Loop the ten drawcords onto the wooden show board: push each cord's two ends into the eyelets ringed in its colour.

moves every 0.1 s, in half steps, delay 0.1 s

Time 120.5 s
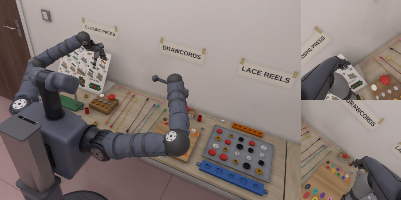C538 R541690495500600500543500590096t515488623i521606624m504606625r487607622l472604602e529655393 L430687583500600500457500410096t515512623i521394624m504394625r487393622l472396602e349676549

hold
Lm500502500
Li498500500m500519499r500511501l500502501
Li496500500m500544485r500542494l502524507
Li495500500m501555462r502563467l506554496
Lm502541456r503551448l507561468
Li498500500m502517469r502523457l505538455
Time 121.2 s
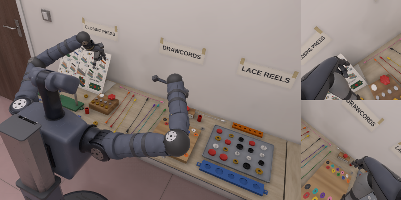C538 R541690495500600500543500590096t515488623i521606624m504606625r487607622l472604602e529655393 L430687583500600500457500410073t515512623i516395624m505452591r489457591l477451597e349676549

Ll501510466
Lm500501494l500499484
Lm500500496r500500498
Rm500498500 Lr500499496l501500496
Ri498500500m500481499r500489501l500498501 Lr500500498
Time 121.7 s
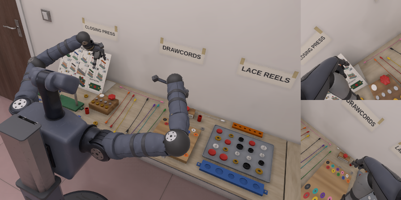C538 R541690495500600500543500590096t515488623i521606624m504606625r487607622l472604602e529655393 L430687583500600500457500410072t515512623i515394624m506456575r490460569l479461561e349676549

Ri496500500m500456485r500458494l502476507 Lr500500498
Ri495500500m502445462r502437467l506446496 Lr500500498
Rm502459456r503450447l507439468
Ri498500500m502483469r502477457l505462455
Rl501489465
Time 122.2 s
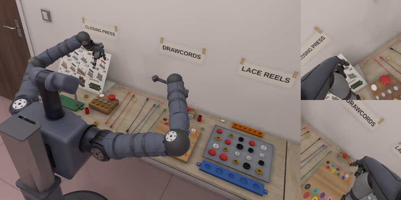C538 R541690495500600500543500590071t515488623i516604624m506544581r490540574l479538577e529655393 L430687583500600500457500410072t515512623i515394624m506456575r490460566l479461559e349676549

Rm500499494l500500486
Rm500500496r500500498l500501494
R500494500m500500497r500500498 L500494500
R500482500r500500498e500482500 L500482500e500482500
R500466500r500500498e500466500 L500466500e500466500
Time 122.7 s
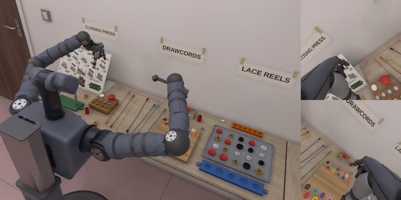C538 R541690495500600500543500590072t515488623i515605624m506544575r490539569l478539560e529654393 L430686583500600500457500410072t515512623i515394624m506456575r490460566l479461559e349676549

R499454499e500456500 L499452499e500456500
R499446499r500500498e499452501 L499446499e503452500
R500448500r500501499e499452501 L500450500e501452499
R500458500r500501499e500458500 L500458500e500458500
R500460500e500460500 L500460500e500460500
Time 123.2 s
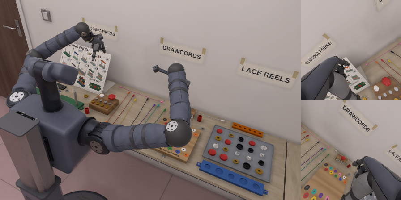C538 R541676495500600500543500590072t515488623i515605624m506544575r490540567l478539560e529641393 L430672583500600500457500410072t515512623i515394624m506456575r490460566l479461559e349662549

R500462500e500460500 L500462500e500460500
R500470500e501464499 L500470500e496464501
R500486500e504478499 Le496480501
hold
L500500500
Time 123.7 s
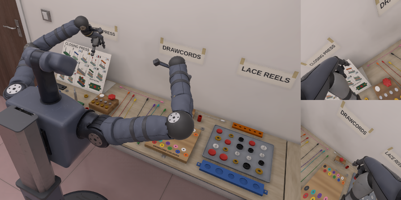C538 R541670495500600500543500590072t515488623i515605624m506544575r490540566l478539560e530634393 L430666583500600500457500410072t515512623i515394624m506456575r490460566l479461559e348655549

L500498500
hold
hold
B500500497
B500500491
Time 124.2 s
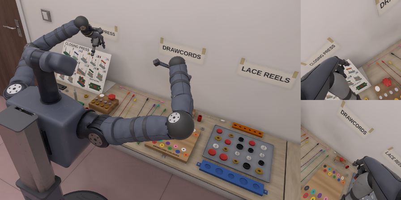C538 R541670495500600500543500590072t515488623i515605624m506544575r490540566l478539560e530634393 L430666583500600500457500410072t515512623i515394624m506456575r490460566l479461559e349655549

B500500484
B500500477
B500500470
R500498497 L501498499 B500500464
B500500458
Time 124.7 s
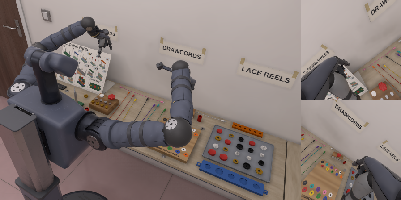C538 R546670484500600500550500586072t515488623i515605624m506544575r490540566l478539560e527634385 L442666580500600500450500413072t515512623i515394624m506456575r490460566l479461559e357655553

R500500497 L501500499 B500500452
L501500499 B500500446
B500500442
B500500437
B500500432
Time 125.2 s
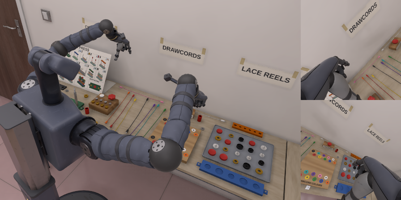C538 R554670454500600500566500575072t515488623i515605624m506544575r490540566l478539560e516634362 L471666569500600500434500425072t515512623i515394624m506456575r490460566l479461559e381655559

L501498499 B500500428
R500500497 B500500425
B500500422
B500500419
B500500417
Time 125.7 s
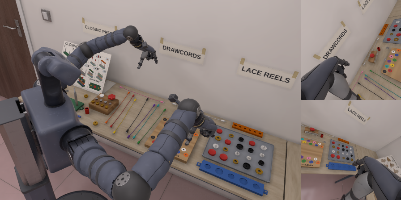C538 R555670411500600500584500554072t515488623i515605624m506544575r490540566l478539560e494634334 L508666545500600500416500446072t515512623i515394624m506456575r490460566l479461559e417655560

B500500416
B500500415
B500500415
B500500415
B500500416
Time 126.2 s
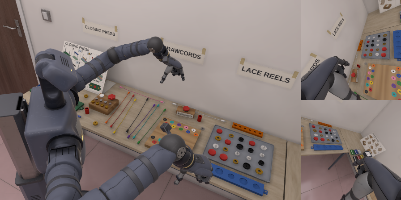C538 R540670360500600500598500521072t515488623i515605624m506544575r490540566l478539560e452634307 L541666502500600500402500478072t515512623i515394624m506456575r490460566l479461559e465655545

B500500417
B500500419
B500500421
B500500424
L499500501 B500500428
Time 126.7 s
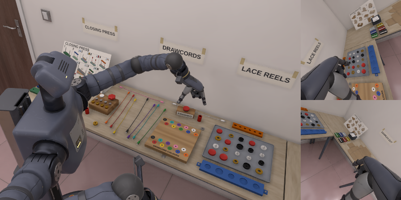C538 R516670326500600500600500494072t515488623i515605624m506544575r490540566l478539560e421634298 L556666461500600500400500506072t515512623i515394624m506456575r490460566l479461559e491655527

B500500433
B500500437
B500500441
R501498501 B500500446
B500500453
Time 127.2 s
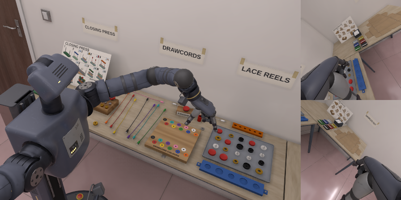C538 R487670301500600500595500470072t515488623i515605624m506544575r490540566l478539560e388634298 L559666424500600500405500530072t515512623i515394624m506456575r490460566l479461559e513655502

L500500503 B500500459
B500500465
B500500470
R501500501 B500500477
R501500501 L501500501 B500500484
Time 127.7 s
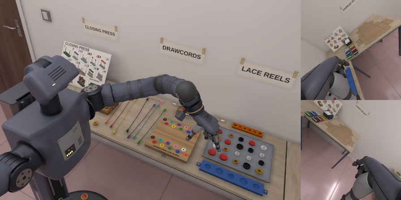C538 R469670291500600500590500457072t515488623i515605624m506544575r490540566l478539560e369634302 L557666402500600500410500543072t515512623i515394624m506456575r490460566l479461559e523655485

R503500503 L501500504 B500500491
B502500497
B511500500
B526500501
B540500501
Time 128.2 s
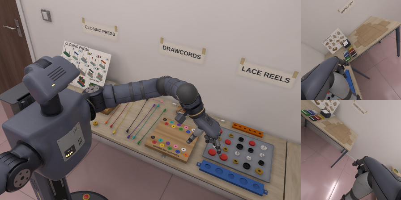C538 R468669289500600500589500455072t515488623i515605624m506544575r490540566l478539560e366634302 L558665399500600500411500545072t515512623i515394624m506456575r490460566l479461559e526655480

B551500501
B557500500
B559500500
B557500500
B551500500
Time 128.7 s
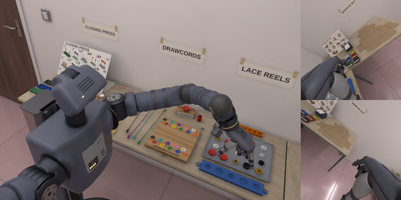C538 R495670276500600500589500455072t515488623i515605624m506544575r490540566l478539560e391634290 L585666385500600500410500545072t515512623i515394624m506456575r490460566l479461559e550655468

B540500500
B526500500
B512500501
B502500504
B499500511
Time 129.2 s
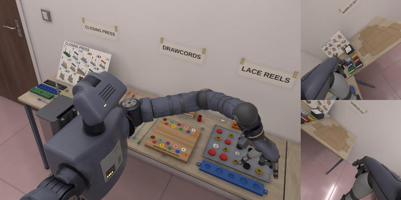C538 R510670269500600500590500455072t515488623i515606624m506544575r490540566l478539560e408634282 L599666379500600500410500544072t515512623i515394624m506456575r490460566l479461559e566655460

B499500520
R506502500 B500500529
R508502500 B500500537
L503502503 B500500544
B500500551
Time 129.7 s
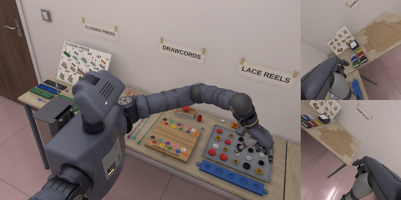C538 R523670276500600500593500464072t515488623i515606624m506544575r490540566l478539560e418633279 L601666394500600500406500535072t515512623i515394624m506456575r490460566l479461559e562655470

L497498506 B500500557
R501500501 B500500563
B500500569
B500500573
B500500577
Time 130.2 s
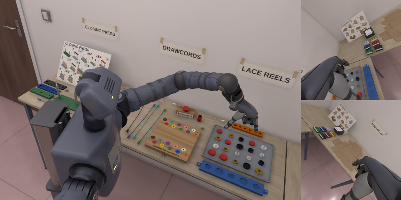C538 R551670298500600500599500487072t515488623i515606624m506544575r490540566l478539560e447633277 L600666431500600500401500513072t515512623i515394624m506456575r490460566l479461559e545656495

B500500580
R499498501 L499498501 B500500582
B500500582
B500500583
B500500582
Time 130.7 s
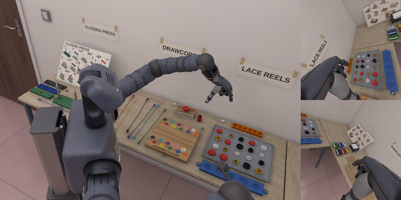C538 R579670335500600500599500517072t515488623i515606624m506544575r490540566l478539560e486633283 L586666476500600500402500482072t515512623i515394624m506456575r490460566l479461559e514656520

B500500581
B500500578
B500500575
B500500570
B500500565
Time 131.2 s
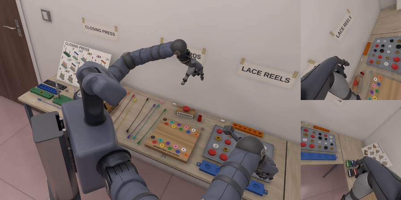C538 R595670377500600500589500545072t515488623i515606624m506544575r490540566l478539560e521633301 L560666514500600500411500454072t515512623i515394624m506456575r490460566l479461559e478656536

B500500559
L500500497 B500500553
R500500497 B500500546
B500500538
B500500530
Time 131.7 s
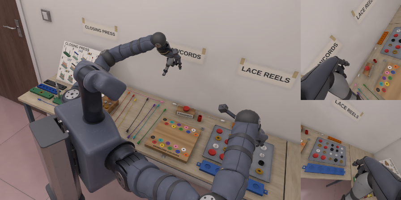C538 R598670408500600500578500562072t515488623i515606624m506544575r490540566l478539560e542633320 L536666535500600500422500437072t515512623i515394624m506456575r490460566l479461559e450656540

R500500497 B500500522
L501498499 B500500514
R500500497 L503498497
hold
hold
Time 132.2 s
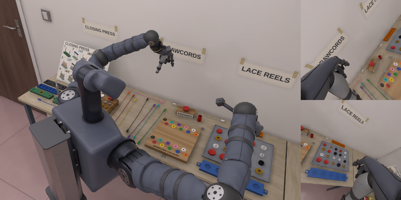C538 R598670417500600500574500567072t515488623i515606624m506544575r490540566l478539560e548633327 L528666540500600500426500433072t515512623i515394624m506456575r490460566l479461559e441655540

L500500500
hold
hold
R500500500
R503504494501502501500
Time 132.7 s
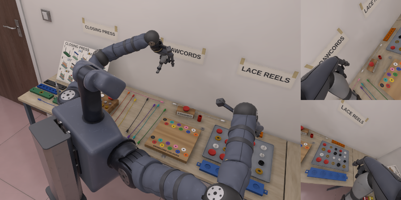C538 R598670416500600500574500567072t515488623i515606624m506544575r490540566l478539560e548633327 L529666540500600500426500433072t515512623i515394624m506456575r490460566l479461559e441655540

R508508485506504503500
R511514476508506506500e498530477
R514522471511506509500e497538473
R514532471514506512500e500552470
R512542475515506513500e504566472
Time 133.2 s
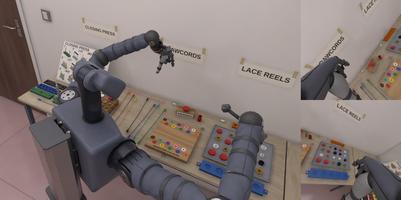C538 R600674411494600507577500563072t515488623i515606624m506544575r490540566l478539560e548640322 L529666540500600500426500433072t515512623i515394624m506456575r490460566l479461559e441655540

R509550483518504516500e508578476
R504556499519500518500e513584485
R496560517520496519500e520592495
R489562538519492518500e528590510
R479560560516486518500e536590524
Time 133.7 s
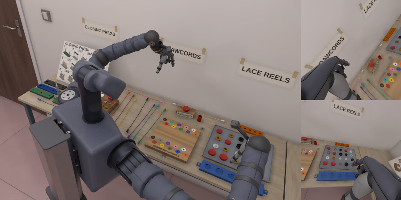C538 R600688412478594525577501563072t515488623i515606624m506544575r490540566l478539560e551661317 L529666540500600500426500433072t515512623i515394624m506456575r490460566l479461559e441655540

R470554577515482516500e539584540
R461542590515478513500e540570550
R452532596512474510500e543556561
R448522594508474509500e541546565
R447514590507474505500e537530564
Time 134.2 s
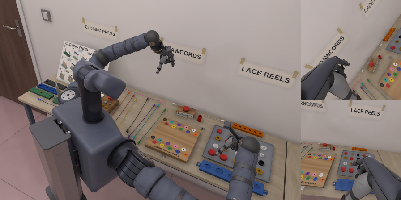C538 R588700437459587529561502579072t515488623i515606624m506544575r490540566l478539560e564684333 L529666540500600500426500433072t515512623i515394624m506456575r490460566l479461559e441655540

R449508580506476503500e532518558
R452504566503480500500e526510552
R461500552501484499500e520508542
R470500536501488499500e514502533
R484500521e508498517
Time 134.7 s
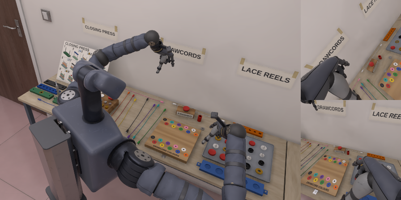C538 R577701453454586524547500588072t515488623i515606624m506544575r490540566l478539560e570687345 L529666540500600500426500433072t515512623i515394624m506456575r490460566l479461559e441655540

R493500507500498500500
hold
hold
hold
R495506507501500501500t500507502i500493502 L494508500500504500500t500493502i500507502
R489514518t500512501i500489501 L489518500500508500500t500488501i500511501
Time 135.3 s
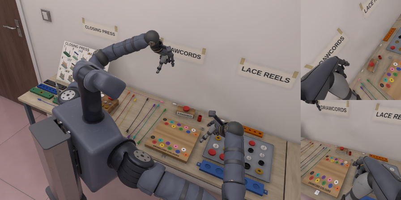C538 R575702454454586523545500589072t515488623i515606624m506544575r490540566l478539560e571687347 L529666540500600500426500433072t515512623i515394624m506456575r490460566l479461559e441656540

R479528533503500506500t500511501i500489501 L479538501500516500500t500489501i500511501
R468542545504500507500t500511500i500488500 L472554502500524500500t500490499i500512495
R459554559505500509500t500510500i500488500 L463570501500530500500t500491494i500512488
R455558566505500509500t500512500i500488500 L457578501500534500500t500489488i501513483
R455560569507500510500t500511500i500488500 L457584501500536500500t501489483i501510487
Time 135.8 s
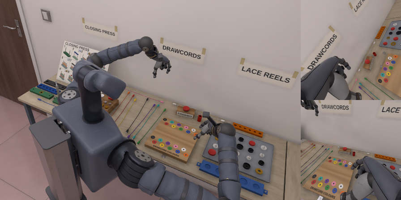C538 R569710464449582525545500589046t515504625i516587626m506544575r490540566l478539560e572693353 L523677540500600500415500447045t515496623i516415620m506456575r490460566l479461559e431664543

R455560569507500510500t500510500i500488500 L459586500497536500500t501490487i501510494
R455564569505500512500t500510500i500488500 L460588498497536500500t501488493i501510499e428540499
R455564566505502509500t500509500i500488500 L460590498500536500500t500490498i501512500e432534494
R454566559505502509500t500509500i500489500 L459592500500536500500t501489500i501505500e437536490
R454568551504500507500t500510500i500494500 L459592500500536500500i501505500e441528489
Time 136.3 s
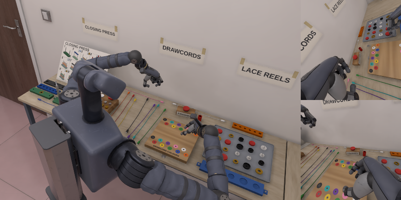C538 R556727483442576529545500590021t515520625i516569626m506544575r490540566l478539560e570705368 L512701540500600500402500478019t517478607i517432608m506456575r490460566l479461559e412676543

R459568541t500505499i500494499l501500499 L462590500500536500500i500503500e448526488
R463562528501500501500t501519494i503480493m500500497r500500498l501500498 L462590500500536500500t500500499i500503499m500500499e455528487
R474544516t500503500i500498500m500500499r500500499l501500500 L462590500500536500500t500495496i502511495m500500497r500499498l500500499e461522487
R484528506t501511497i502491497m500500499r500500498l500500499 L459592500500536500500t500498500i500501500m500501500r500499500l500500501
R494512503t499494502i498511503m500500502r500500501l500500501 L462590500500534500500t501494498i501506498m500500499r500500499l500500499
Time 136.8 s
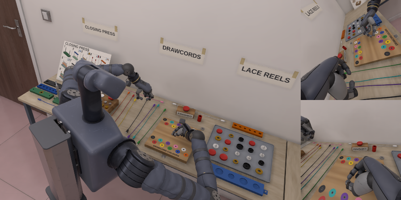C538 R545744493439573530544500590000t515536623i517553623m506544573r490540565l479539559e565716376 L500728540500600500401500515004t517468605i519442605m506456573r490460565l479461559e397685539

Rt499496502m500500501 L462588500500532500500t500501502i499495503m500500502r500500501l500500501
L467584500500528500500i499496501m500500501
Rt500498501 L473580500500520500500m500500501
R500500500 L480570499500512500500
L486556499
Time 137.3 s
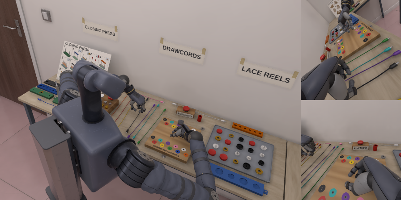C538 R544745493439573530544500590006t515532625i516561625m506544574r490540566l479539560e565716376 L492749540500600500407500538006t518468606i518438607m506457574r490460566l478461560e393690537

L492538500
L494522500
L497510500
hold
hold
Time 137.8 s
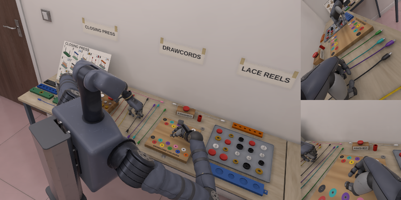C538 R544745493439573530544500590005t515532625i516561625m506544574r490540566l479539560e565716376 L489759540500600500408500540007t518468607i518438607m506457574r490460566l478461560e393693536

L501504499
L500510497500498500500
L496518496500496500500
L495522494500496500500
L496522496
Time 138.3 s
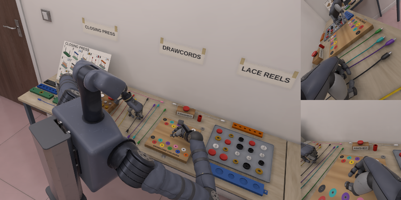C538 R544745493439573530544500590005t515532625i516561625m506544574r490540566l479539560e565716376 L489762539500600500408500538007t518468607i518438607m506457574r490460566l478461560e393693536

L500518497500498500500
L500512500
L500506500
hold
Li500500501
hold
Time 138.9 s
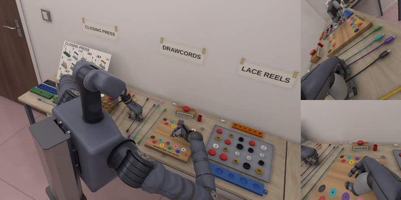C538 R544745493439573530544500590005t515532625i516561625m506544574r490540566l479539560e565716376 L489765538500600500407500537006t518469607i518438608m506457574r490460566l478461560e393694536

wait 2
Lt500496500i500504501
Lt500495500
Li501505500
R500500500 Li501505500
Lt500499500i501505500
L497502500t500499500i500505500
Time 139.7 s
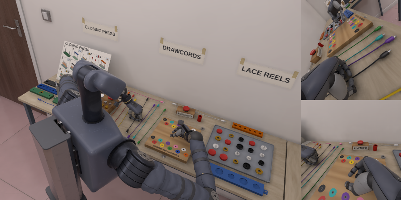C538 R545745493439573530544500590005t515532625i516561625m506544574r490540566l479539560e565716376 L489765539500600500407500537000t518464607i519444608m506457574r490460566l478461560e393695536

Lt500498500i500504500
Lt500497500i500503500
Lt500496500
Lt500496500i501504500
Lt500495499i501504499
Lt500497499i500502499
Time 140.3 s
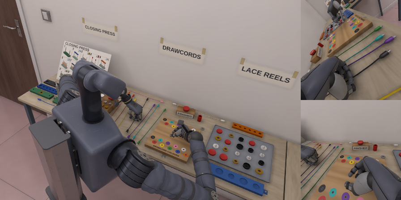C538 R544745493439573530544500590005t515532625i516561625m506544574r490540566l479539560e565716376 L489764539500600500407500537000t518461607i519448608m506457574r490460566l478461560e393694536

Lt500496498i500503498l500500499
Lt501494496i501505496m500500497r500500497l501500497
Lt501493496i501506496
L501500501m500500497r500500497l501499497
L501492504m500500497r500500497l501500497
L504478513m500500497l501500498e501486504
L508464520499498496500m500500497r500500497l500500498
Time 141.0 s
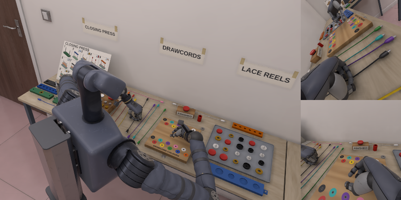C538 R544745493439573530544500590005t515532625i516561625m506544574r490540566l479539560e565716376 L489764539500600500407500537000t518460607i519448608m506456570r490460562l479460556e393694536

L511450533499498493500m500500497r500500497l500500498
L515438543498496491500m500500497l500500498
L519430553495494488500m500500497r500499497l500499498
L520426560495494486500m500500497
L522426562495494486500l500499499
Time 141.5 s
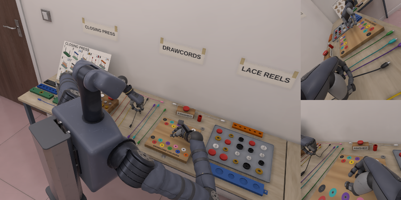C538 R544745493439573530544500590005t515532625i516561625m506544574r490540566l479539560e565716376 L492750549507600498406507534000t518460607i519448608m507456566r490460558l479460553e393691537

L522426562496494484500m500499498r500499499l500499499
L520424560496494484500
L520424560495492486500r499499499
L522426559495492486500r499499499e531488513
L523426560495494486500e531486510
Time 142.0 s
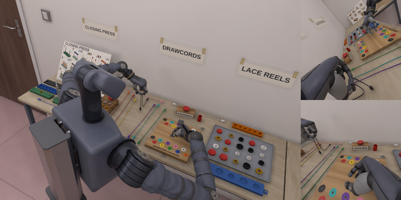C538 R544745493439573530544500590005t515532625i516561625m506544574r490540566l479539560e565716376 L498730565521598495406522528000t518460607i519448608m507455563r490458556l478459551e398689539

L522426562498494486500r500499500
L520428560498494486500
L518434554496494487500
L515444546496494490500
L513460532498496491500
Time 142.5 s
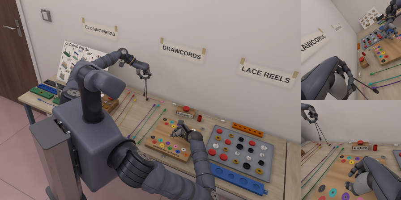C538 R544745493439573530544500590005t515532625i516561625m506544574r490540566l479539560e565716376 L504710581534594492409535521000t518460607i519448608m507455563r490457556l478458551e408686542

L508474520
L502488509500498497500
hold
hold
hold
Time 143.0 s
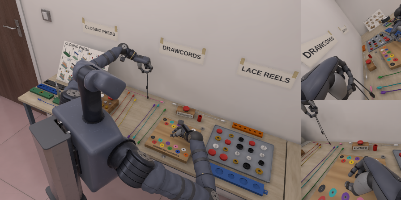C538 R544745493439573530544500590005t515532625i516561625m506544574r490540566l479539560e565716376 L506704586539592492410539519000t518460607i519448608m507455563r490457556l478458551e413684543

hold
hold
hold
hold
hold
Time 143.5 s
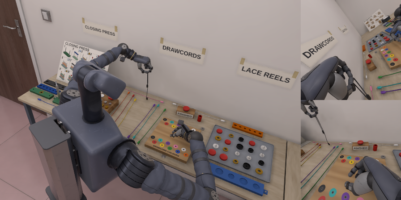C538 R544745493439573530544500590005t515532625i516561625m506544574r490540566l479539560e565716376 L506704586539592492410539519000t518460607i519448608m507455563r490457556l478458551e413684543

hold
hold
hold
hold
hold
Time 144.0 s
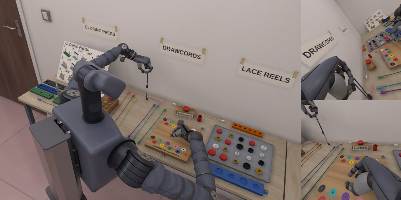C538 R544745493439573530544500590005t515532625i516561625m506544574r490540566l479539560e565716376 L506704586539592492410539519000t518460607i519448608m507455563r490457556l478458551e413684543

hold
hold
hold
hold
hold
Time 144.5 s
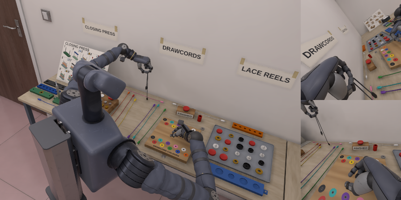C538 R544745493439573530544500590005t515532625i516561625m506544574r490540566l479539560e565716376 L506704586539592492410539519000t518460607i519448608m507455563r490457556l478458551e413684543

hold
hold
hold
hold
L500496500
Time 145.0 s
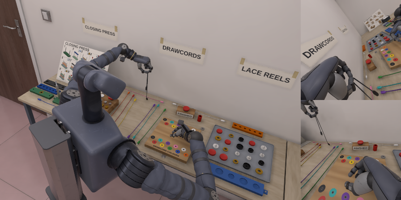C538 R544745493439573530544500590005t515532625i516561625m506544574r490540566l479539560e565716376 L506704586539592492410539519000t518460607i519448608m507455563r490457556l478458551e413684543

L500490500
L500484497
L500480492
L501476483
L501474472
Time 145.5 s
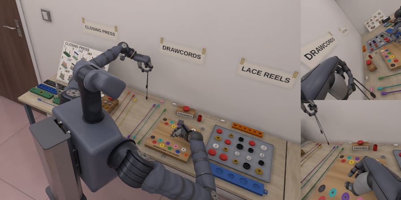C538 R544745493439573530544500590005t515532625i516561625m506544574r490540566l479539560e565716376 L506701586538592492410539519000t518460607i519448608m507455563r490457556l478458551e413683543

L502472460
L502470452e468484497
L502470441e463484496
L501468431
L503470418
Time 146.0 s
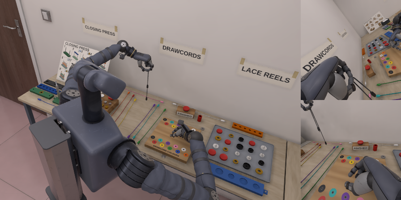C538 R545745493439573530544500590005t515532625i516561625m506544574r490540566l479539560e565716376 L507693574538592492410539519000t518460607i519448608m507455563r490457556l478458551e405680542

L505472408
L505480400
L507484398
L512490401
L519494406
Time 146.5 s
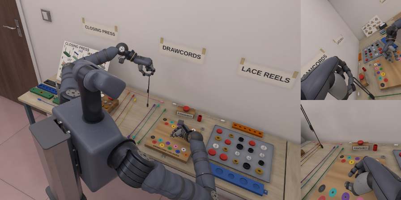C538 R544745493439573530544500590005t515532625i516561625m506544574r490540566l479539560e565716376 L508687550538592493410539519000t518460607i519448608m507455563r490457556l478458551e397678540

L526500413
L531506422e522494507
L537510431
L541512438
L545516448
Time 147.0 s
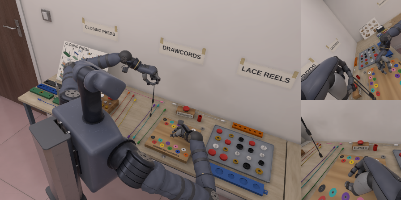C538 R544745493439573530544500590005t515532625i516561625m506544574r490540566l479539560e565716376 L517688525538592492410539519000t518460607i519448608m507455563r490457556l478458551e403678542

L547520457
L547522465
L548524472
L548526475
L545524478
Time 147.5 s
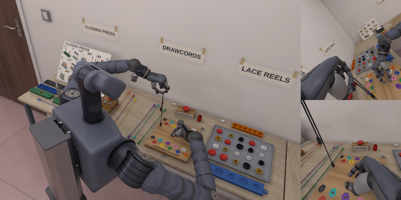C538 R545745493439573530544500590005t515532625i516561625m506544574r490540566l479539560e565716376 L529693516538592492410539519000t518460607i519448608m507455563r490457556l478458551e414680543

L539518480
L535512482
L530508483
L526508487
L522506488e523496498
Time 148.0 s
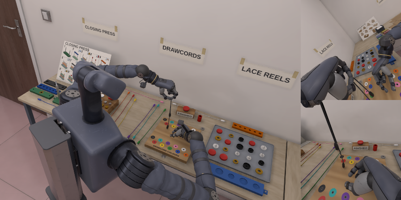C538 R544745493439573530544500590005t515532625i516561625m506544574r490540566l479539560e565716376 L539698511538592492410539519000t518460607i519448608m507455563r490457556l478458551e425683543

L519504488
L516502491
L513504493
L509504498
L506502497
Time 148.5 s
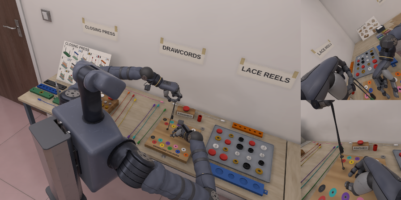C538 R544745493439573530544500590005t515532625i516561625m506544574r490540566l479539560e565716376 L544699508538592492410539519000t518460607i519448608m507455563r490457556l478458551e431683543

hold
hold
hold
hold
hold
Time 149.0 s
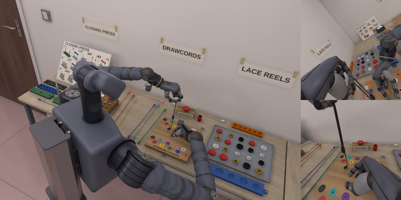C538 R544745493439573530544500590005t515532625i516561625m506544574r490540566l479539560e565716376 L545699508538592492410539519000t518460607i519448608m507455563r490457556l478458551e431683543

hold
hold
hold
hold
hold
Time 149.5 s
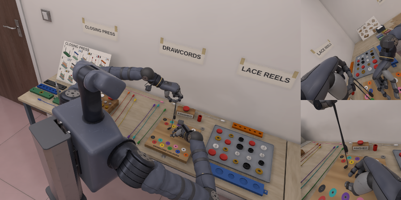C538 R544745493439573530544500590005t515532625i516561625m506544574r490540566l479539560e565716376 L545699508539592492410539519000t518460607i519448608m507455563r490457556l478458551e431683543

hold
hold
hold
hold
hold
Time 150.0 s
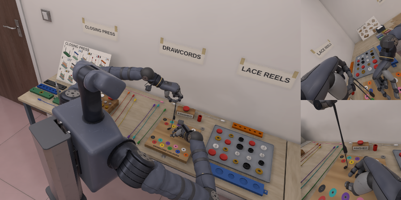C538 R544745493439573530544500590005t515532625i516561625m506544574r490540566l479539560e565716376 L545699508538592492410539519000t518460607i519448608m507455563r490457556l478458551e431683543

hold
hold
hold
hold
hold
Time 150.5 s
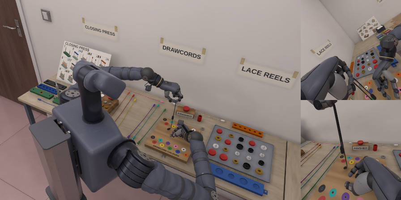C538 R544745493439573530544500590005t515532625i516561625m506544574r490540566l479539560e565716376 L545699508538592492410539519000t518460607i519448608m507455563r490457556l478458551e431683543

hold
hold
hold
hold
hold
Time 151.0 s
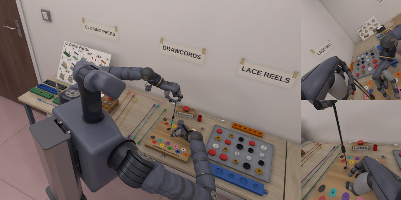C538 R544745493439573530544500590005t515532625i516561625m506544574r490540566l479539560e565716376 L545699508538592492410539519000t518460607i519448608m507455563r490457556l478458551e431683543

hold
hold
hold
hold
hold
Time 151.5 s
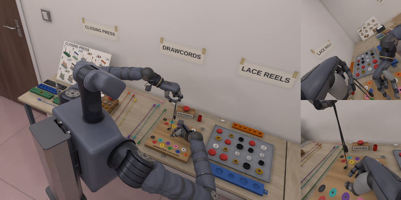C538 R544745493439573530544500590005t515532625i516561625m506544574r490540566l479539560e565716376 L545699508538592492410539519000t518460607i519448608m507455563r490457556l478458551e431683543

hold
hold
hold
hold
hold
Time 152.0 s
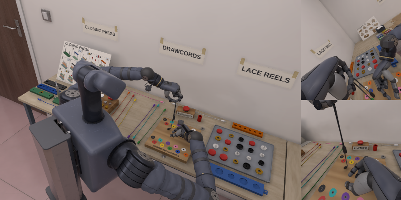C538 R544745493439573530544500590005t515532625i516561625m506544574r490540566l479539560e565716376 L545699508538592492410539519000t518460607i519448608m507455563r490457556l478458551e431683543

hold
hold
hold
hold
hold
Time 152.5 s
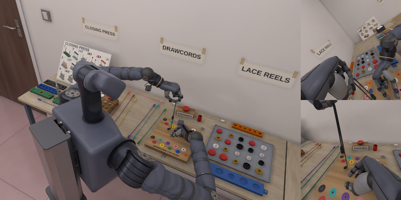C538 R544745493439573530544500590005t515532625i516561625m506544574r490540566l479539560e565716376 L545699508538592492410539519000t518460607i519448608m507455563r490457556l478458551e431683543

hold
hold
hold
hold
hold
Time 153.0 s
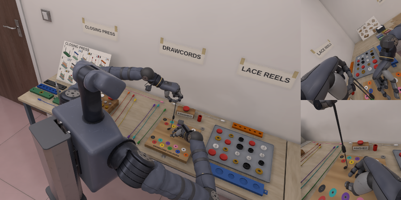C538 R544745493439573530544500590005t515532625i516561625m506544574r490540566l479539560e565716376 L545699508538592492410539519000t518460607i519448608m507455563r490457556l478458551e431683543

hold
hold
hold
hold
hold
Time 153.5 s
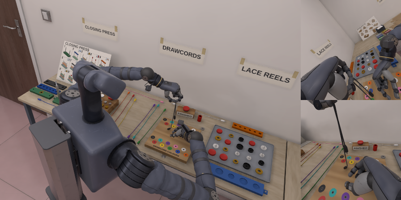C538 R544745493439573530544500590005t515532625i516561625m506544574r490540566l479539560e565716376 L545699508538592492410539519000t518460607i519448608m507455563r490457556l478458551e431683543

hold
hold
hold
hold
hold
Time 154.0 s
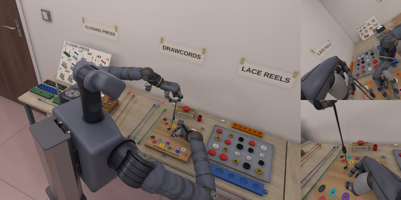C538 R544745493439573530544500590005t515532625i516561625m506544574r490540566l479539560e565716376 L545699508538592492410539519000t518460607i519448608m507455563r490457556l478458551e431683543

hold
hold
hold
hold
hold
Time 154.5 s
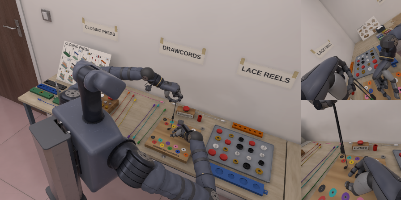C538 R544745493439573530544500590005t515532625i516561625m506544574r490540566l479539560e565716376 L545699508538592492410539519000t518460607i519448608m507455563r490457556l478458551e431683543

hold
hold
hold
hold
hold
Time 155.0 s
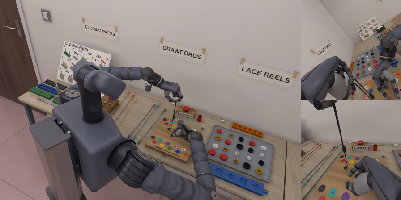C538 R544745493439573530544500590005t515532625i516561625m506544574r490540566l479539560e565716376 L545699508538592492410539519000t518460607i519448608m507455563r490457556l478458551e431683543

hold
hold
hold
hold
hold
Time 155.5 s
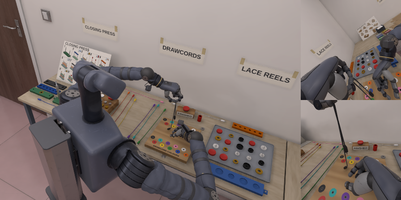C538 R544745493439573530544500590005t515532625i516561625m506544574r490540566l479539560e565716376 L545699508538592492410539519000t518460607i519448608m507455563r490457556l478458551e431683543

hold
hold
hold
hold
hold
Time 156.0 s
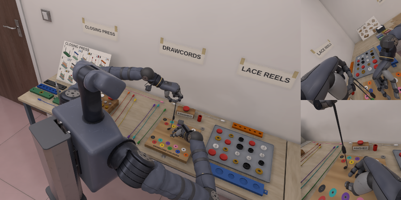C538 R544745493439573530544500590005t515532625i516561625m506544574r490540566l479539560e565716376 L545699508538592492410539519000t518460607i519448608m507455563r490457556l478458551e431683543

hold
hold
hold
hold
hold
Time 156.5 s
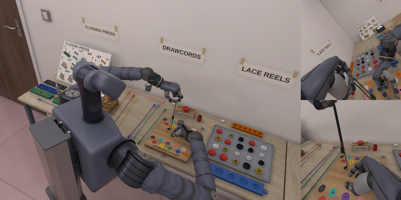C538 R544745493439573530544500590005t515532625i516561625m506544574r490540566l479539560e565716376 L545699508539592492410539519000t518460607i519448608m507455563r490457556l478458551e431683543

hold
hold
hold
hold
hold
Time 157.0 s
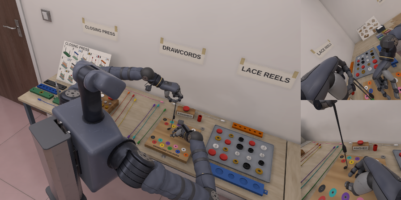C538 R544745493439573530544500590005t515532625i516561625m506544574r490540566l479539560e565716376 L545699508538592492410539519000t518460607i519448608m507455563r490457556l478458551e431683543

hold
hold
hold
hold
hold
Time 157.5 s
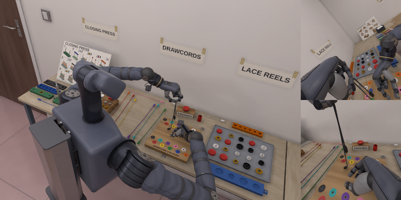C538 R544745493439573530544500590005t515532625i516561625m506544574r490540566l479539560e565716376 L545699508538592492410539519000t518460607i519448608m507455563r490457556l478458551e431683543

hold
hold
hold
hold
hold
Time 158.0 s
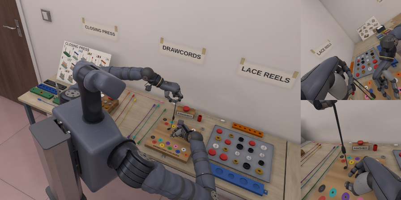C538 R544745493439573530544500590005t515532625i516561625m506544574r490540566l479539560e565716376 L545699508538592492410539519000t518460607i519448608m507455563r490457556l478458551e431683543

hold
hold
hold
hold
R501500510500506500500
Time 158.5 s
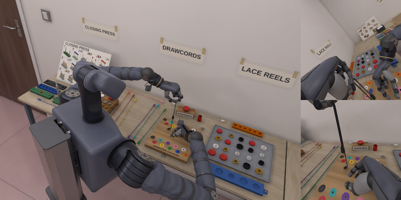C538 R544745493439573530544500590005t515532625i516561625m506544574r490540566l479539560e565716376 L545699508538592492410539519000t518460607i519448608m507455563r490457556l478458551e431683543

R505500523499514499500 Li502507497
R505500541497522497500
R508500556496528496500 Lt500492496i500507496
R503506554499526496500 Lt499492495
R497514544499520496500
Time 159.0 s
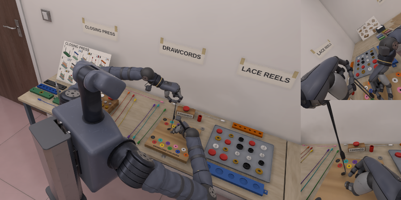C538 R546745501445575538557501582005t515532625i515561625m506544574r490540566l479539560e564719383 L545699508538592492410539519000t519461607i521449608m507455563r490457556l478458551e431683543

R490522531
R486522521
R488518511
R493510504
R496504501
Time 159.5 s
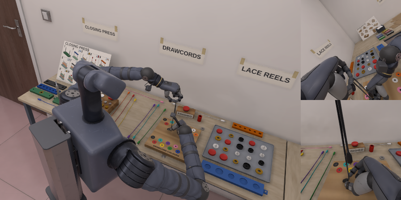C538 R544750509450576542564500577005t515532625i515561625m506544574r490540566l479539560e559723390 L545699508538592492410539519000t517461607i519449608m507455563r490457556l478458551e431683543

R499502501
hold
Rt500505500i500497500
Rt500506500i500496500
Rt500506500i500495500
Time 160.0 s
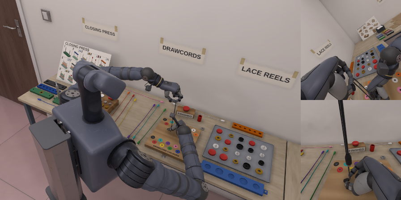C538 R544751510450576542564500577004t515533625i515561625m506544574r490540566l479539560e559723390 L545699508539592492410539519000t517461607i519449608m507455563r490457556l478458551e431683543

Rt500505500i501495500
Rt500505500i501495500
Rt500504499i500497499
Rt501508497i501493497m500500498r500500498l500500498
Rt501515495i502485495m500500497r500500497l501500497
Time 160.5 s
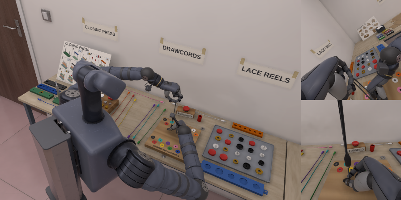C538 R544751510450576542564500577000t515538625i516556626m506544574r490540566l479539560e559723390 L545699508538592492410539519000t517461607i519449608m507455563r490457556l478458551e431683543

Rm500500497
Rm500500497r500500497l501501497 L494500503
Rt501509497i502491497m500500497r500500497 L486502505
R499496501t501510497m500500497l500500498 L473506514
R497492503499500499500m500500497r500501498l500500498 L461512522
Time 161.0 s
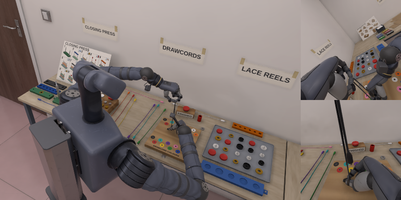C538 R544751510450576542564500577000t515539625i516555626m506544570r490540562l479540556e559723390 L544700508539592492410539519000t517461607i519449608m507455563r490457556l478458551e430683543

R497484511496498493500 L449518533
R495480521492496488500 L440520544500500497500
R492478532487494482500 L434526555499500496500
R487478542483490475500e506460568 L431530561497500494500
R487478548481490471500e502454579 L434532567498500491500
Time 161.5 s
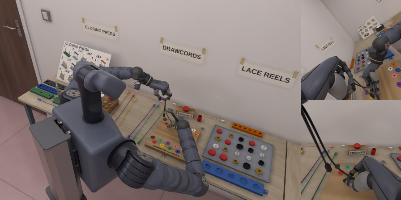C538 R543747514456582536562499578000t515539625i517555626m506544567r490541560l479540554e560720398 L530705518540591492411541519000t517461607i519449608m507455563r490457556l478458551e412685543

R488480549480490469500 L439532570498500491500
R487484548480490469500 L443532568499500493500
R487486548480490469500 L448528562499502493500
R485492549480488469500 L458524549
R485496549481488471500 L467518538499500496500
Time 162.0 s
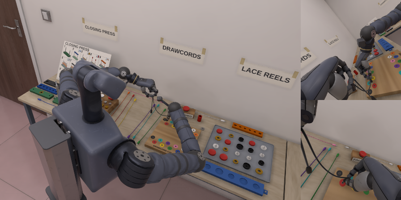C538 R540743526478596516554498584000t515539625i517555626m506544567r490541560l479540554e557708419 L514713536547588490414548518000t517461607i519449608m507455563r490457556l478458551e392686538

R488500543484490474500 L479512525
R490502536485492478500 L487508515
R493502525489496483500e474468543
R495500515493498490500e486472526 L499502501
R498498507497498494500 L501500499
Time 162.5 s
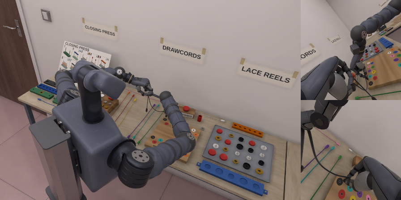C538 R538743536500600500546500589000t515539625i517555626m506544567r490541560l479540554e548698436 L508716542549587490415550517000t517461607i519449608m507455563r490457556l478458551e388687536

hold
L501498499501500499500
hold
hold
L500500500
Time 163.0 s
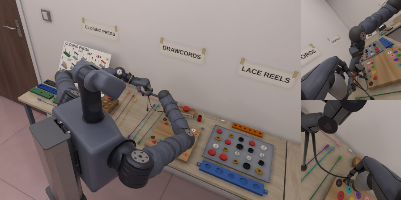C538 R538743537502600499545500589000t515539625i517555626m506544567r490541560l479540554e547697437 L508716542549587490415550518000t517461607i519449608m507455563r490457556l478458551e388687536

hold
hold
hold
hold
hold
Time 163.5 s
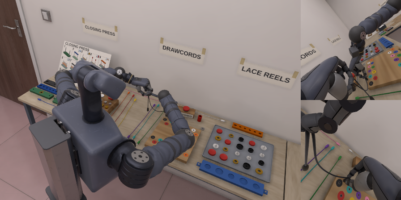C538 R538743537502600499545500589000t515539625i517555626m506544567r490541560l479540554e547697437 L508716542549587490415550518000t517461607i519449608m507455563r490457556l478458551e388687536

hold
hold
hold
hold
hold
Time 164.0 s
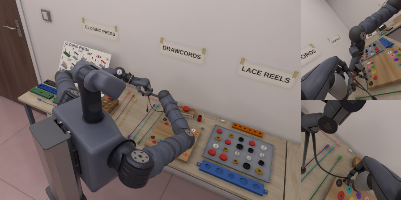C538 R538743537502600499545500589000t515539625i517555626m506544567r490541560l479540554e547697437 L508716542549587490415550518000t517461607i519449608m507455563r490457556l478458551e388687536

hold
hold
hold
hold
hold
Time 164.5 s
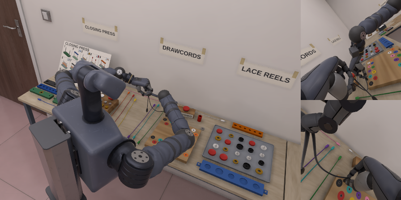C538 R538743537502600499545500589000t515539625i517555626m506544567r490541560l479540554e547697437 L508716542549587490415550518000t517461607i519449608m507455563r490457556l478458551e388687536

hold
hold
hold
hold
hold
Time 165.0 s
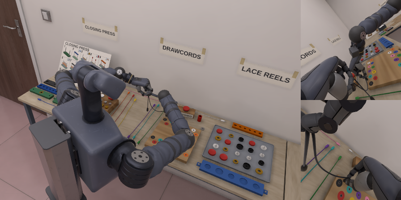C538 R538743537502600499545500589000t515539625i517555626m506544567r490541560l479540554e547697437 L508716542549587490415550518000t517461607i519449608m507455563r490457556l478458551e388687536

hold
hold
hold
hold
hold
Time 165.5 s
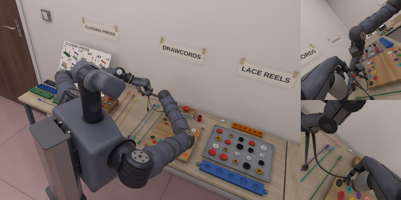C538 R538743537502600499545500589000t515539625i517555626m506544567r490541560l479540554e547697437 L508716542549587490415550518000t517461607i519449608m507455563r490457556l478458551e388687536

hold
hold
hold
R499506499
R496512498e501496499
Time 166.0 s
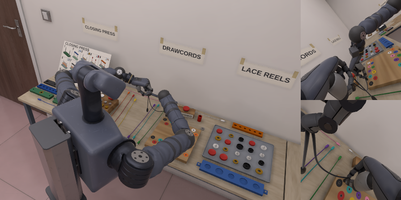C538 R538743537502600499545500589000t515539625i517555626m506544567r490541560l479540554e547697437 L508716542549587490415550518000t517461607i519449608m507455563r490457556l478458551e388687536

R494518497e503496497
R496520496e504494499
R497520497e503496500
R500514500e501496499
R500510500e501492501
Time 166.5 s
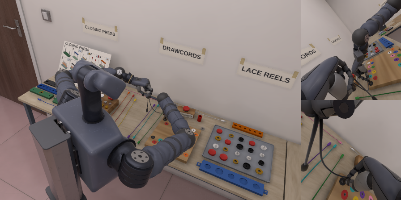C538 R537748536502600499545500589000t515539625i517555626m506544567r490541560l479540554e548696437 L508716542549587490415550518000t517461607i519449608m507455563r490457556l478458551e388687536

R499508499e503490500
hold
R500506497
R500508497
hold
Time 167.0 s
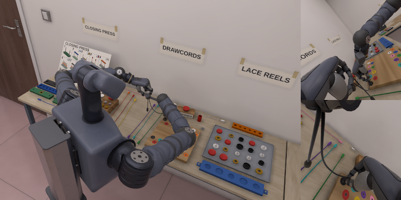C538 R537749536502600499545500589000t515539625i517555626m506544567r490541560l479540554e548694437 L508716542549587490415550518000t517461607i519449608m507455563r490457556l478458551e388687536

R499506499
hold
hold
hold
hold
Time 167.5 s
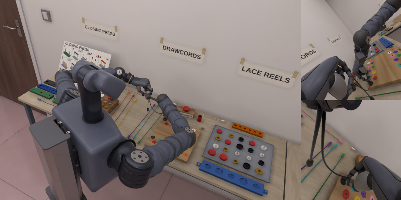C538 R536749536502600499545500589000t515539625i517555626m506544567r490541560l479540554e548694437 L508716542549587490415550518000t517461607i519449608m507455563r490457556l478458551e388687536

hold
hold
hold
hold
hold
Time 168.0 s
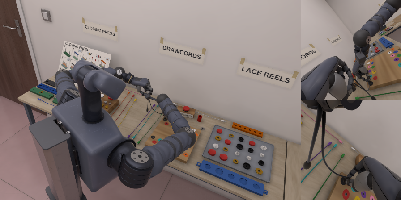C538 R536749536502600499545500589000t515539625i517555626m506544567r490541560l479540554e548694437 L508716542549587490415550518000t517461607i519449608m507455563r490457556l478458551e388687536

hold
hold
hold
hold
hold
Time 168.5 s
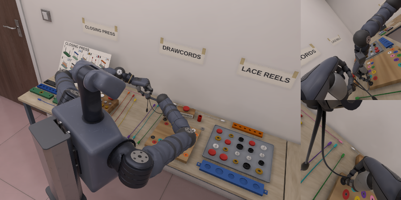C538 R536749536502600499545500589000t515539625i517555626m506544567r490541560l479540554e548694437 L508716542549587490415550518000t517461607i519449608m507455563r490457556l478458551e388687536

hold
hold
hold
hold
hold
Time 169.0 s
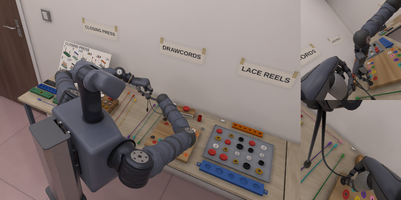C538 R536749536502600499545500589000t515539625i517555626m506544567r490541560l479540554e548694437 L508716542549587490415550518000t517461607i519449608m507455563r490457556l478458551e388687536

hold
hold
hold
hold
hold
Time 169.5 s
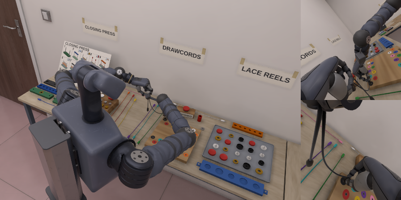C538 R536749536502600499545500589000t515539625i517555626m506544567r490541560l479540554e548694437 L508716542549587490415550518000t517461607i519449608m507455563r490457556l478458551e388687536

hold
hold
hold
hold
hold
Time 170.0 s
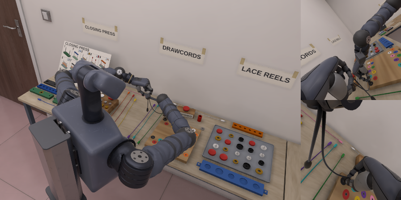C538 R536749536502600499545500589000t515539625i517555626m506544567r490541560l479540554e548694437 L508716542549587490415550518000t517461607i519449608m507455563r490457556l478458551e388687536

hold
hold
hold
hold
R500510497
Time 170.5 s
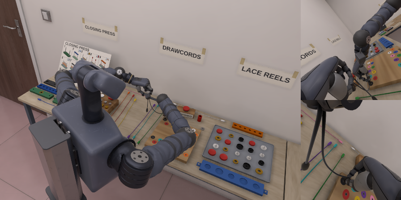C538 R536749536502600499545500589000t515539625i517555626m506544567r490541560l479540554e548694437 L508716542549587490415550518000t517461607i519449608m507455563r490457556l478458551e388687536

R500514497
R500520497
R500526497499500501500
R500528497
R502524496
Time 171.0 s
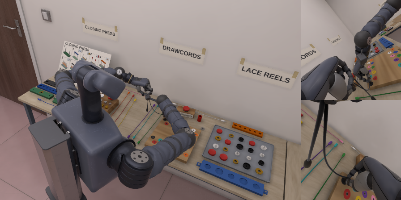C538 R536751536502600500545499589000t514539625i517555626m506544567r490541560l479540554e548695437 L508716542549587490415550518000t517461607i519449608m507455563r490457556l478458551e388687536

R503524494
Rt502512496i501488496m500500499r500501499l500501499
hold
Rt502514495i502486495m500501498r500501498l500501499
hold
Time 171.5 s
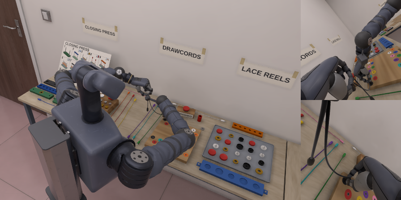C538 R536751536502600500545499589000t514540625i516556626m506544566r490542559l478541553e548696437 L508716542549587490415550518000t517461607i519449608m507455563r490457556l478458551e388687536

Rm500501498r500501498l500501498
hold
hold
hold
hold
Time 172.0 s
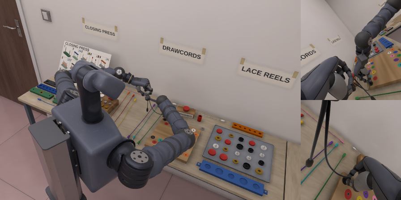C538 R536751536502600500545499589000t514540625i517556626m506545564r490543557l478542551e548696437 L508716542549587490415550518000t517461607i519449608m507455563r490457556l478458551e388687536

Rm500500499r499501499
hold
hold
hold
hold
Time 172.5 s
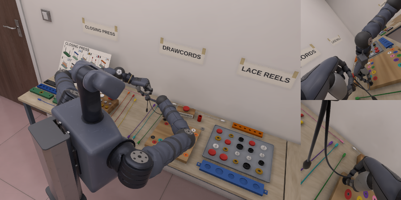C538 R536751536502600500545499589000t514540625i517556626m506545563r490543556l478542551e548696437 L508716542549587490415550518000t517461607i519449608m507455563r490457556l478458551e388687536

hold
hold
hold
hold
hold
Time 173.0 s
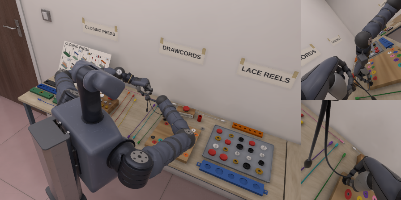C538 R536751536502600500545499589000t514540625i517556626m506545563r490543556l478542551e548696437 L508716542549587490415550518000t517461607i519449608m507455563r490457556l478458551e388687536

hold
hold
hold
hold
hold
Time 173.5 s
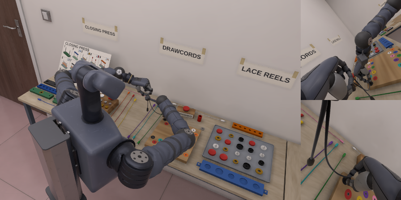C538 R536751536502600500545499589000t514540625i517556626m506545563r490543556l478542551e548696437 L508716542549587490415550518000t517461607i519449608m507455563r490457556l478458551e388687536

hold
hold
hold
hold
hold
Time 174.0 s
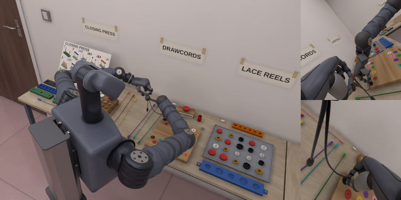C538 R536751536502600500545499589000t514540625i517556626m506545563r490543556l478542551e548696437 L508716542549587490415550518000t517461607i519449608m507455563r490457556l478458551e388687536

hold
hold
hold
hold
hold
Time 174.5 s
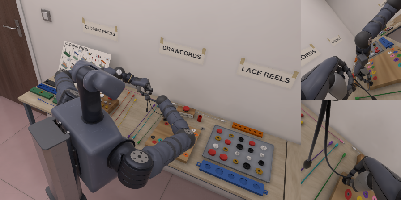C538 R536751536502600500545499589000t514540625i517556626m506545563r490543556l478542551e548696437 L508716542549587490415550518000t517461607i519449608m507455563r490457556l478458551e388687536

hold
hold
hold
hold
hold
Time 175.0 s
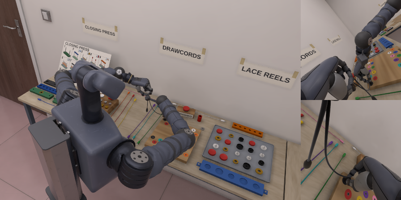C538 R536751536502600500545499589000t514540625i517556626m506545563r490543556l478542551e548696437 L508716542549587490415550518000t517461607i519449608m507455563r490457556l478458551e388687536

hold
hold
hold
hold
hold
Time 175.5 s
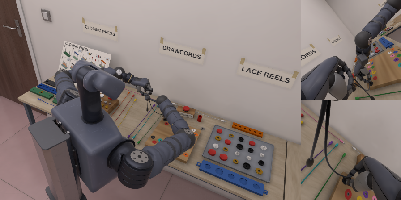C538 R536751536502600500545499589000t514540625i517556626m506545563r490543556l478542551e548696437 L508716542549587490415550518000t517461607i519449608m507455563r490457556l478458551e388687536

hold
hold
hold
hold
hold
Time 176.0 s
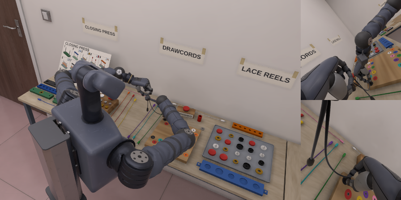C538 R536751536502600500545499589000t514540625i517556626m506545563r490543556l478542551e548696437 L508716542549587490415550518000t517461607i519449608m507455563r490457556l478458551e388687536

hold
hold
hold
hold
hold
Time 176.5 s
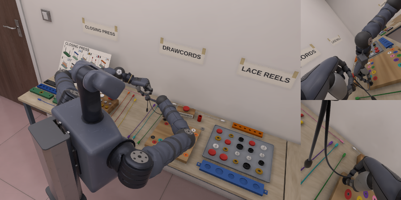C538 R536751536502600500545499589000t514540625i517556626m506545563r490543556l478542551e548696437 L508716542549587490415550518000t517461607i519449608m507455563r490457556l478458551e388687536

hold
hold
hold
hold
hold
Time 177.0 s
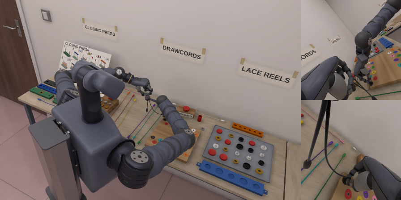C538 R536751536502600500545499589000t514540625i517556626m506545563r490543556l478542551e548696437 L508716542549587490415550518000t517461607i519449608m507455563r490457556l478458551e388687536

hold
hold
hold
hold
R503516497t502513496
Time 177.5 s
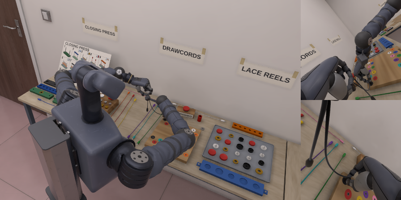C538 R536751536502600500545499589000t514540625i517556626m506545563r490543556l478542551e548696437 L508716542549587490415550518000t517461607i519449608m507455563r490457556l478458551e388687536

R501508499t502507498i501492497m500499503r500498502l501499502
R500506500t501497499i499501498m500499504r500499503l501499503
R500502500t501493499i499506499m500499510r500498508l501498507
R500496497t501492500i499506500r500498507l501498506
R502490496i499506500
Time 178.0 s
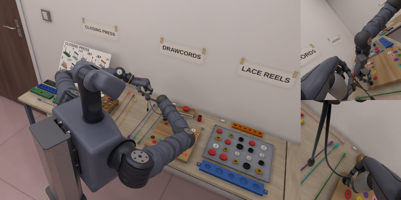C538 R536751536502600499545500589000t515537624i516557625m506544568r490542560l479540554e548696437 L508716542549587490415550518000t517461607i519449608m507455563r490457556l478458551e388687536

R503484486504502504500t500497500i499502500m500500502r500500502l500500502 L502500493
R505482470505502509500t500499500r500500501 L505500485499498499500
R506484451506500516500t500501500r500500501l500500501 L511500471499494499500
R505488435508500523500e555510430 L514502457500492500500
R504494428506498530500e554514420 L519502444501490499500
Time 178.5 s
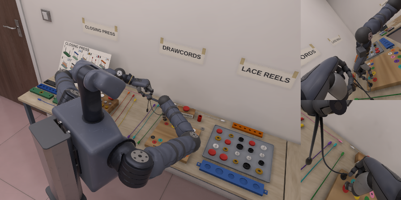C538 R536747530495600502546500589006t515531624i515562625m506544574r490540566l479539559e554696430 L509716540550586491415551516000t517461607i519449608m507455563r490457556l478458551e388687536

R504498428504496531500e546518420 L522502436500488497500
R503502435502496528500 L522502436499490496500
R501500442502498526500 L524506437499492496500
R502500446502498523500 L524508440500490497500e525540501
R503502438506502524500 L528512439500490497500e534572493
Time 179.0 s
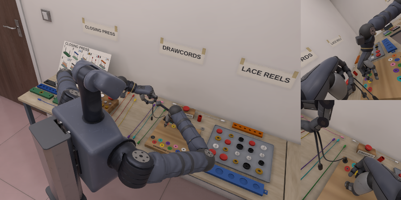C538 R536746512470595506543508590005t515532624i515562625m506544574r490540566l479539559e566701410 L515717524552585495415553508000t517461607i519449608m507455563r490457556l478458551e391687537

R502502425510506526500 L534516436500488497500
R502502417516512529500 L535520441499490499500
R502502414520516528500 L535520449500492497500
R500502418523520522500 L533524459
R499502428525520518500 L532526467
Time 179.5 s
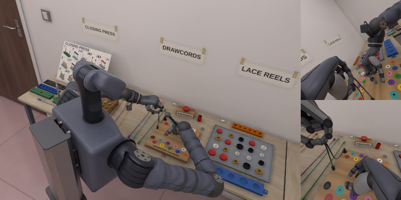C538 R536746491448583523550507586005t515532624i515562625m506544574r490540566l479539559e569709377 L525722507555584500416555500000t517461607i519449608m507455563r490457556l478458551e405709533

R498502445521516514500 L531522474500498500500
R499502463514512509500 L531518477
R499500482508506506500 L529514479
R499500493 L526510481
L522508485
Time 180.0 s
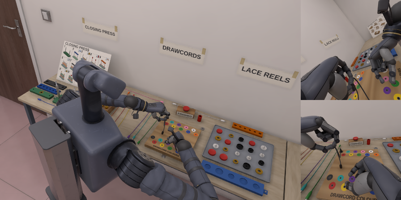C538 R536746480445573540559500581005t515532624i515562625m506544574r490540566l479539559e566711362 L533727500555584500416555499000t517461607i519449608m507455563r490457556l478458551e415718530

L518506487
L513504488
L507504493
L504502496
hold
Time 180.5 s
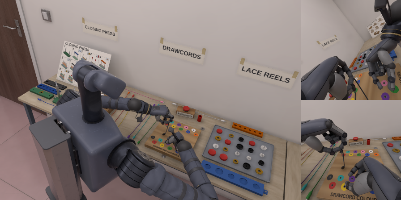C538 R536746480444573540559500581005t515532624i515562625m506544574r490540566l479539559e566711362 L537728497555584500416555500000t517461607i519449608m507455563r490457556l478458551e419720528

hold
hold
hold
hold
hold
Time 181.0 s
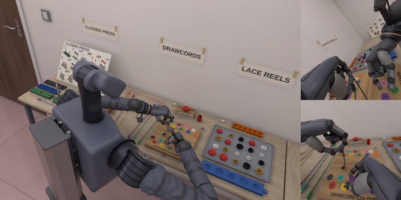C538 R536746480444573540559500581005t515532624i515562625m506544574r490540566l479539559e566711362 L537728497555584500416555500000t517461607i519449608m507455563r490457556l478458551e419720528

hold
hold
hold
hold
R503500503 L501500501
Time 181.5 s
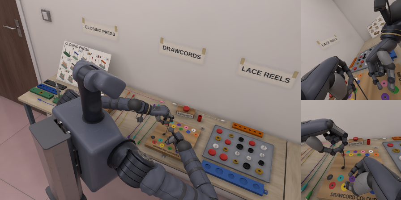C538 R536746480444573540559500581005t515532624i515562625m506544574r490540566l479539559e566711362 L537728497555584500416555500000t517461607i519449608m507455563r490457556l478458551e419720528

R504500504500498500500 L504502504
R508500506500496500500 L505502506
R510500507499496499500e509486510 L505502506
R507500507499496499500 L505502506
R505500506 L504502504
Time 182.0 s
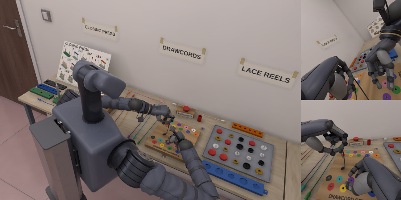C538 R537746481444573539557500582005t515532624i515562625m506544574r490540566l479539559e568710364 L538729498555584500416555500000t517461607i519449608m507455563r490457556l478458551e419720528

R503500503500498500500
hold
hold
hold
hold
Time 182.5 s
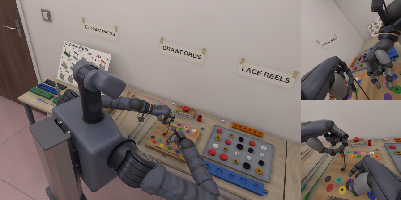C538 R538746482444573538556500583005t515532624i515562625m506544574r490540566l479539559e568709365 L539729499555584500416555500000t517461607i519449608m507455563r490457556l478458551e419720528

R502502511501502501500
R506502524503504503500 L500500500
R508504541504506504500
R509504554504508504500
R504510551501508504500
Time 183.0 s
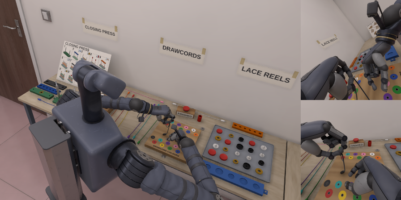C538 R539746489443571541558500581005t515532624i515562625m506544574r490540566l479539559e567712371 L539729499555584500416555500000t517461607i519449608m507455563r490457556l478458551e419720528

R496516539503506503500
R488520525
R487518515
R490514509
R491510505
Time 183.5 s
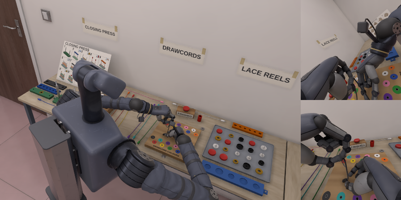C538 R538751497443570544561500579005t515532624i515562625m506544574r490540566l479539559e564718378 L539729499555584500416555500000t517461607i519449608m507455563r490457556l478458551e419720528

hold
hold
hold
R500500500t500505500i500496500
hold
Rt500505500i500496500
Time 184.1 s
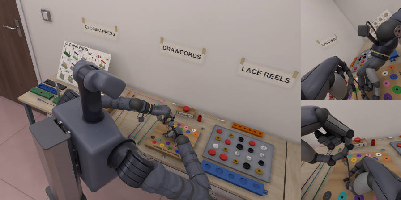C538 R537752498443570544561500579004t515533624i515561625m506544574r490540566l479539559e564718378 L539729499555584500416555500000t517461607i519449608m507455563r490457556l478458551e419720528

Rt500505500i501496500
Rt500505500i501496500
Rt500501499i500499499
Rt501505498i501495498m500500499r500500499l500500499
Rt501509496i501491496m500500497r500500497l501500497
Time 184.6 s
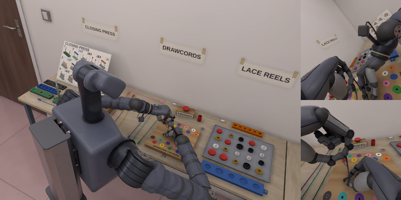C538 R537752498443570544561500579000t515538625i516558625m506544574r490540566l479539559e564718378 L539729499555584500416555500000t517461607i519449608m507455563r490457556l478458551e419720528

Rt501511496i501490496
Ri502490496m500500497r500500497l501501497
R500498500i502490497m500500497r500500497l501500498 L497500503
R500494500m500500497l500500498 L493500507
R496488501497500497500m500500497r500500497l500500498 L484500509
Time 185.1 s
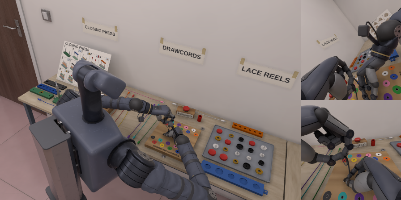C538 R537752498443570544561500579000t515539624i517556625m506544570r490540562l479540556e564718378 L539729499555584500416555500000t517461607i519449608m507455563r490457556l478458551e419720528

R490482501493498493500 L474496513
R483480502489496485500m500500497r500501497l500501498 L463494515
R477480502485494478500 L453496516
R472480502484492474500e513478540 L448502518
R472480502483492472500m500500497r500501498l500501498 L446506518
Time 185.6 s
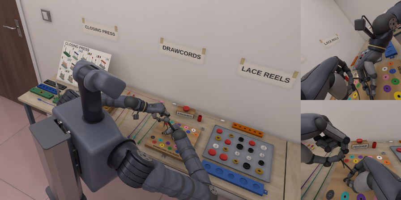C538 R533747498451580536558499581000t515539624i517556625m506544566r490541558l478540553e566715384 L529728503555584500416555500000t517461607i519449608m507455563r490457556l478458551e406715530

R470482503481492471500 L444510516
R469482502481492471500 L446514515
R469484502481492471500m500501499r500502499 L447522513
R469490502481492471500 L449530512
R469494502481492471500 L451538509
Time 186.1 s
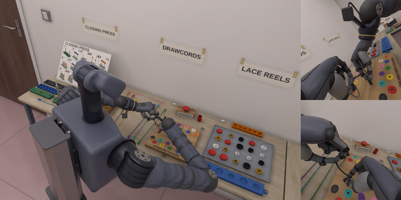C538 R526743498473595518552498585000t515539624i517556625m506545563r490542556l478541551e566709400 L515733507555584500416555500000t517461607i519449608m507455563r490457556l478458551e389708529

R467498503481492471500 L454544507
R470500503483494472500 L460542504
R474500502484494477500 L469538502
R482500501488496481500 L477528499
R487502501492496488500e492484529 L487514498
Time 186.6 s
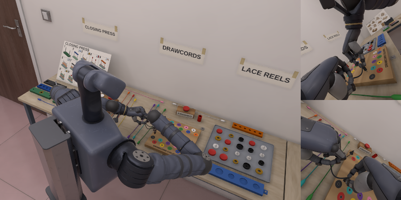C538 R520743498495600503547500588000t515539624i517556625m507545563r490543556l478541551e563705412 L505742508555584500416555500000t517461607i519449608m507455563r490457556l478458551e380706525

R493502501495498494500 L493506498
R497500500
R499500499500500500500
hold
hold
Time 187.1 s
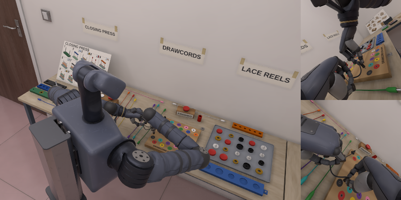C538 R518743498501600499545500589000t515539624i517556625m507545563r490543556l478541551e562703417 L503745508555584500416555500000t517461607i519449608m507455563r490457556l478458551e378706523

R499506499
R496512498
R496518498
R496520498
R497518497
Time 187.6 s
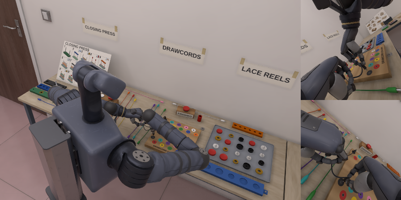C538 R517746497501600499545500589000t515539624i517556625m507545563r490543556l478541551e561705416 L503745508555584500416555500000t517461607i519449608m507455563r490457556l478458551e378706523

R499514499
R500510500
R500508500
R500510497
R500514497
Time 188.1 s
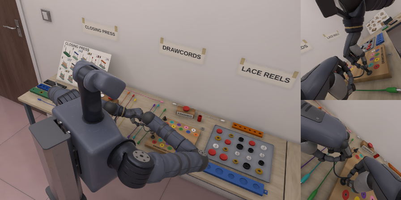C538 R517749497501600499545500589000t515539624i517556625m507545563r490543556l478541551e560706416 L503744508555584500416555500000t517461607i519449608m507455563r490457556l478458551e378706523

R499520496
R500524494
R500526494
R500528494
R500528494
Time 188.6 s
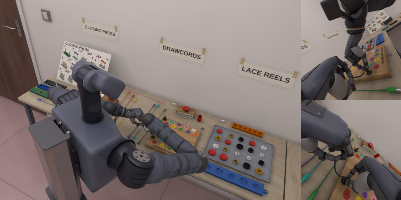C538 R517751497501600500545499589000t514539624i517557625m507545563r490543556l478541551e560708415 L502744508555584501416555500000t517461607i519449608m507455563r490457556l478458551e378706523

hold
hold
R502518496
R502514496
hold
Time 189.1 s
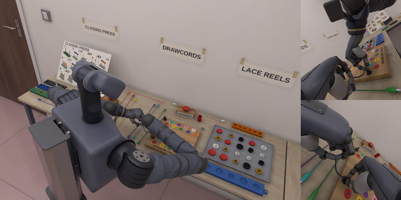C538 R517751497501600500545499589000t514539624i517556625m507545563r490543556l478541551e560708415 L502744508555584501416555500000t517461607i519449608m507455563r490457556l478458551e378706523

R502518496
R502520496
R502524496
hold
hold
R500516497
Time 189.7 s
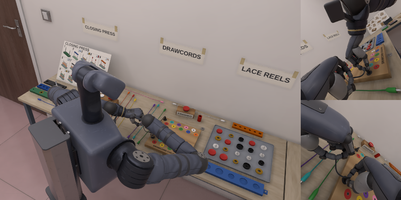C538 R517751497501600501545499589000t514539624i517556625m507545563r490543556l478541551e560708414 L502744508555584501416555500000t517461607i519449608m507455563r490457556l478458551e378706523

R501508499
R500504500
R500502500
Rt501506498i500494498m500500502r500499502l500499501
Rt501498500i499501500m500499506r500498506l501499503
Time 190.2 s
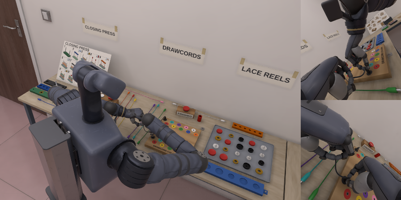C538 R517751497501600499545500589000t514539624i517556625m507545563r490543556l478541551e560708415 L503744508555584500416555500000t517461607i519449608m507455563r490457556l478458551e378706523

Rt501492500i499506500m500497508r500499506l501498507
Rt501492500i499507500m500499508r500498508l501499505
Rt500493500i499507500
Rt500497501i500503501m500500502l500500502
Rm500500502
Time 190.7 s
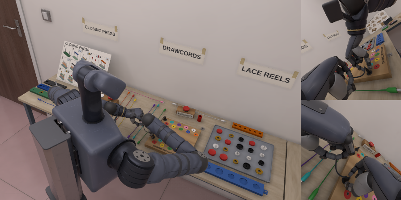C538 R517751497501600499545500589008t515530624i515564625m507544573r490540565l479539557e560708415 L503744508555584500416555500000t517461607i519449608m507455563r490457556l478458551e378706524

Rt500501500i500499500l500500502
R500496500t500501500
R500490500e504490502
R500486500e504486504
R501484501
R501488501
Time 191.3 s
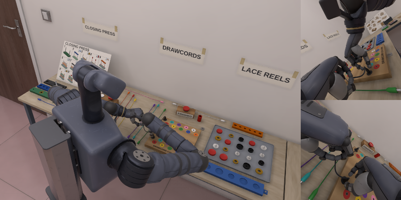C538 R517750497501600499545500589008t515530625i515563625m507543574r490540566l479539559e561706415 L503744508555584500416555500000t517461607i519449608m507455563r490457556l478458551e378706523

R500494503
hold
hold
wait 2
R497502500
R496504498
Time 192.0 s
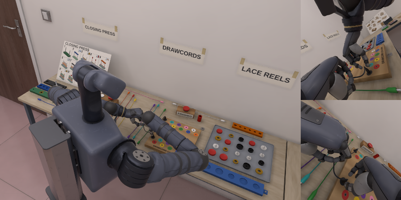C538 R517748497501600499545500589008t515530625i515563625m507543574r490540566l479539559e561705416 L503745508555584500416555500000t517461607i519449608m507455563r490457556l478458551e378706523

R496506498
hold
hold
Rt500504500i500496500
Rt500505500
Rt500505500i501495500
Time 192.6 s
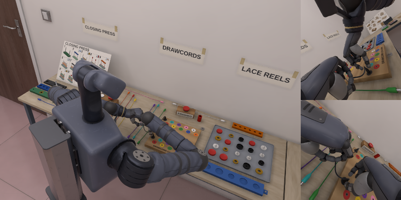C538 R516749497501600499545500589005t515532625i515561625m507543574r490540566l479539559e560706416 L503745508555584500416555500000t517461607i519449608m507455563r490457556l478458551e378706523

Rt500505500i501495500
Rt500505500i501495500
Rt500505500i500495500
Rt500505500i500495500
Rt500506500i501495500
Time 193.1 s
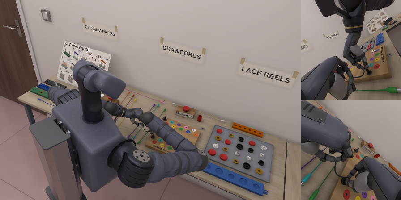C538 R516749497501600499545500589000t515539625i516555626m507543574r490540566l479539559e560706416 L503745508555584500416555500000t517461607i519449608m507455563r490457556l478458551e378706523

Rt500507499i501493498
Rt500507499i501493498
Rt500506498i501492498
Rt501513495i503485495m500500497r500501498l500500498
Rt502519492i504479492r500500497
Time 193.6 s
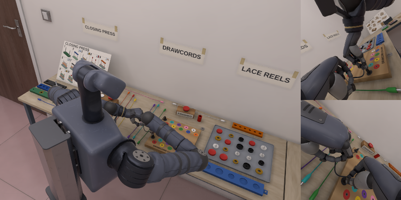C538 R516749497501600499545500589000t516541626i516554626m507544574r490540566l479539559e560706416 L503745508555584500416555500000t517461607i519449608m507455563r490457556l478458551e378706523

Rt501521492i503480492m500500497l501500497
Rt501520492m500500497r500500497
R503500500m500500497r500500497l501501498
R504502502m500500497l500500498
R506506500m500500497r500500497l500500498
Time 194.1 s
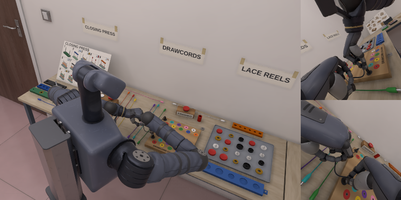C538 R516749497501600499545500589000t516541625i517552626m507544569r491540562l479540556e560706416 L503745508555584500416555500000t517461607i519449608m507455563r490457556l478458551e378706523

R504512499m500500497l500500498
R503518497m500500497r500500497l500501498
R503524497m500500497r499501498l500501498
R503528497m500501498
R503530497m500501498r500501499l500501499
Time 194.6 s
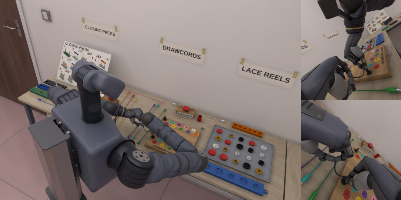C538 R516750497501600500545499589000t516542625i517552626m507544565r490540558l479541552e560707415 L502744508555584501416555500000t517461607i519449608m507455563r490457556l478458551e378706523

Rr500501499l500501499
Rt501516494i502485494
Rt500510497i501491497m500500501r500501500l500500501
Rm500499503r500501502l501499502
R507528496m500499504r500500503l501499503
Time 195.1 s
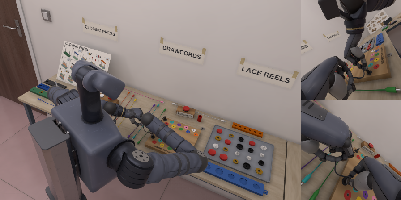C538 R516750497501600501545499589000t515541625i516553626m507545563r490542557l478542552e560707415 L502744508555584501416555500000t517461607i519449608m507455563r490457556l478458551e378706523

hold
Rm500500503r500499502
hold
R509516495
R506510497
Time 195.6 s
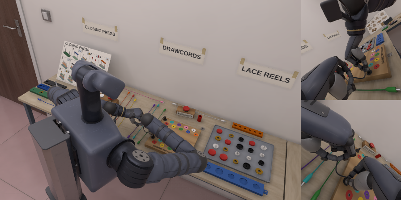C538 R516751497501600500545499589000t516540625i517551626m507544568r490541560l479541554e560708416 L502744508555584501416555500000t517461607i519449608m507455563r490457556l478458551e378706523

R503506500
R503502500
R500500500i501492497r500500501l500499501
Rt500505498i500498499m500500502r500500502l500500502
Rt500495499i499507500m500500505r500499504l500499504
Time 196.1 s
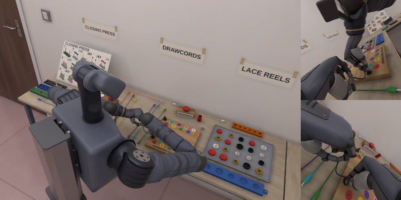C538 R515751498501600499545500589000t516540625i517551626m507544568r490541561l479540555e559707416 L503744508555584500416555500000t517461607i519449608m507455563r490457556l478458551e378706523

Rt499490499i498511500m500500505r500499505l500499504
Rt499490499i498512499r500499503
Ri499508500r500500502
R500500500t500498500i500503500
hold
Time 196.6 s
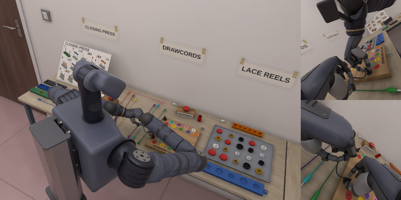C538 R516751498501600499545500589008t515531624i515563625m507544574r491540566l478539559e559707416 L503744508555584500416555500000t517461607i519449608m507455563r490457556l478458551e378706523

R500498500i500499500
R500494500
R500488500
R501484499
R506484497
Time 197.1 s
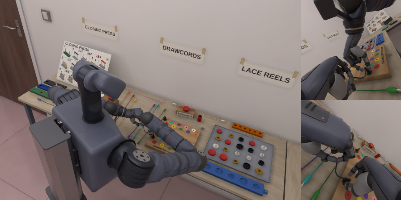C538 R516750498501600499545500589008t515530624i515563625m507544574r491540566l478539559e559707417 L503745508555584500416555500000t517461607i519449608m507455563r490457556l478458551e378706523

R509490498
R507498499
hold
R501500499
hold
hold
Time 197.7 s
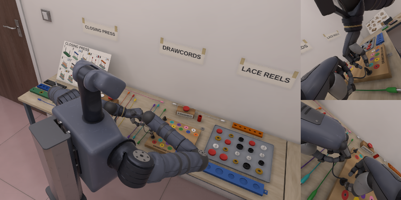C538 R517748497501600499545500589008t515530624i515563625m507544574r491540566l478539559e560706416 L503745508555584500416555500000t517461607i519449608m507455563r490457556l478458551e378706523

R497504500
R497506500
R497506500
R497506500
hold
hold
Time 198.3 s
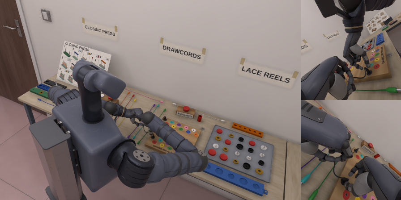C538 R516749497501600499545500589008t515530624i515563625m507544574r491540566l478539559e560707416 L503745508555584500416555500000t517461607i519449608m507455563r490457556l478458551e378706523

Rt500504500i500497500
Ri500496500
Rt500504500i500496500
Rt500504500i501495500
Rt500504500i501495500
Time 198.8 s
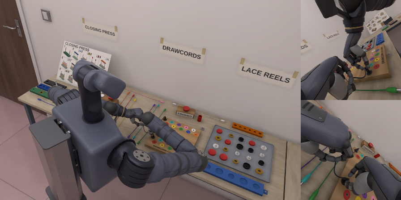C538 R516749497501600499545500589002t515534624i516560625m507544574r491540566l478539559e560707416 L503745508555584500416555500000t517461607i519449608m507455563r490457556l478458551e378706523

Rt500504500i501495500
Rt500504500i500495500
Rt500504500i500495500
Rt500505500i501495499
Rt500506500i501494499
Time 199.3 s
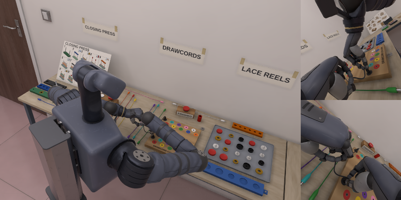C538 R516749497501600499545500589000t515538625i516554626m507544574r491540566l478539559e560707416 L503745508555584500416555500000t517461607i519449608m507455563r490457556l478458551e378706523

Rt500506499
Rt501511496i502487496m500500499r500501498l500500499
Rt501518493i503481493m500500497r500500497l501500497
Rt501520492i503480492
Rt500517494i502484494m500500497r500500497l501501497
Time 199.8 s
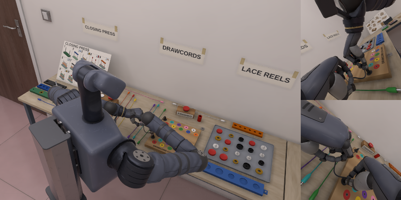C538 R516749497501600499545500589000t516540625i518550625m507544572r491540564l479539557e560707416 L503745508555584500416555500000t517461607i519449608m507455563r490457556l478458551e378706523

Rt500511497i501491497m500500497r500500497
R503504500t500512497m500500497l500500498
R504510499m500500497r499500497l500500498
R506516497t501511497m500500497l500500498
R504522496r500501498l500501499e502502496
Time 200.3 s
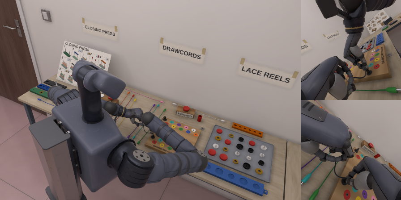C538 R516750497501600499545500589000t514541625i519550625m507544568r490540560l479540554e560707416 L502744508555584500416555500000t517461607i519449608m507455563r490457556l478458551e378706523

R506526497r500502499
R507528496m500500501r500501500
R507530496r500501501l500500501
R509528495m500500502
Rt502513496i500489496
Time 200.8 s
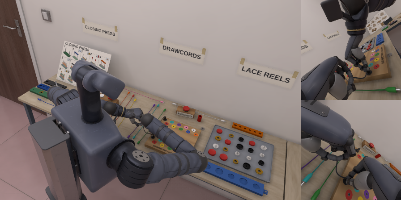C538 R516751497501600501545499589000t514540626i519550625m507544567r490541559l478541554e560707415 L502744508555584501416555500000t517461607i519449608m507455563r490457556l478458551e378706523

Rt502514495i500488495
Rt502515495i501487495m500500499
Rt503517494i502486494r499500499l500500499
Rt504520494i503485494m500500498
hold
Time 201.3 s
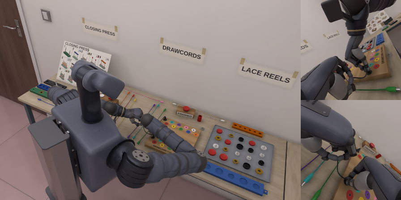C538 R515752497501600501544499590000t512539625i517550625m507544567r490542560l478540554e560708415 L502744508555584500416555499000t517461607i519449608m507455563r490457556l478458551e378706523

R513522493t504521493i503482492m500501498r500501498l501501499
R510514496t505522492i504481492m500501498l501501498
R504508499
R503504500
R503502500m500500499r500501499l499500499
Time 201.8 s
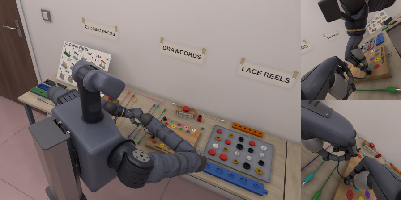C538 R515751497501600499545500589000t512540626i517550625m507545564r490543557l479541552e559708416 L503745508555584500416555500000t517461607i519449608m507455563r490457556l478458551e378706523

Rt504515495i502488495m500499501r500500501l500499501
Rt503501498i500502499m500499506r500499502l500499502
R500502500t503492499i499512500m499499509r500498505l501499505
Rt503490499i498513500m499500506r500498507l500499504
R501502499t502490499i498514500m500500505 L500500500
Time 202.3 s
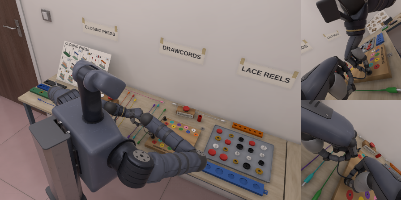C538 R515752498501600499545500589002t515534624i516559625m506544572r490541562l478540556e559708417 L503744508555584500416555500000t517461607i519449608m507455563r490457556l478458551e378706524

Rt500495500i499505500m500500502r500499504l500500502
Rt500499500m500500502r500500502
Ri500499501l501500502
R500494500
R500486500
R503482500l500500501
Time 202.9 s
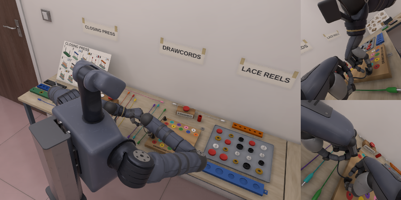C538 R515751497501600499545500589009t515530624i515564626m506544574r490540566l479540558e559707417 L503744508555584500416555500000t517461607i519449608m507455563r490457556l478458551e378706523

R507484499
R510490499l500499501
R509496498
R506500497
hold
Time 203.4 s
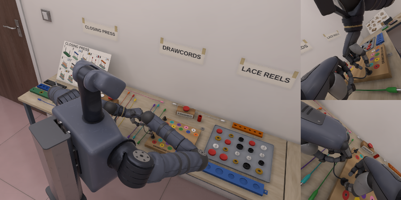C538 R517748497501600499545500589008t515530624i515564626m506544574r490540566l478539560e560706416 L503744508555584500416555500000t517461607i519449608m507455563r490457556l478458551e378706523

R500500500
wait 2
R500502500
R499504499
R496506498
hold
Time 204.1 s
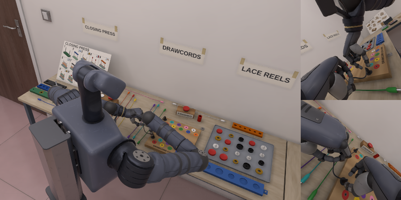C538 R517749497501600499545500589008t515530624i515564626m506544574r490540566l478539560e560706416 L503744508555584500416555500000t517461607i519449608m507455563r490457556l478458551e378706523

R500502500
Rt500503500i501494500
Rt500504500
Rt500504500i501493499
Rt500504500i501493500
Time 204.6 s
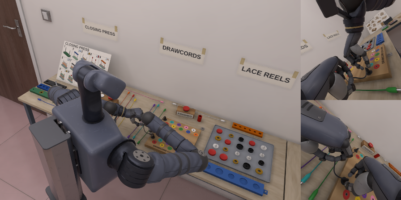C538 R517749497501600499545500589004t515532624i516559626m506544574r490540566l478539560e560706416 L503744508555584500416555500000t517461607i519449608m507455563r490457556l478458551e378706523

Rt500504500i500495500
Rt500504500i501494499
Rt500504500i501493498
R500502500t500504500
R500504500t499505500
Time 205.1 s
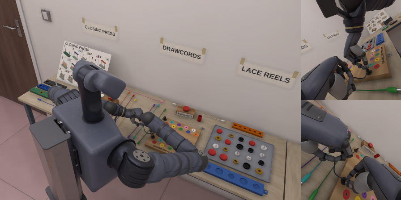C538 R517749497501600499545500589000t516537624i517553626m506544574r490540566l478539560e560706416 L503744508555584500416555500000t517461607i519449608m507455563r490457556l478458551e378706523

R501510499t499506500
R501516499t499503499i500497499
R500522497t500510497i501490497m500500499r500500499l501500499
R502530496m500500497r500500497l501501498
R502534496497500500500
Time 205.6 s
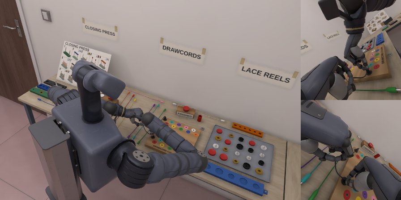C538 R516750497501600500545499589000t515539625i516552626m506544574r490540566l479539559e560707415 L502744508555584501416555500000t517461607i519449608m507455563r490457556l478458551e378706523

R503536494m500500497r500500497l500500498
Rm500500497r500501498l500500498 L504502502
hold
hold
hold
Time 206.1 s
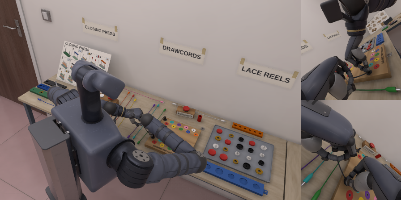C538 R515752498501600500545499590000t514539625i517550625m506544569r490541562l479540556e559708416 L502744508555584501416555500000t517461607i519449608m507455563r490457556l478458551e378706523

hold
R507516496
R504508499e500494506
R503504500
R500502500t502510497r500500499
Rt502506498i501497499m500500501r500500501
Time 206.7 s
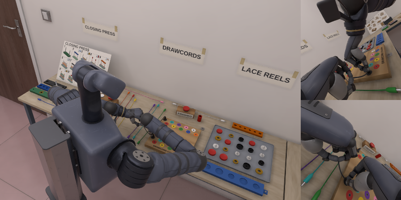C538 R515751498501600499545500589000t514539625i517550625m506544569r490541562l479540556e559707417 L503745508555584500416555500000t517461607i519449608m507455563r490457556l478458551e378706523

Rt501498499i499507500m500500503r500500502l500500502
Rt502492500i498516502m500500505l500499503
Rt501491499i498515500r500500502
Ri498512500r500500502l500500502
Rt500497500i500503499
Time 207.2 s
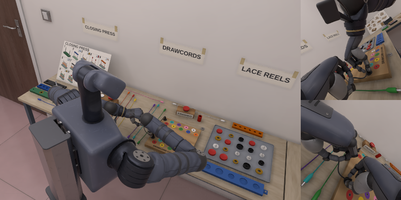C538 R515752498501600499545500589006t515532624i515563626m506544574r490541564l479539559e559707417 L503744508555584500416555500000t517461607i519449608m507455563r490457556l478458551e378706523

Ri500499500r500499501
R500498500r500499501
R500494500i500499500
R500488500
R503482500
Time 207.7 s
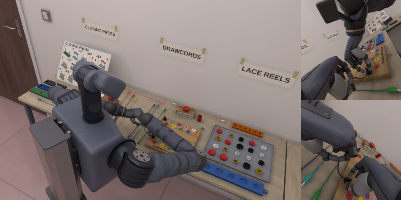C538 R515751498501600499545500589008t515530625i515563625m506544574r490540566l478539560e559707417 L503744508555584500416555500000t517461607i519449608m507455563r490457556l478458551e378706523

R507482499
R509490498
R509496498
hold
R501500499
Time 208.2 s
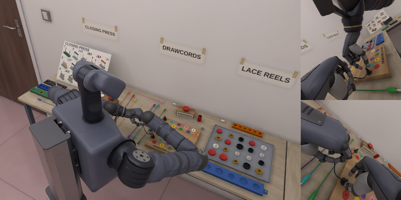C538 R517748497501600499545500589008t515530625i516563625m506544574r490540566l478539560e560706416 L503745508555584500416555500000t517461607i519449608m507455563r490457556l478458551e378706523

hold
hold
Rt500501500 L500502503
Rt500506499i500496499r500500499l501500499 L498506507
Rt500502500i500499500r500501500l501500500 L497510514t501496496i501502497m500500502r500501502l500501501
Rt500506499i500495499m500500499r500500499l500500499 L495512518t500503498i499495499m500501507r500503504l500501503
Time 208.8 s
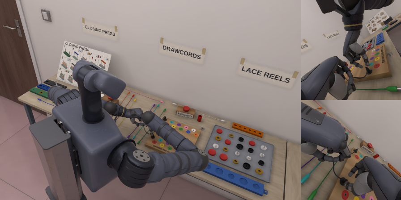C538 R517748497501600499545500589004t515533624i516561625m506544574r490540566l479539559e560706416 L502745509555584500416555500000t517461607i519448608m507455563r490457556l478458551e378706523

R504498499501500501500t500499500i500502500m500499500r500500501l500500501 L492510518t500508500i499490500r500502508l501503506
R509496498501500504500t500498500i500501500 L488508516t500509501i498490501m500501506r500501507l501502507
R519494494504500510500i500502501m500500501 L482502516501500504500t500506501
R529492493508500517500 L474496516501500510500t500502500m500500502r500500502
R540496490507502526500 L465484521499500517500m500500502r500500501
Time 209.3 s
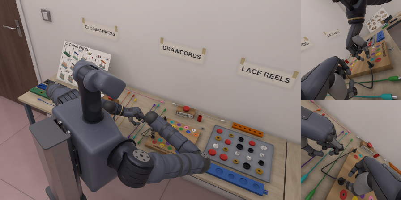C538 R520747497496600501545501589005t515532624i516562625m506543574r490540566l479539560e562706413 L499747514553585501415553500007t518469607i518438608m507457571r490460565l479461559e376702524

R546498491506502533500 L455478531499498523500m500500502r500500501
R547500492504502537500 L447474543498496527500m499500502
R547498492500502538500 L444476552497492530500
R546498493500504535500e514494457 L444486560497490532500
R543500493503504533500 L445498564496490539500
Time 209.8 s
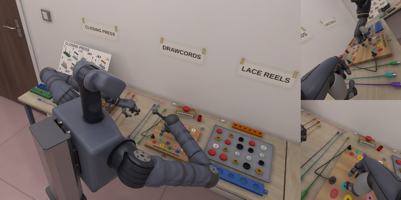C538 R531746494462593504545514588005t515532624i516562626m506544575r490540566l479539560e569706395 L483742527529596501404529494007t517469607i518437608m506457573r490460566l479461559e371677527

R543502493510504532500 L445508570493490545500
R546502491519504529500 L443520571491488552500
R543502488526504525500 L446532566490490548500
R539502489530504518500 L454542556494492535500
R530502491529504511500 L463548542501494513500
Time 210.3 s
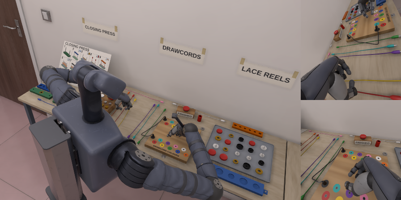C538 R541746493442579519544511589005t515532624i516562626m506544575r490540566l479539560e569709383 L468747543492600495402491485007t517469607i518437608m506457573r490460566l479461559e372678528

R519500494522502507500 L475552526506496495500
R509500495514500503500 L484546512508498485500
L491532505508500482500
L494516503506500486500
L497506500
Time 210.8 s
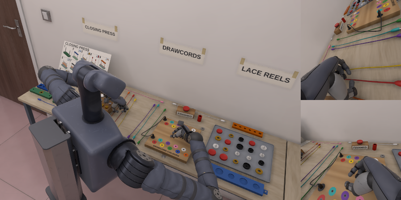C538 R545746492439573531545500589005t515532624i516562626m506544575r490540566l479539560e567712375 L463759548499600500402499482007t517469607i518437608m506457574r490460566l479461559e370677527

hold
hold
L500504500499502499500
L501510501
L501518501500504500500
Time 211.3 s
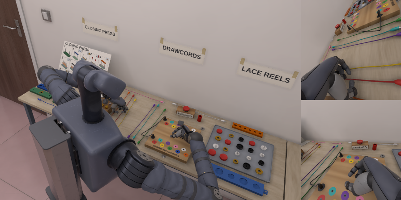C538 R545746492439573531545500589005t515532624i516562626m506544575r490540566l479539560e567712375 L463760548500600500401500483007t517469607i518437608m506457574r490460566l479461559e370677527

L499524501500504500500
L499522501
L500516500500502500500
L500512500
hold
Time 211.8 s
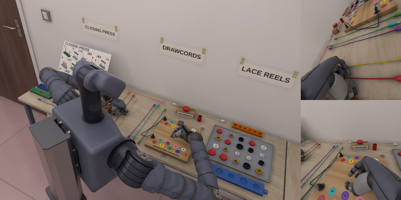C538 R545746492439573531545500589005t515532624i516562626m506544575r490540566l479539560e567712375 L463765549501600500401501486007t517469607i518437608m506457573r490460566l479461559e371680527

L499504499
Lt500496500i500504500
Lt500495500i501505500
hold
Li500505500
Li500504501
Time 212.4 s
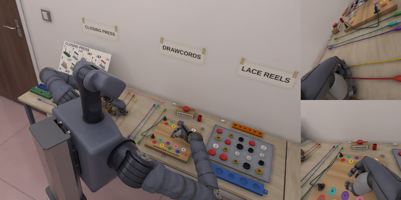C538 R545746492439573531545500589005t515532624i516562626m506544575r490540566l479539560e567712375 L463765549501600500401501486001t517465606i519441607m506457573r490460566l479461559e371680528

Lt500499500i500504501
Lt500498500i501505500
Lt500497500i501505500
Lt500497500
Lt500496500i500504500
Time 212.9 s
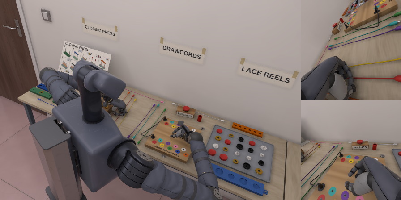C538 R545746492439573531545500589005t515532624i516562626m506544575r490540566l479539560e567712375 L463765549501600500401501486000t518461607i520448608m506457573r490460566l479461559e371680528

Lt500496500i500504499
Lt500495500
Lt500498498i500503498
Lt501495497i501505497m500500498r500500498l500499498
Lt501494496i502507496m501500497r500500497l501500497
L499500501l501499497
L501492504m500500497r500500497l501499497
L505478514m500500497r500500497
L509462527500502497500m500500497l500500498
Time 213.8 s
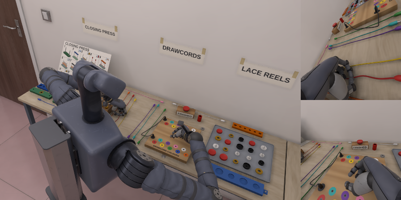C538 R545746492439573530545500589005t515532624i516562626m506544575r490540566l479539560e567712375 L463764549500600500401500486000t519461607i522449608m506457570r490460562l479460555e371679528

L514448542m500500497r500500497l500500498
L519436556500504497500m500500497l500500498
L523430566500504494500m500500497r500499497l500499498
L525428572499504493500l500499498
L527428573499506493500m500499498r500499498
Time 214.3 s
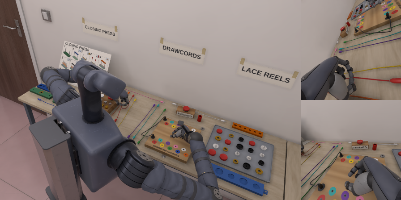C538 R545746492439573531545500589005t515532624i516562626m506544575r490540566l479539560e567712375 L467750561503600500401503488000t519461607i522449608m506457565r490460558l479460553e373679529

L525426575500506494500r500499499l500499499e539518521
L525426575500504494500m500499499e547516525
R500500500 L525426575500504494500m500499499r500499499e554514526
L527428573500504494500r499499499
L525428575500506494500r499499499
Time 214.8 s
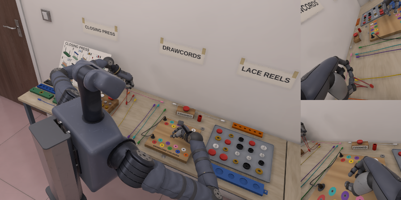C538 R545746492439573531545500589005t515532624i516562626m506544575r490540566l479539560e567712375 L474730582509600499401509493000t519461607i522449608m506455563r490458557l478458551e384684534

L525428575500506494500
L525428575502504493500
L524434567502504496500
L520444557502502496500
L513460540
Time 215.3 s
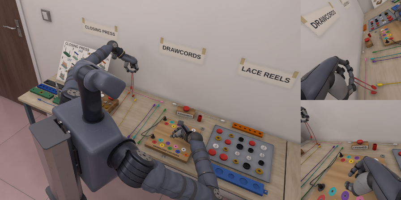C538 R545746492439573531545500589005t515532624i516562626m506544575r490540566l479539560e567712375 L481711601515599498401515498000t519461607i522449608m506455563r490457556l478458551e407683542

L506476524501500499500
L502490511
hold
L499500501
L499500501500500500500
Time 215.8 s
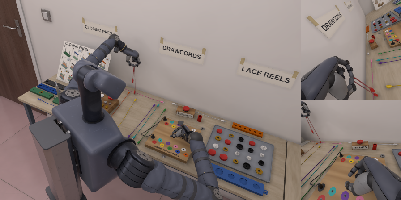C538 R545746492439573531545500589005t515532624i516562626m506544575r490540566l479539560e567712375 L484705607516599498401516499000t519461607i522449608m506455563r490457556l478458551e417678544

hold
hold
L501498499
hold
hold
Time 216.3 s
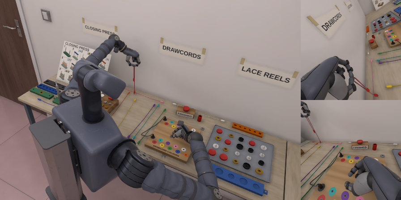C538 R545746492439573531545500589005t515532624i516562626m506544575r490540566l479539560e567712375 L484705608516599498401516499000t519461607i522449608m506455563r490457556l478458551e417678544

hold
hold
hold
hold
hold
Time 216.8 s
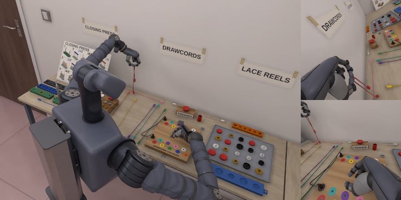C538 R545746492439573531545500589005t515532624i516562626m506544575r490540566l479539560e567712375 L484704608516599498401516499000t519461607i522449608m506455563r490457556l478458551e417678544

hold
hold
hold
hold
hold
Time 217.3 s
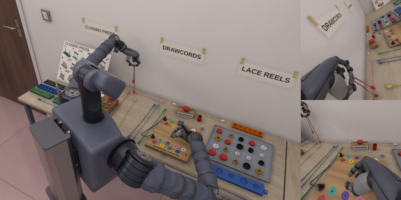C538 R545746492439573531545500589005t515532624i516562626m506544575r490540566l479539560e567712375 L484705608516599498401516499000t519461607i522449608m506455563r490457556l478458551e417678544

hold
hold
hold
hold
hold
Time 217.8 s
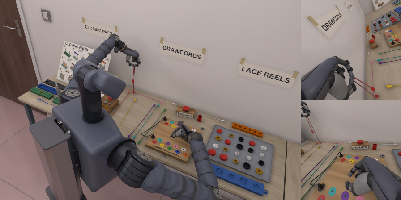C538 R545746492439573531545500589005t515532624i516562626m506544575r490540566l479539560e567712375 L484705608516599498401516499000t519461607i522449608m506455563r490457556l478458551e417678544

L499496499
L499492499
L500484497
L502480493
L504476483500502500500
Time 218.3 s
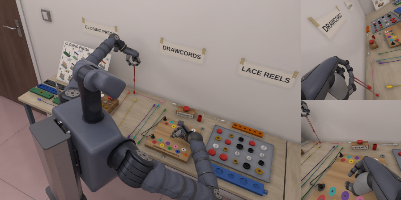C538 R545746492439573531545500589005t515532624i516562626m506544575r490540566l479539560e567712375 L484703607517599498401516499000t519461607i522449608m506455563r490457556l478458551e417678544

L508476473500502497500
L511474462499504496500
L513474452499504496500e463504496
L515472443500504494500e455500495
L518472431500504494500e455506493
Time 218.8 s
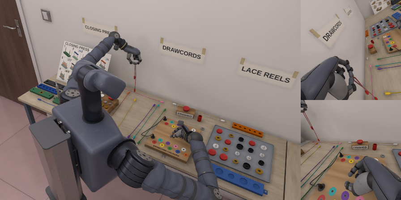C538 R545746492439573530545500589005t515532624i516562626m506544575r490540566l479539560e567712375 L487696598519598498402519501000t519461607i522449608m506455563r490457556l478458551e408678543

L523472422499506493500e459508491
L526476413499508493500
L528482403498508491500
L530484396499508490500
L530486396499508490500
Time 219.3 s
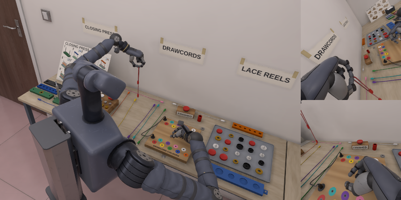C538 R545746492439573530545500589005t515532624i516562626m506544575r490540566l479539560e567713375 L493690577525597497403525507000t519461607i522449608m506455563r490457556l478458551e399680541

L531488395499508490500
L532488397499508490500
L532490399498508491500
L536494404499506493500e504496502
L539498410499506493500
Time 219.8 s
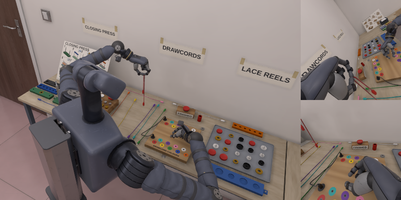C538 R545746492439573530545500589005t515532624i516562626m506544575r490540566l479539560e567713375 L502686549533594494407533513000t519461607i522449608m506455563r490457556l478458551e394681539

L543502417499506493500
L547508424499506493500
L551512431
L552516438500502497500
L553518448500502497500
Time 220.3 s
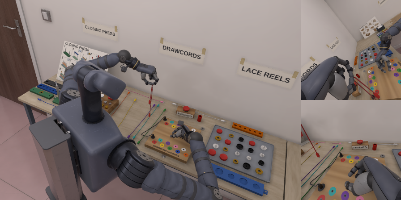C538 R545746492439573530545500589005t515532624i516562626m506544575r490540566l479539560e567713375 L514688527537593492409538517000t519461607i522449608m506455563r490457556l478458551e402683541

L550520457
L550520465
L549522471
L548524475
L545526478
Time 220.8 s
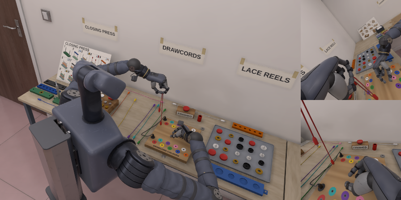C538 R545746492439573530545500589005t515532624i516562626m506544575r490540566l479539560e567713375 L528693516538592492410539518000t519461607i522449608m506455563r490457556l478458551e416687542

L540518479
L535512482e531504498
L529508484
L526506487
L525506488
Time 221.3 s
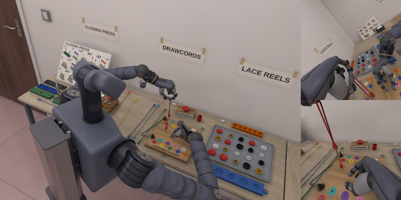C538 R545746492439573531545500589005t515532624i516562626m506544575r490540566l479539560e567712375 L540698511538592492410539518000t519461607i522449608m506455563r490457556l478458551e428690542

L520506489
L516504491
L513502493
L509502495
hold
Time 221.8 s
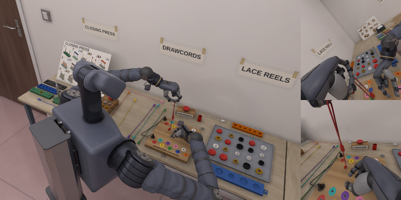C538 R545746492439573531545500589005t515532624i516562626m506544575r490540566l479539560e567712375 L544699508538592492410539518000t519461607i522449608m506455563r490457556l478458551e433691541

L501500499
L500500500
hold
hold
hold
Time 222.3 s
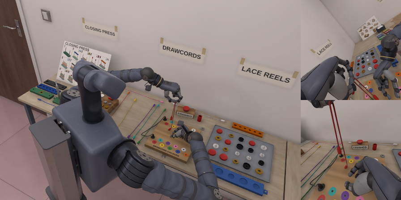C538 R545746492439573531545500589005t515532624i516562626m506544575r490540566l479539560e567712375 L545699508538592492410539518000t519461607i522449608m506455563r490457556l478458551e433691541

hold
hold
hold
hold
hold
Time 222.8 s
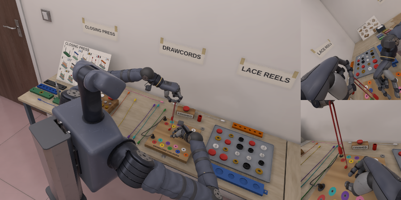C538 R545746492439573531545500589005t515532624i516562626m506544575r490540566l479539560e567712375 L545699508538592492410539518000t519461607i522449608m506455563r490457556l478458551e433691541

hold
hold
hold
hold
hold
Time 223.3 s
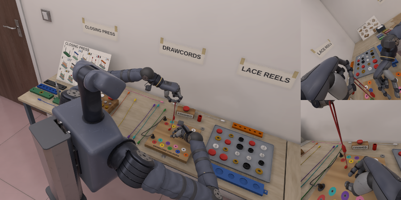C538 R545746492439573531545500589005t515532624i516562626m506544575r490540566l479539560e567712375 L545699508538592492410539518000t519461607i522449608m506455563r490457556l478458551e433691541

hold
hold
hold
hold
hold
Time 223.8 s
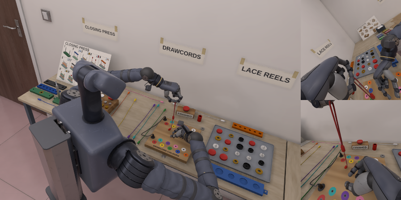C538 R545746492439573531545500589005t515532624i516562626m506544575r490540566l479539560e567712375 L545699508538592492410539518000t519461607i522449608m506455563r490457556l478458551e433691541

hold
hold
hold
hold
hold
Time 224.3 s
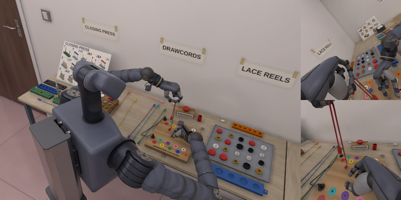C538 R545746492439573531545500589005t515532624i516562626m506544575r490540566l479539560e567712375 L545699508538592492410539518000t519461607i522449608m506455563r490457556l478458551e433691541

hold
hold
hold
hold
hold
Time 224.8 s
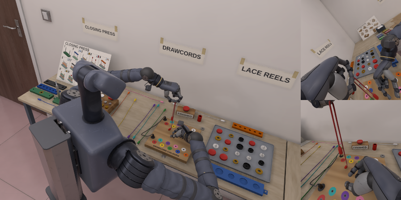C538 R545746492439573531545500589005t515532624i516562626m506544575r490540566l479539560e567712375 L545699508538592492410539518000t519461607i522449608m506455563r490457556l478458551e433691541

hold
hold
hold
hold
hold
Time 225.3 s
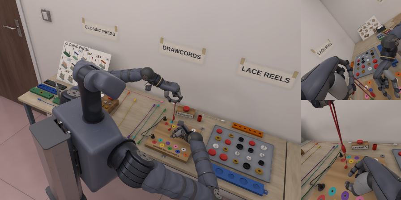C538 R545746492439573531545500589005t515532624i516562626m506544575r490540566l479539560e567712375 L545699508538592492410539518000t519461607i522449608m506455563r490457556l478458551e433691541

hold
hold
hold
hold
hold
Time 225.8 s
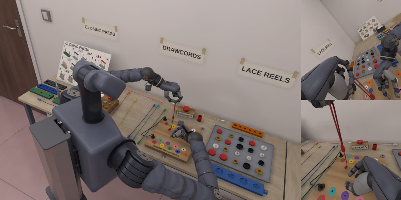C538 R545746492439573531545500589005t515532624i516562626m506544575r490540566l479539560e567712375 L545699508538592492410539518000t519461607i522449608m506455563r490457556l478458551e433691541

hold
hold
hold
hold
hold
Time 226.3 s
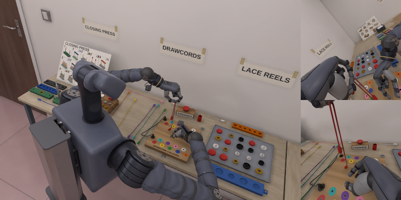C538 R545746492439573531545500589005t515532624i516562626m506544575r490540566l479539560e567712375 L545699508538592492410539518000t519461607i522449608m506455563r490457556l478458551e433691541

hold
hold
hold
hold
hold
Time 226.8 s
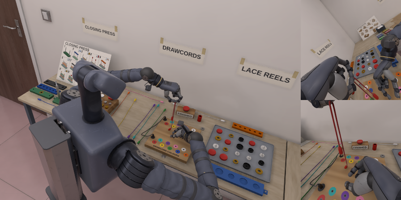C538 R545746492439573531545500589005t515532624i516562626m506544575r490540566l479539560e567712375 L545699508538592492410539518000t519461607i522449608m506455563r490457556l478458551e433691541

hold
hold
hold
hold
hold
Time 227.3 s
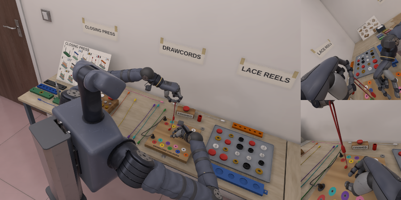C538 R545746492439573531545500589005t515532624i516562626m506544575r490540566l479539560e567712375 L545699508538592492410539518000t519461607i522449608m506455563r490457556l478458551e433691541

hold
hold
hold
hold
hold
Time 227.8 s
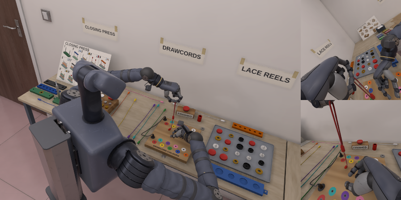C538 R545746492439573531545500589005t515532624i516562626m506544575r490540566l479539560e567712375 L545699508538592492410539518000t519461607i522449608m506455563r490457556l478458551e433691541

hold
hold
hold
hold
hold
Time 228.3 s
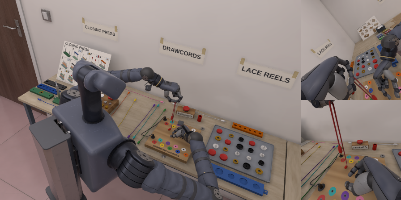C538 R545746492439573531545500589005t515532624i516562626m506544575r490540566l479539560e567712375 L545699508538592492410539518000t519461607i522449608m506455563r490457556l478458551e433691541

hold
hold
hold
hold
hold
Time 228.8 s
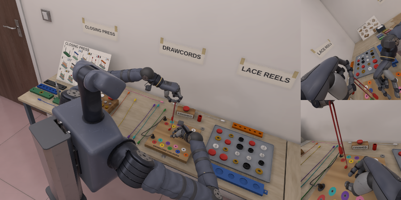C538 R545746492439573531545500589005t515532624i516562626m506544575r490540566l479539560e567712375 L545699508538592492410539518000t519461607i522449608m506455563r490457556l478458551e433691541

hold
hold
hold
hold
hold
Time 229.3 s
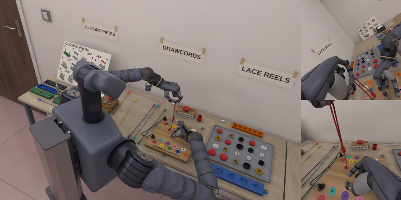C538 R545746492439573531545500589005t515532624i516562626m506544575r490540566l479539560e567712375 L545699508538592492410539518000t519461607i522449608m506455563r490457556l478458551e433691541

hold
R503500500 L503500500
R506500500 L506502500
R511498503 L511502500
R517498504 L517504501
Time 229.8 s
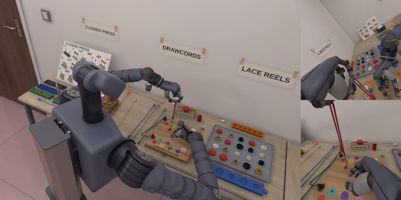C538 R545746492439573530545500589005t515532624i516562626m506544575r490540566l479539560e568712375 L546700508538592492410539518000t519461607i522449608m506455563r490457556l478458551e434691540

R518498502 L520504501
R517500504 L518504502
R513500502 L513502502
R507498502 L507502502
L503500500
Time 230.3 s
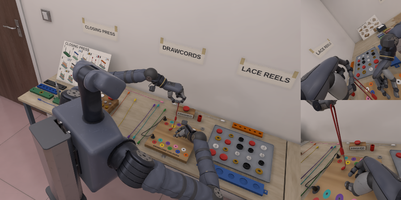C538 R549746493439573530545500589005t515532624i516562626m506544575r490540566l479539560e568712376 L550701509538592492410539518000t519461607i522449608m506455563r490457556l478458551e438692540

R500500500
hold
hold
hold
hold
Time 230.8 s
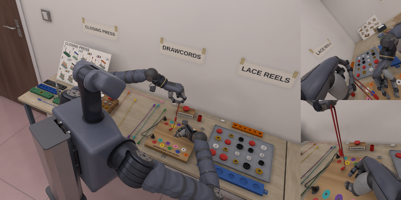C538 R550746493439573531545500589005t515532624i516562626m506544575r490540566l479539560e568712376 L550701509538592492410539518000t519461607i522449608m506455563r490457556l478458551e438692540

hold
hold
hold
hold
hold
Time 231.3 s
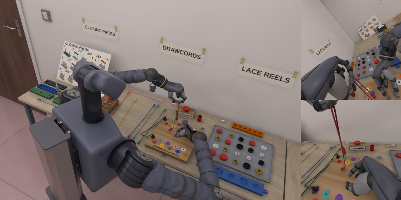C538 R550746493439573531545500589005t515532624i516562626m506544575r490540566l479539560e568712376 L550701509538592492410539518000t519461607i522449608m506455563r490457556l478458551e438692540

hold
hold
hold
hold
hold
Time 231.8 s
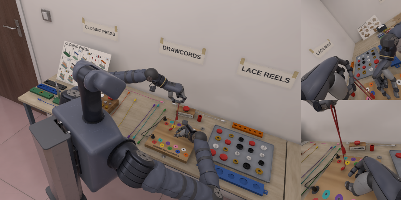C538 R550746493439573531545500589005t515532624i516562626m506544575r490540566l479539560e568712376 L550701509538592492410539518000t519461607i522449608m506455563r490457556l478458551e438692540

hold
hold
hold
hold
hold
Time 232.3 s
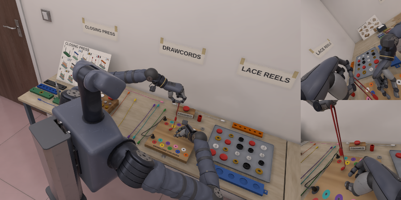C538 R550746493439573531545500589005t515532624i516562626m506544575r490540566l479539560e568712376 L550701509538592492410539518000t519461607i522449608m506455563r490457556l478458551e438692540

hold
hold
hold
hold
hold
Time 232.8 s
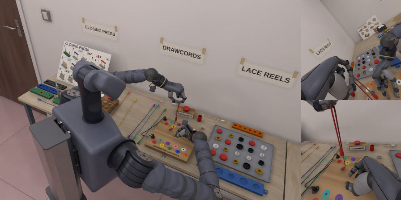C538 R550746493439573531545500589005t515532624i516562626m506544575r490540566l479539560e568712376 L550701509538592492410539518000t519461607i522449608m506455563r490457556l478458551e438692540

hold
hold
hold
hold
hold
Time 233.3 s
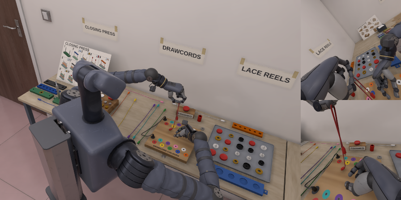C538 R550746493439573531545500589005t515532624i516562626m506544575r490540566l479539560e568712376 L550701509538592492410539518000t519461607i522449608m506455563r490457556l478458551e438692540

hold
hold
hold
hold
hold
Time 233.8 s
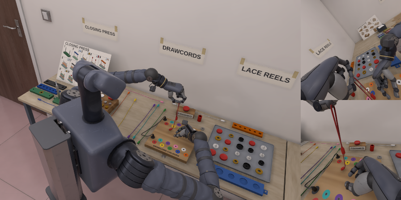C538 R550746493439573531545500589005t515532624i516562626m506544575r490540566l479539560e568712376 L550701509538592492410539518000t519461607i522449608m506455563r490457556l478458551e438692540

hold
hold
hold
hold
hold
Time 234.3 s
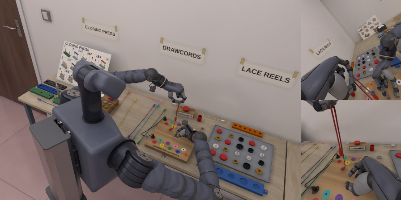C538 R550746493439573531545500589005t515532624i516562626m506544575r490540566l479539560e568712376 L550701509538592492410539518000t519461607i522449608m506455563r490457556l478458551e438692540

hold
hold
hold
hold
hold
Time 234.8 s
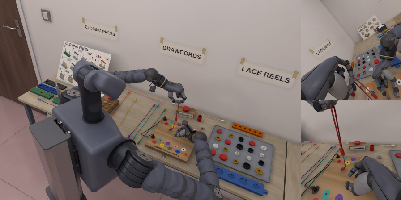C538 R550746493439573531545500589005t515532624i516562626m506544575r490540566l479539560e568712376 L550701509538592492410539518000t519461607i522449608m506455563r490457556l478458551e438692540

hold
hold
hold
hold
hold
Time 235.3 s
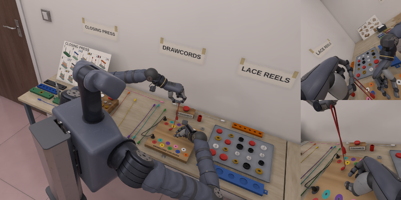C538 R550746493439573531545500589005t515532624i516562626m506544575r490540566l479539560e568712376 L550701509538592492410539518000t519461607i522449608m506455563r490457556l478458551e438692540

hold
hold
R502500511500498500500
R503500527500496500500 Lt499492496i498506496
R505500550501492501500
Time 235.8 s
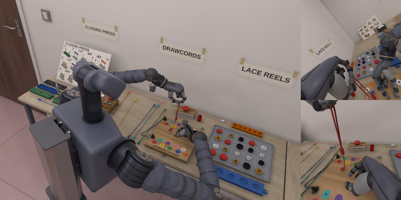C538 R550746494439573530545500589005t515532624i516562626m506544575r490540566l479539560e568712377 L550701509538592492410539518000t519461607i522449608m506455563r490457556l478458551e438692540

R506502563501490501500
R499508558500492500500
R491514546500494500500
R486518529
R484520515e495502515
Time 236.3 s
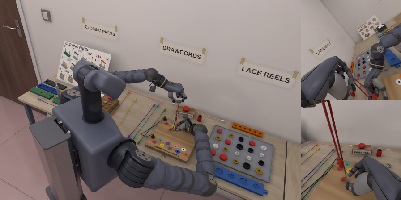C538 R550748508436572526538500593005t515532624i516562626m506544575r490540566l479539560e565714393 L550701509538592492410539518000t517461607i519449608m507455563r490457556l478458551e438692540

R486518505e498500504
R491510502e497502503 L500500500
Re497504500
hold
hold
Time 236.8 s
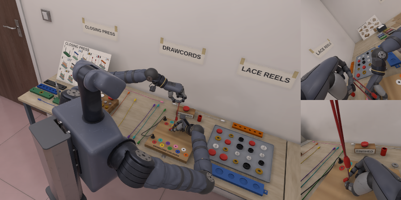C538 R547751510436572526538500593005t515532624i516562626m506544575r490540566l479539560e564714395 L550701509538592492410539518000t517461607i519449608m507455563r490457556l478458551e438692540

Rt500504500i500496500
Ri500495500
Rt500504500i501495500
Rt500504500i501494500
Rt500504500i501495500
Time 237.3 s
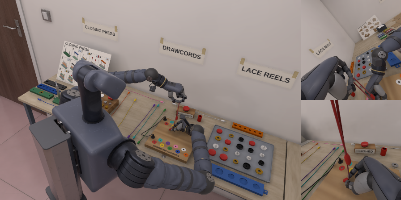C538 R547751510436572526538500593000t515536624i516557626m506544575r490540566l479539560e564714395 L550701509538592492410539518000t517461607i519449608m507455563r490457556l478458551e438692540

Rt500504500i500495500
Rt500503499i500495498m500500499r500500499l500500499
Rt500509497i501489496m500500497r500500497l500500498
Rt501514496i503485495l501500497
Rm500500497r500500497 L493502504
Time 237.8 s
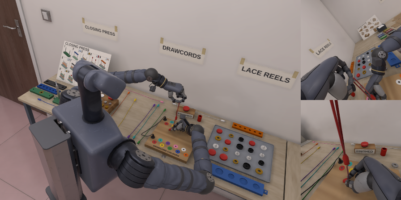C538 R547751510436572526538500593000t515537625i516554626m506544573r490540565l479539559e564714395 L550701509538592492410539518000t517461607i519449608m507455563r490457556l478458551e438692540

Rt501510497i502489496m500500497r500500497l501500497 L486504508
R497496500499500499500i500491497m500500497r500500497 L470508514
R497490503i500491497m500500497r500500497l500500498 L457512521500502497500
R495484507496500493500t501507498i501492497m500500497r500501498l500501498 L442518534499502496500
R491482514492502486500t501506499i501493498 L430524542499500496500
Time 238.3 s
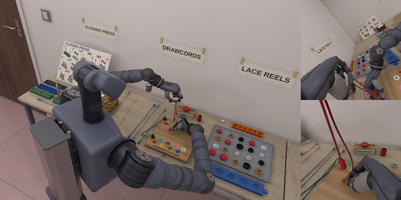C538 R547750510437573525538501593000t514539624i517552626m506544568r491540560l479539555e565713396 L543703513539592492410540519000t517461607i519449608m507455563r490457556l478458551e426693541

R488478522490502477500l500501499 L420530549497500494500
R486476526487502471500t501508498i501493498r499501500 L416534553499500493500
R486478529486504467500 L420534555498500491500
R483480532484504465500 L429532549498500491500e410488485
R483482532484504465500 L443526542499500493500
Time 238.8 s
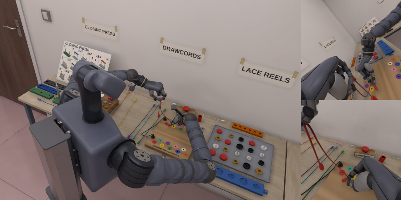C538 R545745516455587519540501592000t514539625i517552626m506544567r490541559l479541554e566706404 L524710525545589491413546518000t517461607i519449608m507455563r490457556l478458551e404694539

R485486531484504465500 L456522532497500494500
R485492531484504465500 L471516521499500496500
R483496532484504465500 L482508513
R483500529486504470500i501492497e471470563
R488502525487502474500e472472553 L499502501
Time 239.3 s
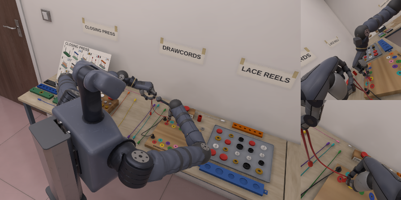C538 R541743524486599506544501590000t514539625i517552626m506544567r490541560l479541554e561697421 L513715533549586490415550517000t517461607i519449608m507455563r490457556l478458551e391692536

R494502517491502481500
R495500510495502488500
R497500503497500494500
hold
hold
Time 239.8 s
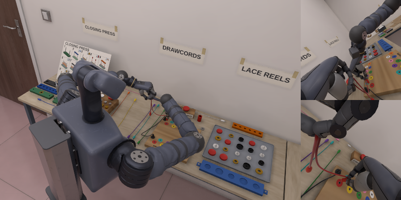C538 R540743528501600499545501589000t514540625i516552626m506544567r490541560l479541554e556693430 L513716533549586490415550517000t517461607i519449608m507455563r490457556l478458551e391692536

hold
hold
hold
hold
hold
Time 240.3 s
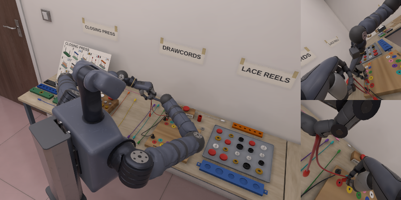C538 R540743528501600499545501589000t514540625i516552626m506544567r490541560l479541554e556693430 L513716533549586490415550517000t517461607i519449608m507455563r490457556l478458551e391692536

hold
hold
hold
hold
hold
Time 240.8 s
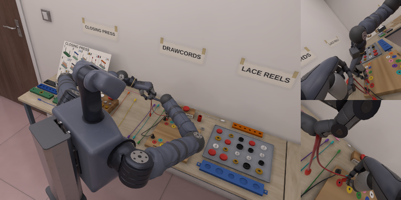C538 R540743528501600499545501589000t514540625i516552626m506544567r490541560l479541554e556693430 L513716533549586490415550517000t517461607i519449608m507455563r490457556l478458551e391692536

hold
hold
hold
hold
hold
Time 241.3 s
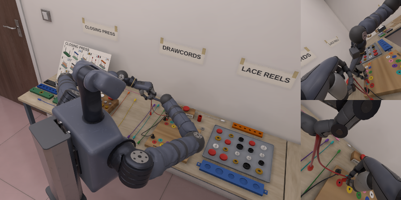C538 R540743528501600499545501589000t514540625i516552626m506544567r490541560l479541554e556693430 L513716533549586490415550517000t517461607i519449608m507455563r490457556l478458551e391692536

hold
hold
hold
hold
hold
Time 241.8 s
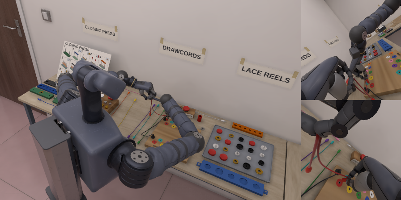C538 R540743528501600499545501589000t514540625i516552626m506544567r490541560l479541554e556693430 L513716533549586490415550517000t517461607i519449608m507455563r490457556l478458551e391692536

hold
hold
hold
hold
hold
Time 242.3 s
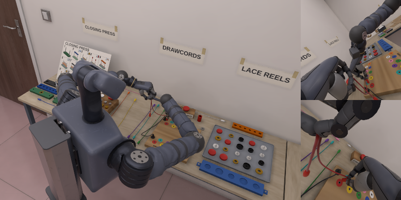C538 R540743528501600499545501589000t514540625i516552626m506544567r490541560l479541554e556693430 L513716533549586490415550517000t517461607i519449608m507455563r490457556l478458551e391692536

hold
hold
hold
hold
R500504497
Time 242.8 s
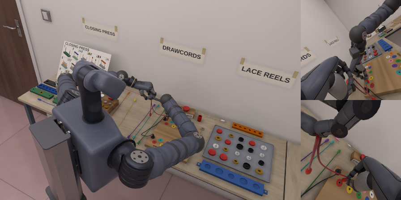C538 R540743528501600499545501589000t514540625i516552626m506544567r490541560l479541554e556693430 L513716533549586490415550517000t517461607i519449608m507455563r490457556l478458551e391692536

R503510494
R503516492
R502518493
R500518497
R500514500
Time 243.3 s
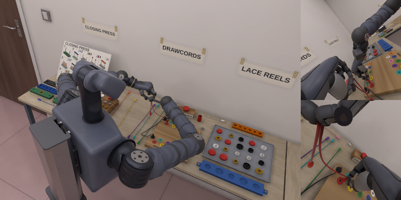C538 R540746526501600499545501589000t514540625i516552626m506544567r490541560l479541554e557695429 L513716533549586490415550517000t517461607i519449608m507455563r490457556l478458551e391692536

R500510500
hold
R499506499t502508498i502490497
R496508501t502509497r500501499 L500500500
R493508504m500501499
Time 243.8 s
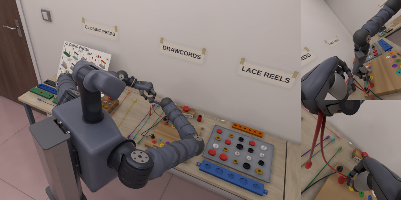C538 R540748526501600499545500589000t514540625i516552626m506544567r490541560l479541554e556696428 L513716533549586490415550517000t517461607i519449608m507455563r490457556l478458551e391692536

R490510504i501490497
R493514501
R496518498m500500501
R500522497 L501500501
R500526497r500500501
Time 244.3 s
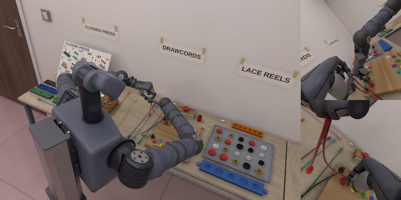C538 R539748527501600499545500589000t514539625i517551626m506545566r490542559l479541554e555697429 L513715532549586490415550517000t517461607i519449608m507455563r490457556l478458551e391692536

R500530497
R500532497
R502532496
hold
hold
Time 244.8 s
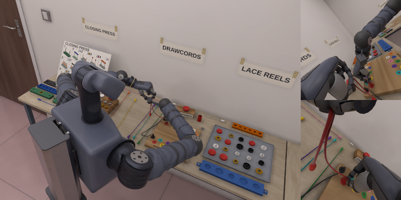C538 R538749527501600500545499589000t513539624i517551626m506545567r490542560l479541554e555697429 L512715532549586490415550517000t517461607i519449608m507455563r490457556l478458551e391692536

hold
hold
hold
hold
hold
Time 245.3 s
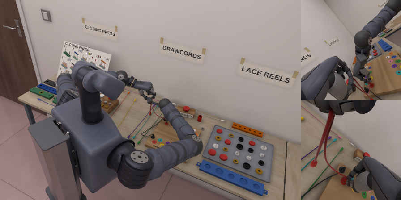C538 R538749527501600500545499589000t513539624i517551626m506545567r490542560l479541554e555697429 L512715532549586490415550517000t517461607i519449608m507455563r490457556l478458551e391692536

hold
hold
hold
hold
hold
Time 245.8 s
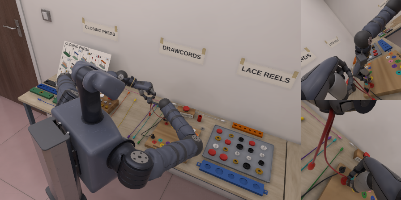C538 R538749527501600500545499589000t513539624i517551626m506545567r490542560l479541554e555697429 L513715532549586490415550517000t517461607i519449608m507455563r490457556l478458551e391692536

hold
hold
hold
hold
hold
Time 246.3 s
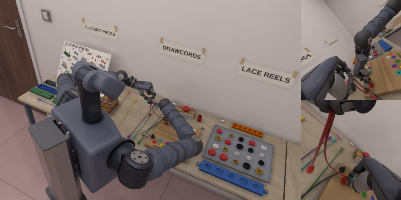C538 R538749527501600500545499589000t513539624i517551626m506545567r490542560l479541554e555697429 L513715532549586490415550517000t517461607i519449608m507455563r490457556l478458551e391692536

hold
hold
hold
hold
hold
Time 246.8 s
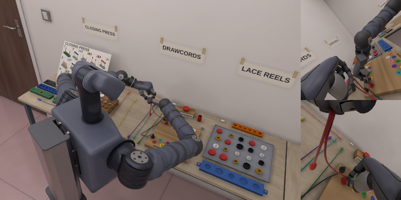C538 R538749527501600500545499589000t513539624i517551626m506545567r490542560l479541554e555697429 L513715532549586490415550517000t517461607i519449608m507455563r490457556l478458551e391692536

hold
hold
hold
hold
hold
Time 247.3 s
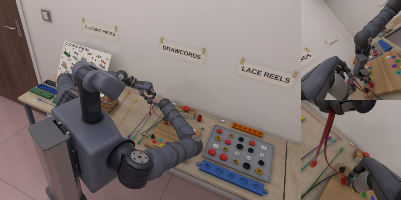C538 R538749527501600500545499589000t513539624i517551626m506545567r490542560l479541554e555697429 L513715532549586490415550517000t517461607i519449608m507455563r490457556l478458551e391692536

hold
hold
hold
hold
hold
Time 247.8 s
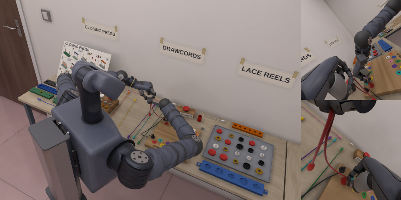C538 R538749527501600500545499589000t513539624i517551626m506545567r490542560l479541554e555697429 L513715532549586490415550517000t517461607i519449608m507455563r490457556l478458551e391692536

hold
hold
hold
hold
hold
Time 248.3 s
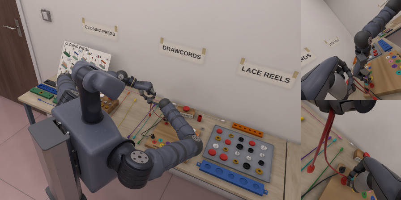C538 R538749527501600500545499589000t513539624i517551626m506545567r490542560l479541554e555697429 L513715532549586490415550517000t517461607i519449608m507455563r490457556l478458551e391692536

hold
hold
hold
hold
hold
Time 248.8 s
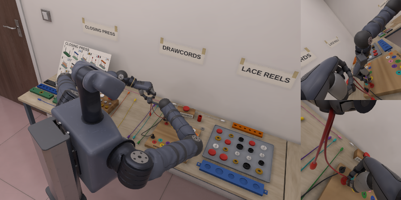C538 R538749527501600500545499589000t513539624i517551626m506545567r490542560l479541554e555697429 L513715532549586490415550517000t517461607i519449608m507455563r490457556l478458551e391692536

hold
hold
hold
hold
hold
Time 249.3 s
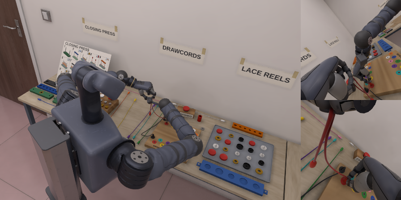C538 R538749527501600500545499589000t513539624i517551626m506545567r490542560l479541554e555697429 L513715532549586490415550517000t517461607i519449608m507455563r490457556l478458551e391692536

hold
hold
hold
hold
hold
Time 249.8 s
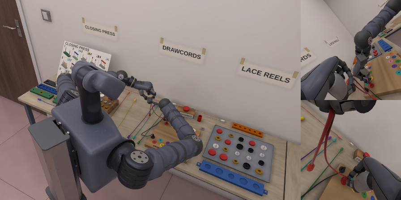C538 R538749527501600500545499589000t513539624i517551626m506545567r490542560l479541554e555697429 L513715532549586490415550517000t517461607i519449608m507455563r490457556l478458551e391692536

hold
hold
hold
hold
hold
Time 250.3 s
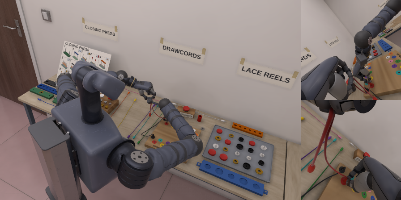C538 R538749527501600500545499589000t513539624i517551626m506545567r490542560l479541554e555697429 L513715532549586490415550517000t517461607i519449608m507455563r490457556l478458551e391692536

hold
hold
hold
hold
hold
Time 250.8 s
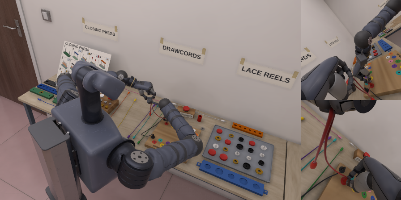C538 R538749527501600500545499589000t513539624i517551626m506545567r490542560l479541554e555697429 L513715532549586490415550517000t517461607i519449608m507455563r490457556l478458551e391692536

hold
hold
hold
hold
hold
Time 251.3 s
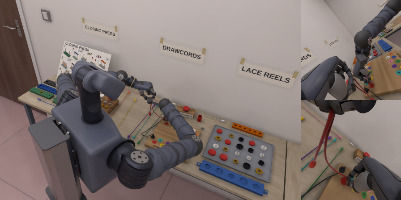C538 R538749527501600500545499589000t513539624i517551626m506545567r490542560l479541554e555697429 L513715532549586490415550517000t517461607i519449608m507455563r490457556l478458551e391692536

hold
hold
hold
hold
hold
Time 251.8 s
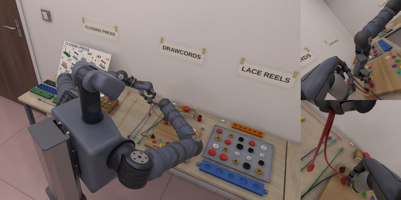C538 R538749527501600500545499589000t513539624i517551626m506545567r490542560l479541554e555697429 L513715532549586490415550517000t517461607i519449608m507455563r490457556l478458551e391692536

hold
hold
hold
hold
hold
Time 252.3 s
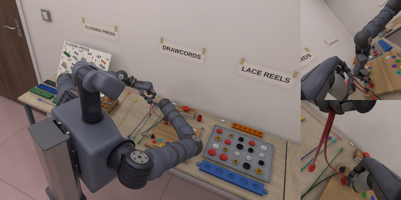C538 R538749527501600500545499589000t513539624i517551626m506545567r490542560l479541554e555697429 L513715532549586490415550517000t517461607i519449608m507455563r490457556l478458551e391692536

hold
hold
hold
hold
hold
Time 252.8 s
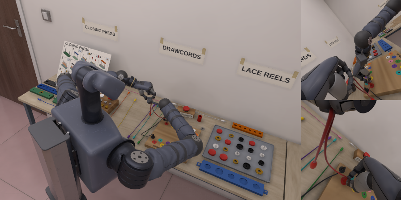C538 R538749527501600500545499589000t513539624i517551626m506545567r490542560l479541554e555697429 L513715532549586490415550517000t517461607i519449608m507455563r490457556l478458551e391692536

hold
hold
hold
hold
hold
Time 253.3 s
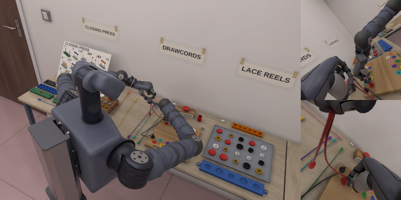C538 R538749527501600500545499589000t513539624i517551626m506545567r490542560l479541554e555697429 L513715532549586490415550517000t517461607i519449608m507455563r490457556l478458551e391692536

hold
hold
hold
hold
hold
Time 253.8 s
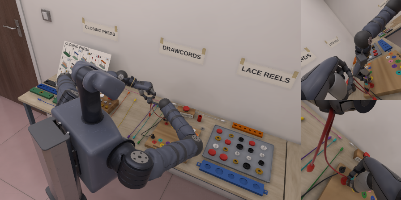C538 R538749527501600500545499589000t513539624i517551626m506545567r490542560l479541554e555697429 L513715532549586490415550517000t517461607i519449608m507455563r490457556l478458551e391692536

hold
hold
hold
R504528499
R506526497
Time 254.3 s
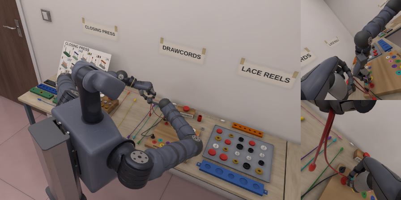C538 R538749527501600500545499589000t513539624i517551626m506545567r490542560l479541554e555697429 L513715532549586490415550517000t517461607i519449608m507455563r490457556l478458551e391692536

R507526499
hold
R503528497
R502526496
R502528496
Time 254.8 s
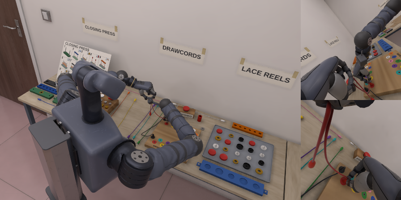C538 R539750527501600500545500589000t513539624i517551625m506545567r490542560l479541554e555697429 L513715532549586490415550517000t517461607i519449608m507455563r490457556l478458551e391692536

hold
hold
hold
hold
hold
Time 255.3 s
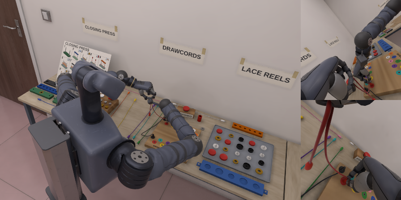C538 R539750527501600500545499589000t513539624i517551626m506545567r490542560l479541554e555698429 L513715532549586490415550517000t517461607i519449608m507455563r490457556l478458551e391692536

hold
hold
hold
hold
hold
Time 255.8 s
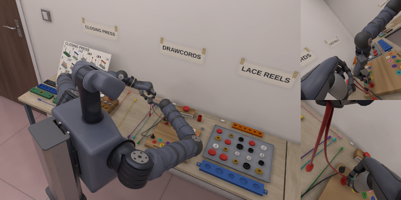C538 R539750527501600500545499589000t513539624i517551626m506545567r490542560l479541554e555698429 L513715532549586490415550517000t517461607i519449608m507455563r490457556l478458551e391692536

hold
hold
hold
hold
hold
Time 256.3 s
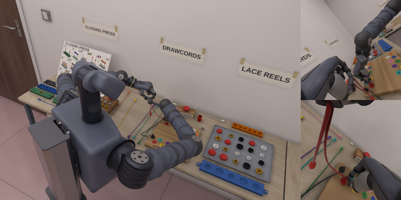C538 R539750527501600500545499589000t513539624i517551626m506545567r490542560l479541554e555698429 L513715532549586490415550517000t517461607i519449608m507455563r490457556l478458551e391692536

hold
hold
hold
hold
hold
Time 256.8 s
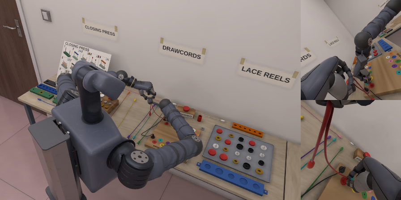C538 R539750527501600500545499589000t513539624i517551626m506545567r490542560l479541554e555698429 L513715532549586490415550517000t517461607i519449608m507455563r490457556l478458551e391692536

hold
hold
hold
hold
hold
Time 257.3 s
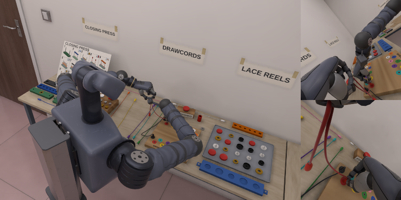C538 R539750527501600500545499589000t513539624i517551626m506545567r490542560l479541554e555698429 L513715532549586490415550517000t517461607i519449608m507455563r490457556l478458551e391692536

hold
hold
hold
hold
hold
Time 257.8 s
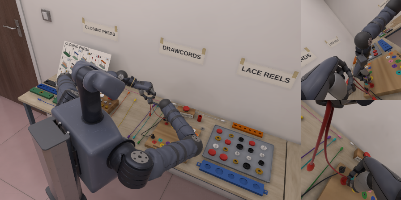C538 R539750527501600500545499589000t513539624i517551626m506545567r490542560l479541554e555698429 L513715532549586490415550517000t517461607i519449608m507455563r490457556l478458551e391692536

hold
hold
hold
hold
hold
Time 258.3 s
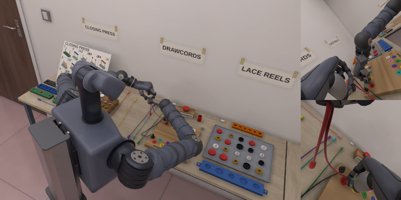C538 R539750527501600500545499589000t513539624i517551626m506545567r490542560l479541554e555698429 L513715532549586490415550517000t517461607i519449608m507455563r490457556l478458551e391692536

hold
hold
hold
hold
R500518497t503508498i501492497m500499501r500499500l500500501
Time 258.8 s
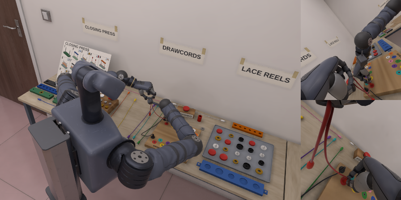C538 R539750527501600500545499589000t513539624i517551626m506545567r490542560l479541554e555698429 L513715532549586490415550517000t517461607i519449608m507455563r490457556l478458551e391692536

R500510497t503503499i501498499m500499503r500500502l500500502
R500506500t502496500i499506500m500500506r500501503
R501502499t502493500i499509500m500500506r500501504l501498504
R500496497t502492500i498510499r500500502
R503490494501500501500t502494500i499506500r500500502e509490492
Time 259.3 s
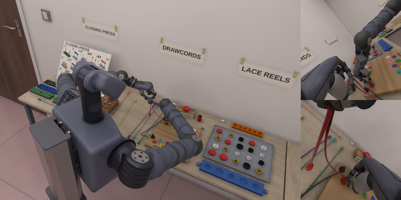C538 R539750527501600499545501589000t514536624i516556625m506544572r490542563l479540556e555697429 L513716533549586490415550517000t517461607i519449608m507455563r490457556l478458551e391692536

R508486479504500507500t501498500r500499501l500500502e522494474 L502500493
R513486461507500513500e534504452 L508500485499498499500
R517488441508500523500r500499501e544512430 L515500472499494499500
R520492427506502533500e546514414 L521500461501492499500
R522498417501502540500r500499501e542514407 L528500445501490499500
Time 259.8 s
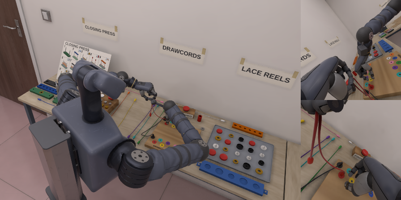C538 R541747519491600503545501589006t515531624i515562625m506544574r490541565l479539560e562698420 L514715530550586490415551515000t517461607i519449608m507455563r490457556l478458551e391692536

R520500416498502542500 L535500432500488497500
R520500416501504543500 L541506424499486496500
R520502413507506540500 L546510423499484496500
R519502412516504535500 L548512428499486496500
R519502412523504531500 L548514437500488497500
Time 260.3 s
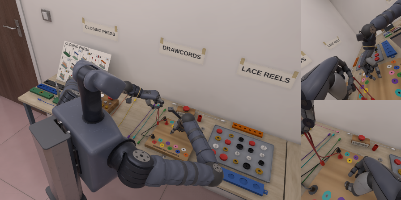C538 R545746497456590507545516588006t515532624i515562625m506544574r490540566l479539560e571702392 L524717512553585496415553506000t517461607i519449608m507455563r490457556l478458551e402702536

R516502420529504522500 L543520449500490497500
R513502431532502517500 L540524461500494497500
R508502452525500512500 L537526472501496499500
R505502470517500506500 L535524479
R502500487 L536520483
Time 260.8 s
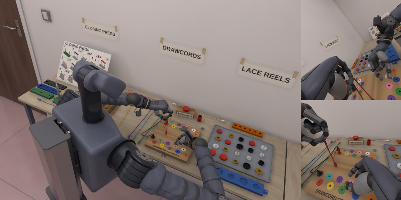C538 R549746478440575528545503589006t515532624i515562625m506544574r490540566l479539560e569706363 L536722499555584500416555499000t517461607i519449608m507455563r490457556l478458551e418718530

R500500497503500500500 L535514484
L530510486
R500502500 L526510487
L522508488
L517506489
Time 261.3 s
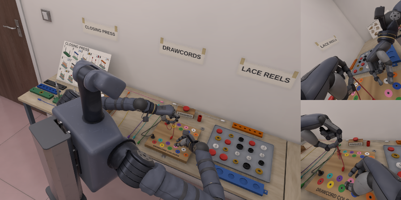C538 R549746477439573531545499589006t515532624i515562625m506544574r490540566l479539560e568706360 L545726495555584500416555499000t517461607i519449608m507455563r490457556l478458551e428723526

L513504493
L507502496
hold
L500500500
hold
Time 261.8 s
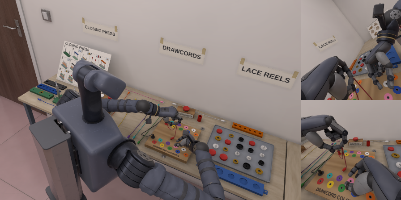C538 R549746477439573531545500589006t515532624i515562625m506544574r490540566l479539560e568706360 L548727493555584500416555499000t517461607i519449608m507455563r490457556l478458551e431724524

hold
hold
hold
hold
hold
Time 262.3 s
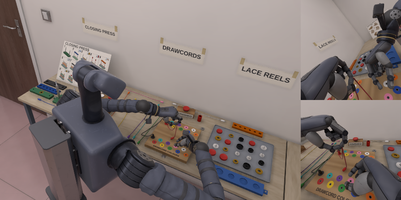C538 R549746477439573531545500589006t515532624i515562625m506544574r490540566l479539560e568706360 L548727493555584500416555499000t517461607i519449608m507455563r490457556l478458551e431724524

R502498511499496499500
R505496528497490497500e510496537
R508494547496482493500 L500500500
R509496560495476488500
R502502558495478488500
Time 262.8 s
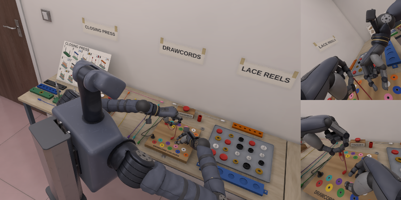C538 R550745482439575525538500592006t515532624i515562625m506544574r490540566l479539560e570706367 L548727493555584501416555499000t517461607i519449608m507455563r490457556l478458551e431724524

R494510544496484493500
R488518525499492496500
R485522511
R486518502500500500500
R491512502
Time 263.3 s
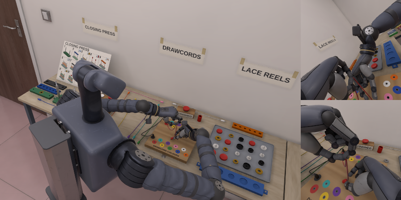C538 R549749492441580515526501597006t515532624i515562625m506544574r490540566l479539560e570708381 L548727493555584500416555499000t517461607i519449608m507455563r490457556l478458551e431724524

R496504501
hold
hold
Rt500504500i501496500
R500500500i501495500
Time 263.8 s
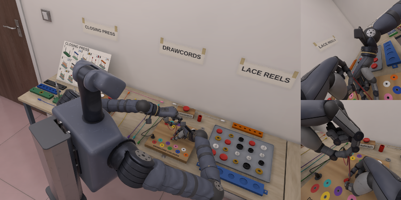C538 R547750492441579515526501596006t515532624i515562625m506544574r490540566l479539560e569709381 L548727493555584500416555499000t517461607i519449608m507455563r490457556l478458551e431724524

Rt500504500i501495500
Rt499504500i500495500
Rt499504500i500495500
Rt499502500
Rt501503499i501495498l500500499
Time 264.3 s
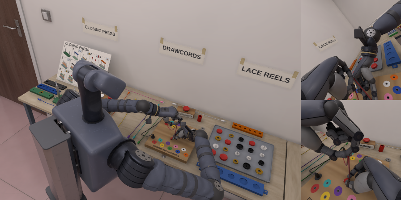C538 R547750492441579516526501596000t515537625i516556626m506544574r490540566l479539560e569709381 L548727493555584500416555499000t517461607i519449608m507455563r490457556l478458551e431724524

Rt501508497i501492496m500500497r500500498l500500498
Rt501513495i502488495r500500497l501500497
Rt501513496i502488496m500500497
Rm500500497r500500497l501501497
R500496500m500500497r500500497 L491502502
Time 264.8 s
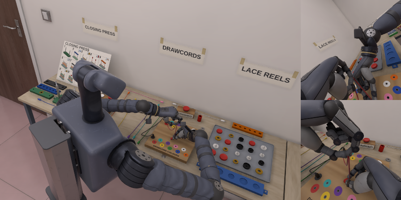C538 R547750492441579516526501596000t515537624i516554625m506544571r490540563l479539557e569709381 L548727493555584500416555499000t517461607i519449608m507455563r490457556l478458551e431724524

R497492500499500499500m500500497l500500498 L483504505
R489486500496502493500m500500497r500500497l500500498 L470502506
R479482498496504487500 L457500507
R466480496494506481500m500500497r500501497l500501498 L440502509
R456478494490506474500 L429504508
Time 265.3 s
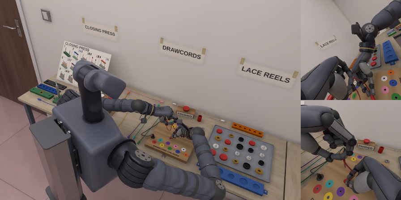C538 R545748492447583515528501596000t515537624i516553625m506544566r490540559l479540553e570707381 L541727495555584501416555499000t517461607i519449608m507455563r490457556l478458551e425724525

R452478495487508471500e509476524 L423508508
R449480495488510470500m500501498r499501499l500501499e506480536 L423514511
R448484496488510470500 L425524510
R448488496488510470500 L427534510
R448494496487510468500r500501499l500501499 L430544510
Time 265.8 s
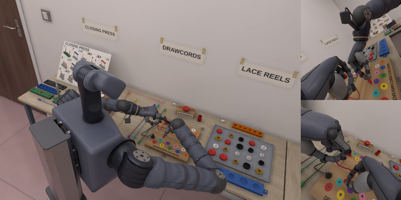C538 R531743490475597508538502593000t515537624i516553625m506545563r490542557l478541552e571702391 L518733498555584501416555499000t517461607i519449608m507455563r490457556l478458551e397718526

R451498497488510470500 L435550509
R453500497488508473500 L446548506
R461502496490506477500 L457540504
R473502498492504483500 L473526503
R485502498496504490500 L484514501
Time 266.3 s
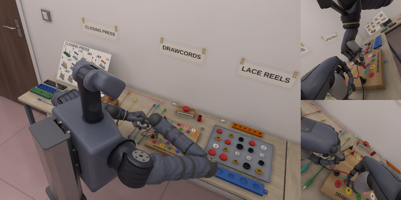C538 R521743489498600500544501590000t515537624i516553625m506545563r490542556l478542551e567702406 L505743499555584500416555499000t517461607i519449608m507455563r490457556l478458551e382714521

R493500498
R499500499499500499500
hold
R500500500
hold
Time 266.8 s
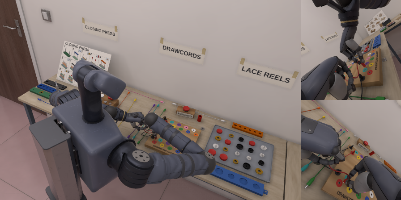C538 R520743488501600499545500589000t515537624i516553625m506545563r490542556l478542551e566702409 L504744499555584500416555499000t517461607i519449608m507455563r490457556l478458551e380713520

hold
R497506500
R494514500
R494520500
R494522500
R496520498
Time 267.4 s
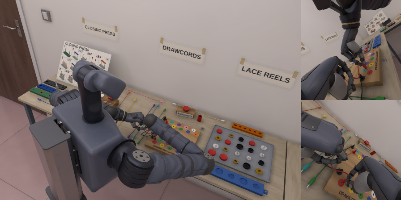C538 R519746488501600499545500589000t515537624i516553625m506545563r490542556l478542551e565704409 L504744499555584500416555499000t517461607i519449608m507455563r490457556l478458551e380713520

R497516500
R500510500
R500508500
R500512497e501498499
R502516496
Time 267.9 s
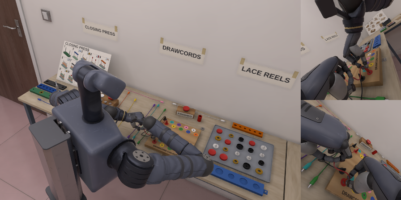C538 R518749489501600499545500589000t515537624i516553625m506545563r490542556l478542551e564705409 L504744499555584501416555499000t517461607i519449608m507455563r490457556l478458551e380713520

R500522494
R500526494
R502528493
R503532492
hold
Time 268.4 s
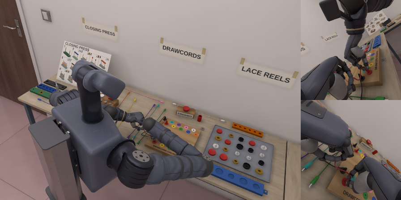C538 R518750488501600501545499589000t514538624i516554626m506545563r490542556l478542551e564705409 L504744499555584501416555499000t517461607i519449608m507455563r490457556l478458551e380713520

R506522495t501507498i501494498m500500501l501499501
Rt500506498i501494498r500500501
Rt499507497i501493497
R509504495t499509497i501491497
R506504497i501490496r500501499
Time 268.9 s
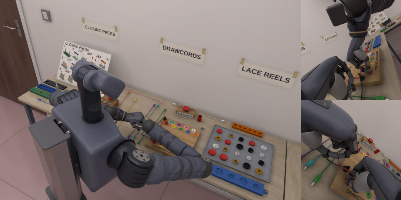C538 R517753488501600500545500589000t517540623i517551625m506545564r490542557l479541552e564707408 L504744499555584500416555499000t517461607i519449608m507455563r490457556l478458551e380713520

R501502499m500500499l500501499
R501502499
R500500500t500507498i501495498m500500502r500499502l500500501
Rt500501500i500501500m500499505l501497503
Rt499494501i499507501m500499504r500498506l500498503
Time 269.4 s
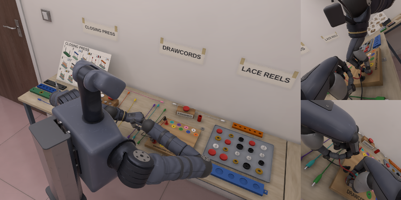C538 R517753488501600499545500589000t516540624i517551625m506545564r490543557l478542551e563707409 L504744499555584500416555499000t517461607i519449608m507455563r490457556l478458551e380713520

Rt499490500i498511500m500499506r500499504l500498506
Ri498511500m500500502
Rt500495500i499508500m500500502r500500502
Ri500503500m500500502r500500502l501500502
hold
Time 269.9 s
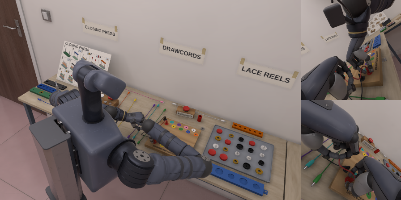C538 R517753488501600499545500589008t515531624i515563625m507544570r490541563l478539558e563707409 L504744499555584500416555499000t517461607i519449608m507455563r490457556l478458551e380713520

Rm500500502r500500502
R500494500m500500502
R500488500r500500502
R500482500r500499501
R501478499
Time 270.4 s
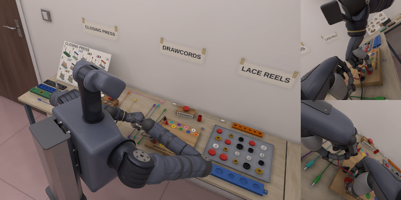C538 R517751488501600499545500589008t515530624i516564625m507544574r490541566l479539559e564706410 L504744499555584500416555499000t517461607i519449608m507455563r490457556l478458551e380713520

R503480497
R506488497
R507494499
R507498499
hold
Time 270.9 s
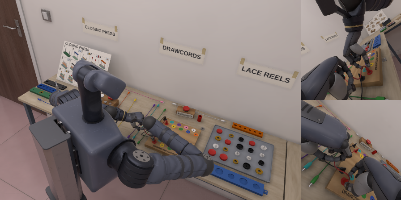C538 R518748488501600499545500589008t515530624i516564625m507544574r490540566l479539559e565705409 L504744499555584500416555499000t517461607i519449608m507455563r490457556l478458551e380713520

hold
R500500500
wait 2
R501502499
R501504499
R501506499
R503506497
hold
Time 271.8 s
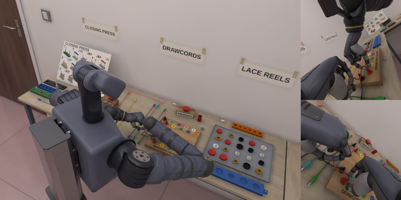C538 R519749488501600499545500589008t515530624i516564625m507544574r490540566l479539559e565705408 L504744499555584500416555499000t517461607i519449608m507455563r490457556l478458551e380713520

hold
R500500500t500504500i500497500
Rt500505500
Rt500505500i500496500
Rt500504500i500496500
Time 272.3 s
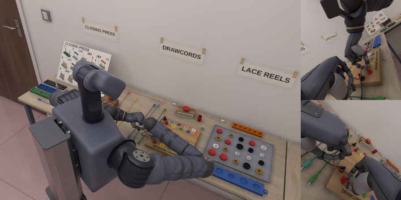C538 R519749487501600499545500589002t515535624i516561625m507544574r490540566l479539559e565705408 L504744499555584500416555499000t517461607i519449608m507455563r490457556l478458551e380713520

Rt500504500i500496500
Rt500504500i501496500
Rt500501500i501496500
Rt500499500i501496501
Ri500497500
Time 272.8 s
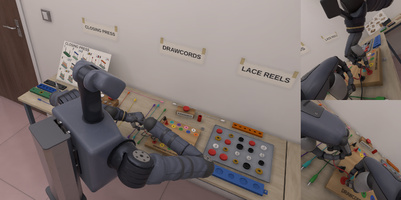C538 R519749487501600499545500589000t515537625i516556626m507544574r490540566l479539559e565705408 L504744499555584500416555499000t517461607i519449608m507455563r490457556l478458551e380713520

R500502500t500509498i500494498
R499504501t500511497i501492496m500500498r500501498l500501498
R499508501i501493497m500500497r500500497l500500498
R499514499m500500497l500500498
R499520499m500500497r500500498l500501498
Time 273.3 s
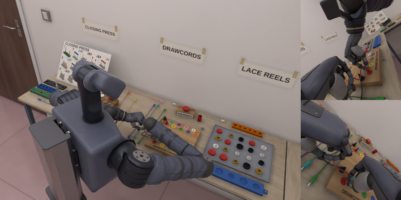C538 R519750488501600499545500589000t515539624i516555626m507544571r490540564l479539558e565705408 L504744499555584501416555499000t517461607i519449608m507455563r490457556l478458551e380713520

R500526497t501510497i501491497r500501498l500501498
R500528497i502489496m500500498l500501498e499504499
R502526496t502512497i502488496m500500498r500501498l500500498
R502526496t502513496i502487495m500500497r499501498
hold
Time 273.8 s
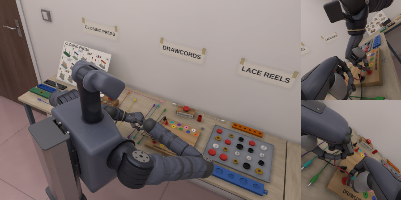C538 R519751488502600501545499589000t514539624i516555626m507544568r490541561l478540555e565705408 L504744499555584501416555499000t517461607i519449608m507455563r490457556l478458551e380713520

Rt503515494i503485494m500500498r500501498l500501498
Rt503517494i503484494m500500498r500501498
hold
R501516499t502511496i501489496m500500501r500499501l501499501 L503504506
R500510500t501501499i500499499m500498504r500500502l501499504 L501506510
R500506500t501493500i499505500m500499507r500499504l501497504 L499510517t501496497i501502497m500500502r500501502l500501501
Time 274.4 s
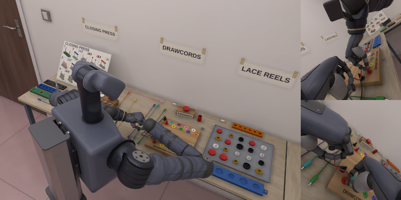C538 R519751488501600500545499589000t514539624i516555625m507544566r490542559l479540553e565705408 L504745499555584501416555499000t517461607i519449608m507455563r490457556l478458551e380713520

R500502500t501493500i499507500m500500505l501498503 L496512520t500503498i499495499m500501504r500502506l501501503
R501494499t501493500i499506500m499501504l500499503 L492512518t500507500i498490500m500501509l501503506
R504486499501500501500t500497500r500500502 L488508516t500509501i498489501m500500507l501502507
R513482499503500506500i500501500m500500502r500500502 L481502515500500503500t500506500i499493500m500500506r500500502
R521482499504500513500t500501500r500500502l500501501 L477496513500500508500t500502500i500498500m500501503r500500502
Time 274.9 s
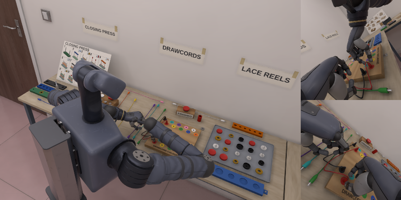C538 R519749488500600500545500589006t515531624i515562625m506544573r490541563l479538558e565705408 L502747504555584500416555499006t517468607i518438608m507456571r490459562l479461558e378711521

R535486500505500523500i500499500m500500501r500500502l500501501 L472486517501502516500m500500502
R545492502504500531500 L471480524501504521500m500500502r500500502l500500501
R552496504503502538500r500499501 L482476533502504528500r500500502
R554498505500504541500 L494476538503506533500
R556500505503504541500 L510486540503512533500r500500501
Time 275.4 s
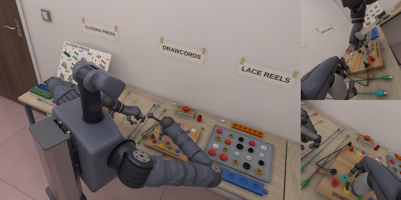C538 R531746488470595502545512589005t515532624i516561625m506544574r490541566l478539560e570703393 L495742512535594500406535503007t517469607i518438608m507456575r490460565l478461560e379692530

R556500505507504540500 L521498540501516534500
R555500504516506535500 L528510539501518534500
R554500502523506531500e499510446 L530522538503518533500
R548502499529504525500e495516445 L526536531502514526500
R541502500533504518500e492520450 L520544525502510520500
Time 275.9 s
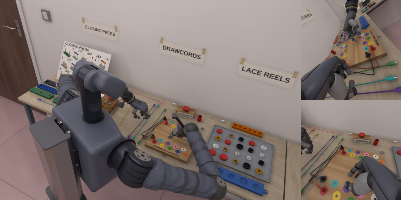C538 R544746490443580518544512589005t515532624i516561625m506544574r490540566l478539560e571706380 L500747522506600499402506517007t517469607i518438608m507456575r490460566l478461560e395695536

R528502498529504511500 L511550517502506511500
R518500499520502506500 L507550510501502504500
R508500500510500502500 L501540504501500501500
R500502500503500500500 L501526501
L500512503
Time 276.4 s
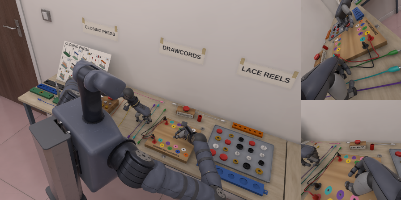C538 R549746491439573531545500589005t515532624i516561625m506544574r490540566l478539560e569709374 L502758525500600500402500520007t517469607i518438608m507456575r490460566l478461560e400700536

R499500499 L500504500
hold
hold
L500504500
L500510500
L499518499
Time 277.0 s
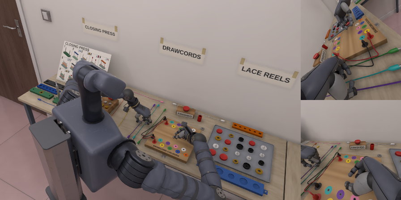C538 R548746490439573531545500589005t515532624i516561625m506544574r490540566l478539560e569709374 L502759525500600500402500520007t517469607i518438608m507456575r490460566l478461560e400700536

L499522499
L497522500
L499518501
L500512500
L501506499
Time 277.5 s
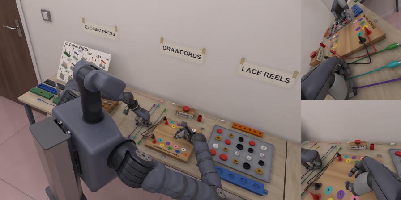C538 R548746491439573531545500589005t515532624i516561625m506544574r490540566l478539560e569709374 L502764525500600500402500520007t517469607i518438608m507456575r490460566l478461560e400702535

hold
Lt500496500i500504500
Lt500495500i500505500
hold
Li500505500
Li500505500
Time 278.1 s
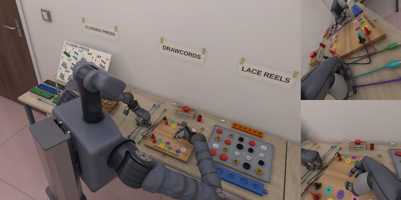C538 R548746490439573531545500589005t515532624i516561625m506544574r490540566l478539560e569709374 L502765525501600500402501520000t517465607i518442608m507456575r490460566l478461560e400703535

Lt500498500
Lt500498500i500505500
Lt500497500
Lt500496500i501504500
Lt500495500i501504499
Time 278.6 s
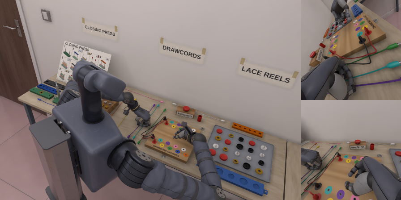C538 R548746490439573531545500589005t515532624i516561625m506544574r490540566l478539560e569709374 L502765525501600500402501520000t517462607i519449608m507456575r490460566l478461560e400703535

Lt500495499
Lt500498498i500502498
Lt500496497i500505497m500500498r500500499l501500499
Lt501493496i501507496m500500497r500500497l501500497
Lm500500497
L499498501m500500497r500500497l501500497
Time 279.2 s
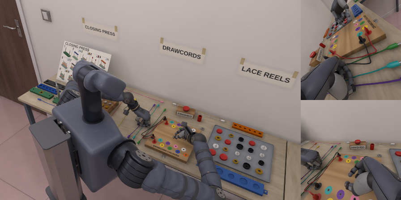C538 R548746490439573531545500589005t515532624i516561625m506544574r490540566l478539560e569709374 L502765525501600500402501520000t517461607i519449608m507456573r490460564l479461559e400703535

L500492506m500500497r500500497l501499497
L506478516m500500497
L513462526500500497500m500500497r500499497l500500498
L521446540499500493500m500500497r500499497l500500498
L526436555496500490500m500500497l500500498
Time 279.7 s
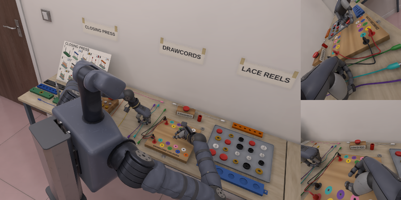C538 R548746491439573531545500589005t515532624i516561625m506544574r490540566l478539560e569709374 L503760528501600500402501520000t518461607i519449608m507456568r490459560l479460554e401701536

L530430565496500487500m500500497r500499498l500499498
L534428569498500486500m500500497r500499498
L535426574498500486500l500499499
L535426574496500484500m500499498r500499499l500499499
L534426572496500484500
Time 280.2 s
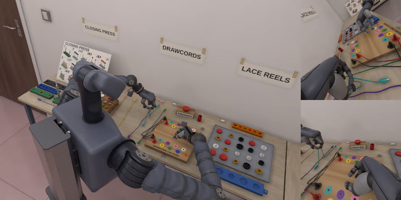C538 R548746491439573531545500589005t515532624i516561625m506544574r490540566l478539560e569709374 L513739548514599497403515520000t518461607i519449608m507456564r490458556l478459552e407697539

L534426572498500486500l500499499
L535426571498500486500
L535428571498500486500
L534428572498500486500
L534428572496498484500
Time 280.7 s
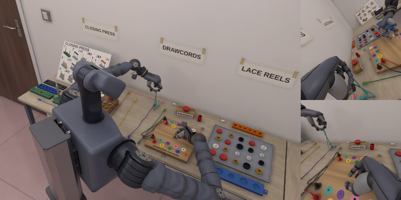C538 R548746491439573531545500589005t515532624i516561625m506544574r490540566l478539560e569709374 L523719567528596494406528520000t518461607i519449608m507455563r490457556l478458551e421694541

L530434565498498486500
L526444555499500487500
L518460540
L512476525499500496500
L505490512500498497500
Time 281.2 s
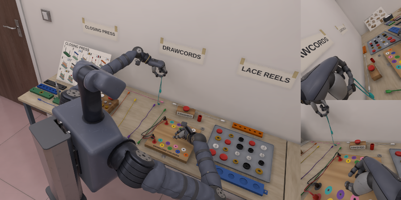C538 R548746491439573531545500589005t515532624i516561625m506544574r490540566l478539560e569709374 L529705581537592492410538519000t518461607i519449608m507455563r490457556l478458551e434688541

hold
hold
hold
hold
hold
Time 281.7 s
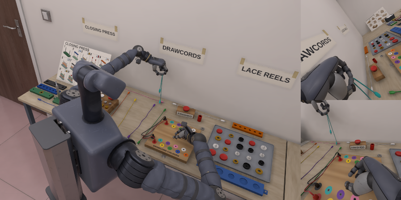C538 R548746491439573531545500589005t515532624i516561625m506544574r490540566l478539560e569709374 L530704582539592492410539518000t518461607i519449608m507455563r490457556l478458551e435687541

hold
hold
hold
hold
hold
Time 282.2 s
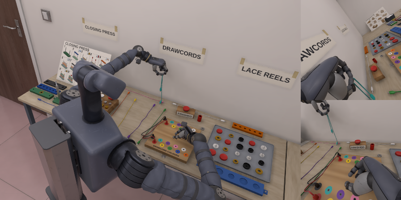C538 R548746491439573531545500589005t515532624i516561625m506544574r490540566l478539560e569709374 L530704582539592492410539518000t518461607i519449608m507455563r490457556l478458551e435687541

hold
hold
hold
hold
hold
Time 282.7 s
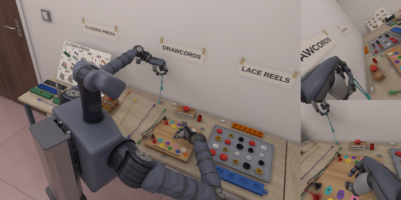C538 R548746491439573531545500589005t515532624i516561625m506544574r490540566l478539560e569709374 L530704582539592492410539518000t518461607i519449608m507455563r490457556l478458551e435687541

hold
hold
hold
hold
hold
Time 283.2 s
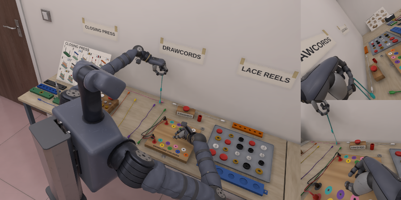C538 R548746491439573531545500589005t515532624i516561625m506544574r490540566l478539560e569709374 L530704582539592492410539518000t518461607i519449608m507455563r490457556l478458551e435687541

L500494500
L499490499
L499484496
L498480491
L495476483
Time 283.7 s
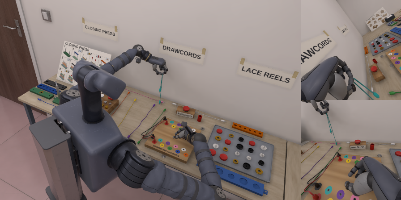C538 R548746491439573531545500589005t515532624i516561625m506544574r490540566l478539560e569709374 L530702582539592492410539518000t518461607i519449608m507455563r490457556l478458551e435686541

L491476476e474492507
L487474466
L485472454
L483470443
L479468433
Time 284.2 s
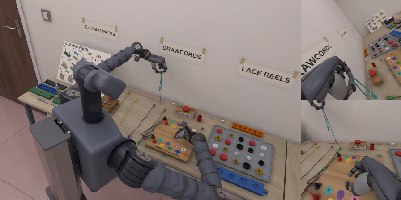C538 R548746491439573531545500589005t515532624i516561625m506544574r490540566l478539560e569709374 L528695574539592492410539518000t518461607i519449608m507455563r490457556l478458551e427686543

L476468421
L474474413
L473478405
L473484403e451492497
L481490403e462488497
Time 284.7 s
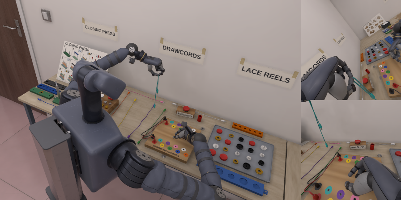C538 R548746491439573531545500589005t515532624i516561625m506544574r490540566l478539560e569709374 L521688550539592493410539518000t518461607i519449608m507455563r490457556l478458551e410685542

R500500500 L490494409
L502500417
L512504424
L521510432
L526514440
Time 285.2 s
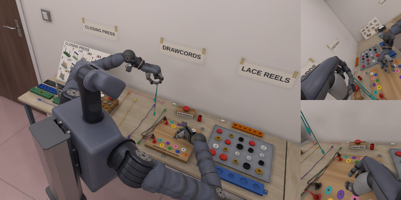C538 R548746491439573531545500589005t515532624i516561625m506544574r490540566l478539560e569709374 L520687529539592492410539518000t518461607i519449608m507455563r490457556l478458551e407684542

L535516449
L540518458
L544522465
L546524471
L546526474
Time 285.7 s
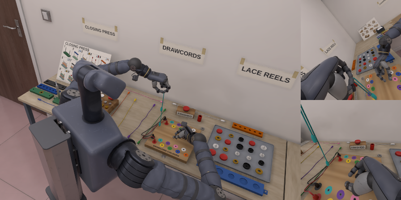C538 R548746491439573531545500589005t515532624i516561625m506544574r490540566l478539560e569709374 L530692516538592492410539518000t518461607i519449608m507455563r490457556l478458551e418687542

L545524478
L539520480e540504496
L535512482
L529508484
L526506487
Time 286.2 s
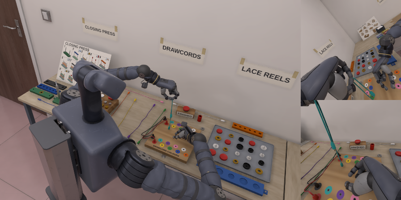C538 R548746491439573531545500589005t515532624i516561625m506544574r490540566l478539560e569709374 L541697510538592492410539518000t518461607i519449608m507455563r490457556l478458551e429690542

L523506490
L520506489
L516504491
L513502493
L509502495
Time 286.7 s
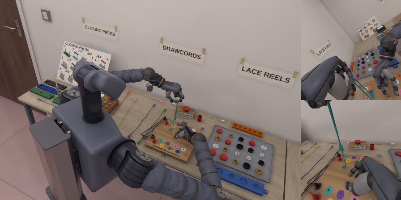C538 R548746491439573531545500589005t515532624i516561625m506544574r490540566l478539560e569709374 L547699507538592492410539518000t518461607i519449608m507455563r490457556l478458551e436691540

hold
L501500499
hold
hold
hold
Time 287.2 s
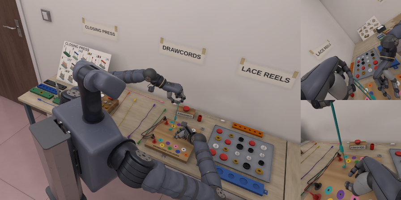C538 R548746491439573531545500589005t515532624i516561625m506544574r490540566l478539560e569709374 L549700506538592492410539518000t518461607i519449608m507455563r490457556l478458551e437691540

hold
hold
hold
hold
hold
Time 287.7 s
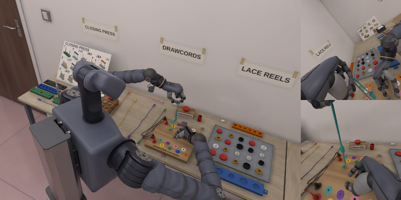C538 R548746491439573531545500589005t515532624i516561625m506544574r490540566l478539560e569709374 L549699506539592492410539518000t518461607i519449608m507455563r490457556l478458551e437691540

hold
hold
hold
hold
hold
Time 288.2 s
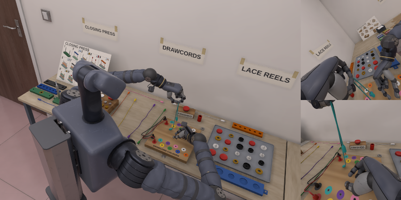C538 R548746491439573531545500589005t515532624i516561625m506544574r490540566l478539560e569709374 L549699506539592492410539518000t518461607i519449608m507455563r490457556l478458551e437691540

hold
hold
hold
hold
hold
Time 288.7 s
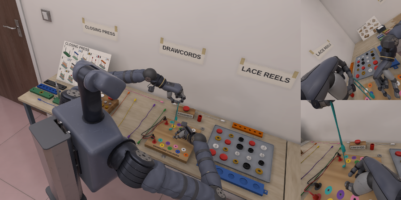C538 R548746491439573531545500589005t515532624i516561625m506544574r490540566l478539560e569709374 L549700506539592492410539518000t518461607i519449608m507455563r490457556l478458551e437691540

hold
hold
hold
hold
hold
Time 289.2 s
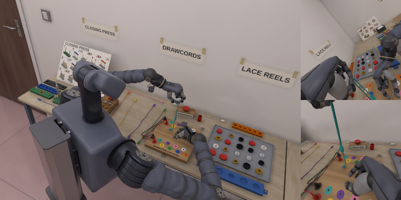C538 R548746491439573531545500589005t515532624i516561625m506544574r490540566l478539560e569709374 L549700506539592492410539518000t518461607i519449608m507455563r490457556l478458551e437691540

hold
hold
hold
hold
hold
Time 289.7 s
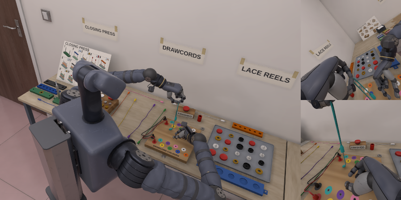C538 R548746491439573531545500589005t515532624i516561625m506544574r490540566l478539560e569709374 L549700506539592492410539518000t518461607i519449608m507455563r490457556l478458551e437691540

hold
hold
hold
hold
hold
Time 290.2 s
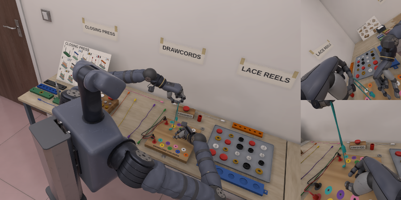C538 R548746491439573531545500589005t515532624i516561625m506544574r490540566l478539560e569709374 L549700506539592492410539518000t518461607i519449608m507455563r490457556l478458551e437691540

hold
hold
hold
hold
hold
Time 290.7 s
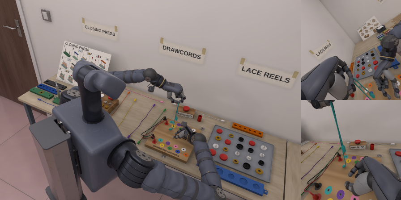C538 R548746491439573531545500589005t515532624i516561625m506544574r490540566l478539560e569709374 L549700506539592492410539518000t518461607i519449608m507455563r490457556l478458551e437691540

hold
hold
hold
hold
hold
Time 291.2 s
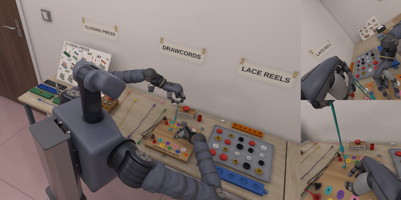C538 R548746491439573531545500589005t515532624i516561625m506544574r490540566l478539560e569709374 L549700506539592492410539518000t518461607i519449608m507455563r490457556l478458551e437691540

hold
hold
hold
hold
hold
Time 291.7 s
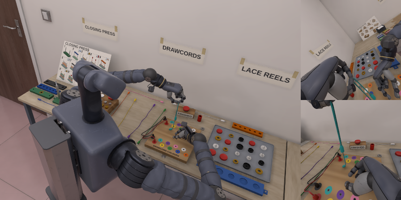C538 R548746491439573531545500589005t515532624i516561625m506544574r490540566l478539560e569709374 L549700506539592492410539518000t518461607i519449608m507455563r490457556l478458551e437691540

hold
hold
hold
hold
hold
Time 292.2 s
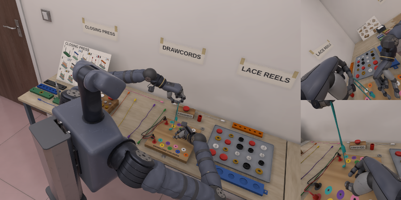C538 R548746491439573531545500589005t515532624i516561625m506544574r490540566l478539560e569709374 L549700506539592492410539518000t518461607i519449608m507455563r490457556l478458551e437691540

hold
hold
R500500508500506500500
R501500518500512500500 Lt501492495
R500500530499520499500
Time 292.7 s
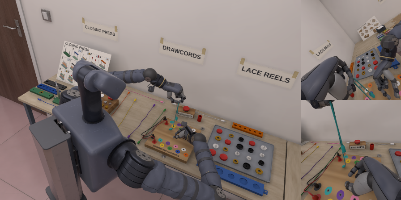C538 R549746491439573532547500588005t515532624i516561625m506544574r490540566l478539560e569709374 L549699506539592492410539518000t518461607i519449608m507455563r490457556l478458551e437691540

R500500538499526499500
R498498545499530499500
R500500547499530499500
R497506541501524499500
R493514531501516499500
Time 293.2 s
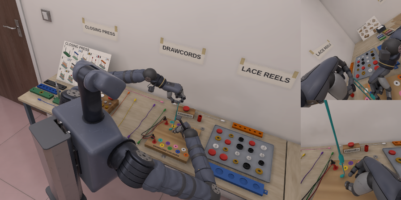C538 R549746502449574544566501576005t515532624i516561625m506544574r490540566l478539560e566714382 L549700506539592492410539518000t518461607i519449608m507455563r490457556l478458551e437691540

R489518524500508500500
R488520516
R491518511
R493510507
R497504503
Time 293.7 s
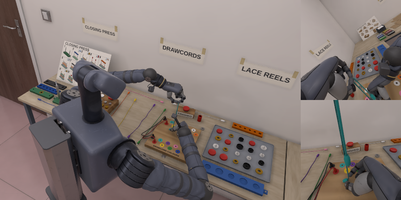C538 R546750508452574548571501570005t515532624i516561625m506544574r490540566l478539560e562720388 L549699506539592492410539518000t518461607i519449608m507455563r490457556l478458551e437691540

hold
hold
Rt500503500i500497500
Rt500504500i500496500
Rt500504500
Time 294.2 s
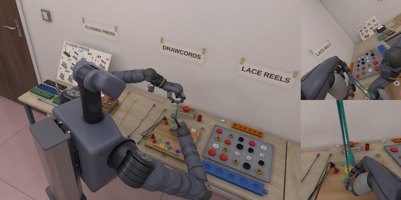C538 R546751509452574548571501570004t515533624i516561625m506544574r490540566l478539560e562720388 L549699506539592492410539518000t518461607i519449608m507455563r490457556l478458551e437691540

Rt500504500i501496500
Rt500504500i501496500
Rt500504500i501496500
Rt500501499i500498499
Rt500505498i500494498m500500498r500500499l501500499
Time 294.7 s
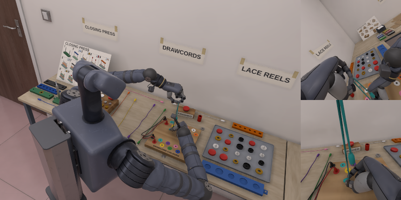C538 R546751509452574548571501570000t515537625i517556626m506544574r490540566l478539560e562720388 L549700506539592492410539518000t518461607i519449608m507455563r490457556l478458551e437691540

Rt501512496i502488496m500500497r500500497l501500497
Rt501513496i502487496m500500497
Ri502488496m500500497r500500497l501500497
Rm500500497r500500497l501500498 L494502503
Rm500500497l500500498 L486504508
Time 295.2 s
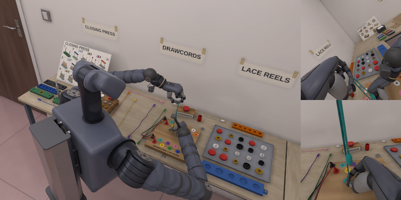C538 R546751509452574548571501570000t515538624i516554626m506544571r490540563l479539556e562720388 L549700506539592492410539518000t518461607i519449608m507455563r490457556l478458551e437691540

R499498501m500500497r500500497l500500498 L471508516
R499492501499500499500 L458512525
R498486507496498493500m500500497r500501497l500501498 L446520539499500499500
R499480514493496490500 L437528553499502496500
R500480524488492484500m500500497l500501498e514468539 L432536562499502493500
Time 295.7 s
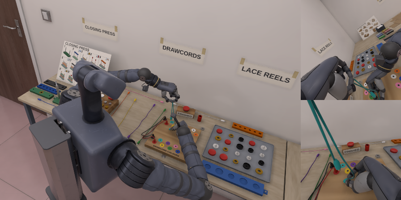C538 R546750509453575546571500571000t515538624i516554626m506544566r490540559l479540553e562719389 L540702512539592492410540518000t518461607i519449608m507455563r490457556l478458551e426692541

R500480530484488480500r499501498 L432538571498500491500
R501480534483488475500 L439540573498500491500
R500482535483488475500m500501499r500501499l500501499 L449538569498500491500
R500482535481486474500 L461532558499500493500
R501484534481486474500m500501499r500502499 L468526545500500494500
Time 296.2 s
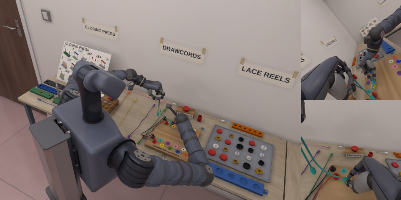C538 R547745517465589531563497578000t515538624i516554626m506544564r490542556l478541551e564710403 L523712530546588490414547518000t518461607i519449608m507455563r490457556l478458551e403695539

R503488535481488474500 L479516530499500496500e478500493
R500492535480488475500 L487510518e486496497
R499496537483488475500
R500500535483488475500 L499502501
R502502531484488477500
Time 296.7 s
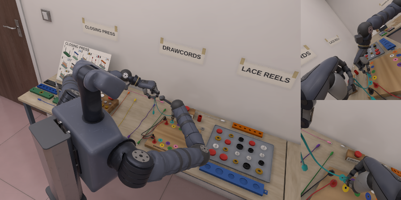C538 R548743526485598511552498585000t515538624i516554626m506545563r490543555l478542551e561700420 L518717537549587489415550517000t518461607i519449608m507455563r490457556l478458551e397695537

R500500527487490480500
R499500517489494485500
R500500511495496491500
R501500504499498496500
hold
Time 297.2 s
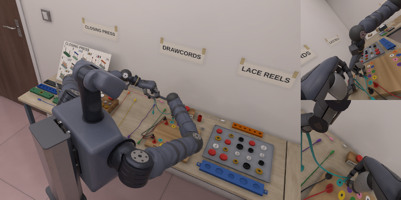C538 R548743531501600499545500589000t515538624i516554626m506545563r490543555l478542551e555695431 L518717537549587490415550517000t518461607i519449608m507455563r490457556l478458551e397695537

hold
hold
hold
hold
hold
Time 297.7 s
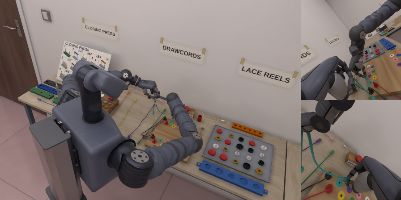C538 R548743532501600499545500589000t515538624i516554626m506545563r490543555l478542551e555695431 L518717537549587490415550517000t518461607i519449608m507455563r490457556l478458551e397695537

hold
hold
hold
hold
hold
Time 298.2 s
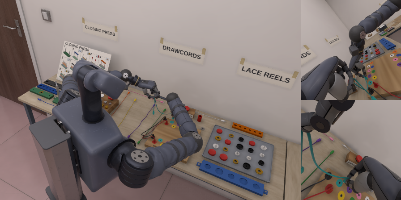C538 R548743532501600499545500589000t515538624i516554626m506545563r490543555l478542551e555695431 L518717537549587490415550517000t518461607i519449608m507455563r490457556l478458551e397695537

hold
hold
hold
hold
hold
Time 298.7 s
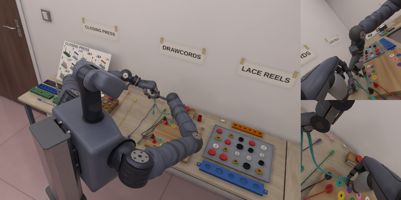C538 R548743532501600499545500589000t515538624i516554626m506545563r490543555l478542551e555695431 L518717537549587490415550517000t518461607i519449608m507455563r490457556l478458551e397695537

hold
hold
hold
hold
hold
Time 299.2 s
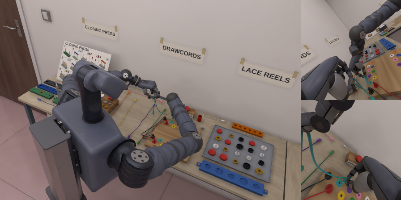C538 R548743532501600499545500589000t515538624i516554626m506545563r490543555l478542551e555695431 L518717537549587490415550517000t518461607i519449608m507455563r490457556l478458551e397695537

hold
hold
R497506500
R494512500
R494518500
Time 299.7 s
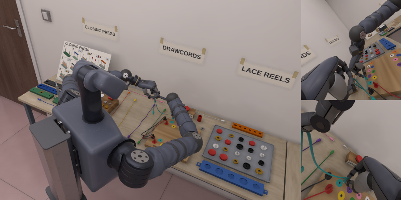C538 R548743532501600499545500589000t515538624i516554626m506545563r490543555l478542551e555695431 L518717537549587490415550517000t518461607i519449608m507455563r490457556l478458551e397695537

R494522500
R496520498
R499514499
R501510499
R501508499
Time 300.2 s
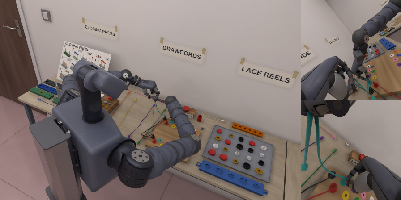C538 R547748532501600499545500589000t515538624i516554626m506545563r490543555l478542551e554697431 L518717537549587490415550517000t518461607i519449608m507455563r490457556l478458551e397695537

R500508497e503496500
R500508494
hold
R500508497
hold
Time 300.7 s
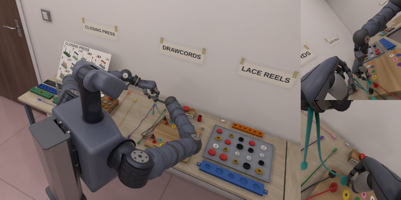C538 R547749531502600500545499589000t515538624i516554626m506545563r490543555l478542551e554697430 L518717537549587490415550517000t518461607i519449608m507455563r490457556l478458551e397695537

hold
hold
hold
hold
hold
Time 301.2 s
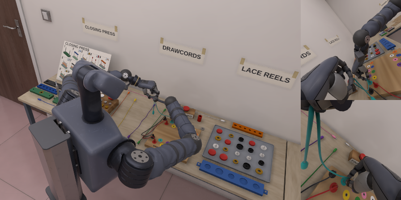C538 R547749531502600500545499589000t515538624i516554626m506545563r490543555l478542551e554697431 L518717537549587490415550517000t518461607i519449608m507455563r490457556l478458551e397695537

hold
hold
R500512497
R500516497
R502522496
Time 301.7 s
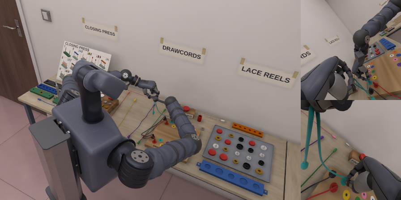C538 R547749531502600500545499589000t515538624i516554626m506545563r490543555l478542551e554697430 L518717537549587490415550517000t518461607i519449608m507455563r490457556l478458551e397695537

R502530496
R503532494
R502532493
R503532494496500501500 L504502502500500500500
hold
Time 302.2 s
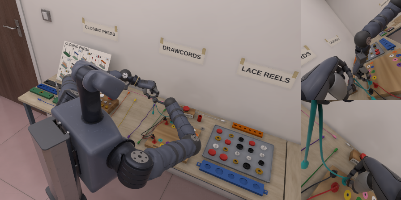C538 R546750531502600501545498589000t515539624i516554626m506545563r490543555l478542551e554698430 L517716537549587490415550517000t518461607i519449608m507455563r490457556l478458551e397695537

hold
hold
hold
hold
L503502503
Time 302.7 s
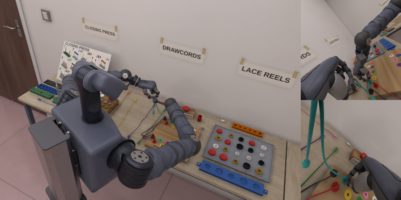C538 R547751531502600500545499589000t514539624i516555626m506545563r490543555l478542551e554698430 L518716537549587490415550518000t518461607i519449608m507455563r490457556l478458551e397695537

hold
hold
hold
hold
hold
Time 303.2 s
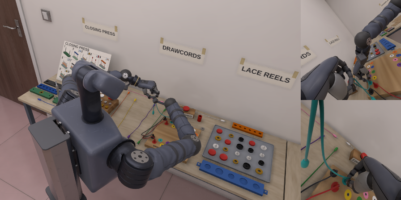C538 R547751531502600500545499589000t514539624i516555626m506545563r490543555l478542551e554698430 L518716537549587490415550518000t518461607i519449608m507455563r490457556l478458551e397695537

hold
hold
hold
hold
hold
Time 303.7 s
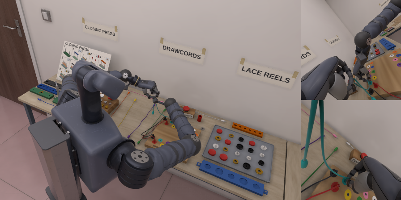C538 R547751531502600500545499589000t514539624i516555626m506545563r490543555l478542551e554698430 L518716537549587490415550518000t518461607i519449608m507455563r490457556l478458551e397695537

hold
hold
hold
hold
hold
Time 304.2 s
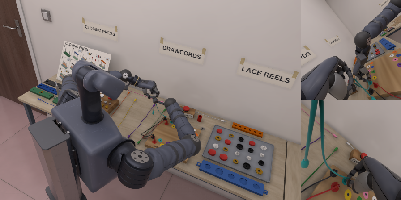C538 R547751531502600500545499589000t514539624i516555626m506545563r490543555l478542551e554698430 L518716537549587490415550518000t518461607i519449608m507455563r490457556l478458551e397695537

hold
hold
hold
hold
R500516497
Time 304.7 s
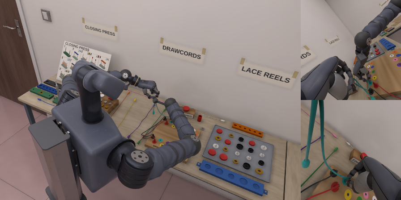C538 R547751531502600500545499589000t514539624i516555626m506545563r490543555l478542551e554698430 L518716537549587490415550518000t518461607i519449608m507455563r490457556l478458551e397695537

R499508499t501507498i501493497m500500502r500499502l500499501
R500506500t501499500i500501499m500499504r500498506l501498506
R500502500t501494501i499506500m500499509r500499506l501498505
R499496499t501494500i499507500m500499505r500498508
R500490497t501494500i499507500m500500503l500500502
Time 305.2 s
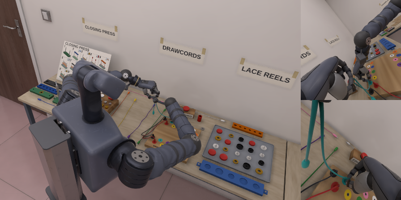C538 R547751531501600499545500589001t515535624i516558625m506544569r490542561l479539556e554698431 L518717537549587490415550517000t518461607i519449608m507455563r490457556l478458551e397695537

R503484486503502503500t500497500i499503500m500500502 L502500493
R504482472505502509500t500499500i500501500l500500502 L505500485500498500500
R505484452509504519500m500500502 L511500471500494497500
R503488435510506529500t500501500i500499500m500500502l500500502 L516502458500492497500
R503496424511508539500e545524407 L519502441500490497500
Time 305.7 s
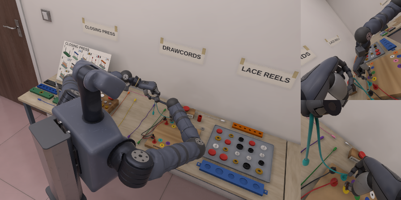C538 R547747526494600503546500589007t515531624i515562625m506544572r490540566l478539558e559699424 L519717534550586491415551516000t518461607i519449608m507455563r490457556l478458551e397695537

R500500418511510544500 L524502429500488497500
R501500415511512544500l501500501 L530506418500486497500
R501500415511512541500 L535512414500484497500
R499502414513512537500 L536514421499486496500
R498502415516510532500 L535518432499488496500
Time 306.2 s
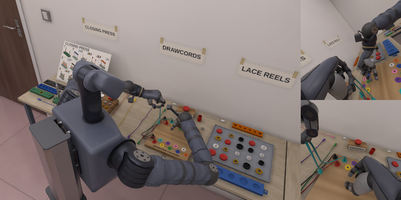C538 R546746504459590516553509584006t515532624i515561625m506544574r490540566l479539560e568707396 L527718515552585496415553506000t518461607i519449608m507455563r490457556l478458551e404702536

R496502414519510523500 L535522443500490497500
R495502415519512515500 L533524453
R495500423519510509500 L531524463501496499500
R494500435518506505500 L531524472
R496500455514504501500 L529520476
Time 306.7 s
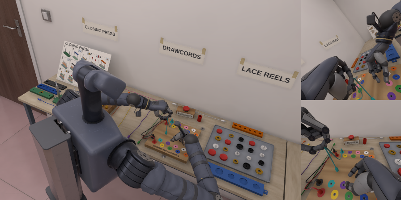C538 R545746482446576535560506580006t515532624i515561625m506544574r490540566l479539560e567711366 L536724500555584500416555500000t518461607i519449608m507455563r490457556l478458551e417718529

R497502473508504500500e494492462 L529516479
R498502489 L526512481
R500500497503500500500 L523510481
L519506482
L515506486
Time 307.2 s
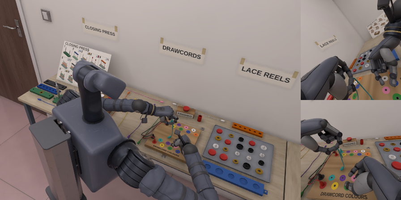C538 R544745476447573542562500578006t515532624i515561625m506544574r490540566l479539560e566710356 L544728495555584500416555499000t518461607i519449608m507455563r490457556l478458551e426724525

L512504492
L506502495
L503500497
hold
hold
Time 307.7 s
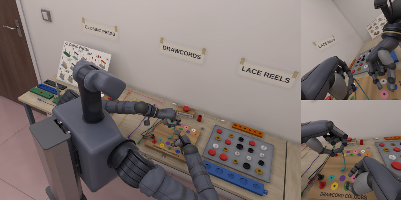C538 R544746476447573543562500578006t515532624i515561625m506544574r490540566l479539560e566710356 L546729492555584500416555499000t518461607i519449608m507455563r490457556l478458551e429726523

hold
hold
hold
hold
hold
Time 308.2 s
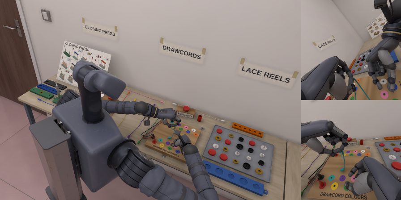C538 R544746476447573543562500578006t515532624i515561625m506544574r490540566l479539560e566710356 L546729492555584501416555499000t518461607i519449608m507455563r490457556l478458551e429726523

hold
hold
hold
hold
hold
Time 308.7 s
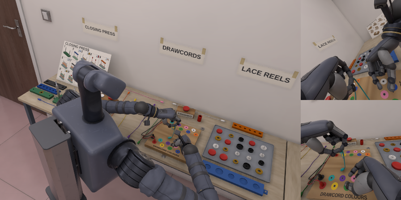C538 R544745476447573543562500578006t515532624i515561625m506544574r490540566l479539560e566710356 L546729492555584501416555499000t518461607i519449608m507455563r490457556l478458551e429726523

hold
hold
R502502511
R506502524500498503500
R511504544501498504500
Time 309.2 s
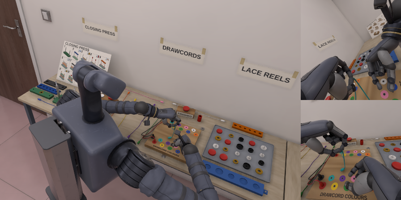C538 R545746476447573543562500578006t515532624i515561625m506544574r490540566l479539560e566710356 L546729492555584501416555499000t518461607i519449608m507455563r490457556l478458551e429726523

R515506557504498504500
R508512553
R500516541501500501500
R489518526
R485518516
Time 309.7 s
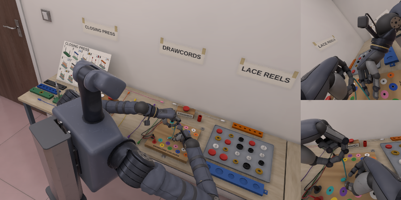C538 R546748489443570543561501579006t515532624i515561625m506544574r490540566l479539560e566714368 L546729492555584501416555499000t518461607i519449608m507455563r490457556l478458551e429726523

R488516508
R494510505
R497504503
hold
hold
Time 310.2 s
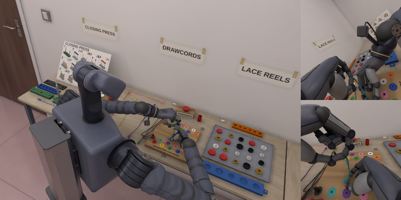C538 R544752491443570543561501579006t515532624i515561625m506544574r490540566l479539560e564717371 L546729492555584501416555499000t518461607i519449608m507455563r490457556l478458551e429726523

Rt500504500i500497500
Rt500505500i501496500
Rt500505500i501496500
Rt500505500i501495500
Rt500505500
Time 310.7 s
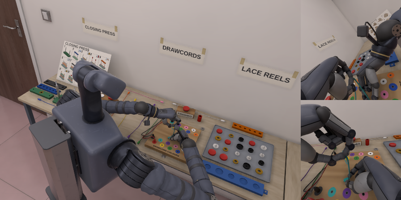C538 R544752491443570543561501579000t515537625i516558625m506544574r490540566l479539560e564717371 L546729492555584501416555499000t518461607i519449608m507455563r490457556l478458551e429726523

Rt500502499i500498499
Rt501506497i501494497m500499499r500500499l500500498
Rt501510496i502490496m500500497r500500497
Rt501511496l501500497
Ri501490497m500500497r500500497
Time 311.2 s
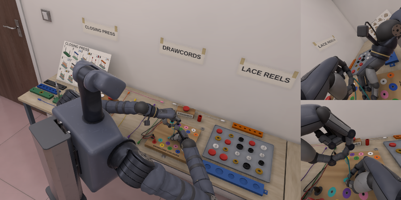C538 R544752491443570543561501579000t515538624i517556625m506544572r490540564l479539558e564717371 L546729492555584501416555499000t518461607i519449608m507455563r490457556l478458551e429726523

Rm500500497r500500497l501500498 L499500501
R500496500m500500497r500500497l500500498 L494500505
R499492501499500499500m500500497r500500497l500500498 L488500508
R494486503497498494500 L480498511
R489480502493496490500i502490496m500500497r500501497l500501498 L471496513
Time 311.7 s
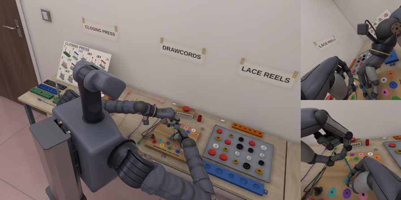C538 R544751492444571543561501579000t515538624i516556625m507544567r490540560l479540555e565717371 L545729494555584501416555499000t518461607i519449608m507455563r490457556l478458551e428725524

R483478502488496481500 L461496517
R479480503484494477500 L453500519
R476480503483492472500m500501497r499501498l500501498 L450504519
R476482503483492472500 L450508519
R476482503481492471500 L451512518
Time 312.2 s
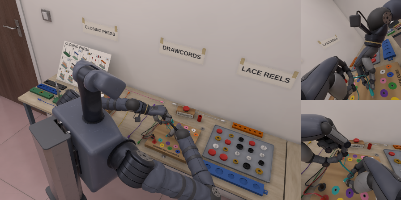C538 R539746492458585530556499583000t515538624i517556625m507545564r490541557l478541552e567714378 L533729498555584501416555499000t518461607i519449608m507455563r490457556l478458551e415722526

R474484505481492471500r500502499 L451518515
R474488505481492471500 L453526514
R473492503481492471500e502478558 L454534512
R473494503481492471500e500476559 L459540511
R474498505481492474500e496478561 L461544508
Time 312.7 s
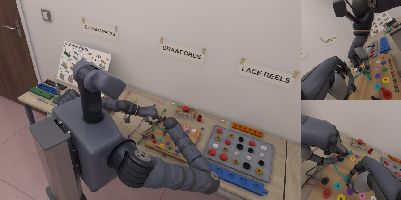C538 R533743492481597512550499587000t515538624i517556625m507545563r490543556l478541551e568709392 L520736502555584500416555499000t518461607i519449608m507455563r490457556l478458551e399718526

R477502505483492475500 L469542504
R481502503485494478500 L476534500
R487500501491496484500 L483520499
R492500500493498490500 L492510500
hold
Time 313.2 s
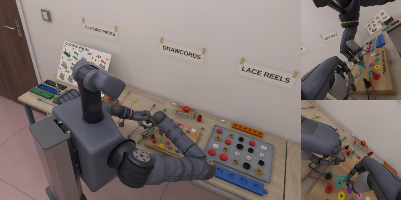C538 R529743492501600499545501589000t515538624i517556625m507545563r490543556l478541551e566705406 L513744503555584501416555499000t518461607i519449608m507455563r490457556l478458551e389717522

hold
hold
L499500499
R497502500
R497508500
R496516498
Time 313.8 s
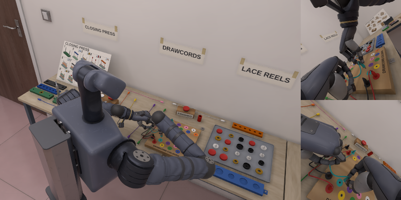C538 R528744492501600498545501589000t515538624i517556625m507545563r490543556l478541551e565705407 L513744503555584501416555499000t518461607i519449608m507455563r490457556l478458551e389717522

R496520498
R496520498
R499518499
R500512500
R500508500
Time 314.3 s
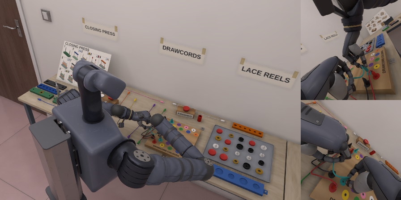C538 R527748492501600498545501589000t515538624i517556625m507545563r490543556l478541551e564708406 L513745503555584501416555499000t518461607i519449608m507455563r490457556l478458551e389717522

R499510499
R500514497
R499516496
R500520494
R500524494
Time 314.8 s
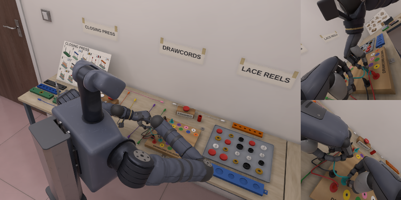C538 R527750492501600499545500589000t514539624i517555625m507545563r490543556l478541551e564709405 L513744503555584501416555499000t518461607i519449608m507455563r490457556l478458551e389717522

R500524494
R500524494
hold
hold
R500514497t502510497 L503504506
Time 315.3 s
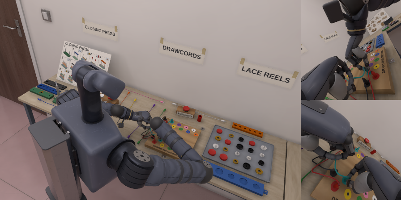C538 R527751491502600500545499589000t514539624i517556625m507545563r490543556l478541551e564710404 L513744503555584501416555500000t518461607i519449608m507455563r490457556l478458551e389717522

R500508500t502506498i501494498m500500502r500499502l500500501 L502506509
R500504500t501499500i499500500m500499505r500498507l500499503 L499510514t501496497i501502497m500501503r500501502l500501501
R500500500t501494501i499505501m500497508r500498506l500499505 L496512517t500502498i499494499m499501506r500501504l501502505
R500496500t501494501i499506501m500499508l500499504 L492512518t500507499i499489500m500503508r500501506l500501506
R503492500t501494501i499505501r500500502 L488508519t500508501i498489501m500501508r500501505l501502507
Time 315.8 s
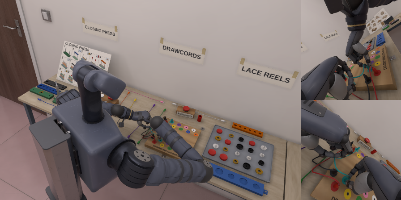C538 R527751491501600498545501589001t515535624i516559625m507543569r490541562l478540555e564709405 L513747506555584501416555499000t518462606i519446607m506456567r490458559l478460554e388717523

R509482498503500503500t500497500i499502500m499501503r500500502l500500502e509488492 L482500516498500504500t500505501m500501504r500500502
R514478495504500507500t500499500m499500502r500500502e515484481 L475496515500500508500t500502500i500498500m500499503r500500502
R524482494505500517500r500500502l501500502 L467488517502502514500r500500502
R533488494503500524500m500500501r500500502 L460480521502506520500
R538494494502500531500t500501500 L452476528503510524500r500500502
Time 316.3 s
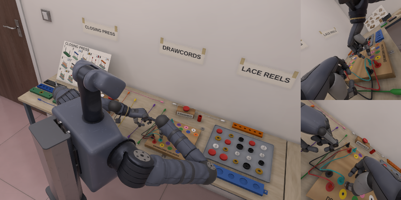C538 R531747491493600501545503589006t515531625i515562626m506543574r490541565l478540558e566707401 L506746510548588500412548501006t518468606i518437608m507457574r490459564l479461559e384708526

R543498496500502535500l500499501 L448476535505516526500
R541500495500504535500 L450480535503520524500r500501501
R537498496502504531500 L456486535502522523500
R537500496506504530500 L456494532502526523500
R538500494512504530500 L455504534502530526500
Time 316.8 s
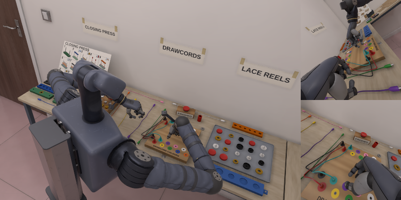C538 R540746490463593502544516588005t515532625i515562626m506543574r490541566l478539559e569706390 L492741519527596498405527517007t518468606i518437608m507457574r490460566l479461559e379685532

R541500492517504528500 L455510534502532528500
R543502490523504525500 L455514534502532528500
R540502490529504522500 L453516532502532526500
R533502491530504518500 L452518533502532523500e512498508
R526502493525504512500 L456526532504526516500
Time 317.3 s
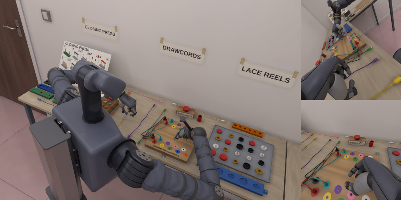C538 R550746488442579521544508589005t515532625i515562626m506543574r490541566l478539559e569710377 L478745528502600495411504545007t518469606i518437608m507457574r490460566l479461559e380682533

R517502495518502508500 L462536527505520509500
R509500498511500503500 L471546519506514503500
R503500500 L480550513504508496500
L487544507503502494500
L491530502503500494500
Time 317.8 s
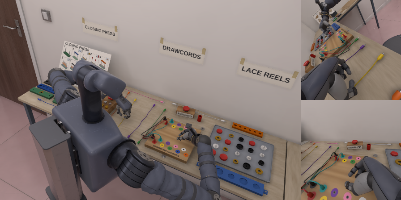C538 R554746488439573531545500589005t515532625i515562626m506543574r490541566l478539559e567713371 L470756534498600499418499557007t518469606i518437608m507457574r490460566l479461559e380683533

L497516503
L499508501
hold
hold
hold
L500502500500502500500
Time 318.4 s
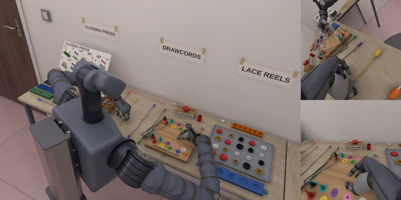C538 R554746488439573531545500589005t515532625i515562626m506543574r490541566l478539559e567713371 L469759535500600500418500557007t518469606i518437608m507457574r490460566l479461559e380684532

L500508500
L501518499500504500500
L501522499500506500500
L500520500
L500516500
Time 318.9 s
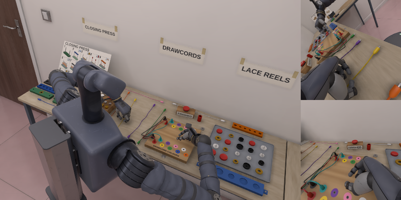C538 R554746488439573531545500589005t515532625i515562626m506543574r490541566l478539559e567713371 L469763535500600500420500560007t518469606i518437608m507457574r490460566l479461559e381686533

L500510500
L500506500
hold
Li499500500
Lt500496500i500504500
Lt500495500i500505500
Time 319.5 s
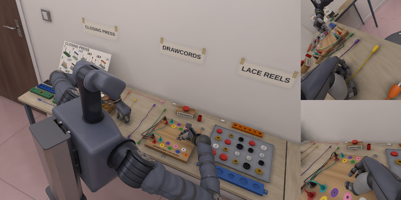C538 R554746488439573531545500589005t515532625i515562626m506543574r490541566l478539559e567713371 L469765535500600500420500560006t518468606i518438607m507457574r490460566l479461559e382687533

hold
Li501505500
Lt500499500i501504500
Lt500499500i501504500
Lt500498500i500504500
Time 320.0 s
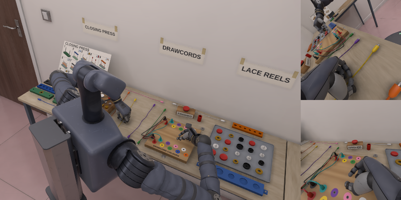C538 R554746488439573531545500589005t515532625i515562626m506543574r490541566l478539559e567713371 L469765535500600500420500560000t518463606i519445607m507457574r490460566l479461559e382687533

Lt500497500i500504500
Lt500496500
Lt500496500i501504500
Lt500495499
Lt500500499i500502499
Lt500496498i500503498
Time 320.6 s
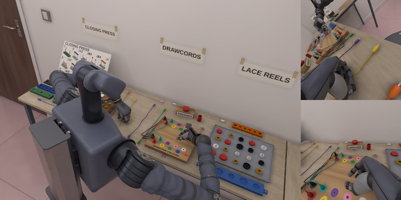C538 R554746488439573531545500589005t515532625i515562626m506543574r490541566l478539559e567713371 L469764535500600500420500560000t518461607i520448608m507457574r490460566l479461559e382687533

Lt501494496i501505496m500500497r500500497l500499498
Lt501492496i501506496l501500497
L499498501i501506497m500500497r500500497l501499497
L501490504m500500497r500500497l501499497
L506476516500498497500t501493496m500500497r500500497
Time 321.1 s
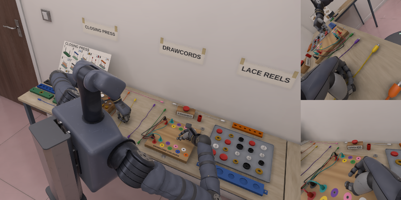C538 R554746488439573531545500589005t515532625i515562626m506543574r490541566l478539559e567713371 L469764535500600500420500560000t517461607i519449608m507457571r490460563l479461557e381687533

L509462527499496496500m500500497r500500497l500500498
L512446543496492493500m500500497r500500497l500500498
L517436557496490490500m500500497l500500498
L521430570495486488500m500500497r499499498l500499498
L522428575493484487500
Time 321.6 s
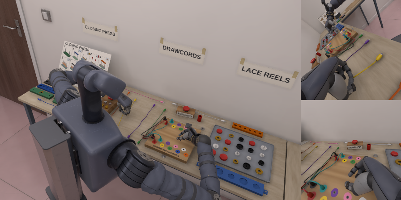C538 R554746488439573531545500589005t515532625i515562626m506543574r490541566l478539559e567713371 L472753544505600498417505555000t518461607i520449608m507457566r491460558l479460553e381684533

L525426577493484487500m500499498l500499499
L524426576493484487500r500499499l500499499
L524426576495484486500m500499499e526494514
L524426576495484486500m500499499r500499499e531492515
L524426576495484486500r500498499
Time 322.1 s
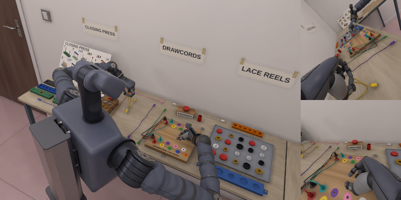C538 R554746488439573531545500589005t515532625i515562626m506543574r490541566l478539559e567713371 L479733564518598494411519542000t518461607i520449608m507456563r490459557l478458551e386684536

L524428576493484487500
L524428576493484487500
L524428576495484486500
L521434567496484487500
L517444557496486490500
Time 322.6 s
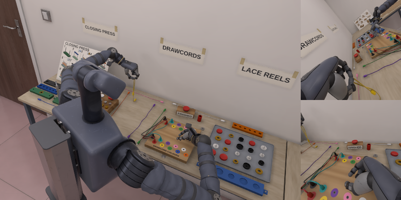C538 R554746488439573531545500589005t515532625i515562626m506543574r490541566l478539559e567713371 L485713585532594492409533527000t518461607i520449608m507455563r490457556l478458551e398683540

L513460540496490493500
L509476524499494496500
L504488510500498497500
L500496503
hold
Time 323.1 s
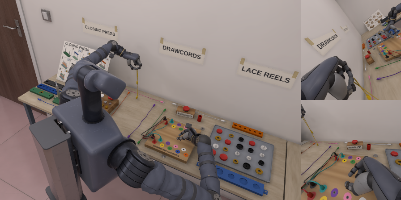C538 R554746488439573531545500589005t515532625i515562626m506543574r490541566l478539559e567713371 L489703595539592492410539519000t518461607i520449608m507455563r490457556l478458551e407681542

hold
hold
hold
hold
hold
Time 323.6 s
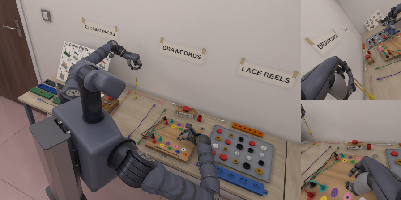C538 R554746488439573531545500589005t515532625i515562626m506543574r490541566l478539559e567713371 L489703595539592492410540519000t518461607i520449608m507455563r490457556l478458551e407681542

hold
hold
hold
hold
hold
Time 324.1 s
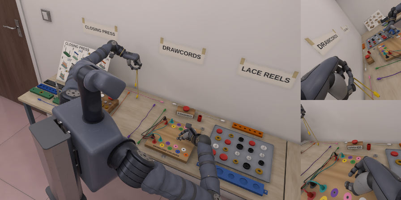C538 R554746488439573531545500589005t515532625i515562626m506543574r490541566l478539559e567713371 L489703595539592492410540519000t518461607i520449608m507455563r490457556l478458551e407681542

hold
hold
hold
hold
hold
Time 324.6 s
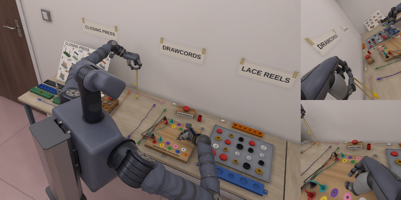C538 R554746488439573531545500589005t515532625i515562626m506543574r490541566l478539559e567713371 L489703595539592492410539519000t518461607i520449608m507455563r490457556l478458551e407681542

hold
hold
hold
L500496500
L500490500
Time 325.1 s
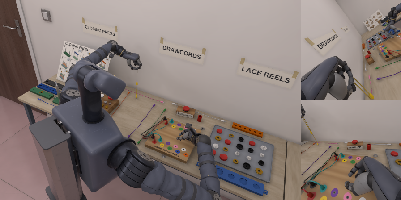C538 R554746488439573531545500589005t515532625i515562626m506543574r490541566l478539559e567713371 L489703595539592492410539519000t518461607i520449608m507455563r490457556l478458551e407681542

L500484497
L502480493
L505476485
L508476476e482490498
L513474467e478490496
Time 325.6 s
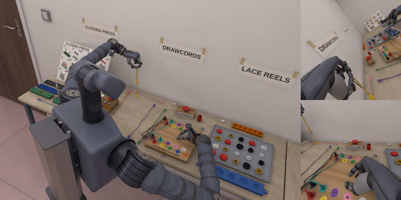C538 R554746488439573530545500589005t515532625i515562626m506543574r490541566l478539559e567713371 L490699593539592492410539519000t518461607i520449608m507455563r490457556l478458551e404679542

L517474457e473490495
L521472446e473494495
L525472436e472494493
L527472426
L530476418
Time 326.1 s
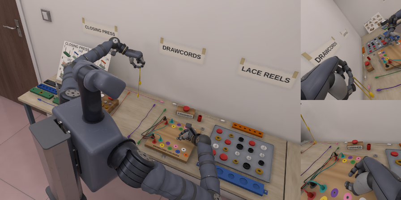C538 R554746488439573531545500589005t515532625i515562626m506543574r490541566l478539559e567713371 L494692581539592492410539519000t518461607i520449608m507455563r490457556l478458551e399677541

L535480408
L536486404
L538488402
L538488402
L539488404
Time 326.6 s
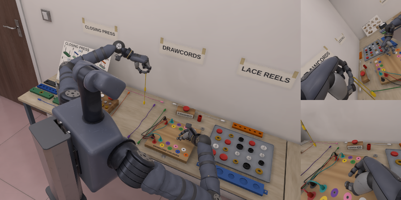C538 R554746488439573530545500589005t515532625i515562626m506543574r490541566l478539559e567714371 L505687554538592492410539519000t518461607i520449608m507455563r490457556l478458551e395676540

L541490405e520488506
Re503494497 L545494410e527488508
L546500417
L550506424
L551508431
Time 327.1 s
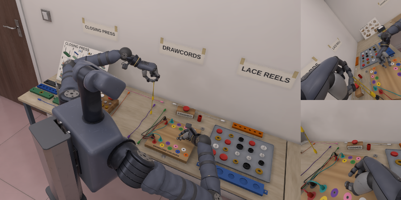C538 R554746488439573531545500589005t515532625i515562626m506543574r490541566l478539559e567713371 L517686530539592492410539519000t518461607i520449608m507455563r490457556l478458551e403674542

L552512438
L553516446
L553520454
L551520461e557500502
L548522469e550502501
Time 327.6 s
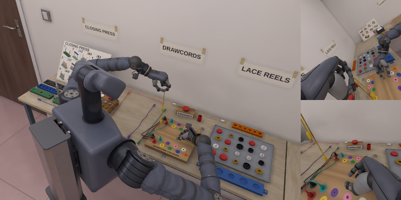C538 R554746488439573531545500589005t515532625i515562626m506543574r490541566l478539559e567713371 L530689516538592492410539519000t518461607i520449608m507455563r490457556l478458551e415675544

L546522474e548504499
L545526478
L543522479
L538518482
L533510483
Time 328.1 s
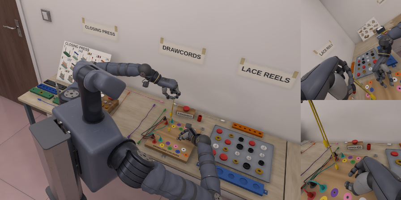C538 R554746488439573530545500589005t515532625i515562626m506543574r490541566l478539559e567713371 L544696508538592492410539519000t518461607i520449608m507455563r490457556l478458551e431677543

L527506486
L525506485
L522506488
L519506491
L516504491
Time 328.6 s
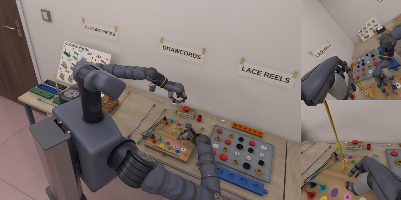C538 R554746488439573531545500589005t515532625i515562626m506543574r490541566l478539559e567713371 L551698505539592492410539519000t518461607i520449608m507455563r490457556l478458551e438678542

L513504493
L507502496
L504502496
L501500499
hold
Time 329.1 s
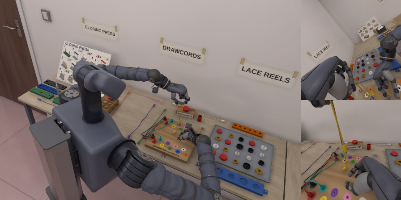C538 R554746488439573531545500589005t515532625i515562626m506543574r490541566l478539559e567713371 L554699503539592492410539519000t518461607i520449608m507455563r490457556l478458551e440679541

hold
hold
hold
hold
hold
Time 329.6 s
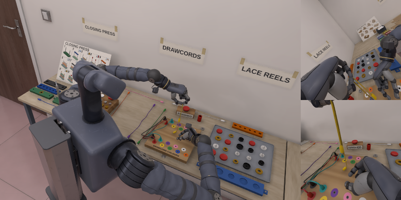C538 R554746488439573531545500589005t515532625i515562626m506543574r490541566l478539559e567713371 L554699503539592492410539519000t518461607i520449608m507455563r490457556l478458551e440679541

hold
hold
hold
hold
hold
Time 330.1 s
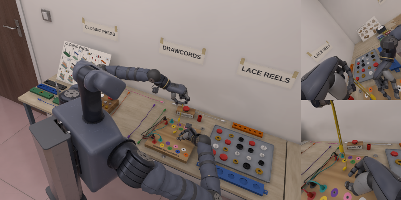C538 R554746488439573531545500589005t515532625i515562626m506543574r490541566l478539559e567713371 L554699503539592492410539519000t518461607i520449608m507455563r490457556l478458551e440679541

hold
hold
hold
hold
hold
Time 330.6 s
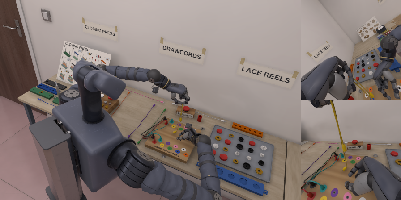C538 R554746488439573531545500589005t515532625i515562626m506543574r490541566l478539559e567713371 L554699503539592492410539519000t518461607i520449608m507455563r490457556l478458551e440679541

hold
hold
hold
hold
hold
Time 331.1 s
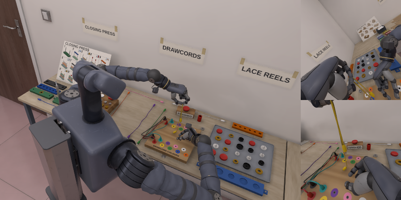C538 R554746488439573531545500589005t515532625i515562626m506543574r490541566l478539559e567713371 L554699503539592492410539519000t518461607i520449608m507455563r490457556l478458551e440679541

hold
hold
hold
hold
hold
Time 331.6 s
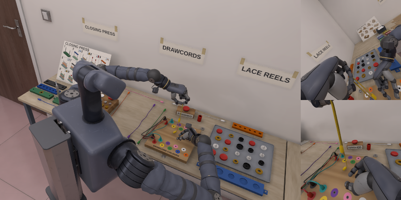C538 R554746488439573531545500589005t515532625i515562626m506543574r490541566l478539559e567713371 L554699503539592492410539519000t518461607i520449608m507455563r490457556l478458551e440679541

hold
hold
hold
hold
hold
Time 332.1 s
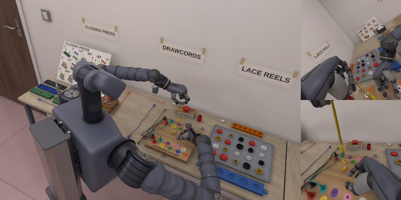C538 R554746488439573531545500589005t515532625i515562626m506543574r490541566l478539559e567713371 L554699503539592492410539519000t518461607i520449608m507455563r490457556l478458551e440679541

hold
hold
hold
hold
hold
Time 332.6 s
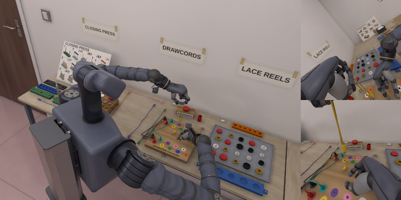C538 R554746488439573531545500589005t515532625i515562626m506543574r490541566l478539559e567713371 L554699503539592492410539519000t518461607i520449608m507455563r490457556l478458551e440679541

hold
hold
hold
hold
hold
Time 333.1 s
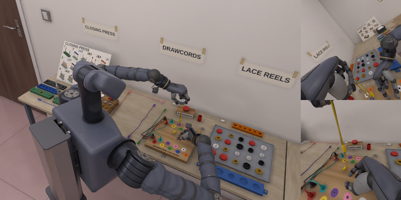C538 R554746488439573531545500589005t515532625i515562626m506543574r490541566l478539559e567713371 L554699503539592492410539519000t518461607i520449608m507455563r490457556l478458551e440679541

hold
hold
hold
hold
hold
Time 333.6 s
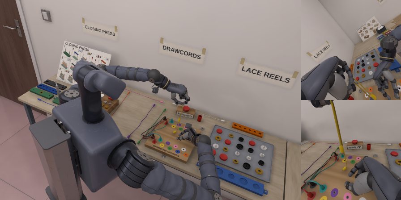C538 R554746488439573531545500589005t515532625i515562626m506543574r490541566l478539559e567713371 L554699503539592492410539519000t518461607i520449608m507455563r490457556l478458551e440679541

hold
hold
hold
hold
hold
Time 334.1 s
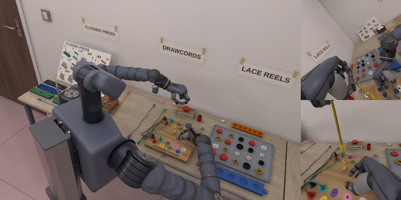C538 R554746488439573531545500589005t515532625i515562626m506543574r490541566l478539559e567713371 L554699503539592492410539519000t518461607i520449608m507455563r490457556l478458551e440679541

hold
hold
hold
R502498511499498499500
R505496528499494496500 Lt501492496i501506496
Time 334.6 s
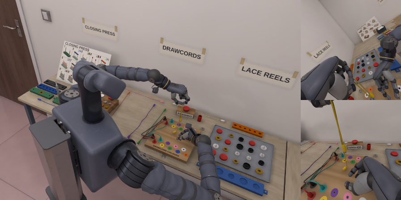C538 R554746488439573531545500589005t515532625i515562626m506543574r490541566l478539559e567713371 L554699503539592492410539519000t518461607i520449608m507455563r490457556l478458551e440679541

R508496550498488491500
R509496563495484488500
R503502560496486490500
R497512547496490493500
R489520526
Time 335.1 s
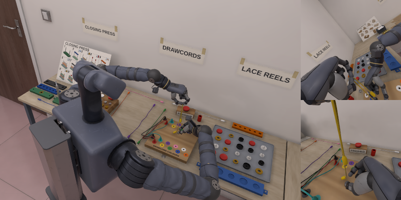C538 R555746502442578521534500594005t515532625i515562626m506543574r490541566l478539559e567712390 L554699504539592492410539519000t519461607i522449608m507455563r490457556l478458551e440679541

R485520511
R487518504
R491512502
L500500500
hold
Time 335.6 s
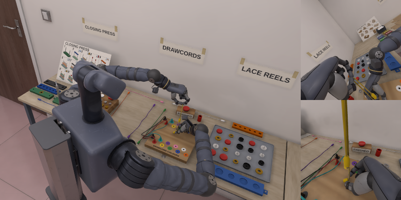C538 R552750504442579520533500594005t515532625i515562626m506543574r490541566l478539559e565714392 L554699503539592492410539519000t519461607i522449608m507455563r490457556l478458551e440679541

hold
Rt500505500i501494500
hold
Rt500505500i501494500
Rt500505500i501494500
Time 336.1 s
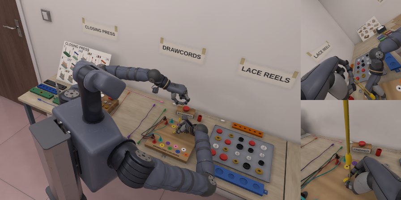C538 R552750504442579520533500594000t515536625i516558626m506543574r490541566l478539559e565714392 L554699503539592492410539519000t519461607i522449608m507455563r490457556l478458551e440679541

Rt500502500i500497500
Rt500505498i501494497m500500499
Rt501509496i502490495m500500497r500500497l501500498
Rt501516495i502485494
Rm500500497r500500497l501501497 L496500501
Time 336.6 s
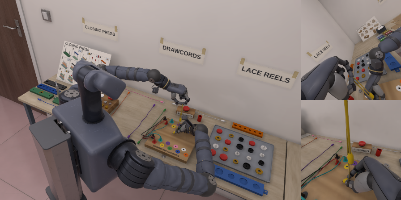C538 R552750504442579520533500594000t515538624i517554625m506544572r490541564l479539558e565714392 L554699503539592492410539519000t519461607i522449608m507455563r490457556l478458551e440679541

Rm500500497r500500497 L490502504
R499498501m500500497l501500498 L480506511
R499494501m500500497r500500497l500500498 L468510519
R498490504499500496500t501511497i502489497m500500497l500500498 L452516528
R498484510496500490500t501510497i502490497m500500497r500501497l500500498 L439522537500500497500
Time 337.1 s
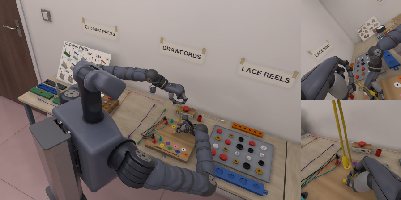C538 R552750504442579520533500594000t515538625i516554626m506544568r490540561l479540555e565714392 L550700506539592492410539519000t519461607i522449608m507455563r490457556l478458551e435680542

R495480515494502484500t501508498i502492498m500501498l500501498 L432530547497500494500e411510506
R492478524491504478500t501508498i501493498r499501499l500501499 L427536554498500491500e402510500
R493478528488506473500t500510498m500500501r499501501l500501500 L428540555498500491500e403512495
R493480531487506471500i500493498l500500501 L434540553498500491500
R493482531486506470500 L446536547499500493500
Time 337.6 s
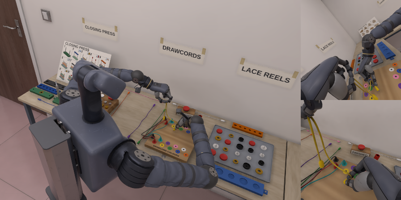C538 R552745509457589516536501593000t515538625i517552626m506544565r490541558l478541553e567708398 L532709518544589491412545518000t519461607i522449608m507455563r490457556l478458551e412683543

R494484532487506468500 L457530539499500493500
R494490532487508468500e491468555 L469522528
R493496531487508468500e486470556 L481514518500500497500
R495498530487506471500e482476554 L491508508
R493502528490504474500e480482549 L497504503
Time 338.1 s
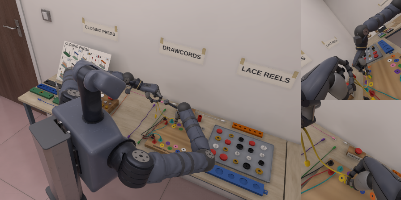C538 R551742517485599506542501591000t514540625i516553626m506544566r490542559l478541554e565699413 L521716527549587490415550517000t519461607i522449608m507455563r490457556l478458551e398685540

R495502521492504480500
R495502513495504486500
R498500507
hold
hold
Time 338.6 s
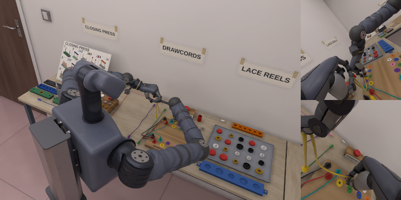C538 R550743522501600500545500589000t514540625i516553626m506544566r490542559l478541554e561696422 L521716528549587490415550517000t519461607i522449608m507455563r490457556l478458551e398685540

hold
hold
hold
hold
hold
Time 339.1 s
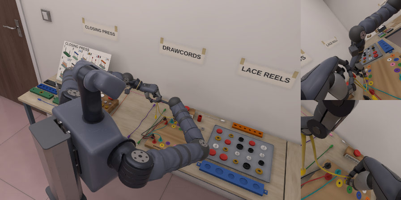C538 R550743522501600500545500589000t514540625i516553626m506544566r490542559l478541554e561696422 L521716528549587490415550518000t519461607i522449608m507455563r490457556l478458551e398685540

hold
R499500499499500499500
hold
R500500500
hold
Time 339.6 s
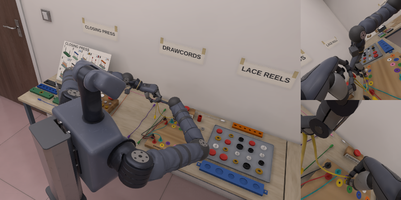C538 R550743522501600499545500589000t514540625i516553626m506544566r490542559l478541554e561696422 L521716528549587490415550518000t519461607i522449608m507455563r490457556l478458551e398685540

hold
hold
hold
hold
hold
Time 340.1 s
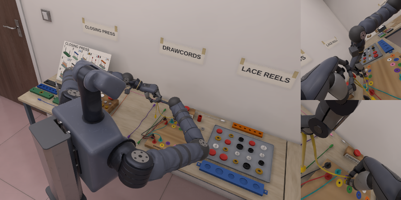C538 R551743522501600499545500589000t514540625i516553626m506544566r490542559l478541554e561696422 L521716528549587490415550518000t519461607i522449608m507455563r490457556l478458551e398685540

hold
hold
hold
hold
hold
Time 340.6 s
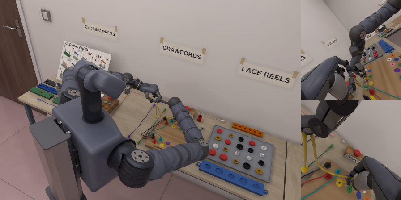C538 R550743522501600499545500589000t514540625i516553626m506544566r490542559l478541554e561696422 L521716528549587490415550518000t519461607i522449608m507455563r490457556l478458551e398685540

hold
hold
hold
hold
hold
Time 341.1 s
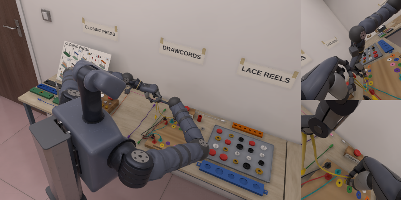C538 R550743522501600499545500589000t514540625i516553626m506544566r490542559l478541554e561696422 L521716528549587490415550518000t519461607i522449608m507455563r490457556l478458551e398685540

hold
hold
hold
hold
hold
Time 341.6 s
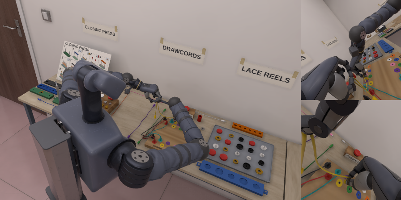C538 R550743522501600499545500589000t514540625i516553626m506544566r490542559l478541554e561696422 L521716528549587490415550518000t519461607i522449608m507455563r490457556l478458551e398685540

R496504501
R492510500
R490516501
R490520501
R493518501
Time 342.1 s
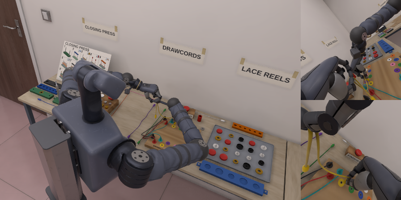C538 R549746522501600499545500589000t514540625i516553626m506544566r490542559l478541554e560698423 L521716528549587490415550518000t519461607i522449608m507455563r490457556l478458551e398685540

R497516500
R500510500
R501508499
R503508497t502509497i502490497
Rt502510496i502489496m500500499r500500499 L500500500
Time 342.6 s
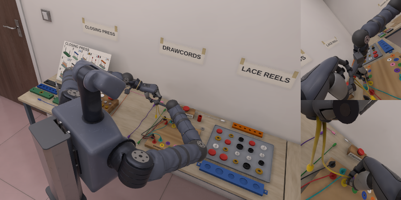C538 R548748523501600500545500589000t514540625i516553626m506544566r490542559l478541554e559699423 L521716528549587490415550518000t519461607i522449608m507455563r490457556l478458551e398685540

R506508495l501500499
R507510490
R506512492t501511497l501500500
R503516494m500500501r500500501
R502522496
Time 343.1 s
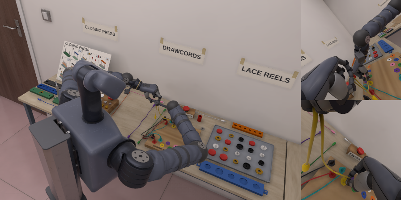C538 R549749522501600500545500589000t515539625i517553626m506544566r490542558l479541553e560700422 L521716528549587490415550518000t519461607i522449608m507455563r490457556l478458551e398685540

R502526496499500501500l500500501
R503526497
R503526494
R503528494
hold
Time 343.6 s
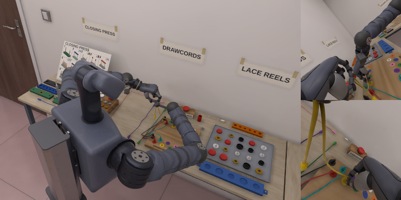C538 R549750522501600501545499589000t514539625i517553626m506544566r490542559l478541554e559701421 L520716527549587491415550518000t519461607i522449608m507455563r490457556l478458551e398685540

hold
hold
hold
hold
hold
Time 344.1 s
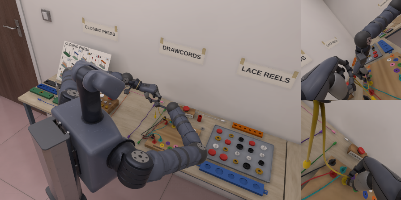C538 R549750522501600501545499589000t514539625i517554626m506544566r490542559l478541554e559701421 L520716527549587491415550518000t519461607i522449608m507455563r490457556l478458551e398685540

hold
hold
hold
hold
hold
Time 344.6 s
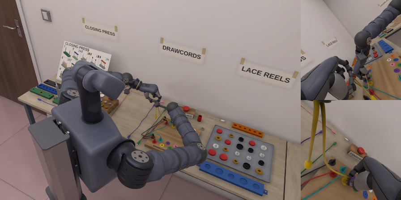C538 R549750522501600501545499589000t514539625i517554626m506544566r490542559l478541554e559701421 L520716527549587491415550518000t519461607i522449608m507455563r490457556l478458551e398685540

hold
hold
hold
hold
hold
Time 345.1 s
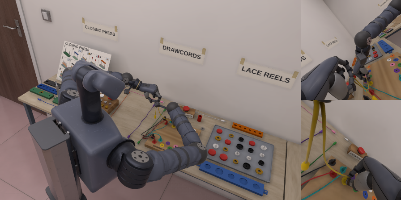C538 R549750522501600501545499589000t514539625i517554626m506544566r490542559l478541554e559701421 L520716527549587491415550518000t519461607i522449608m507455563r490457556l478458551e398685540

hold
hold
hold
hold
hold
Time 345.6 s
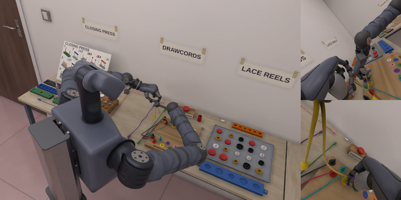C538 R549750522501600501545499589000t514539625i517554626m506544566r490542559l478541554e559701421 L520716527549587491415550518000t519461607i522449608m507455563r490457556l478458551e398685540

hold
hold
hold
hold
hold
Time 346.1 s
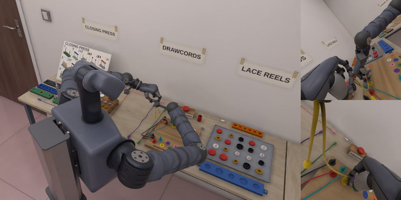C538 R549750522501600501545499589000t514539625i517554626m506544566r490542559l478541554e559701421 L520716527549587491415550518000t519461607i522449608m507455563r490457556l478458551e398685540

hold
hold
hold
hold
hold
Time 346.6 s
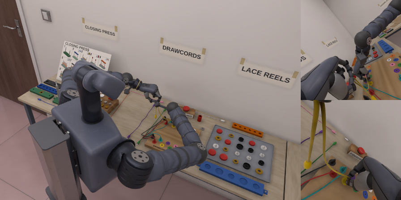C538 R549750522501600501545499589000t514539625i517554626m506544566r490542559l478541554e559701421 L520716527549587491415550518000t519461607i522449608m507455563r490457556l478458551e398685540

hold
hold
hold
hold
hold
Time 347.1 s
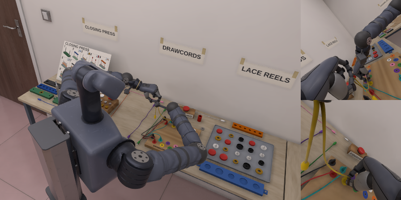C538 R549750522501600501545499589000t514539625i517554626m506544566r490542559l478541554e559701421 L520716527549587491415550518000t519461607i522449608m507455563r490457556l478458551e398685540

R503526494m500500501
R502518496t501508497i501491497r500500501
R501510499t501502498i500498499m500500504r500500502l501499502
R501506499t501495499i499506499m500500506r500501504l501498503
R500502497t501493499i499508499m500500506l500499502
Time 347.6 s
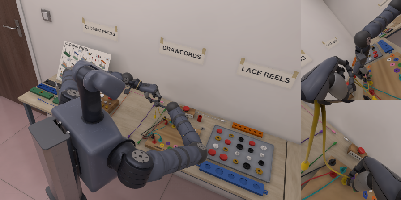C538 R549750522501600500545500589000t514538625i516554626m506544569r490542561l479540555e559701422 L521716528549587490415550518000t519461607i522449608m507455563r490457556l478458551e398685540

R502496496t501493500i499509499m500500502r500500502l500500502
R505488493501500501500t500496500i499505500m500500502r500500501l500500502
R509484481504500507500r500499501e519492474 L503500494499500499500
R514484462507500513500i500500501r500499501l500500502 L508500488499498499500
R522488441505500523500r500499501 L515502475500496500500
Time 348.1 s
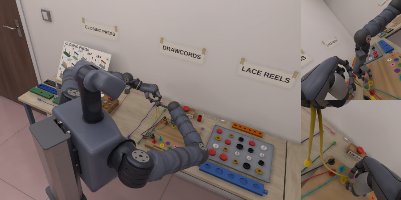C538 R550748519497600501545500589006t515532624i515562625m506544574r490542564l478539558e563700416 L521716527550586490415551517000t519461607i522449608m507455563r490457556l478458551e398685540

R526492425504500531500r500499501l501500501 L524500464500494500500
R528496415501502540500r500499501 L532500452500492497500
R528498412498504542500 L538502441500490497500
R528500412500504541500 L547504430500488497500
R528500412506504538500e514506397 L553504424500484497500
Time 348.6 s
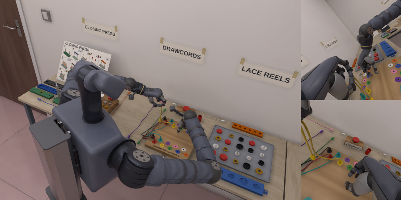C538 R556746498466594504545513588006t515532624i515562626m506544575r490540566l479539560e571703391 L529716515551586493415551511000t519461607i522449608m507455563r490457556l478458551e409691541

R528502409514504536500e506508386 L555506427499484496500
R525500409523504531500e494512378 L554510434500486494500
R522502417530504524500e484512382 L549516441502490496500
R518502429530502518500 L544520451500492497500
R512502448525502512500 L540524463
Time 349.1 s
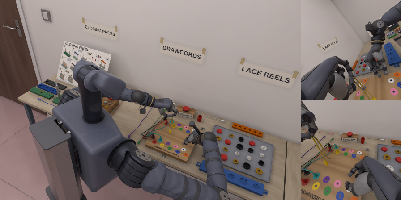C538 R562746475442579522545508589006t515532624i515562626m506544575r490540566l479539560e569705361 L544719497554584499416554501000t519461607i522449608m507455563r490457556l478458551e428709535

R508500471518500505500 L537526472500498500500
R503500489510500502500 L535524479
R500500497 L533522483
L530516486
L529512484e529508487
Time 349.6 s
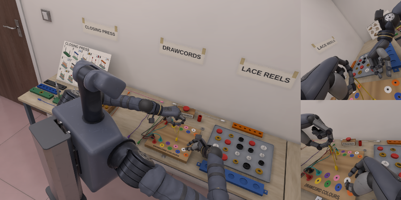C538 R563745470439573531545500589006t515532624i515562626m506544575r490540566l479539560e567706355 L553726491554584500416554500000t519461607i522449608m507455563r490457556l478458551e438715529

L528510483e529506487
L526508487e526506487
L520506489e520506489
L516504491e516504491
L512502495e512504492
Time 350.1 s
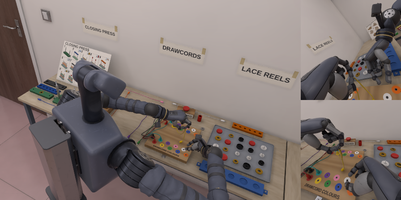C538 R563745470439573531545500589006t515532624i515562626m506544575r490540566l479539560e567706355 L560728487554584500416554500000t519461607i522449608m507455563r490457556l478458551e444717526

L507502496e507502496
L503502497e503502497
hold
hold
hold
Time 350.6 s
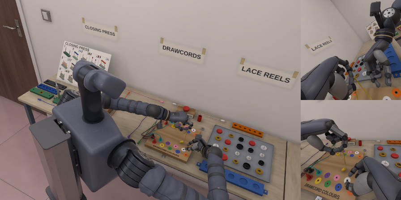C538 R563745470439573531545500589006t515532624i515562626m506544575r490540566l479539560e567706355 L562728486554584500416554500000t519461607i522449608m507455563r490457556l478458551e446717525

hold
hold
hold
hold
hold
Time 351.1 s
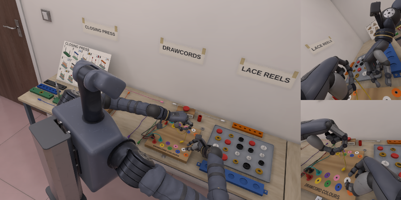C538 R563745470439573531545500589006t515532624i515562626m506544575r490540566l479539560e567706355 L562728486554584500416554500000t519461607i522449608m507455563r490457556l478458551e446717525

hold
hold
hold
R500500511499502499500
R502500526499504499500
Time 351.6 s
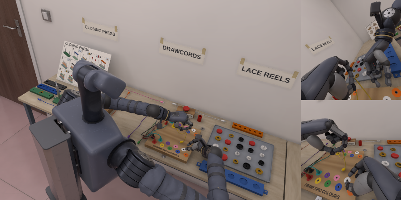C538 R563745470439573531545500589006t515532624i515562626m506544575r490540566l479539560e567706355 L562728486554584500416554500000t519461607i522449608m507455563r490457556l478458551e446717525

R502500544497508497500
R502502555497510497500
R498508551499508496500
R491516538499506496500
R488518522
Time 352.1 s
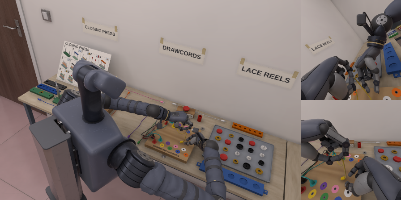C538 R563746481443575533551501586006t515532624i515562626m506544575r490540566l479539560e568708364 L562728486554584500416554500000t519461607i522449608m507455563r490457556l478458551e446717525

R485520511
R487516507
R493510504
R497504503
hold
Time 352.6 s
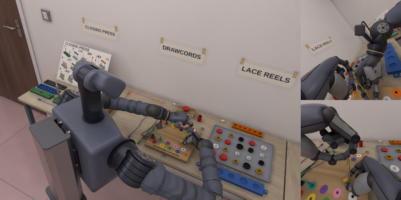C538 R560751485444576533552500586006t515532624i515562626m506544575r490540566l479539560e567711368 L562728486554584500416554500000t519461607i522449608m507455563r490457556l478458551e446717525

hold
Rt500503501i500495500
Rt500504500i500494500
Rt500505500i501494500
Rt500506500i501493500
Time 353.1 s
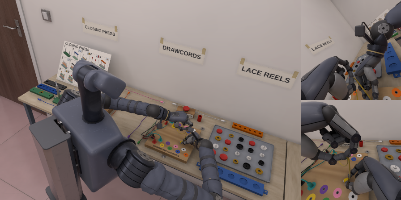C538 R560751485444576533552500586000t515535624i516557626m506544575r490540566l479539560e567711368 L562728486554584500416554500000t519461607i522449608m507455563r490457556l478458551e446717525

Ri501494499
Rt500502499i500496498
Rt501506497i501493497m500500498r500500499l500500498
Rt501514495i502485495m500500497r500500497l500500497
Rt501515496m500500497l501500497
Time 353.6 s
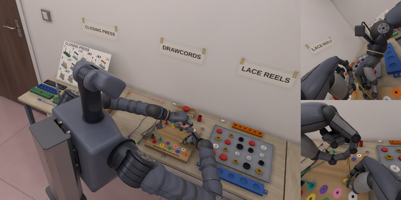C538 R560751485444576533552500586000t515536624i516554625m506544574r490540565l479539559e567711368 L562728486554584500416554500000t519461607i522449608m507455563r490457556l478458551e446717525

Rm500500497r500500497l501500497
Rt501509497i502492497m500500497r500500497 L499498501
R499498499m500500497l500500498 L493500504
R497492500499500499500m500500497r500501498l500501498 L484500506
R489486500496500493500 L471500510
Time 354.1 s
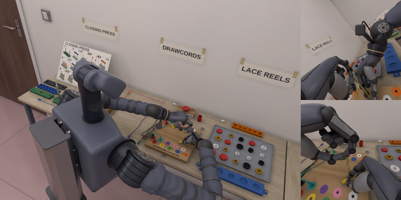C538 R560750484445576533552501586000t515538624i517553626m506544568r490540560l479540554e568711368 L560729487554584500416554500000t519461607i522449608m507455563r490457556l478458551e444717526

R476480500492498488500 L457498512
R463478501488498481500 L440500515
R453478502485496475500 L427504515
R448478499484496471500t502507498 L420508514e421494518
R445480499483496470500 L419512512e419492515
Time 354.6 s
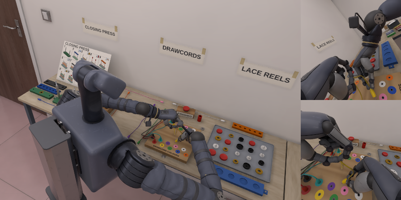C538 R552746484457587524550500587000t514539624i518552626m506544567r490541560l479540554e569708370 L546729490554584500416554500000t519461607i522449608m507455563r490457556l478458551e432717529

R446482501481496468500e509488549 L422522512500500500500e415494508
R446486501481496468500 L423532511e412496499
R445492499483496470500 L426542508e411498492
R445498499483494470500 L430548507e417498487
R449500501484496471500 L440546503e428498484
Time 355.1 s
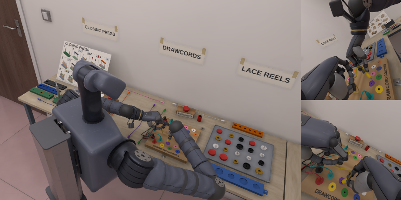C538 R537743483487599507546500589000t514539624i518552626m506544567r490541560l479540554e570706387 L523738493555584500416555500000t519461607i522449608m507455563r490457556l478458551e404716529

R457502501485496475500 L452538501
R470502500489498483500 L469526499
R483500499493498490500 L483512499
Rt501505499i500493498m500500499r500501499 L493504498
hold
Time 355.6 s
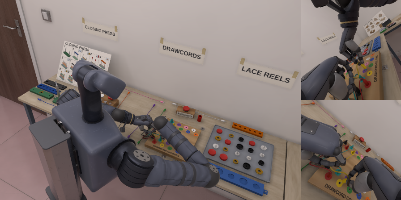C538 R531743483501600499545501589000t514539624i518552626m506544567r490541560l479540554e568706397 L515744493555584500416555500000t519461607i522449608m507455563r490457556l478458551e395716527

R500500500
Rr499500500
hold
Rm500500501
R500504500
R500508500
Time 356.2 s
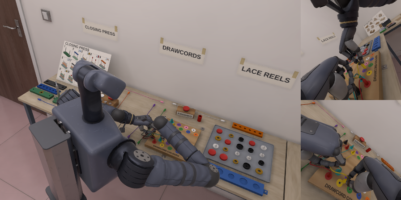C538 R531743483501600499545501589000t513538624i517552626m506544566r490541559l479540554e568706398 L515744493555584500416555500000t519461607i522449608m507455563r490457556l478458551e395716527

R499514501
R499518501
R499518501
R500514500
R500510500
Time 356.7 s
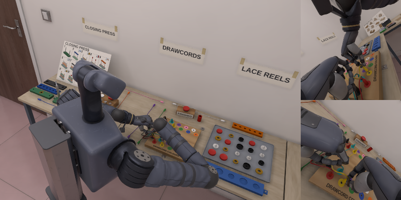C538 R530747483501600499545501589000t513538624i517552626m506544567r490541559l479540554e567708397 L515744493555584500416555500000t519461607i522449608m507455563r490457556l478458551e395716527

R500508500
R499508499
Rt502507498i501493497m500500499
R497506494t502508498i501492497
R496508493r500501499l500501499
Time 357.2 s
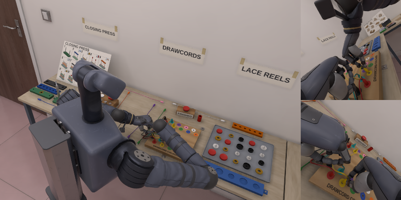C538 R530748483501600499545500589000t513539624i516552626m506544567r490541559l479540554e567709397 L515744493555584500416555500000t519461607i522449608m507455563r490457556l478458551e395716527

R496510493
R497514494
R499518496r500500501l500500501
R500522497
R502526496m500500501l501499501
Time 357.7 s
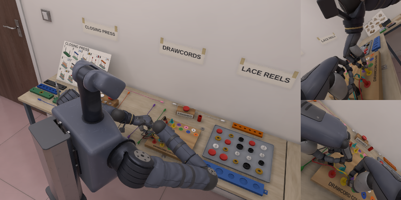C538 R530749483501600499545500590000t513540624i516553626m506544566r490542558l478541553e567709396 L515744493555584500416555500000t519461607i522449608m507455563r490457556l478458551e395716527

R502524496
R499524496
hold
R500524497
hold
hold
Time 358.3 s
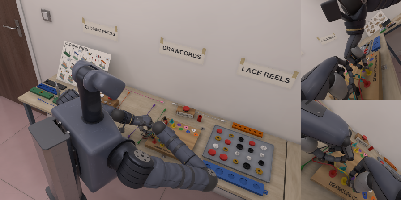C538 R530750482502600500545499589000t512539624i516553626m506544567r490542559l479540554e566710395 L515744493555584500416555500000t519461607i522449608m507455563r490457556l478458551e395716527

R500516497t503506498i501492497r500499501 L503502506
R499508499t503501499i500499499m500500503r500500502l500500502 L502506511
R500504500t502495500i499506500m500500506r500500502 L501510516t499496497i498503497m500501503r500501502l500501501
R500500500t503493501i499508500m500500506r500500502l501498503 L495512518t498503498i497496499m500502507r500501504l500501503
R501494499t503493501i499509500m500500502r500500502l501498503 L492512518t499508500i498490500m500501507r500503507l501503506
R504488499501500501500i499505500m500500502r500500502 L488508516t500508500i498489500m500500506r500502508l501502507
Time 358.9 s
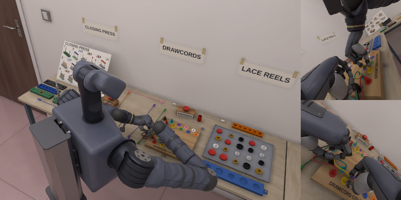C538 R530750482501600498545501589000t514535624i516557626m506544573r490542562l479540556e566710396 L515746496555584500416555500000t518461607i520448608m507456566r490458558l478459552e394715527

R513484499504500507500t500499500i500502500r500500502 L481502515500500503500m499500506r500501505
R524484500507500513500r500500502l500501501 L474496516500500508500i499497500
R538488500506502521500 L465486521502500517500m500500502r500500501
R548494502504502531500r500499501l500501501e516484450 L461478528500502524500
R552496504501502540500r500499501e515482454 L464474538503508530500i500501500
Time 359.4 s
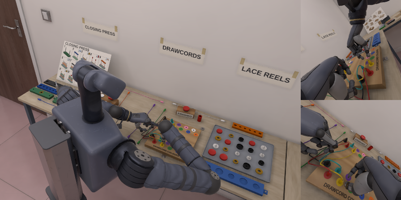C538 R536747483488599502545503589006t515532625i516562626m506544574r490541565l479539559e570707387 L507745502547588501412547500007t518469606i518437608m506457574r490460565l479461559e388702531

R554498505501504543500e510486461 L467476547503512533500
R555500506503504541500e504494466 L472488555504514534500
R555500504507504540500 L476502557503518533500
R554500502516506535500 L482514554503520533500
R552502501524506529500 L482524552502518531500
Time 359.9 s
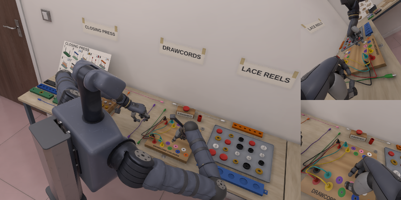C538 R547746484456589505544517588006t515532625i516562626m506544574r490540566l479539560e571706380 L499742514522598500403522511007t518469607i518438608m507457574r490460566l479461559e389686536

R545502499530504524500 L484536542502516526500
R537502499532504517500 L487544533502512520500
R527502500526504511500 L491550522501508513500
R516500499518502505500 L494550514
R507500499510500502500 L498540507501500501500
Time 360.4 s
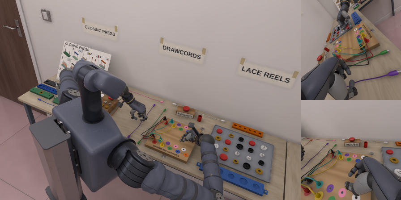C538 R558746485440575528545503589006t515532625i516562626m506544574r490540566l479539560e568711370 L494752524501600499403501524007t518469607i518438608m507457574r490460566l479461559e394686538

L498526504
hold
hold
hold
L501506499
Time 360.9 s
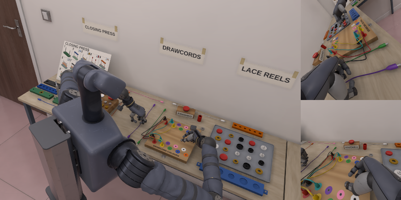C538 R559746485439573531545500589006t515532625i516562626m506544574r490540566l479539560e567712369 L494758525500600500403500524007t518469607i518438608m507457574r490460566l479461559e395688538

L504512499500498500500
L507518499500496500500
L508522500500496500500
L507522499500496500500
L503518500
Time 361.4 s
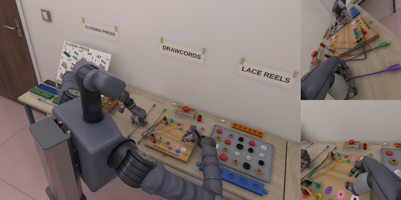C538 R559746485439573531545500589006t515532625i516562626m506544574r490540566l479539560e567712369 L496763525500600500402500521007t518469607i518438608m507457574r490460566l479461559e397691538

R500500500 L500512500
L500506500
hold
Lt500496500i501504501
Lt500495500
L499504499i501505500
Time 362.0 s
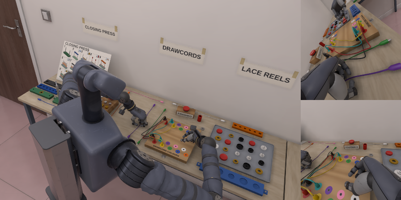C538 R559746485439573531545500589006t515532625i516562626m506544574r490540566l479539560e567712369 L496765525500600500402500521006t518468606i518439608m507457574r490460566l479461559e397692538

Li500505500
Lt500498500i500505500
Li500504501
Lt500498500i501504500
Lt500497500i500503500
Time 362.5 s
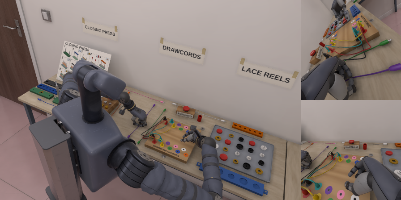C538 R559746485439573531545500589006t515532625i516562626m506544574r490540566l479539560e567712369 L496765525501600500402501521000t518463606i519446608m507457574r490460566l479461559e397692538

Lt500496500
Lt500496500i500504500
Lt500495500
Lt500500499i500501500
Lt501496498i501503498
Lt501494496i501505496m500500497r500500497l500499498
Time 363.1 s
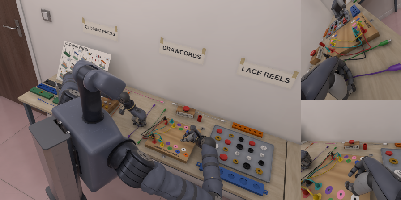C538 R559746485439573531545500589006t515532625i516562626m506544574r490540566l479539560e567712369 L496765525500600500402500521000t518461607i519448608m507457574r490460566l479461559e397692538

L499504501t501493496i501506497l501500497
L500500503m500500497r500500497l501500497
L501492504m500500497r500500497l501499498
L505478514m500500497r500500497l500500498
L512462525499500496500m500500497r500500497l500500498
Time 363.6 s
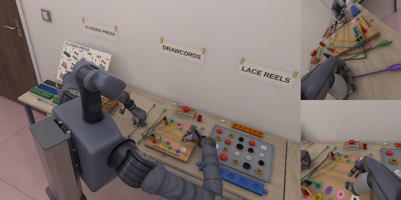C538 R559746485439573531545500589006t515532625i516562626m506544574r490540566l479539560e567712369 L496764526500600500402500521000t518461607i519448608m507456570r490460561l479460556e397691538

L518446540499500493500m500500497r500500497l500500498
L526436555499500490500m500500497l500499498
L530430565496500487500m500500497r500499498l500499498
L533428571496500484500m500500497l500499498
L534426572496500484500m500499498r499499499e515484508
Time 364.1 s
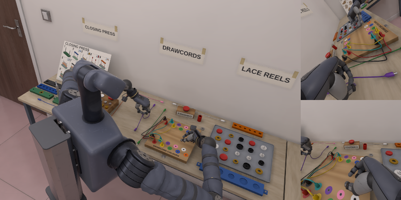C538 R559746485439573531545500589006t515532625i516562626m506544574r490540566l479539560e567712369 L504746542511599498403511521000t518461607i519448608m507456564r491459558l479459552e398687539

L533426571498500486500r499499499l500499499
L533426571498500486500m500499499
L534426572498500486500r500499499
L534428572496500484500r500499499
L532428573496498484500r500498499
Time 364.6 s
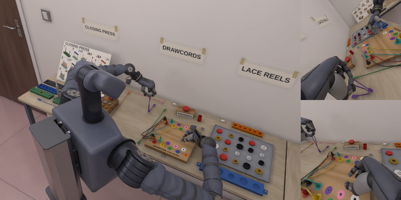C538 R559746485439573531545500589006t515532625i516562626m506544574r490540566l479539560e567712369 L513725561524597495405525520000t518461607i519448608m507455563r490458556l478458551e406685542

L532426573498498486500
L533428571498500486500
L530434562498500486500
L525444553498500489500e552480504
L518460538499500493500
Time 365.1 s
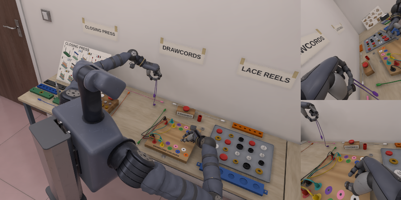C538 R559746485439573531545500589006t515532625i516562626m506544574r490540566l479539560e567712369 L521709577536593492409537519000t518461607i519448608m507455563r490457556l478458551e418684543

L510476523
L504490510500498497500
hold
hold
hold
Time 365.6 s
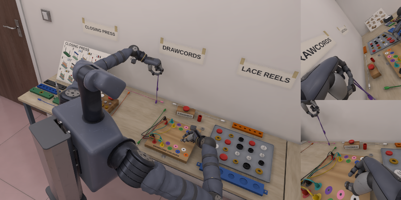C538 R559746485439573531545500589006t515532625i516562626m506544574r490540566l479539560e567712369 L523704582539592492410540519000t518461607i519449608m507455563r490457556l478458551e424681543

L500500500
hold
hold
hold
hold
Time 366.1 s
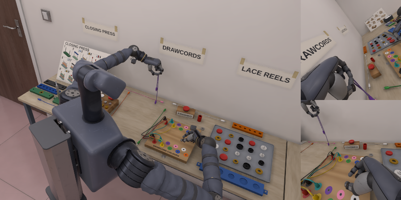C538 R559746485439573531545500589006t515532625i516562626m506544574r490540566l479539560e567712369 L523704582539592492410539518000t518461607i519448608m507455563r490457556l478458551e424681543

hold
hold
hold
hold
hold
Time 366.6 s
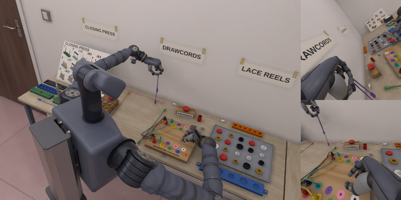C538 R559746485439573531545500589006t515532625i516562626m506544574r490540566l479539560e567712369 L523704582539592492410539519000t518461607i519448608m507455563r490457556l478458551e424681543

hold
hold
hold
hold
hold
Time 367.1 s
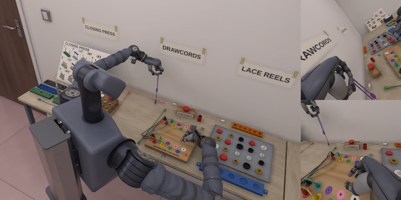C538 R559746485439573531545500589006t515532625i516562626m506544574r490540566l479539560e567712369 L523704582539592492410539518000t518461607i519448608m507455563r490457556l478458551e424681543

hold
hold
L500496500
L500492500
L500484497
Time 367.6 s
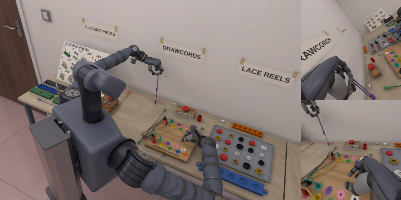C538 R559746485439573531545500589006t515532625i516562626m506544574r490540566l479539560e567712369 L523703582539592492410539518000t518461607i519448608m507455563r490457556l478458551e424681543

L500478492
L499476482
L498474472
L499472460
L501472450
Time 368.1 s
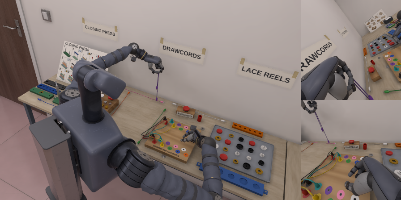C538 R559746485439573531545500589006t515532625i516562626m506544574r490540566l479539560e567712369 L523698577539592492410539518000t518461607i519448608m507455563r490457556l478458551e422679544

L500472438
L499468428
L499470416e467482500
L501472407e466478499
L501478398
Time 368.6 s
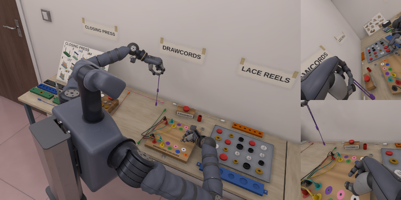C538 R559746485439573531545500589006t515532625i516562626m506544574r490540566l479539560e567712369 L523690558539592492410539518000t518461607i519449608m507455563r490457556l478458551e413676544

L501484395
L507488398
L514494403
L522500409
L529504416
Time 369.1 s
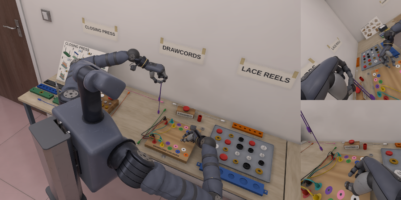C538 R559746485439573531545500589006t515532625i516562626m506544574r490540566l479539560e567712369 L526687529539592492410539519000t518461607i519448608m507455563r490457556l478458551e410673543

L534510428
L538514435e544492503
L542516445
L544518454
L547524462
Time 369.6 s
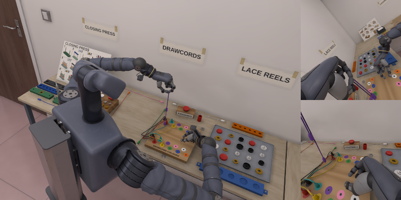C538 R559746485439573531545500589006t515532625i516562626m506544574r490540566l479539560e567712369 L536690513539592492410539519000t518461607i519449608m507455563r490457556l478458551e419671544

L549524471
L549526474
L546526476
L540520479
L535512482
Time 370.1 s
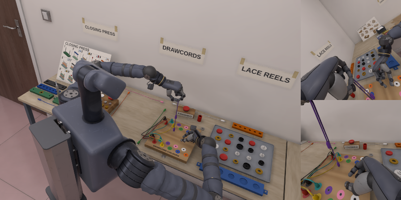C538 R559746485439573531545500589006t515532625i516562626m506544574r490540566l479539560e567712369 L549697506538592492410539519000t518461607i519449608m507455563r490457556l478458551e433674543

L529508484e531498493
L526506484e527492494
L525504488e524496494
L520504489e521504494
L517504492
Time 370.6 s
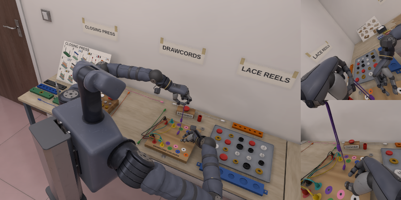C538 R559746485439573531545500589006t515532625i516562626m506544574r490540566l479539560e567712369 L557699502539592492410539519000t518461607i519448608m507455563r490457556l478458551e442674541

L513506493
L509502495
hold
L501500499
L500500500
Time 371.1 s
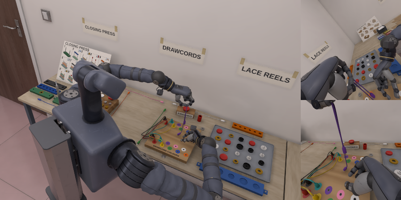C538 R559746485439573531545500589006t515532625i516562626m506544574r490540566l479539560e567712369 L559700500539592492410539519000t518461607i519448608m507455563r490457556l478458551e446675540

hold
hold
hold
hold
hold
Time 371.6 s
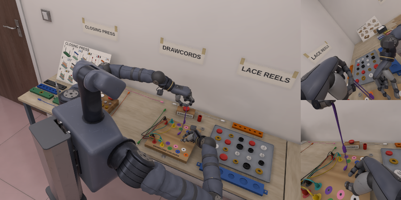C538 R559746485439573531545500589006t515532625i516562626m506544574r490540566l479539560e567712369 L559700500539592492410539519000t518461607i519448608m507455563r490457556l478458551e446675540

hold
hold
hold
hold
hold
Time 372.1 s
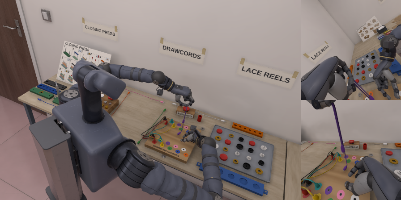C538 R559746485439573531545500589006t515532625i516562626m506544574r490540566l479539560e567712369 L559700500539592492410539519000t518461607i519448608m507455563r490457556l478458551e446675540

hold
hold
hold
hold
hold
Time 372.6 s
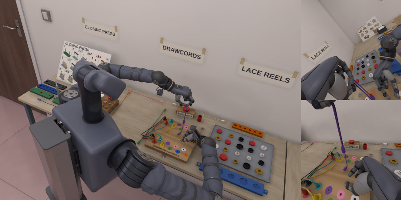C538 R559746485439573531545500589006t515532625i516562626m506544574r490540566l479539560e567712369 L559700500539592492410539518000t518461607i519448608m507455563r490457556l478458551e446675540

hold
hold
hold
hold
hold
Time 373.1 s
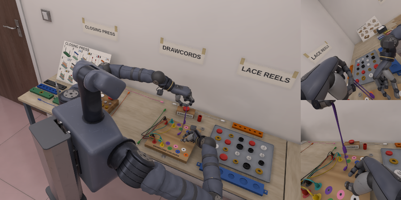C538 R559746485439573531545500589006t515532625i516562626m506544574r490540566l479539560e567712369 L559700500539592492410539519000t518461607i519449608m507455563r490457556l478458551e446675540

hold
hold
hold
hold
hold
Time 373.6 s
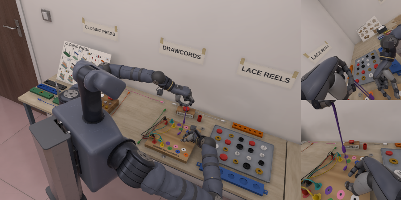C538 R559746485439573531545500589006t515532625i516562626m506544574r490540566l479539560e567712369 L559700500539592492410539519000t518461607i519449608m507455563r490457556l478458551e446675540

hold
hold
hold
hold
hold
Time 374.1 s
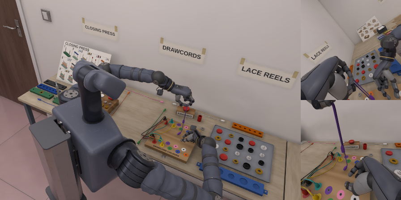C538 R559746485439573531545500589006t515532625i516562626m506544574r490540566l479539560e567712369 L559700500539592492410539519000t518461607i519449608m507455563r490457556l478458551e446675540

hold
hold
hold
hold
hold
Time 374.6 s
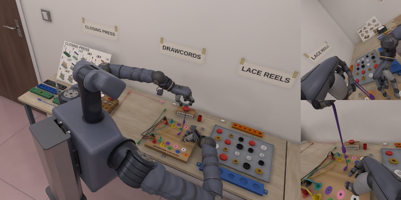C538 R559746485439573531545500589006t515532625i516562626m506544574r490540566l479539560e567712369 L559700500539592492410539519000t518461607i519449608m507455563r490457556l478458551e446675540

hold
hold
hold
hold
hold
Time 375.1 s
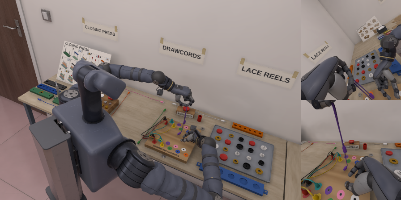C538 R559746485439573531545500589006t515532625i516562626m506544574r490540566l479539560e567712369 L559700500539592492410539519000t518461607i519449608m507455563r490457556l478458551e446675540

hold
hold
hold
hold
hold
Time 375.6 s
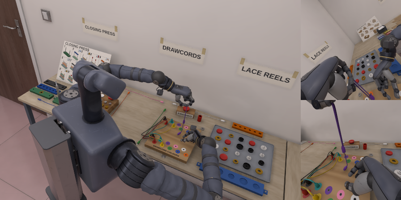C538 R559746485439573531545500589006t515532625i516562626m506544574r490540566l479539560e567712369 L559700500539592492410539519000t518461607i519449608m507455563r490457556l478458551e446675540

hold
hold
hold
hold
hold
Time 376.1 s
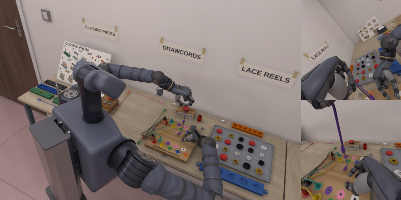C538 R559746485439573531545500589006t515532625i516562626m506544574r490540566l479539560e567712369 L559700500539592492410539519000t518461607i519449608m507455563r490457556l478458551e446675540

R502500509499496499500 Lt501492496
R505498520499488496500
R507496537498478491500
R509494549496472487500 Li502507496
R509494554496470487500
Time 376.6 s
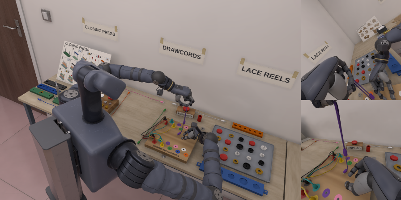C538 R560745490439576523535500594006t515532625i516562626m506544574r490540566l479539560e568712376 L559700500539592492410539519000t518461607i519448608m507455563r490457556l478458551e446675540

R508494553496470487500
R502502544496474490500 Lt501493496i498505497
R496510534498482491500
R488520519499490496500
R484524509 Lt502494497i500504497
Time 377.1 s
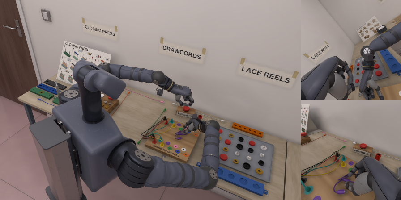C538 R561746502443582507512500599006t515532625i516562626m506544574r490540566l479539560e567709397 L559700501539592492410539518000t516459606i520450608m507455563r490457556l478458551e446675540

R486520502
R492512500 Li501505497m500500501
Lt503495498i501504498m500500499l500499499
Lt502498499i501501499m500500501r500501501l500500501
R500500500t500505500i500496500 Lm500501502r500501502l501501502
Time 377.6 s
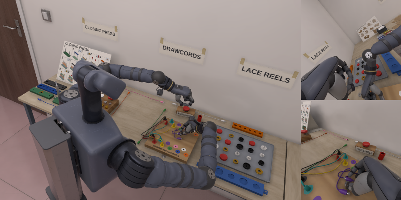C538 R558750502443582506512500599006t515532625i516562626m506544574r490540566l479539560e565711398 L559700500539592492410539519000t516459607i520449608m507455563r490457556l478458551e446675540

Ri500495500 Li500501499m500501504r500501503l501502503
Rt500505500i501494500 Lr500501503
Rt500505500i501494500 Lm500500503l500500502
Rt500505500i501494500 Ll500500501
Rt500505500i501495500 Lt501499499i500501499r500500501
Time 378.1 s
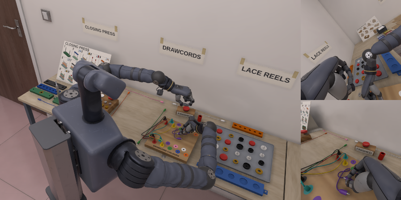C538 R558750502443582506512500599000t515538625i516555626m506544574r490540566l479539560e565711398 L559700500539592492410539519000t516459606i520449608m507456567r490458560l478460554e446675540

Rt500503499i500496499 L499500501
Rt500508497i501491497m500500498r500500499l500500499 L493502504
Rt500507498i501492498m500500497r500500497l500500497 L484504506t501498499
R499496501t500505498i501494498m500500497 L473508514
R497492503499502499500m500500497r500500497l501500497 L461512522
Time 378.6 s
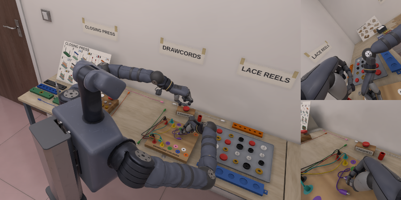C538 R558750502443582506512500599000t515540625i517551625m506544572r490540563l479539557e565711398 L556701502539592492410539519000t516460606i519448608m507456568r490458560l478460554e442676541

R498486510499504493500t500504499i500499500m500500497r500501498l500501498 L449518539500500497500
R499480517496506487500t500504499m500499500r500501500l501500500e510476505 L441526551499500496500
R499478525494510481500t500505499m500500502r500500502l500500502e512466516 L437532561497500494500t501499499
R497480532491514476500t501507498i501496499m500500501l500500501 L438536568499500493500
R496482539491516473500m500500499r500500499 L443538571498500491500
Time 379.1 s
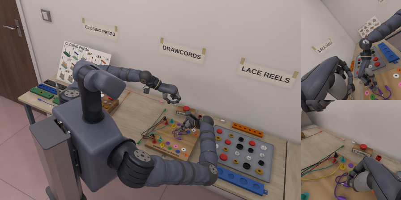C538 R559746508455589506520503598000t515540625i517551626m506544571r490541563l479540557e567705401 L541708516543590492412544518000t516460606i519448607m507456568r490458560l478460554e421680544

R497482541493516471500m500500498l500500498 L452538569498500491500
R498484542491516470500m500500498 L465532559499500493500
R497488541491516470500r500500499 L474524546499502493500
R497494541491516470500m500500499 L482516530
R498498540491516470500 L488510516500500497500t501498499
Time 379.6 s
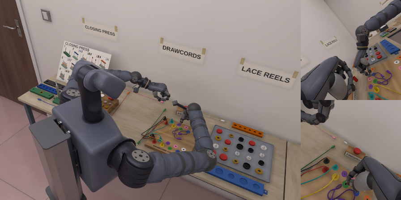C538 R559743518479598504533503594000t515541625i517551626m506544569r490541561l478540555e567698411 L532715530549587490415550518000t517460606i519448607m507456568r490458560l478460554e410685542

R499500537491516473500t501505498i501496499 L495504507
R497502532492514477500i501497499
R499502523495508483500t500505498r500501499
R499502514498504489500
Rt500504498i500499499
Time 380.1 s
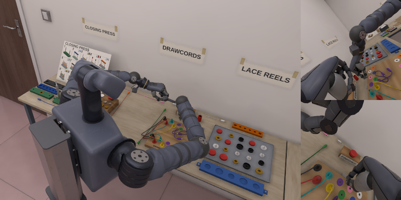C538 R559743526500600499544501590000t515540624i518551625m506544568r490541561l478540555e561694424 L531716531549586490415550518000t517460606i519448607m507456568r490458560l478460554e408686542

Rt500503499m500500501r500500501l501500501
R501500499500502500500m500500502r500499502
R500500500i500501500
Rm500500502r500499502l500500501
Rl500500501
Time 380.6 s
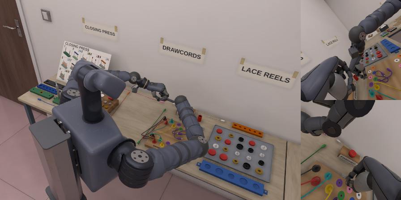C538 R559743526501600499545500589000t514539625i518550625m506544570r490541562l479540556e560694425 L531716531549586490415550518000t517460606i519448607m507456568r490458560l478460554e408686542

Rt500504498l500500501
Ri500502500m500500501l500500501
hold
Rt500505498i500500499m500500499
Rt500506498m500500498r499501499l500500499
Rm500500498r499501498l500500498
R500496500t500504499i500502500 L494500500t501499499i500500499m500500501l501500501
R500492500t500498499i499507501m500500501r500500501l501500501 L486500499500500503500t501504500i500495500m499500503r500500502l500500502
R499482499t500492500i499514501m500500504r500499503l501499502 L470498497501500507500t501509501i499489501m499499503r500502504l500500503
R500472497t500490500i498518502m500500504l501499503 L451496497504500510500t501510501i499489501m500499503
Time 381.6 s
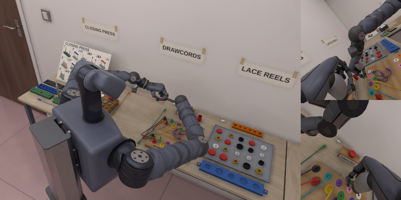C538 R559742526501600499545500589000t514538623i518551626m506543570r490541563l479539557e560693425 L529716531548587490415549518000t517462606i519446607m506456570r490459562l478460556e405685542

R502462487501500501500t500493501i499510500r500500502l500500502 L434496496504500513500t500506500m500500502r500501503e447474492
R505456473503500506500r500500502e525480471 L421496494502500514500m500501503r500500502l500500501e440470488
R513454452504500510500i499499499 L415496494502500517500
R518456431507500513500t500501500 L414498492503500519500i500501500
R520458416509500516500 L420496493502500517500l500501501
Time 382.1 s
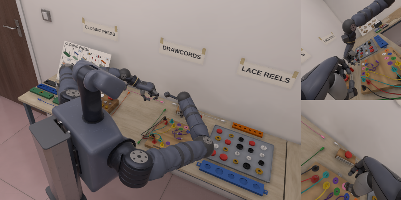C538 R560733521498600501545500589009t514529624i516564626m506544574r490540566l479539559e565690419 L511716530538592493410538518008t517469606i518436608m506456574r490460566l478460558e392679539

R522460409509498519500t501502500 L428496496502502514500t500499501i499501500
R524460408508498520500 L443498498502502511500
R522460409509500519500e527490396 L463500499501500510500t500499500l501500501
R522462409509500519500 L482500498
R524462408508500520500
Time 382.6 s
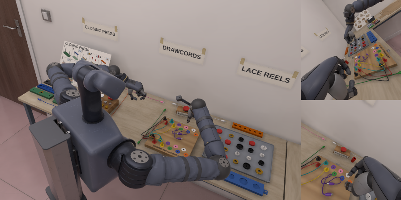C538 R566721498482598510545500589007t515531624i515564626m506544574r490540566l479539559e575689392 L493715529526596495406527519007t518469607i518437608m506456574r490460566l478461559e379675533

R524460408508500520500 L500500500
R524458408509500519500
R522460409508498517500
R522462409508498517500
R520464413508500517500
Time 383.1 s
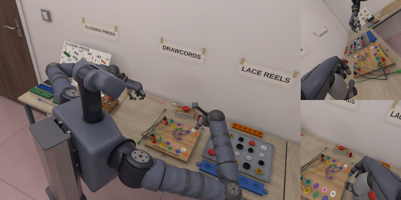C538 R571710473466592517545500589007t515531624i515564626m506544574r490540566l479539559e576687365 L493715529526597495405526519007t517468606i518437608m506456574r490460566l479461560e379675533

R519466423508500517500
R514474441507498513500
R510484461502500509500
R505492479501500504500
hold
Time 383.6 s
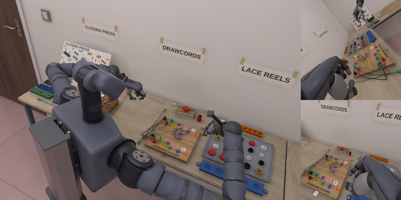C538 R575702454454586523545500589007t515531624i515564626m506544574r490540566l479539559e571684346 L493715529526597495405526519007t517468606i518437608m506456574r490460566l479461560e379675533

hold
hold
hold
R498508507500500503500 L510502496501504501500
R494518517501500504500 L526508493503508503500
R490538534503500506500 L549518488504512504500
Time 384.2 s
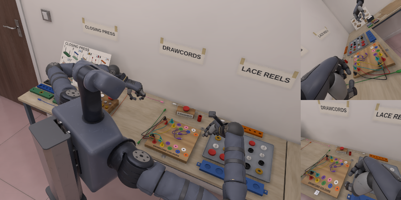C538 R575702454454585523545500589007t515531624i515564626m506544574r490540566l479539559e571684346 L493716529525597495406526520007t517468606i518437608m506456574r490460566l479461560e380675533

R488554546505500509500e506524527 L569526483504518507500
R483568559505500512500e507530537 L587534477505524509500
R480576564507500513500 L597540473505526509500
R477578567507500513500 L599546471505528509500e628522521
R476578566507500513500 L597550473507528510500
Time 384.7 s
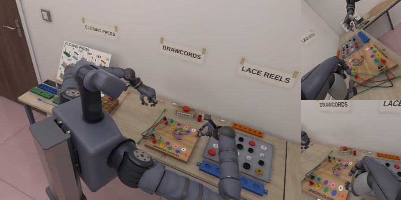C538 R571717468446580526544500590007t515531624i515564626m506544574r490540566l479539559e572692355 L512723524518598494409518538007t517468606i518437608m506456574r490460566l479461560e404681542

R472580561507502510500 L596550474507528510500
R468582551505502509500 L596552474505528509500
R467576538 L596550471507528507500
R468564527501500501500 L596550471508528509500
R475546517 L592552473507526507500e627516451
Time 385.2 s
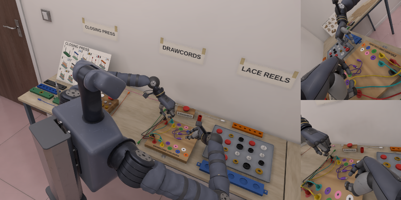C538 R563738483439573530545501590007t515531624i515564626m506544574r490540566l479539559e570705367 L538737517507600496422508562007t517468606i518437608m506456574r490460566l479461560e439688540

R484528509 L584552477505522506500
R494514503 L570548482504516504500
R497504500 L552544485503510503500
L530532491
L514520498503500500500
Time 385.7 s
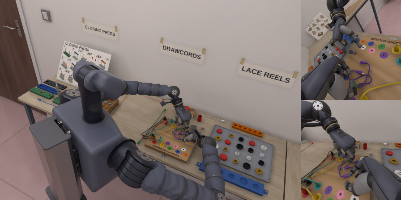C538 R559746485439573530545500590007t515531624i515564626m506544574r490540566l479539559e569709369 L559751511500600499435501576007t517468606i518437608m506456574r490460566l479461560e468693526

L507508502
L501502501
hold
hold
L500504500499496499500
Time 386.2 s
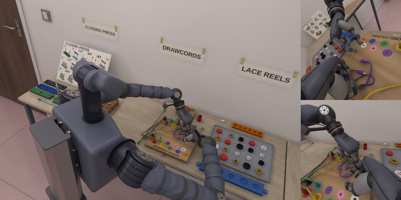C538 R559746485439573530545500590007t515531624i515564626m506544574r490540566l479539559e569709369 L561753511500600500435500576007t517468606i518437608m506456574r490460566l479461560e470694523

L500510503499492499500
L498518504500488500500
L498522504500484500500
L499522501500488500500
L499516501500494500500
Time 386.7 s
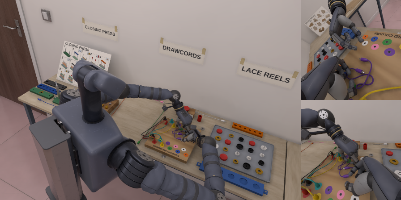C538 R559746485439573530545500590007t515531624i515564626m506544574r490540566l479539559e569709369 L561757511500600500428500570007t517468606i518437608m506456574r490460566l479461560e468696524

L500510500
L500506500
hold
hold
Lt500496500i501505500
hold
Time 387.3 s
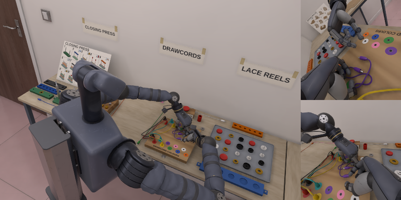C538 R559746485439573530545500590007t515531624i515564626m506544574r490540566l479539559e569709369 L561759511500600500427500568007t518468606i518437608m506456574r490460566l479461560e468697524

hold
Lt500498500i500499500
Lt500498500
hold
Lt500497500
hold
Lt500497500
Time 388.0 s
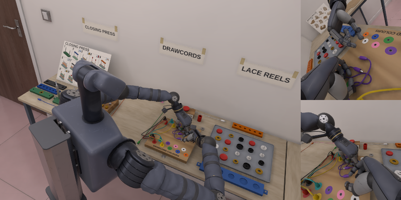C538 R559746485439573530545500590007t515531624i515564626m506544574r490540566l479539559e569709369 L561759512500600500427500568000t517462606i519441607m506456574r490460566l479461560e468697524

hold
Lt500498500
Lt500497500
hold
Lt500497500
Lt500497500
Lt500497500
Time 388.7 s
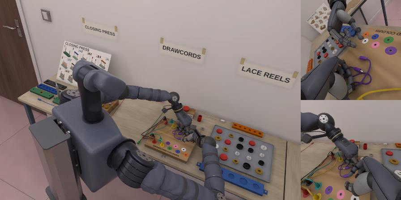C538 R559746485439573530545500590007t515531624i515564626m506544574r490540566l479539559e569709369 L561759512500600500427500568000t517458606i519441607m506456574r490460566l479461560e468697524

Lt500497500
Lt500497500
Lt500501499i499500500
Lt500499498i500503499m500500499r500500499l500500499
Lt501496497i501505498m500500497r500500497l500500497
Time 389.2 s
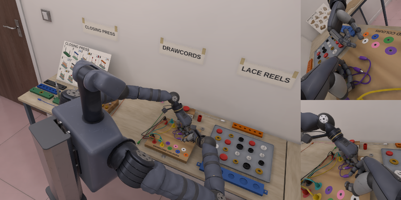C538 R559746485439573530545500590007t515531624i515564626m506544574r490540566l479539559e569709369 L561759511500600500427500568000t517455605i518441607m506456574r490460566l479461560e468697524

hold
L500500500m500500497r500500497l501500497
L499496499m500500497r500500497l501499498
L499486493m500500497r500500497l501499498
L499470490499498499500m500500497r500500497l500500498
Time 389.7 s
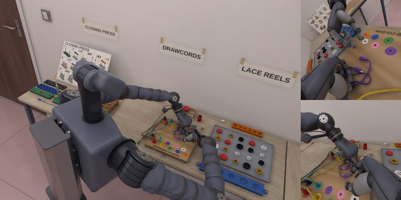C538 R559746485439573530545500590007t515531624i515564626m506544574r490540566l479539559e569709369 L561759511500600500427500568000t518455605i519442607m506456569r490460561l479460556e468697524

L499452487497492494500m500500497r500500497l500500498e479474525
L496434484496486490500m500500497l500500498
L495422480495482488500m500500497r500499498l500499498
L495412480492480486500m500500497l500499498
L497406479491478484500m500499498
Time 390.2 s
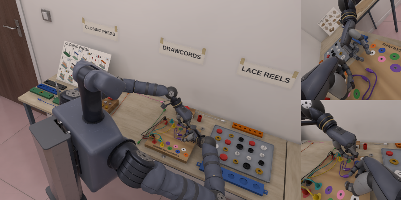C538 R559746485439573530545500590007t515531624i515564626m506544574r490540566l479539559e569709369 L560740506510599497419510558000t518455605i519442607m506456564r491460558l479459552e459689532

L497406479491476484500r499499499l500499499e465456527
L497406479491476484500e469454523
L497406479491476484500r499499499e471458519
L497406479491476484500r500498499e474454516
L497406479491476484500
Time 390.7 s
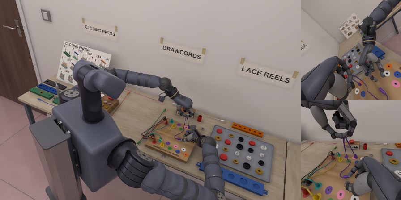C538 R559746485439573530545500590007t515531624i515564626m506544574r490540566l479539559e569709369 L560717501525597493412525539000t518455605i519442607m506455563r490459556l478458551e452680537

L497414479489476485500
L497420481491478487500
L498438486493484490500
L499460490496490493500
L500478494497494497500
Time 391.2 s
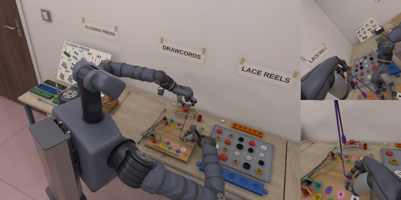C538 R559746485439573530545500590007t515531624i515564626m506544574r490540566l479539559e569709369 L560696496537592492410538520000t518455605i519442607m506455563r490457556l478458551e448671539

L499492499499498499500
L500500500
hold
Ri500499500
hold
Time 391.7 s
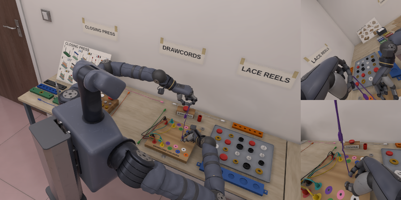C538 R559746485439573530545500590007t515531624i515564626m506544574r490540566l479539559e569709369 L560695496539592492410540519000t518455605i519442607m506455563r490457556l478458551e448670539

Rt500501500
hold
hold
hold
hold
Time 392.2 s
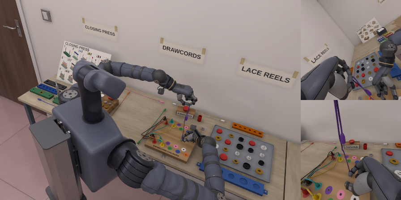C538 R559746485439573530545500590006t515532624i516563626m506544574r490540566l479539559e569709369 L560695496539592492410540519000t518455605i519442607m506455563r490457556l478458551e448671539

hold
hold
hold
hold
hold
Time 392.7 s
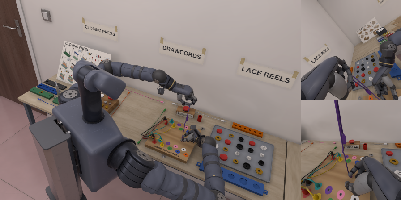C538 R559746485439573530545500590006t515532624i516563626m506544574r490540566l479539559e569709369 L560695496539592492410540519000t518455605i519442607m506455563r490457556l478458551e448671539

hold
hold
hold
hold
hold
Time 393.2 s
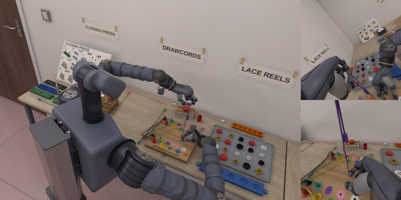C538 R559746485439573530545500590006t515532624i516563626m506544574r490540566l479539559e569709369 L560695496539592492410540519000t518455605i519442607m506455563r490457556l478458551e448671539

hold
hold
hold
hold
hold
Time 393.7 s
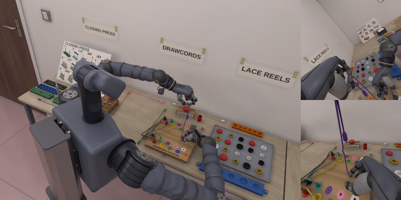C538 R559746485439573530545500590006t515532624i516563626m506544574r490540566l479539559e569709369 L560695496539592492410540519000t518455605i519442607m506455563r490457556l478458551e448671539

hold
hold
hold
hold
hold
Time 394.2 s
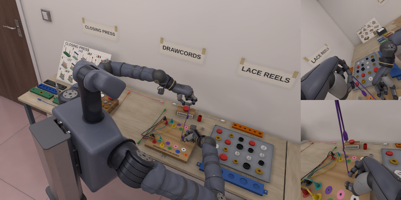C538 R559746485439573530545500590006t515532624i516563626m506544574r490540566l479539559e569709369 L560695496539592492410540519000t518455605i519442607m506455563r490457556l478458551e448671539

hold
L499496499
L499490499
L499484501
L496482504
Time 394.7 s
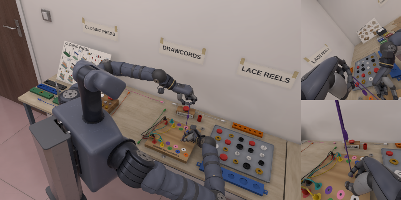C538 R559746485439573530545500590006t515532624i516563626m506544574r490540566l479539559e569709369 L560694496539592492410540519000t518455605i519442607m506455563r490457556l478458551e448670539

L487480509
L480478513
L474478519
L469480523
L465484524e459488511
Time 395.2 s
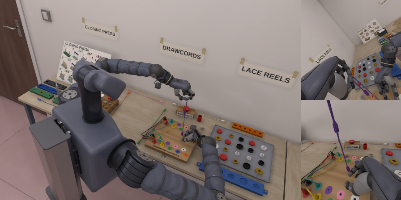C538 R559746485439573530545500590006t515532624i516563626m506544574r490540566l479539559e569709369 L554688500539592492410540519000t518455605i519442607m506455563r490457556l478458551e442668541

L464486525
L468492524
L472500523
L478508520
L484516515
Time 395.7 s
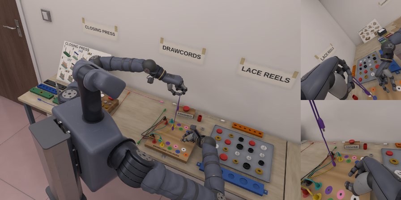C538 R559746485439573530545500590006t515532624i516563626m506544574r490540566l479539559e569708369 L546687506539592492410540519000t518455605i519442607m506455563r490457556l478458551e432667543

L493526510
L503530503
L516524496
L526518490
L532512484
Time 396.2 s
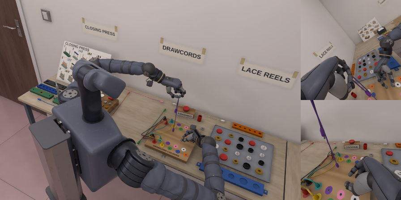C538 R559746485439573530545500590006t515532624i516563626m506544574r490540566l479539559e569708369 L547693507539592492410540519000t518455605i519442607m506455563r490457556l478458551e432670543

L533510483
L530508483
L526506487
L522504488
L519506488e523496495
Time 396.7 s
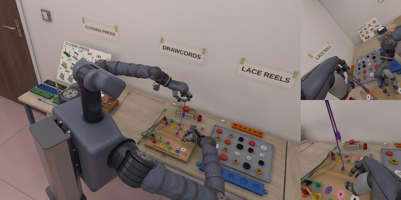C538 R559746485439573530545500590006t515532624i516563626m506544574r490540566l479539559e569708369 L556695502539592492410539519000t518455605i519442607m506455563r490457556l478458551e442672541

L516506491
L513502493
L510500496
L506500497
hold
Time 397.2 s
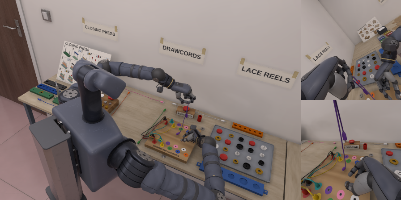C538 R559746485439573530545500590006t515532624i516563626m506544574r490540566l479539559e569708369 L559696501539592492410540519000t518455605i519442607m506455563r490457556l478458551e445671540

hold
hold
L500500500
hold
hold
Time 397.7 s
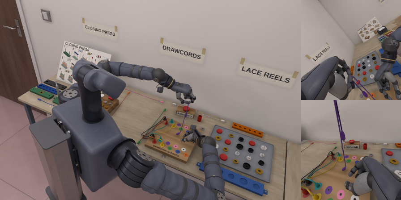C538 R559746485439573530545500590006t515532624i516563626m506544574r490540566l479539559e569708369 L559696501539592492410540519000t518455605i519442607m506455563r490457556l478458551e445671540

hold
hold
hold
hold
hold
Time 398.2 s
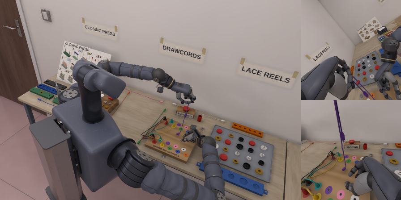C538 R559746485439573530545500590006t515532624i516563626m506544574r490540566l479539559e569708369 L559696501539592492410540519000t518455605i519442607m506455563r490457556l478458551e445671540

hold
hold
hold
hold
hold
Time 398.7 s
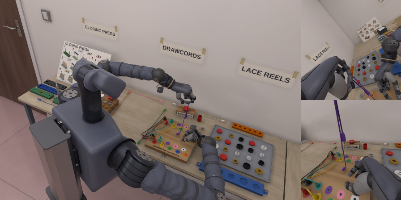C538 R559746485439573530545500590006t515532624i516563626m506544574r490540566l479539559e569708369 L559696501539592492410540519000t518455605i519442607m506455563r490457556l478458551e445671540

hold
hold
hold
hold
hold
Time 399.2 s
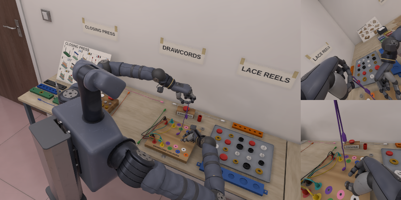C538 R559746485439573530545500590006t515532624i516563626m506544574r490540566l479539559e569708369 L559696501539592492410540519000t518455605i519442607m506455563r490457556l478458551e445671540

hold
hold
hold
hold
hold
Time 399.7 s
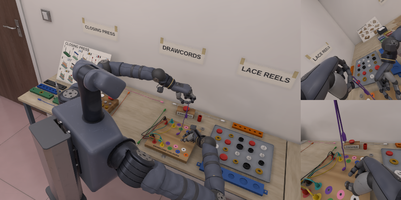C538 R559746485439573530545500590006t515532624i516563626m506544574r490540566l479539559e569708369 L559696501539592492410540519000t518455605i519442607m506455563r490457556l478458551e445671540

hold
hold
hold
hold
hold
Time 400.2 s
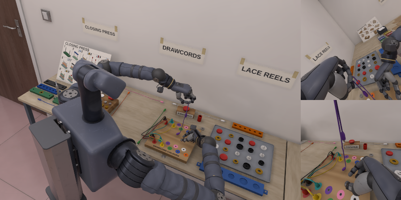C538 R559746485439573530545500590006t515532624i516563626m506544574r490540566l479539559e569708369 L559696501539592492410540519000t518455605i519442607m506455563r490457556l478458551e445671540

hold
hold
hold
hold
hold
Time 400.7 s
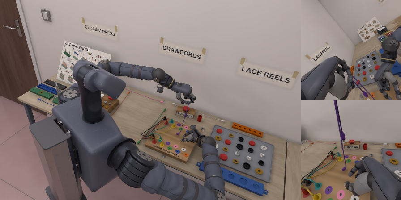C538 R559746485439573530545500590006t515532624i516563626m506544574r490540566l479539559e569708369 L559696501539592492410540519000t518455605i519442607m506455563r490457556l478458551e445671540

hold
hold
hold
hold
hold
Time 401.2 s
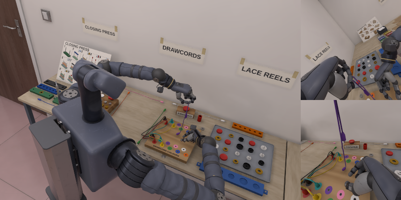C538 R559746485439573530545500590006t515532624i516563626m506544574r490540566l479539559e569708369 L559696501539592492410540519000t518455605i519442607m506455563r490457556l478458551e445671540

hold
hold
hold
hold
hold
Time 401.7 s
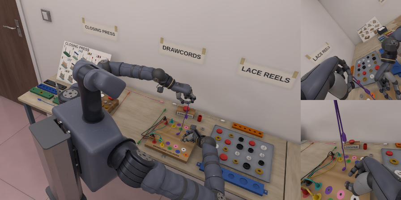C538 R559746485439573530545500590006t515532624i516563626m506544574r490540566l479539559e569708369 L559696501539592492410540519000t518455605i519442607m506455563r490457556l478458551e445671540

hold
hold
hold
hold
hold
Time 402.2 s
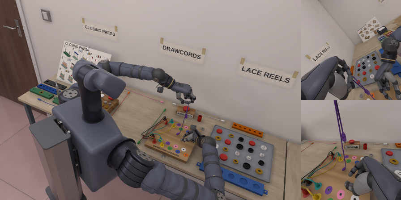C538 R559746485439573530545500590006t515532624i516563626m506544574r490540566l479539559e569708369 L559696501539592492410540519000t518455605i519442607m506455563r490457556l478458551e445671540

hold
hold
hold
hold
hold
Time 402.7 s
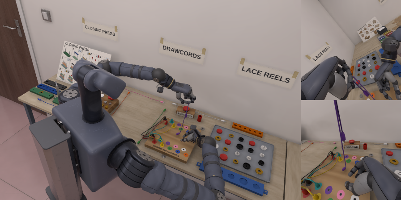C538 R559746485439573530545500590006t515532624i516563626m506544574r490540566l479539559e569708369 L559696501539592492410540519000t518455605i519442607m506455563r490457556l478458551e445671540

hold
hold
hold
hold
hold
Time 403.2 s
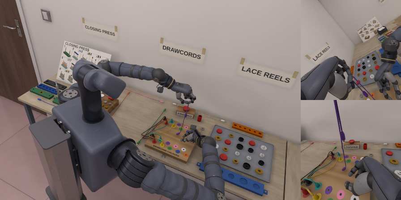C538 R559746485439573530545500590006t515532624i516563626m506544574r490540566l479539559e569708369 L559696501539592492410540519000t518455605i519442607m506455563r490457556l478458551e445671540

hold
hold
R500498511500502497500 Li500505498
R502496526497502494500
R502496547495502491500
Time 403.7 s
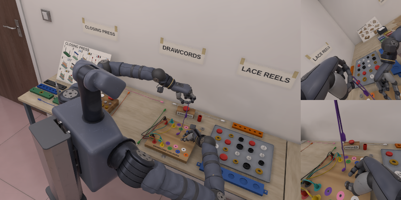C538 R559745487440574531545500589006t515532624i516563626m506544574r490540566l479539559e569708370 L559696501539592492410540519000t518455605i518442607m506455563r490457556l478458551e445671540

R503496560493502487500 Lt501495497
R496502555495502488500
R491512541496502493500e501498543
R488518522499500496500
R488522511
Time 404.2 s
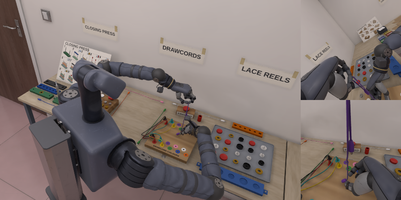C538 R558748500447580527546500589006t515532624i516563626m506544574r490540566l479539559e570708384 L559696501539592492410540519000t518455606i518442607m506455563r490457556l478458551e445672540

R488518505
R493512504
R496504501
hold
R500500500
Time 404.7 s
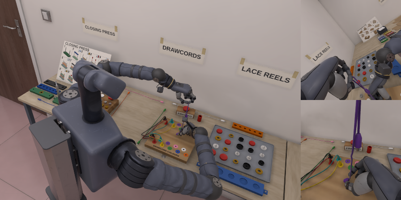C538 R556750501447580527546500589006t515532624i516563626m506544574r490540566l479539559e569709385 L559696501539592492410540519000t518455606i518442607m506455563r490457556l478458551e446671540

Rt500503500i501495500
Rt500504500i501494500
Rt500504500i501494500
Rt500504500i500494499
Rt499504500i500494499
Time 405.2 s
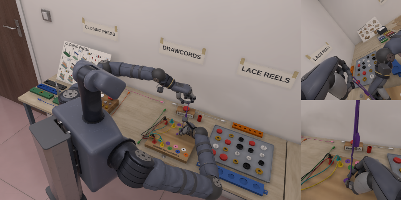C538 R556750501447580527546500589000t515536624i517557626m506544574r490540566l479539559e569709385 L559696501539592492410540519000t518455606i518442607m506455563r490457556l478458551e446671540

Rt500501500i500497499
Rt501505498i501494498m500500499r500500499
Rt502509496i502491496m500500497r500500497l500500497
Rt501512496i502487496l501500497 L499500501
Ri502488496m500500497r500500497 L493502504
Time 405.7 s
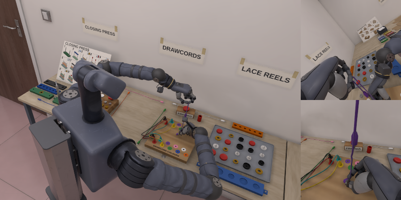C538 R557750501447580527546500589000t515537624i517554625m506544572r490540564l479539557e569709385 L559696501539592492410540519000t518455606i518442607m506455563r490457556l478458551e445671540

Rm500500497r500500497l501501498 L484504506
R499496501m500500497l501501498 L473506514
R498490504499500499500t501511497i501490496m500500497r500500497l500500498 L461512522
R500484511495500491500t501508498i501493497m500500497r500500497l500500498 L448520532499500499500
R499480523492500486500t501509497i501491497m500500497r500501498 L437528541500500497500e423514514
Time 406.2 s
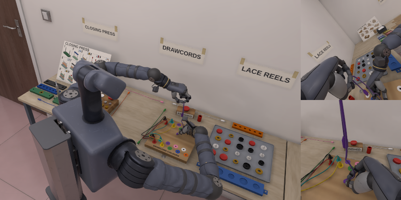C538 R557749501448581527546500589000t515537624i516553625m506544567r490540560l479540554e569709386 L552698505539592492410540519000t518455606i518442607m506455563r490457556l478458551e439673542

R500476538488500478500t501510497i502490497m500501498r500501498l500501498 L431536552499500496500e412514511
R501476548484500471500t501512496i502489496m500501498 L431542558497500494500
R502476552483500467500t501508497i501493497r500501498 L432548562499500493500
R501480554483500464500t501508498i501493497m500500498l500501499 L437550564499500493500
R501486554483500464500t502504499i501495499m500500499r500501499 L442546561499500493500
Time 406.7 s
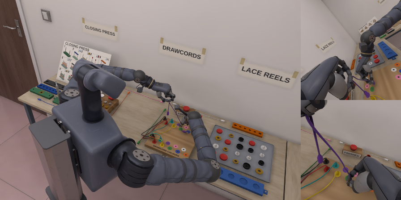C538 R558744512470594516546500589000t514540623i517550625m506545564r490541557l478541552e569702400 L534709520544589491412545518000t518455606i518442607m506455563r490457556l478458551e416678544

R501494554482498465500t502506498i501494498r499501499 L448542556499500493500
R502500550483498470500t501503499i500497499m500500501r500501500 L456536546497500494500
R501502543487500474500t501504499i501495498m500500502r500500501l501499501 L466528537499500496500
R500502530491500481500t501504499i501496499 L478518523
R501500516493500487500t501504499r500500501 L488512514
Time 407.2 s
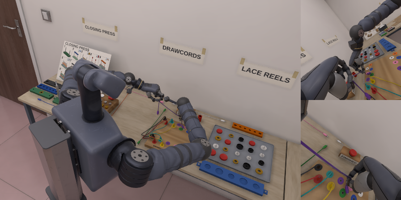C538 R559743525497600501545501589000t515540624i517550625m506545565r490542557l479541552e562694421 L522719532549587490415550517000t518455606i518442607m506455563r490457556l478458551e401684541

R503498506m500500501r500500501l500500501 L496506504500502500500
R501500501
R500502500501500499500m500499501r500500501l500500501 L500500497500500500500
hold
hold
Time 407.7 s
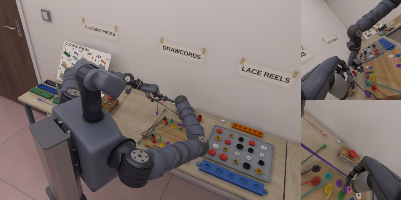C538 R559743526502600499545500589000t515540624i517550625m506544566r490542559l478541553e560693425 L521720533549587490415550517000t518455606i518442607m506455563r490457556l478458551e399685540

hold
hold
hold
hold
hold
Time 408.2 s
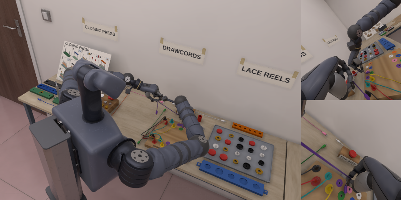C538 R559743526502600500545500589000t515540624i517550625m506544566r490542559l478541554e560693425 L521720533549587490415550517000t518455606i518442607m506455563r490457556l478458551e399685540

hold
hold
hold
hold
hold
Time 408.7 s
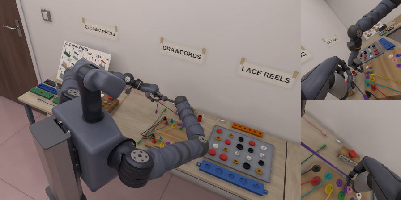C538 R559743526502600500545500589000t515540624i517550625m506544566r490542559l478541554e560693424 L521720533549587490415550517000t518455606i518442607m506455563r490457556l478458551e399685540

hold
hold
hold
hold
hold
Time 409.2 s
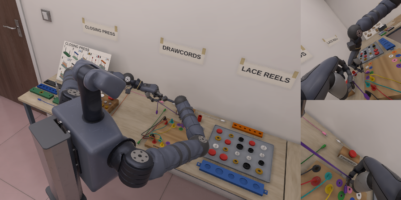C538 R559743526502600500545500589000t515540624i517550625m506544566r490542559l478541554e560693424 L521720533549587490415550517000t518455606i518442607m506455563r490457556l478458551e399685540

hold
hold
hold
hold
hold
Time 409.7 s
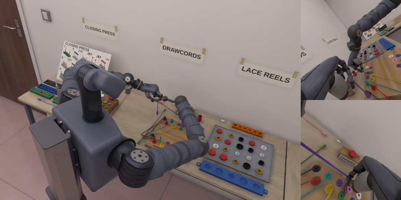C538 R559743526502600500545500589000t515540624i517550625m506544566r490542559l478541554e560693424 L521720533549587490415550517000t518455606i518442607m506455563r490457556l478458551e399685540

hold
hold
hold
hold
hold
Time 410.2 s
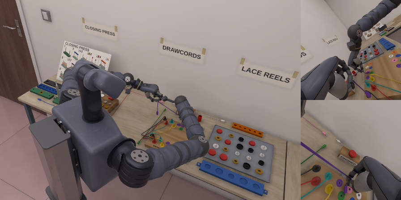C538 R559743526502600500545500589000t515540624i517550625m506544566r490542559l478541554e560693424 L521720533549587490415550517000t518455606i518442607m506455563r490457556l478458551e399685540

hold
hold
hold
hold
hold
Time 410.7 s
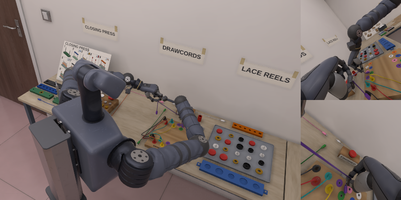C538 R559743526502600500545500589000t515540624i517550625m506544566r490542559l478541554e560693424 L521720533549587490415550517000t518455606i518442607m506455563r490457556l478458551e399685540

hold
hold
hold
hold
hold
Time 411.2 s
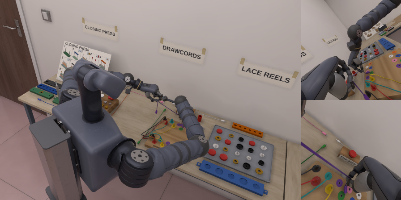C538 R559743526502600500545500589000t515540624i517550625m506544566r490542559l478541554e560693424 L521720533549587490415550517000t518455606i518442607m506455563r490457556l478458551e399685540

hold
hold
hold
hold
hold
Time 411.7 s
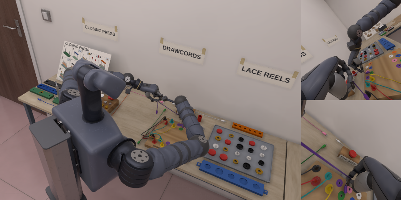C538 R559743526502600500545500589000t515540624i517550625m506544566r490542559l478541554e560693424 L521720533549587490415550517000t518455606i518442607m506455563r490457556l478458551e399685540

hold
hold
hold
hold
hold
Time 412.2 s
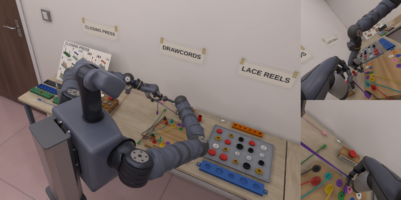C538 R559743526502600500545500589000t515540624i517550625m506544566r490542559l478541554e560693424 L521720533549587490415550517000t518455606i518442607m506455563r490457556l478458551e399685540

hold
hold
Rt501502499i500498499m500500501r500500501l500500501
Rt501498500i499504500m500500504r500500502l501499502
Rt500493500i498510500m500500506r499501504l500499504
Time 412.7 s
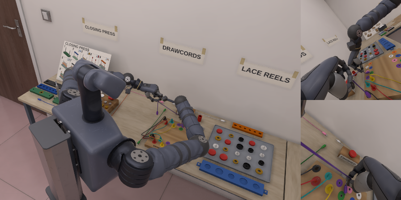C538 R559743526502600500545500589000t515540624i517551625m506544567r490542560l478541554e560693424 L521720533549587490415550517000t518455606i518442607m506455563r490457556l478458551e399685540

Rt500493501i498510500m500500506r500498506l500500503
Rm500500502r500498504l500500503
Rm500500502r500499503
Rr500500501
Ri500501500l500499501
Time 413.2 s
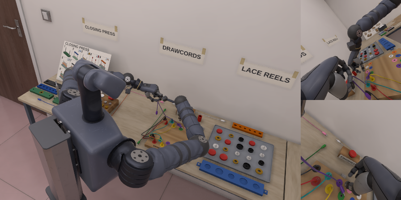C538 R559743526502600500545500589005t515532625i515561625m506544574r490540566l478540559e560693424 L521720533549587490415550517000t518455606i518442607m506455563r490457556l478458551e399685540

R504498496
R513498491500500503500
R522498480501500507500
R527500464504500516500l501500500e527504459
R523500451506500530500e532512440
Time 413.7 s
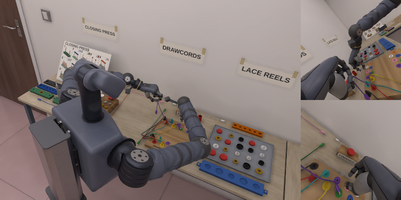C538 R563743522496600501545501589005t515532625i516561625m506544574r490540566l478539559e564693419 L521720533549587490415550517000t518455606i518442607m506455563r490457556l478458551e399685540

R515502440508502541500e531522428
R504504436511502547500e527526420 L503496500
R497508435509502549500 L504492499e506490503
R494506435512504546500 L507484499
R493506433515504540500 L513474499501500501500
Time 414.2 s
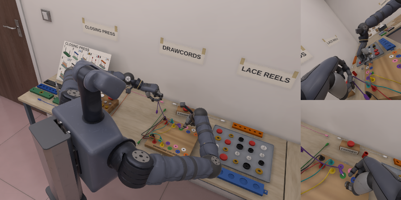C538 R563744507460591508544511589005t515532625i516561625m506544574r490540566l479539559e570699403 L522719533549587490415550517000t518455606i518442607m506455563r490457556l478458551e399685540

R491508432517504530500 L519464497501500504500
R490508430520504525500 L524454494501500504500
R490506436522502518500 L530444494500500506500
R490506444521502511500 L534436493501500507500
R492504459515502505500 L537430487503500506500
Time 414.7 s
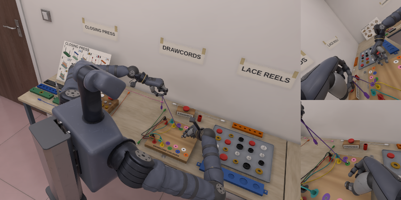C538 R560745490440576525545506589005t515532625i516561625m506544574r490540566l479539559e570708378 L528707532545589490413546518000t518455606i518442607m506455563r490457556l478458551e406680542

R494504473510500505500 L538428479503500506500e548458508
R496502487 L534434469501500507500
R497502494503500500500 L530444462
R499500499 L527460456501498504500
L525472453
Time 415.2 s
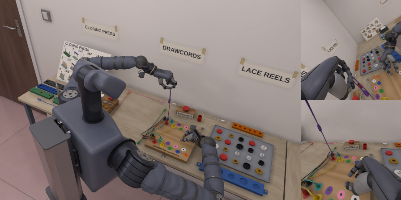C538 R559746485439573531546500589005t515532625i516561625m506544574r490540566l479539559e568710369 L537690525541591491411541518000t518455606i518442607m506455563r490457556l478458551e418671544

L522486450501500501500
L520500451
L520512454
L519524455499500501500e530498497
L523528463e530500497
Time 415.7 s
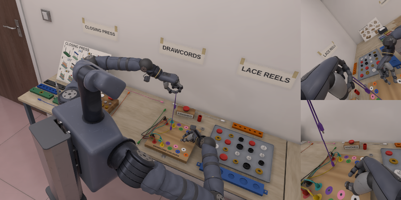C538 R559745485439573531546500589005t515532625i516561625m506544574r490540566l479539559e568710369 L543690512539592492410540518000t518455606i518442607m506455563r490457556l478458551e427667544

R500500500 L528524471e534504496
L531518477e536502494
L532512481e537502493
L532508484
L529506484
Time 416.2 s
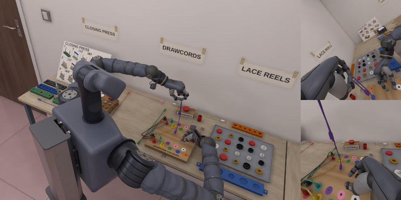C538 R559746485439573531546500589005t515532625i516561625m506544574r490540566l479539559e568710369 L552695504538592492410539518000t518455606i518442607m506455563r490457556l478458551e438668542

L525506485
L522506488
L519506491
L517504492
L512502495
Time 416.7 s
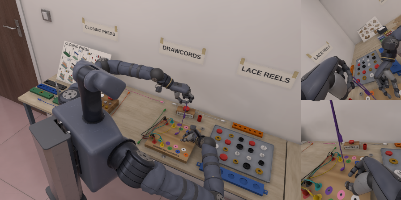C538 R559745485439573531546500589005t515532625i516561625m506544574r490540566l479539559e568710369 L558697502538592492410539518000t518455606i518442607m506455563r490457556l478458551e443668541

L507502496
hold
hold
hold
hold
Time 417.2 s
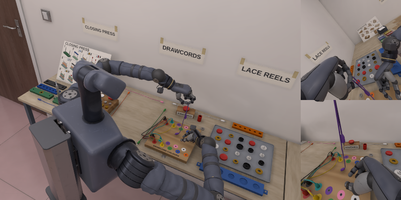C538 R559745485439573531546500589005t515532625i516561625m506544574r490540566l479539559e568710369 L559697501539592492410539518000t518455606i518442607m506455563r490457556l478458551e445669540

hold
hold
hold
hold
hold
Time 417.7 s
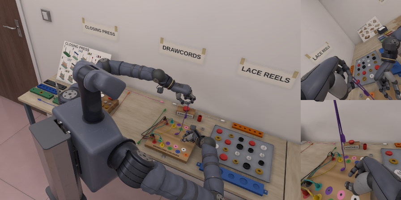C538 R559745485439573531546500589005t515532625i516561625m506544574r490540566l479539559e568710369 L559697501539592492410539518000t518455606i518442607m506455563r490457556l478458551e445669540

hold
hold
hold
hold
hold
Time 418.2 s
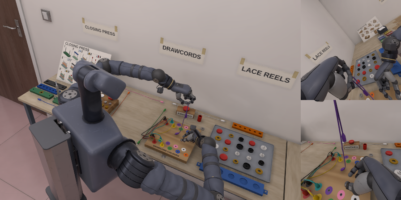C538 R559745485439573531546500589005t515532625i516561625m506544574r490540566l479539559e568710369 L559697501539592492410539518000t518455606i518442607m506455563r490457556l478458551e445669540

hold
hold
hold
hold
hold
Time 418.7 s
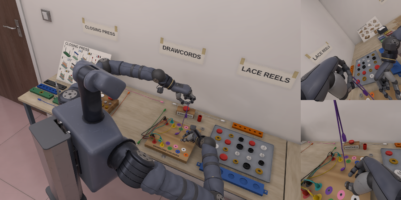C538 R559745485439573531546500589005t515532625i516561625m506544574r490540566l479539559e568710369 L559697501539592492410539518000t518455606i518442607m506455563r490457556l478458551e445669540

hold
hold
hold
hold
hold
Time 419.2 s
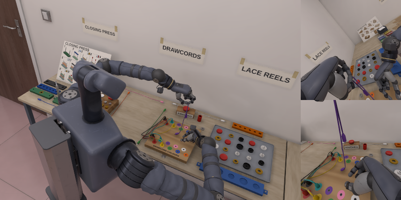C538 R559745485439573531546500589005t515532625i516561625m506544574r490540566l479539559e568710369 L559697501539592492410539518000t518455606i518442607m506455563r490457556l478458551e445669540

hold
hold
hold
hold
hold
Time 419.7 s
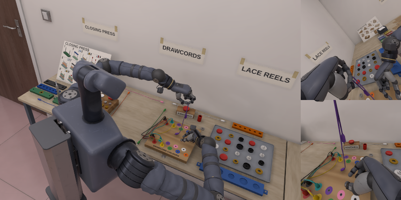C538 R559745485439573531546500589005t515532625i516561625m506544574r490540566l479539559e568710369 L559697501539592492410539518000t518455606i518442607m506455563r490457556l478458551e445669540

hold
hold
hold
hold
hold
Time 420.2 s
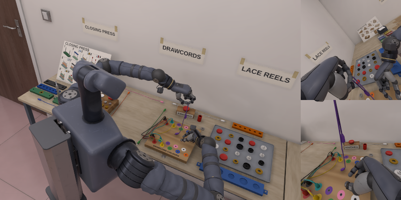C538 R559745485439573531546500589005t515532625i516561625m506544574r490540566l479539559e568710369 L559697501539592492410539518000t518455606i518442607m506455563r490457556l478458551e445669540

hold
hold
hold
hold
hold
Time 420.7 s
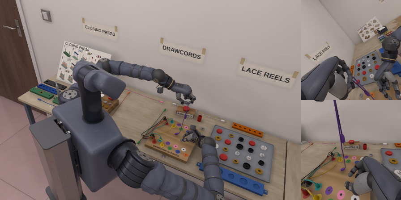C538 R559745485439573531546500589005t515532625i516561625m506544574r490540566l479539559e568710369 L559697501539592492410539518000t518455606i518442607m506455563r490457556l478458551e445669540

hold
hold
hold
hold
hold
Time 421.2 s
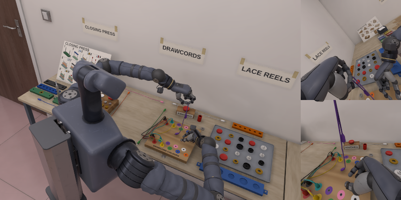C538 R559745485439573531546500589005t515532625i516561625m506544574r490540566l479539559e568710369 L559697501539592492410539518000t518455606i518442607m506455563r490457556l478458551e445669540

hold
hold
hold
hold
hold
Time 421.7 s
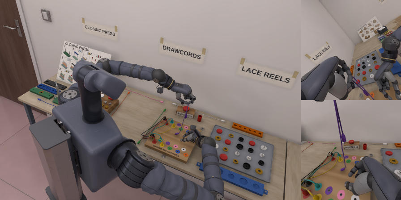C538 R559745485439573531546500589005t515532625i516561625m506544574r490540566l479539559e568710369 L559697501539592492410539518000t518455606i518442607m506455563r490457556l478458551e445669540

hold
hold
hold
hold
hold
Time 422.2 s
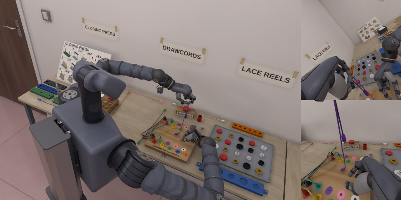C538 R559745485439573531546500589005t515532625i516561625m506544574r490540566l479539559e568710369 L559697501539592492410539518000t518455606i518442607m506455563r490457556l478458551e445669540

hold
hold
hold
hold
hold
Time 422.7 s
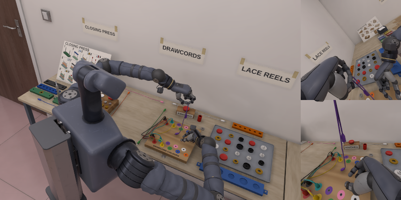C538 R559745485439573531546500589005t515532625i516561625m506544574r490540566l479539559e568710369 L559697501539592492410539518000t518455606i518442607m506455563r490457556l478458551e445669540

hold
hold
hold
hold
hold
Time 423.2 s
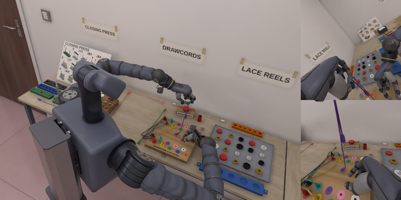C538 R559745485439573531546500589005t515532625i516561625m506544574r490540566l479539559e568710369 L559697501539592492410539518000t518455606i518442607m506455563r490457556l478458551e445669540

hold
hold
R502502511500498503500
R503504527501496504500
R505504547503494506500
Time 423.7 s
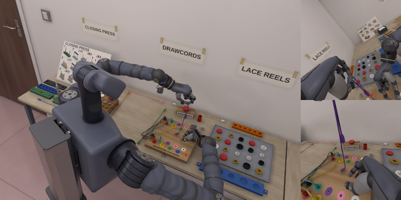C538 R559746487438572531545501589005t515532625i516561625m506544574r490540566l479539559e568710370 L559697501539592492410539518000t518455606i518442607m506455563r490457556l478458551e445669540

R508508558502494509500
R502512555504494507500
R491518541503496506500
R485520525
R482518513
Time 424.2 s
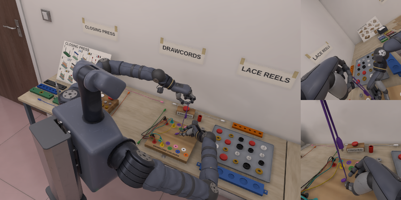C538 R558749500432567529540501592005t515532625i516561625m506544574r490540566l479539559e566715384 L559697501539592492410539518000t518455606i518442607m506455563r490457556l478458551e445669540

R484514506
R488510505
hold
hold
Rt500506499i500497500
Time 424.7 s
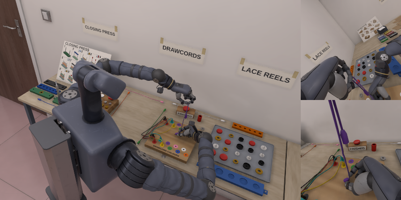C538 R556752501432567529540501592005t515532625i516561625m506544574r490540566l479539559e564717386 L559697501539592492410539518000t518455606i518442607m506455563r490457556l478458551e445669540

Ri500496500
Rt500506500i500496500
Rt500504500i500495500
Rt500504500i500495500
Rt501502499i501497499
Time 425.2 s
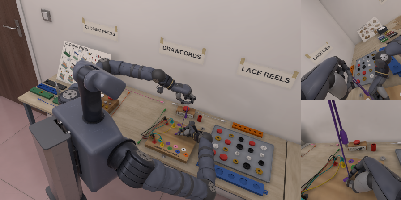C538 R556752501432567529540501592000t515538625i516557626m506544574r490540566l479539559e564717386 L559697501539592492410539518000t518455606i518442607m506455563r490457556l478458551e445669540

Rt501506497i501494497m500500498r500500498l500500499
Rt501511496i502490496m500500497r500500497l500500497
Rt501512496i502489496m500500497l501500497
Rm500500497r500500497 L494500503
Rm500500497r500500497l501501498 L484504506
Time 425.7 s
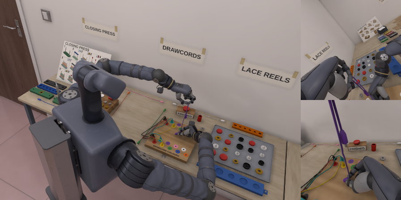C538 R556752501432567529540501592000t515539624i517556625m507544571r490540563l479539556e564717386 L559697501539592492410539518000t518455606i518442607m506455563r490457556l478458551e445669540

R500496500m500500497l500500498 L473508514
R499492501500500497500m500500497r500500497l500500498 L459512524
R500484508496500493500m500500497l500500498 L446520533500500497500
R499480514493500487500m500500497r500501497l500501498e515472516 L437528541e423512514
R499480525491500481500e517462528 L431536552499502496500e415514511
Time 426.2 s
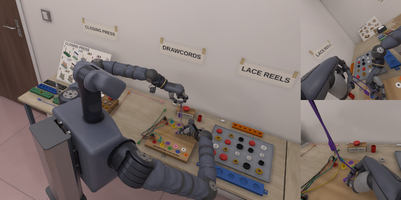C538 R556750502435570528540501591000t515539624i517556625m507544567r490540559l479540553e565715387 L549701507540591492410541518000t518455606i518442607m506455563r490457556l478458551e435671543

R500480533487502474500m500500497r500501498l500501498e515460537 L430540559497502494500
R500480535486502470500e511462544 L431546564497500494500
R501480537486502467500e508462550 L434548564499500493500
R501482537486502467500m500501499r499501499l500501499e503462554 L441546560499500493500
R500482538484502468500 L447542554499500493500
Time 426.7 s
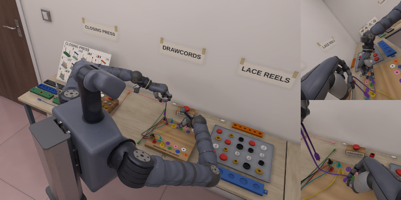C538 R557745511456587519542501591000t515539624i517556625m507544563r491541557l479541551e569705397 L531712523545589491413546518000t518455606i518442607m506455563r490457556l478458551e412677543

R500486538484502468500 L456534546499500493500
R501490537484502468500r500502499 L466528537
R501496537484502468500 L478518523
R501500537486502470500 L485512514500500500500
R501500534487500471500
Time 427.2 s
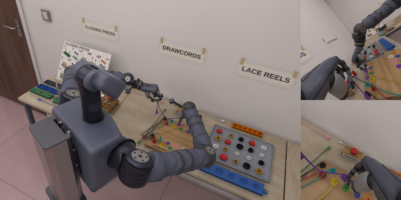C538 R558743521486599505544502590000t515539624i517556625m507545563r490543556l478542550e565695417 L521720533549587490415550517000t518455606i518442607m506455563r490457556l478458551e399683540

R500500530490500474500
R499500520494502481500
R500500511495502488500
hold
hold
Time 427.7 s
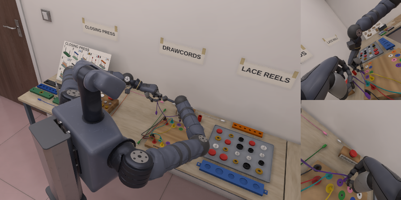C538 R559743526501600498545501589000t515539624i517556625m507545563r490543556l478542550e561692425 L521720533549587490415550517000t518455606i518442607m506455563r490457556l478458551e398683540

R500500500
L500500500500500497500
hold
L500500500500500500500
hold
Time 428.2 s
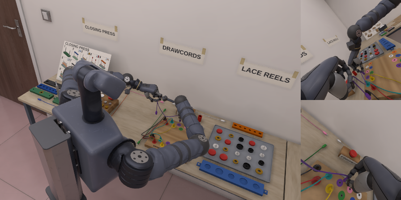C538 R559743526501600498545501589000t515539624i517556625m507545563r490543556l478542550e560692425 L521720533550586490415551517000t518455606i518442607m506455563r490457556l478458551e398684540

hold
hold
hold
hold
hold
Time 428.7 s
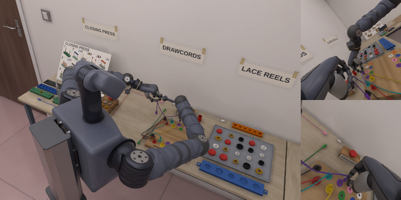C538 R559743526501600499545501589000t515539624i517556625m507545563r490543556l478542550e560692425 L521720533549586490415550517000t518455606i518442607m506455563r490457556l478458551e398684540

hold
hold
hold
hold
hold
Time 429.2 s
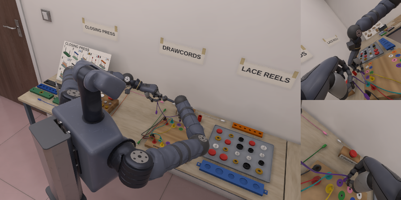C538 R559743526501600499545501589000t515539624i517556625m507545563r490543556l478542550e560692425 L521720533549586490415550517000t518455606i518442607m506455563r490457556l478458551e398684540

hold
hold
hold
hold
hold
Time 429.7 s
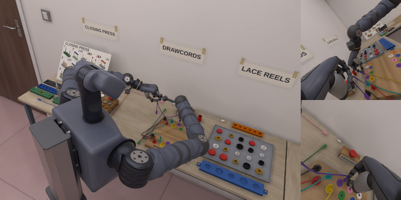C538 R559743526501600499545501589000t515539624i517556625m507545563r490543556l478542550e560692425 L521720533549586490415550517000t518455606i518442607m506455563r490457556l478458551e398684540

hold
hold
hold
hold
hold
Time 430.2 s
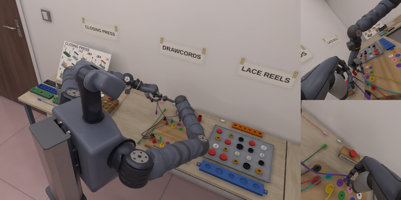C538 R559743526501600499545501589000t515539624i517556625m507545563r490543556l478542550e560692425 L521720533549586490415550517000t518455606i518442607m506455563r490457556l478458551e398684540

hold
hold
hold
hold
hold
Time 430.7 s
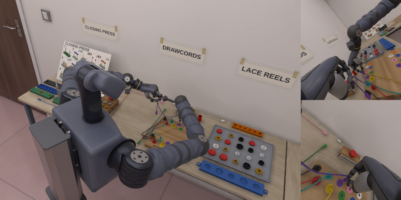C538 R559743526501600499545501589000t515539624i517556625m507545563r490543556l478542550e560692425 L521720533549586490415550517000t518455606i518442607m506455563r490457556l478458551e398684540

hold
hold
hold
hold
hold
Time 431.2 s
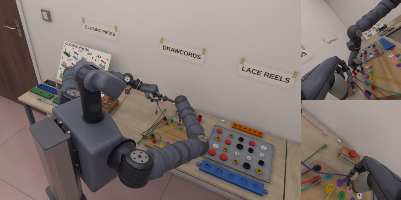C538 R559743526501600499545501589000t515539624i517556625m507545563r490543556l478542550e560692425 L521720533549586490415550517000t518455606i518442607m506455563r490457556l478458551e398684540

R499506499
R497512497
R497518497
R497520497
R497520497
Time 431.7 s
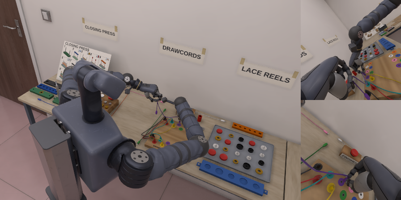C538 R559746526501600499545501589000t515539624i517556625m507545563r490543556l478542550e560693425 L521720533549586490415550517000t518455606i518442607m506455563r490457556l478458551e398684540

R499516499
R501510499
R500508500
R500510497
R499514496
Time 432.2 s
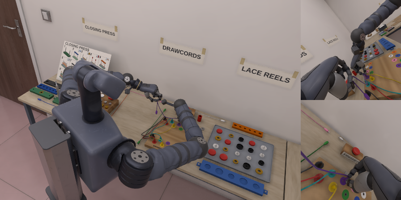C538 R558749526501600499545501589000t515540624i517556625m507545563r490543556l478542550e560695424 L521720533549586490415550517000t518455606i518442607m506455563r490457556l478458551e398684540

R499520496
R499524496e500504497
R497526494
R500524494
R500524494
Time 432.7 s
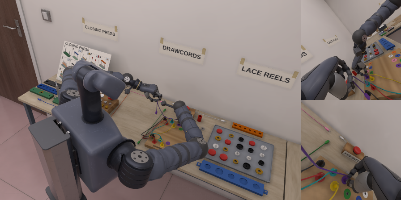C538 R558751525501600500545499589000t514540624i517556625m507545563r490543556l478542550e560696424 L521720533550586490415551517000t518455606i518442607m506455563r490457556l478458551e398684540

hold
R499524496
hold
hold
hold
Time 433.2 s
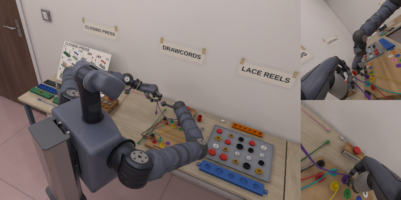C538 R558751525502600500545499589000t514540623i516556625m507545563r490543556l478542550e560696424 L521720533550586490415551517000t518455606i518442607m506455563r490457556l478458551e398684540

hold
hold
hold
hold
hold
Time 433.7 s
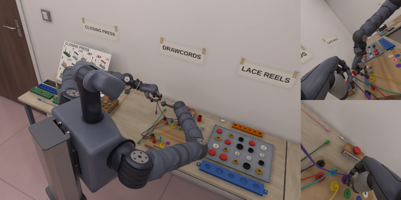C538 R558751525502600500545499589000t514540623i516556625m507545563r490543556l478542550e560696424 L521720533550586490415551517000t518455606i518442607m506455563r490457556l478458551e398684540

R500516497t502509497l500500501
R500508497t501503499i500495498m500500502r500498503
R500506500t501496500i499502499m500499507r500498507l501498505
R500502500t501492501i499505500r500498506l501498508
R500496497t501492501i499505501
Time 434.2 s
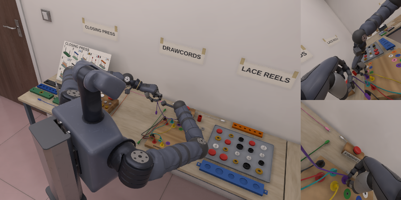C538 R558751525501600499545501589000t514538624i516558625m507544567r490541560l479540554e560696424 L521720533549586490415550517000t518455606i518442607m506455563r490457556l478458551e398684540

R503488494i499504501m500500502r500500502l500499504
R508482482503500506500t500498500i500501500m500500502r500500502 L503500494
R510480464507500513500r500500502 L508500488500498500500
R515484440509500524500t500501500m499500502r500500502 L517500474500496500500
R520488422510500534500m499500502 L524500461501494499500
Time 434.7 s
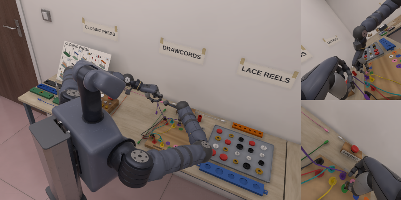C538 R559748520494600502545501589006t515532624i516562625m507544571r490541564l478539559e563696419 L522720532550586490415550516000t518455606i518442607m506455563r490457556l478458551e399683540

R520494419508500539500m500500502r500499501e535512402 L529500454501494499500
R516500426508502539500m500500502r500499501e525512412 L529500454499494499500
R514500430508502539500e518514416 L529502452499494499500
R516502423508502541500 L538502438500492497500e538572494
R519500412511504541500 L548500426500488497500e556596487
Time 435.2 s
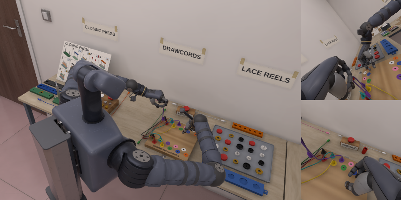C538 R563746500461591510544509589005t515532624i516562625m506544574r490540566l478539559e572699394 L530721519551586493415551512000t518455606i518442607m506455563r490457556l478458551e406682542

R520502400516504535500 L556504422500486497500
R518502396519504529500 L560506420500486494500
R515502404520502519500 L555510424500488494500
R512500418521502511500 L552516436500490497500
R505500441517502504500 L549520447500492497500
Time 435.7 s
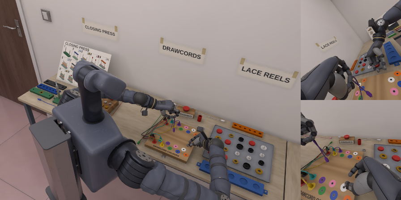C538 R567746472439575527545505589005t515532624i516562625m506544574r490540566l478539559e569704360 L547723497554584499416554501000t518455606i518442607m506455563r490457556l478458551e429709535

R503500462510500499500 L546524455
R502500482504500499500 L540526466500498500500
L538528476
L535522482e535512482
L533516483e532508484
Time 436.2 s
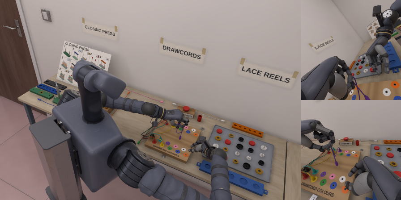C538 R568746467440574531545500589005t515532624i516562625m506544574r490540566l478539559e568704353 L557729489554584500416554499000t518455606i518442607m506455563r490457556l478458551e440717528

L532510484e529508484
L527510486e526508484
L522508488e522506485
L519506491e517504489
L514504492e513504491
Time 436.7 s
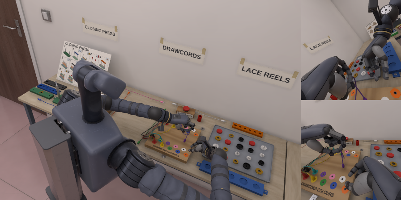C538 R568746467439574531545500589005t515532624i516562625m506544574r490540566l478539559e568704353 L565732485554584500416554500000t518455606i518442607m506455563r490457556l478458551e448719523

L509502495e509502495
Le503502497
L500500500
hold
hold
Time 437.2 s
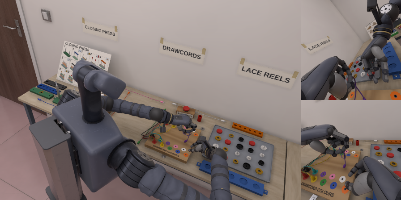C538 R568746467439573531545500589005t515532624i516562625m506544574r490540566l478539559e568704353 L566732484555584500416555500000t518455606i518442607m506455563r490457556l478458551e449719522

hold
hold
hold
hold
hold
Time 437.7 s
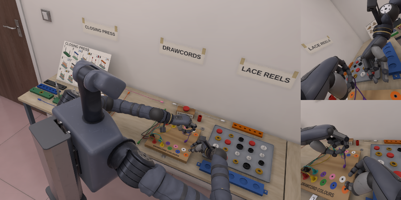C538 R568746467439573531545500589005t515532624i516562625m506544574r490540566l478539559e568704353 L566732484555584500416555499000t518455606i518442607m506455563r490457556l478458551e449719522

hold
hold
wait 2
R503500503 L501500501
R507500505501498501500 L504502502
R512500508 L508502503
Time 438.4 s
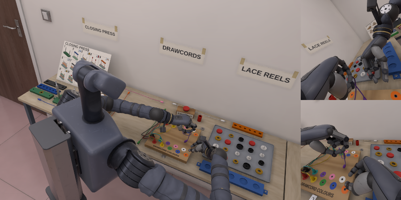C538 R568746468439573531545500589005t515532624i516562625m506544574r490540566l478539559e568704354 L567733485555584500416555499000t518455606i518442607m506455563r490457556l478458551e450719522

R514502509 L511504506
R512500508 L512504508
R510500505 L512504508
L510502505
hold
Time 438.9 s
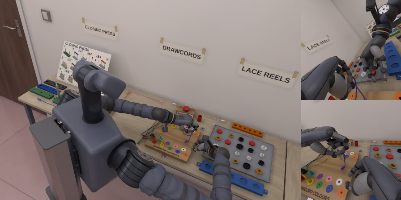C538 R571746469439573530545500590005t515532624i516562625m506544574r490540566l478539559e568705356 L569733486555584500416555500000t518455606i518442607m506455563r490457556l478458551e451719522

L503500500
L500500500
R500500500
hold
L500500500
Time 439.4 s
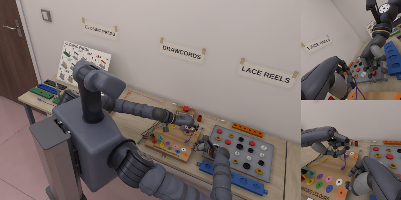C538 R571746469439573530545500589005t515532624i516562625m506544574r490540566l478539559e568705357 L570734486555584500416555500000t518455606i518442607m506455563r490457556l478458551e451718522

R500498503
R502498514500494500500
R503500530499486499500
R506500554500478497500
R507498570499470496500
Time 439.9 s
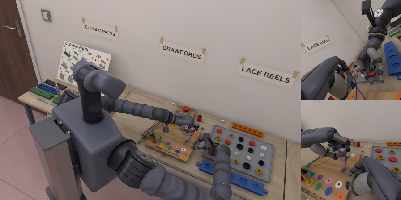C538 R572746476437573524536500593005t515532624i516562625m506544574r490540566l478539559e569707366 L570734486555584500416555500000t518455606i518442607m506455563r490457556l478458551e452719522

R500504568499472496500
R494510555499478496500e501500581
R484518533e498502545
R481520515
R484520504500500500500
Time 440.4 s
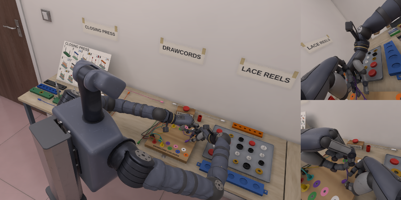C538 R570749488435575513520500598005t515532624i516562625m506544574r490540566l478539559e569709383 L570734486555584500416555499000t518455606i518442607m506455563r490457556l478458551e451719522

R490510501
R496506501
hold
hold
Rt500504500i500497500
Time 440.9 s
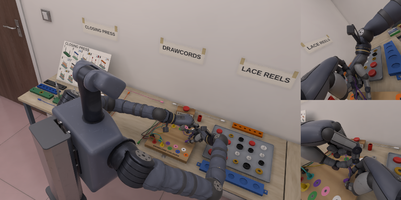C538 R568751488435575513520500598005t515532624i516562625m506544574r490540566l478539559e569710383 L570734486555584500416555499000t518455606i518442607m506455563r490457556l478458551e451719522

Rt500505500i500496500
Rt500505500i500496500
Rt500505500i501495500
Rt500505500i501495500
Rt500502499i500498499
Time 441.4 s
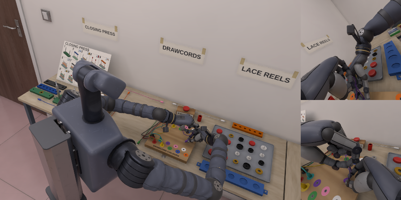C538 R568751488435575513520500598000t515538625i516557626m506544574r490540566l478539559e569710383 L570734486555584500416555499000t518455606i518442607m506455563r490457556l478458551e451719522

Rt500506498i500495498m500500499r500500499l500500499
Rt501513496i502488496m500500497r500500497l501500497
Rt501514496i502486496
Rm500500497r500500497l501501497
R499498499m500500497r500500497l501501497
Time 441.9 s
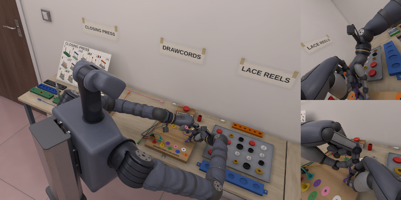C538 R568751488435575513520500598000t515539625i516555626m506544571r490540563l479539557e569710383 L570734486555584500416555499000t517455606i518442607m506455563r490457556l478458551e451719522

R497496500t501514495m500500497r500500497 L494500503500500497500
R496492501500500497500m500500497r500500497l500500498 L484500506
R487484501498502491500 L470498509500500497500
R477480499495506486500m500500497r500501497l500500498 L457494510500500497500
R466478499491508478500 L442496510499500496500
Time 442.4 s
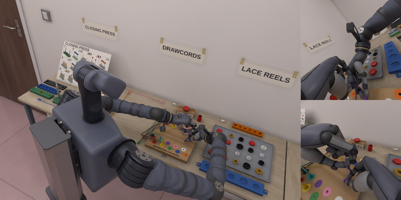C538 R566748488440579513522501598000t515539625i516555626m506544567r490540559l479540553e570708381 L564733488556583500417556500000t517455606i518442607m506455563r490457556l478458551e445720523

R455478498488510473500 L433496513500500494500e434504520
R448478499489512467500m500500497r499501499l500501499 L429502514e428500520
R445480499489512467500 L426508514500500497500e423502514
R446482501489512467500 L427516515499500496500
R446488501489512467500m500501499r500501499l500501499 L430524516500500494500
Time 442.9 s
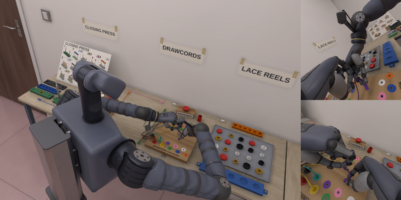C538 R555744487463593509531503595000t515539625i516555626m506544563r490541557l479541552e573700379 L547734491560580500420560500000t517455606i518442607m506455563r490457556l478458551e430721527

R448492502487512466500 L434534517500500494500
R449496501487512466500 L438540516500500494500
R452500501488512470500 L449538512
R460502501491510476500 L460532510500500497500
R473500500494506481500 L474522505
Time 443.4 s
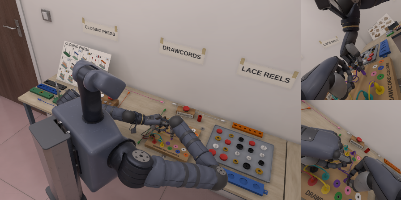C538 R542743487493600502542501591000t515539625i516555626m506545563r490542556l478541551e573699390 L531743495563578500422563500000t517455606i518442607m506455563r490457556l478458551e408724524

R484500501496504487500 L486512502
R493500501
hold
hold
hold
R497506497
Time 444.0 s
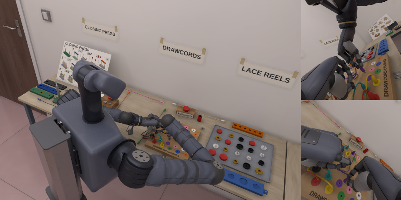C538 R539743487501600500545500589000t515539625i516555626m506545563r490542556l478541551e571699396 L528745495564577500423564499000t517455606i518442607m506455563r490457556l478458551e403724522

R494514497
R493520495
R493522495e497506500
R496520498
R499514501
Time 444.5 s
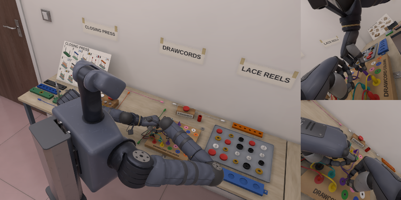C538 R538748486501600500545500590000t515539625i516555626m506545563r490542556l478541551e571701396 L528745495564577500423564499000t517455606i518442607m506455563r490457556l478458551e403724522

R500510500
R500510497
R500512497
R500516497 L500500500
R499522496
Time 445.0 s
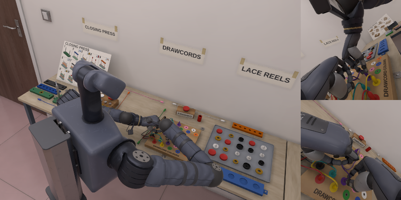C538 R538749486501600500545499590000t515540625i516556626m506545563r490542556l478541551e570702396 L528745495564577500423564499000t517455606i518442607m506455563r490457556l478458551e403724522

R500526494
R502530493
R502532493
R502528493
hold
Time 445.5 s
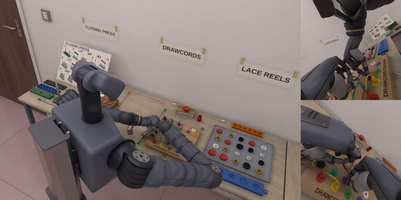C538 R538751486501600501544498590000t514540624i516556626m506545563r490542556l478541551e570703395 L528745495564577500423564499000t517455606i518442607m506455563r490457556l478458551e403724522

hold
R502516496r500501500 L501504504
R500510497t502508497i502491496m500500502r500500501l500499501 L501506510
R499506499t501499499i500499498m500499506r500499506l501499503 L499508517t501499498i501503498m500500502r500501502l500501501
R499502499t501493500i500505499m500497508l501498507 L494510520t500507500i500499500m500501507r500501504l501501502
R501496499t501492500i499505500m500499508r500499504l500499505 L489510518t500513502i499496500m500500508r500503507l501502507
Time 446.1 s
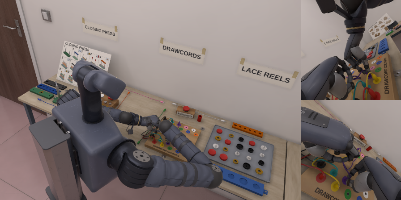C538 R538751486501600500545499589000t514539624i516557625m506545565r490542558l478541552e570703395 L528746497564577500423564499000t518455605i518442607m506455563r490457556l478458551e402724523

R503490497499500501500t500492501i499505501m500500505r500498504 L487506518t500513502i499495501m500501504r500502508l500502505
R511482498503500506500t500497500m500500502l500500502 L484500515501500504500t500508501m500500502r500501505l500501503
R520480495505500512500i500501500m500500502r500500502 L478496512500500511500m500500502r500500502l500500502
R533486494506502521500i500499500r500501502 L474490513499500520500r500500501
R543490493504502531500l501500501 L471486519500500527500m500500502
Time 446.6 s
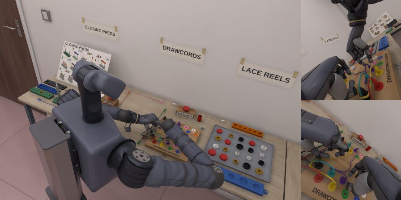C538 R540748485497600501545500589006t515532624i515563626m506543573r490539565l478539558e571702392 L523747502561580500421561499007t518469607i518438608m506456571r490460565l478461557e398719525

R548496493500502538500i500499500e512482454 L470480530500500533500m500500502l500500501
R550498495498502542500l500500501 L471478543500500538500m500500502
R553498495501504543500 L478478559500500541500
R551500494507506540500 L484484569500500541500
R549500491517506536500 L489496573498500540500
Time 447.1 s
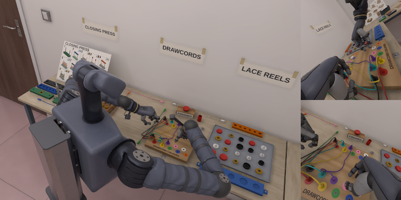C538 R552746484459591504544516588005t515532624i515561626m506543574r490540566l478539559e573699379 L515742514530595501405530499007t518469607i518437608m506456574r490460566l478461559e401693539

R547502489526506531500 L491510576500500538500e530452518
R543502490530506524500 L493518575500502538500e538468514
R536502492530504518500 L493524572500500535500
R524502494526502511500 L493528561499500528500
R516500496518500505500 L494528549499500520500t500504500i500496500
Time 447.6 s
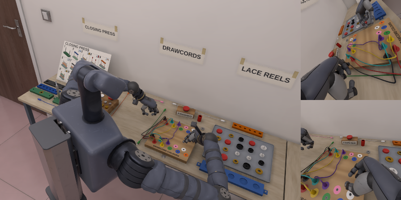C538 R562746483441577524545507589005t515532624i515561626m506543574r490540566l478539559e571704370 L511746532499600500400499499007t518469607i518437608m506456574r490460566l478461559e409687542

R506500497510500502500 L496524531500500511500t499512500i499488500
L496518517500500506500t497517505i497480507
Lt497517513i497476517
L500502503t499522516i499474515
Lt502526511i500479507
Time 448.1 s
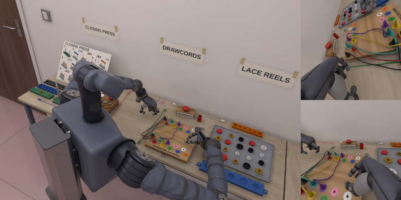C538 R564746482439573531545500589005t515532624i515561626m506543574r490540566l478539559e570707367 L509751540488599499401488500034t515485613i515416618m506456574r490460566l478461559e413687542

Lt502520504i501488500
Lt499511499
hold
L500500497
L504506496
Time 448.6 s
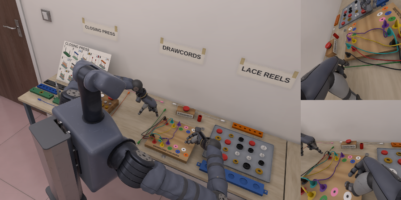C538 R564746482439573531545500589005t515532624i515561626m506543574r490540566l478539559e570707367 L510751540488599499401488499071t515512623i515395624m506456574r490460566l478461559e413687542

L507514496501500501500
L510522493
L513528491
L510526491
L504518496
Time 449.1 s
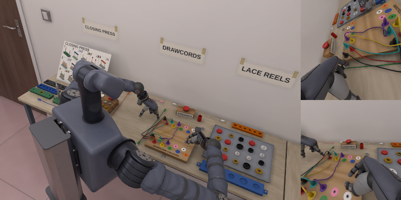C538 R564746482439573531545500589005t515532624i515561626m506543574r490540566l478539559e570707367 L512756538488599500401488499072t515512623i515395624m506456574r490460566l478461559e416689542

L501512499
L500510500
hold
hold
L496500501
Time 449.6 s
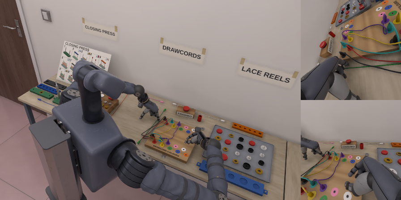C538 R564746482439573531545500589005t515532624i515561626m506543574r490540566l478539559e570707367 L512759538488599500401488499072t515512623i515395624m506456574r490460566l478461559e416691542

L491500505
L486500508
L480500511t500491501i499504501
L478500512t501484501i500511501
L481500512t501484497i500511501
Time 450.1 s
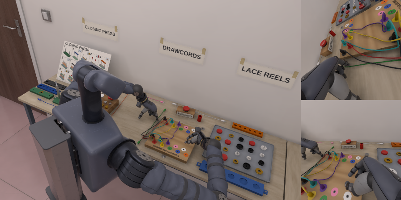C538 R564746482439573531545500589005t515532624i515561626m506543574r490540566l478539559e570707367 L510759539488599500401488499069t515510623i515395624m506456574r490460566l478461559e414691542

L481500512t500487491i500514495
L478502512t500487484i500514489
L484500509t501490486i501515483
L488498508t501488491i501511488
L494496503t501489497i501510494
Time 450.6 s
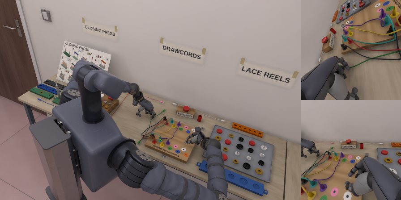C538 R564746482439573531545500589005t515532624i515561626m506543574r490540566l478539559e570707367 L504759542488599500401488499033t516485610i515419614m506456574r490460566l478461559e409690541

L500492500t501488499i501510499
L503484497i502512500e503488503
L503478497i501505500
L503474497t500497500i500505500
L503476497t500502500i500501499
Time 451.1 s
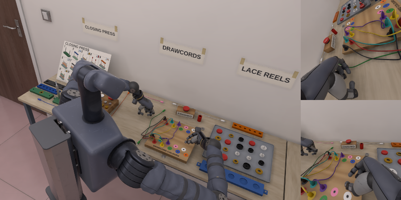C538 R564746482439573531545500589005t515532624i515561626m506543574r490540566l478539559e570707367 L504756542488599500401488499011t517471606i518435608m506456574r490460566l478461559e408688542

L506482500501500499500t500503499i501505498m500500499r500499499
L508490503t500498500i500502500m500500501r500500501
L511498503500500497500t500499500i500501500m500501500r500500501
L513504502499500496500t500496499i500503499m500500498r500500499l501500499
L513508502499500496500t500501500i500501500m499500500r500499500l501500500
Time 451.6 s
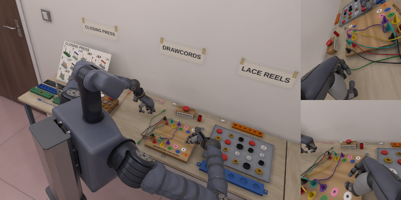C538 R564746482439573531545500589005t515532624i515561626m506543574r490540566l478539559e570707367 L506752543489599501401489499008t517470606i518438607m506457574r490460566l478461559e409687542

L513506502502500496500t500498499i500502499m500499500r500500499
L514506501502500496500t500499501i500498501m500500502r500500501
L514506503499500496500
L514506503499500496500
L513506502500500494500
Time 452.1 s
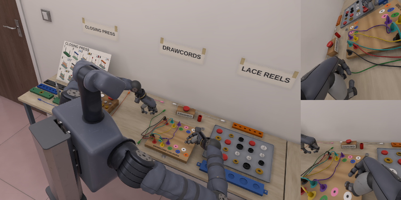C538 R564746482439573531545500589005t515532624i515561626m506543574r490540566l478539559e570707367 L510754543493600500400493499006t517468606i518438607m506457574r490460566l479461559e411688542

L513506502
L513506502502500496500
L513506502500500494500
L513506502
L514506503500500497500
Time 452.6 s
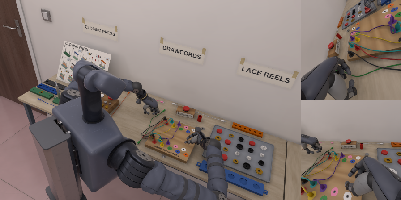C538 R564746482439573531545500589005t515532624i515561626m506543574r490540566l478539559e570707367 L514756544497600500400497499006t517468607i518438608m506457574r490460566l479461559e414690542

L511506503502500496500
L507506502500500497500
L504506502
L503508500
L500508500
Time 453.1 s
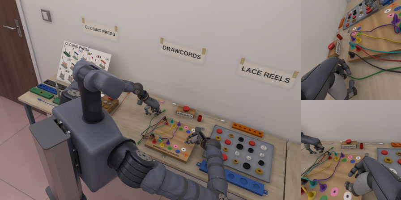C538 R564746482439573531545500589005t515532624i515561626m506543574r490540566l478539559e570707367 L516757545499600500400499499006t517468607i518438608m506457574r490460566l479461559e415692541

L500506500
L500504500
hold
hold
hold
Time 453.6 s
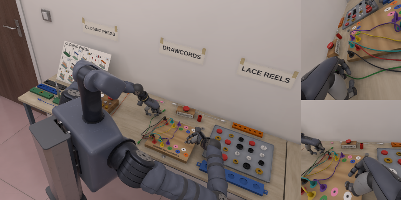C538 R564746482439573531545500589005t515532624i515561626m506543574r490540566l478539559e570707367 L516759545499600500400499499006t517468607i518438608m506457574r490460566l479461559e415692541

L500504500499502499500
L501510499500504497500
L501518499501508499500
L503522500500510500500
L503522500499508499500
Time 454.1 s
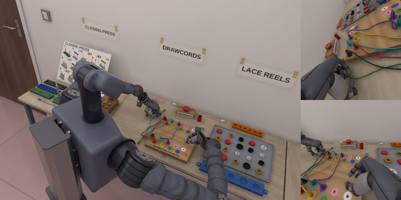C538 R564746482439573531545500589005t515532624i515561626m506543574r490540566l478539559e570707367 L517762544500600501400500504006t517468607i518438608m506457574r490460566l479461559e416693541

L501518499
L499512501
hold
L500504500
R501500501 Lt500496500i500504500
Lt500495500
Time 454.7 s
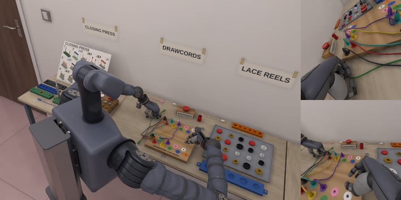C538 R564746482439573531545500589005t515532624i515561626m506543574r490540566l478539559e570707367 L517765544501600500400501506006t517468606i518438607m506457574r490460566l479461559e417695540

Li500504500
Li500504500
Li500504500
Lt500499500i500504501
Lt500498500i500504501
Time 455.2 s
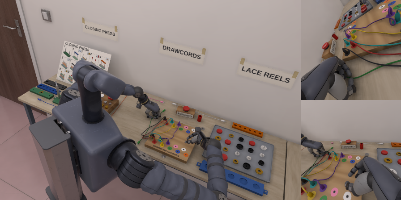C538 R564746482439573531545500589005t515532624i515561626m506543574r490540566l478539559e570707367 L517765544501600500400501506000t517463606i519443607m506457574r490460566l479461559e417695540

Lt500498500i500504500
L497504500t500496500i501505500
Li501505499
Lt500496500
Lt500498499i500502499
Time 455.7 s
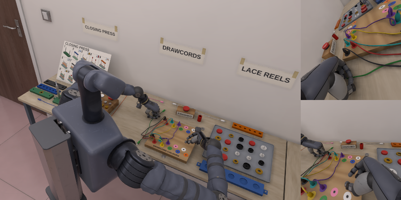C538 R564746482439573531545500589005t515532624i515561626m506543574r490540566l478539559e570707367 L517765544501600500400501506000t518460607i519447608m506457574r490460566l479461559e417695540

Lt500497498i500503498m500500499r500500499
Lt501495497i501505497m500500497r500500497l500500498
L497504500t500494496i501506496
L496500498i501506497m500500497r500500497l500500497
L496492496m500500497r500500497
L492478491m500500497r500500497l501499498e487484504
L486460485500502497500m500500497r500500497l501499498e477476505
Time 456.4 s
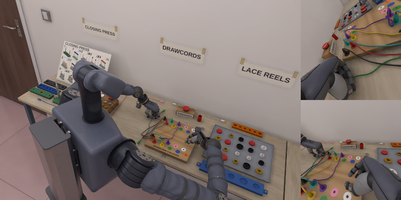C538 R564746482439573531545500589005t515532624i515561626m506543574r490540566l478539559e570707367 L517764544501600500400501506000t518461607i519448608m506456570r490460562l479460556e416695541

L475442479499504493500m500500497r500500497l500499498e459476503
L466430475498504489500m500500497l500500498e443470501
L457420471496504484500m500500497r500499497l500500498
L456416470498506483500m500500497l500499498
L460414466498506483500
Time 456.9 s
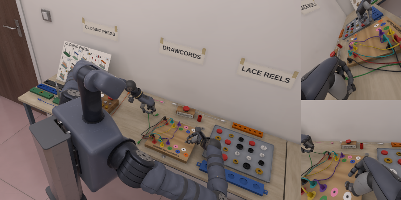C538 R564746482439573531545500589005t515532624i515561626m506543574r490540566l478539559e570707367 L507744537513599499401513510000t518461607i519448608m507456565r491459557l479459552e399686540

L465412462495506483500m500499498r499499499l500499499
L473412456495508483500
L482414454498508483500m500499499r499498499
L488414451498506483500
L492414450495506483500
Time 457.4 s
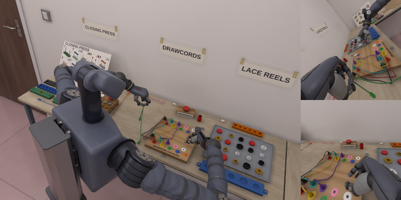C538 R564746482439573531545500589005t515532624i515561626m506543574r490540566l478539559e570707367 L502722526527596496405527515000t518461607i519448608m507455563r490458556l478458551e388680537

L493422454496506484500
L493434460496506487500
L495454472498504491500
L498472483499502493500
L499488493
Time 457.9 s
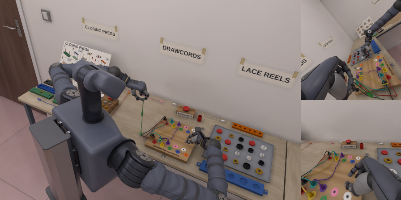C538 R564746482439573531545500589005t515532624i515561626m506543574r490540566l478539559e570707367 L501705516538592493410539518000t518461607i519448608m507455563r490457556l478458551e382676535

L499496499
hold
hold
hold
hold
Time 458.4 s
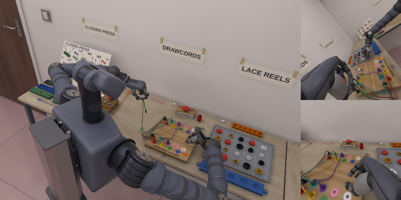C538 R564746482439573531545500589005t515532624i515561626m506543574r490540566l478539559e570707367 L500704515539592492410540518000t518461607i519448608m507455563r490457556l478458551e381676534

hold
hold
hold
hold
hold
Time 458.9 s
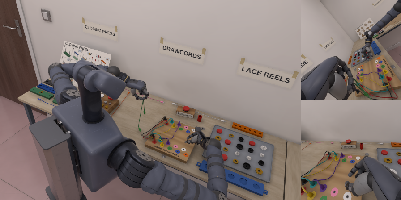C538 R564746482439573531545500589005t515532624i515561626m506543574r490540566l478539559e570707367 L500704515539592492410540518000t518461607i519448608m507455563r490457556l478458551e382676534

hold
hold
hold
hold
hold
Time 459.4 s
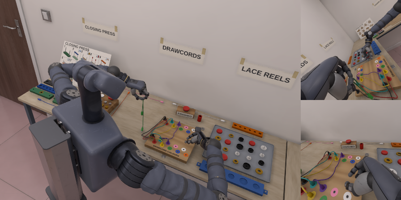C538 R564746482439573531545500589005t515532624i515561626m506543574r490540566l478539559e570707367 L500704515539592492410540518000t518461607i519448608m507455563r490457556l478458551e382676534

hold
hold
hold
hold
hold
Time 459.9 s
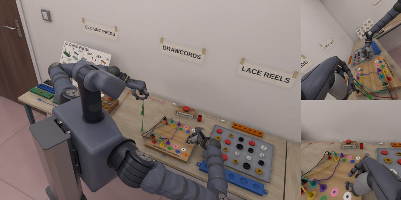C538 R564746482439573531545500589005t515532624i515561626m506543574r490540566l478539559e570707367 L500704515539592492410540518000t518461607i519448608m507455563r490457556l478458551e382676534

hold
hold
hold
hold
hold
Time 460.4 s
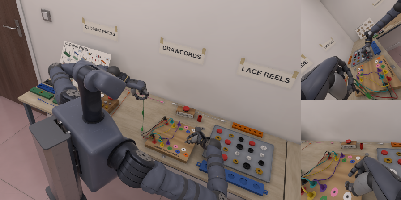C538 R564746482439573531545500589005t515532624i515561626m506543574r490540566l478539559e570707367 L500704515539592492410540518000t518461607i519448608m507455563r490457556l478458551e382676534

hold
hold
hold
hold
hold
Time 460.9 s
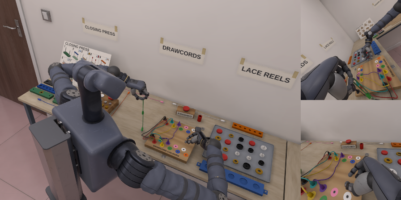C538 R564746482439573531545500589005t515532624i515561626m506543574r490540566l478539559e570707367 L500704515539592492410540518000t518461607i519448608m507455563r490457556l478458551e382676534

hold
hold
hold
hold
hold
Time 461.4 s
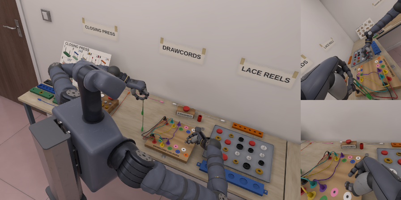C538 R564746482439573531545500589005t515532624i515561626m506543574r490540566l478539559e570707367 L500704515539592492410540518000t518461607i519448608m507455563r490457556l478458551e382676534

hold
hold
hold
hold
hold
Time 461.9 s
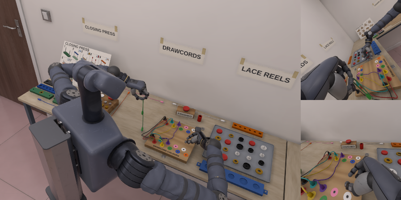C538 R564746482439573531545500589005t515532624i515561626m506543574r490540566l478539559e570707367 L500704515539592492410540518000t518461607i519448608m507455563r490457556l478458551e382676534

hold
hold
hold
hold
hold
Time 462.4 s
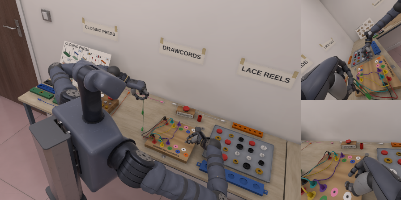C538 R564746482439573531545500589005t515532624i515561626m506543574r490540566l478539559e570707367 L500704515539592492410540518000t518461607i519448608m507455563r490457556l478458551e382676534

hold
hold
hold
L500496500
L500492500
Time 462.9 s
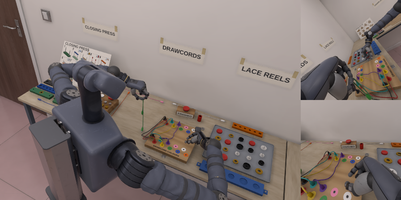C538 R564746482439573531545500589005t515532624i515561626m506543574r490540566l478539559e570707367 L500704515539592492410540518000t518461607i519448608m507455563r490457556l478458551e382676534

L503484500498500504500
L507478499498500507500
L516474499497500511500
L525470501495500513500e544490522
R500500500 L535466503494500514500
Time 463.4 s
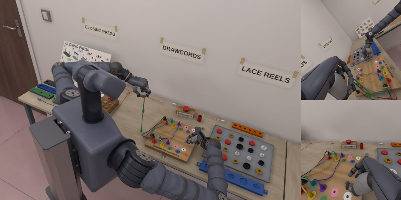C538 R564746482439573531545500589005t515532624i515561626m506543574r490540566l478539559e570707367 L503698515532594490408534518000t518461607i519448608m507455563r490457556l478458551e388675538

L544464503495500515500
L551464499495500513500
L558464495498500507500
L564470493501500501500
L570478490503500494500
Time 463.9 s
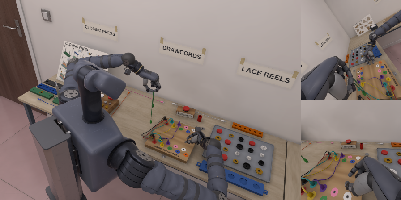C538 R564746482439573531545500589005t515532624i515561626m506543574r490540566l478539559e570707367 L516689515524596487405526517000t518461607i519448608m507455563r490457556l478458551e405672543

L574490486503500489500
L577498483505500485500
L573506482505498485500
L567512479505498485500e550506498
L559516475505500487500
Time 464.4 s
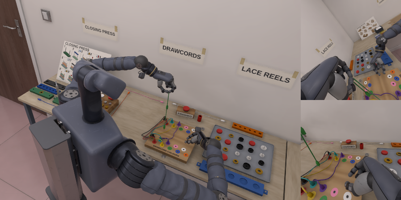C538 R564746482439573531545500589005t515532624i515561626m506543574r490540566l478539559e570707367 L536688511534594490408535518000t518461607i519448608m507455563r490457556l478458551e423673544

L553518475505500490500
L549522477
L545524478500500497500
L542522478
L540520479
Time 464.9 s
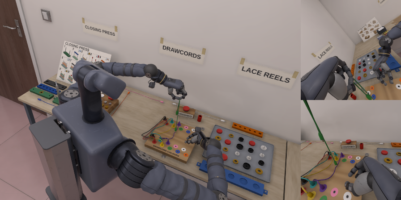C538 R564746482439573531545500589005t515532624i515561626m506543574r490540566l478539559e570707367 L550694505539592492410539519000t518461607i519448608m507455563r490457556l478458551e436676542

L535514482
L532510484
L527506486
L525506488
L522506488
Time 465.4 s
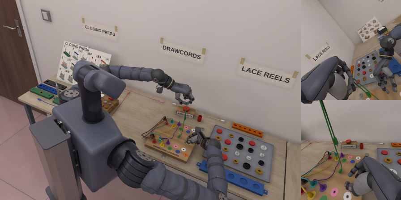C538 R564746482439573531545500589005t515532624i515561626m506543574r490540566l478539559e570707367 L560697500539592492410540519000t518461607i519448608m507455563r490457556l478458551e447678539

L519506488e519494494
L514504492e514494495
L512500495
L507502496
L506502497
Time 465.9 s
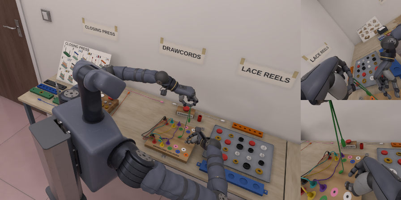C538 R564746482439573531545500589005t515532624i515561626m506543574r490540566l478539559e570706367 L564698498539592492410540519000t518461607i519448608m507455563r490457556l478458551e451677538

hold
hold
hold
hold
hold
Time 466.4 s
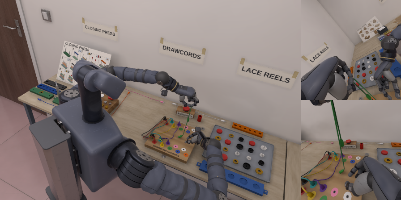C538 R564746482439573531545500589005t515532624i515561626m506543574r490540566l478539559e570706367 L564698498539592492410540519000t518461607i519448608m507455563r490457556l478458551e451678538

hold
hold
hold
hold
hold
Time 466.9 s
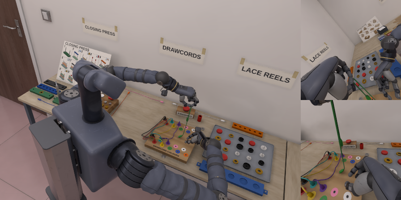C538 R564746482439573531545500589005t515532624i515561626m506543574r490540566l478539559e570706367 L564698498539592492410540519000t518461607i519448608m507455563r490457556l478458551e451678538

hold
hold
hold
hold
hold
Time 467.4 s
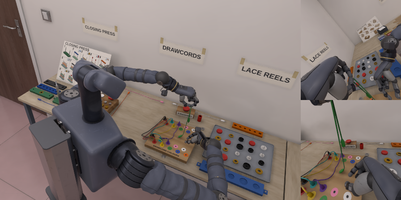C538 R564746482439573531545500589005t515532624i515561626m506543574r490540566l478539559e570706367 L564698498539592492410540519000t518461607i519448608m507455563r490457556l478458551e451678538

hold
hold
hold
hold
hold
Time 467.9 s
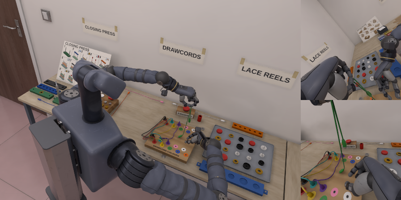C538 R564746482439573531545500589005t515532624i515561626m506543574r490540566l478539559e570706367 L564698498539592492410540519000t518461607i519448608m507455563r490457556l478458551e451678538

hold
hold
hold
hold
hold
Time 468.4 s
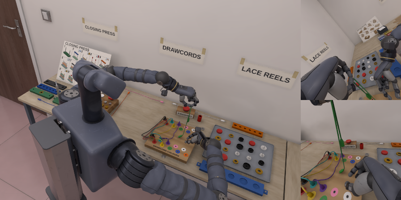C538 R564746482439573531545500589005t515532624i515561626m506543574r490540566l478539559e570706367 L564698498539592492410540519000t518461607i519448608m507455563r490457556l478458551e451678538

hold
hold
hold
hold
hold
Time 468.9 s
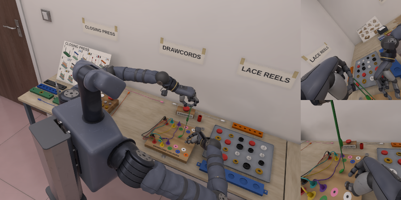C538 R564746482439573531545500589005t515532624i515561626m506543574r490540566l478539559e570706367 L564698498539592492410540519000t518461607i519448608m507455563r490457556l478458551e451678538

hold
hold
hold
hold
hold
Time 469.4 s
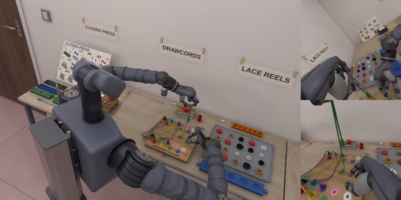C538 R564746482439573531545500589005t515532624i515561626m506543574r490540566l478539559e570706367 L564698498539592492410540519000t518461607i519448608m507455563r490457556l478458551e451678538

hold
hold
hold
hold
hold
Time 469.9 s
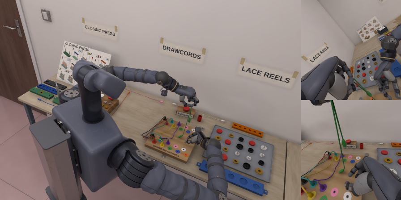C538 R564746482439573531545500589005t515532624i515561626m506543574r490540566l478539559e570706367 L564698498539592492410540519000t518461607i519448608m507455563r490457556l478458551e451678538

hold
hold
hold
hold
hold
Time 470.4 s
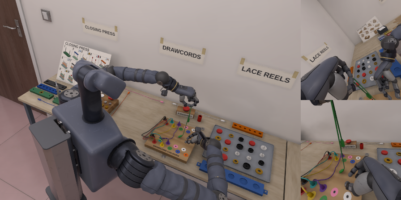C538 R564746482439573531545500589005t515532624i515561626m506543574r490540566l478539559e570706367 L564698498539592492410540519000t518461607i519448608m507455563r490457556l478458551e451678538

hold
hold
hold
hold
hold
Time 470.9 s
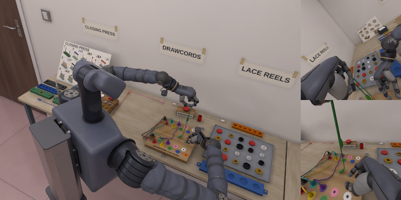C538 R564746482439573531545500589005t515532624i515561626m506543574r490540566l478539559e570706367 L564698498539592492410540519000t518461607i519448608m507455563r490457556l478458551e451678538

hold
hold
hold
hold
hold
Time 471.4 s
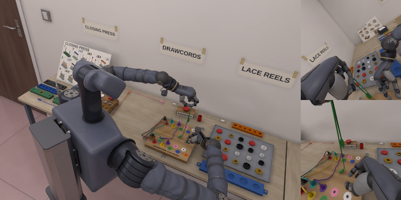C538 R564746482439573531545500589005t515532624i515561626m506543574r490540566l478539559e570706367 L564698498539592492410540519000t518461607i519448608m507455563r490457556l478458551e451678538

hold
hold
hold
hold
hold
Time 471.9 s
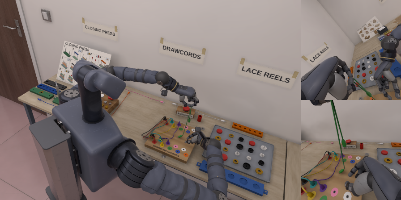C538 R564746482439573531545500589005t515532624i515561626m506543574r490540566l478539559e570706367 L564698498539592492410540519000t518461607i519448608m507455563r490457556l478458551e451678538

hold
hold
hold
hold
hold
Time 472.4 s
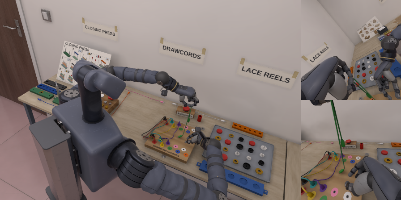C538 R564746482439573531545500589005t515532624i515561626m506543574r490540566l478539559e570706367 L564698498539592492410540519000t518461607i519448608m507455563r490457556l478458551e451678538

hold
hold
R501500507500494500500 Lt501493496
R502502517500488503500 Li502507496
R504502531501480504500
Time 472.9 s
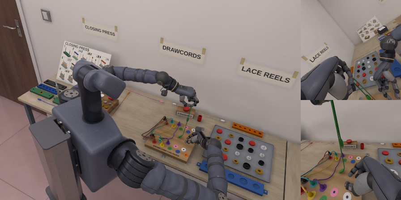C538 R565746484437573528541501591005t515532624i515561626m506543574r490540566l478539559e570707370 L564698498539592492410540519000t518461607i520448608m507455563r490457556l478458551e451678538

R505504541501472504500
R505502547503466506500
R502504547503468506500
R496508539503474506500
R486514529501482504500
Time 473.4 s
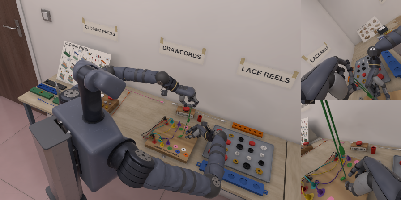C538 R565747494428569512517500599005t515532624i515561626m506543574r490540566l478539559e568710388 L564698498539592492410540519000t520461607i523449608m507455563r490457556l478458551e451678538

R482518516500490500500 L499498499
R480520508
R483516502500500500500
R489510500
hold
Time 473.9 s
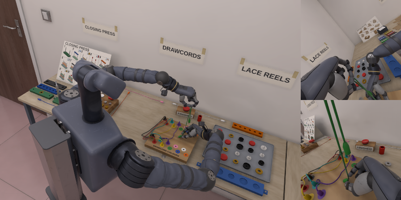C538 R560751497427568507510500599005t515532624i515561626m506543574r490540566l478539559e565712396 L564698498539592492410540519000t520461607i523449608m507455563r490457556l478458551e451678538

R499502501
R500500500
Rt500504501i501494500
hold
Rt500505500i501494500
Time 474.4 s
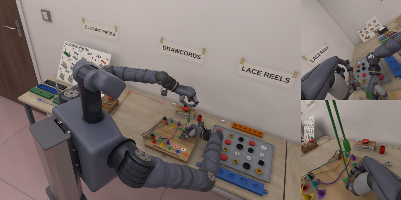C538 R560752497427568508511500599003t515533625i516559626m506543574r490540566l478539559e565713396 L564698498539592492410540519000t520461607i523449608m507455563r490457556l478458551e451678538

Rt500506500i501494500
Rt500506500i500496500
Rt500504498i500495498
Rt501512496i502488496m500500497r500500498l501500498
Rt501516494i503483494r500500497
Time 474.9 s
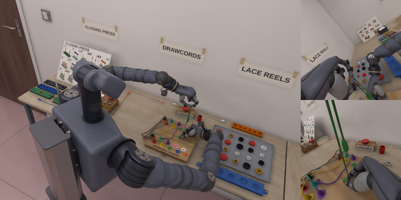C538 R560752497427568508511500599000t515537625i516555626m506543574r490540566l478539559e565712396 L564698498539592492410540519000t520461607i523449608m507455563r490457556l478458551e451678538

Rm500500497l501500497 L496500501
Rt501515495m500500497r500500497 L490502504
R499498501m500500497r500500497l500500498 L481504509
R499494501499500499500m500500497r500500497l500500498 L470508517
R498488504497502494500 L457514524
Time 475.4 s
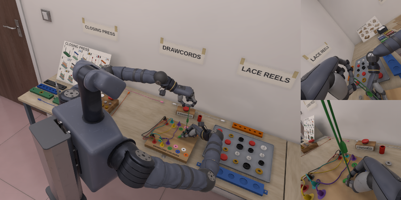C538 R560751497427568507511501599000t515538625i516553626m506544569r490540561l479539555e565712396 L560699500539592492410540519000t520461607i523449608m507455563r490457556l478458551e447678539

R500482508498504489500m500500497r500500497l500501498 L444520530499500499500
R498480513495508483500e517474492 L435528538499500496500
R498480521491510476500m500500497r500501497l500501498 L432534544499500496500
R498478527491512470500 L429538547497500494500
R496478528491514467500m500501498l500501498 L430542548499500493500e406512505
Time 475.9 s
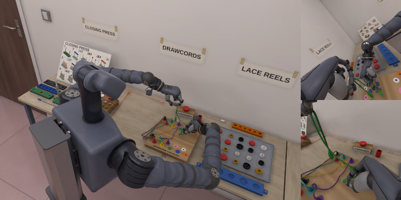C538 R560747501439579508517503598000t515538625i516553626m507544565r490541558l479541553e568707396 L545706509542590492411543518000t520461607i523449608m507455563r490457556l478458551e431682543

R496482528491514467500m500501498r499501499 L434542547499500493500e415506499
R496482528491514467500 L439540543498502491500
R496484528490514466500 L449536539499502493500
R496490528489514467500r500502499 L459530532499500496500
R497494530489514467500 L471520521
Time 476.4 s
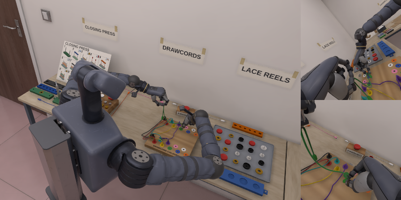C538 R561743509470595506532504595000t515538625i516553626m507545563r490542556l478542551e571695403 L528717521549587490415550518000t520461607i523449608m507455563r490457556l478458551e406685542

R497498530489514467500 L481512512499500499500
R498500527490514468500 L490506507
R498502524493512471500
R498500518495510477500 L500502500500500500500
R500500511496506484500
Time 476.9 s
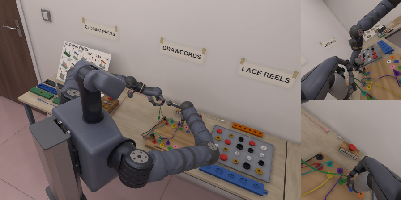C538 R561743516497600500544501590000t515538625i516553626m507545563r490543556l478542551e567690414 L526719523549586490415550517000t520461607i523449608m507455563r490457556l478458551e403686541

R500500506498502491500
R500500503
hold
hold
hold
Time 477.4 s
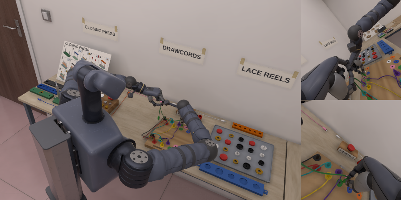C538 R561743517501600499545500589000t515538625i516553626m507545563r490543556l478542551e567690416 L526719523549586490415550517000t520461607i523449608m507455563r490457556l478458551e403686541

hold
hold
hold
hold
hold
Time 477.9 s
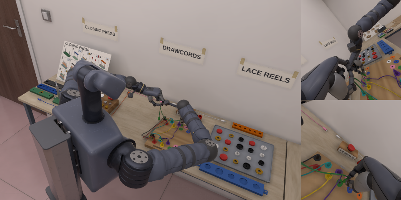C538 R561743517501600499545500589000t515538625i516553626m507545563r490543556l478542551e567690416 L526719523549586490415550517000t520461607i523449608m507455563r490457556l478458551e403686541

hold
hold
hold
hold
hold
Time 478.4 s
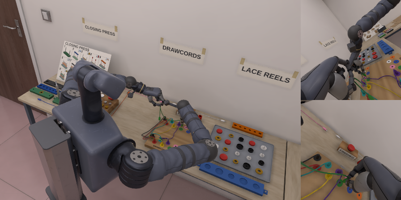C538 R561743517501600499545500589000t515538625i516553626m507545563r490543556l478542551e567690416 L526719523549586490415550517000t520461607i523449608m507455563r490457556l478458551e403686541

hold
hold
hold
hold
hold
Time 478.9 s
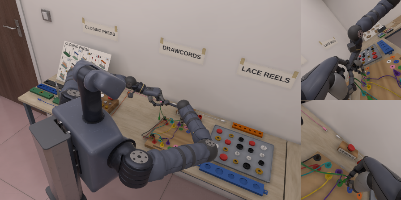C538 R561743517501600499545500589000t515538625i516553626m507545563r490543556l478542551e567690416 L526719523549586490415550517000t520461607i523449608m507455563r490457556l478458551e403686541

hold
hold
hold
hold
hold
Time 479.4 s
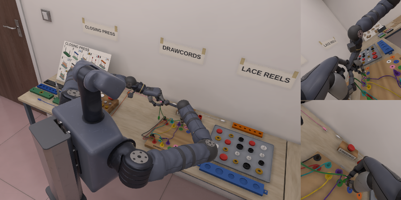C538 R561743517501600499545500589000t515538625i516553626m507545563r490543556l478542551e567690416 L526719523549586490415550517000t520461607i523449608m507455563r490457556l478458551e403686541

hold
hold
hold
hold
hold
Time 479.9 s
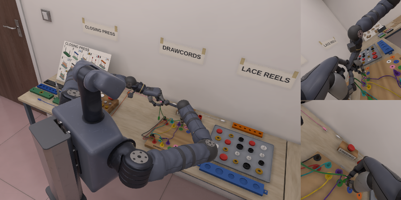C538 R561743517501600499545500589000t515538625i516553626m507545563r490543556l478542551e567690416 L526719523549586490415550517000t520461607i523449608m507455563r490457556l478458551e403686541

hold
hold
hold
hold
hold
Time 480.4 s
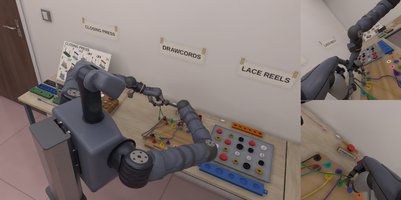C538 R561743517501600499545500589000t515538625i516553626m507545563r490543556l478542551e567690416 L526719523549586490415550517000t520461607i523449608m507455563r490457556l478458551e403686541

hold
hold
hold
hold
hold
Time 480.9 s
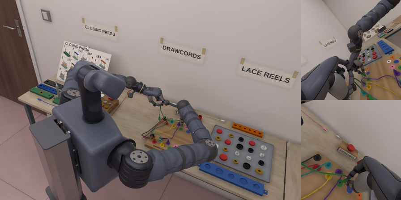C538 R561743517501600499545500589000t515538625i516553626m507545563r490543556l478542551e567690416 L526719523549586490415550517000t520461607i523449608m507455563r490457556l478458551e403686541

R499506499
R497512500
R497518500
R497520500
R499518499e498502504
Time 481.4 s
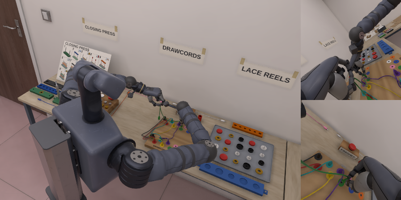C538 R561746517501600499545500589000t515538625i516553626m507545563r490543556l478542551e566691416 L526719523549586490415550517000t520461607i523449608m507455563r490457556l478458551e403686541

R500514500
R500508500
R500506500
R499506499
R500508497
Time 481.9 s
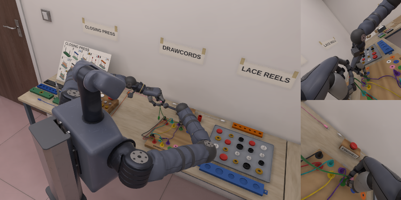C538 R560748517501600499545500590000t515538625i516553626m507545563r490543556l478542551e566692416 L526719523549586490415550517000t520461607i523449608m507455563r490457556l478458551e403686541

R499508496
R497510494
R497514494
R500518494
R500522494
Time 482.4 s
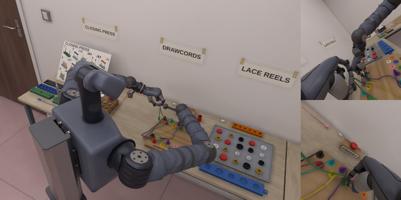C538 R560749516501600500544500590000t514538625i516553626m507545563r490543556l478542551e566692416 L525719523549586490415550517000t520461607i523449608m507455563r490457556l478458551e403686541

R500526494 L501500501
R500530494
R502532496
R503532494
hold
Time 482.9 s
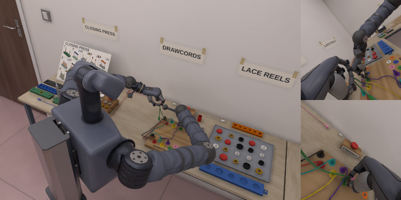C538 R560750517502600501544499590000t514538625i516554626m507545563r490543556l478542551e566693416 L525718523550586490415551517000t520461607i523449608m507455563r490457556l478458551e403686541

hold
hold
hold
hold
hold
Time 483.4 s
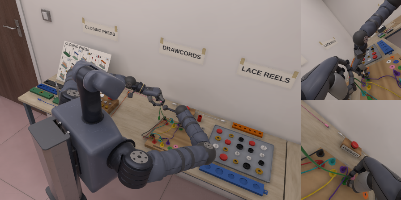C538 R560751516502600501545499590000t514538625i516554626m507545563r490543556l478542551e566694416 L525719523549586490415550517000t520461607i523449608m507455563r490457556l478458551e403686541

hold
hold
hold
hold
hold
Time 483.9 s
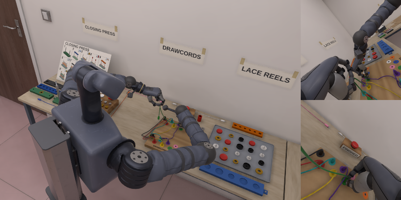C538 R560751516502600500545499590000t514538625i516554626m507545563r490543556l478542551e566694416 L525719523549586490415550517000t520461607i523449608m507455563r490457556l478458551e403686541

hold
hold
hold
hold
hold
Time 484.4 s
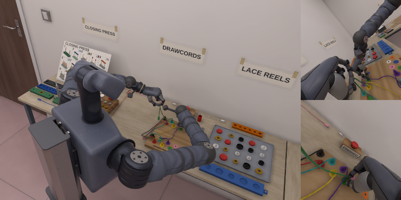C538 R560751516502600500545499590000t514538625i516554626m507545563r490543556l478542551e566694416 L525719523549586490415550517000t520461607i523449608m507455563r490457556l478458551e403686541

hold
hold
hold
hold
hold
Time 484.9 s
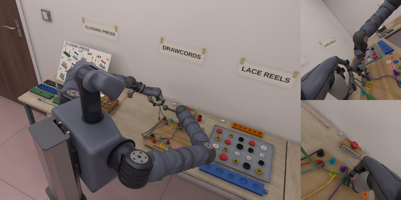C538 R560751516502600500545499590000t514538625i516554626m507545563r490543556l478542551e566694416 L525719523549586490415550517000t520461607i523449608m507455563r490457556l478458551e403686541

hold
hold
hold
hold
hold
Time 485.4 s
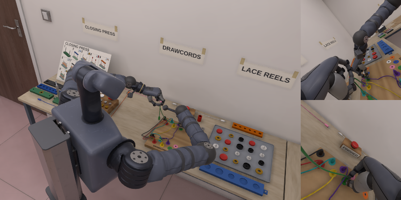C538 R560751516502600500545499590000t514538625i516554626m507545563r490543556l478542551e566694416 L525719523549586490415550517000t520461607i523449608m507455563r490457556l478458551e403686541

hold
hold
hold
hold
hold
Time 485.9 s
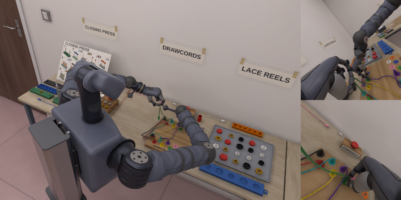C538 R560751516502600500545499590000t514538625i516554626m507545563r490543556l478542551e566694416 L525719523549586490415550517000t520461607i523449608m507455563r490457556l478458551e403686541

hold
hold
hold
hold
hold
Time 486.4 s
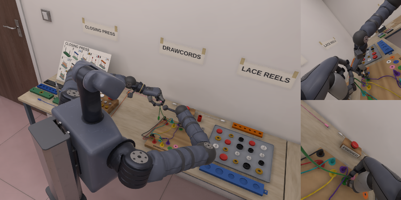C538 R560751516502600500545499590000t514538625i516554626m507545563r490543556l478542551e566694416 L525719523549586490415550517000t520461607i523449608m507455563r490457556l478458551e403686541

hold
hold
R500516497t502513496i502487495m500500501r500500501
R499508499t502506498i501495498m500499505r500499502l501498502
R500504500t502497499i500504499m500500506r500498505l501498505
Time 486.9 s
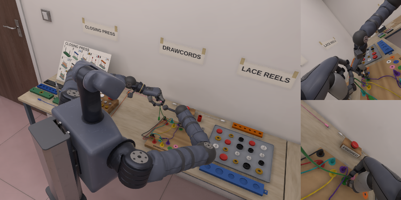C538 R560751516501600500545500589000t514538625i516554626m507544564r490543557l478541551e566693416 L526719523549586490415550517000t520461607i523449608m507455563r490457556l478458551e403686541

R500502500t501494499i499507499m500498508r500498508l501498507
R501496499t502494500i499508499m500498505l500499506
R503488494m500499504r500499505
R508482482503502506500t500499500i499502500r500500502 L505500493
R514480465507502513500r500500501l500500501 L510500488500498500500
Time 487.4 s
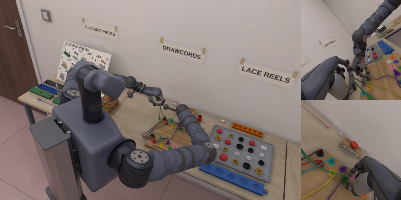C538 R561749515500600500545500589006t515531624i515562625m507543573r490540565l479539559e567693414 L526719523549586490415550517000t520461607i523449608m507455563r490457556l478458551e403686541

R525486442509500524500m500501501 L519500477501496499500
R531492422510500537500e534502401 L530500464501494499500
R535496411509502549500 L542502451500492497500
R536498407511502553500 L550502443500490497500
R536502404512502551500 L561500433500488497500
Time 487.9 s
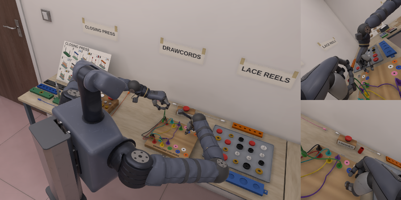C538 R567746497470595507545507589005t515532624i515562625m507543574r490541566l478539560e574693395 L534719514551586493415551513000t520461607i523449608m507455563r490457556l478458551e410689541

R535500402514504547500 L567500425499486496500
R532500402518504538500 L570504422499486496500
R531500404520504528500 L569508428500488497500e594560463
R526500413521504516500 L565514435500490497500e585550460
R521500426519502509500 L559518443502490496500e574544456
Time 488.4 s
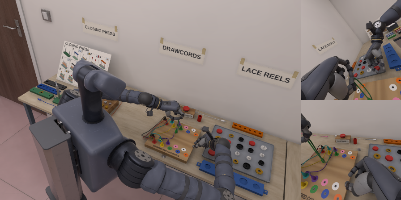C538 R575745472440577523545509589005t515532624i515562625m507543574r490541566l478539560e573699365 L552720495554584498416554503000t520461607i523449608m507455563r490457556l478458551e433708535

R513502447515500502500 L551522453e561538457
R510500469510500499500 L547524462500496497500e550530462
R502500487 L541526473e541524468
L538524479
L535520482
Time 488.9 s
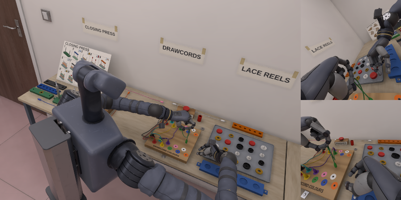C538 R578745462439573531546500589005t515532624i515562625m507543574r490541566l478539560e569700352 L565726484555583500417555500000t520461607i523449608m507455563r490457556l478458551e449717524

L533516483
R500500500 L529510484
L526508487
L522508488
L519506491
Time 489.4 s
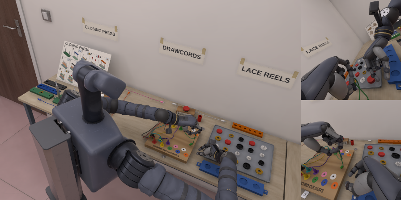C538 R578745462439573530545501589005t515532624i515562625m507543574r490541566l478539560e569700352 L574730480555583500417555500000t520461607i523449608m507455563r490457556l478458551e458719518

L512504495
L507502496
hold
hold
hold
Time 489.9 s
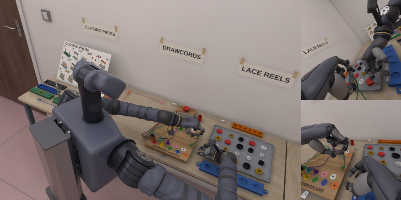C538 R578745462439573530545501589005t515532624i515562625m507543574r490541566l478539560e569700352 L576731479555583500417555500000t520461607i523449608m507455563r490457556l478458551e459719516

hold
hold
hold
hold
R501502513501502501500
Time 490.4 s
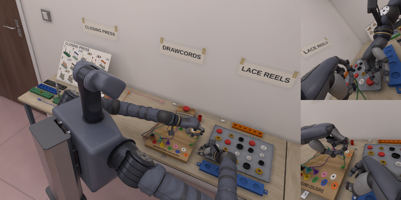C538 R578745462439573530545501589005t515532624i515562625m507543574r490541566l478539560e569700352 L576731479555583500417555500000t520461607i523449608m507455563r490457556l478458551e459720516

R502502528501504501500
R501502548501508501500 L500500500
R500504562501510501500
R497510562501508501500
R492514551501506501500e506508538
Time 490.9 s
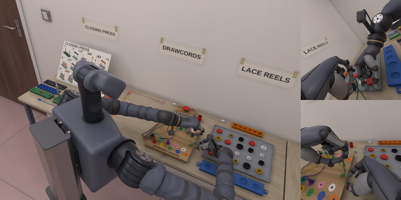C538 R578746474440572535550500586005t515532624i515562625m507543574r490541566l478539560e570702359 L576731479555583500417555500000t520461607i523449608m507455563r490457556l478458551e459720516

R486520532e502504523
R484520518
R487516509500502500500
R491512505
hold
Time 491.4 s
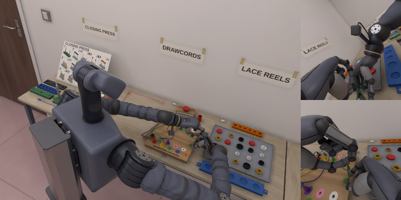C538 R575751480440571537553500585005t515532624i515562625m507543574r490541566l478539560e571704366 L576731479555583500417555500000t520461607i523449608m507455563r490457556l478458551e459719516

hold
hold
Rt500503500i500496500
hold
Rt500503500i500496500
Rt500503500i501496500
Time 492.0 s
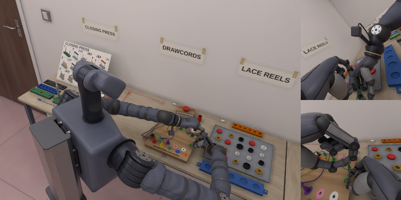C538 R574751481440571537553500585001t515534624i516559625m507543574r490541566l478539560e570705366 L576731479555583500417555500000t520461607i523449608m507455563r490457556l478458551e459719516

Rt500503500i501496500
Rt500503500i501496500
Rt500501500i500498500
Rt500505498i500495498m500500499r500500499l501501499
Rt501509497i501491496m500500497r500500497l501500497
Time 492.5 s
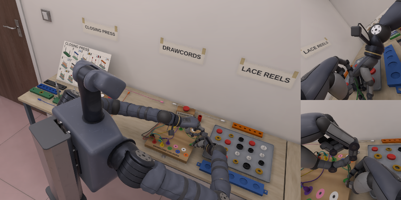C538 R574751481440571537553500585000t515536624i516556626m507543574r490541566l478539560e570705366 L576731479555583500417555500000t520461607i523449608m507455563r490457556l478458551e459719516

Rt501510497i502490496l501500497
Rt501511497i502489496m500500497r500500497l501500497
Rm500500497r500500497l501500497
R497498500m500500497 L497500503
R497494500m500500497r500500497l500500498 L490500507
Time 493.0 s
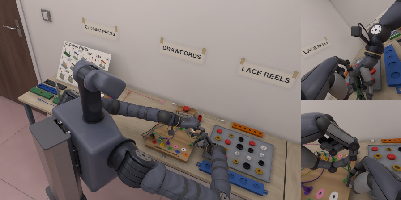C538 R574751481440571537553500585000t515538624i517554625m507544569r490540561l479539555e570705366 L576731479555583500417555500000t520461607i523449608m507455563r490457556l478458551e459719516

R492488500497500494500 L477500510
R483482499495498488500m500500497r500501497l500501498 L463496513
R466478499489498483500 L446494515
R452476498485496475500m500500497l500501498 L429496517e438504530
R445476499483496470500r499501498l500501499 L420502517499500499500e427506530
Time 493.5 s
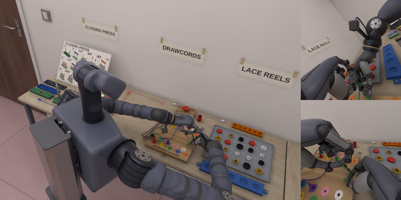C538 R568747480450581530551500586000t515538624i517554625m507544565r491541557l479540552e573698365 L564730483555583500417555500000t520461607i523449608m507455563r490457556l478458551e448721522

R443478498480496467500 L417506514e423506525
R441480498480496467500m500501499r499501499l500501499 L417514514500500500500e419508518
R441484498480496467500 L417524514501500499500e413508512
R439490499482496465500 L420536511
R441494500482496465500 L425544510
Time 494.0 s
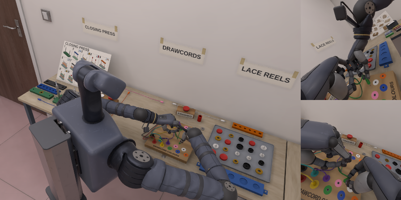C538 R554743479474595515548500588000t515538624i517554625m507545563r490542556l478541551e575694370 L544734486557582501418557500000t520461607i523449608m507455563r490457556l478458551e430722526

R443498498481496468500 L433544507499500499500
R449500498483496472500 L443540503
R460502498487496480500 L459530500
R475502499492498486500 L476518498
R487500498495498491500 L487508498
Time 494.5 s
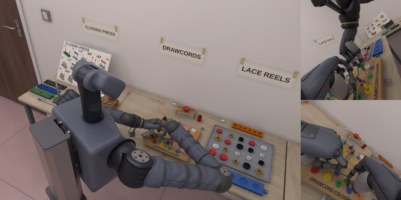C538 R542743478499600501545500589000t515538624i517554625m507545563r490542556l478541551e575694385 L529744487557582500418557499000t520461607i523449608m507455563r490457556l478458551e410725523

hold
R500500500
hold
hold
R497506500
R496514498
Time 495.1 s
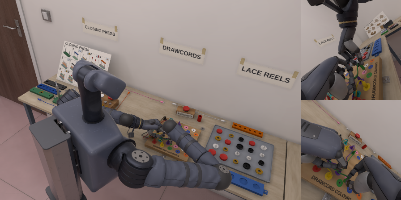C538 R541743478501600499545500590000t515538624i517554625m507545563r490542556l478541551e574695388 L528745487557582500418557499000t520461607i523449608m507455563r490457556l478458551e408725523

R494520500
R494522500
R497520500
R499516499 L500500500
R500510500
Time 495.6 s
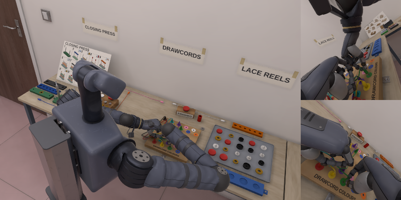C538 R540748477501600499545500590000t515538624i517554625m507545563r490542556l478541551e574697388 L528745487557582500418557499000t520461607i523449608m507455563r490457556l478458551e408725523

R500508500
R499512499
R500516497
R499522496e500504497
R500526494
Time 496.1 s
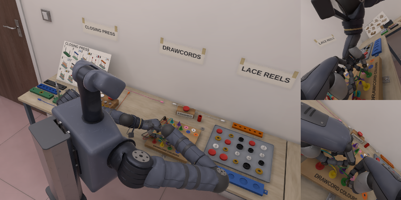C538 R540750478501600500544499590000t515538624i517554625m507545563r490542556l478541551e573698387 L528745487557582500418557499000t520461607i523449608m507455563r490457556l478458551e408725523

R500528494
R502532493
hold
hold
hold
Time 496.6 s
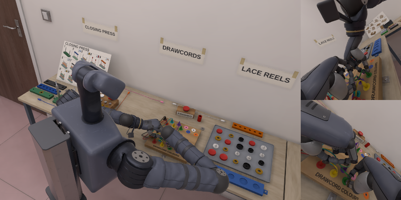C538 R540751477502600501544499590000t514537624i517554625m507545563r490542556l478541551e573699387 L528745487557582500418557499000t520461607i523449608m507455563r490457556l478458551e408725523

R500516497t502509497i501491497l500500501 L503504506
R500510500t501504499i500497499m500501503r500499504l501499503 L501506510
R500506500t501497500i499505500m500497506r500498508l501498507 L498510515t498496497i497502497m500501503r500501502l500501501
R500502500t501495500i499507500m500499506l500499505 L494512520t498503499i496495499m500501506r500501504l501503503
R500498500i499508500l500499503 L491512519t499507500i497490500m500501510r501503507l501502507
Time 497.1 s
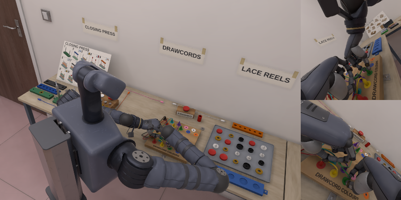C538 R540751477501600499544500590000t514535624i516556625m507543568r490540562l479540556e573699387 L527746489557582500418557499000t518461607i521448608m507456564r490458557l478459552e407725523

R503490500t501497500m499500502r500500502l500500502 L487508518t500509501i498490501m500500509r500502507
R508482500503500503500i500502500m499500502r500500502 L480500516501500504500t500506501i499493501m500500505r500501505l500500504
R516478499504500507500m500500502 L474494516501500510500r500499503l500500502
R526482498504502516500i500499500m500500502l501500501 L469488523499498517500r500500502
R535486500503502524500m500500502 L465484530498494521500r500500501e489440535
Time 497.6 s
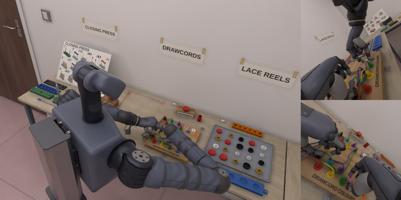C538 R542748477497600501545500590006t515532624i516562625m506543572r490540565l478540559e574697385 L522747494553585501415553499007t518469607i518437608m507456574r490460565l479461559e402720526

R545494502502502531500m500500502 L467482544495486521500
R549498503500502538500m500500502 L474482557492480518500
R551500505500502538500t500501500 L483482570490472512500
R549498506503504535500 L491482579488466508500
R547500503507506534500 L494486582488464505500
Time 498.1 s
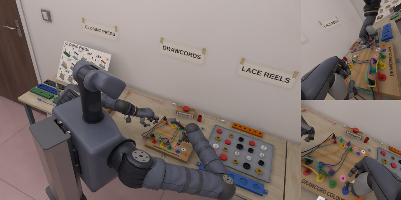C538 R553746478467594502544514589005t515532624i516562625m506543574r490540566l479540559e575694377 L514742509539592502410539480007t518469607i518437608m507456574r490460566l479461559e398708532

R547500500513506532500 L495490580490464504500
R547500500522506526500 L494496579490464504500
R547500500527504524500 L494498576488462505500
R543502499529504520500 L494504576488462505500e507496505
R537502499528504515500 L494506576490464504500e510496505
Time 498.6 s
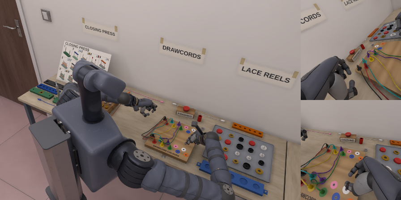C538 R566746480443579521545509589005t515532624i516562625m506543574r490540566l479540559e573699368 L512741532534594505423530443007t518469607i518437608m507456574r490460566l479461559e398705533

R524502500522502509500 L494508576490464504500
R513502499515500505500 L494508576490462504500
R506500500e497502494 L494508576490462507500
R500500500503500500500 L494508576490464507500
L494508576490464504500
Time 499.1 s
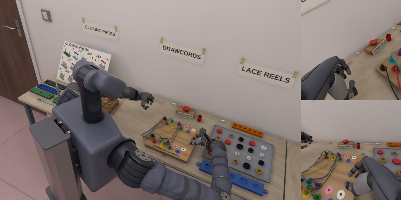C538 R570746480439573531545500589005t515532624i516562625m506543574r490540566l479540559e571703366 L510743551528596505444521420007t518469607i518437608m507456574r490460566l479461559e401706534

L494508576490462504500
R500500500 L496506575490462504500
L496506575490464504500
L494508576488464505500
L494508576488464505500e545496507
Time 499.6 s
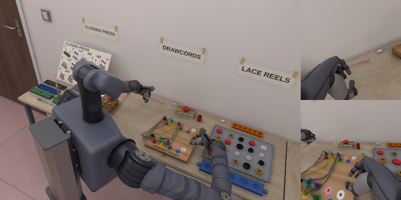C538 R570746480439573531545500589005t515532624i516562625m506543574r490540566l479540559e571702366 L509745572523597504474510404007t518469607i518437608m507456574r490460566l479461559e409708535

L496510575490464504500e546494506
L496512572493466504500
L495524565493474504500
L495536556496482504500
L495544542499488501500
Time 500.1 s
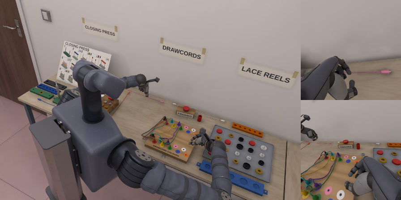C538 R570746480439573531545500589005t515532624i516562625m506543574r490540566l479540559e571702366 L507750591518598500502500400007t518469607i518437608m507456574r490460566l479461559e422707536

L497546530
L496536520
L498522513
hold
hold
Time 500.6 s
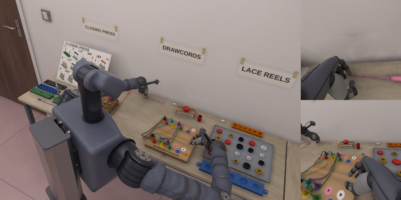C538 R570746480439573531545500589005t515532624i516562625m506543574r490540566l479540559e571702366 L506759597518598501506500400007t518469607i518437608m507456574r490460566l479461559e426709534

L500500500
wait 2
L503504500
L506510503
L507516507
L508522509
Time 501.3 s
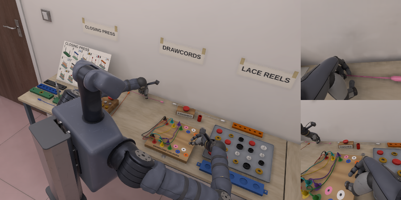C538 R570746480439573531545500589005t515532624i516562625m506543574r490540566l479540559e571702366 L507761598518598501506500400007t518469607i518437608m507456574r490460566l479461559e428710534

L507520507
L505516506500500503500
L501510504
L500506503
Lt500499500
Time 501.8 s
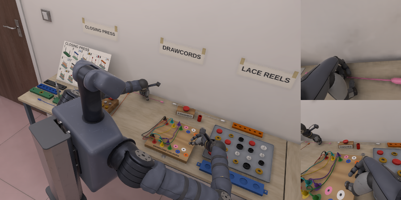C538 R570746480439573531545500589005t515532624i516562625m506543574r490540566l479540559e571702366 L508765600517599501506500400007t518469607i518437608m507456574r490460566l479461559e431711533

hold
Lt499496500i500504500
Lt499495500i500505500
R500500500 Lt500496500
Li501505500
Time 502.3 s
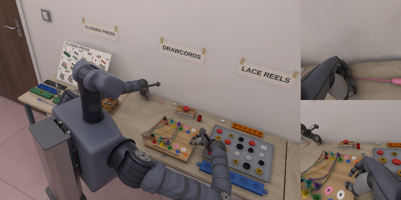C538 R570746480439573531545500589005t515532624i516562625m506543574r490540566l479540559e571702366 L508765600517599501506500400001t517465606i518441608m507456574r490460566l479461559e432711533

Li500505500
L500504500t500499500i501505500
Lt500498500i501505500
Lt500497500i501504499
Li501504499
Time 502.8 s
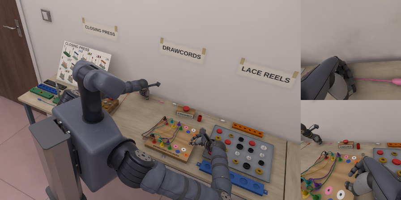C538 R570746480439573531545500589005t515532624i516562625m506543574r490540566l479540559e571702366 L508765600517599501506500400000t518462606i519448608m507457574r490460566l479461559e432711533

Lt499497500i500504499
Lt500496500
Lt499500500i500501500
Lt501497498i501503497r500500499
Lt500495497i501506496m500500497r500500497l500500497
Lt501494497l501500497
L497500497m500500497r500500497
L493494495m500500497r500500497l501499498
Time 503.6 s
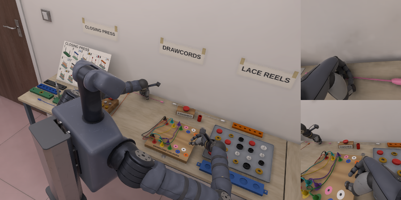C538 R570746480439573531545500589005t515532624i516562625m506543574r490540566l479540559e571702366 L508765600517599501506500400000t518462606i519449608m507456571r490460563l479461557e432711533

L486482497501502499500m500500497l501500498
L478470496501506499500t500495498i501505497m500500497r500500497l500500498
L469456502503512497500t500497499i501503498m500500497r500500497l500500498
L460448510504520496500r500499498e434474517
L451440518507528496500l500499500
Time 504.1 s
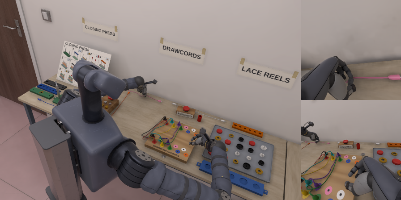C538 R570746480439573531545500589005t515532624i516562625m506543574r490540566l479540559e571702366 L503757600518598502499502400000t518462606i519449608m507456567r490460559l479460554e424709535

L450436522507532496500m500500501r499498500
L448434523507534496500r499499501
L447434525507534496500
L448434526509534495500r500500501
L449436525509534495500
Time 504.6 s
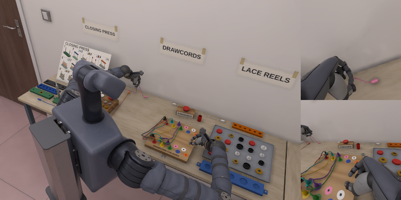C538 R570746480439573531545500589005t515532624i516562625m506543574r490540566l479540559e571702366 L488738606523597503467511406000t518462606i520449608m507456567r490459560l478459554e401698537

L447436525509534495500
L447434525507536496500l500501501
L448434526507536496500
L449434525509534495500
L449436525509534495500l501500500
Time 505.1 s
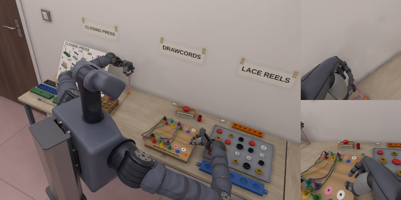C538 R570746480439573531545500589005t515532624i516562625m506543574r490540566l479540559e571702366 L475722612527596503442519421000t518462606i520449608m507456567r490459560l478460555e392690537

L448436523509534495500
L452442522507532496500
L461450520509528498500
L474466513506520497500
L484480506503512500500
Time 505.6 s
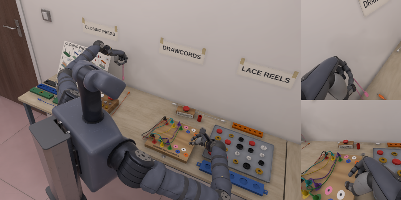C538 R570746480439573531545500589005t515532624i516562625m506543574r490540566l479540559e571702366 L463707618532595502423527442000t518462606i520449608m507456567r490459560l479460555e391686537

L491490502
hold
L500500500500500500500
hold
hold
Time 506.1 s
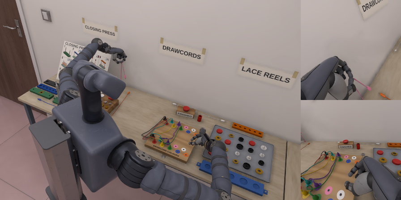C538 R570746480439573531545500589005t515532624i516562625m506543574r490540566l479540559e571702366 L461705619532595501421527445000t518462606i520449608m507456567r490459560l479460555e393686538

hold
hold
hold
hold
hold
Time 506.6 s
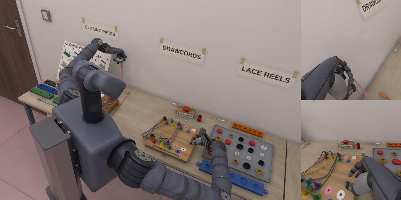C538 R570746480439573531545500589005t515532624i516562625m506543574r490540566l479540559e571702366 L461705619532595501421527445000t518462606i520449608m507456567r490459560l479460555e393686538

hold
hold
hold
hold
hold
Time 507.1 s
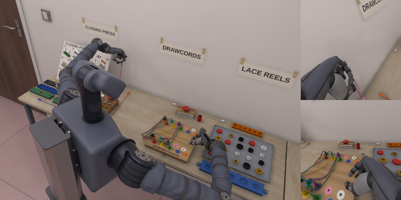C538 R570746480439573531545500589005t515532624i516562625m506543574r490540566l479540559e571702366 L461705619532595501421527445000t518462606i520449608m507456567r490459560l479460555e393686538

hold
hold
hold
hold
hold
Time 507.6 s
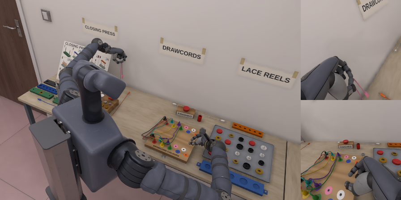C538 R570746480439573531545500589005t515532624i516562625m506543574r490540566l479540559e571702366 L461705619532595501421527445000t518462606i520449608m507456567r490459560l479460555e393686538

hold
hold
hold
hold
L500496500
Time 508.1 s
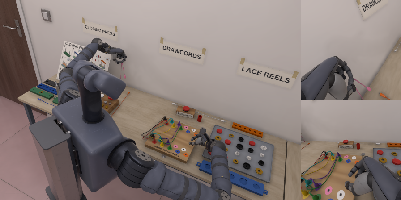C538 R570746480439573531545500589005t515532624i516562625m506543574r490540566l479540559e571702366 L461705619532595501421527445000t518462606i520449608m507456567r490459560l479460555e393686538

L501492499
L502486496
L505480493500502500500
L508476488
L515476478501504499500
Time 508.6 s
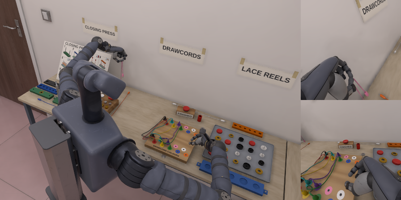C538 R570746480439573531545500589005t515532624i516562625m506543574r490540566l479540559e571702366 L463701617532595501421527445000t518462606i520449608m507456567r490459560l479460555e393685538

L520476468501506499500
L526476460501508499500
L532474452501510499500e482488495
L538474443503512497500e482490495
L545476434504514499500
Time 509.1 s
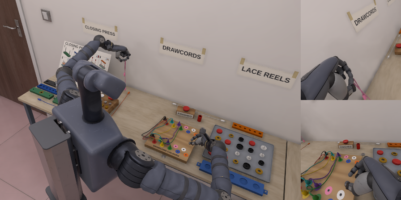C538 R570746480439573531545500589005t515532624i516562625m506543574r490540566l479540559e571702366 L469695608533594500418529451000t518462606i520449608m507456567r490459560l479460555e390683537

L551480426504516499500
L556484419503518497500
L559490413503518497500
L560492412503518497500
L560492412503518497500
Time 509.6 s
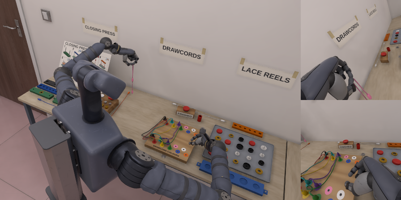C538 R570746480439573531545500589005t515532624i516562625m506543574r490540566l479540559e571702366 L484691586534594499412532466000t518462606i520449608m507456567r490459560l479460555e387683536

L560492412504518496500
L559492410504518496500e517504506
L559492410504520499500e525502510
L560490412504520499500e535510511
L560492412504518496500
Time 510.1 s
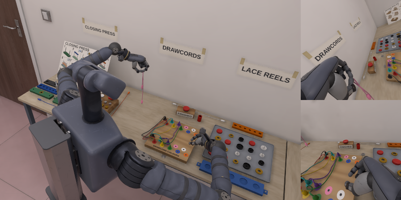C538 R570746480439573531545500589005t515532624i516562625m506543574r490540566l479540559e571703366 L500689562536593497408535483000t518462606i520449608m507456567r490459560l479460555e391685538

L560492412503518497500
L560492412503518497500
L560492412504518496500
L559492413506518497500
L560494415504518499500
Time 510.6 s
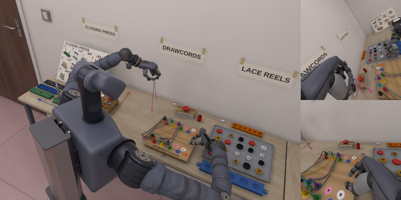C538 R570746480439573531545500589005t515532624i516562625m506543574r490540566l479540559e571703366 L519687536538593495407538502000t518462606i520449608m507456567r490459560l479460555e408690541

L561498419503516497500
L564502425503514497500
L564506430503512497500
L563510436501510499500
L562514443501508499500e565504491
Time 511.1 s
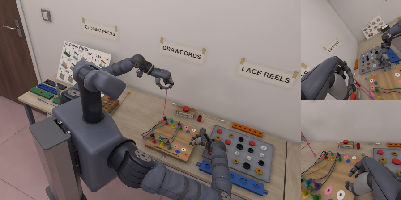C538 R570746480439573531545500589005t515532624i516562625m506543574r490540566l479540559e571703366 L534687518538592493409539514000t518462606i520449608m507456567r490459560l479460555e425692541

L560518447501506499500
L557520456501504499500
L555522463501502499500
L552522468
L549522474
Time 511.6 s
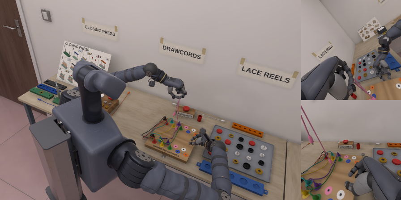C538 R570746480439573531545500589005t515532624i516562625m506543574r490540566l479540559e571702366 L550693506538592492410539518000t518462606i520449608m507456567r490459560l479460555e442694538

L545524478
L542524478
L538520479
L533512483
L529508484
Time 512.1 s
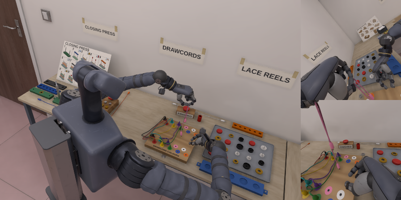C538 R570746480439573531545500589005t515532624i516562625m506543574r490540566l479540559e571702366 L562698500538592492410539518000t518462606i520449608m507456567r490459560l479460555e453697533

L526506487
L522506488
L519504491
L516502491
L513502493
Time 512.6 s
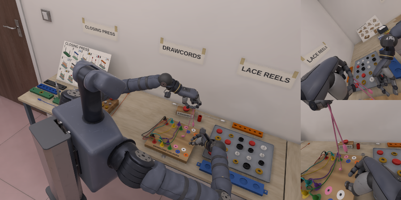C538 R570746480439573531545500589005t515532624i516562625m506543574r490540566l479540559e571703366 L569700496538592492410539518000t518462606i520449608m507456567r490459560l479460555e460697530

L509502495
hold
L501500499
hold
hold
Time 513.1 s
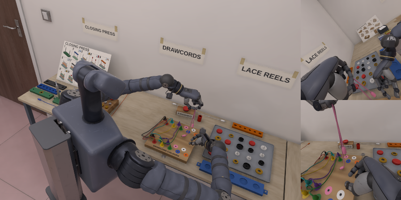C538 R570746480439573531545500589005t515532624i516562625m506543574r490540566l479540559e571703366 L570701495538592492410539518000t518462606i520449608m507456567r490459560l479460555e461697529

hold
hold
hold
hold
hold
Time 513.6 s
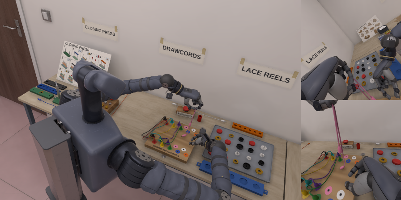C538 R570746480439573531545500589005t515532624i516562625m506543574r490540566l479540559e571703366 L570701495538592492410539518000t518462606i520449608m507456567r490459560l479460555e461697529

hold
hold
hold
hold
hold
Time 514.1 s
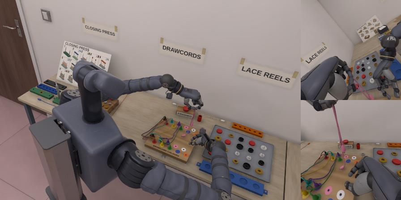C538 R570746480439573531545500589005t515532624i516562625m506543574r490540566l479540559e571703366 L570701495538592492410539518000t518462606i520449608m507456567r490459560l479460555e461697529

hold
hold
hold
hold
hold
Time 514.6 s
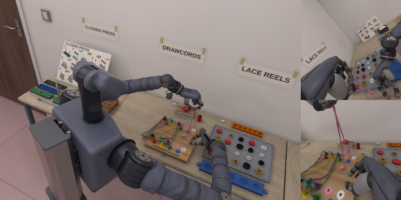C538 R570746480439573531545500589005t515532624i516562625m506543574r490540566l479540559e571703366 L570701495538592492410539518000t518462606i520449608m507456567r490459560l479460555e461697529

hold
hold
hold
hold
hold
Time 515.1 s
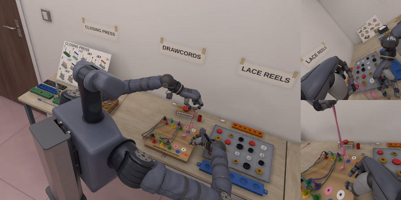C538 R570746480439573531545500589005t515532624i516562625m506543574r490540566l479540559e571703366 L570701495538592492410539518000t518462606i520449608m507456567r490459560l479460555e461697529

hold
hold
hold
hold
hold
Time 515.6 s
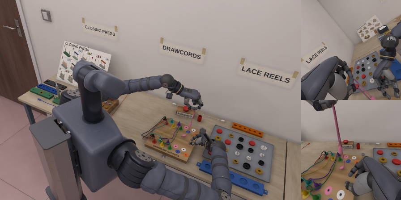C538 R570746480439573531545500589005t515532624i516562625m506543574r490540566l479540559e571703366 L570701495538592492410539518000t518462606i520449608m507456567r490459560l479460555e461697529

hold
hold
hold
hold
hold
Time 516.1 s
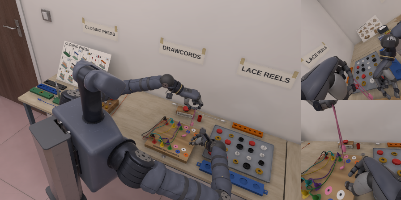C538 R570746480439573531545500589005t515532624i516562625m506543574r490540566l479540559e571703366 L570701495538592492410539518000t518462606i520449608m507456567r490459560l479460555e461697529

hold
hold
hold
hold
hold
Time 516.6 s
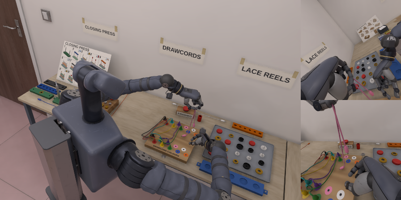C538 R570746480439573531545500589005t515532624i516562625m506543574r490540566l479540559e571703366 L570701495538592492410539518000t518462606i520449608m507456567r490459560l479460555e461697529

hold
hold
hold
hold
hold
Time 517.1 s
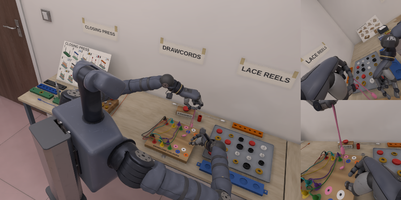C538 R570746480439573531545500589005t515532624i516562625m506543574r490540566l479540559e571703366 L570701495538592492410539518000t518462606i520449608m507456567r490459560l479460555e461697529

hold
hold
hold
hold
hold
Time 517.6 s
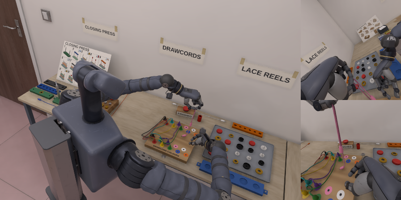C538 R570746480439573531545500589005t515532624i516562625m506543574r490540566l479540559e571703366 L570701495538592492410539518000t518462606i520449608m507456567r490459560l479460555e461697529

hold
hold
hold
hold
R501500513500498503500
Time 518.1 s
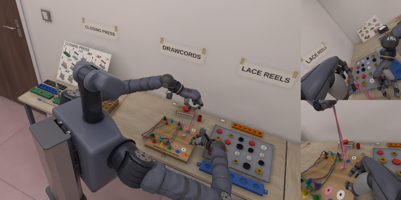C538 R570746480439573531545500589005t515532624i516562625m506543574r490540566l479540559e571703366 L570701495538592492410539518000t518462606i520449608m507456567r490459560l479460555e461697529

R503502530501494504500
R506504551504490507500
R506508565504488510500
R499512564502490509500 Ll500500499
R492514551503494506500 Lr500500499
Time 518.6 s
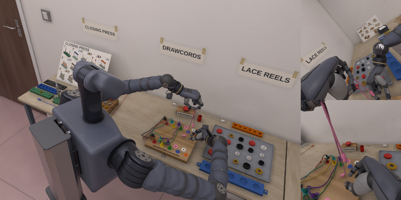C538 R570747491432568528538501592005t515532624i516562625m506543574r490540566l479540559e570707378 L570701495538592492410539518000t518462606i520449608m507456567r490459560l479460555e461697529

R485518531
R480520516
R483516508500500500500
R490510504
R496504501
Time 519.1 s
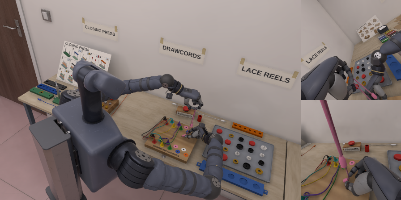C538 R566751498430566527536501593005t515532624i516562625m506543574r490540566l479540559e568711387 L570701495538592492410539518000t518462606i520449608m507456567r490459559l478460554e461697529

hold
hold
Rt500503500i500498500
R500500500i500497500
Rt499503500
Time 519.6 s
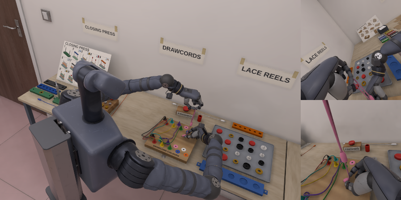C538 R566752498430567527536501593003t515534624i516561625m506543574r490540566l479540559e568711387 L570701495538592492410539518000t518462606i520449608m507456567r490459559l478460554e461697529

Rt499503500i500497500
Rt500503500i501497500
Rt500503500i500497500
Rt500504500i500496500
Rt500501499i500499499
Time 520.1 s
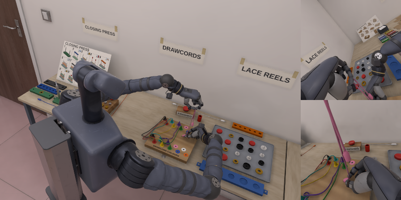C538 R566752498430567527536501593000t515537624i516557625m506543574r490540566l479540559e568711387 L570701495538592492410539518000t518462606i520449608m507456567r490459559l478460554e461697529

Rt501505498i501495498m500500498r500500499l500500499
Rt501509496i501491496m500500497r500500497l500500497
Rt501510497m500500497 L499500501
Ri502491497m500500497r500500497 L493500504
Rm500500497r500500497l501501498 L484504506
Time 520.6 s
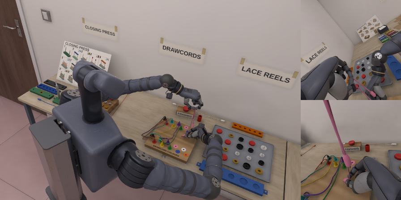C538 R566752498430567527536501593000t515539624i516556625m506543572r490540563l478540557e568711387 L570701496538592492410539518000t518462606i520449608m507456567r490459559l478460554e461697529

R500496500m500500497l501501498 L471508516
R500492503500500497500t501509497i501490497m500500497r500500497l501501498 L458512525
R500484508498500491500m500500497r500501497l500500498e510478505 L446520539500500497500
R499480514493502487500 L438526551499500496500
R501478521489502480500t501510497m500500497r500501498l500500498 L434534564497500494500
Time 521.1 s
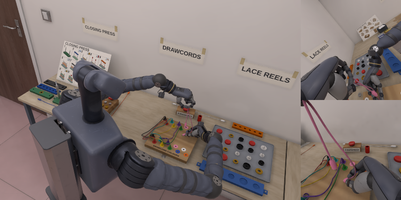C538 R566750499433570526537500593000t515539624i516555625m507544567r490540559l479541553e569709387 L560704502540591492410540518000t518462606i520449608m507456567r490459559l478460554e451700533

R500480530487502474500 L432538571498500491500
R501480534486502470500 L438540571498502491500e407512515
R501480534486504467500i502490496m500501498r500501499l500501499 L446536569498502491500
R501480534486504467500 L459530559499500493500
R501482534486504467500 L470524544500500494500
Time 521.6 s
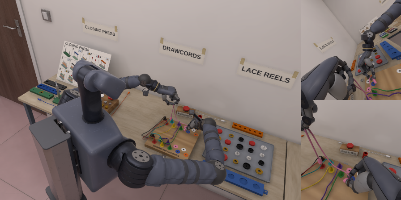C538 R568745507454587518539502592000t515539624i516555625m507544564r490542557l478541552e572698395 L544714521547588490414548518000t518462606i520449608m507456567r490459559l478460554e426705537

R500488533486504467500t501511496r500501499 L480516529499500496500
R501492534486504467500e492460553 L488512519
R501496534484504468500e488460558 L494504508
R501498534484504468500e482470557
R499500531487502471500
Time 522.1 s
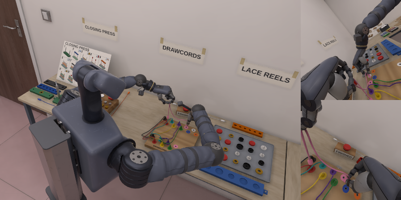C538 R569743516483598506543502590000t515539624i517555625m507545563r490543556l478542551e571687409 L540717527549587490415550517000t518462606i520449608m507456567r490459559l478460554e419706537

R500500527490502474500
R501500518494502481500
R501500510495502488500
R500500506
hold
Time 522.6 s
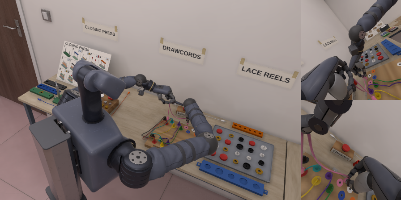C538 R570743521501600499545501589000t515539624i517555625m507545563r490543556l478542551e566683420 L540717527549587490415550517000t518462606i520449608m507456567r490459559l478460554e419706537

L500500500
hold
hold
hold
hold
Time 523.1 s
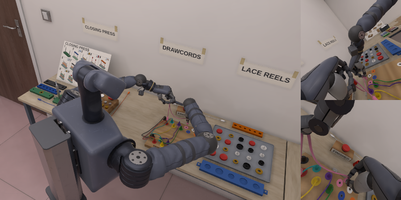C538 R570743521501600499545501589000t515539624i517555625m507545563r490543556l478542551e566683420 L540717527549587490415550517000t518462606i520449608m507456567r490459559l478460554e419706537

hold
hold
hold
hold
hold
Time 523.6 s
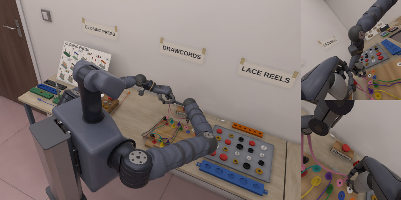C538 R570743521501600499545501589000t515539624i517555625m507545563r490543556l478542551e566683420 L540717527549587490415550517000t518462606i520449608m507456567r490459559l478460554e419706537

hold
hold
hold
hold
hold
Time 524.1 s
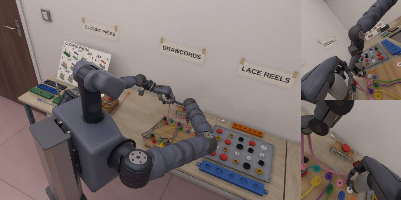C538 R570743521501600499545501589000t515539624i517555625m507545563r490543556l478542551e566683420 L540717527549587490415550517000t518462606i520449608m507456567r490459559l478460554e419706537

hold
hold
hold
hold
hold
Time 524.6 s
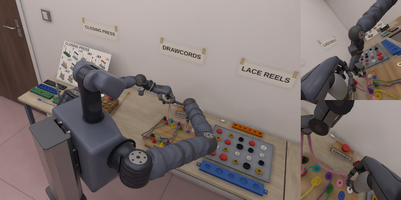C538 R570743521501600499545501589000t515539624i517555625m507545563r490543556l478542551e566683420 L540717527549587490415550517000t518462606i520449608m507456567r490459559l478460554e419706537

hold
hold
hold
hold
hold
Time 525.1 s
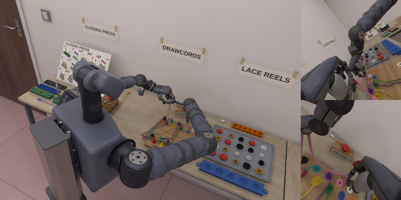C538 R570743521501600499545501589000t515539624i517555625m507545563r490543556l478542551e566683420 L540717527549587490415550517000t518462606i520449608m507456567r490459559l478460554e419706537

hold
hold
hold
hold
hold
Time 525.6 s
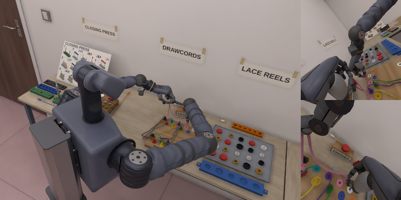C538 R570743521501600499545501589000t515539624i517555625m507545563r490543556l478542551e566683420 L540717527549587490415550517000t518462606i520449608m507456567r490459559l478460554e419706537

hold
R499506499
R497512497
R496518496
R496520496
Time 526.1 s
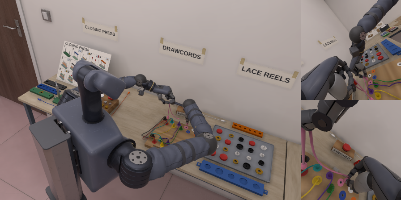C538 R569745521501600499545501589000t515539624i517555625m507545563r490543556l478542551e566684420 L540717527549587490415550517000t518462606i520449608m507456567r490459559l478460554e419706537

R497518497
R499514499
R499510501
R500508500
R499512499t501509497i501491497
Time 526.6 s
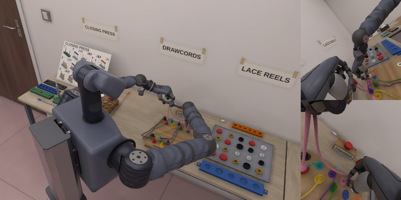C538 R569749520501600499545501589000t515539624i517555625m507545563r490543556l478542551e565686420 L540717527549587490415550517000t518462606i520449608m507456567r490459559l478460554e419706537

R499516496t501510497i501490497
R499520496
R500524494
R499528493
R499528493
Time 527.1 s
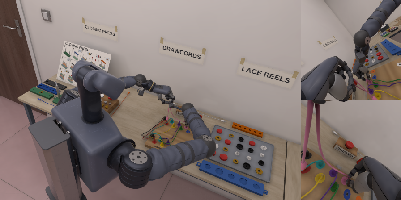C538 R569751520501600500545500589000t513539624i516556626m507545563r490543556l478542551e565687419 L539717526549587490415550517000t518462606i520449608m507456567r490459559l478460554e419706537

hold
hold
hold
hold
hold
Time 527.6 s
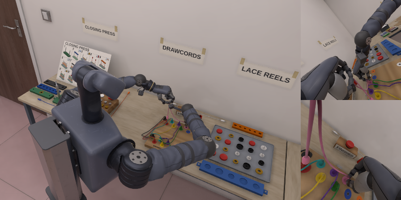C538 R568751520501600500545499589000t513539624i516556626m507545563r490543556l478542551e565688419 L539717526549587490415550517000t518462606i520449608m507456567r490459559l478460554e419706537

hold
hold
hold
hold
hold
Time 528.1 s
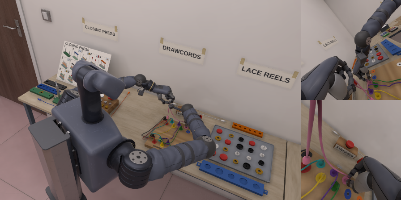C538 R568751520501600500545499589000t513539624i516556626m507545563r490543556l478542551e565688419 L539717526549587490415550517000t518462606i520449608m507456567r490459559l478460554e419706537

hold
hold
hold
hold
hold
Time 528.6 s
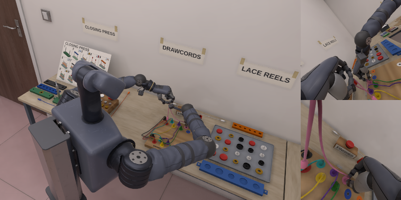C538 R568751520501600500545499589000t513539624i516556626m507545563r490543556l478542551e565688419 L539717526549587490415550517000t518462606i520449608m507456567r490459559l478460554e419706537

hold
hold
hold
hold
hold
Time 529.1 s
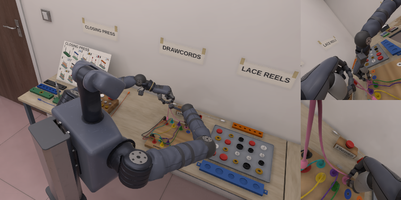C538 R568751520501600500545499589000t513539624i516556626m507545563r490543556l478542551e565688419 L539717526549587490415550517000t518462606i520449608m507456567r490459559l478460554e419706537

hold
hold
hold
hold
hold
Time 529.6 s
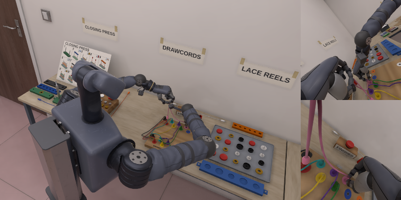C538 R568751520501600500545499589000t513539624i516556626m507545563r490543556l478542551e565688419 L539717526549587490415550517000t518462606i520449608m507456567r490459559l478460554e419706537

hold
hold
hold
hold
hold
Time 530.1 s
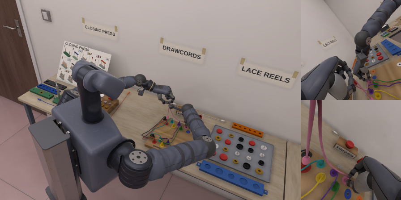C538 R568751520501600500545499589000t513539624i516556626m507545563r490543556l478542551e565688419 L539717526549587490415550517000t518462606i520449608m507456567r490459559l478460554e419706537

hold
hold
hold
hold
hold
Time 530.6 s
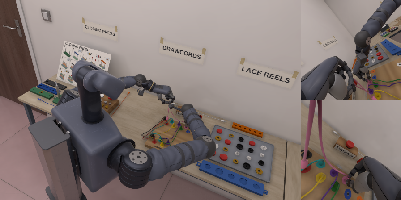C538 R568751520501600500545499589000t513539624i516556626m507545563r490543556l478542551e565688419 L539717526549587490415550517000t518462606i520449608m507456567r490459559l478460554e419706537

hold
hold
Ri502488496
R500514497t503509497i502490496m500500501r500500501
R500508497t502502499i500497498m500501504r500499504l500499501
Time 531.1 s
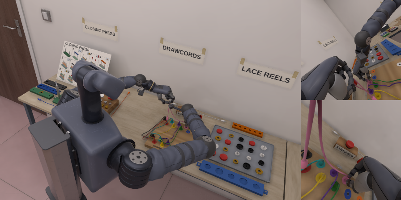C538 R568751520501600500545499589000t513539624i516556626m507545563r490543556l478542551e565688419 L539717526549587490415550517000t518462606i520449608m507456567r490459559l478460554e419706537

R500504497t502495500i500503499m500499508r500497505l501498505
R500500497t501493501i499505500m500499509r500499505l501498508
R501494499t501493501i499505501e501488501
R503488497m500499503r500500502
R502482487503500503500t501499500i500501500m499500502r500500502 L502500493501498499500
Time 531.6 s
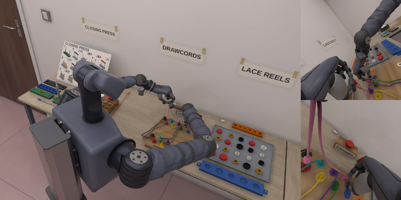C538 R569750520501600499545501589006t515532624i515562626m507544573r490541563l479539559e566686419 L540717527549587490415550517000t518462606i520449608m507456567r490459559l478460554e419706537

R502480473505502509500i500499500r500500502 L505502485
R505482455508506517500r500500502 L511502471499496499500
R503488438510506526500r500500502 L514500457499492499500
R500496424513508537500 L521500440500488497500
R500498418511510544500 L526502427500488497500
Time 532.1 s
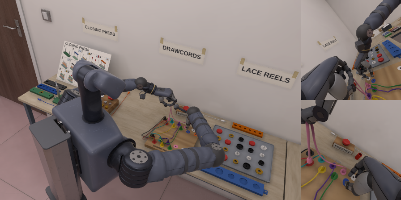C538 R569746509486599506548502588005t515532624i515562626m506544574r490541565l479539559e571687407 L542717520550586492415551513000t518462606i520449608m507456567r490459559l478460554e420707536

R501500415512510546500 L532508419500486497500
R501500415512512543500e513512396 L535512416500484497500
R499502414513512537500 L536516421499486496500
R496502414516512532500 L534516431499488496500
R495502415519512523500 L533522442500492497500
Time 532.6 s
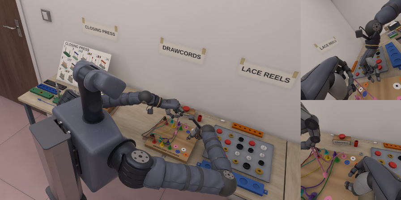C538 R567746484450583523556511582005t515532624i515562626m506544574r490541566l479539559e576692373 L552720497554584498416554501000t518462606i520449608m507456567r490459559l478460554e436723524

R493500416522510515500 L532526452501494499500
R495500423521510508500 L531526463
R494502435518508505500 L531524472
R496500455514504503500 L529518476
R497500473508502500500 L529514479
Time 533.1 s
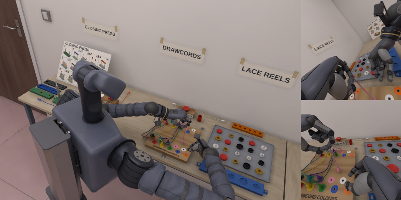C538 R566746467446574540562502579005t515532624i515562626m506544574r490541566l479539559e571692352 L560726488554584500416554499000t518462606i520449608m507456567r490459559l478460554e444729516

R498500489504502499500 L526510481
L523510481
L519508485
L515506486
R500500500 L510504491
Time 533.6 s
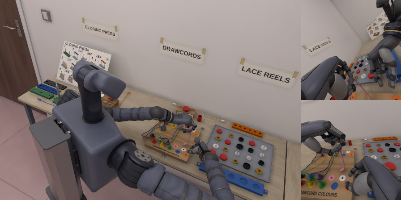C538 R566745465447573543563500578005t515532624i515562626m506544574r490541566l479539559e570692347 L567729482554584500416554499000t518462606i520449608m507456567r490459559l478460554e451731510

L506502495
hold
hold
L500500500
hold
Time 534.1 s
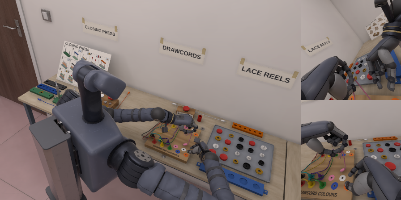C538 R566745465447573543562500578005t515532624i515562626m506544574r490541566l479539559e570692347 L568729482554584500416554499000t518462606i520449608m507456567r490459559l478460554e451731510

hold
hold
hold
hold
hold
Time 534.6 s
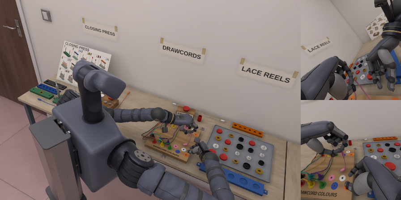C538 R566745465447573543562500578005t515532624i515562626m506544574r490541566l479539559e570692347 L568730482554584500416554499000t518462606i520449608m507456567r490459559l478460554e451731510

hold
hold
hold
hold
hold
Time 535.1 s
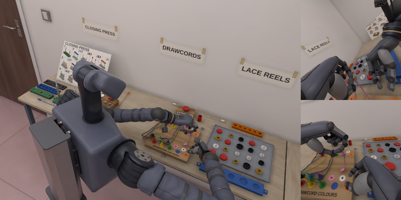C538 R566745465447573543562500578005t515532624i515562626m506544574r490541566l479539559e570692347 L568730482554584500416554499000t518462606i520449608m507456567r490459559l478460554e451731510

hold
hold
hold
hold
hold
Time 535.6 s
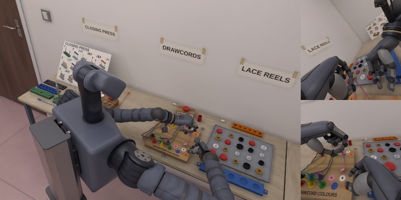C538 R566745465447573543562500578005t515532624i515562626m506544574r490541566l479539559e570692347 L568730482554584500416554499000t518462606i520449608m507456567r490459559l478460554e451731510

hold
hold
hold
R505504512501494501500
R510504526501488504500
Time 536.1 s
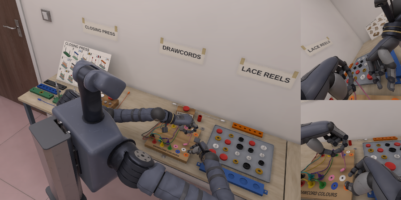C538 R566746465446573542562500578005t515532624i515562626m506544574r490541566l479539559e570692347 L568729482554584500416554499000t518462606i520449608m507456567r490459559l478460554e451731510

R519506545504480507500
R522508556505474509500
R513512556505474509500
R502516547504480504500e503530562
R490518531503490503500
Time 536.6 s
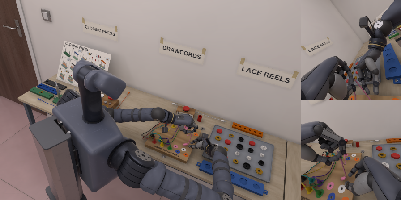C538 R569749478433567532544501590005t515532624i515562626m506544574r490541566l479539559e572702365 L568730482554584500416554499000t518462606i520449608m507456567r490459559l478460554e451731510

R482518516
R483516508
R488512505
hold
hold
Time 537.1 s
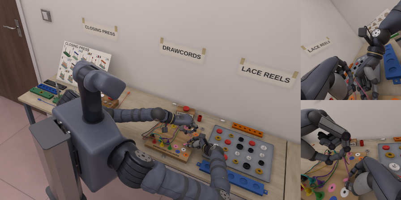C538 R566752481432566532543501590005t515532624i515562626m506544574r490541566l479539559e571704368 L568729482554584500416554499000t518462606i520449608m507456567r490459559l478460554e451731510

hold
Rt500505500i501494500
hold
Ri501493500
Rt500504500i501493499
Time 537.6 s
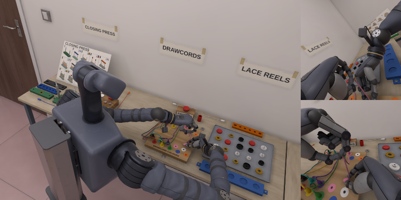C538 R566752481432566532543500590000t516536624i516557626m506544574r490541566l479539559e571704368 L568730482554584500416554499000t518462606i520449608m507456567r490459559l478460554e451731510

Rt500502499i501496498
Rt500507498i501493497m500500498r500500499l500500499
Rt501513496i502487496m501500497r500500497l500500497
Rt501514496i502487496
Rm500500497r500500497
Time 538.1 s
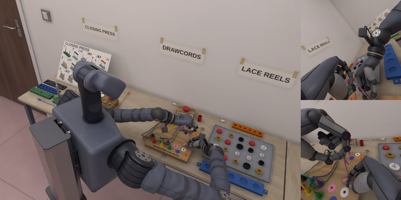C538 R566752481432566532543500590000t515538624i517553626m506544572r490541564l479539557e571704368 L568730482554584500416554499000t518462607i520449608m507456567r490459559l478460554e451731510

Rt500508498i500492497m500500497r500500497l501501498
R499498499m500500497l501501498 L497500503
R497494500499500499500i501492497m500500497r499501498l500501498 L491500505
R496488501497500494500 L483498508
R491482502496500490500 L474494510
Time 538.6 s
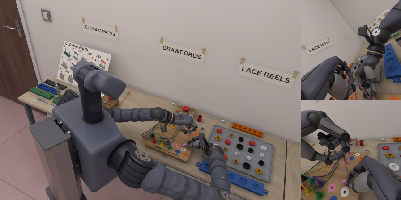C538 R566751481433567531543501590000t515538625i516553626m506544568r490541560l479541554e571703367 L567730482554584500416554499000t518462606i520449608m507456567r490459559l478460554e451731510

R486480502492500483500 L464494511
R480478502487500477500 L454498515e458498522
R474478502484500471500 L448502518e449498525
R473480503484500468500 L447504519
R473480503484500468500 L448510518
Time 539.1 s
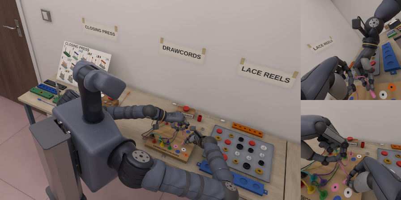C538 R561746481448582524543501590000t515538625i516552626m506544567r490541560l478541554e575692368 L556729486554584500416554499000t518462606i520449608m507456567r490459559l478460554e441731515

R473482503483500467500 L451514515
R473486503483500467500 L453522514
R474488505483502467500e506480538 L454530515
R474492505483502467500e504482545 L458538514
R472496505484500465500e502488547 L461544511
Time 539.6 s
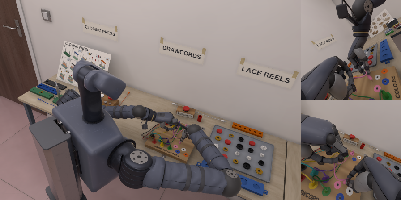C538 R555743481479597509544501590000t515538625i516552626m506544567r490541560l478541554e577684378 L541736491554584500416554499000t518462606i520449608m507456567r490459559l478460554e423732517

R473500503486500470500e499492550 L467544509
R477502502486500473500 L474536505
R483500502488500478500 L483524502
R489500502492500486500 L490516501
R493500501496500493500 L496508501
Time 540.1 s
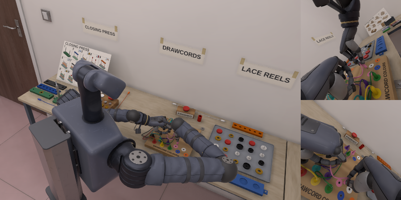C538 R551743482501600499544501590000t515538625i516552626m506544567r490541560l478541554e577683388 L535744492554584500416554499000t518462606i520449608m507456567r490459559l478460554e414733516

hold
hold
hold
hold
hold
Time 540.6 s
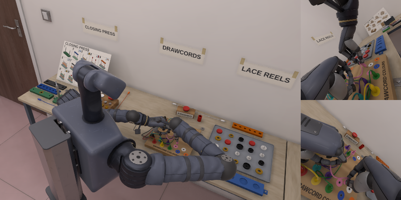C538 R550743482503600498544501590000t515538625i516552626m506544567r490541560l478541554e577682390 L535745492554584500416554499000t518462606i520449608m507456567r490459559l478460554e413733516

hold
hold
hold
hold
hold
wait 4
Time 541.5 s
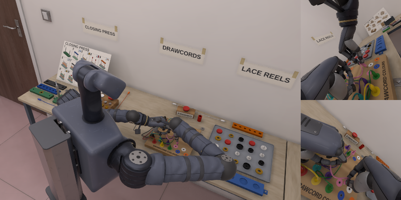C538 R550743482503600498544501590000t515538625i516552625m506544567r490541560l478541554e577682390 L535745492554584500416554499000t518462606i520449608m507456567r490459559l478460554e413733516

hold
hold
hold
hold
hold
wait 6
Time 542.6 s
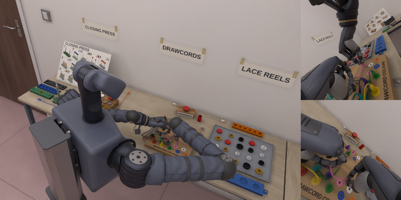C538 R550743482503600498544501590000t515538625i516552625m506544567r490541560l478541554e577682390 L535745492554584500416554499000t518462606i520449608m507456567r490459559l478460554e413733516

hold
hold
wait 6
R497506503
R495512507
R494518508
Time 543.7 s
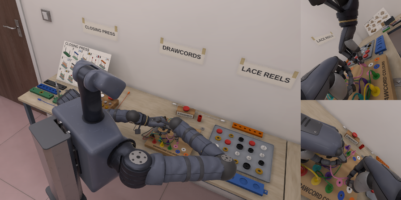C538 R550743482503600498544501590000t515538625i516552625m506544567r490541560l478541554e577683390 L535745492554584500416554499000t518462606i520449608m507456567r490459559l478460554e413733516

R494520508
R496518504
R499514501
R500510500r500500499
R500508500t501507498i501493498m500500499l500500499
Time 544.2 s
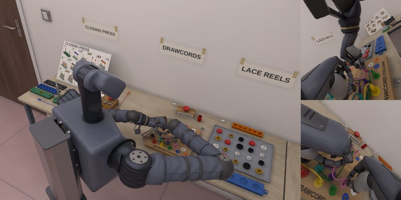C538 R549748483503600498544501590000t515538625i516552625m506544567r490541560l478541554e576686393 L535745492554584500416554499000t518462606i520449608m507456567r490459559l478460554e413733516

R500508497t501508497i501492497r500501498
R502506493 L500500500
R503508486
R505508482t501508498r500500501
R502512485
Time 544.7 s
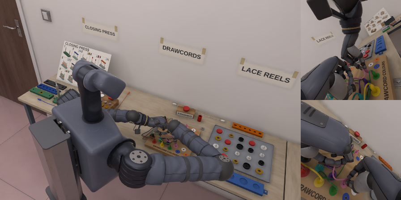C538 R549748482503600498544500590000t515538624i517552625m506544566r490542558l478541553e576686391 L535745492554584500416554499000t518462606i520449608m507456567r490459559l478460554e413733516

R500518492m500500501
R500522494l501500501
R502526496
R502524496
R500526494e499506501
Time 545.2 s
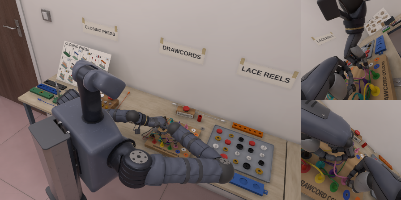C538 R549750481503600499544500590000t515538625i517552625m506544567r490542559l479541554e576687390 L535745492554584500416554499000t518462606i520449608m507456567r490459559l478460554e413733516

Re500504500
hold
Rt502510497i502490497m500500499
Rt502512496i502488496r500500499l500500499
Rt502513496i502487496m500501498r500500498l500501498
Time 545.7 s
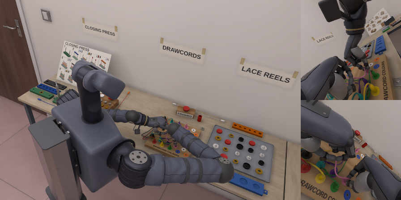C538 R549751481504600499544499590000t513538625i516553626m506544567r490542559l479541554e576687390 L535745492554584500416554499000t518462606i520449608m507456567r490459559l478460554e413733516

hold
Rt503513496i502487495m500501498r500501498l500501498
Ri502487495m500500498
R502516496t503509497i502492497m500499501r500500501l501499501 L501504504
R501508499t502501499i500501499m500499505l501498505 L502506509
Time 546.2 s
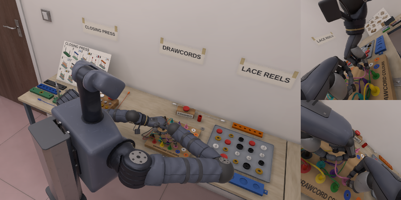C538 R549751481504600499544499590000t513538625i516553626m506545564r490543557l478542551e576687390 L535745492555584500416555499000t518462606i520449608m507456567r490459559l478460554e413733516

R501506499t502495500i499508500m500500506r500499505l501498507 L501510516t500499499i500500499m499500502r500500502l501500501
R500502500t502494500i499509499m500500506r500499504 L498512518t500504499i499493499m499500505r500502503l500500502
R500494500t501495500i498508499m500500502l500499504 L492512518t500507501i498489500m500500506r500502504l500501505
R504484499i499504500m500500502r500500502l500500502 L485508516t500507500m500500505r500502503
R513470493t500499500i500501501m500500502r500500502l500500501 L478502515500500503500r500500502l501501503
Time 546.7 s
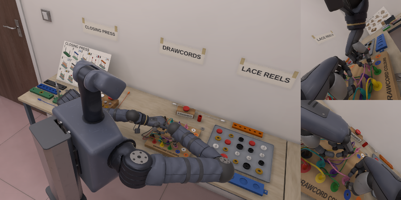C538 R549750481503600498544501590006t515532624i515562625m506544571r490541562l479539559e576686390 L534747496554584500416554499003t518466606i518441608m506456573r490461563l478461557e410731517

R523456487t500501500r500500502 L472494517500500508500t500501500r500500502
R538442479499504501500i500499500m500500502r500500502 L465486524501500516500r500499501
R548434472496506504500e509452459 L456482535499498523500r500499501
R551430467495510510500r500499501e508450449 L450478552498494524500r500499501
R550430462495512515500r500499501 L446476569496492522500
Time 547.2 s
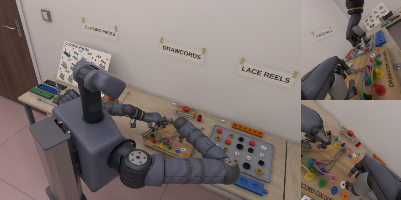C538 R558736476501600496547503588006t515532624i515562626m506544574r490541565l478539560e578676381 L524745503543590500410543498006t518468606i518438608m506456574r490460565l479461559e403720526

R544432459499514523500 L446476583496490520500
R540434458505514528500 L448476591498488518500t500504500i500496500
R536438456512510530500 L450472593496488517500t499512500i499488499
R534440455517506530500 L450468593496488517500t497518506i497480506
R532442452524500529500 L450464593496488517500t497518513i497477517
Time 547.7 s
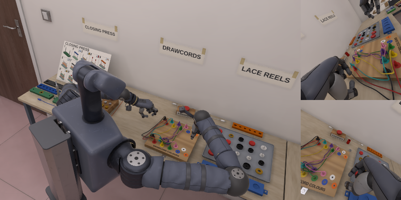C538 R568718465477597502555512583006t515532624i515562625m506544574r490540566l479539560e577671361 L509738527527596501404527487018t517476607i517430608m506456574r490460566l479461559e392701533

R530442453527494527500 L451462591496488517500t498523516i498474516
R527446459527490521500 L451462591498488515500t502526510i500481508
R524456467526490517500 L451462591498488515500t502520503i501487499
R517470477519490512500 L451462591496488517500t500510499
R511482485511492509500 L451462591496488517500t498504499
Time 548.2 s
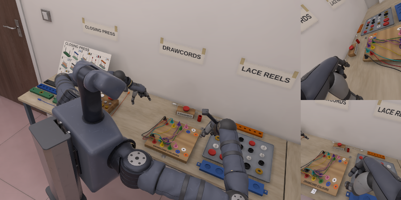C538 R574705456458589520548503587006t515532624i515562625m506544574r490540566l479539560e572673346 L496729549514599500404513477067t517509624i515398625m506456574r490460566l479461559e387691534

R505492493505496506500 L450464593496488517500
L451462591498488515500e507480507
R500500500500500500500 L451462591498488515500e514482509
L450462590498488515500
L456466579497490514500
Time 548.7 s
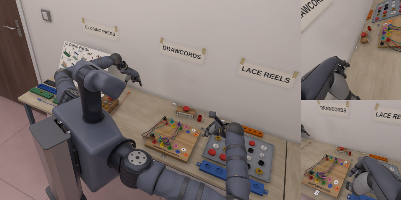C538 R576702454454586524545500589006t515532624i515562625m506544574r490540566l479539560e571673343 L481719574499600498406498466070t515512623i515399625m506456574r490460566l479461559e388685536

L463472569498490513500
L475480550498492510500
L483488529500496506500
L492494512
L496498504501500501500
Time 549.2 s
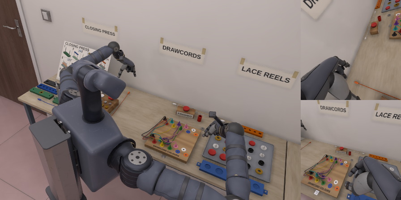C538 R576702454454586524545500589006t515532624i515562625m506544574r490540566l479539560e571673343 L472712589490599494409488459070t515512623i515399625m506456574r490460566l479461559e394684539

hold
L500500500
hold
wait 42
B500500502
B499500509
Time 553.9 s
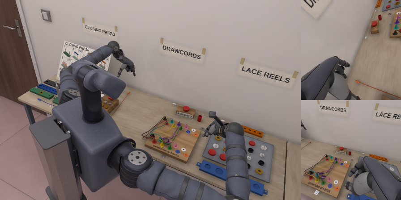C538 R576702454454586524545500589006t515532624i515562625m506544574r490540566l479539560e571673343 L472712590489599495409488459070t515512623i515398625m506456574r490460566l479461559e394684539

B497500521
R496500501 B496500535
R494498503 L494500500 B495500546
L494500503500498500500 B493500555
B492500563
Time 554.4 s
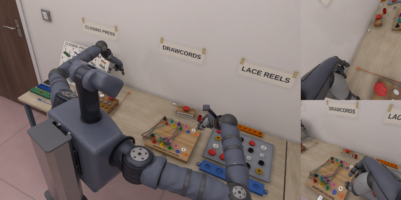C538 R566702470451586517533500595006t515532624i515562625m506544574r490540566l479539560e577673359 L445712591490599493416488447070t515512623i515398625m506456574r490460566l479461559e375684529

L499498499 B491499570
R499500501 L497498497 B491499575
B491499577
B491499577
B490499575
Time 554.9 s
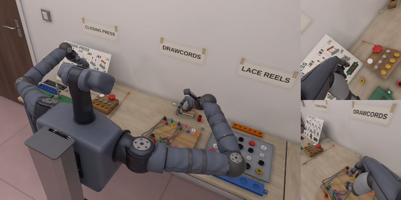C538 R544702495449586504508500600006t515532624i515562625m506544574r490540566l479539560e582673387 L396712581492599491432488427070t515512623i515398625m506456574r490460566l479461559e347684507

B491499571
B492499566
B493500558
R501500499 B494500548
L504500502 B495500538
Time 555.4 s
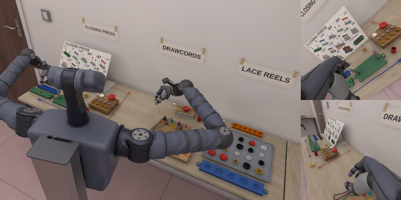C538 R515702514449586491482500598006t515532624i515562625m506544574r490540566l479539560e579673423 L349712559495599489454488412070t515512623i515398625m506456574r490460566l479461559e319684471

R504500499 B497500527
B499500514
R504500499 L504500502
hold
hold
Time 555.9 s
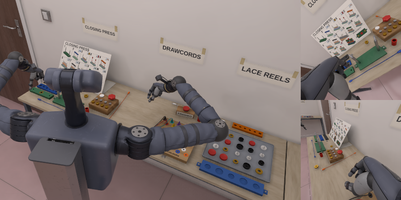C538 R509702517450586488477500597006t515532624i515562625m506544574r490540566l479539560e577673429 L342712553495599489458488410070t515512623i515398625m506456574r490460566l479461559e316684464

R500500500
hold
hold
R500500500
hold
hold
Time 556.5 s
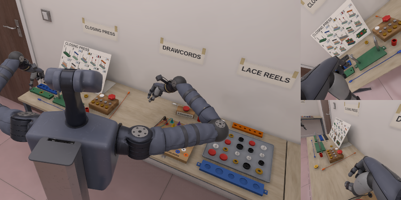C538 R509702517450586488477500597006t515532624i515562625m506544574r490540566l479539560e577673429 L342712553495599489458488410070t515512623i515398625m506456574r490460566l479461559e316684464

hold
hold
hold
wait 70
L500512500
L500526500
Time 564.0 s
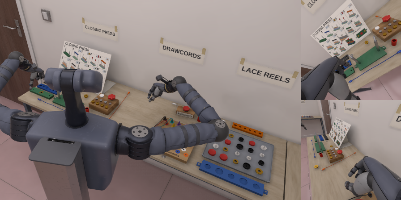C538 R509702517450586488477500597006t515532624i515562625m506544574r490540566l479539560e577673429 L342713553495599489458488410071t515512623i515396624m506456574r490460566l479461559e316684464

L500550500
L501572501500502500500
L501588501
L501592501
L501590499
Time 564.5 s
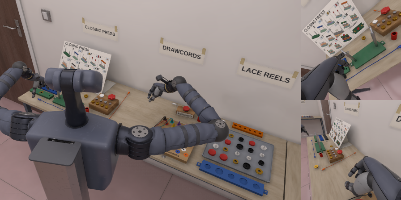C538 R509702517450586488477500597006t515532624i515562625m506544574r490540566l479539560e577673429 L342732554495599489457488410071t515512623i515396624m506456574r490460566l479461559e316689462

L501582499
L500570500
L500558500
L500540500
L499524499
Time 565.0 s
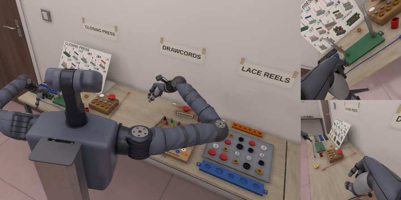C538 R509702517450586488477500597006t515532624i515562625m506544574r490540566l479539560e577673429 L342749554495599489457488410071t515512623i515396624m506456574r490460566l479461559e317694461

L500510500
hold
hold
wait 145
L500502500
L501508501
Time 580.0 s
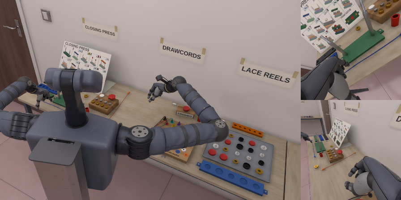C538 R509702517450586488477500597006t515532624i515562625m506544574r490540566l479539560e577673429 L342751554495599489457488410071t515512623i515396624m506456574r490460566l479461559e317695461

L503514506500502500500
L504522510
L505528512
L502528509
L501520504
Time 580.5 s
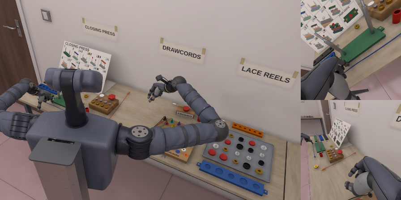C538 R509702517450586488477500597006t515532624i515562625m506544574r490540566l479539560e577673429 L343757556495599489457488411071t515512623i515396624m506456574r490460566l479461559e320698463

L501512501
L500508500
L500504500
hold
L499500496i500498499
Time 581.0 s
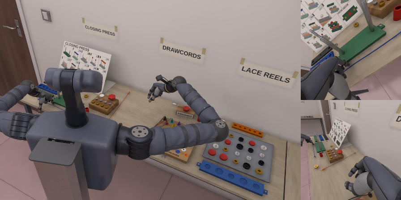C538 R509702517450586488477500597006t515532624i515562625m506544574r490540566l479539560e577673429 L343759556495599489457488411071t515512623i515396624m506456574r490460566l479461559e320699463

L496500490
L492500486i500497499
L489500480t500490502i500503501
L489500480t501484501i500512501e484484482
L489500480t500483497i500512501
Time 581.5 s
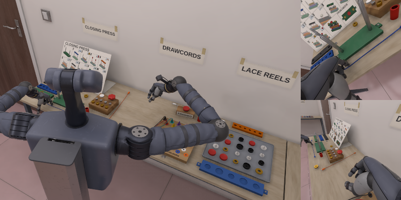C538 R509702517450586488477500597006t515532624i515562625m506544574r490540566l479539560e577673429 L341759552495599489457488411061t515504624i515400625m506456574r490460566l479461559e317697460

L488502478t500487492i500512497
L490502477t501487484i500511489
L492502483t501491486i501514483
L493498490t501489490i501511486
L499496496t501489497i502510493
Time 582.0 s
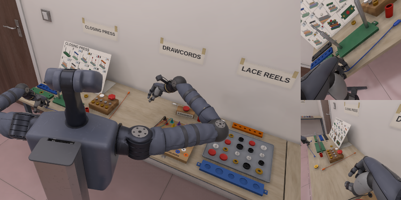C538 R509702517450586488477500597006t515532624i515562625m506544574r490540566l479539560e577673429 L339759548495599489457488411031t516485608i516421611m506456574r490460566l479461559e314695456

L500490500t501489499i501510498
L501482501t501491500i502512500
L500478503i500505500
L500476503t500497500i500505500
L501476504t500501500i500501500
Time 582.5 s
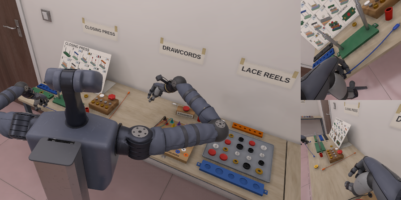C538 R509702517450586488477500597006t515532624i515562625m506544574r490540566l479539560e577673429 L339755548495599489457488411011t518471607i517434608m506456574r490460566l479461559e314693455

L503482506501500499500t500504499i501505499m500500499r500500499
L504492507503500497500t500501500i500502500m500500501r500500501
L504500510504500499500t500500499i500501499m500500501r500500501
L505506512504500499500t500496499i500502499m500500499r500500499l500499499
L505508512506500497500t500499500i500501500m500499500r499500500l500500501
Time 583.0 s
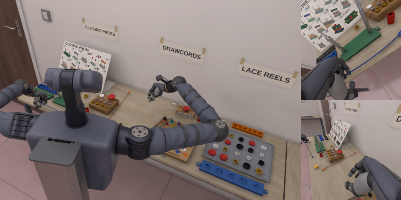C538 R509702517450586488477500597006t515532624i515562625m506544574r490540566l479539560e577673429 L340753550496600492457491410009t517471606i518437607m506457574r490460566l479461559e314693456

L505510512506500497500t500498500i500503500m500500499r500500499l500499500
L505510512506500497500t500498501i500499501m500500501r500500501l500500501
L504508513t500498500i500502500
L504508513503500497500i500499500
L504506513506500497500
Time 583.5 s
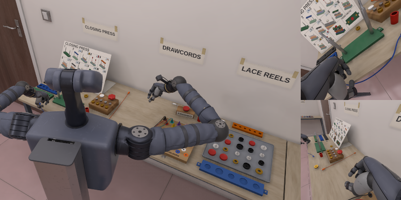C538 R509702517450586488477500597006t515532624i515562625m506544574r490540566l479539560e577673429 L341755553498600496456495410006t517469606i518439608m506457574r490460566l479461560e315695457

L505508512506500497500
L504508510504500499500
L504508507504500499500
L501508504
L501508501
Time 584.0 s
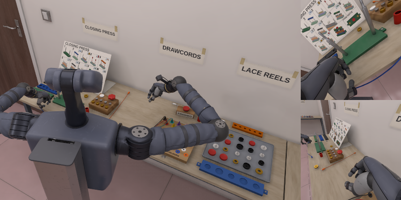C538 R509702517450586488477500597006t515532624i515562625m506544574r490540566l479539560e577673429 L342757556500600500456500410006t517468606i518438608m506457574r490460566l479461560e316697458

L500508500
L500506500
L500504500
hold
hold
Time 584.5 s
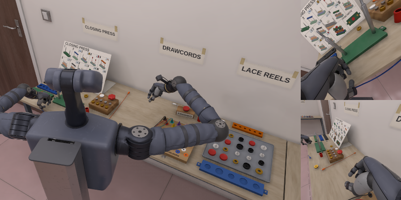C538 R509702517450586488477500597006t515532624i515562625m506544574r490540566l479539560e577673429 L342759556500600500456500410006t517468606i518438608m506457574r490460566l479461560e317698459

hold
hold
hold
hold
hold
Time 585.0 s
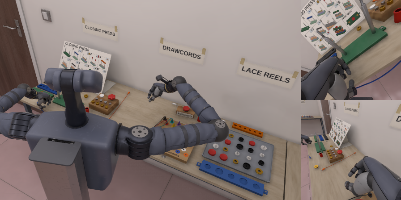C538 R509702517450586488477500597006t515532624i515562625m506544574r490540566l479539560e577673429 L342759556500600500456500410006t517468606i518438608m506457574r490460566l479461560e317698459

hold
hold
hold
hold
hold
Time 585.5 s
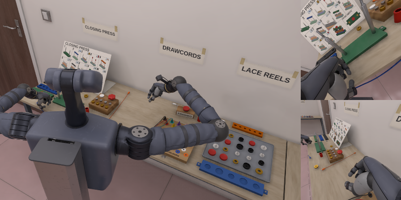C538 R509702517450586488477500597006t515532624i515562625m506544574r490540566l479539560e577673429 L342759556500600500456500410006t517468606i518438608m506457574r490460566l479461560e317698459

L494500503500502500500t500505501i499495500
L490500507500504500500
L480500513500506500500t500504500
L471500519500510500500
L462498524500514500500
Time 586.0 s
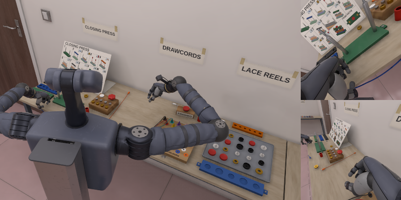C538 R509702517450586488477500597006t515532624i515562625m506544574r490540566l479539560e577673429 L339759558500600500453500412013t517473607i517433608m506456574r490460566l479461560e318699460

L456498527500516500500
L455498528500516500500
L456498527500516500500
L461498525500514500500
L467500520500512500500
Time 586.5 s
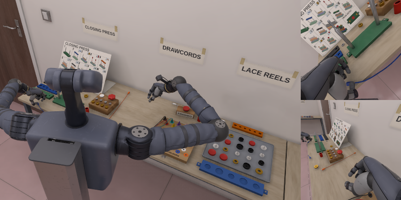C538 R509702517450586488477500597006t515532624i515562625m506544574r490540566l479539560e577673429 L328758566501600500441500419013t517473606i517433608m506457574r490460566l479461560e325701470

L475500515501508501500
L486500508501506501500
L493500504
hold
hold
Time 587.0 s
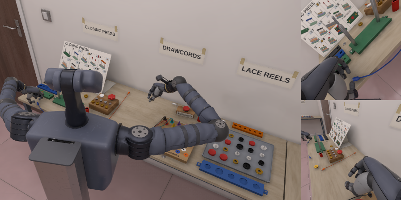C538 R509702517450586488477500597006t515532624i515562625m506544574r490540566l479539560e577673429 L323758568500600501436501423013t517473606i517433608m506456574r490460566l479461560e333698480

hold
L500504500499500501500
L500510500
L501518501500502500500
L500524503500504500500
L500522503
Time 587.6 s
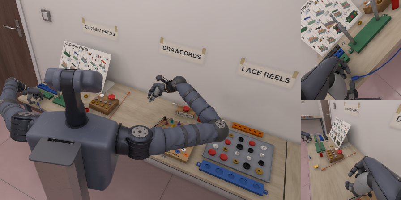C538 R509702517450586488477500597006t515532624i515562625m506544574r490540566l479539560e577673429 L323761568500600500435500424013t517473606i517433608m506456574r490460566l479461560e335698481

L501518501500502500500
L501512499
L501506499e515492516
hold
L500504500499500501500
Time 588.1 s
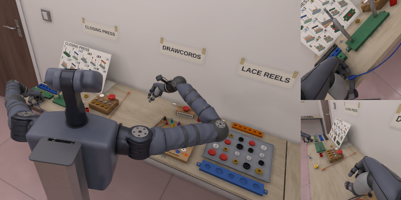C538 R509702517450586488477500597006t515532624i515562625m506544574r490540566l479539560e577673429 L323765569500600500434500425013t517473606i517433607m506457574r490460566l479461560e342695488

L500502500
Lt500495500i500504501
hold
Li500504501
Li500505500
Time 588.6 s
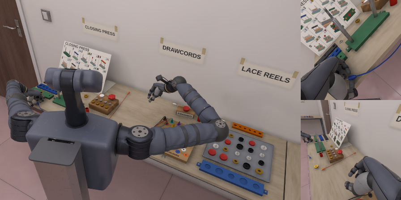C538 R509702517450586488477500597006t515532624i515562625m506544574r490540566l479539560e577673429 L323765569500600500434500425009t517470606i518436607m506457574r490460566l479461560e342695488

Lt500499500i501505500
Lt500499500i501505500
Lt500498500i500504500
Lt500497500i500504500
Lt500501500i499500500
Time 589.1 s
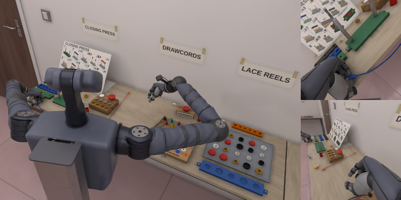C538 R509702517450586488477500597006t515532624i515562625m506544574r490540566l479539560e577673429 L323765569500600500434500425003t517467606i519441607m506457574r490460566l479461560e343695488

Lt500499499i500502499m500500498r500500498l500500499
Lt501497498i501503498m500500497r500500497l501500497
Lm500500497
L499502499m500500497r500500497l501499497
Lt500497499i500503500m500500497r500500497
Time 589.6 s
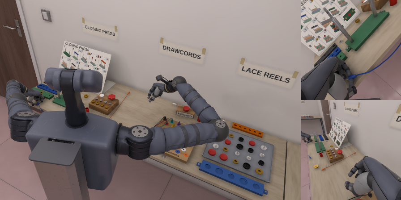C538 R509702517450586488477500597006t515532624i515562625m506544574r490540566l479539560e577673429 L323765569500600499434499425002t518466606i519443607m506456572r490460564l479461557e342695488

L500498500m500500497r500500497l500500498e492504494
L500492500m500500497r500500497l500500498e479508484
L500486500t500496499i501504499m500500497l500500498e475510482
L500482500e479506486
L503480503t500496498m500499498r500499499l500499498
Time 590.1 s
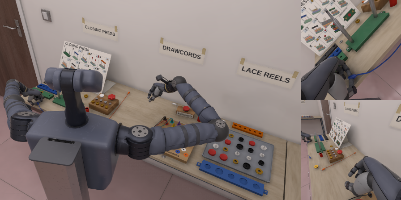C538 R509702517450586488477500597006t515532624i515562625m506544574r490540566l479539560e577673429 L323763569500600499434499425001t518466606i519443608m506456567r490460560l479460554e339696485

L501480504
L501482504
L501484504i500504498m500500499r499499499
L503488503
hold
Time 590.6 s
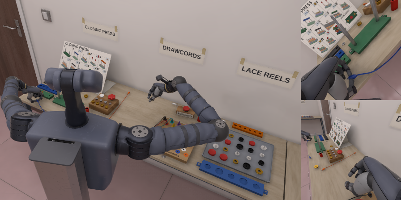C538 R509702517450586488477500597006t515532624i515562625m506544574r490540566l479539560e577673429 L323759570500600499434499425002t518466606i519443608m506455565r490459558l478459552e337696484

hold
hold
L501494501
L504488502
L506480503
L508472503
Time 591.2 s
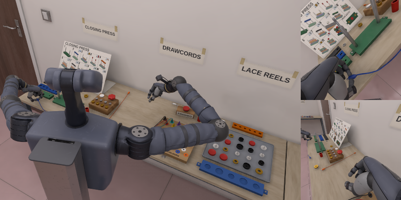C538 R509702517450586488477500597006t515532624i515562625m506544574r490540566l479539560e577673429 L324756570500600499434499425001t518466606i518443608m506456564r490459558l478459552e336695483

L515458505
L518446505501502499500
L522434504
L530424503501502499500
L535416500503504497500
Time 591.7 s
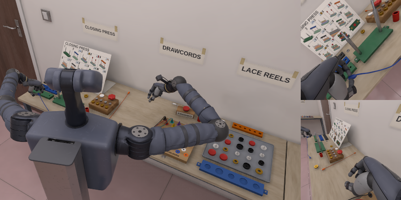C538 R509702517450586488477500597006t515532624i515562625m506544574r490540566l479539560e577673429 L328745571500600500433500425001t518466606i518443608m506456564r490459558l478459552e332693480

L541410497503506494500e479472486
L547410492503506494500
L551412488503506494500
L556414484504508496500
L562418481504508496500
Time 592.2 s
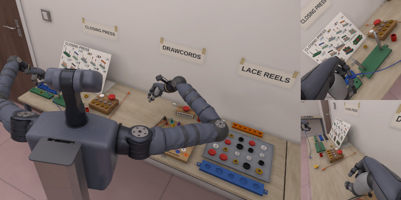C538 R509702517450586488477500597006t515532624i515562625m506544574r490540566l479539560e577673429 L340721570503600503430505429001t518466606i518443608m506456564r490459558l478459552e326687477

L566424474505508493500
L571428470505508493500
L574434465505508493500
L575438461503510494500
L575446458503510494500
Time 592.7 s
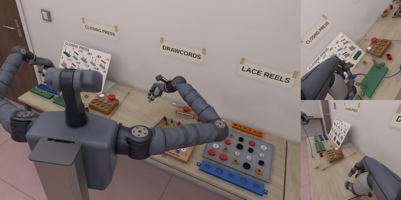C538 R509702517450586488477500597006t515532624i515562625m506544574r490540566l479539560e577673429 L361699562509599508425512435001t518466606i518443608m506456564r490459558l478459552e323684474

L575450455503508494500
L573456452503508494500e492492491
L570462449502508496500e494486497
L564466449500508497500
L560468453500508497500
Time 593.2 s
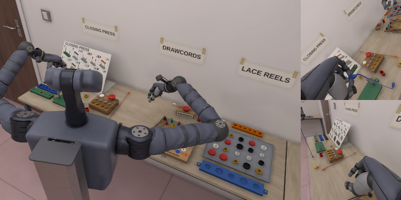C538 R509702517450586488477500597006t515532624i515562625m506544574r490540566l479539560e577673429 L379688551513599510421516441001t518466606i518443608m506456564r490459558l478459552e321682473

L553468457500508497500
L544468462500508500500
L534464469500506500500
L525458477500504500500
L518450487499504499500
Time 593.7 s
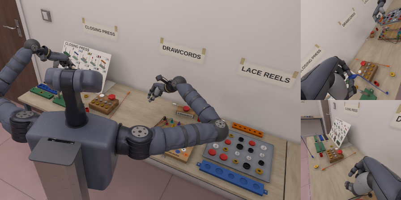C538 R509702517450586488477500597006t515532624i515562625m506544574r490540566l479539560e577673429 L392679540514599509417517446001t518466606i518443608m506456564r490459558l478459552e323680475

L512446492
L507444496500502500500t500497499i501505497r500499499
L504444499
L501450501
L500460500
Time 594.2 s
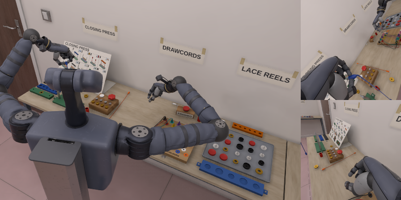C538 R509702517450586488477500597006t515532624i515562625m506544574r490540566l479539560e577673429 L395664538515599509416517448002t518466606i519444607m506456564r490458557l478459552e328674481

L500472500
L499482501
hold
L500498500
hold
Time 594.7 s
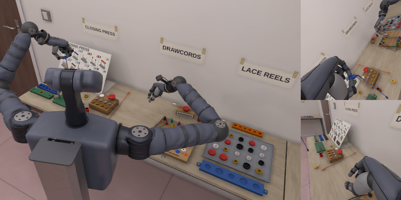C538 R509702517450586488477500597006t515532624i515562625m506544574r490540566l479539560e577673429 L395658538515599509416517448002t518466607i519444607m506456564r490458557l478459552e330671483

hold
hold
hold
hold
hold
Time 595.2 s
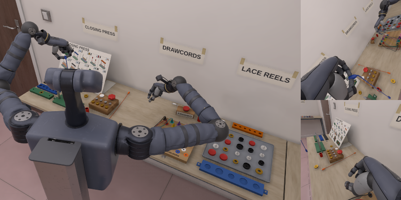C538 R509702517450586488477500597006t515532624i515562625m506544574r490540566l479539560e577673429 L395658538514599509416517448002t518466607i519444607m506456564r490458557l478459552e330671483

hold
B500500497
B501500489
B503500476
L506500500 B505500463
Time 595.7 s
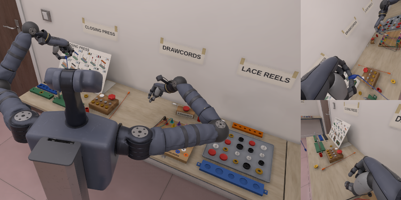C538 R510702516450586489478500598006t515532624i515562625m506544574r490540566l479539560e577673428 L397658539515599509416517449002t518466607i519444607m506456564r490458557l478459552e331671484

R506502500 B506500451
B507500442
R503500497 B508500435
L501498499 B509499429
B510499425
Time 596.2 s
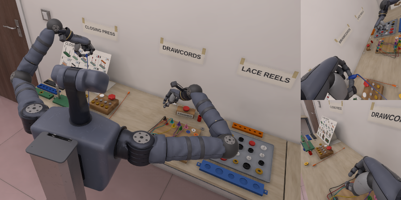C538 R533702504448586498497500600006t515532624i515562625m506544574r490540566l479539560e581673404 L425658548516599506408517466002t518466607i519444607m506456564r490458557l478459552e350671506

R501500499 B510499423
B509499424
B509499426
B509499431
B508499437
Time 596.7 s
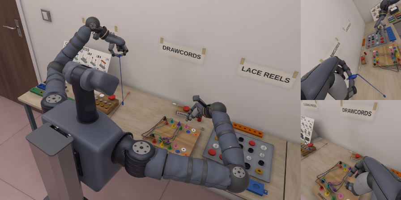C538 R560702478450586513525500597006t515532624i515562625m506544574r490540566l479539560e579673369 L470658550517599501402517493002t518466607i519444607m506456564r490458557l478459552e386671532

B506500446
R499500501 L497500500 B505500456
B504500467
B503500479
R497500503 L497500503
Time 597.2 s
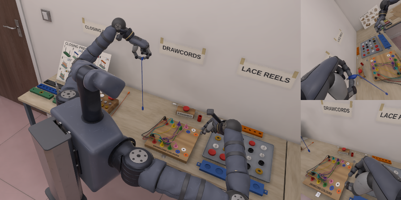C538 R574702457453586522543500590006t515532624i515562625m506544574r490540566l479539560e572673346 L499658545517599498402517512002t518466607i519444607m506456564r490458557l478459552e413671543

R498500504 L496500504
R497498503
hold
hold
hold
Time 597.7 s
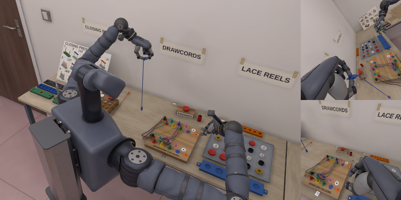C538 R575702456454586523544500590006t515532624i515562625m506544574r490540566l479539560e571673345 L500658545517599497402517513002t518466607i519444607m506456564r490458557l478459552e415671544

hold
hold
hold
hold
hold
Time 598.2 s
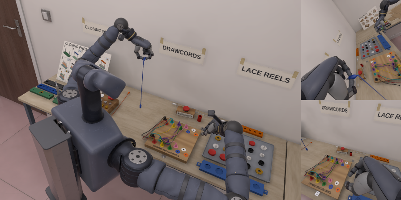C538 R575702456454586523544500590006t515532624i515562625m506544574r490540566l479539560e571673345 L500658545517599497402517513002t518466607i519444607m506456564r490458557l478459552e415671544

hold
hold
hold
hold
hold
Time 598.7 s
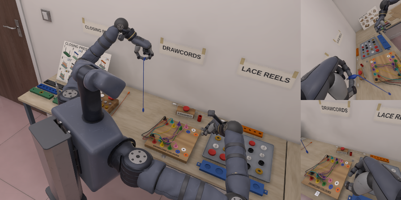C538 R575702456454586523544500590006t515532624i515562625m506544574r490540566l479539560e571673345 L501658545517599497402517513002t518466607i519444607m506456564r490458557l478459552e415671544

hold
hold
hold
hold
hold
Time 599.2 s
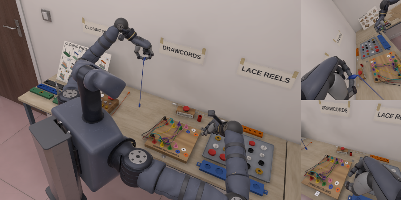C538 R575702456454586523544500590006t515532624i515562625m506544574r490540566l479539560e571673345 L501658545517599497402517513002t518466607i519444607m506456564r490458557l478459552e415671544

hold
hold
L496502496
L492504491500502500500
L484506485501504501500
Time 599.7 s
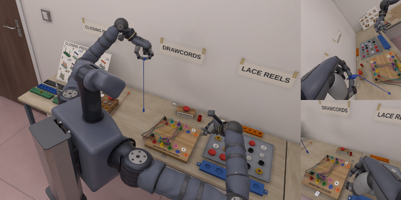C538 R575702456454586523544500590006t515532624i515562625m506544574r490540566l479539560e571673345 L500658544517599497402517514002t518466607i519444607m506456564r490458557l478459552e414671544

L475510476500504503500
L467514468500504503500
L462516462501506504500
L459518459501508504500
L458520457500508506500
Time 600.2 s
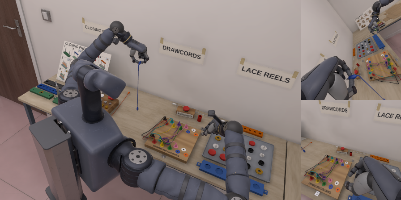C538 R575702456454586523544500590006t515532624i515562625m506544574r490540566l479539560e571673345 L493661538514599498403515518002t518466607i519444607m506456564r490458557l478459552e408673543

L459520456500508506500t499496498i501504498
L461520457500508506500
L462520462501506504500
L466522466501506504500
L473526473498506504500
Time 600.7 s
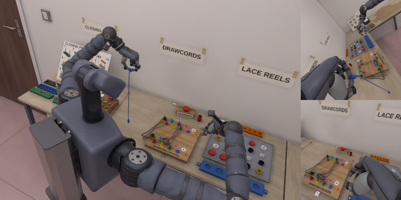C538 R575702456454586523544500590006t515532624i515562625m506544574r490540566l479539560e571673345 L481667525510600498404510525002t517466606i519444607m506456564r490458557l478459552e396675540

L481528479498506504500
L486532485501504504500
L491534490501504504500
L494536497
L498536504500502503500
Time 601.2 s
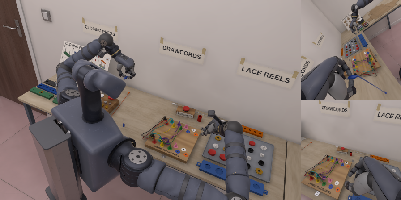C538 R575702456454586523544500590006t515532624i515562625m506544574r490540566l479539560e571673345 L477675521506600498404506529002t517466606i519444607m506456564r490458557l478459552e390677538

L502538514
L506540521501500501500e489504494
L513544532501500501500e490504495
L515548540500500503500
L519554547500498503500
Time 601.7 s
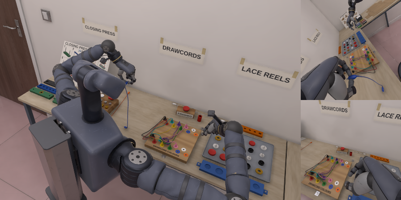C538 R575702456454586523544500590006t515532624i515562625m506544574r490540566l479539560e571673345 L479687526504600498405504530002t517466606i519444607m506456564r490458557l478459552e386679536

L522556553501496501500
L526558558501496501500
L525560559501496501500
L526562560501494501500
L526562560501494501500
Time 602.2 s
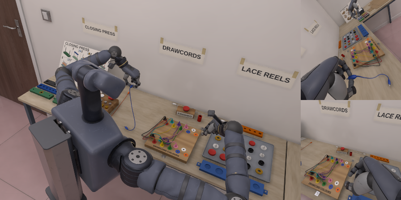C538 R575702456454586523544500590006t515532624i515562625m506544574r490540566l479539560e571673345 L484701540502600498404502527002t517466606i519444607m506456564r490458557l478459552e389684537

L526562560501496501500
L523562560503496503500
L525562559503494500500
L526562558503494500500
L525564559501494501500
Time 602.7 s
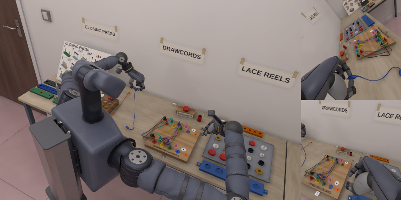C538 R575702456454586523544500590006t515532624i515562625m506544574r490540566l479539560e571673345 L491718556500600499403501522002t517466606i519444607m506456564r490458557l478459552e397691538

L525564559500494500500t501496498
L525564559501492499500
L523564558503492500500
L525564556501492499500
L526564558501494499500
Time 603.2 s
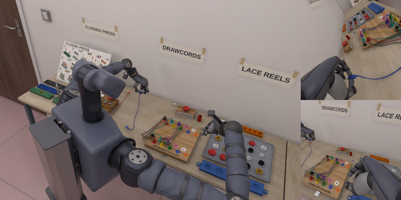C538 R575702456454586523544500590006t515532624i515562625m506544574r490540566l479539560e571673345 L497736573500600499401500516001t517466606i519444607m506456564r490458557l478459552e408698539

L525562556503494500500
L523558555503494500500
L521554549500492500500
L518548543500494500500
L515540537501494499500
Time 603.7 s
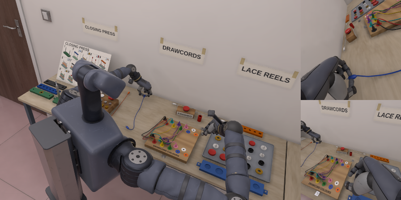C538 R575702456454586523544500590006t515532624i515562625m506544574r490540566l479539560e571673345 L504753587500600499401500510001t517466606i519444607m506456564r490458557l478459552e425702538

L513534532
L510530526503496500500
L509526519
L507520513
L504514507
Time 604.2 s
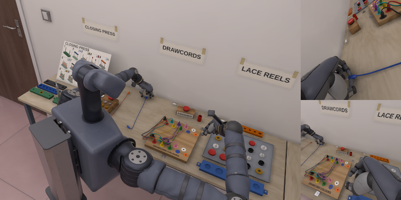C538 R575702456454586523544500590006t515532624i515562625m506544574r490540566l479539560e571673345 L507762595500600500400500507001t517466606i519444607m506456564r490458557l478459552e440700536

L501508504
hold
hold
hold
hold
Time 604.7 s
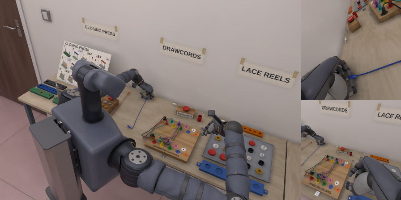C538 R575702456454586523544500590006t515532624i515562625m506544574r490540566l479539560e571673345 L507764596500600500400500507001t517466606i519444607m506456564r490458557l478459552e446698535

hold
L500502500
hold
hold
hold
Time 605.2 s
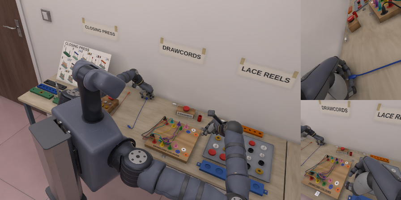C538 R575702456454586523544500590006t515532624i515562625m506544574r490540566l479539560e571673345 L507765596500600500400500507001t517466606i519444607m506456564r490458557l478459552e447698535

Lt500498499i500502499
Lt499500500i500501500
Lt500502500i500499500
Lt500503500i500497500
L500502500t501504501i500496500
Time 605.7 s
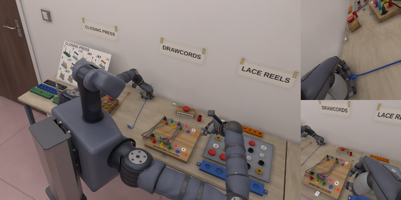C538 R575702456454586523544500590006t515532624i515562625m506544574r490540566l479539560e571673345 L507765596500600500400500507004t517468606i519442608m506456564r490458557l478459552e447698535

Lt500506500i499492500m500501502r500500502l500500502
Lt500504501i499492500m500501506
Lt500503500i499494500m500500506r500502506l500502505
L500500500i499497500m500500506l500501503
Lt500500499i499500500m500500504r500500504l500500503
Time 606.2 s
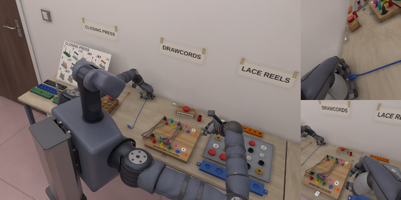C538 R575702456454586523544500590006t515532624i515562625m506544574r490540566l479539560e571673345 L507765596500600500400500507013t517473607i518433607m506456570r490459562l478460556e447697535

L500496500m500500503r500500502l501500502
L500490500t500498499i500501500r500500502l501501503
L499480501t500496499i500503499m500500498r500500499l501500500
L499468501t500500501i500501500m500500501r500500501l500500501
L500466500t500501501
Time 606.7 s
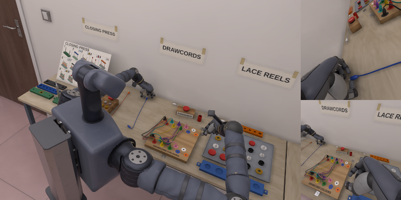C538 R575702456454586523544500590006t515532624i515562625m506544574r490540566l479539560e571673345 L507761597500600500400500507010t517470606i518435607m506457572r490459564l479461558e443698536

L499474499
L501484499r500500501
L500494500
hold
hold
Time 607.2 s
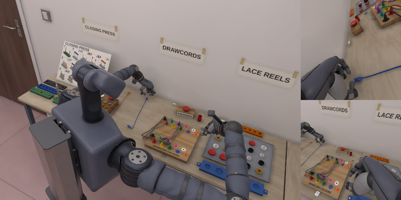C538 R575702456454586523544500590006t515532624i515562625m506544574r490540566l479539560e571673345 L507757596500600500400500507012t517472607i517434607m506457574r490460566l478461559e440698537

hold
L503490494t500499500i500501500
R500498497 L507476490t500496499i500503499m500500498r500500498l501500499
R502498493 L514456479t500499500i500501500m499500500r500501500l501500500e470494512
R502496493500502500500 L521440467500502500500t500497499i500502499m500500499r500500499l501500499e467488514
R502498493 L532436452500504500500t500499501i500502501m500500501r500500501l500500501
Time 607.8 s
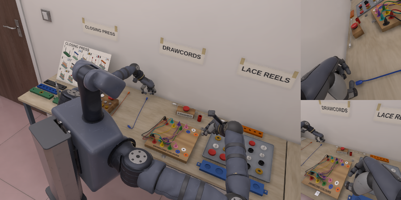C538 R575702455454586523544500590006t515532624i515562625m506544574r490540566l479539560e571673344 L509752594500600500400500507009t517470606i518436607m506457573r490460565l479461559e436698538

R502498496 L542444439499506499500t500499500i500501500
L552464427497506500500t500498499i500503499m500500498r500499498l500500498
L558482422499506501500t500500499i500501500m500500501r500500501l501500500
L557494423500508500500t500498499i500503499m500500499r500500499l500500499
L548496431t500501501i500499501m500500502r500500501l500500502
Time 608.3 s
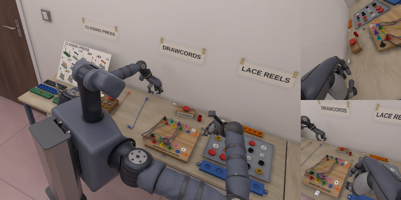C538 R575701454454586523545500589006t515532624i515562625m506544574r490540566l479539560e571673344 L521740577500600500401500511005t517468605i518438607m506457573r490459565l479461558e433697538

L533498450500504500500l500500501
L521500470r500500501
R500500500 L510500488
L503500497
hold
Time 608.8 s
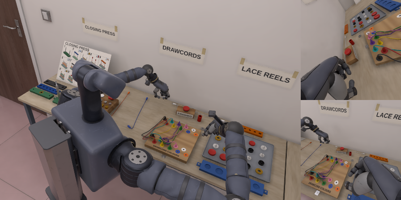C538 R575701454454586523545500589006t515532624i515562625m506544574r490540566l479539560e571673344 L530739566500600500401500515006t517468606i518437608m506457574r490460566l479461560e436699537

hold
B497500505
B488500519
R497498500 B478499537
L490496498 B473499548
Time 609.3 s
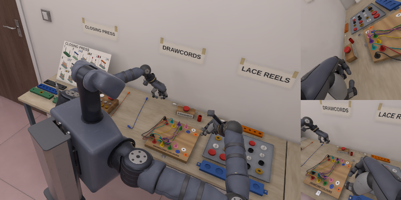C538 R573702457453585522542500591006t515532624i515562625m506544574r490540566l479539560e570673345 L523740566499600500401499512006t517468606i518437608m506457574r490460566l479461560e433699536

R489494500 B474499544
L497500500 B482499529
R508504500
R513506499 L511504500
L510504502
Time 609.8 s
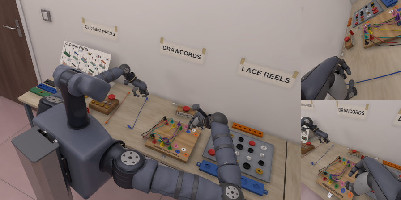C538 R558701463451586516531500595006t515532624i515562625m506544574r490540566l479539560e570673354 L496739567500600500400500500007t517469606i518437608m506457574r490460566l479461560e408699525

hold
hold
hold
hold
hold
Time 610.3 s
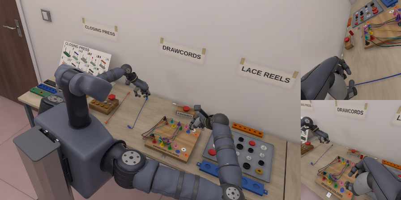C538 R559701463451586517532500595006t515532624i515562625m506544574r490540566l479539560e570673353 L498739567500600500400500501007t517469606i518437608m506457574r490460566l479461560e410699526

hold
hold
L499510499
L500526500
L501546499
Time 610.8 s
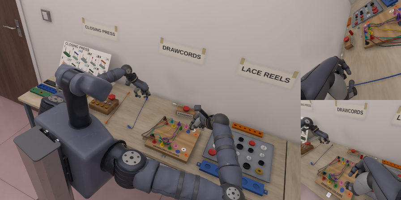C538 R559701463451586517532500595006t515532624i515562625m506544574r490540566l479539560e570673353 L498741567500600500400500501007t517469606i518437608m506457574r490460566l479461560e410700526

L501560499
L500566497
L499562499
L500544500
L500524500
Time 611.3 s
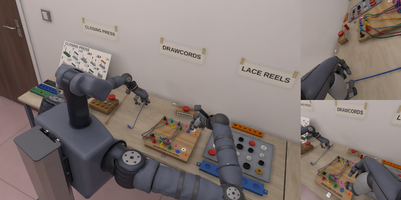C538 R559701463451586517532500595006t515532624i515562625m506544574r490540566l479539560e570673353 L498757567500600500400500501007t517469606i518437608m506457574r490460566l479461560e412706522

L500510500
L500504500
hold
hold
L500504500500502500500
L500510500500504500500
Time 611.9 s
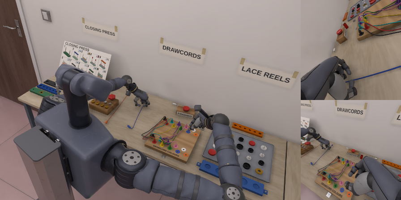C538 R559701463451586517532500595006t515532624i515562625m506544574r490540566l479539560e570673353 L498759567500600500400500501007t517469606i518437608m506457574r490460566l479461560e412707522

L499518499500506500500
L499522499500506497500
L500520500
L500516500500502500500
L500510500
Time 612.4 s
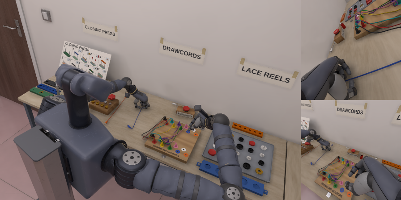C538 R559701463451586517532500595006t515532624i515562625m506544574r490540566l479539560e570673353 L498763567501600500400501505007t517469606i518437608m506457574r490460566l479461560e413709521

L500506500
hold
hold
Lt500496500i500504500
Lt500495500i500505500
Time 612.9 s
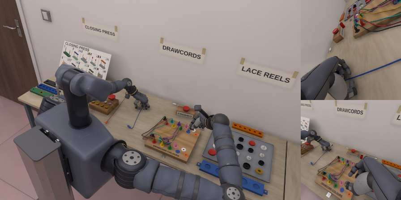C538 R559701463451586517532500595006t515532624i515562625m506544574r490540566l479539560e570673353 L498765567501600500400501506006t517468606i518438608m506457574r490460566l479461560e414709521

hold
Li500505500
Lt500499500i500505500
Lt500499500
Lt500498500i500504500
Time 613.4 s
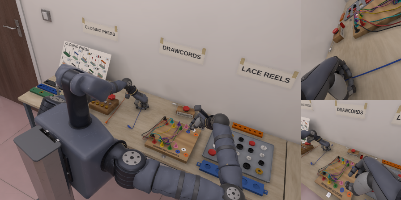C538 R559701463451586517532500595006t515532624i515562625m506544574r490540566l479539560e570673353 L498765567501600500400501505000t517463606i519445608m506457574r490460566l479461560e414709521

Lt500497500i500504500
Lt500496500
Lt500496500i500503500
Lt500495500i501504499
L500504500t500495499
Lt500498498i500502499
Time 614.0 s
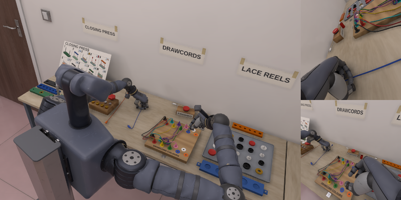C538 R559701463451586517532500595006t515532624i515562625m506544574r490540566l479539560e570673353 L498764567501600500400501505000t517460607i519448608m506457574r490460566l479461560e414709521

Lt501495497i501505497m500500498r500500498l500500499
L500504500t501493496i501507496m500500497r500500497l501500497
L499500499t501493496m500500497
L497492494m500500497r500500497l501499497
L493476487499500499500m500500497r500500497
L488460478499502496500m500500497l500500498
L480444467500504492500m500500497r500500497l500500498e439492507
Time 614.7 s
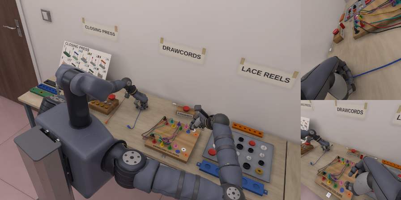C538 R559702463451586516532500595006t515532624i515562625m506544574r490540566l479539560e570673353 L498762566501600500400501505000t518461607i519448608m507457570r490460562l479460556e412709521

L475430455499504487500m500500497l500500498
L470422446496506484500m500500497r500499497l500499498
L467420441495506483500m500500497l500499498
L467416441495506483500m500500497r500499498l500499498
L467416441497508481500m500499498
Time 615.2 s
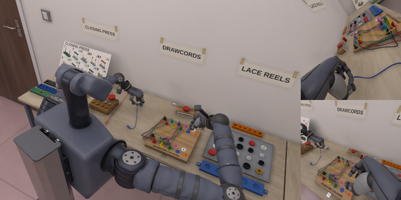C538 R559701463451586517532500595006t515532624i515562625m506544574r490540566l479539560e570673353 L490742551514599498402514510000t518461607i519448608m507457565r490459558l478459552e389706521

L466418442498508483500r499499499l500499499
L466418442495508483500m500499499
L467416441495508483500r500499499e441472492
L468418442497506481500r500499499e442468491
L471426448496506484500
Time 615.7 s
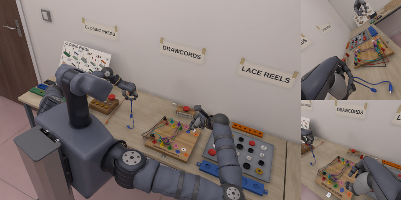C538 R559701463451586516532500595006t515532624i515562625m506544574r490540566l479539560e570673353 L482719535530595495406530516000t518461607i519448608m507455563r490458556l478458551e372700519

L475438455496506487500
L483456470498504491500
L489472483499502493500
L495488491
hold
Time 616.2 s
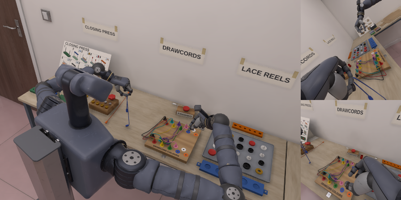C538 R559701463451586517532500595006t515532624i515562625m506544574r490540566l479539560e570673353 L477706526539592493410539519000t518461607i519448608m507455563r490457556l478458551e365696517

hold
hold
hold
hold
hold
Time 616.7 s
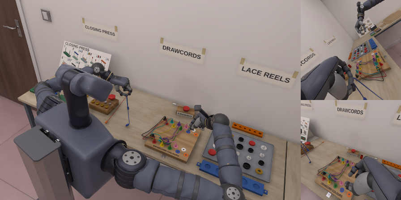C538 R559701463451586517532500595006t515532624i515562625m506544574r490540566l479539560e570673353 L477706526539592492410540519000t518461607i519448608m507455563r490457556l478458551e365696517

hold
hold
hold
hold
hold
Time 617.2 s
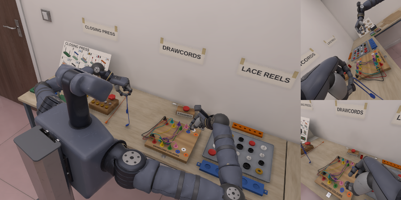C538 R559701463451586517532500595006t515532624i515562625m506544574r490540566l479539560e570673353 L477706526539592492410540519000t518461607i519448608m507455563r490457556l478458551e365696517

hold
hold
hold
hold
hold
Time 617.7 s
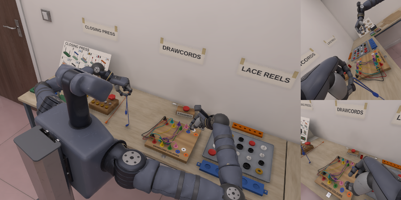C538 R559701463451586517532500595006t515532624i515562625m506544574r490540566l479539560e570673353 L477706526539592492410540519000t518461607i519448608m507455563r490457556l478458551e365696517

hold
hold
hold
hold
hold
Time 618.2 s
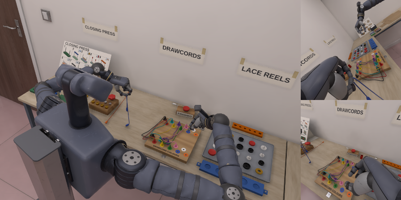C538 R559701463451586517532500595006t515532624i515562625m506544574r490540566l479539560e570673353 L477706526539592492410540519000t518461607i519448608m507455563r490457556l478458551e365696517

hold
hold
hold
hold
hold
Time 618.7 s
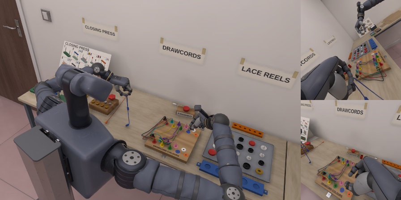C538 R559701463451586517532500595006t515532624i515562625m506544574r490540566l479539560e570673353 L477706526539592492410540519000t518461607i519448608m507455563r490457556l478458551e365696517

hold
hold
hold
hold
hold
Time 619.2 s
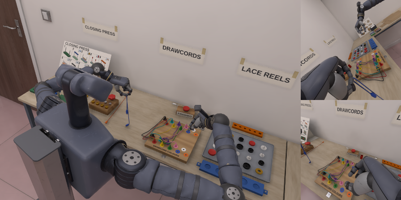C538 R559701463451586517532500595006t515532624i515562625m506544574r490540566l479539560e570673353 L477706526539592492410540519000t518461607i519448608m507455563r490457556l478458551e365696517

hold
R506510503501502501500 L500496500
R514522506 L500490500
R525542512501508504500 L504484499
R536560518501514504500 L509480498
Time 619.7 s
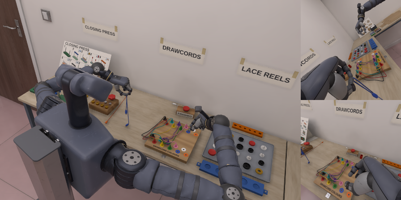C538 R560704464451585517533500595006t515532624i515562625m506544574r490540566l479539560e570674353 L477705526539592492410540519000t518461607i519448608m507455563r490457556l478458551e365696517

R546576523501520501500 L517478495
R551584526501524499500 L526476493
R551588526501524501500 L537474490
R548588526504520504500 L549472488
R537584526507510507500e503530530 L560470485
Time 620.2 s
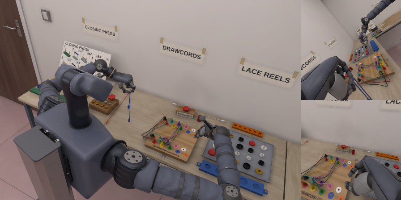C538 R574726471452583528550500586006t515532624i515562625m506544574r490540566l479539560e571682358 L484699524539592492410539519000t518461607i519448608m507455563r490457556l478458551e376696522

R522578524508502512500 L569468483
R503566519508494514500 L580470478
R489552515508488514500 L589474475
R488532511507488510500 L597478473
R490518507505492509500 L602482472
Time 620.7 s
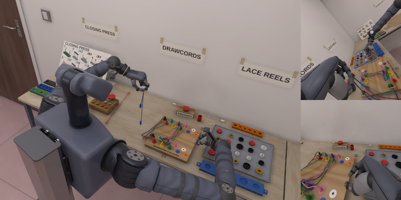C538 R576743476443576532549500587006t515532624i515562625m506544574r490540566l479539560e571690365 L503692520538592492410539519000t518461607i519448608m507455563r490457556l478458551e394696526

R496506504 L603488470
R497502500501498501500 L600492470
L596498468e585486489
L590504468
L586510470
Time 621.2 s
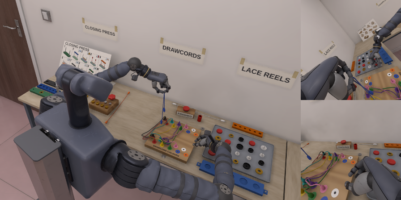C538 R575745477439573531545499589006t515532624i515562625m506544574r490540566l479539560e570694367 L533689511538592492410539519000t518461607i519448608m507455563r490457556l478458551e426692525

L582514471
L573516470
L566518472
L559522473
L553524472
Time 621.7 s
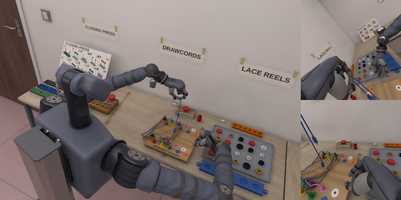C538 R575745477439573531545499589006t515532624i515562625m506544574r490540566l479539560e570694367 L552693504538592492410539519000t518461607i519448608m507455563r490457556l478458551e440691519

L548524475
L545526478
L540520479
L536512480
L530508483
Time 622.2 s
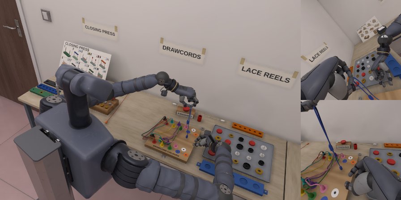C538 R575745477439573531545499589006t515532624i515562625m506544574r490540566l479539560e570694367 L566699497538592492410539519000t518461607i519448608m507455563r490457556l478458551e453692511

L525506485
L522506488
L520504489
L516504491
L513502493
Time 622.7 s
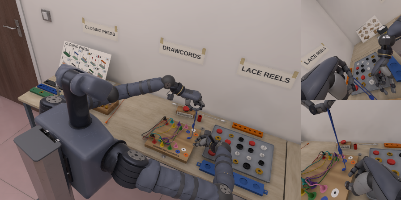C538 R575745477439573531545499589006t515532624i515562625m506544574r490540566l479539560e570694367 L572701493539592492410539519000t518461607i519448608m507455563r490457556l478458551e457692508

L509502495
L506500497
hold
L500500500
hold
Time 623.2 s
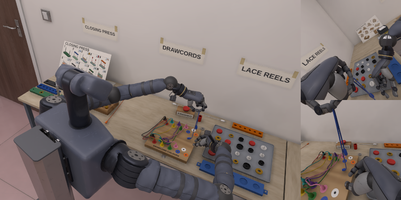C538 R575745477439573531545499589006t515532624i515562625m506544574r490540566l479539560e570694367 L575702492539592492410539519000t518461607i519448608m507455563r490457556l478458551e459691506

hold
hold
hold
hold
hold
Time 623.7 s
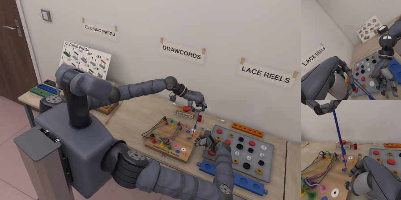C538 R575745477439573531545499589006t515532624i515562625m506544574r490540566l479539560e570694367 L575702492539592492410540519000t518461607i519448608m507455563r490457556l478458551e459691506

hold
hold
hold
hold
hold
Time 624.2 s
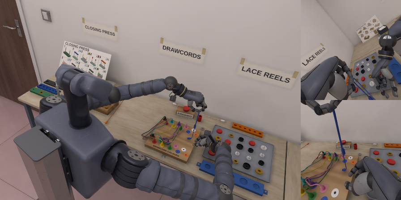C538 R575745477439573531545499589006t515532624i515562625m506544574r490540566l479539560e570694367 L575702492539592492410539519000t518461607i519448608m507455563r490457556l478458551e459691506

hold
hold
hold
hold
hold
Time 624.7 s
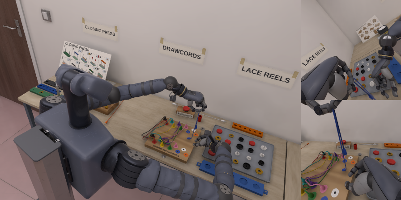C538 R575745477439573531545499589006t515532624i515562625m506544574r490540566l479539560e570694367 L575702492539592492410539519000t518461607i519448608m507455563r490457556l478458551e459691506

hold
hold
hold
hold
hold
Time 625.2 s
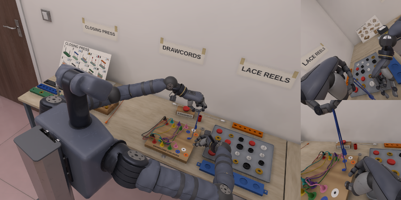C538 R575745477439573531545499589006t515532624i515562625m506544574r490540566l479539560e570694367 L575702492539592492410540519000t518461607i519448608m507455563r490457556l478458551e459691506

hold
hold
hold
hold
hold
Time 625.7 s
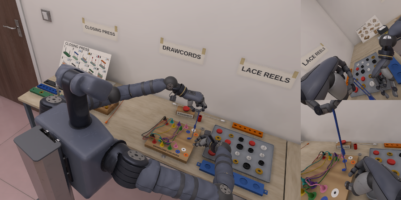C538 R575745477439573531545499589006t515532624i515562625m506544574r490540566l479539560e570694367 L575702492539592492410540519000t518461607i519448608m507455563r490457556l478458551e459691506

hold
hold
hold
hold
hold
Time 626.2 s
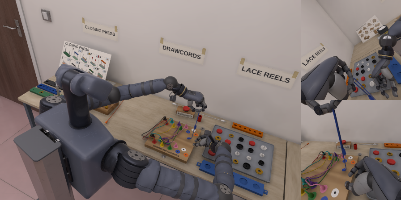C538 R575745477439573531545499589006t515532624i515562625m506544574r490540566l479539560e570694367 L575702492539592492410540519000t518461607i519448608m507455563r490457556l478458551e459691506

hold
hold
hold
hold
hold
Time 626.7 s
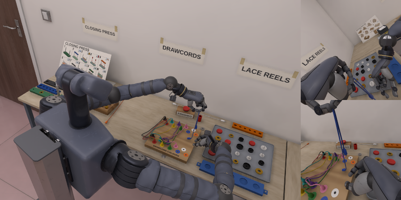C538 R575745477439573531545499589006t515532624i515562625m506544574r490540566l479539560e570694367 L575702492539592492410540519000t518461607i519448608m507455563r490457556l478458551e459691506

hold
hold
hold
hold
hold
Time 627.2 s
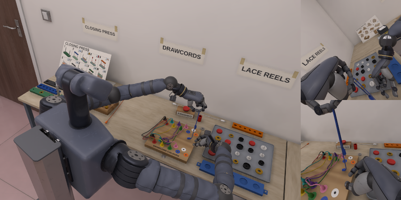C538 R575745477439573531545499589006t515532624i515562625m506544574r490540566l479539560e570694367 L575702492539592492410539519000t518461607i519448608m507455563r490457556l478458551e459691506

hold
hold
hold
hold
hold
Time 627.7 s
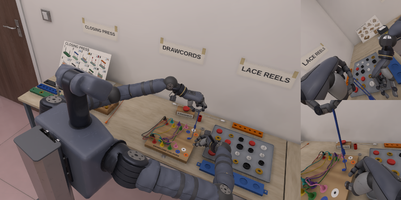C538 R575745477439573531545499589006t515532624i515562625m506544574r490540566l479539560e570694367 L575702492539592492410539519000t518461607i519448608m507455563r490457556l478458551e459691506

hold
hold
hold
hold
R500502508501506501500 Lt501492495
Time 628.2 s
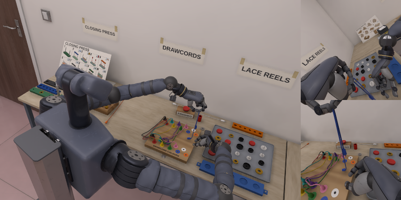C538 R575745477439573531545499589006t515532624i515562625m506544574r490540566l479539560e570694367 L575702492539592492410539519000t518461607i519448608m507455563r490457556l478458551e459691506

R502504517501512504500
R503508530501522507500
R504510540504530507500
R500514541504528507500
R494518538504522507500e503494524
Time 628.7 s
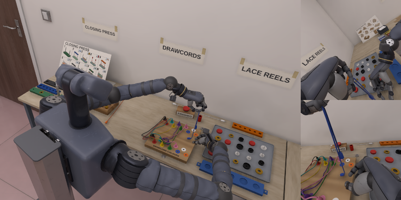C538 R576747484441570541558500581006t515532624i515562625m506544574r490540566l479539560e570694369 L575702492539592492410539519000t518460607i519448608m507455563r490457556l478458551e459691506

R489522529503512503500
R485522522
R485518514
R488510508
R497504503
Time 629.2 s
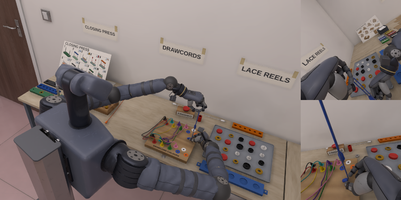C538 R573752491444567548566501575006t515532624i515562625m506544574r490540566l479539560e570695375 L575702492539592492410539519000t518460607i519448608m507455563r490457556l478458551e459691506

hold
hold
Rt500504500i501496500
Rt500505500i501495500
Ri501495500
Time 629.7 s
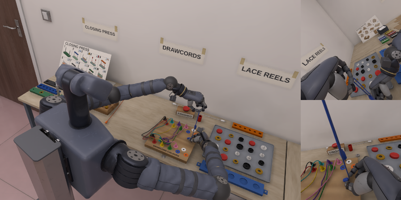C538 R572752492444567549566501575005t515533624i516561626m506544574r490540566l479539560e570695375 L575702492539592492410539519000t518460607i519448608m507455563r490457556l478458551e459691506

Rt500504500i500495500
Rt500504500i500495500
Rt500502499i500497499
Rt500506497i501494497m500499499r500500499l500500499
Rt501510496i502490496m500500497r500500497l501500497
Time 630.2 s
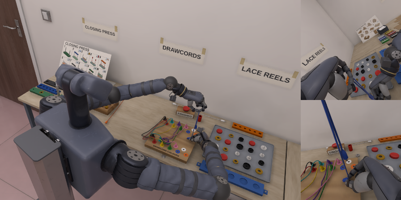C538 R572752492444567549566501575000t515537625i516556626m506544574r490540566l479539560e570695375 L575702492539592492410539519000t518460607i519448608m507455563r490457556l478458551e459691506

L499500501
Rm500500497r500500497l501501497 L493500504
Rt501510497i501490496m500500497r500500497l501500498 L486502508
R499496501m500500497l500500498 L474506513e475506520
R497492503i502490496m500500497r500500497l500500498 L462512521
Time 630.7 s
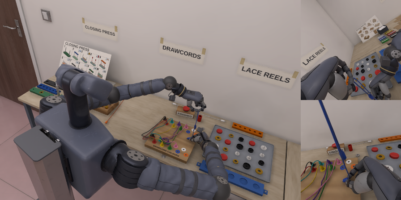C538 R573752492444567549566501575000t515538624i516555625m506544569r490540561l479540555e570695375 L573702493539592492410539519000t518460607i519448608m507455563r490457556l478458551e456692509

R497486506496498496500t501511496m500500497l500500498 L449516531499502499500
R498482510493498490500m500500497r500501497l500501498 L440522539497502497500
R498478518489494483500m500500497l500501498 L434528550497500494500
R495480524484492477500e511446544 L433532554498500491500
R496480528481492474500t501510497m500501498r499501498l500501499e508444550 L437532555498500491500
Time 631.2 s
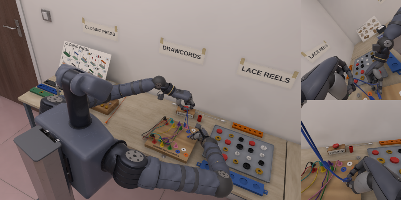C538 R572749494448573544564499577000t515538624i517555625m507544565r490541558l479540553e572689379 L560707502541591491411542519000t518460607i519448608m507455563r490457556l478458551e443699515

R498482527481492474500 L445532553498500491500
R498484527481492474500 L457528542499500493500
R498484527480492472500m500500499r500502499l500501499 L468520533499500493500
R498484527481490471500 L478514523
R496486528483490472500 L487508515
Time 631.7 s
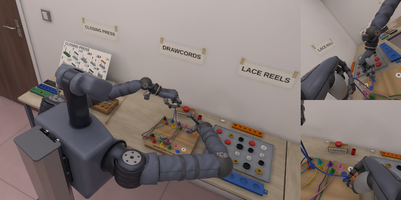C538 R572745501468592524557498582000t515538624i517555625m507545563r490543556l478542551e572677394 L546715515549587490415550518000t518460607i519448608m507455563r490457556l478458551e426708519

R496490528481492474500 L494504505
R495494527481492474500e487476553
R495498527481490471500e484476556
R495500527483490472500e481480556
R495500524483492475500
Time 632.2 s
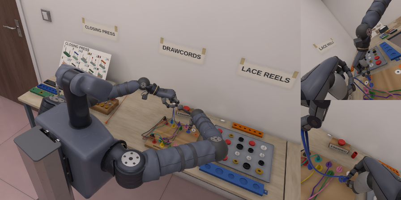C538 R572743507489599508550499587000t515538624i517555625m507545563r490543556l478542551e569672405 L544716516549587490415550518000t518460607i519448608m507455563r490457556l478458551e426708519

R498500521485494478500
R497500514491496484500 L500500500499500499500
R498500507495498491500
R500500503
hold
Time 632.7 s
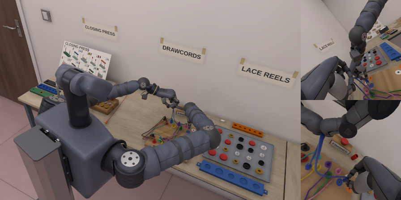C538 R572743511506600496545501589000t515538624i517555625m507545563r490543556l478542551e565669415 L544716516549586489415550518000t518460607i519448608m507455563r490457556l478458551e425709519

hold
hold
L499500499
hold
hold
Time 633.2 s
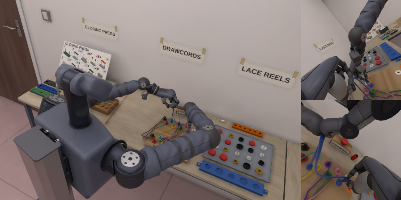C538 R572743512506600496545501589000t515538624i517555625m507545563r490543556l478542551e565669415 L544716516549586489415550517000t518460607i519448608m507455563r490457556l478458551e425709519

hold
hold
hold
hold
hold
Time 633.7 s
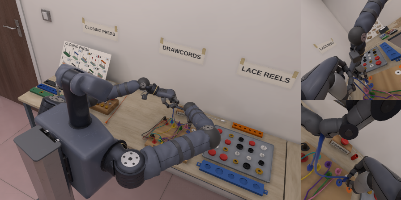C538 R572744512506600496545501589000t515538624i517555625m507545563r490543556l478542551e565669415 L544716516549586489415550517000t518460607i519448608m507455563r490457556l478458551e425709518

hold
hold
hold
hold
hold
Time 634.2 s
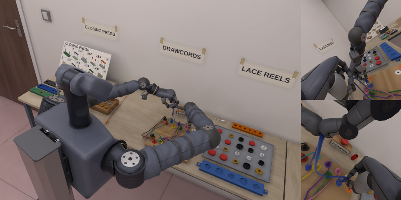C538 R572743512506600496545501589000t515538624i517555625m507545563r490543556l478542551e565669415 L544716516549586489415550517000t518460607i519448608m507455563r490457556l478458551e425709518

hold
hold
hold
hold
hold
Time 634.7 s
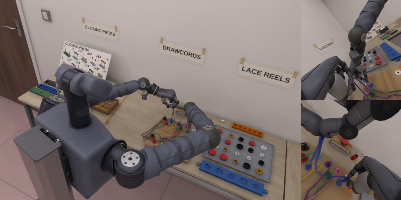C538 R572743512506600496545501589000t515538624i517555625m507545563r490543556l478542551e565669415 L544716516549586489415550517000t518460607i519448608m507455563r490457556l478458551e425709519

hold
hold
hold
hold
hold
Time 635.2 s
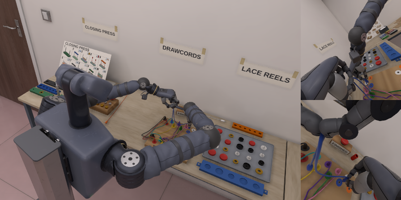C538 R572743512506600496545501589000t515538624i517555625m507545563r490543556l478542551e565669415 L544716516549586489415550517000t518460607i519448608m507455563r490457556l478458551e425709519

hold
hold
hold
hold
hold
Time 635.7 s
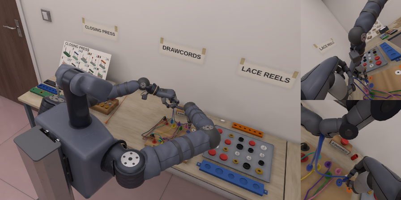C538 R572743512506600496545501589000t515538624i517555625m507545563r490543556l478542551e565669415 L544716516549586489415550517000t518460607i519448608m507455563r490457556l478458551e425709519

R499506499
R499512499
R499518499
R499520499
R499518499
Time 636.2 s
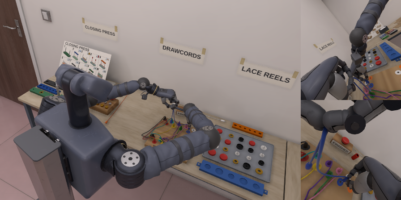C538 R572746511506600496545501589000t515538624i517555625m507545563r490543556l478542551e565670415 L544716516549586489415550518000t518460607i519448608m507455563r490457556l478458551e425709519

R499512499
R500508500
R500506500
R499506499
R497506497
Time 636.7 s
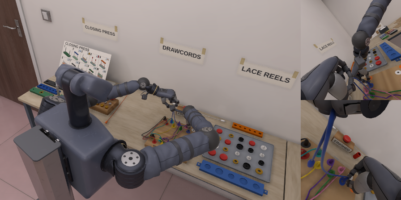C538 R572749511506600496545501589000t515538624i517555625m507545563r490543556l478542551e564672416 L544716516549586490415550518000t518460607i519448608m507455563r490457556l478458551e425709519

R496506496
R496508496
R499512496
R499516496
R499520496
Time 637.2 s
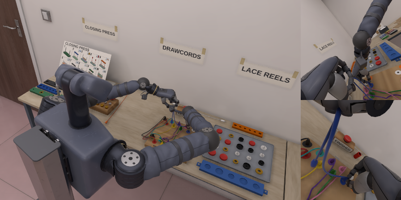C538 R571749511506600497545500589000t514538624i517555625m507545563r490543556l478542551e565673415 L544716516549586490415550518000t518460607i519448608m507455563r490457556l478458551e425709518

R499524496
R500528494
R500530494
hold
R502524496
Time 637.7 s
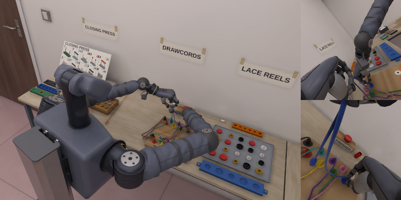C538 R571751511506600498545499589000t514538624i517555625m507545563r490543556l478542551e565674415 L544715516549586490415550518000t518460607i519448608m507455563r490457556l478458551e425709518

hold
hold
R499522496
hold
hold
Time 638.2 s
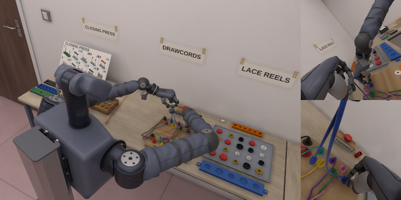C538 R571751511506600498545499589000t513538624i517555625m507545563r490543556l478542551e565674415 L544715516549586490415550518000t518460607i519448608m507455563r490457556l478458551e425709518

hold
hold
hold
hold
hold
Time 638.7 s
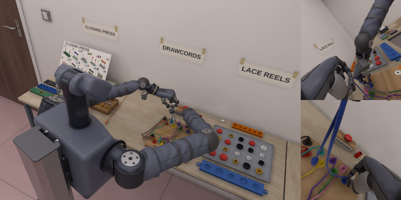C538 R571751511506600498545499589000t513538624i517555625m507545563r490543556l478542551e565674415 L544715516549586490415550518000t518460607i519448608m507455563r490457556l478458551e425709518

hold
hold
hold
hold
hold
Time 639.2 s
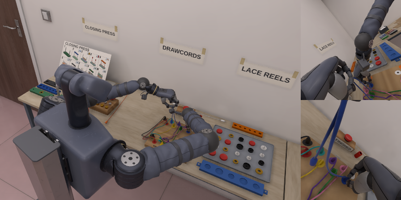C538 R571751511506600498545499589000t513538624i517555625m507545563r490543556l478542551e565674415 L544715516549586490415550518000t518460607i519448608m507455563r490457556l478458551e425709518

hold
hold
hold
hold
hold
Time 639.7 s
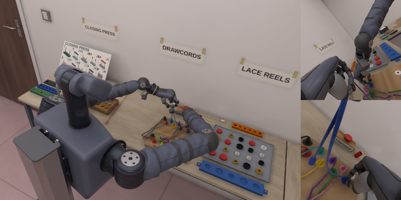C538 R571751511506600498545499589000t513538624i517555625m507545563r490543556l478542551e565674415 L544715516549586490415550518000t518460607i519448608m507455563r490457556l478458551e425709518

hold
hold
hold
hold
hold
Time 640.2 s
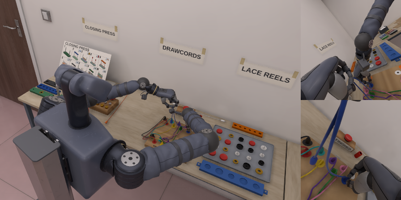C538 R571751511506600498545499589000t513538624i517555625m507545563r490543556l478542551e565674415 L544715516549586490415550518000t518460607i519448608m507455563r490457556l478458551e425709518

hold
hold
hold
hold
hold
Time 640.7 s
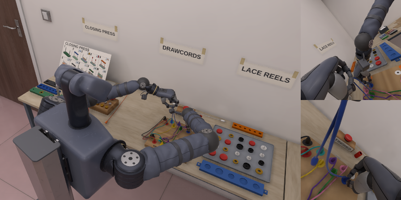C538 R571751511506600498545499589000t513538624i517555625m507545563r490543556l478542551e565674415 L544715516549586490415550518000t518460607i519448608m507455563r490457556l478458551e425709518

hold
hold
hold
hold
hold
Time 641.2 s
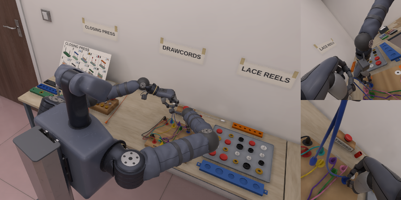C538 R571751511506600498545499589000t513538624i517555625m507545563r490543556l478542551e564674415 L544715516549586490415550518000t518460607i519448608m507455563r490457556l478458551e425709519

hold
hold
R500514497
R499508499t502505498i500495498m500499503r500499502l501498502e498496504
R500504500t502498500i499502500m500499505r500498506l502497504e497492506 Le498494504
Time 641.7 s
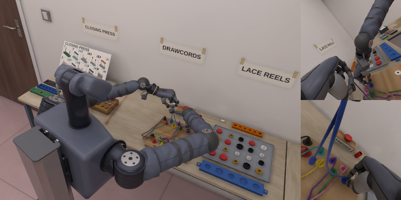C538 R571751511506600497545500589000t513538624i517555625m507545563r490543556l478542551e564674415 L544715516549586490415550518000t518460607i519448608m507455563r490457556l478458551e425709518

R500502500t502494501i499506501m500499510r500496507l500498506
R501496499t502494501i499507501r500498507l500499504
R502490496 L501502499
R505482487503500503500i500502500m499500502r500501503l500500502 L503500494
R507478475505500509500 L505500485501498499500
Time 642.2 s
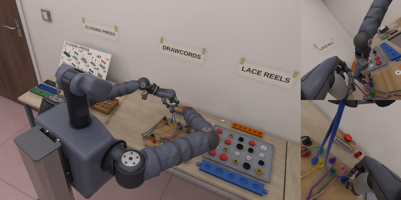C538 R571750510506600496545501589005t515532625i515562626m507544573r490540564l478539557e565672415 L544716516549586489415550517000t518460607i519448608m507455563r490457556l478458551e425708519

R510480458509500519500t500501500m500500501r500500501 L510500472501494499500
R512486442514500530500l501500501 L516500458500492497500
R514496427521502540500l501500501 L524500443500490497500
R516498420524502546500 L530502429500488497500
R515502418523502549500 L534506422499486496500
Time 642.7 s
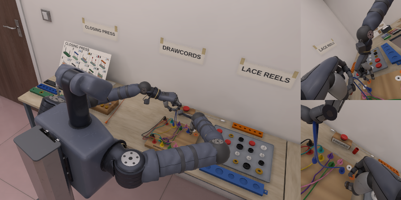C538 R573746499485599507546501589005t515532625i516562626m506544574r490540566l479539559e571673397 L548716508551586493415552513000t518460607i519448608m507455563r490457556l478458551e427710517

R513502420525502548500 L537512419499484496500
R513502420521502540500 L538516427500486497500
R513500420518502535500 L539518436500488497500
R509500421516500526500 L539522448500492497500
R509500424512500519500 L536526459501494499500
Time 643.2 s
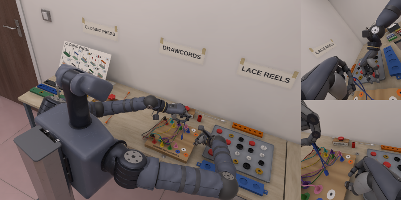C538 R576746477449582527547501588005t515532625i516562626m506544574r490540566l479540559e572684369 L559719488554584499416554502000t518460607i519448608m507455563r490457556l478458551e439719506

R507500431507500513500 L534526469
R505500441505502509500 L533524477
R503500459 L532518481
R501500475 L530512483
L529510484e523488492
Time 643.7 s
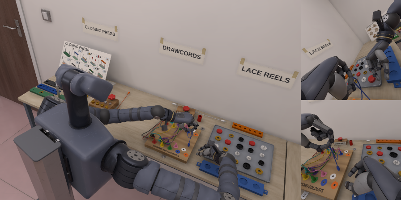C538 R577745461441573533548500587005t515532625i516562626m506544574r490540566l479540559e569686353 L568725480555584500416555500000t518460607i519448608m507455563r490457556l478458551e447722497

R499500499e501494501 L527508486e521478502
L522508488e517480504
L516504491e514484501
L510504493e510488502
L507502496e507488505
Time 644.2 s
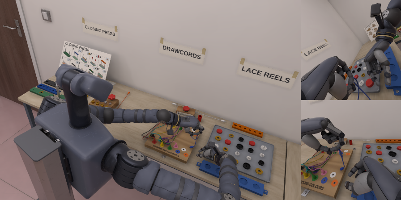C538 R577745459441573533548500588005t515532625i516562626m506544574r490540566l479540559e569685352 L575727476555584501416555500000t518460607i519448608m507455563r490457556l478458551e452718496

hold
hold
hold
hold
hold
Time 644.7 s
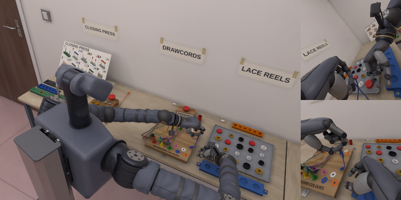C538 R577745459441573533548500588005t515532625i516562626m506544574r490540566l479540559e569685352 L576728475555584501416555500000t518460607i519448608m507455563r490457556l478458551e453717496

hold
hold
hold
hold
hold
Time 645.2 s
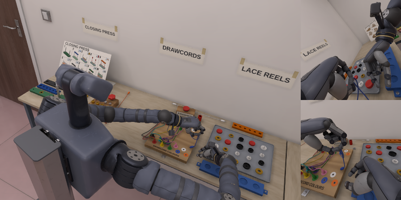C538 R577745459441573533548500588005t515532625i516562626m506544574r490540566l479540559e569685352 L576728475555584501416555500000t518460607i519448608m507455563r490457556l478458551e453717496

hold
R501500513
R502500528500500503500
R502502547
R503504560501500501500
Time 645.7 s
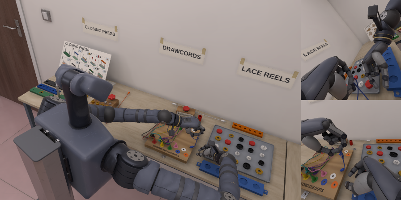C538 R578746463440573533548501588005t515532625i516562626m506544574r490540566l479540559e570687357 L576728475555584501416555500000t518460607i519448608m507455563r490457556l478458551e453717496

R499510558501500501500
R491516546
R486518529
R484520515
R487516507
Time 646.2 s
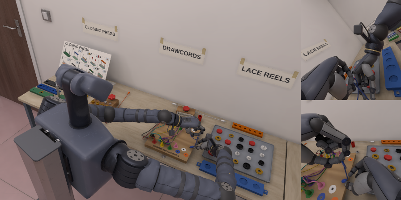C538 R576749475439572533548501588005t515533625i516562626m506544574r490540566l479540559e571690366 L576728476555584501416555500000t518460607i519448608m507455563r490457556l478458551e453717496

R490510504
R494504503
hold
hold
Rt500505500i500495500
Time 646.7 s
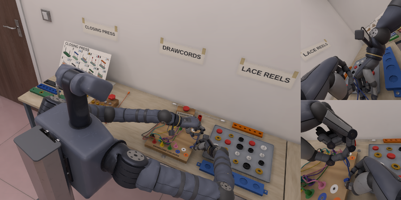C538 R574751476439572533548500588005t515533625i516562626m506544574r490540566l479540559e571692367 L576728475555584501416555500000t518460607i519448608m507455563r490457556l478458551e453717496

Ri500494500
Rt500506500i501494500
Rt500505500i501494500
R500500500t500502499i501497499
Rt500506497i501493497m500500499r500500499
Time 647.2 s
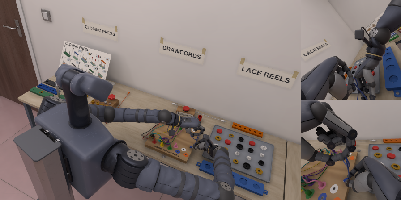C538 R574751476439572533548500588000t515537625i516557627m506544574r490540566l479540559e571691367 L576728475555584501416555500000t518460607i519448608m507455563r490457556l478458551e453717496

Rt501510496i502490496m500500497r500500497l500500497
Rt501512496i501489496
Ri501488496m500500497r500500497
Rm500500497r500500497l501501498
Rm500500497l501501498
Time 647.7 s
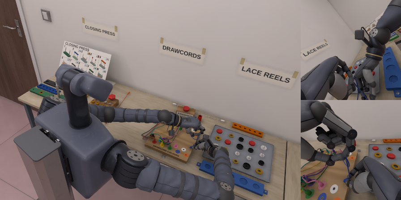C538 R574751476439572533548500588000t515538624i516555626m506544571r490540563l479540556e571692367 L576728475555584501416555500000t518460607i519448608m507455563r490457556l478458551e453717496

R499496499t501512496m500500497r500500497l501501498 L493500504
R497492500499500499500m500500497r500500497l500500498 L483502508
R490484501496500493500e506472497 L470500512
R482478501492498486500m500500497r500501498l500500498e509456498 L458496514
R472476496488498478500e510442499 L444496516
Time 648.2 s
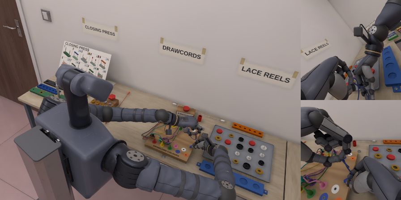C538 R573749476442575531548501588000t515538624i516555626m507544566r490540559l479540553e571689367 L571728477555584501416555500000t518460607i519448608m507455563r490457556l478458551e450718498

R465478494484498471500 L433500516
R461478496483498467500m500501498r499501499l500501499 L429506514
R458478495483498467500 L430514513
R458482495481498468500 L433524513
R459486497482500465500r500501499 L433534513
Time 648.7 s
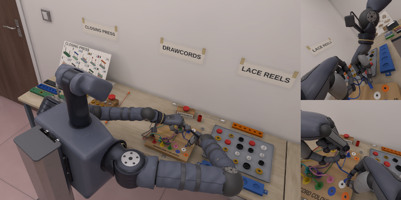C538 R563744474467593517546501589000t515538624i516555626m507545563r490541557l478542551e573671369 L552730481555584501416555500000t518460607i519448608m507455563r490457556l478458551e431724505

R460492498482500465500 L436544510
R460496498483498467500 L442552508
R463500496483498470500 L452550504
R469500496487498474500 L465540500
R479500498491498481500 L477526499
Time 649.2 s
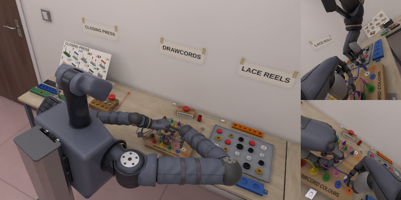C538 R554743472493600503545501589000t515538624i516555626m507545563r490542556l478542551e574669376 L538742483555584501416555500000t518460607i519448608m507455563r490457556l478458551e417730505

R487502498495500488500 L487514498
R494502500496500496500 L493506498
hold
R500500500500500500500
hold
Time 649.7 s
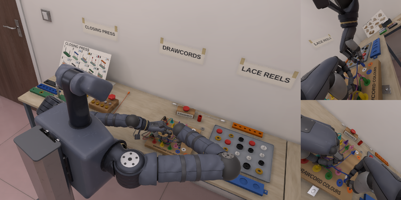C538 R552743472501600499545501589000t515538624i516555626m507545563r490542556l478542551e574668381 L535744483555584501416555500000t518460607i519448608m507455563r490457556l478458551e412731504

hold
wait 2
R497506500
R494512500
R493518501
R493522501
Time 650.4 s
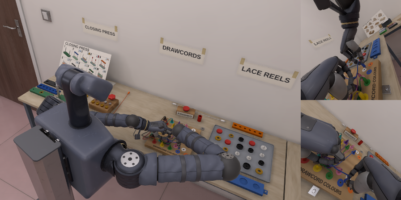C538 R552744472501600499545500589000t515538624i516555626m507545563r490542556l478542551e574669381 L535744483555584501416555500000t518460607i519448608m507455563r490457556l478458551e412731504

R494520500
R499514499e500504506
R500510500e500498506
R500508500
R499510499
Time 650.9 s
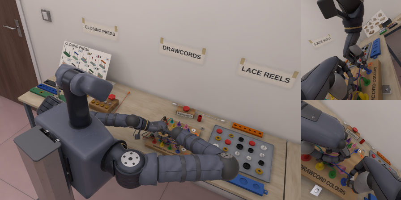C538 R551749472501600500545500589000t514538624i516555626m507545563r490542556l478542551e574671383 L535744483555584501416555500000t518460607i519448608m507455563r490457556l478458551e412731504

R500516497
R500520494
R500524492
R500528492
R502530493
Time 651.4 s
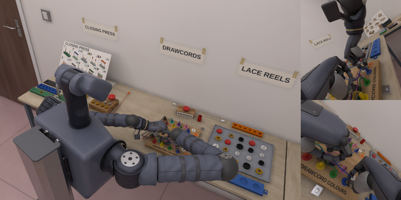C538 R550751472501600500545499589000t514538624i516555626m507545563r490542556l478542551e574673382 L535744482555584501416555500000t518460607i519448608m507455563r490457556l478458551e412731504

hold
hold
hold
R500514497t502510497i502490496r500501500 L503504506
R499508499t502504498i501497498m500499504r500499502l501498502 L502506509
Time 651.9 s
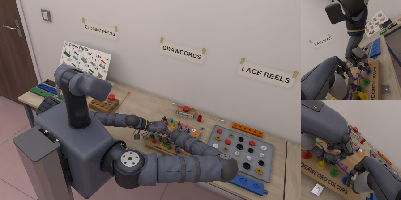C538 R551751472501600501545499589000t514538624i516555626m507545563r490542556l478542551e574673382 L535744482555584501416555500000t518460607i519448608m507455563r490457556l478458551e412731504

R500504500t501497500i499504500m500497506r500498507l500499504 L501510516t501496496i501503497m500500502r500501502l500501501
R500500500t501494500i499507500m500499506r500498508l500498505 L498512518t500503498i499495499m500501507r500502506l501501503
R500496500t501494501r500499506 L491512519t500508500i499490500l501503506
R501488499i500505500m500500502r500501503l500500502 L487508518t500508501i499489501m500502506l501502507
R509472495t500499500i499502500m500500502r500500502l500500502 L480502516498500504500t500506500i499494500m500500502r500500502
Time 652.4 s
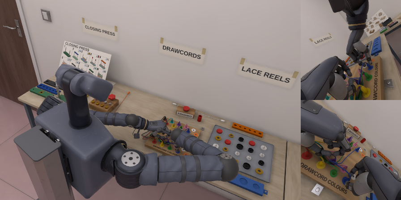C538 R551751472501600499545500589005t515532624i516561625m507544570r490540565l478539556e574673383 L534747487555584501416555500001t518465606i518441608m507456569r490459561l479461555e410730505

R520458489m500500502 L473494514500500508500t500502500m499500505r500500502
R535444482499502501500i500499500m500500502l500500502e499462463 L464488523499498514500r500500502e480464535
R545434475496506504500m499500502 L458484531496494520500m500500502r500500502l500500501
R549428471494510508500m499500502l501500501 L453480541495486521500m500499501r500500502
R549430471494512514500 L453482549492478518500r500500502
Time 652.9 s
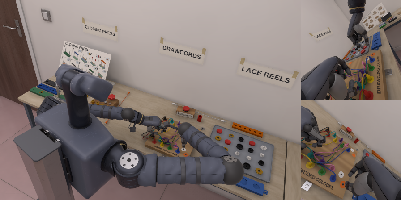C538 R559737467499600497548503588005t515532624i516562625m506543573r490540566l478540559e574665375 L525745493544590500410544496007t518469607i518437608m506457574r490459564l479461559e405723512

R545430472498514521500 L455482555489472515500
R538434473503514527500 L458484561485470514500
R534436474510510529500 L459486565484472515500
R531438474516504529500 L458486566481474515500
R528438474523498528500 L458486566480476516500
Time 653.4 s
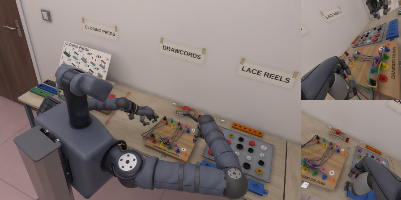C538 R570717459474596504555512583005t515532624i516561625m506543574r490540566l479539559e571662356 L511740511530595497410527466007t518469607i518437608m506456574r490459566l479461560e396717517

R528438474526494525500 L458488566481476518500t500504500i500496500
R525446477526492522500 L459488565481478520500t499512501i499487500e484462521
R521454481525490518500 L459490565479478522500t497516506i497480508
R515468486519490512500 L459492568481478520500t497518513i497477517
R509480492512492508500 L459492568482478522500t499524516i499475516
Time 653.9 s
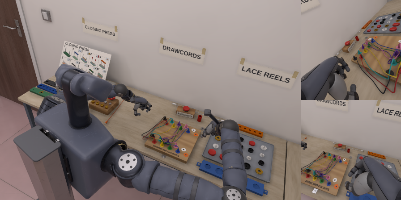C538 R575703454456587521547502588005t515532624i516561625m506543574r490540566l479539559e567666345 L499737528515597483417503444034t515485614i515416618m506456574r490459566l479461560e392708521

R504490496507496505500 L458492566485476522500t501527510i500479507
L459492565489474521500t502519503i501488499
L458492563492470518500t500509499
L458490563495466518500t499503499
L456492565498464518500i500499500
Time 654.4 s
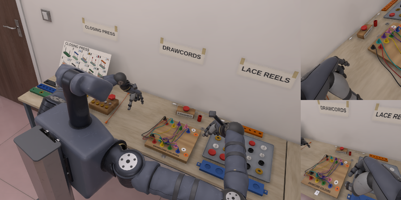C538 R576702454454586523545500589005t515532624i516561625m506543574r490540566l479539559e567666344 L487735545503597475436482425071t516511623i515395624m506456574r490459566l479461560e392702524

L456490565501462516500
L455490563501458513500
L456490562502454511500
L456492562505452512500e503484506
L458492563505452509500e504482507
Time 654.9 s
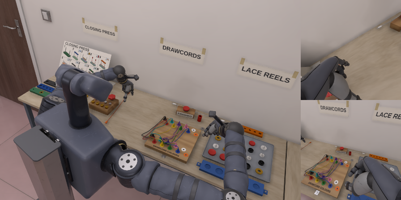C538 R576702454454586523545500589005t515532624i516561625m506543574r490540566l479539559e567666344 L474733562501597476473477406072t515512623i515394624m506456574r490459566l479461560e392698525

L455492563504452507500
L456492562502452509500
L461492555501458507500
L467492547501464504500
L475494534501474504500
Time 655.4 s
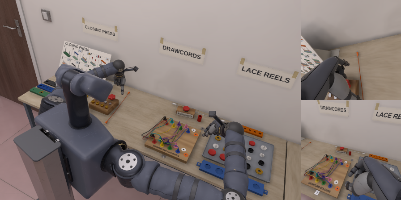C538 R576702454454586523545500589005t515532624i516561625m506543574r490540566l479539559e567666344 L464731578504598479515478403072t515512623i515394624m506456574r490459566l479461560e395695527

L484496521501484501500
L494500508
hold
L500500500
hold
B500500499
B502500494
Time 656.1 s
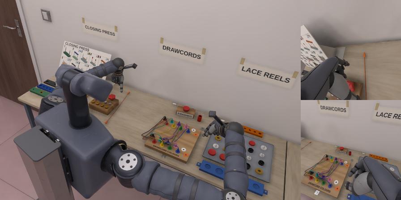C538 R576702454454586523545500589005t515532624i516561625m506543574r490540566l479539559e567666344 L462730581505598480521479405072t515512623i515394624m506456574r490459566l479461560e395694527

B505500483
B508500470
R504502499 L507500499 B510500460
B513499450
R502500496 B515499442
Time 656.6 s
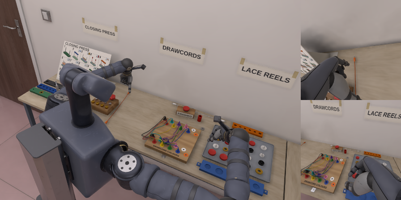C538 R582702444456586527553500585005t515532624i516561625m506543574r490540566l479539559e563666335 L480730580504598479513479403072t515512623i515394624m506456574r490459566l479461560e409694532

L501500499 B517499436
B518499432
L501500499 B519499427
L501500499 B519499425
B518499425
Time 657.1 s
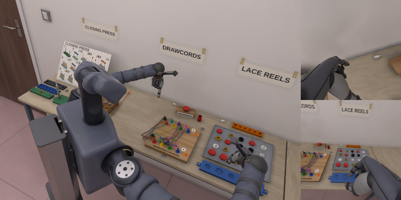C538 R597702408465586539575500567005t515532624i516561625m506543574r490540566l479539559e546667306 L537730568498598479485479403072t515512623i515394624m506456574r490459566l479461560e461694542

B517499428
B516499434
B515499441
B512499450
L499500501 B509499459
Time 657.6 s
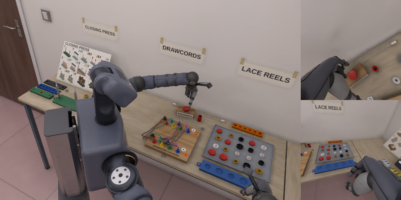C538 R600702377475585546588500548005t515532624i516561625m506543574r490540566l479539559e530667292 L579730546493598480463479409072t515512623i515394624m506456574r490459566l479461560e494694540

B506499471
R497498503 L494498503 B503499482
L496500504500498500500
R500498506
hold
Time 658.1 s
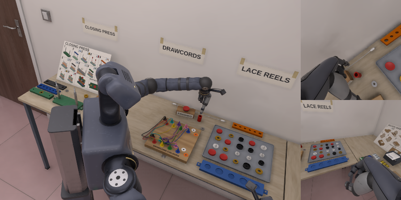C538 R600702365479586548592500540005t515532624i516561625m506543574r490540566l479539559e522666286 L593730536491598481456479413072t515512623i515394624m506456574r490459566l479461560e508694536

R500500500
hold
hold
hold
L499500501
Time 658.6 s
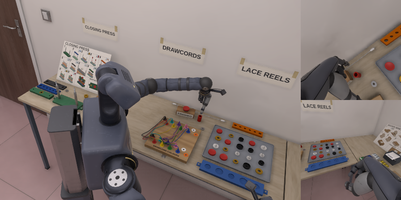C538 R600702365480586548592500539005t515532624i516561625m506543574r490540566l479539559e522666286 L594730535491598481456479413072t515512623i515394624m506456574r490459566l479461560e509694536

hold
hold
L507506505 B500500500
L514512512
L526524519
L536538527
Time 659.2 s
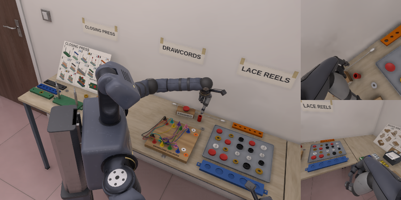C538 R599702365480586548592500539005t515532624i516561625m506543574r490540566l479539559e522666286 L595732536491598481456479413072t515512623i515394624m506456574r490459566l479461560e509695536

L534550525
L529556522
L516554515
L505548506
L501534501
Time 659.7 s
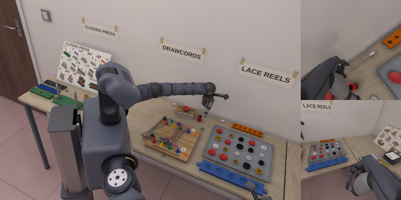C538 R600702365480586548592500539005t515532624i516561625m506543574r490540566l479539559e522666286 L603746542491598481456479413072t515512623i515394624m506456574r490459566l479461560e515698530

L500520500
L500510500
hold
hold
hold
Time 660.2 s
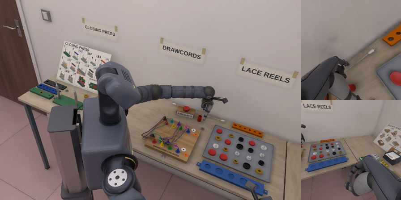C538 R600702365480586548592500539005t515532624i516561625m506543574r490540566l479539559e522666286 L603750543491598481456479413072t515512623i515394624m506456574r490459566l479461560e515700529

L500506503
L504514507
L505522512501500501500
L507526513
L504524510
L503520506500498500500
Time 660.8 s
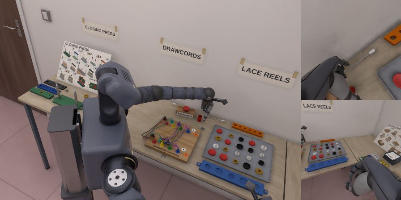C538 R600702365480586548592500539005t515532624i516561625m506543574r490540566l479539559e522666286 L604754545490598482456479413072t515512623i515394624m506456574r490459566l479461560e516701528

L500514503
L500508500
hold
L499502499
L496502496
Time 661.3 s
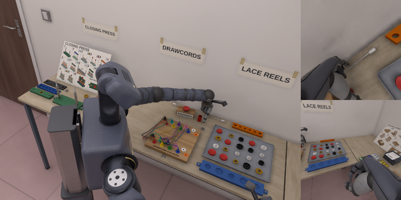C538 R600702365480586548592500539005t515532624i516561625m506543574r490540566l479539559e522666286 L604757545490598482457479412072t515512623i515394624m506456574r490459566l479461560e517702526

L495500491t500491501i500504501
L492498486t500485501i500511502
L491500481t500485497i500512501
L489500480t500487492i500513496
L489500480t501487483i500512490
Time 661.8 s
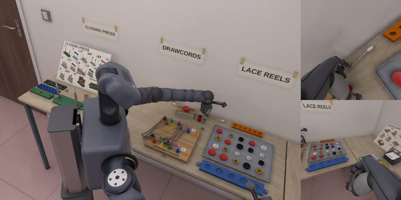C538 R599702365480586548592500539005t515532624i516561625m506543574r490540566l479539559e522666286 L603758543491598482457479412053t515498624i515404625m506456574r490459566l479461560e515703527

L491500484t501490486i501513483
L495498488t500489491i501511487
L497496494t500489497i501510493
L499492499t501489499i501510498e500490506
L501484501t501491499i501513499
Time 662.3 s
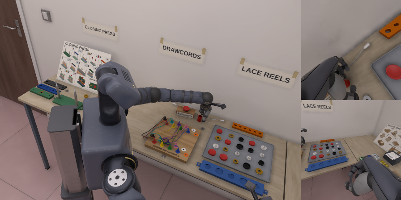C538 R599702365480586548592500539005t515532624i516561625m506543574r490540566l479539559e522666286 L601757539490598482457479412024t516480607i516425608m506456574r490459566l479461560e513704528

L503476503i501505500
L501476504t500497500i500505500
L501476504t500501500i500501500
L503482506501500499500t500504499i501505498m500500499r500500499l500500499
L504492507504500499500t500501500i500502500m500501500r500501500l501500500
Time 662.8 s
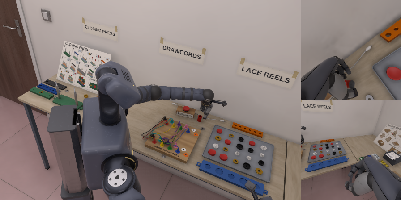C538 R600702365480586548592500539005t515532624i516561625m506543574r490540566l479539559e522666286 L601752539490598482457479412010t517471607i517435608m506456574r490459566l479461560e514701530

L505500509506500497500i500501500m500501500
L505506509507500496500t500496499i500502499m500500499r500500499l500500499
L504510510507500496500t500499500i500501500m500499500r500499500l499500500
L504510510507500496500t500498499i500503499m500499500l500500499
L505508512507500496500t500498501i500499501m500500501r500500501l500500501
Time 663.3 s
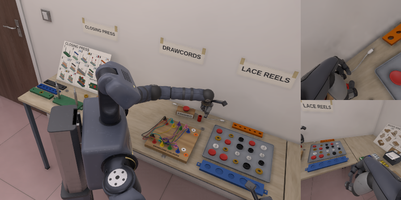C538 R600702365480586548592500539005t515532624i516561625m506543574r490540566l479539559e522666286 L603752542493599487456485411008t517470606i518438607m506457573r490460565l478461559e514701530

L507508510507500496500t500498500i500501500l501500500
L507508510507500496500i500499501
L505508509507500496500
L505508509507500496500
L507510510507500496500
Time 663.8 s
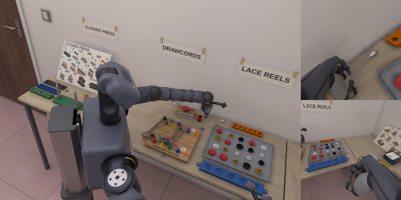C538 R600702365480586548592500539005t515532624i516561625m506543574r490540566l479539559e522666286 L604754545496600493456493411006t517468606i518438608m506457574r490460566l479461559e514702529

L507510510507500496500
L505510509507500496500
L503508506
L501508504503500500500
L501508501501500499500
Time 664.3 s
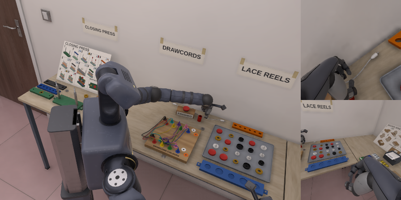C538 R600702365480586548592500539005t515532624i516561625m506543574r490540566l479539559e522666286 L606757548499600499456499410006t517468606i518438608m506457574r490460566l479461559e514703528

L500508500
L499506501
hold
L500502500
hold
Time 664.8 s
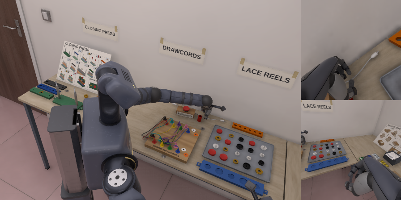C538 R599702365480586548592500539005t515532624i516561625m506543574r490540566l479539559e522666286 L606759548500600500456500410006t517468606i518438608m506457574r490460566l479461559e514704528

hold
L500498500
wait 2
L499504501500496500500
L500510503500492500500
L500518506500486500500
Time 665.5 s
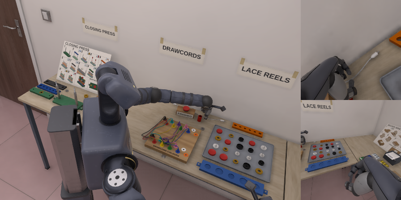C538 R599702365480586548592500539005t515532624i516561625m506543574r490540566l479539559e522666286 L606759548500600500457500410006t517468606i518438608m506457574r490460566l479461559e514704528

L500522508500482500500
L498522507500486500500
L500518506500492500500
L498512504
L500506503
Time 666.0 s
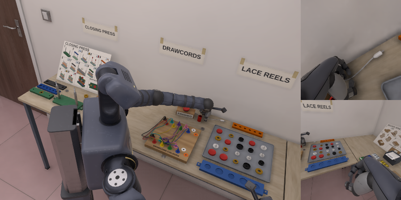C538 R600702365480586548592500539005t515532624i516561625m506543574r490540566l479539559e522666286 L606765550500600500468500405006t517468606i518438608m506457574r490460566l479461559e517706524

hold
Li499499500
Lt500496501i500503501
Li500504501
Lt500496500
Li500505500
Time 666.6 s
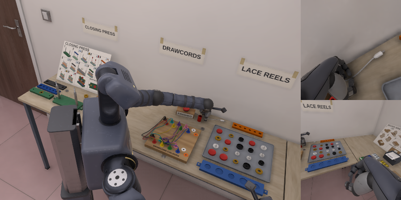C538 R599702365480586548592500539005t515532624i516561625m506543574r490540566l479539559e522666286 L606765550500600500468500405001t517465607i518441608m506457574r490460566l479461559e517706524

Lt500498500i500505500
Li501505500
Lt500503500i500505500
Lt500500499i500502499
Lt501496498i501504498m500500497r500500497l500499498
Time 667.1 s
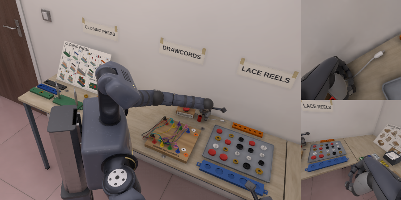C538 R599702365480586548592500539005t515532624i516561625m506543574r490540566l479539559e522666286 L606765550500600500468500405000t517464607i519448608m506457574r490460566l479461559e517706524

L500498497t501494497l500500497
L500490497i501503499m500500497r500500497l501500497
L500474497500502500500t500495498i500504499m500500497r500500497l501500498
L499460496500506500500i500504498m500500497r500500497l501499498
L493444498501514499500m500500497r500500497l500500498
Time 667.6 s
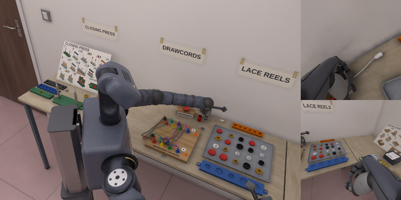C538 R600702365480586548592500539005t515532624i516561625m506543574r490540566l479539559e522666286 L606761550500600500467500406000t518462606i519449607m506457570r490460562l479461556e517705525

L484430504503518500500t501494497i501504498m500500497r500500497l500500498e469472543
L474420510503518500500m500500497l500500498
L467412517504518499500m500500497r500499497l500499498
L457408524506516495500m500500497
L447410528506516495500m500499498l500499499
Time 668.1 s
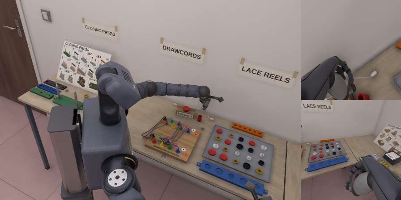C538 R600702365479586548592500539005t515532624i516561625m506543574r490540566l479539559e522666286 L600741552502600504452504412000t518462606i520449607m506457565r490459558l479460552e508698535

L438414533507518496500r499499499l500499499
L435418536507520496500m500499499
L430422540506520495500m500499499r499499499l500499499
L426428541506522495500i500505497r500498499
L420436543504522496500
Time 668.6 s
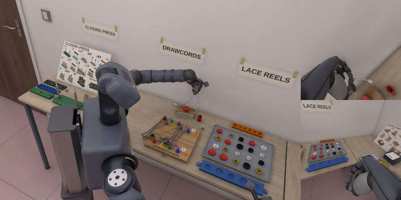C538 R600702365479586548592500539005t515532624i516561625m506543574r490540566l479539559e522666286 L583718562508599510438513423000t518462606i520449607m506455563r490458556l478458551e487689548

L419442545504522496500
L417450546504522496500
L420460543503520497500
L429472541503516497500
L441480536500514497500
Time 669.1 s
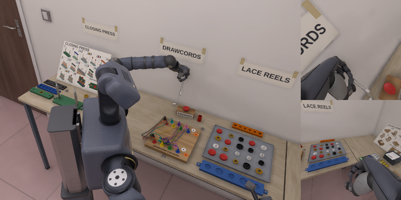C538 R599702365480586548592500539005t515532624i516561625m506543574r490540566l479539559e522666286 L559704575514598512424519438000t518462606i519449607m506455562r490457556l478458551e453671552

L458488525499510499500
L475492515500506500500
L488498505
hold
L500500500
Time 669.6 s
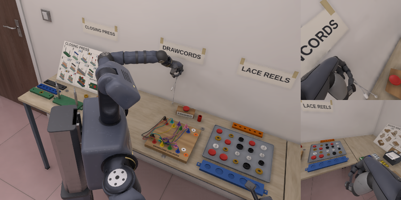C538 R599702365480586548592500539005t515532624i516561625m506543574r490540566l479539559e522666286 L553702578515598512421519442000t518462606i519449607m506455562r490457556l478458551e446665551

hold
hold
hold
hold
hold
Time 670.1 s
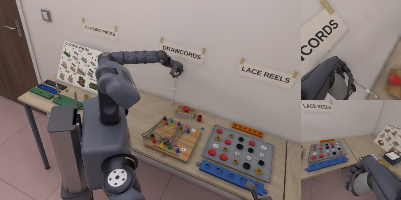C538 R599702365480586548592500539005t515532624i516561625m506543574r490540566l479539559e522666286 L553702578515598511421519442000t518462606i519449607m506455562r490457556l478458551e446665551

hold
hold
hold
hold
hold
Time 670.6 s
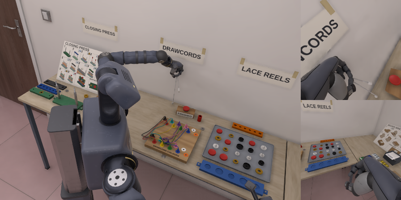C538 R599702365480586548592500539005t515532624i516561625m506543574r490540566l479539559e522666286 L553702578515598511421519442000t518462606i519449607m506455562r490457556l478458551e446665551

hold
hold
hold
hold
hold
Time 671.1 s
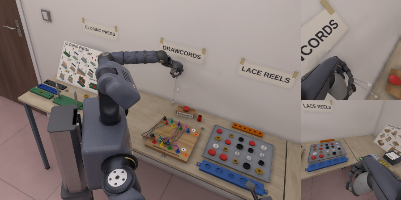C538 R599702365480586548592500539005t515532624i516561625m506543574r490540566l479539559e522666286 L553702578515598511421519442000t518462606i519449607m506455562r490457556l478458551e446665551

hold
hold
hold
hold
hold
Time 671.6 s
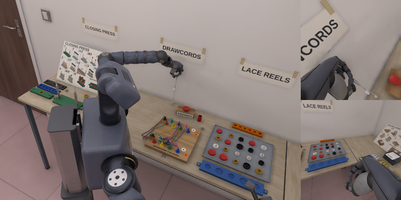C538 R599702365480586548592500539005t515532624i516561625m506543574r490540566l479539559e522666286 L553702578515598511421519442000t518462606i519449607m506455562r490457556l478458551e446665551

hold
hold
hold
hold
hold
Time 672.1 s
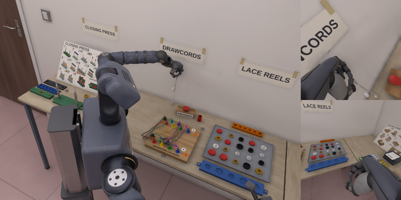C538 R599702365480586548592500539005t515532624i516561625m506543574r490540566l479539559e522666286 L553702578515598511421519442000t518462606i519449607m506455562r490457556l478458551e446665551

hold
hold
hold
hold
hold
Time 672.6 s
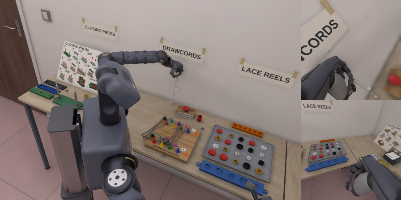C538 R599702365480586548592500539005t515532624i516561625m506543574r490540566l479539559e522666286 L553702578515598511421519442000t518462606i519449607m506455562r490457556l478458551e446665551

hold
hold
L500496500
L500492500
L500484500
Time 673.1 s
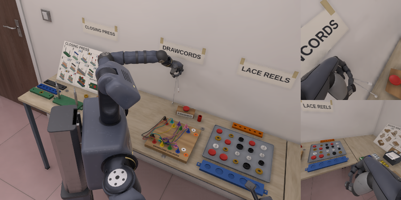C538 R599702365480586548592500539005t515532624i516561625m506543574r490540566l479539559e522666286 L553702578515598512421519442000t518462606i519449607m506455562r490457556l478458551e446665551

L499476499499500499500
L499466499
L500460497499502496500
L505456487497504494500
L505454479497506494500
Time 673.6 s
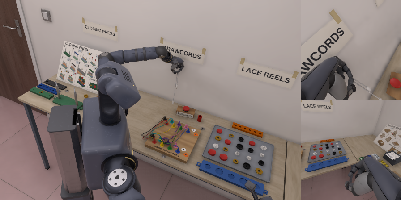C538 R599702365480586548592500539005t515532624i516561625m506543574r490540566l479539559e522666286 L553694577518598510421520443000t518462606i519449607m506455562r490457556l478458551e446665551

L508454468498510491500
L512454457498512491500
L513456447498516491500
L518458437498520489500
L523464427498522486500
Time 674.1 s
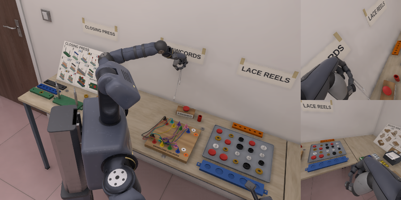C538 R599702365480586548592500539005t515532624i516561625m506543574r490540566l479539559e522666286 L557680564527596505416526453000t518462606i519449607m506455562r490457556l478458551e446665551

L525472417499524487500
L526480408499528487500
L529484402499530487500
L531486401500532489500
L531488398502532490500
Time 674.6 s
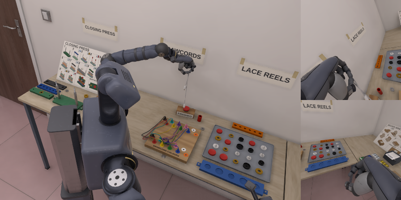C538 R599702365480586548592500539005t515532624i516561625m506543574r490540566l479539559e522666286 L564675542538593497411536473000t518462606i519449607m506455562r490457556l478458551e449667552

L531490398502530490500
L531490398502530490500e556524505
L532490399503532492500e565520503
L532492399505532493500
L531494398506530495500
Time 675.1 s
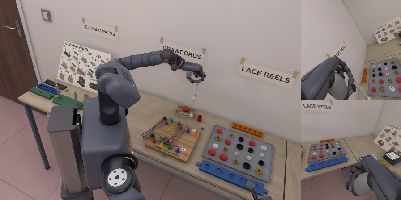C538 R599702365480586547592500539005t515532624i516561625m506543574r490540566l479539559e522667286 L574672511543589488410544504000t518462606i519449607m506455562r490457556l478458551e468675553

L532496397504530496500
L532496397504532496500
L534498398506532497500
L534498398507530499500
L534500398506530500500
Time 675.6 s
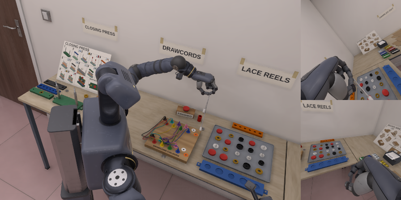C538 R599702365480586547592500539005t515532624i516561625m506543574r490540566l479539559e522666286 L583671483541589480416545532000t518462606i519449607m506455562r490457556l478458551e494681547

L531500401506530500500
L529498408506528500500
L526498416504526502500e568494456
L524500426503522503500e558490460
L521500437503520503500
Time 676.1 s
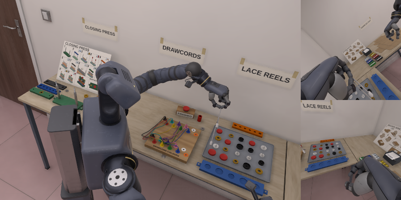C538 R600702365480586548592500539005t515532624i516561625m506543574r490540566l479539559e522666286 L590671461534591476426542552000t518462606i519449607m506455562r490457556l478458551e511681538

L516500447501516501500
L513498458501512501500
L511500468501510501500
L507498478
L505498487500504500500
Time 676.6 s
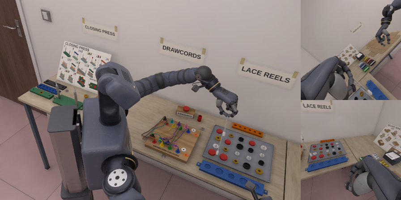C538 R600702365480586548592500539005t515532624i516561625m506543574r490540566l479539559e522667286 L595671448529592473432539562000t518462606i519449607m506455562r490457556l478458551e522680529

hold
L500500500
hold
hold
hold
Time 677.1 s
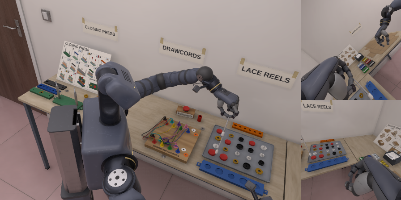C538 R599702365480586548592500539005t515532624i516561625m506543574r490540566l479539559e522667286 L595671447528592473433539563000t518462606i519449607m506455562r490457556l478458551e523680528

hold
hold
hold
hold
B500500503
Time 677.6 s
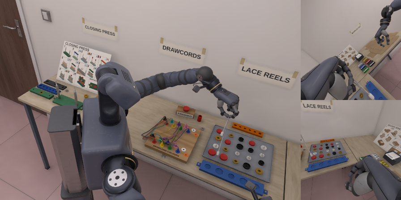C538 R600702365480586548592500539005t515532624i516561625m506543574r490540566l479539559e522667286 L595671447528592473433539563000t518462606i519449607m506455562r490457556l478458551e523680528

B498500512
B496500526
R498498504 L497498503 B493500541
B491500553
L497498506 B490499563
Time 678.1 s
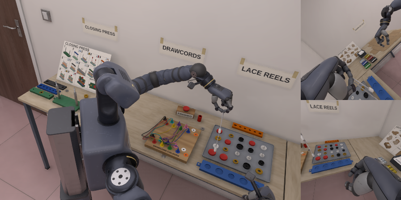C538 R601702377475585546588500547005t515532624i516561625m506543574r490540566l479539559e529667290 L589671459531592476427539557000t518462606i519449607m506455562r490457556l478458551e514680532

R500500503 B489499570
R500500503 L499500501 B488499573
B488499573
B488499571
B489499567
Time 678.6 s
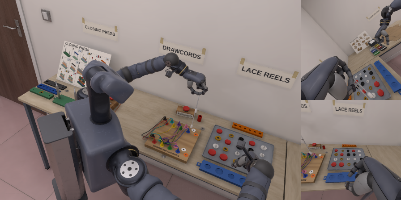C538 R599702415464586537572500569005t515532624i516561625m506543574r490540566l479539559e552667311 L566671490536592485415539536000t518462606i519449607m506455562r490457556l478458551e475680540

B490499559
B492500548
B494500536
R502500496 L503500497 B497500522
L503500497 B499500509
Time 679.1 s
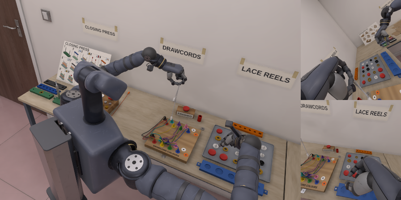C538 R592702440458586530558500581005t515532624i516561625m506543574r490540566l479539559e566666331 L545671508538592492410539519000t518462606i519449607m506455562r490457556l478458551e443680540

R503500494 L504500496501500501500
R503502497
hold
hold
hold
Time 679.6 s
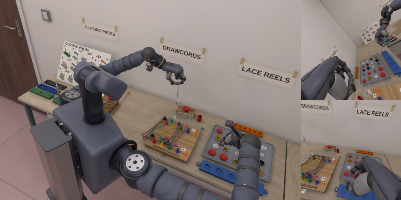C538 R592702440458586530558500582005t515532624i516561625m506543574r490540566l479539559e567667333 L545671508538592492410539519000t518462606i519449607m506455562r490457556l478458551e442680539

hold
hold
hold
hold
hold
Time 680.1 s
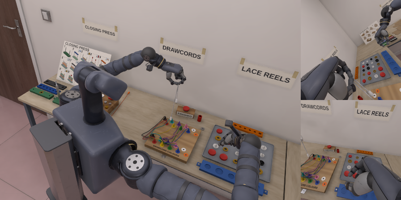C538 R592702440458586530558500582005t515532624i516561625m506543574r490540566l479539559e567667333 L545671508538592492410539519000t518462606i519449607m506455562r490457556l478458551e442680539

hold
hold
hold
hold
hold
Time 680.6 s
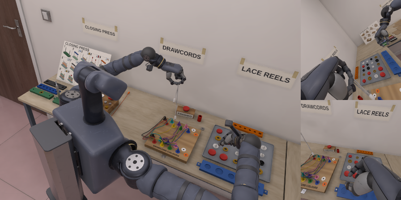C538 R592702440458586530558500582005t515532624i516561625m506543574r490540566l479539559e567667333 L545671508538592492410539519000t518462606i519449607m506455562r490457556l478458551e442680539

hold
hold
hold
hold
hold
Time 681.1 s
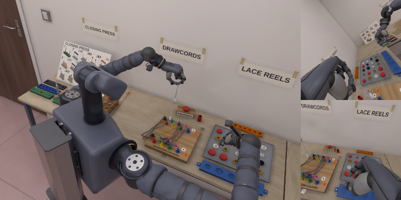C538 R592702440458586530558500582005t515532624i516561625m506543574r490540566l479539559e567667333 L545671508538592492410539519000t518462606i519449607m506455562r490457556l478458551e442680539

hold
hold
hold
hold
hold
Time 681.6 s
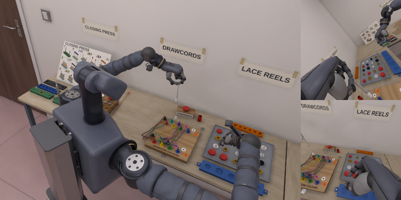C538 R592702440458586530558500582005t515532624i516561625m506543574r490540566l479539559e567667333 L545671508538592492410539519000t518462606i519449607m506455562r490457556l478458551e442680539

hold
hold
hold
hold
hold
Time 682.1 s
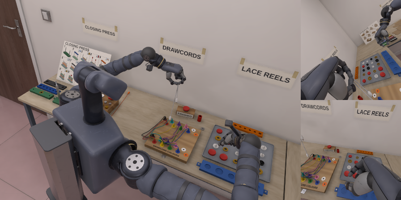C538 R592702440458586530558500582005t515532624i516561625m506543574r490540566l479539559e567667333 L545671508538592492410539519000t518462606i519449607m506455562r490457556l478458551e442680539

hold
hold
hold
hold
hold
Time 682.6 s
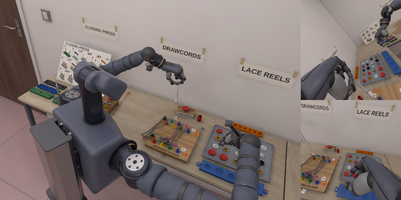C538 R592702440458586530558500582005t515532624i516561625m506543574r490540566l479539559e567667333 L545671508538592492410539519000t518462606i519449607m506455562r490457556l478458551e442680539

hold
hold
hold
hold
hold
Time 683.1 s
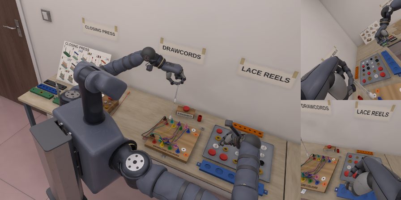C538 R592702440458586530558500582005t515532624i516561625m506543574r490540566l479539559e567667333 L545671508538592492410539519000t518462606i519449607m506455562r490457556l478458551e442680539

hold
hold
hold
hold
hold
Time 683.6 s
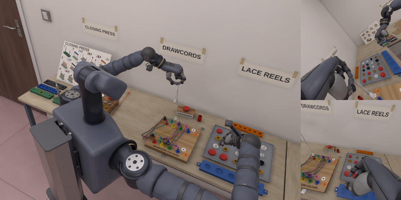C538 R592702440458586530558500582005t515532624i516561625m506543574r490540566l479539559e567667333 L545671508538592492410539519000t518462606i519449607m506455562r490457556l478458551e442680539

hold
hold
hold
hold
hold
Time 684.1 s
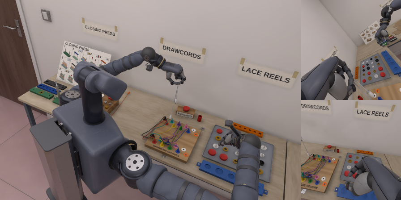C538 R592702440458586530558500582005t515532624i516561625m506543574r490540566l479539559e567667333 L545671508538592492410539519000t518462606i519449607m506455562r490457556l478458551e442680539

hold
hold
hold
hold
hold
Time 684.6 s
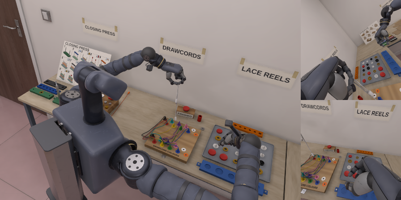C538 R592702440458586530558500582005t515532624i516561625m506543574r490540566l479539559e567667333 L545671508538592492410539519000t518462606i519449607m506455562r490457556l478458551e442680539

hold
hold
hold
hold
hold
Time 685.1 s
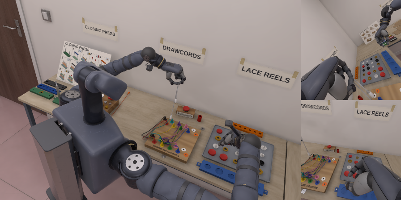C538 R592702440458586530558500582005t515532624i516561625m506543574r490540566l479539559e567667333 L545671508538592492410539519000t518462606i519449607m506455562r490457556l478458551e442680539

hold
hold
hold
hold
hold
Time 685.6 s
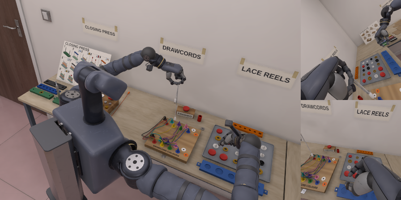C538 R592702440458586530558500582005t515532624i516561625m506543574r490540566l479539559e567667333 L545671508538592492410539519000t518462606i519449607m506455562r490457556l478458551e442680539

hold
hold
hold
hold
hold
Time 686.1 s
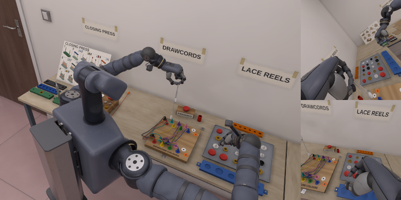C538 R592702440458586530558500582005t515532624i516561625m506543574r490540566l479539559e567667333 L545671508538592492410539519000t518462606i519449607m506455562r490457556l478458551e442680539

hold
hold
hold
hold
hold
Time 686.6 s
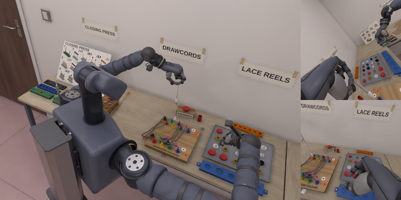C538 R592702440458586530558500582005t515532624i516561625m506543574r490540566l479539559e567667333 L545671508538592492410539519000t518462606i519449607m506455562r490457556l478458551e442680539

hold
hold
hold
hold
hold
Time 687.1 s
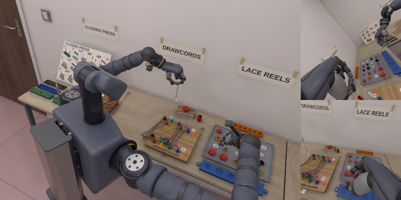C538 R592702440458586530558500582005t515532624i516561625m506543574r490540566l479539559e567667333 L545671508538592492410539519000t518462606i519449607m506455562r490457556l478458551e442680539

hold
hold
hold
hold
hold
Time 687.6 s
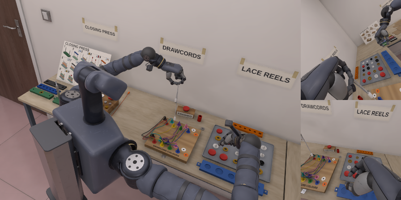C538 R592702440458586530558500582005t515532624i516561625m506543574r490540566l479539559e567667333 L545671508538592492410539519000t518462606i519449607m506455562r490457556l478458551e442680539

hold
hold
hold
hold
hold
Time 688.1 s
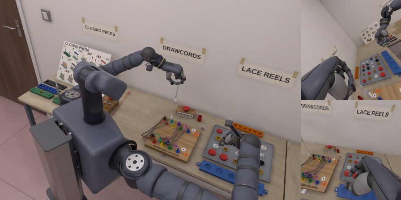C538 R592702440458586530558500582005t515532624i516561625m506543574r490540566l479539559e567667333 L545671508538592492410539519000t518462606i519449607m506455562r490457556l478458551e442680539

hold
hold
hold
hold
hold
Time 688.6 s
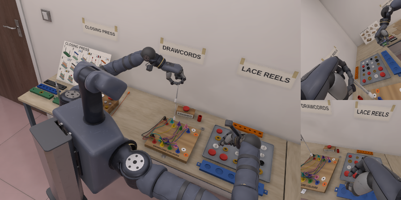C538 R592702440458586530558500582005t515532624i516561625m506543574r490540566l479539559e567667333 L545671508538592492410539519000t518462606i519449607m506455562r490457556l478458551e442680539

hold
hold
hold
hold
hold
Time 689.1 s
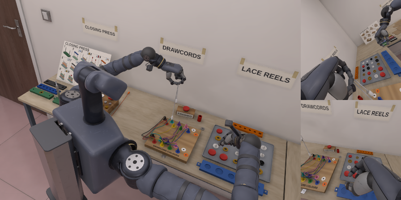C538 R592702440458586530558500582005t515532624i516561625m506543574r490540566l479539559e567667333 L545671508538592492410539519000t518462606i519449607m506455562r490457556l478458551e442680539

hold
hold
hold
hold
hold
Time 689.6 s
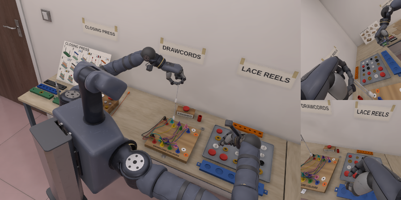C538 R592702440458586530558500582005t515532624i516561625m506543574r490540566l479539559e567667333 L545671508538592492410539519000t518462606i519449607m506455562r490457556l478458551e442680539

hold
hold
hold
hold
hold
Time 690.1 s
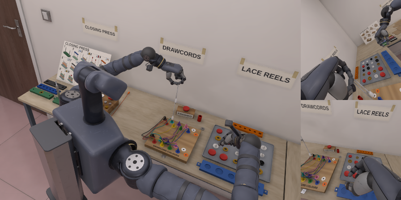C538 R592702440458586530558500582005t515532624i516561625m506543574r490540566l479539559e567667333 L545671508538592492410539519000t518462606i519449607m506455562r490457556l478458551e442680539

hold
hold
hold
hold
hold
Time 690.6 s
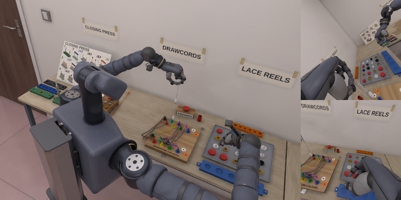C538 R592702440458586530558500582005t515532624i516561625m506543574r490540566l479539559e567667333 L545671508538592492410539519000t518462606i519449607m506455562r490457556l478458551e442680539

hold
hold
hold
hold
R498508507 L501502499
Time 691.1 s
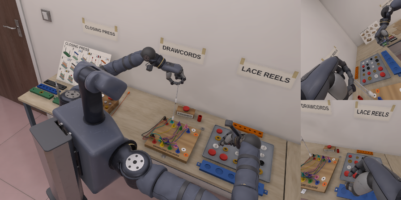C538 R592702440458586530558500582005t515532624i516561625m506543574r490540566l479539559e567667333 L545671508538592492410539519000t518462606i519449607m506455562r490457556l478458551e442680539

R496518517501498501500 L504506496
R495534530503498503500 L510510493
R494546544 L516514494
R489560556501502501500 L522522491
R486568565501504499500 L526528487
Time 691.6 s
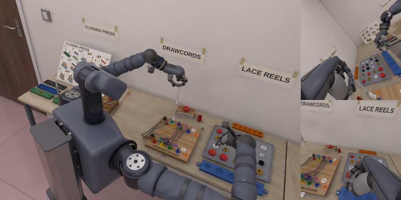C538 R590712450456584531557500582005t515532624i516561625m506543574r490540566l479539559e571668340 L548674506538592492410539519000t518462606i519449607m506455562r490457556l478458551e444681538

R486572565501504499500 L529532484
R488570563503502500500e523506558 L533534483
R488570563504498504500e524516562 L539538480
R488570560505494506500 L543540479
R484568553507490510500 L543540479
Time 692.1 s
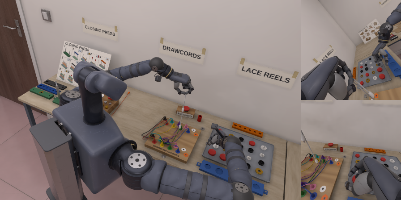C538 R586731467454583532557499582005t515532624i516561625m506543574r490540566l479539559e577673356 L558684502538592492410539519000t518462606i519449607m506455562r490457556l478458551e451685535

R481562542509486513500 L542540478
R480552529509486513500 L539536478
R479542519507488513500 L538534479
R483528511505490509500 L535524482
R488518505504492507500 L533516483
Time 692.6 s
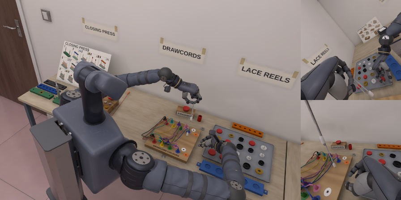C538 R581744474441575531547500588005t515532624i516561625m506543574r490540566l479539559e578685364 L568693496538592492410538519000t518462606i519449607m506455562r490457556l478458551e458689531

L530510483499500499500
L529508484
L527508486
L523506487
R500500500 L520504489
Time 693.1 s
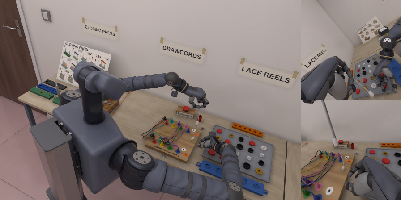C538 R580745475439573531545500589005t515532624i516561625m506543574r490540566l479539559e577689365 L577696492538592492410539519000t518462606i519449607m506455562r490457556l478458551e466690526

L519504491
L516504494
L512502492
L507502496
L504500499
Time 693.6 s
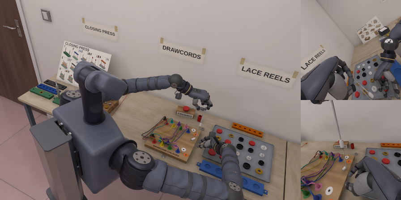C538 R580745475439573531545500589005t515532624i516561625m506543574r490540566l479539559e577689365 L581697490538592492410539519000t518462606i519449607m506455562r490457556l478458551e470690524

L501500499
hold
hold
hold
hold
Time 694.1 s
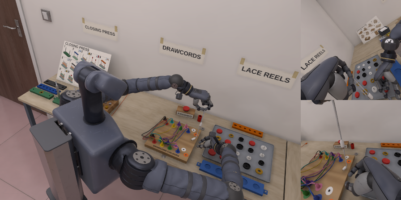C538 R580745475439573531545500589005t515532624i516561625m506543574r490540566l479539559e577689365 L581697490538592492410539519000t518462606i519449607m506455562r490457556l478458551e470690524

hold
hold
hold
hold
hold
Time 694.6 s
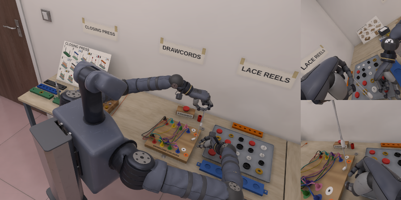C538 R580745475439573531545500589005t515532624i516561625m506543574r490540566l479539559e577689365 L581697490538592492410539519000t518462606i519449607m506455562r490457556l478458551e470690524

hold
hold
hold
hold
hold
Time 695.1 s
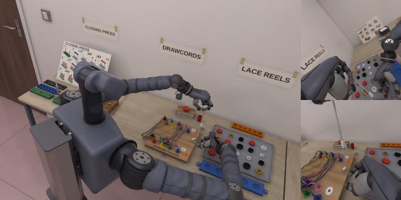C538 R580745475439573531545500589005t515532624i516561625m506543574r490540566l479539559e577689365 L581697490538592492410539519000t518462606i519449607m506455562r490457556l478458551e470690524

hold
hold
hold
hold
hold
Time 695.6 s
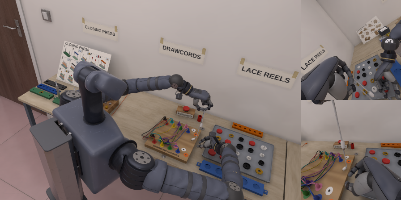C538 R580745475439573531545500589005t515532624i516561625m506543574r490540566l479539559e577689365 L581697490538592492410539519000t518462606i519449607m506455562r490457556l478458551e470690524

hold
hold
hold
hold
hold
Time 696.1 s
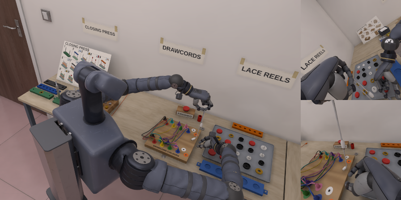C538 R580745475439573531545500589005t515532624i516561625m506543574r490540566l479539559e577689365 L581697490538592492410539519000t518462606i519449607m506455562r490457556l478458551e470690524

hold
hold
hold
hold
hold
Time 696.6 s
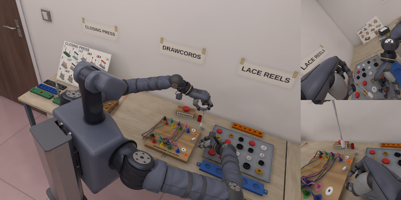C538 R580745475439573531545500589005t515532624i516561625m506543574r490540566l479539559e577689365 L581697490538592492410539519000t518462606i519449607m506455562r490457556l478458551e470690524

hold
hold
hold
hold
hold
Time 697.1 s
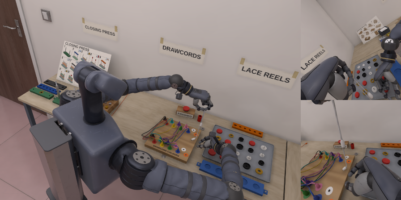C538 R580745475439573531545500589005t515532624i516561625m506543574r490540566l479539559e577689365 L581697490538592492410539519000t518462606i519449607m506455562r490457556l478458551e470690524

hold
hold
hold
hold
hold
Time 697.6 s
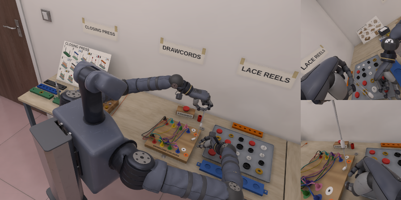C538 R580745475439573531545500589005t515532624i516561625m506543574r490540566l479539559e577689365 L581697490538592492410539519000t518462606i519449607m506455562r490457556l478458551e470690524

hold
hold
hold
hold
hold
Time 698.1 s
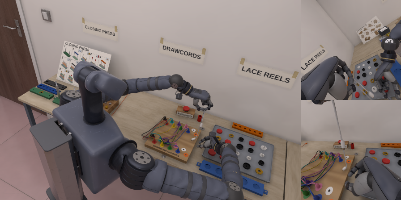C538 R580745475439573531545500589005t515532624i516561625m506543574r490540566l479539559e577689365 L581697490538592492410539519000t518462606i519449607m506455562r490457556l478458551e470690524

hold
hold
hold
hold
hold
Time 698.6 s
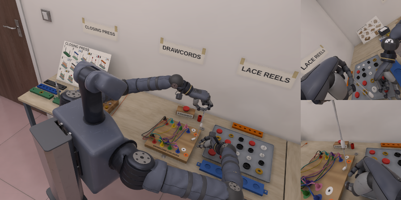C538 R580745475439573531545500589005t515532624i516561625m506543574r490540566l479539559e577689365 L581697490538592492410539519000t518462606i519449607m506455562r490457556l478458551e470690524

hold
hold
hold
hold
hold
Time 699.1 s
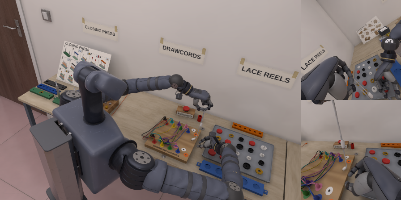C538 R580745475439573531545500589005t515532624i516561625m506543574r490540566l479539559e577689365 L581697490538592492410539519000t518462606i519449607m506455562r490457556l478458551e470690524

hold
hold
hold
hold
hold
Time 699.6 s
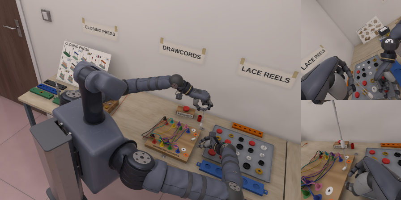C538 R580745475439573531545500589005t515532624i516561625m506543574r490540566l479539559e577689365 L581697490538592492410539519000t518462606i519449607m506455562r490457556l478458551e470690524

hold
hold
hold
hold
hold
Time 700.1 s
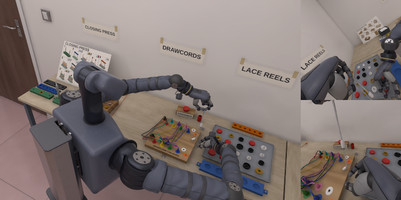C538 R580745475439573531545500589005t515532624i516561625m506543574r490540566l479539559e577689365 L581697490538592492410539519000t518462606i519449607m506455562r490457556l478458551e470690524

hold
hold
hold
hold
hold
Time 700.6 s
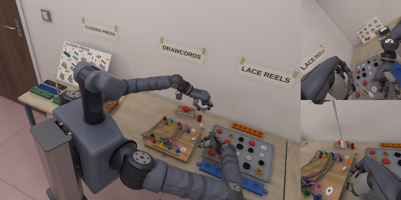C538 R580745475439573531545500589005t515532624i516561625m506543574r490540566l479539559e577689365 L581697490538592492410539519000t518462606i519449607m506455562r490457556l478458551e470690524

hold
hold
R501500513499498499500
R505500528499494496500 Lt501493496
R508498550497490494500
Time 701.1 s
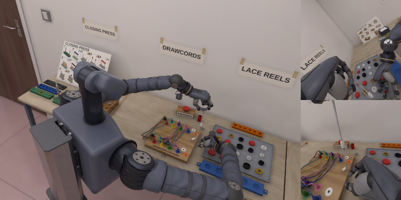C538 R580745477439574530544500590005t515532624i516561625m506543574r490540566l479539559e577689366 L581697490538592492410539519000t518462606i519449607m506455562r490457556l478458551e470690524

R510500564496490493500e504498575
R502506561496490493500
R495514545497494494500
R489520526
R485522514
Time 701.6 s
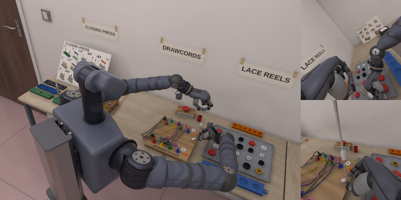C538 R581747490441577523537500593005t515532624i516561625m506543574r490540566l479539559e577690383 L581697490538592492410539519000t518462606i519449607m506455562r490457556l478458551e470690524

R487518507500500500500
R490512504
hold
hold
hold
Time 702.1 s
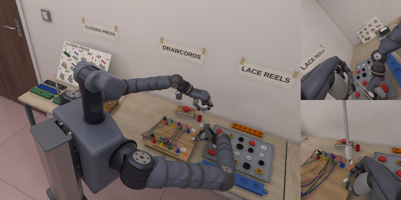C538 R578751492441577523537500593005t515532624i516561625m506543574r490540566l479539559e577692385 L581697490538592492410539519000t518462606i519449607m506455562r490457556l478458551e470690524

Rt500504500i500496500
hold
Rt500504500i500496500
Rt500504500i500496500
Rt500504500i500496500
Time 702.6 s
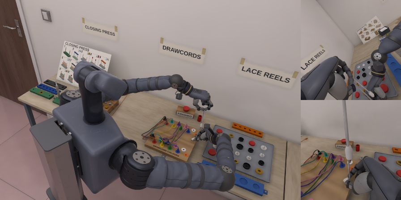C538 R579751492441577523537500593000t515536624i516557625m506543574r490540566l479539559e577692385 L581697490538592492410539519000t518462606i519449607m506455562r490457556l478458551e470690524

Rt500504500
Rt501503499i501496499
Rt501507497i502492497m500500498r500500498l500500498
Rt501510496i502489495m501500497r500500497
Rt501512496i502488495r500500497l501500497
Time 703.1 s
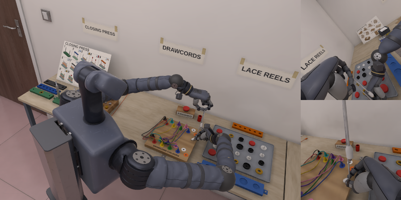C538 R579751492441577523537500593000t515538624i517555625m506543572r490540564l479539558e577692385 L581697490538592492410539519000t518462606i519449607m506455562r490457556l478458551e470690524

Rm500500497r500500497 L496500501
Ri502488496m500500497r500500497l501501498 L490502504
R499498501m500500497r500500497l500500498 L480506511
R499494501m500500497r500500497l500500498 L468510519
R500488506497500494500 L455514528
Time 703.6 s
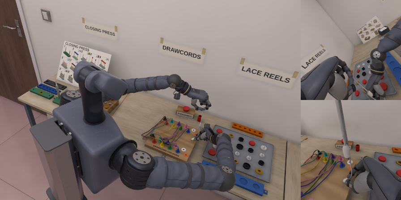C538 R579750492441577523537500593000t515538624i517554625m506543568r490540560l479540554e577692385 L577698492538592492410539519000t518462606i519449607m506455562r490457556l478458551e466692526

R500484511496500490500m500500497r500501497l500501498 L443522539500500497500e438518533
R498478521494502484500 L437530547499500496500e424522535
R497478532490504477500m500500497l500501498 L433536554499500496500
R498478540487504471500e502428550 L434540561497500494500
R498480542486504470500m500501498r499501499l500501499 L437544564499500493500
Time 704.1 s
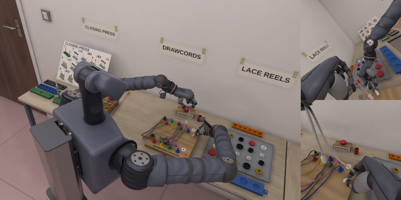C538 R579746497453586519538501592000t515538624i517554625m506544564r490541557l479541552e578684389 L562705503541591492411542518000t518462606i519449607m506455562r490457556l478458551e451697533

R500480544484504468500 L441546563499500493500
R498484542484504468500 L447542557498500491500
R500490541486504467500m500501500r500502499 L454536551
R500496541487504468500 L464530541499500496500
R501498540487504471500e468470565 L475522532499500496500
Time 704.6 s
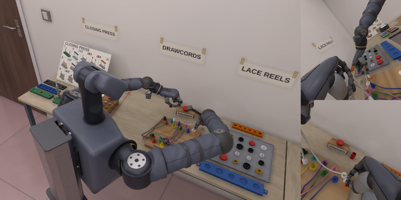C538 R580743509484599506542501591000t515538624i517554625m506545563r490543556l478542551e572663410 L547717519548587490414549517000t518462606i519449607m506455562r490457556l478458551e426703536

R500502535488504473500e471488557 L485514519
R500502530491504478500e474494546 L491508508
R501502518495502486500e485502525
R501500507498502491500e494504511 L500500500
R499500501
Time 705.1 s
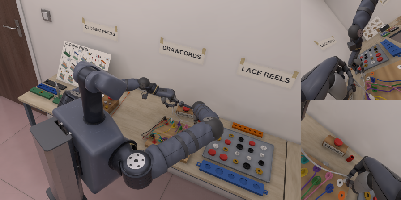C538 R581743515501600500545500590000t515538624i517554625m506545563r490543556l478542551e567662420 L545719522549587490415550517000t518462606i519449607m506455562r490457556l478458551e423704536

hold
hold
R500500500
hold
hold
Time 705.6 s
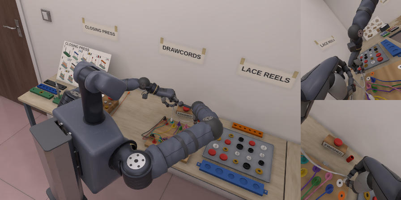C538 R580743516501600499545500589000t515538624i517554625m506545563r490543556l478542551e567662420 L545719522549587490415550517000t518462606i519449607m506455562r490457556l478458551e423704536

hold
hold
hold
hold
hold
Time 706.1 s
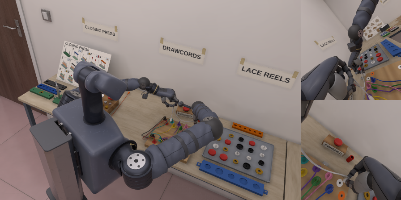C538 R580743516501600499545500589000t515538624i517554625m506545563r490543556l478542551e567662420 L545719522549587490415550517000t518462606i519449607m506455562r490457556l478458551e423704536

hold
hold
R499506499
R496512498
R496518498
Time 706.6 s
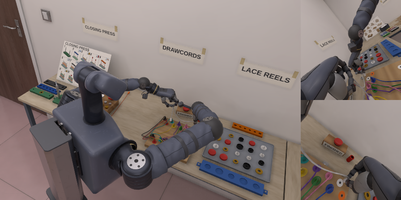C538 R580744515501600499545500589000t515538624i517554625m506545563r490543556l478542551e567663420 L545719522549587490415550517000t518462606i519449607m506455562r490457556l478458551e423704536

R496520498
R499518499
R499514499e503516497
R500510500e504520496
R501508499e504518496
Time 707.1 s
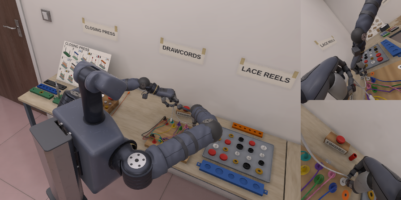C538 R580748515501600499545500589000t515538624i517554625m506545563r490543556l478542551e567667420 L545719522549587490415550517000t518462606i519449607m506455562r490457556l478458551e423704536

R500512497
R500516497 L500500500
R499520496
R497524494
R497528494
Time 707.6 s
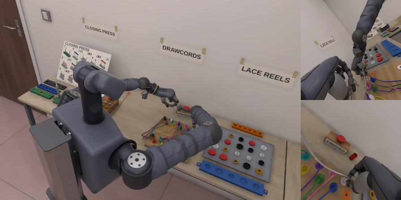C538 R580750515502600500545499589000t514538624i517554625m506545563r490543556l478542551e567668420 L544719522549587490415550517000t518462606i519449607m506455562r490457556l478458551e423704535

R499530493
hold
hold
hold
hold
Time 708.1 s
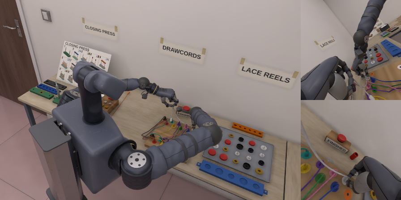C538 R579751515502600501545499589000t513538624i517555625m506545563r490543556l478542551e568669420 L544719522549587490415550517000t518462606i519449607m506455562r490457556l478458551e423704535

hold
hold
hold
hold
hold
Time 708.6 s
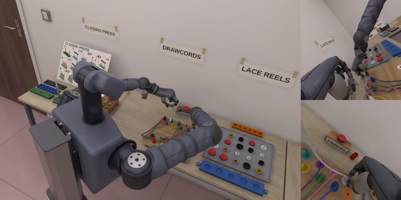C538 R579751515502600501545499589000t513538624i517555625m506545563r490543556l478542551e568669420 L544719522549587490415550517000t518462606i519449607m506455562r490457556l478458551e423704535

hold
hold
hold
hold
hold
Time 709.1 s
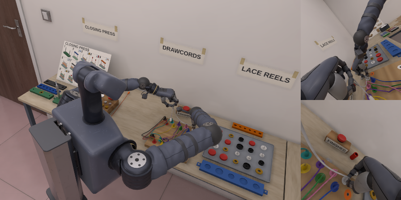C538 R579751515502600501545499589000t513538624i517555625m506545563r490543556l478542551e568669420 L544719522549587490415550517000t518462606i519449607m506455562r490457556l478458551e423704535

hold
hold
hold
hold
R500514497t503511497i501489496
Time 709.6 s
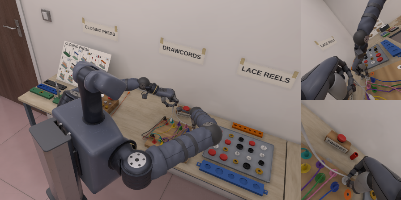C538 R579751515502600501545499589000t513538624i517555625m506545563r490543556l478542551e568669420 L544719522549587490415550517000t518462606i519449607m506455562r490457556l478458551e423704535

R500508497t502505498i500496498m500498503r500500503l500499501
R500504500t502497500i499504500m500499508r500496505l501498505
R501500499t502495500i499507500m500499509r500497509l501498508
R501496499t502494500i499507500
R500488497m500499504
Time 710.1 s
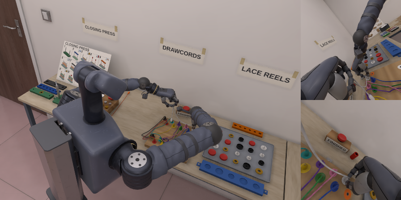C538 R580751515501600499545500589004t515533624i516560625m507544572r490540564l479539558e568669420 L545719522549587490415550517000t518462606i519449607m506455562r490457556l478458551e423704536

R502482487503500503500t500499500m500500502 L502500493
R502478473505502509500i500500501r500500501 L505500485500498497500
R499482452508506517500 L513500469500496497500
R497488435510510526500i500499500e533488426 L519502455500492500500
R496494422511510536500 L525502442501490499500
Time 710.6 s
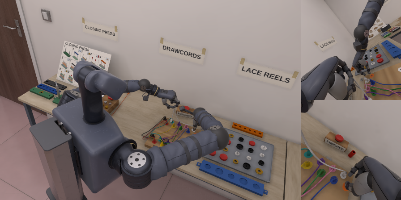C538 R579747507492600504548500588006t515532624i515562626m507544574r490540566l479540559e572667412 L547719518550586491415551515000t518462606i519449607m506455562r490457556l478458551e424705535

R495498415511512544500 L530502429500488497500
R495498412512514546500 L537504417499486496500
R492502409512514543500 L542508413500486494500
R491502410515514537500e510524390 L543512417502486496500
R489502412517514530500 L540516425500488497500
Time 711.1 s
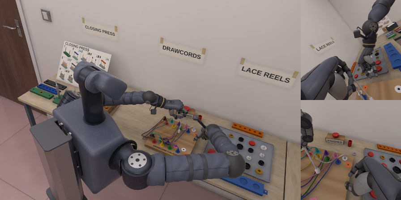C538 R577746485457589518556510582005t515532624i516561625m507544574r490540566l479540559e579670384 L556721498553585497416553505000t518462606i519449607m506455562r490457556l478458551e436716527

R489502412518514522500 L537520436500490497500
R487502412519514515500 L535524449
R486500420521512508500 L533526459501496499500
R489500432520510504500 L531528466
R492500453515506502500 L528522471
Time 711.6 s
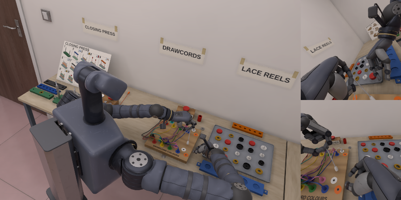C538 R573745463449576539565505576005t515532624i516561625m507544574r490540566l479540559e577675355 L566727483554584501416554500000t518462606i519449607m506455562r490457556l478458551e449727514

R494500473510504502500 L526516476
R495500488 L526512478e523502484
R497500497501500499500 L522510480
L519506482
L516506485
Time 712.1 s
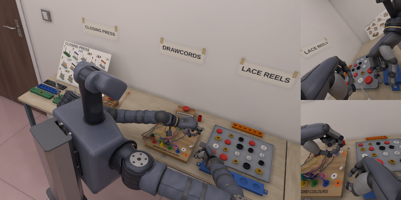C538 R573745457450573546567500574005t515532624i516561625m507544574r490540566l479540559e574676346 L573731477554584501416554500000t518462606i519449607m506455562r490457556l478458551e456729508

L510504491
L506504495
hold
hold
hold
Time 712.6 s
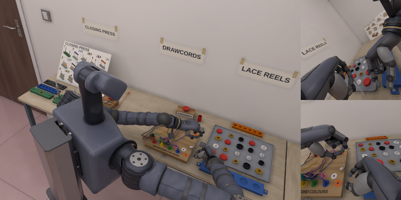C538 R573745458450573546567500574005t515532624i516561625m507544574r490540566l479540559e574676346 L576732475554584501416554500000t518462606i519449607m506455562r490457556l478458551e459729505

hold
hold
hold
R504502513501500501500
R507504526503498503500
R512506546503498506500
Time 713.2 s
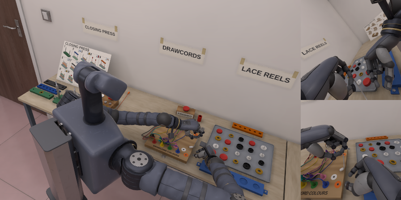C538 R573745459449573546567500574005t515532624i516561625m507544574r490540566l479540559e574677347 L576731474555584501416555500000t518462606i519449607m506455562r490457556l478458551e459729505

R516508559504498507500
R512512557505498506500
R502518547
R493520531501500501500
R488520519
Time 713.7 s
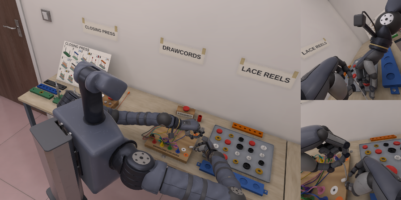C538 R575749473444568547565501576005t515532624i516561625m507544574r490540566l479540559e577686359 L576732475554584501416554500000t518462606i519449607m506455562r490457556l478458551e459729505

R488516511
R493510507
hold
R499500501
hold
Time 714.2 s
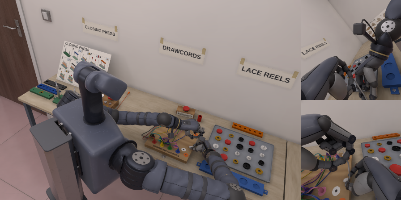C538 R573752475445568547566501575005t515532624i516561625m507544574r490540566l479540559e577686362 L576732475554584501416554500000t518462606i519449607m506455562r490457556l478458551e459729505

Rt500503500i500496500
Rt500504500i500495500
Ri501495500
Rt500504500i501495500
Ri501495500
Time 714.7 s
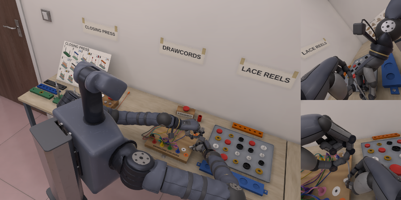C538 R573752475445568547566501575000t515535624i516557626m507544574r490540566l479540559e577686362 L576732475554584501416554500000t518462606i519449607m506455562r490457556l478458551e459729505

Rt500501500i500497499
Rt501505498i501494497m500500499r500501498l500500499
Rt501510496i501490495m500500497r500500497l500500497
Rt502511496r500500497
Rt501511497i502490497m500500497r500500497
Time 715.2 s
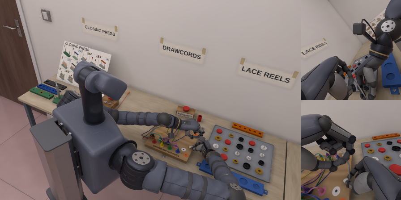C538 R573752475445568547566501575000t515536624i516554625m507544572r490540563l479540557e577686362 L576732475554584501416554500000t518462606i519449607m506455562r490457556l478458551e459729505

Rm500500497r500500497l501501498
Rm500500497r500500497l501501498
Ri501489496m500500497r500500497l500501498e496516496
Re491530487
Rt501511496m500500497r500501497l500500498e489534485
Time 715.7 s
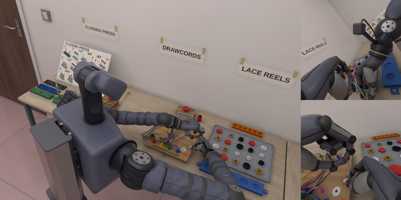C538 R573752475445568547566501576000t515537624i516554625m507544567r490540559l479541554e576689360 L576732475554584501416555500000t518462606i519449607m506455562r490457556l478458551e459729505

Re489532488
Ri502489496m500500497l500501498e489532488
Re488534490
Rm500501498r500501499l500501499e488530490 L499498501
R499496501e490524495 L494498505
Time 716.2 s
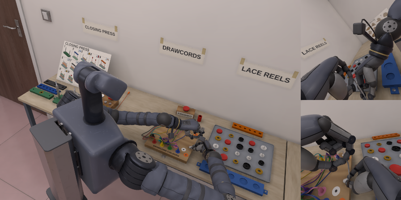C538 R573752475445568547566501575000t515537624i516553625m507544564r490541557l478542552e574696358 L576732475554584501416554500000t518462606i519449607m506455562r490457556l478458551e459729505

R499492501500498497500e496510496 L490500509499500499500
R493484501496496493500r499501499l500500499e503494500 L482498513
R490480501492496488500e507482505 L474494516
R486478502488494481500 L465492518
R481480503483492475500 L460496521
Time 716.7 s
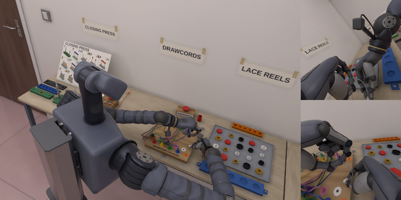C538 R572749475448574543564500577000t515537624i517553625m507545563r490542556l478542551e573697357 L571731478555583500417555499000t518462606i519449607m506455562r490457556l478458551e455730508

R481480506481490474500 L458502520
R481480506480490472500 L457506518
R480482505481490471500 L457510518500500497500
R477484505481490471500 L458516517
R477488505480490472500 L460524515
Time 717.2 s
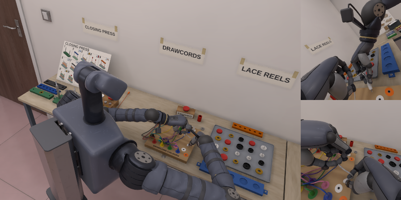C538 R567744476469592523555498583000t515537624i517553625m507545563r490542556l478542551e576692364 L558733483556583500417556499000t518462606i519449607m506455562r490457556l478458551e441732513

R480490505479490471500 L463532513
R480496505480490469500 L466538510
R477500505481490471500 L469542507499500499500
R480500505483492475500e507484540 L474536505
R484500504487492480500e504486537 L480528502501500499500
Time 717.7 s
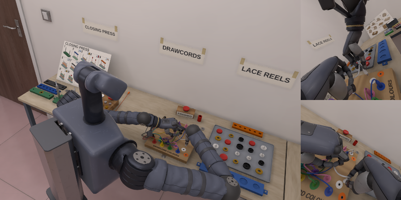C538 R562743476493600504547499588000t515537624i517553625m507545563r490542556l478542551e578690375 L549742486557582500418557499000t518462606i519449607m506455562r490457556l478458551e428735512

R490500501489494485500 L489518500
R492502500492496491500 L494510500
hold
hold
hold
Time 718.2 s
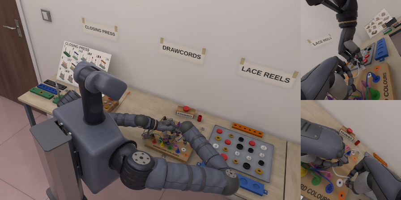C538 R561743476501600499545501589000t515537624i517553625m507545563r490542556l478542551e578689379 L548745486557582501418557500000t518462606i519449607m506455562r490457556l478458551e426736511

R499506501
R499514501
R496520501
R496520501
R497518500
R499516499
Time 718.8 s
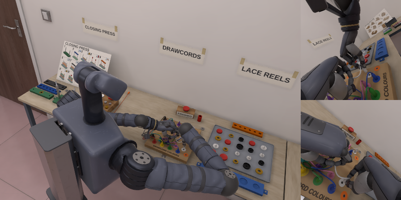C538 R560747477501600499545501589000t515537624i517553625m507545563r490542556l478542551e577691379 L548745486557582501418557499000t518462606i519449607m506455562r490457556l478458551e426736511

R501512499
R501508499
R500510497
R500516497 L500500500
R499522496
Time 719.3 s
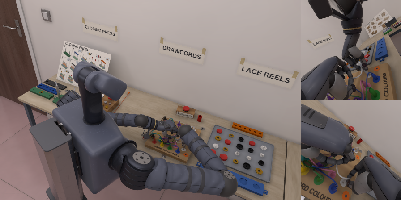C538 R560749477501600499545500589000t514537624i517554625m507545563r490542556l478542551e577692379 L548745486557582501418557500000t518462606i519449607m506455562r490457556l478458551e426736511

R497526494
R498528491
R500532492
hold
hold
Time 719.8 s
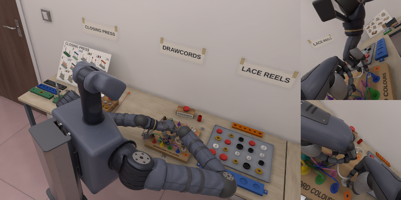C538 R559750476502600500544499590000t514537623i516554625m507545563r490542556l478542551e577693379 L547744486557582501418557500000t518462606i519449607m506455562r490457556l478458551e426736511

R502522496
hold
Rt503511497r500501500
R500514497t503508498i501493497m500500502r500500502l500499501 L501504504
R500508500t502501500i500501499m500497505r500499504l501498505 L501506510i501505497
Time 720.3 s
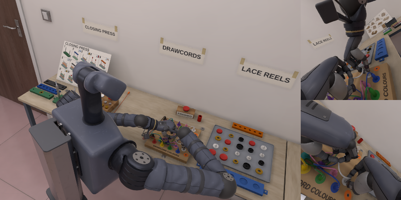C538 R560751476502600500545499590000t513537624i516554625m507545563r490543556l478542551e577694379 L547744486557582501418557500000t518462606i519449607m506455562r490457556l478458551e426736511

R500504500t502496501i499507500m500499509r500498508l501499506 L498510515t500496498i500501499m500500502r500501502l500501501
R500500500t502496501i499508501r500499505l501498507 L495510518t500502499i499494500m500501507r500501504l501502505
R501496501t502496501i499507501m499500505 L491510519t500506500i499489500m500500507r500504507l500501506
R501488501t501498500i500503500m499500502r500500502 L487508518t500508501i499490501m500501509r500502508l501502507
R506482497503500503500t500499500m500500502r500500502 L482502516500500503500t500505501r500501505
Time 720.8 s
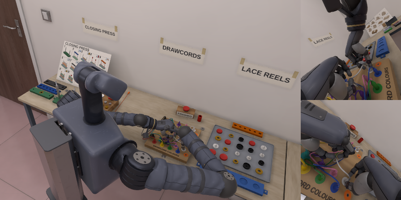C538 R560751476501600499545501589006t515532625i515562626m506543573r490541563l479539559e577693379 L546747490557582501418557499002t518465606i518441607m506456569r490460561l478460556e423735513

R513478496504500507500i500499500r500500502 L475496515500500508500r500499503e485474528
R521482497506502516500r500500502 L467488520499500517500
R527486497506506524500t500501500 L459480527499502523500r500500501
R531492496506512530500r500499501 L453470538502506523500
R535496497506514533500e501492477 L446462550502508523500
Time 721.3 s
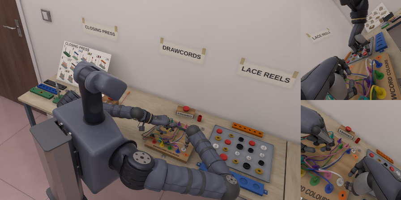C538 R565746476484599504548504587005t515532625i516561626m507544574r490541566l479539559e577691373 L536743497544590500410544501006t518468607i518438608m506457574r490460566l479461559e417723525

R537500496507514534500 L442454561502510517500
R537500496509514533500 L442448570502512514500
R533502494512510530500 L442450575502514511500
R533502494516506529500 L440458577502516511500
R534500496522500526500 L439472578502516511500
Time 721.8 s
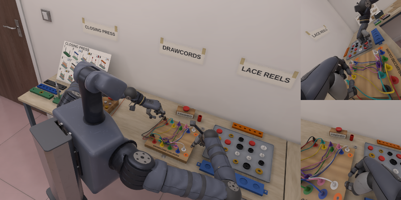C538 R573746475456589516554512583005t515532625i516561626m507544574r490540566l479539559e577692367 L519731516532595499406532513006t518468607i518438608m506457574r490460566l479461559e403698536

R533502494527494524500 L439486581502516511500
R530502494527490521500 L437498582502516511500
R527502497526490517500 L436506584502518511500
R518500499521492511500 L433510584502518511500
R510502499514494506500 L433512584502518511500
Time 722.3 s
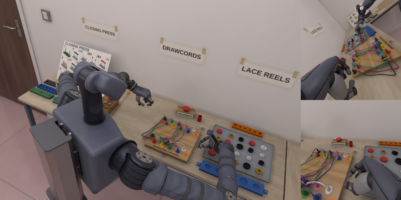C538 R580746474440574530547502588005t515532625i516561626m507544574r490540566l479539559e574700363 L501731538522598497406522528006t518468607i518438608m506457574r490460566l479461559e391689535

R504500499506496503500 L434510585502516511500
L434508585504516513500
L434510585505518512500
L434510585505518512500
L434510582504516513500e519494509
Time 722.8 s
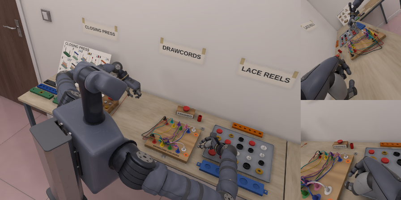C538 R581746474439573531545500589005t515532625i516561626m507544574r490540566l479539559e573701363 L484733559512599497410512541006t518468607i518438608m506457574r490460566l479461559e389688534

L436510584504516513500
L439514578505516512500
L445522570504514510500
L458534555502510509500
L473548536503506506500
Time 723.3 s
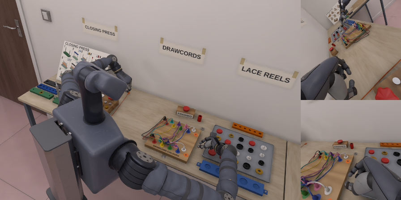C538 R581746474439573531545500589005t515532625i516561626m507544574r490540566l479539559e573701363 L466739581502600499416502554006t518468607i518438608m506457574r490460566l479461559e398689537

L487562518
L494570505
L500568500501500501500
L500558500
L500540500
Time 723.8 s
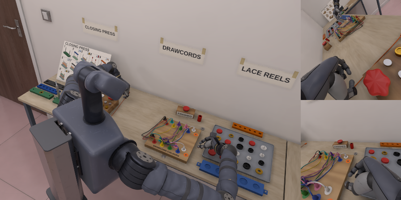C538 R581746474439573531545500589005t515532625i516561626m507544574r490540566l479539559e573701363 L465754583500600500417500555006t518468607i518438608m506457574r490460566l479461559e402694537

L500524500
L501510499
hold
L500500500
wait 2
L499504499
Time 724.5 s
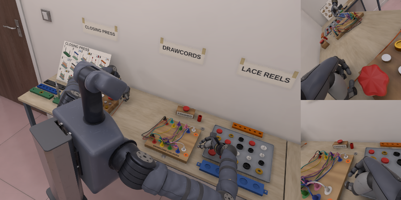C538 R581746474439573531545500589005t515532625i516561626m507544574r490540566l479539559e573701363 L465759583500600500417500555006t518468607i518438608m506457574r490460566l479461559e403697536

L499510499
L497518497
L496522496e501504501
L496520496e501502501
L499514499500502500500e504504499
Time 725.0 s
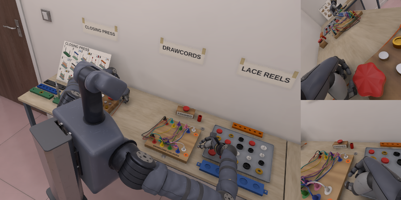C538 R581746474439573531545500589005t515532625i516561626m507544574r490540566l479539559e573701363 L464763582500600500417500555006t518468607i518438608m506457574r490460566l479461559e404698536

L499512499e504504499
hold
L499504499
hold
Lt500495500i500505500
hold
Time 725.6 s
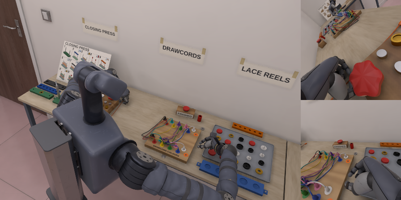C538 R581746474439573531545500589005t515532625i516561626m507544574r490540566l479539559e573701363 L464765582500600500417500556006t518468606i518438607m506457574r490460566l479461559e404698536

hold
Li500504501
Li500504501
Lt500499500i501504501
L499504501t500498500i501505500
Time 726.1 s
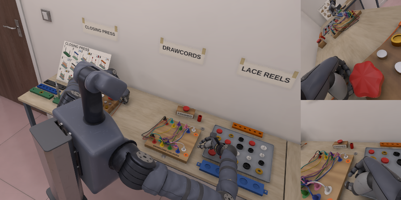C538 R581746474439573531545500589005t515532625i516561626m507544574r490540566l479539559e573701363 L464765582500600500417501556000t518463606i519445608m507457574r490460566l479461559e404698536

Lt500497500
Lt500496500i500504500
Lt500496500i500504499
Lt500496500
Lt500498499i500502499
Lt501496497i501505497m500500499r500500498l500499499
Lt501494496i501506496m500500497r500500497l501500497
L499502501l501500497
L500496503m500500497r500500497l501500497
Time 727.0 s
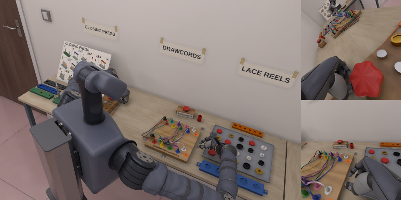C538 R581746474439573531545500589005t515532625i516561626m507544574r490540566l479539559e573701363 L464765582500600500417500556000t517461607i519448608m507456572r490460564l479461557e404698536

L500484503m500500497r500500497
L503468503m500500497r500500497l500500498
L503452500m500500497r500500497l500500498
L504436496m500500497l500500498
L502426487500498500500m500500497r500499497l500499498
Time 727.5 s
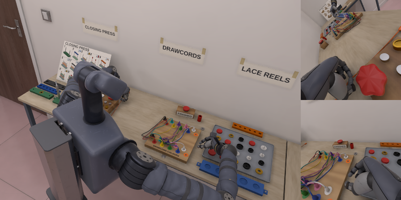C538 R581746474439573531545500589005t515532625i516561626m507544574r490540566l479539559e573701363 L464758583500600500417500556000t517461607i519448608m507456568r490460560l479461554e403696536

L497420476499496499500m500500497l500499498
L490416463496496496500
L485416451495494491500m500499498r499499499l500499499
L480420440493490490500
L476424433492488488500r499499499l500499499
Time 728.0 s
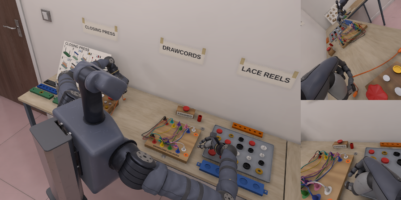C538 R581746474439573531545500589005t515532625i516561626m507544574r490540566l479539559e573701363 L463735573504600498415505552000t517461607i519448608m507456563r490459557l478459551e385685533

L473428427492488488500r500499499
L472436422492486488500r500498499
L469444417493484487500
L467450414492484486500e425414433
L465456412492484486500e434420425
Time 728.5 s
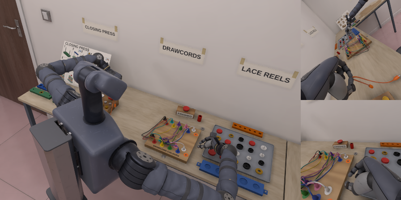C538 R581746474439573531545500589005t515532625i516561626m507544574r490540566l479539559e573701363 L456719554514599494410515541000t517461607i519448608m507455563r490457556l478458551e367670522

L465462415493486487500e437430417
L468470421495486488500
L473476432495488488500
L479482448496492490500e467484441
L487490466497496494500e478502461
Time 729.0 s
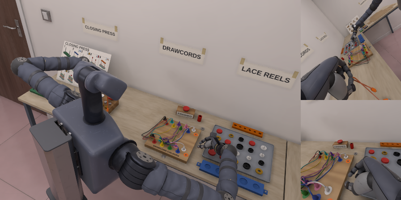C538 R581746474439573531545500589005t515532625i516561626m507544574r490540566l479539559e573701363 L448709532526596492408528528000t517461607i519448608m507455563r490457556l478458551e352652501

L492496483497498497500e485508478
Le495506494
L500500500
hold
hold
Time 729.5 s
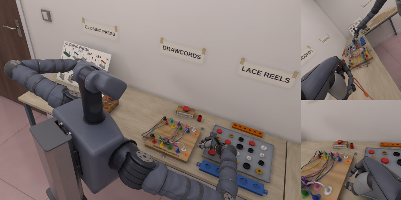C538 R581746474439573531545500589005t515532625i516561626m507544574r490540566l479539559e573701363 L447707527530595491408531526000t517461607i519448608m507455563r490457556l478458551e349653496

hold
hold
hold
hold
hold
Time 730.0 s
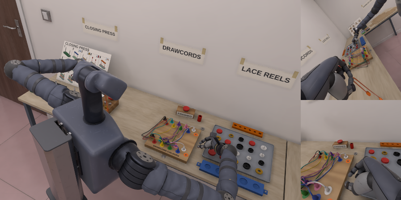C538 R581746474439573531545500589005t515532625i516561626m507544574r490540566l479539559e573701363 L447707528530595491408531526000t517461607i519448608m507455563r490457556l478458551e349653496

hold
hold
hold
hold
hold
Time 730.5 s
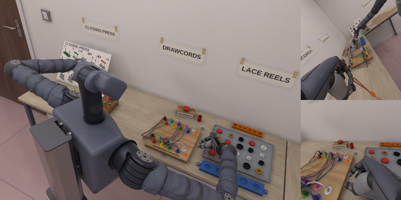C538 R581746474439573531545500589005t515532625i516561626m507544574r490540566l479539559e573701363 L447707528530595491408531526000t517461607i519448608m507455563r490457556l478458551e349653496

hold
hold
hold
hold
hold
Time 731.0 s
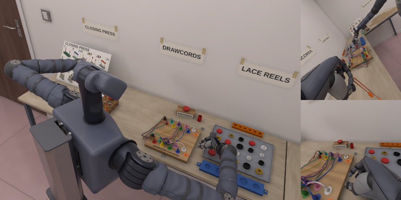C538 R581746474439573531545500589005t515532625i516561626m507544574r490540566l479539559e573701363 L447707528530595491408531526000t517461607i519448608m507455563r490457556l478458551e349653496

hold
hold
hold
L500496500
L500490500
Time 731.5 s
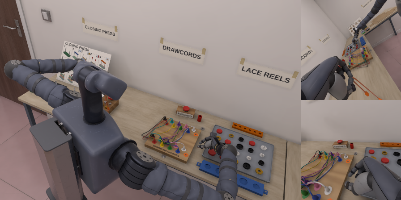C538 R581746474439573531545500589005t515532625i516561626m507544574r490540566l479539559e573701363 L447707528530595491408531526000t517461607i519448608m507455563r490457556l478458551e349653496

L503484497501502501500e497510500
L509480498503502503500e500516506
L519478497501506504500
L527476494503508506500
L540476493505510509500
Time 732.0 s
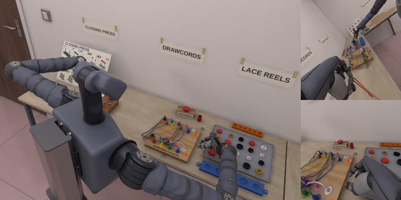C538 R581746474439573531545500589005t515532625i516561626m507544574r490540566l479539559e573701363 L449702527527596492409528529000t517461607i519448608m507455563r490457556l478458551e350655499

L551474488507512510500
L563472486505512512500
L573472485504512510500
L584476485505512509500
L594478481504510507500
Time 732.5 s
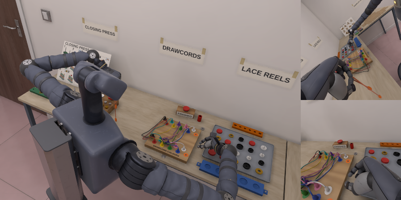C538 R581746474439573531545500589005t515532625i516561626m507544574r490540566l479539559e573701363 L465695524517598494410518540000t517461607i519448608m507455563r490457556l478458551e365666520

L603482479503506506500
L609486476503504503500
L610488475
L609490473500498497500
L607490475499496493500
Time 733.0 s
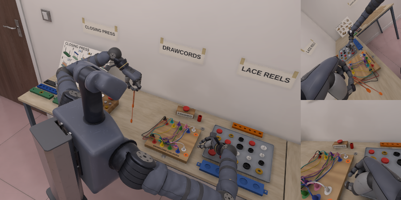C538 R581746475439573531545500589005t515532625i516561626m507544574r490540566l479539559e573701363 L490692519512599496412513545000t517461607i519448608m507455563r490457556l478458551e394683537

L606490476498492491500
L606490476495490488500
L606492476495488486500
L603496476494486484500
L600500476494484484500
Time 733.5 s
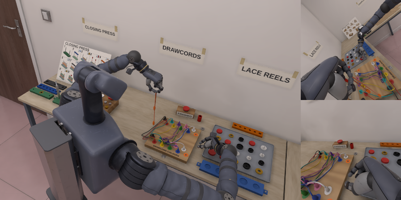C538 R581746474439573531545500589005t515532625i516561626m507544574r490540566l479539559e573701363 L523689512522597493409523536000t517461607i519448608m507455563r490457556l478458551e427688540

L596504474494484484500
L590510471494484484500
L586516470495486486500
L582518471496490487500
L573522473498492491500
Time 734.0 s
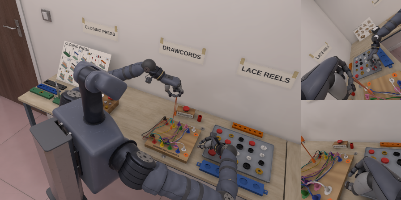C538 R581746474439573531545500589005t515532625i516561626m507544574r490540566l479539559e573701363 L546690505534594492409535523000t517461607i519448608m507455563r490457556l478458551e442692537

L566524474497494494500
L559526473e546506479
L552524474
L548524475
L546526476
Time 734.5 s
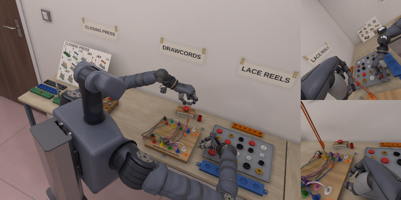C538 R581746474439573531545500589005t515532625i516561626m507544574r490540566l479539559e573701363 L565697497538592492410539519000t517461607i519448608m507455563r490457556l478458551e458695530

L540522479
L535514482
L529510484
L526506487
L523506490
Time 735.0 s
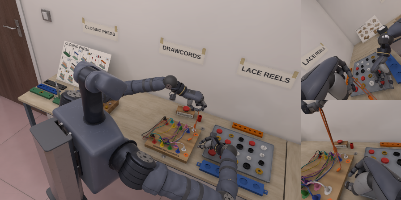C538 R581746474439573531545500589005t515532625i516561626m507544574r490540566l479539559e573701363 L575702492538592492410539519000t517461607i519448608m507455563r490457556l478458551e466696525

L520504489
L516504491
L513504493
L509502495e507490499
L504500496e503486503
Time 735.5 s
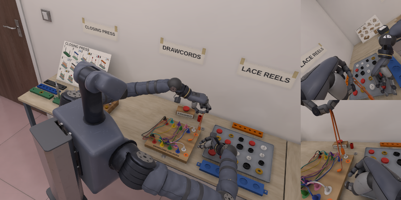C538 R581746474439573531545500589005t515532625i516561626m507544574r490540566l479539559e573701363 L580703490538592492410539519000t517461607i519448608m507455563r490457556l478458551e469696522

Le500492503
L500500500
hold
hold
hold
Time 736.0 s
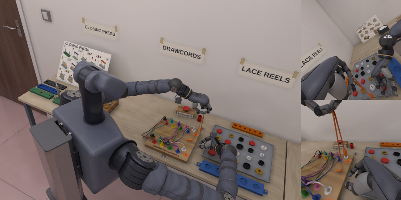C538 R581746474439573531545500589005t515532625i516561626m507544574r490540566l479539559e573701363 L581703490538592492410539519000t517461607i519448608m507455563r490457556l478458551e469694523

hold
hold
hold
hold
hold
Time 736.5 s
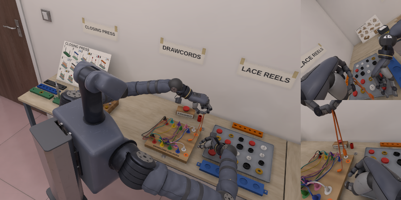C538 R581746474439573531545500589005t515532625i516561626m507544574r490540566l479539559e573701363 L581703490538592492410539519000t517461607i519448608m507455563r490457556l478458551e469694523

hold
hold
hold
hold
hold
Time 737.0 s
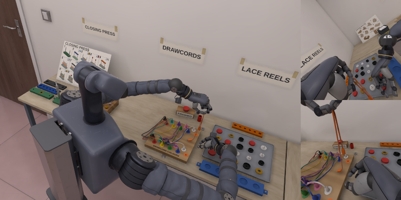C538 R581746474439573531545500589005t515532625i516561626m507544574r490540566l479539559e573701363 L581703490538592492410539519000t517461607i519448608m507455563r490457556l478458551e469694523

hold
hold
hold
hold
hold
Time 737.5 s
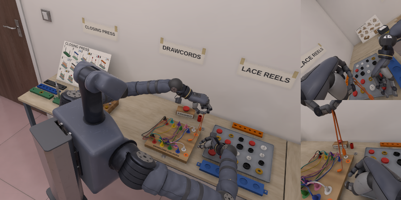C538 R581746474439573531545500589005t515532625i516561626m507544574r490540566l479539559e573701363 L581703490538592492410539519000t517461607i519448608m507455563r490457556l478458551e469694523

hold
hold
hold
hold
hold
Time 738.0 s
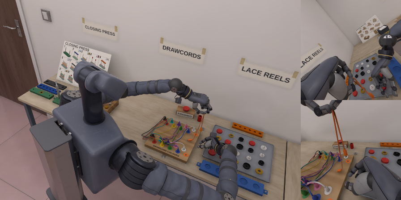C538 R581746474439573531545500589005t515532625i516561626m507544574r490540566l479539559e573701363 L581703490538592492410539519000t517461607i519448608m507455563r490457556l478458551e469694523

hold
hold
hold
hold
hold
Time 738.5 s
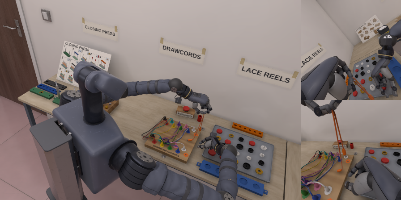C538 R581746474439573531545500589005t515532625i516561626m507544574r490540566l479539559e573701363 L581703490538592492410539519000t517461607i519448608m507455563r490457556l478458551e469694523

hold
hold
hold
hold
hold
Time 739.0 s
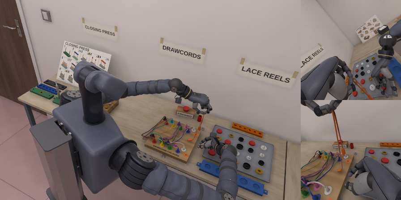C538 R581746474439573531545500589005t515532625i516561626m507544574r490540566l479539559e573701363 L581703490538592492410539519000t517461607i519448608m507455563r490457556l478458551e469694523

hold
hold
hold
hold
hold
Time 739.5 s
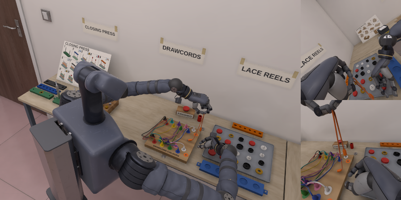C538 R581746474439573531545500589005t515532625i516561626m507544574r490540566l479539559e573701363 L581703490538592492410539519000t517461607i519448608m507455563r490457556l478458551e469694523

hold
hold
hold
hold
hold
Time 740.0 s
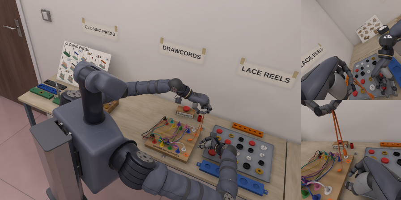C538 R581746474439573531545500589005t515532625i516561626m507544574r490540566l479539559e573701363 L581703490538592492410539519000t517461607i519448608m507455563r490457556l478458551e469694523

hold
hold
hold
hold
hold
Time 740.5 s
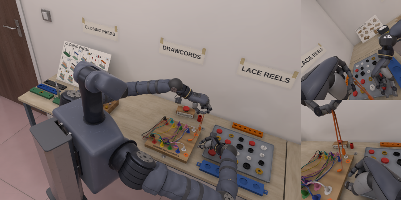C538 R581746474439573531545500589005t515532625i516561626m507544574r490540566l479539559e573701363 L581703490538592492410539519000t517461607i519448608m507455563r490457556l478458551e469694523

hold
hold
R498502513503496503500
R498506527504494507500 Lt501493496i501507496
R497512547505490514500
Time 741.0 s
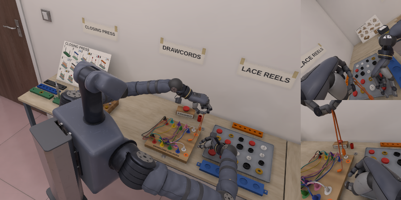C538 R581746475438572531544500590005t515532625i516561626m507544574r490540566l479539559e573701365 L581703490538592492410539519000t517461607i519448608m507455563r490457556l478458551e469694523

R496516558506488519500
R488518555506490516500
R483518540505494509500
R479518525504498504500e493510522
R480518513
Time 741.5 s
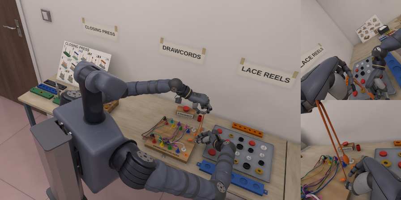C538 R578750488427562528536500593005t515532625i516561626m507544574r490540566l479539559e571709381 L581703490538592492410539519000t517461607i519448608m507455563r490457556l478458551e469694523

R484512506500500500500
R490508504
R494504503
hold
hold
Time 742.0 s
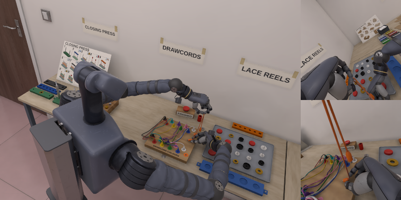C538 R574753490426561529536500593005t515532625i516561626m507544574r490540566l479539559e570710383 L581703490538592492410539519000t517461607i519448608m507455563r490457556l478458551e469694523

Rt499505500i500495500
Rt500506500
Rt500506500i501494500
Rt500506500i501494500
Rt500503499i501496499
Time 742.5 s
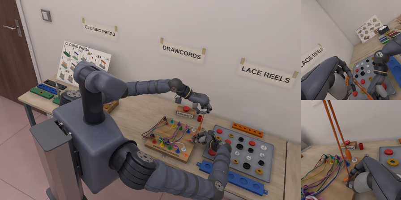C538 R574753490426561529536500593000t515537625i516557626m507544574r490540566l479539559e570710383 L581703490538592492410539519000t517461607i519448608m507455563r490457556l478458551e469694523

Rt500507497i501492497m500500498r500500498l500501499
Rt501513495i502487494m500500497r500500497l501500497
Rt501518495i502486495m500500497r500500497l501501497
Rm500500497r500500497 L499500501
Rm500500497r500500497l501501498 L493502504
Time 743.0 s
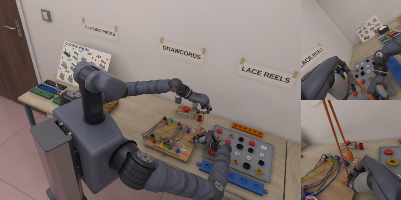C538 R574753490426561529536500593000t514539625i516555626m507544571r490540563l479539556e570710383 L581703490538592492410539519000t517461607i519448608m507455563r490457556l478458551e469694523

Rt502515495m500500497r500500497l500500498 L484504506
R500496500m500500497r500500497l500500498 L471508516
R499492501499500499500 L456512527
R501486504496502493500m500500497r500501497l500501498 L443522539499500496500
R502480509495502486500 L436530548499500493500
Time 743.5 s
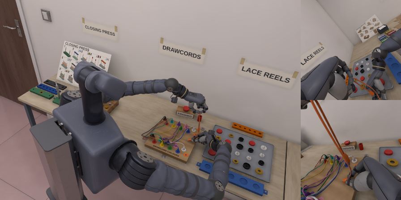C538 R574752490426561528536500593000t514539625i516555626m507544567r490540559l479540554e570710382 L575705493538592492410539519000t517461607i519448608m507455563r490457556l478458551e463696526

R505476514492502480500m500500497l500501498 L434534555498500491500
R505480517487502474500 L438534557498500491500
R505480520486502470500m500501498r500501499l500501499 L448532550498500491500e424516518
R505480520486502467500 L462526541498500491500
R506482521486504467500 L476520527499502493500
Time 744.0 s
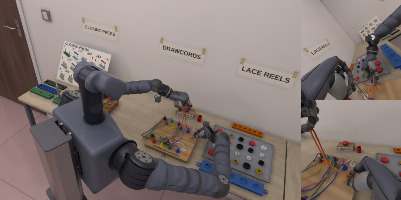C538 R576747494443579523538501592000t514539625i516555626m507544563r490541557l478542551e575698385 L558714508546588490414547517000t517461607i519448608m507455563r490457556l478458551e438705533

R506484521484504468500r499501499 L488512516
R506484521484502468500 L495504507499500499500
R506486521486502467500
R506490521486504467500
R505492520486504467500e500464538 L500500500
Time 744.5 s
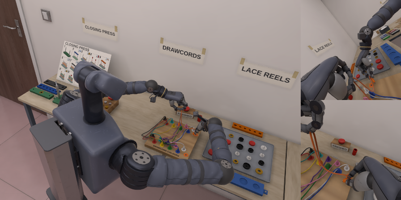C538 R579744499468594513541502591000t514539625i516555626m507545563r490542556l478542551e576689391 L555716511549587489415550518000t517461607i519448608m507455563r490457556l478458551e435705534

R505496523486502467500e495468542 L500500500
R506498521486502470500e493474545
R505500520487504471500
R504500516490504474500
R502498511492502483500
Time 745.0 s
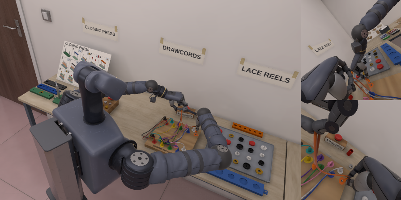C538 R582743504496600501544501590000t514539625i516555626m507545563r489542556l478542551e575681402 L555716511549587489415550517000t517461607i519448608m507455563r490457556l478458551e435706534

R501500507495500488500
hold
hold
hold
hold
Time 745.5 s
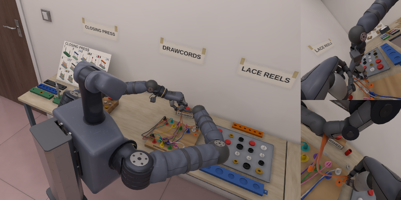C538 R582743506506600497545500589000t514539625i516555626m507545563r489542556l478542551e574680406 L555716511549587489415550517000t517461607i519448608m507455563r490457556l478458551e435706534

hold
R500500500
hold
hold
hold
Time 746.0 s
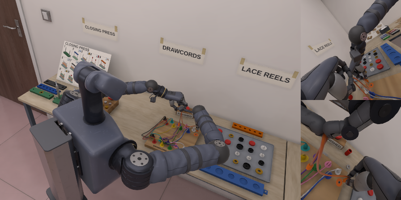C538 R582743506506600497545500589000t514539625i516555626m507545563r489542556l478542551e574680406 L555716511549587489415550518000t517461607i519448608m507455563r490457556l478458551e435706534

hold
hold
hold
hold
hold
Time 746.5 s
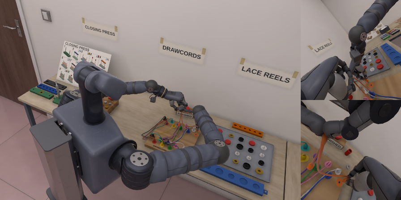C538 R582743506506600497545500589000t514539625i516555626m507545563r489542556l478542551e574680406 L555716511549587489415550517000t517461607i519448608m507455563r490457556l478458551e435706534

hold
hold
hold
hold
hold
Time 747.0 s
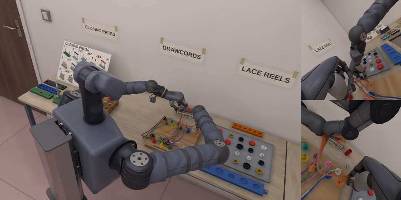C538 R582743506506600497545500589000t514539625i516555626m507545563r489542556l478542551e574680406 L555716511549587489415550517000t517461607i519448608m507455563r490457556l478458551e435706534

hold
hold
hold
hold
hold
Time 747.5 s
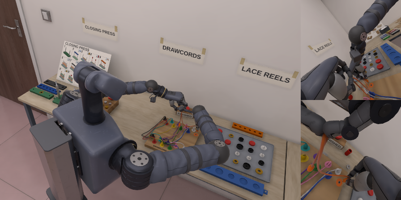C538 R582743506506600497545500589000t514539625i516555626m507545563r489542556l478542551e574680406 L555716511549587489415550517000t517461607i519448608m507455563r490457556l478458551e435706534

hold
hold
hold
hold
hold
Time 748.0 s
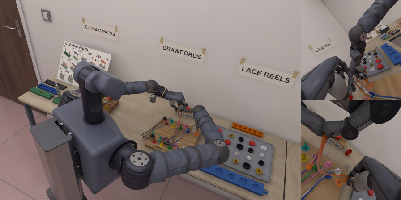C538 R582743506506600497545500589000t514539625i516555626m507545563r489542556l478542551e574680406 L555716511549587489415550517000t517461607i519448608m507455563r490457556l478458551e435706534

hold
hold
hold
hold
hold
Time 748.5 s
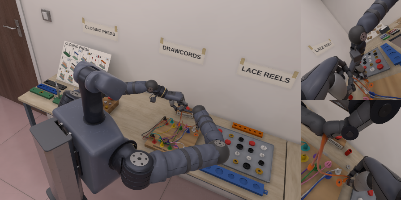C538 R582743506506600497545500589000t514539625i516555626m507545563r489542556l478542551e574680406 L555716511549587489415550517000t517461607i519448608m507455563r490457556l478458551e435706534

R499506499
R499512499
R496518498
R496520498
R499518499
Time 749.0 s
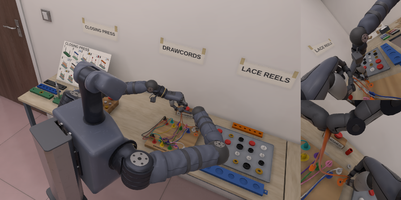C538 R582746506506600497545500589000t514539625i516555626m507545563r489542556l478542551e574682406 L555716511549587489415550517000t517461607i519448608m507455563r490457556l478458551e435706534

R500514500
R500508500
R499506499
R500506497
R500506497
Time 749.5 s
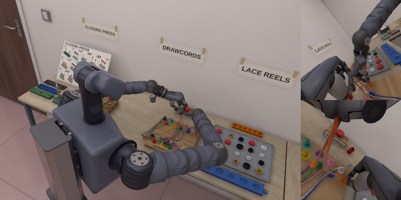C538 R582748506506600497545500590000t514539625i516555627m507545563r489542556l478542551e573683406 L555716511549587489415550518000t517461607i519448608m507455563r490457556l478458551e435706534

R499508496
R496510496
R496512496
R499518496
R499522496
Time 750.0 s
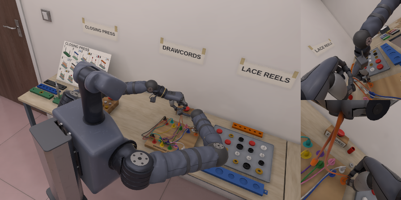C538 R581749505507600498545499590000t514539625i516555627m507545563r489542556l478542551e573684406 L555716511549587489415550518000t517461607i519448608m507455563r490457556l478458551e435706534

R499526496
R499528496
R502526496
R500524494
hold
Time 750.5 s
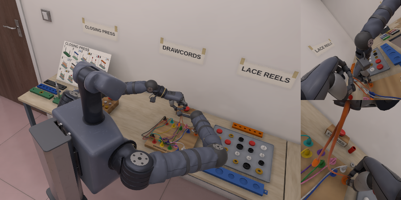C538 R581751505507600498544499590000t513539625i516555627m507545563r489542556l478542551e573685406 L555716511549587490415550518000t517461607i519448608m507455563r490457556l478458551e435706534

hold
hold
hold
hold
hold
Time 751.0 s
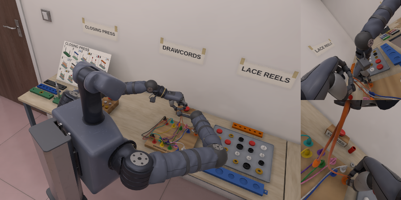C538 R581751505507600498545498590000t513539625i516555627m507545563r489542556l478542551e573685406 L555716511549587490415550518000t517461607i519448608m507455563r490457556l478458551e435706534

hold
hold
hold
hold
hold
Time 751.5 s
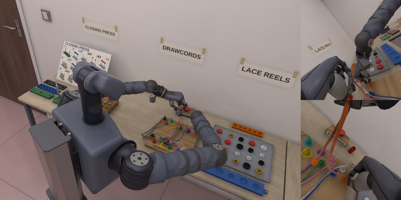C538 R581751505507600498545498590000t513539625i516555627m507545563r489542556l478542551e573685406 L555716511549587490415550518000t517461607i519448608m507455563r490457556l478458551e435706534

hold
hold
hold
hold
hold
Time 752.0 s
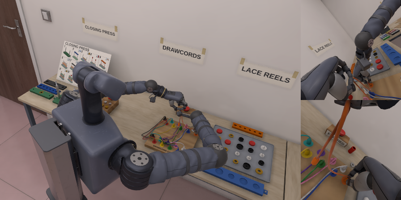C538 R581751505507600498545498590000t513539625i516555627m507545563r489542556l478542551e573685406 L555716511549587490415550518000t517461607i519448608m507455563r490457556l478458551e435706534

hold
hold
hold
hold
hold
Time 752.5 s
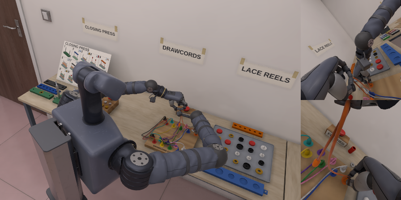C538 R581751505507600498545498590000t513539625i516555627m507545563r489542556l478542551e573685406 L555716511549587490415550518000t517461607i519448608m507455563r490457556l478458551e435706534

hold
hold
hold
hold
hold
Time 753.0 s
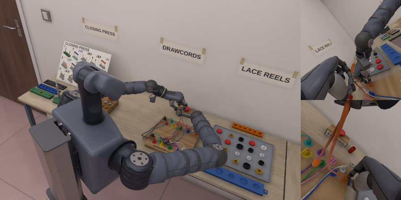C538 R581751505507600498545498590000t513539625i516555627m507545563r489542556l478542551e573685406 L555716511549587490415550518000t517461607i519448608m507455563r490457556l478458551e435706534

hold
hold
hold
hold
hold
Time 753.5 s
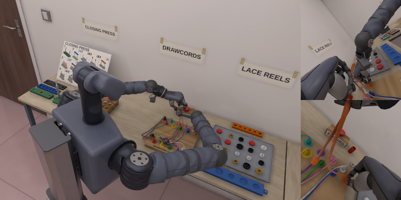C538 R581751505507600498545498590000t513539625i516555627m507545563r489542556l478542551e573685406 L555716511549587490415550518000t517461607i519448608m507455563r490457556l478458551e435706534

hold
hold
hold
hold
hold
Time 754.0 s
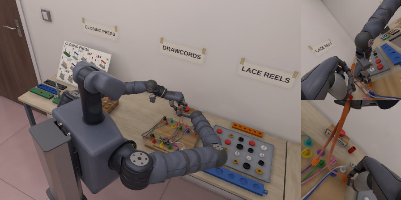C538 R581751505507600498545498590000t513539625i516555627m507545563r489542556l478542551e573685406 L555716511549587490415550518000t517461607i519448608m507455563r490457556l478458551e435706534

hold
hold
hold
R500516497t503514495r500501500
R500508497t503508497i502490496m500499503r500500502l500500501
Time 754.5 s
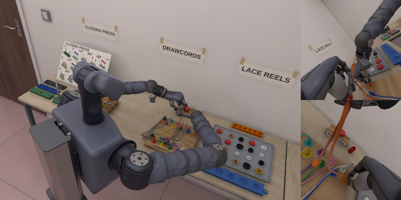C538 R581751505507600498545498590000t513539625i516555627m507545563r489542556l478542551e573685406 L555716511549587490415550518000t517461607i519448608m507455563r490457556l478458551e435706534

R500504500t502499499i500500499m500500506r500499504l501498505
R500500500t501493500i499506499m500498508r500498508
R500494497t501493500i499507499m500499507r500499505l501498506
R500488494t501494500i499506499m500500505e503490497
R501484486504502504500t501498500i500503500m500500502r500500502e509484481 L502500493501498499500
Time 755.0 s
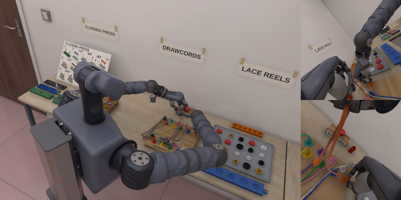C538 R581750505506600497545500589004t515533625i516560625m507543572r490541563l479539557e574684406 L555716511549587489415550517000t517461607i519448608m507455563r490457556l478458551e436705534

R498482474508506512500m500500502l500500502e514490462 L502502485501496499500
R496486455513510520500i500500501r500500502 L506502468500492500500
R494488440519512529500i500499500 L509502456499488499500
R492496429524514538500 L515506443499486496500
R489500426527514544500 L518510437500486494500
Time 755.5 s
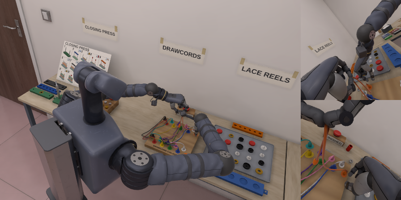C538 R580746497492599507551498586006t515532625i516562626m507543575r490541565l478539560e577684393 L557716505550586492415551513000t517461607i519448608m507455563r490457556l478458551e438709532

R489502426528514545500 L521516432502484496500
R487502427527516544500 L524520432500484497500
R486502426524516538500 L525522439500488497500
R486502426520516531500e483502407 L526524449500492497500
R483502429516514523500e481494417 L524526459
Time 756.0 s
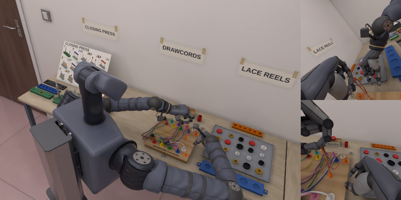C538 R575746476457583536564500577005t515532625i516561625m507543575r490541565l478539560e576689359 L564721487554584499416554501000t517461607i519448608m507455563r490457556l478458551e449724517

R482500430513514518500 L525524466501498499500
R483502437511514512500 L525520471
R485502446508512506500 L525514471
R489500461504508502500 L522512474
R492500477 L521510478
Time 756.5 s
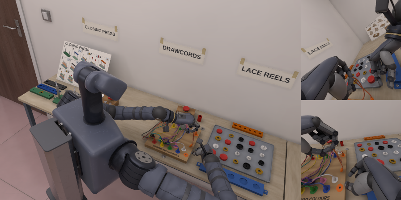C538 R571746459454573550573500568005t515532625i516561625m507543575r490541565l478539560e570688341 L571726478554584500416554500000t517461607i519448608m507455563r490457556l478458551e456727510

R498500491 L516508482
R499500499500500500500 L512506486
L509504489
L506502495
L503500497
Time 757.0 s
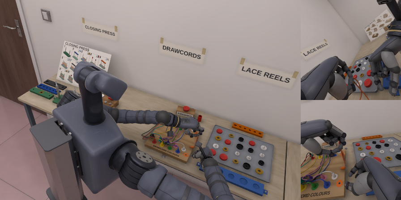C538 R570745457454573551574500567005t515532625i516561625m507543575r490541565l478539560e569688340 L574728474554584500416554500000t517461607i519448608m507455563r490457556l478458551e459728506

hold
hold
hold
R505502512501500501500
R513504523503498503500
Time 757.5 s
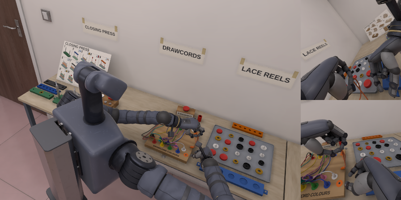C538 R571745457454573550574500567005t515532625i516561625m507543575r490541565l478539560e569688340 L575728474554584501416554500000t517461607i519448608m507455563r490457556l478458551e459728506

R522508542505498506500
R530510556508498509500
R523514555507498507500
R512516546506498503500e514510547
R499518534
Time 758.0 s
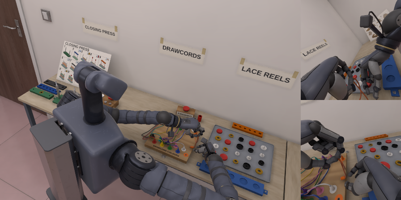C538 R576748470449567553572501569005t515532625i516561625m507543575r490541565l478539560e573690351 L575728474554584501416554500000t517461607i519448608m507455563r490457556l478458551e459728506

R491518522
R490516512
R493510507
hold
hold
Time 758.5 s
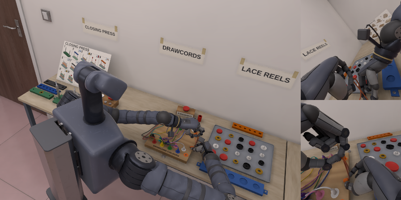C538 R574752475449567553572500569005t515532625i516561625m507543575r490541565l478539560e574694357 L575728474554584500416554500000t517461607i519448608m507455563r490457556l478458551e459728506

hold
R500500500t499505500i500496500
hold
Rt500506500i501495500
Rt500506500i500495500
Rt500506500i500495500
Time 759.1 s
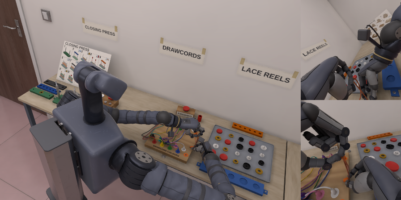C538 R574752475449567554572500569000t515537625i516557626m507543575r490541565l478539560e574694357 L575728474554584500416554500000t517461607i519448608m507455563r490457556l478458551e459728506

Rt500504499i500497499m500500499l501500499
Rt501507497i501493497m500500497r500500498l501500498
Rt502515495i503485495r500500497l501500497
Rm500500497
Rm500500497r500500497l501500497
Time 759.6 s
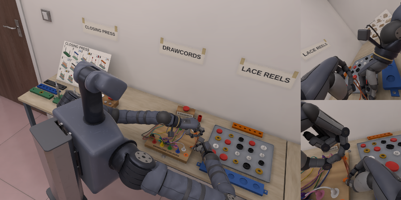C538 R574752475449567554572500569000t515540624i517555626m507543572r490541563l479539558e574694357 L575728474554584501416554500000t517461607i519448608m507455563r490457556l478458551e459728506

Rt501508497i501492497m500500497r500500497 L499500501
R499496501t502505499i500494498m500500497l500500498 L496500504
R497492500499500499500t502504499i500495498m500500497r500501497l500500498 L490500509
R494486497495498494500t502506498i500494498m500500497l500501498 L482498513
R492480497492494488500t503507497i501492497r500501498 L475494515
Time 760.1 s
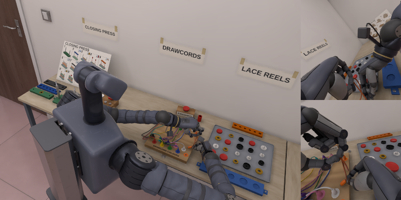C538 R574751474449568553572500569000t513543624i517553625m507543567r490541559l479539554e574694357 L573728475554584501416554500000t517461607i519448608m507455563r490457556l478458551e458728507

R487478495485490481500t503509497i501491497m500501498r500501498l500501498 L467494514
R485478492481488477500t503509497i501490496m500501498 L458500514e465500524
R485478492480488472500t503511497i502489496m500501498r500501498 L454506512
R482480492479488471500t503508498i501492497m500501498l500501499 L456508511
R480482494479486471500t504511496i502489496 L457512510
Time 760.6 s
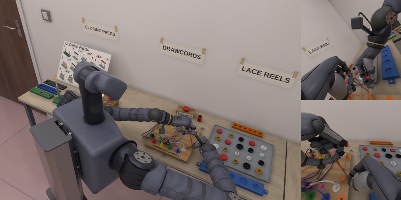C538 R571746472461584537565497576000t512543624i517552625m507545564r490542557l478541552e575691356 L563728478554584501416554500000t517461607i519448608m507455563r490457556l478458551e450729512

R480484494479486471500 L457520507
R479486492479486471500t503507497i501492497m500500498r499501499l500501499e509480522 L457528504
R479490492477486472500t503502499i501497499m500500501r499500500l501500500e510476529 L460536501
R479496492477486472500m500499503r500499502l501499502 L463544499
R480498494479486471500m500499504r500499503 L469548496
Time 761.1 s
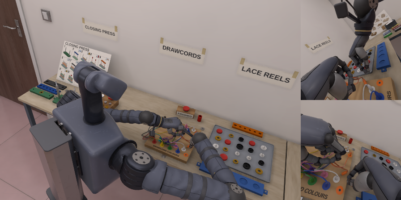C538 R566743469482597515554497584000t513542624i517553626m507545563r489543556l478542551e577686362 L552735480555584501416555500000t517461607i519448608m507455563r490457556l478458551e437732513

R482500492481488474500t502503499m500499503r500499503l500499503 L475542493
R486502494482490478500i500497499m500500502 L481534491
R490502495486492485500m500500502r500500502 L486522491
R493500498492496491500l501500501 L492510494
R496500498 L497504497
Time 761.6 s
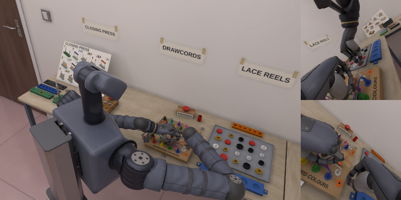C538 R563743467501600499545500589000t513542624i517553626m507544567r490542560l478540554e579684369 L546744478555584500416555500000t517461607i519448608m507455563r490457556l478458551e428737510

hold
R500500500500500500500t502503499
Ri501498499
hold
hold
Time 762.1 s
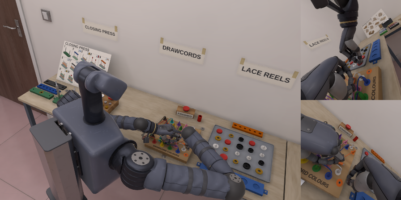C538 R563743467502600498545501589000t513542624i518553625m507544568r490542561l479540555e579684370 L546745477554584500416554500000t517461607i519448608m507455563r490457556l478458551e428737509

hold
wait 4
Rt501502499
Rt501500500i499500500m500500501r500499501
Rt501494500i499505500m500499504r500499503l500500502
Rt501489500i498510500m499500506r500499505
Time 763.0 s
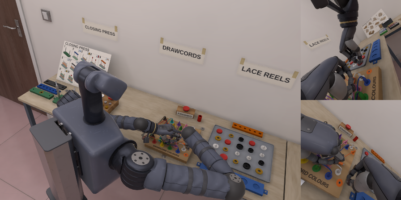C538 R563743467502600498545501589000t513541624i517554626m507544568r490541561l479540555e579684370 L546745477554584500416554500000t517461607i519448608m507455563r490457556l478458551e428737509

hold
Rm500500502l500500502
Rt500498501m500500501r500500501
R506500495
R516498491l500499501
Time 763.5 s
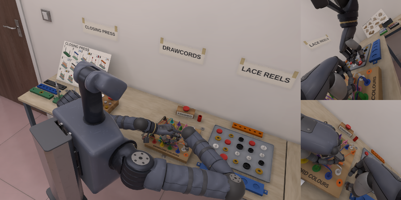C538 R563743467502600498545501589007t514531624i516563625m506544574r490540566l478540558e579684370 L546745477554584500416554500000t517461607i519448608m507455563r490457556l478458551e428737509

R525498485504500504500
R529498481509502510500
R528500480512506519500l501499501
R519502482516506526500
R513504485521508529500 L500496500
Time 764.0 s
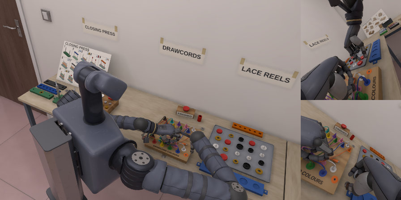C538 R569743462489599507548499588007t514531624i516563625m506544574r490540566l479539560e577683359 L546745477554584500416554500000t517461607i519448608m507455563r490457556l478458551e428737509

R509504486523510531500 L501490499
R508506488520510531500 L504478496
R505506487520510531500 L509468495
R503506489519514529500 L513458493
R503506489517516528500t501501500e490500474 L516448494
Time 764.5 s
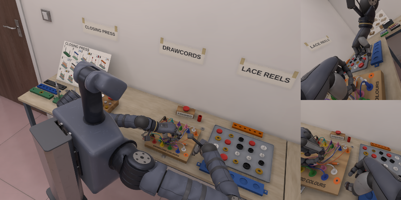C538 R570744460466591526556497583007t514531624i516563625m506544574r490540566l479539560e574685349 L548739477554584500416554500000t517461607i519448608m507455563r490457556l478458551e431736510

R503506489516518523500 L521444499
R505506487516520520500 L525440507
R500508489515520519500 L528444512
R500506489513518518500 L532448517e542466521
R499502493509512513500 L533466518
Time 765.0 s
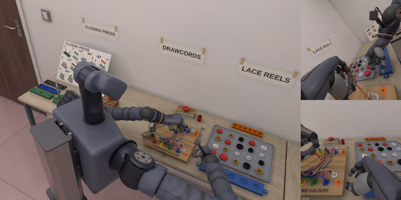C538 R570745458455577545570499571006t515532624i516563625m506544574r490540566l479539560e571686342 L554724478554584500416554500000t517461607i519448608m507455563r490457556l478458551e442731513

R500502497507508507500 L532486517
R500502500503504503500 L531500515
L531506515
L531510510
L530512503
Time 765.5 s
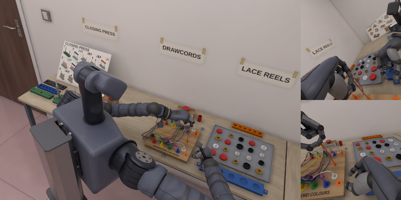C538 R571746457454573550574500568006t515532624i516563625m506544574r490540566l479539560e570687340 L564722483554584500416554500000t517461607i519448608m507455563r490457556l478458551e450726515

L527514491
L526514481
L525514474
L521512475
L518508478
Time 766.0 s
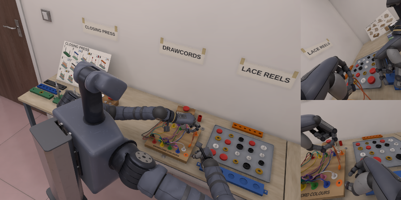C538 R571746457454573550574500568006t515532624i516563625m506544574r490540566l479539560e570687340 L570726478554584500416554500000t517461607i519448608m507455563r490457556l478458551e455727511

L515506481
L513506485
L512506486
L507502490
L505502493
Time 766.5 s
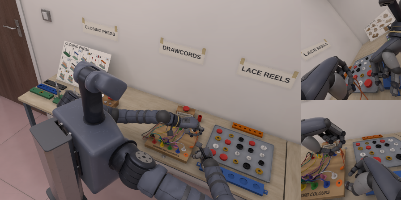C538 R571746457454573550574500568006t515532624i516563625m506544574r490540566l479539560e570687340 L574728474554584501416554500000t517461607i519448608m507455563r490457556l478458551e459728506

hold
hold
hold
hold
hold
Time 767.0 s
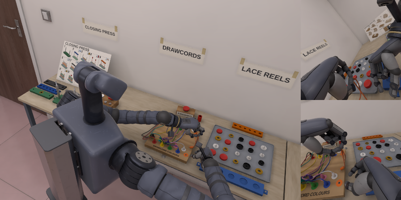C538 R571746457454573550574500568006t515532624i516563625m506544574r490540566l479539560e570687340 L575728473554584500416554500000t517461607i519448608m507455563r490457556l478458551e459728506

hold
R505500512500496500500
R512502525501492501500
R520502542503486503500
R528502553503482503500e522510559
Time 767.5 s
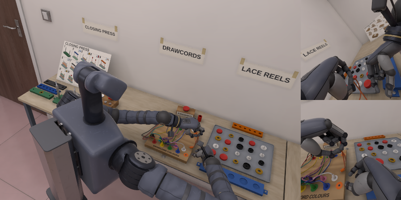C538 R573746462450572548569501572006t515532624i516563625m506544574r490540566l479539560e572687346 L575728473554584501416554500000t517461607i519448608m507455563r490457556l478458551e459728506

R525504556503482503500
R512512551503484503500
R500518538
R490520525501496499500
R487518515
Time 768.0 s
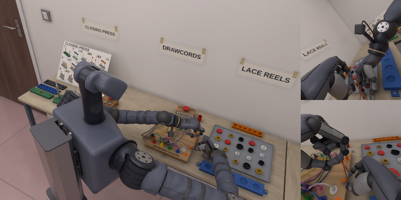C538 R575750474443570543561500580006t515532624i516563625m506544574r490540566l479539560e575694358 L575728474554584501416554500000t517461607i519448608m507455563r490457556l478458551e459728506

R488512508
R494506503
R497502500
Rt500501500
R500500500t500505500i500497500
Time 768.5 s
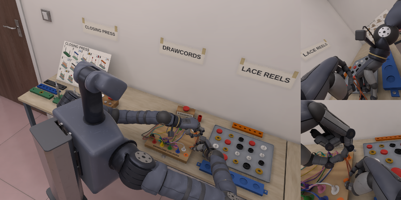C538 R573751475443570543561500580006t515532624i516563625m506544574r490540566l479539560e575694359 L575728473554584500416554500000t517461607i519448608m507455563r490457556l478458551e459728506

hold
Rt500505500i500496500
Rt500505500i500496500
Rt500504500i500496500
Rt499505500i500496500
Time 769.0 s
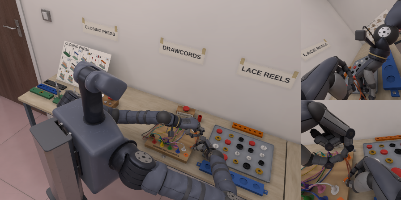C538 R573751475443570543561500580000t515539625i516559626m506544574r490540566l479539560e575694359 L575728473554584501416554500000t517461607i519448608m507455563r490457556l478458551e459728506

Rt500503499i501497499m500500499l500500499
Rt501508497i502492497m500500497r500500498l500501498
Rt501514495i502486495r500500497l501500497
Rm500500497r500500497l501501497
Rm500500497r500500497
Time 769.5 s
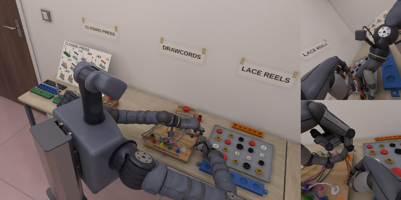C538 R573751475443570543561500580000t515540625i516557626m506544571r490540563l479539557e575694359 L575728474554584501416554500000t517461607i519448608m507455563r490457556l478458551e459728506

Rm500500497r500500497l501500498
R500498500m500500497r500500497l500500498 L497500503
R499494499 L491500508
R496488498497500497500m500500497r500501497l500500498 L484500512
R493484498495498491500 L477496513
R489480497491496484500m500500497r500501497l500501498 L468496513
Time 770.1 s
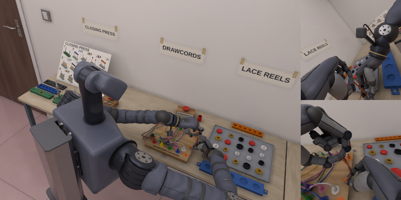C538 R573750475444571543561500580000t515540625i516557626m506544567r490540560l479540554e575693359 L573728475554584501416554500000t517461607i519448608m507455563r490457556l478458551e458728507

R486478494485494478500 L461498511
R483478491483494475500m500500497r500501498 L456502511
R482480489481492474500m500501498l500501499e507468507 L454506509e460504518
R482482492481492471500 L456512508
R482484492481492471500r499502499l500501499 L457518507
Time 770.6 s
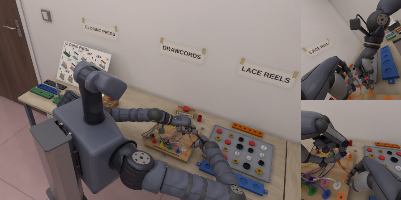C538 R570745472460587528555499583000t515540625i516557626m506545563r490542556l478541551e577683361 L561728478555584501416555500000t517461607i519448608m507455563r490457556l478458551e446730512

R482486492481492471500 L459526505
R481488491483492472500 L460532504
R479494492483492472500 L463540501
R481500491481492471500 L466548499
R482500492483494472500 L472546496499500501500
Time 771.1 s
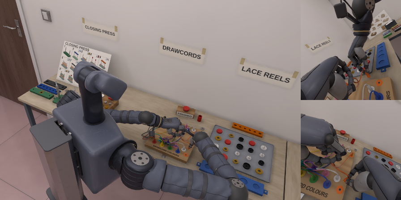C538 R566743469481597512550499587000t515540625i516557626m506545563r490543556l478542551e578681364 L552735479555584501416555500000t517461607i519448608m507455563r490457556l478458551e436734512

R483500494484494477500 L478538493
R489502494488496481500 L485526492
R493502495492496488500 L492516494
R494500497496498496500e501494510 L497506497
Re501492504 L499502499
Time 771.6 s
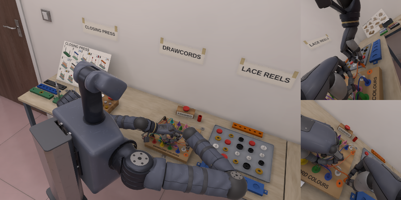C538 R563743467500600500545500589000t515540625i516557626m506545563r490543556l478542551e579680370 L546744478554584500416554499000t517461607i519448608m507455563r490457556l478458551e428737509

hold
R500500500
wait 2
R499504499
R496510498
R494516497
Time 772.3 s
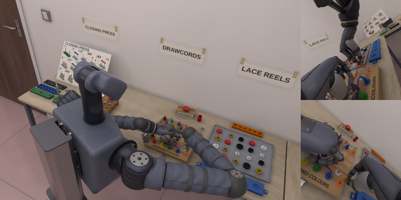C538 R563743467501600499545500589000t515540625i516557626m506545563r490543556l478542551e579679370 L546745478554584500416554499000t517461607i519448608m507455563r490457556l478458551e428737509

R494520497
R496520498
R497516500
R499512499
R500508500
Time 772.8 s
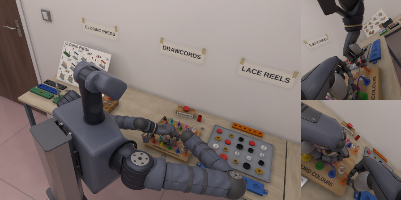C538 R562748466501600499545500589000t515540625i516557626m506545563r490543556l478542551e579682371 L546745478554584500416554499000t517461607i519448608m507455563r490457556l478458551e428737509

R501510499
R500514497
R500518494
R500522494
R502528493
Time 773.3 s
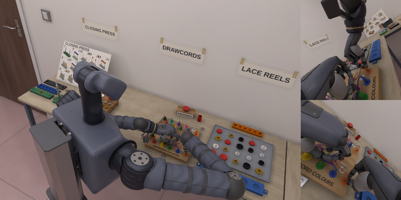C538 R562750466501600500545499589000t515540625i516557626m506545563r490543556l478542551e579683370 L546744477554584500416554500000t517461607i519448608m507455563r490457556l478458551e428737509

R502530493
R502524493
R500524494
R502524496 L503502503500500500500
hold
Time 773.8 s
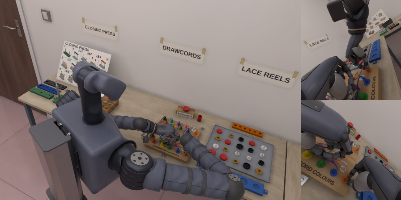C538 R561751466501600501545499589000t514540625i516557626m506545563r490543556l478542551e579684370 L546744477554584500416554500000t517461607i519448608m507455563r490457556l478458551e428737509

hold
R502518496t502511496i502489496m500499501r500499501l500500501 L503502503
R501512499t502503498i501496498m500498504r500500503l501498504 L503504506
R500506500t501494500i500503500m500499508r500498508l501498506 L502508511t501494497i501505497m500500501r500501501l500500501
R500502500t500493500i499505500m500499509r500498508l501498506 L499512517t500500498i500498498m500499504r500502504l500500503
R500498500t500493500i499505500r500498506 L494512520t500506500i499491500m499501508r500502508l501502507
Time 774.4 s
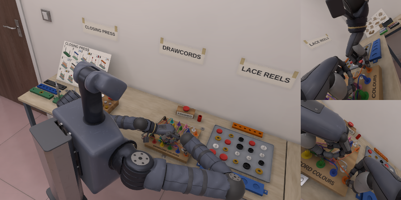C538 R562751466501600500545500589000t515537624i516558625m506544569r490542561l478540556e579683370 L546746479554584500416554500000t517461607i519448608m507455564r490457556l478458551e427737509

R501490499i499503500r500499503l501499503 L489510518t500508501i499490500m499501509r500502508l501502505
R507476496i500501500m500500502l500500502e502482493 L485506516t500507501i499492501
R516464491t501500500r500500501e502472485 L481500515500500503500m500501503r500500502l500500502
R529450484499502499500e501464475 L473494514500500508500m500500502r500500502
R541438476496504501500 L465486518501500516500r500500501l500500502
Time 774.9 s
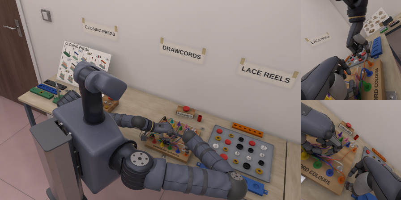C538 R564745464501600499545500589006t515532624i516562625m506543574r490540566l478539560e579680369 L542747484553585500415553499006t517468607i518438608m506457573r490460565l478460558e423736512

R546430474494508505500 L456476527501502518500
R545430475494512514500 L449470536501504521500
R535430479496512520500 L443464544501506518500e465428562
R523432484502512526500 L440458550501508513500
R513436485507512529500 L440454553501510510500
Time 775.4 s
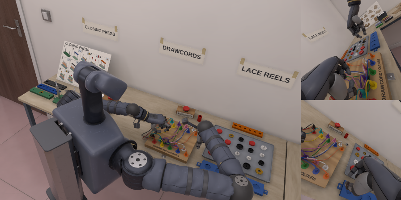C538 R574727458490599496553509585005t515532624i516562625m506543575r490540566l478539560e578671360 L528740493539592499408539503007t517468607i518437608m506456574r490460566l478461559e416722524

R509438486514508530500 L441452554500510508500
R506438486520502528500 L443454556500510508500
R505438487526496525500 L441454554501512507500
R505444487527490524500 L441454554501512507500
R503450489527488521500 L441454554500510508500
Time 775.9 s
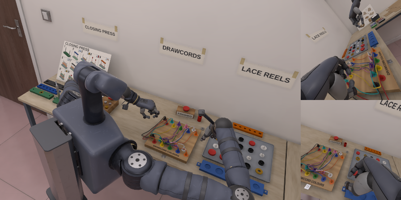C538 R576710455464593513552508585005t515532624i516562625m506543575r490540566l478539560e575669349 L512728507532595497406532512007t517468607i518437608m506456574r490460566l478461559e399700534

R503462492522490515500 L444458552498508507500
R503476494515492508500 L451462545498508507500
R500486497510496505500 L463472534500508506500
L476482522
L487490512500502503500
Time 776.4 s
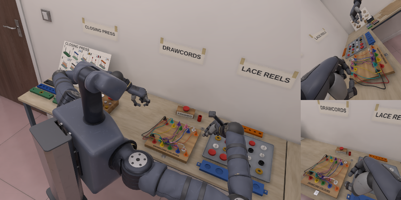C538 R576702454454586524545499589005t515532624i516562625m506543575r490540566l478539560e572671342 L499718519526596495406527519007t517468607i518437608m506456574r490460566l478461559e385686533

hold
hold
hold
hold
hold
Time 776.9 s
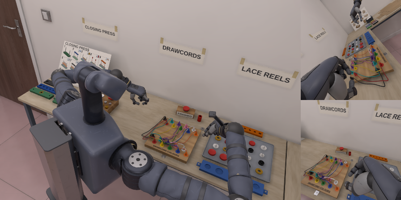C538 R576702454454586524545500589005t515532624i516562625m506543575r490540566l478539560e572671342 L498717520525597495405526520007t517468607i518437608m506456574r490460566l478461559e384685532

hold
hold
hold
hold
hold
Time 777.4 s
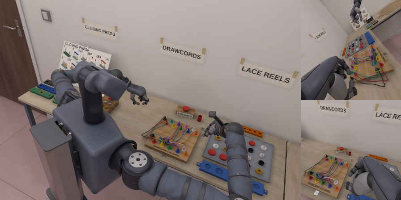C538 R576702454454586524545500589005t515532624i516562625m506543575r490540566l478539560e572671342 L498717520525597495405526520007t517468607i518437608m506456574r490460566l478461559e384685532

done
